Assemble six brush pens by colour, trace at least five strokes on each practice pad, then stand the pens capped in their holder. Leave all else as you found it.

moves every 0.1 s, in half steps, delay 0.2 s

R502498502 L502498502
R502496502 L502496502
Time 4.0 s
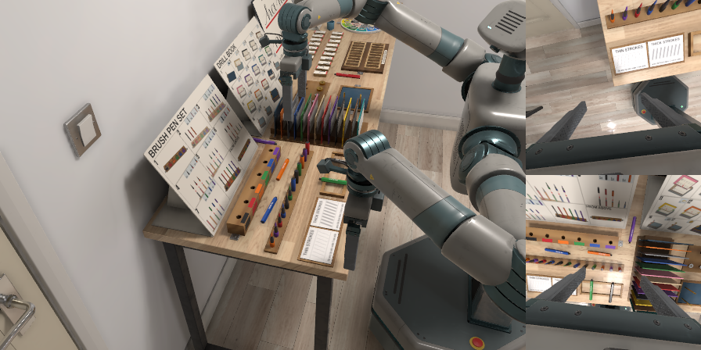C541 R514679535500600500534500594128e574625594 L542700417500600500534500594128e592644350

R502490502e497494496 L502490502e498492500
R504482501e497484496 L502480502e498484500
R504470501e498474498 L504470501e498474500
R504460501e497464496 L504460501e498464500
R502450502e497456496 L502452500e498454500
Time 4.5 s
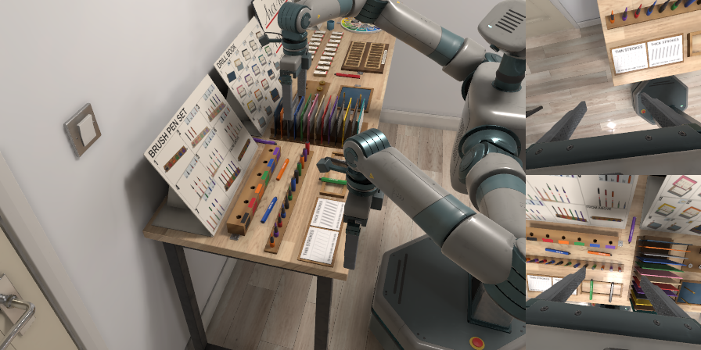C541 R514678535500600500534500594128e574624594 L542698417500600500534500594128e592642350

R502442502e497450495 L502442500e498446500
R502434502e499444494 L502434500e498440502
R502434502e499444494 L502434502e498440502
R502440502e499446494 L502438502e498442502
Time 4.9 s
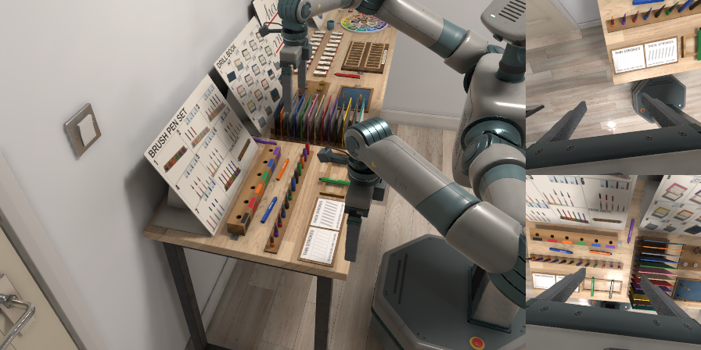C541 R514669535500600500534500594128e574615594 L542690417500600500534500594128e593632350

R502444500e497450496 L502444502e498446500
R502446500e497450496 L502444502e498448500
R502444502e497448496 L502444502e498448500
R504446501e498450498 L504446501e498450500
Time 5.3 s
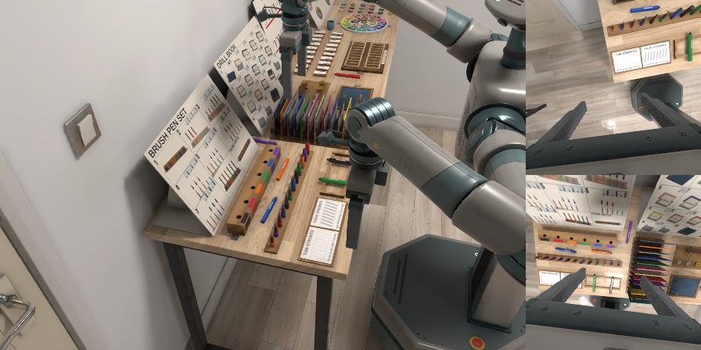C541 R514661535500600500534500594128e574608594 L542681417500600500534500594128e593625350

R504444501e497448496 L504444501e498448500
R504446501e497450496 L504446501e498448500
R502446502e497450496 L502446500e496448501
R502444502e497450496 L502444500e496446501
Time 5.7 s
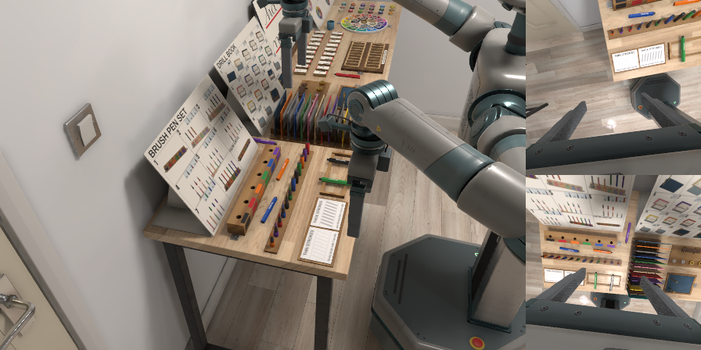C541 R514651535500600500534500594128e574596594 L543671417500600500534500594128e593614350

R502444502e497448496 L502444500e496446501
R502442502e497448496 L502442502e498446500
R504446501e497448496 L502444502e496446501
R504444501e497448496 L502442502e498446500
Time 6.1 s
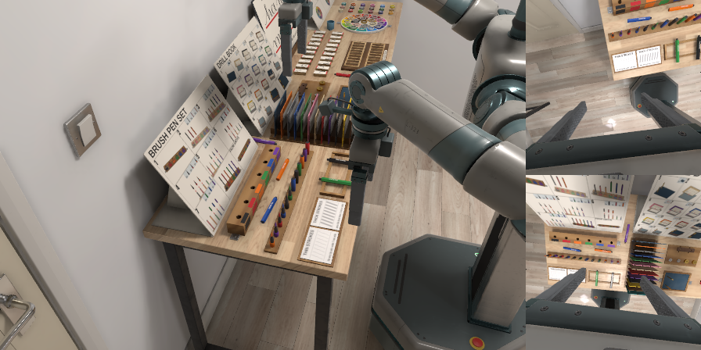C541 R514642535500600500534500594128e574587594 L542662417500600500534500594128e593605350

R504446501e497448496 L504444501e498446500
R502442502e497448496 L504442501e498446500
R502442502e497448496 L504442501e498446500
R502442502e497448496 L502442502e496446501
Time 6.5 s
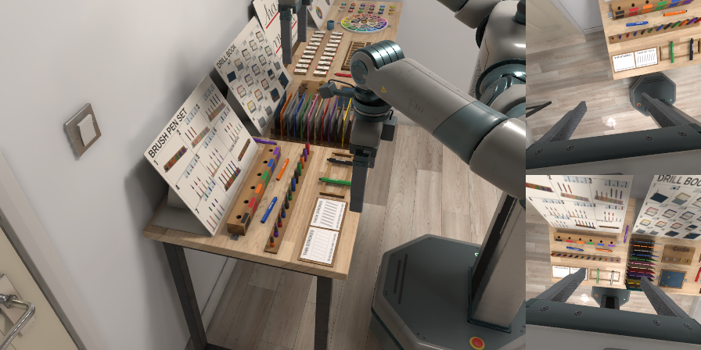C541 R514633535500600500534500594128e574578594 L542653417500600500534500594128e593596350

R502444502e497448496 L502444502e496446501
R504444501e497448496 L502444502e496446501
R504444501e497448496 L504444501e498446500
R504444501e497448496 L504444501e498446500
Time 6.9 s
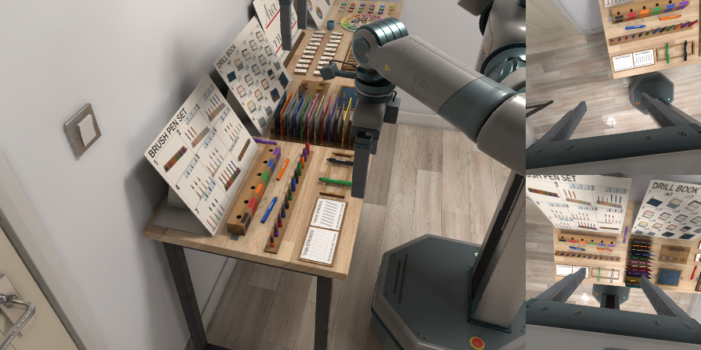C541 R514623535500600500534500594128e574569594 L542643417500600500534500594128e593587350

R502442502e497446496 L504442501e498446500
R502442502e497446496 L502440502e496444501
R502440502e497446496 L502440502e496444501
R504444501e497446496 L502444502e496446501
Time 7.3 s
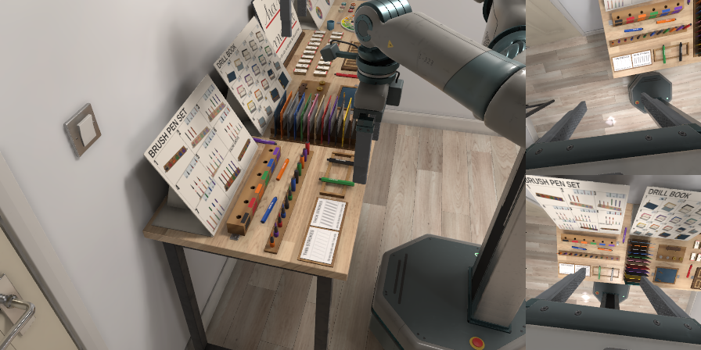C541 R514614535500600500534500594128e574560594 L542634417500600500534500594128e593577350

R504452501e496450499 L504452501e496452499
R504462501e496458499 L504462501e496460499
R505472503e496470499 L504470501e496472499
R503482504
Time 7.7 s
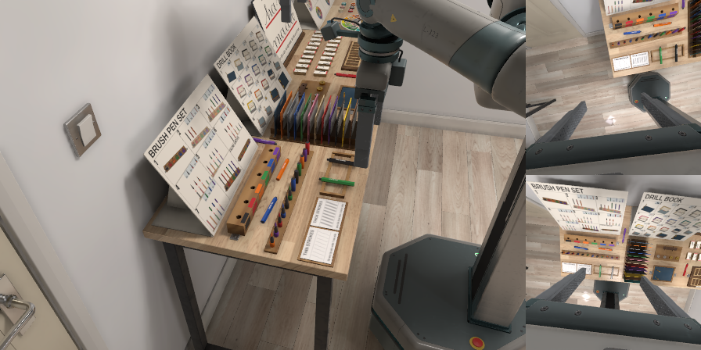C541 R514605535500600500534500594128e574551594 L542626417500600500534500594128e593569350

hold
hold
hold
R506498501498502500500
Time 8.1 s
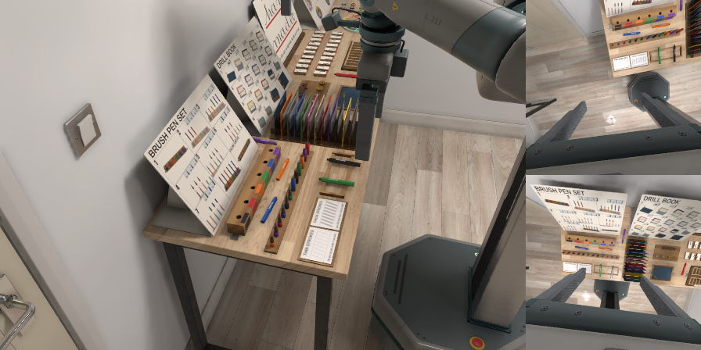C541 R514603535500600500534500594128e574549595 L542623417500600500534500594128e592567350

R512506508487510495500
R516518519475520489494
R523530532459532480500 L502496502
R527540543446540476490
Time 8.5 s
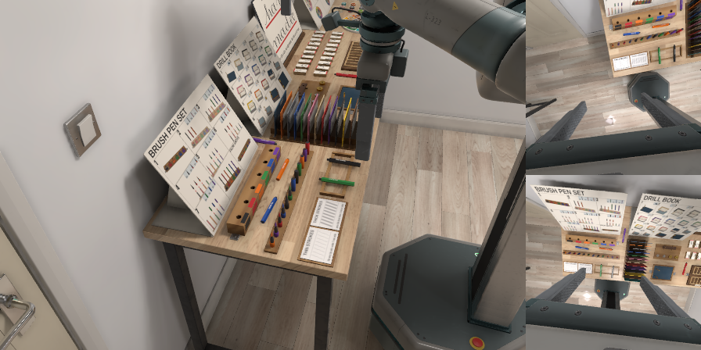C541 R514604535502600496537503593128e575551598 L543623417500600500534500594128e592567350

R530544547439548472500
R530542547438552468497
R530538545440554465500
R527536541442556465496e558604613
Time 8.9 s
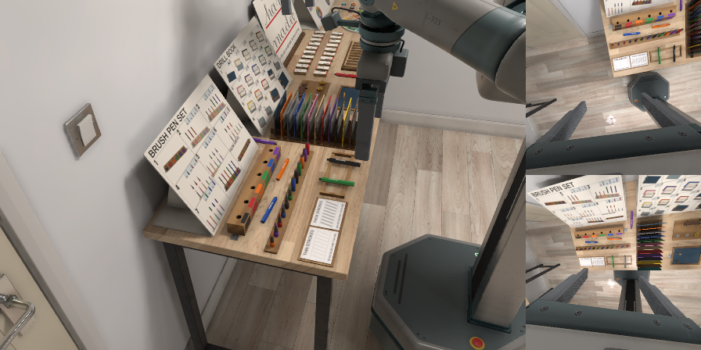C541 R518611542511593466559522578115e579566619 L542623417500600500534500594128e592567350

R523534542444556465500e566600605
R521532545445558462497e573598597
R520532547447558462500e580596590
R518532547449558459497
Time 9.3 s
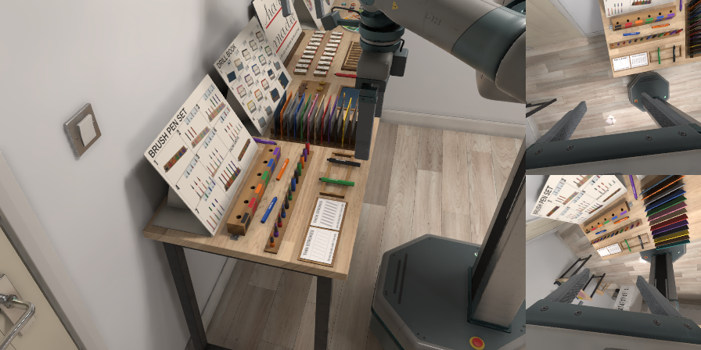C541 R522617549511574434584528545108e590582637 L542623417500600500534500594128e593567350

R516532548451558459500
R514532550452558457496
R512532551454558454500
R513532552454558454497
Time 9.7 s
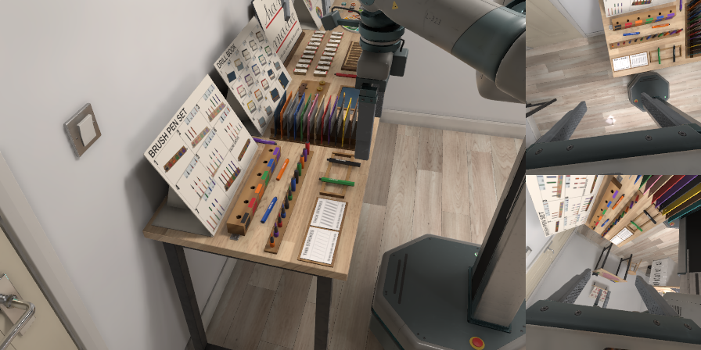C541 R524623557499550413599514507101e605597651 L542623417500600500534500594128e592567350

R513534554455558452500
R512536557457558452497e603544542
R512538559459558449500
R510540559460558447496
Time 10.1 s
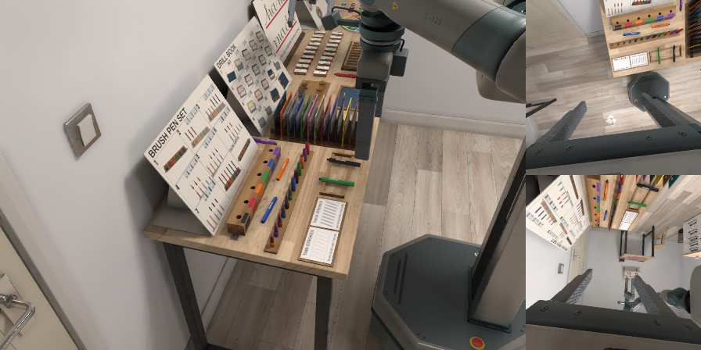C541 R526628565479529407595485474095e622608659 L542623417500600500534500594128e592567350

R511542563462558446500
R513546565464556444496
R514550569466556444500
R516554570468556443496
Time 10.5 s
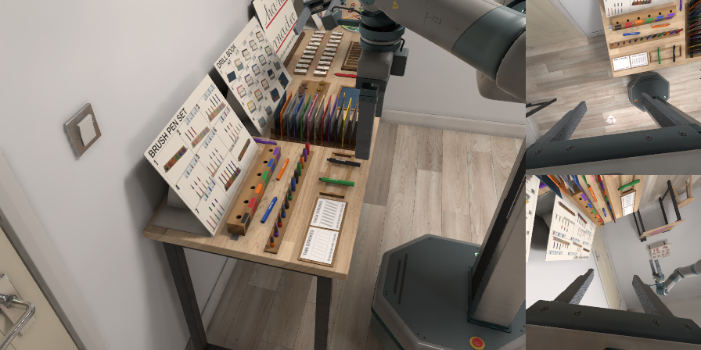C541 R527636576455519413572450452087e639611664 L542623417500600500534500594128e592567350

R517558574469556441500
R520560576469556441495
R520562580471556441500
R523564581471556441496
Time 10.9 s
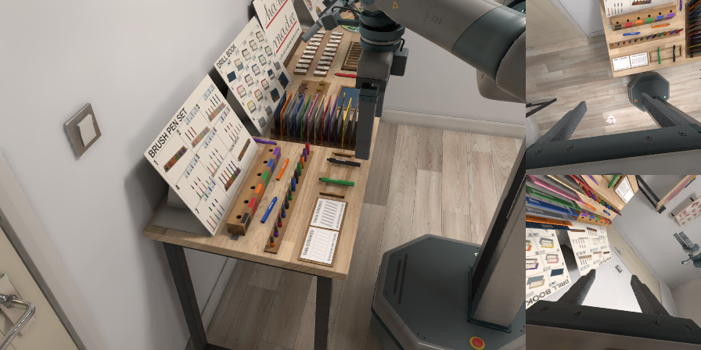C541 R529644586437521425539425447083e649610666 L542623417500600500534500594128e592567350

R524566585472558442500
R526568587472560444495
R526570589473562446500
R529572590473564446495
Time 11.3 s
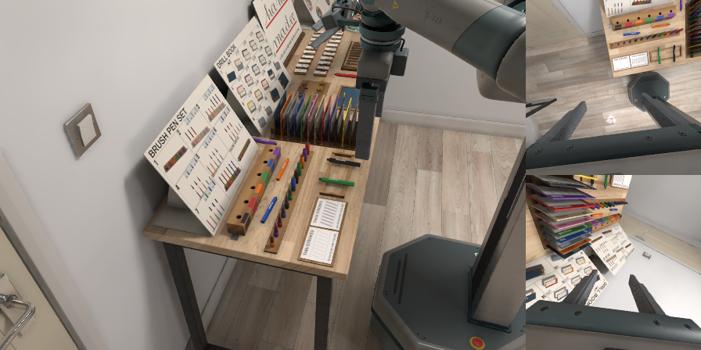C541 R533656601424535445488410458069e658599668 L542623417500600500534500594128e592567350

R531574592473566448500
R533574591475568450496e483446495
R533574591476570452500e485464497
R535576591478570451495e483484497
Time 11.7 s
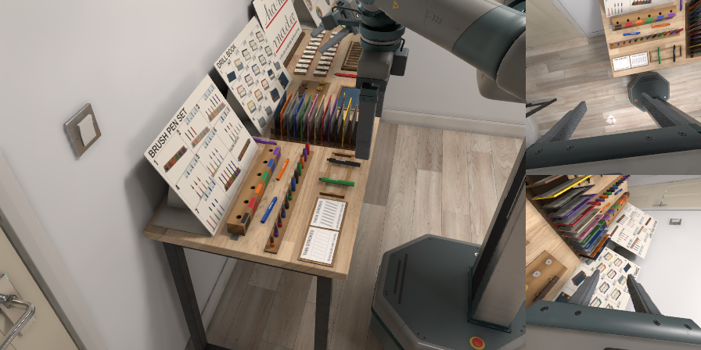C541 R536666614421549464454413481064e658591668 L542623417500600500534500594128e592567350

R539576588480570453500e481500498
R540574586482570453496e482512500
R542572583482572451500e478520501
R541570581484572450496e467526499
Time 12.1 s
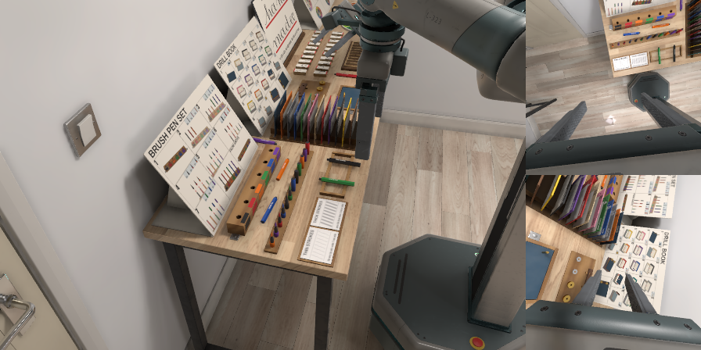C541 R542680631428569490431431520051e655588667 L542623417500600500534500594128e592567350

R542568577485570448500e459530498
R544566575487570448496e450538496
R545562570487570448500e442542494
R546562566489570447496e431534490
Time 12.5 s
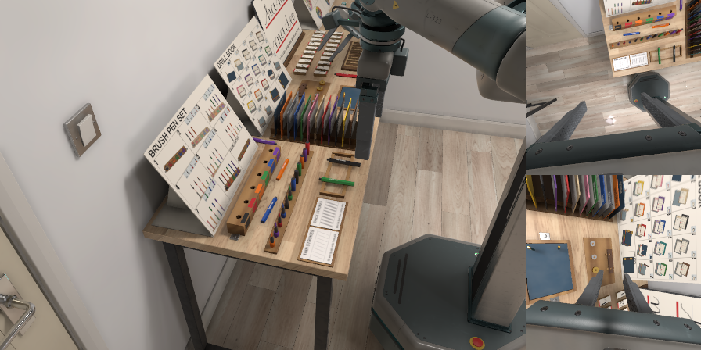C541 R548692645451587508430455555043e650593667 L542623417500600500534500594128e592567350

R546558564490570449500e419524484
R543554563492570451496e412516479
R541548559490572453500e409518476
R538546555489574455497e408526472
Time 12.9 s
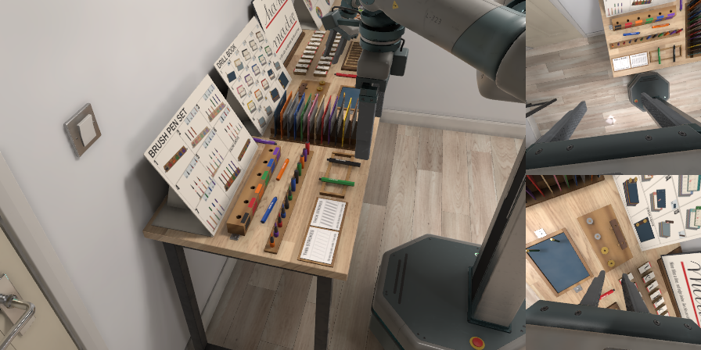C541 R556703657484598515448479583035e638597665 L542623418500600500534500594128e592567350

R535544550490576459500
R534542546489578466497
R531540543487580468500
R531540541488578472500
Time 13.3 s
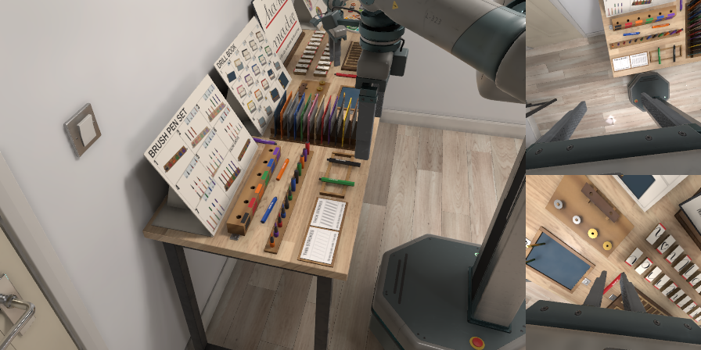C541 R562711666514599508485494599029e625603661 L542623417500600500534500594128e592567350

R527542531491564477500
R524544519495546485500
R517532511496528491500
hold
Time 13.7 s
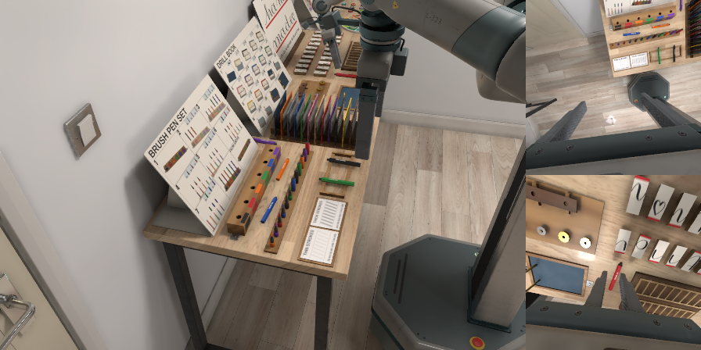C541 R566718672530595492526500597029e616613656 L542623418500600500534500594128e592568350

hold
hold
R502500500
hold
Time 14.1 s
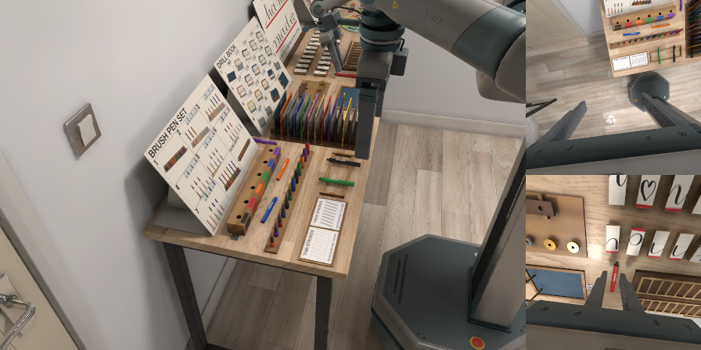C541 R568722673532594488534501594029e615615655 L542623418500600500534500594128e592568350

R504506501
R506514507502498502500
R509526506
R511534504e488516490
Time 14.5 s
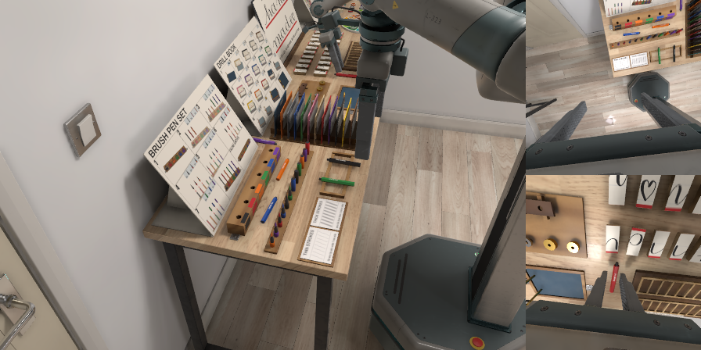C541 R568722673532594488534500594029e615616655 L542623417500600500534500594128e592568350

R512532500e490518492
R510522498
hold
hold
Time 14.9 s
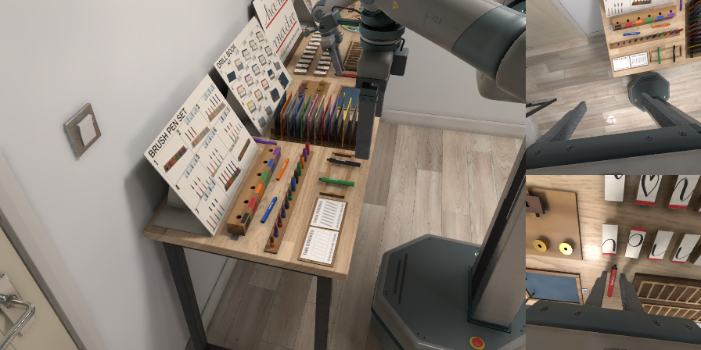C541 R569727674532594489533500594029e614618654 L542623417500600500534500594128e592567350

hold
R502498500500500500471
hold
hold
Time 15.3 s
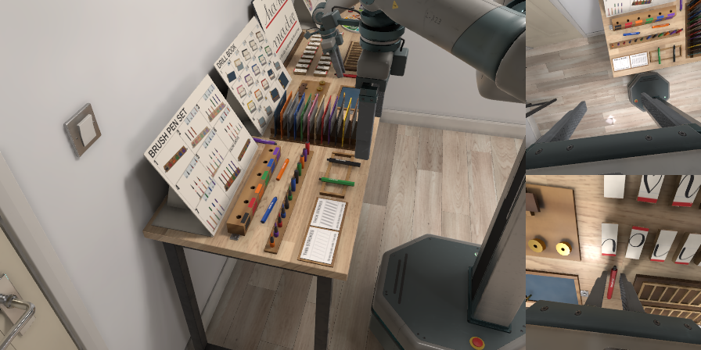C541 R570728674532594489533500594029e615619654 L542623417500600500534500594128e592567350

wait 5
R504498499
hold
hold
hold
R500472498
R494446491500500502500
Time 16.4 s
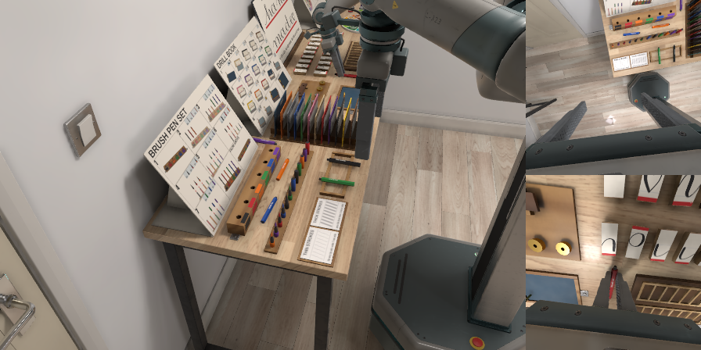C541 R570728674532594489533500594013e615619654 L542623417500600500534500594128e592567350

R477426466497498513500
R461418439495494526500
R445418413493490536500e556432533
R438420398492490540500
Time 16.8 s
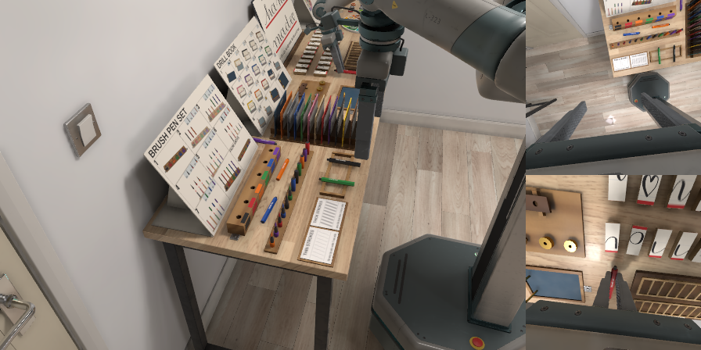C541 R567721671528595489533501595013e620611658 L542623418500600500534500594128e592567350

R433424391490490543500
R430428388491490545500
R430430388493488544500
R430432388493488546500e533478512
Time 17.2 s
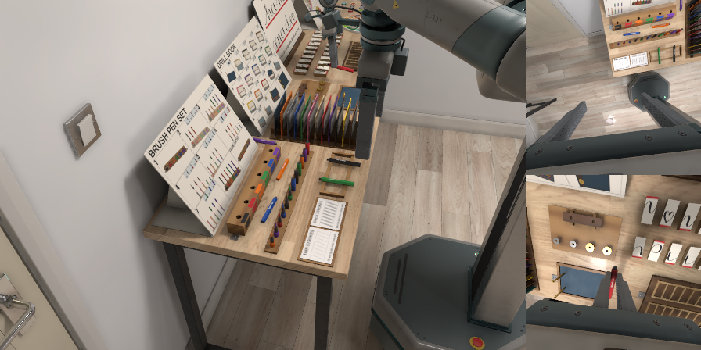C541 R557708655507599487525511596013e630602662 L543623417500600500534500594128e592567350

R428434386495488546500e524482507
R427436384496488548500e511484504
R427438382498488547500
R427442382498488549500
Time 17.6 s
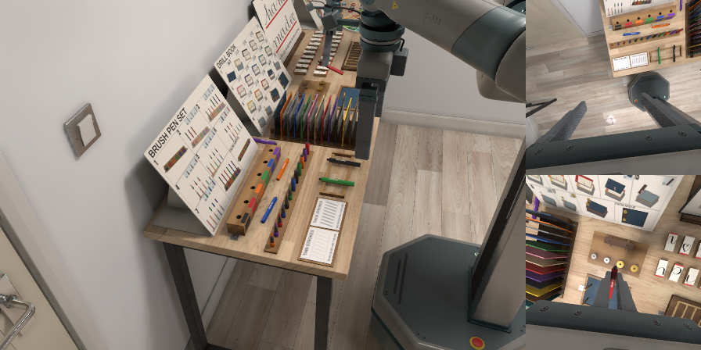C541 R545697636482597484515519597013e634599664 L542623417500600500534500594128e592567350

R426446380500488551500
R426448380502488551500
R426452378502490551500
R424454377505490552500
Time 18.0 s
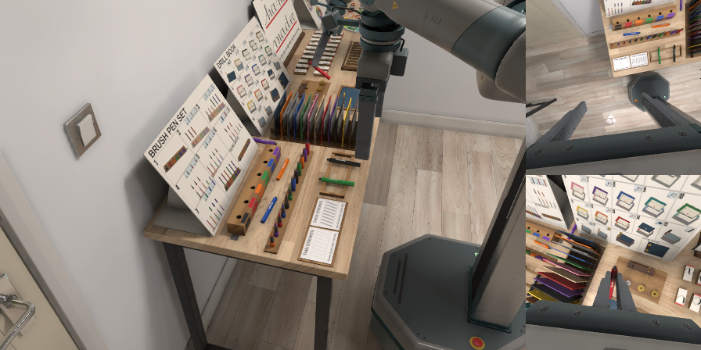C541 R532688617457589482503521598013e633599663 L542623417500600500534500594128e592567350

R426460376505490552500e450562478
R423462375507490554500e443576471
R424464377507492554500
R424468377507494554500
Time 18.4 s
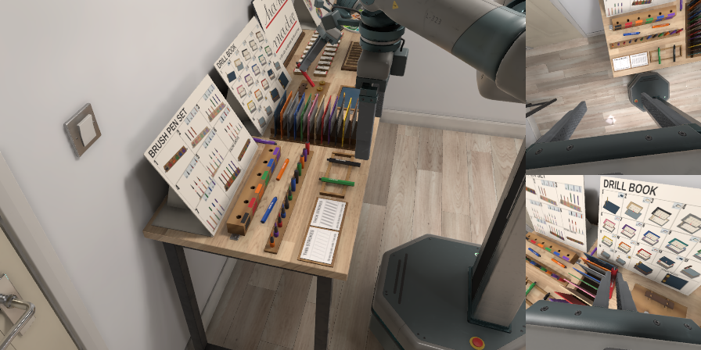C541 R519681597435574482491517598013e625608660 L542623417500600500534500594128e592567350

R426472378509496555500
R429478382511498555500e434626428
R437482394510500549500
R447486411508500541500
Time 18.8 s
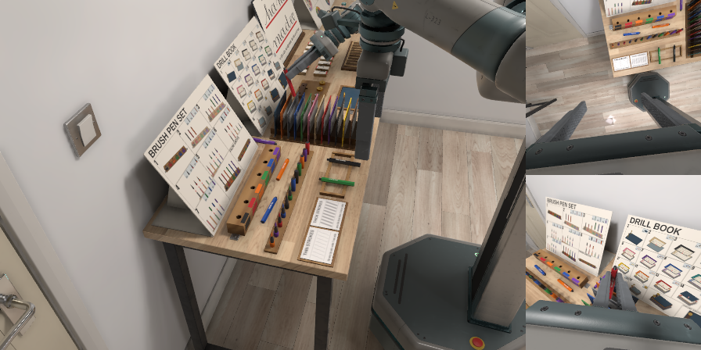C541 R506677576417553482484508598013e614627651 L542623417500600500534500594128e592568350

R466492444506500527500
hold
hold
hold
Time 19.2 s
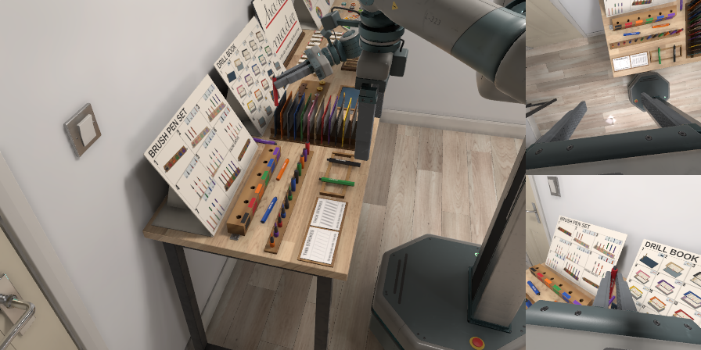C541 R498675562408535484482500598013e608639642 L542623417500600500534500594128e592568350

hold
hold
hold
hold
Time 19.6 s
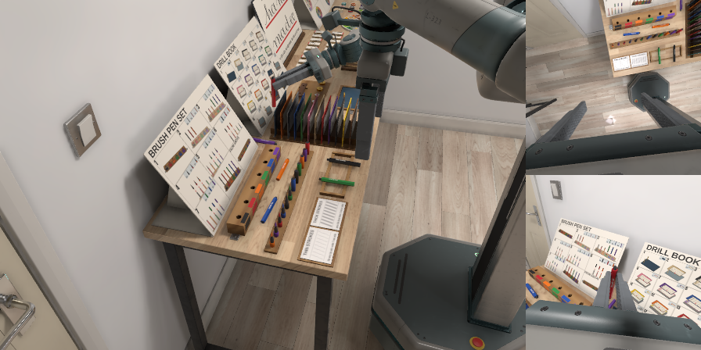C541 R497675562407534484482500598013e608640642 L542623417500600500534500594128e592568350

hold
R503498504
hold
hold
hold
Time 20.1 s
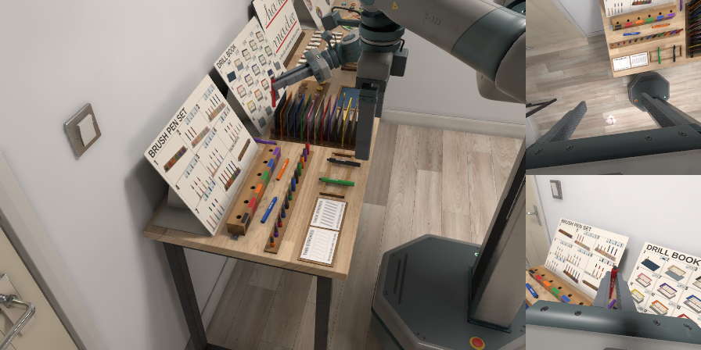C541 R497675562407534484482499598013e608640642 L542623417500600500534500594128e592568350

hold
B500505500
B499515501
B497526502
B496536503
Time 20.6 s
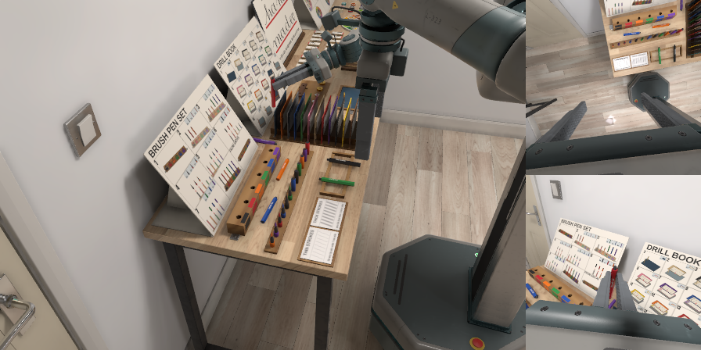C541 R497675560407533483482500598013e607640639 L542622416500600499534501594128e592568347

B496545504
B496552504
B495557504
B494561504
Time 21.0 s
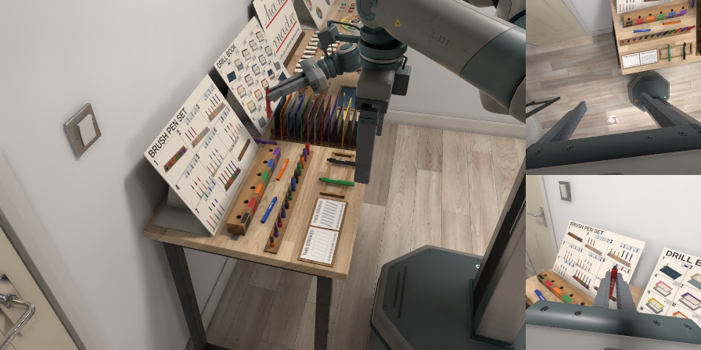C541 R491675539407534482481500598013e601640620 L538623395500600500533500594128e589568328

B494563505
B494563505
B494561505
B495557504
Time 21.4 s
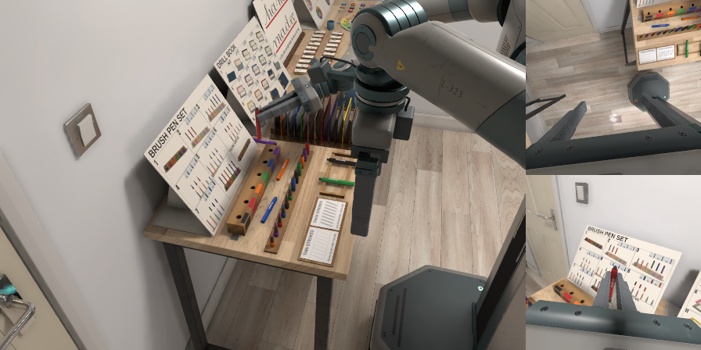C541 R485675514408534481480499598013e595640600 L533623370500600500532500595128e585568307

B496552504
B496545504
B496537503
B497528502
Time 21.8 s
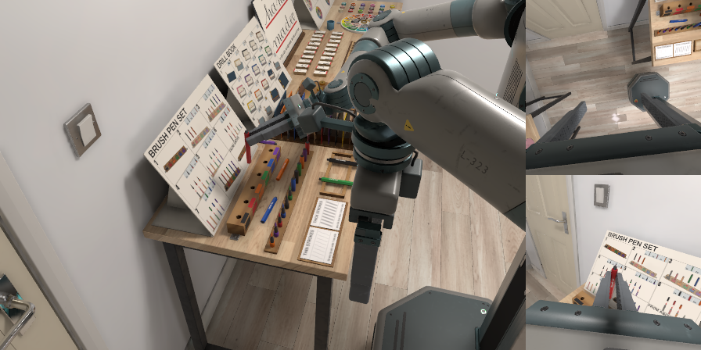C541 R478675485408534480479499598013e586640570 L528623342501600500530500595128e581567277

B499517501
B500507501
hold
hold
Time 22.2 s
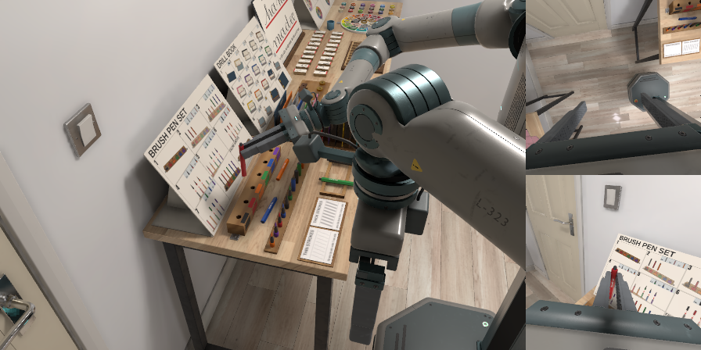C541 R476675475408534480478499598013e583640561 L527623333500600500530500595128e580567268

hold
hold
hold
hold
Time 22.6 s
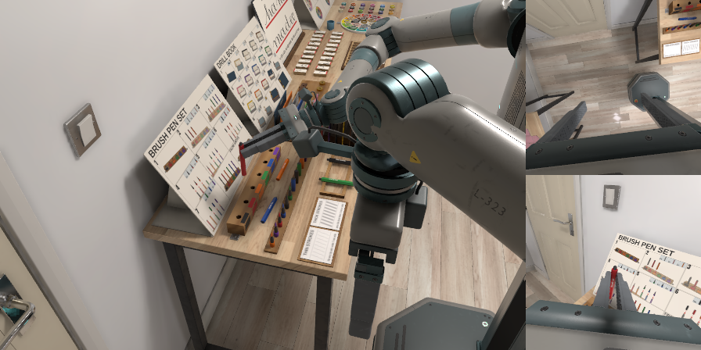C541 R476675477408534480478500598013e583640561 L527623334500600500530500595128e580568268

hold
hold
R503524504
R501552504
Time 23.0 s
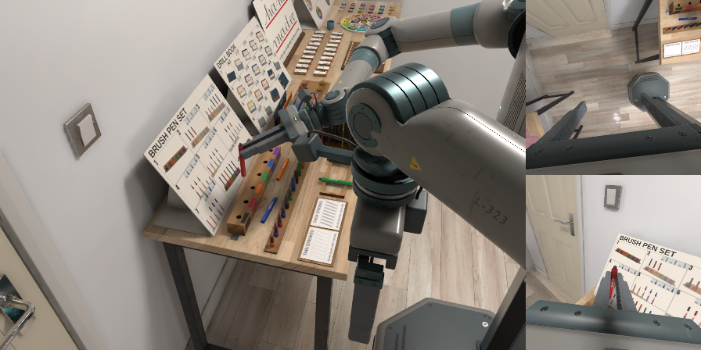C541 R476675476408534480478499598013e583640561 L527623333500600500530500595128e580568268

R501586506e519554482
R500606510e524564477
R502606510498500500500e523562475
R502590508e518552476
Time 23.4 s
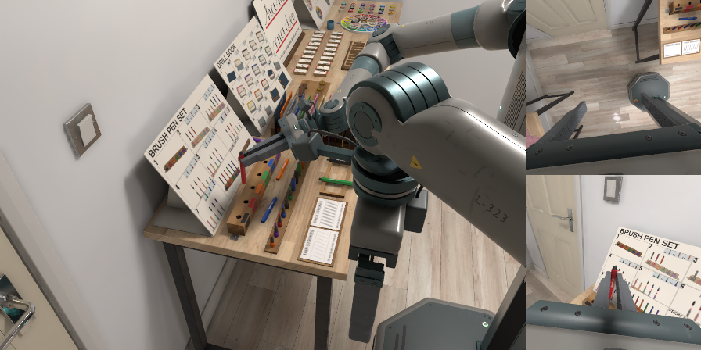C541 R475684477408534480478499598013e585644560 L527623333500600500530500595128e580568268

R503556504e511534483
R502528502
R502508502
hold
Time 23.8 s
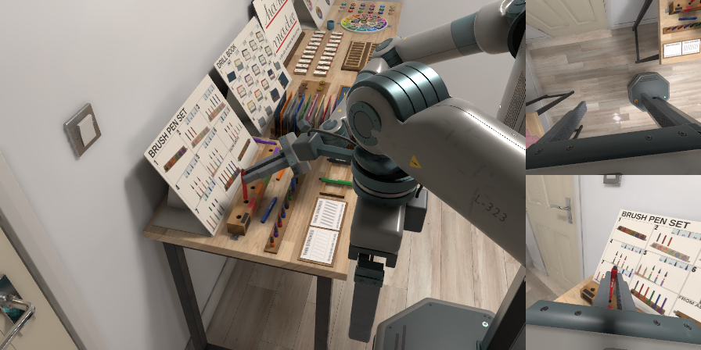C541 R475699478408533479478500598013e588654556 L527623334500600500530500595128e580568268

hold
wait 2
R504500501502500500500
R504502501
R504506501
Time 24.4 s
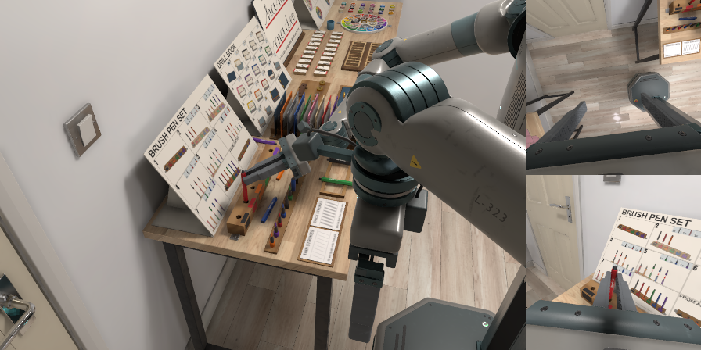C541 R475699478408534479478500598013e589654556 L527623334500600500530500595128e580568268

R502510502
R502512502
R502512502
R502512502
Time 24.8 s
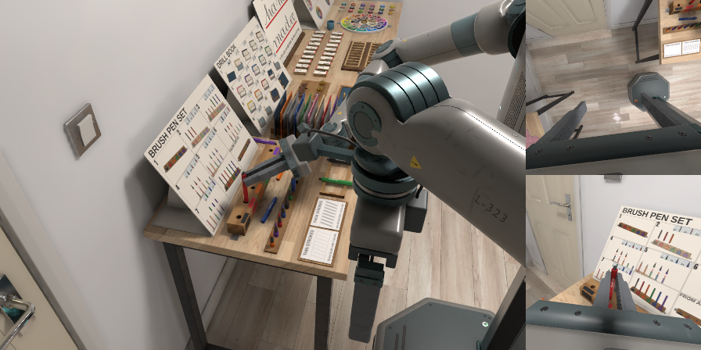C541 R475701478408534480478499598013e589654556 L527623333500600500530500595128e580568268

R502512502
R502512502
R502512502
R502512502
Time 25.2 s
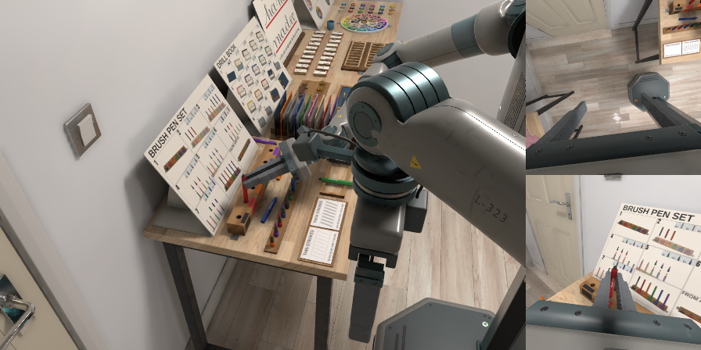C541 R475703478408534480478500598013e589656555 L527623333500600500530500595128e580568268

R502512502
R502512502
R502512502
R502512502
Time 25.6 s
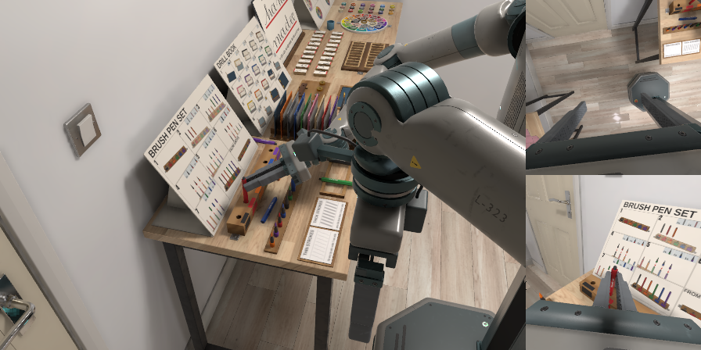C541 R475705478408534480478500598013e590658554 L527623333500600500530500595128e580568268

R504512501
R504512501
R502510502
R502506502
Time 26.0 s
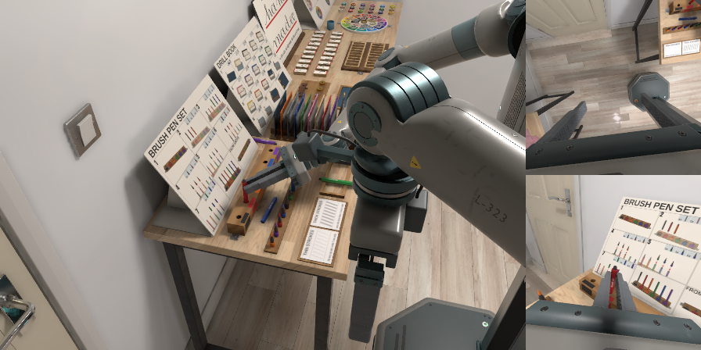C541 R475708478408534480478499598013e591660553 L527623333500600500530500595128e580568268

hold
hold
R502498502500500500513
hold
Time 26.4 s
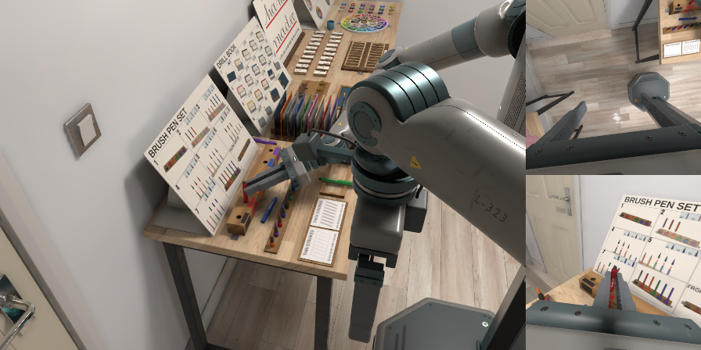C541 R475709478408534480478499598013e591660553 L527623333500600500530500595128e580568268

hold
hold
hold
hold
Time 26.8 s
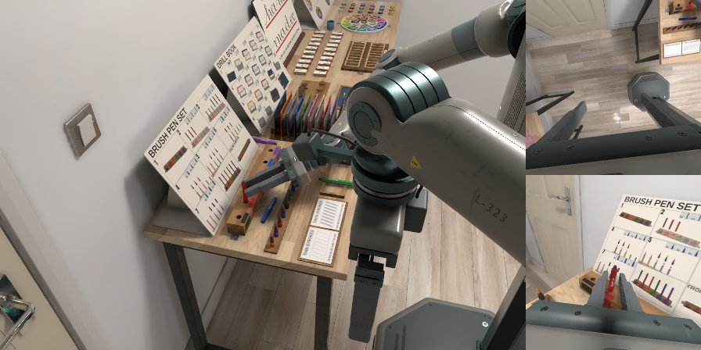C541 R475709478408534480478499598026e591660553 L527623334500600500530500595128e580568268

hold
R522482506e503482516
R544468515499500494500e509466535
R568470535495500475500e511428563
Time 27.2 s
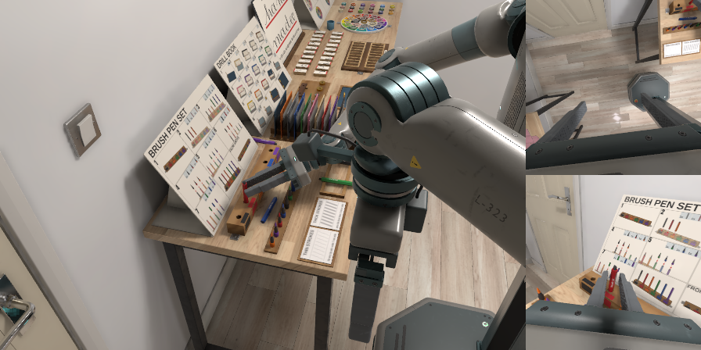C541 R476708478408534480478499598026e591659553 L527623333500600500530500595128e580568268

R585484554488502453500e506394578
R594498569485504436500
R601508575485506428500
R604514579486508423500
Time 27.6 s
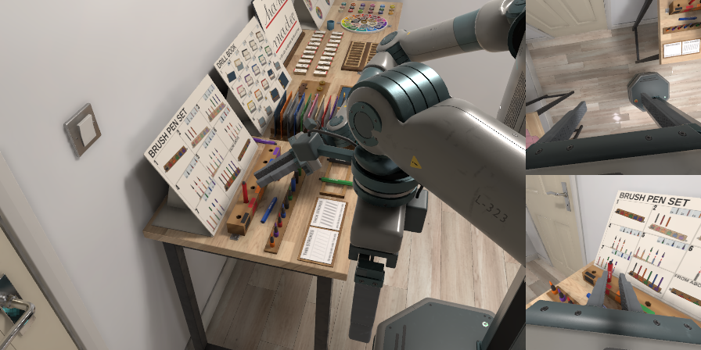C541 R488705485417551479480509598026e593645565 L527623334500600500530500595128e580568268

R604516579488510423500e489352547
R604518579490514420500
R606518580494516420500
R607520582496518419500
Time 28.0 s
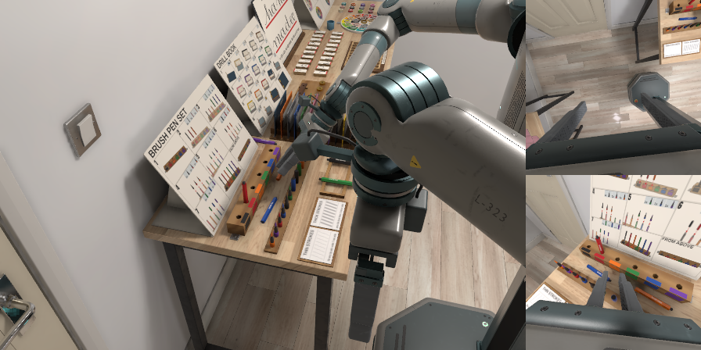C541 R504708498444580478492522597026e592622574 L527623334500600500530500595128e580568268

R609520584500518420500
R609520582502520420500
R611520581506520421500
R611522581508522421500
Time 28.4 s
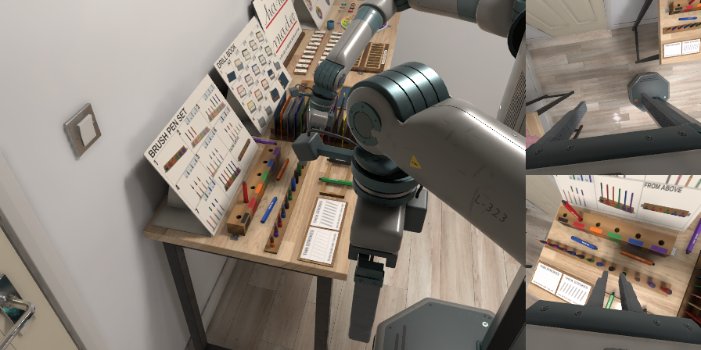C541 R522712512481596481513521597026e591608576 L527623334500600500530500595128e580568268

R608526580511520424503e463496479
R593530565511516436500e463508477
R573534546511512453500
R546528525507508472500
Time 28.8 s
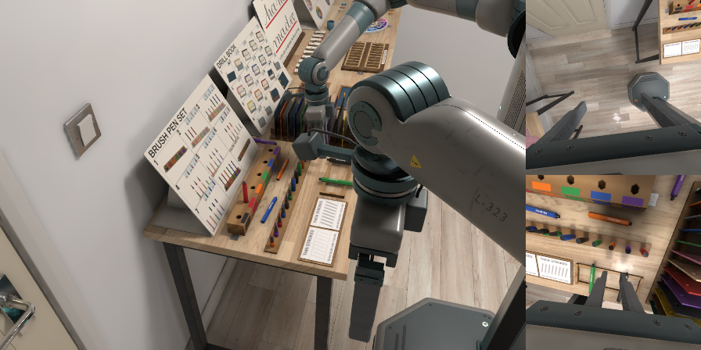C541 R539716525521597486530507595029e586607573 L527623334500600500530500595128e580568268

hold
hold
hold
hold
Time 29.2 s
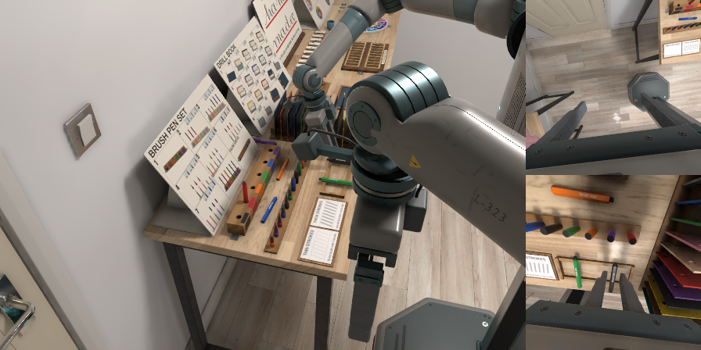C541 R544720528532594488534501594029e584609572 L527623334500600500530500595128e580568268

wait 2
R506514501
R510528498
R512534498
R510530498
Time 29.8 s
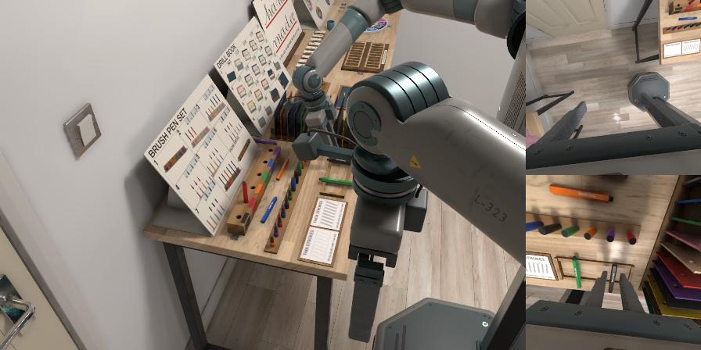C541 R545721528532594488534500594029e584610572 L527623334500600500530500595128e580568268

R508522498
R506514499
hold
hold
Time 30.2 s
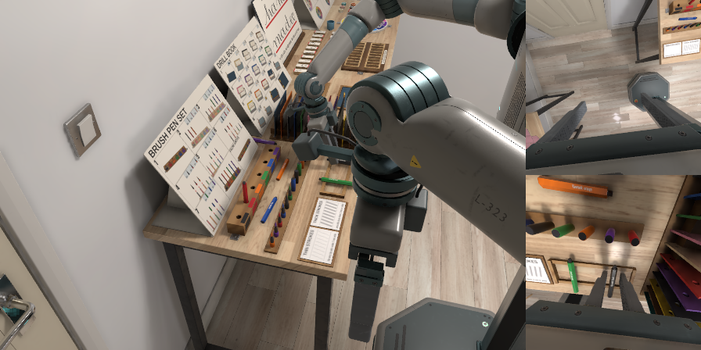C541 R546726528532594488534500594029e584613571 L527623334500600500530500595128e580568268

hold
R502498502500498500471
hold
hold
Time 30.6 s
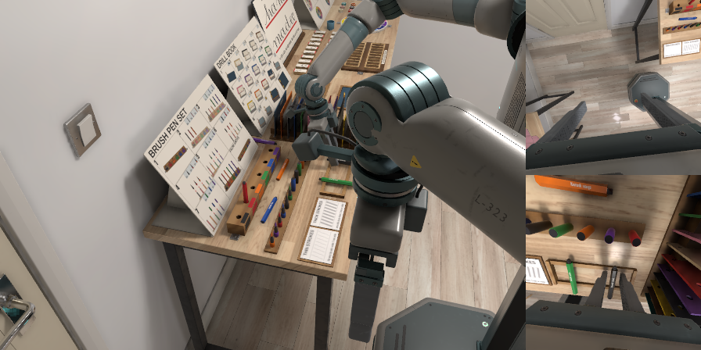C541 R546727528532594488534500594024e584613571 L527623334500600500530500595128e580568268

hold
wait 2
R498474500
R491450496499500504500
R468428476496496519500e511458512
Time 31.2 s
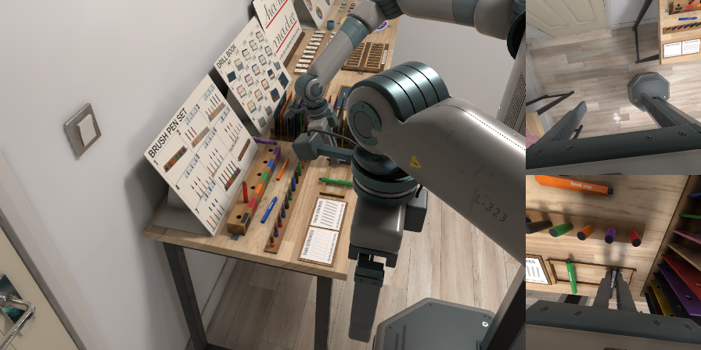C541 R546727528532594488533500594013e584613571 L527623334500600500530500595128e580568268

R443422452492492532500e511452512
R421420433489488547500e510458510
R408426419489484555500e507468507
R400430412488482562500e505474505
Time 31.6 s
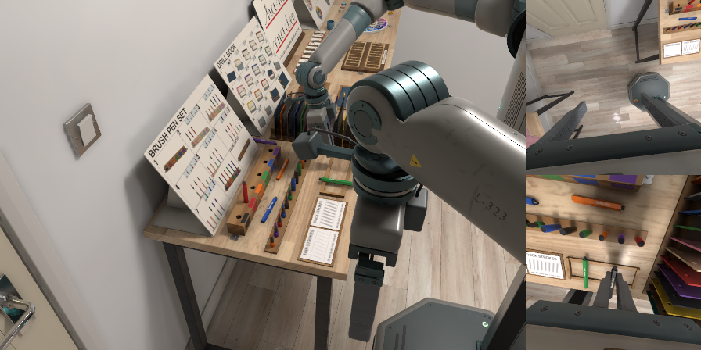C541 R540716523521597487530506595013e586607573 L527623334500600500530500595128e580568268

R396434409491482563500
R393440408491482567500
R390442404494482569500
R390450402496482570500
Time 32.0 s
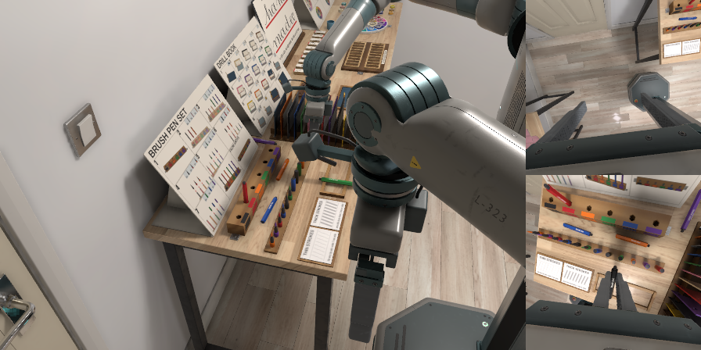C541 R520703507485597482514520597013e586602573 L527623334500600500530500595128e580568268

R388456401500484571500
R388466401503484573500
R386472401505486574500e467604458
R386482403507488576500e469624447
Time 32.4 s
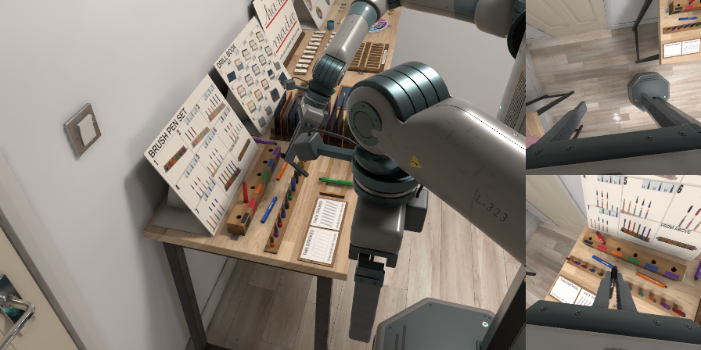C541 R502696491451584478495522597013e582610570 L527623334500600500530500595128e580568268

R388488403509490576500e470640433
R390498404511494575500e473654418
R398506409513496573500e479656406
R420520427512498559500e490638412
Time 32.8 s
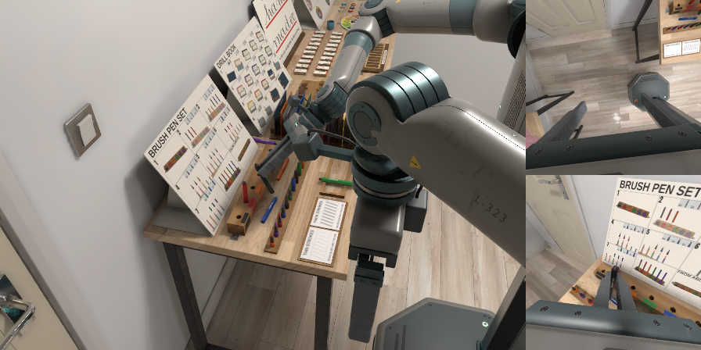C541 R482694474422558478481512597013e576630560 L527623334500600500530500595128e580568268

R446532448509500543500e501610426
R472530473505500525500
hold
hold
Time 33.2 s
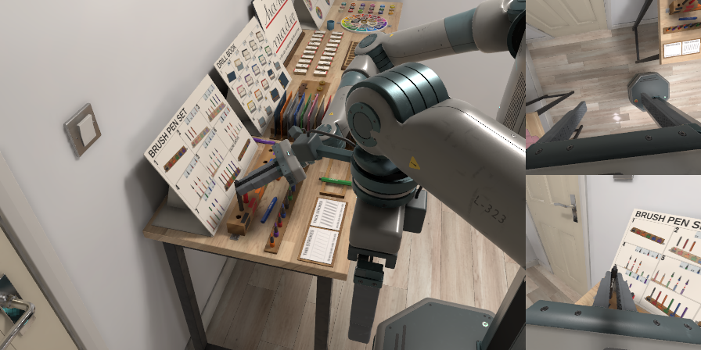C541 R471698463409536479478501598013e575649548 L527623333500600500530500595128e580568268

hold
hold
hold
R504500499
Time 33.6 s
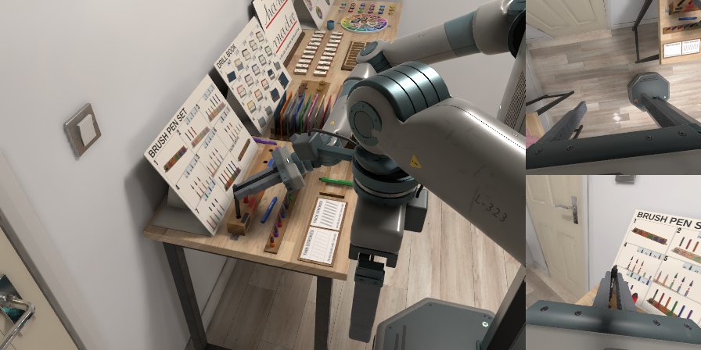C541 R470699463408534479478500598013e575651547 L527623333500600500530500595128e580568268

R505500497
R505504497
R504506497
R502510500500500502500
R502512502
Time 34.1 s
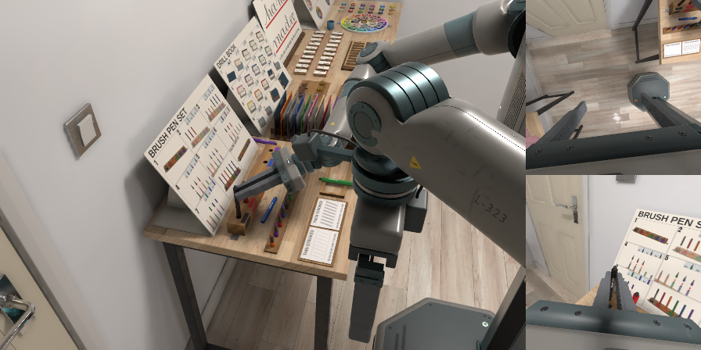C541 R471700463408534479478500598013e575652546 L527623333500600500530500595128e580568268

R502512502
R502512502
R502512502
R502512502
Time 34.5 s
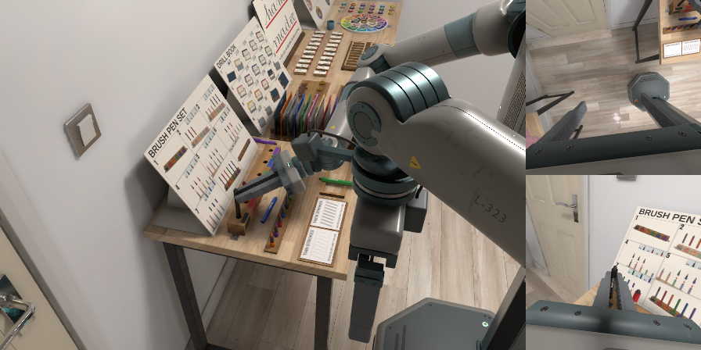C541 R471702463408534479478500598013e576653545 L527623333500600500530500595128e580568268

R502512502
R502512502
R502512502
R502512502
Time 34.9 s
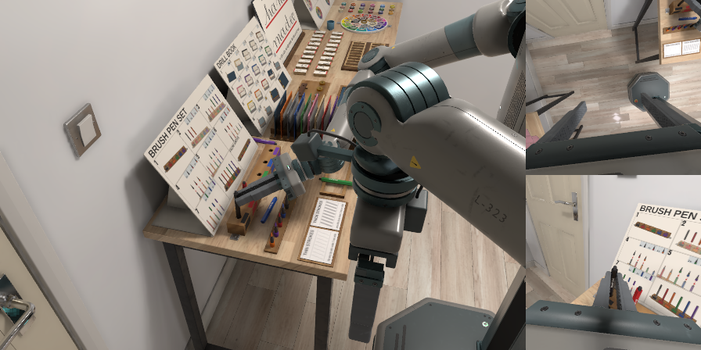C541 R471705463408534479478500598013e577655544 L527623333500600500530500595128e580568268

R502512502e497502495
R502514502
R502514502
R502512502
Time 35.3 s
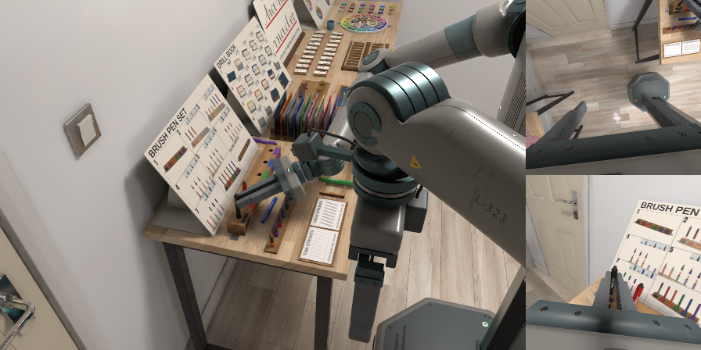C541 R471707463408534479478500598013e577656544 L527623333500600500530500595128e580568268

R504508501
R502504502
hold
hold
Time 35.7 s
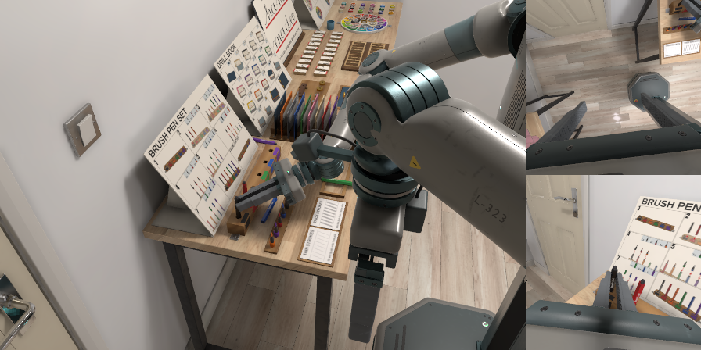C541 R471709463408534479478500598013e577657543 L527623333500600500530500595128e580568268

R502500502500500500513
hold
hold
hold
hold
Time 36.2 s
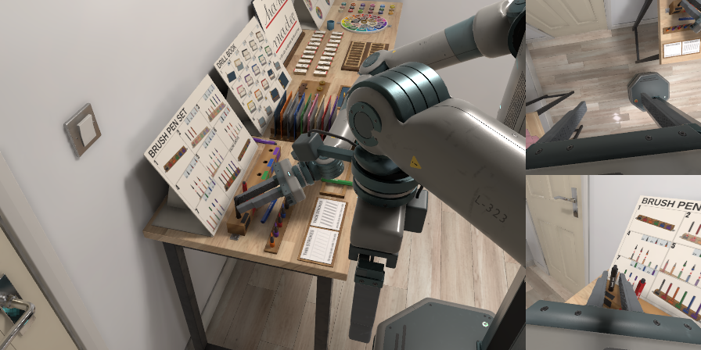C541 R471709463408534479478500598026e577657543 L527623333500600500530500595128e580568268

hold
hold
R520480506
R535458511498502498500
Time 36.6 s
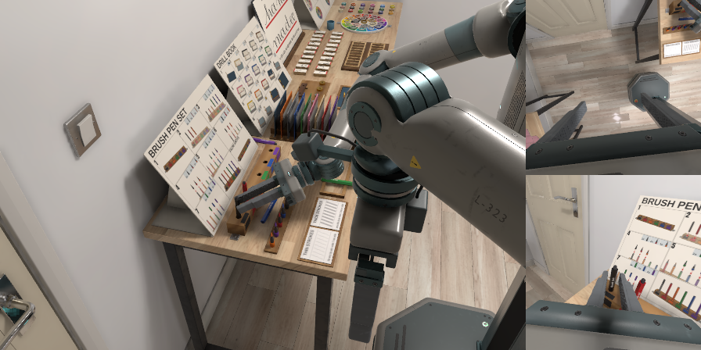C541 R471709463408534479478500598026e577657543 L527623333500600500530500595128e580568268

R543428522488504492500e508454549
R539408533476508482500
R539416561454516463500
R542438585431526445500e535408591
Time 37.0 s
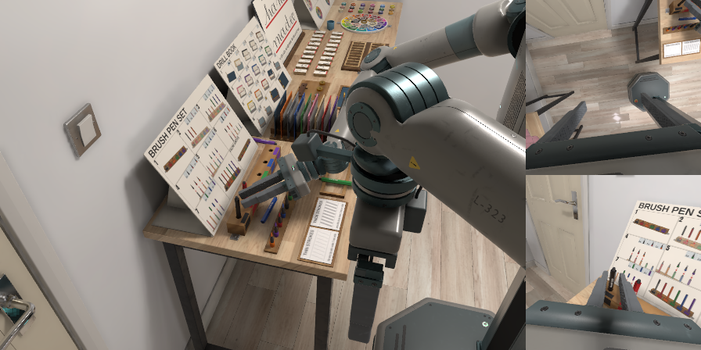C541 R475704464408535480479502598026e579655547 L527623333500600500530500595128e580568268

R550466604416538431500e548406592
R554484613413546424500
R556498615416554421500
R554506613420558420500e543410563
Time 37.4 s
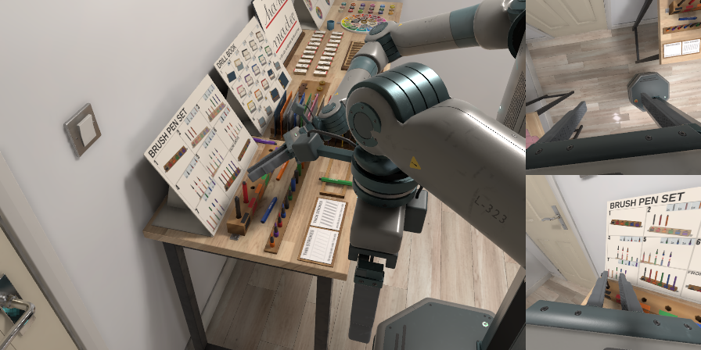C541 R482693479419554477502543590026e586637565 L527623334500600500530500595128e580568268

R556514615426566417500e535414550
R555518619431574414500e528424539
R560524622439582412500e522440528
R562528622447586411500
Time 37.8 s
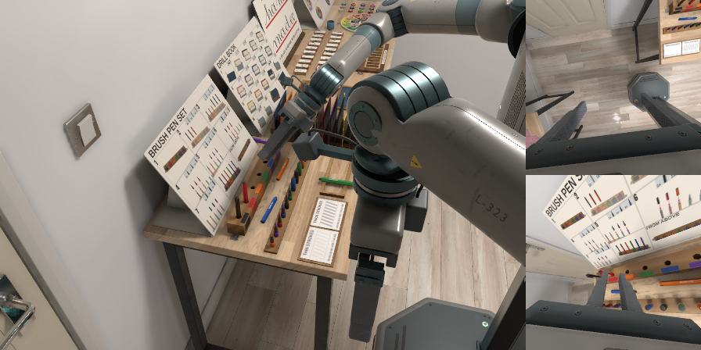C541 R491694498441575472554564555026e593623574 L527623334500600500530500595128e580568268

R561538618456586413500
R557552611464586415500
R550574592475572430500
R538596568485556446503
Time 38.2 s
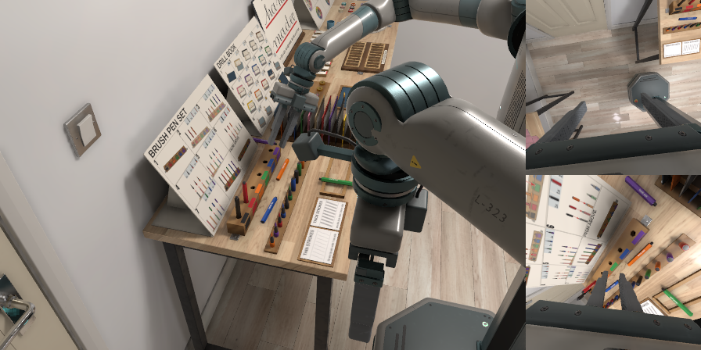C541 R500700519468590469594534501026e596618577 L527623334500600500530500595128e580568268

R527604541493536465500e472540475
R514596518498522478500
R507566505
R504536499
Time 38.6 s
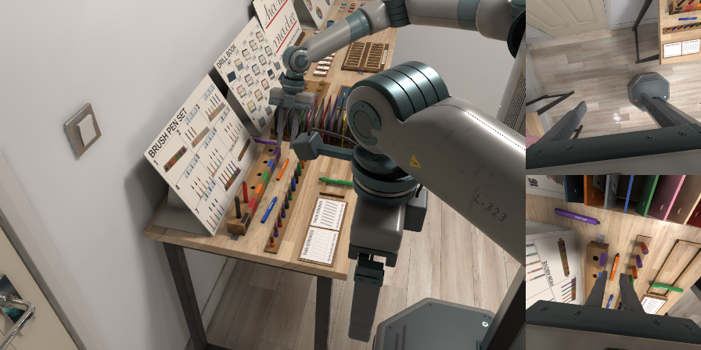C541 R506716530487594467595502469029e592624573 L527623334500600500530500595128e580568268

hold
hold
hold
hold
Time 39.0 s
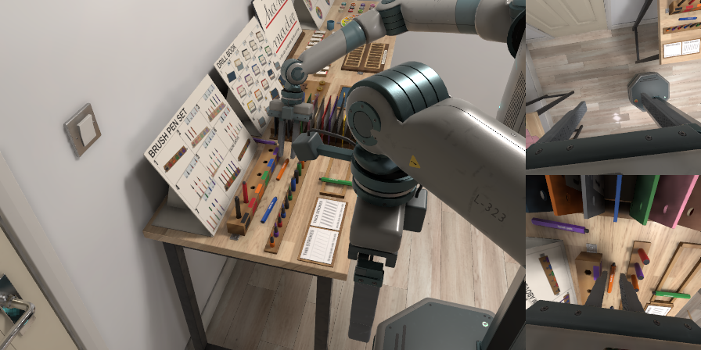C541 R506722530489594468594500466029e591627572 L527623334500600500530500595128e580568268

hold
hold
R502496500
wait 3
R497512496
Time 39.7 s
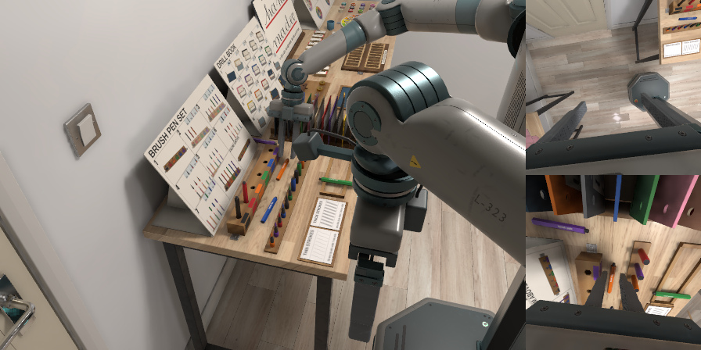C541 R506722530488594468594500466029e591626572 L527623334500600500530500595128e580568268

R494524493
R494532489
R496530491
R498522492
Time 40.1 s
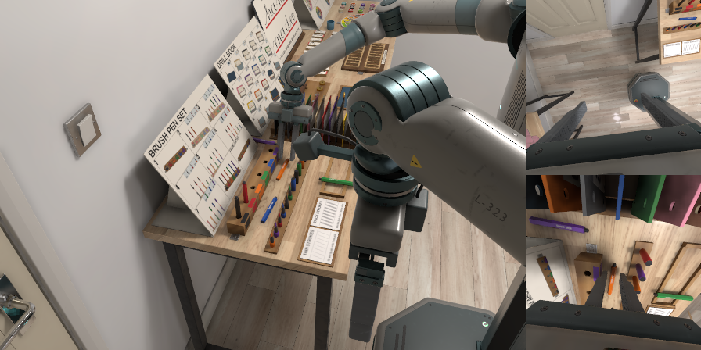C541 R505725529489594468594500466029e589628570 L527623334500600500530500595128e580568268

R499512496
hold
hold
R502500500
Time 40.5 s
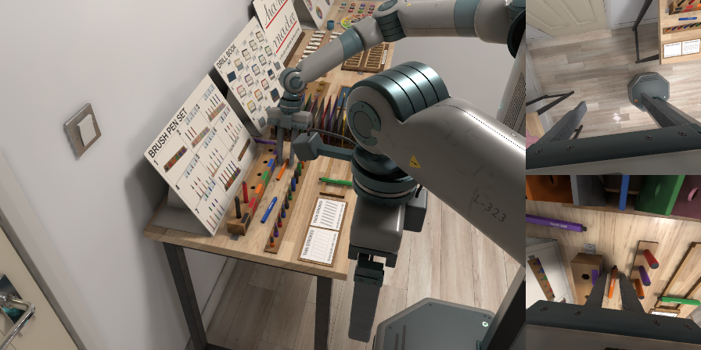C541 R505728528488594468594500466029e588630569 L527623334500600500530500595128e580568268

R502500500500500500471
hold
hold
hold
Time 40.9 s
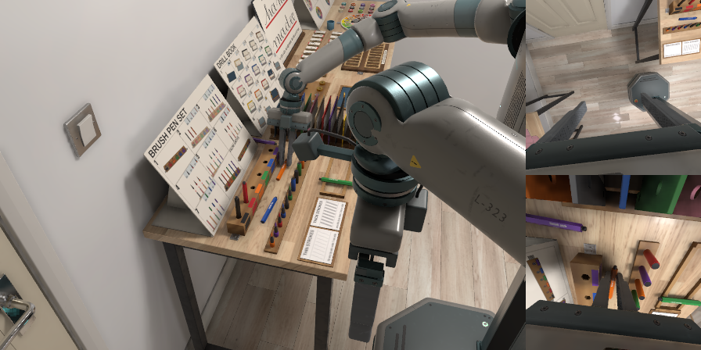C541 R505728528488594468594500466013e588630569 L527623334500600500530500595128e580568268

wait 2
R502476502500500502500
R500452500501494506500
R489436488504478522500
R480432471508456541500e525472523
R468436455517434562500e532480524
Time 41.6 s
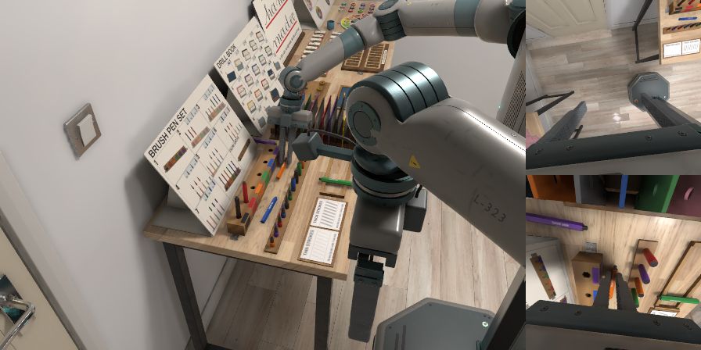C541 R505724528487594468595502468013e590628571 L527623334500600500530500595128e580568268

R460436443524420577500e533488522
R457440437534414585500e532496518
R456440434542414587500
R458444433550418586500
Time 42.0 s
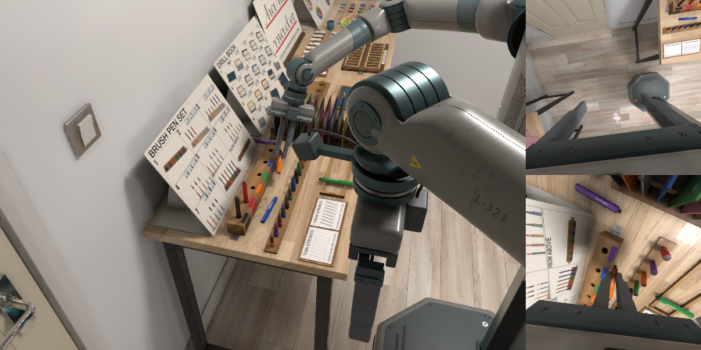C541 R500715522470590469595531499013e594625574 L527623334500600500530500595128e580568268

R458446433556424584500
R458452435564430583500e520564488
R458454437570434582500e520580479
R459458439578442580500e514588471
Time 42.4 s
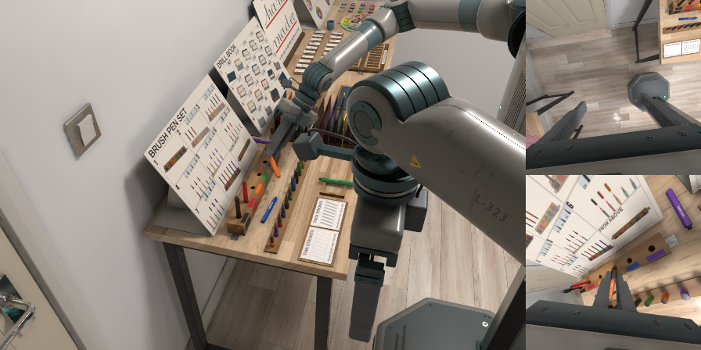C541 R492706511443577471558563552013e598627575 L527623334500600500530500595128e580568268

R459458441582448581500e507586464
R462464445583458575500e500582459
R467468450577466568500e497576458
R475484460564476554500e496566460
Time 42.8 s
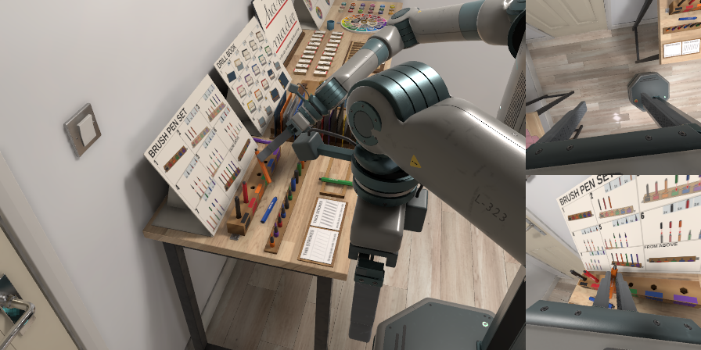C541 R485700501422557475506546589013e600639572 L527623334500600500530500595128e580568268

R484504471547484539500
R492514483527492523500
hold
hold
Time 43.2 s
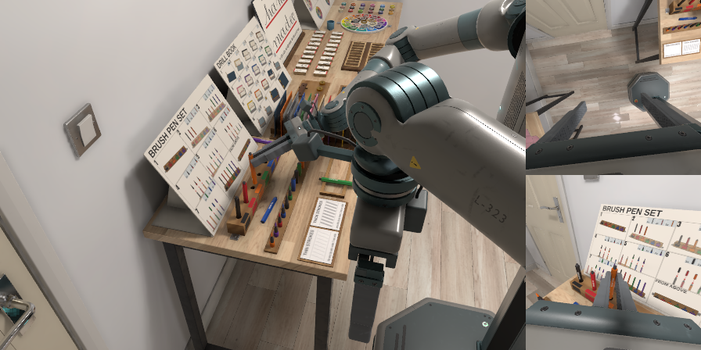C541 R480698493409536480480504598013e600652564 L527623333500600500530500595128e580568268

hold
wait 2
R502500502
R504502501498498500500
R504506501
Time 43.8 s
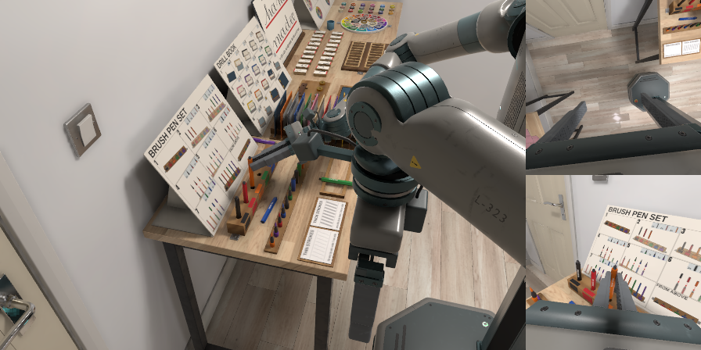C541 R480699492408534480479500598013e600654563 L527623334500600500530500595128e580568268

R505510503
R502512502500500500500
R502512502
R502512502
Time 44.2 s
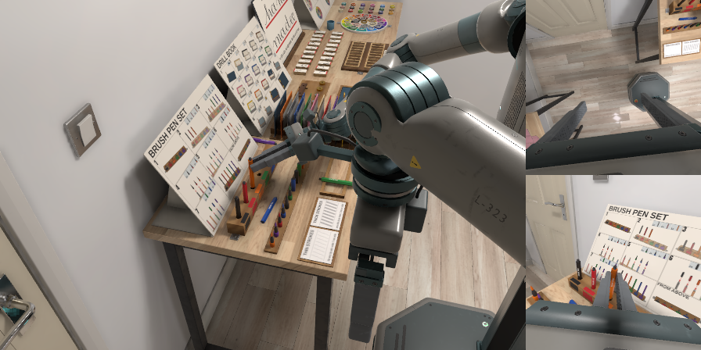C541 R480700492408534479478501598013e601655563 L527623334500600500530500595128e580568268

R502514502
R502514502
R502512500
R502510500
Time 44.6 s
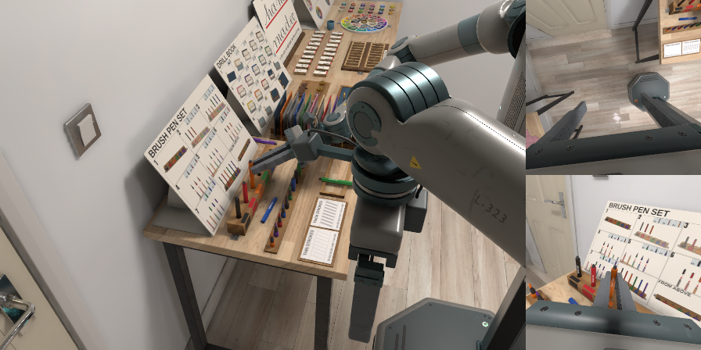C541 R480703492408534479478501598013e602656562 L527623334500600500530500595128e580568268

R502512500
R502512502
R502514502
R502514502
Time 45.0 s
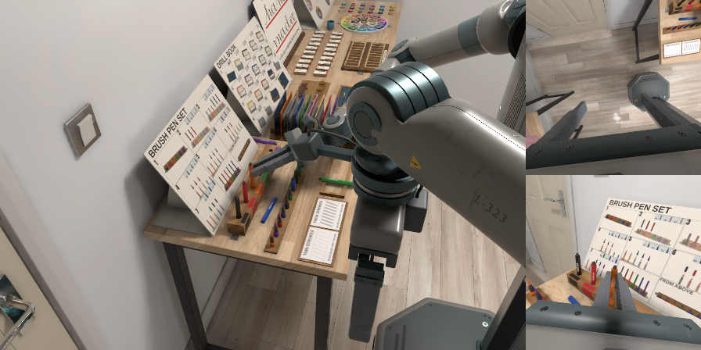C541 R480705492408534479478501598013e602657562 L527623334500600500530500595128e580568268

R502512502
R502512502
R502510502
R502508502
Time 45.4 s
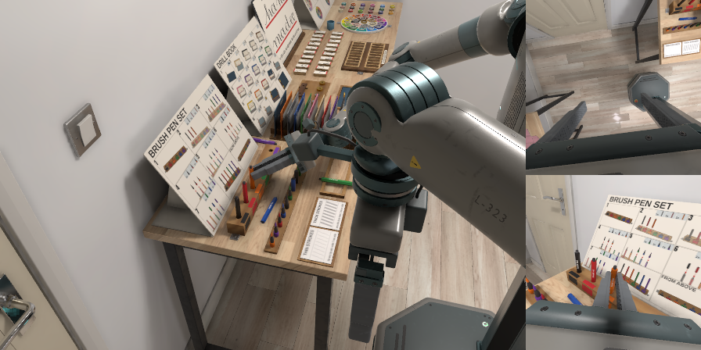C541 R480707492408534479478501598013e603659561 L527623334500600500530500595128e580568268

hold
hold
hold
R502498500500500500513
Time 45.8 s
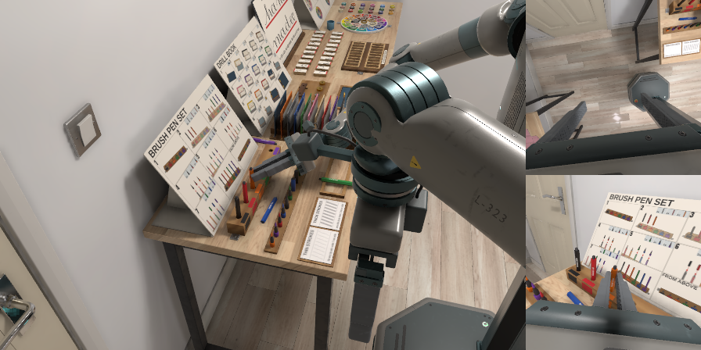C541 R480709492408534479478501598013e603660560 L527623334500600500530500595128e580568268

hold
hold
hold
hold
hold
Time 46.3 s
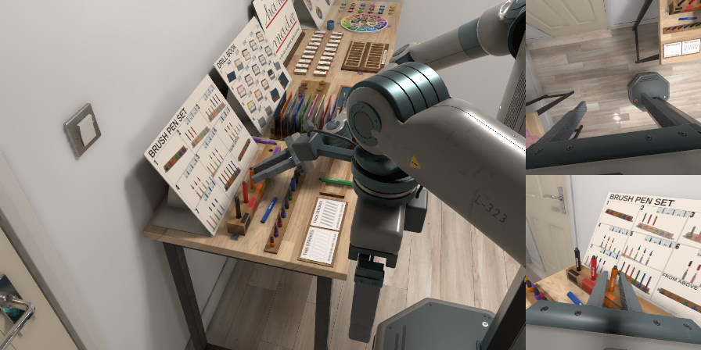C541 R480709492408534480478501598026e603660560 L527623334500600500530500595128e580568268

hold
R522482506498500498500e505482515
R538470508493502493500e514470528
R542474506471510479500e509460533
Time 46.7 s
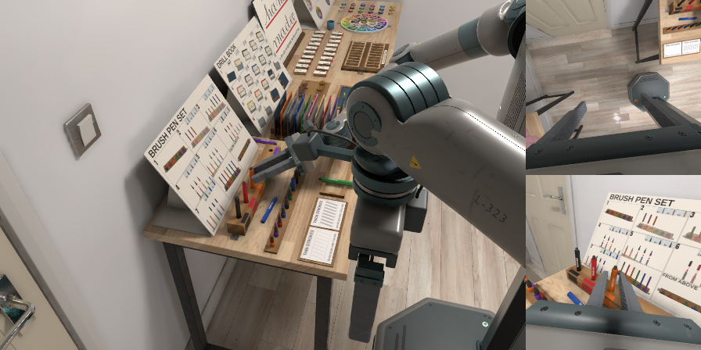C541 R480708492408535479478501598026e603660560 L527623333500600500530500595128e580568268

R535492499450518463500e493458526 L504498501
R523508493429528445500
R518522490416538431500
R518526486413546424500
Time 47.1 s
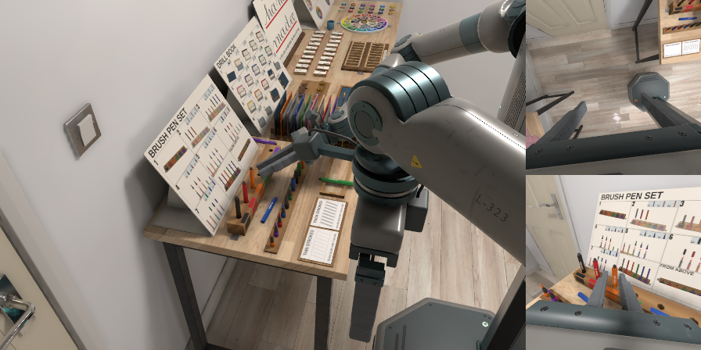C541 R486706493414545478489527596026e603653565 L527623334500600500530500595128e580568268

R519528484414554420500e449458500
R521526485420562416500e443462493
R523526485425568415500e444472485
R523524485433574414500e444482477
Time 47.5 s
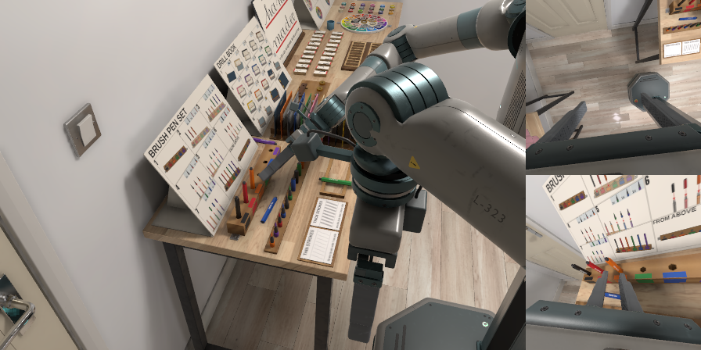C541 R488711491432568473536564568026e596647565 L527623334500600500530500595128e580568268

R523524485439578412503e442492467
R524522487449584412500e441498459
R525520485458586415500e439502453
R524516487467582421500e439502451
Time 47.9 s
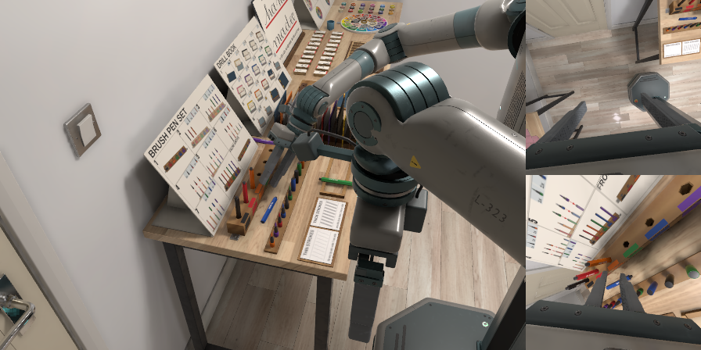C541 R492716489458585470586549517029e587645561 L527623334500600500530500595128e580568268

R520518488477574429500
R514524489485556446500
R510528488493538465500
R506522491496522480500
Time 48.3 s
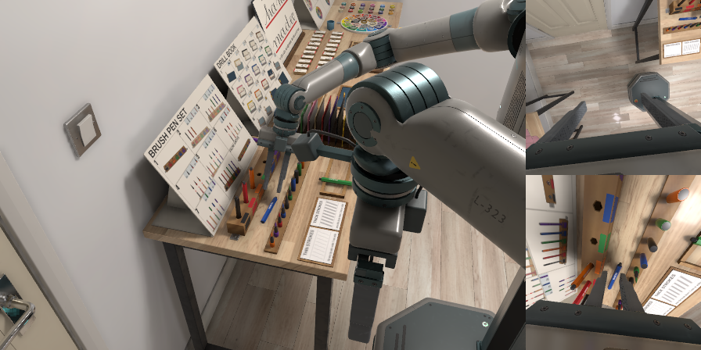C541 R495719486482593468595508471029e578645553 L527623333500600500530500595128e580568268

R503512495
hold
hold
hold
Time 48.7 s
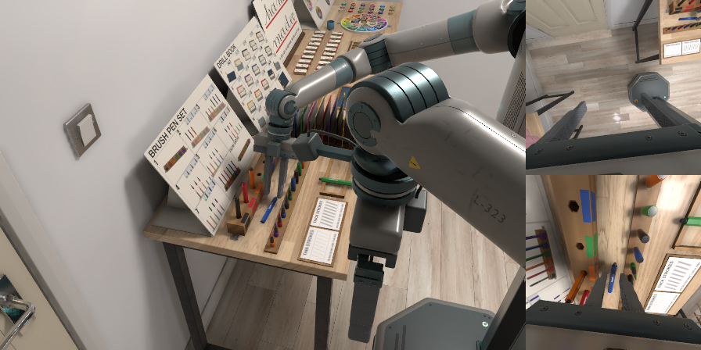C541 R495722485487594468593500462029e576647550 L527623333500600500530500595128e580568268

R499512496
R498526492
R498532488
R498530490
R499520494
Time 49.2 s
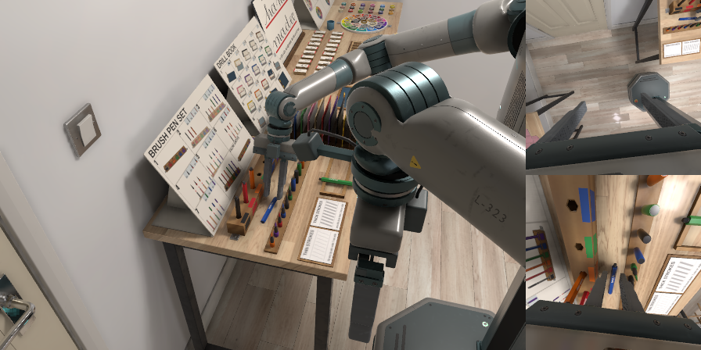C541 R495725484488594468593500462029e575649549 L527623333500600500530500595128e580568268

R500512498
hold
R502502500
hold
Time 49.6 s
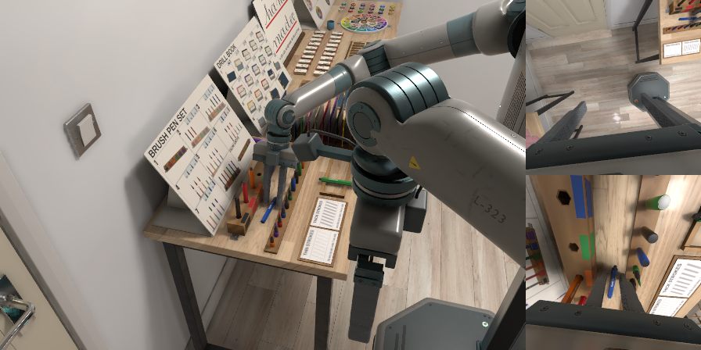C541 R494728483487594468593500462029e575650547 L527623333500600500530500595128e580568268

R502498500500500502471
hold
R502498502
hold
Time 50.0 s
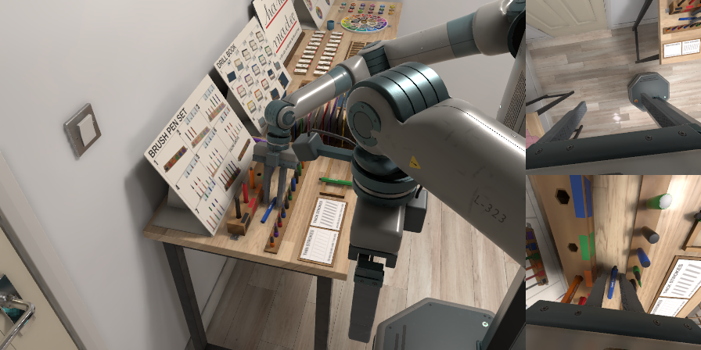C541 R494729483487594468593500462014e575650547 L527623333500600500530500595128e580568268

hold
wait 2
R503476504
R504454509501494506500
R501440522504476522500
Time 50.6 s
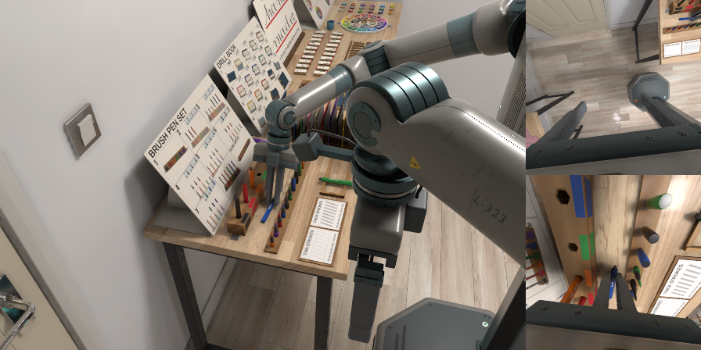C541 R494728483487594468593500462013e575650547 L527623333500600500530500595128e580568268

R497442537511454543500e536470556
R494450550517432562500e557472570
R494454560526418576500e575474576
R493454565535412583500e583476575
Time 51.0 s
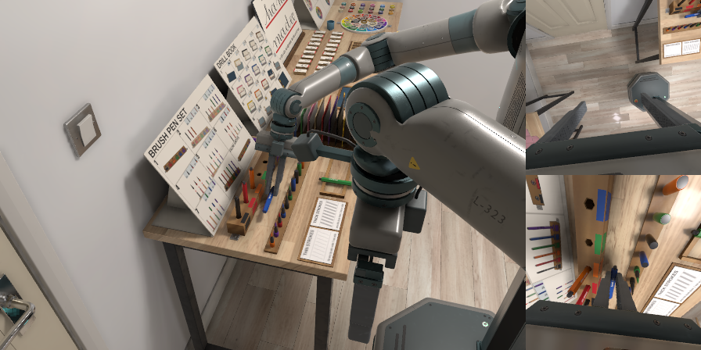C541 R493719488475592470596521483013e581646556 L527623333500600500530500595128e580568268

R493454567544412587500e588476570
R491452567555416587500e584478560
R493452567562420585500e583478554
R493448567571426586500e581486545
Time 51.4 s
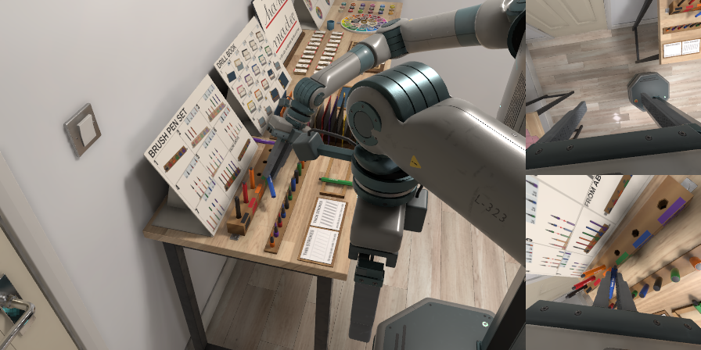C541 R491712499448580470570560538013e595641568 L527623334500600500530500595128e580568268

R496448568577432584500e581496536
R498448568582438583500
R498450568588446580500
R498452562586456572500
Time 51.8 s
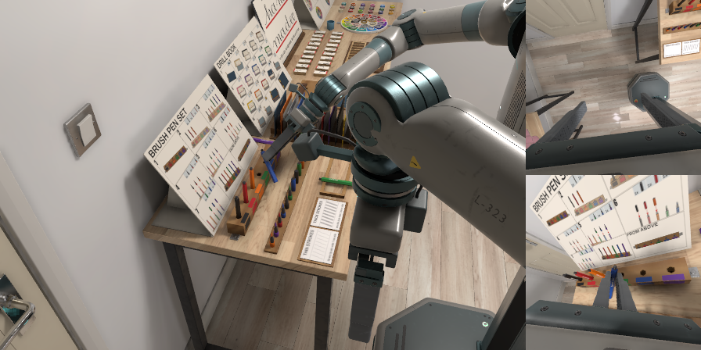C541 R490704511424560474515555582013e608640575 L527623334500600500530500595128e580568268

R499460555578466564500
R499480543561478549500
R500502529542486534500
R501510516
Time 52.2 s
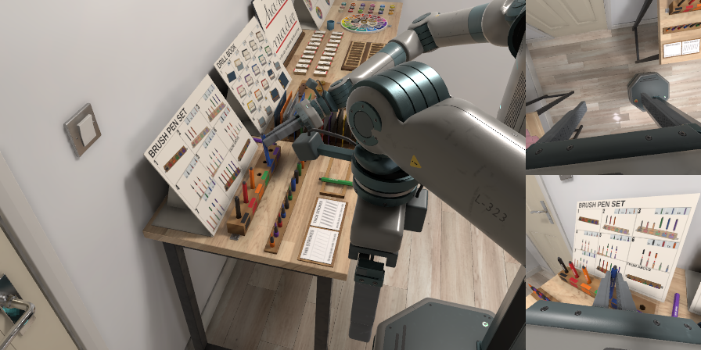C541 R489697520411540478481511598013e620646575 L527623334500600500530500595128e580568268

R502506508510498508500
hold
R502498500
hold
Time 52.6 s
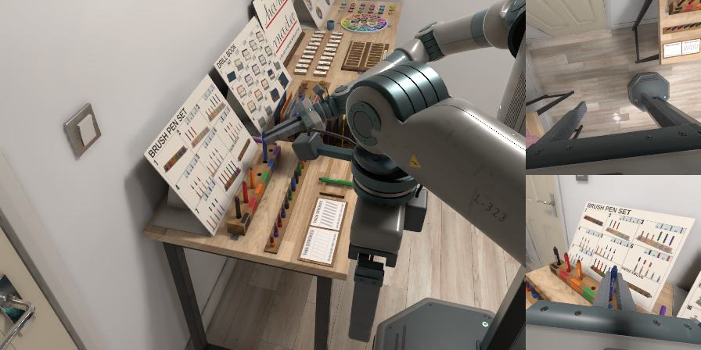C541 R489699522408534479478500598013e623650574 L527623334500600500530500595128e580568268

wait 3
R502500502
R502502502500498500500
R502506502
R502510500
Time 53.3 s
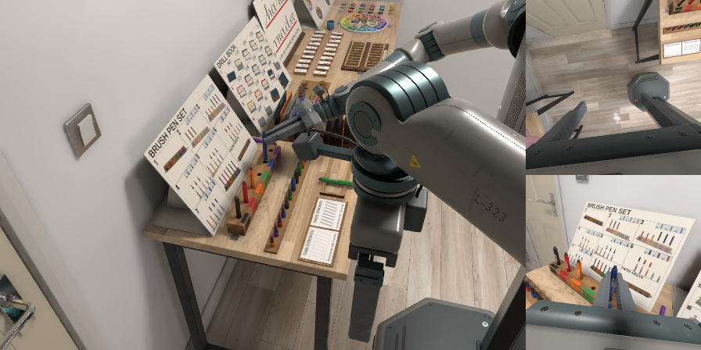C541 R489699522408534479478500598013e623650574 L527623334500600500530500595128e580568268

R502512500
R502512500
R500512502
R500512502
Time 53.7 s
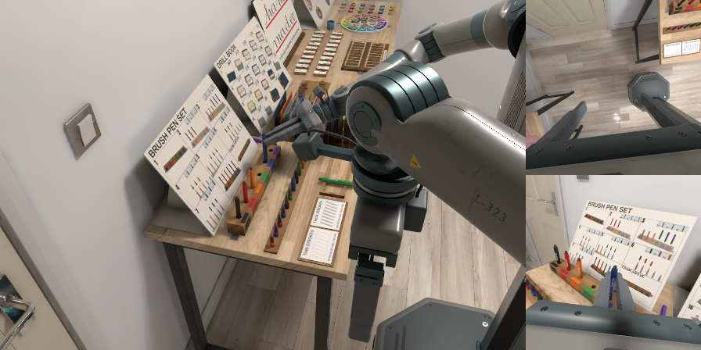C541 R489701522409535478477500597013e623652573 L527623334500600500530500595128e580568268

R502514502
R502512500
R502512500
R502512500
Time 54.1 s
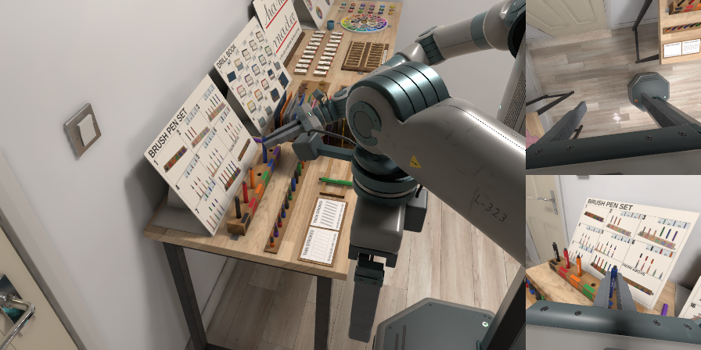C541 R489703522409534478477500597013e624654572 L527623334500600500530500595128e580568268

R502514502
R502514502
R502514500
R502512500
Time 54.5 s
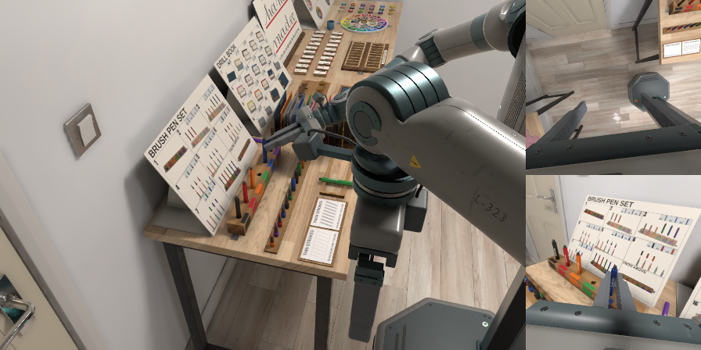C541 R489705522409535478477500597013e624655571 L527623334500600500530500595128e580568268

R502512502
R502512502
hold
hold
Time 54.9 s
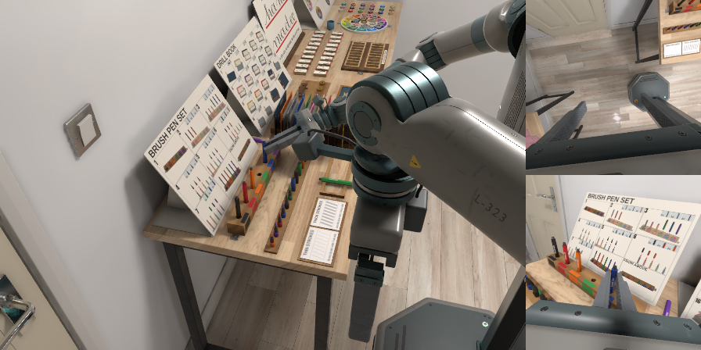C541 R489708522409535478477500597013e624657570 L527623334500600500530500595128e580568268

hold
hold
R502498500500500500513
hold
hold
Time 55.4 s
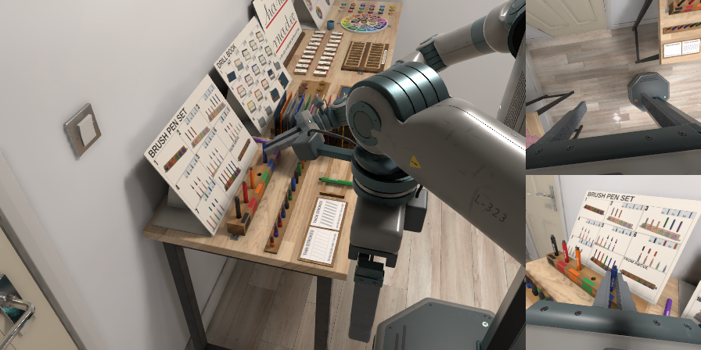C541 R489709522409535478477500597013e625658569 L527623334500600500530500595128e580568268

hold
hold
hold
hold
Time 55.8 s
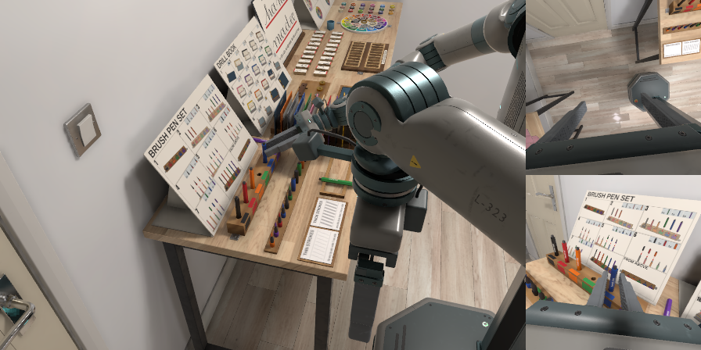C541 R489709522409535478477500597026e624658569 L527623334500600500530500595128e580568268

R521482504e510478516
R540468506499500494500e517454533
R551468500496500480500e502420549
R553480491492502463500e478400552
R554496483490502449500e454390546
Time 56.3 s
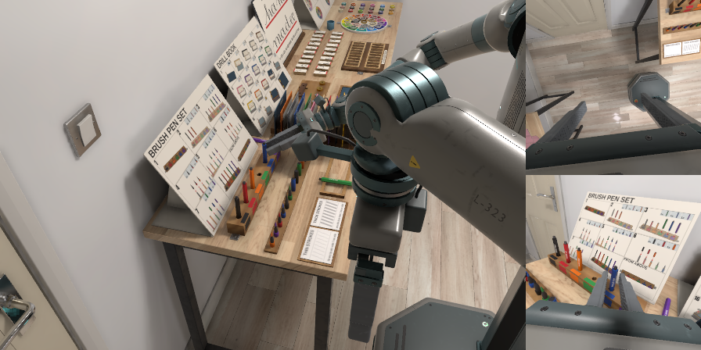C541 R492707522409535479477500597026e626655571 L527623334500600500530500595128e580568268

R555508479490504441500
R554512477489504439500
R558514474490506433500
R564516473491508428500
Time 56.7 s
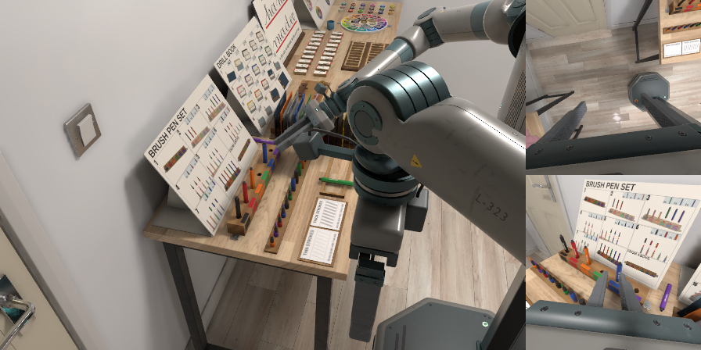C541 R501705520422558478481512597026e619635580 L527623334500600500530500595128e580568268

R567518470494510424500
R569520469496512421500
R571520469500514420500
R571520469502516422503e396464462
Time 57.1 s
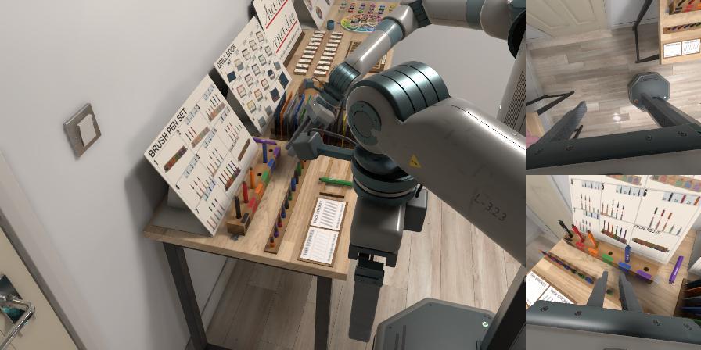C541 R511708515449583478494522597026e606622580 L527623334500600500530500595128e580568268

R571520469504518422500e392472453
R570520471509518423500e393484444
R570522471511520424500
R568524472513518426500
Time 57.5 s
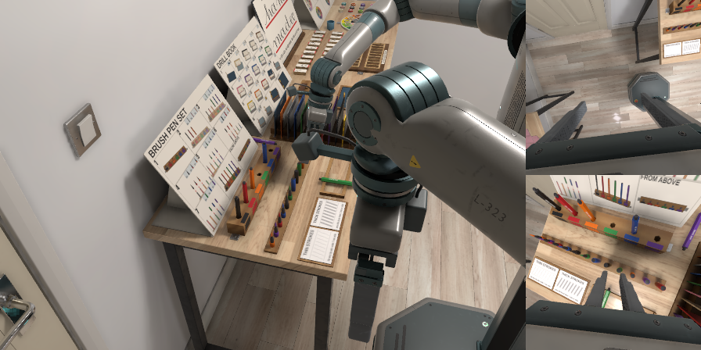C541 R521712511482597481510521597029e594618576 L527623334500600500530500595128e580568268

R560532475514516438500
R551536481511512455500
R536530488507506474500
R520516496503502487500
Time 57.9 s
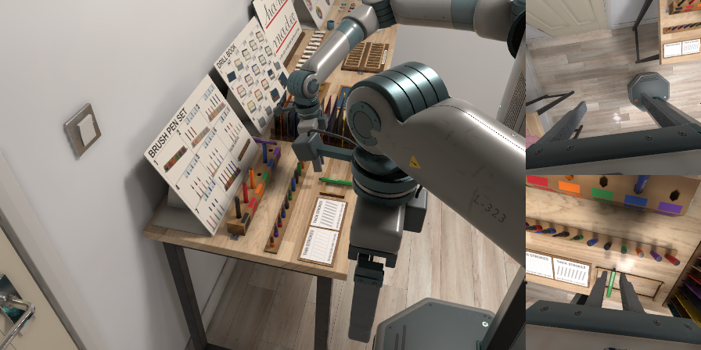C541 R532717506525596488528505596029e576620563 L527623333500600500530500595128e580568268

hold
hold
hold
hold
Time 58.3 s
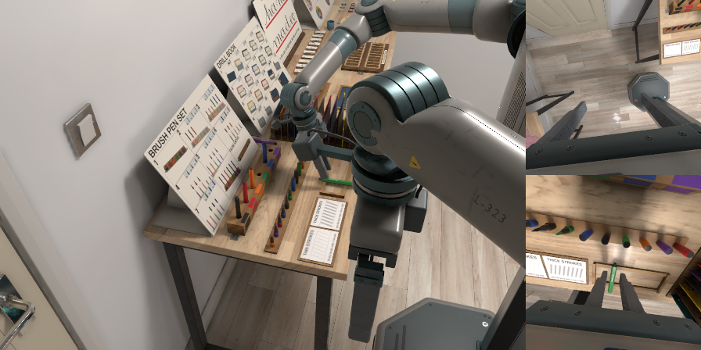C541 R536720505533594490530500596029e574622561 L527623334500600500530500595128e580568268

hold
R502500502
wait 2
R506514501
R510526500500502500500
R514532497
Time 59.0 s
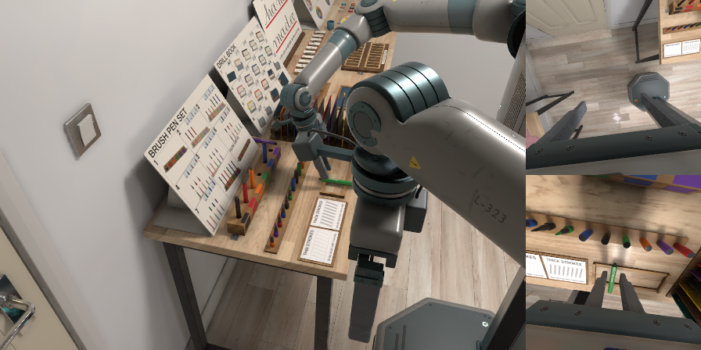C541 R536720505533594490530500596029e574622561 L527623334500600500530500595128e580568268

R512528498
R510520498
R508514500
hold
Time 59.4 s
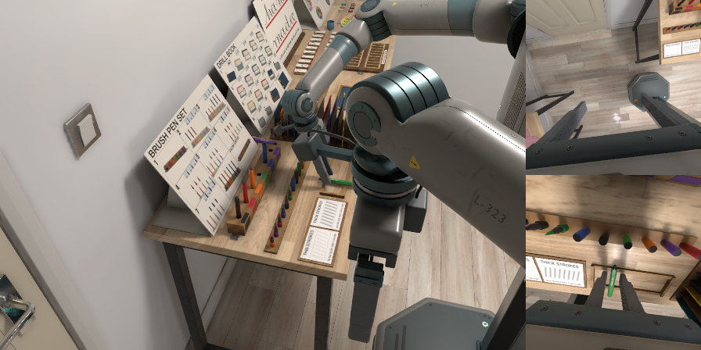C541 R537726504533594490530500595029e574625561 L527623334500600500530500595128e580568268

R502502502
hold
R502498502500500502471
hold
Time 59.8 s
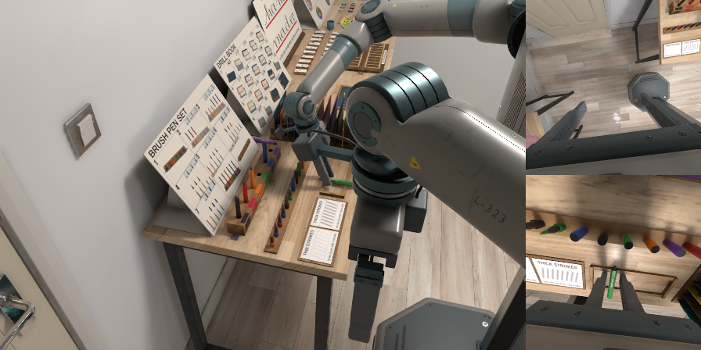C541 R538727505533594490530500595029e575626561 L527623334500600500530500595128e580568268

R502498502
hold
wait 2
R498474502
R493450504499498504500e503464514
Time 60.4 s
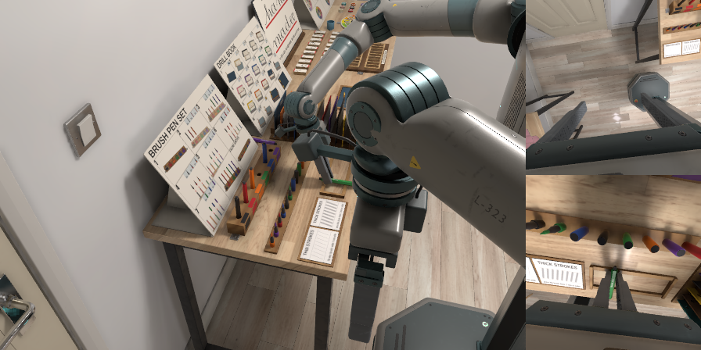C541 R538727505532594490530500595013e575626561 L527623334500600500530500595128e580568268

R470424504495494524500
R449410502488488543500
R431408502486484560500
R419410502485482568500
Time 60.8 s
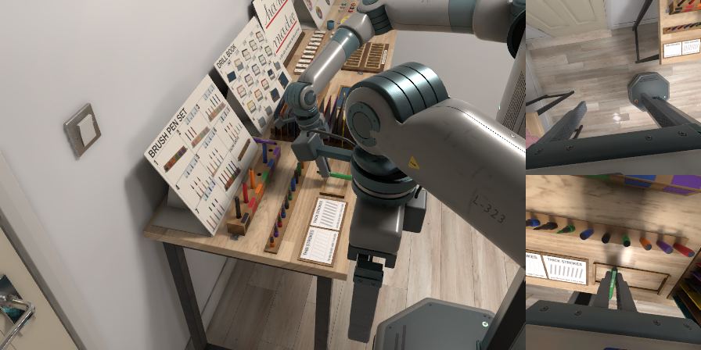C541 R533717505522597488527505596013e578619565 L527623333500600500530500595128e580568268

R415420503489482574500
R411426504491482575500
R411438504495482577500
R413446504498482578500e563516530
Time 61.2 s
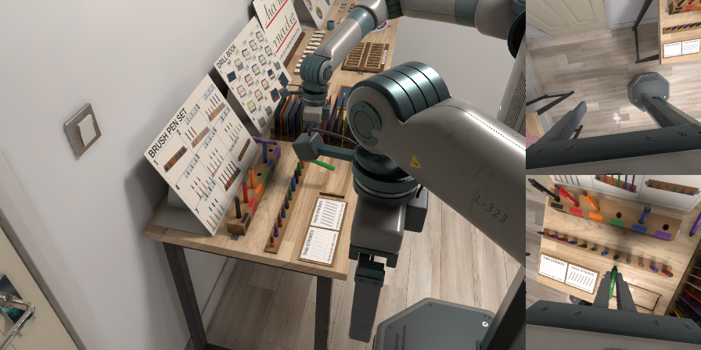C541 R519703506484597482512520597013e589614574 L527623334500600500530500595128e580568268

R413456504500484580500e560534522
R415464503502484579500
R417474505506486578500
R418482507508490580500
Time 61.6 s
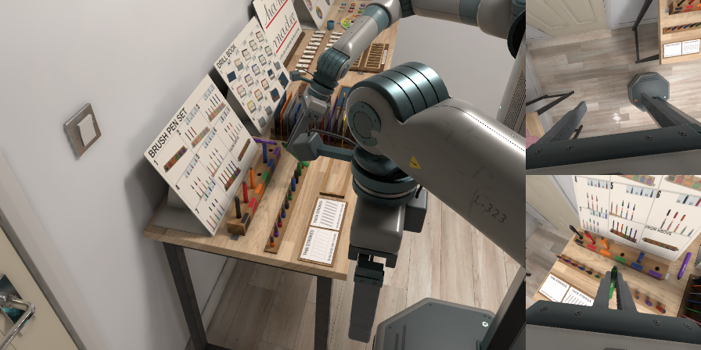C541 R504696506446581479493521598013e599618578 L527623334500600500530500595128e580568268

R424494506512492577500
R430502506513494573500
R442516506511498563500
R458532506508500549500
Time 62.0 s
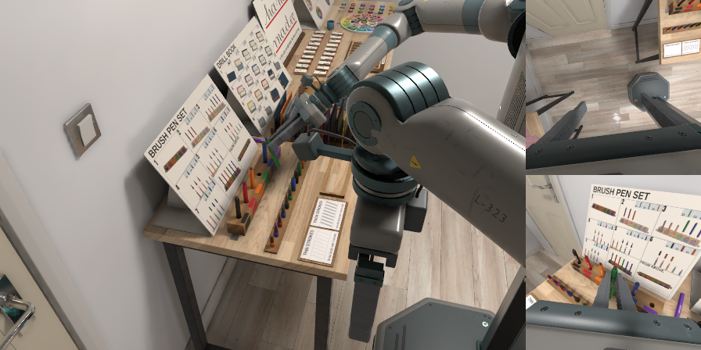C541 R490694507418553478480509598013e607636576 L527623334500600500530500595128e580568268

R477534507506502531500
R491526504
hold
R500504500500500502500
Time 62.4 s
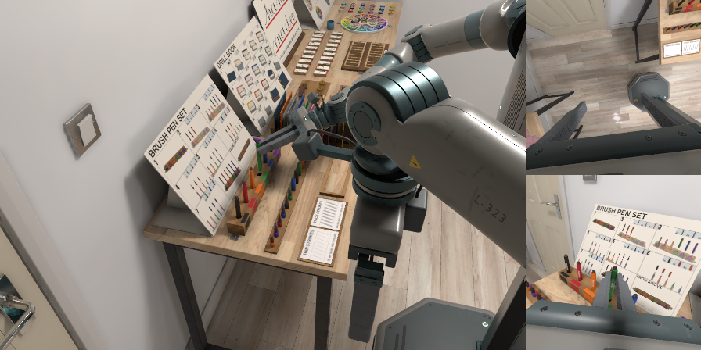C541 R485698508408534480478500598013e613653569 L527623334500600500530500595128e580568268

hold
hold
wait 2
R502500500
R504504497500498500500
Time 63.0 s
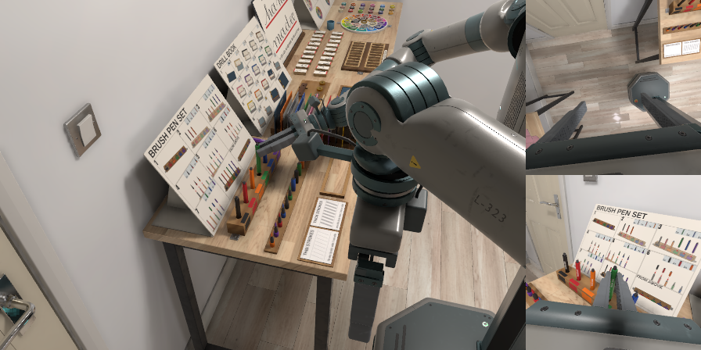C541 R484699508408534480478500598013e614654569 L527623334500600500530500595128e580568268

R504508497
R504510499
R502512502e495502497
R502512502e495504495
R500512502
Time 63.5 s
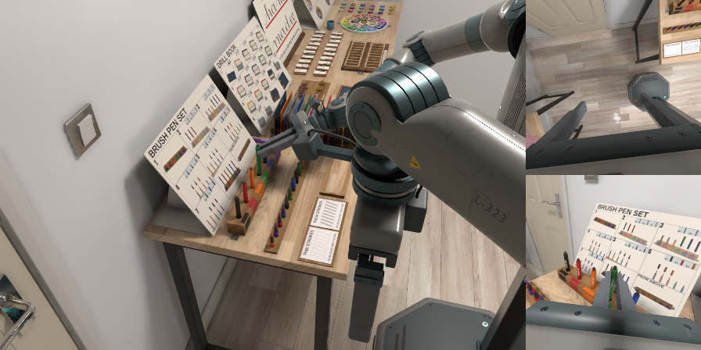C541 R485700507408534479478500597013e614655568 L527623334500600500530500595128e580568268

R502512500
R502512502
R502512502
R502512502
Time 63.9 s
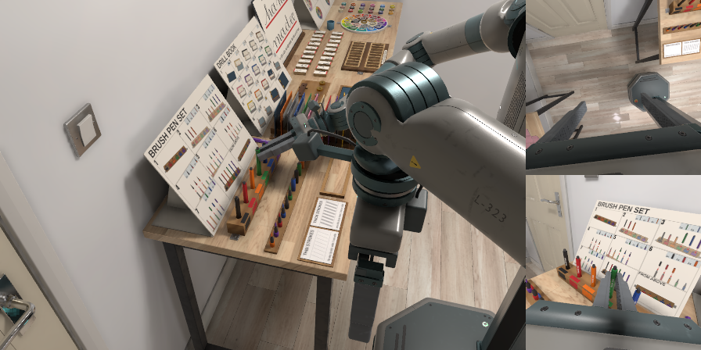C541 R484703507408534479477500597013e614656568 L527623334500600500530500595128e580568268

R502514500
R502514500
R502514500
R502512502
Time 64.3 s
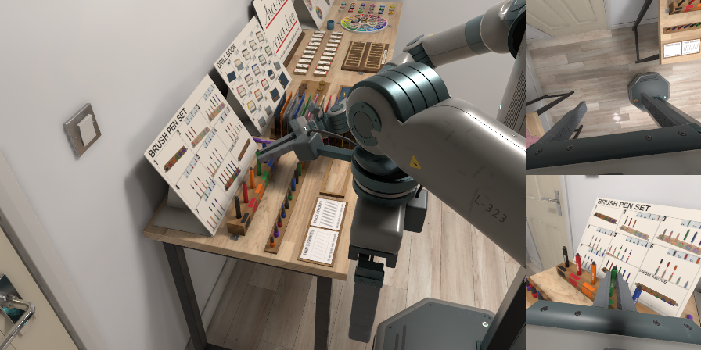C541 R484705507408534479477500597013e614658566 L527623334500600500530500595128e580568268

R502512502
R502512502
R502512502
hold
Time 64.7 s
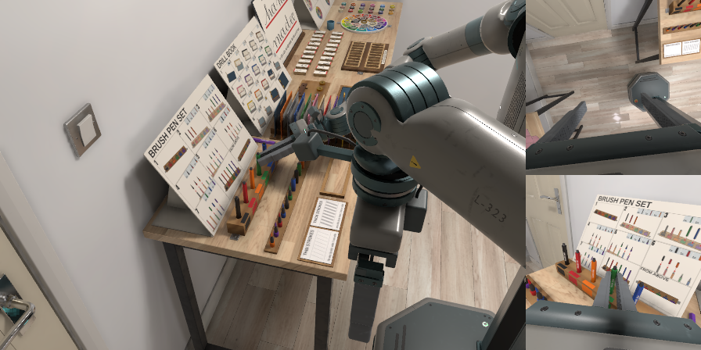C541 R484708507408534479477500597013e615659565 L527623334500600500530500595128e580568268

hold
hold
R502500500500500500513
hold
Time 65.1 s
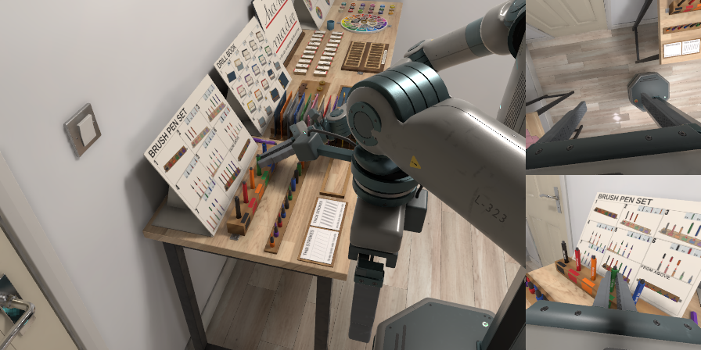C541 R484709507408534479477500597013e615660565 L527623334500600500530500595128e580568268

hold
hold
hold
hold
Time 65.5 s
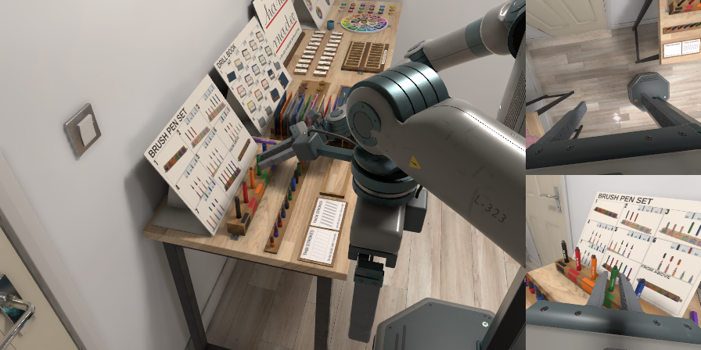C541 R484709507408534479478500597026e615660565 L527623334500600500530500595128e580568268

hold
R502498502
hold
hold
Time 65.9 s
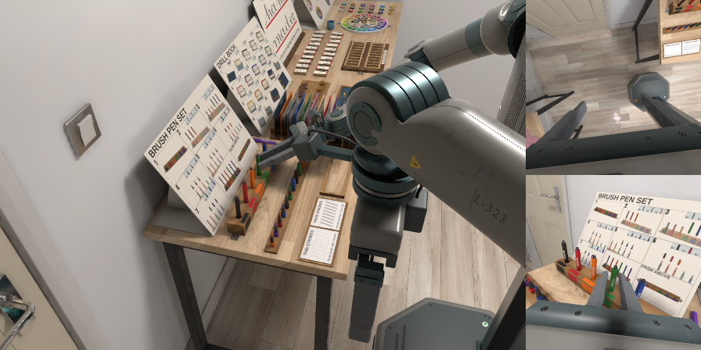C541 R484709507408534479477500597026e615660565 L527623334500600500530500595128e580568268

hold
hold
hold
R522478506502500500500
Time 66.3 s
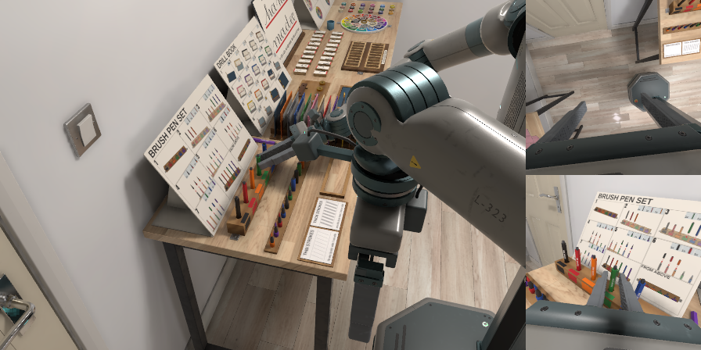C541 R484709507408534479477500597026e615660565 L527623334500600500530500595128e580568268

R537456511506500499500
R537422521520494498500
R528404529538488496500
R517416541562478491500e468368562
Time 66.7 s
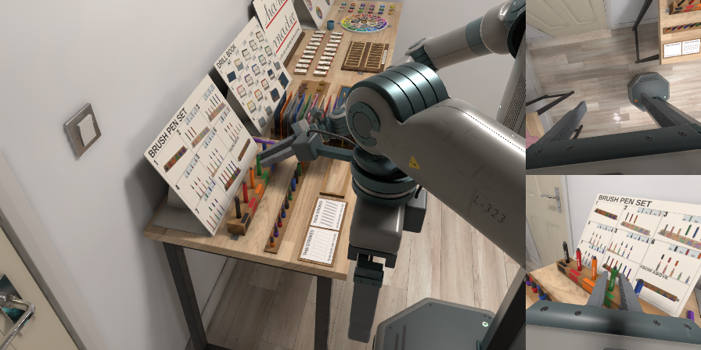C541 R487706508408534479478499597026e616658567 L527623334500600500530500595128e580568268

R511446553579470488500e467376550
R508472560591462483500e465382538
R509488563594456483500e459380529
R509496565596452480500e453376522
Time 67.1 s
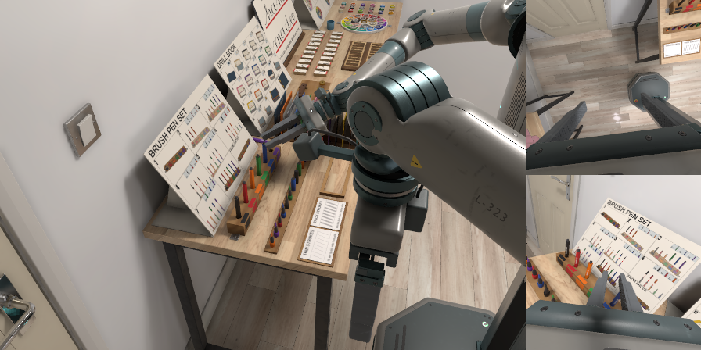C541 R490693515413545483465466587026e612634578 L527623334500600500530500595128e580568268

R510504567596446478500e443370512
R508508568595440474500e435364501
R508512570594434472500e426360489
R509516574594428469500e415350475 Le496502501
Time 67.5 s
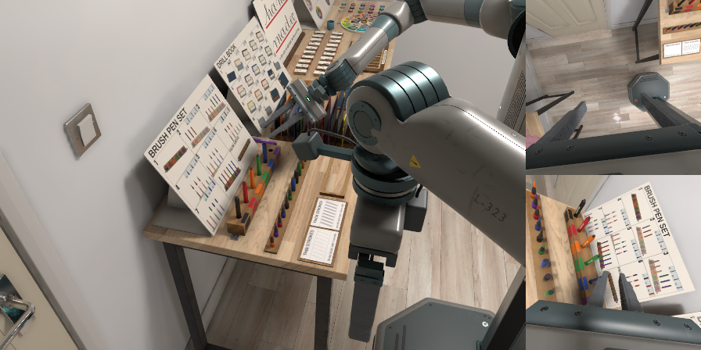C541 R491692526423562489440434545026e604614581 L527623334500600500530500595128e580568268

R511518575589424467500e408350458
R511518573577426468500e405356444 Le500494502
R511516565567432470500e409374435
R511516561559438471500e424410440
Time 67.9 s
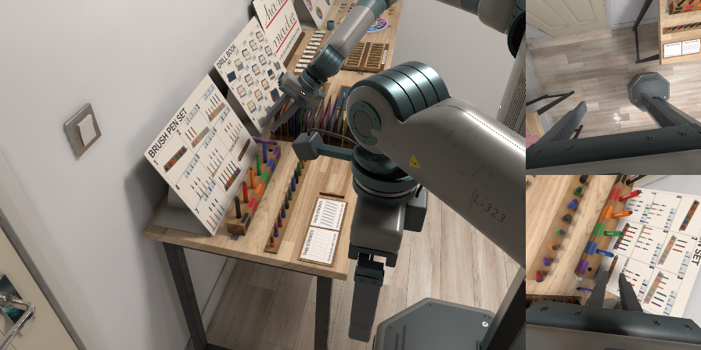C541 R492695535436577496424436489026e594596578 L527623334500600500530500595128e579568268

R510522557553440471500e444452454
R509530553547438470500e457490468
R508534549543438471500e462504473
R509552545539440472500e463528477
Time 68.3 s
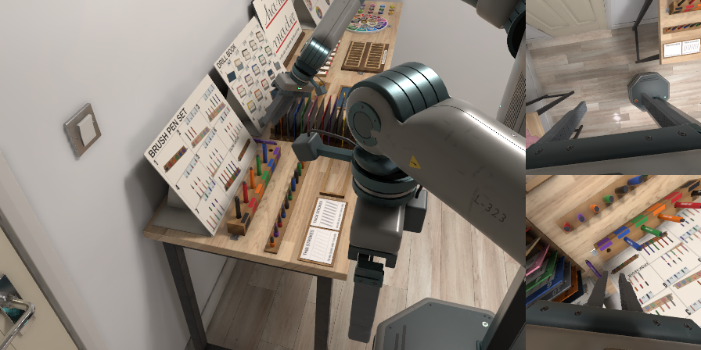C541 R493699547451587505431465437026e581580568 L527623333500600500530500595128e580568268

R508582541535444472500e469570486
R505602534528452476503e476600493
R501604526519466484500e487614498 Le498498500
R498580519511480492500e496598501
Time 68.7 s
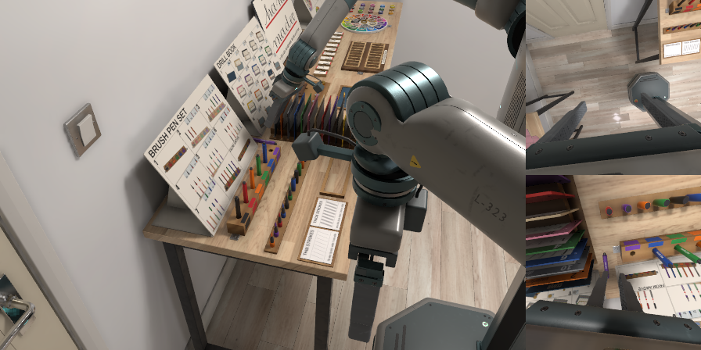C541 R494709554464593510453492412026e575588566 L527623334500600500530500595128e580568268

R500546510505492497500e505562503
Re498530498
R502504502
R502500500
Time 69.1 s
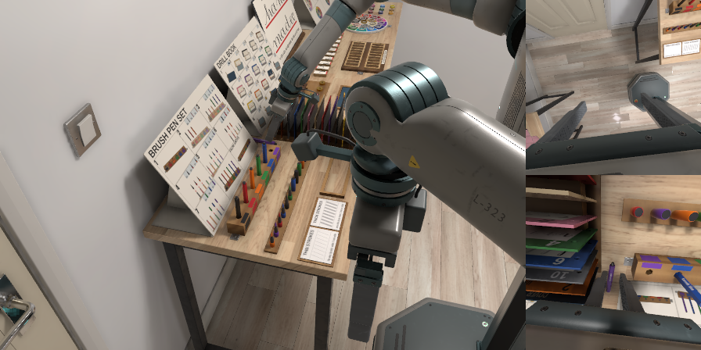C541 R494722557468594512464500407029e575600566 L527623334500600500530500595128e580568268

hold
hold
hold
hold
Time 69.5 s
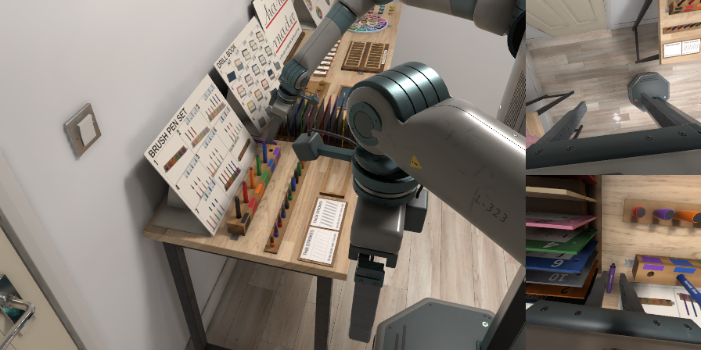C541 R494722557468594513464500407029e575601566 L527623334500600500530500595128e580568268

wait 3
R502498500
hold
hold
R498510500e498526498
R492522502e504542499
R491528504e502550498
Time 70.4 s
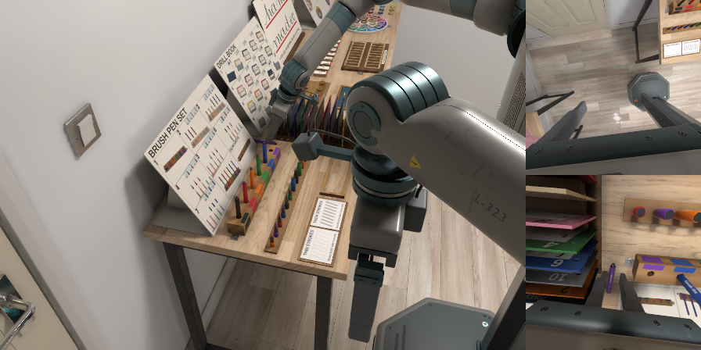C541 R493722557468594513464500407029e575601566 L527623334500600500530500595128e580568268

R491526504e501542496
R495520503e499538496
R496512501e502528498
Re500520498
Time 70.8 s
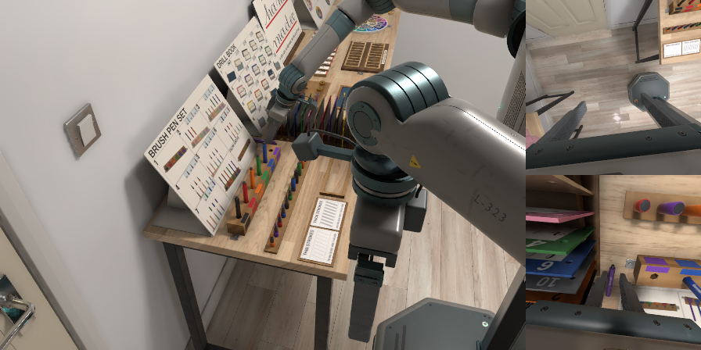C541 R492727558468594513464500407029e576607566 L527623334500600500530500595128e580568268

R500500502
hold
R502498502500500500471
hold
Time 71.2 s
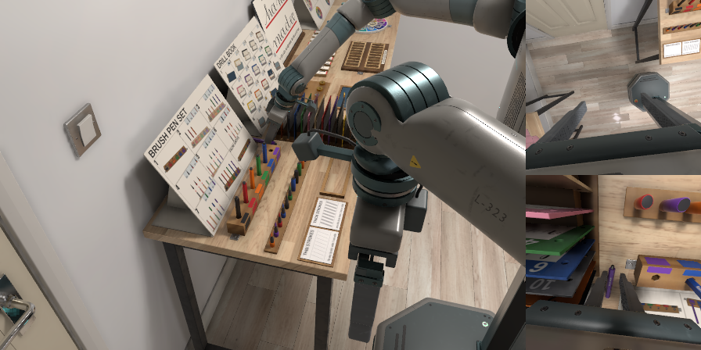C541 R491728558468594513464500407029e577610566 L527623334500600500530500595128e580568268

hold
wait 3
R505474497500502502500e515502511
R507448496499510504500e529496523
R507420493494534511500e546498533
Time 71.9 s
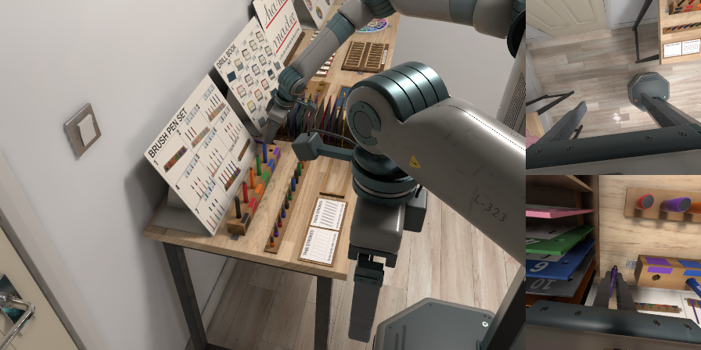C541 R491728558468594513464500407013e577610567 L527623334500600500530500595128e580568268

R505406487488562523500e550500535
R504400481482588532500e558530533
R501400477480604541500e561560526
R500404480475612548500e552574516
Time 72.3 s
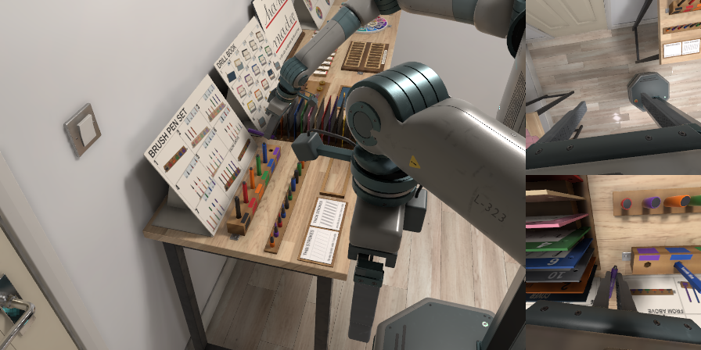C541 R492716556464592517444493417013e586610573 L527623334500600500530500595128e580568268

R501412484472612553500e534562505
R500420482469612557500
R502430479466610564500
R503440475461610569500
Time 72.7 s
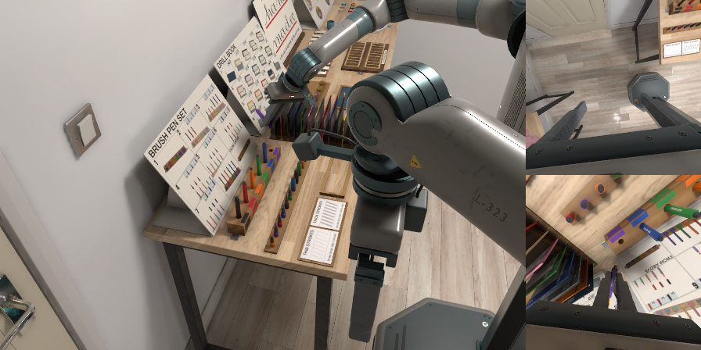C541 R492700552455585529412465467013e593620575 L527623334500600500530500595128e580568268

R505450473458608576500
R505458473453606581500
R505470473450602586500e496590462
R505482473447598590500e499598453
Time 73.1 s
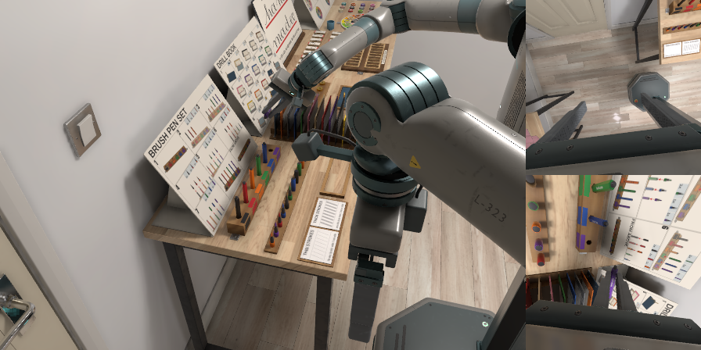C541 R492690548447573543433433531013e594631572 L527623334500600500530500595128e580568268

R504492471446592597500e503608444
R506504470443586600500e509616437
R506516470442580604500e518624427
R508526470444572603500e523622422
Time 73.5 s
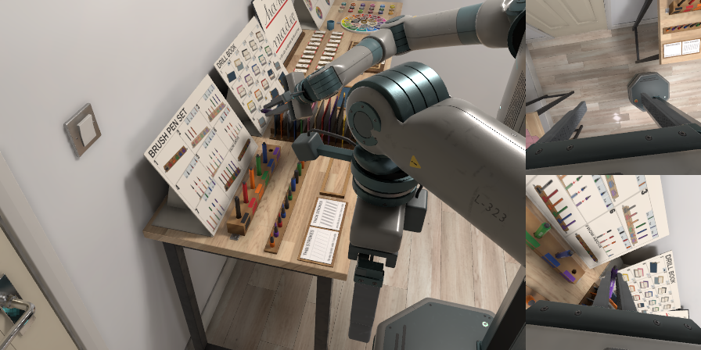C541 R493687543440558555501431573013e595648564 L527623334500600500530500595128e580568268

R507532474447562599500e528614419
R508538478454550585500e528596427
R507542484466534564500
R506540491480522541500
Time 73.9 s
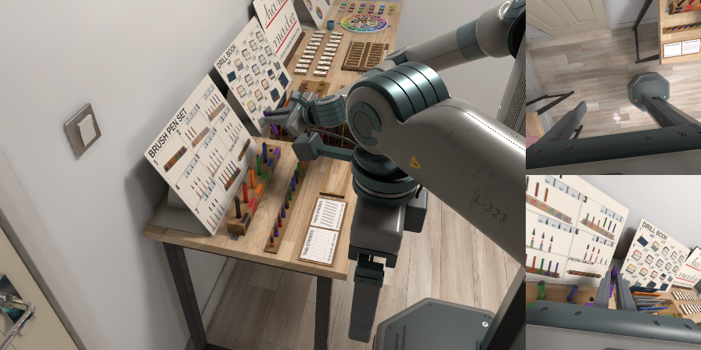C541 R493692539436541565561475575013e599667551 L527623333500600500530500595128e580568268

R505526495
hold
R502502502498500502500
hold
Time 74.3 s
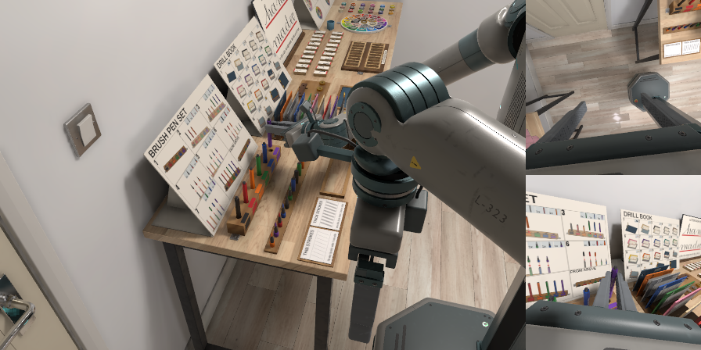C541 R494698537436534569573499568013e601674546 L527623333500600500530500595128e580568268

hold
hold
R504500499502502498500
R506502499504502497500
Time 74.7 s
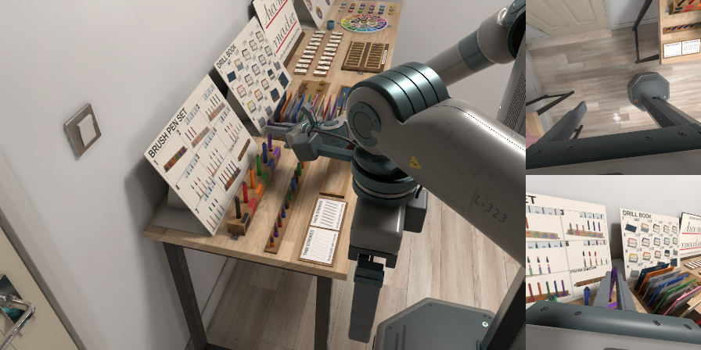C541 R494698537436534569573500568013e602673546 L527623333500600500530500595128e580568268

R505506497504502497500
R504508499
R502510500
R502512502
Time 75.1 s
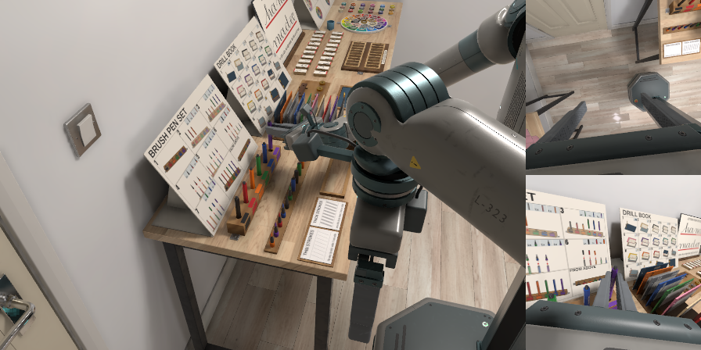C541 R494699537437534570574498567013e601674545 L527623333500600500530500595128e580568268

R502512502
R502512502
R502512502
R504512499
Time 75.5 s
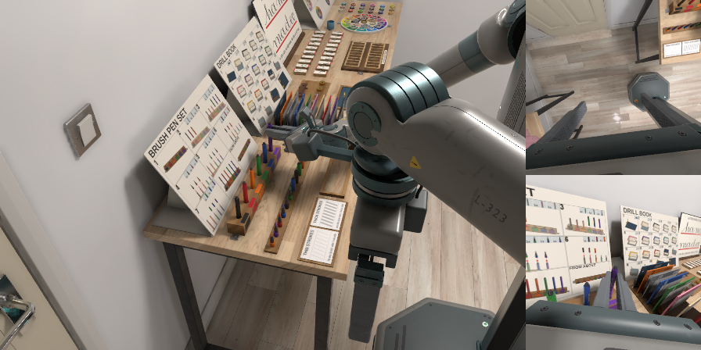C541 R494701537437534570574498568013e601675544 L527623333500600500530500595128e580568268

R504512499
R502512500
R502512502
R502512502
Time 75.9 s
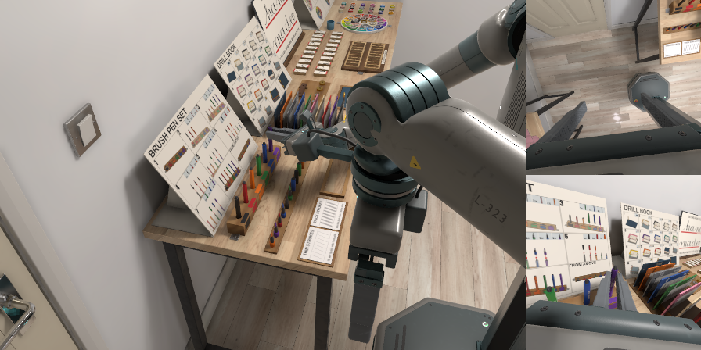C541 R494703536437534570574498567013e602675544 L527623333500600500530500595128e580568268

R502512502
R502512502
R502512502e496498499
R502512502
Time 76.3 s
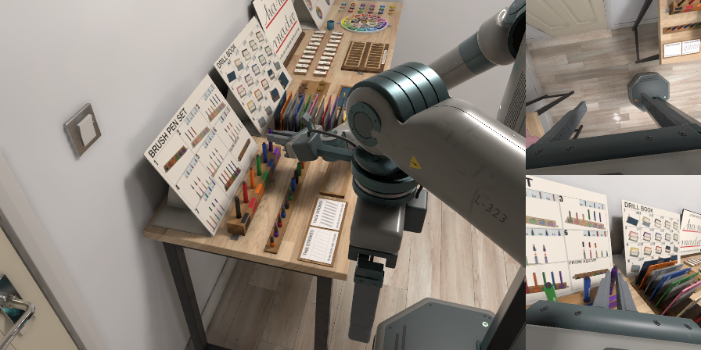C541 R494706536437534570574497568013e602676543 L527623333500600500530500595128e580568268

R502512502
R502510502
R502508502
hold
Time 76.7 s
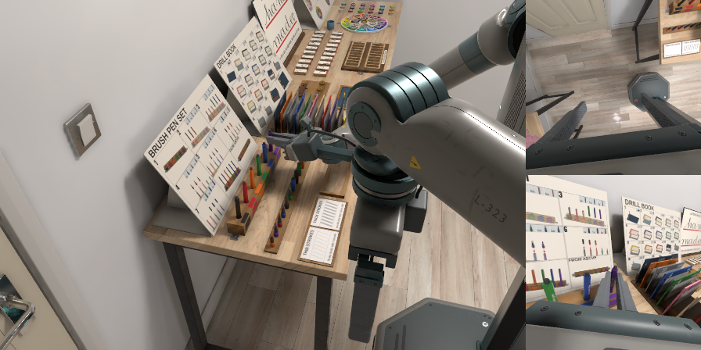C541 R494708536437534570574498567013e602676543 L527623333500600500530500595128e580568268

hold
hold
R502498502500500500513
hold
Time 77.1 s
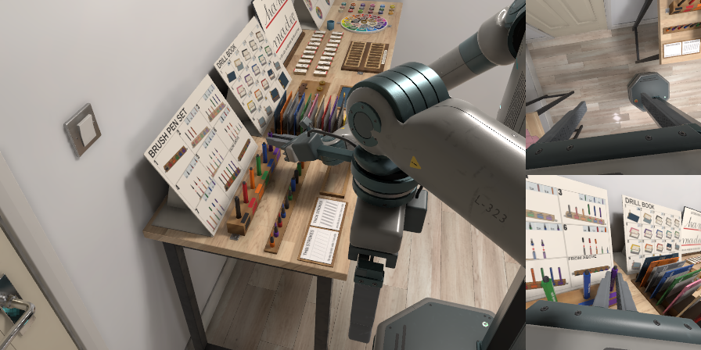C541 R494709537437534570574498568013e602676543 L527623333500600500530500595128e580568268

hold
hold
hold
hold
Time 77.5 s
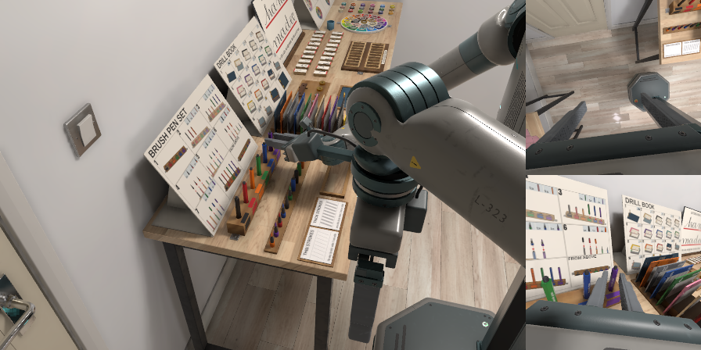C541 R494709537437534570574497568026e602676543 L527623333500600500530500595128e580568268

hold
hold
hold
hold
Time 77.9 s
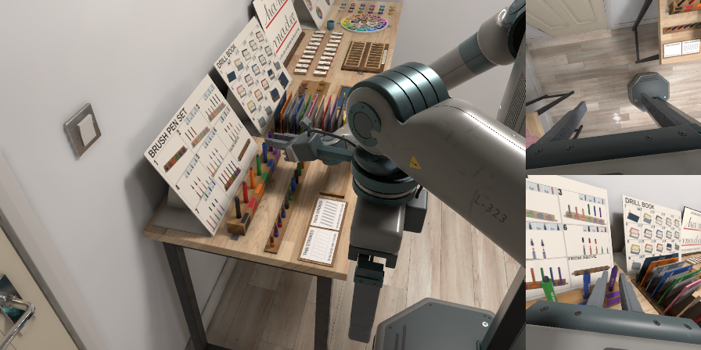C541 R494709537437534570574497568026e602676543 L527623333500600500530500595128e580568268

hold
R514482487
R525462470501498496500
R525436452503494483500
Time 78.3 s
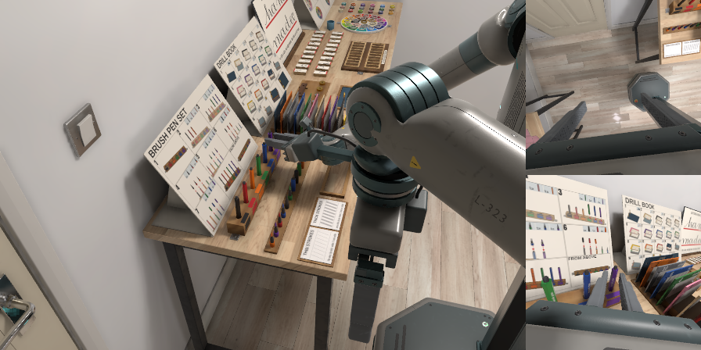C541 R494708537437534570574497567026e602676543 L527623333500600500530500595128e580568268

R518422437505486464500e453474501
R507434413510474439500e423460493
R500458390513460416500e399452478
R496482372513448403500e388448464
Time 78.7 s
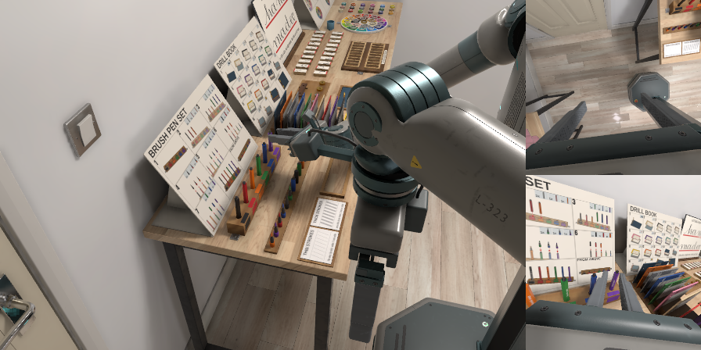C541 R498697526439543567567483572026e597673543 L527623333500600500530500595128e580568268

R497494364512438400500e386446454
R498502360508428402500e391446449
R499506357503422405500e399446445
R501510357498416411500e403440446
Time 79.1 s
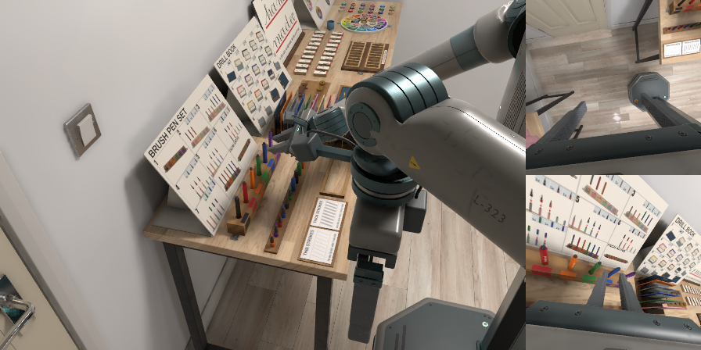C541 R497696508449566555530454584026e584667539 L527623333500600500530500595128e580568268

R501510355493410416500e398408460
R503514354488406423500e397378474
R504516358484404430500e410390468
R504524360477404435500
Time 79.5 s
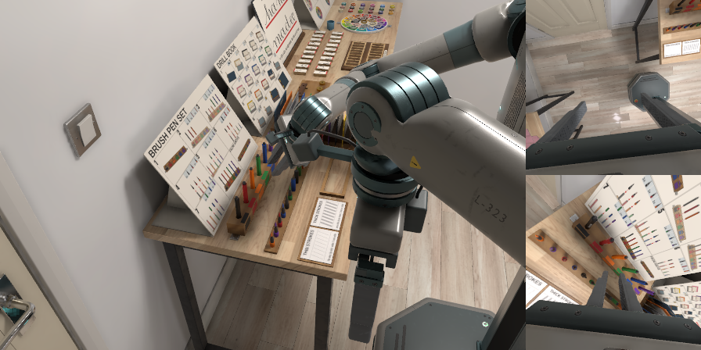C541 R496698480470590531455458579026e562651529 L527623333500600500530500595128e580568268

R505534366472406442500
R503558387471420457500
R503580414476438470500
R502588449482462483500
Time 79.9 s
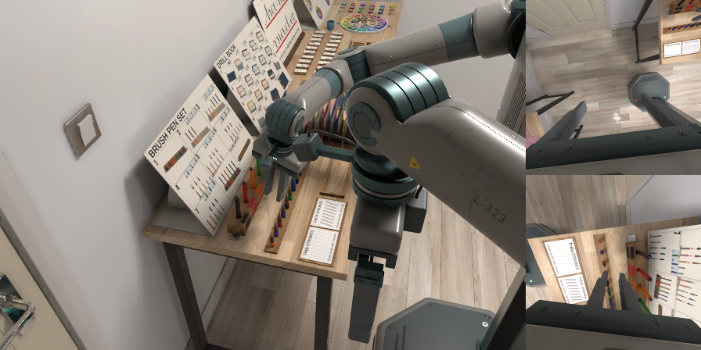C541 R496702460491599511414487550026e554643523 L527623333500600500530500595128e580568268

R503582475490480492500
R503554493496492499500
hold
R502508502
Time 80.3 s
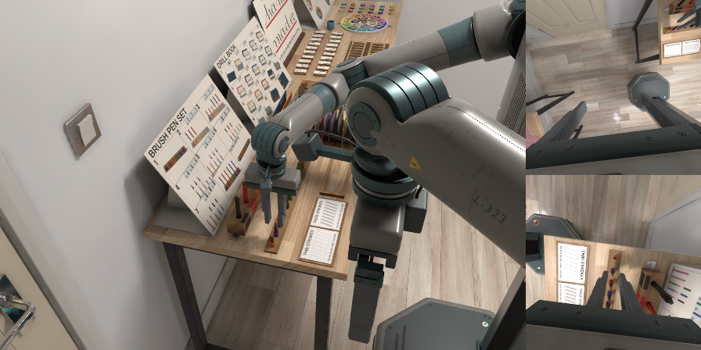C541 R496716451501600501405501530026e553647515 L527623333500600500530500595128e580567268

hold
hold
hold
hold
R502516502
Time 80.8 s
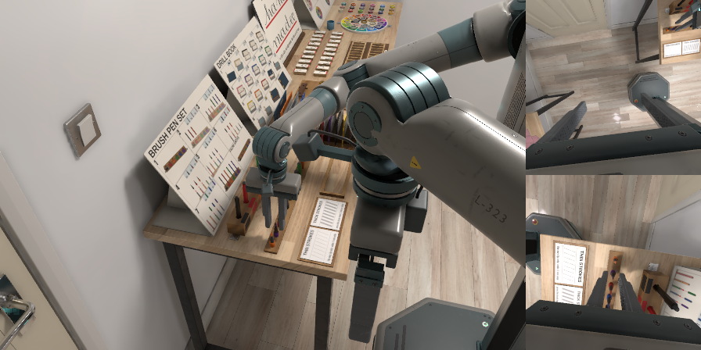C541 R496719451500600500405500530026e554649515 L527623333500600500530500595128e580568268

R502534502
R504544501
R504540501
R504528501
R502518502
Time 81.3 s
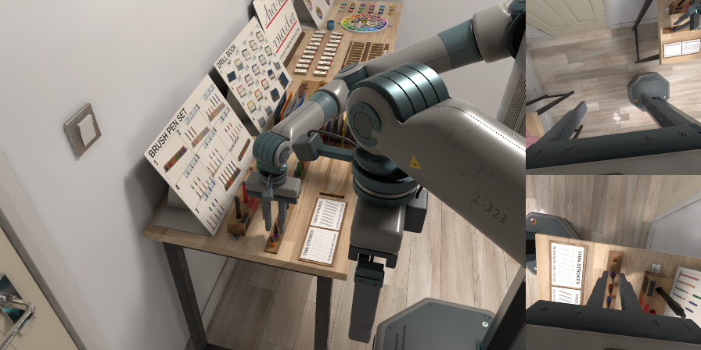C541 R496723451500600500405500530026e554651514 L527623333500600500530500595128e580568268

hold
hold
hold
R502498502500500500483
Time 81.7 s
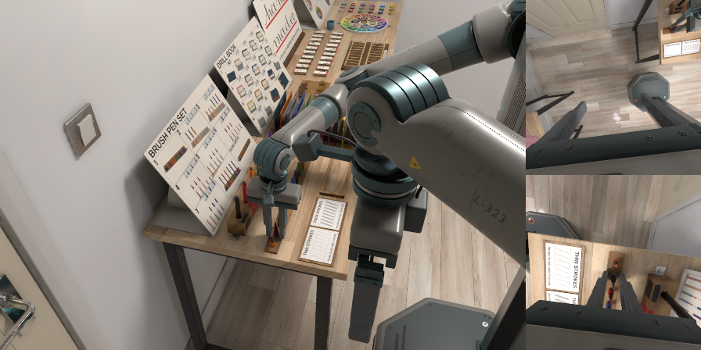C541 R496727451500600500405500530026e555652513 L527623333500600500530500595128e580568268

hold
hold
hold
hold
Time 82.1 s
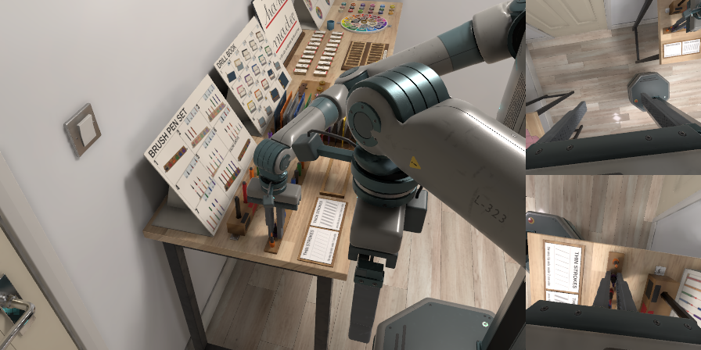C541 R496727451500600500405500530013e555652513 L527623333500600500530500595128e580568268

R502498502500500500495
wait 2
R502472500
R503446504
R501414516498492500500
R503400536500480500500e487446544
R501404565500460500500e493436565
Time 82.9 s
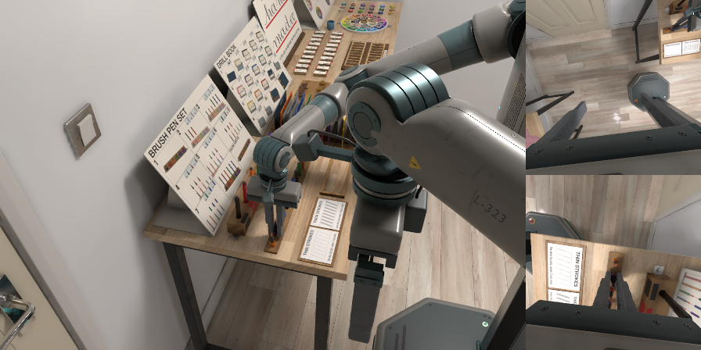C541 R496722452500600500404500530013e554650515 L527623333500600500530500595128e580568268

R501418594500442500500
R501438616500428498500
R500450629500422498500
R501460635500420500500
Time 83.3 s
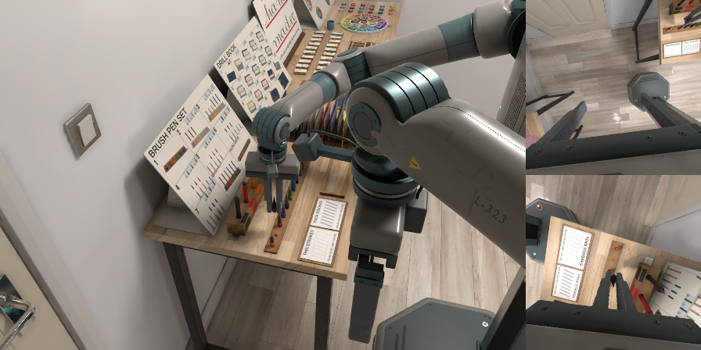C541 R496707463499600500400499506013e555639528 L527623333500600500530500595128e580568268

R500466637500418500500
R502470636500416500500
R500472637502416500500
R500474637502416500500
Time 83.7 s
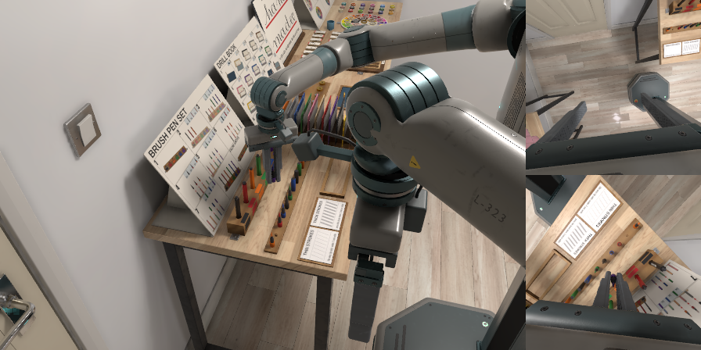C541 R495701485500600500408500461013e561632543 L527623334500600500530500595128e580568268

R500476637500416500500
R500478639500414500500
R500478639500414500500
R500482639500416500500
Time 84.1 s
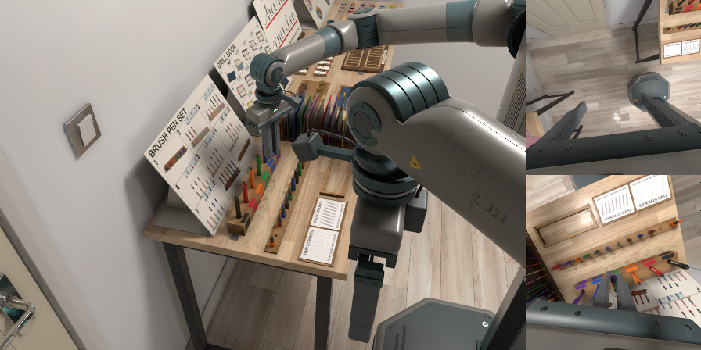C541 R495697507500600500437500422013e568625555 L527623334500600500530500595128e580568268

R501488633500418502500
R501508606500434502500
R503530573502454502500
R502530540502476500500
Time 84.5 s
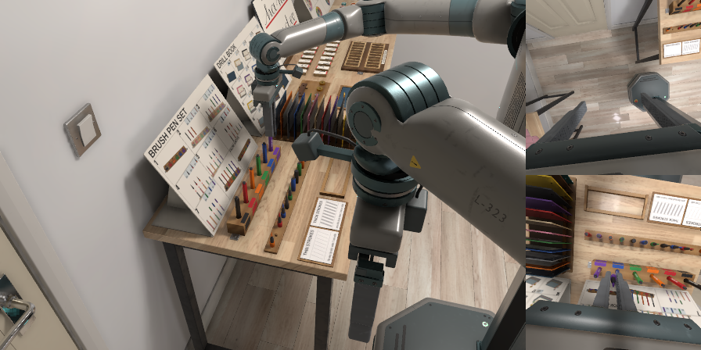C541 R494695530500600500480500402013e575621562 L527623334500600500530500595128e580568268

Re500502498
R501504506500496500500
hold
hold
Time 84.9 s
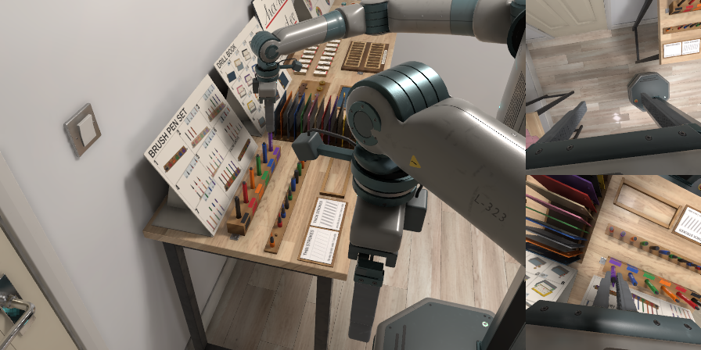C541 R494699537500600500494500400013e575622563 L527623334500600500530500595128e580568268

hold
R500504500
R500508500
R500512500
R500512500
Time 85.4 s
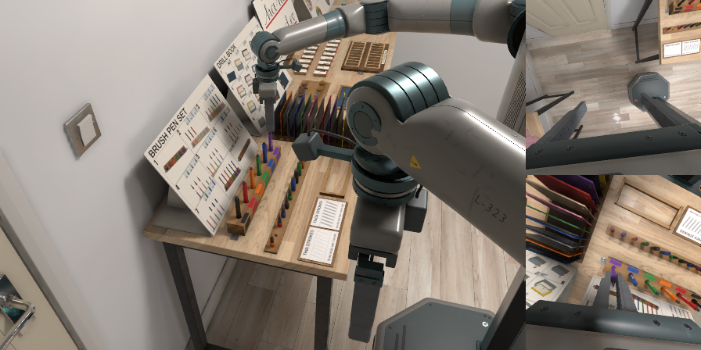C541 R494699537500600500495500400013e575622563 L527623334500600500530500595128e580568268

hold
R502506502500508500500
R502502502500546500500
R502502502500592500500
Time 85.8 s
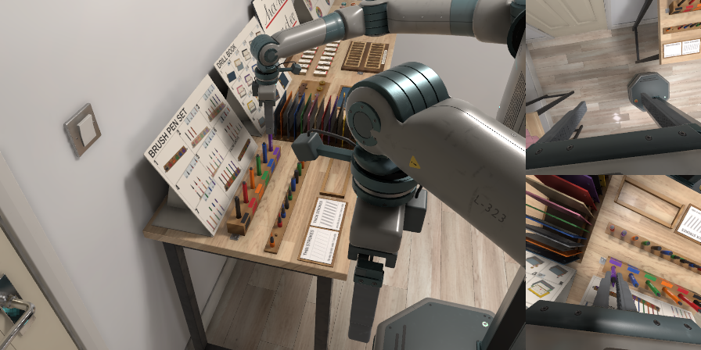C541 R494701537500600500495500400013e575623562 L527623334500600500530500595128e580568268

R502502502500626500500e501512496
R504502501500642500500
R504502501500646500500
R504502501500648500500
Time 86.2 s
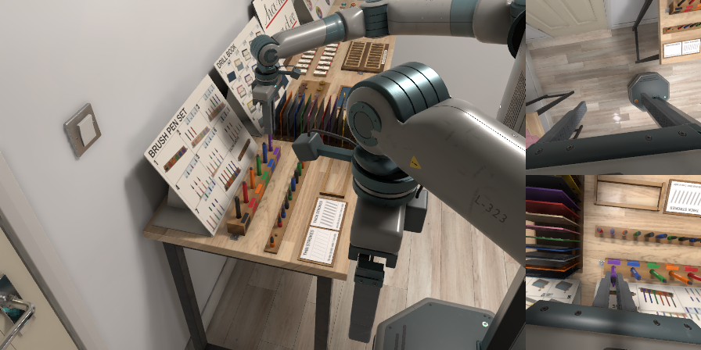C541 R494701537500600500447500415013e575625562 L527623333500600500530500595128e580568268

R504502501500648500500e499514494
R504502501500650500500
R504502501500650500500
R504502501500650500500
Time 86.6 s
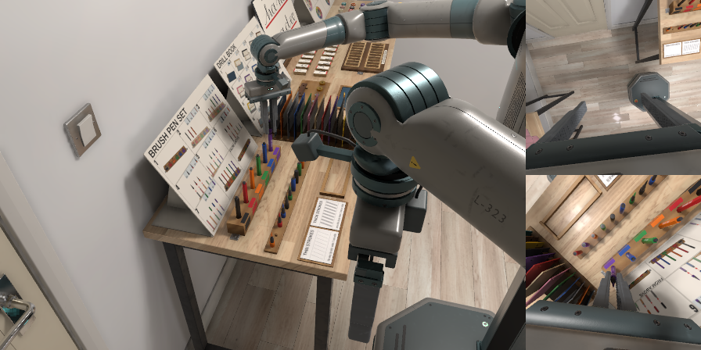C541 R494701537500600500401500484013e576627561 L527623334500600500530500595128e580568268

R504502501500648500500
R504502501500648500500
R504502501500648500500e498518490
R504502501500650500500
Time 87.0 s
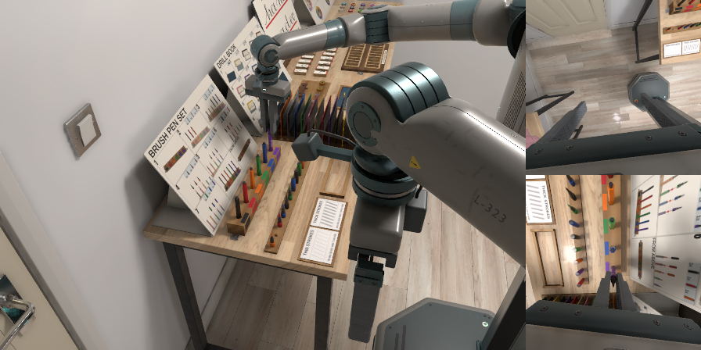C541 R494701537500600500423500564013e576631560 L527623334500600500530500595128e580568268

R502502502498650500500
R502502502498650500500
R502502502500648500500e500522488
R504502501500648500500
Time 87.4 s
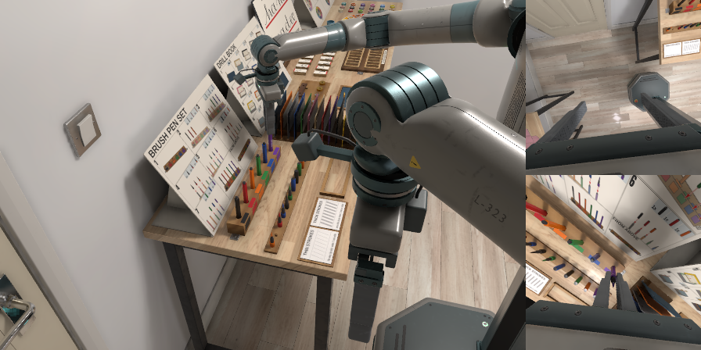C541 R494701537500600500487500599013e577633559 L527623334500600500530500595128e580568268

R504502501500648500500
R504502501500650500500
R504502501500650500500e499524486
R504502501500652500500
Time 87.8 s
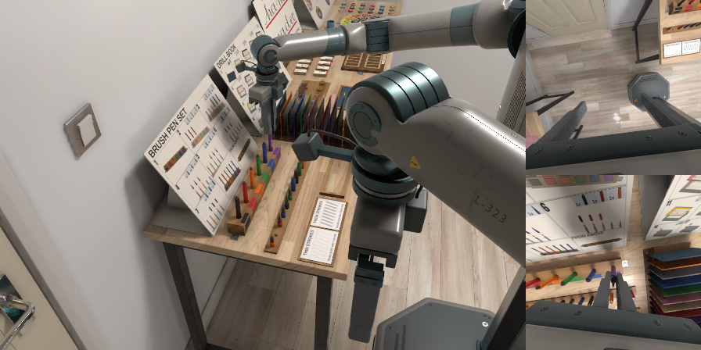C541 R494701537500600500573500568013e577638557 L527623334500600500530500595128e580568268

R504502501500654500500
R502502502500654500500
R502502502500648500500e498528480
R502502502500606500500
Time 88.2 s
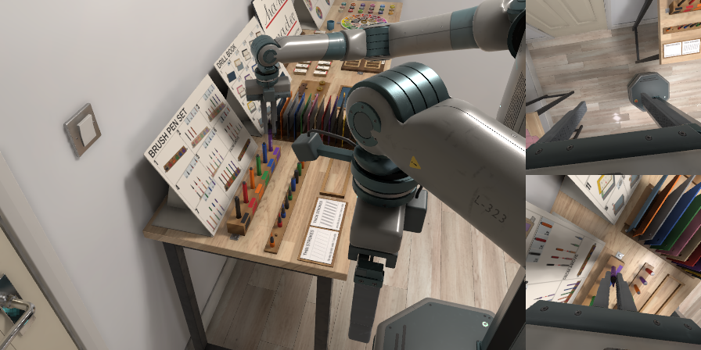C541 R494702537500600500599500488013e577642555 L527623333500600500530500595128e580568268

R504502501500560500500
hold
hold
hold
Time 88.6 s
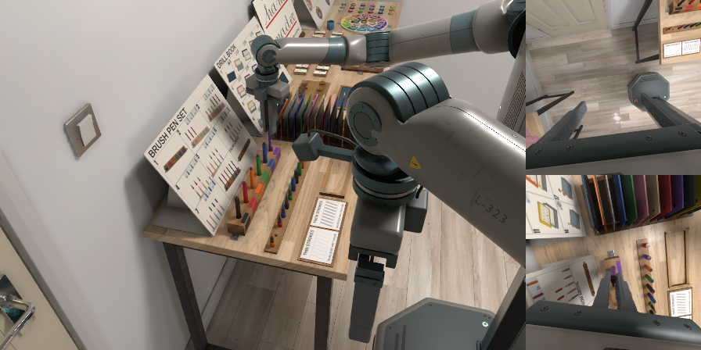C541 R494702537500600500577500436013e577645553 L527623333500600500530500595128e580568268

hold
R502500502500450500510
R502500502500400500508
R502498502500362500500
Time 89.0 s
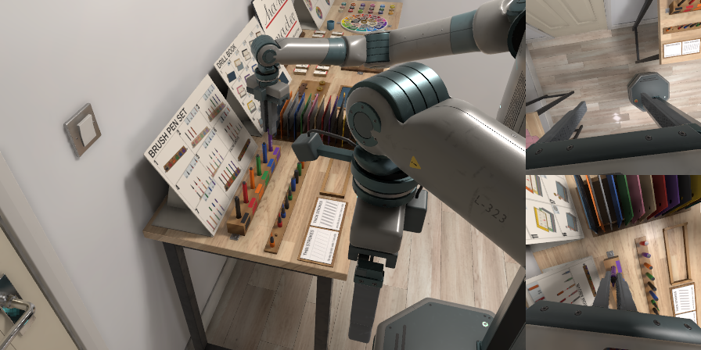C541 R494702537500600500576500436013e577645553 L527623333500600500530500595128e580568268

R502496502500350500500e497468517
R504496501500348500500
R504496501500348500500
R502498502500350500500
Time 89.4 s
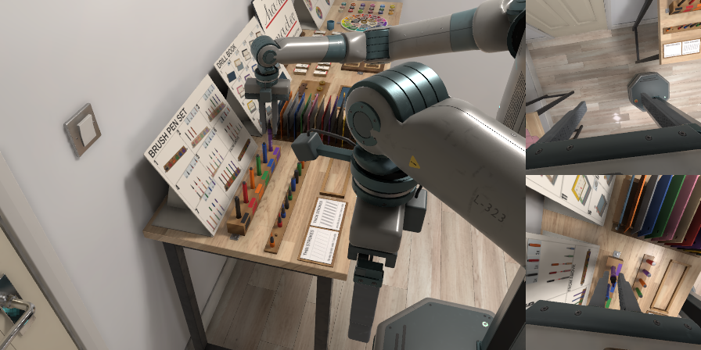C541 R494702537500600500600500494021e577642555 L527623334500600500530500595128e580568268

R502498500500352500500
R502500502500352500500e496472509
R502498502500352500500
R502498502500352500500
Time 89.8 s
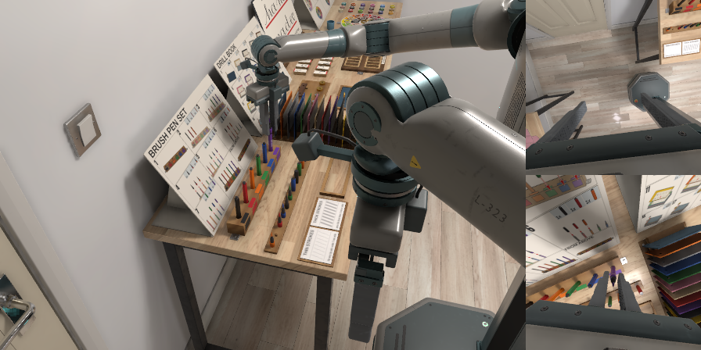C541 R494702537500600500561500579021e577636558 L527623334500600500530500595128e580568268

R504498501500352500500
R502498502500352500500
R504498499500352500500
R502498502500352500500e493478504
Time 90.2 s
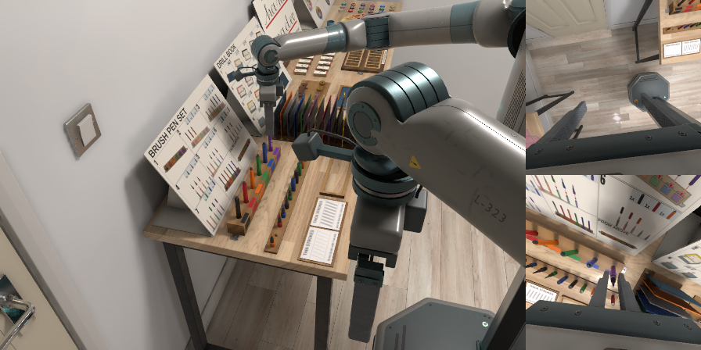C541 R494702537500600500481500598021e577632560 L527623334500600500530500595128e580568268

R502498502500352500500
R502498502500352500500
R502498502500352500500
R502498500500352500500
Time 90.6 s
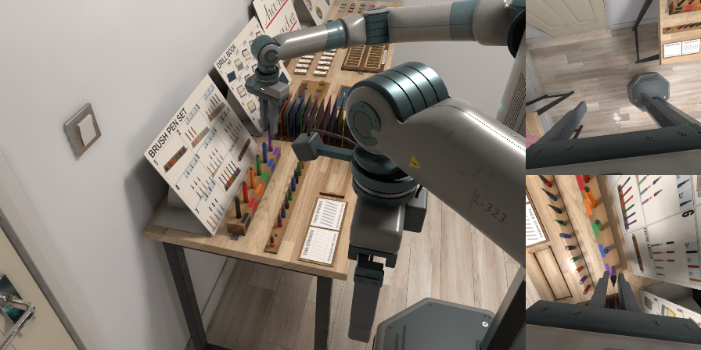C541 R494702537500600500413500550021e576629561 L527623334500600500530500595128e580568268

R502500502500352500500e494484501
R502498502500352500500
R502498502500352500500
R504498499500352500500
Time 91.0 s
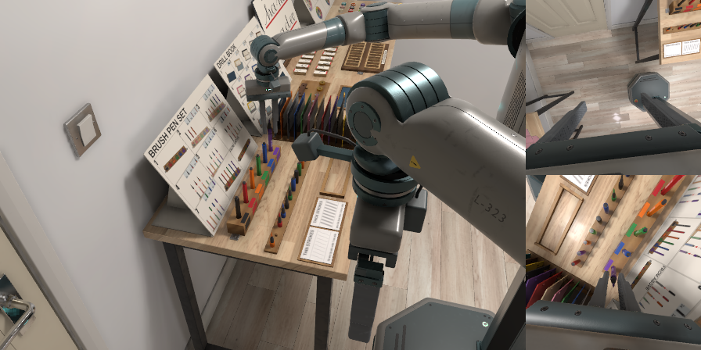C541 R494702537500600500405500468021e576626561 L527623334500600500530500595128e580568268

R504498499500352500500e494482501
R502498500500366500500
R502498502498446500500
R502500502498536500488
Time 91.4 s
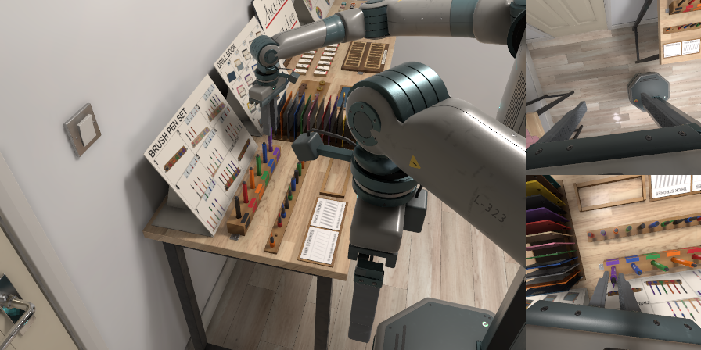C541 R494702537500600500461501408021e575624562 L527623334500600500530500595128e580568268

R502498502500606502500
R502498502500636502500
R502500500500646500500e499512494
R502498500500646500500
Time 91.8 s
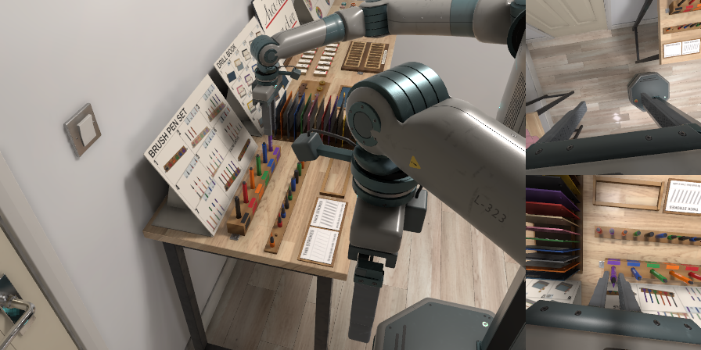C541 R494702537500600500446500416021e576625562 L527623334500600500530500595128e580568268

R502498502500648500500
R502498502500648500500
R502498502500648500495
R502498502500648500504e498516492
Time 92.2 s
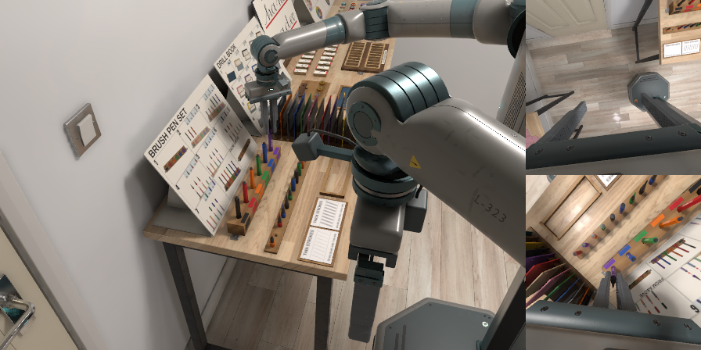C541 R494702537500600500404500474013e576627561 L527623334500600500530500595128e580568268

R502500502500648500500
R502500502500648500500
R504500501500648500500
R504498501500648500500e500518492
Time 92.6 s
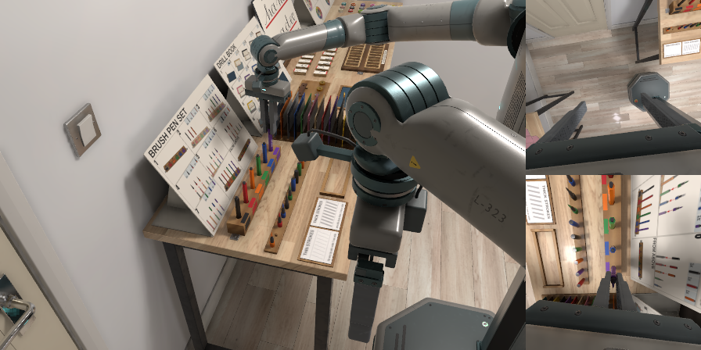C541 R494702537500600500423500564013e576630560 L527623334500600500530500595128e580568268

R504498501500648500500
R502498502500648500500
R502498502500650500500
R502500502500650500500e498520488
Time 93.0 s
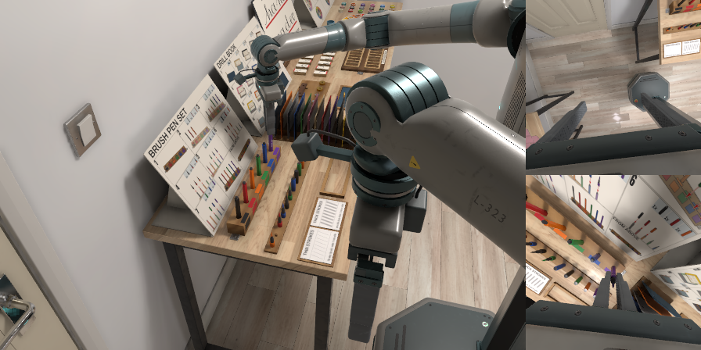C541 R494702537500600500497500600013e577634559 L527623334500600500530500595128e580568268

R502500502500648500500
R502500502500648500500
R502500502500648500500
R504498501500650500500
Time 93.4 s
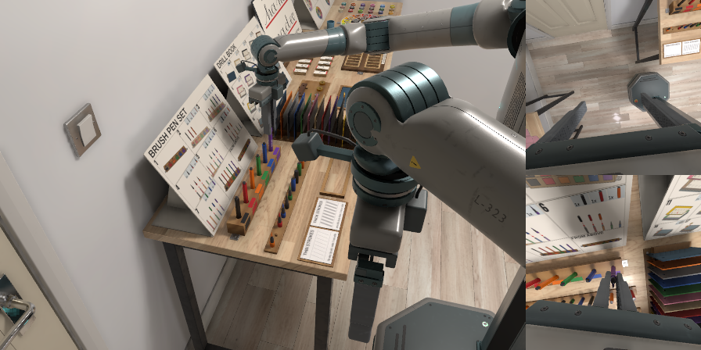C541 R494702537500600500566500575013e577636558 L527623334500600500530500595128e580568268

R504498501500652500500e499526484
R504498499500654500500
R502498500500648500500
R502498502500606500500
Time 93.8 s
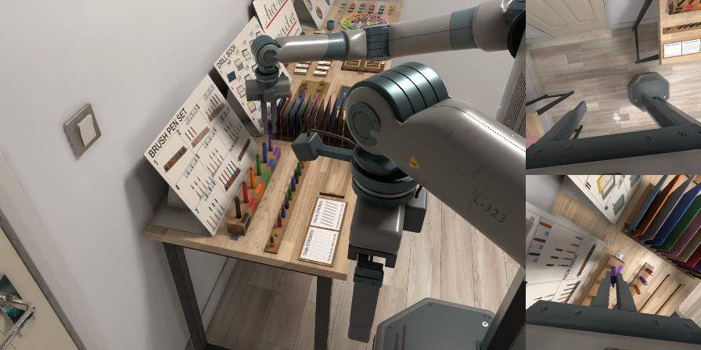C541 R494702537500600500600500499013e577641556 L527623334500600500530500595128e580568268

R502498502500560500500
hold
hold
hold
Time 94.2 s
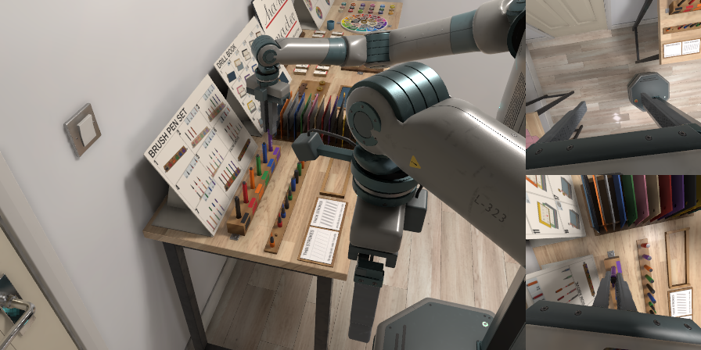C541 R494702537500600500577500436013e577645553 L527623334500600500530500595128e580568268

hold
R502498500500450500510e495484507
R502498500500400500508
R502498502500362500500
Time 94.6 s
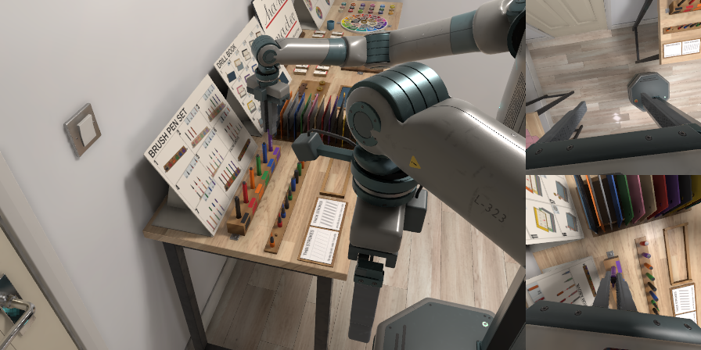C541 R494702537500600500577500436013e577645553 L527623334500600500530500595128e580568268

R504500501500350500500
R505498503500348500500
R504500501500350500500e497470513
R502498502500350500500
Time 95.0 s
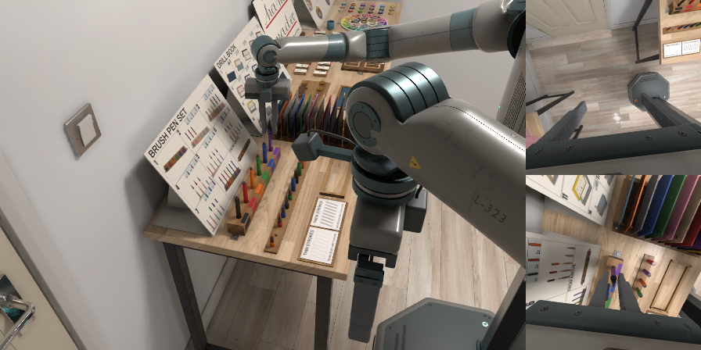C541 R494702537500600500600500494021e577641555 L527623334500600500530500595128e580568268

R502498500500352500500
R502498502500352500500
R502498502500352500500
R502498502500352500500e493474507
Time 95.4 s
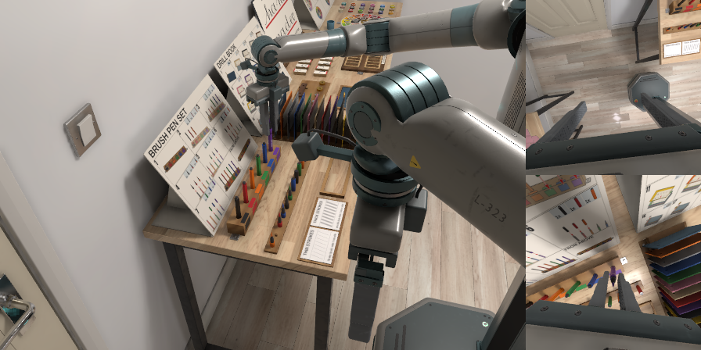C541 R494702537500600500569500572021e577637558 L527623334500600500530500595128e580568268

R502498502500352500500
R502498502500352500500
R504500501500352500500
R502498500500352500500
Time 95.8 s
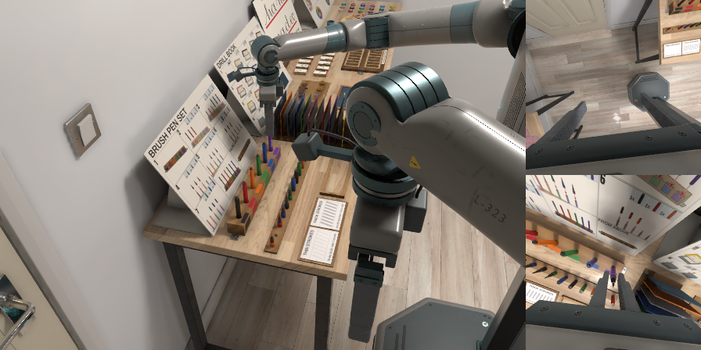C541 R494702537500600500481500598021e577632560 L527623334500600500530500595128e580568268

R502498500500352500500
R502498502500352500500e495478503
R502498502500352500500
R502498502500352500500
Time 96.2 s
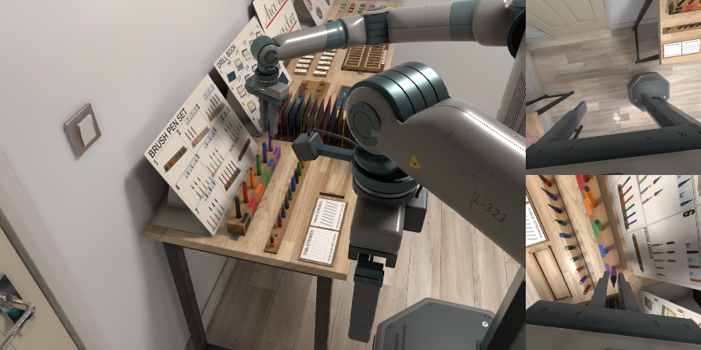C541 R494702537500600500413500550021e576629560 L527623334500600500530500595128e580568268

R504498501500352500500
R502498502500352500500
R502498500500352500500
R502498500500352500500e494482501
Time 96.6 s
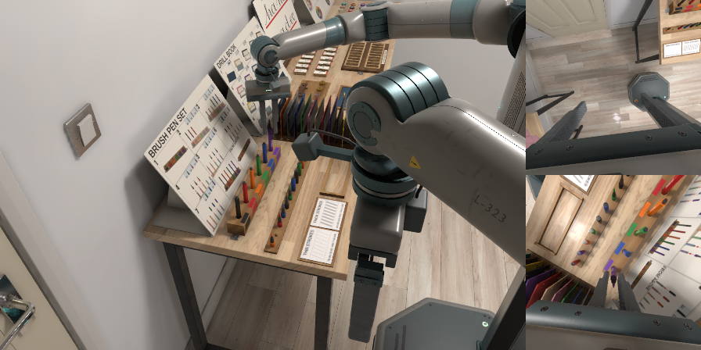C541 R494702537500600500405500468021e576626561 L527623334500600500530500595128e580568268

R502498500498352500500
R504498501498366500500
R502498502500446500500
R502498502500536502488
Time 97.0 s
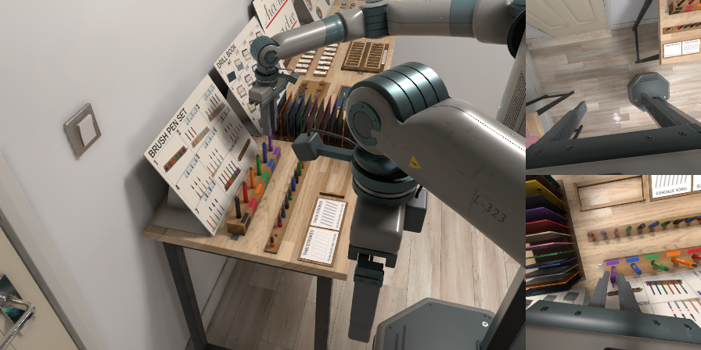C541 R494702537500600500461500408021e575624562 L527623334500600500530500595128e580568268

R502498500500606500500e501508496
R502500502500636500500
R502500502500646500500
R502500502500648500500
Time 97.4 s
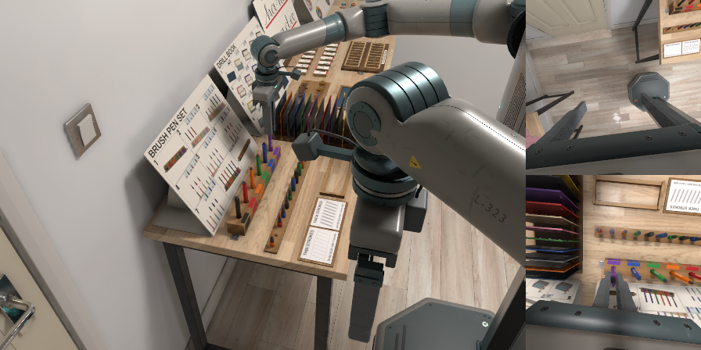C541 R494702537500600500446500416013e575625562 L527623334500600500530500595128e580568268

R502500502500648500495
R502500502500648500504e499514494
R504500501500648500500
R504500501500648500500
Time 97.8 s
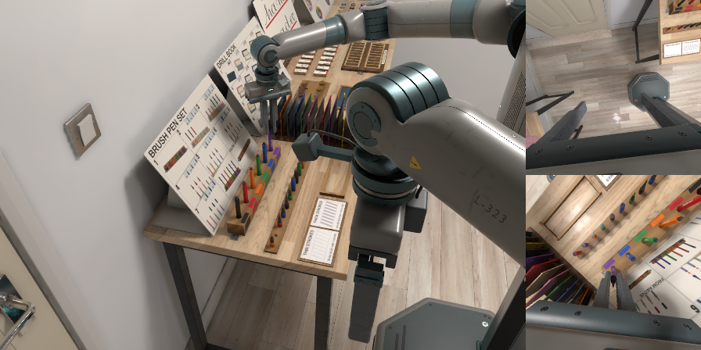C541 R494702537500600500401500484013e576628561 L527623334500600500530500595128e580568268

R504500501500648500500
R504500501500648500500
R504500501500648500500e498514492
R502500502500648500500
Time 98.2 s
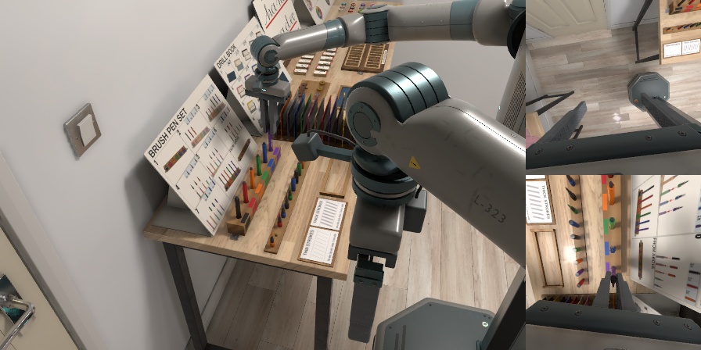C541 R494702537500600500423500564013e576631560 L527623334500600500530500595128e580568268

R502500502500648500500
R502500502500648500500
R504500501500648500500
R504500501500648500500
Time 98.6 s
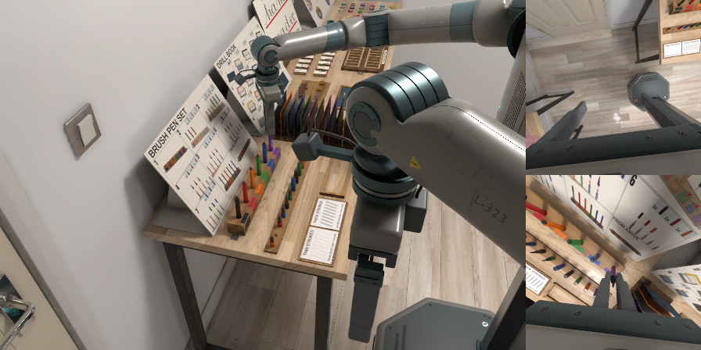C541 R494702537500600500487500599013e576632560 L527623333500600500530500595128e580568268

R504500501500650500500e500522488
R504500501500650500500
R502500502500650500500
R502500502500650500500
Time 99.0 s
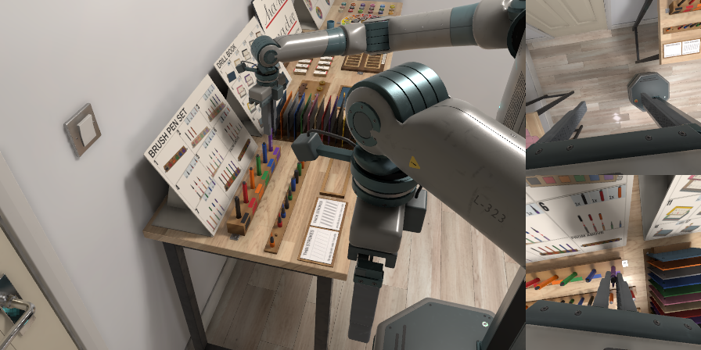C541 R494702537500600500574500568013e577637558 L527623334500600500530500595128e580568268

R502500502500652500500e499524484
R502500502500654500500
R502500502500648500500
R502500502500606500500
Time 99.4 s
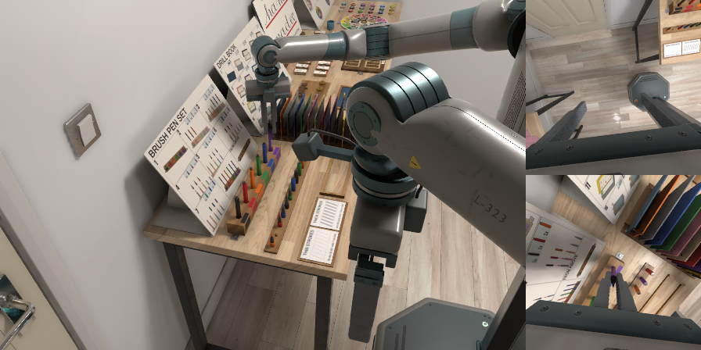C541 R494702537500600500599500488013e577642555 L527623334500600500530500595128e580568268

R502498502500558500500
hold
hold
hold
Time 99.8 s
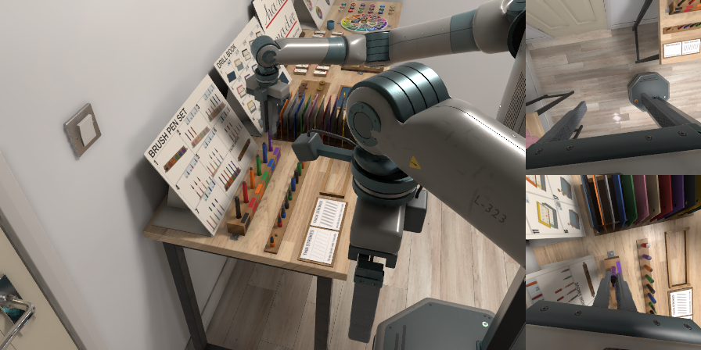C541 R494702537500600500577500436013e577644553 L527623333500600500530500595128e580568268

hold
R502498502500450502510
R502498500500400502508
R504498499500364500500e497470515
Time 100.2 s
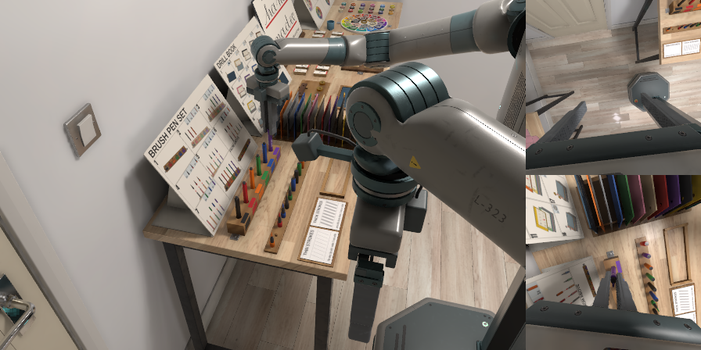C541 R494702537500600500576500435013e577644553 L527623334500600500530500595128e580568268

R504498501500352500500
R503498504500350500500
R502500502500350500500
R502498500500350500500
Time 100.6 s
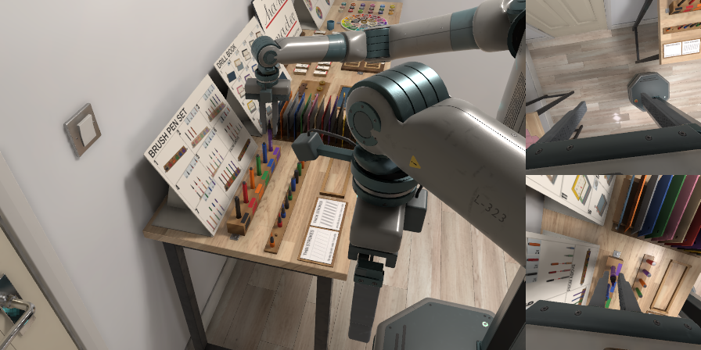C541 R494702537500600500600500505021e577640556 L527623334500600500530500595128e580568268

R502498500500350500500e494472509
R504498501500352500500
R502498502500352500500
R504500501500352500500
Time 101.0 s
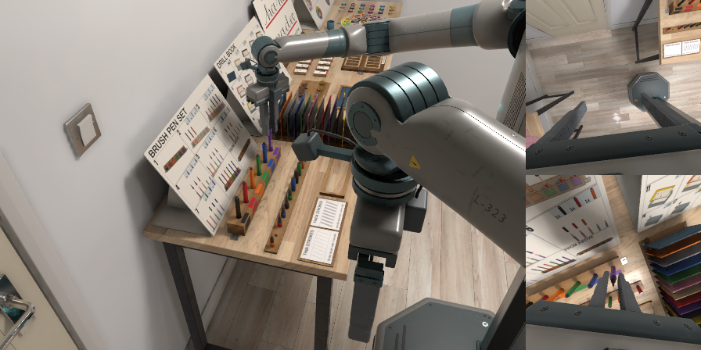C541 R494702537500600500569500572021e577637558 L527623334500600500530500595128e580568268

R502498502500352500500
R502498502500352500500
R502498502500352500500e491476504
R502498502500352500500
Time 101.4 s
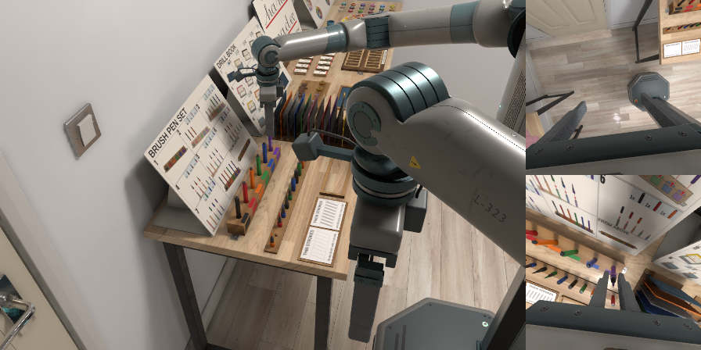C541 R494702537500600500481500598021e577632560 L527623334500600500530500595128e580568268

R502498502500352500500
R504498501500352500500
R502498500500352500500
R502498500500352500500e494482501
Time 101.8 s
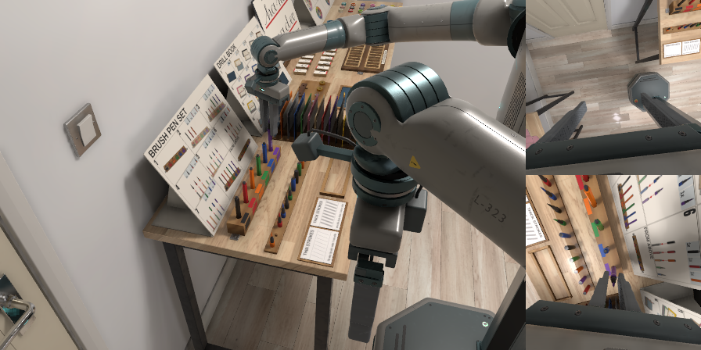C541 R494702537500600500413500550021e576629561 L527623334500600500530500595128e580568268

R502498502500352500500
R502498502500352502500
R502498502500352502500
R502498500500352500500
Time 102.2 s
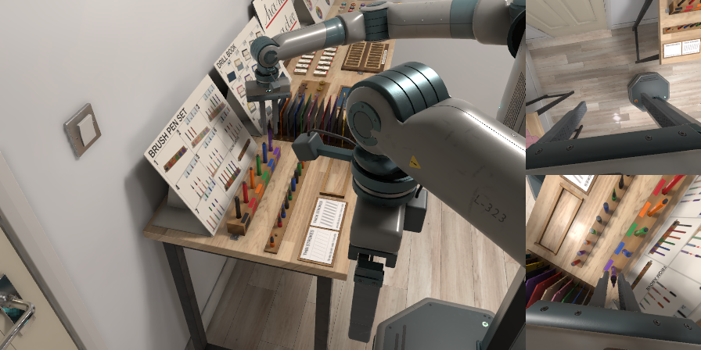C541 R494702537500600500405500468021e575626561 L527623334500600500530500595128e580568268

R502498502500352500500e492482500
R502498500500358500500
R502498502500398500500
R504498501500444500500
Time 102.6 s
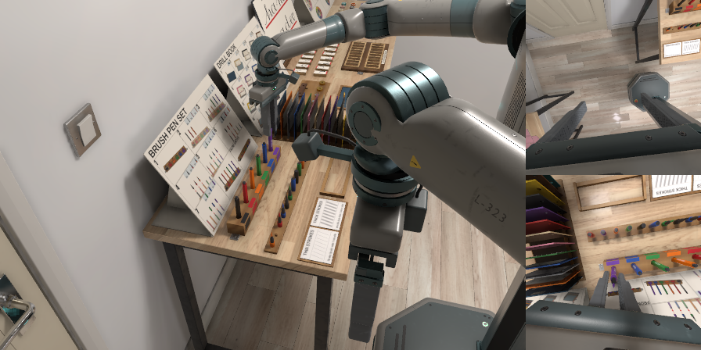C541 R494702537500600500462500408021e575623562 L527623334500600500530500595128e580568268

hold
hold
R502498500
hold
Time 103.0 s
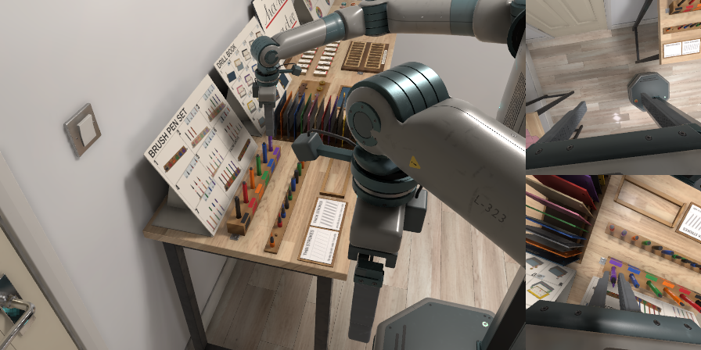C541 R494702537500600500495500400021e575623562 L527623334500600500530500595128e580568268

R502500500500524500488
R502500502500568500500
R502500502498610500500
R502500502498632500500e499512496
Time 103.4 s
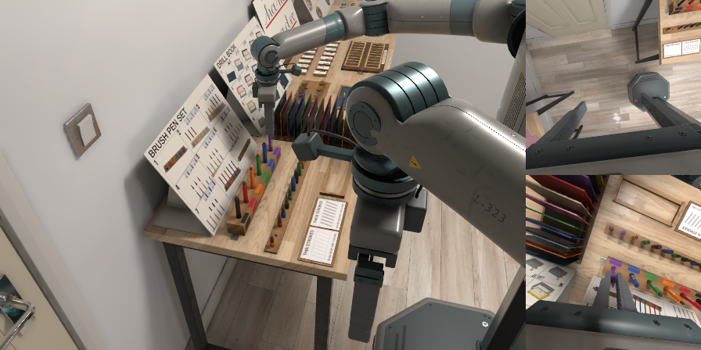C541 R494702537500600500488500401013e575623562 L527623334500600500530500595128e580568268

R502500502500640500495
R502500502500642500500
R502500502500644500500
R502500502500644500500
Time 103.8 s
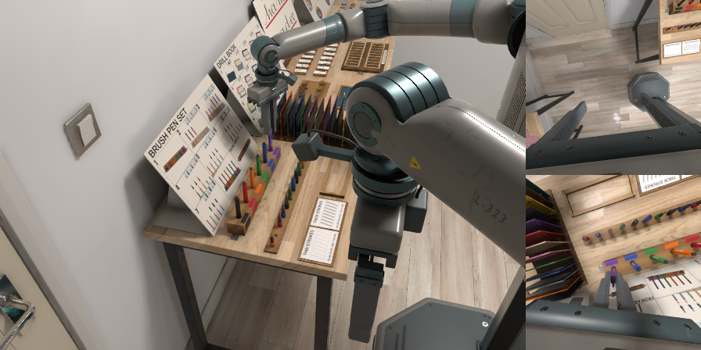C541 R494702537500600500418500442013e575625561 L527623333500600500530500595128e580568268

R502500502500644500500e501514494
R502500502500644500500
R502500502500644500500
R504500501500644500500
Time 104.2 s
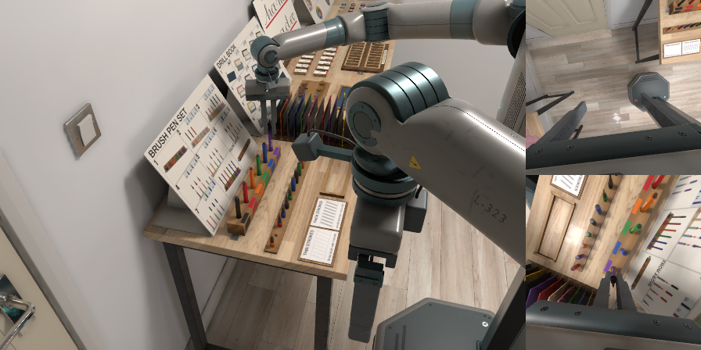C541 R494702537500600500402500521013e576628561 L527623333500600500530500595128e580568268

R504500501500644500500
R504500501500644500500e498516492
R505500503500644500500
R504500501500644500500
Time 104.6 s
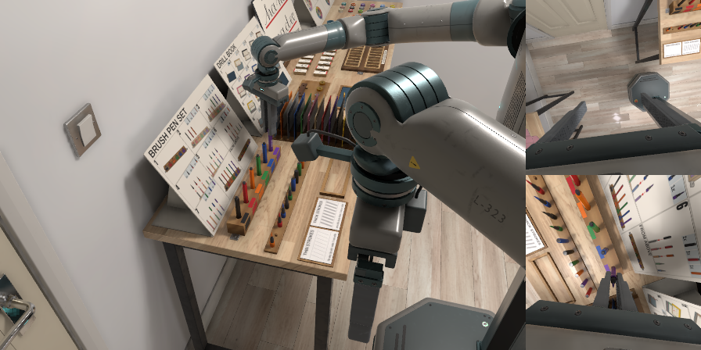C541 R494702537500600500449500586013e577631560 L527623334500600500530500595128e580568268

R504500501500644500500
R502500502500644498500
R502500502500644498500e498516488
R502500502500642500500
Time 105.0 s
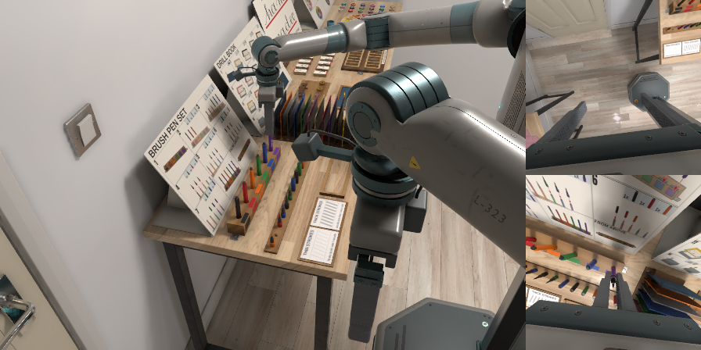C541 R494702537500600500529500596013e577635559 L527623334500600500530500595128e580568268

R504500501500642500500
R504500501500644500500
R502500502500628500504
R502498502500490500500
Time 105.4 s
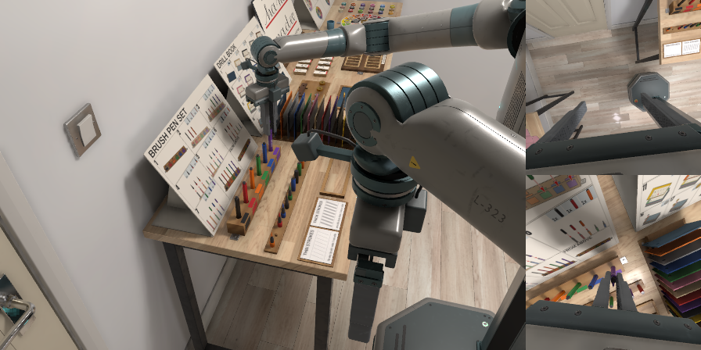C541 R494702537500600500590500544013e577638557 L527623333500600500530500595128e580568268

hold
hold
hold
hold
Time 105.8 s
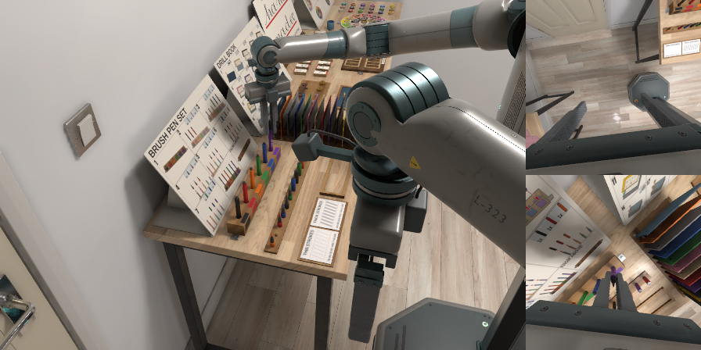C541 R494702537500600500590500544013e577638557 L527623334500600500530500595128e580568268

R504498501500498500512
hold
hold
hold
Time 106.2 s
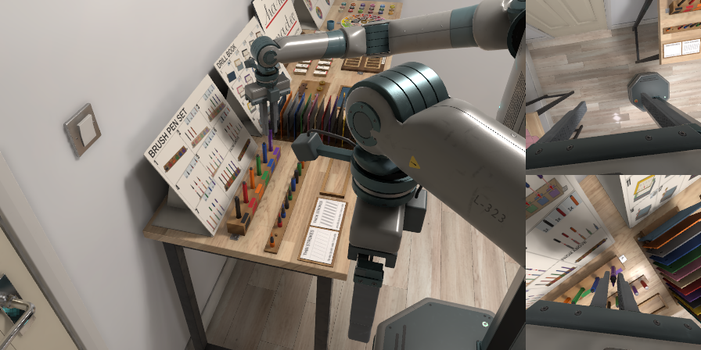C541 R494702537500600500588500548025e577638557 L527623334500600500530500595128e580568268

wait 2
R502470500
R502440498500498500500
R503414485500484500500
R507410464500462500500e483456506
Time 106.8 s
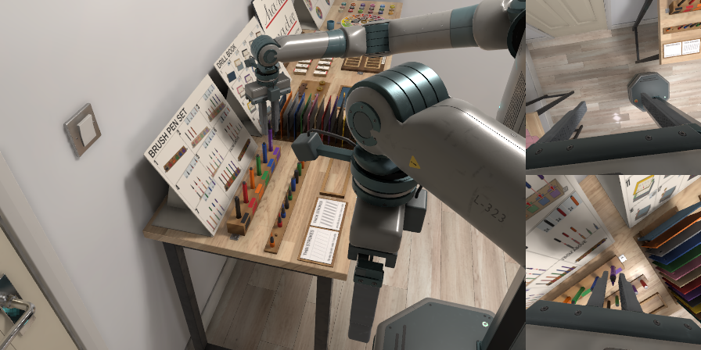C541 R494700537500600500588500548025e577638557 L527623334500600500530500595128e580568268

R512436428500428500500e479468496
R513468395500396500500e472482483
R517502374500374500500e468498472
R517518366500366498500
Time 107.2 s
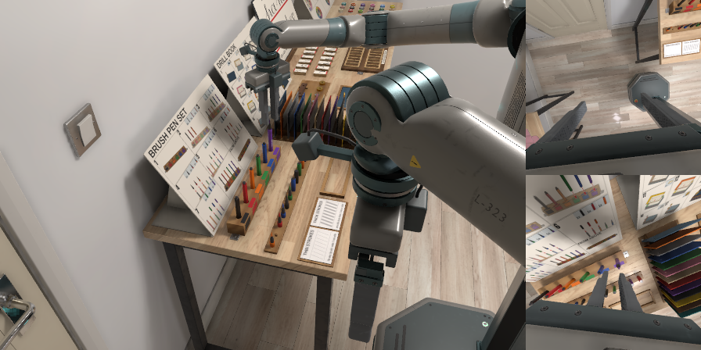C541 R495687527500600501566500575025e574631558 L527623334500600500530500595128e580568268

R517530366500366498500
R518538368500368498500
R516546370498370500500
R517554374498372500500
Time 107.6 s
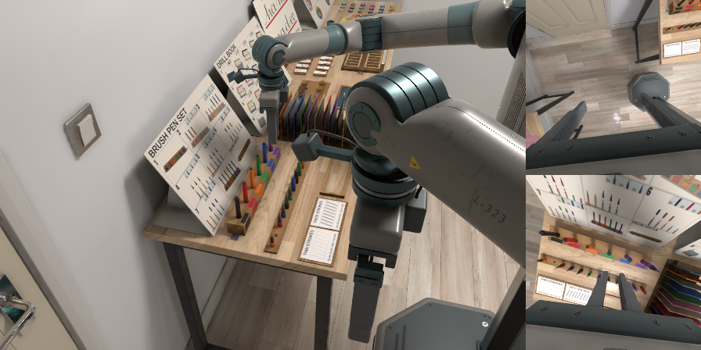C541 R497692504500600501496499600025e568633551 L527623333500600500530500595128e580568268

R515562376498376500500
R516568380500380500500e462522436
R515574387500386500500e464522434
R514578399500398500500e469522437
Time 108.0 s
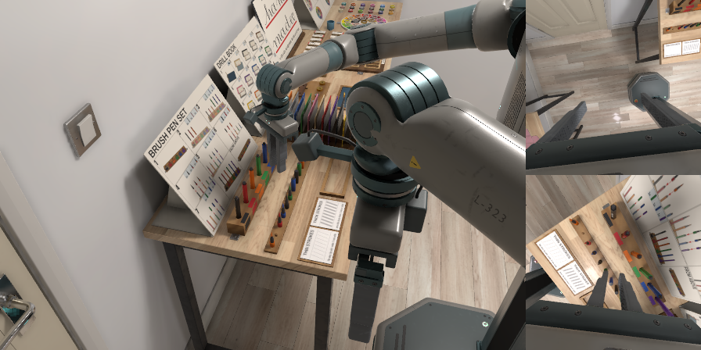C541 R500702483500600500431500572025e562637542 L527623333500600500530500595128e580568268

R510578431498428500500
R508574460498458500500
R505552485
hold
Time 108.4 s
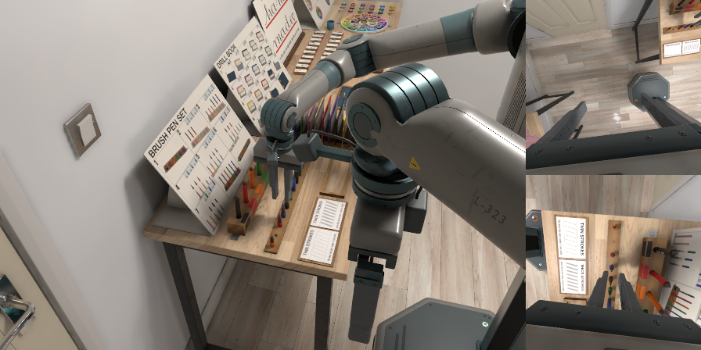C541 R501715470500600500405500533025e558641533 L527623333500600500530500595128e580568268

hold
hold
hold
R502516502
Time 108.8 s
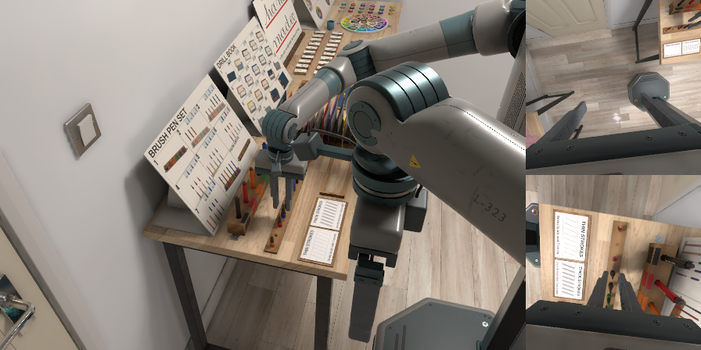C541 R501719469500600500405500530025e559643532 L527623334500600500530500595128e580568268

R504534501
R504544501
R504540501
R504528501
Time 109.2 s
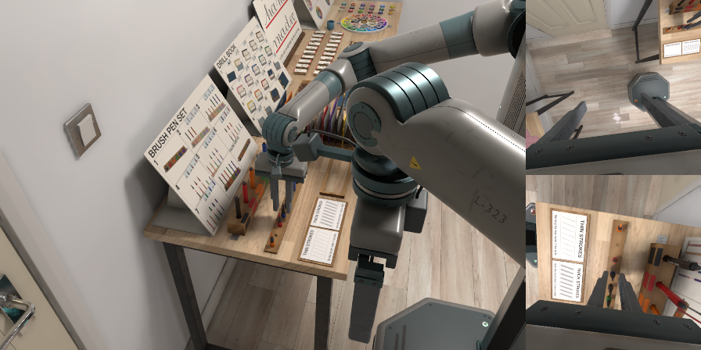C541 R501722469500600500405500530025e559644532 L527623333500600500530500595128e580568268

R502518502
hold
hold
hold
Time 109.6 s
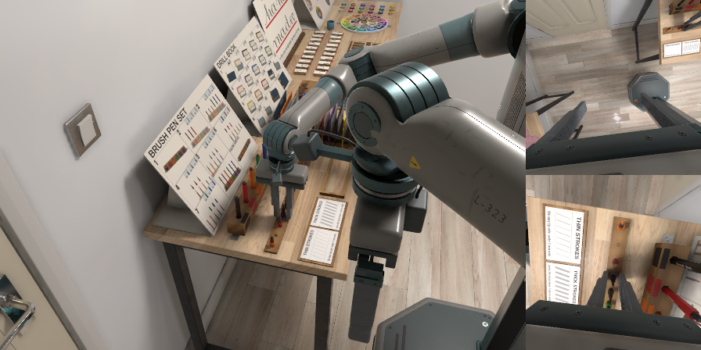C541 R502727469500600500405500530025e560647530 L527623333500600500530500595128e580568268

R502498500500500500484
hold
hold
R502498502
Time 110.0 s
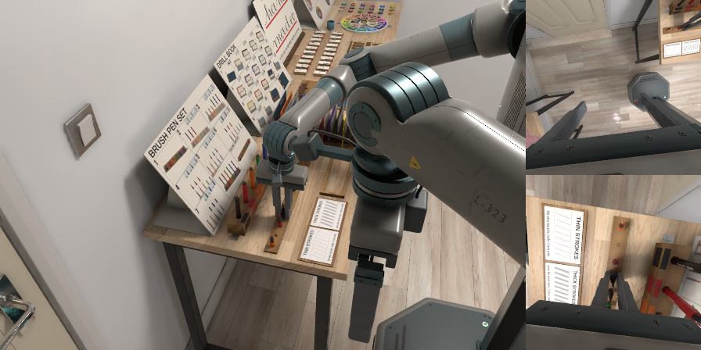C541 R502727469500600500405500530013e560647530 L527623333500600500530500595128e580568268

hold
R502498502500500500495
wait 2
R502474502
R503446504500498502500
R500414510500490502500
R499398523500476500500
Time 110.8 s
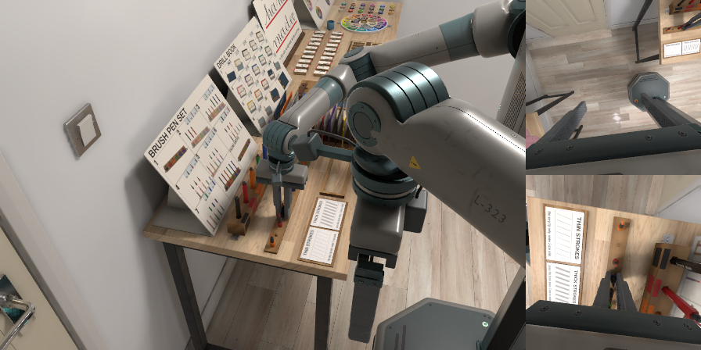C541 R502724469500600500405500530013e560646531 L527623333500600500530500595128e580568268

R490398551500448498500
R486410579500420498500e497416556
R480428600500398498500e505412562
R478442611500386500500e513420563
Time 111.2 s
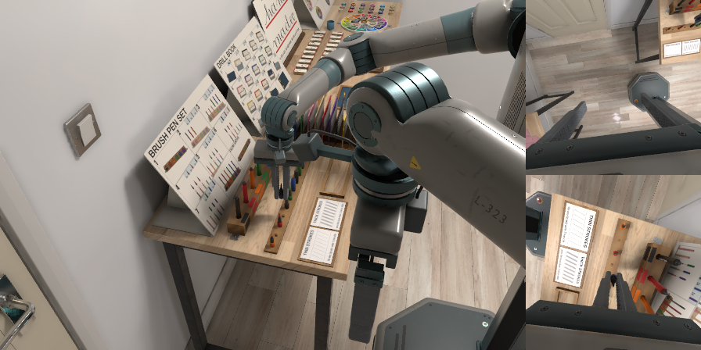C541 R500708476500600500400500505013e559635538 L527623333500600500530500595128e580568268

R478454613500382500500
R478460613500382500500
R478466611500384500500
R478468611500384502500
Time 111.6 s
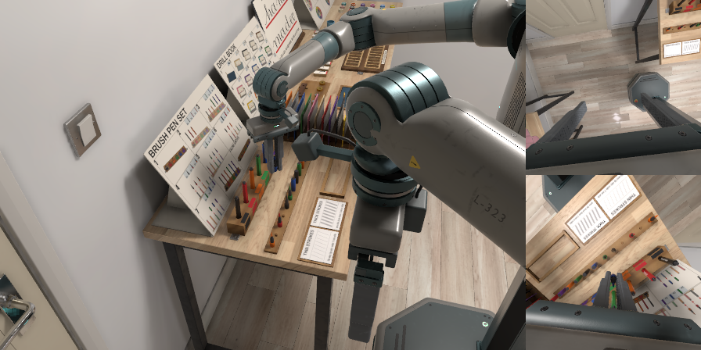C541 R496700494500600500418500443013e562623548 L527623334500600500530500595128e580568268

R477470609500386502500
R479476604500390502500
R481486594500400500500
R486512572502424500500e506494507
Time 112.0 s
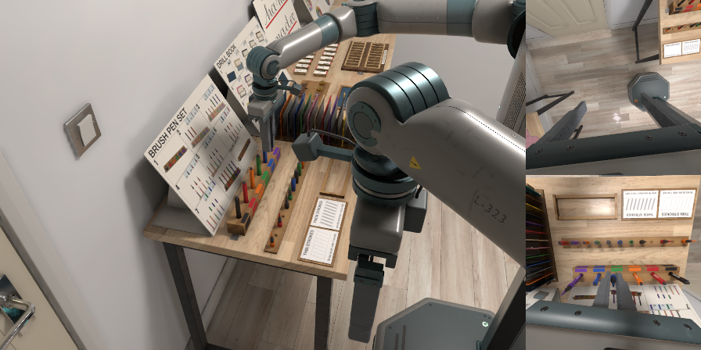C541 R492695512500600500469500405013e566618555 L527623334500600500530500595128e580568268

R492530549502450502500e500504500
R497528525502474502500
R500516510500488502500
R503504504
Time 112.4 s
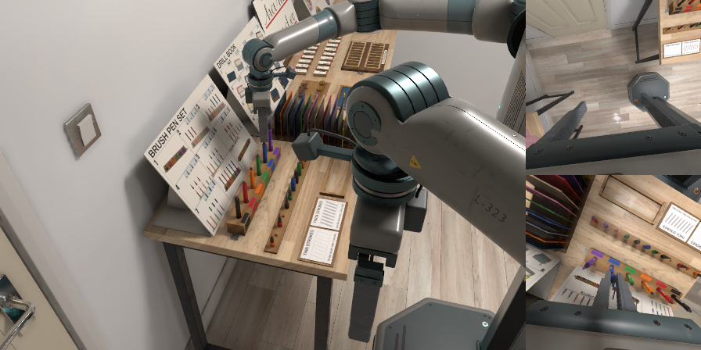C541 R490698522500600500504500400013e567617556 L527623334500600500530500595128e580568268

hold
hold
R502500502
R502504502
R500508500
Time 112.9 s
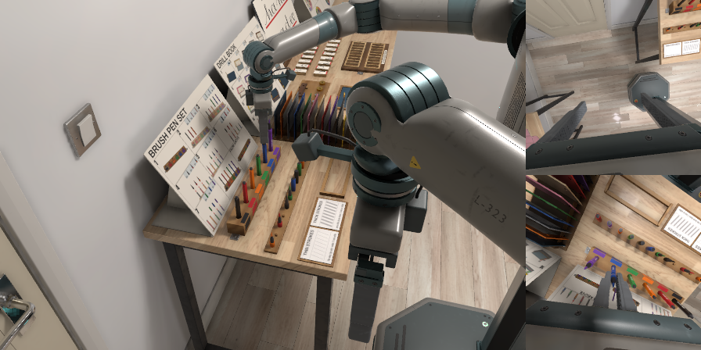C541 R490699522499600500506500400013e567618556 L527623334500600500530500595128e580568268

R502510500
R502512500
R502510502
R502506502500508500500
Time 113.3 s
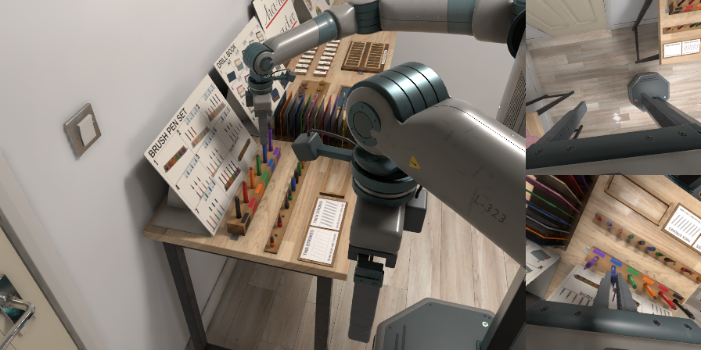C541 R489700522500600500506500400013e567619556 L527623334500600500530500595128e580568268

R502502502500546500500
R502502502500592500500
R502502502500626500500
R502502502500642500500e499512494
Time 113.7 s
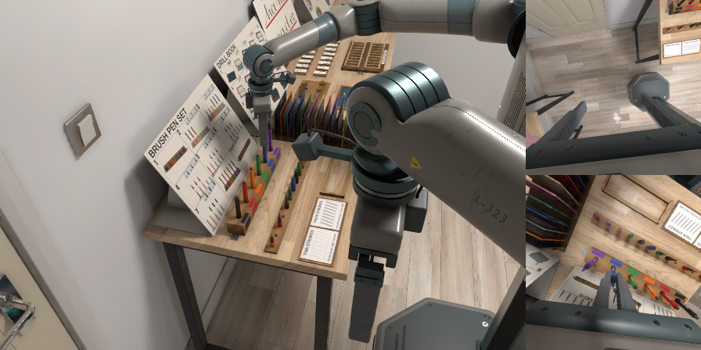C541 R489701522500600500499500400013e567619555 L527623333500600500530500595128e580568268

R502502502500648500500
R502502502500650500500
R502502502500650500500e501514496
R502502502500650500500
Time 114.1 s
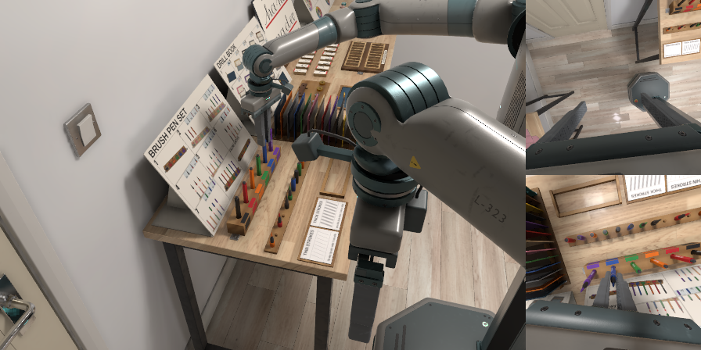C541 R489701522500600500424500435013e567622555 L527623333500600500530500595128e580568268

R502502502500650500500
R502502502500650500500
R502502502500650502500e501514496
R502502502500650502500
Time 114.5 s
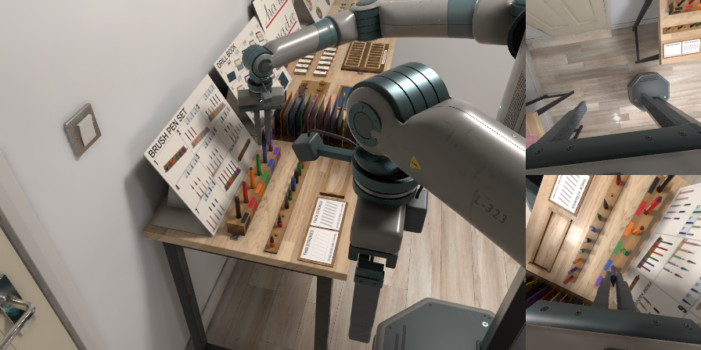C541 R489701522500600500401500515013e568624555 L527623333500600500530500595128e580568268

R502502502500650500500
R502502502500650500500
R502502502500650500500e503518493
R502502502500648500500
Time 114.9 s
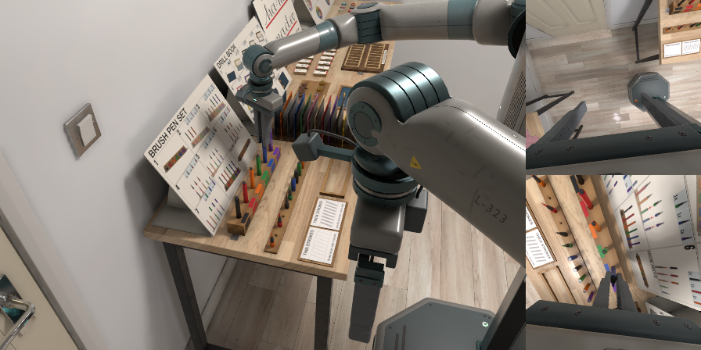C541 R489701522500600500446500584013e568627554 L527623333500600500530500595128e580568268

R502502502500648500500
R502502502500650500500
R502502502500650502500e503520493
R502502502500650502500
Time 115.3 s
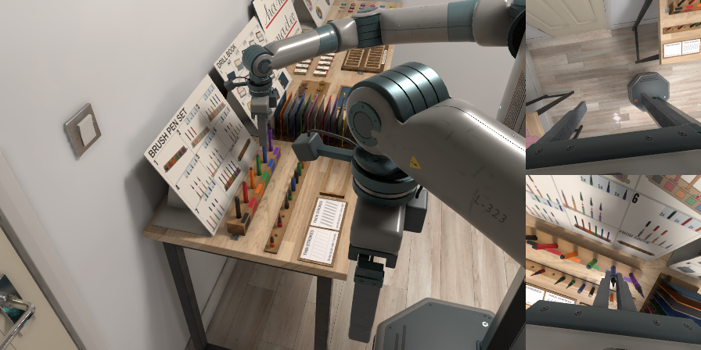C541 R489701522500600500528500596013e568630553 L527623333500600500530500595128e580568268

R502502502500650502500
R502502502498650502500
R502502502498650502500e500524490
R502502502498650500500
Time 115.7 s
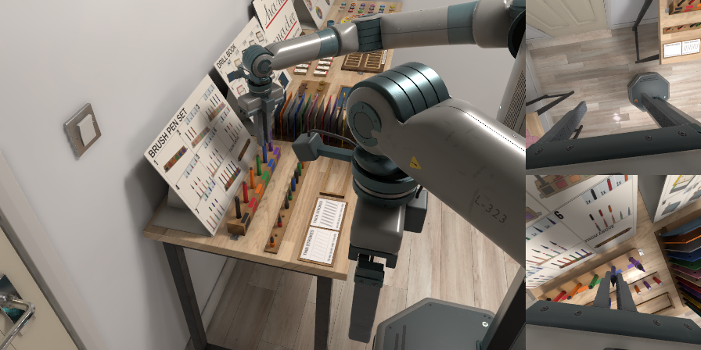C541 R489702522500600500591500542013e569633552 L527623333500600500530500595128e580568268

R502502502500646500500
R502502502500612500500
R502502502500566502500
hold
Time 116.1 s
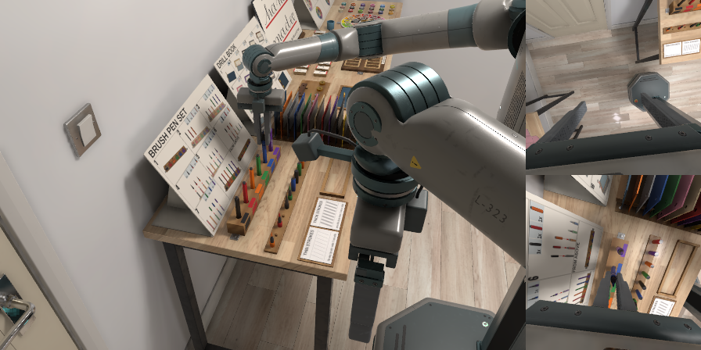C541 R489702522500600500592500461013e570637550 L527623333500600500530500595128e580568268

hold
hold
hold
R502500502500454500510e495486503
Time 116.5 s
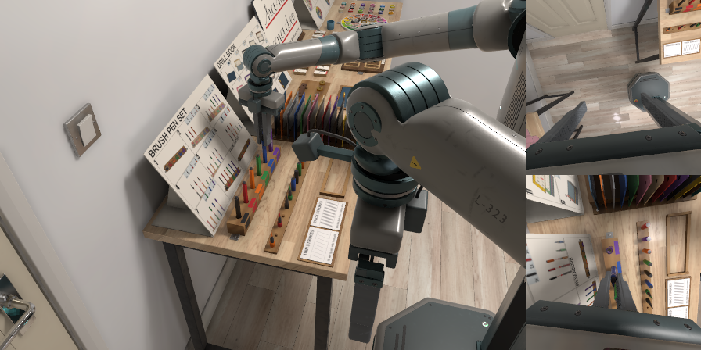C541 R489702522500600500583500444013e570638550 L527623333500600500530500595128e580568268

R502500502500406500508
R502498502500368500500
R502496502500356500500
R504496499500354500500e493472507
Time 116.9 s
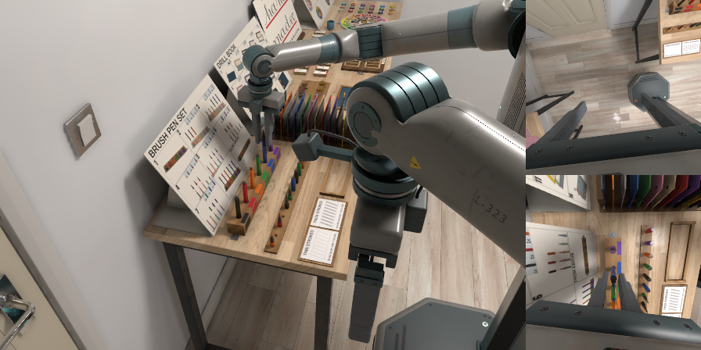C541 R489702522500600500596500472021e569636551 L527623334500600500530500595128e580568268

R504498501500352500500
R502496502500352500500
R502498502500352500500
R500498502500352500500
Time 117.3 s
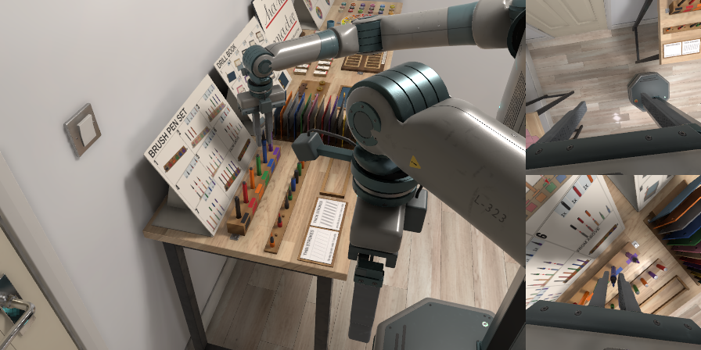C541 R489702522500600500585500553021e569632553 L527623333500600500530500595128e580568268

R502500502500352500500e495480503
R502498502500352500500
R502498502500352500500
R502498502500352500500
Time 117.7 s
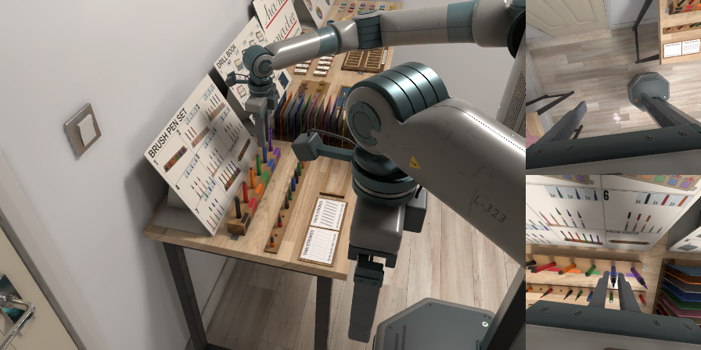C541 R489702522500600500516500599021e569628554 L527623334500600500530500595128e580568268

R504500501500352500500e494482501
R502498502500352500500
R502498502500352500500
R504498501500352500500
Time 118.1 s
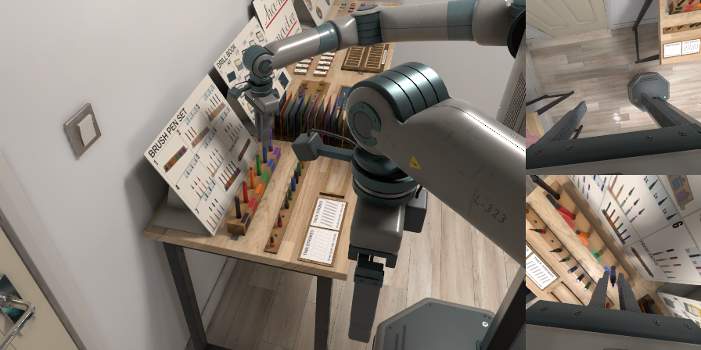C541 R489702522500600500445500584021e568626554 L527623334500600500530500595128e580568268

R502498500500352500500
R502498500500352500500e494482499
R502498500500352500500
R502498502500352500500
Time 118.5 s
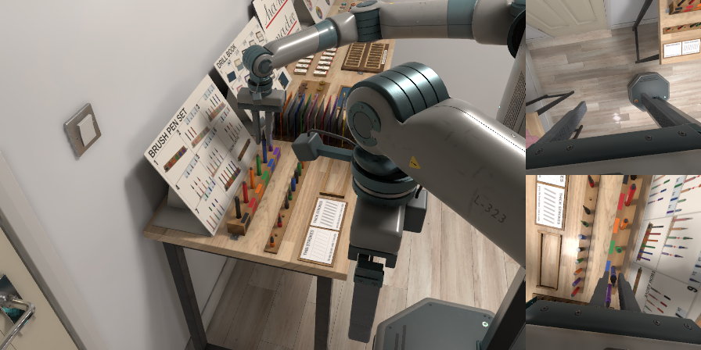C541 R489702522500600500400500503021e567623555 L527623334500600500530500595128e580568268

R502498502500352500500
R502498502500352502500
R502498502500352500500e496486499
R504498501500358500500
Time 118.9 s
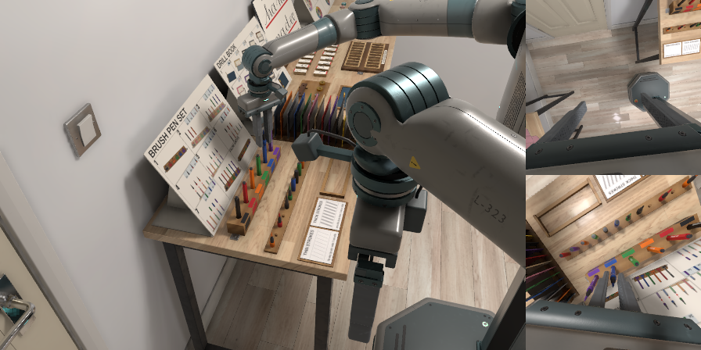C541 R489702522500600500432500427021e567621555 L527623334500600500530500595128e580568268

R502498502500428500500
R502498500498520500488
R502498502498594500500e497504496
R502498502500632500500
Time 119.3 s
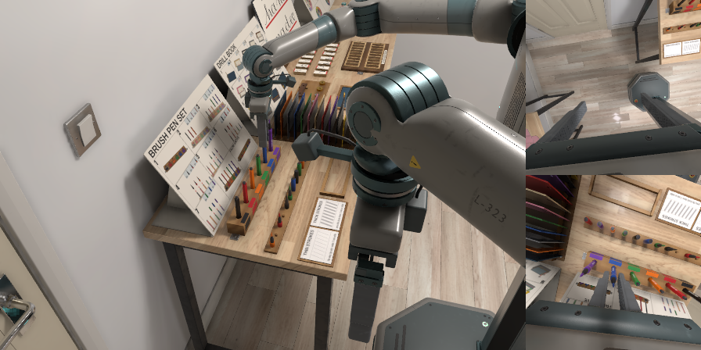C541 R489702522500600500489500401021e567620555 L527623333500600500530500595128e580568268

R502498502500644500500
R502498500500648500500
R502498502500648502496
R502498502500648502504e499512496
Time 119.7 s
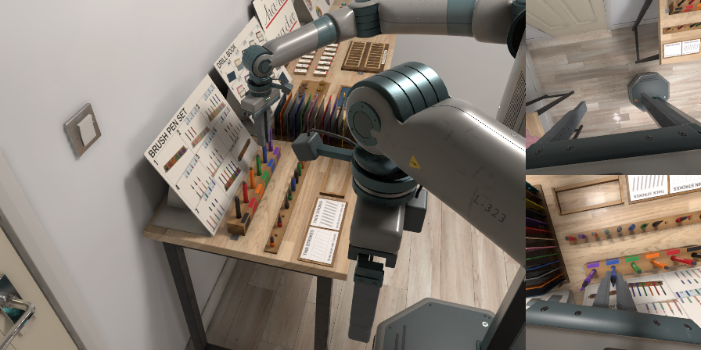C541 R489702522500600500434500425013e567621555 L527623334500600500530500595128e580568268

R502498502500648500500
R502498502500648500500
R502500500500648500500
R502498500500648502500
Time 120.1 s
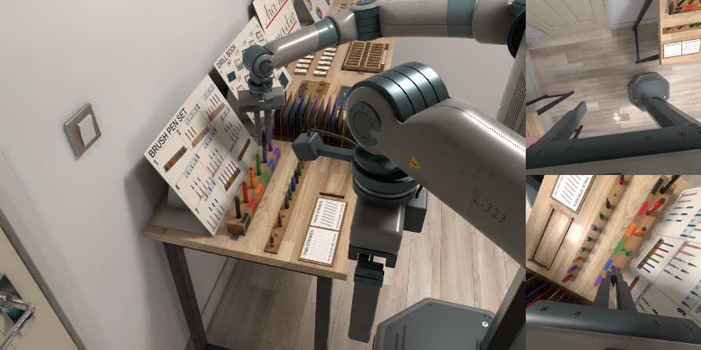C541 R489702522500600500401500511013e567624555 L527623334500600500530500595128e580568268

R502498502500648502500e501514496
R502498502500648502500
R502498502500648500500
R502500502500648500500
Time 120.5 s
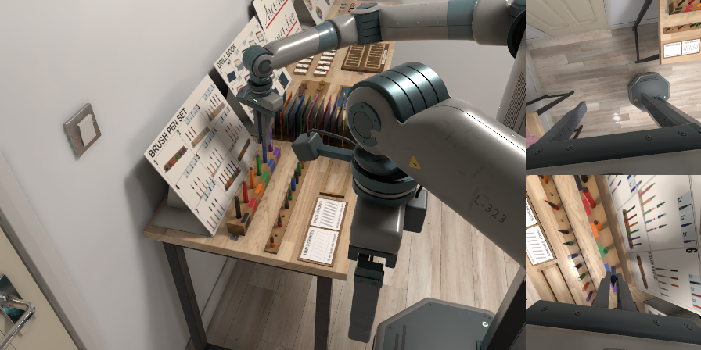C541 R489702522500600500443500582013e568626554 L527623334500600500530500595128e580568268

R502500502500648502500e501516494
R502500502500648502500
R502500502500650502500
R502498502498650502500
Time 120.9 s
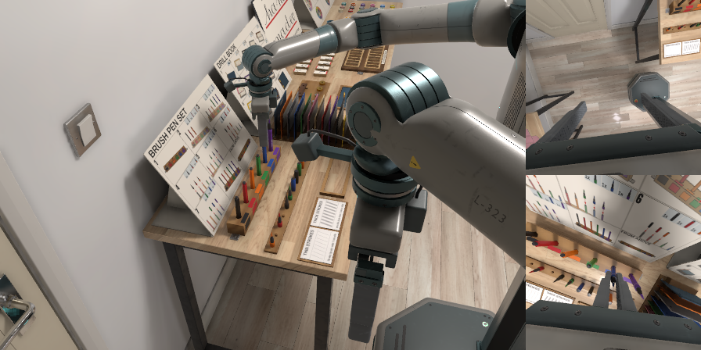C541 R489702522500600500524500597013e569629553 L527623333500600500530500595128e580568268

R502498502500648500500e502520491
R502500502500648500500
R500500502500648500500
R502498502500648502500
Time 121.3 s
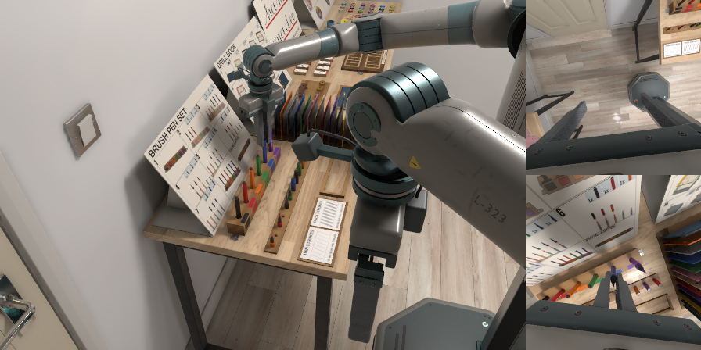C541 R489702522500600500584500555013e569632553 L527623334500600500530500595128e580568268

R502498502500648502500e502522489
R502498502500618502500
R502498502500574500500
hold
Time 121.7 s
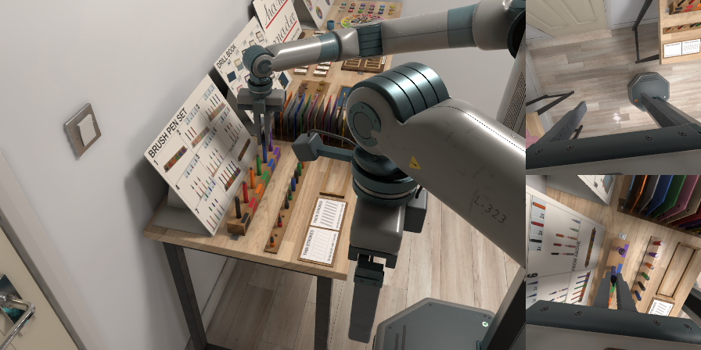C541 R489702522500600500593500464013e570637551 L527623333500600500530500595128e580568268

hold
hold
hold
R502498502500452500510
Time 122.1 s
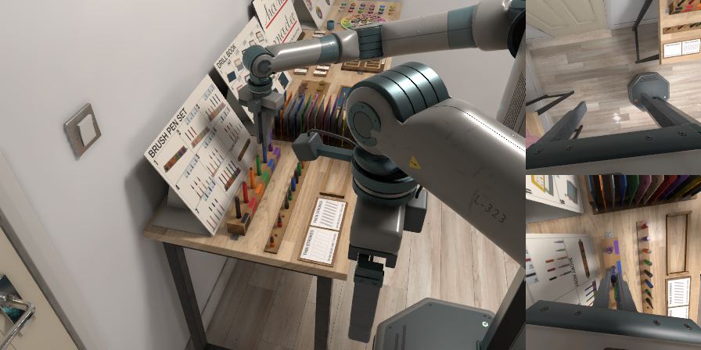C541 R489702522500600500583500444013e570637550 L527623333500600500530500595128e580568268

R502498502500404500508
R502498502500370500500e493476507
R502498502500358502500
R502500502500354500500
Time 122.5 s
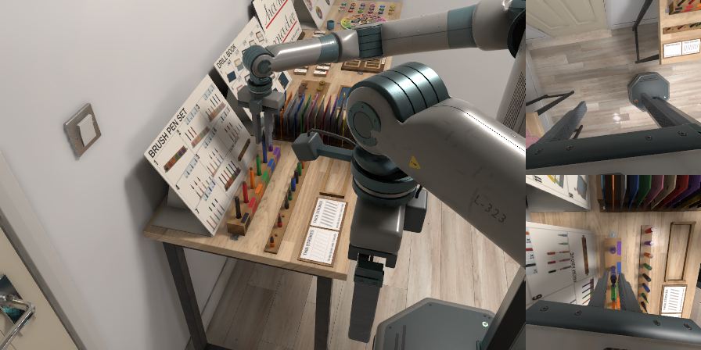C541 R489702522500600500593500463021e570637551 L527623334500600500530500595128e580568268

R502498502500352500500
R502498502500352500500e493476504
R504498501500352500500
R502498502500352500500
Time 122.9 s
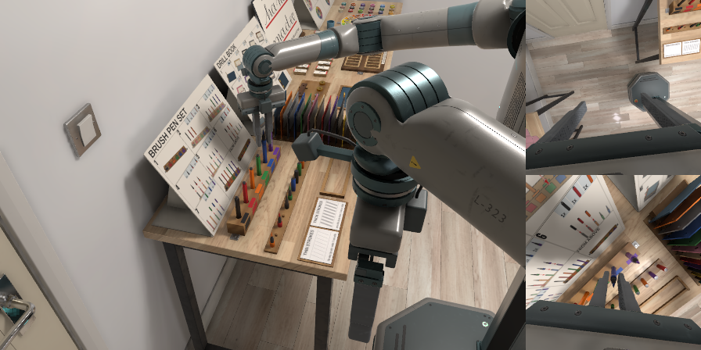C541 R489702522500600500590500543021e569633552 L527623334500600500530500595128e580568268

R504498501500352500500
R502498502500352500500e492478502
R502498502500352500500
R502498502500352500500
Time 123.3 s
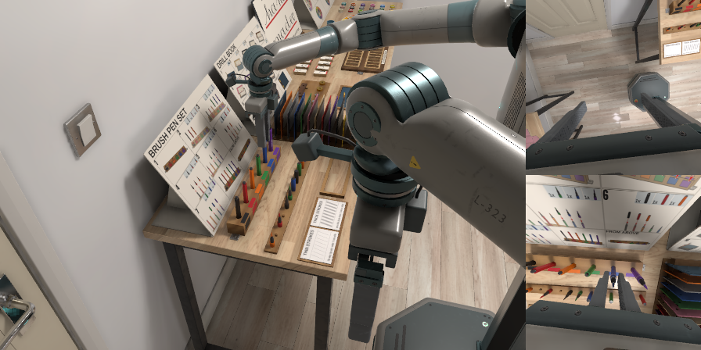C541 R489702522500600500527500596021e569629554 L527623333500600500530500595128e580568268

R502500500500352500500
R502498500500352500500
R502498500500352500500e492480500
R502498502500350500500
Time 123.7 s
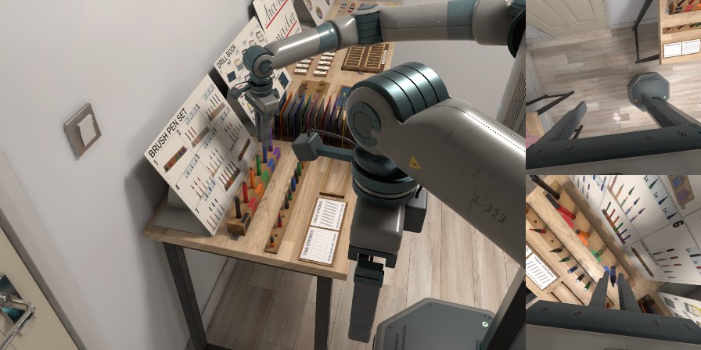C541 R489702522500600500437500577021e568626554 L527623334500600500530500595128e580568268

R504498501500350500500
R502498502500352502500
R504498501500352500500
R504498501500352500500e494484499
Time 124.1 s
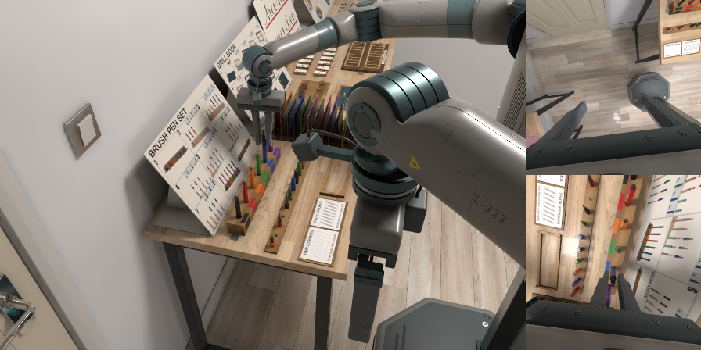C541 R489702522500600500400500503021e567623555 L527623334500600500530500595128e580568268

R502498502500352500500
R500498500500352500500
R502498502500352500500
R502498500500358500500
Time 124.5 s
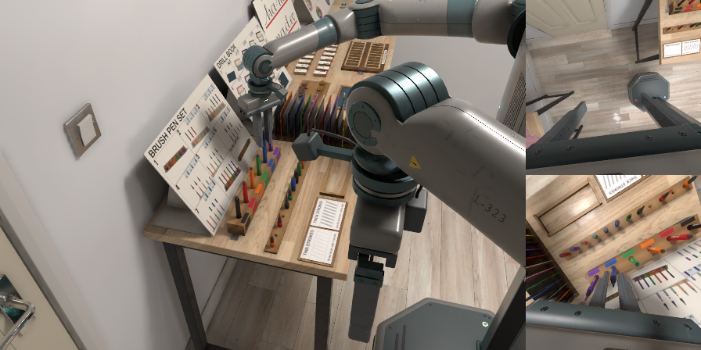C541 R489702522500600500432500427021e567621555 L527623334500600500530500595128e580568268

R504498501500428500500e498494498
R502498502500520500488
R502498502498596500500
R502498502498632502500e500510498
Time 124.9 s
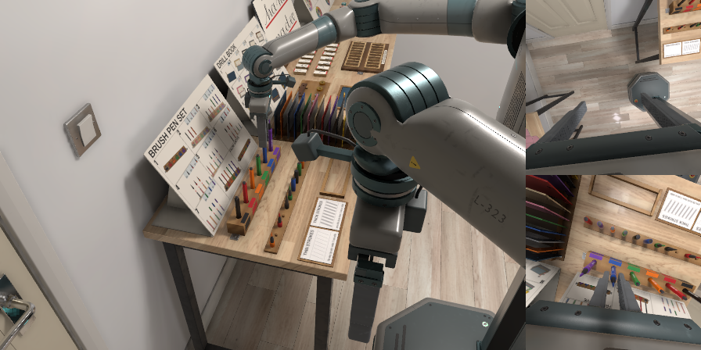C541 R489702522500600500489501401021e567620555 L527623334500600500530500595128e580568268

R502500502500644502500
R502500502500646500495
R502500502500648500504
R502498502500648500500e499512494
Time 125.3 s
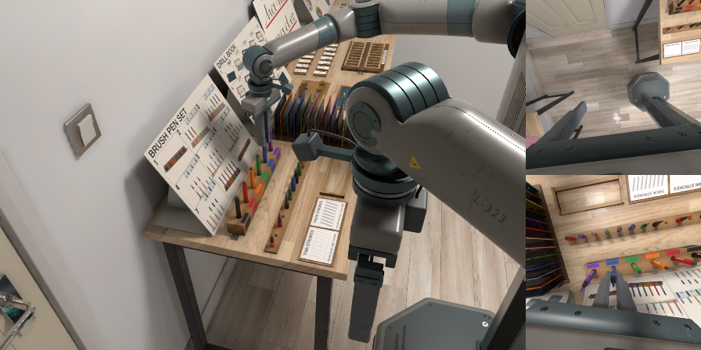C541 R489702522500600500434500425013e567621555 L527623334500600500530500595128e580568268

R502498502500648502500
R502498502500648502500
R502498502500648500500
R502498502500648500500e499514494
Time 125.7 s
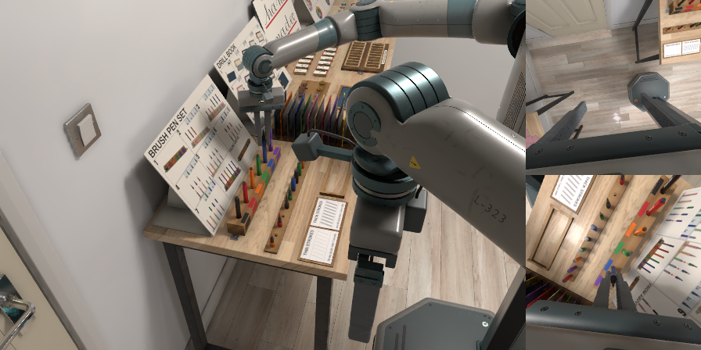C541 R489702522500600500400500500013e568623555 L527623333500600500530500595128e580568268

R502498502500650500500
R502498502500650500500
R502498502500648500500
R502498502500648502500e501516494
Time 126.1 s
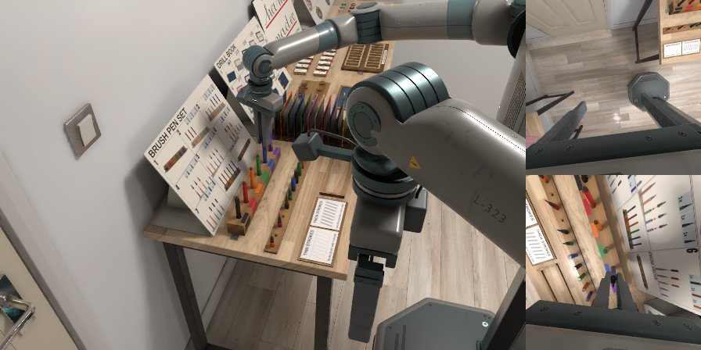C541 R489702522500600500443500582013e568627554 L527623334500600500530500595128e580568268

R502498502500648502500
R502498502500648500500
R502500502500648500500e498518490
R502500502500648500500
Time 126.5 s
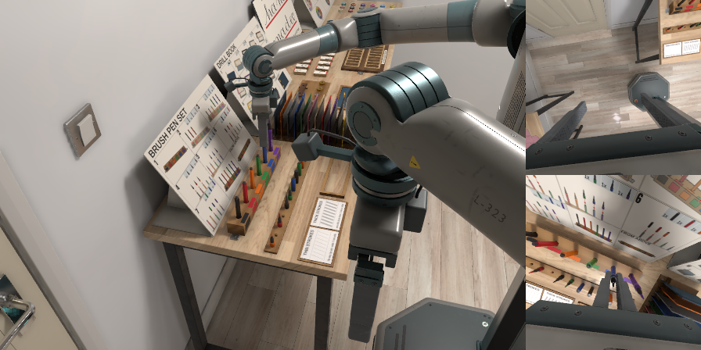C541 R489702522500600500524500597013e569630554 L527623334500600500530500595128e580568268

R502500502500648500500
R502500502500648502500
R502500502500648502500e500520490
R502500502500648500500
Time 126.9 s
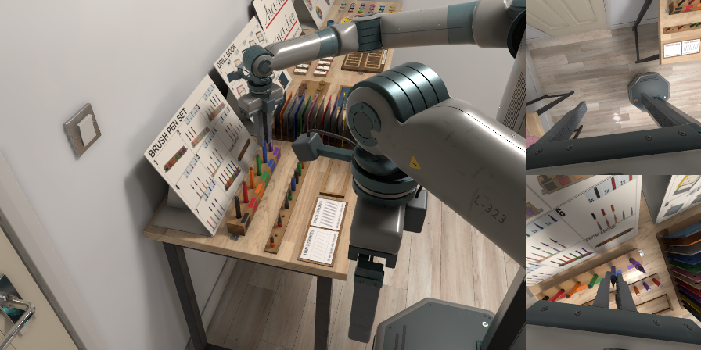C541 R489702522500600500589500546013e569633552 L527623333500600500530500595128e580568268

R502498502500648500500
R502498502500620500500
R502498502500574502500
hold
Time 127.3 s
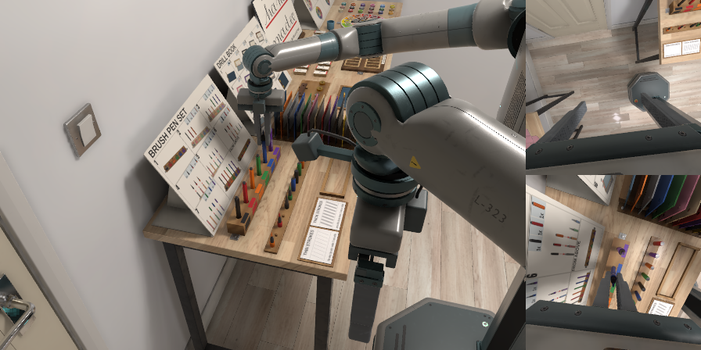C541 R489702522500600500596500473013e570636551 L527623333500600500530500595128e580568268

hold
hold
hold
R502498502500452500510e495486503
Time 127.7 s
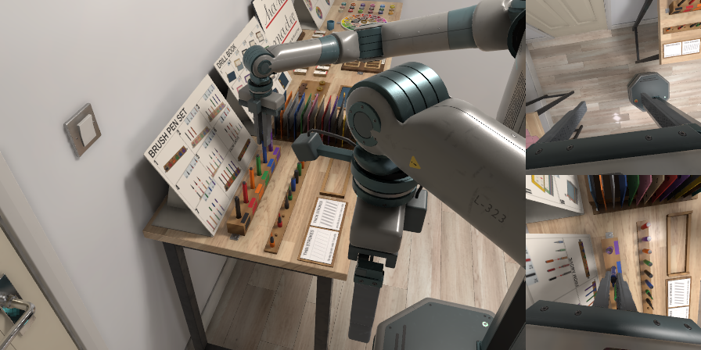C541 R489702522500600500583500444013e570638551 L527623334500600500530500595128e580568268

R502498502500406500508
R502498502500370500500
R502498500500358500500
R502498500500354500500e493474506
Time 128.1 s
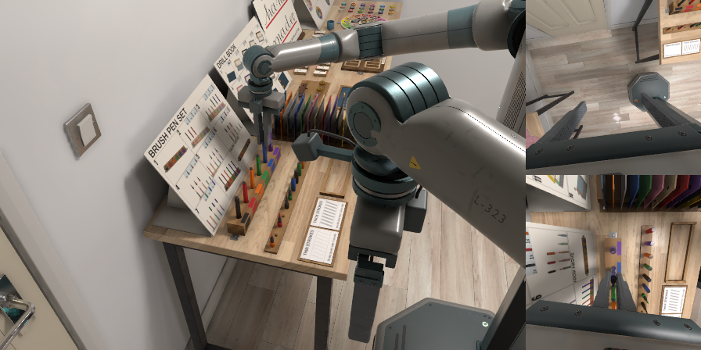C541 R489702522500600500593500463013e570636551 L527623334500600500530500595128e580568268

R502498502500352500500
R502498502500352500500
R502500502500352500500
R502498502500352500500e495478503
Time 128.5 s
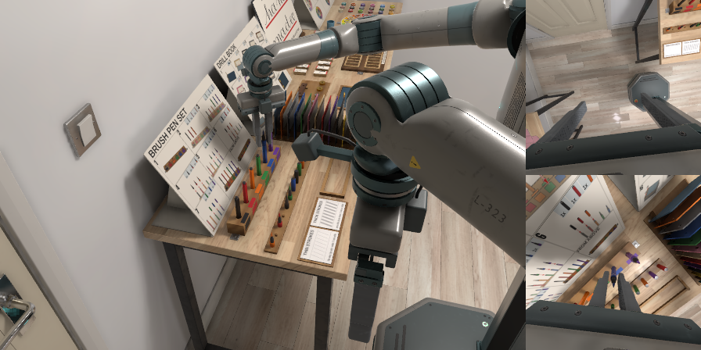C541 R489702522500600500585500553021e569631553 L527623334500600500530500595128e580568268

R504498501500352500500
R502498502500352500500
R502498500500352500500
R502500502500352500500e494482501
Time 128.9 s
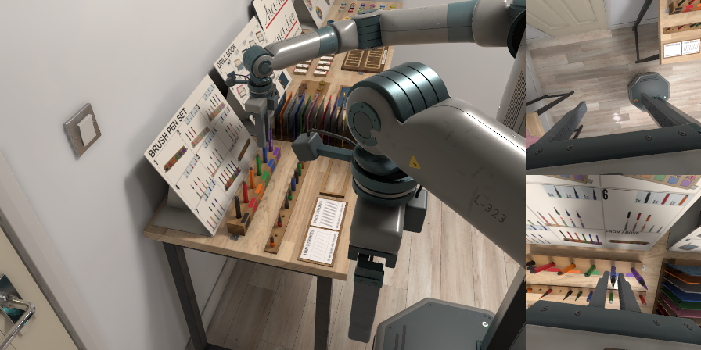C541 R489702522500600500527500596021e569629554 L527623334500600500530500595128e580568268

R502498502500352500500
R502498502500350500500
R502498502500350500500
R504498501500352500500e494486499
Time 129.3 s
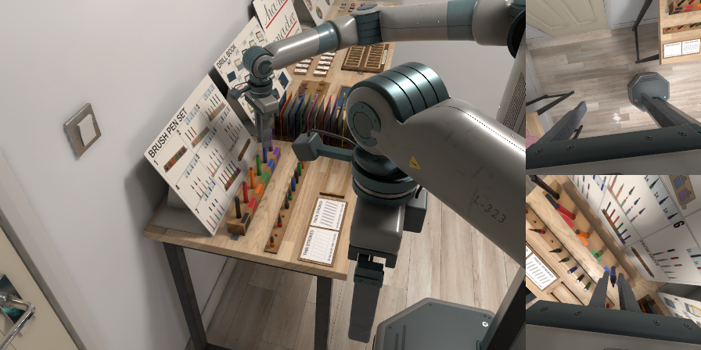C541 R489702522500600500437500577021e568625554 L527623334500600500530500595128e580568268

R502498500500352500500
R502498502500352500500
R502498500500352500500e494482499
R504498501500352500500
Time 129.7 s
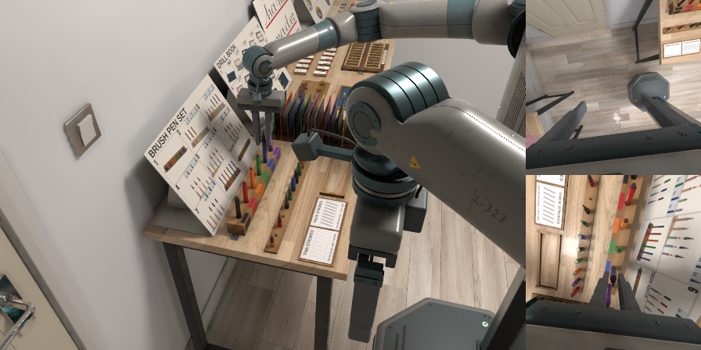C541 R489702522500600500401500514021e567624555 L527623334500600500530500595128e580568268

R502498502500352500500
R502498502500352500500
R502498502500352500500
R504498499498354500500e496488499
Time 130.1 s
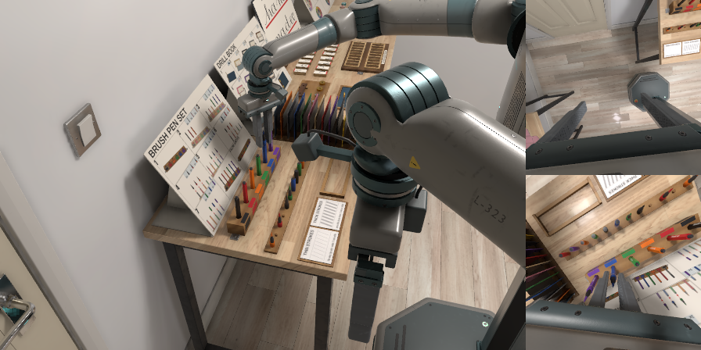C541 R489702522500600501432500427021e567621555 L527623334500600500530500595128e580568268

R504498501498390500500
R502498502500436500500
hold
R502498502500492500500
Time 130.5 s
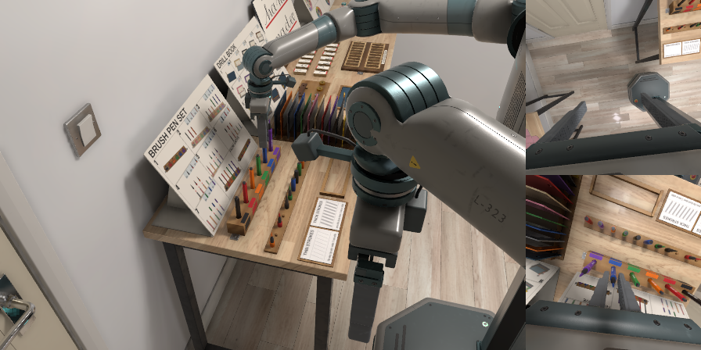C541 R489702522500600500500500400021e567619555 L527623333500600500530500595128e580568268

hold
hold
hold
hold
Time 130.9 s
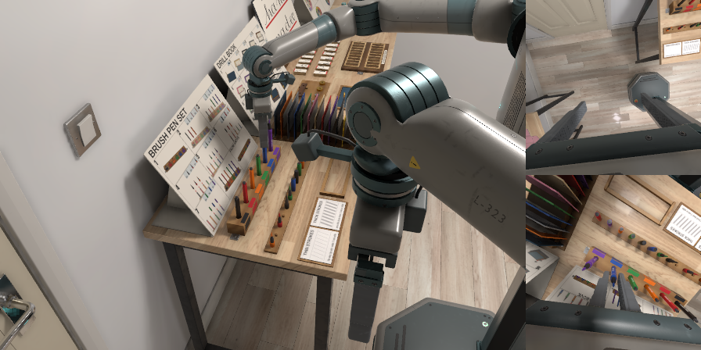C541 R489702522500600500506500400021e567619555 L527623334500600500530500595128e580568268

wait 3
R502500502500546500488
R502500502500592500500
R502500502500626500500
R502498502500638502500e500508498
R502498502500642502500
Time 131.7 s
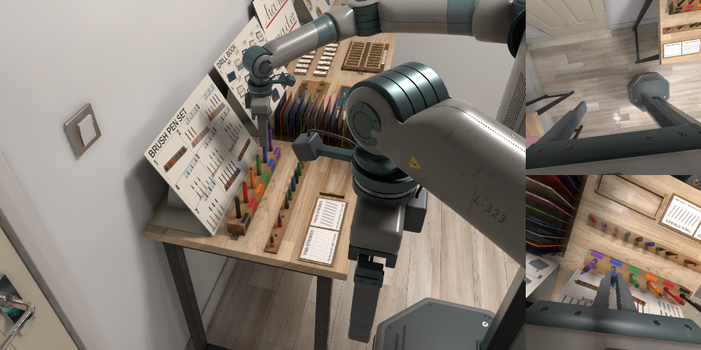C541 R489702522500600500476500403013e567620555 L527623333500600500530500595128e580568268

R502498502500638502495
R502498502500614500500
R502498502500584500500
R502498502500562500500
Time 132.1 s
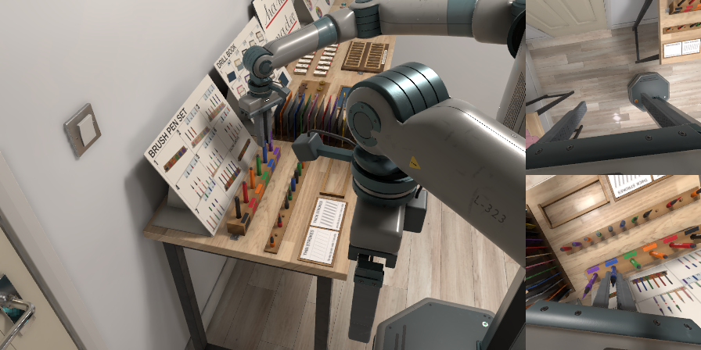C541 R489702522500600500414500449013e567622555 L527623334500600500530500595128e580568268

R502498502500552502500
R502498502500548502500
R502498502500552500500
R502498502500578500500e499504496
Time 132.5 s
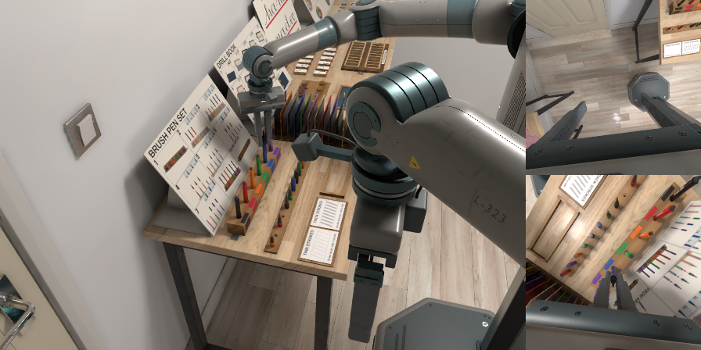C541 R489702522500600500402500481013e567623555 L527623333500600500530500595128e580568268

R502498502500608500500
R502498502500630502500
R502500502500638502500e499510496
R502500502500642500500
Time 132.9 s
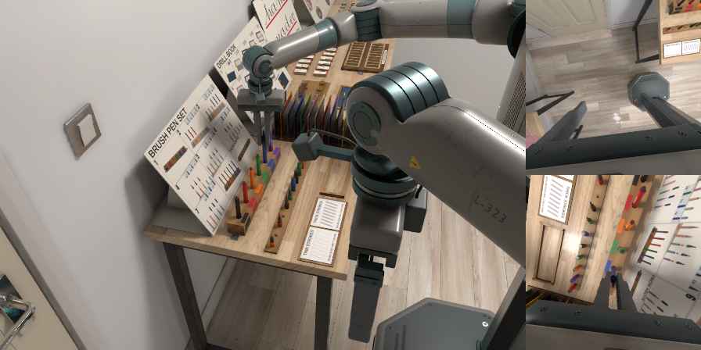C541 R489702522500600500405500531013e568624555 L527623333500600500530500595128e580568268

R502500502500644500500
R502500502500644500500
R502498502500644500500
R502498502500644502500
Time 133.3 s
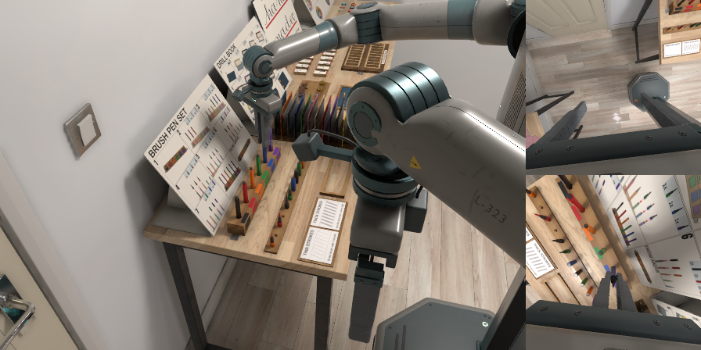C541 R489702522500600500449500586013e568626554 L527623333500600500530500595128e580568268

R502498502500644502500e501516494
R502498502500644500500
R502498502500644500500
R502498502500644500500
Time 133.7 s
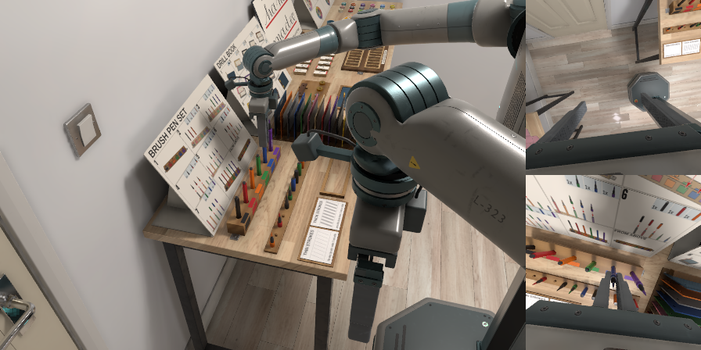C541 R489702522500600500538500592013e569630553 L527623334500600500530500595128e580568268

R502498502500638500500e500518492
R502500502500612500504
R502498502500468500500
hold
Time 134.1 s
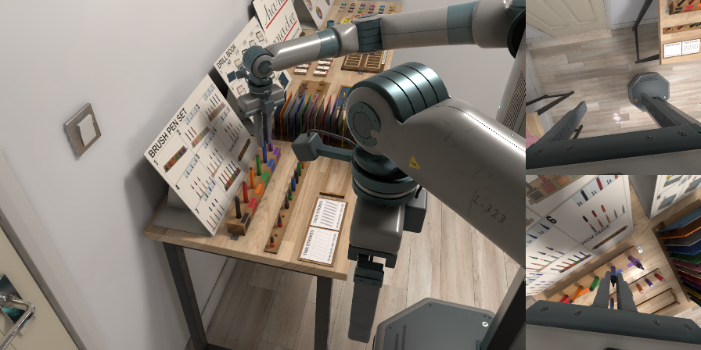C541 R489702522500600500593500537013e569633552 L527623334500600500530500595128e580568268

hold
hold
hold
R504498501500498500512
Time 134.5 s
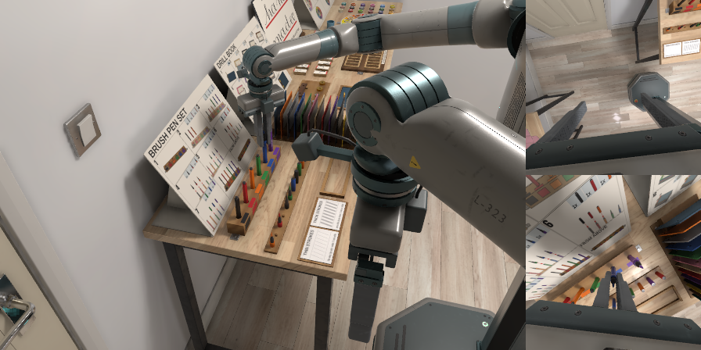C541 R489702522500600500585500553013e569632553 L527623334500600500530500595128e580568268

hold
hold
hold
hold
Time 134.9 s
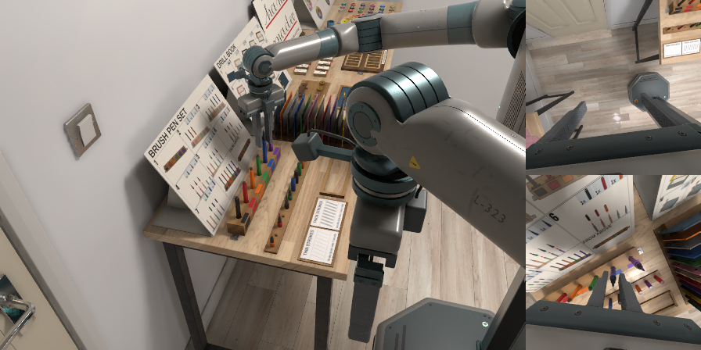C541 R490702522500600500582500557025e569632553 L527623334500600500530500595128e580568268

hold
R502474500
R502446500500498500500
R505416495500490500500
R510408488500474500500
R518430470500442500500
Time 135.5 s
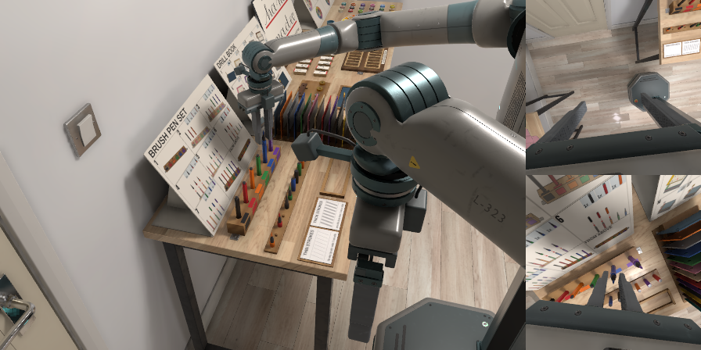C541 R489696522500600500581500558025e569629554 L527623334500600500530500595128e580568268

R529464451500410500500
R534496438500386500500
R537514431500374500500e495498495
R538526429500370500500e494502493
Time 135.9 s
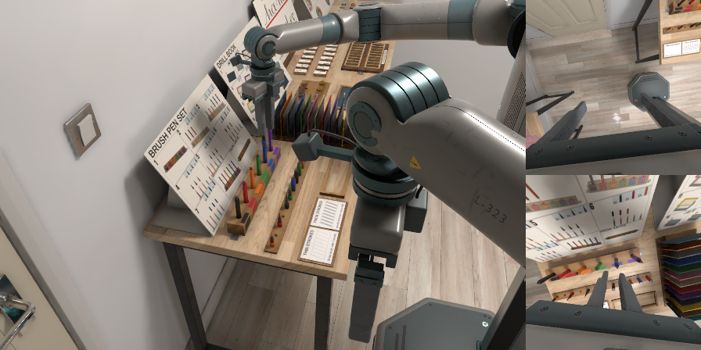C541 R493687515500600500549500587025e568625555 L527623333500600500530500595128e580568268

R538536429500370498500e494508489
R538548429500370498500e490516484
R538556429500370498500e490520482
R539566431498370500500e492524481
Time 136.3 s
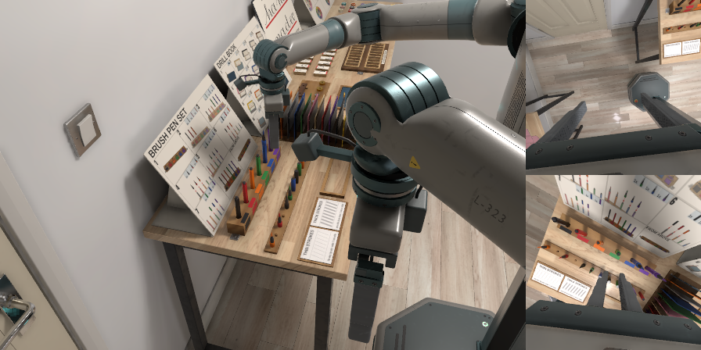C541 R498692504500600501486499599025e568626554 L527623333500600500530500595128e580568268

R537574431498374500500
R534580438498384500500
R530582445500400500500
R521578465500432500500
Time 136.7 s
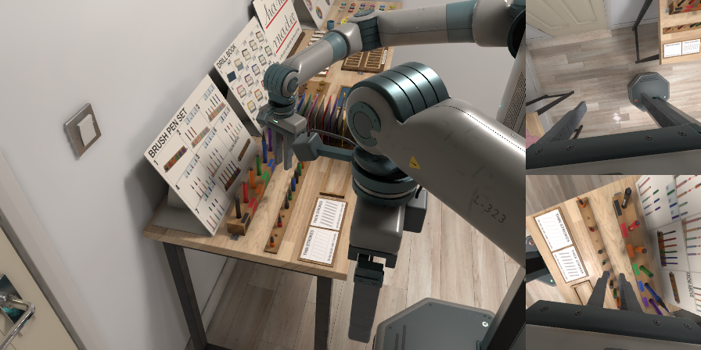C541 R504705491500600500418500557025e566631550 L527623333500600500530500595128e580568268

R512570481
R507548494500486500500
R504524499
hold
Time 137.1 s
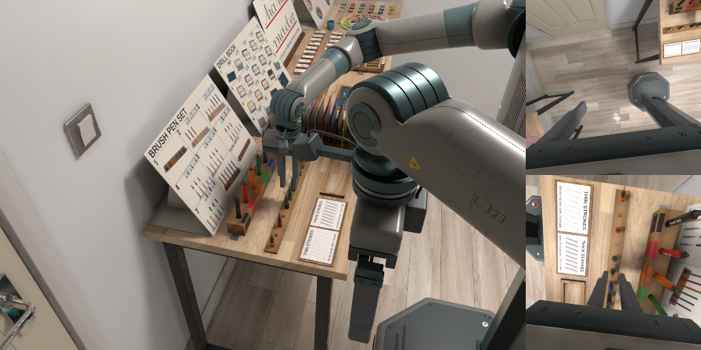C541 R507716487500600500405500531025e566635547 L527623333500600500530500595128e580568268

hold
hold
R502518502
R503534504498500500500
R503544504
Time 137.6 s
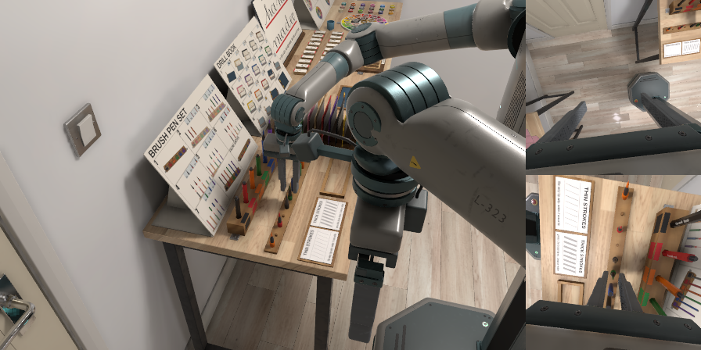C541 R507718486500600500405500530025e566637546 L527623333500600500530500595128e580568268

R503540504
R502530502
R502518502
hold
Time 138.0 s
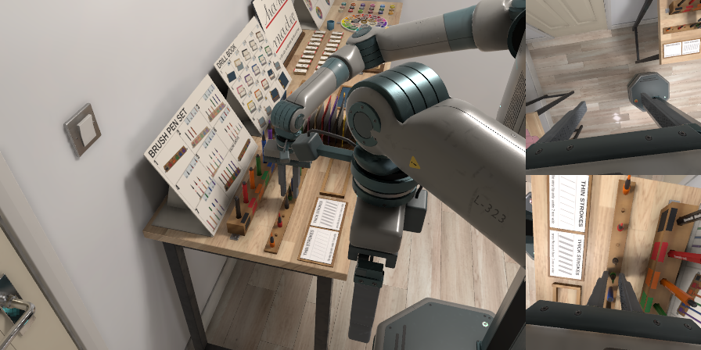C541 R507725487500600499405500530025e567640546 L527623334500600500530500595128e580568268

R502502502
hold
R502500502500500502484
hold
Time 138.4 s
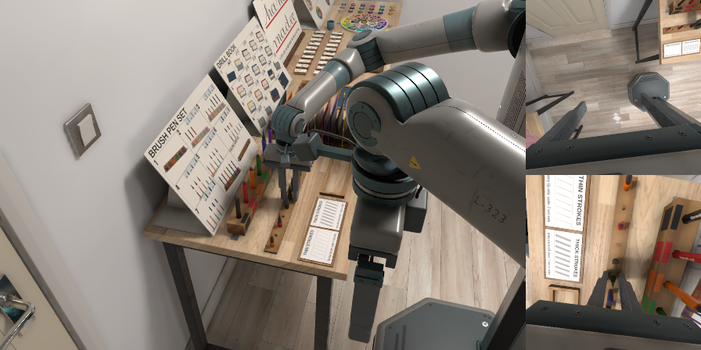C541 R507727487500600499405500530025e567641545 L527623333500600500530500595128e580568268

hold
R502498500500500500500
hold
R502498500500500500495
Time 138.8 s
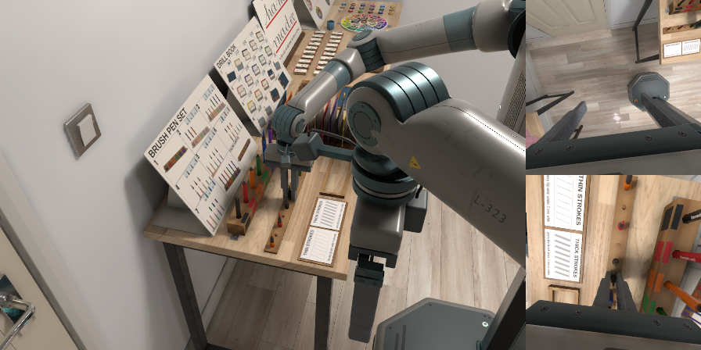C541 R507727487500600500405500530013e567641545 L527623333500600500530500595128e580568268

hold
R502498502
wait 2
R502474502
R500452502500496500500e492470510
R494434509500478500500
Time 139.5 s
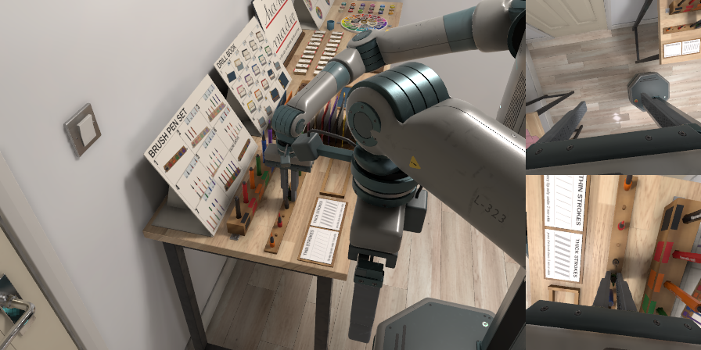C541 R507727487500600500405500530013e567641545 L527623333500600500530500595128e580568268

R485432517500454500500
R473436530500422500500
R463442538500398500500
R456448544500382500500
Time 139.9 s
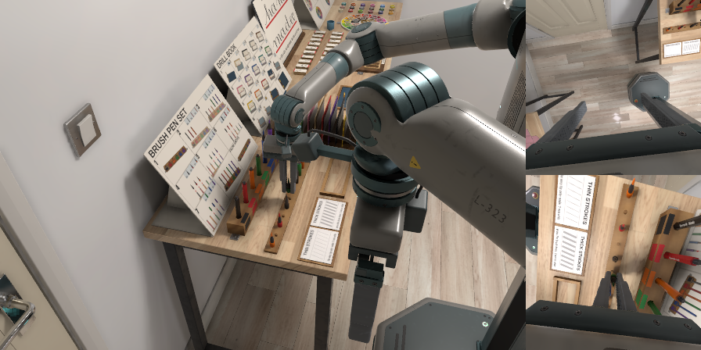C541 R505717488500600500401500515013e565633548 L527623333500600500530500595128e580568268

R454450546500376500500
R454450546500374502500
R454450544500374502500e484452499
R454450544500374502500e483450497
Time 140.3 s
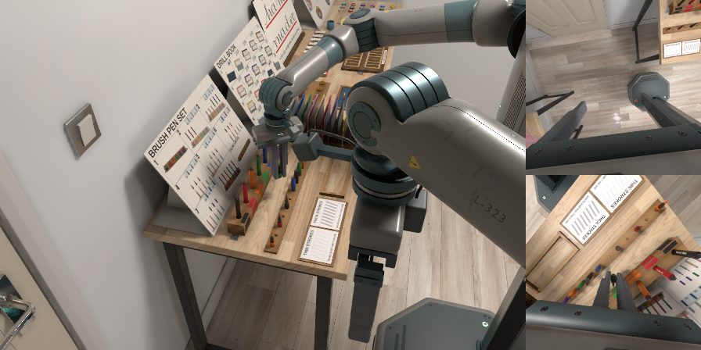C541 R499710494500600499409500459013e563627549 L527623334500600500530500595128e580568268

R454450544500374502500
R458454543500382502500
R463462538500396502500
R473482528500420502500
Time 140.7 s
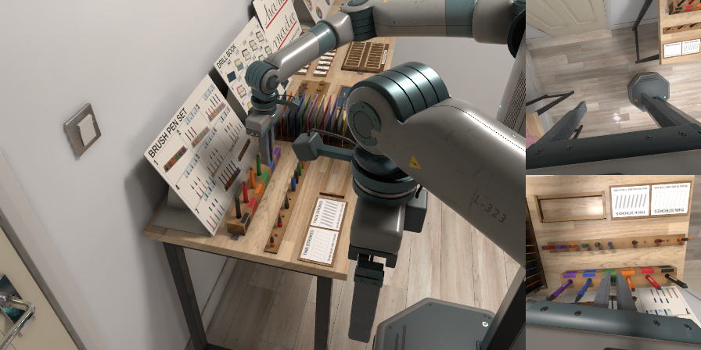C541 R490701502500600499467499405013e560617549 L527623333500600500530500595128e580568268

R484502520502446502500
R492510512502470500500
hold
R500502502500494500500
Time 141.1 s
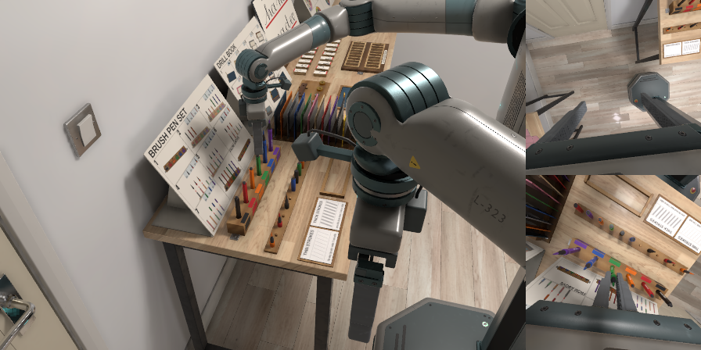C541 R485698507499600500511500401013e559616548 L527623334500600500530500595128e580568268

hold
hold
hold
R502502500
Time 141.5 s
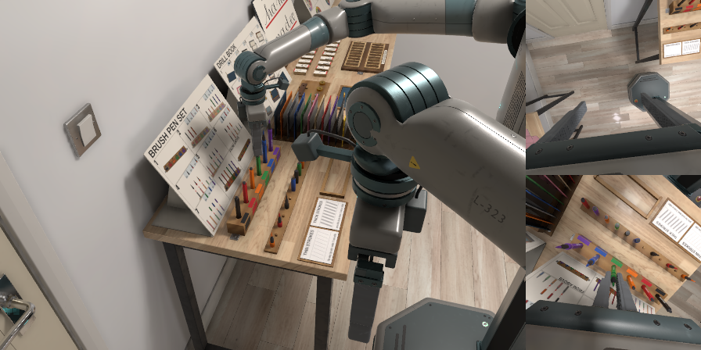C541 R485699507500600500515500401013e559616547 L527623334500600500530500595128e580568268

R502508500
R502510500
R502512502
R502508502
R502506502500508500500
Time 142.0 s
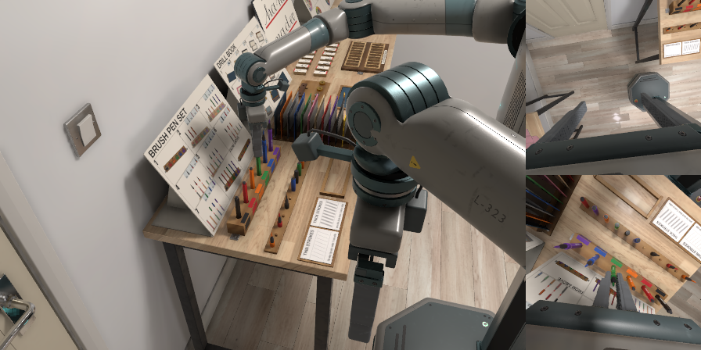C541 R485700507500600500515500401013e559617547 L527623333500600500530500595128e580568268

R502502502500548500500
R502502502500592500500e499506496
R502502502498626500500
R502502502498642500500
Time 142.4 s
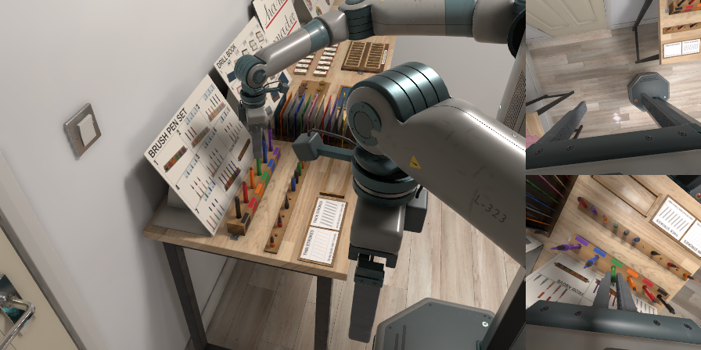C541 R485701507500600500501500400013e559618547 L527623333500600500530500595128e580568268

R502502502500648500500e499508496
R502502502500650500500
R502502500500650500500
R502502502500650500500
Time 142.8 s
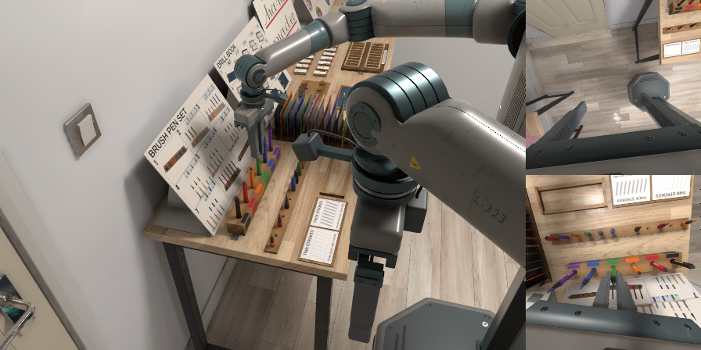C541 R485701507500600500430500429013e559619547 L527623334500600500530500595128e580568268

R502502502500650500500e501514496
R502502502500650500500
R502502502500650500500
R502502502500650500500
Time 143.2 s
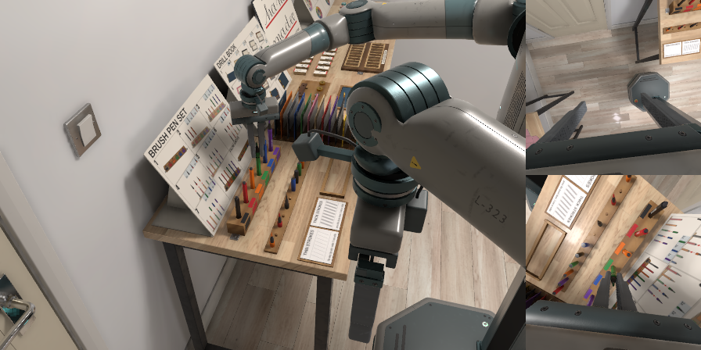C541 R485701507500600500400500496013e560621546 L527623333500600500530500595128e580568268

R502502502500650500500e501516494
R502502502500650500500
R502502502500650500500
R502502502500650500500e501516494
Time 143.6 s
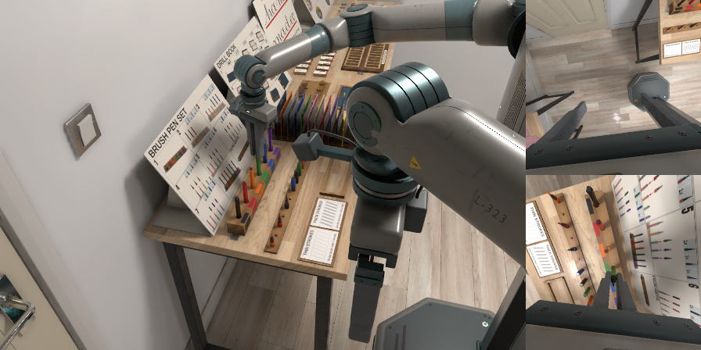C541 R485701507500600500439500579013e560624546 L527623333500600500530500595128e580568268

R502502502500650502500
R502502502500650502500
R502502502498650502500e503520495
R502502502498650500500
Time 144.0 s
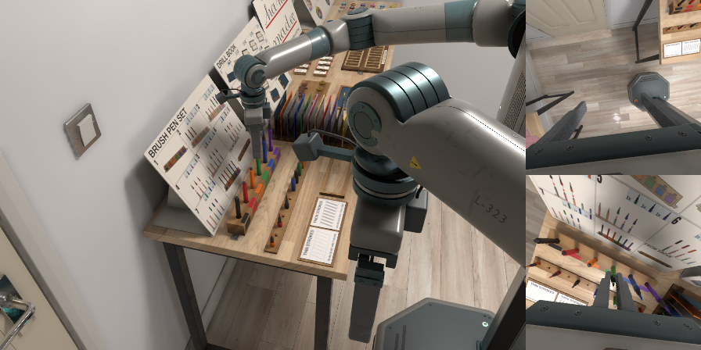C541 R485701507500600500520500598013e561627545 L527623333500600500530500595128e580568268

R502502502498650500500
R502502502500650500500e500518492
R502502500500650500500
R502502500500650500500
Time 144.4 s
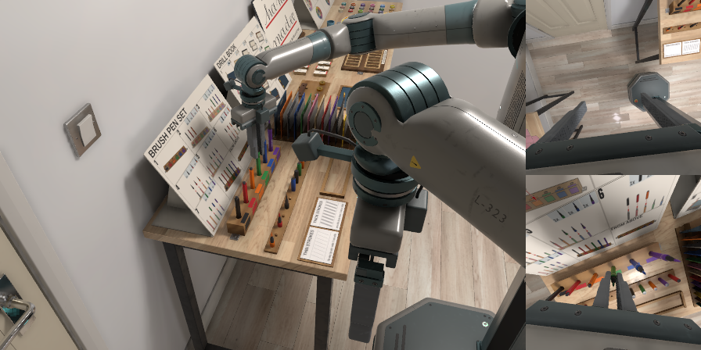C541 R485701507500600500587500550013e561630545 L527623333500600500530500595128e580568268

R502502500498646502500
R502502500498610502500
R502502502500564502500
R500502502500528500500
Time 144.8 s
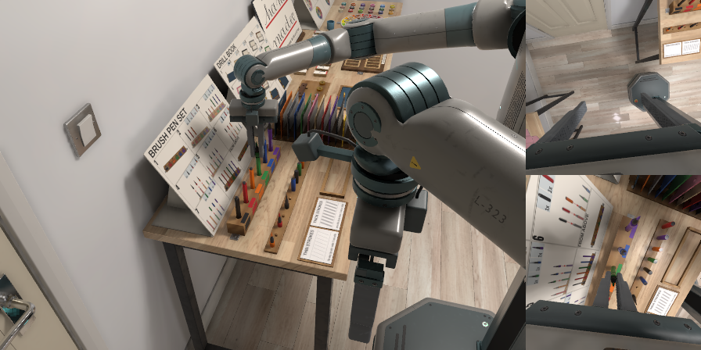C541 R485701507500600500595500469013e562633544 L527623333500600500530500595128e580568268

hold
hold
hold
R502500502500454502510
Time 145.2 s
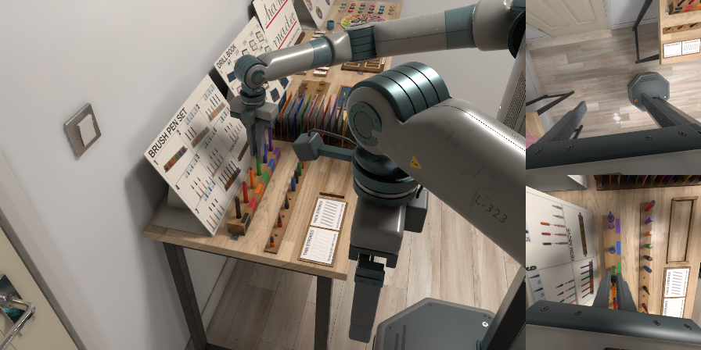C541 R485701507500600500588500452013e562634543 L527623333500600500530500595128e580568268

R502498502500406502508e497482507
R502496500500370502500
R502494500500356500500
R504498499500352500500e493474504
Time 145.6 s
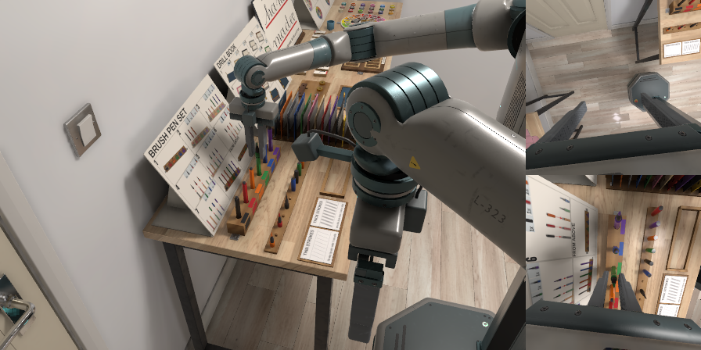C541 R484702507500600500596500471021e562633544 L527623334500600500530500595128e580568268

R502498502500352500500
R502498502500352500500
R502498502500352500500
R502498502500352500500
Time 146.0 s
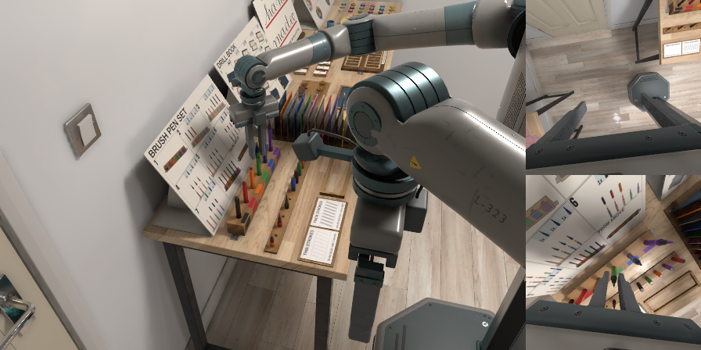C541 R484702507500600500580500560021e561628545 L527623333500600500530500595128e580568268

R502498502500352500500e494478501
R504498501500352500500
R504498501500352500500
R502498502500352500500
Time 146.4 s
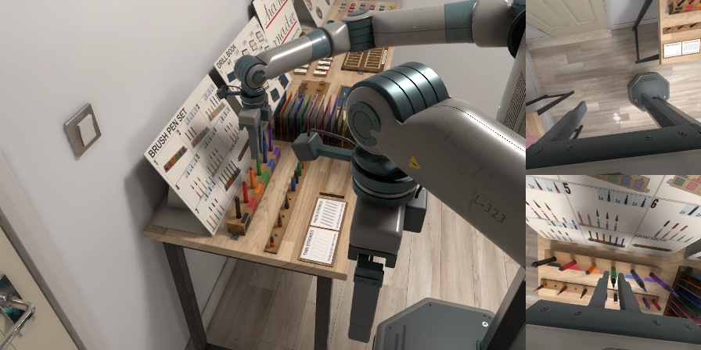C541 R484702507500600500507500600021e560625546 L527623334500600500530500595128e580568268

R502498502500352500500
R502498502500352502500e494484499
R502498502500352502500
R502498502500352502500
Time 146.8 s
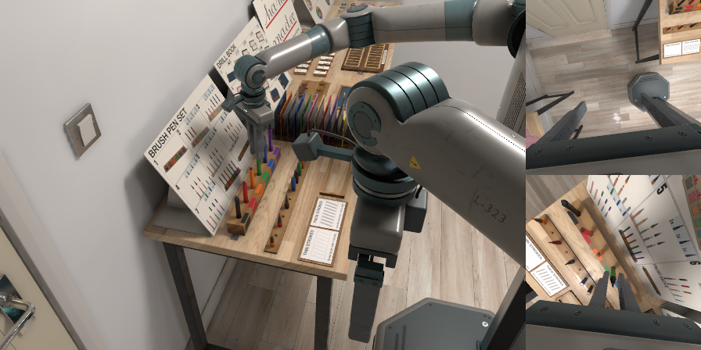C541 R484702507500600500430500571021e560623546 L527623334500600500530500595128e580568268

R502498502500352500500
R502498502500352500500e495490497
R502498502500352500500
R504498501500352500500
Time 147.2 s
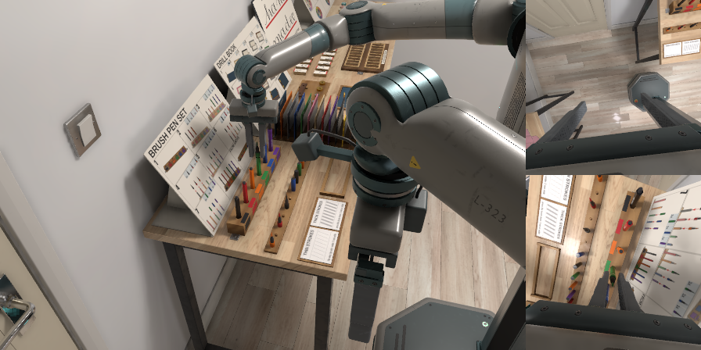C541 R484701507500600500400500505021e560621547 L527623333500600500530500595128e580568268

R502498502500352502500e493486497
R502498502500352502500
R502498502500352502500
R504498499500358500500
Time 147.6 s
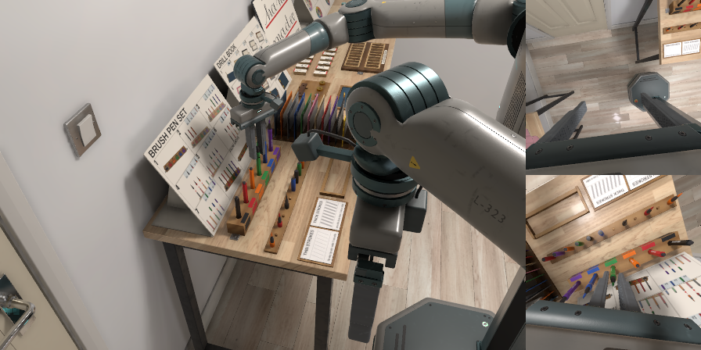C541 R484701507500600500439500421021e559619547 L527623334500600500530500595128e580568268

R504498501500428500500
R502498502500520500488e497500496
R502498502500596500500
R502498502500632500500
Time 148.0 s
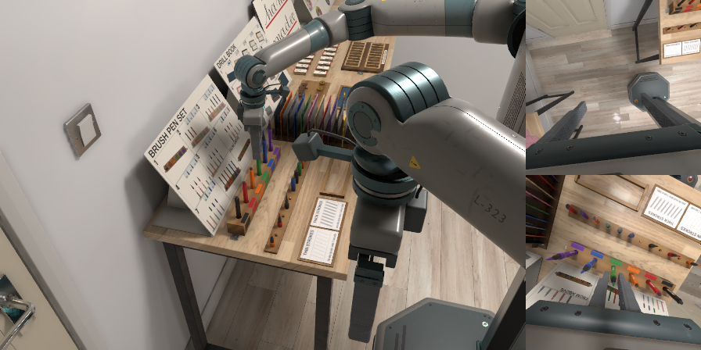C541 R484701507500600500497500400021e559618547 L527623333500600500530500595128e580568268

R502498502498644500500e499510496
R502498500498646500500
R502498500500648500496
R502498500500648500504e499512494
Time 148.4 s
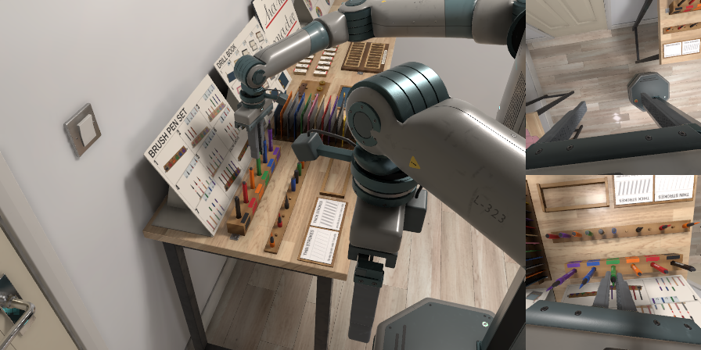C541 R485702507500600500432500427013e559619547 L527623334500600500530500595128e580568268

R502498500500648500500
R502498500498648500500
R502498500498648500500e502510498
R502498500498648500500
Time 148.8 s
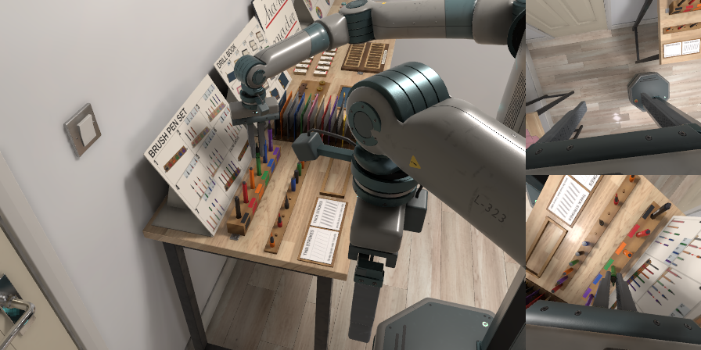C541 R485702507500600500400500492013e560621546 L527623334500600500530500595128e580568268

R500498500500648500500
R500498500500648500500
R500498500500648500500
R502498500500648502500e504516497
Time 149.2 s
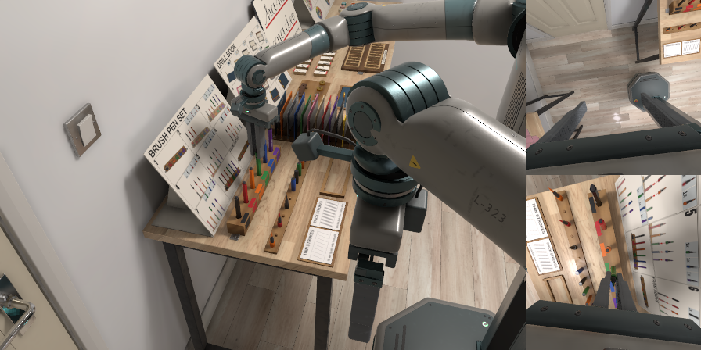C541 R485702507500600500428500570013e560623546 L527623334500600500530500595128e580568268

R502500502500650502500
R502500502498650502500
R502498502498648500500e503516495
R502498502498648500500
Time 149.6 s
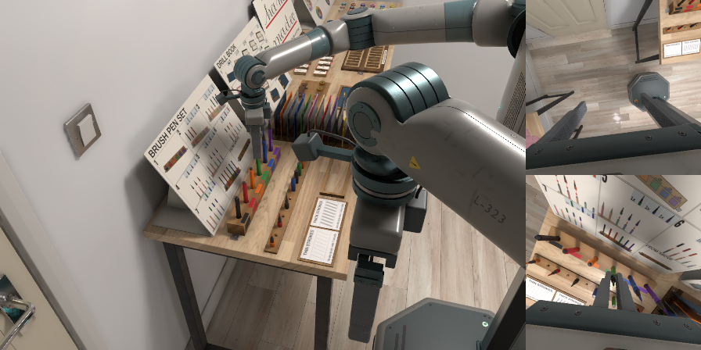C541 R484702507500600500505500600013e560626546 L527623334500600500530500595128e580568268

R502498502500648500500
R502498500500648500500
R502498500500648500500e502520491
R502500500500648502500
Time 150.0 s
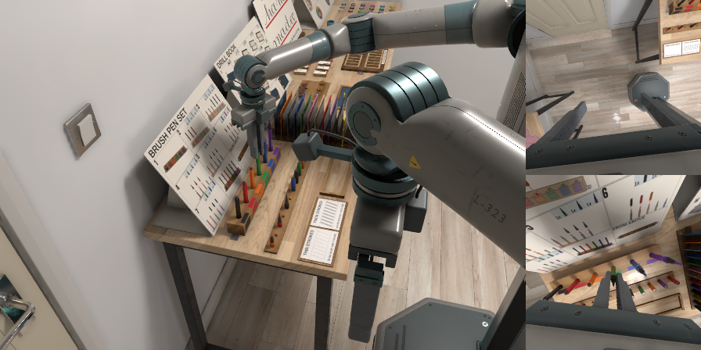C541 R485702507500600500585500553013e561630545 L527623334500600500530500595128e580568268

R502500502498648502500
R502498502498620502500e503516495
R502498502498574500500
hold
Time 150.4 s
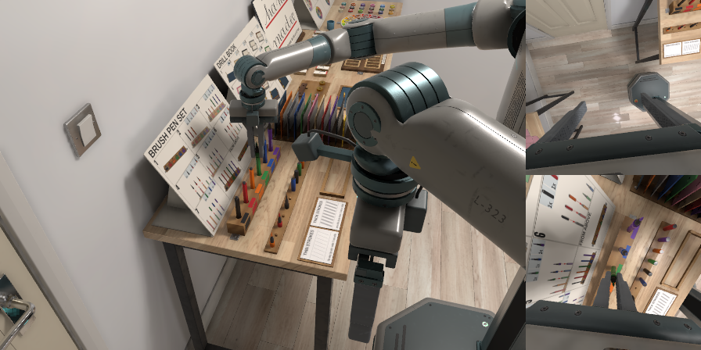C541 R485702507500600500596500472013e562633544 L527623333500600500530500595128e580568268

hold
R502498500500502502500
hold
hold
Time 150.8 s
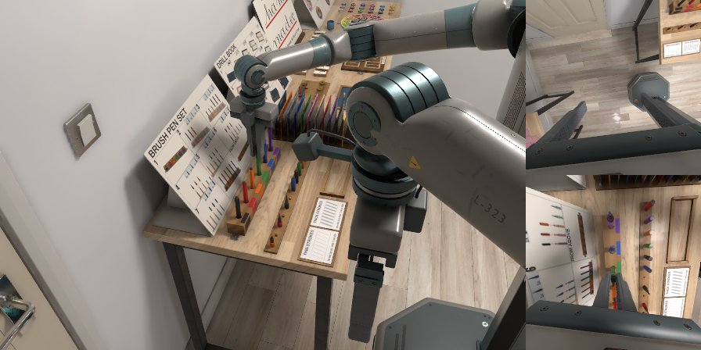C541 R485702507500600499587499451013e562633544 L527623333500600500530500595128e580568268

R500498502500452500510
R500498502500406500508
R502498502500370500500
R504498501500358500500e495478505
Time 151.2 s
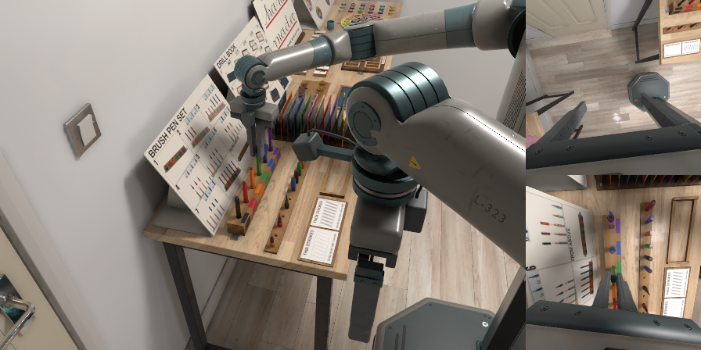C541 R485702507500600500590500456023e562633544 L527623334500600500530500595128e580568268

R504498501500352500500
R502498502498352500500
R502498502500352500500e495478503
R502500502500352500500
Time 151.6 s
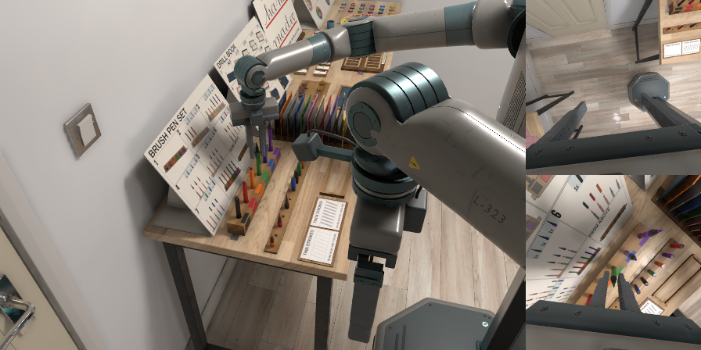C541 R484702507500600500591500542021e561629545 L527623334500600500530500595128e580568268

R502498502500352502500
R502498502500352500500
R504498501500352500500e496482501
R502498502500352500500
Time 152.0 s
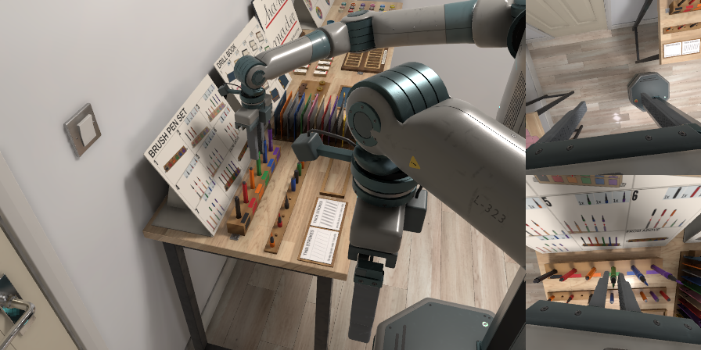C541 R484702507500600500539500592021e561627546 L527623333500600500530500595128e580568268

R502498502500352500500
R502498502500352500500
R502498502500352502500e494484499
R502498502500352502500
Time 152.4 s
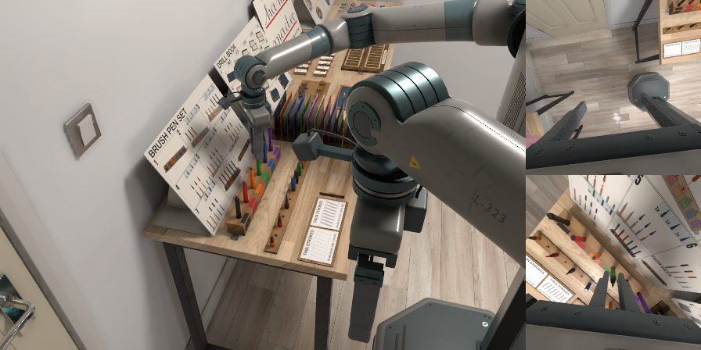C541 R484702507500600500447500585021e560624546 L527623333500600500530500595128e580568268

R502498502500352502500
R504498501500352500500
R504498501500352500500e493486497
R502498502500352500500
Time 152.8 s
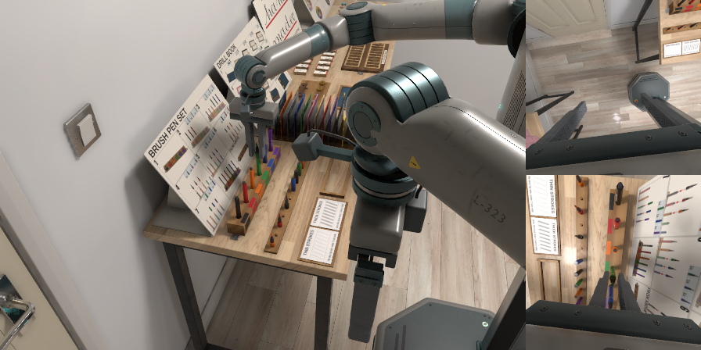C541 R484702507500600500401500516021e560621546 L527623334500600500530500595128e580568268

R502498502500352500500
R502498500500352502500
R502498502500350502500e496488499
R502498502500350502500
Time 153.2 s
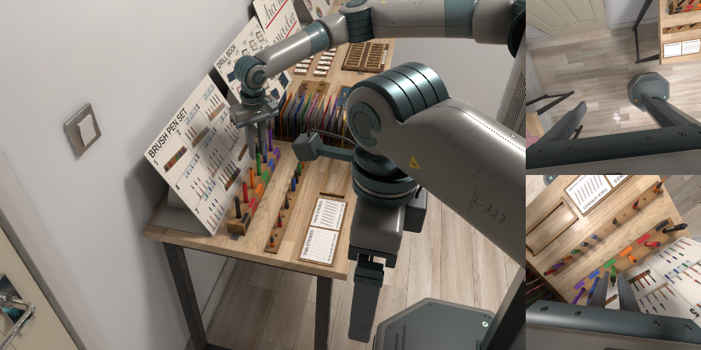C541 R484702507500600500423500436021e559619546 L527623334500600500530500595128e580568268

R502498502500358500500
R504498501500428500500
R502498500500520500488
R502498502500596500500e499504496
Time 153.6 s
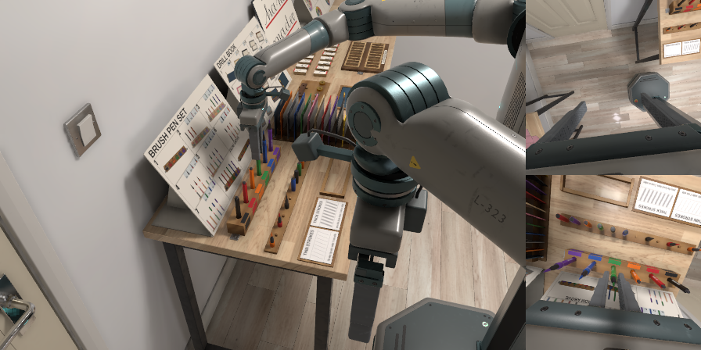C541 R485702507500600500495500400021e559618547 L527623334500600500530500595128e580568268

R502498502498632500500
R502498502498644500500
R502498502500648500495
R502498500500648500504e499510494
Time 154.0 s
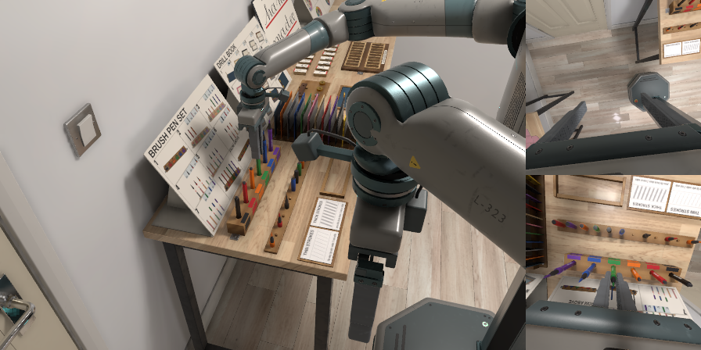C541 R484702507500600500458500409013e559618547 L527623334500600500530500595128e580568268

R502498500500648500500
R502498500498648500500
R502498500498648500500e499512496
R502498500498648500500
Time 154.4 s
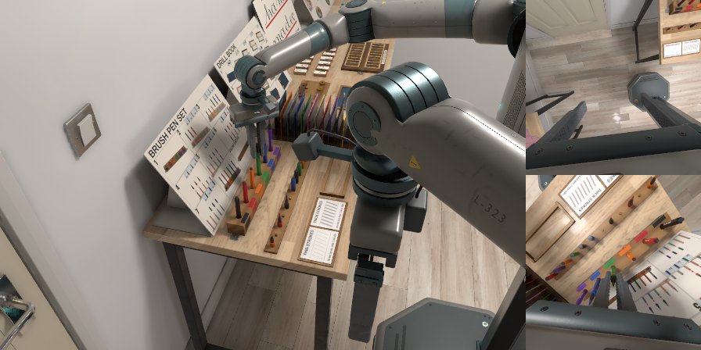C541 R485702507500600500402500481013e560621546 L527623334500600500530500595128e580568268

R502498500500648500500
R500498500500648500500
R500498500500648500500e498514492
R502498502500648500500
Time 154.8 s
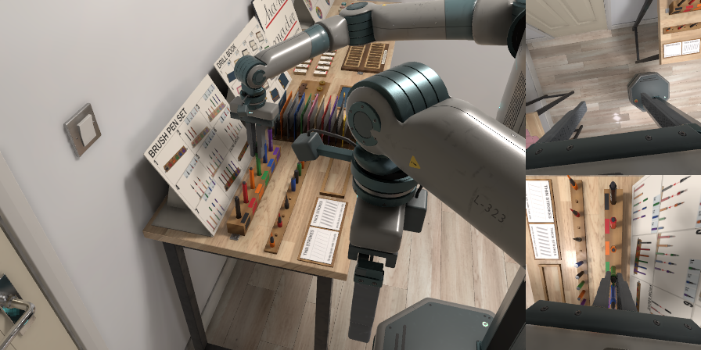C541 R485702507500600500415500553013e560622546 L527623334500600500530500595128e580568268

R502498502500650502500
R502498502498650502500e504518497
R502498502498648502500
R502498502498648500500e499512494
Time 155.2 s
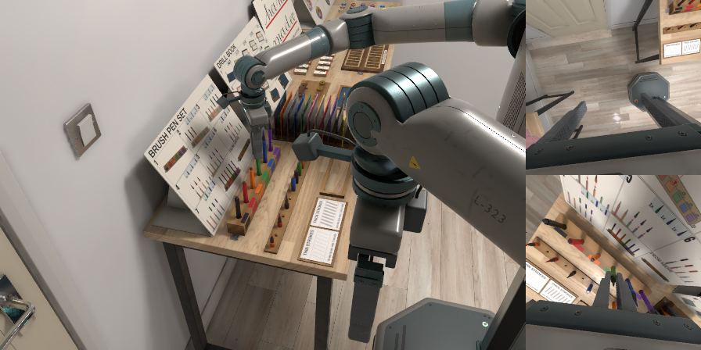C541 R485702507500600500495500600013e560626546 L527623333500600500530500595128e580568268

R502500502498648500500
R502500500500648500500
R502500500500648500500
R502498500500648500500e502520491
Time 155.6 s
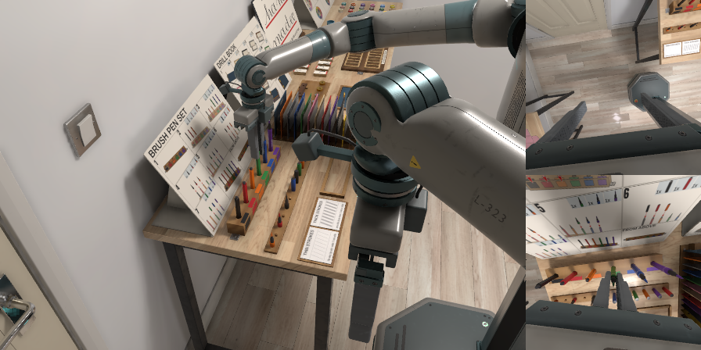C541 R485702507500600500564500577013e561627545 L527623334500600500530500595128e580568268

R502498500498648500500
R502498502498648502500
R502498502498620502500
R502498502500574502500
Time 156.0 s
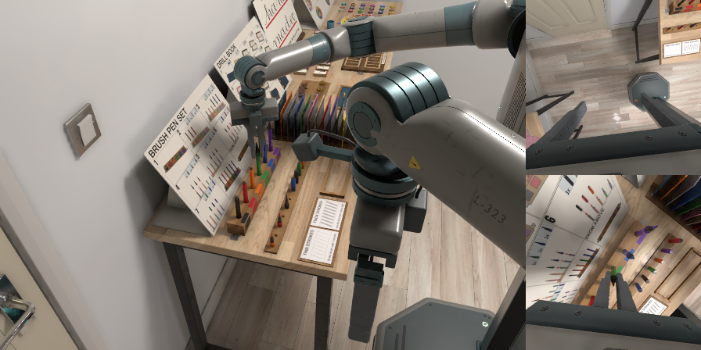C541 R485702507500600500600500492013e562632544 L527623334500600500530500595128e580568268

hold
R500498500500510500500
hold
hold
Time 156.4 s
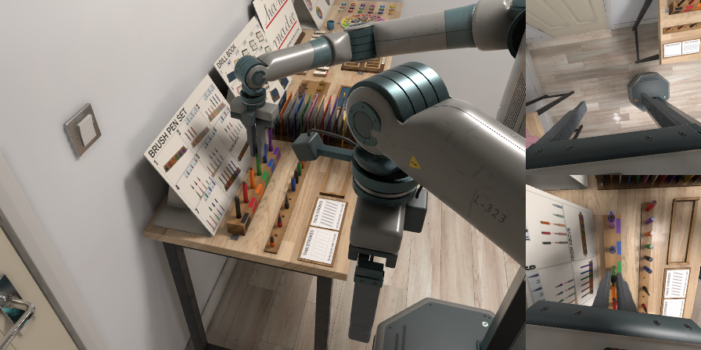C541 R485702507500600500588500452013e562634544 L527623334500600500530500595128e580568268

hold
R502498502500452502510e496488503
R502498502500406502508
R502498502500370502500
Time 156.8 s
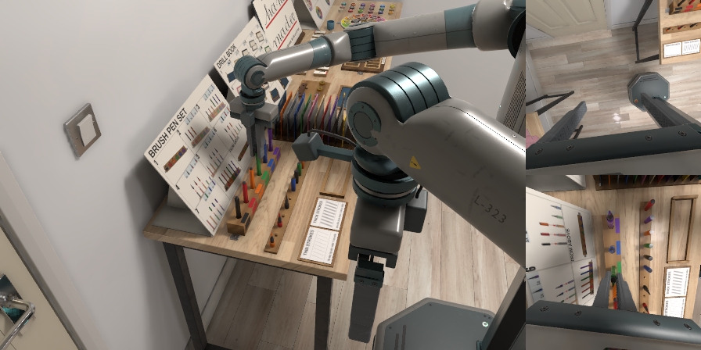C541 R485702507500600500587500451013e562634543 L527623333500600500530500595128e580568268

R504498501500358500500e495478505
R504500501500352500500
R502498502500352500500
R502498502500352500500e492478502
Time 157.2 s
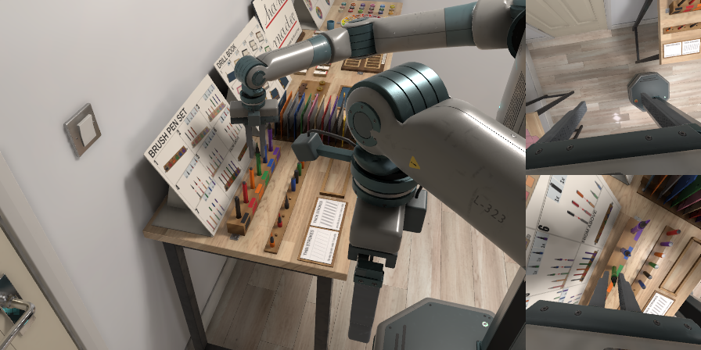C541 R484702507499600500598500521021e561630545 L527623334500600500530500595128e580568268

R502498502500352500500
R503498504500352500500
R502498502500352500500
R504500501500352500500e494482499
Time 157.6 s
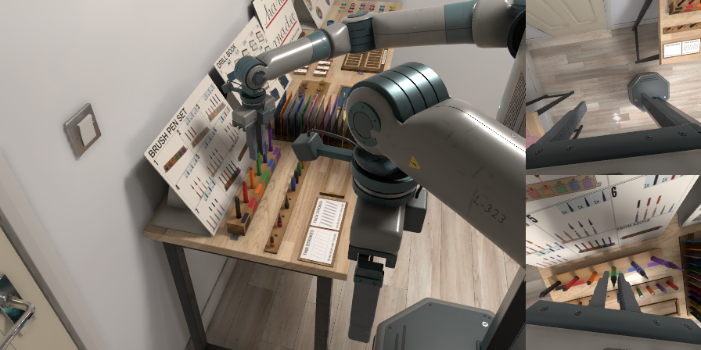C541 R484702507500600500548500588021e561627546 L527623334500600500530500595128e580568268

R502498502500352500500
R502498502500352502500
R502498502500352502500
R504498501500352502500e494484499
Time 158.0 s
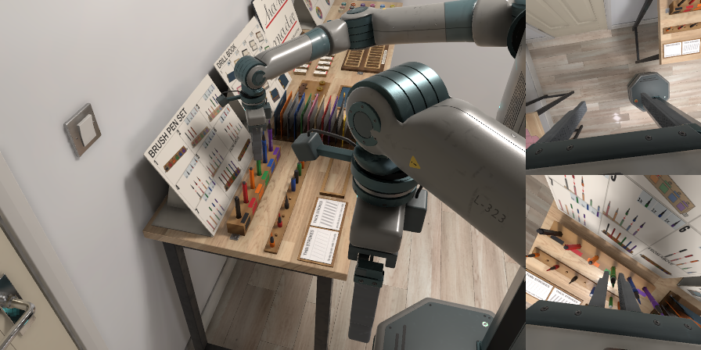C541 R484702507500600499466501594021e560624546 L527623333500600500530500595128e580568268

R502498502500352500500
R502496502500352500500
R502498500500352500500
R504498499500352502500e493488497
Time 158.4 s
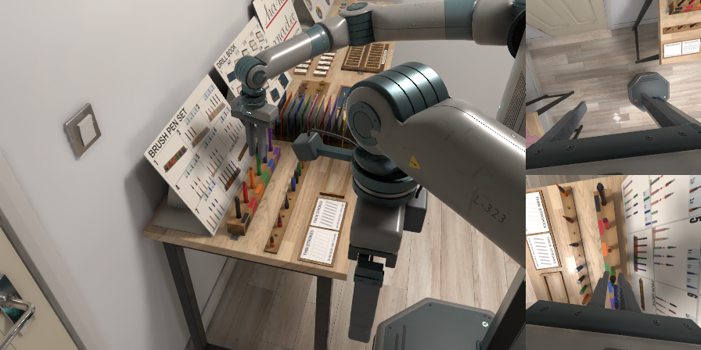C541 R484702507500600499407500536021e560621546 L527623334500600500530500595128e580568268

R504498501500352502500
R502498502500352502500
R502498502500352502500
R502498502500350500500e493488495
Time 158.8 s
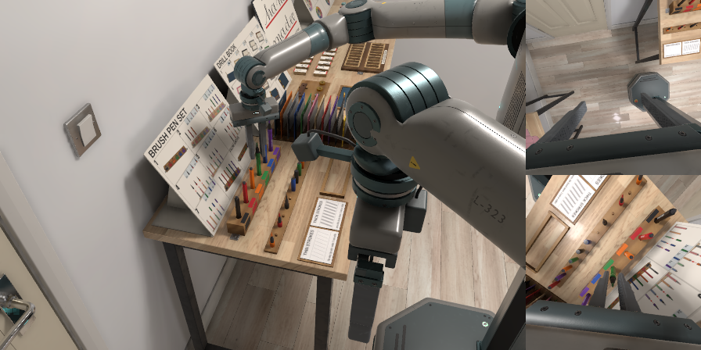C541 R485702507500600500411500454021e559620547 L527623333500600500530500595128e580568268

R502498502500350500500
R502498502500354500500
R502498502500390502500
R502498502500436502500
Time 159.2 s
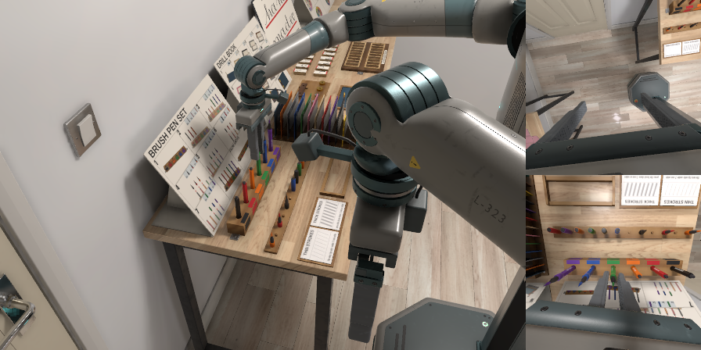C541 R484702507500600500477500403021e559618546 L527623334500600500530500595128e580568268

R502498502
hold
hold
hold
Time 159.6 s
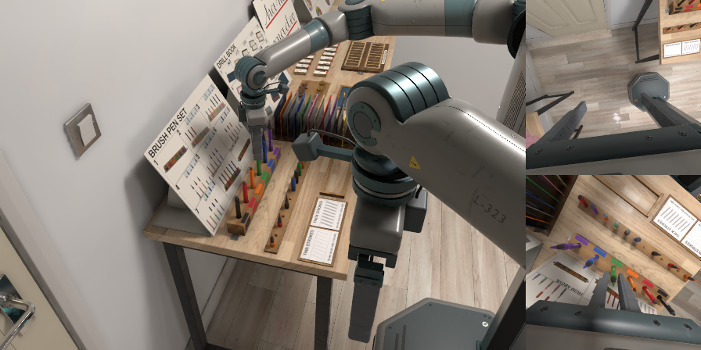C541 R484702507500600500515500401021e559618547 L527623334500600500530500595128e580568268

R502498502500546500488
R502498502498592500500e495500495
R502498502498628500500
R502498502498640500500
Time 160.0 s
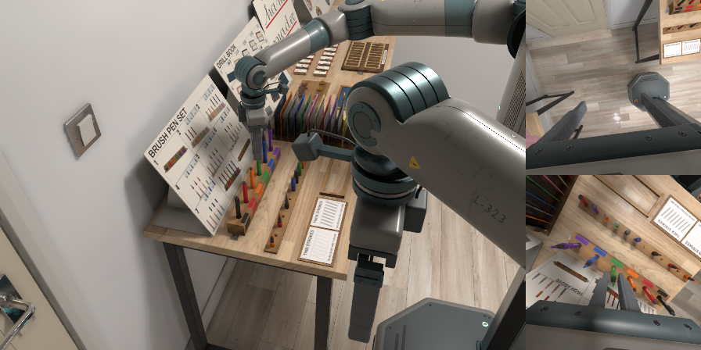C541 R484702507500600500510500400020e559618547 L527623333500600500530500595128e580568268

R502498502500642500500
R502498500500642500495
R502498500500644500504e499510494
R502498500498644500500
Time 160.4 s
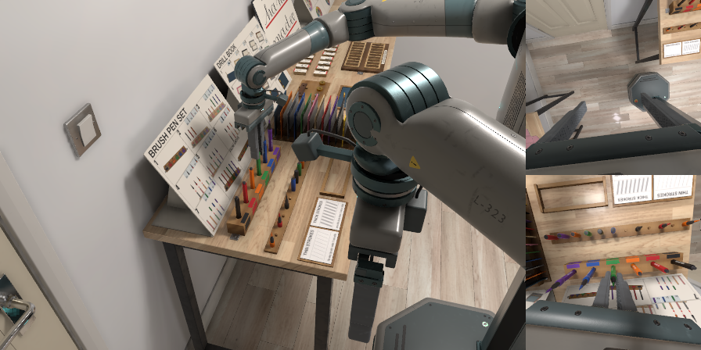C541 R484702507500600500439500421013e559619547 L527623334500600500530500595128e580568268

R502498500498644500500
R502498500498644500500
R502498500498644500500e499512496
R502498500500644500500
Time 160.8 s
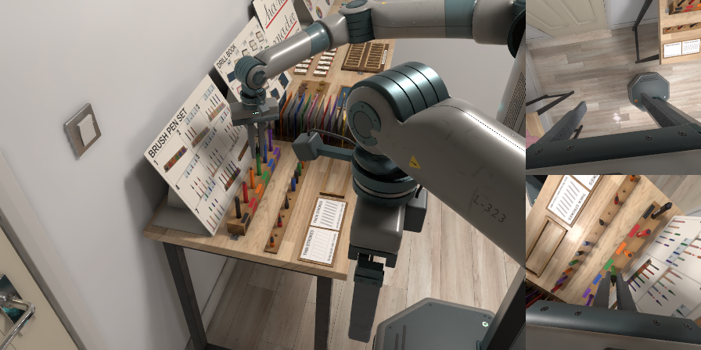C541 R485702507500600500400500501013e560621546 L527623334500600500530500595128e580568268

R502498500500644500500
R502498500500644500500
R502498500498644500500e501512496
R502498502498642502500
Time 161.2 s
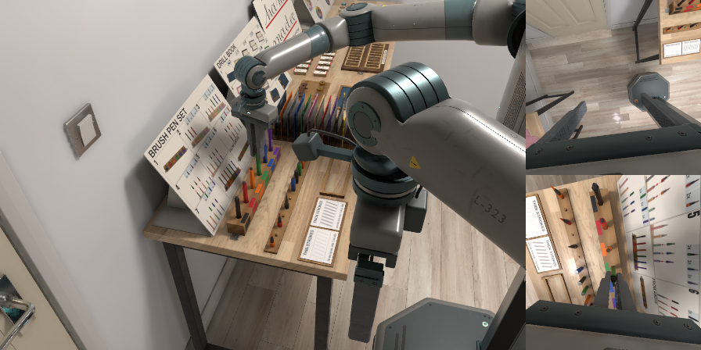C541 R485702507500600500433500575013e560624546 L527623334500600500530500595128e580568268

R502498502500642502500
R502498502500644500500
R500498502498644500500e498516492
R500498502498640500500
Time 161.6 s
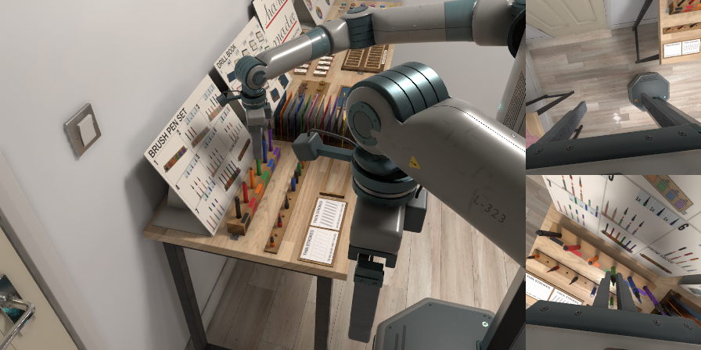C541 R485702507500600500509500600013e561626546 L527623333500600500530500595128e580568268

R500498502498614500500
R502498500500584500500
R502498500500562500500
R502498500500552500500
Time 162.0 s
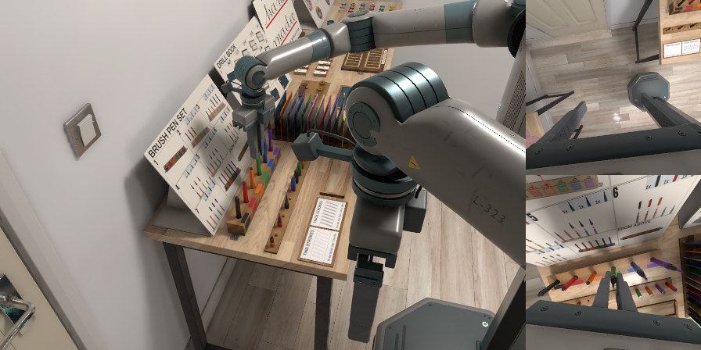C541 R484702507500600500574500568014e561628545 L527623334500600500530500595128e580568268

R502498498498550500500
R502500498498548500500
R502500498498548500500e497502496
R502500498500548502500
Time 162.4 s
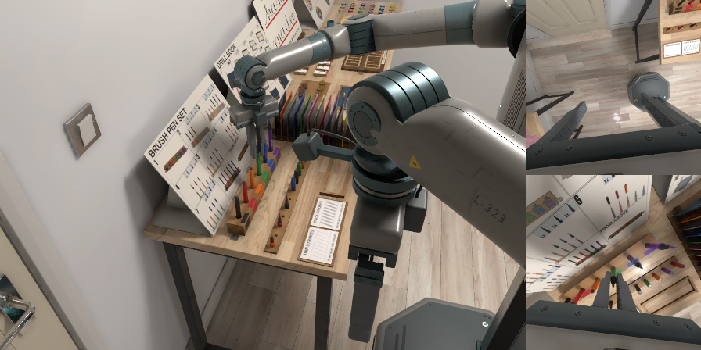C541 R485702508500600500589500545013e561629545 L527623334500600500530500595128e580568268

R502498500500548502500
R502498502500496500500
hold
hold
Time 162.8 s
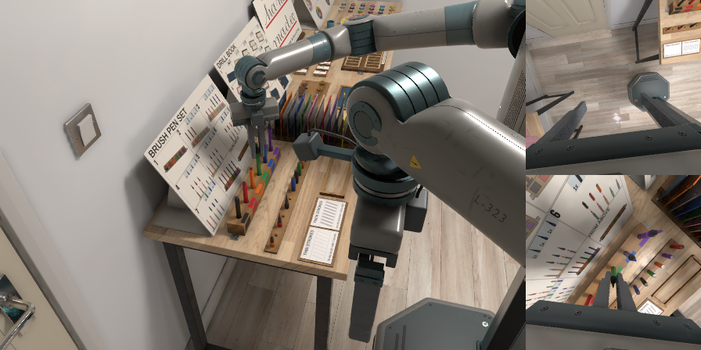C541 R485702507500600500598500519014e561630545 L527623334500600500530500595128e580568268

hold
hold
R502498502500500500512
hold
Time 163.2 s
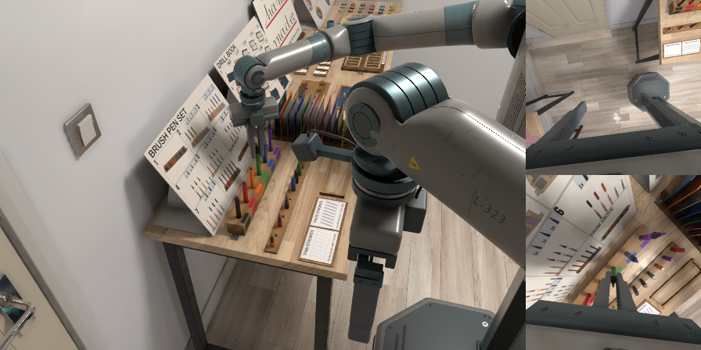C541 R484702507500600500596500527013e561630545 L527623333500600500530500595128e580568268

hold
hold
hold
hold
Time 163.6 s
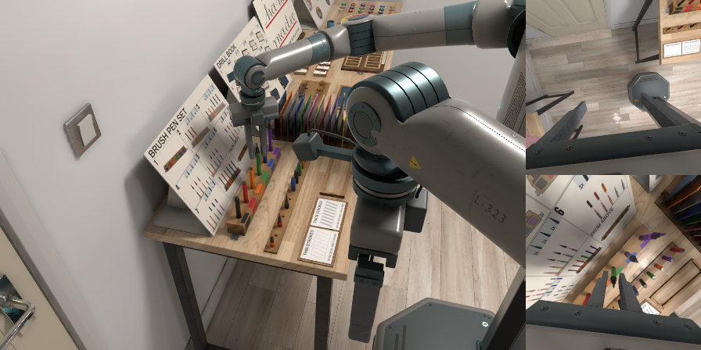C541 R484702507501600500596500527025e561630545 L527623333500600500530500595128e580568268

hold
R504472501
R504444499
R505412493500490500500
R506402480500476500500
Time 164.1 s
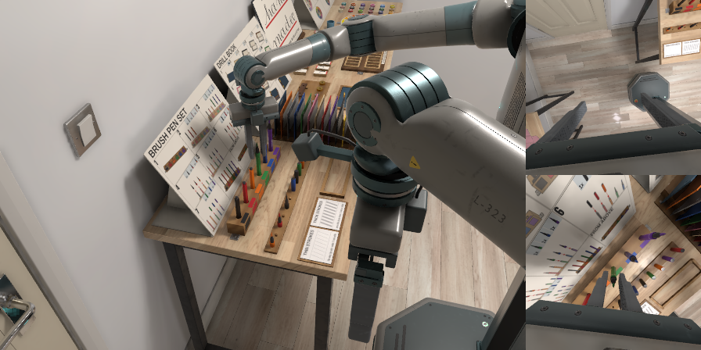C541 R485700507500600500596500527025e561628545 L527623334500600500530500595128e580568268

R508426451500442500500
R514466420500408500500e474476475
R517502396500382500500
R517518386500370500500
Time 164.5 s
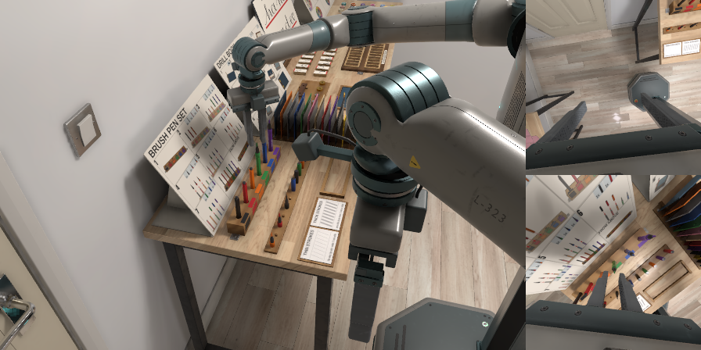C541 R485687502500600500589500545025e559622545 L527623334500600500530500595128e580568268

R517524384500368500500
R519524384498366500500
R519526384498366500500e465504438
R519528384498366500500e464502434
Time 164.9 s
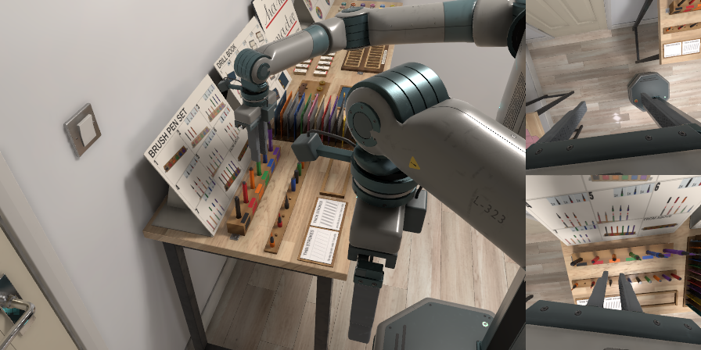C541 R488690484500600500536500593025e553623536 L527623333500600500530500595128e580568268

R519532384500366500500e462502426
R519536384500366500500e466508423
R517544384500368500500e469514419
R518554390498372502500e473522418
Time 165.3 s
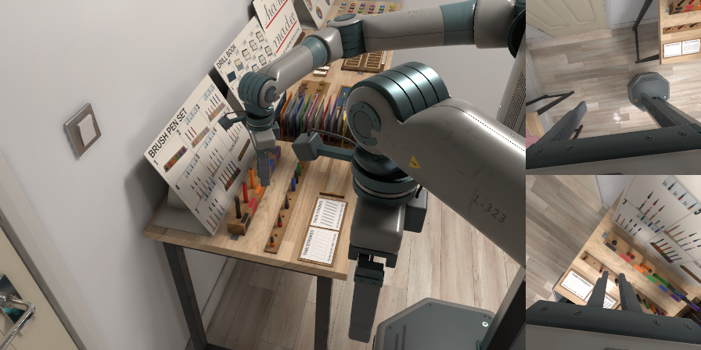C541 R490695464500600500460500592025e547623525 L527623333500600500530500595128e580568268

R516574407498392502500e482532424
R512590430498418502500
R508594458500450500500
R506582480500474500500
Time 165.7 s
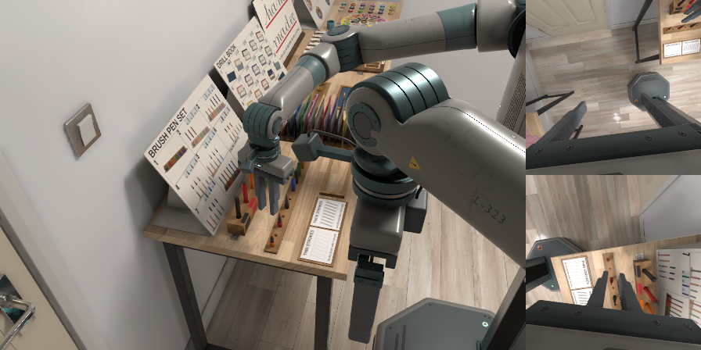C541 R493705446500600500411500545025e544628513 L527623333500600500530500595128e580567268

R503554493
hold
hold
hold
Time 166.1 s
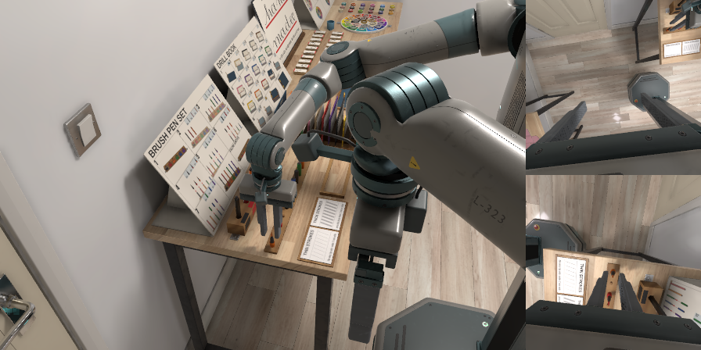C541 R493717442500600500405500530025e545633509 L527623333500600500530500595128e580567268

hold
R505516503
R505534503
R507544503
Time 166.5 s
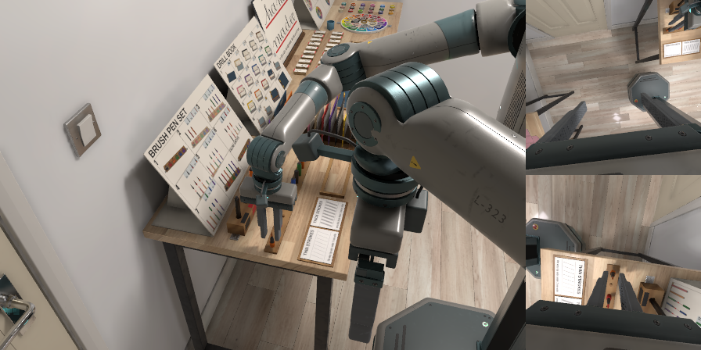C541 R493719442500600500405500530025e545634508 L527623333500600500530500595128e580568268

R504538501
R504528501
R502518502
hold
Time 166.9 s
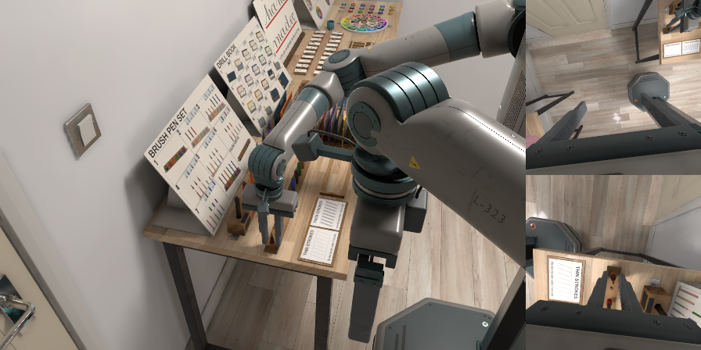C541 R494726443500600500405500530025e546638507 L527623333500600500530500595128e580568268

R502502500
hold
R502498500500500500484
hold
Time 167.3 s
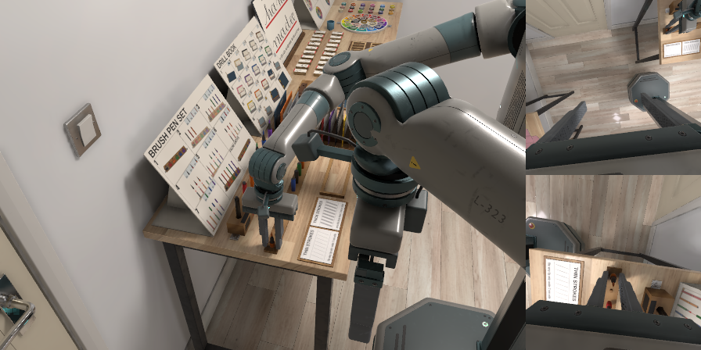C541 R494727443500600500405500530025e546639507 L527623333500600500530500595128e580568268

R502498502
hold
R502498502500500502495
hold
hold
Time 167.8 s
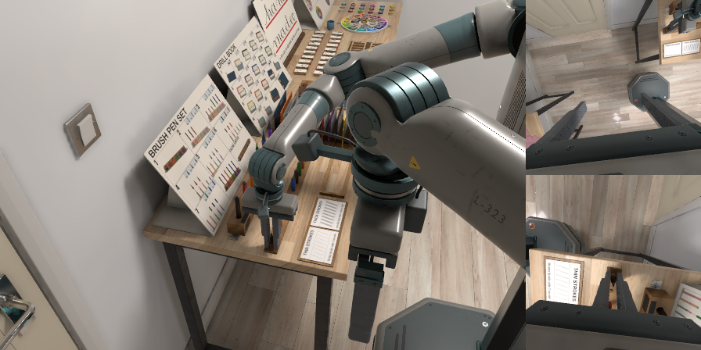C541 R494727443500600500405500530013e546639506 L527623333500600500530500595128e580568268

hold
R502474502
R501450506498496500500
R498428521498478500500e487454527
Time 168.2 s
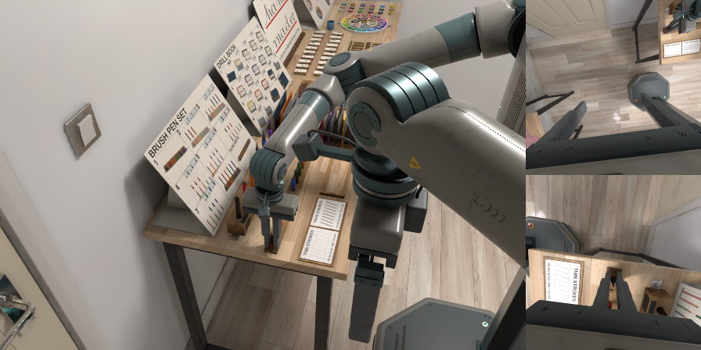C541 R494727443500600500405499530013e546639507 L527623333500600500530500595128e580568268

R492420542500452500500
R485422568500420498500
R481426588500394498500
R476434603500380500500
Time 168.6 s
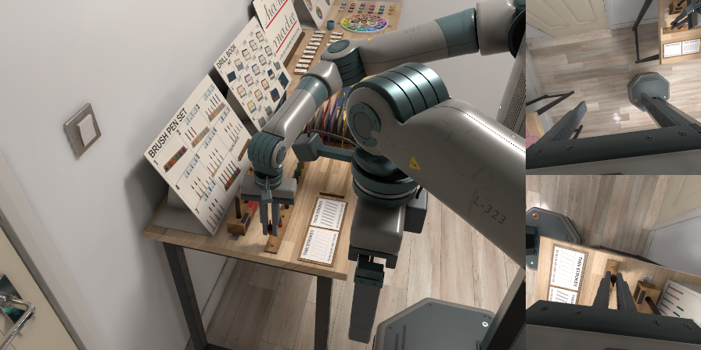C541 R493716446499600500401499514013e545633511 L527623333500600500530500595128e580568268

R477438605500376500500
R477446605502376500500e512446559
R476450603502376500500e513450552
R476456601500378502500e514456550
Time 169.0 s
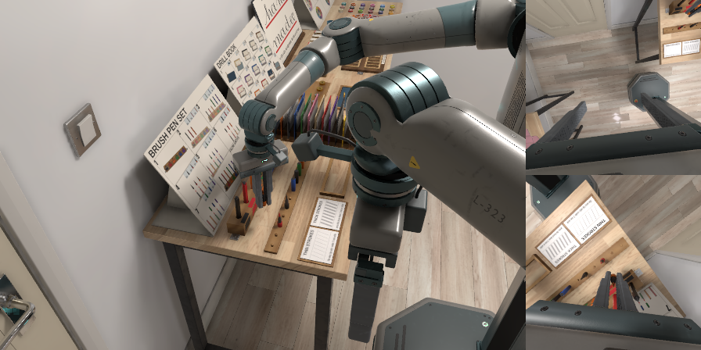C541 R488705463500600499414499449013e546623523 L527623334500600500530500595128e580568268

R476462601500378500500e515462544
R477470599500382500500
R480474590500390500500
R483488575500410502500
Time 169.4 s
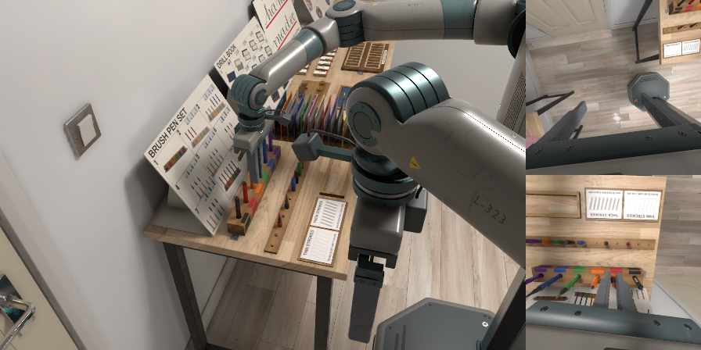C541 R483698481500600500475500403013e549614534 L527623333500600500530500595128e580568268

R489506553500434502500
R495516534500458502500
R499514516
hold
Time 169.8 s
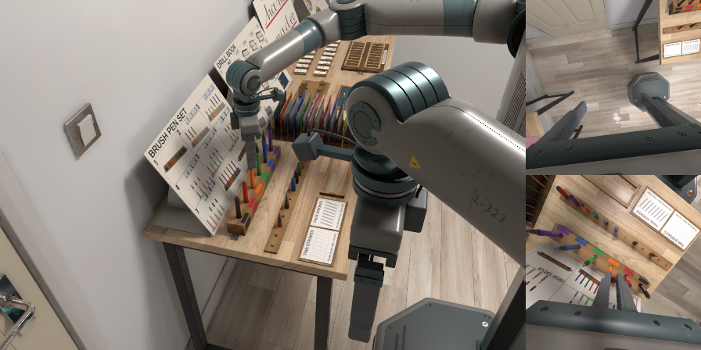C541 R481698492500600499518500402013e552613537 L527623334500600500530500595128e580568268

R503502504
hold
hold
R502502502
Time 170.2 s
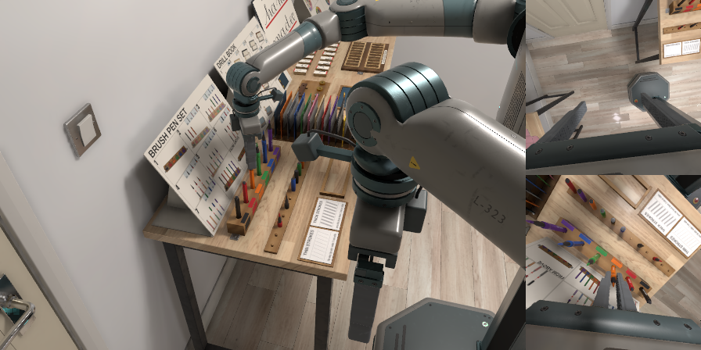C541 R481699492499600500522500402013e552614538 L527623333500600500530500595128e580568268

R500508500
R500510500
R500512500
R502508500
R502506502500508500500
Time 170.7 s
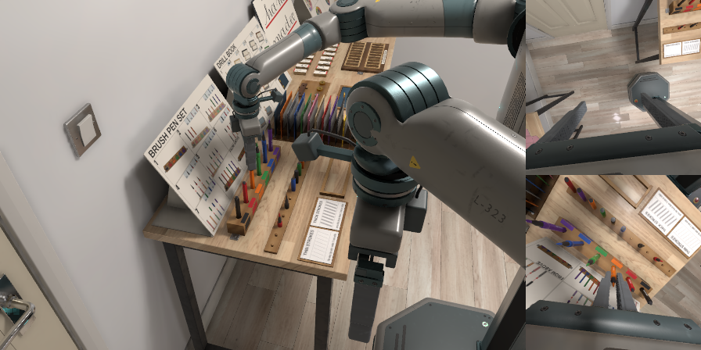C541 R480700492500600500522500402013e552615537 L527623334500600500530500595128e580568268

R502502502500546500500
R502502502500592500500e496506493
R502502502500626500500
R502502502500642500500
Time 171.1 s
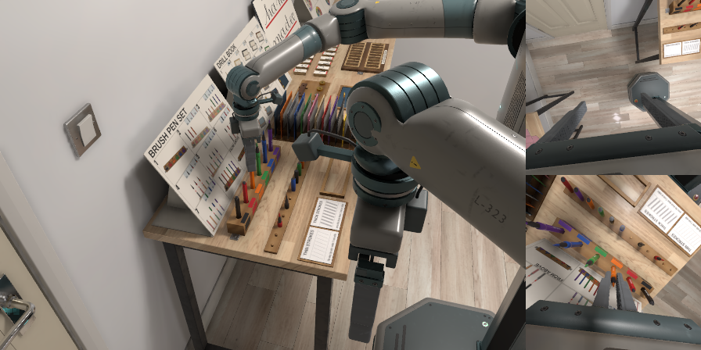C541 R480701492500600500508500400013e552616537 L527623333500600500530500595128e580568268

R502502502500648500500e499510494
R504502501500650500500
R504502501500650500500e499506496
R504502501500650500500
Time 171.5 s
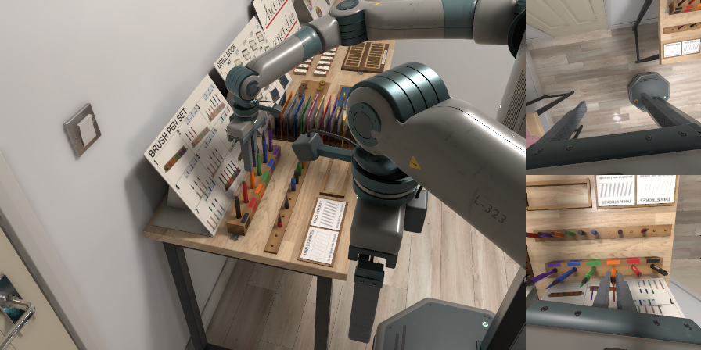C541 R480701492500600500435500424013e552617537 L527623333500600500530500595128e580568268

R502502502500650500500
R502502502498650500500e499510496
R502502502498650500500
R502502502498650500500
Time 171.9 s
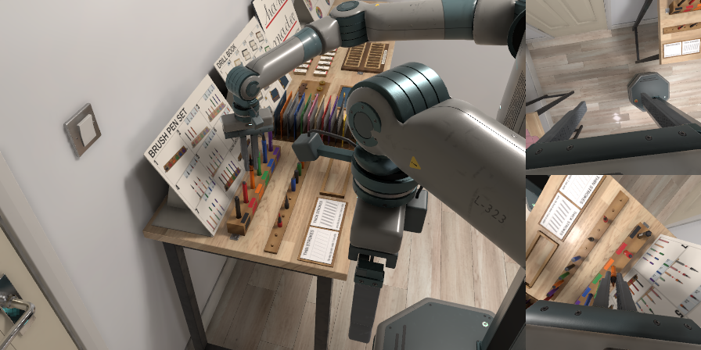C541 R480701492500600500401500489013e552618537 L527623333500600500530500595128e580568268

R502502502500650500500
R502502502500650500500e498514492
R502502502500650500500
R504502501498650500500
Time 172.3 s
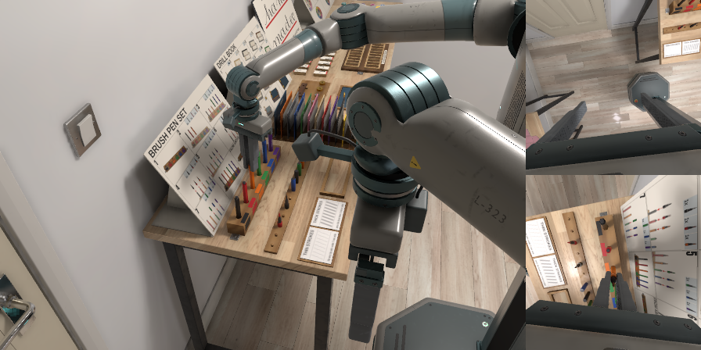C541 R480701492500600500434500575013e553620536 L527623333500600500530500595128e580568268

R504502501498650500500e502512498
R502502502498650500500
R502502502500648500500
R502502502500648500500
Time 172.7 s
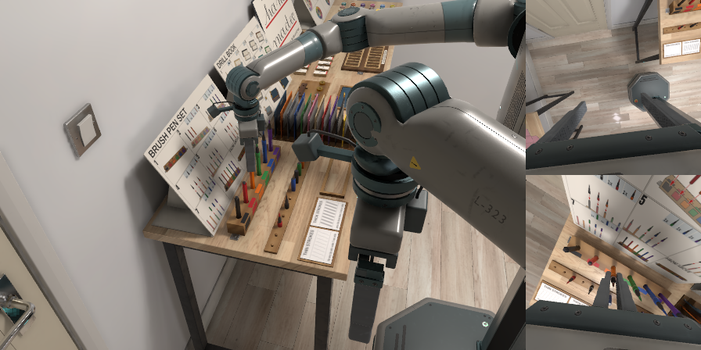C541 R480701492499600500513500599013e553622537 L527623333500600500530500595128e580568268

R502502502500650500500e500518492
R502502502498650500500
R502502502498650500500
R502502502498650500500e501516494
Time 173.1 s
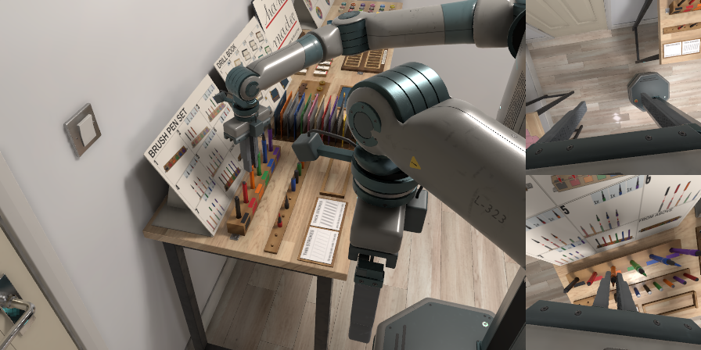C541 R480701492500600500583500556013e553625536 L527623333500600500530500595128e580568268

R502502502500648500500
R502502502500612500500
R502502500500566500500
hold
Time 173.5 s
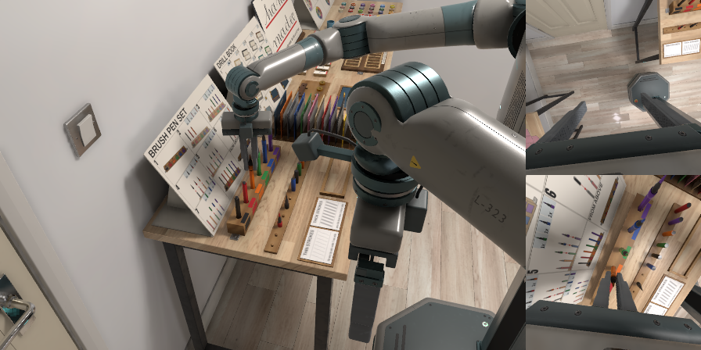C541 R480701492500600500599500485013e554627536 L527623333500600500530500595128e580568268

hold
hold
hold
R504500501500454502510
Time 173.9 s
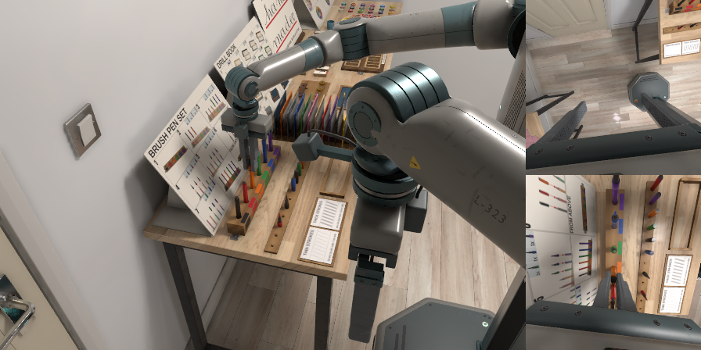C541 R480702492500600500591500458013e554628535 L527623333500600500530500595128e580568268

R504500501500406502508
R503498504500370500500
R502496502500356500500e494480499
R502496502500352500500
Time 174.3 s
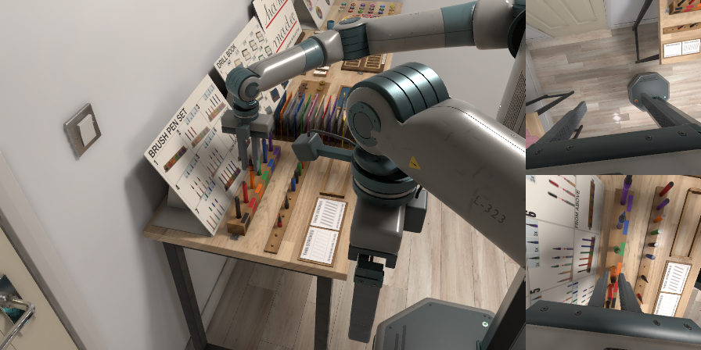C541 R480702492500600500599500487021e554627536 L527623333500600500530500595128e580568268

R502496502500352500500
R502498502500352500500e494482499
R502498502500352500500
R502498502500352500500
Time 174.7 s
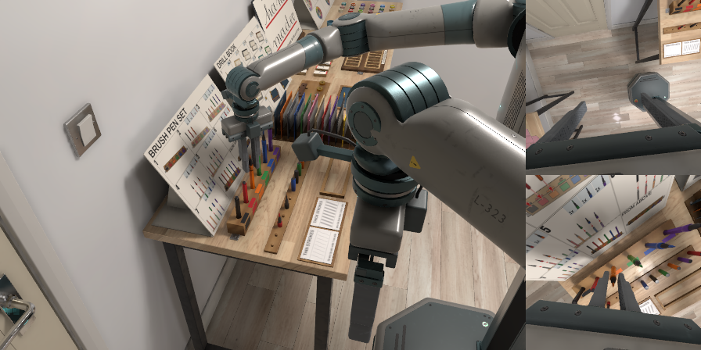C541 R480702492500600500576500566021e553624536 L527623333500600500530500595128e580568268

R504498501500352500500
R504498499500352500500e495486497
R502498502500352500500
R502498502500352502500
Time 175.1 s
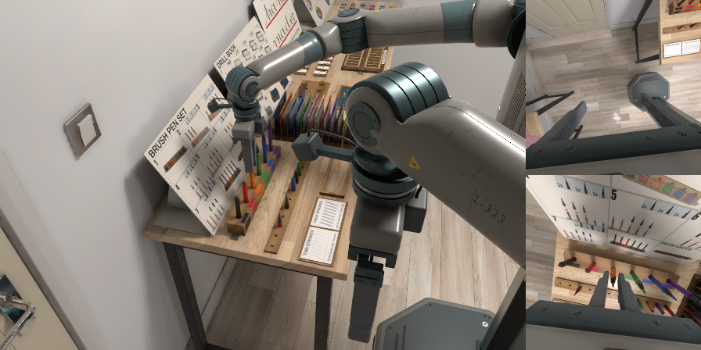C541 R480702492500600500500500600021e553622536 L527623334500600500530500595128e580568268

R502498502500352500500e495488495
R502498502500352500500
R502498502500352502500
R502498500500352502500e495488497
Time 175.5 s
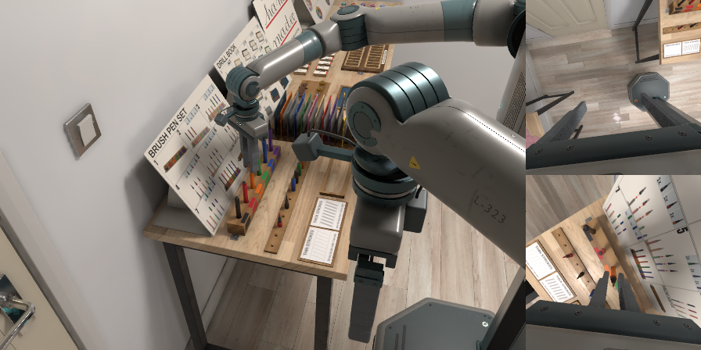C541 R480702492500600500425500566021e552619536 L527623333500600500530500595128e580568268

R504498501500352502500
R502498502500352500500
R502496502500352500500
R502498502500352500500e495488495
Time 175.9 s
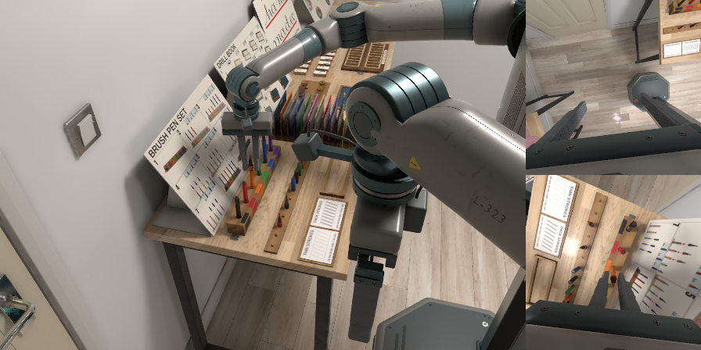C541 R480702492500600500401500487021e552618537 L527623334500600500530500595128e580568268

R502498502500352502500
R502498502500352502500
R504498501500352502500
R502498502500358500500
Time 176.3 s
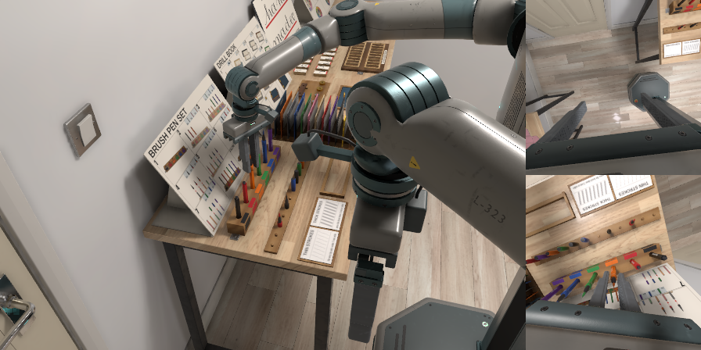C541 R480702492500600500444500417021e552616537 L527623333500600500530500595128e580568268

R502498502500428500500e497496495
R502498500500520500488
R502498502500594500500
R502498500500632500500e499508494
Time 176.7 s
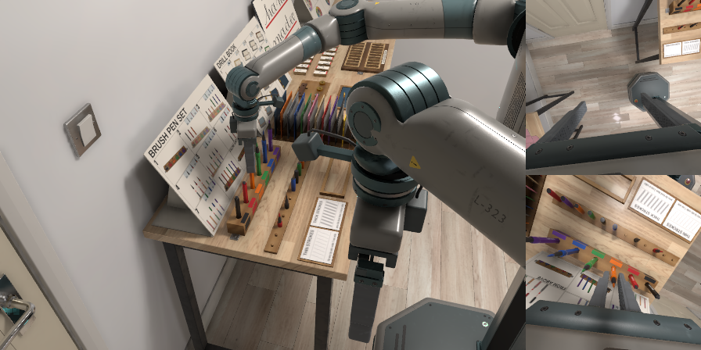C541 R480702492500600500505500400021e552616537 L527623334500600500530500595128e580568268

R502498502500644500500
R502498502500648500500
R502498502500648500496e502506498
R502498502500648500504
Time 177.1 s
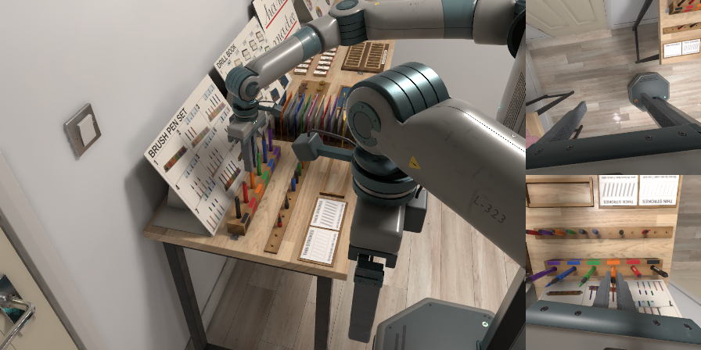C541 R480702492500600500446500416013e552617536 L527623333500600500530500595128e580568268

R502498502500648500500
R502498502500648500500e501512496
R502498502500648502500
R502498502500648502500e502508498
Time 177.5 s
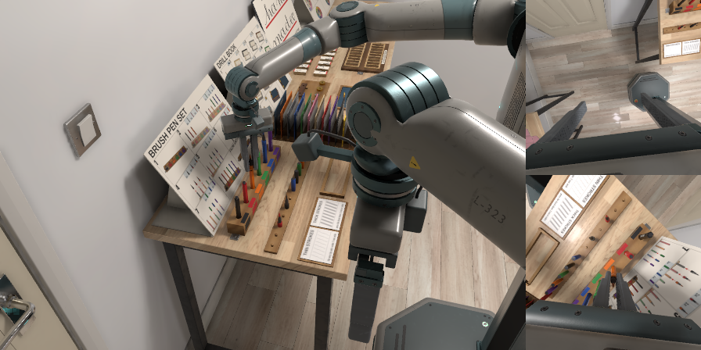C541 R480702492500600500400500496013e552619536 L527623333500600500530500595128e580568268

R502498502500648500500
R502498502500648500500
R502498502500648500500e499510494
R502498502500648500500
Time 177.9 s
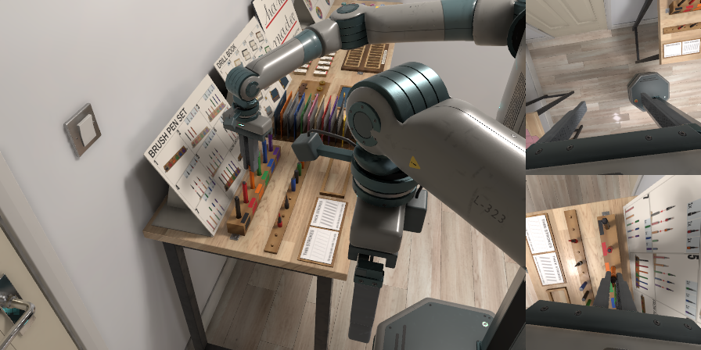C541 R480702492500600500423500564013e552620536 L527623333500600500530500595128e580568268

R502498502500648500500
R502498502500650500500
R502498502500650500500e501512496
R502498502500648500500
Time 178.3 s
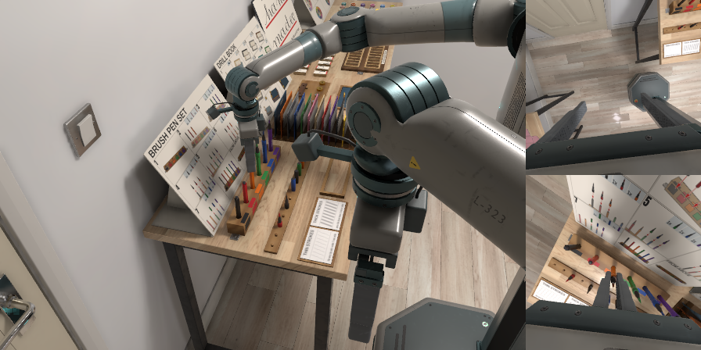C541 R480702492500600500509500600013e553623536 L527623333500600500530500595128e580568268

R504498501500648500500
R502498502500648500500
R502500502500648500500e500516492
R502500502500648500500
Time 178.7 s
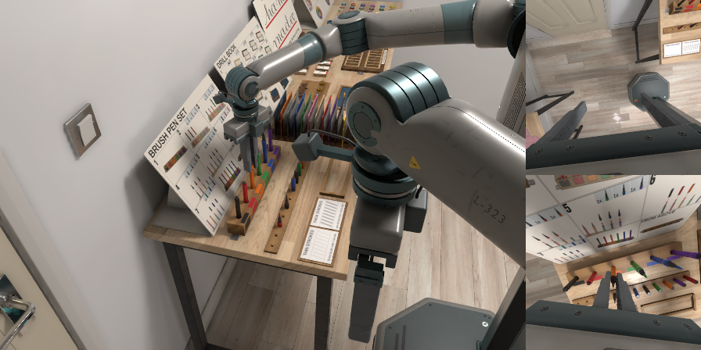C541 R480702492500600500581500559013e553625536 L527623333500600500530500595128e580568268

R504500501500648500500
R502500502500618500500e501512494
R502498502500574500500
hold
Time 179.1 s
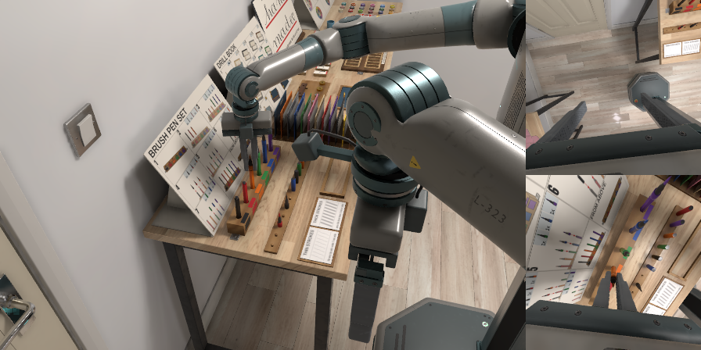C541 R480702492500600500598500479013e554628535 L527623333500600500530500595128e580568268

hold
hold
hold
R502498502500452502510
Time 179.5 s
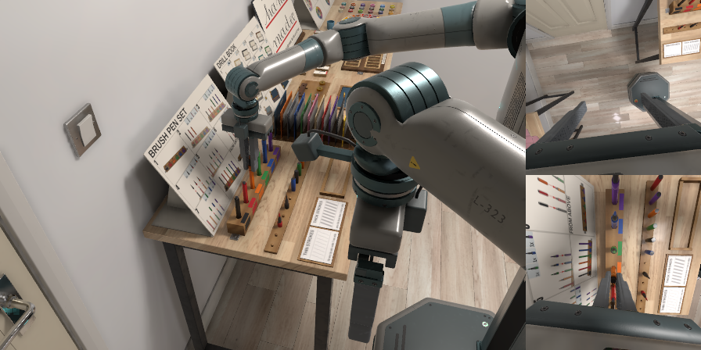C541 R480702492500600500591500458013e554628535 L527623334500600500530500595128e580568268

R502498502500404502508
R504498501500370500500
R504498499500358500500e494480499
R502498500500354500500
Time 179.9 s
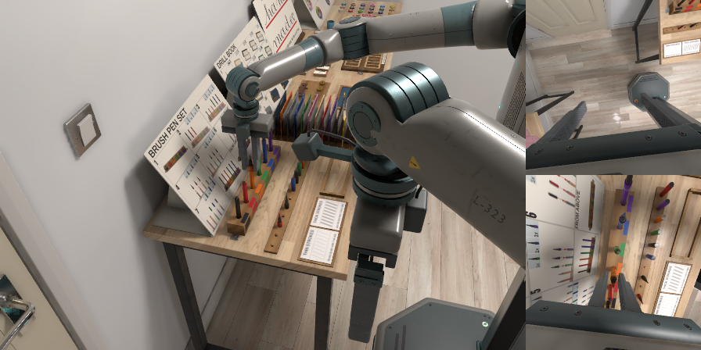C541 R480702493500600500599500488021e554627536 L527623333500600500530500595128e580568268

R502498502500352500500
R502498502500352500500
R502498502500352500500e493482497
R502498502500352502500
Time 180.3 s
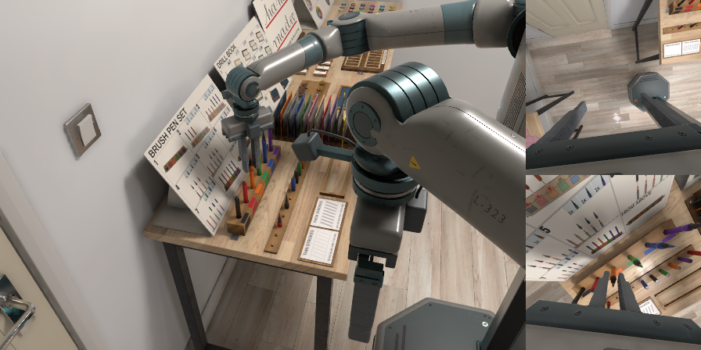C541 R480702492500600500576500565021e553624536 L527623333500600500530500595128e580568268

R502498502500352502500
R504498499500352500500
R504498501502352500500
R502498502502352500500e495486495
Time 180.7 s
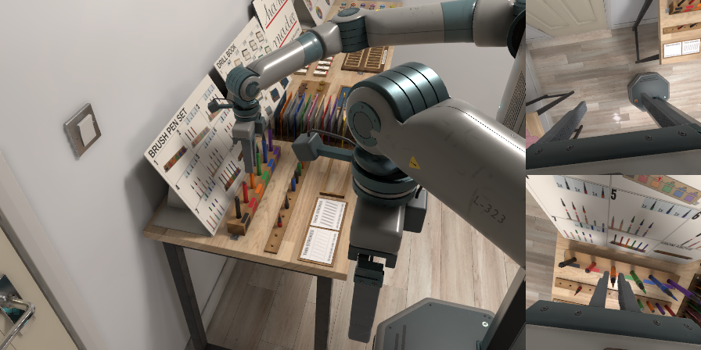C541 R480702492499600499501501600021e553622537 L527623333500600500530500595128e580568268

R502498502500352500500
R502496502500350500500
R502498502500350500500e495490495
R502498502500352502500
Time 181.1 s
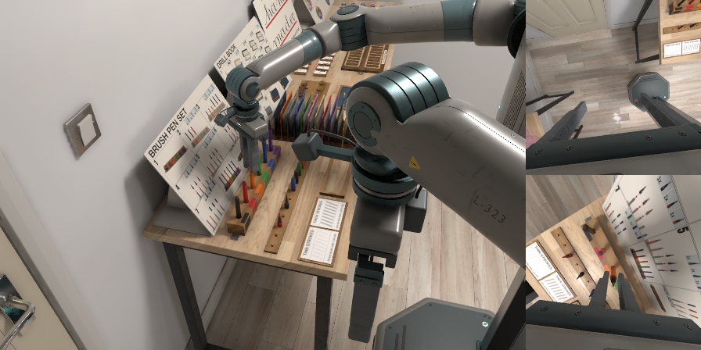C541 R480702492500600500425500566021e552620536 L527623333500600500530500595128e580568268

R502498502500352502500
R502498502500352500500e497490496
R502498500500352500500
R502498500500352500500
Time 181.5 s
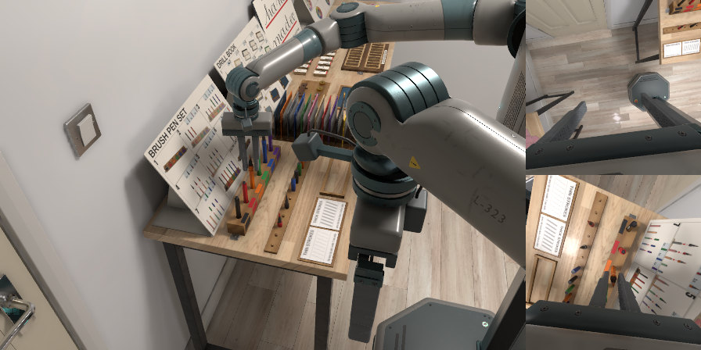C541 R480702492500600500401500487021e552618537 L527623333500600500530500595128e580568268

R504498501500352500500e495492495
R504498501500352500500
R502498502500352502500
R502498502500358502500e498492498
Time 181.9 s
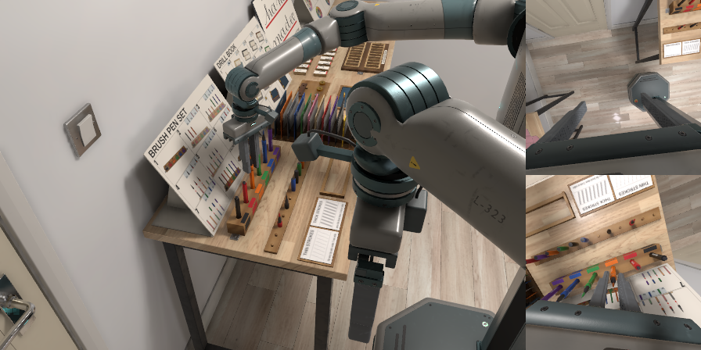C541 R480702492500600500436500423021e552617536 L527623333500600500530500595128e580568268

R502498502500428500500
R502498502500520500488
R502498500498596500500
R502498502498632500500e500504498
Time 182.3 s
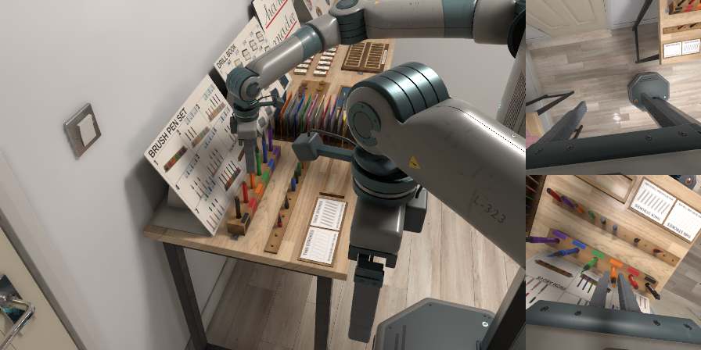C541 R480702492500600500505500400018e551616536 L527623334500600500530500595128e580568268

R502498502498644500500
R502498502500646500495
R502498502500648500504
R502498502500648500500
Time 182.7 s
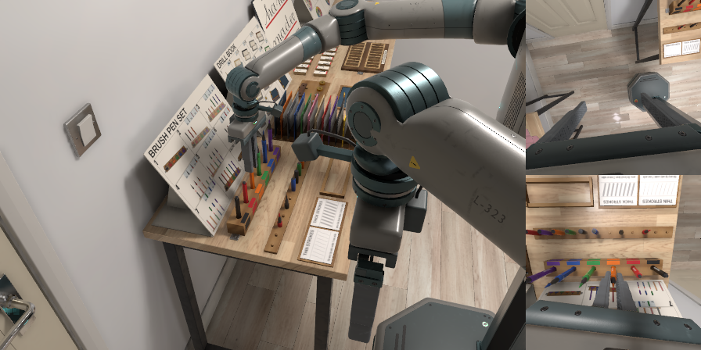C541 R480702492500600500438500422013e552617537 L527623334500600500530500595128e580568268

R502498502500648500500e499506496
R502498502500648500500
R502498502500648500500
R502498502500648500500
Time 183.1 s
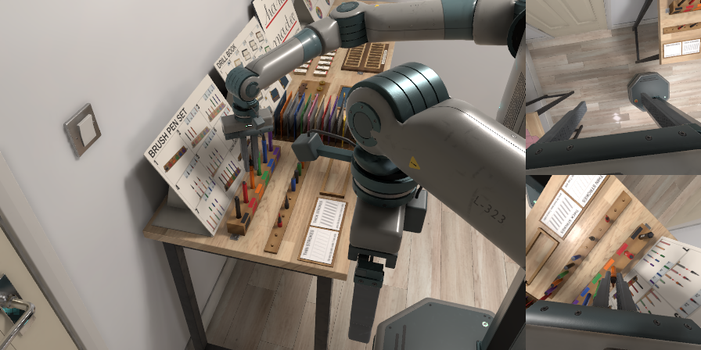C541 R480702492500600500400500495013e552618537 L527623333500600500530500595128e580568268

R502498502500650500500e501512496
R502498502500650500500
R502498502500648500500
R502498502500648500500e501508496
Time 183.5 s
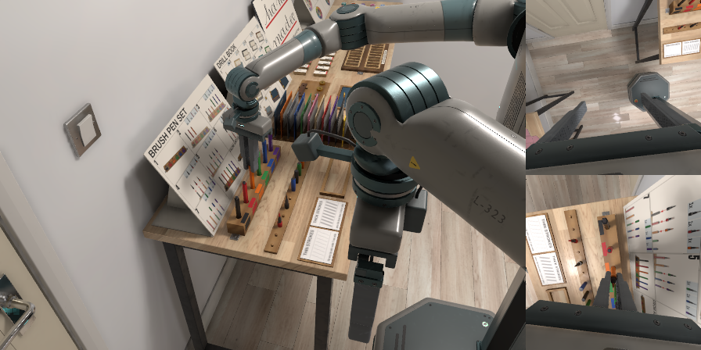C541 R480702492500600500431500572013e552620536 L527623333500600500530500595128e580568268

R502498502500648500500
R502498502500648500500
R502498502500648500500
R502498502500648500500e501514494
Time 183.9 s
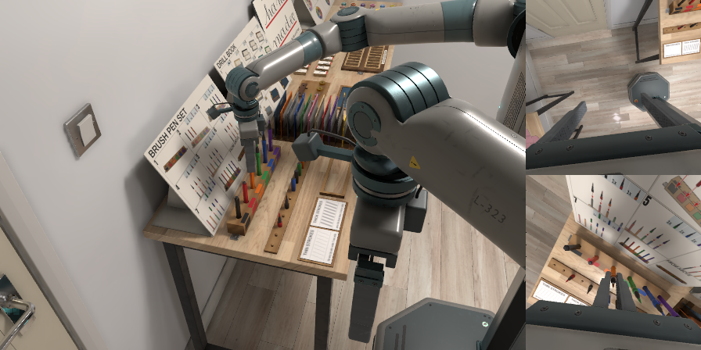C541 R480702492500600500509500600013e553622536 L527623333500600500530500595128e580568268

R504498501500648500500
R504498501500648500500
R502498502500648500500e501514494
R502498502500648500500
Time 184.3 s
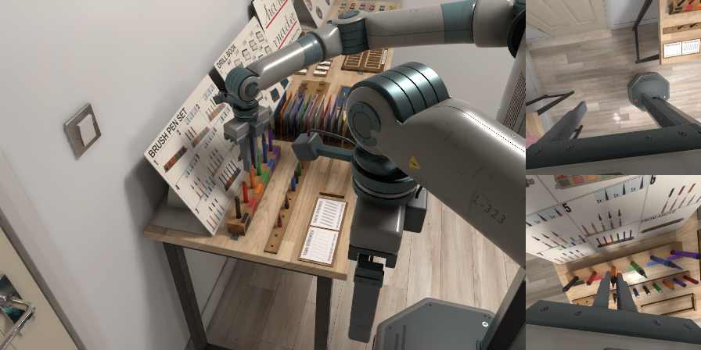C541 R480702492500600500574500567013e553624536 L527623333500600500530500595128e580568268

R502498502500648500500
R502498502500620500500
R502498502500574500500
hold
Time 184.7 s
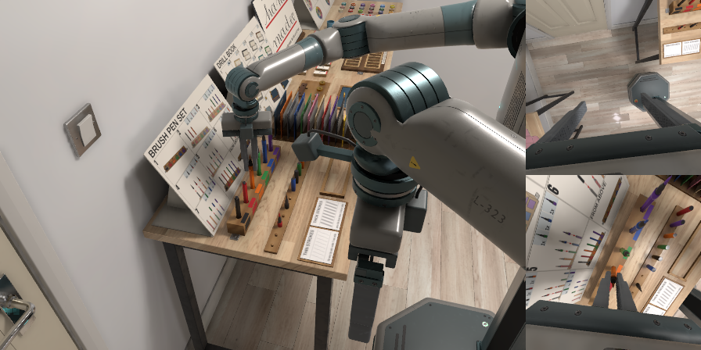C541 R480702492500600500598500479013e554628535 L527623333500600500530500595128e580568268

hold
hold
hold
R502498502500452502510e496490499
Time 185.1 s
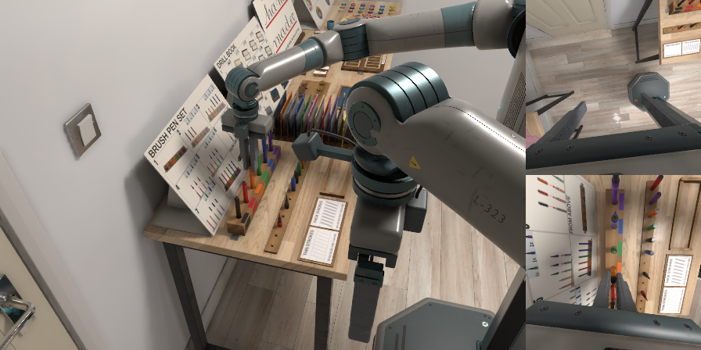C541 R480702492500600500591500458013e554628535 L527623333500600500530500595128e580568268

R502498502500406502508
R504498501500370500500
R504498499500358500500e494482499
R502498500500354500500
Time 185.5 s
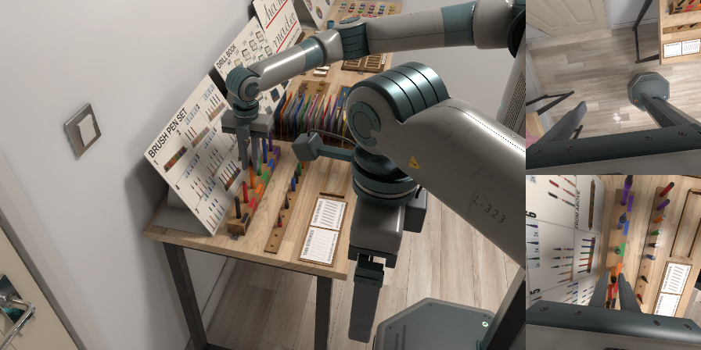C541 R480702493500600500599500487021e554627536 L527623333500600500530500595128e580568268

R502498502500352500500
R502498502500352500500
R502498502500352500500e493484497
R502498502500352500500
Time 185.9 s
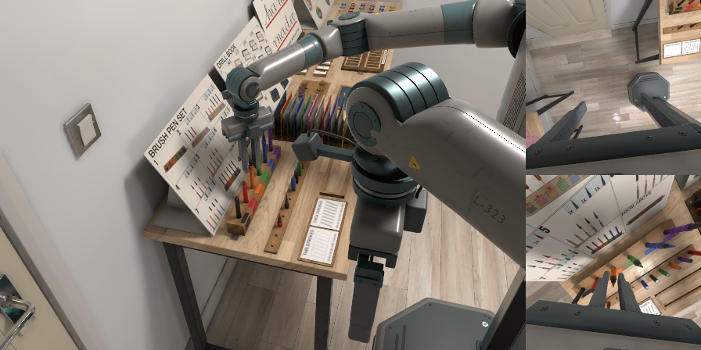C541 R480702492500600500576500565021e553624536 L527623333500600500530500595128e580568268

R502498502500352500500
R504498499500352500500e495486497
R504498501500350502500
R502498502500350502500
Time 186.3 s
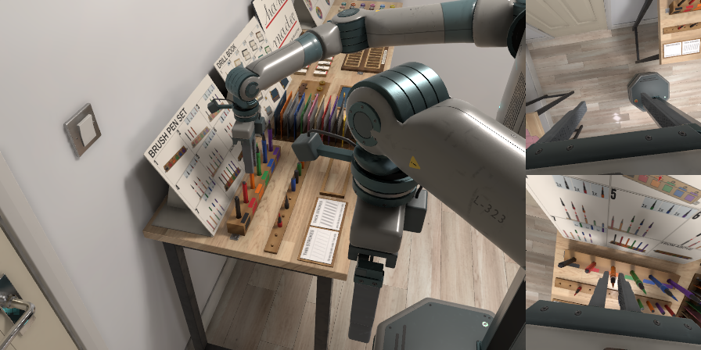C541 R480702492500600500501500600021e553622536 L527623333500600500530500595128e580568268

R502498502500352500500e495488495
R502498502500352500500
R502498500500352500500
R504498501500352502500e493492495
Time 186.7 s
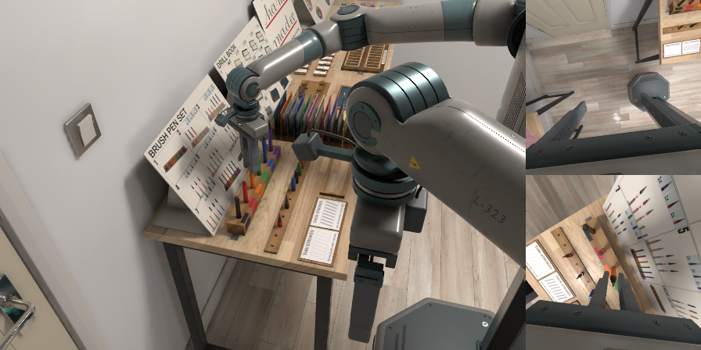C541 R480702492500600500425500566021e552619536 L527623334500600500530500595128e580568268

R504498501500352502500
R502498502500352502500
R502498502500352502500e495490497
R502498502500352500500
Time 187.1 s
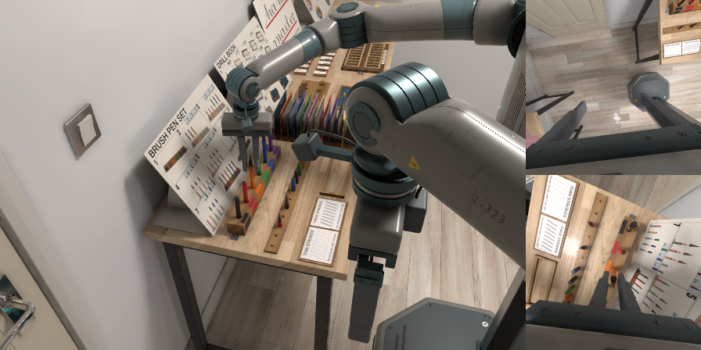C541 R480702492500600500400500498021e552618537 L527623333500600500530500595128e580568268

R502498502500352500500
R502498500500352500500
R502498502500352502500e495494495
R502498502500354502500
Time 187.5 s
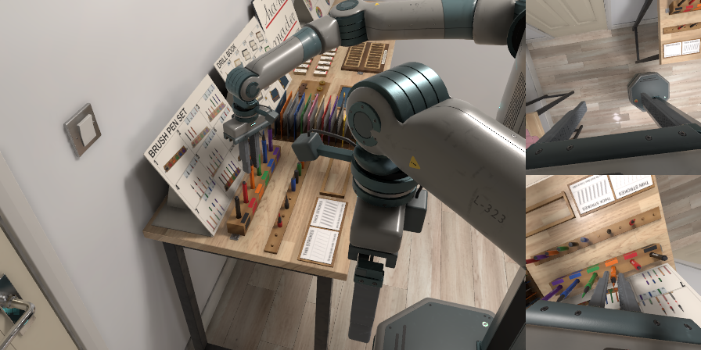C541 R480702492500600500436500423021e552617536 L527623334500600500530500595128e580568268

R504498501500390500500
R502498502500436500500
hold
hold
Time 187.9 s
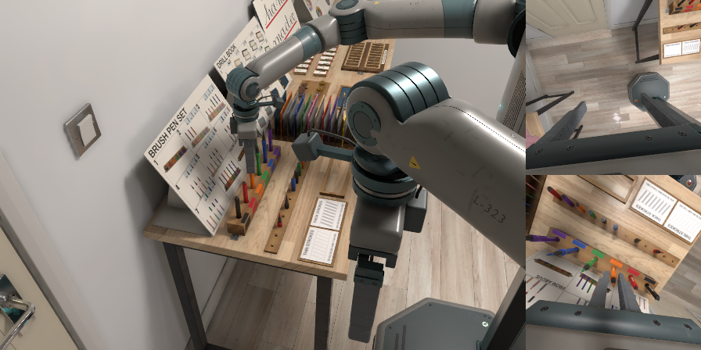C541 R480702492500600500510500401021e552616536 L527623333500600500530500595128e580568268

hold
hold
R504498501500546500488e497498496
R504498501500592500500
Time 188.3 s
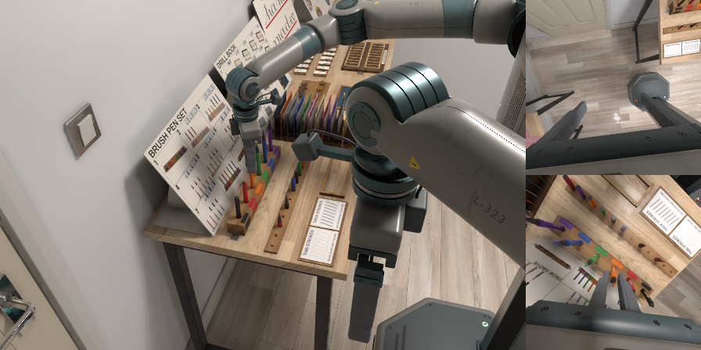C541 R480702492500600500522500402021e551616536 L527623333500600500530500595128e580568268

R502498502500626500500
R502498502500638500500
R502498502500642500500e499508494
R502498502500644500495
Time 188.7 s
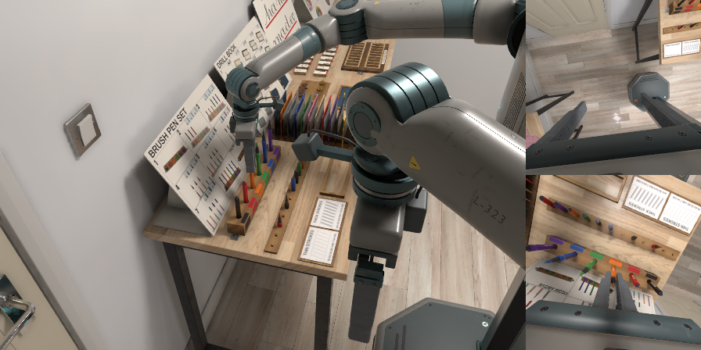C541 R480702492500600500473500404013e552617536 L527623333500600500530500595128e580568268

R502498502500644500504
R502498502500644500500e499506496
R502498502500644500500
R502498502500644500500
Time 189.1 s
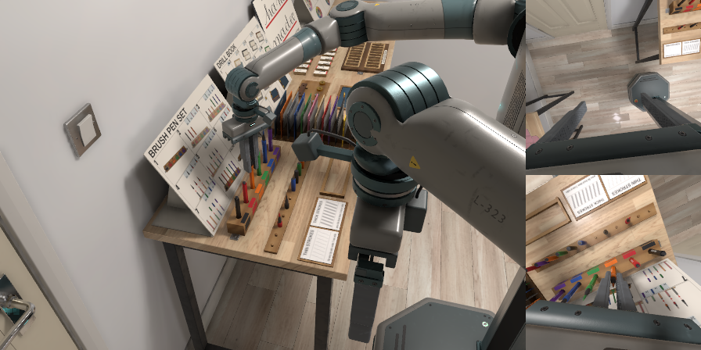C541 R480702492500600500416500446013e552618536 L527623333500600500530500595128e580568268

R502498502500644500500
R502498502500644500500e499510494
R502498502500644500500
R502498502500644500500
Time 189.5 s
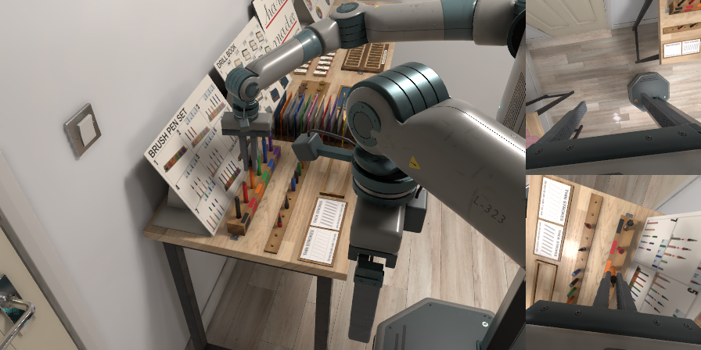C541 R480702492500600500406500535013e552619536 L527623333500600500530500595128e580568268

R504498501500642500500e499508496
R502498502500642500500
R502498502500644500500
R502498502500644500500
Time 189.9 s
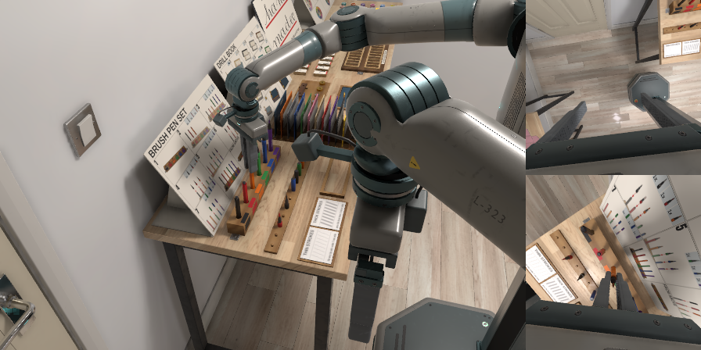C541 R480702492500600500453500588013e553621536 L527623333500600500530500595128e580568268

R502498502500644500500e501514494
R502498502500640500500
R504498501500614500500
R502498502500500500500
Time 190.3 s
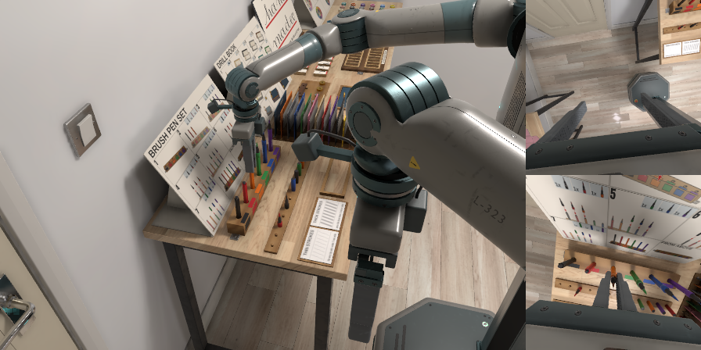C541 R480702492500600500533500595013e553623536 L527623333500600500530500595128e580568268

R502498502
hold
hold
hold
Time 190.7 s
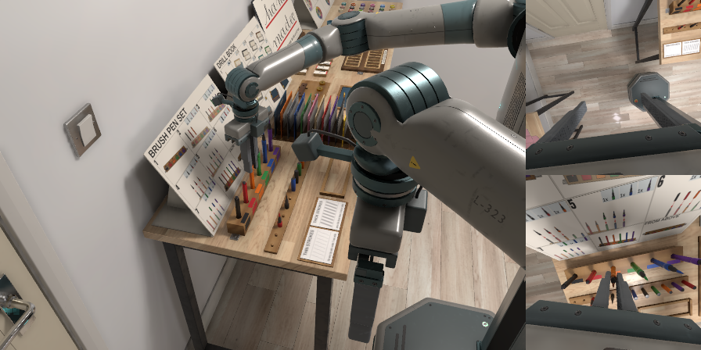C541 R480702492500600500557500582013e553624536 L527623333500600500530500595128e580568268

R502498502500498500512
hold
hold
hold
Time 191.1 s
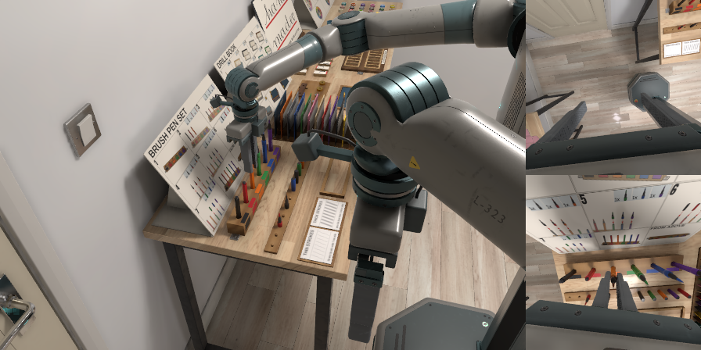C541 R480702493500600500551500586025e553624536 L527623334500600500530500595128e580568268

R502470502
R504442499
R507410494500492502500e494450511
R513402485500476500500e491444508
R525432464500440500500e492460502
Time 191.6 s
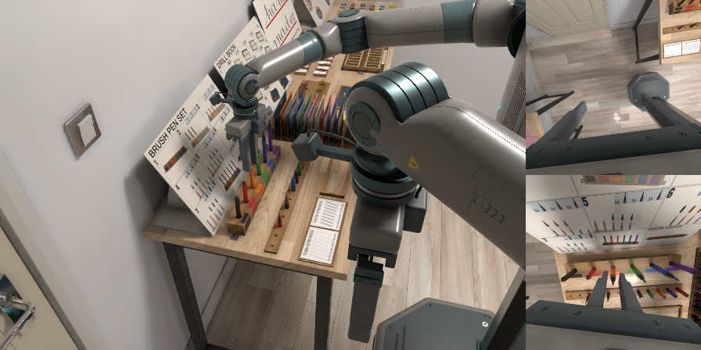C541 R480697492500600500550500586025e553620537 L527623334500600500530500595128e580568268

R537478441500406500500e490486490
R546516425500380500500e490506484
R549532419500370500500e489514478
R553540418500366500500e488520474
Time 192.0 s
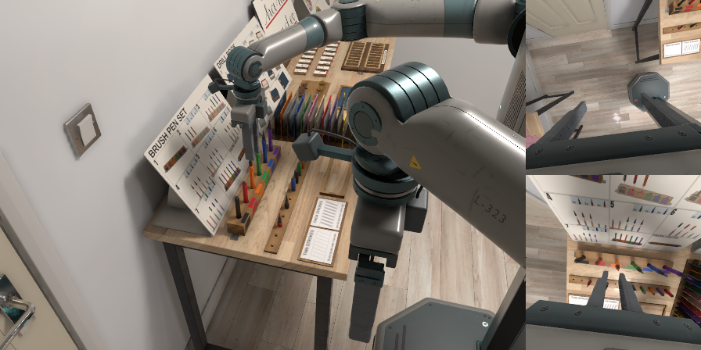C541 R484687486499600500516500599025e552615537 L527623333500600500530500595128e580568268

R552544416500364500500e488522470
R553554418500364500500e487526466
R551566420500370500500e486530460
R542586434500394500500e490542459
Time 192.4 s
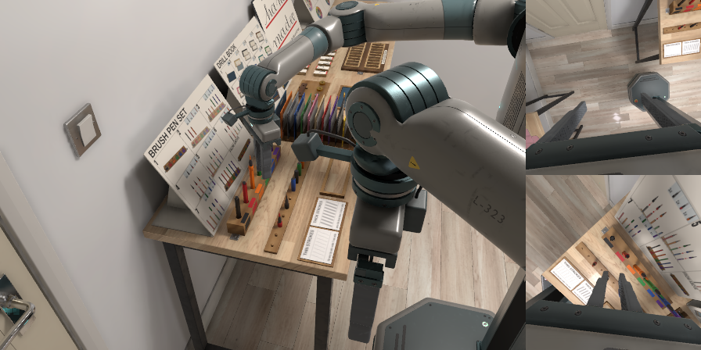C541 R492694472499600500443499582025e550618533 L527623333500600500530500595128e580568268

R531602453500422500500e494552460
R519600472500454500500
R510586488
R505554497
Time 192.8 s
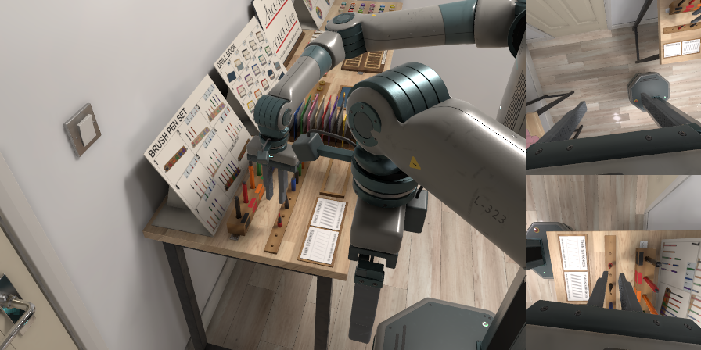C541 R498709461500600500407500536025e549626527 L527623333500600500530500595128e580568268

R504528501500498500500
hold
hold
hold
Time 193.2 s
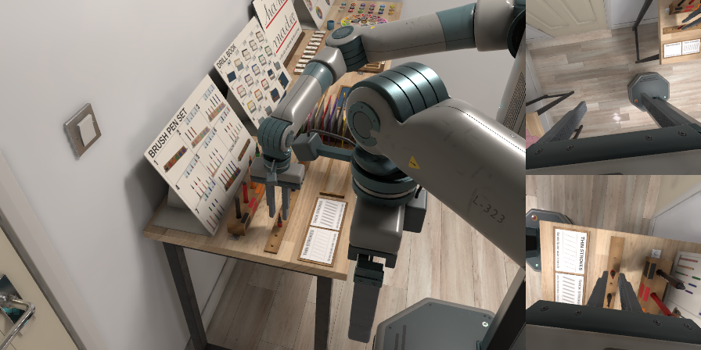C541 R499718460500600500405500531025e550630526 L527623334500600500530500595128e580568268

hold
R502516502
R503534504
R505542503
R503538504
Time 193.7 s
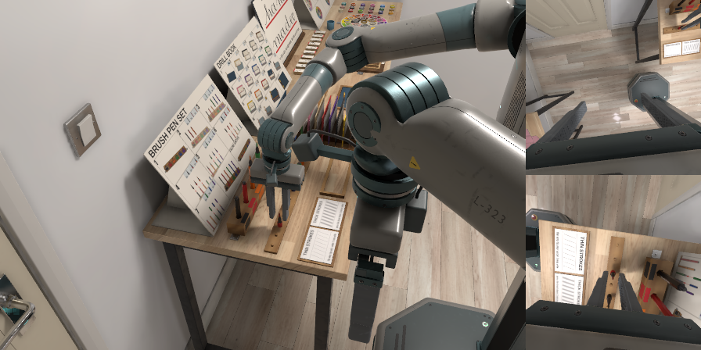C541 R499720460500600500405500531025e550631525 L527623333500600500530500595128e580568268

R502526502
R502518500
hold
hold
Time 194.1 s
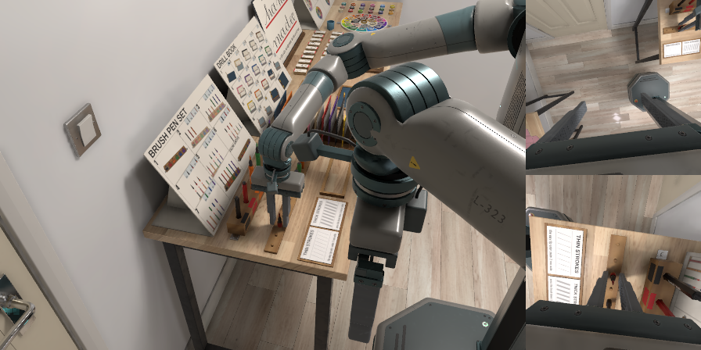C541 R499726461500600500405500531025e551634524 L527623333500600500530500595128e580568268

hold
R502498502498498500484
hold
hold
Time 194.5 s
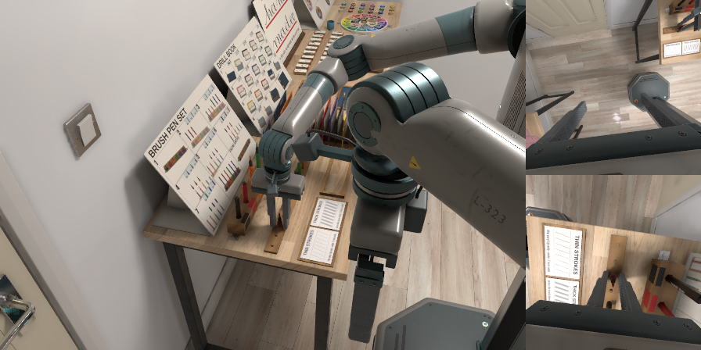C541 R499727460500600500405500531025e551635524 L527623333500600500530500595128e580568268

hold
hold
R502498502500500500495
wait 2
R502474502
R500450502500496502500
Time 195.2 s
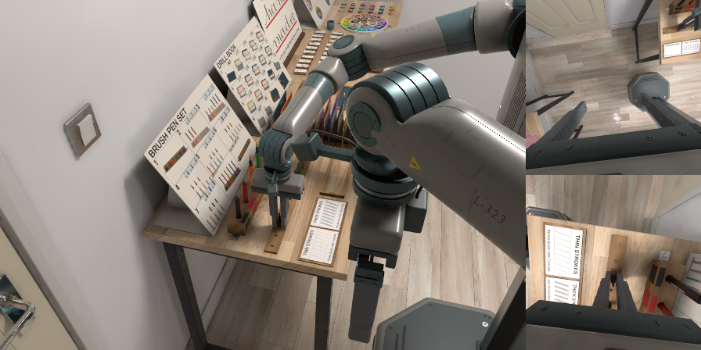C541 R499727460500600500405500530013e551635524 L527623333500600500530500595128e580568268

R491432508500476502500
R483432516500448500500
R473438526502418500500e485444507
R464444532502396500500e484446501
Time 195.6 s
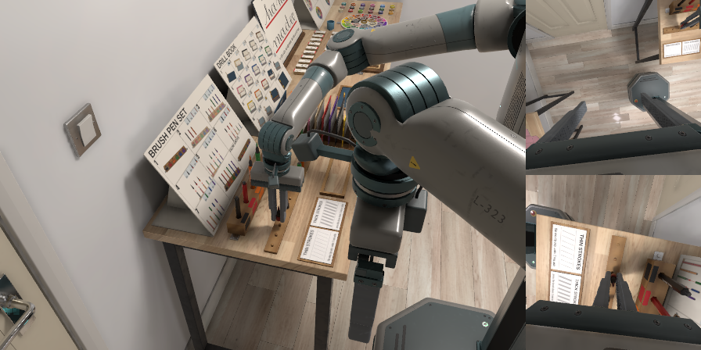C541 R497718461499600500402499518013e550630526 L527623333500600500530500595128e580568268

R456448536500382500500e484446499
R454450536500376500500
R454452536500372500500
R454452536500372502500
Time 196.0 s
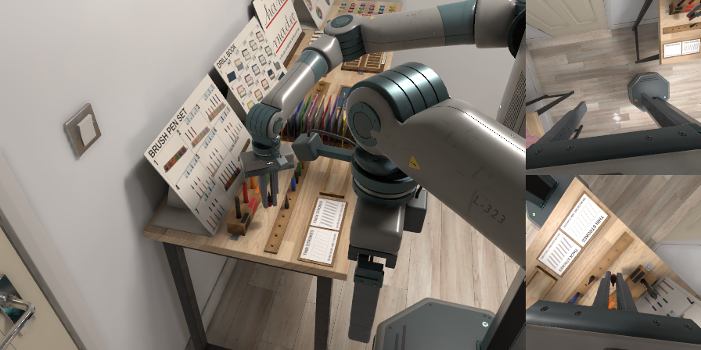C541 R491710467500600500410500457013e548621527 L527623333500600500530500595128e580568268

R454452536500372502500
R455452538500372502500
R456454536500378502500e490466492
R460458533500388502500
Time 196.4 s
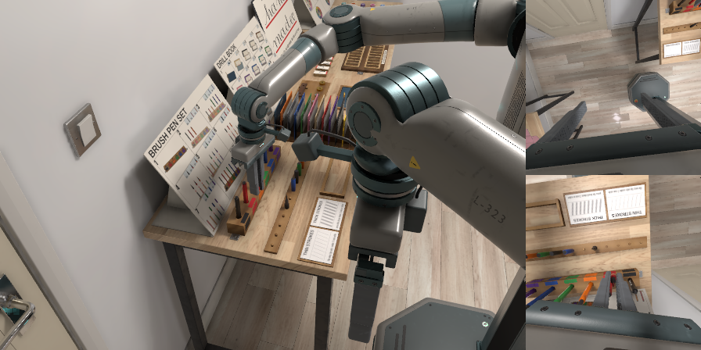C541 R484703472500600500454500411013e547617527 L527623333500600500530500595128e580568268

R469474527500410500500
R479496519502434500500
R488508513500460500500
hold
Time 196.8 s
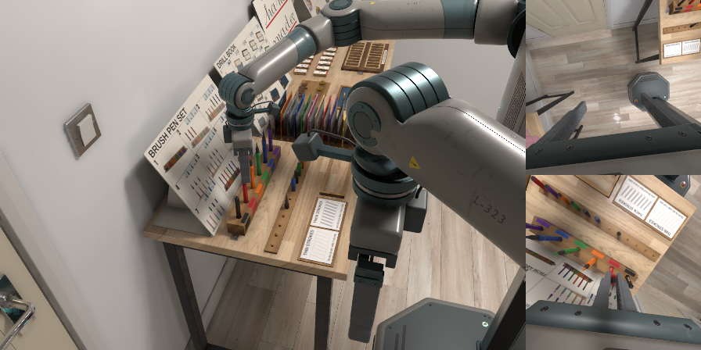C541 R477697477500600500513500401013e545612526 L527623333500600500530500595128e580568268

R501504504500492502500
R502500502
hold
hold
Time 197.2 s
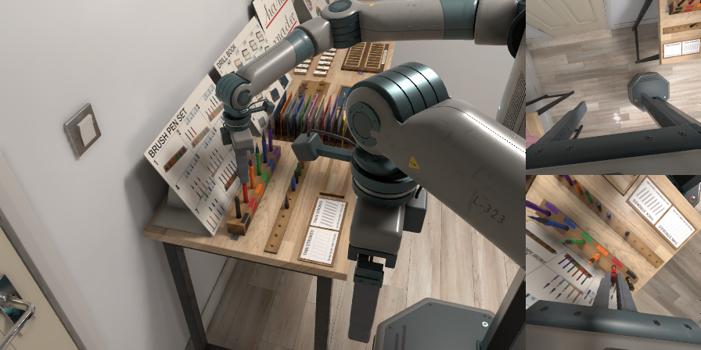C541 R476699478499600500525500403013e545613525 L527623333500600500530500595128e580568268

R502502500
R504506499
R504510499
R504510501
R502508502
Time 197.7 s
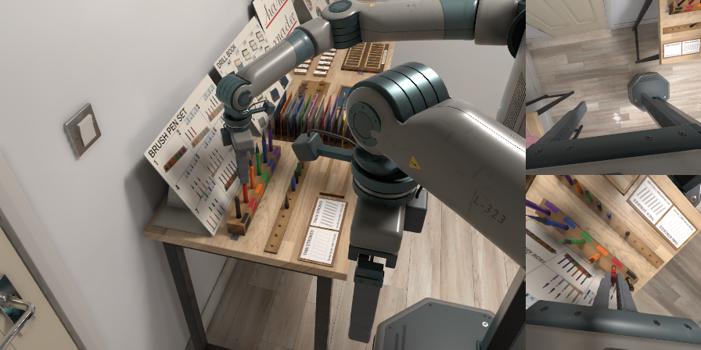C541 R476700478499600500526500403013e545613525 L527623333500600500530500595128e580568268

R502506502500508500500
R502504502500546500500
R504500501498592500500e497504495
R504500501498626500500
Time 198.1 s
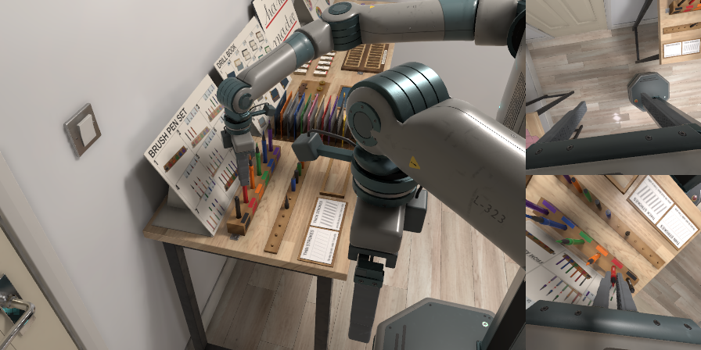C541 R476701478499600500523500403013e545614524 L527623333500600500530500595128e580568268

R502500502498642500500
R502500502498646500500e496508493
R502500502500648500500
R502500502500648500500
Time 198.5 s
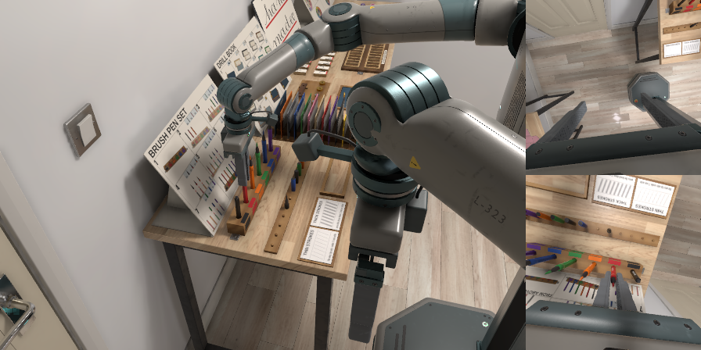C541 R476701478499600500455500411013e545615525 L527623333500600500530500595128e580568268

R502500502500648500500e499506494
R502500502498648500500
R502500502498648500500
R502500502500648500500e498510492
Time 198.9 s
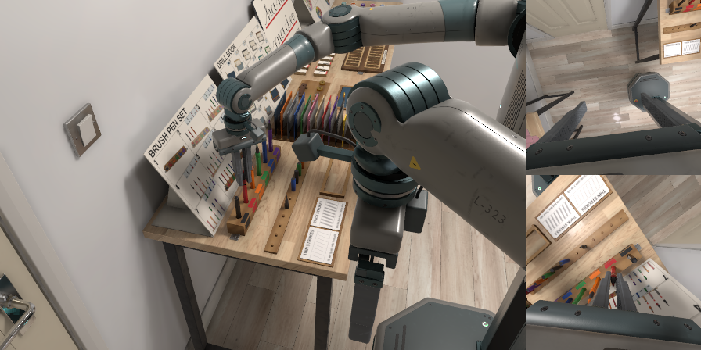C541 R476701477500600500403500475013e545616524 L527623333500600500530500595128e580568268

R502500502500648500500
R502500502500648500500e499504494
R502500502500650500500
R502500502500650500500
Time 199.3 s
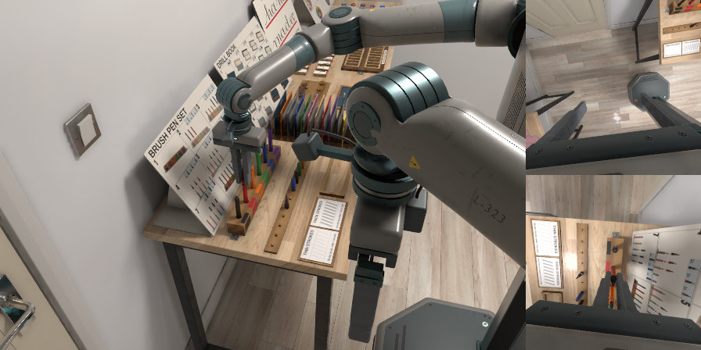C541 R476701477500600500417500556013e546617524 L527623333500600500530500595128e580568268

R502500502500648500500e498510492
R502500502500648500500
R502500502500648500500
R504500501500648500500e501510496
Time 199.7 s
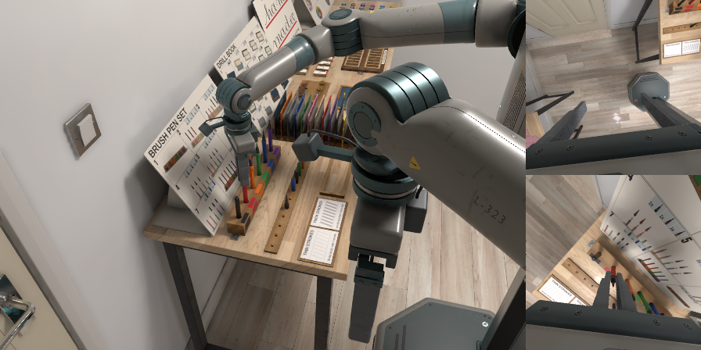C541 R475701477500600500488500599013e546618524 L527623333500600500530500595128e580568268

R504500501500648500500
R504500501498648500500
R502500502498648500500e501512496
R502500502500648500500
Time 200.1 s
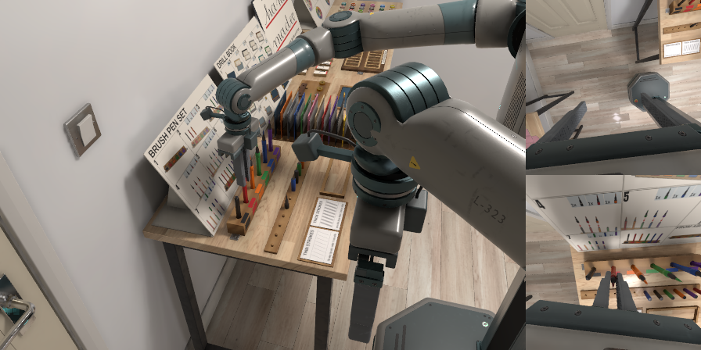C541 R476701477500600500567500575013e546620524 L527623333500600500530500595128e580568268

R502500502500648500500
R502500502500646500500e501510494
R502500502500610500500
R502500502500564500500
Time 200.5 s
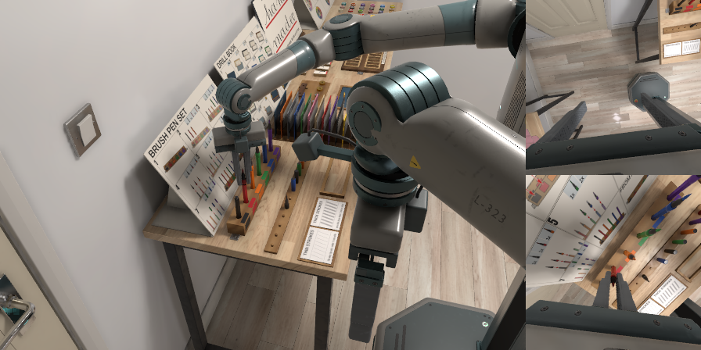C541 R476701478500600500600500510013e546621524 L527623333500600500530500595128e580568268

hold
hold
hold
hold
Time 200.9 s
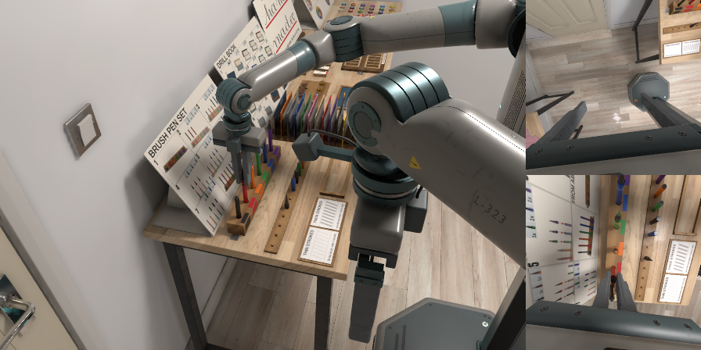C541 R476701478500600500593500462013e547622524 L527623333500600500530500595128e580568268

R502500502500452500510
R502498502500406500508
R502498502500368500500e498488498
R502496500500356500500
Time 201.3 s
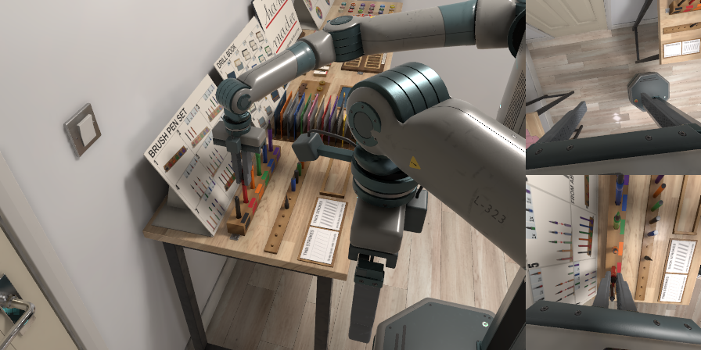C541 R476702478500600500596500473023e547622524 L527623333500600500530500595128e580568268

R502496502500352500500
R504496501500352500500e498488498
R504496501500352500500
R502496502500352500500
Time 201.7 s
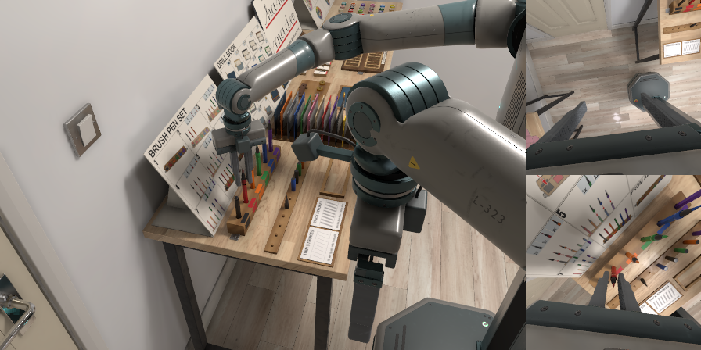C541 R475701478500600500586500552021e546620524 L527623333500600500530500595128e580568268

R502498500500352500500e497490495
R502498500500352500500
R502498502500352500500
R502498502500352500500e497492495
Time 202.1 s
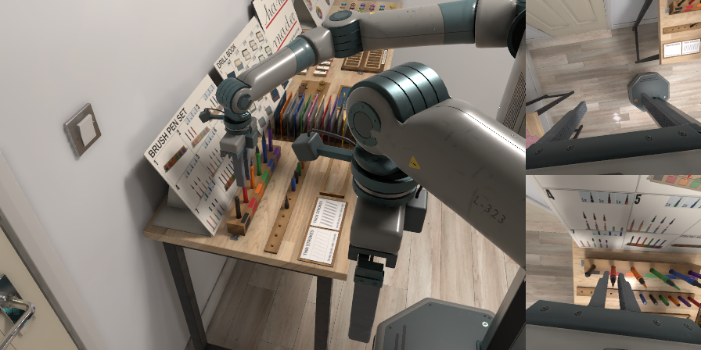C541 R476701478500600500528500596021e546619524 L527623334500600500530500595128e580568268

R504498501500352502500
R502498502500352502500
R504498501500352500500e497494495
R502498502500352500500
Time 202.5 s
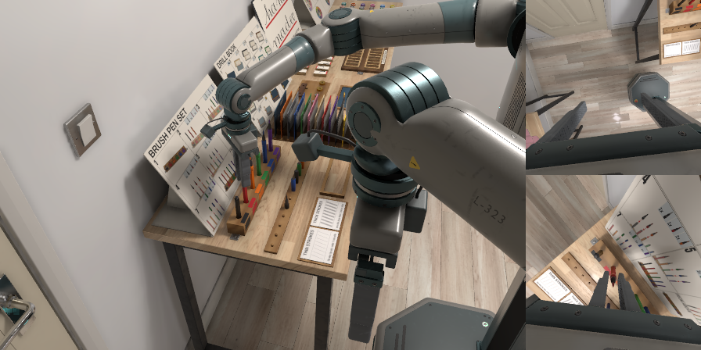C541 R476701477500600500438500578021e546617525 L527623333500600500530500595128e580568268

R502498502500352500500
R502498502500352502500e494496493
R502498502500352502500
R502498502500352502500
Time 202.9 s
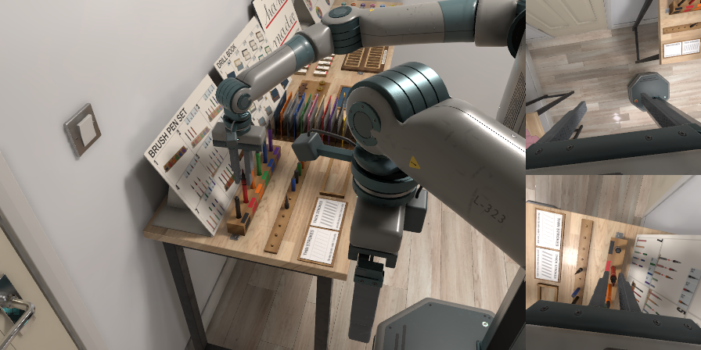C541 R476701478500600500400500505021e545616524 L527623333500600500530500595128e580568268

R504498501500352502500e495492495
R504498501500352500500
R502496502500352500500
R502498500500352500500
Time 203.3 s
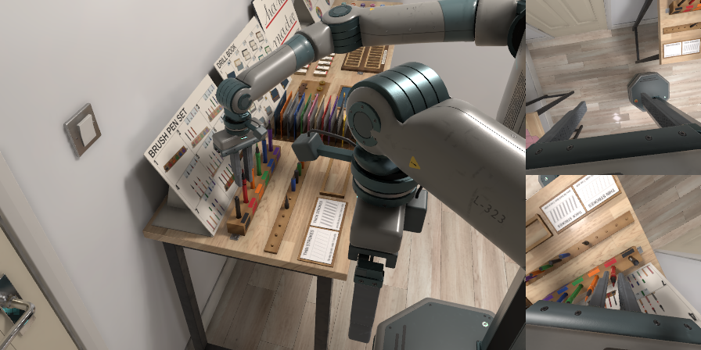C541 R476701478500600500431500428021e545615525 L527623333500600500530500595128e580568268

R502498500500358502500e494496493
R502498502500428502500
R502498502500520502488
R504498501500594500500
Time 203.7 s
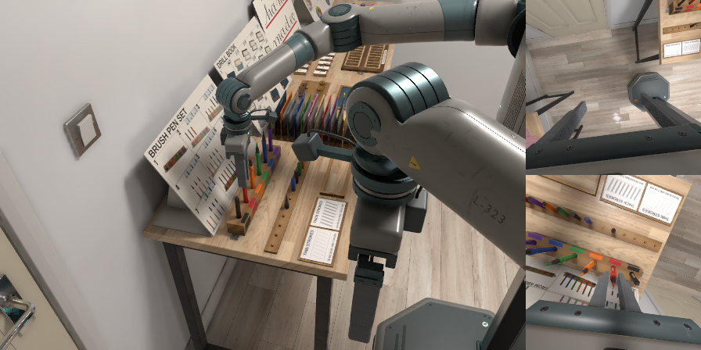C541 R475701477500600500506500400021e545614524 L527623333500600500530500595128e580568268

R504498501500632500500e499506494
R504498501500644500500
R504498501498648500500
R504498501498648500496e499506496
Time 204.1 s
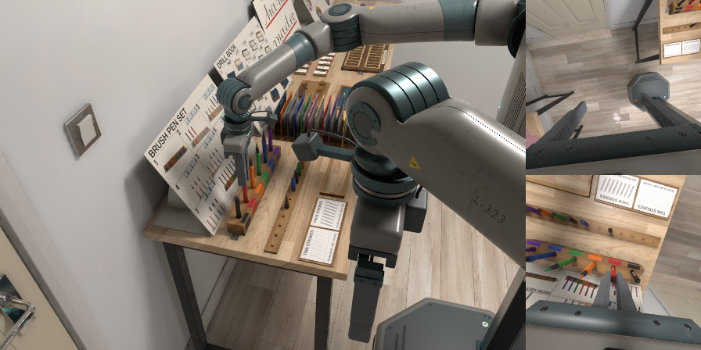C541 R475701478499600500459500409013e545615524 L527623334500600500530500595128e580568268

R502498502498648500504
R502498502498648498500
R502498502498648498500e496506491
R502498500500648500500
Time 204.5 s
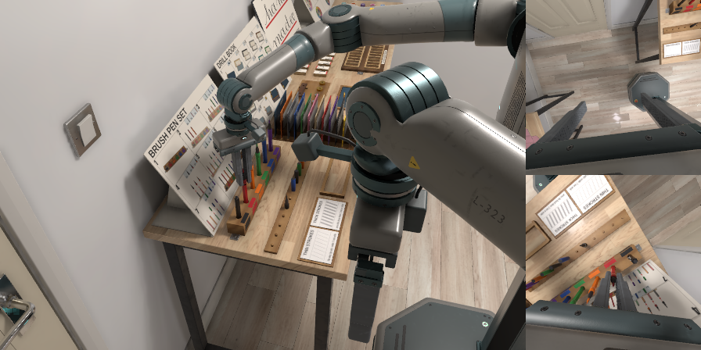C541 R476701478499600500404499471013e545616525 L527623333500600500530500595128e580568268

R502498502500648500500
R502498502500648500500e499508494
R502498502498648500500
R502498502498648500500
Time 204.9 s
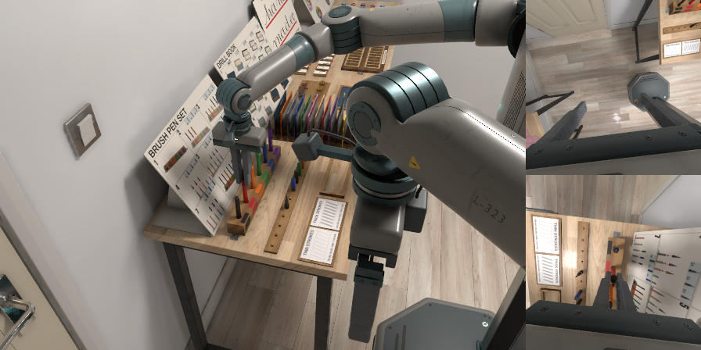C541 R476701478500600500410500543013e545616524 L527623333500600500530500595128e580568268

R502498502500648500500e501506496
R502498502500648500500
R502498502500648500500
R502498502500650502500e501510496
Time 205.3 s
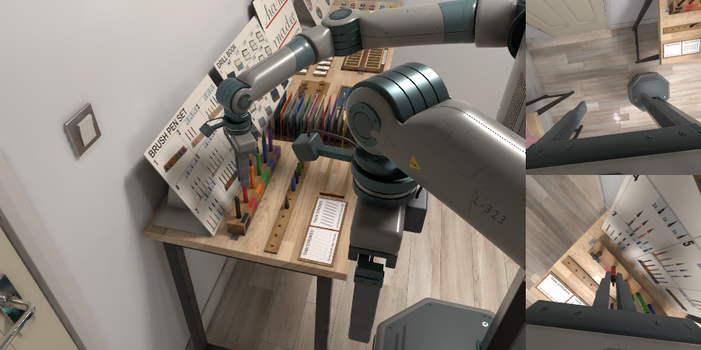C541 R476701478500600500483500599013e546618524 L527623333500600500530500595128e580568268

R502498502500650502500
R502498502498648502500
R502498502498648500500e502508498
R502498502498648500500
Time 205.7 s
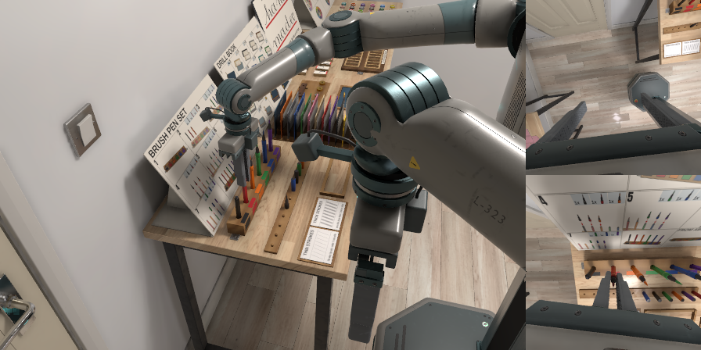C541 R476701477500600500555500583013e546619524 L527623333500600500530500595128e580568268

R502498502500648500500
R502498502500648500500
R502498502500618500500
R502498502500574502500
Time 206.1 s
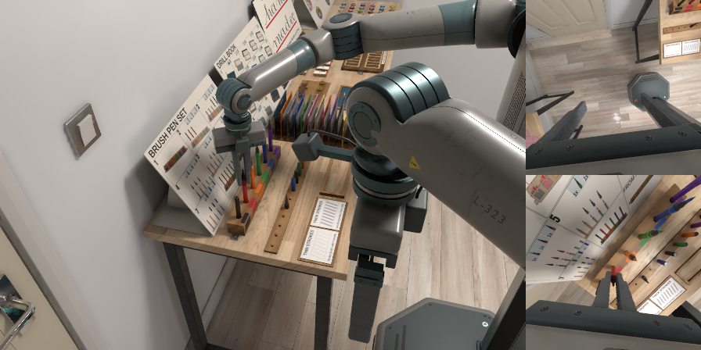C541 R476702477500600500600500503013e546622524 L527623333500600500530500595128e580568268

hold
hold
hold
R502498502500500500500
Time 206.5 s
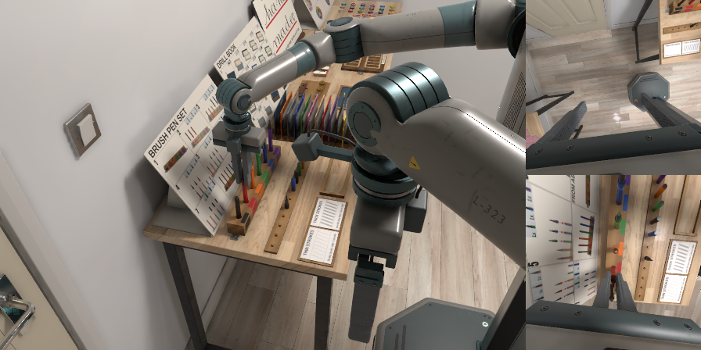C541 R476702477500600500592500462013e547623524 L527623333500600500530500595128e580568268

hold
hold
R502498502500452500510
R502498502500406500508
R502498502500370502500
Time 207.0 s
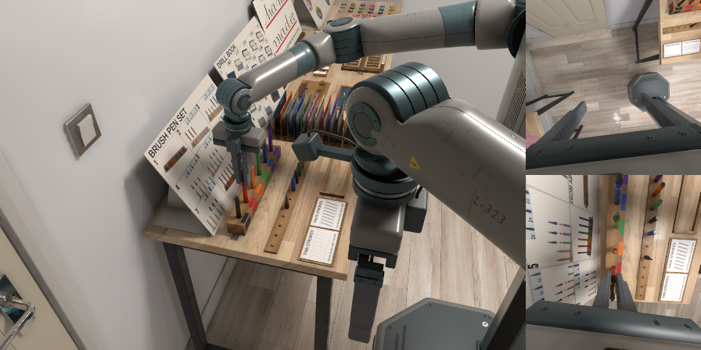C541 R476702477500600500593500462013e547623524 L527623333500600500530500595128e580568268

R504498501500358502500e493488497
R504498501500352500500
R502498502500352500500
R502498500500352500500
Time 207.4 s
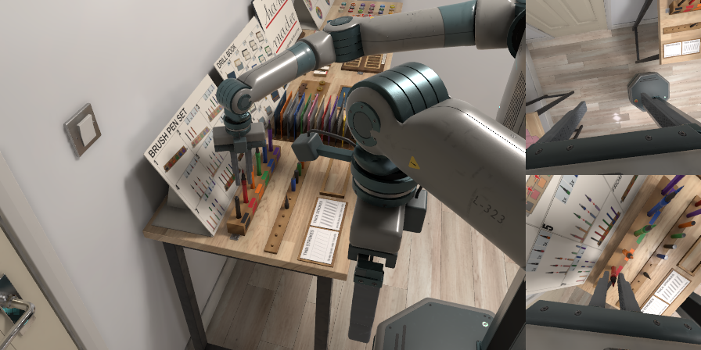C541 R476702478499600500595501532021e547622525 L527623334500600500530500595128e580568268

R502498500500352500500e494488493
R502498502500352500500
R502496502500352502500
R504498501500352502500e495490497
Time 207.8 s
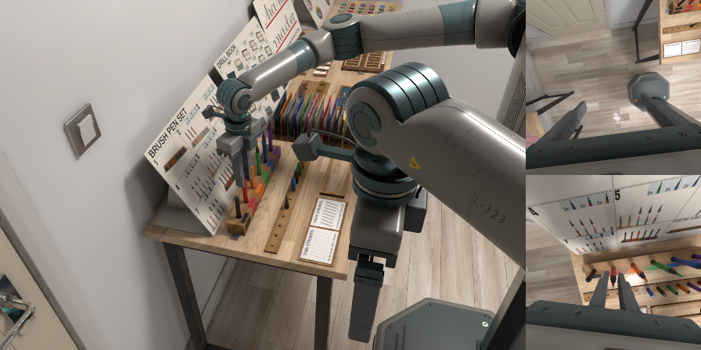C541 R476702477500600500538500592021e546620524 L527623333500600500530500595128e580568268

R504498501502352502500
R502498502502352500500
R502498502502352500500
R502498502500352500500e494492493
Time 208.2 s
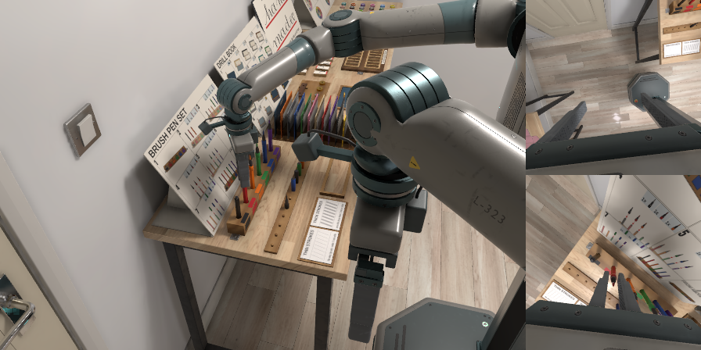C541 R476702478499600500466500594021e546619525 L527623333500600500530500595128e580568268

R502498502500352500500
R502496502500350500500
R504498501500350500500e497492495
R502498502500352502500
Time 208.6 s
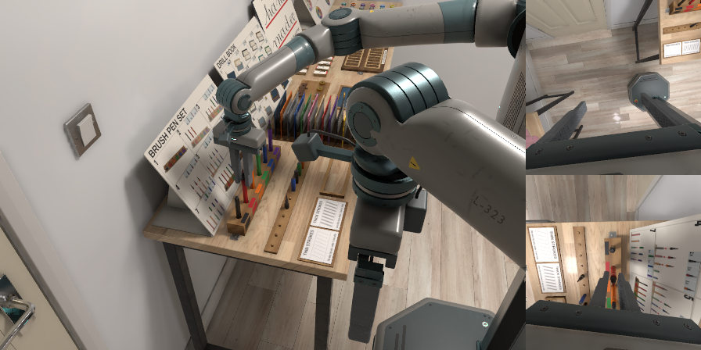C541 R475702478500600500403500526021e545617524 L527623333500600500530500595128e580568268

R502498502500352502500
R502498502500352500500
R502498502500352500500e497492495
R502498500500352500500
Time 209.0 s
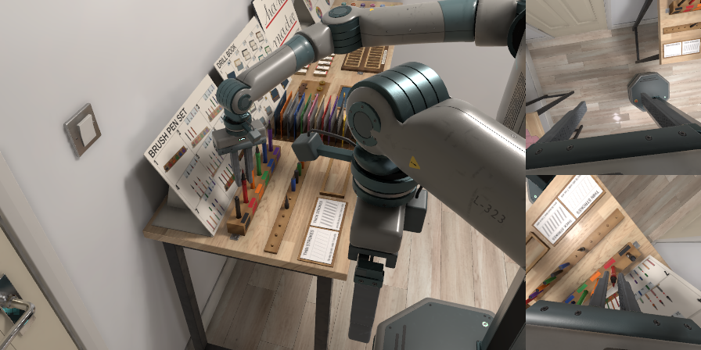C541 R476702478500600500412500453021e545616524 L527623333500600500530500595128e580568268

R502496502500352502500
R504498501500358502500
R502498502500428500500
R502498502500520500488e496500493
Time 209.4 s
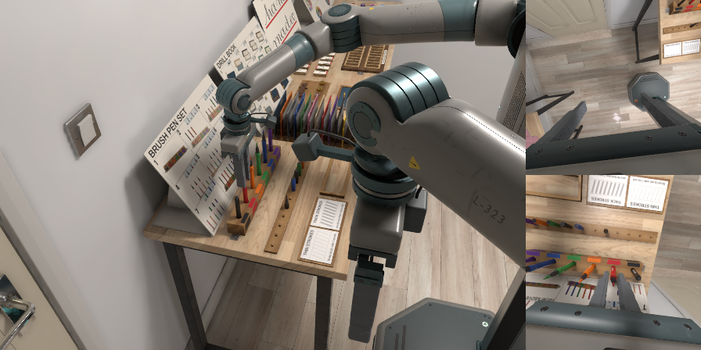C541 R475702477500600500488500401021e545615525 L527623333500600500530500595128e580568268

R502498500500596500500
R502498502500632500500
R502498502500644500500e501504496
R502498502498646500495
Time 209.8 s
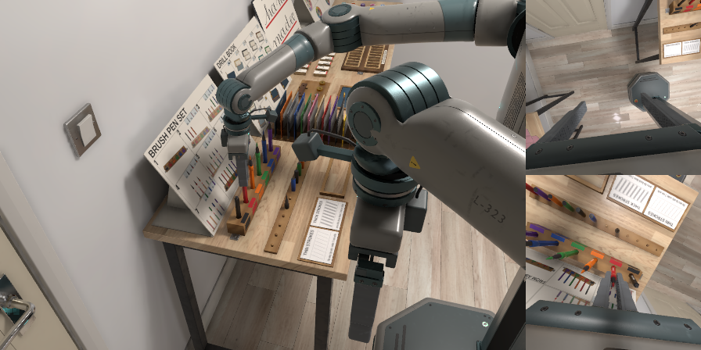C541 R476702477500600500488500401013e545615524 L527623334500600500530500595128e580568268

R502498502498648500504
R502498502500648500500e501506496
R502498502500648500500
R502498502500648500500
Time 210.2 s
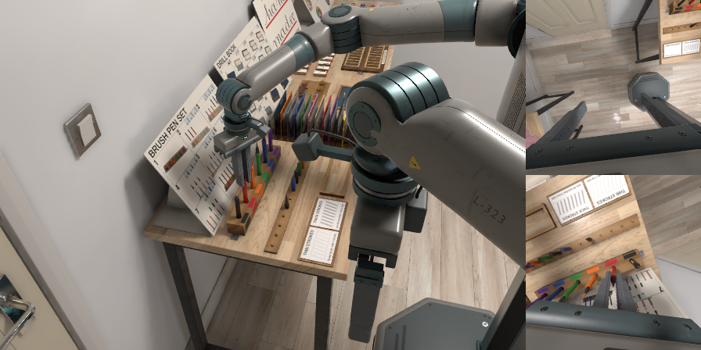C541 R476702478500600500413500451013e545616524 L527623333500600500530500595128e580568268

R502498502500648500500e499504494
R502498502500650500500
R502498502500650500500
R502498502500648500500
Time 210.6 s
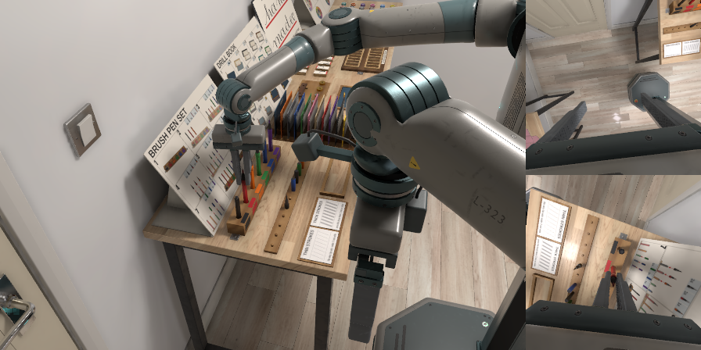C541 R476702477500600500406500533013e545617524 L527623333500600500530500595128e580568268

R502498502500648502500e501510496
R502498502500648502500
R502498502498648502500e500506498
R502498502498648500500
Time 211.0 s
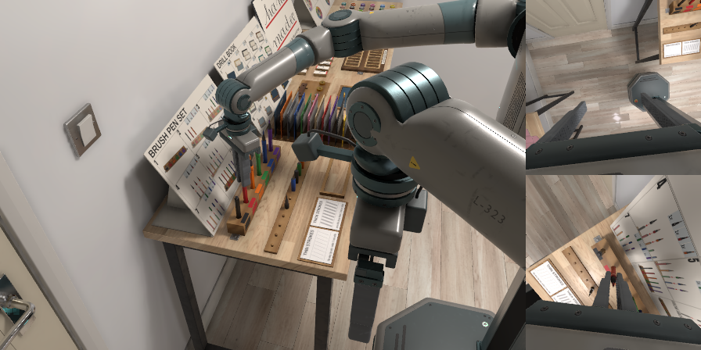C541 R475702477500600500453500589013e546619524 L527623333500600500530500595128e580568268

R502498502498648500500
R502498502500648500500e501512494
R502498502500648500500
R502498502500648500500e501510494
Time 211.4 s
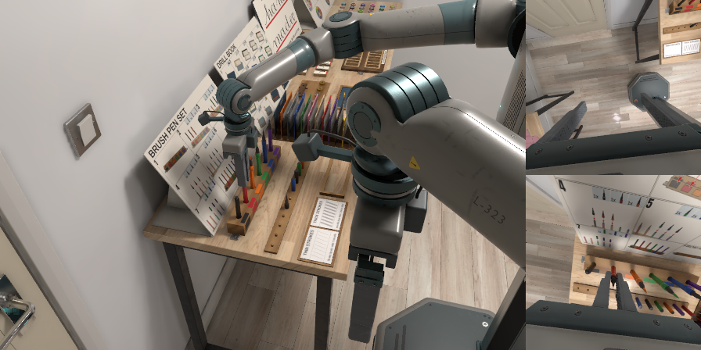C541 R475702478500600500546500589013e546620524 L527623333500600500530500595128e580568268

R502498502498648500500
R502498502500648502500
R502498502500648502500e501510496
R502498502500620500500
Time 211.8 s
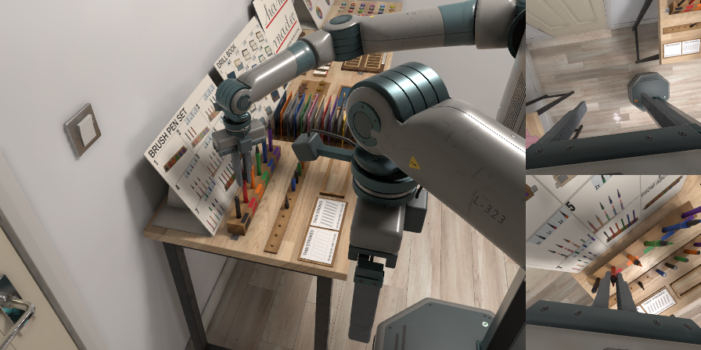C541 R476702478500600500597500524013e547623524 L527623333500600500530500595128e580568268

R502498502500574500500
hold
hold
hold
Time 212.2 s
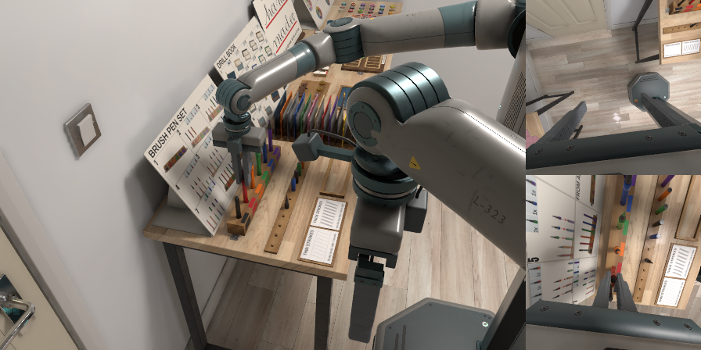C541 R476702478500600500594500466013e547623524 L527623333500600500530500595128e580568268

hold
R502498502500452502510
R502498502500406502508
R504498501500370500500e498488498
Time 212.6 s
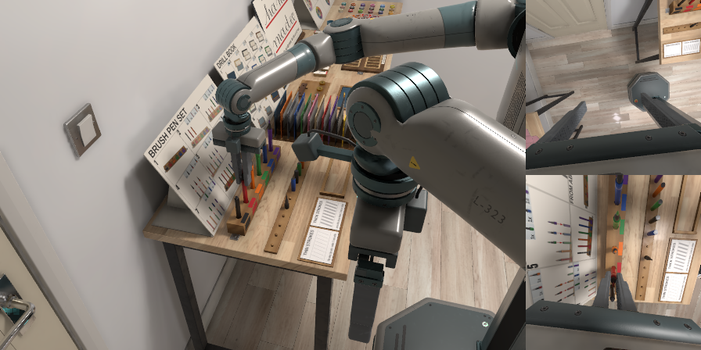C541 R476702478500600500593500462013e547623524 L527623333500600500530500595128e580568268

R504498499500358500500
R504498499500354500500
R502498500500352500500e495488495
R502498502500352500500
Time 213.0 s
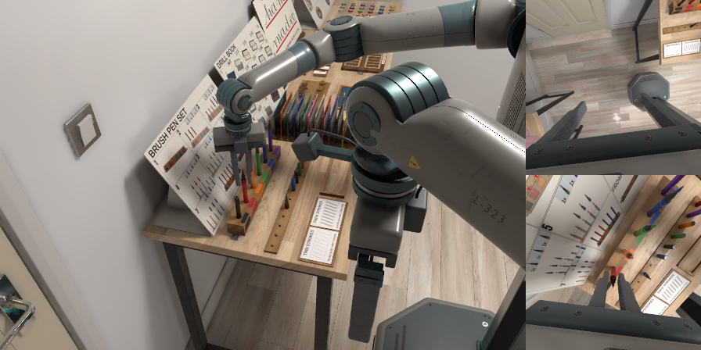C541 R476702478500600500598500522021e547622524 L527623334500600500530500595128e580568268

R502498502500352500500
R502498502500352500500e494490493
R502498502500352500500
R502498502500350500500
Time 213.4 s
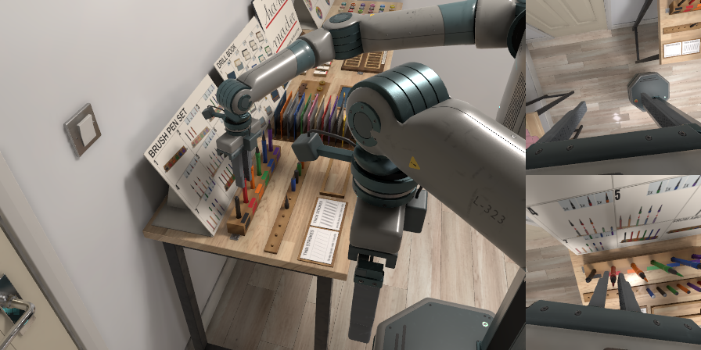C541 R476702477500600500538500592021e546620524 L527623333500600500530500595128e580568268

R504498501500350500500e494492493
R502496502500352502500
R502496502500352502500
R502498502500352502500e495490495
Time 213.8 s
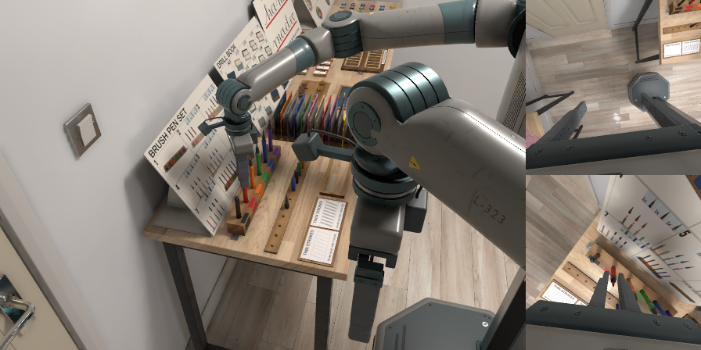C541 R476702477500600500455500589021e546618524 L527623333500600500530500595128e580568268

R502498502502352500500
R502498502500352500500
R504498501500352500500
R504498501500352502500e498494498
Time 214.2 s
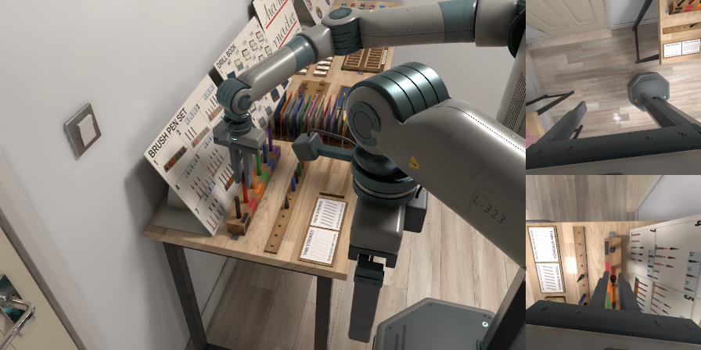C541 R475702478500600500403500525021e545617524 L527623334500600500530500595128e580568268

R504498501500352502500
R502498502500352502500
R502498502500352500500e494494491
R502498500500352500500
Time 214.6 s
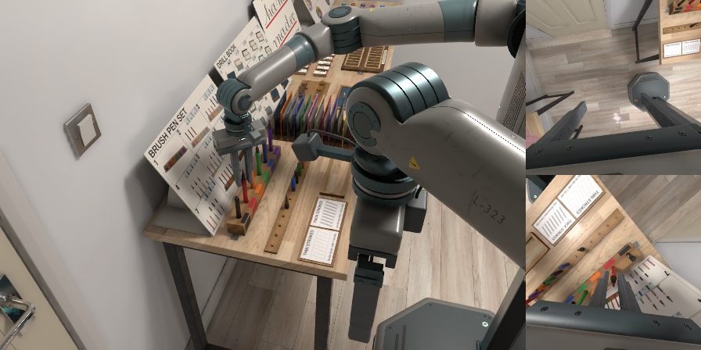C541 R476702478500600500417500444021e545616525 L527623334500600500530500595128e580568268

R502496500500352500500
R502498502500354500500
R502498502500390502500e497494496
R502498502500436502500
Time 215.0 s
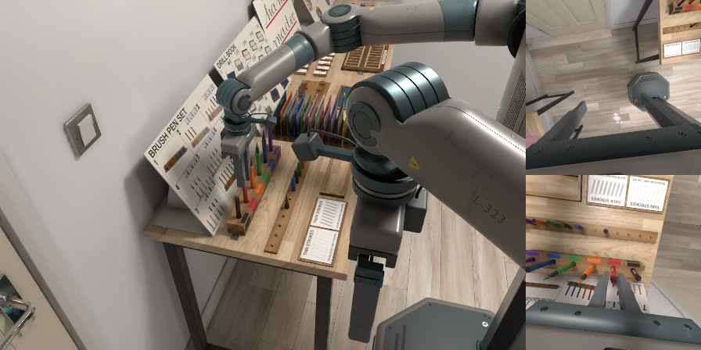C541 R476702477500600500487500401021e545615524 L527623333500600500530500595128e580568268

hold
R504498501500492500500
hold
hold
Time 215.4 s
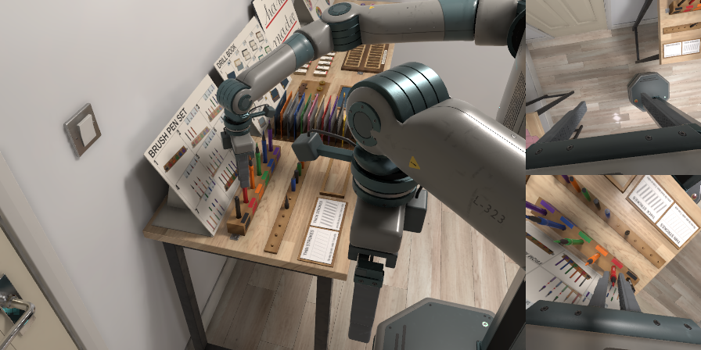C541 R475702477499600500525500403021e545614524 L527623334500600500530500595128e580568268

R502498502500546500488
R502498502500592500500
R502498502498626500500
R502498502498638500500e499508496
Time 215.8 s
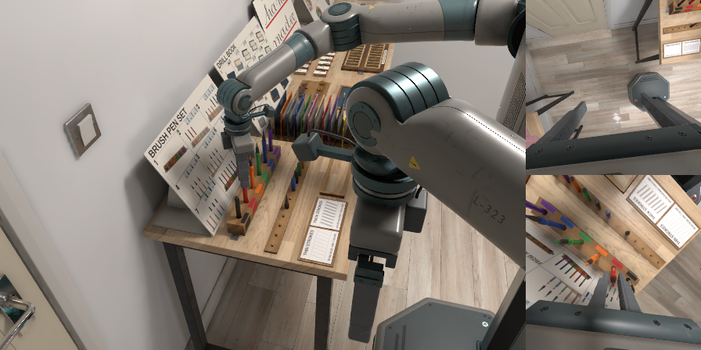C541 R476702477499600500521500402020e545614524 L527623333500600500530500595128e580568268

R502498502498642500500
R502498502500644500495
R502498502500644500504e496506491
R502498502500644500500
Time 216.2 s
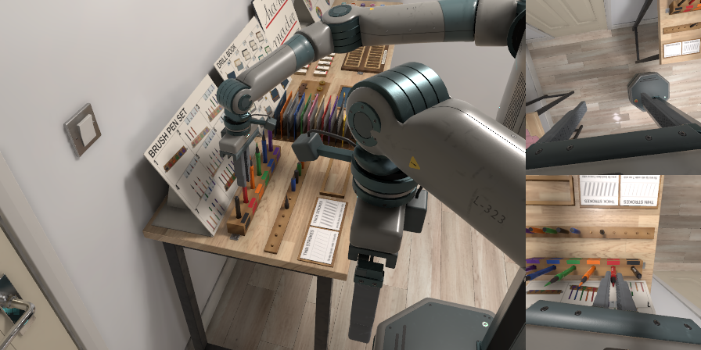C541 R476702477500600500440500420013e545616524 L527623333500600500530500595128e580568268

R502498502500644500500
R502498502498644500500e499506496
R502498502498644500500
R502498502500644500500
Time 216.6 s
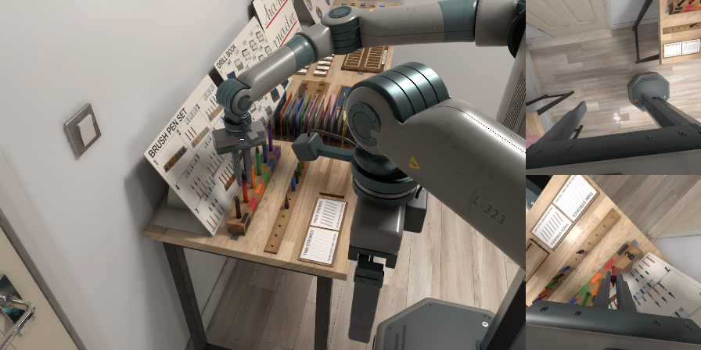C541 R476702477500600500402500480013e545617524 L527623333500600500530500595128e580568268

R502498502500644500500e499508494
R502498502500644500500
R502498502500644500500
R502498502500638500500e501506496
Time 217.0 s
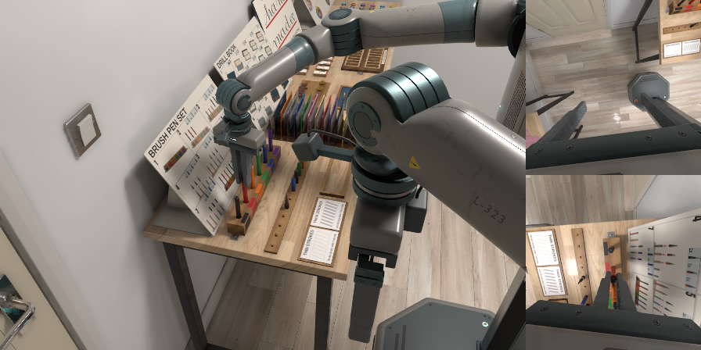C541 R476702477500600500426500567013e546618524 L527623333500600500530500595128e580568268

R502498502500612500500
R502498502500584502500
R502498502500562502500
R502498502500552502500
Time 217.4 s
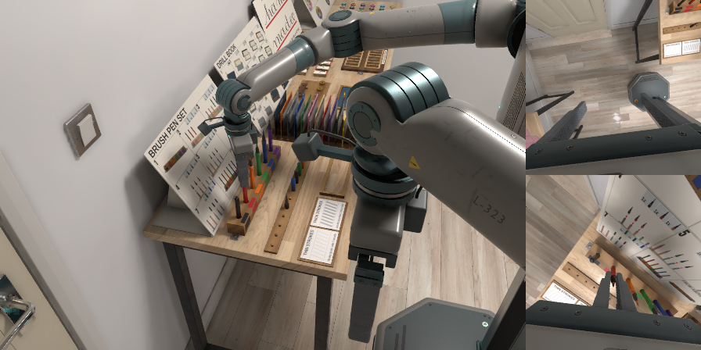C541 R475702477500600500489500599013e546619524 L527623333500600500530500595128e580568268

R504498501498548500500
R504498501498548500500
R502498502500498500500
hold
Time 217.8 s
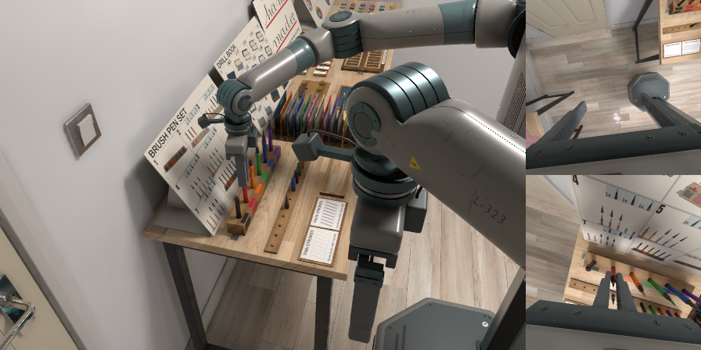C541 R475702478499600500517500599013e546620524 L527623333500600500530500595128e580568268

hold
hold
hold
R502498502500500500512
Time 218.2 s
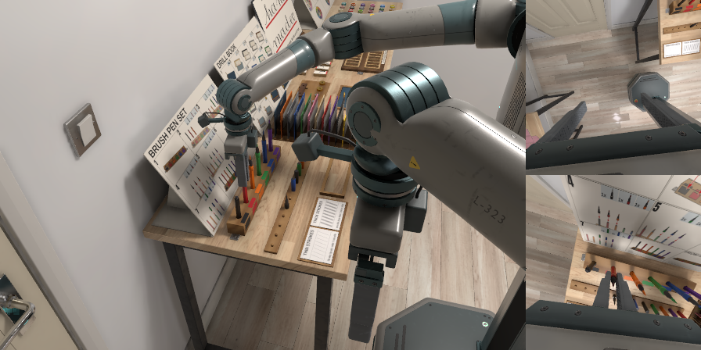C541 R475702478500600500517500599013e546620524 L527623333500600500530500595128e580568268

hold
hold
hold
hold
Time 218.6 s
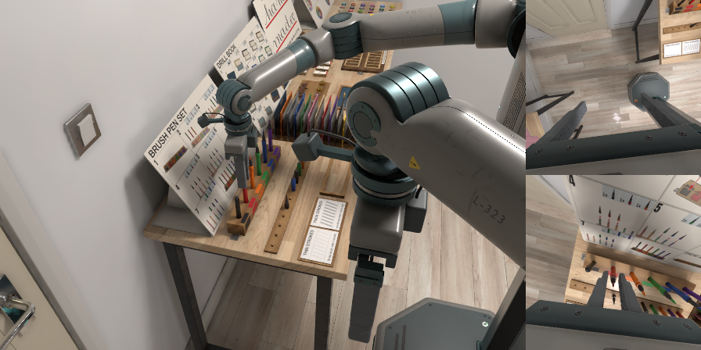C541 R475702478500600500516500599025e546620524 L527623333500600500530500595128e580568268

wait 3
R504472501
R504446501500498500500
R510420500500490502500e497454515
R521418502500474500500
R545454501500440500500
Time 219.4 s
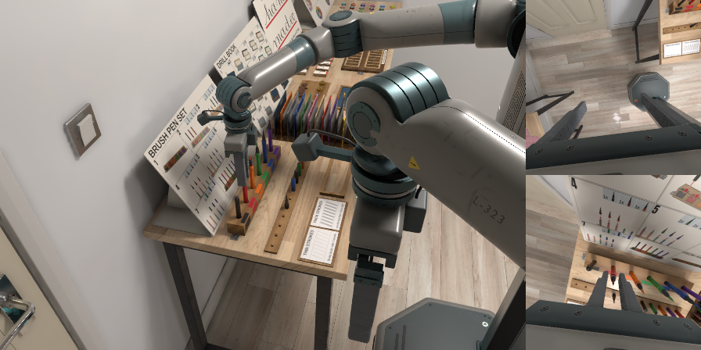C541 R476697478500600500516500599025e546616526 L527623333500600500530500595128e580568268

R570502502500408500500
R588538502500382498500e529516549
R595552503500372498500e533522550
R597558503500368498500e532520547
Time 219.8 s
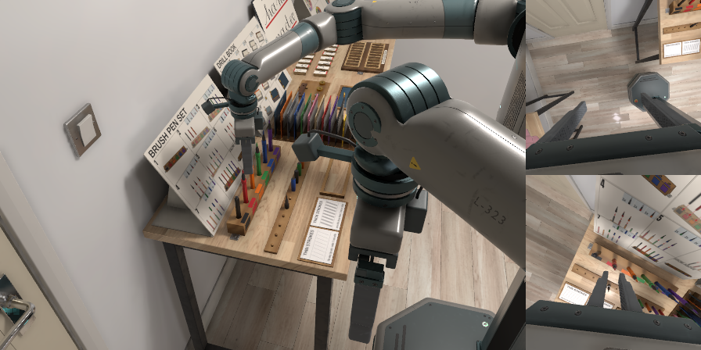C541 R483691477499600500479499598025e549614533 L527623333500600500530500595128e580568268

R594564501500372498500e531526541
R582578500500390500500e526536527
R564592501500414500500e519544512
R541594500500446500500
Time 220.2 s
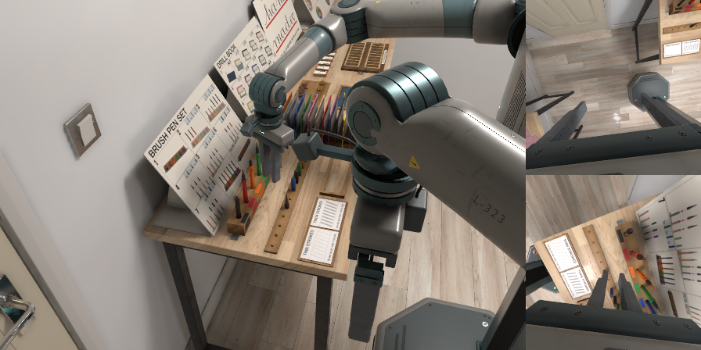C541 R498701478499600500419499558025e555618541 L527623334500600500530500595128e580568268

R521582502
R509554502
R504526501
hold
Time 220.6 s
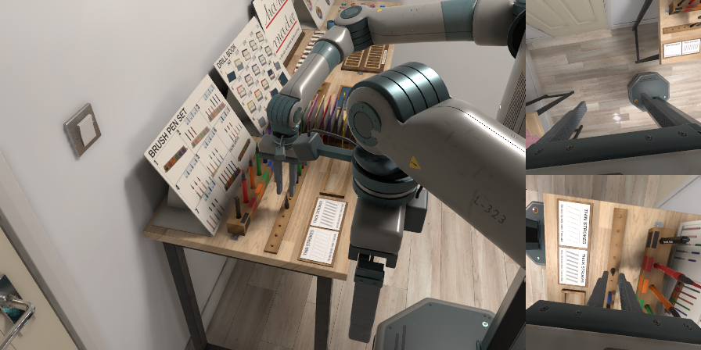C541 R504716478499600500405500531025e557625541 L527623334500600500530500595128e580568268

R502500502500500500500
hold
hold
R500516502
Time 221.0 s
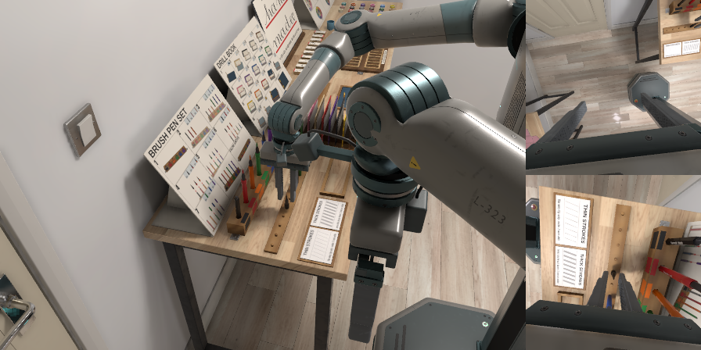C541 R505718478500600500405500530025e557626541 L527623333500600500530500595128e580568268

R500534502
R502544502
R504540501
R502528502
R502518502
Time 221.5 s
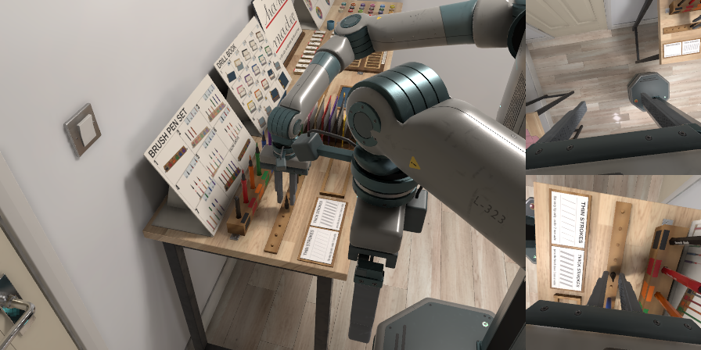C541 R504724478500600500405500530025e557630539 L527623333500600500530500595128e580568268

hold
hold
hold
R502498500500500500484
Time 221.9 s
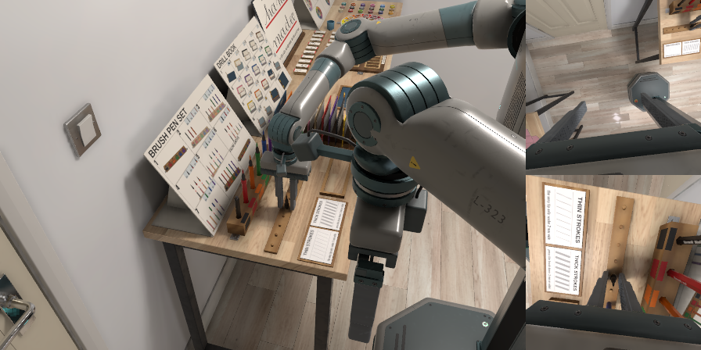C541 R504727478500600500405500530025e557631539 L527623333500600500530500595128e580568268

hold
hold
R502498502
hold
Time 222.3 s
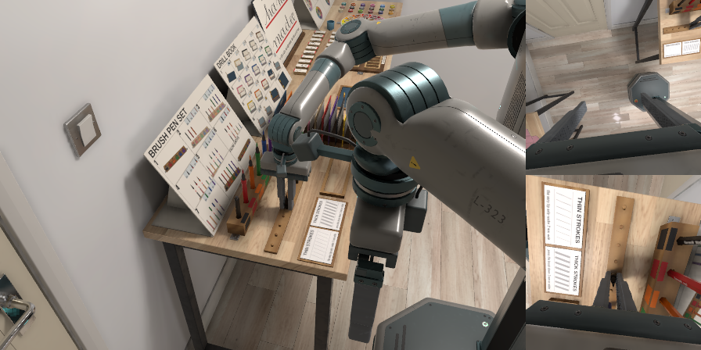C541 R504727478500600500405500530013e557631539 L527623333500600500530500595128e580568268

R502498502500500500495
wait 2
R502474502
R500450500500496500500
R487432497500474500500
R475432489500448500500e475452487
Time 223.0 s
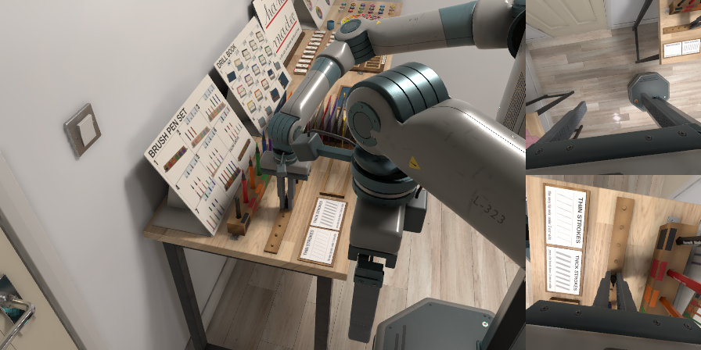C541 R504724478500600500405500530013e557629539 L527623333500600500530500595128e580568268

R455436481500416500500e465450470
R441444473500392500500e460454455
R435448471500378500500e458460445
R432450469500372500500e462466443
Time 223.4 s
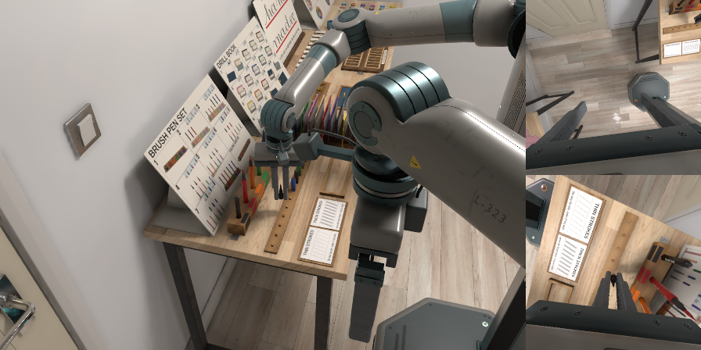C541 R498714475500600500401500490013e552622536 L527623333500600500530500595128e580568268

R433452471500370502500e464466442
R435452471500370502500
R435452471500372502500
R432452469500372500500
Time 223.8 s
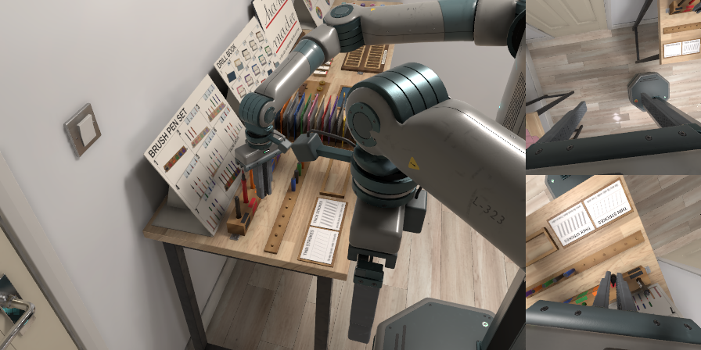C541 R486706470500600500433500425013e546616526 L527623333500600500530500595128e580568268

R437454470498378500500
R441458473498388500500e477480435
R455476481498412502500
R469498488500436502500
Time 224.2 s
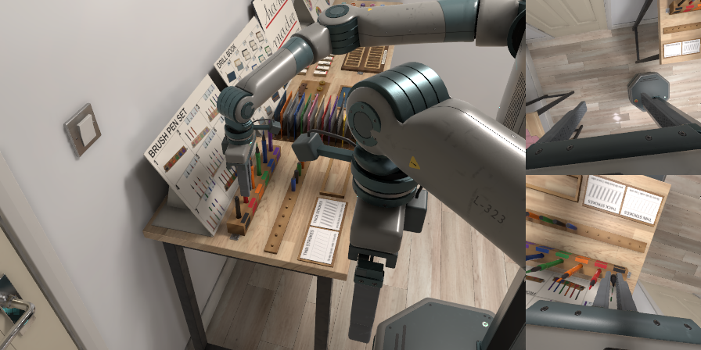C541 R475698465501600500497500400013e541612516 L527623333500600500530500595128e580568268

R484510493500462502500
hold
hold
hold
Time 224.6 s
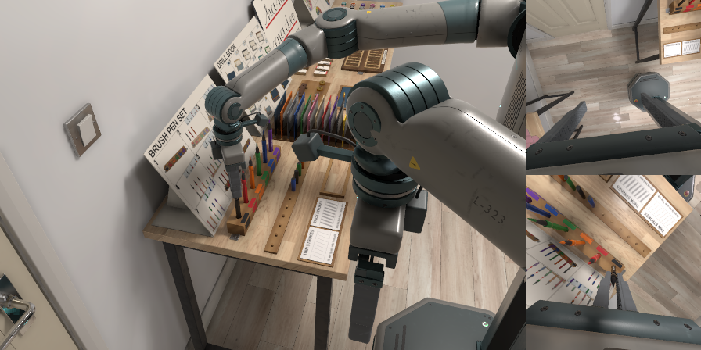C541 R471699463500600500525500403013e540612511 L527623333500600500530500595128e580568268

hold
R506504501
R506508501
R506512501
R504510501
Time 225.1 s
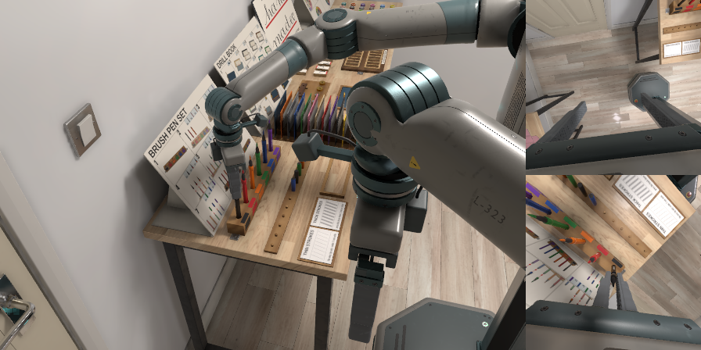C541 R471700463500600500527500404013e540613511 L527623333500600500530500595128e580568268

R504508501
R504504501500508500500
R504502501500546500500
R502502502500592500500e498504490
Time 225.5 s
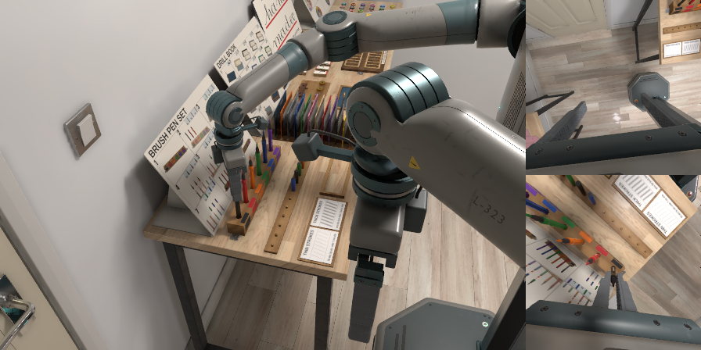C541 R471701463500600500526500403013e540614510 L527623333500600500530500595128e580568268

R502502502500626500500
R502502502500642500500
R504502501500648500500e498504492
R504502501500650500500
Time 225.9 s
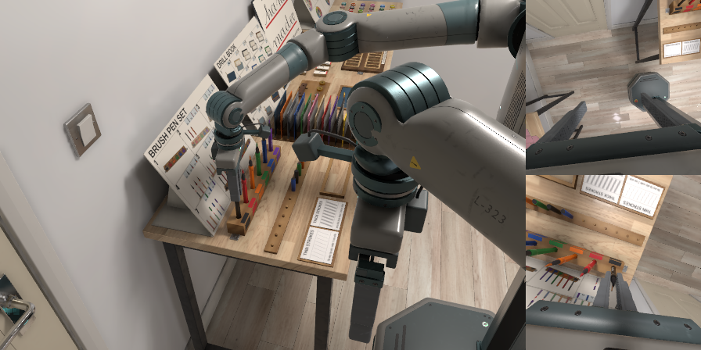C541 R471701463500600500466500406013e540614510 L527623333500600500530500595128e580568268

R504502501500650500500
R504502501500650500500e501506494
R504502501500650500500
R504502501498650500500
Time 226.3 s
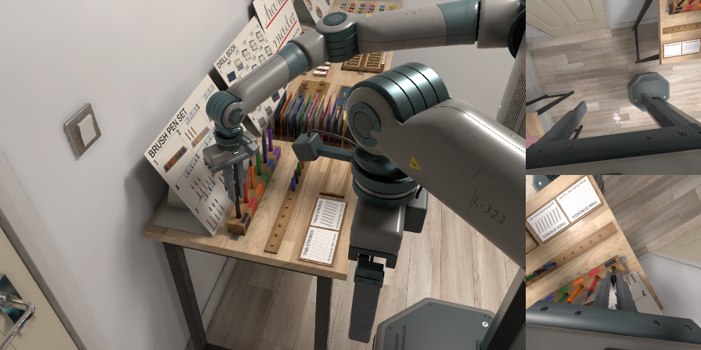C541 R471701463500600500407500463013e540615510 L527623333500600500530500595128e579568268

R504502501498648500500e496504493
R504502501498648500500
R504502501500650498500
R504502501500650498500
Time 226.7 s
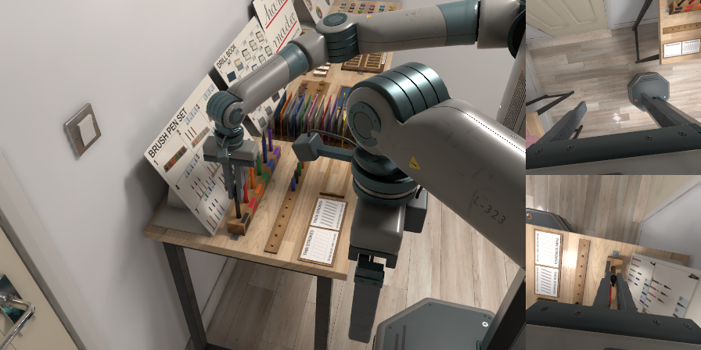C541 R471701463499600500411499546013e540615511 L527623333500600500530500595128e580568268

R504502501500650498500e498504488
R504502501500650500500
R504502501500650500500
R504502501498650500500
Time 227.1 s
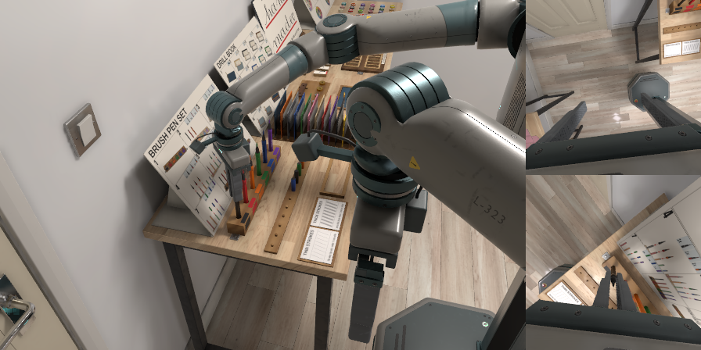C541 R471701463500600500476500597013e540615510 L527623333500600500530500595128e580568268

R504502501498650500500e499508494
R504502501498648500500
R504502501500648500500
R504502501500650500500e498508490
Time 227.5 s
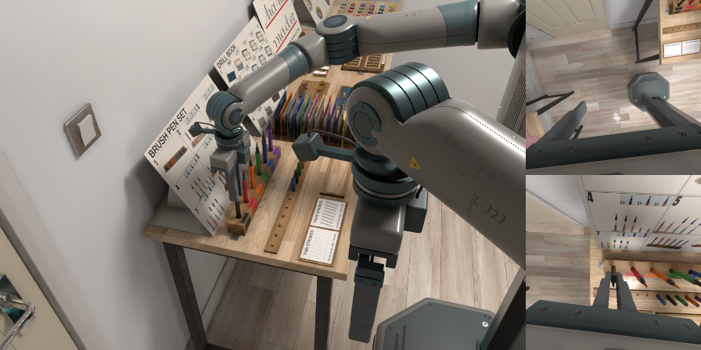C541 R471701463499600500557500582013e540616510 L527623333500600500530500595128e579568268

R504502501498650500500
R502502502498650500500
R502502502498646500500e498508492
R504502501500612500500
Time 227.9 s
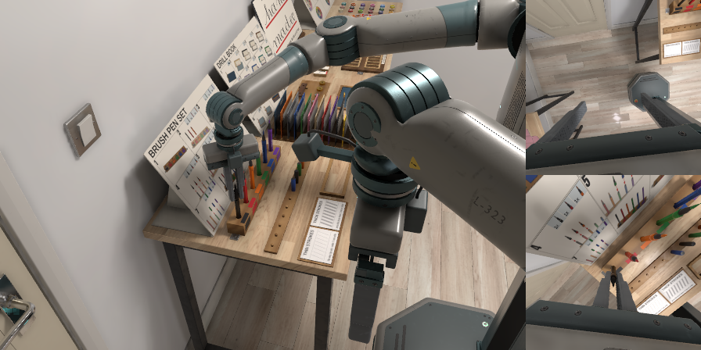C541 R471701463500600500599500511013e541617510 L527623333500600500530500595128e579568268

R504502501500566500500
hold
hold
hold
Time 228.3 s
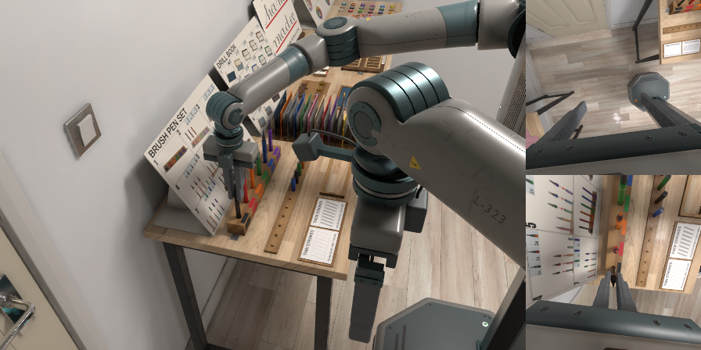C541 R471701463500600500593500463013e541618510 L527623333500600500530500595128e579568268

hold
R504500501500454500510
R504498501500406500508
R502498502500368500500e496496493
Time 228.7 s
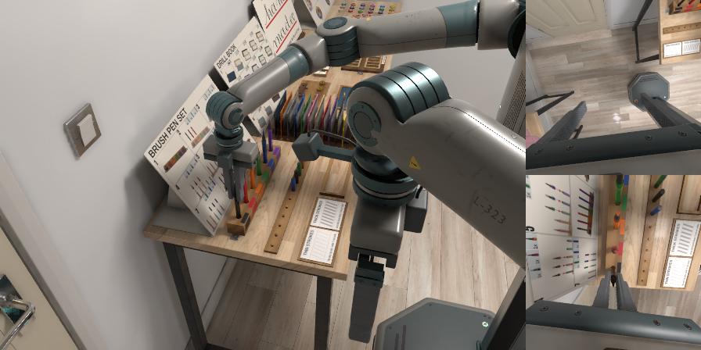C541 R471701463500600500593500463013e541618510 L527623333500600500530500595128e579568268

R502496502500356500500
R502496502500354500500
R504498501500352500500e496496493
R502498502500352500500
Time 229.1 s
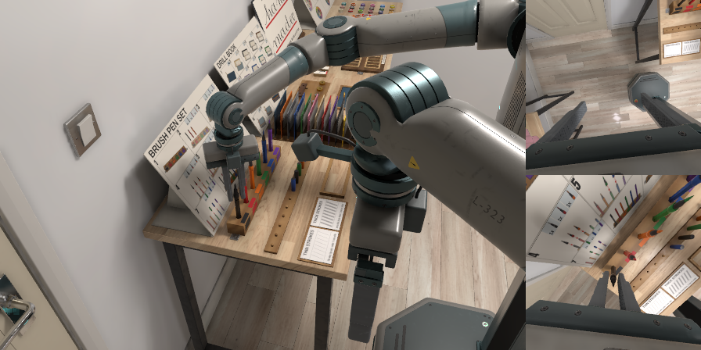C541 R471702463500600500594500533021e541617511 L527623333500600500530500595128e580568268

R502498502500352500500
R502496502500352500500e496496491
R504498501500352500500
R502496502500352500500
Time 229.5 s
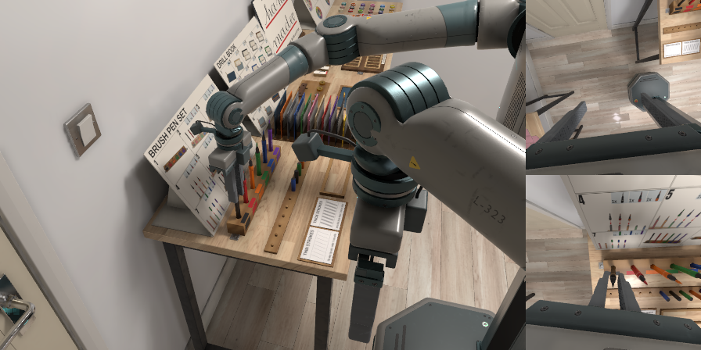C541 R471702463500600500527500596021e540616511 L527623333500600500530500595128e580568268

R502498502500352500500e498496492
R502498502500352500500
R502498502500352502500
R504498501500352502500e494494493
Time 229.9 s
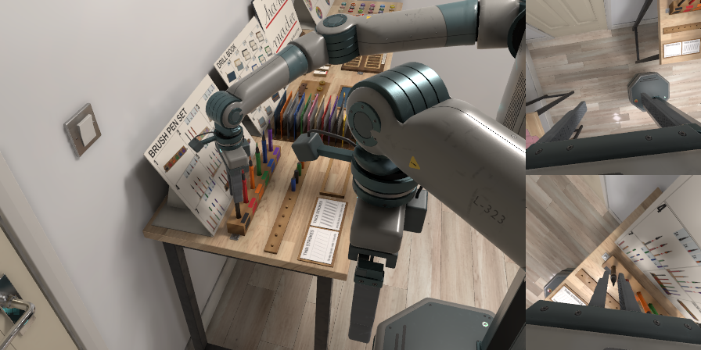C541 R471701463500600500455500589021e540616510 L527623333500600500530500595128e580568268

R504498501500352500500
R502498502500352500500
R502498500500352500500
R502498502500352502500e496502493
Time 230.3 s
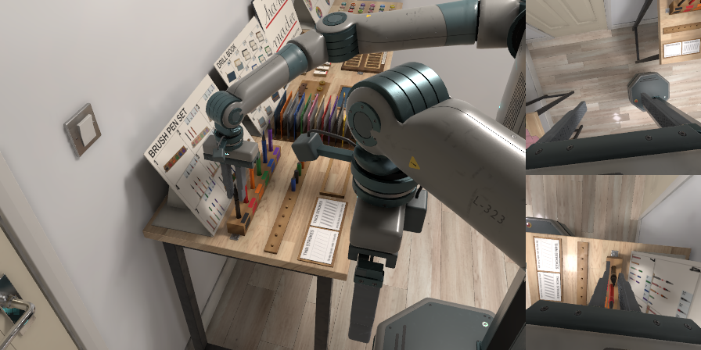C541 R471701463500600500401500514021e540615510 L527623333500600500530500595128e580568268

R502498502500352502500
R502498502500350500500
R504498501500350500500e499498494
R504498499500352500500
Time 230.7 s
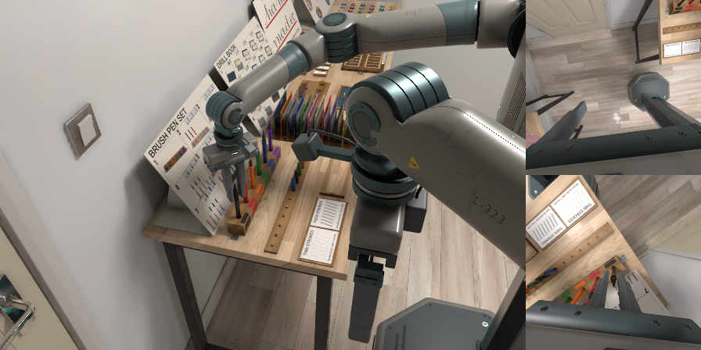C541 R471701463500600500424500435021e540615510 L527623333500600500530500595128e580568268

R502496502500352500500
R502498502500358500500e501498496
R502498502500428500500
R502498502500520500488
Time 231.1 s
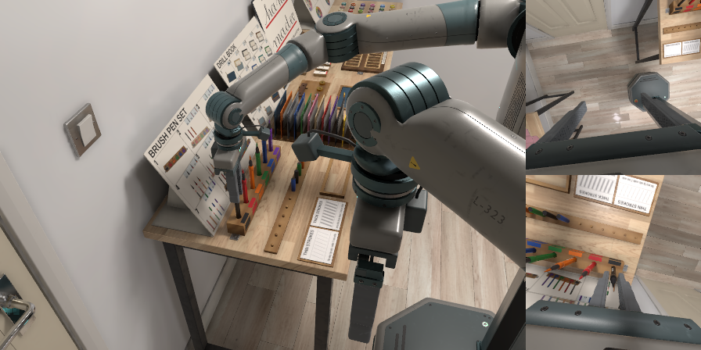C541 R471701463500600500499500400021e540615510 L527623333500600500530500595128e580568268

R502498502500596500500e501504494
R504498501500632500500
R504498501500644500500e501504496
R502498502500648500496
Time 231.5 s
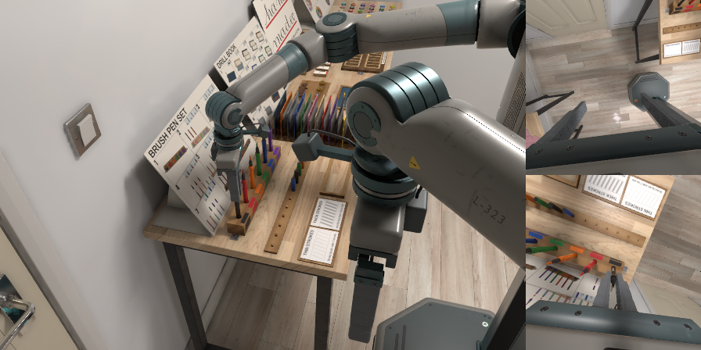C541 R471701463500600500470500405013e540615510 L527623333500600500530500595128e580568268

R502498502500648500504e498500492
R504498501500648500500
R504498501500648500500
R505498503500648500500e496504493
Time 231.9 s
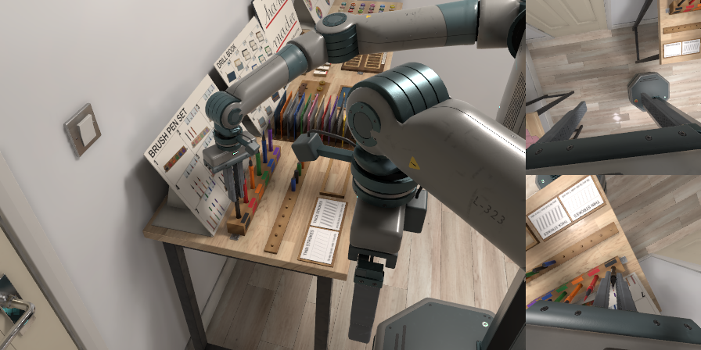C541 R471702463500600500408500460013e540615510 L527623333500600500530500595128e580568268

R505498503500648500500
R505498503500648500500
R504498501500648500500e498504492
R504498501500648500500
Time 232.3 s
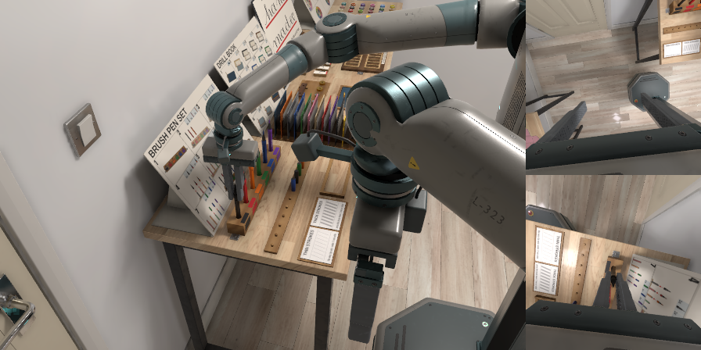C541 R471702463500600500409500542013e540615511 L527623333500600500530500595128e580568268

R504498501500648500500
R504498501500650498500e498506488
R504498501500650498500
R504498501500648498500e498504488
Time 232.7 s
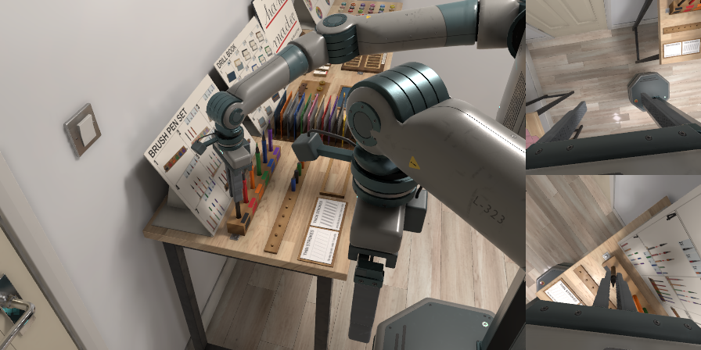C541 R471702463499600500472500596013e540616511 L527623333500600500530500595128e580568268

R504498501500648500500
R504498501500648500500e498504492
R504498501500648500500
R504498501498648500500
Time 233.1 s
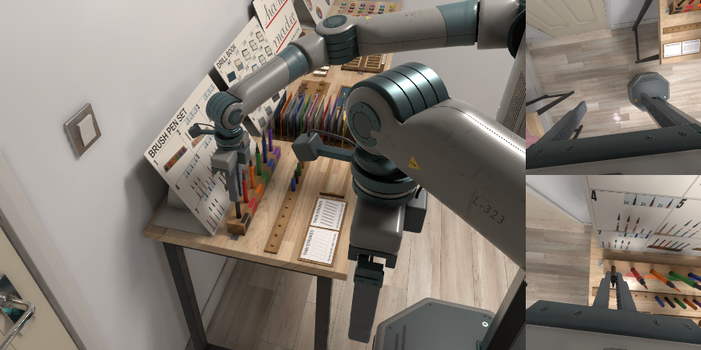C541 R471702463500600500545500589013e540616510 L527623333500600500530500595128e580568268

R502498502498648500500e499504494
R502498502500648500500
R502498502500648498500
R504498501500620500500
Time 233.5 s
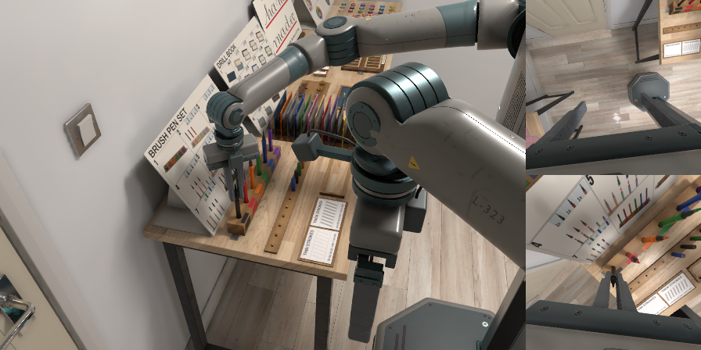C541 R471702463500600500599500515013e541617510 L527623334500600500530500595128e580568268

R504498501500574500500
hold
hold
hold
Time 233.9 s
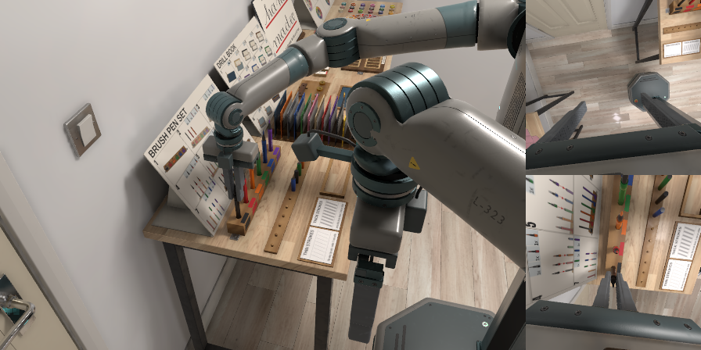C541 R471702463500600500593500463013e541618510 L527623333500600500530500595128e580568268

hold
R504498501500452500510e496494493
R504498501500406500508
R502496502500370500500
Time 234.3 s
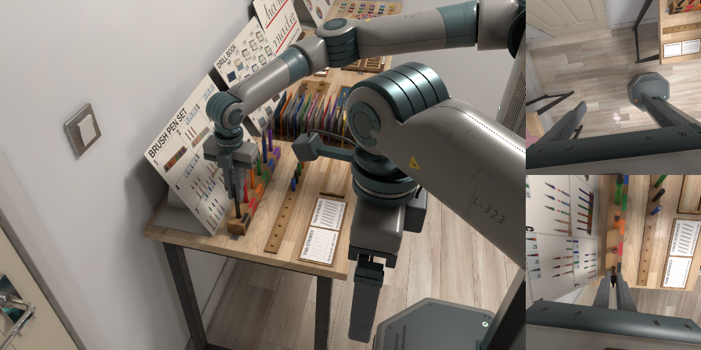C541 R471702463500600500595500467023e541618510 L527623333500600500530500595128e580568268

R502498502500358500500e499494494
R502498502500352500500
R502498502500352500500
R502498502500352500500e496496491
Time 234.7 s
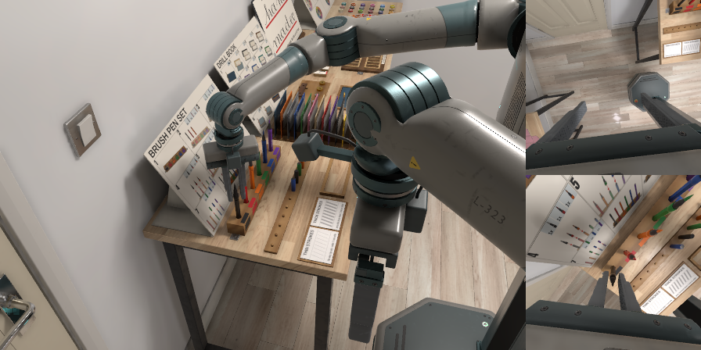C541 R471702463500600500590500543023e541617510 L527623333500600500530500595128e580568268

R502498502500352500500
R502496502500352500500
R502496502500352500500
R502498502500352500500e498498492
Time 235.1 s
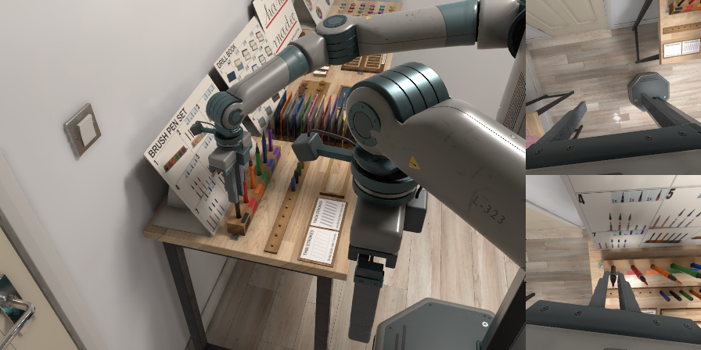C541 R471702463500600500537500593021e540616510 L527623333500600500530500595128e579568268

R504498501500352500500
R502498502500352500500
R502498502500352502500e494494491
R502498502500352502500
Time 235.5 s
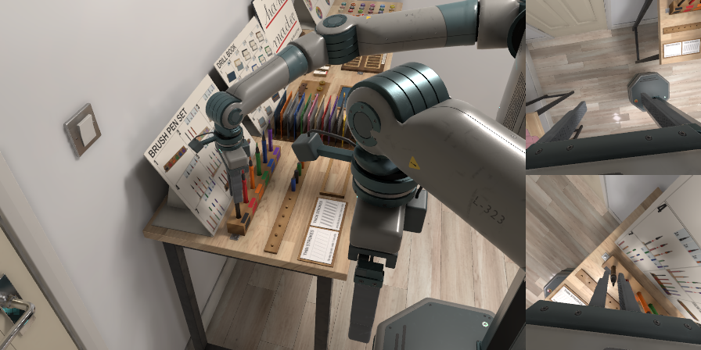C541 R471702463500600500446500584021e540616510 L527623333500600500530500595128e580568268

R502496502500352502500
R504498501500352500500
R504498501500350500500e499498494
R504498501500350500500
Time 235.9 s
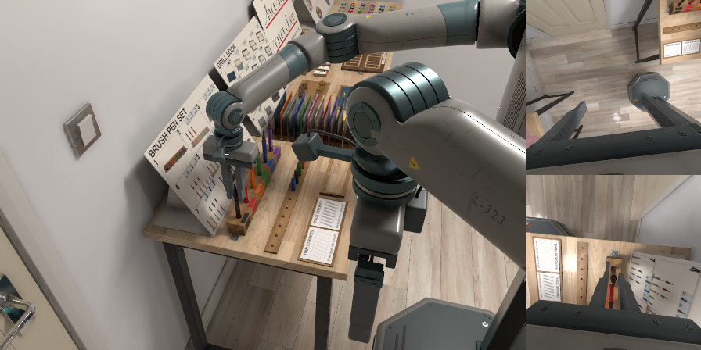C541 R471702463500600500403500525021e540615510 L527623333500600500530500595128e580568268

R502498502500352500500
R502498502500352500500e498498492
R502498502500352500500
R502498502500352500500
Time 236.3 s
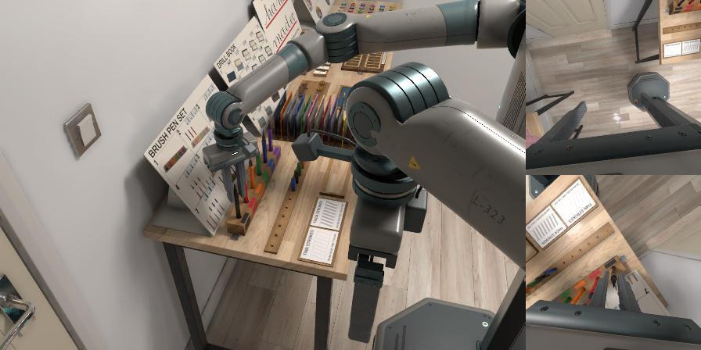C541 R471702463500600500418500443021e540615510 L527623333500600500530500595128e580568268

R504498501500352500500e501500496
R504498501500358500500
R502498502500428500500
R502498502500520500488e498498492
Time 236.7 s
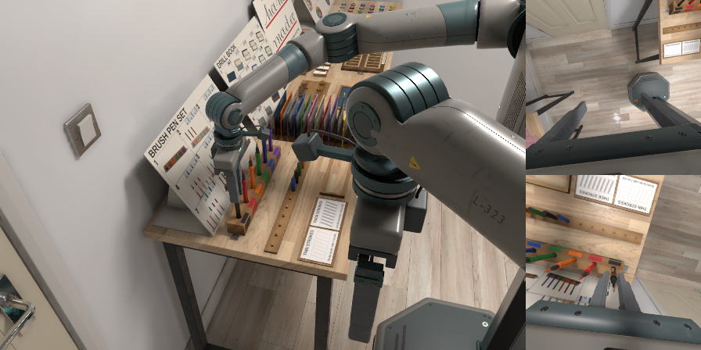C541 R471702463500600500499500400021e540614510 L527623333500600500530500595128e580568268

R502498500498596502500
R502498502500632502500
R502498502500644500500
R502498502500646500500e501502494
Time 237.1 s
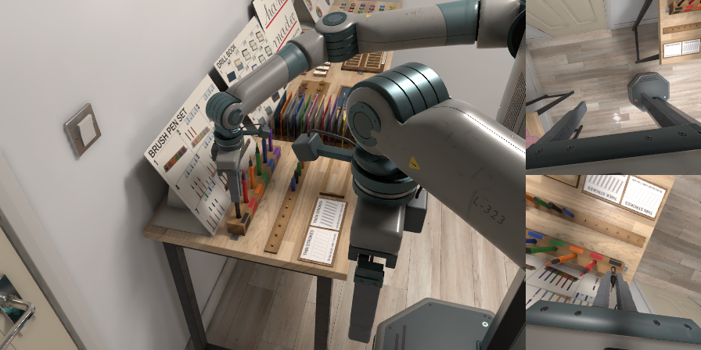C541 R471702463500600500469500405013e540614510 L527623333500600500530500595128e580568268

R502498502500648500495
R502498502500648502500
R503498504500648500500e499502494
R503498504500648500500
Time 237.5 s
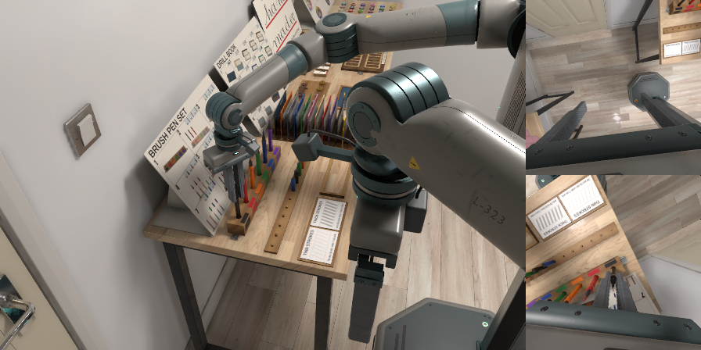C541 R471702462500600500409500460013e540615510 L527623333500600500530500595128e580568268

R503498504500650500500
R505498503500650500500e496504493
R505498503500648500500
R505498503500648500500
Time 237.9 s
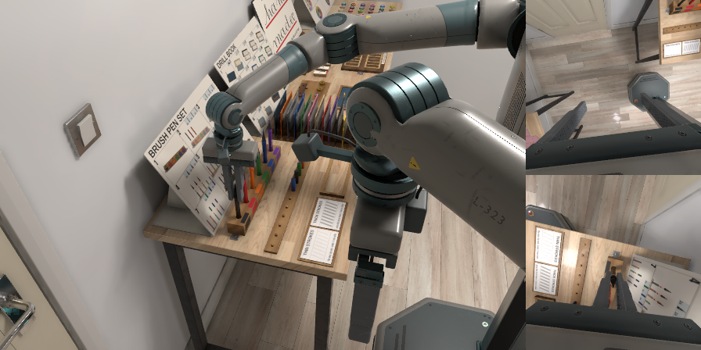C541 R471702462500600500405500533013e540615510 L527623333500600500530500595128e580568268

R504498501500648500500e498504492
R504498501500648498500
R504498501500648498500
R504498501500648498500e495504487
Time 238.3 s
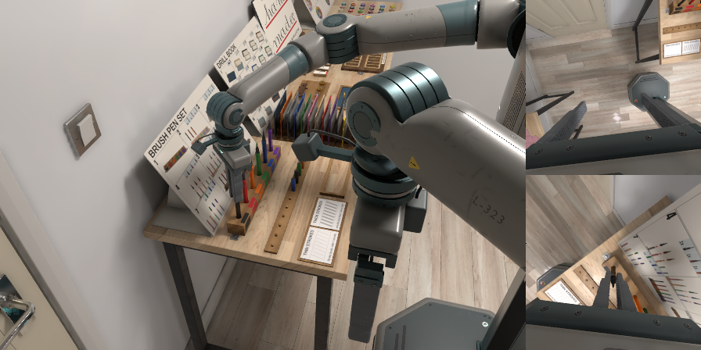C541 R471702463499600500472500596013e540616511 L527623334500600500530500595128e580568268

R504498501500648500500
R504498501500648500500
R504498501500648500500e498506492
R504498501500650498500
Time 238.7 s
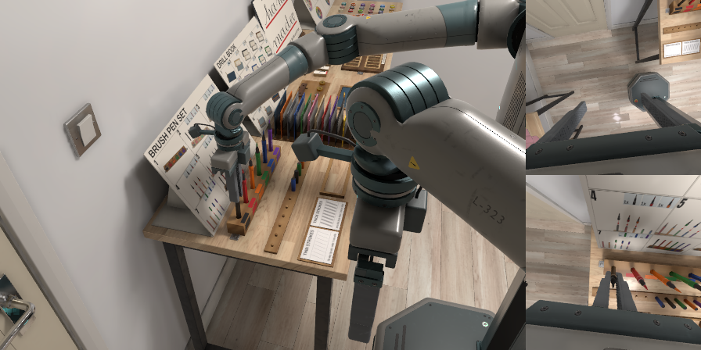C541 R471702463499600500554500584013e540617511 L527623333500600500530500595128e580568268

R502498502500650498500
R502498502500648500500e498504490
R504498501500648500500
R504498501500618500500
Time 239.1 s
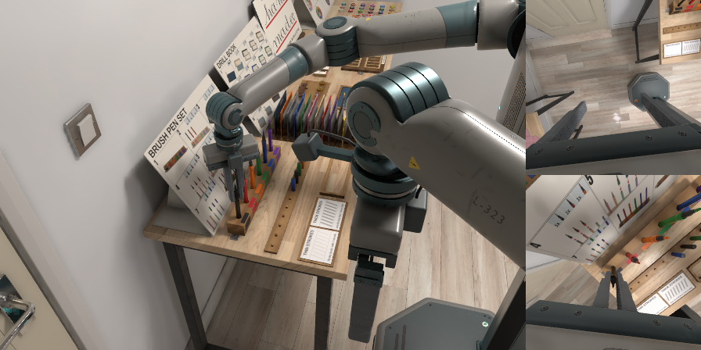C541 R471702463500600500599500514013e541618510 L527623333500600500530500595128e580568268

R504498501500574500500
hold
hold
hold
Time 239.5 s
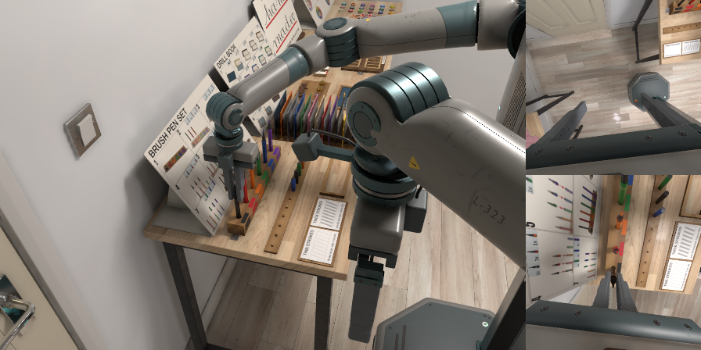C541 R471702463500600500593500463013e541618510 L527623333500600500530500595128e580568268

hold
R504496501500452500510
R504496501500404500508e496494493
R502496502500370500500
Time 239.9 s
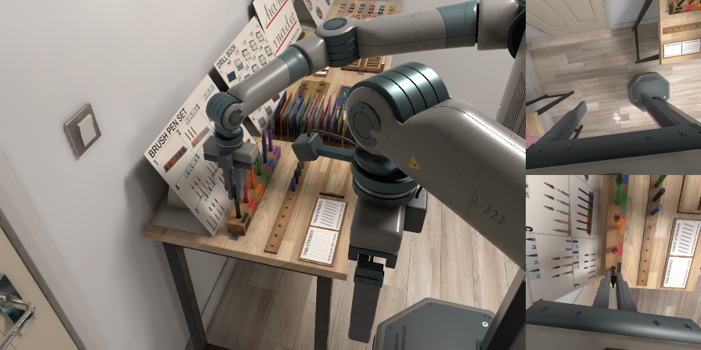C541 R471702463500600500594500467013e541618510 L527623333500600500530500595128e580568268

R502498502500358500500
R502498502500354500500e496496491
R502498502500352500500
R502498502500352500500
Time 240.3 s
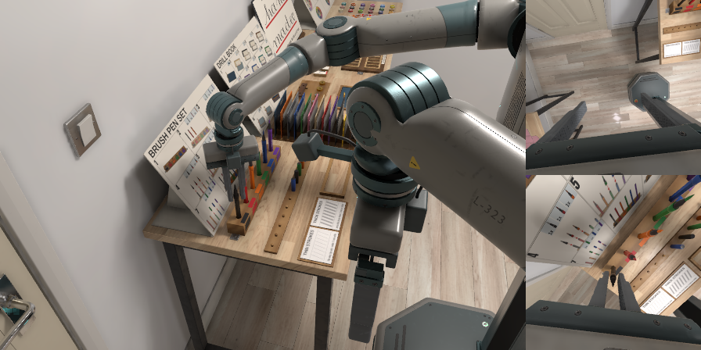C541 R471702463500600500590500543021e541617510 L527623333500600500530500595128e579568268

R504498501500352500500e496494493
R504498501500352500500
R502496502500352500500
R502498502500350500500
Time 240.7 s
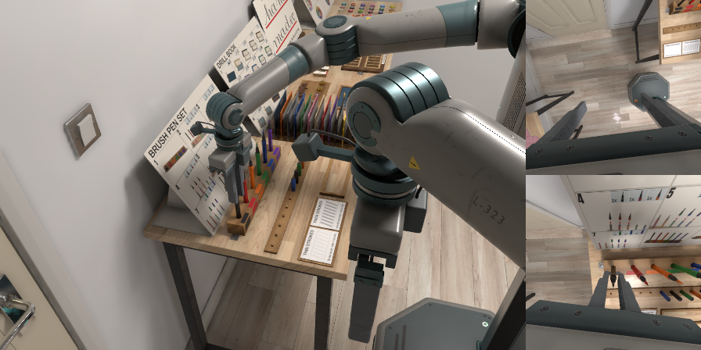C541 R471702463500600500527500596021e540616510 L527623333500600500530500595128e579568268

R502498502500350500500e496498489
R502498502500352502500
R502496502500352502500
R502498502500352500500e498496492
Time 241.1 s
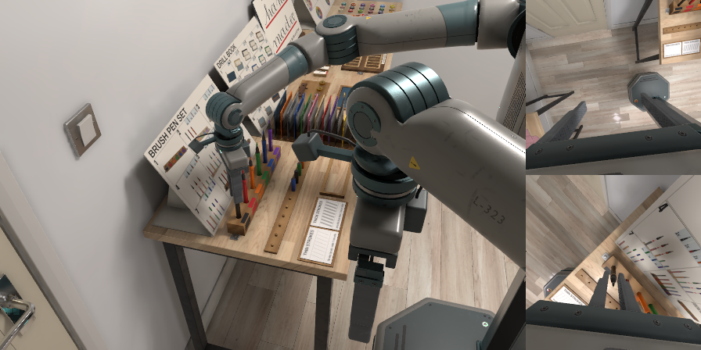C541 R471702463500600500454500589021e540616510 L527623333500600500530500595128e580568268

R504498501500352500500
R502498502500352500500
R502498502500352500500
R502498502500352500500e501498494
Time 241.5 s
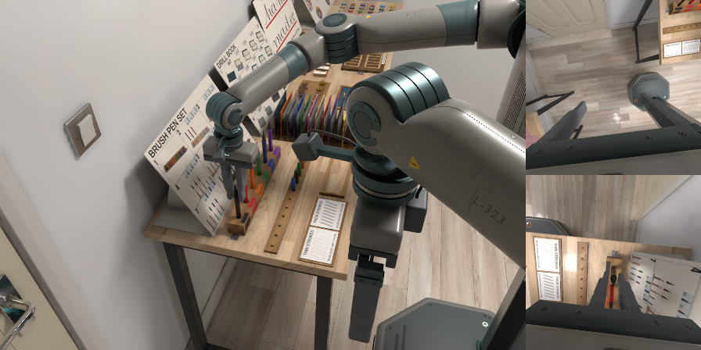C541 R471702463500600500401500514021e540615510 L527623333500600500530500595128e580568268

R504498499500352500500
R502496500500352502500
R504498501500352500500e499498494
R502498502500352500500
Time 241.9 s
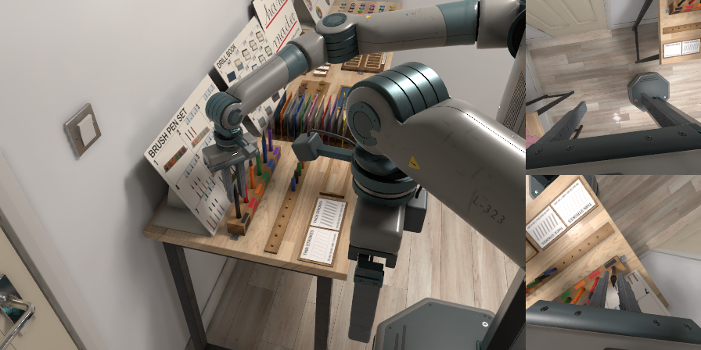C541 R471702463500600500418500443021e540615510 L527623333500600500530500595128e580568268

R502498502500352500500
R502498502500354500500e499496494
R504498501498390500500
R502498502498436500500
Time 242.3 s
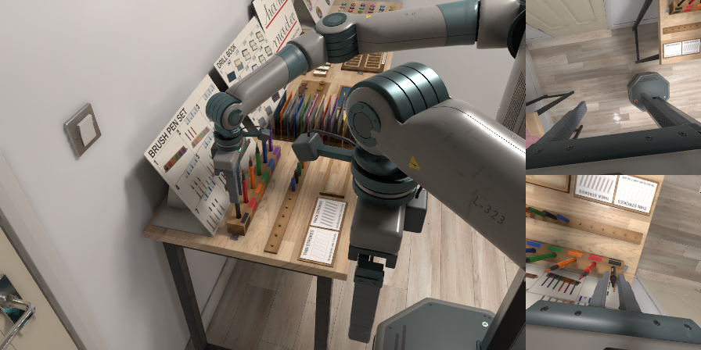C541 R471702463500600500499500400021e540615510 L527623333500600500530500595128e580568268

hold
R502498502500492500500
hold
hold
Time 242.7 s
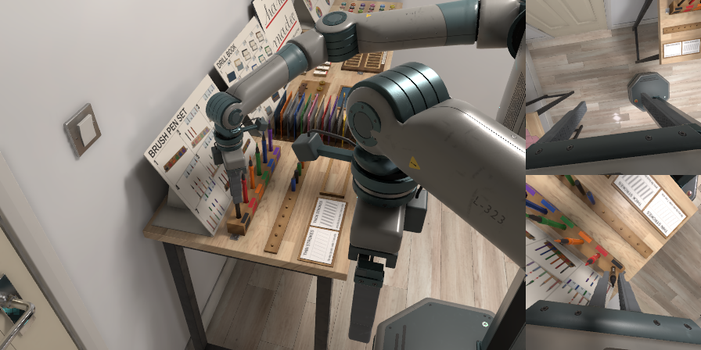C541 R471702463500600500527500404021e540614510 L527623333500600500530500595128e580568268

R504496501500546500488
R504496501500592500500
R502498502500626500500e501504494
R502498502500638500500
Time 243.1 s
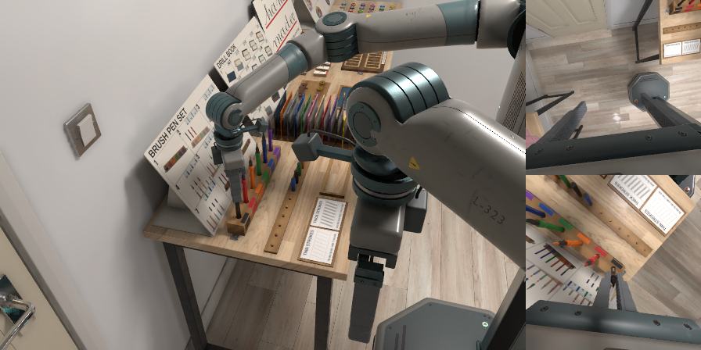C541 R471702463500600500506500400013e540615510 L527623333500600500530500595128e580568268

R502498502500642500495
R504498501500644500504e499502494
R504498501500644500500
R504498501500644500500
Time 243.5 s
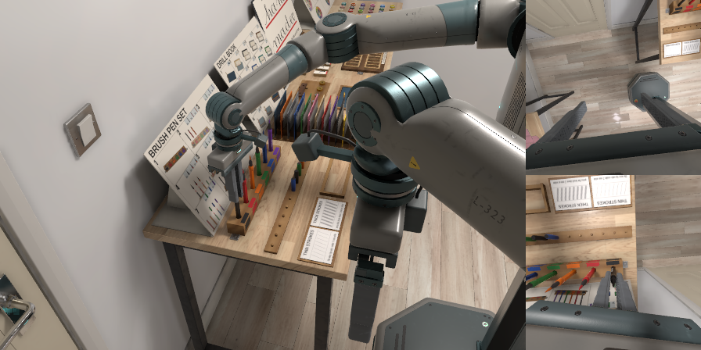C541 R471702463500600500433500426013e540615510 L527623333500600500530500595128e579568268

R505498503500644500500e496502493
R505498503500644500500
R505498503500644500500
R505498503500644498500
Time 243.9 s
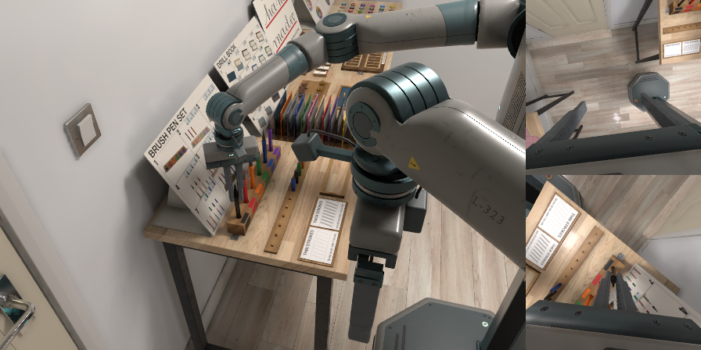C541 R471702463499600500400499500013e540615510 L527623333500600500530500595128e580568268

R504498501500644498500e498504488
R504498501500644498500
R504498501500644500500
R504498501500644500500e496504489
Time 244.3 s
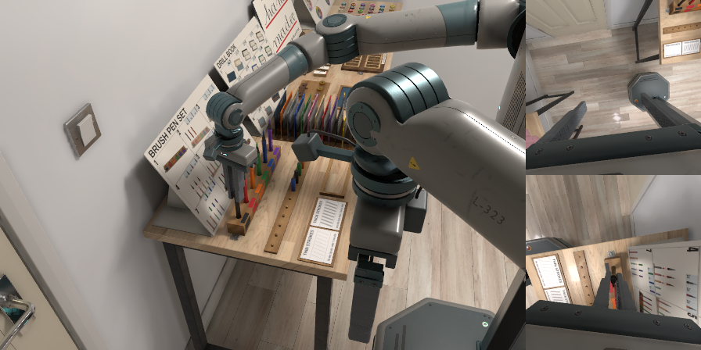C541 R471702463500600500432500573013e540616510 L527623333500600500530500595128e580568268

R504498501500644500500
R504498501500644500500
R504498501500644500500e498506490
R504498501500638500500
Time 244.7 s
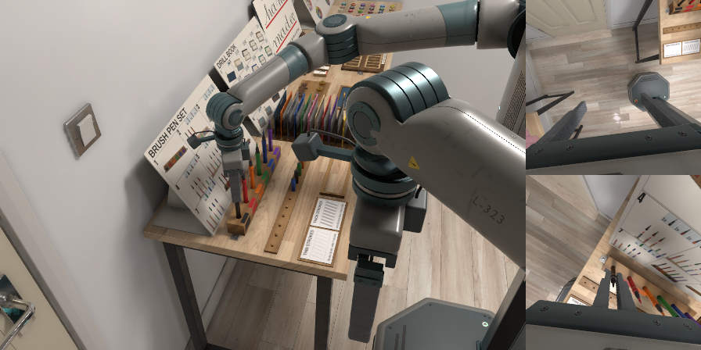C541 R471702463500600500497500600013e540616510 L527623333500600500530500595128e580568268

R502498502498614500500
R502498502500486500500
hold
hold
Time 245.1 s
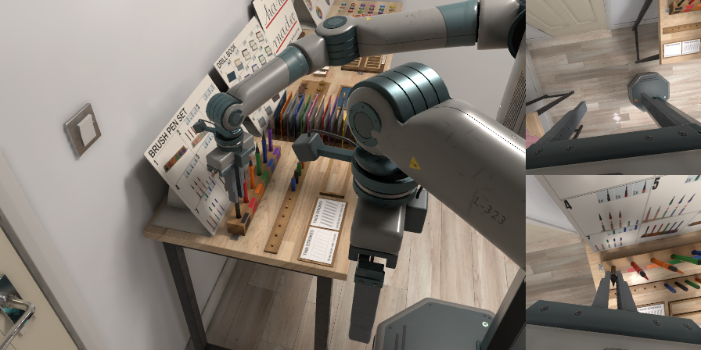C541 R471702462500600500562500578014e541617510 L527623333500600500530500595128e580568268

hold
hold
R502498502500498500512
hold
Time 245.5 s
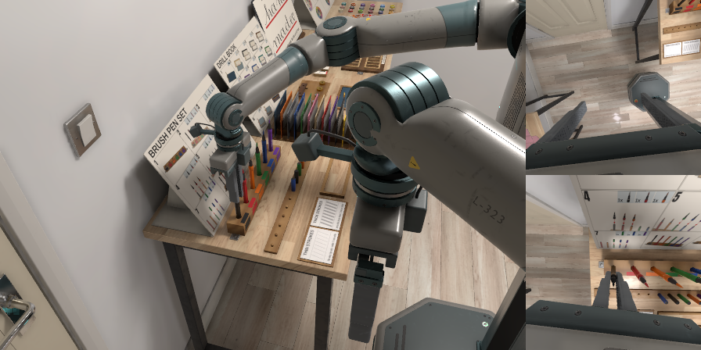C541 R471702463500600500541500591013e540617510 L527623333500600500530500595128e579568268

hold
hold
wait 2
R504470501
R504440501500498502500e496462509
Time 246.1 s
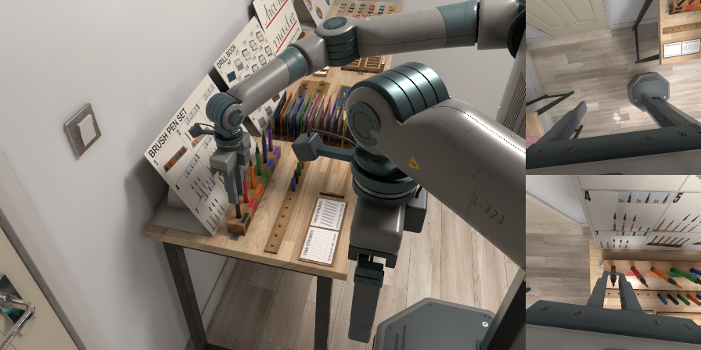C541 R471702463500600500541500591025e540617510 L527623333500600500530500595128e579568268

R504404501501490506500e496438521
R504388501504476511500
R506410501515444521500
R509446502525412532500
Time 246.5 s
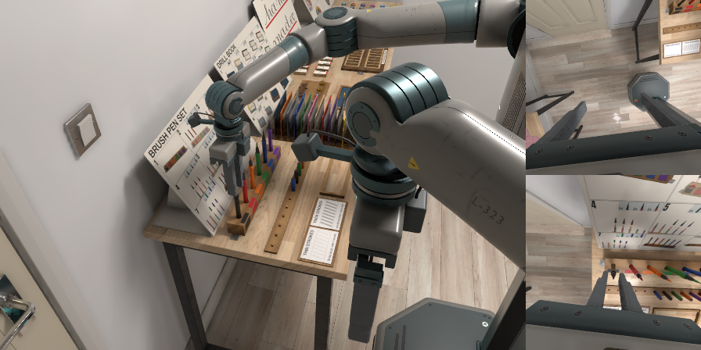C541 R471690462497600501536500593025e540609514 L527623333500600500530500595128e579568268

R510482500536390537500e512462538
R508500500545382540500e511464532
R510508498555382538500
R512512498564384534500
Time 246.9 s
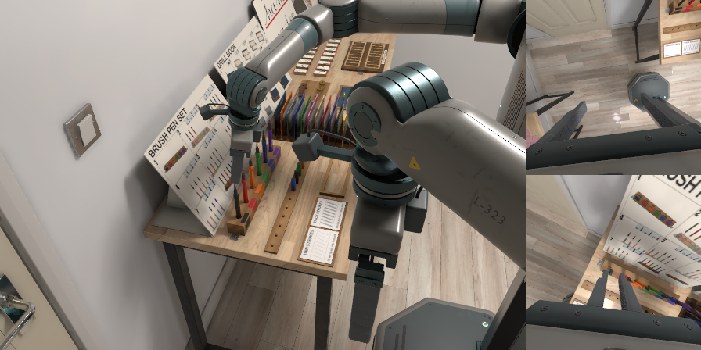C541 R472684463478597510491488599025e542603519 L527623333500600500530500595128e579568268

R512512498574388532500
R512514498581394528500e486466462
R512514498589400527500e479468437
R511514496597406523500e476476425
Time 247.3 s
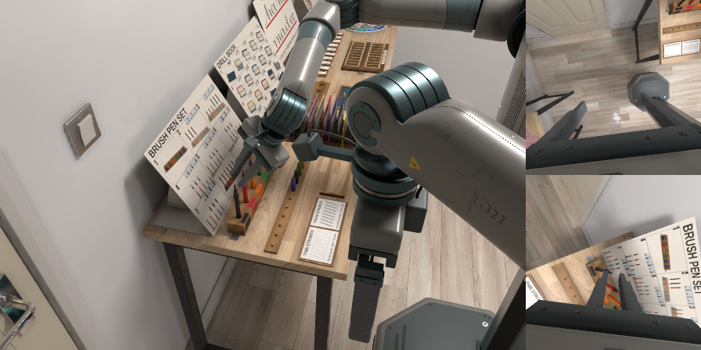C541 R473686462445581521437444554025e542596520 L527623333500600500530500595128e579568268

R512514498604414521500e478522435
R514516497610422520500e488576453
R516520497616430519500e495612466
R517522494620438518500e504634469
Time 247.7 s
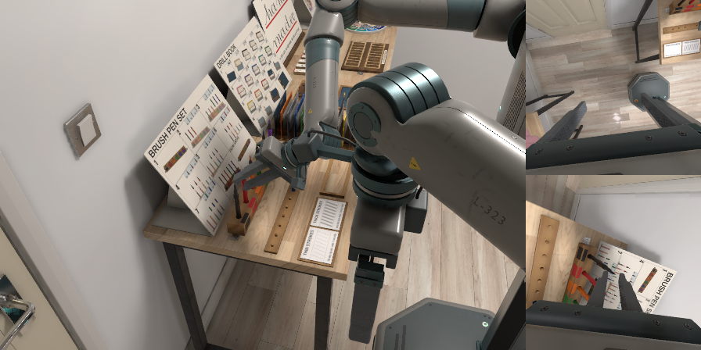C541 R475689462423558527436426478025e538597509 L527623333500600500530500595128e579568268

R517532494626448517500e511644465
R517542494626458517500e521652463
R517568494613470515500e533660461
R513588495595480513500e542654465
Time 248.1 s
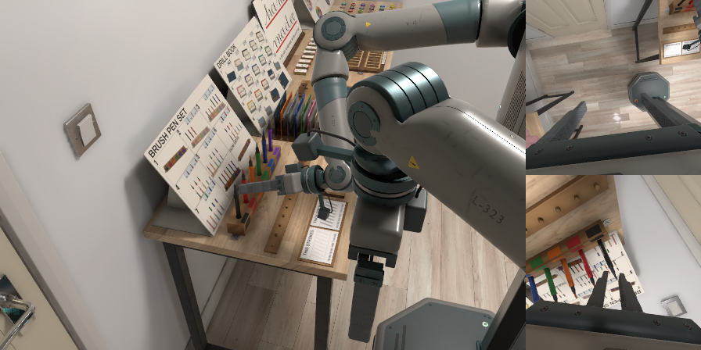C541 R477695461409529531460460418025e540619505 L527623334500600500530500595128e579568268

R496580501563488509500e542626477
R478558511538494506500e535586493
R476530511e520544500
R486514509506498501500e511520504
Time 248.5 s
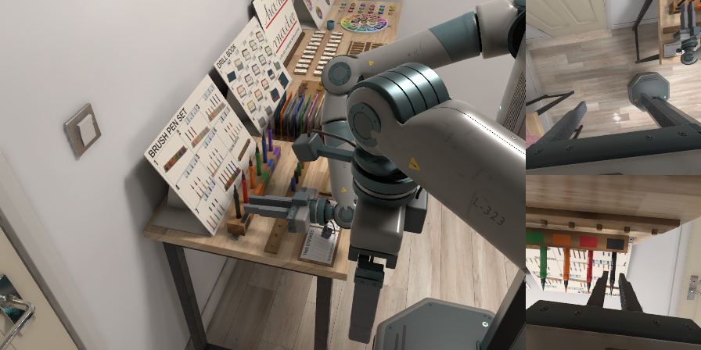C541 R477707461405509531469497405025e546641500 L527623333500600500530500595128e579568268

hold
hold
hold
R489500504e506508507
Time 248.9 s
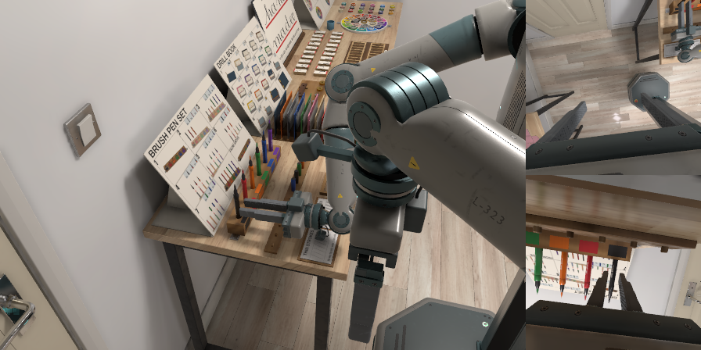C541 R474709462405508530470500405025e547644501 L527623333500600500530500595128e579568268

R475500509e511516514
R470502512e514520518
R474500512e513518514
R481500508e513518512
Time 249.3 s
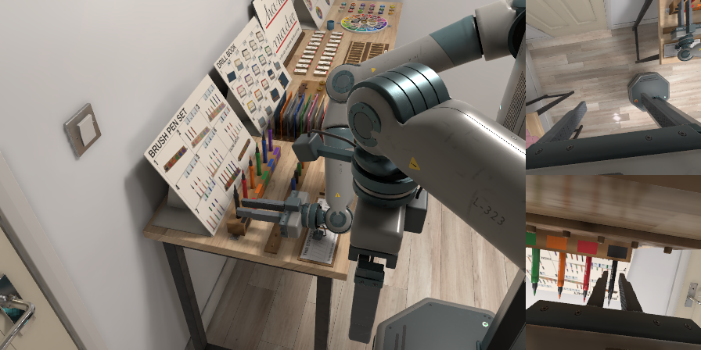C541 R471710462405508530470500405025e549646503 L527623333500600500530500595128e579568268

R489500504e510514510
Re507510507
R498496502
R500496502
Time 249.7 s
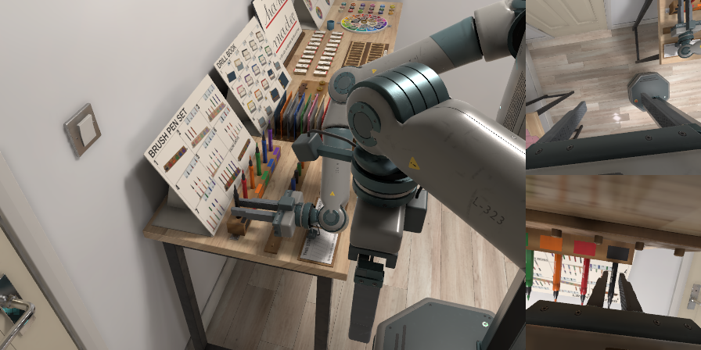C541 R468710463405508530470500405025e550648505 L527623333500600500530500595128e579568268

R500498502500500500475
R502498502
hold
hold
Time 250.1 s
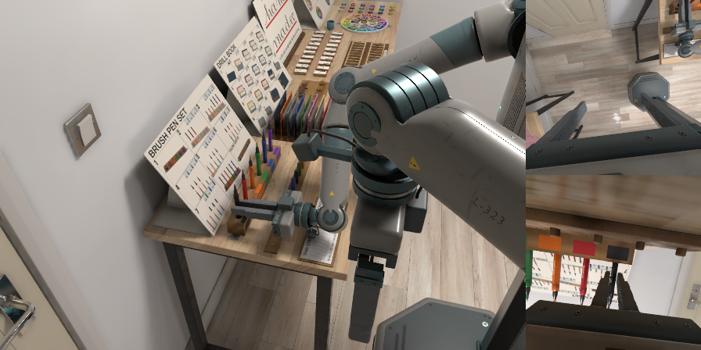C541 R468710464405508530470500405012e550648505 L527623333500600500530500595128e579568268

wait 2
R502474502e503496516
R502448502e502488528
R502426502e497474537
R507418503494500501500
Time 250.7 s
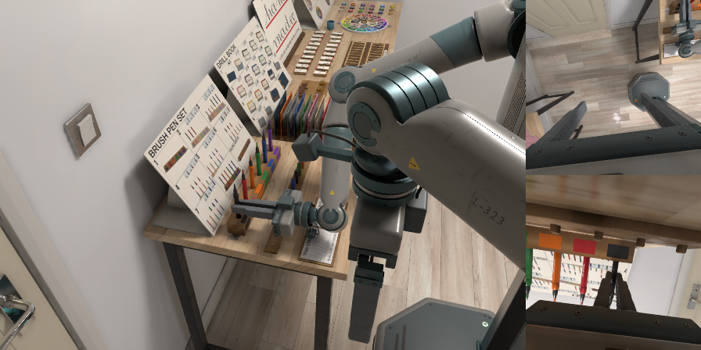C541 R468708463405509530470500405011e551648505 L527623333500600500530500595128e579568268

R528434507465498507500
R551456512430498516500
R575482517398498521500e560540592
R590498520377500525500e581560598
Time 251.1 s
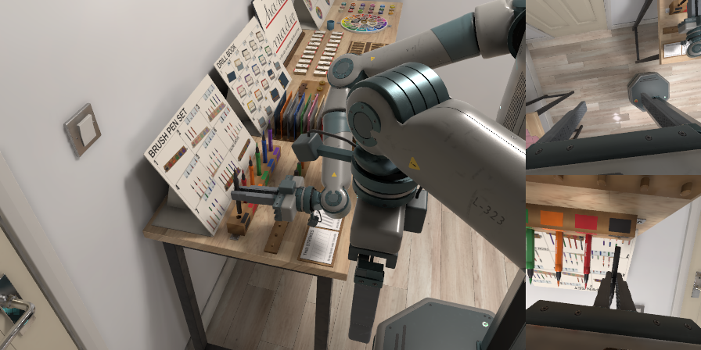C541 R471696464405511528470484406011e552644516 L527623333500600500530500595128e579568268

R597506523366502523500e598568598
R601510522361504520500e611572594
R601512522360504516500e622570589
R601512522360506513500e628562584
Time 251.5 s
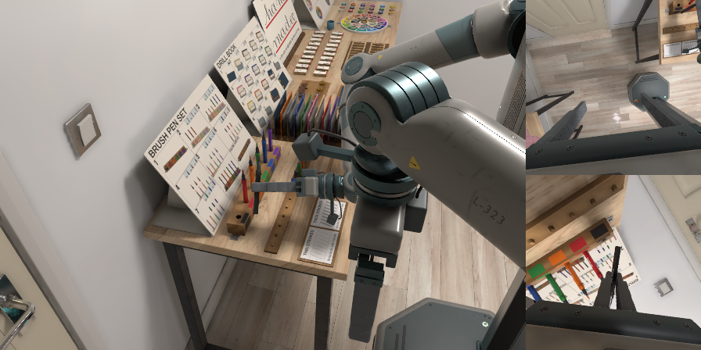C541 R486697467403517518476422443011e567655533 L527623334500600500530500595128e579569268

R601512522361508508500e632556577
R601512522360510504500e637548570
R601512522359512500500e640542565
R601512522360514496500e641532561
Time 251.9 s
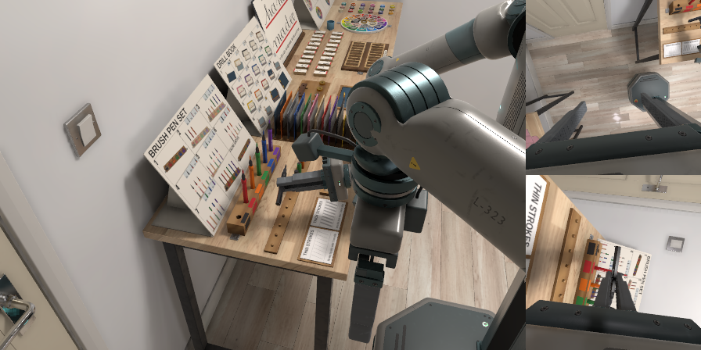C541 R503699471403522507479404518011e589665546 L527623333500600500530500595128e579569268

R602512522361516492500e640522555
R600512520365518489500e637510551
R591514518375518487500e625502544
R579516516391516488500e610498537
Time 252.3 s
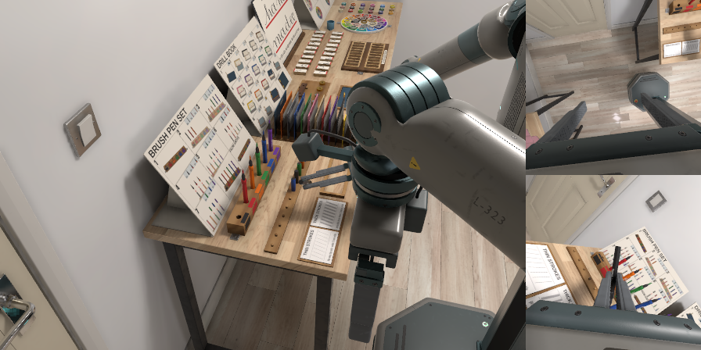C541 R517702474404527497481440577011e606669554 L527623334500600500530500595128e579569268

R558530513422510489500
R536540507452506494500
R517534505
hold
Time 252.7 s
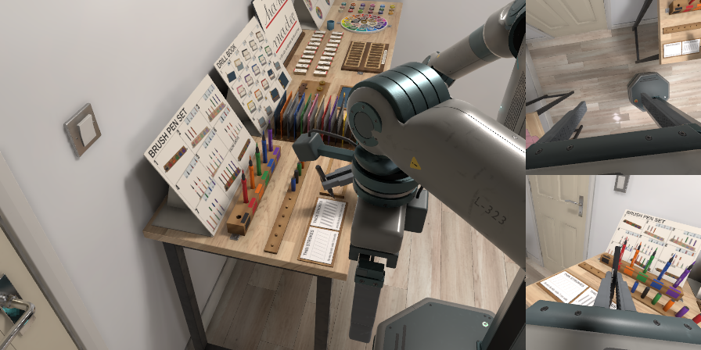C541 R530706477405529488486496599011e627669561 L527623334500600500530500595128e579569268

hold
hold
hold
R503500504
R503504505
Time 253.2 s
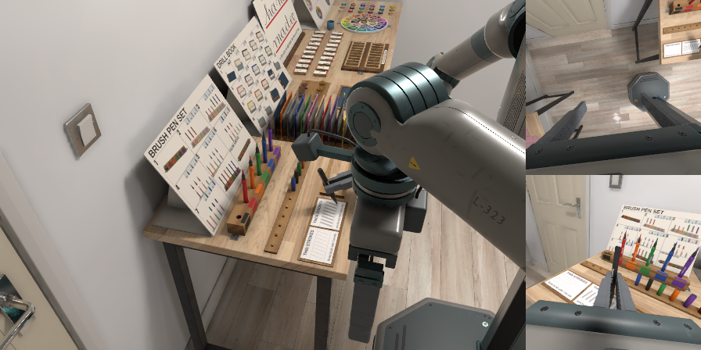C541 R531709477405529488487500599011e629670560 L527623333500600500530500595128e579569268

R505510505
R505514505
R499512506
R490506510
R482502514
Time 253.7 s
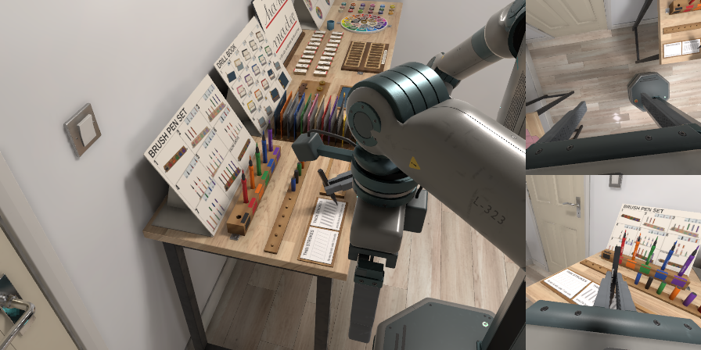C541 R531710477405529487487500599011e630670560 L527623333500600500530500595128e579569268

R479500517
R479500517e485490507
R479500515e483490506
R479498515e485490505
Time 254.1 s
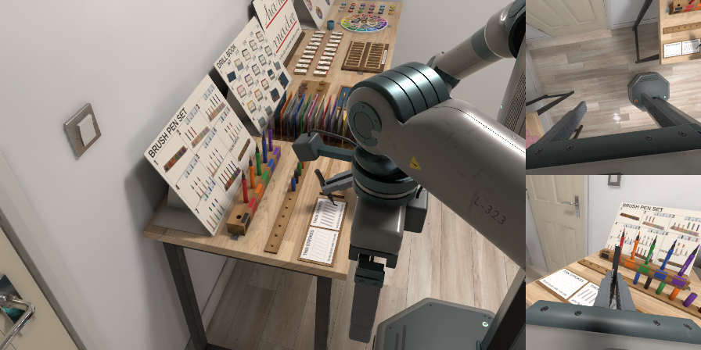C541 R528711479405529487487500599011e629669561 L527623333500600500530500595128e579569268

R480498514e487492505
R482488510e487492505
R492482500e488494502
R521484473e500512488
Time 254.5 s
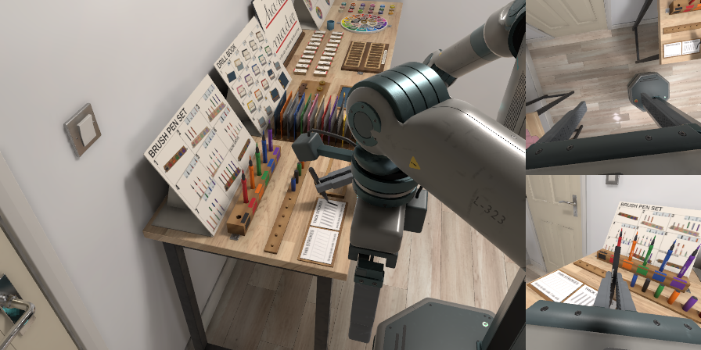C541 R525711481405529488487500599011e627668562 L527623333500600500530500595128e579569268

R548492447e509530474
R549498451e513532473
R532498469e507520482
hold
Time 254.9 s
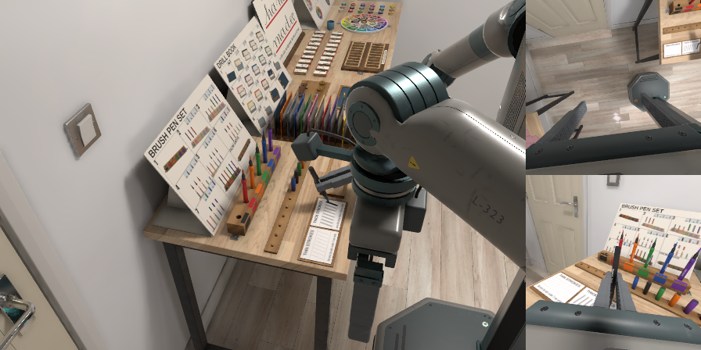C541 R528710477405530487487500599011e627670559 L527623334500600500530500595128e579569268

hold
R502498502498500500500
hold
R502498502
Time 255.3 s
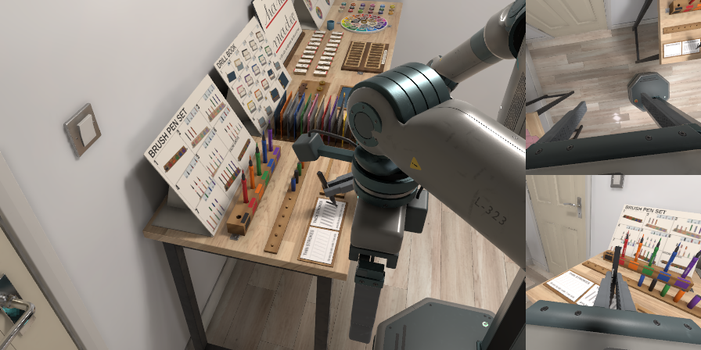C541 R530710474405529488487500599011e627671558 L527623333500600500530500595128e579569268

hold
R500498502
hold
R500502502
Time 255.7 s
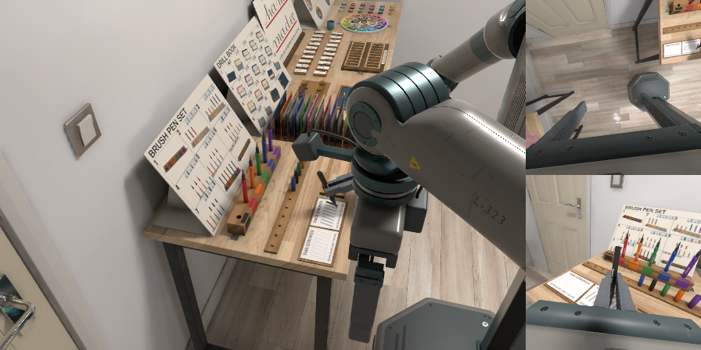C541 R530709474405529487487500599011e628671559 L527623333500600500530500595128e579569268

R504508501
R503512504
R496508509
R486504513
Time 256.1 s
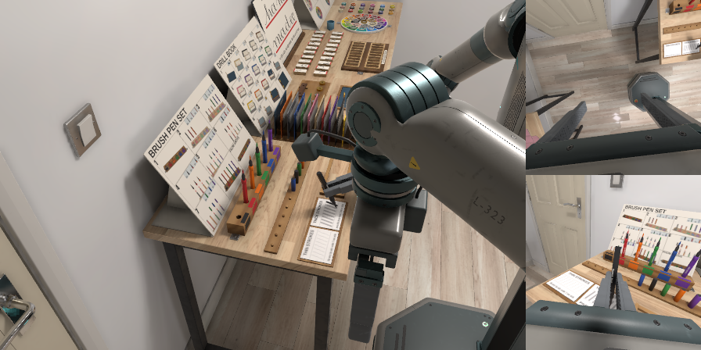C541 R530711474405529487487500599011e628672558 L527623333500600500530500595128e579569268

R480500514
R477498515
R477498517
R479498517
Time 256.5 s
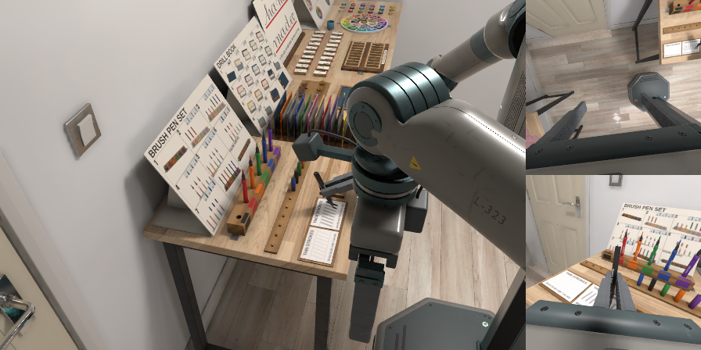C541 R527711476405529487487501599011e627671559 L527623333500600500530500595128e579569268

R480500514
R482494512e483490506
R485486507
R504482489
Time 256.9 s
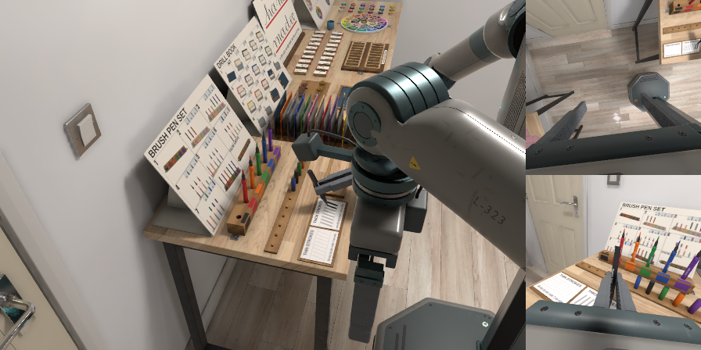C541 R523711479405529487487500599011e625670560 L527623333500600500530500595128e579569268

R536488458
R552498446
R545510460
R521512483e503512487
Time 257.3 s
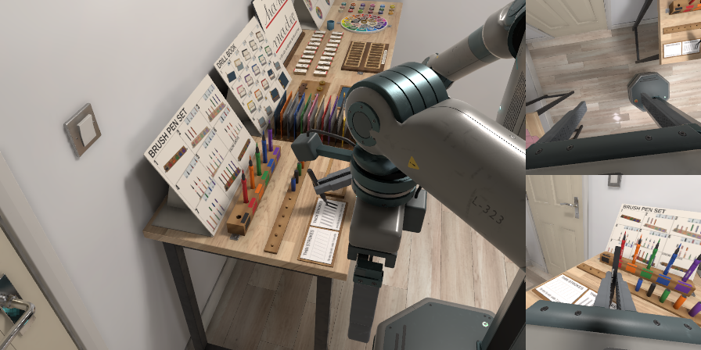C541 R525709475405529487487500599011e624670559 L527623334500600500530500595128e579569268

R500510502
R486504511
R480500514
R479498517
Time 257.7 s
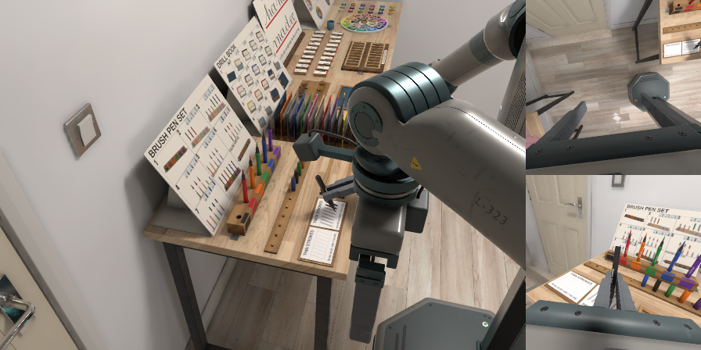C541 R528711472405529487487500599011e626673556 L527623333500600500530500595128e579569268

R479498517
R479500517
R479500515
R480494512
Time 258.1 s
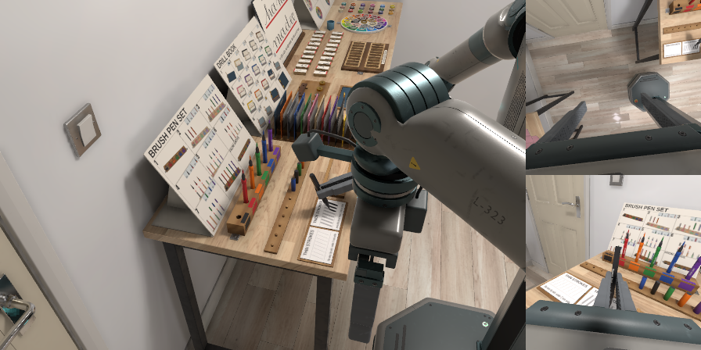C541 R525711474405529487487500599011e625672557 L527623333500600500530500595128e579569268

R485484507
R504482489e489500496
R536488458e498520480
R552500446
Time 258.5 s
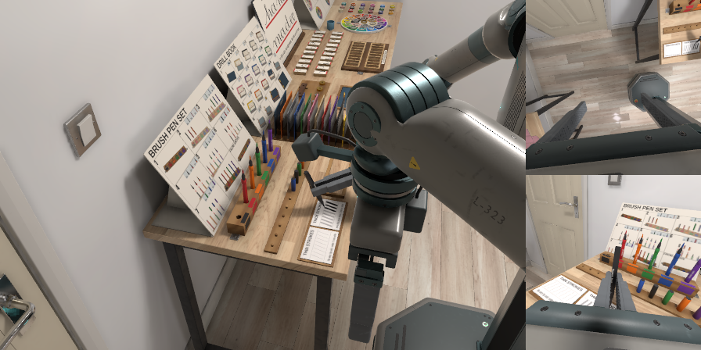C541 R521710476405529487487500599011e623671558 L527623333500600500530500595128e579569268

R545510460
R521510483
R500508502
R486504513
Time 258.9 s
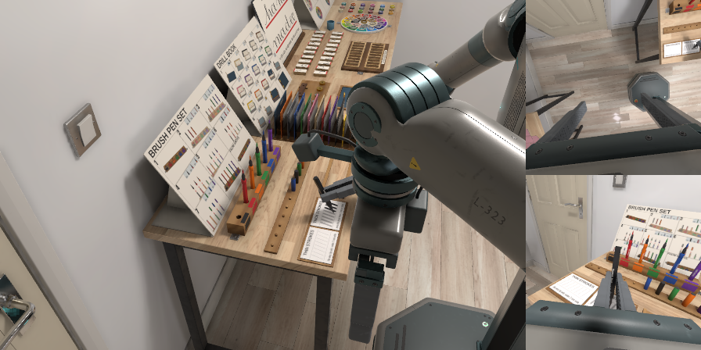C541 R528710469405529488487500599011e624675554 L527623333500600500530500595128e579569268

R481500516
R479500517
R479500515
R479500515
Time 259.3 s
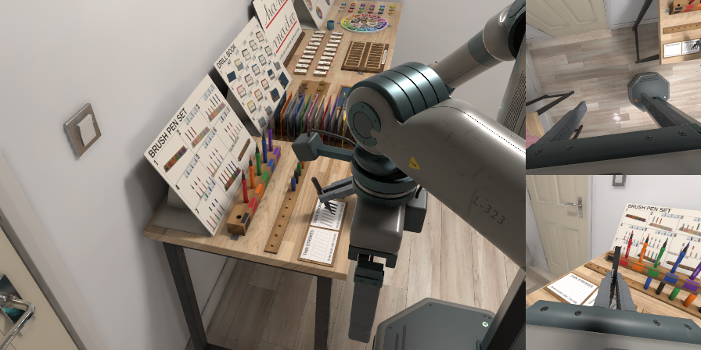C541 R525711471405529487487501599011e623674555 L527623333500600500530500595128e579569268

R479498515e483488506
R480492512
R485484507
R506484489
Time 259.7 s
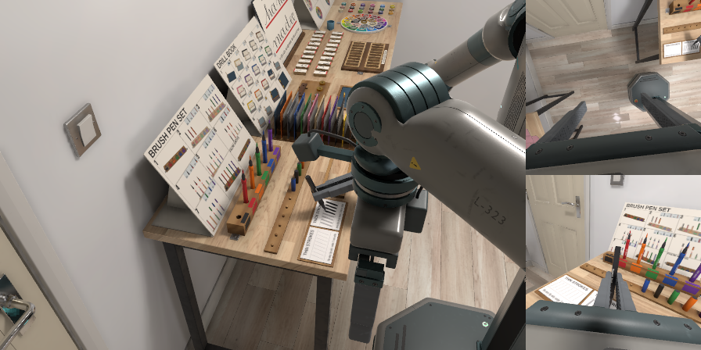C541 R521711473405529487487500599011e621672556 L527623333500600500530500595128e579569268

R536488458
R552498446
R545508460e511528473
R521512485
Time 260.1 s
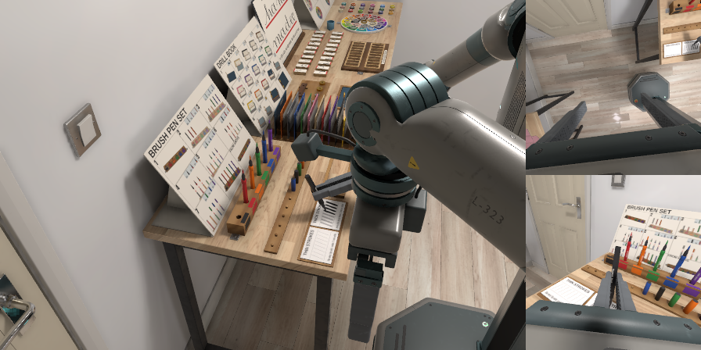C541 R525709468405529487487500599011e622675553 L527623334500600500530500595128e579569268

R501510504
R486506511
R480500514
R479498515
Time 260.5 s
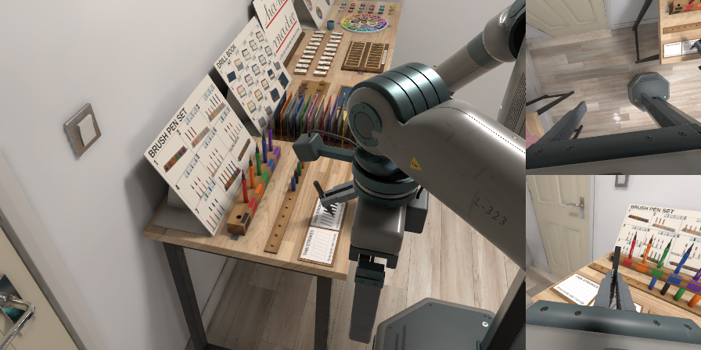C541 R527711466405529487487500599011e623676552 L527623333500600500530500595128e579569268

R479498515
R479498515
R479498517
R480494514
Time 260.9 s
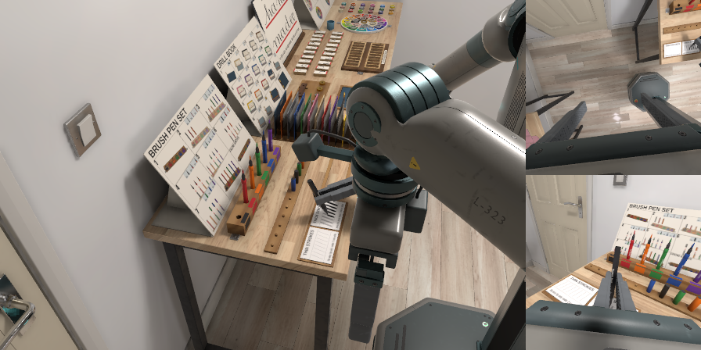C541 R522711469405529487487500599011e621675553 L527623333500600500530500595128e579569268

R486486509
R505484487e487500495
R536488458e497520476
R550494447e506530468
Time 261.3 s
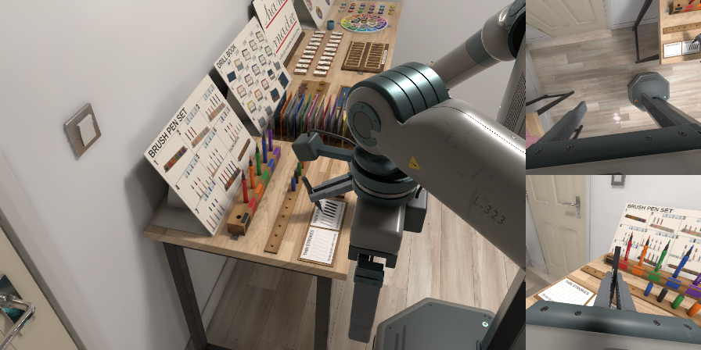C541 R520710470405529487487500599011e619674554 L527623334500600500530500595128e579569268

R541498461
R521498481
hold
hold
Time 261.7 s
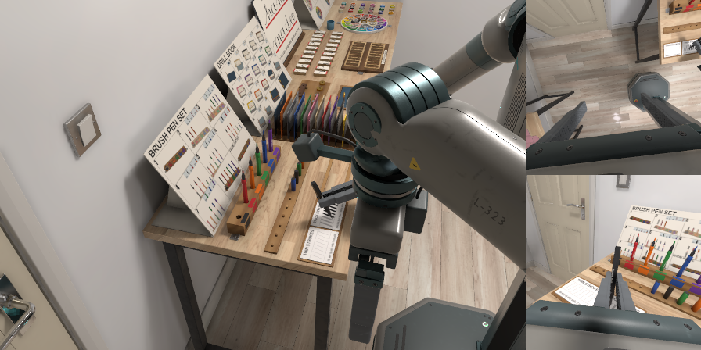C541 R526709463405529488487500599011e620678550 L527623333500600500530500595128e579569268

hold
R506506501
R507512503
R501512506
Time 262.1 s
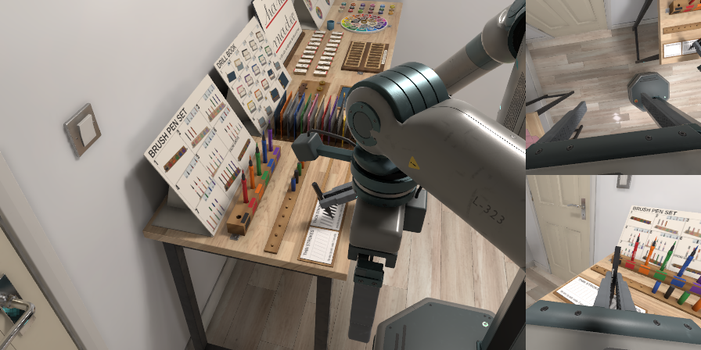C541 R526709463405529487487500599011e620678550 L527623333500600500530500595128e579569268

R490508512
R482502514
R479500515
R479498515
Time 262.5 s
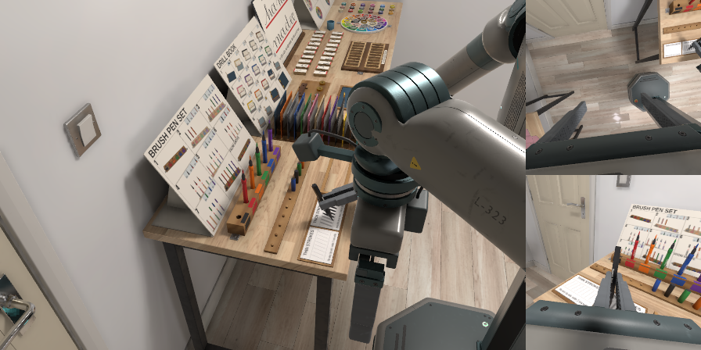C541 R525711464405529487487500599011e621678550 L527623333500600500530500595128e579569268

R479498515
R479498515e483488508
R479498515
R482490510
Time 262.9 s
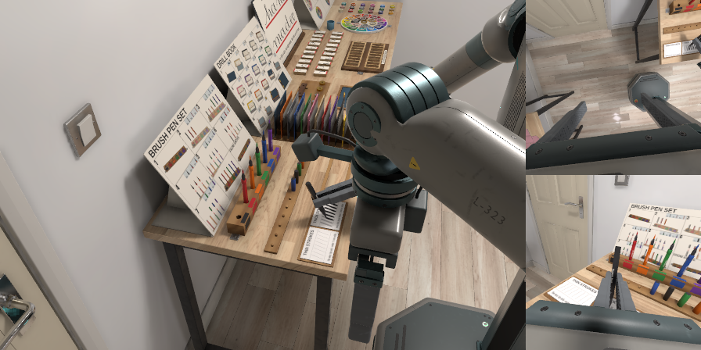C541 R521711466405529487487500599011e619676551 L527623333500600500530500595128e579569268

R488482500
R501480465
R512484428e473534448
R520492400e470550422
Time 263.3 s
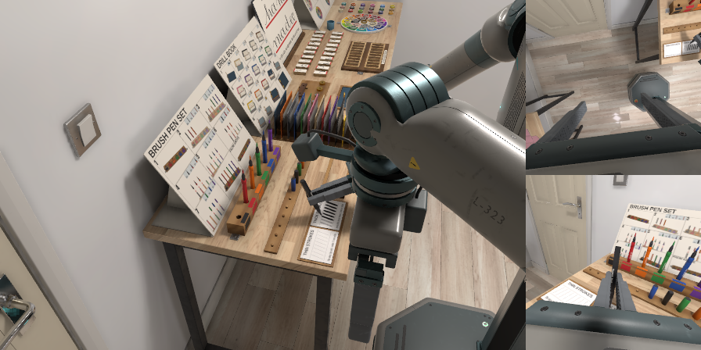C541 R518709466405529487487500599011e616675551 L527623334500600500530500595128e579569268

R521500396e474552415
R517502423
R512502459
hold
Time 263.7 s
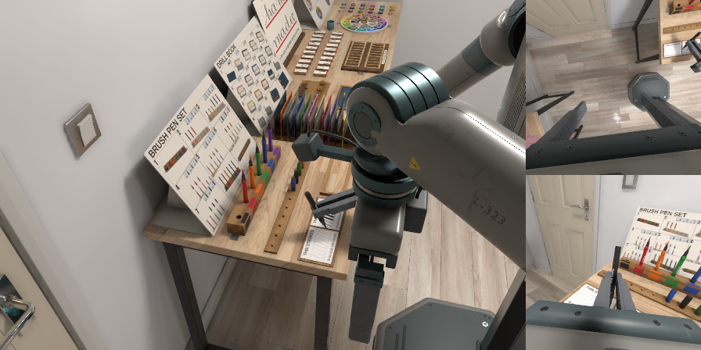C541 R521709450405529488487500599011e613684539 L527623333500600500530500595128e579569268

hold
hold
hold
R502498502
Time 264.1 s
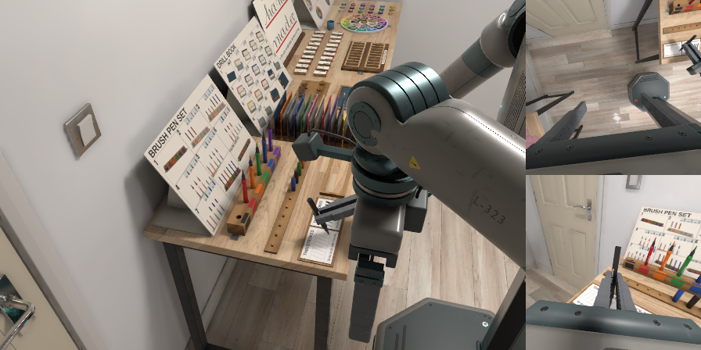C541 R522709448405529487487500599011e612684537 L527623334500600500530500595128e579568268

R503500504
R505504505
R505508505
R499506506
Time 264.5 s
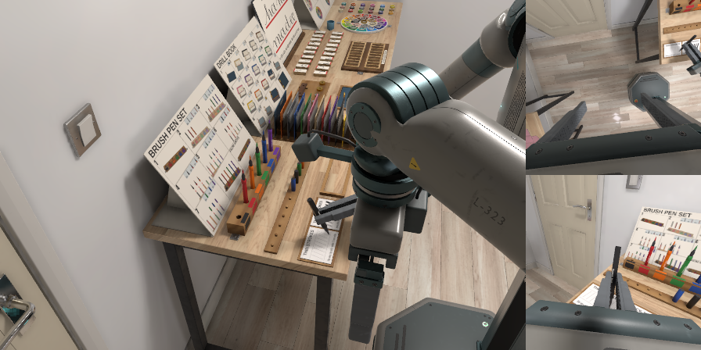C541 R522709448405529487487500599011e613684537 L527623333500600500530500595128e579569268

R490502510
R482500514
R479500515
R479500515
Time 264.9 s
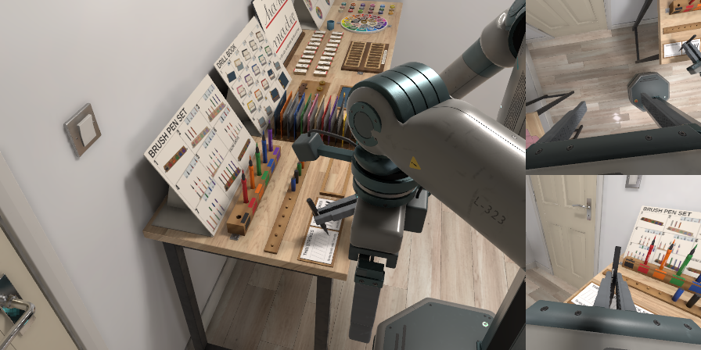C541 R520710450405529487487500599011e613684538 L527623333500600500530500595128e579569268

R479498515
R479496517e482488510
R480496514
R484494511502500500500
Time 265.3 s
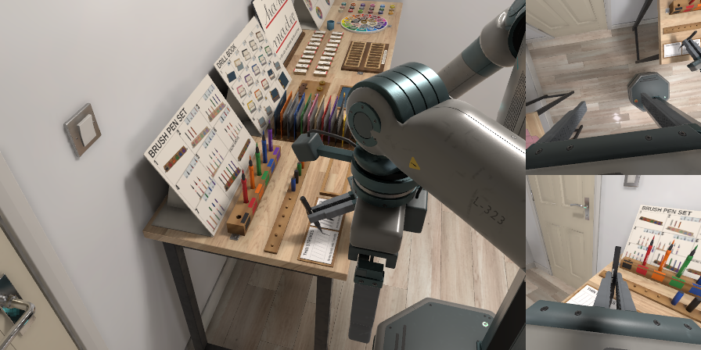C541 R517710452405529487487501599011e611682539 L527623333500600500530500595128e579569268

R494490501
R523490473
R549492449e510528461
R549496451e511528463
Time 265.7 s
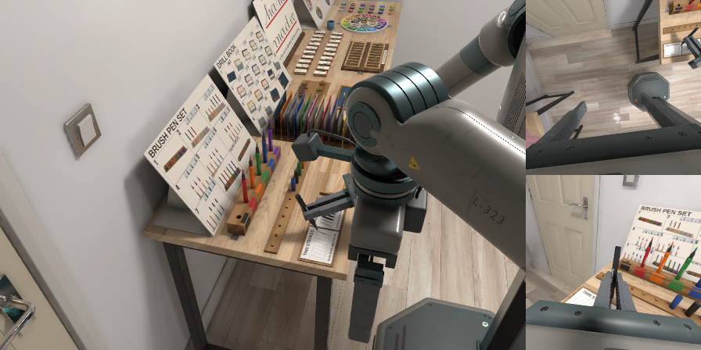C541 R515709452405530488487500599011e609682540 L527623334500600500530500595128e579569268

hold
hold
hold
hold
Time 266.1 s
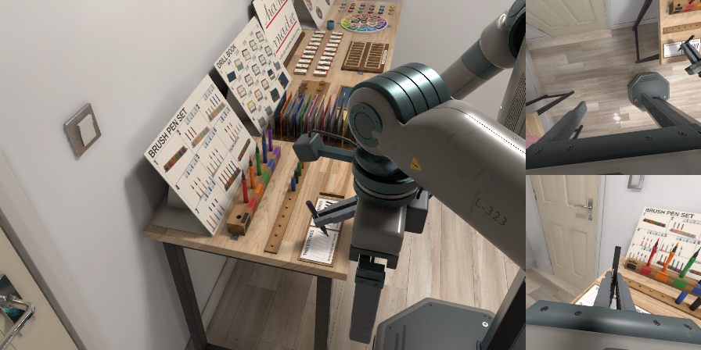C541 R521709446405529488487499599011e611685535 L527623333500600500530500595128e579569268

hold
R504502501
R504506501
R499508506
R490504510
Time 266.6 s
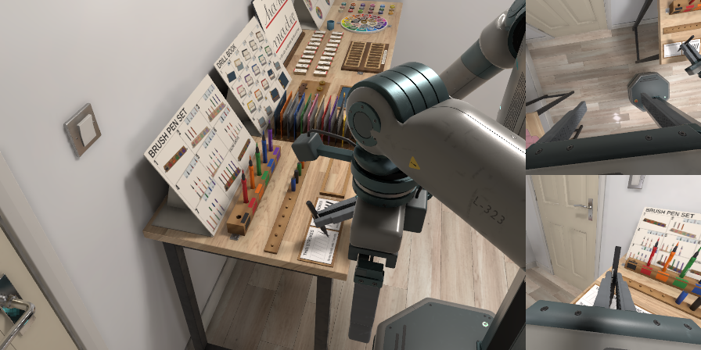C541 R521709446405530488487500599011e611686535 L527623333500600500530500595128e579569268

R482500514
R479498515
R479498515
R479498517
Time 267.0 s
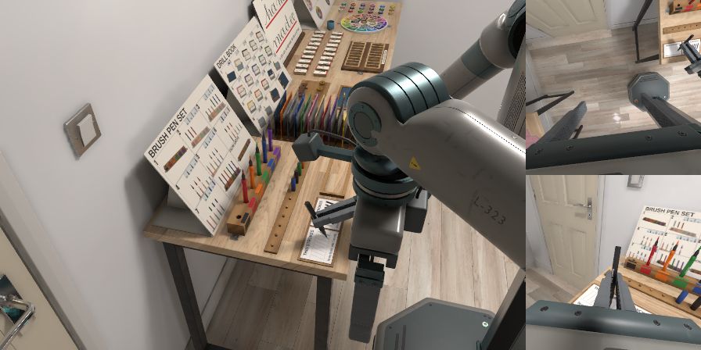C541 R519710447405529488487500599011e610685536 L527623333500600500530500595128e579569268

R479498517e486486509
R480498514e486486509
R484494511e485490507
R494490501e490496500
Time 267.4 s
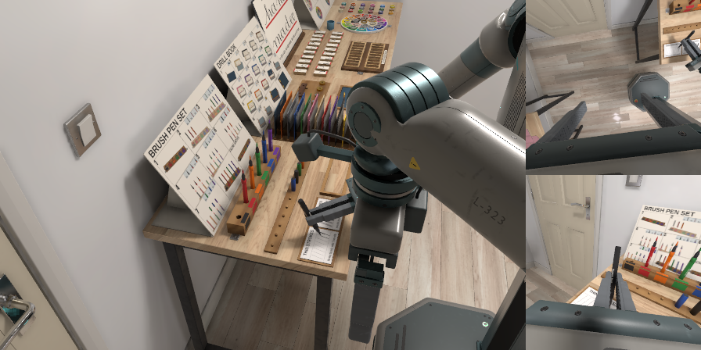C541 R516710449405529488487500599011e609684537 L527623333500600500530500595128e579569268

R523490473e500514482
R549492449e510528461
R549496451e513528463
hold
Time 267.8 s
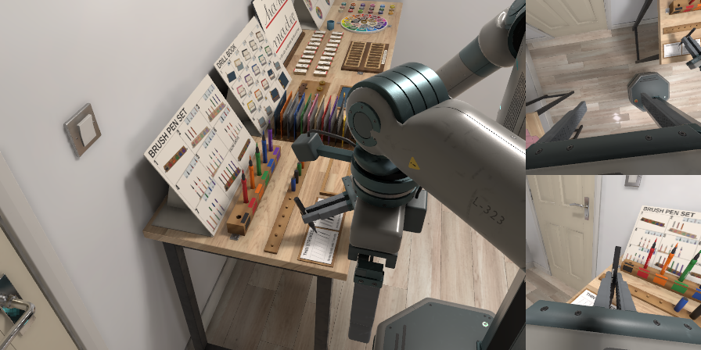C541 R514709449405530488487500599011e608683537 L527623334500600500530500595128e579569268

R512498489
hold
hold
hold
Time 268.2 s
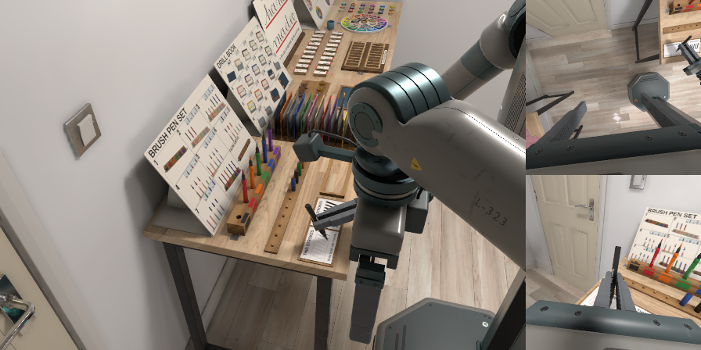C541 R520709443405529488487500599011e609686533 L527623333500600500530500595128e579569268

R504502501
R504506501
R497506507
R490504510498500500500
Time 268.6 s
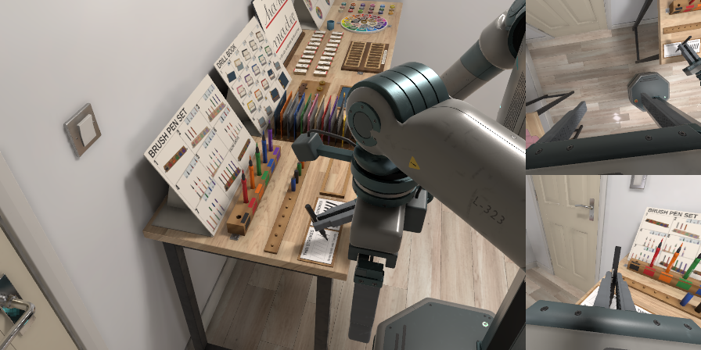C541 R520709443405530488487500599011e610686532 L527623333500600500530500595128e579569268

R482500514
R479498515
R479498517
R479498517
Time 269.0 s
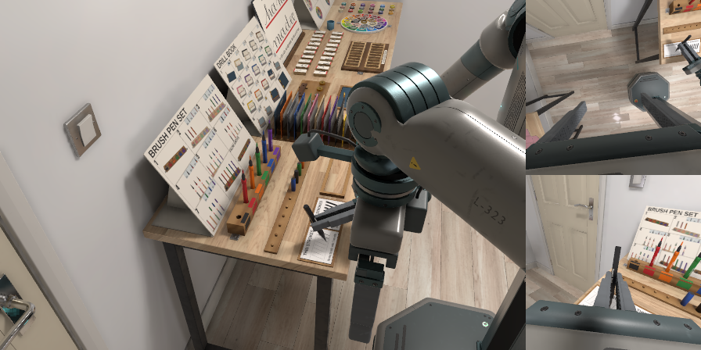C541 R518710444405529488487500599011e609686533 L527623333500600500530500595128e579569268

R479498517e484488510
R480496514e484488510
R484494510e485490507
R494490501e490496500
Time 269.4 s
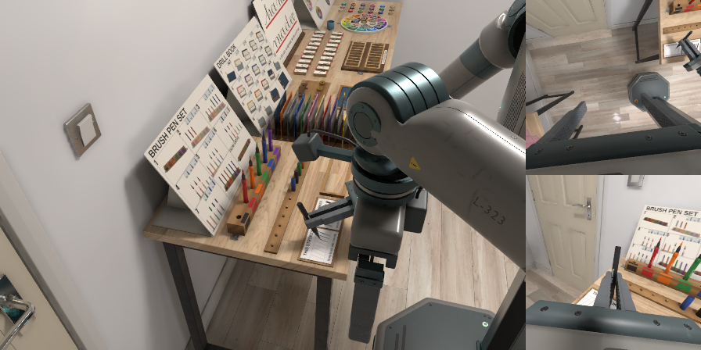C541 R514710447405529488487500599011e607684535 L527623333500600500530500595128e579569268

R523490475e500512480
R549494449e510526459
R551502451
R533506471
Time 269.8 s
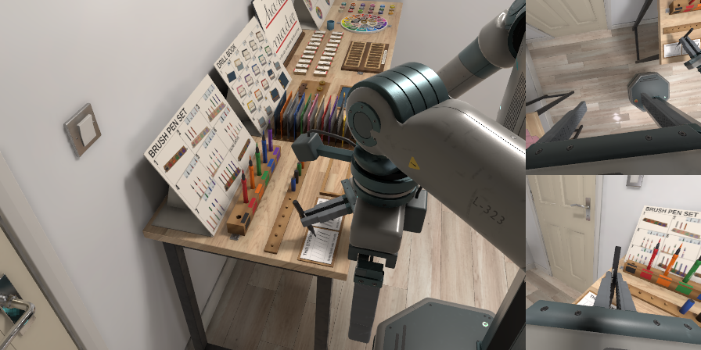C541 R513709447405529487487500599011e606684535 L527623334500600500530500595128e579569268

R507506494
R491502508
R482500514
R479498517
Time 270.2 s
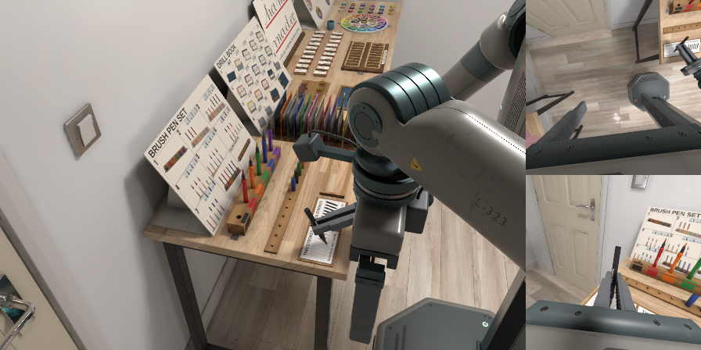C541 R519710440405529488487500599011e608687530 L527623333500600500530500595128e579568268

R479498515
R479498515
R479498515
R481498516e484488510
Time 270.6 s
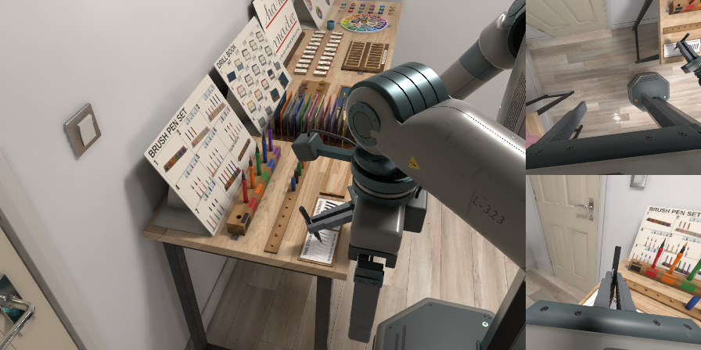C541 R515710443405529487487500599011e607686532 L527623333500600500530500595128e579569268

R484494511
R494490501
R523490473
R548494447
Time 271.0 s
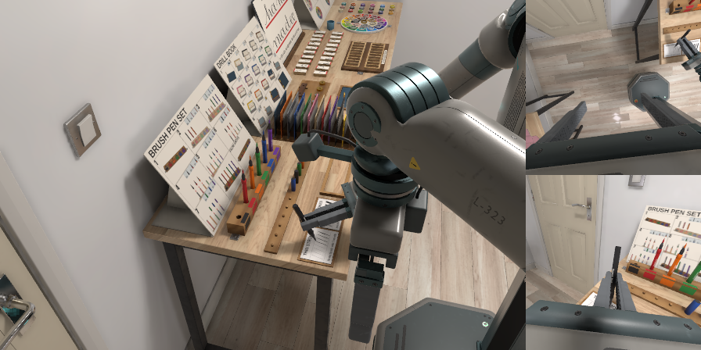C541 R512710445405529488487500599011e605684533 L527623333500600500530500595128e579569268

R551500451e514528460
R533506471
R507504496
R491504508
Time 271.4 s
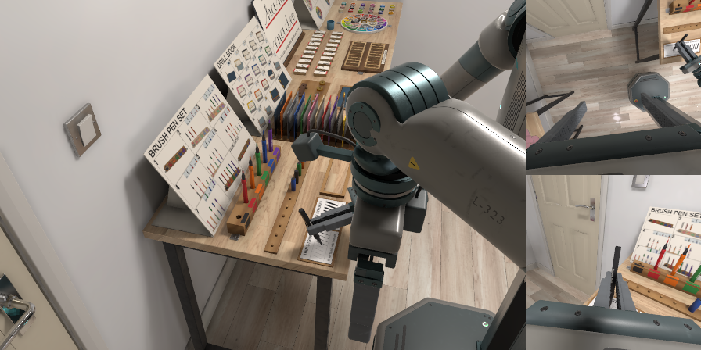C541 R518709438405529488487500599011e607688527 L527623333500600500530500595128e579569268

R482500514
R479500515
R479498515
R479498515
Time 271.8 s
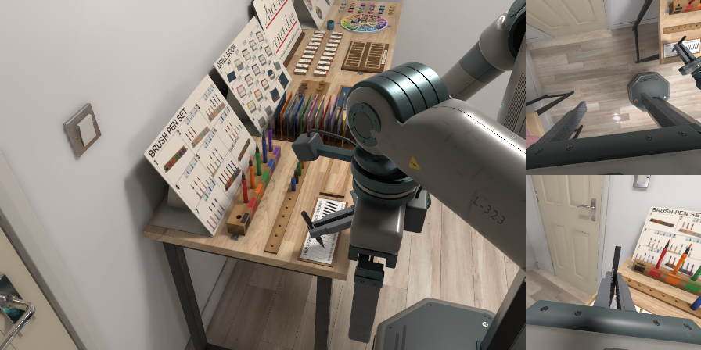C541 R516710439405529487487500599011e606687528 L527623334500600500530500595128e579568268

R479498517
R481498516e484488510
R486494511
R496490501
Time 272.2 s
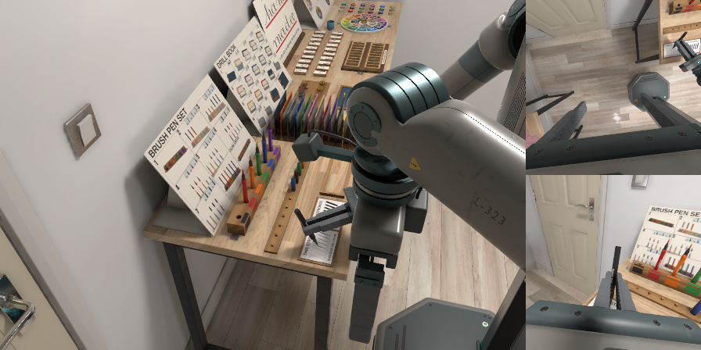C541 R513710441405529487487500599011e605686529 L527623333500600500530500595128e579569268

R523490473
R546492448
R549500451e514526458
R533506471
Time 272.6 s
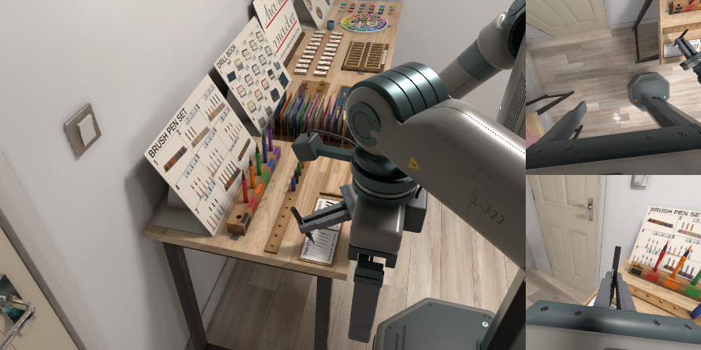C541 R513709440405530487487500599011e604687528 L527623334500600500530500595128e579569268

R507506494
R492504510
R482500514
R481498516
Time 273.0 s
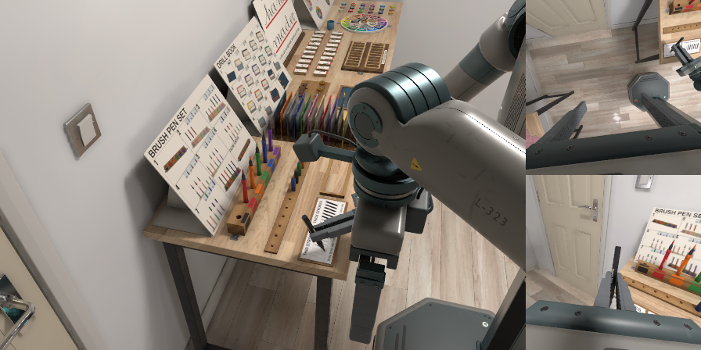C541 R517710435405529488487500599011e606689524 L527623333500600500530500595128e579568268

R479498515
R479498515
R479498515e484488510
R480498514
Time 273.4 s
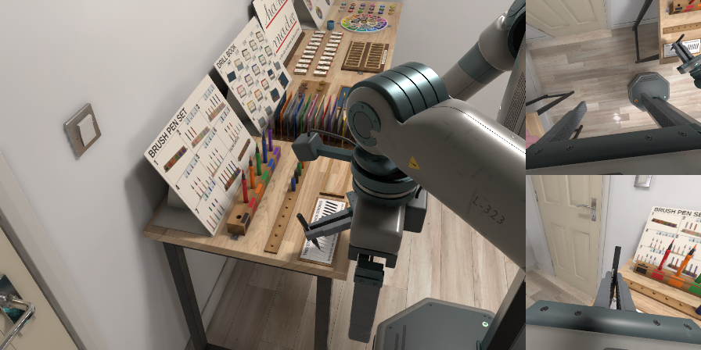C541 R514710437405529487487500599011e604688526 L527623333500600500530500595128e579569268

R484494511
R494490501
R523488473
R548492447e512524457
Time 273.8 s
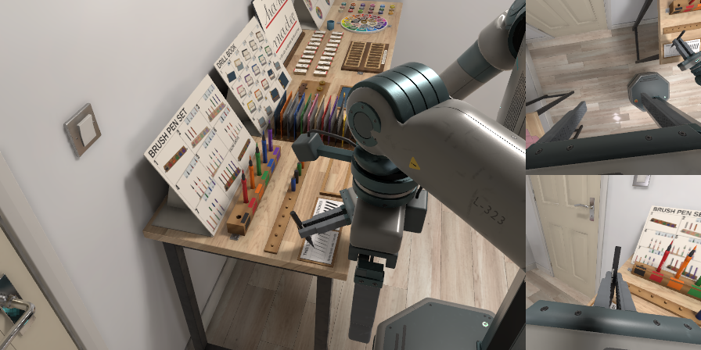C541 R510710439405529487487500599011e602686528 L527623333500600500530500595128e579568268

R549500451e514524458
R533506473e509514476
R507506496
R492504510
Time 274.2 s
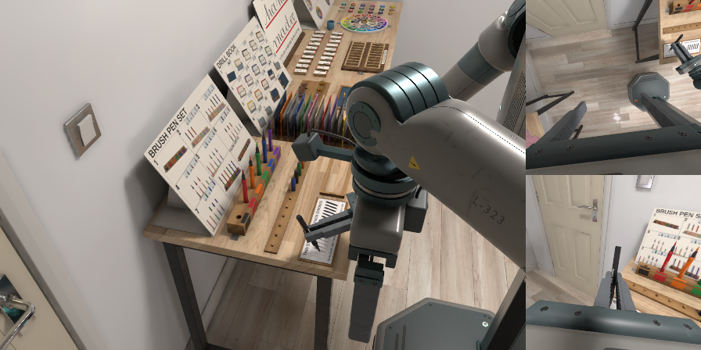C541 R516709432405529488487500599011e604689522 L527623333500600500530500595128e579568268

R482502514
R479500515
R479498515
R479496515
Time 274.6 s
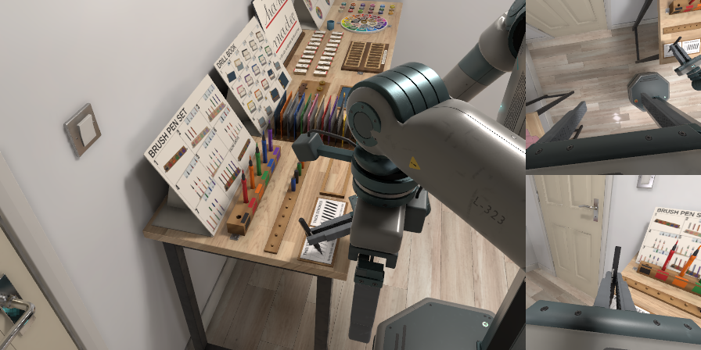C541 R515710433405529488487500599011e604689523 L527623334500600500530500595128e579568268

R479498515
R480498514
R486494511
R494490501e486494501
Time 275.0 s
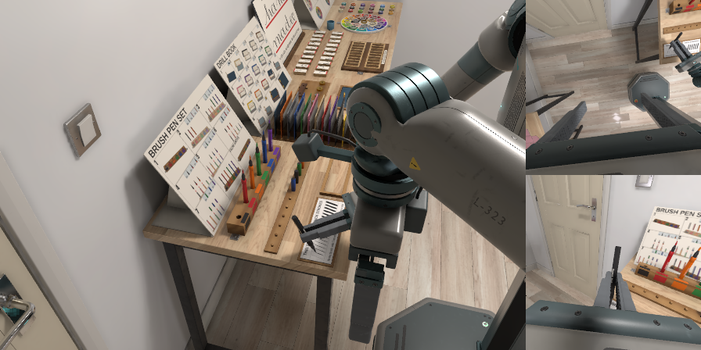C541 R511710435405529488487500599011e602687524 L527623333500600500530500595128e579568268

R523490473e496508478
R546492448e506522458
R547496452e512524459
R531496471e509514474
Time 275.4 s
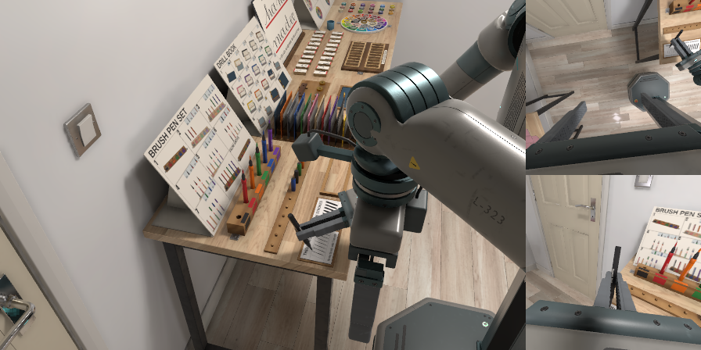C541 R511709434405529487487500599011e601688522 L527623334500600500530500595128e579569268

hold
hold
hold
hold
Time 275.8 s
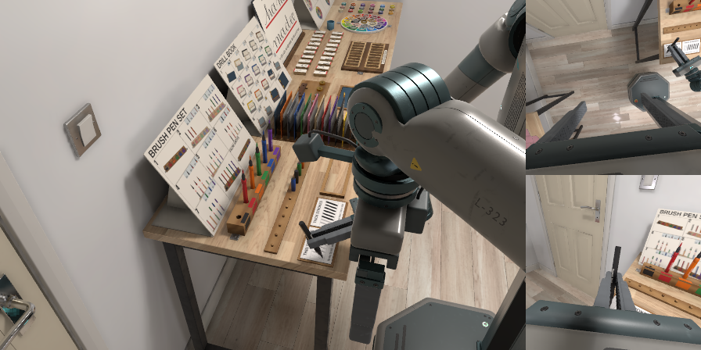C541 R516709429405529488487500599011e603690519 L527623333500600500530500595128e579568268

R499480504509498502500
R491464508521498504500
R477460519546494507500e447472509
R461470530572490512500e427458511
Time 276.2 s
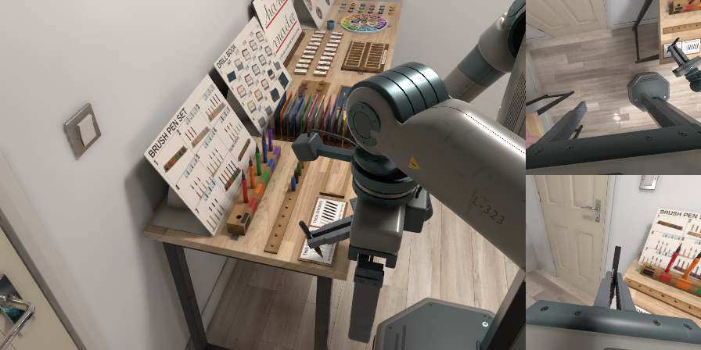C541 R515708429405529488486498599011e601689519 L527623333500600500530500595128e579568268

R447482541599486514500e411444514
R436486548617484515500e402434512
R431486553629486512500e397426507
R429486553633486509500e396422501
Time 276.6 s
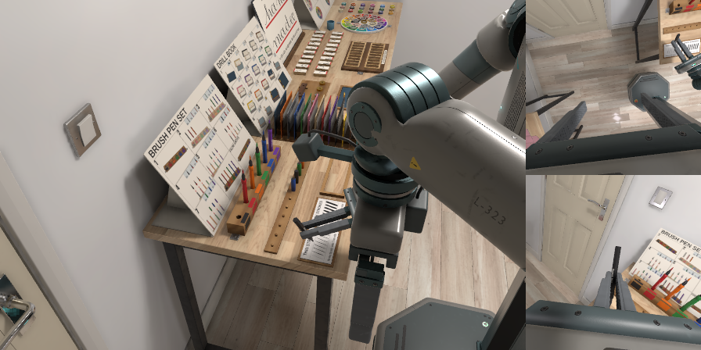C541 R508703434404527494482456588011e588681522 L527623333500600500530500595128e579568268

R430486555636488505500e399418496
R430486555635490501500e404414491
R430486555636492497500e409412484
R430486555636494495500e414410479
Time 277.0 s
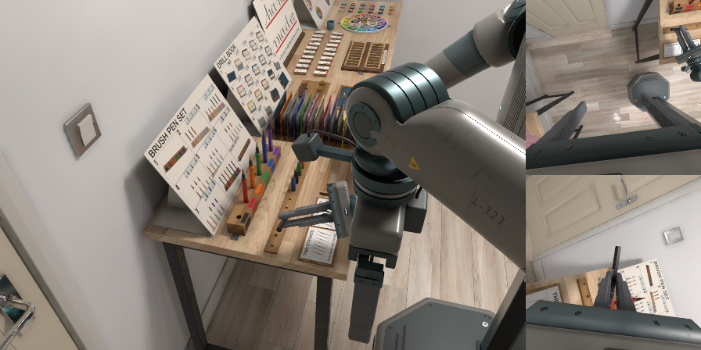C541 R498702441403522503481410540011e576671522 L527623333500600500530500595128e579569268

R432486555637494490500e417410472
R432484555636496486500e422410467
R432484555635498482500e426410460
R432484555631500481500e438420456
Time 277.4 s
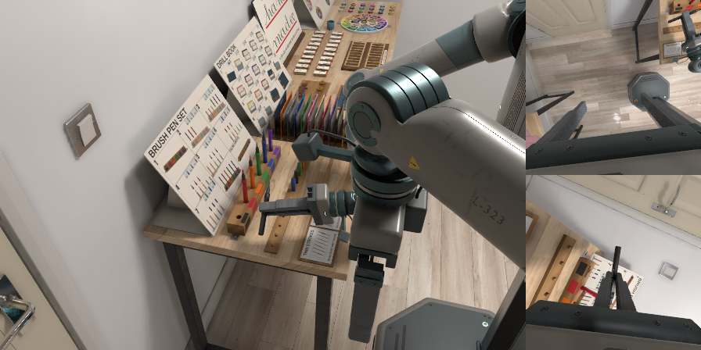C541 R484700451403516516478413455011e558653518 L527623333500600500530500595128e579568268

R437486552622502479500e458446464
R446490546606504480500e478474474
R462506532578504484500e496504482
R476520521553502489500e503516483
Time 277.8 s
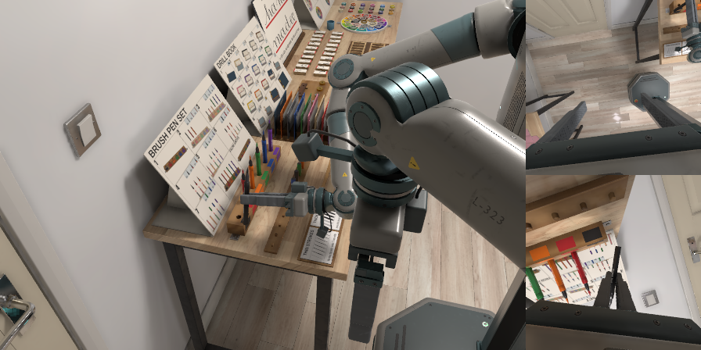C541 R473697460404511526472469409011e550643512 L527623333500600500530500595128e579568268

R490520510
R497512505512500498500
hold
hold
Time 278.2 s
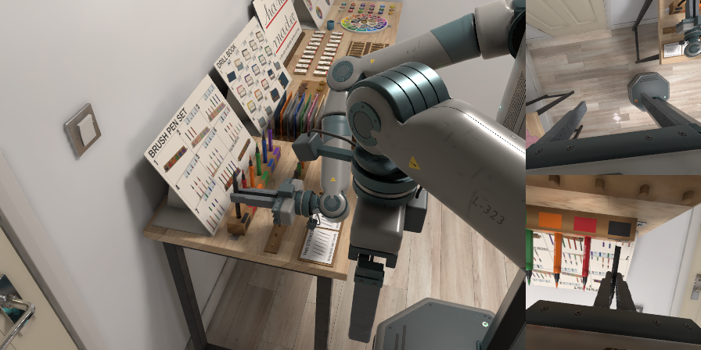C541 R468700463405508530470499405011e550645510 L527623334500600500530500595128e579569268

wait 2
R502500502
R502502502
R502504502
R502508502
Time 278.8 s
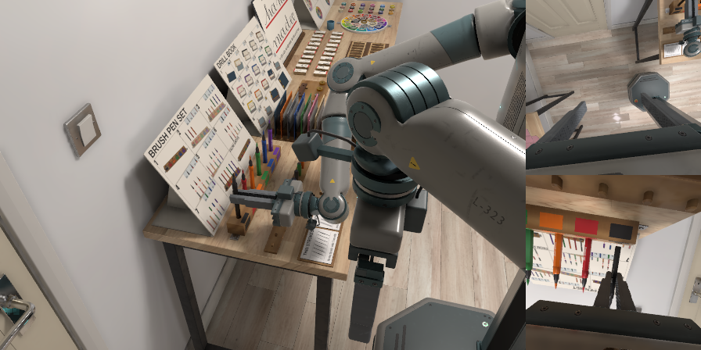C541 R468701464405508530469500405011e550645510 L527623333500600500530500595128e579569268

R502510502
R502512502
R502512502
R504512501
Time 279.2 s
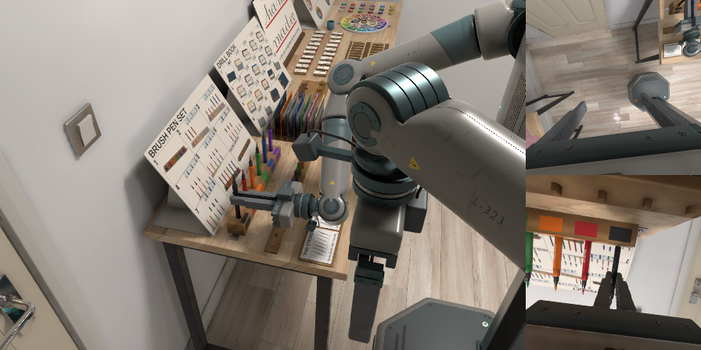C541 R468702463405508530470500405011e550646509 L527623333500600500530500595128e579569268

R502514502
R502512502
R502512502
R502510500
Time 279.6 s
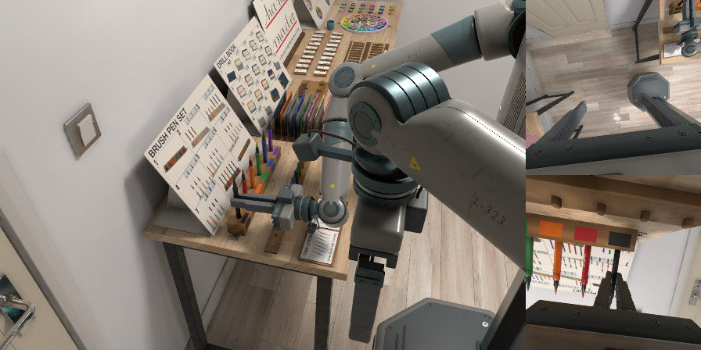C541 R468704464405508530469500405011e551648508 L527623333500600500530500595128e579569268

R502512500
R502512500
R502512502
R502512502
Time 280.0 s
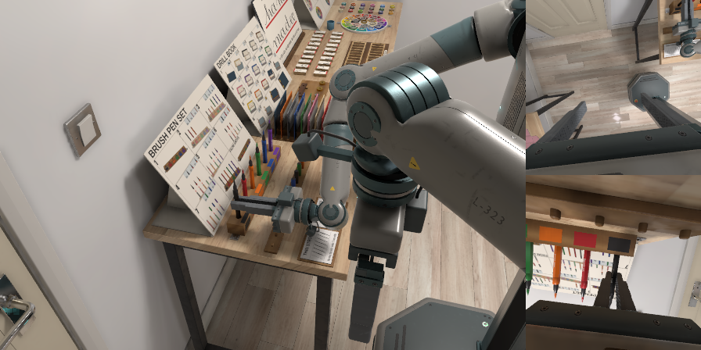C541 R468707464405508531469500405011e552649507 L527623333500600500530500595128e579569268

R502512502
R502510500
R502506500
hold
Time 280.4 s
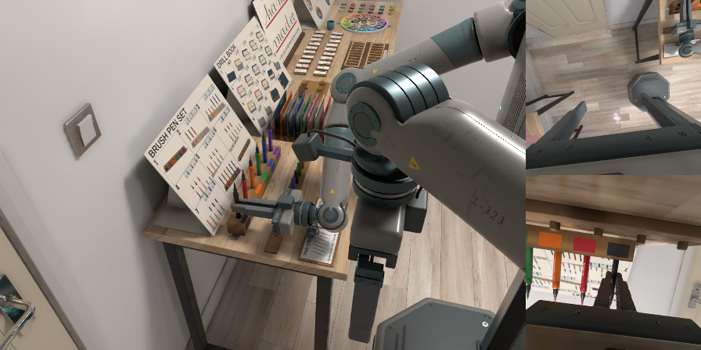C541 R468709464405508530470500405011e552651507 L527623333500600500530500595128e579569268

hold
hold
R502498502500500500515
hold
hold
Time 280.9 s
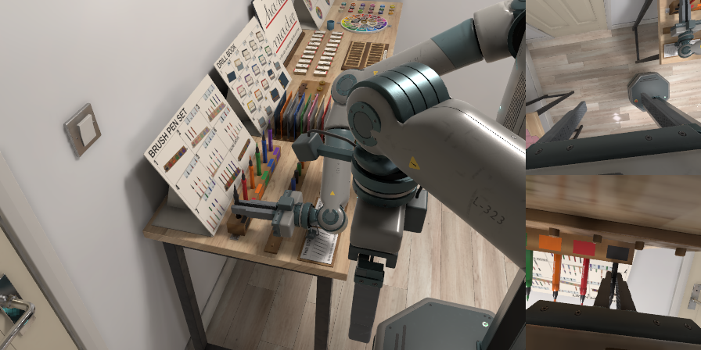C541 R468710464405508531469500405011e553651506 L527623333500600500530500595128e579569268

hold
hold
hold
hold
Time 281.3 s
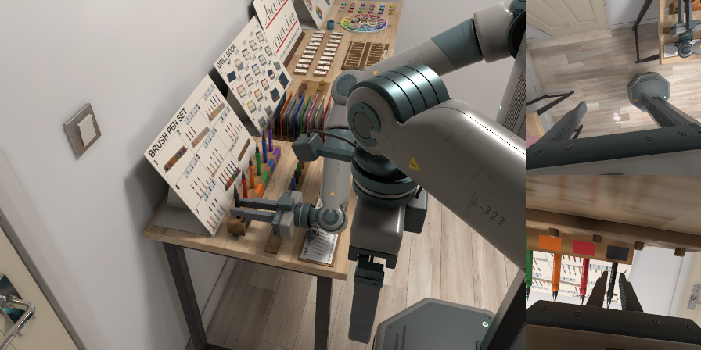C541 R468710463405508531469500405026e553651506 L527623333500600500530500595128e579569268

hold
R527492492e512514510
R549482488498500498500e519518521
R559454490487500498500e512500540
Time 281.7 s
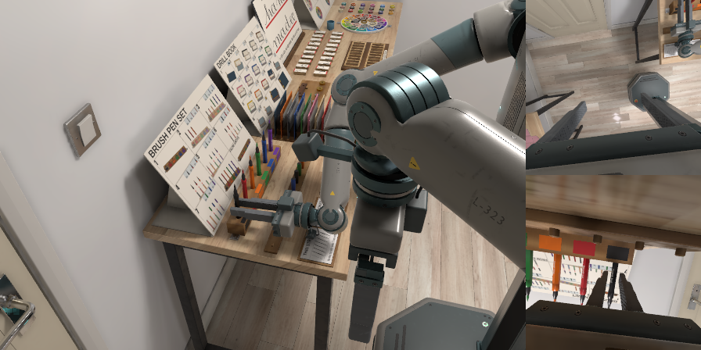C541 R468710463405508531469500405026e553652507 L527623333500600500530500595128e579568268

R554424503471504498500
R546414523442510494500
R541420541414520489500
R540440555391530486500
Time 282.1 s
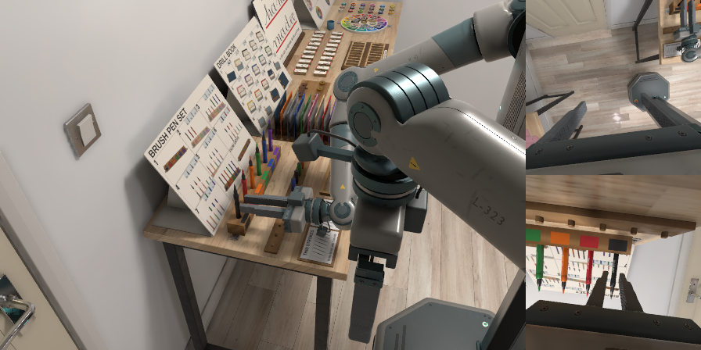C541 R477703462406513530468491406026e555650516 L527623333500600500530500595128e579569268

R543462561381540486500e563512599
R545480562379550486500e571526586
R547490562383558485500
R547496562388566482500
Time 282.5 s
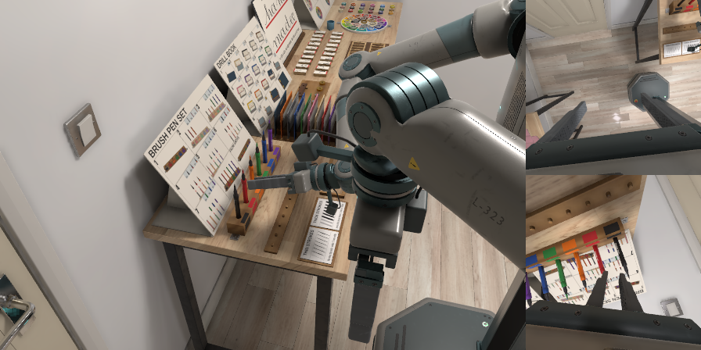C541 R483694470412537530454449427026e562650530 L527623334500600500530500595128e579569268

R549500561392574479500
R552502563399582478500
R554506562405590477500
R553508561413598473500e540544496
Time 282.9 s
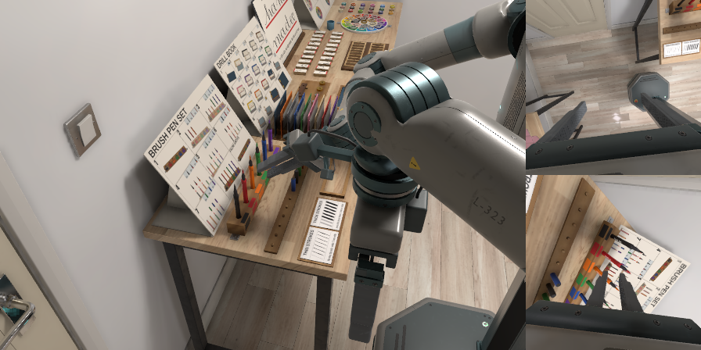C541 R491694481431568525430428503026e576659541 L527623333500600500530500595128e579569268

R553510561418602470500e530540488
R553512561428608468500e517524492
R555516560435612464500e506490517
R557522558447616460500e494454542
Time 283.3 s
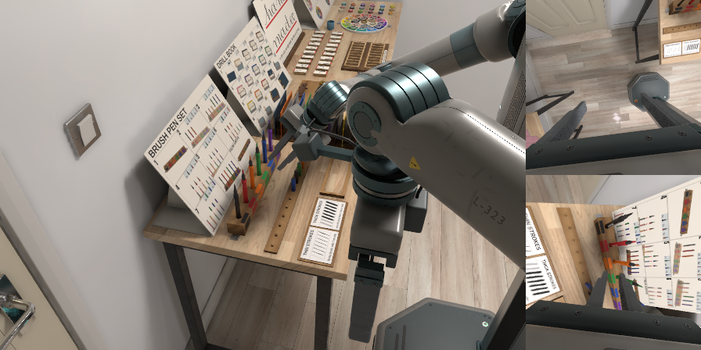C541 R499695490452586518439453564026e582664540 L527623333500600500530500595128e579569268

R554532556455614458497e492432561
R549558549465604460500e499440555
R541582543475586466500e507458544
R530592528485560477500e511486522
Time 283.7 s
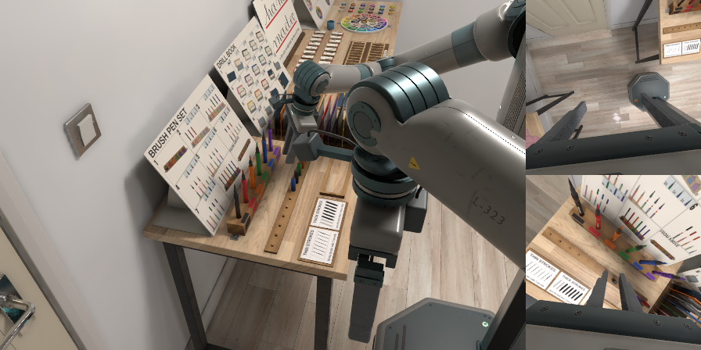C541 R509700500485599506496493600023e582657548 L527623333500600500530500595128e579569268

R518584519493536487500e511506506
R510556508497516495500
hold
hold
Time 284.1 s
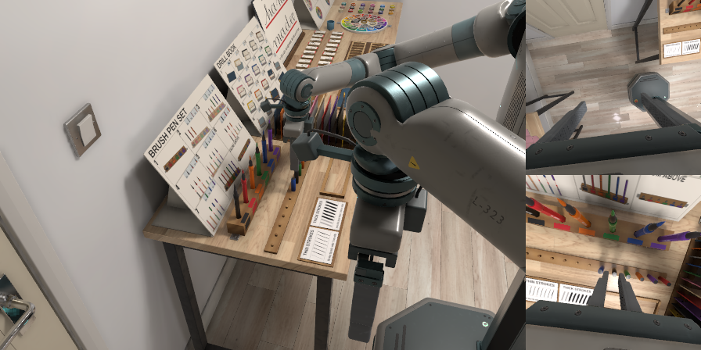C541 R513714505500600500529500596023e584656551 L527623334500600500530500595128e579569268

R502500502500500500500
hold
hold
R502510502
R502522502
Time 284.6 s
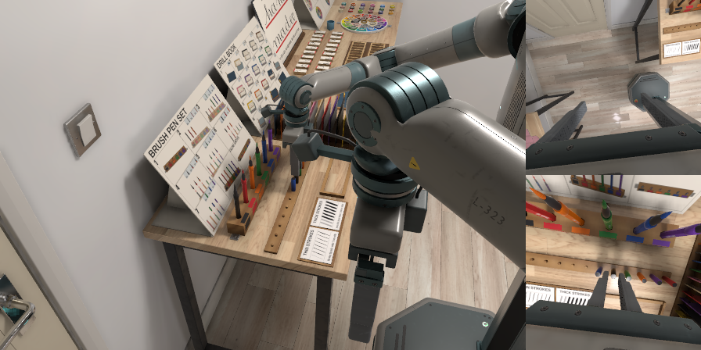C541 R513717505500600500530500595023e585657551 L527623333500600500530500595128e579569268

R502528502
R502526502
R502518502
R502512502
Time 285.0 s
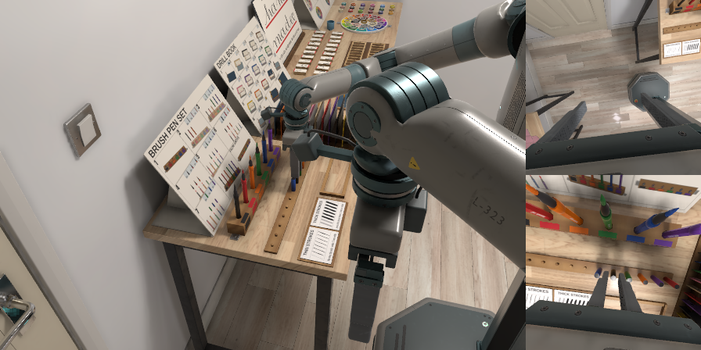C541 R513720505500600500530500595023e585658550 L527623333500600500530500595128e579569268

hold
hold
hold
R502498500500500500477
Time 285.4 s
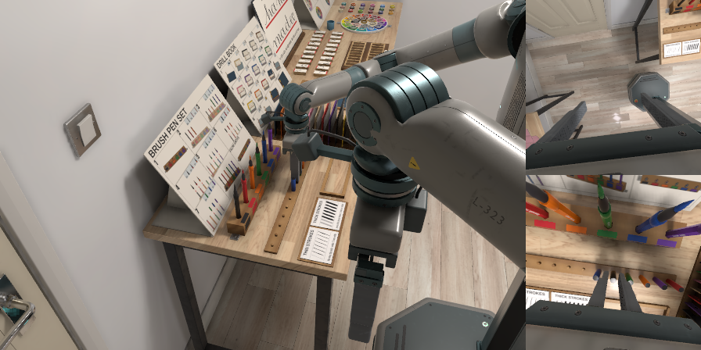C541 R513722505500600500530500595023e586659550 L527623333500600500530500595128e579569268

hold
hold
R502498502
hold
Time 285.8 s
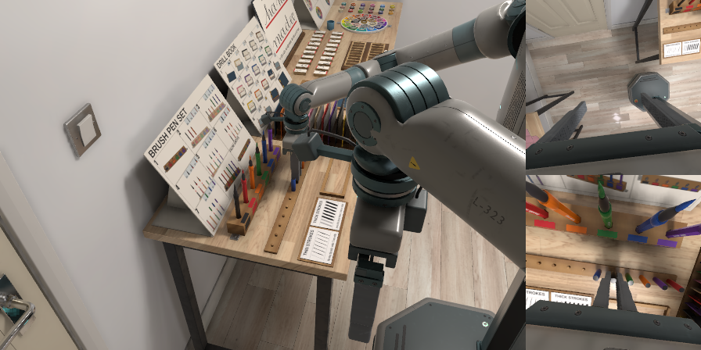C541 R513722505500600500530500595013e586659550 L527623333500600500530500595128e579569268

hold
R502474502
R500446500
R493416493
R481400479e456458497
R461400457e430438486
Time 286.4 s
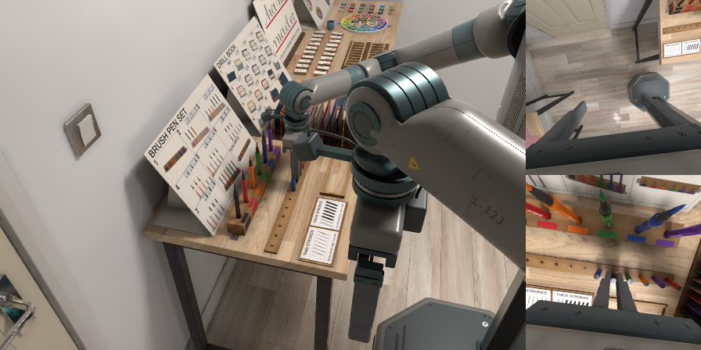C541 R513717505500600500530500595013e584656550 L527623334500600500530500595128e579569268

R440408439e412432467
R425424425e401424453
R418434417e401432435
R415442413e406442421
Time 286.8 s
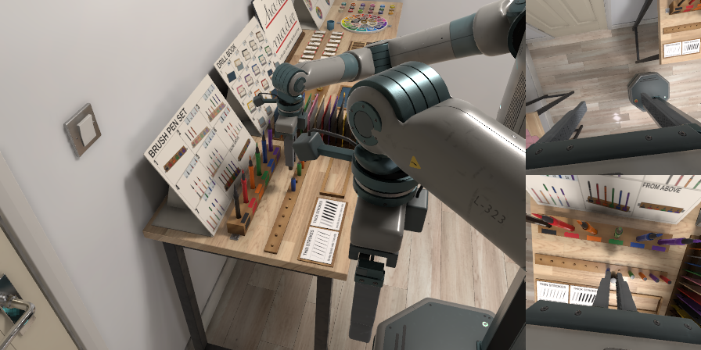C541 R506702498500600500530500595013e571646546 L527623334500600500530500595128e579569268

R412446412
R412448410
R412448410
R412446410
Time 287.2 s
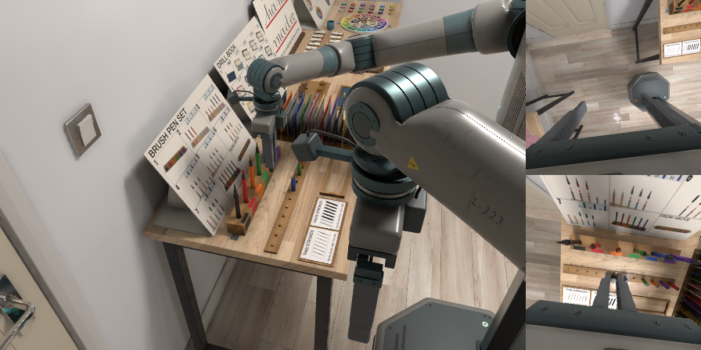C541 R491692483501600500530500595013e556637532 L527623333500600500530500595128e579569268

R417448413
R430462429
R451480449
R472494473
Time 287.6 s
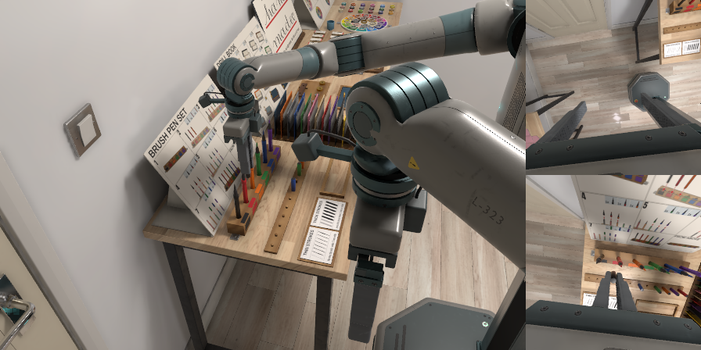C541 R478685470501600500530500595013e547630518 L527623333500600500530500595128e579569268

hold
hold
R502498500
hold
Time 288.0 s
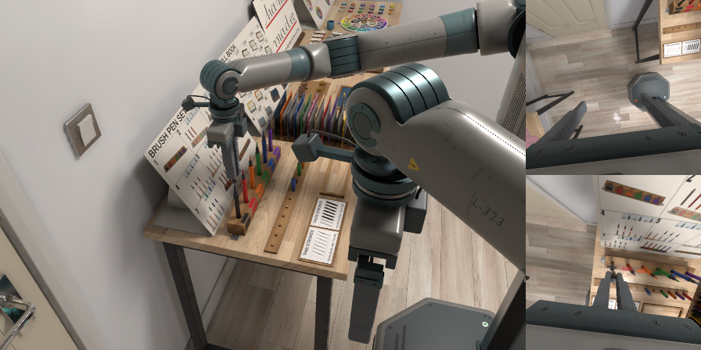C541 R471683463500600500530500595013e542627508 L527623333500600500530500595128e579568268

hold
hold
R506504499
R508508498
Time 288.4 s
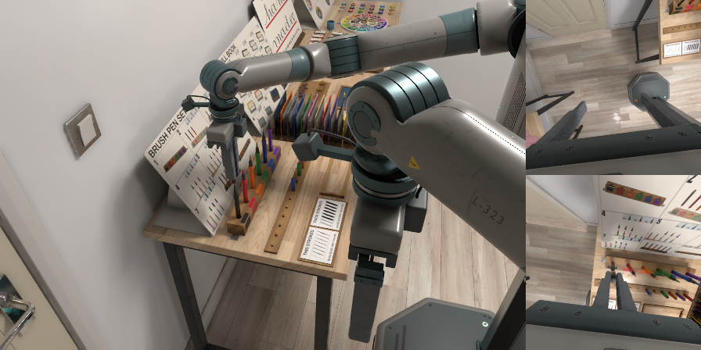C541 R471683463500600500530500595013e542627508 L527623333500600500530500595128e579569268

R508518498
R506526499
R504532501
R502534502
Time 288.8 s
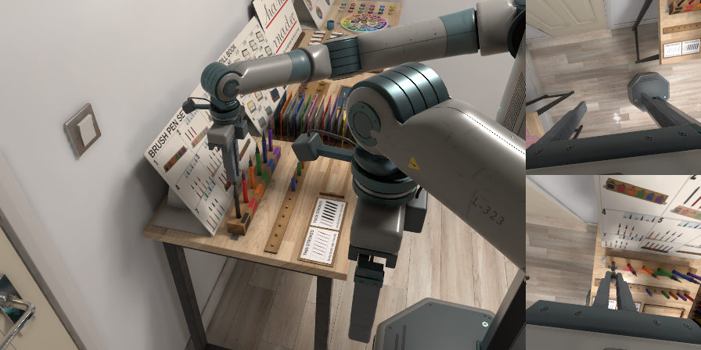C541 R471685462500600500530500595013e543628508 L527623333500600500530500595128e579569268

R502532502
R502530502
R502532502
R502534502e503510493
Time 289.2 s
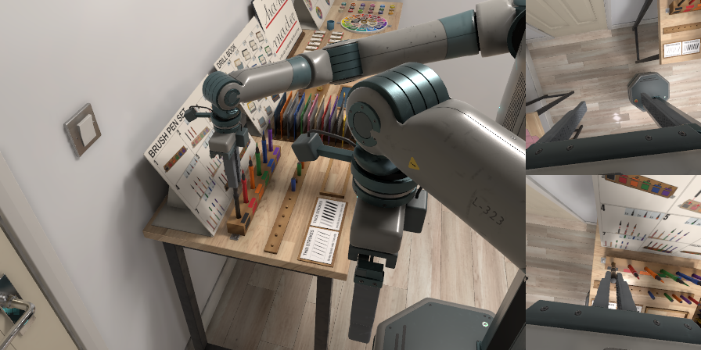C541 R471691462500600500530500595013e544631507 L527623333500600500530500595128e579569268

R502526502
R504526501
hold
hold
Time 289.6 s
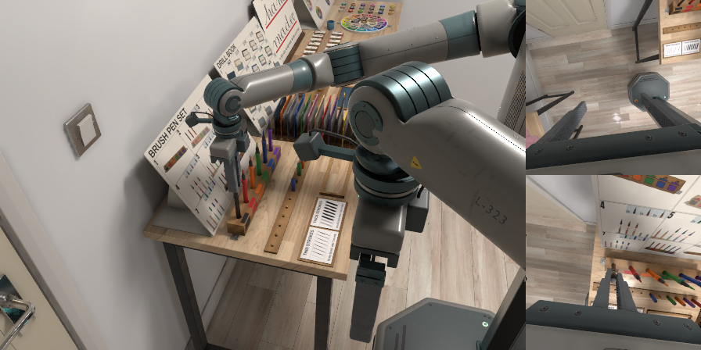C541 R471693462499600500530500595013e544631507 L528623333500600500530500595128e579568268

R505512503
R505500503498500498511
R505498503
hold
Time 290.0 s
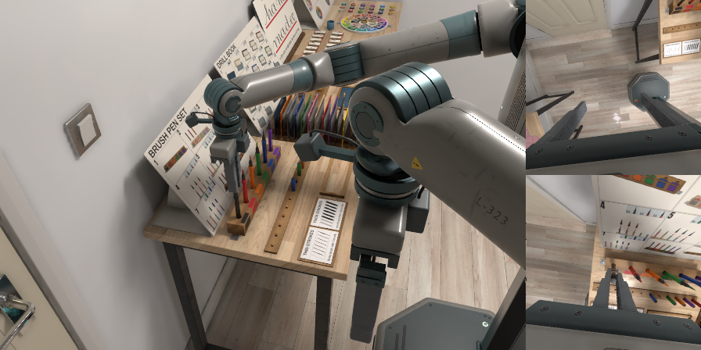C541 R471693462500600500530500595013e544631507 L527623333500600500530500595128e579569268

hold
R504492501500500502500
hold
hold
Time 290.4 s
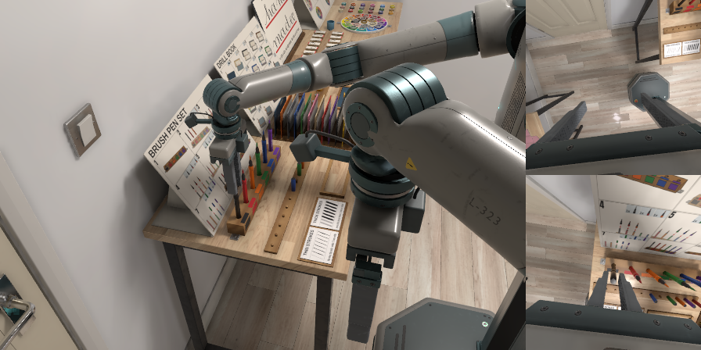C541 R471693463500600500530500595024e544632508 L527623333500600500530500595128e579569268

hold
hold
hold
hold
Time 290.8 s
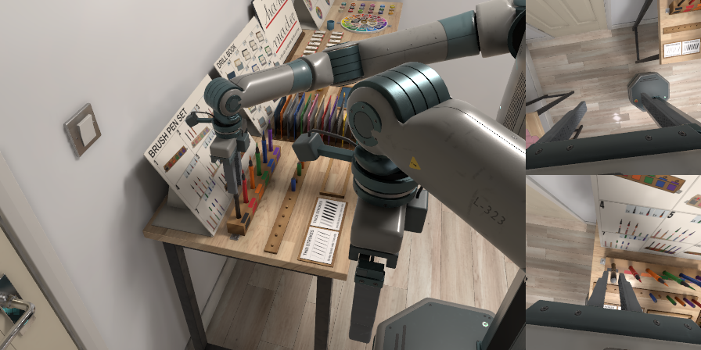C541 R471693463500600500530500595024e544632508 L527623333500600500530500595128e579569268

hold
hold
R504472501
R505444503
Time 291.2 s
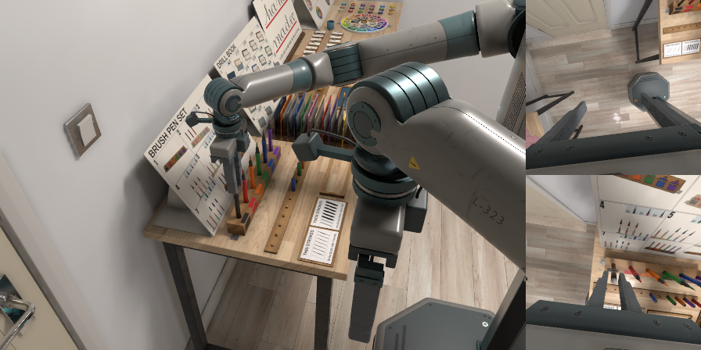C541 R471693463500600500530500595024e544632508 L527623333500600500530500595128e579569268

R508410511
R517396521
R534398544e501446557
R549416568e515436591
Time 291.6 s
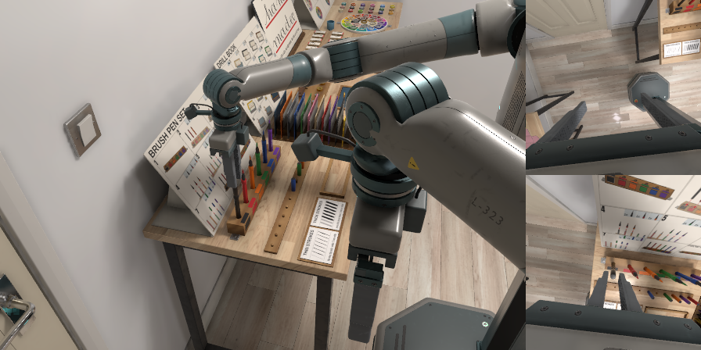C541 R471686463500600500530500595024e543629509 L527623333500600500530500595128e579569268

R563446589e532444616
R574474603e545468619
R580496610e559494617
R580506610e564490613
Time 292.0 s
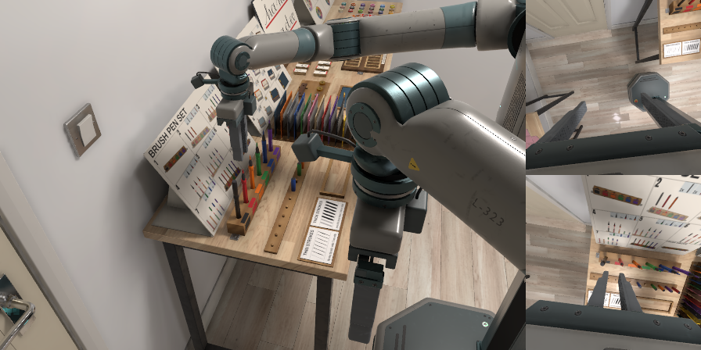C541 R479671474499600500530500595024e548618528 L527623333500600500530500595128e579569268

R580514610e572494610
R580518610e574498601
R580522610e581508596
R579526608
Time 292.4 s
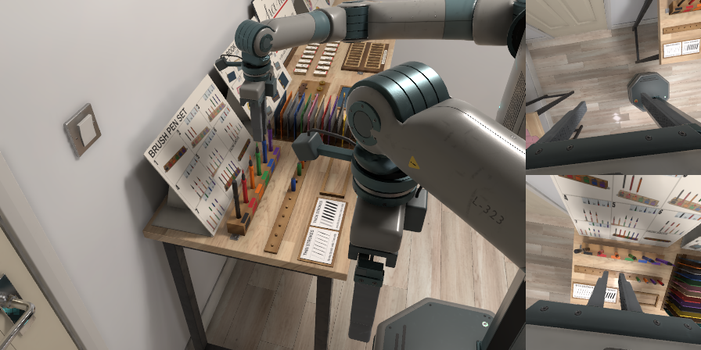C541 R491672492499600500530500595024e560618548 L527623334500600500530500595128e579569268

R577530609
R577534607
R575540605
R574544603
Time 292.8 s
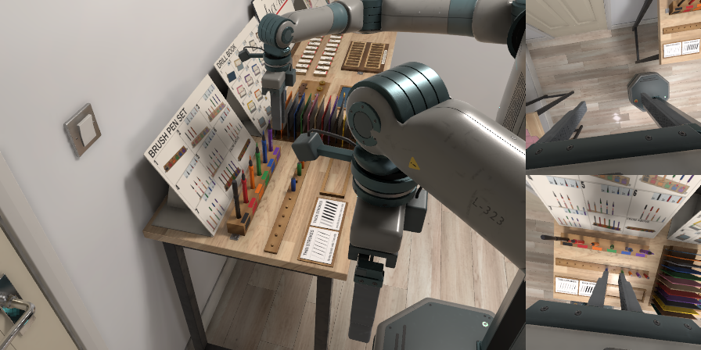C541 R504677510499600500530500595024e575620563 L527623334500600500530500595128e579569268

R571554598
R566566595
R557584580
R546600566
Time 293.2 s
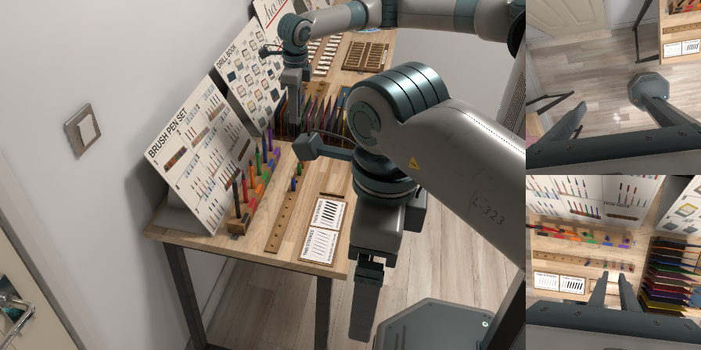C541 R516685527499600500530501595024e591623573 L527623334500600500530500595128e579569268

R536614548
R526618536
R519610523
R513592514
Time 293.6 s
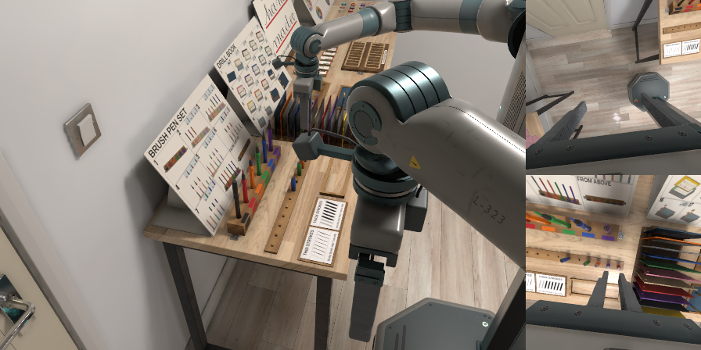C541 R523702538500600499530501595024e600630575 L527623334500600500530500595128e579569268

R507558507
hold
hold
hold
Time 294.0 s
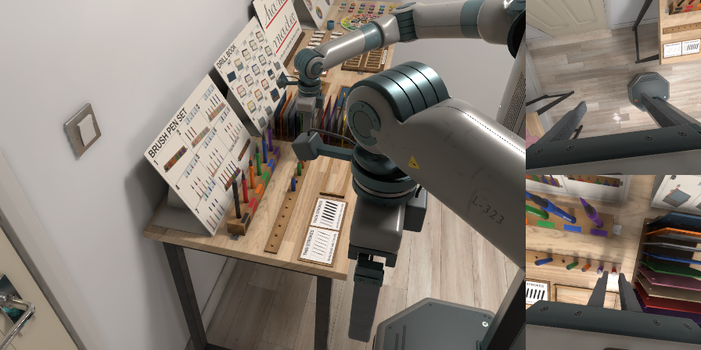C541 R525716540500600500530500595024e602635574 L527623334500600500530500595128e579569268

hold
hold
hold
R500498498
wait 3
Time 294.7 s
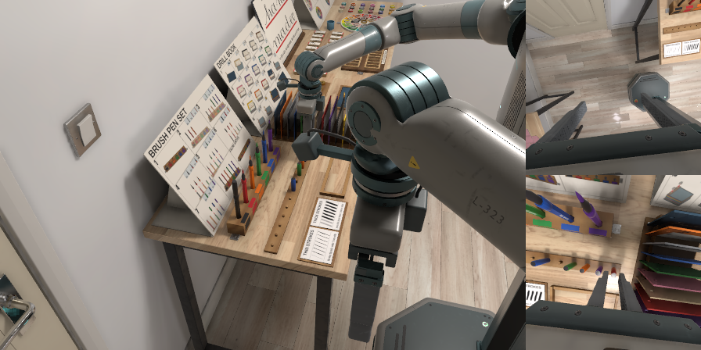C541 R525716540500600500530500595024e602635574 L527623334500600500530500595128e579569268

R500512502
R499524504
R499530504
R498528502
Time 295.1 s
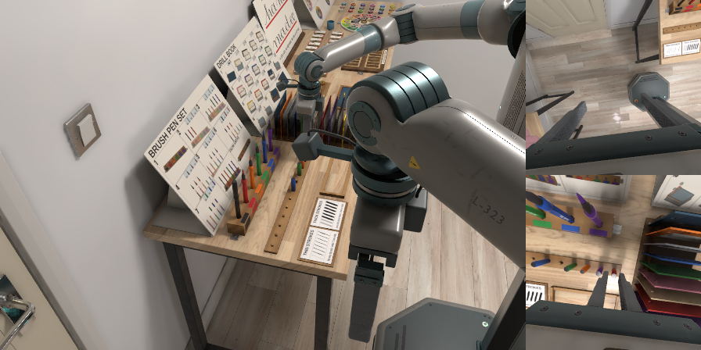C541 R524718540500600500530500595024e602636574 L527623334500600500530500595128e579569268

R500520500
R500512500
hold
R502502502
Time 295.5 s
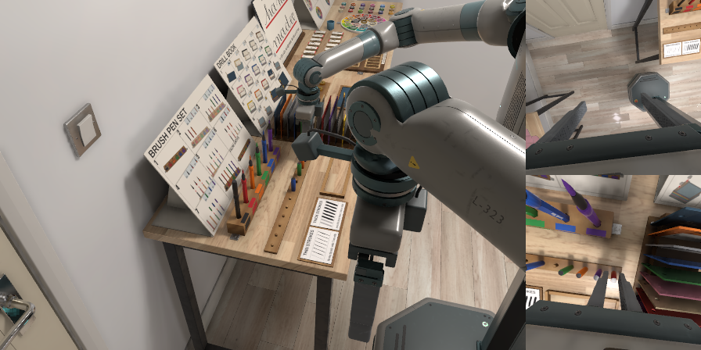C541 R524722540500600500530500595024e601638573 L527623334500600500530500595128e579569268

R502500502
R502500502500500500476
hold
hold
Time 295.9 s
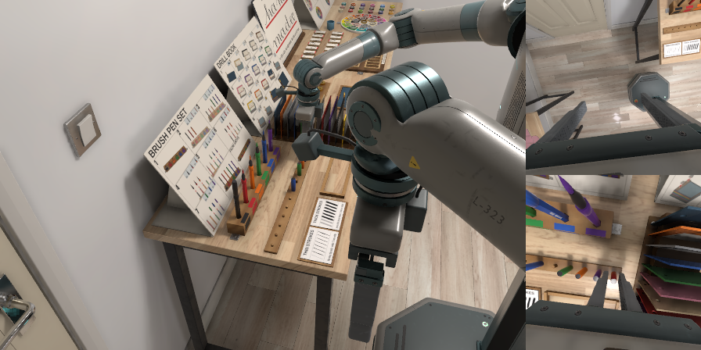C541 R524722541500600500530500595019e601638573 L527623334500600500530500595128e579569268

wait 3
R502474500
R502448498
R494420491
R483406477
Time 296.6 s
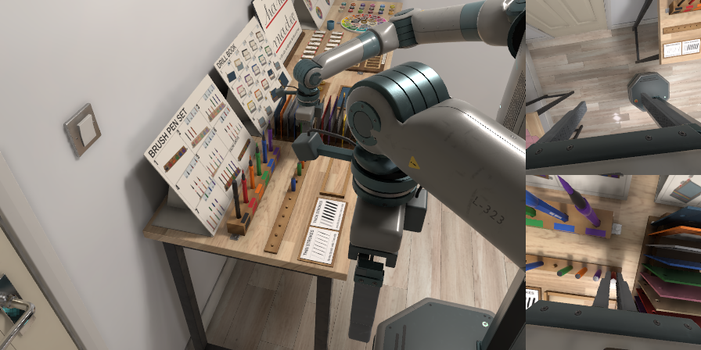C541 R524721540500600500530500595013e601637573 L527623334500600500530500595128e579569268

R466408454
R449418433e427474472
R436434417
R430444408
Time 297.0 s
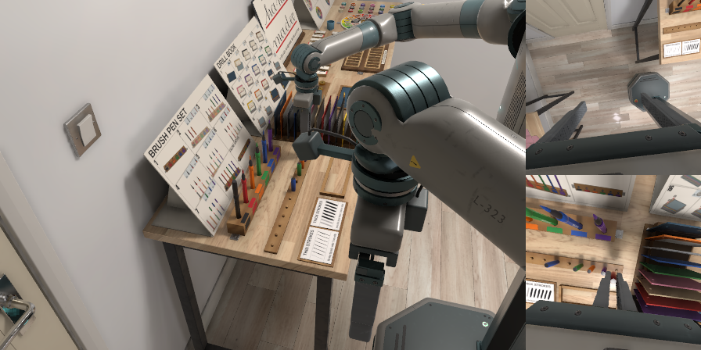C541 R521708537500600500530500595013e598633573 L527623334500600500530500595128e579569268

R427452403
R427456401
R427458401
R427462401
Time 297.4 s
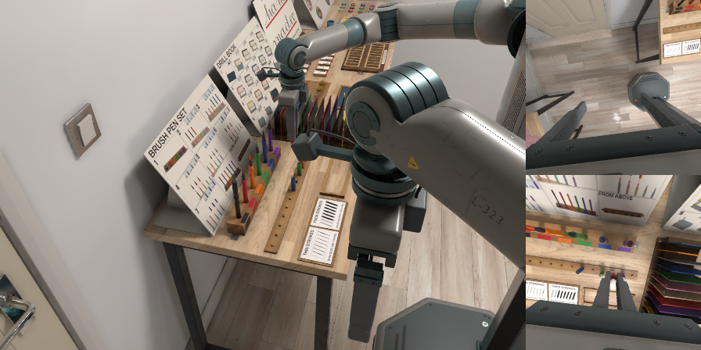C541 R508697521500600500530500595013e579630563 L527623334500600500530500595128e579569268

R425462401
R425462401e410478410
R425462401e414472408
R425460401
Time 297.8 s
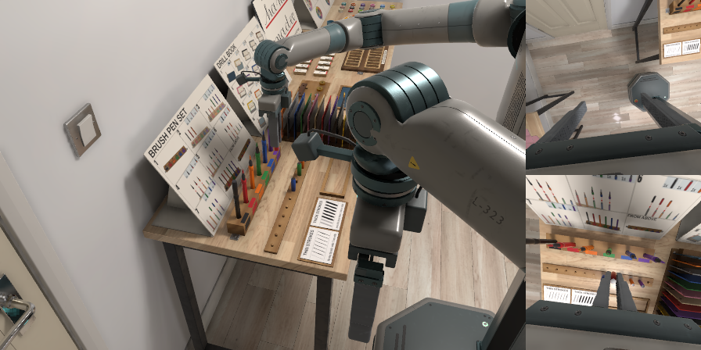C541 R497692506501600500530500595013e568629553 L527623334500600500530500595128e579569268

R427460403
R430460406
R441474422
R458490443
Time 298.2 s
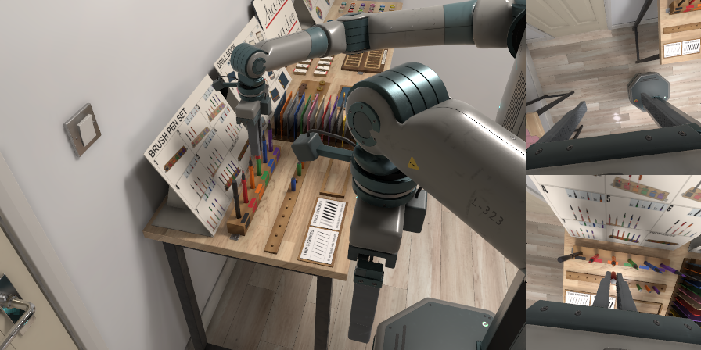C541 R484686489501600500530500595013e554625537 L527623333500600500530500595128e579569268

R477500468
hold
hold
hold
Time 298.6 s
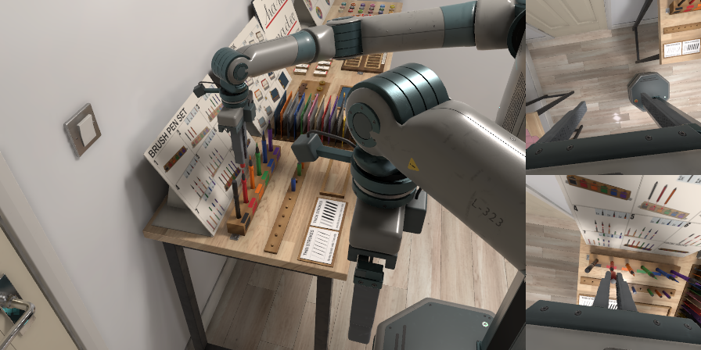C541 R475683478500600500530500595013e547622524 L527623333500600500530500595128e579569268

hold
hold
R506502499
R508508498
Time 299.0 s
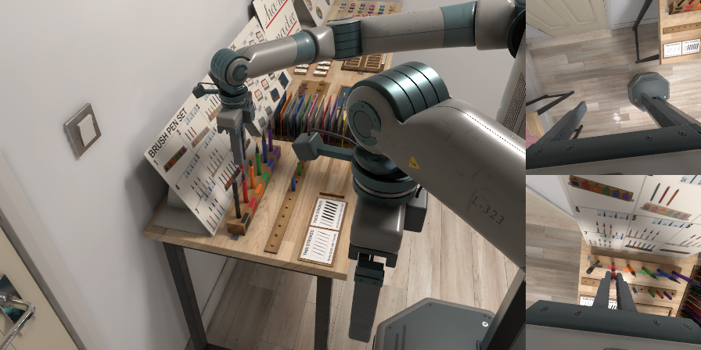C541 R475683478500600500530500595013e547622524 L527623334500600500530500595128e579569268

R508518500
R506526501
R504532501
R502534502
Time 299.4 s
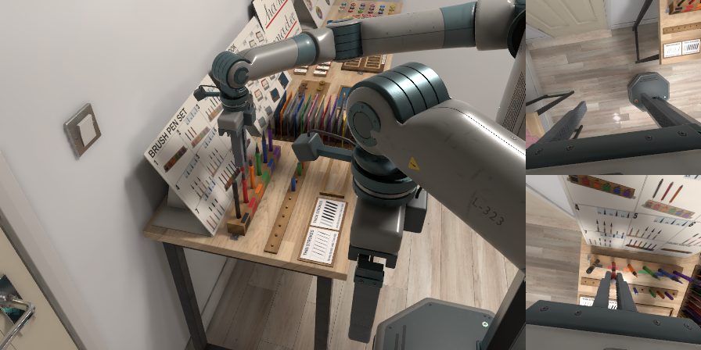C541 R476686477500600500530500595013e547624524 L527623333500600500530500595128e579569268

R502534502
R502530502
R504532501
R504534501
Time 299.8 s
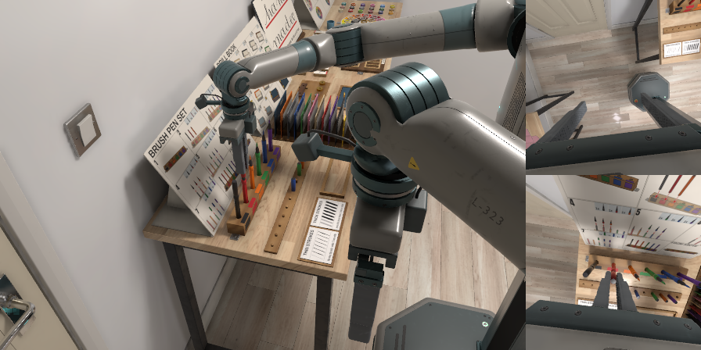C541 R476692477500600500530500595013e548627523 L527623333500600500530500595128e579569268

R502528502
hold
hold
hold
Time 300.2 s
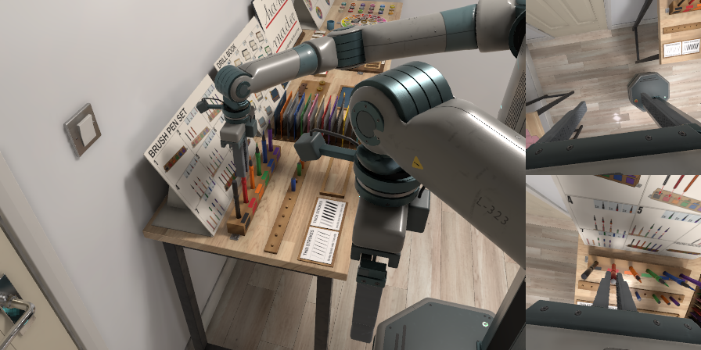C541 R476693477499600500530500595013e548628523 L528623333500600500530500595128e579569268

R504524501
hold
R504518501
R504506501
R504498501500500498511e498492500
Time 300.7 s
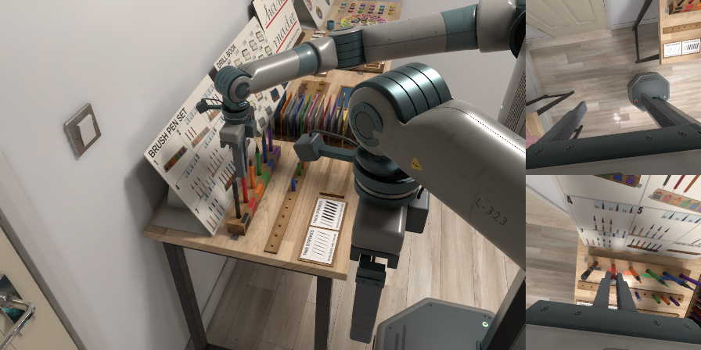C541 R475693477500600500530500595013e548628522 L527623333500600500530500595128e579569268

hold
hold
hold
hold
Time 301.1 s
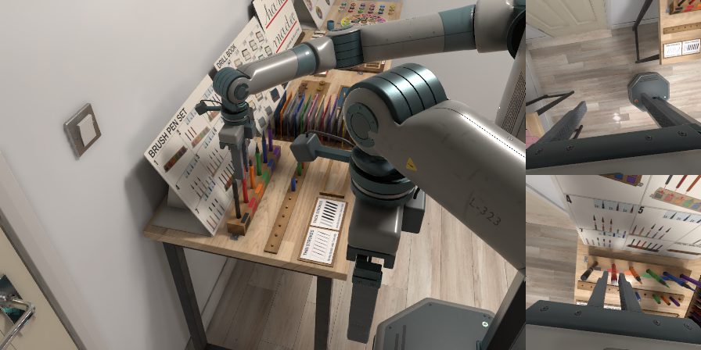C541 R475694477501600500530500595024e547627523 L526623333501600500530500595128e579569268

hold
R502498502
hold
hold
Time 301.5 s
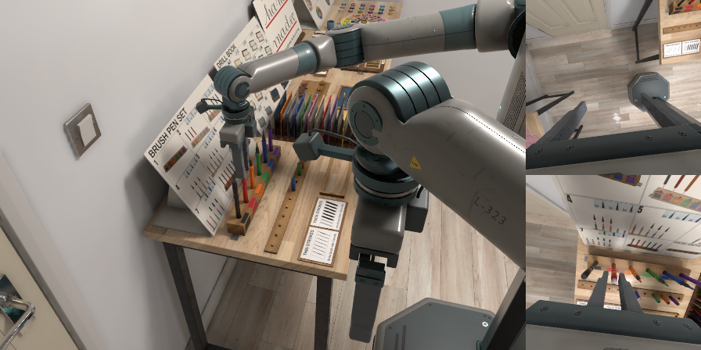C541 R476693477500600500530500595024e548627523 L527623333500600500530500595128e579569268

hold
hold
hold
R505498503
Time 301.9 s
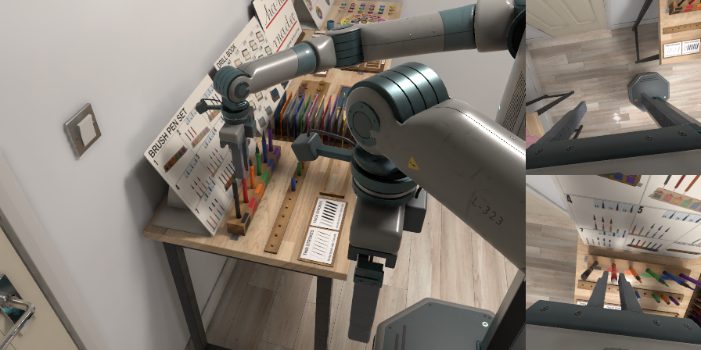C541 R476693477501600500530500595024e548627523 L527623333500600500530500595128e579569268

hold
R505498503
hold
hold
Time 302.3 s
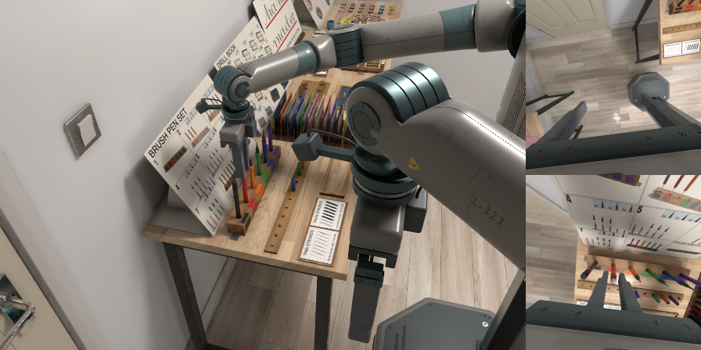C541 R476693478501600500530500595024e548627523 L527623333500600500530500595128e579569268

hold
hold
hold
R502474502
R505446503
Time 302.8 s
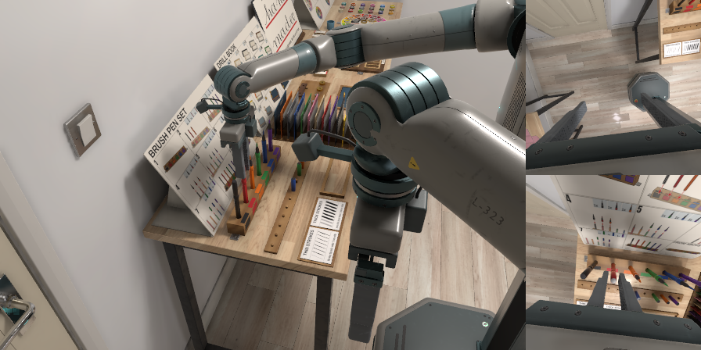C541 R476693478501600500530500595024e548627524 L527623333500600500530500595128e579569268

R510414510
R522402520
R544420544
R567452568
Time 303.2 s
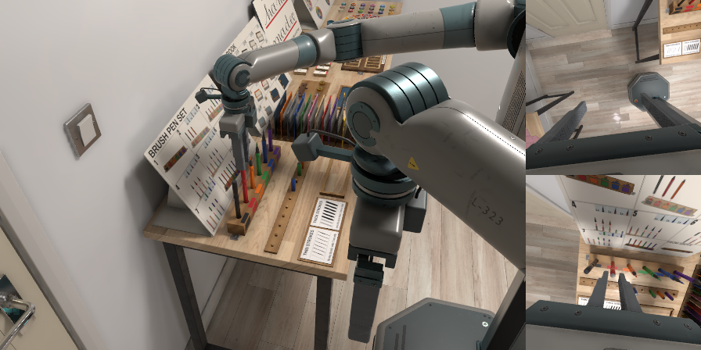C541 R477682479500600500530500595024e548622526 L527623333500600500530500595128e579569268

R583488585e561508598
R590510592e572516602
R591522594e575516597
R590530592
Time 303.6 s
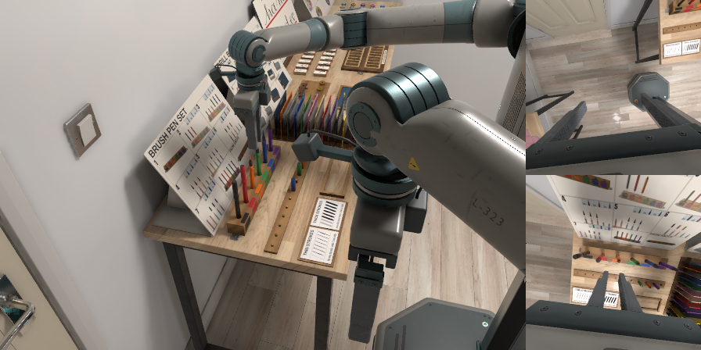C541 R487677489500600500530500595024e553621537 L527623334500600500530500595128e579569268

R590538588
R587544586
R585552585
R580560584
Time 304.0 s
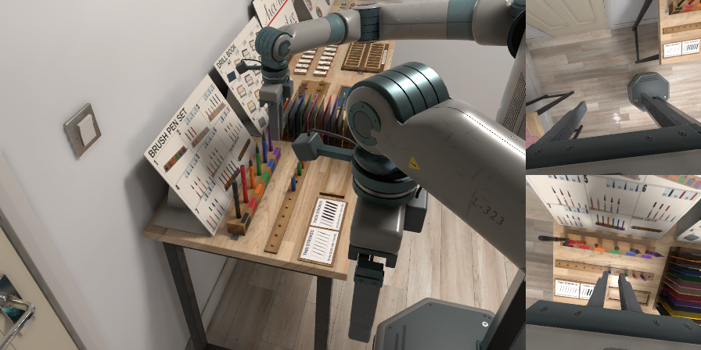C541 R503683506500600500530500595024e571626557 L527623333500600500530500595128e579569268

R572576573
R562590561
R546606546
R533612532
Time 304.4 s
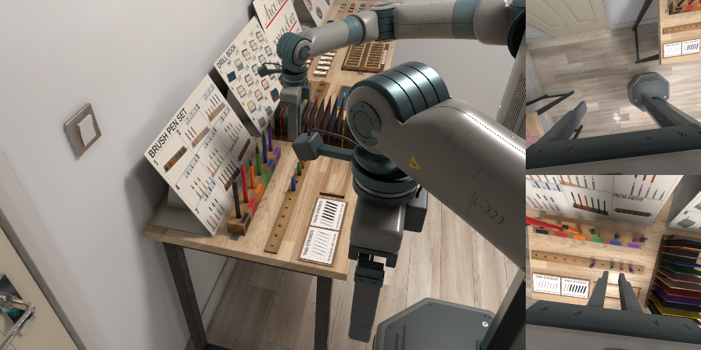C541 R514693517500600500530500595024e582629565 L527623334500600500530500595128e579569268

R520604518e526540499
R512588510e515532495
R507556505
R505528503500500502500
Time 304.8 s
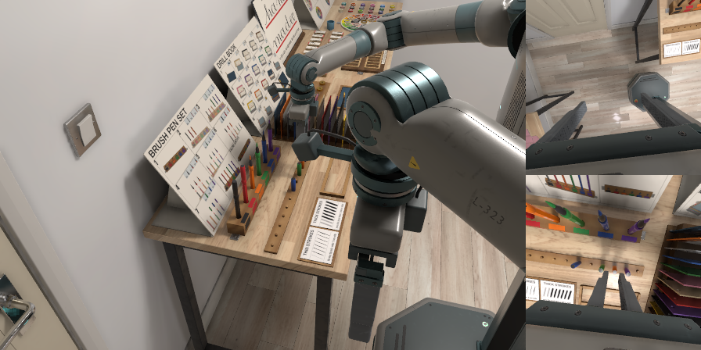C541 R519711522501600500530500595024e590637567 L527623334500600500530500595128e579569268

R502508502
hold
hold
hold
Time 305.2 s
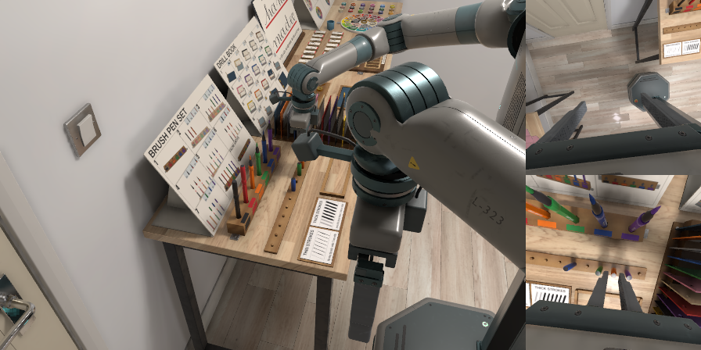C541 R519717523500600500530500595024e591639567 L527623334500600500530500595128e579569268

hold
hold
R500498500
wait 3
R500512502
R500522502
R500530502
R500526502
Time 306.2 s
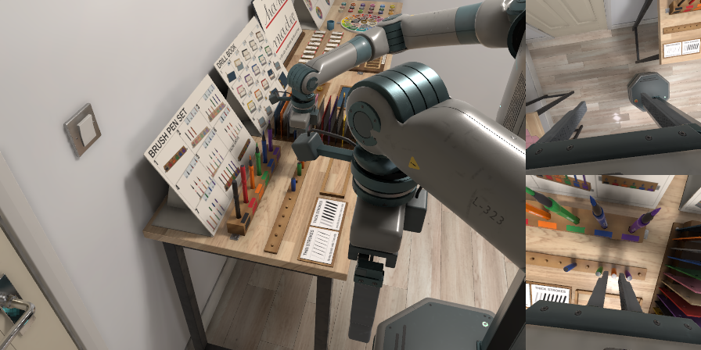C541 R519718523500600500530500595024e591640566 L527623334500600500530500595128e579569268

R500518502
R502512502
hold
hold
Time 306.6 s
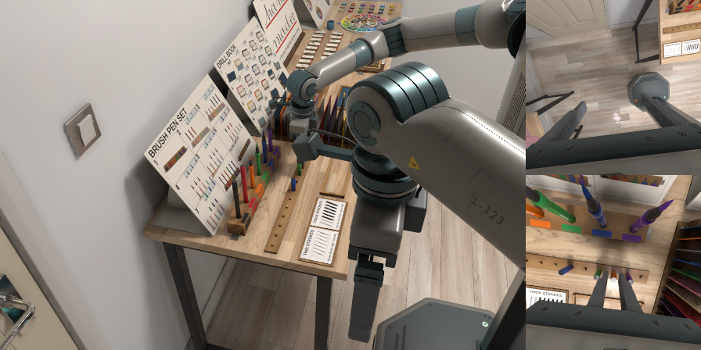C541 R518722523500600500530500595024e591642566 L527623334500600500530500595128e579569268

hold
R502498500500500500476
hold
hold
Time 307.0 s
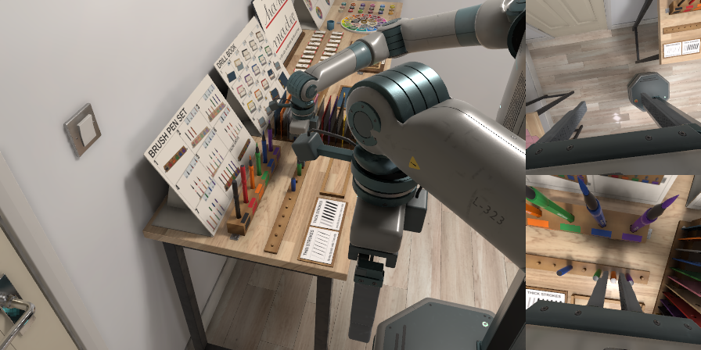C541 R519722523500600500530500595024e591642565 L527623334500600500530500595128e579569268

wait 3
R502474502
R498446500
R483420489
R466408472
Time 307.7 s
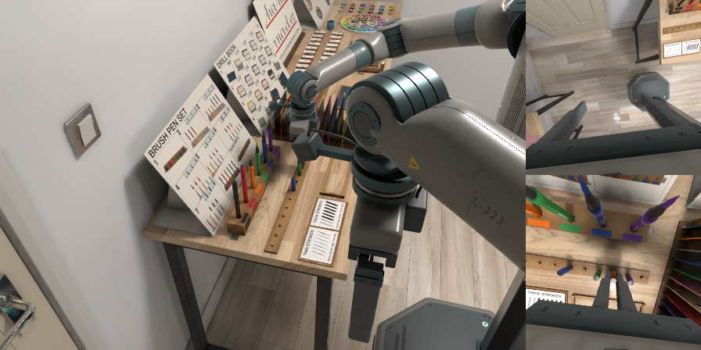C541 R519722523500600500530500595013e591642566 L527623334500600500530500595128e579569268

R446404454
R431406443
R422410436e410460447
R417414433e406454440
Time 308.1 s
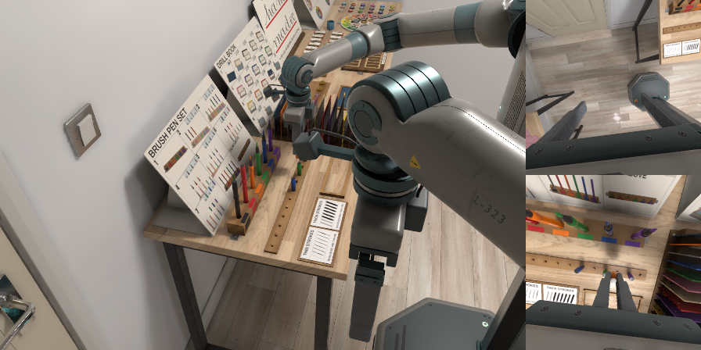C541 R512706518500600500530500595013e582635563 L527623334500600500530500595128e579569268

R415416432e406456431
R412422428e409460423
R409428427e409458415
R409436427
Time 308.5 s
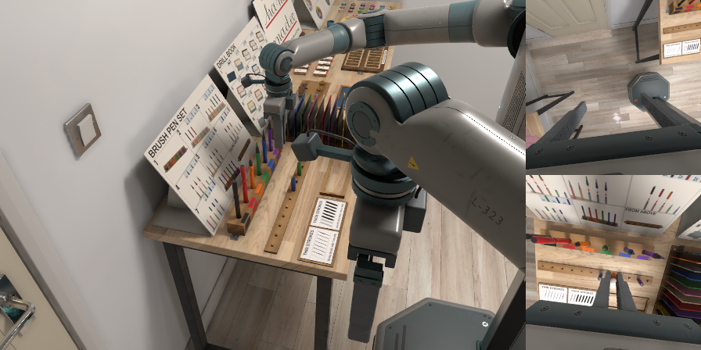C541 R500693508501600500530500595013e570630555 L527623333500600500530500595128e579569268

R422458438
R441482453
R466498472
hold
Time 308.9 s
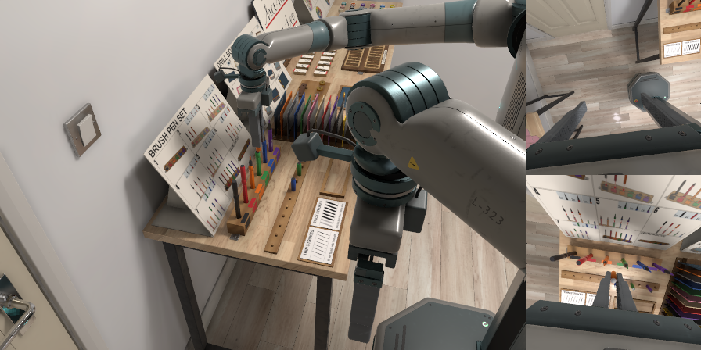C541 R483683495501600500530500595013e554623538 L527623333500600500530500595128e579569268

hold
R502498502
hold
hold
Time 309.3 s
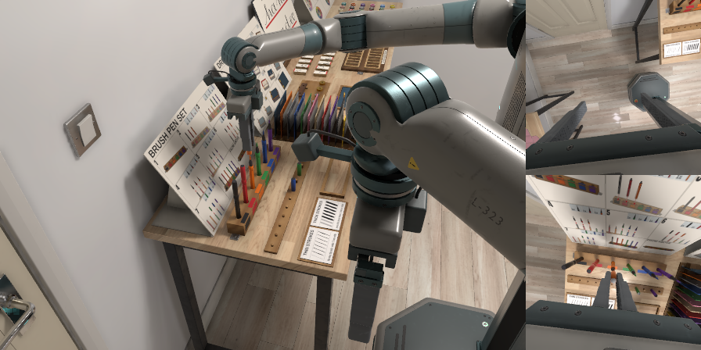C541 R480683493500600500530500595013e553623536 L527623334500600500530500595128e579569268

R504502499
R506508499
R506518499
R506528501
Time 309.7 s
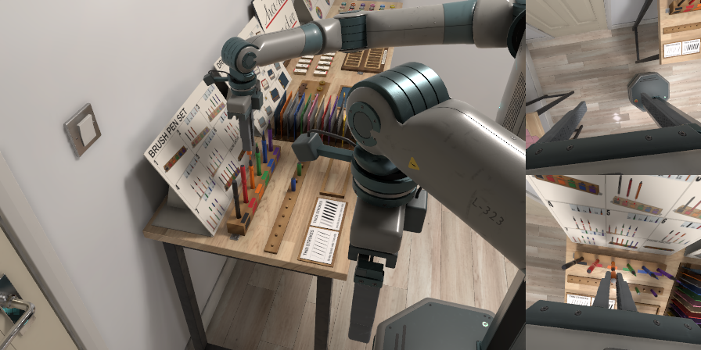C541 R480683492500600500530500595013e553623536 L527623333500600500530500595128e579569268

R504534501
R504536501
R502532500
R502530502
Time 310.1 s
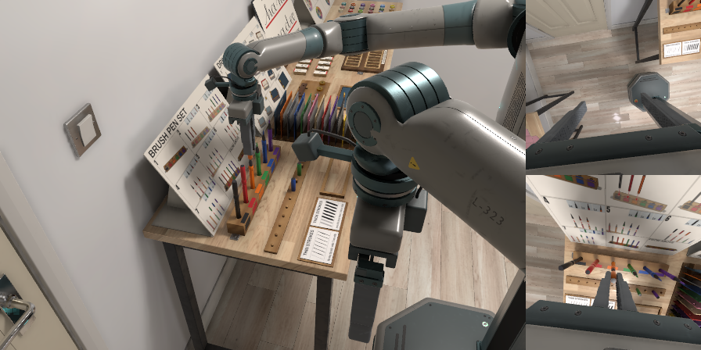C541 R481688492500600500530500595013e554626536 L527623334500600500530500595128e579569268

R502532502
R504536501
R502526502
R504526501
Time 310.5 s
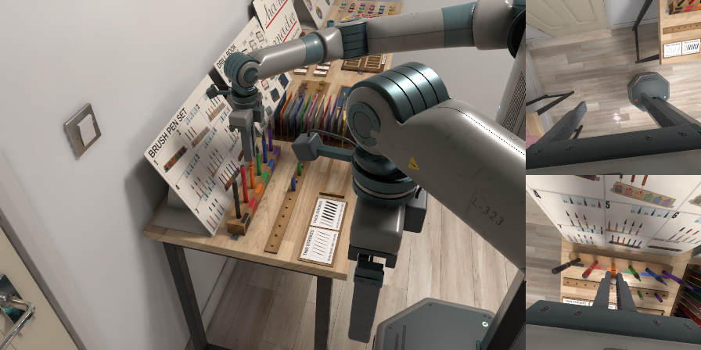C541 R480693492500600500530500595013e554628535 L527623333500600500530500595128e579569268

hold
hold
hold
hold
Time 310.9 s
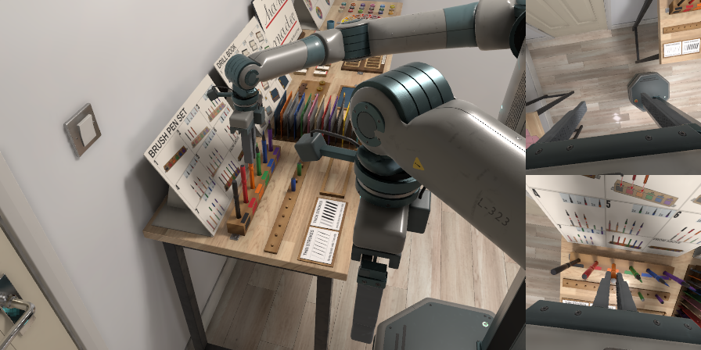C541 R480693492499600500530500595013e554629535 L528623333500600500530500595128e579569268

R505510503
R505500503498502500511
R505498503
hold
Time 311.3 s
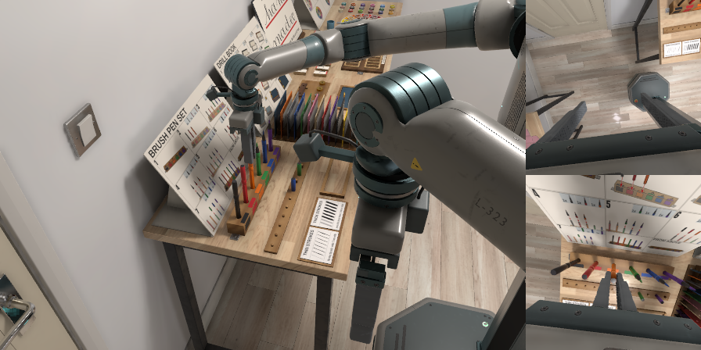C541 R480694492500600500530500595024e554629535 L527623333500600500530500595128e579569268

R506488501500500500500
hold
hold
hold
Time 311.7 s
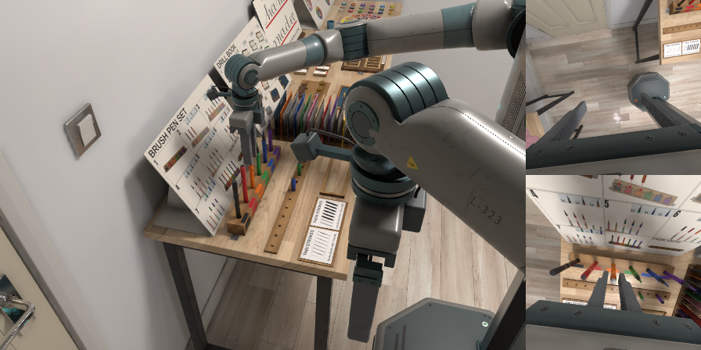C541 R480693492500600500531500595024e554629536 L527623334500600500530500595128e579569268

R500500502
hold
R502484502
R502458502
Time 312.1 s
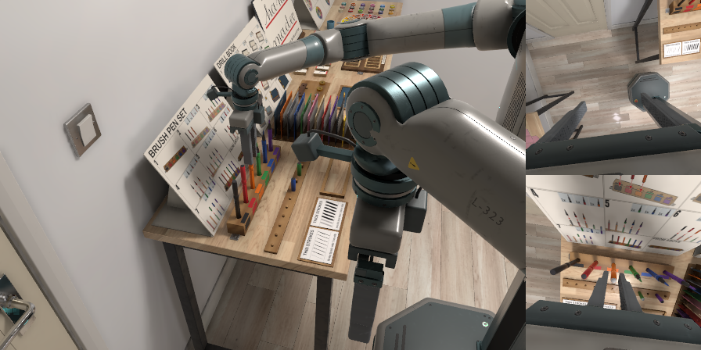C541 R480693492500600500530500595024e554629535 L527623333500600500530500595128e579569268

R509426504
R518400510e499448523
R542410524
R572446544
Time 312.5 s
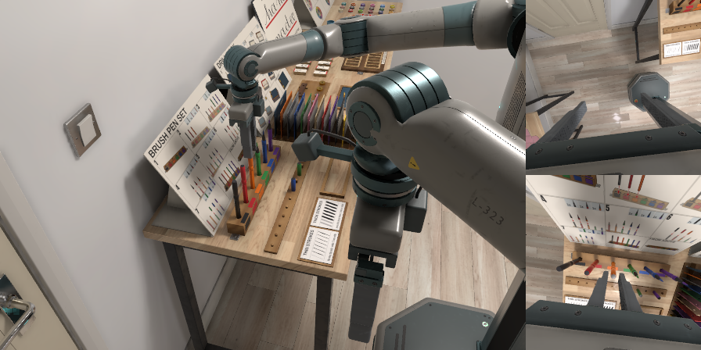C541 R481684493500600500531500595024e554624537 L527623333500600500530500595128e579569268

R598492559
R609526565
R609548565
R605564562
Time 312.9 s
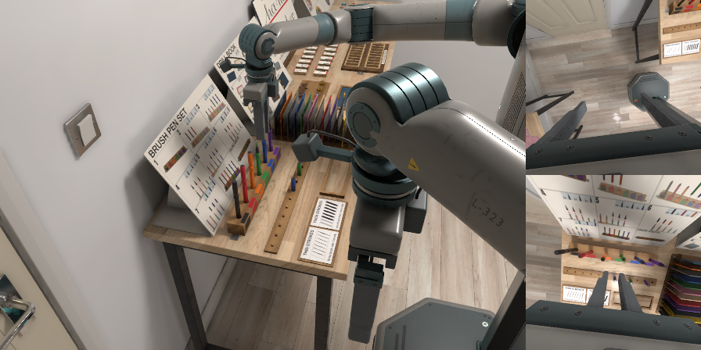C541 R494679501499600500530500595024e563623550 L527623334500600500530500595128e579569268

R595580554
R581594547
R563610536e563548530
R544622526e548548515
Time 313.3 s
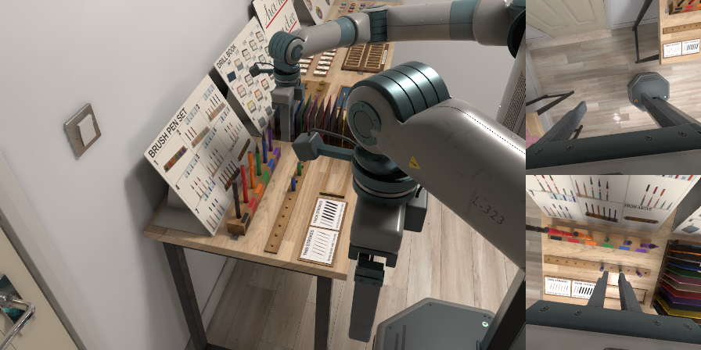C541 R510691510500600500530500595024e578631561 L527623334500600500530500595128e579569268

R528620517
R516606509
R509578504
R505544503
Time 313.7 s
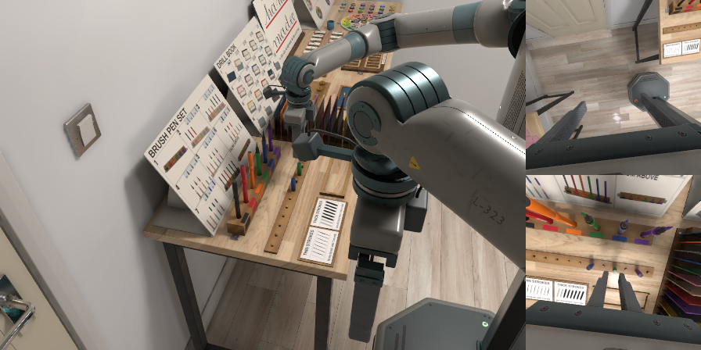C541 R515709513500600500530500595024e584637563 L527623334500600500530500595128e579569268

R502518502
hold
hold
hold
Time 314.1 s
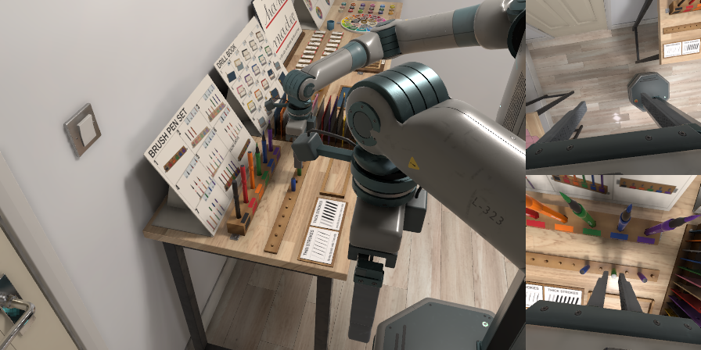C541 R516717514500600500530500595024e586641562 L527623334500600500530500595128e579569268

R502510502
R500522502
R500528502
R500524502
R500518502
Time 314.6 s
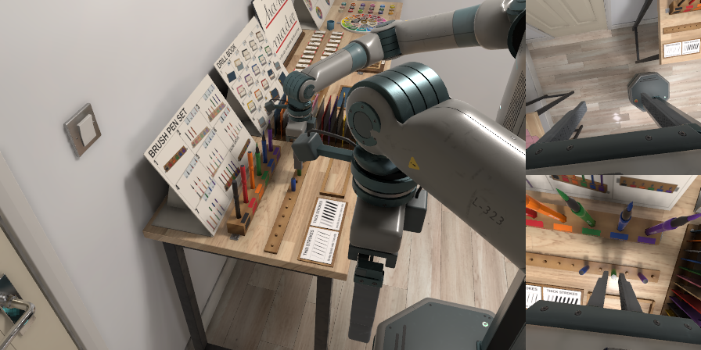C541 R516719514500600500530500595024e586643561 L527623334500600500530500595128e579569268

R502512502
hold
hold
hold
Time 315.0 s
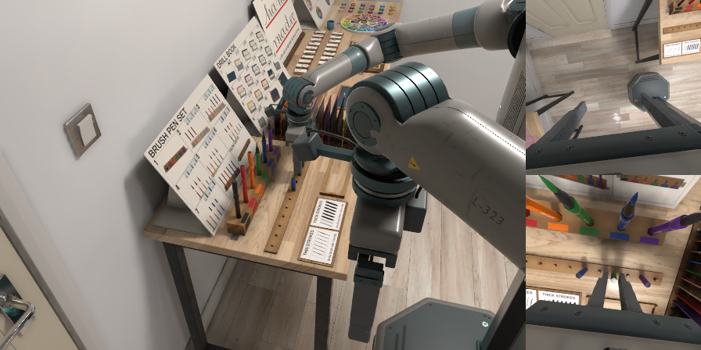C541 R516722514500600500530500595024e586644561 L527623334500600500530500595128e579569268

R502498502500500500476
hold
hold
hold
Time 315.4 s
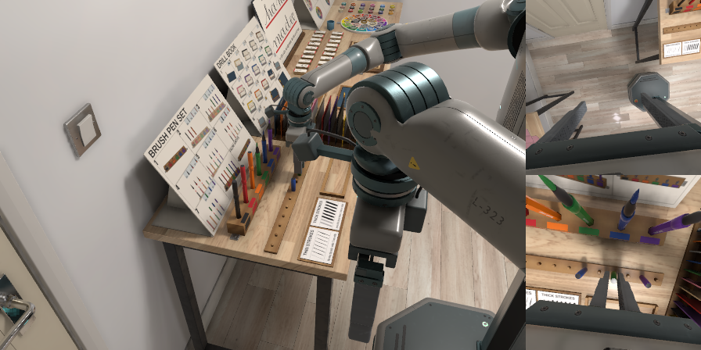C541 R516722514500600500530500595013e586644561 L527623334500600500530500595128e579569268

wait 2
R502474502
R500446500
R487414498
R474396493
R455386491
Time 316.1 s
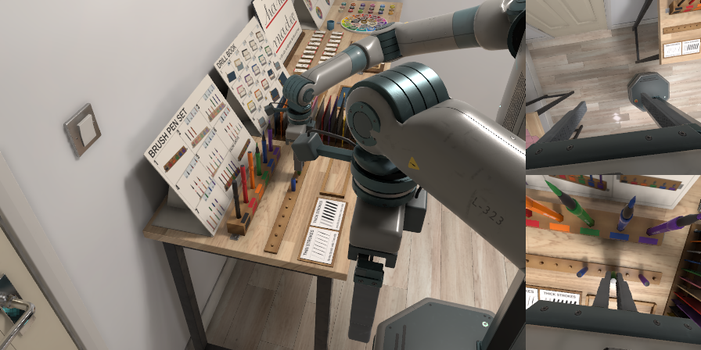C541 R516719514500600500530500595013e586643561 L527623334500600500530500595128e579569268

R440384486e439442480
R430386486
R419390482
R410400480500500502500
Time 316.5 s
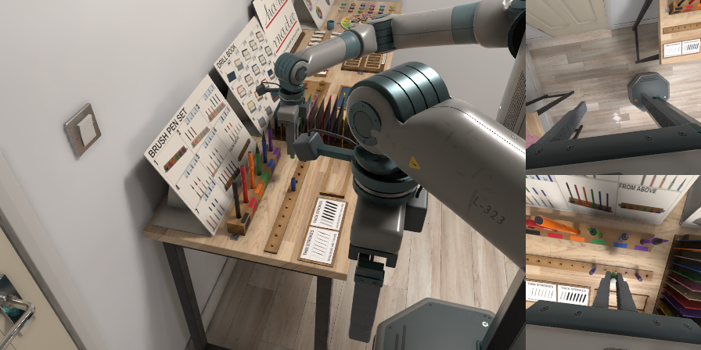C541 R507699512500600500530500595013e576632559 L527623334500600500530500595128e579569268

R403416477
R412450481
R430482486
R460500492
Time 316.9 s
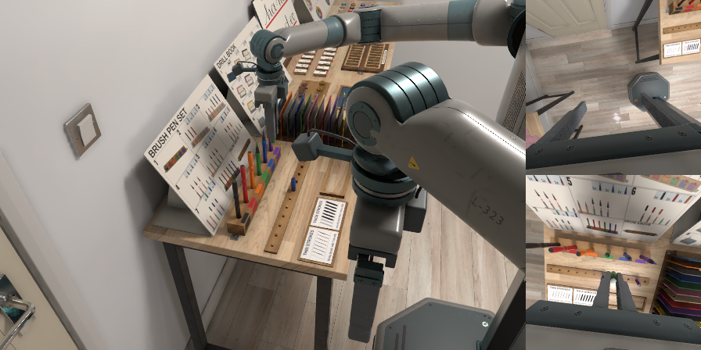C541 R492683509500600500530500595013e564624550 L527623333500600500530500595128e579569268

R481502498
hold
hold
hold
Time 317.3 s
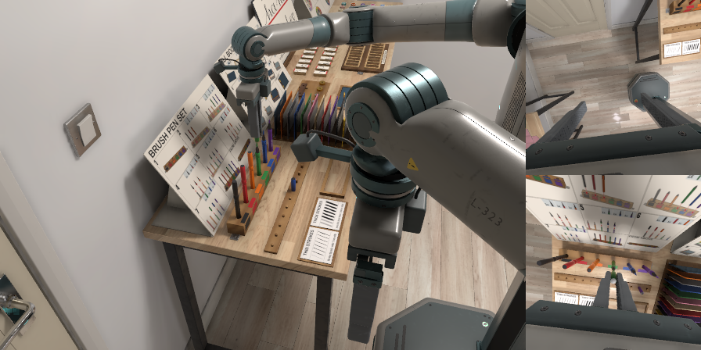C541 R485683507500600500530500595013e560623546 L527623333500600500530500595128e579569268

hold
R504504501
R504510501
R504520501
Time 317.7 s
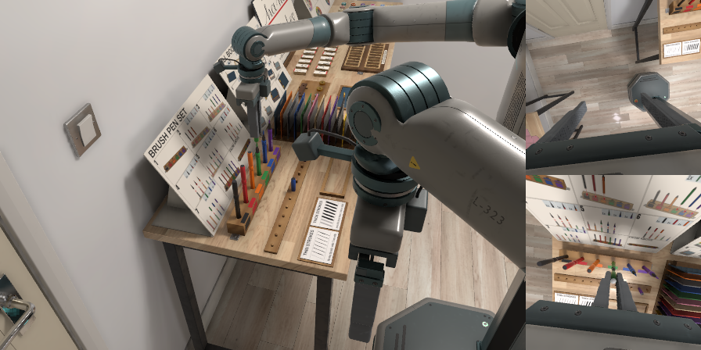C541 R485683507500600500530500595013e560623546 L527623333500600500530500595128e579569268

R504526501
R504532501
R504536501
R504534501
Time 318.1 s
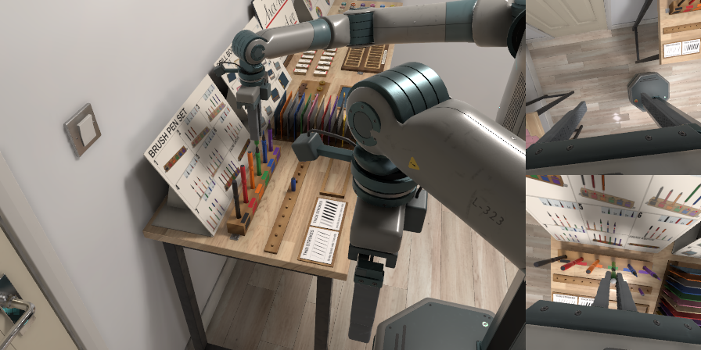C541 R485686507500600500530500595013e561625546 L527623334500600500530500595128e579569268

R502530502
R502532502
R502536502e498512492
R502528500
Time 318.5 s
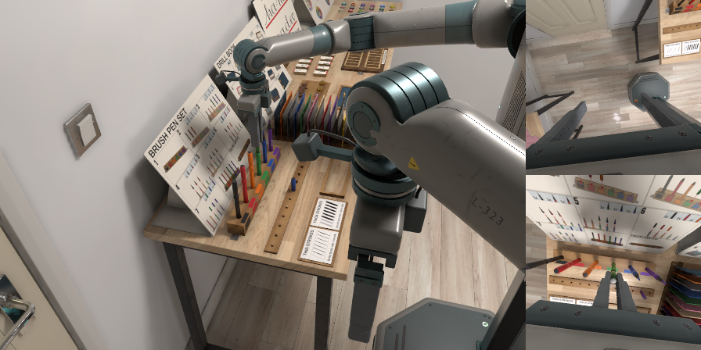C541 R485692507500600500530500595013e561629546 L527623334500600500530500595128e579569268

hold
R504524501
hold
hold
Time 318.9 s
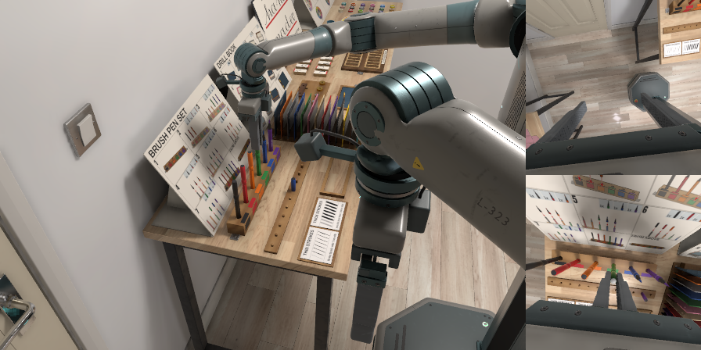C541 R485693507499600500530500595013e561628545 L528623333500600500530500595128e579569268

hold
R504512501
R504500501500500498511
R504498501
hold
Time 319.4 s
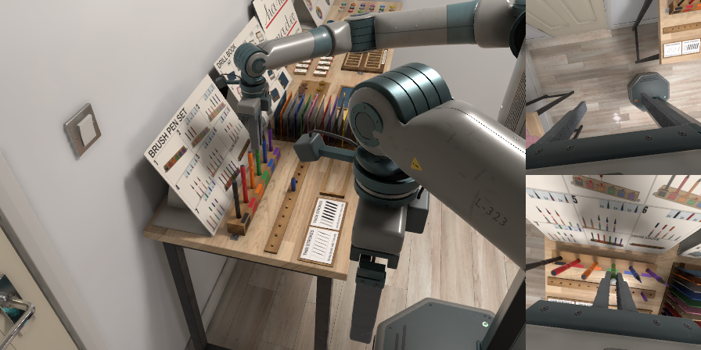C541 R485693507499600500530500595013e561628545 L527623333500600500530500595128e579569268

hold
hold
hold
hold
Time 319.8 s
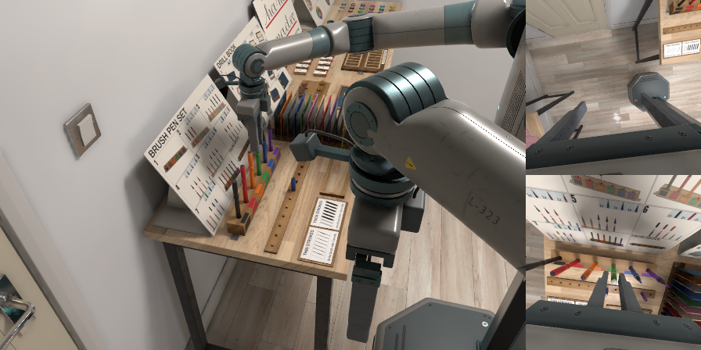C541 R485694507501600500530500595024e561628545 L527623334500600500530500595128e579569268

hold
hold
R502470502
R510452500
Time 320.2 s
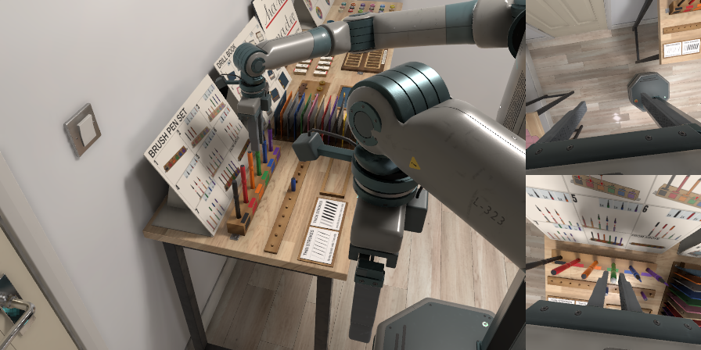C541 R485693507500600500530500595024e561628545 L527623334500600500530500595128e579569268

R534476489
R563526477
R583572467
R590590463
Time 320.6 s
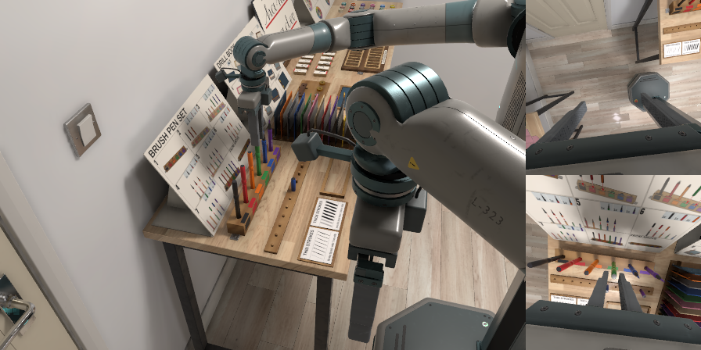C541 R488689506500600500530500595024e563628548 L527623333500600500530500595128e579569268

R592596463e547560519
R590596463
R573590469498500500500
R552580477
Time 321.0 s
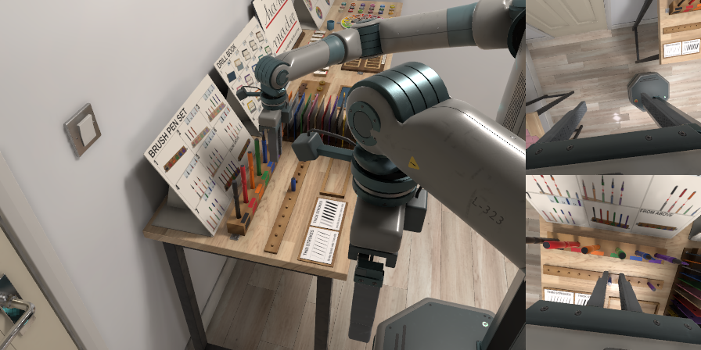C541 R502704500500600501530500595024e571638551 L527623334500600500530500595128e579569268

R531554490
R516528497
hold
hold
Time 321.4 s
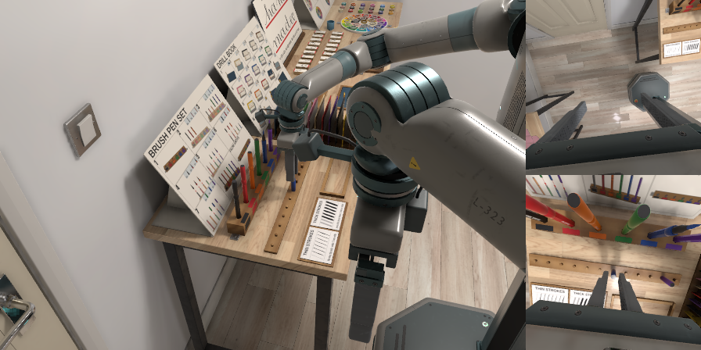C541 R510716496500600500530500595024e575644552 L527623333500600500530500595128e579569268

hold
hold
R502510502
R502522502
R502528502
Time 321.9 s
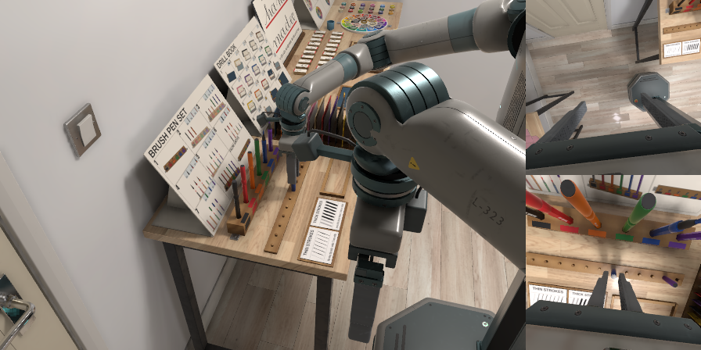C541 R510717496500600500530500595024e575644552 L527623333500600500530500595128e579569268

R502526502
R500518502
R500512502
hold
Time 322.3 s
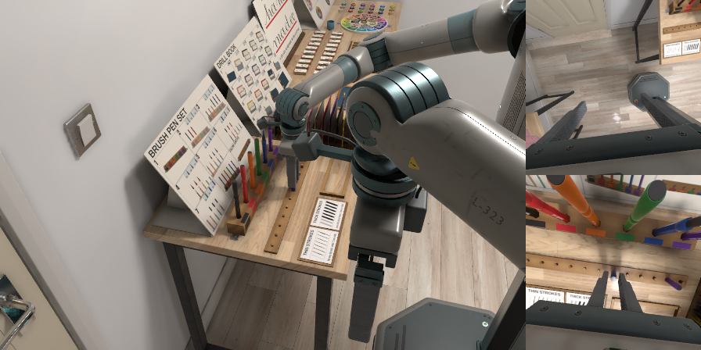C541 R510721496500600500530500595024e576647551 L527623334500600500530500595128e579569268

hold
hold
R502498500500500500476
hold
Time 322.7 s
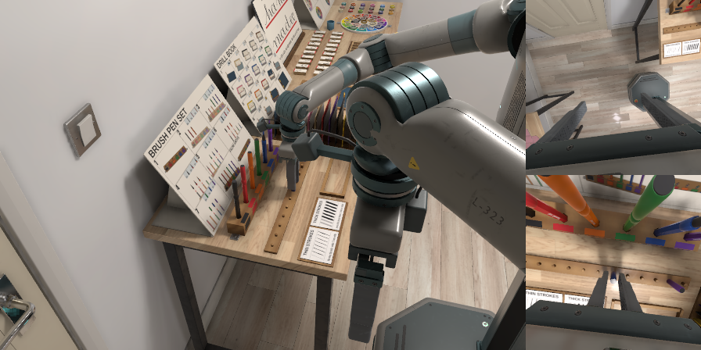C541 R510722496500600500530500595024e576647550 L527623333500600500530500595128e579569268

hold
R502498502
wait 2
R502474502
R503446504
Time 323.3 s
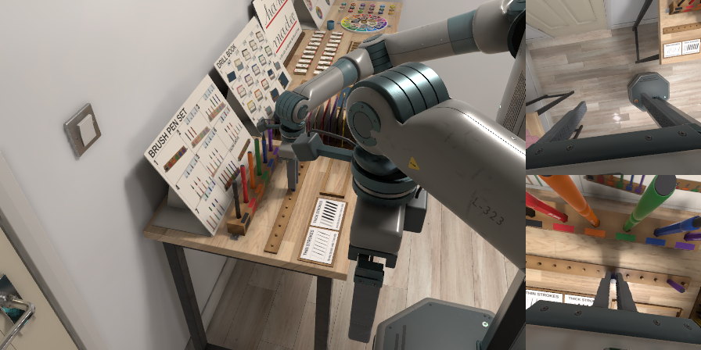C541 R510722496500600500530500595013e576647550 L527623333500600500530500595128e579569268

R493414514
R483394526e482442520
R470384541e477432519
R459382551e477428517
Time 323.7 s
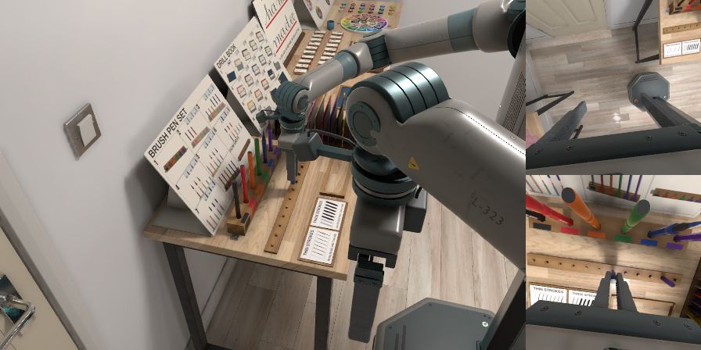C541 R509711498500600500530500595013e575642553 L527623333500600500530500595128e579569268

R453386561
R447390568
R440402578
R435416583
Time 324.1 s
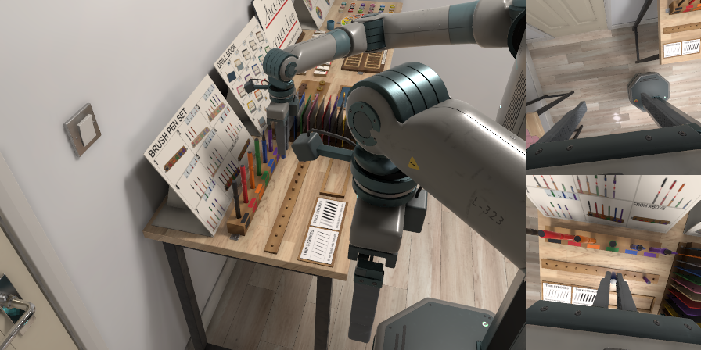C541 R501692507500600500530500595013e571630556 L527623334500600500530500595128e579569268

R442452577
R455484560
R473502538
hold
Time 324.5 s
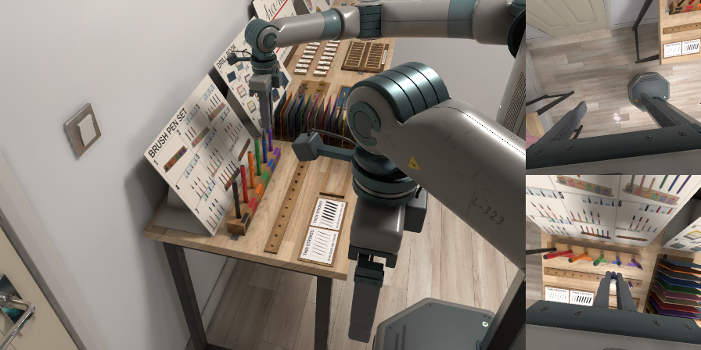C541 R492682518501600499530501595013e569623556 L527623334500600500530500595128e579569268

hold
hold
hold
hold
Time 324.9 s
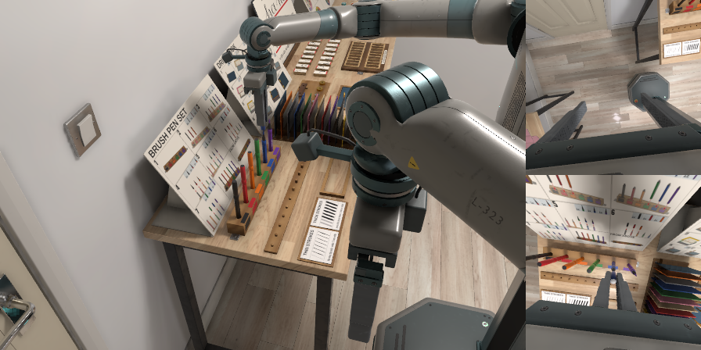C541 R489683522500600500530500595013e568623555 L527623333500600500530500595128e579569268

R502504502
R504510501
R504518501
R504526501
R502532502
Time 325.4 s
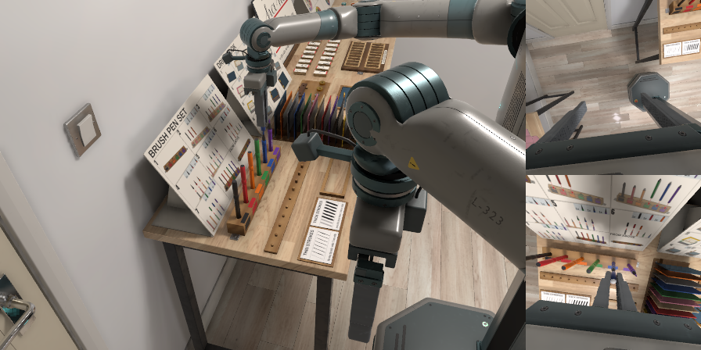C541 R489684522500600500530500595013e568623555 L527623334500600500530500595128e579569268

R502536502
R502532502
R502530502
R502532502
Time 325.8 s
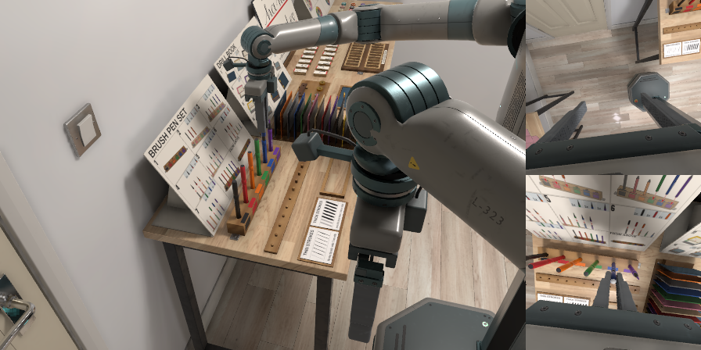C541 R489690522500600500530500595013e568626554 L527623334500600500530500595128e579569268

R502536502
R502528502
hold
hold
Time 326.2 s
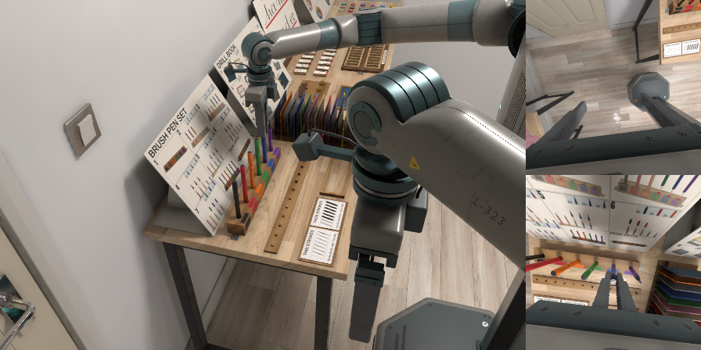C541 R489693522499600500530500595013e568628554 L527623333500600500530500595128e579569268

R505524503
hold
hold
R507512503e500498502
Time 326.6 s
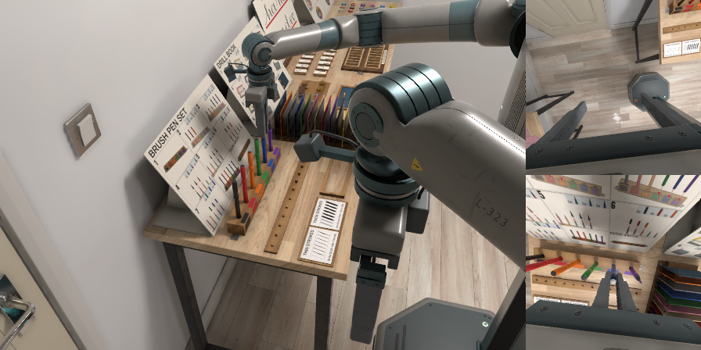C541 R489693522499600500530500595013e568628553 L527623333500600500530500595128e579569268

R507500503500500500511
R505498503
R502492502500500500500
hold
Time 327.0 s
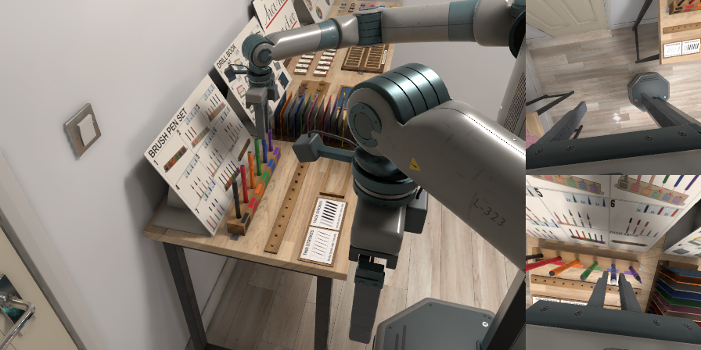C541 R489695522500600500530500595024e569628554 L527623334501600500530500595128e579569268

hold
hold
hold
hold
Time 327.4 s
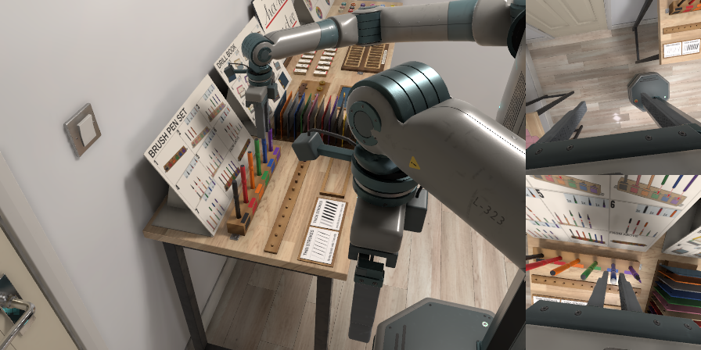C541 R489693522500600500530500595024e568627554 L527623333500600500530500595128e579569268

hold
hold
R504474499
R504448501
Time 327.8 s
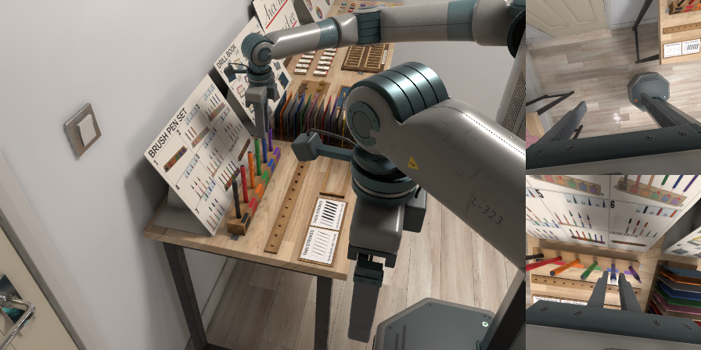C541 R489693522500600500530500595024e568627554 L527623334500600500530500595128e579569268

R509416502
R520404506
R550426516
R581462524
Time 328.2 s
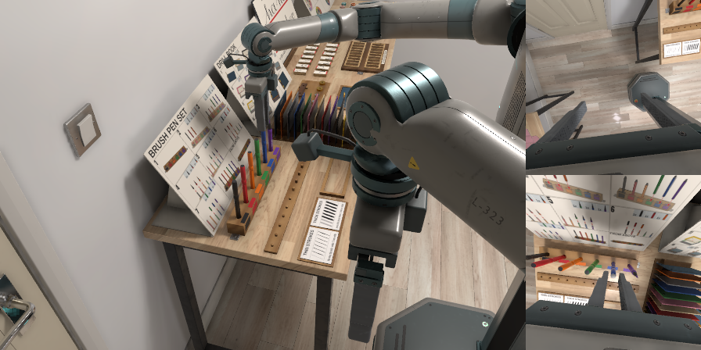C541 R490682522500600500530500595024e569622556 L527623333500600500530500595128e579569268

R601506532
R609538535
R605562532e587528554
R595578527
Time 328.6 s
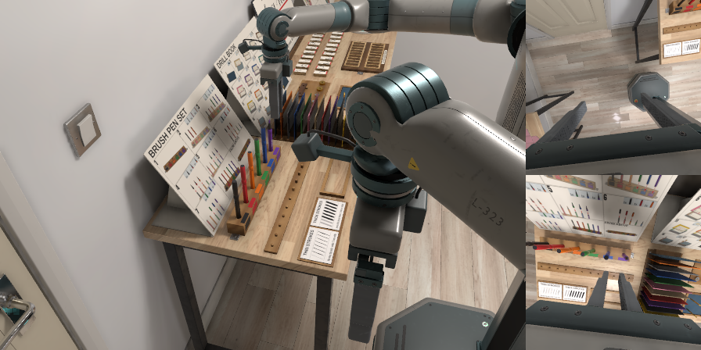C541 R504680526499600500530500595024e580623566 L527623334500600500530500595128e579569268

R578594523
R561606518
R541614512
R528618507
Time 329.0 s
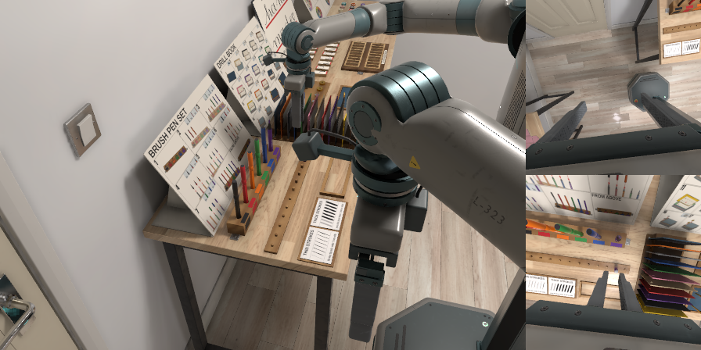C541 R518695531500600500530500595024e592629572 L527623334500600500530500595128e579569268

R517606505
R511588502
R504554501
hold
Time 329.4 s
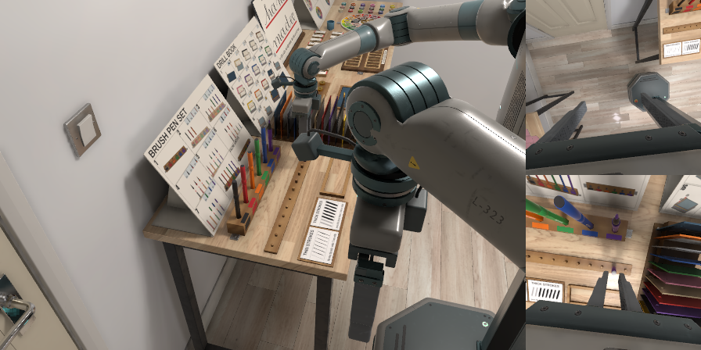C541 R521711531500600500530500595024e596636571 L527623334500600500530500595128e579569268

hold
hold
hold
R502512500
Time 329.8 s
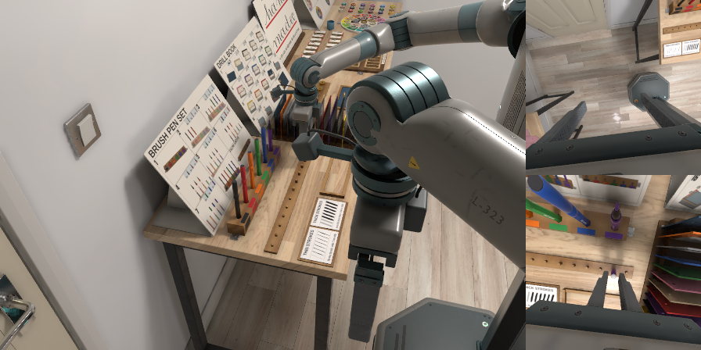C541 R521717532500600500530500595024e597639570 L527623334500600500530500595128e579569268

R500522502
R500528502
R500526502
R502520502e495502497
R502512502e496500499
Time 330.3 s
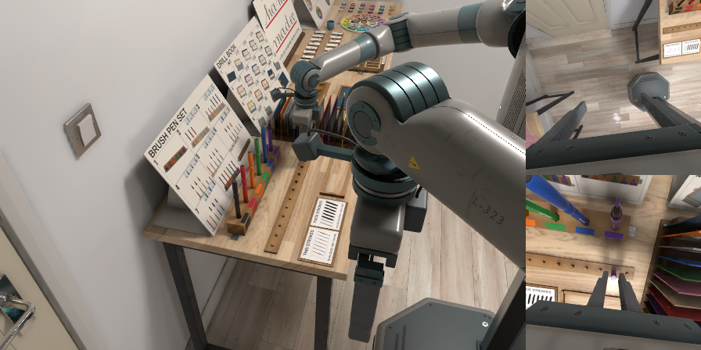C541 R521720532500600500530500595024e597641569 L527623334500600500530500595128e579569268

hold
hold
hold
R502500500500498500476
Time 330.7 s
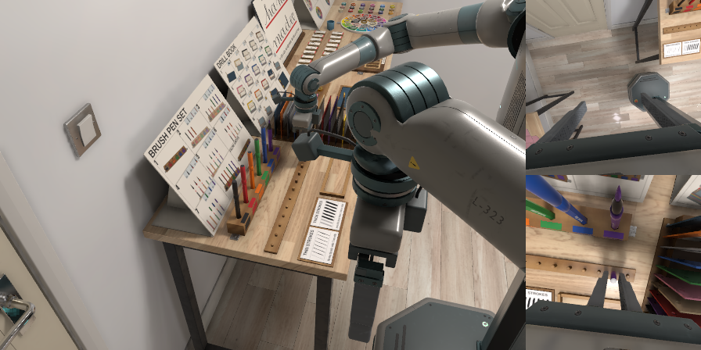C541 R521722532500600500530500595024e596641569 L527623334500600500530500595128e579569268

hold
hold
hold
hold
hold
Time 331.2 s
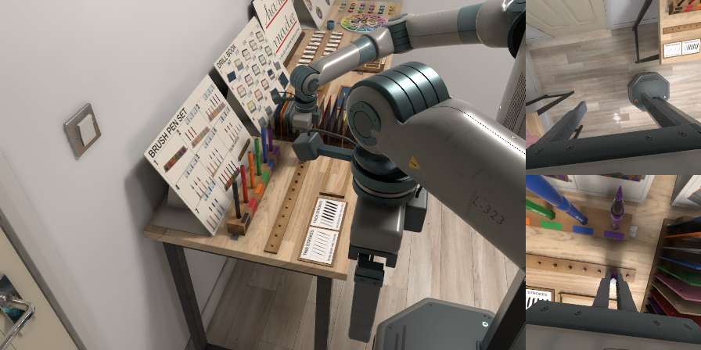C541 R521722532500600500530500596013e596641569 L527623334500600500530500595128e579569268

R502474502
R500448502
R491418504
R480400504
R462388506
R451384508
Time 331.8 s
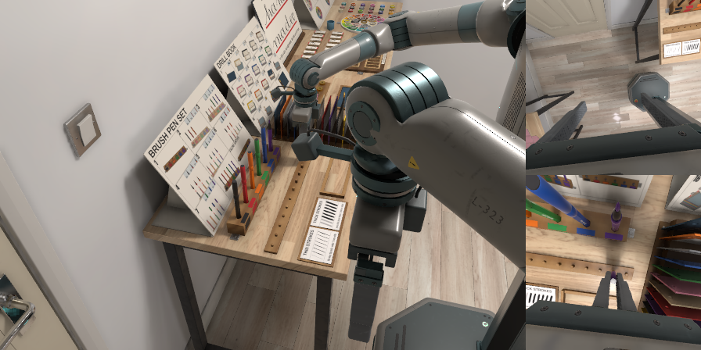C541 R520714532500600500529500596013e595636571 L527623334500600500530500595128e579569268

R437386511
R429390515e439444482
R420398517e431444473
R414410518e428448466
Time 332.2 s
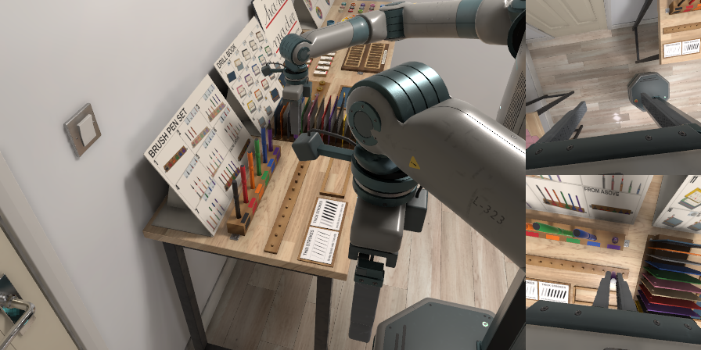C541 R511695533500600500529500596013e587628569 L527623334500600500530500595128e579569268

R421446514
R437480511
R463500508
hold
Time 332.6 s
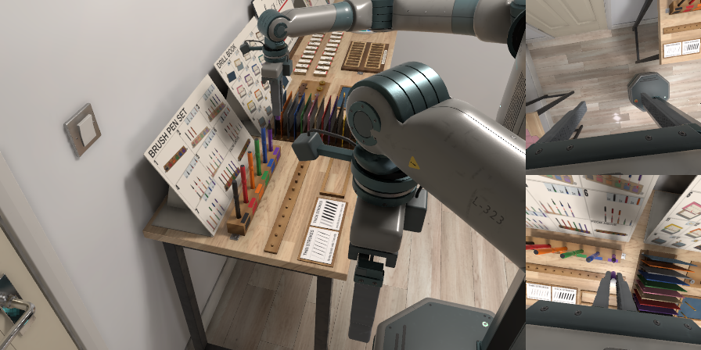C541 R498682536501600500529500596013e577621564 L527623334500600500530500595128e579569268

hold
hold
hold
hold
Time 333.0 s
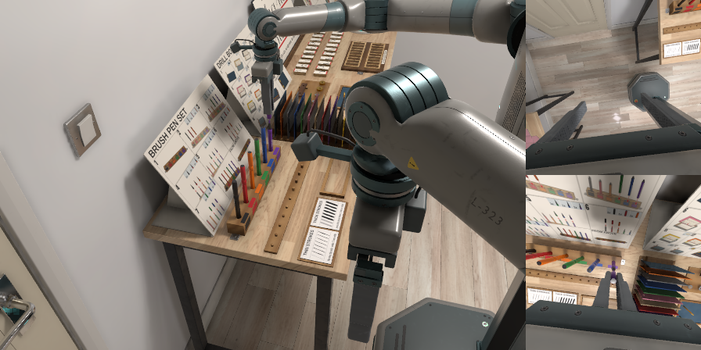C541 R494683536500600500530500596013e575621562 L527623334500600500530500595128e579569268

R500504502
R502510502
R502520502
R502528502
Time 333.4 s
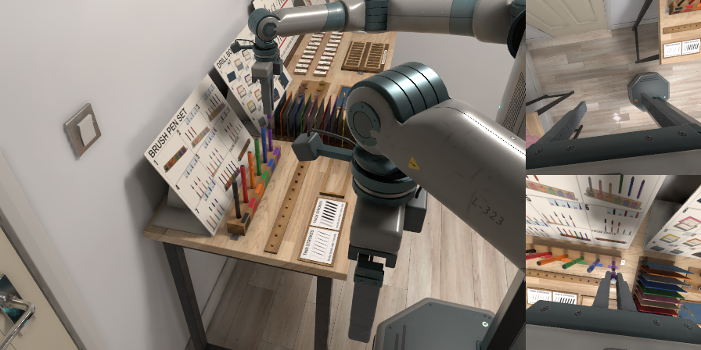C541 R494684537500600500530500596013e575622562 L527623334500600500530500595128e579569268

R502534502
R504536501
R504532499
R502530500
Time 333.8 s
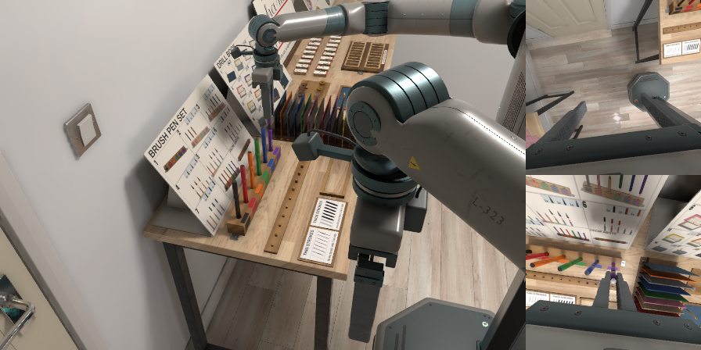C541 R494689537500600500529500596013e575624562 L527623334500600500530500595128e579569268

R502532502
R502536502
R502528502
hold
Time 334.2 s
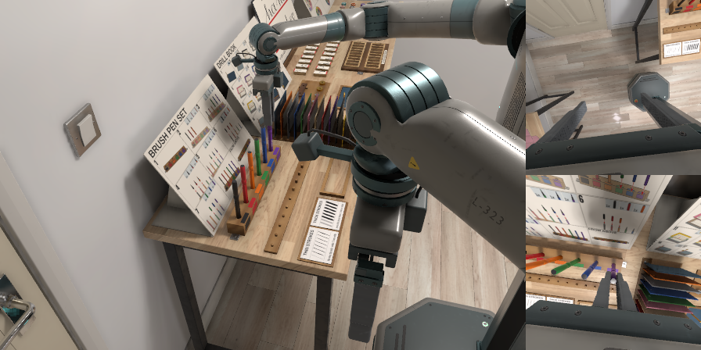C541 R494693537500600500529500596013e576626561 L527623333500600500530500595128e579569268

hold
hold
hold
hold
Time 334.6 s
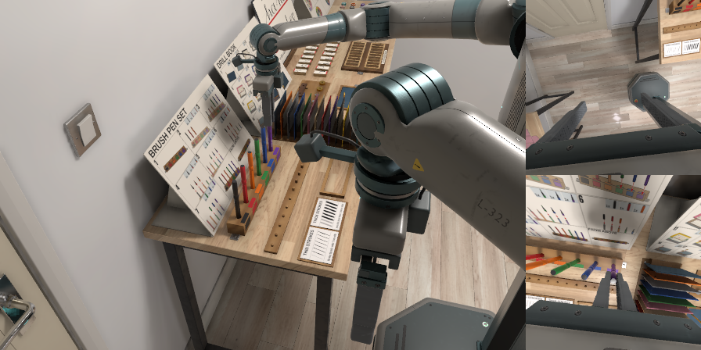C541 R494693536500600501529500596013e575627561 L527623333500600500530500595128e579569268

R504512501
R504502501498502500511
R504500501
R504496501
hold
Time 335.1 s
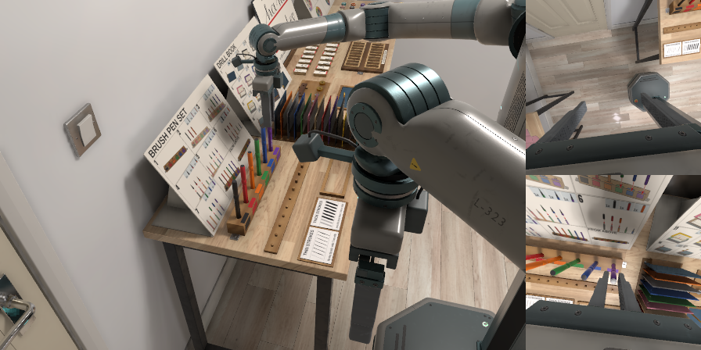C541 R494695537500600500530500595024e575627561 L527623334501600500530500595128e579569268

hold
hold
hold
R500500502
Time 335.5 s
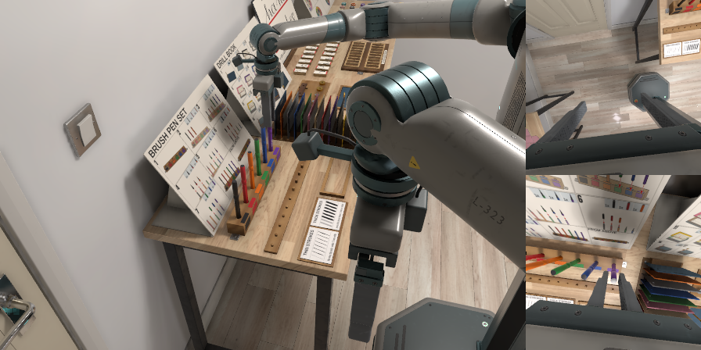C541 R494693536500600500530500595024e576627561 L527623333500600500530500595128e579569268

hold
hold
hold
R506470501
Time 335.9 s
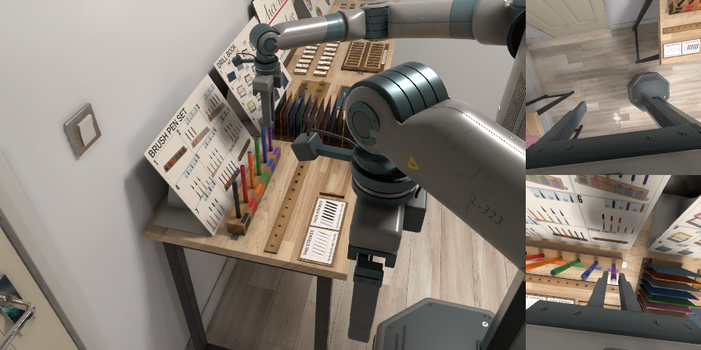C541 R494693537500600500530500595024e576627561 L527623334500600500530500595128e579569268

R516444497500500500528e502470512
R547430488
R585438474500498500535
R616448466
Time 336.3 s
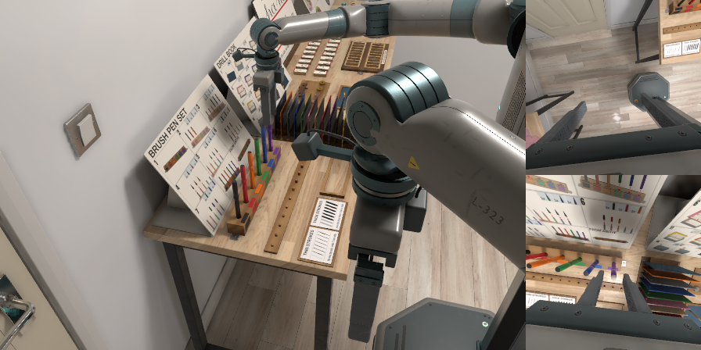C541 R496687536500600500530500595052e577623564 L527623334500600500530500595128e579569268

R629456463500500500529
R635460462
R635462460500500498520
R623466462
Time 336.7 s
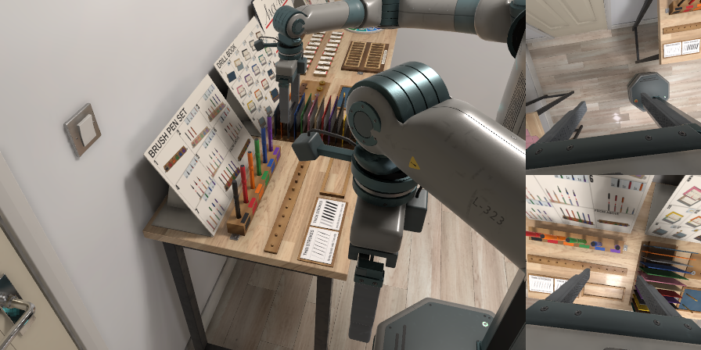C541 R513679531499600500530500595109e586622570 L527623334500600500530500595128e579569268

R606472468e549484529
R571482479e533486520
R541490490e516494509
hold
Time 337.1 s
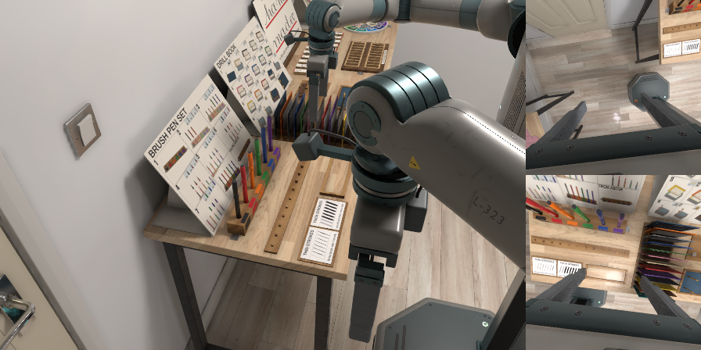C541 R533674525499600501530500595128e598620578 L527623334500600500530500595128e579569268

hold
hold
hold
hold
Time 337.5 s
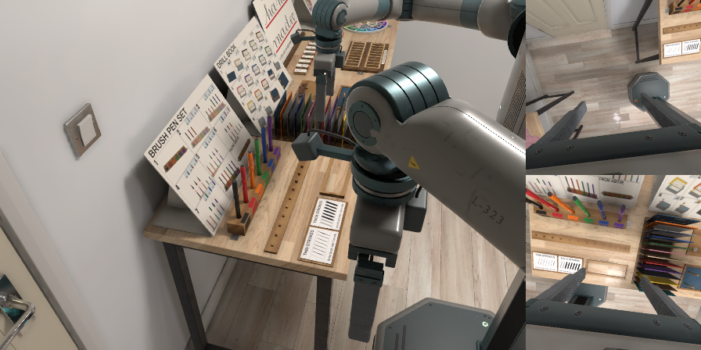C541 R535673524500600500530500595128e599620578 L527623334500600500530500595128e579569268

hold
hold
hold
hold
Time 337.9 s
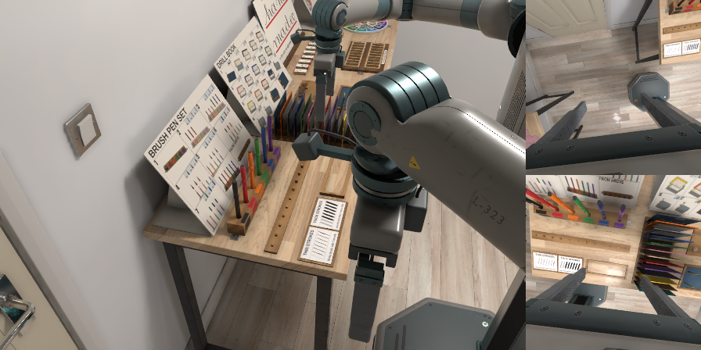C541 R535673524500600500530500595128e599620578 L527623334500600500530500595128e579569268

hold
hold
hold
hold
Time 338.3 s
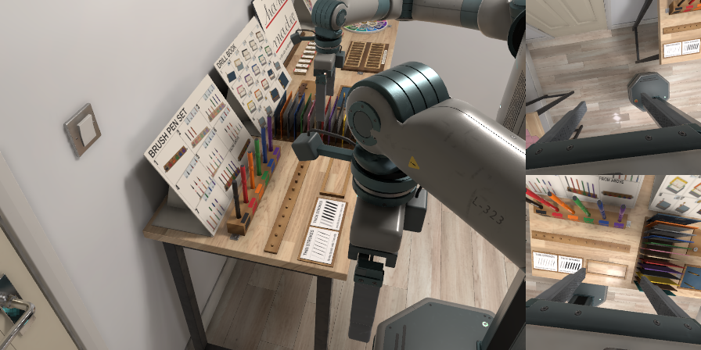C541 R535673524500600500530500595128e599620578 L527623334500600500530500595128e579569268

done
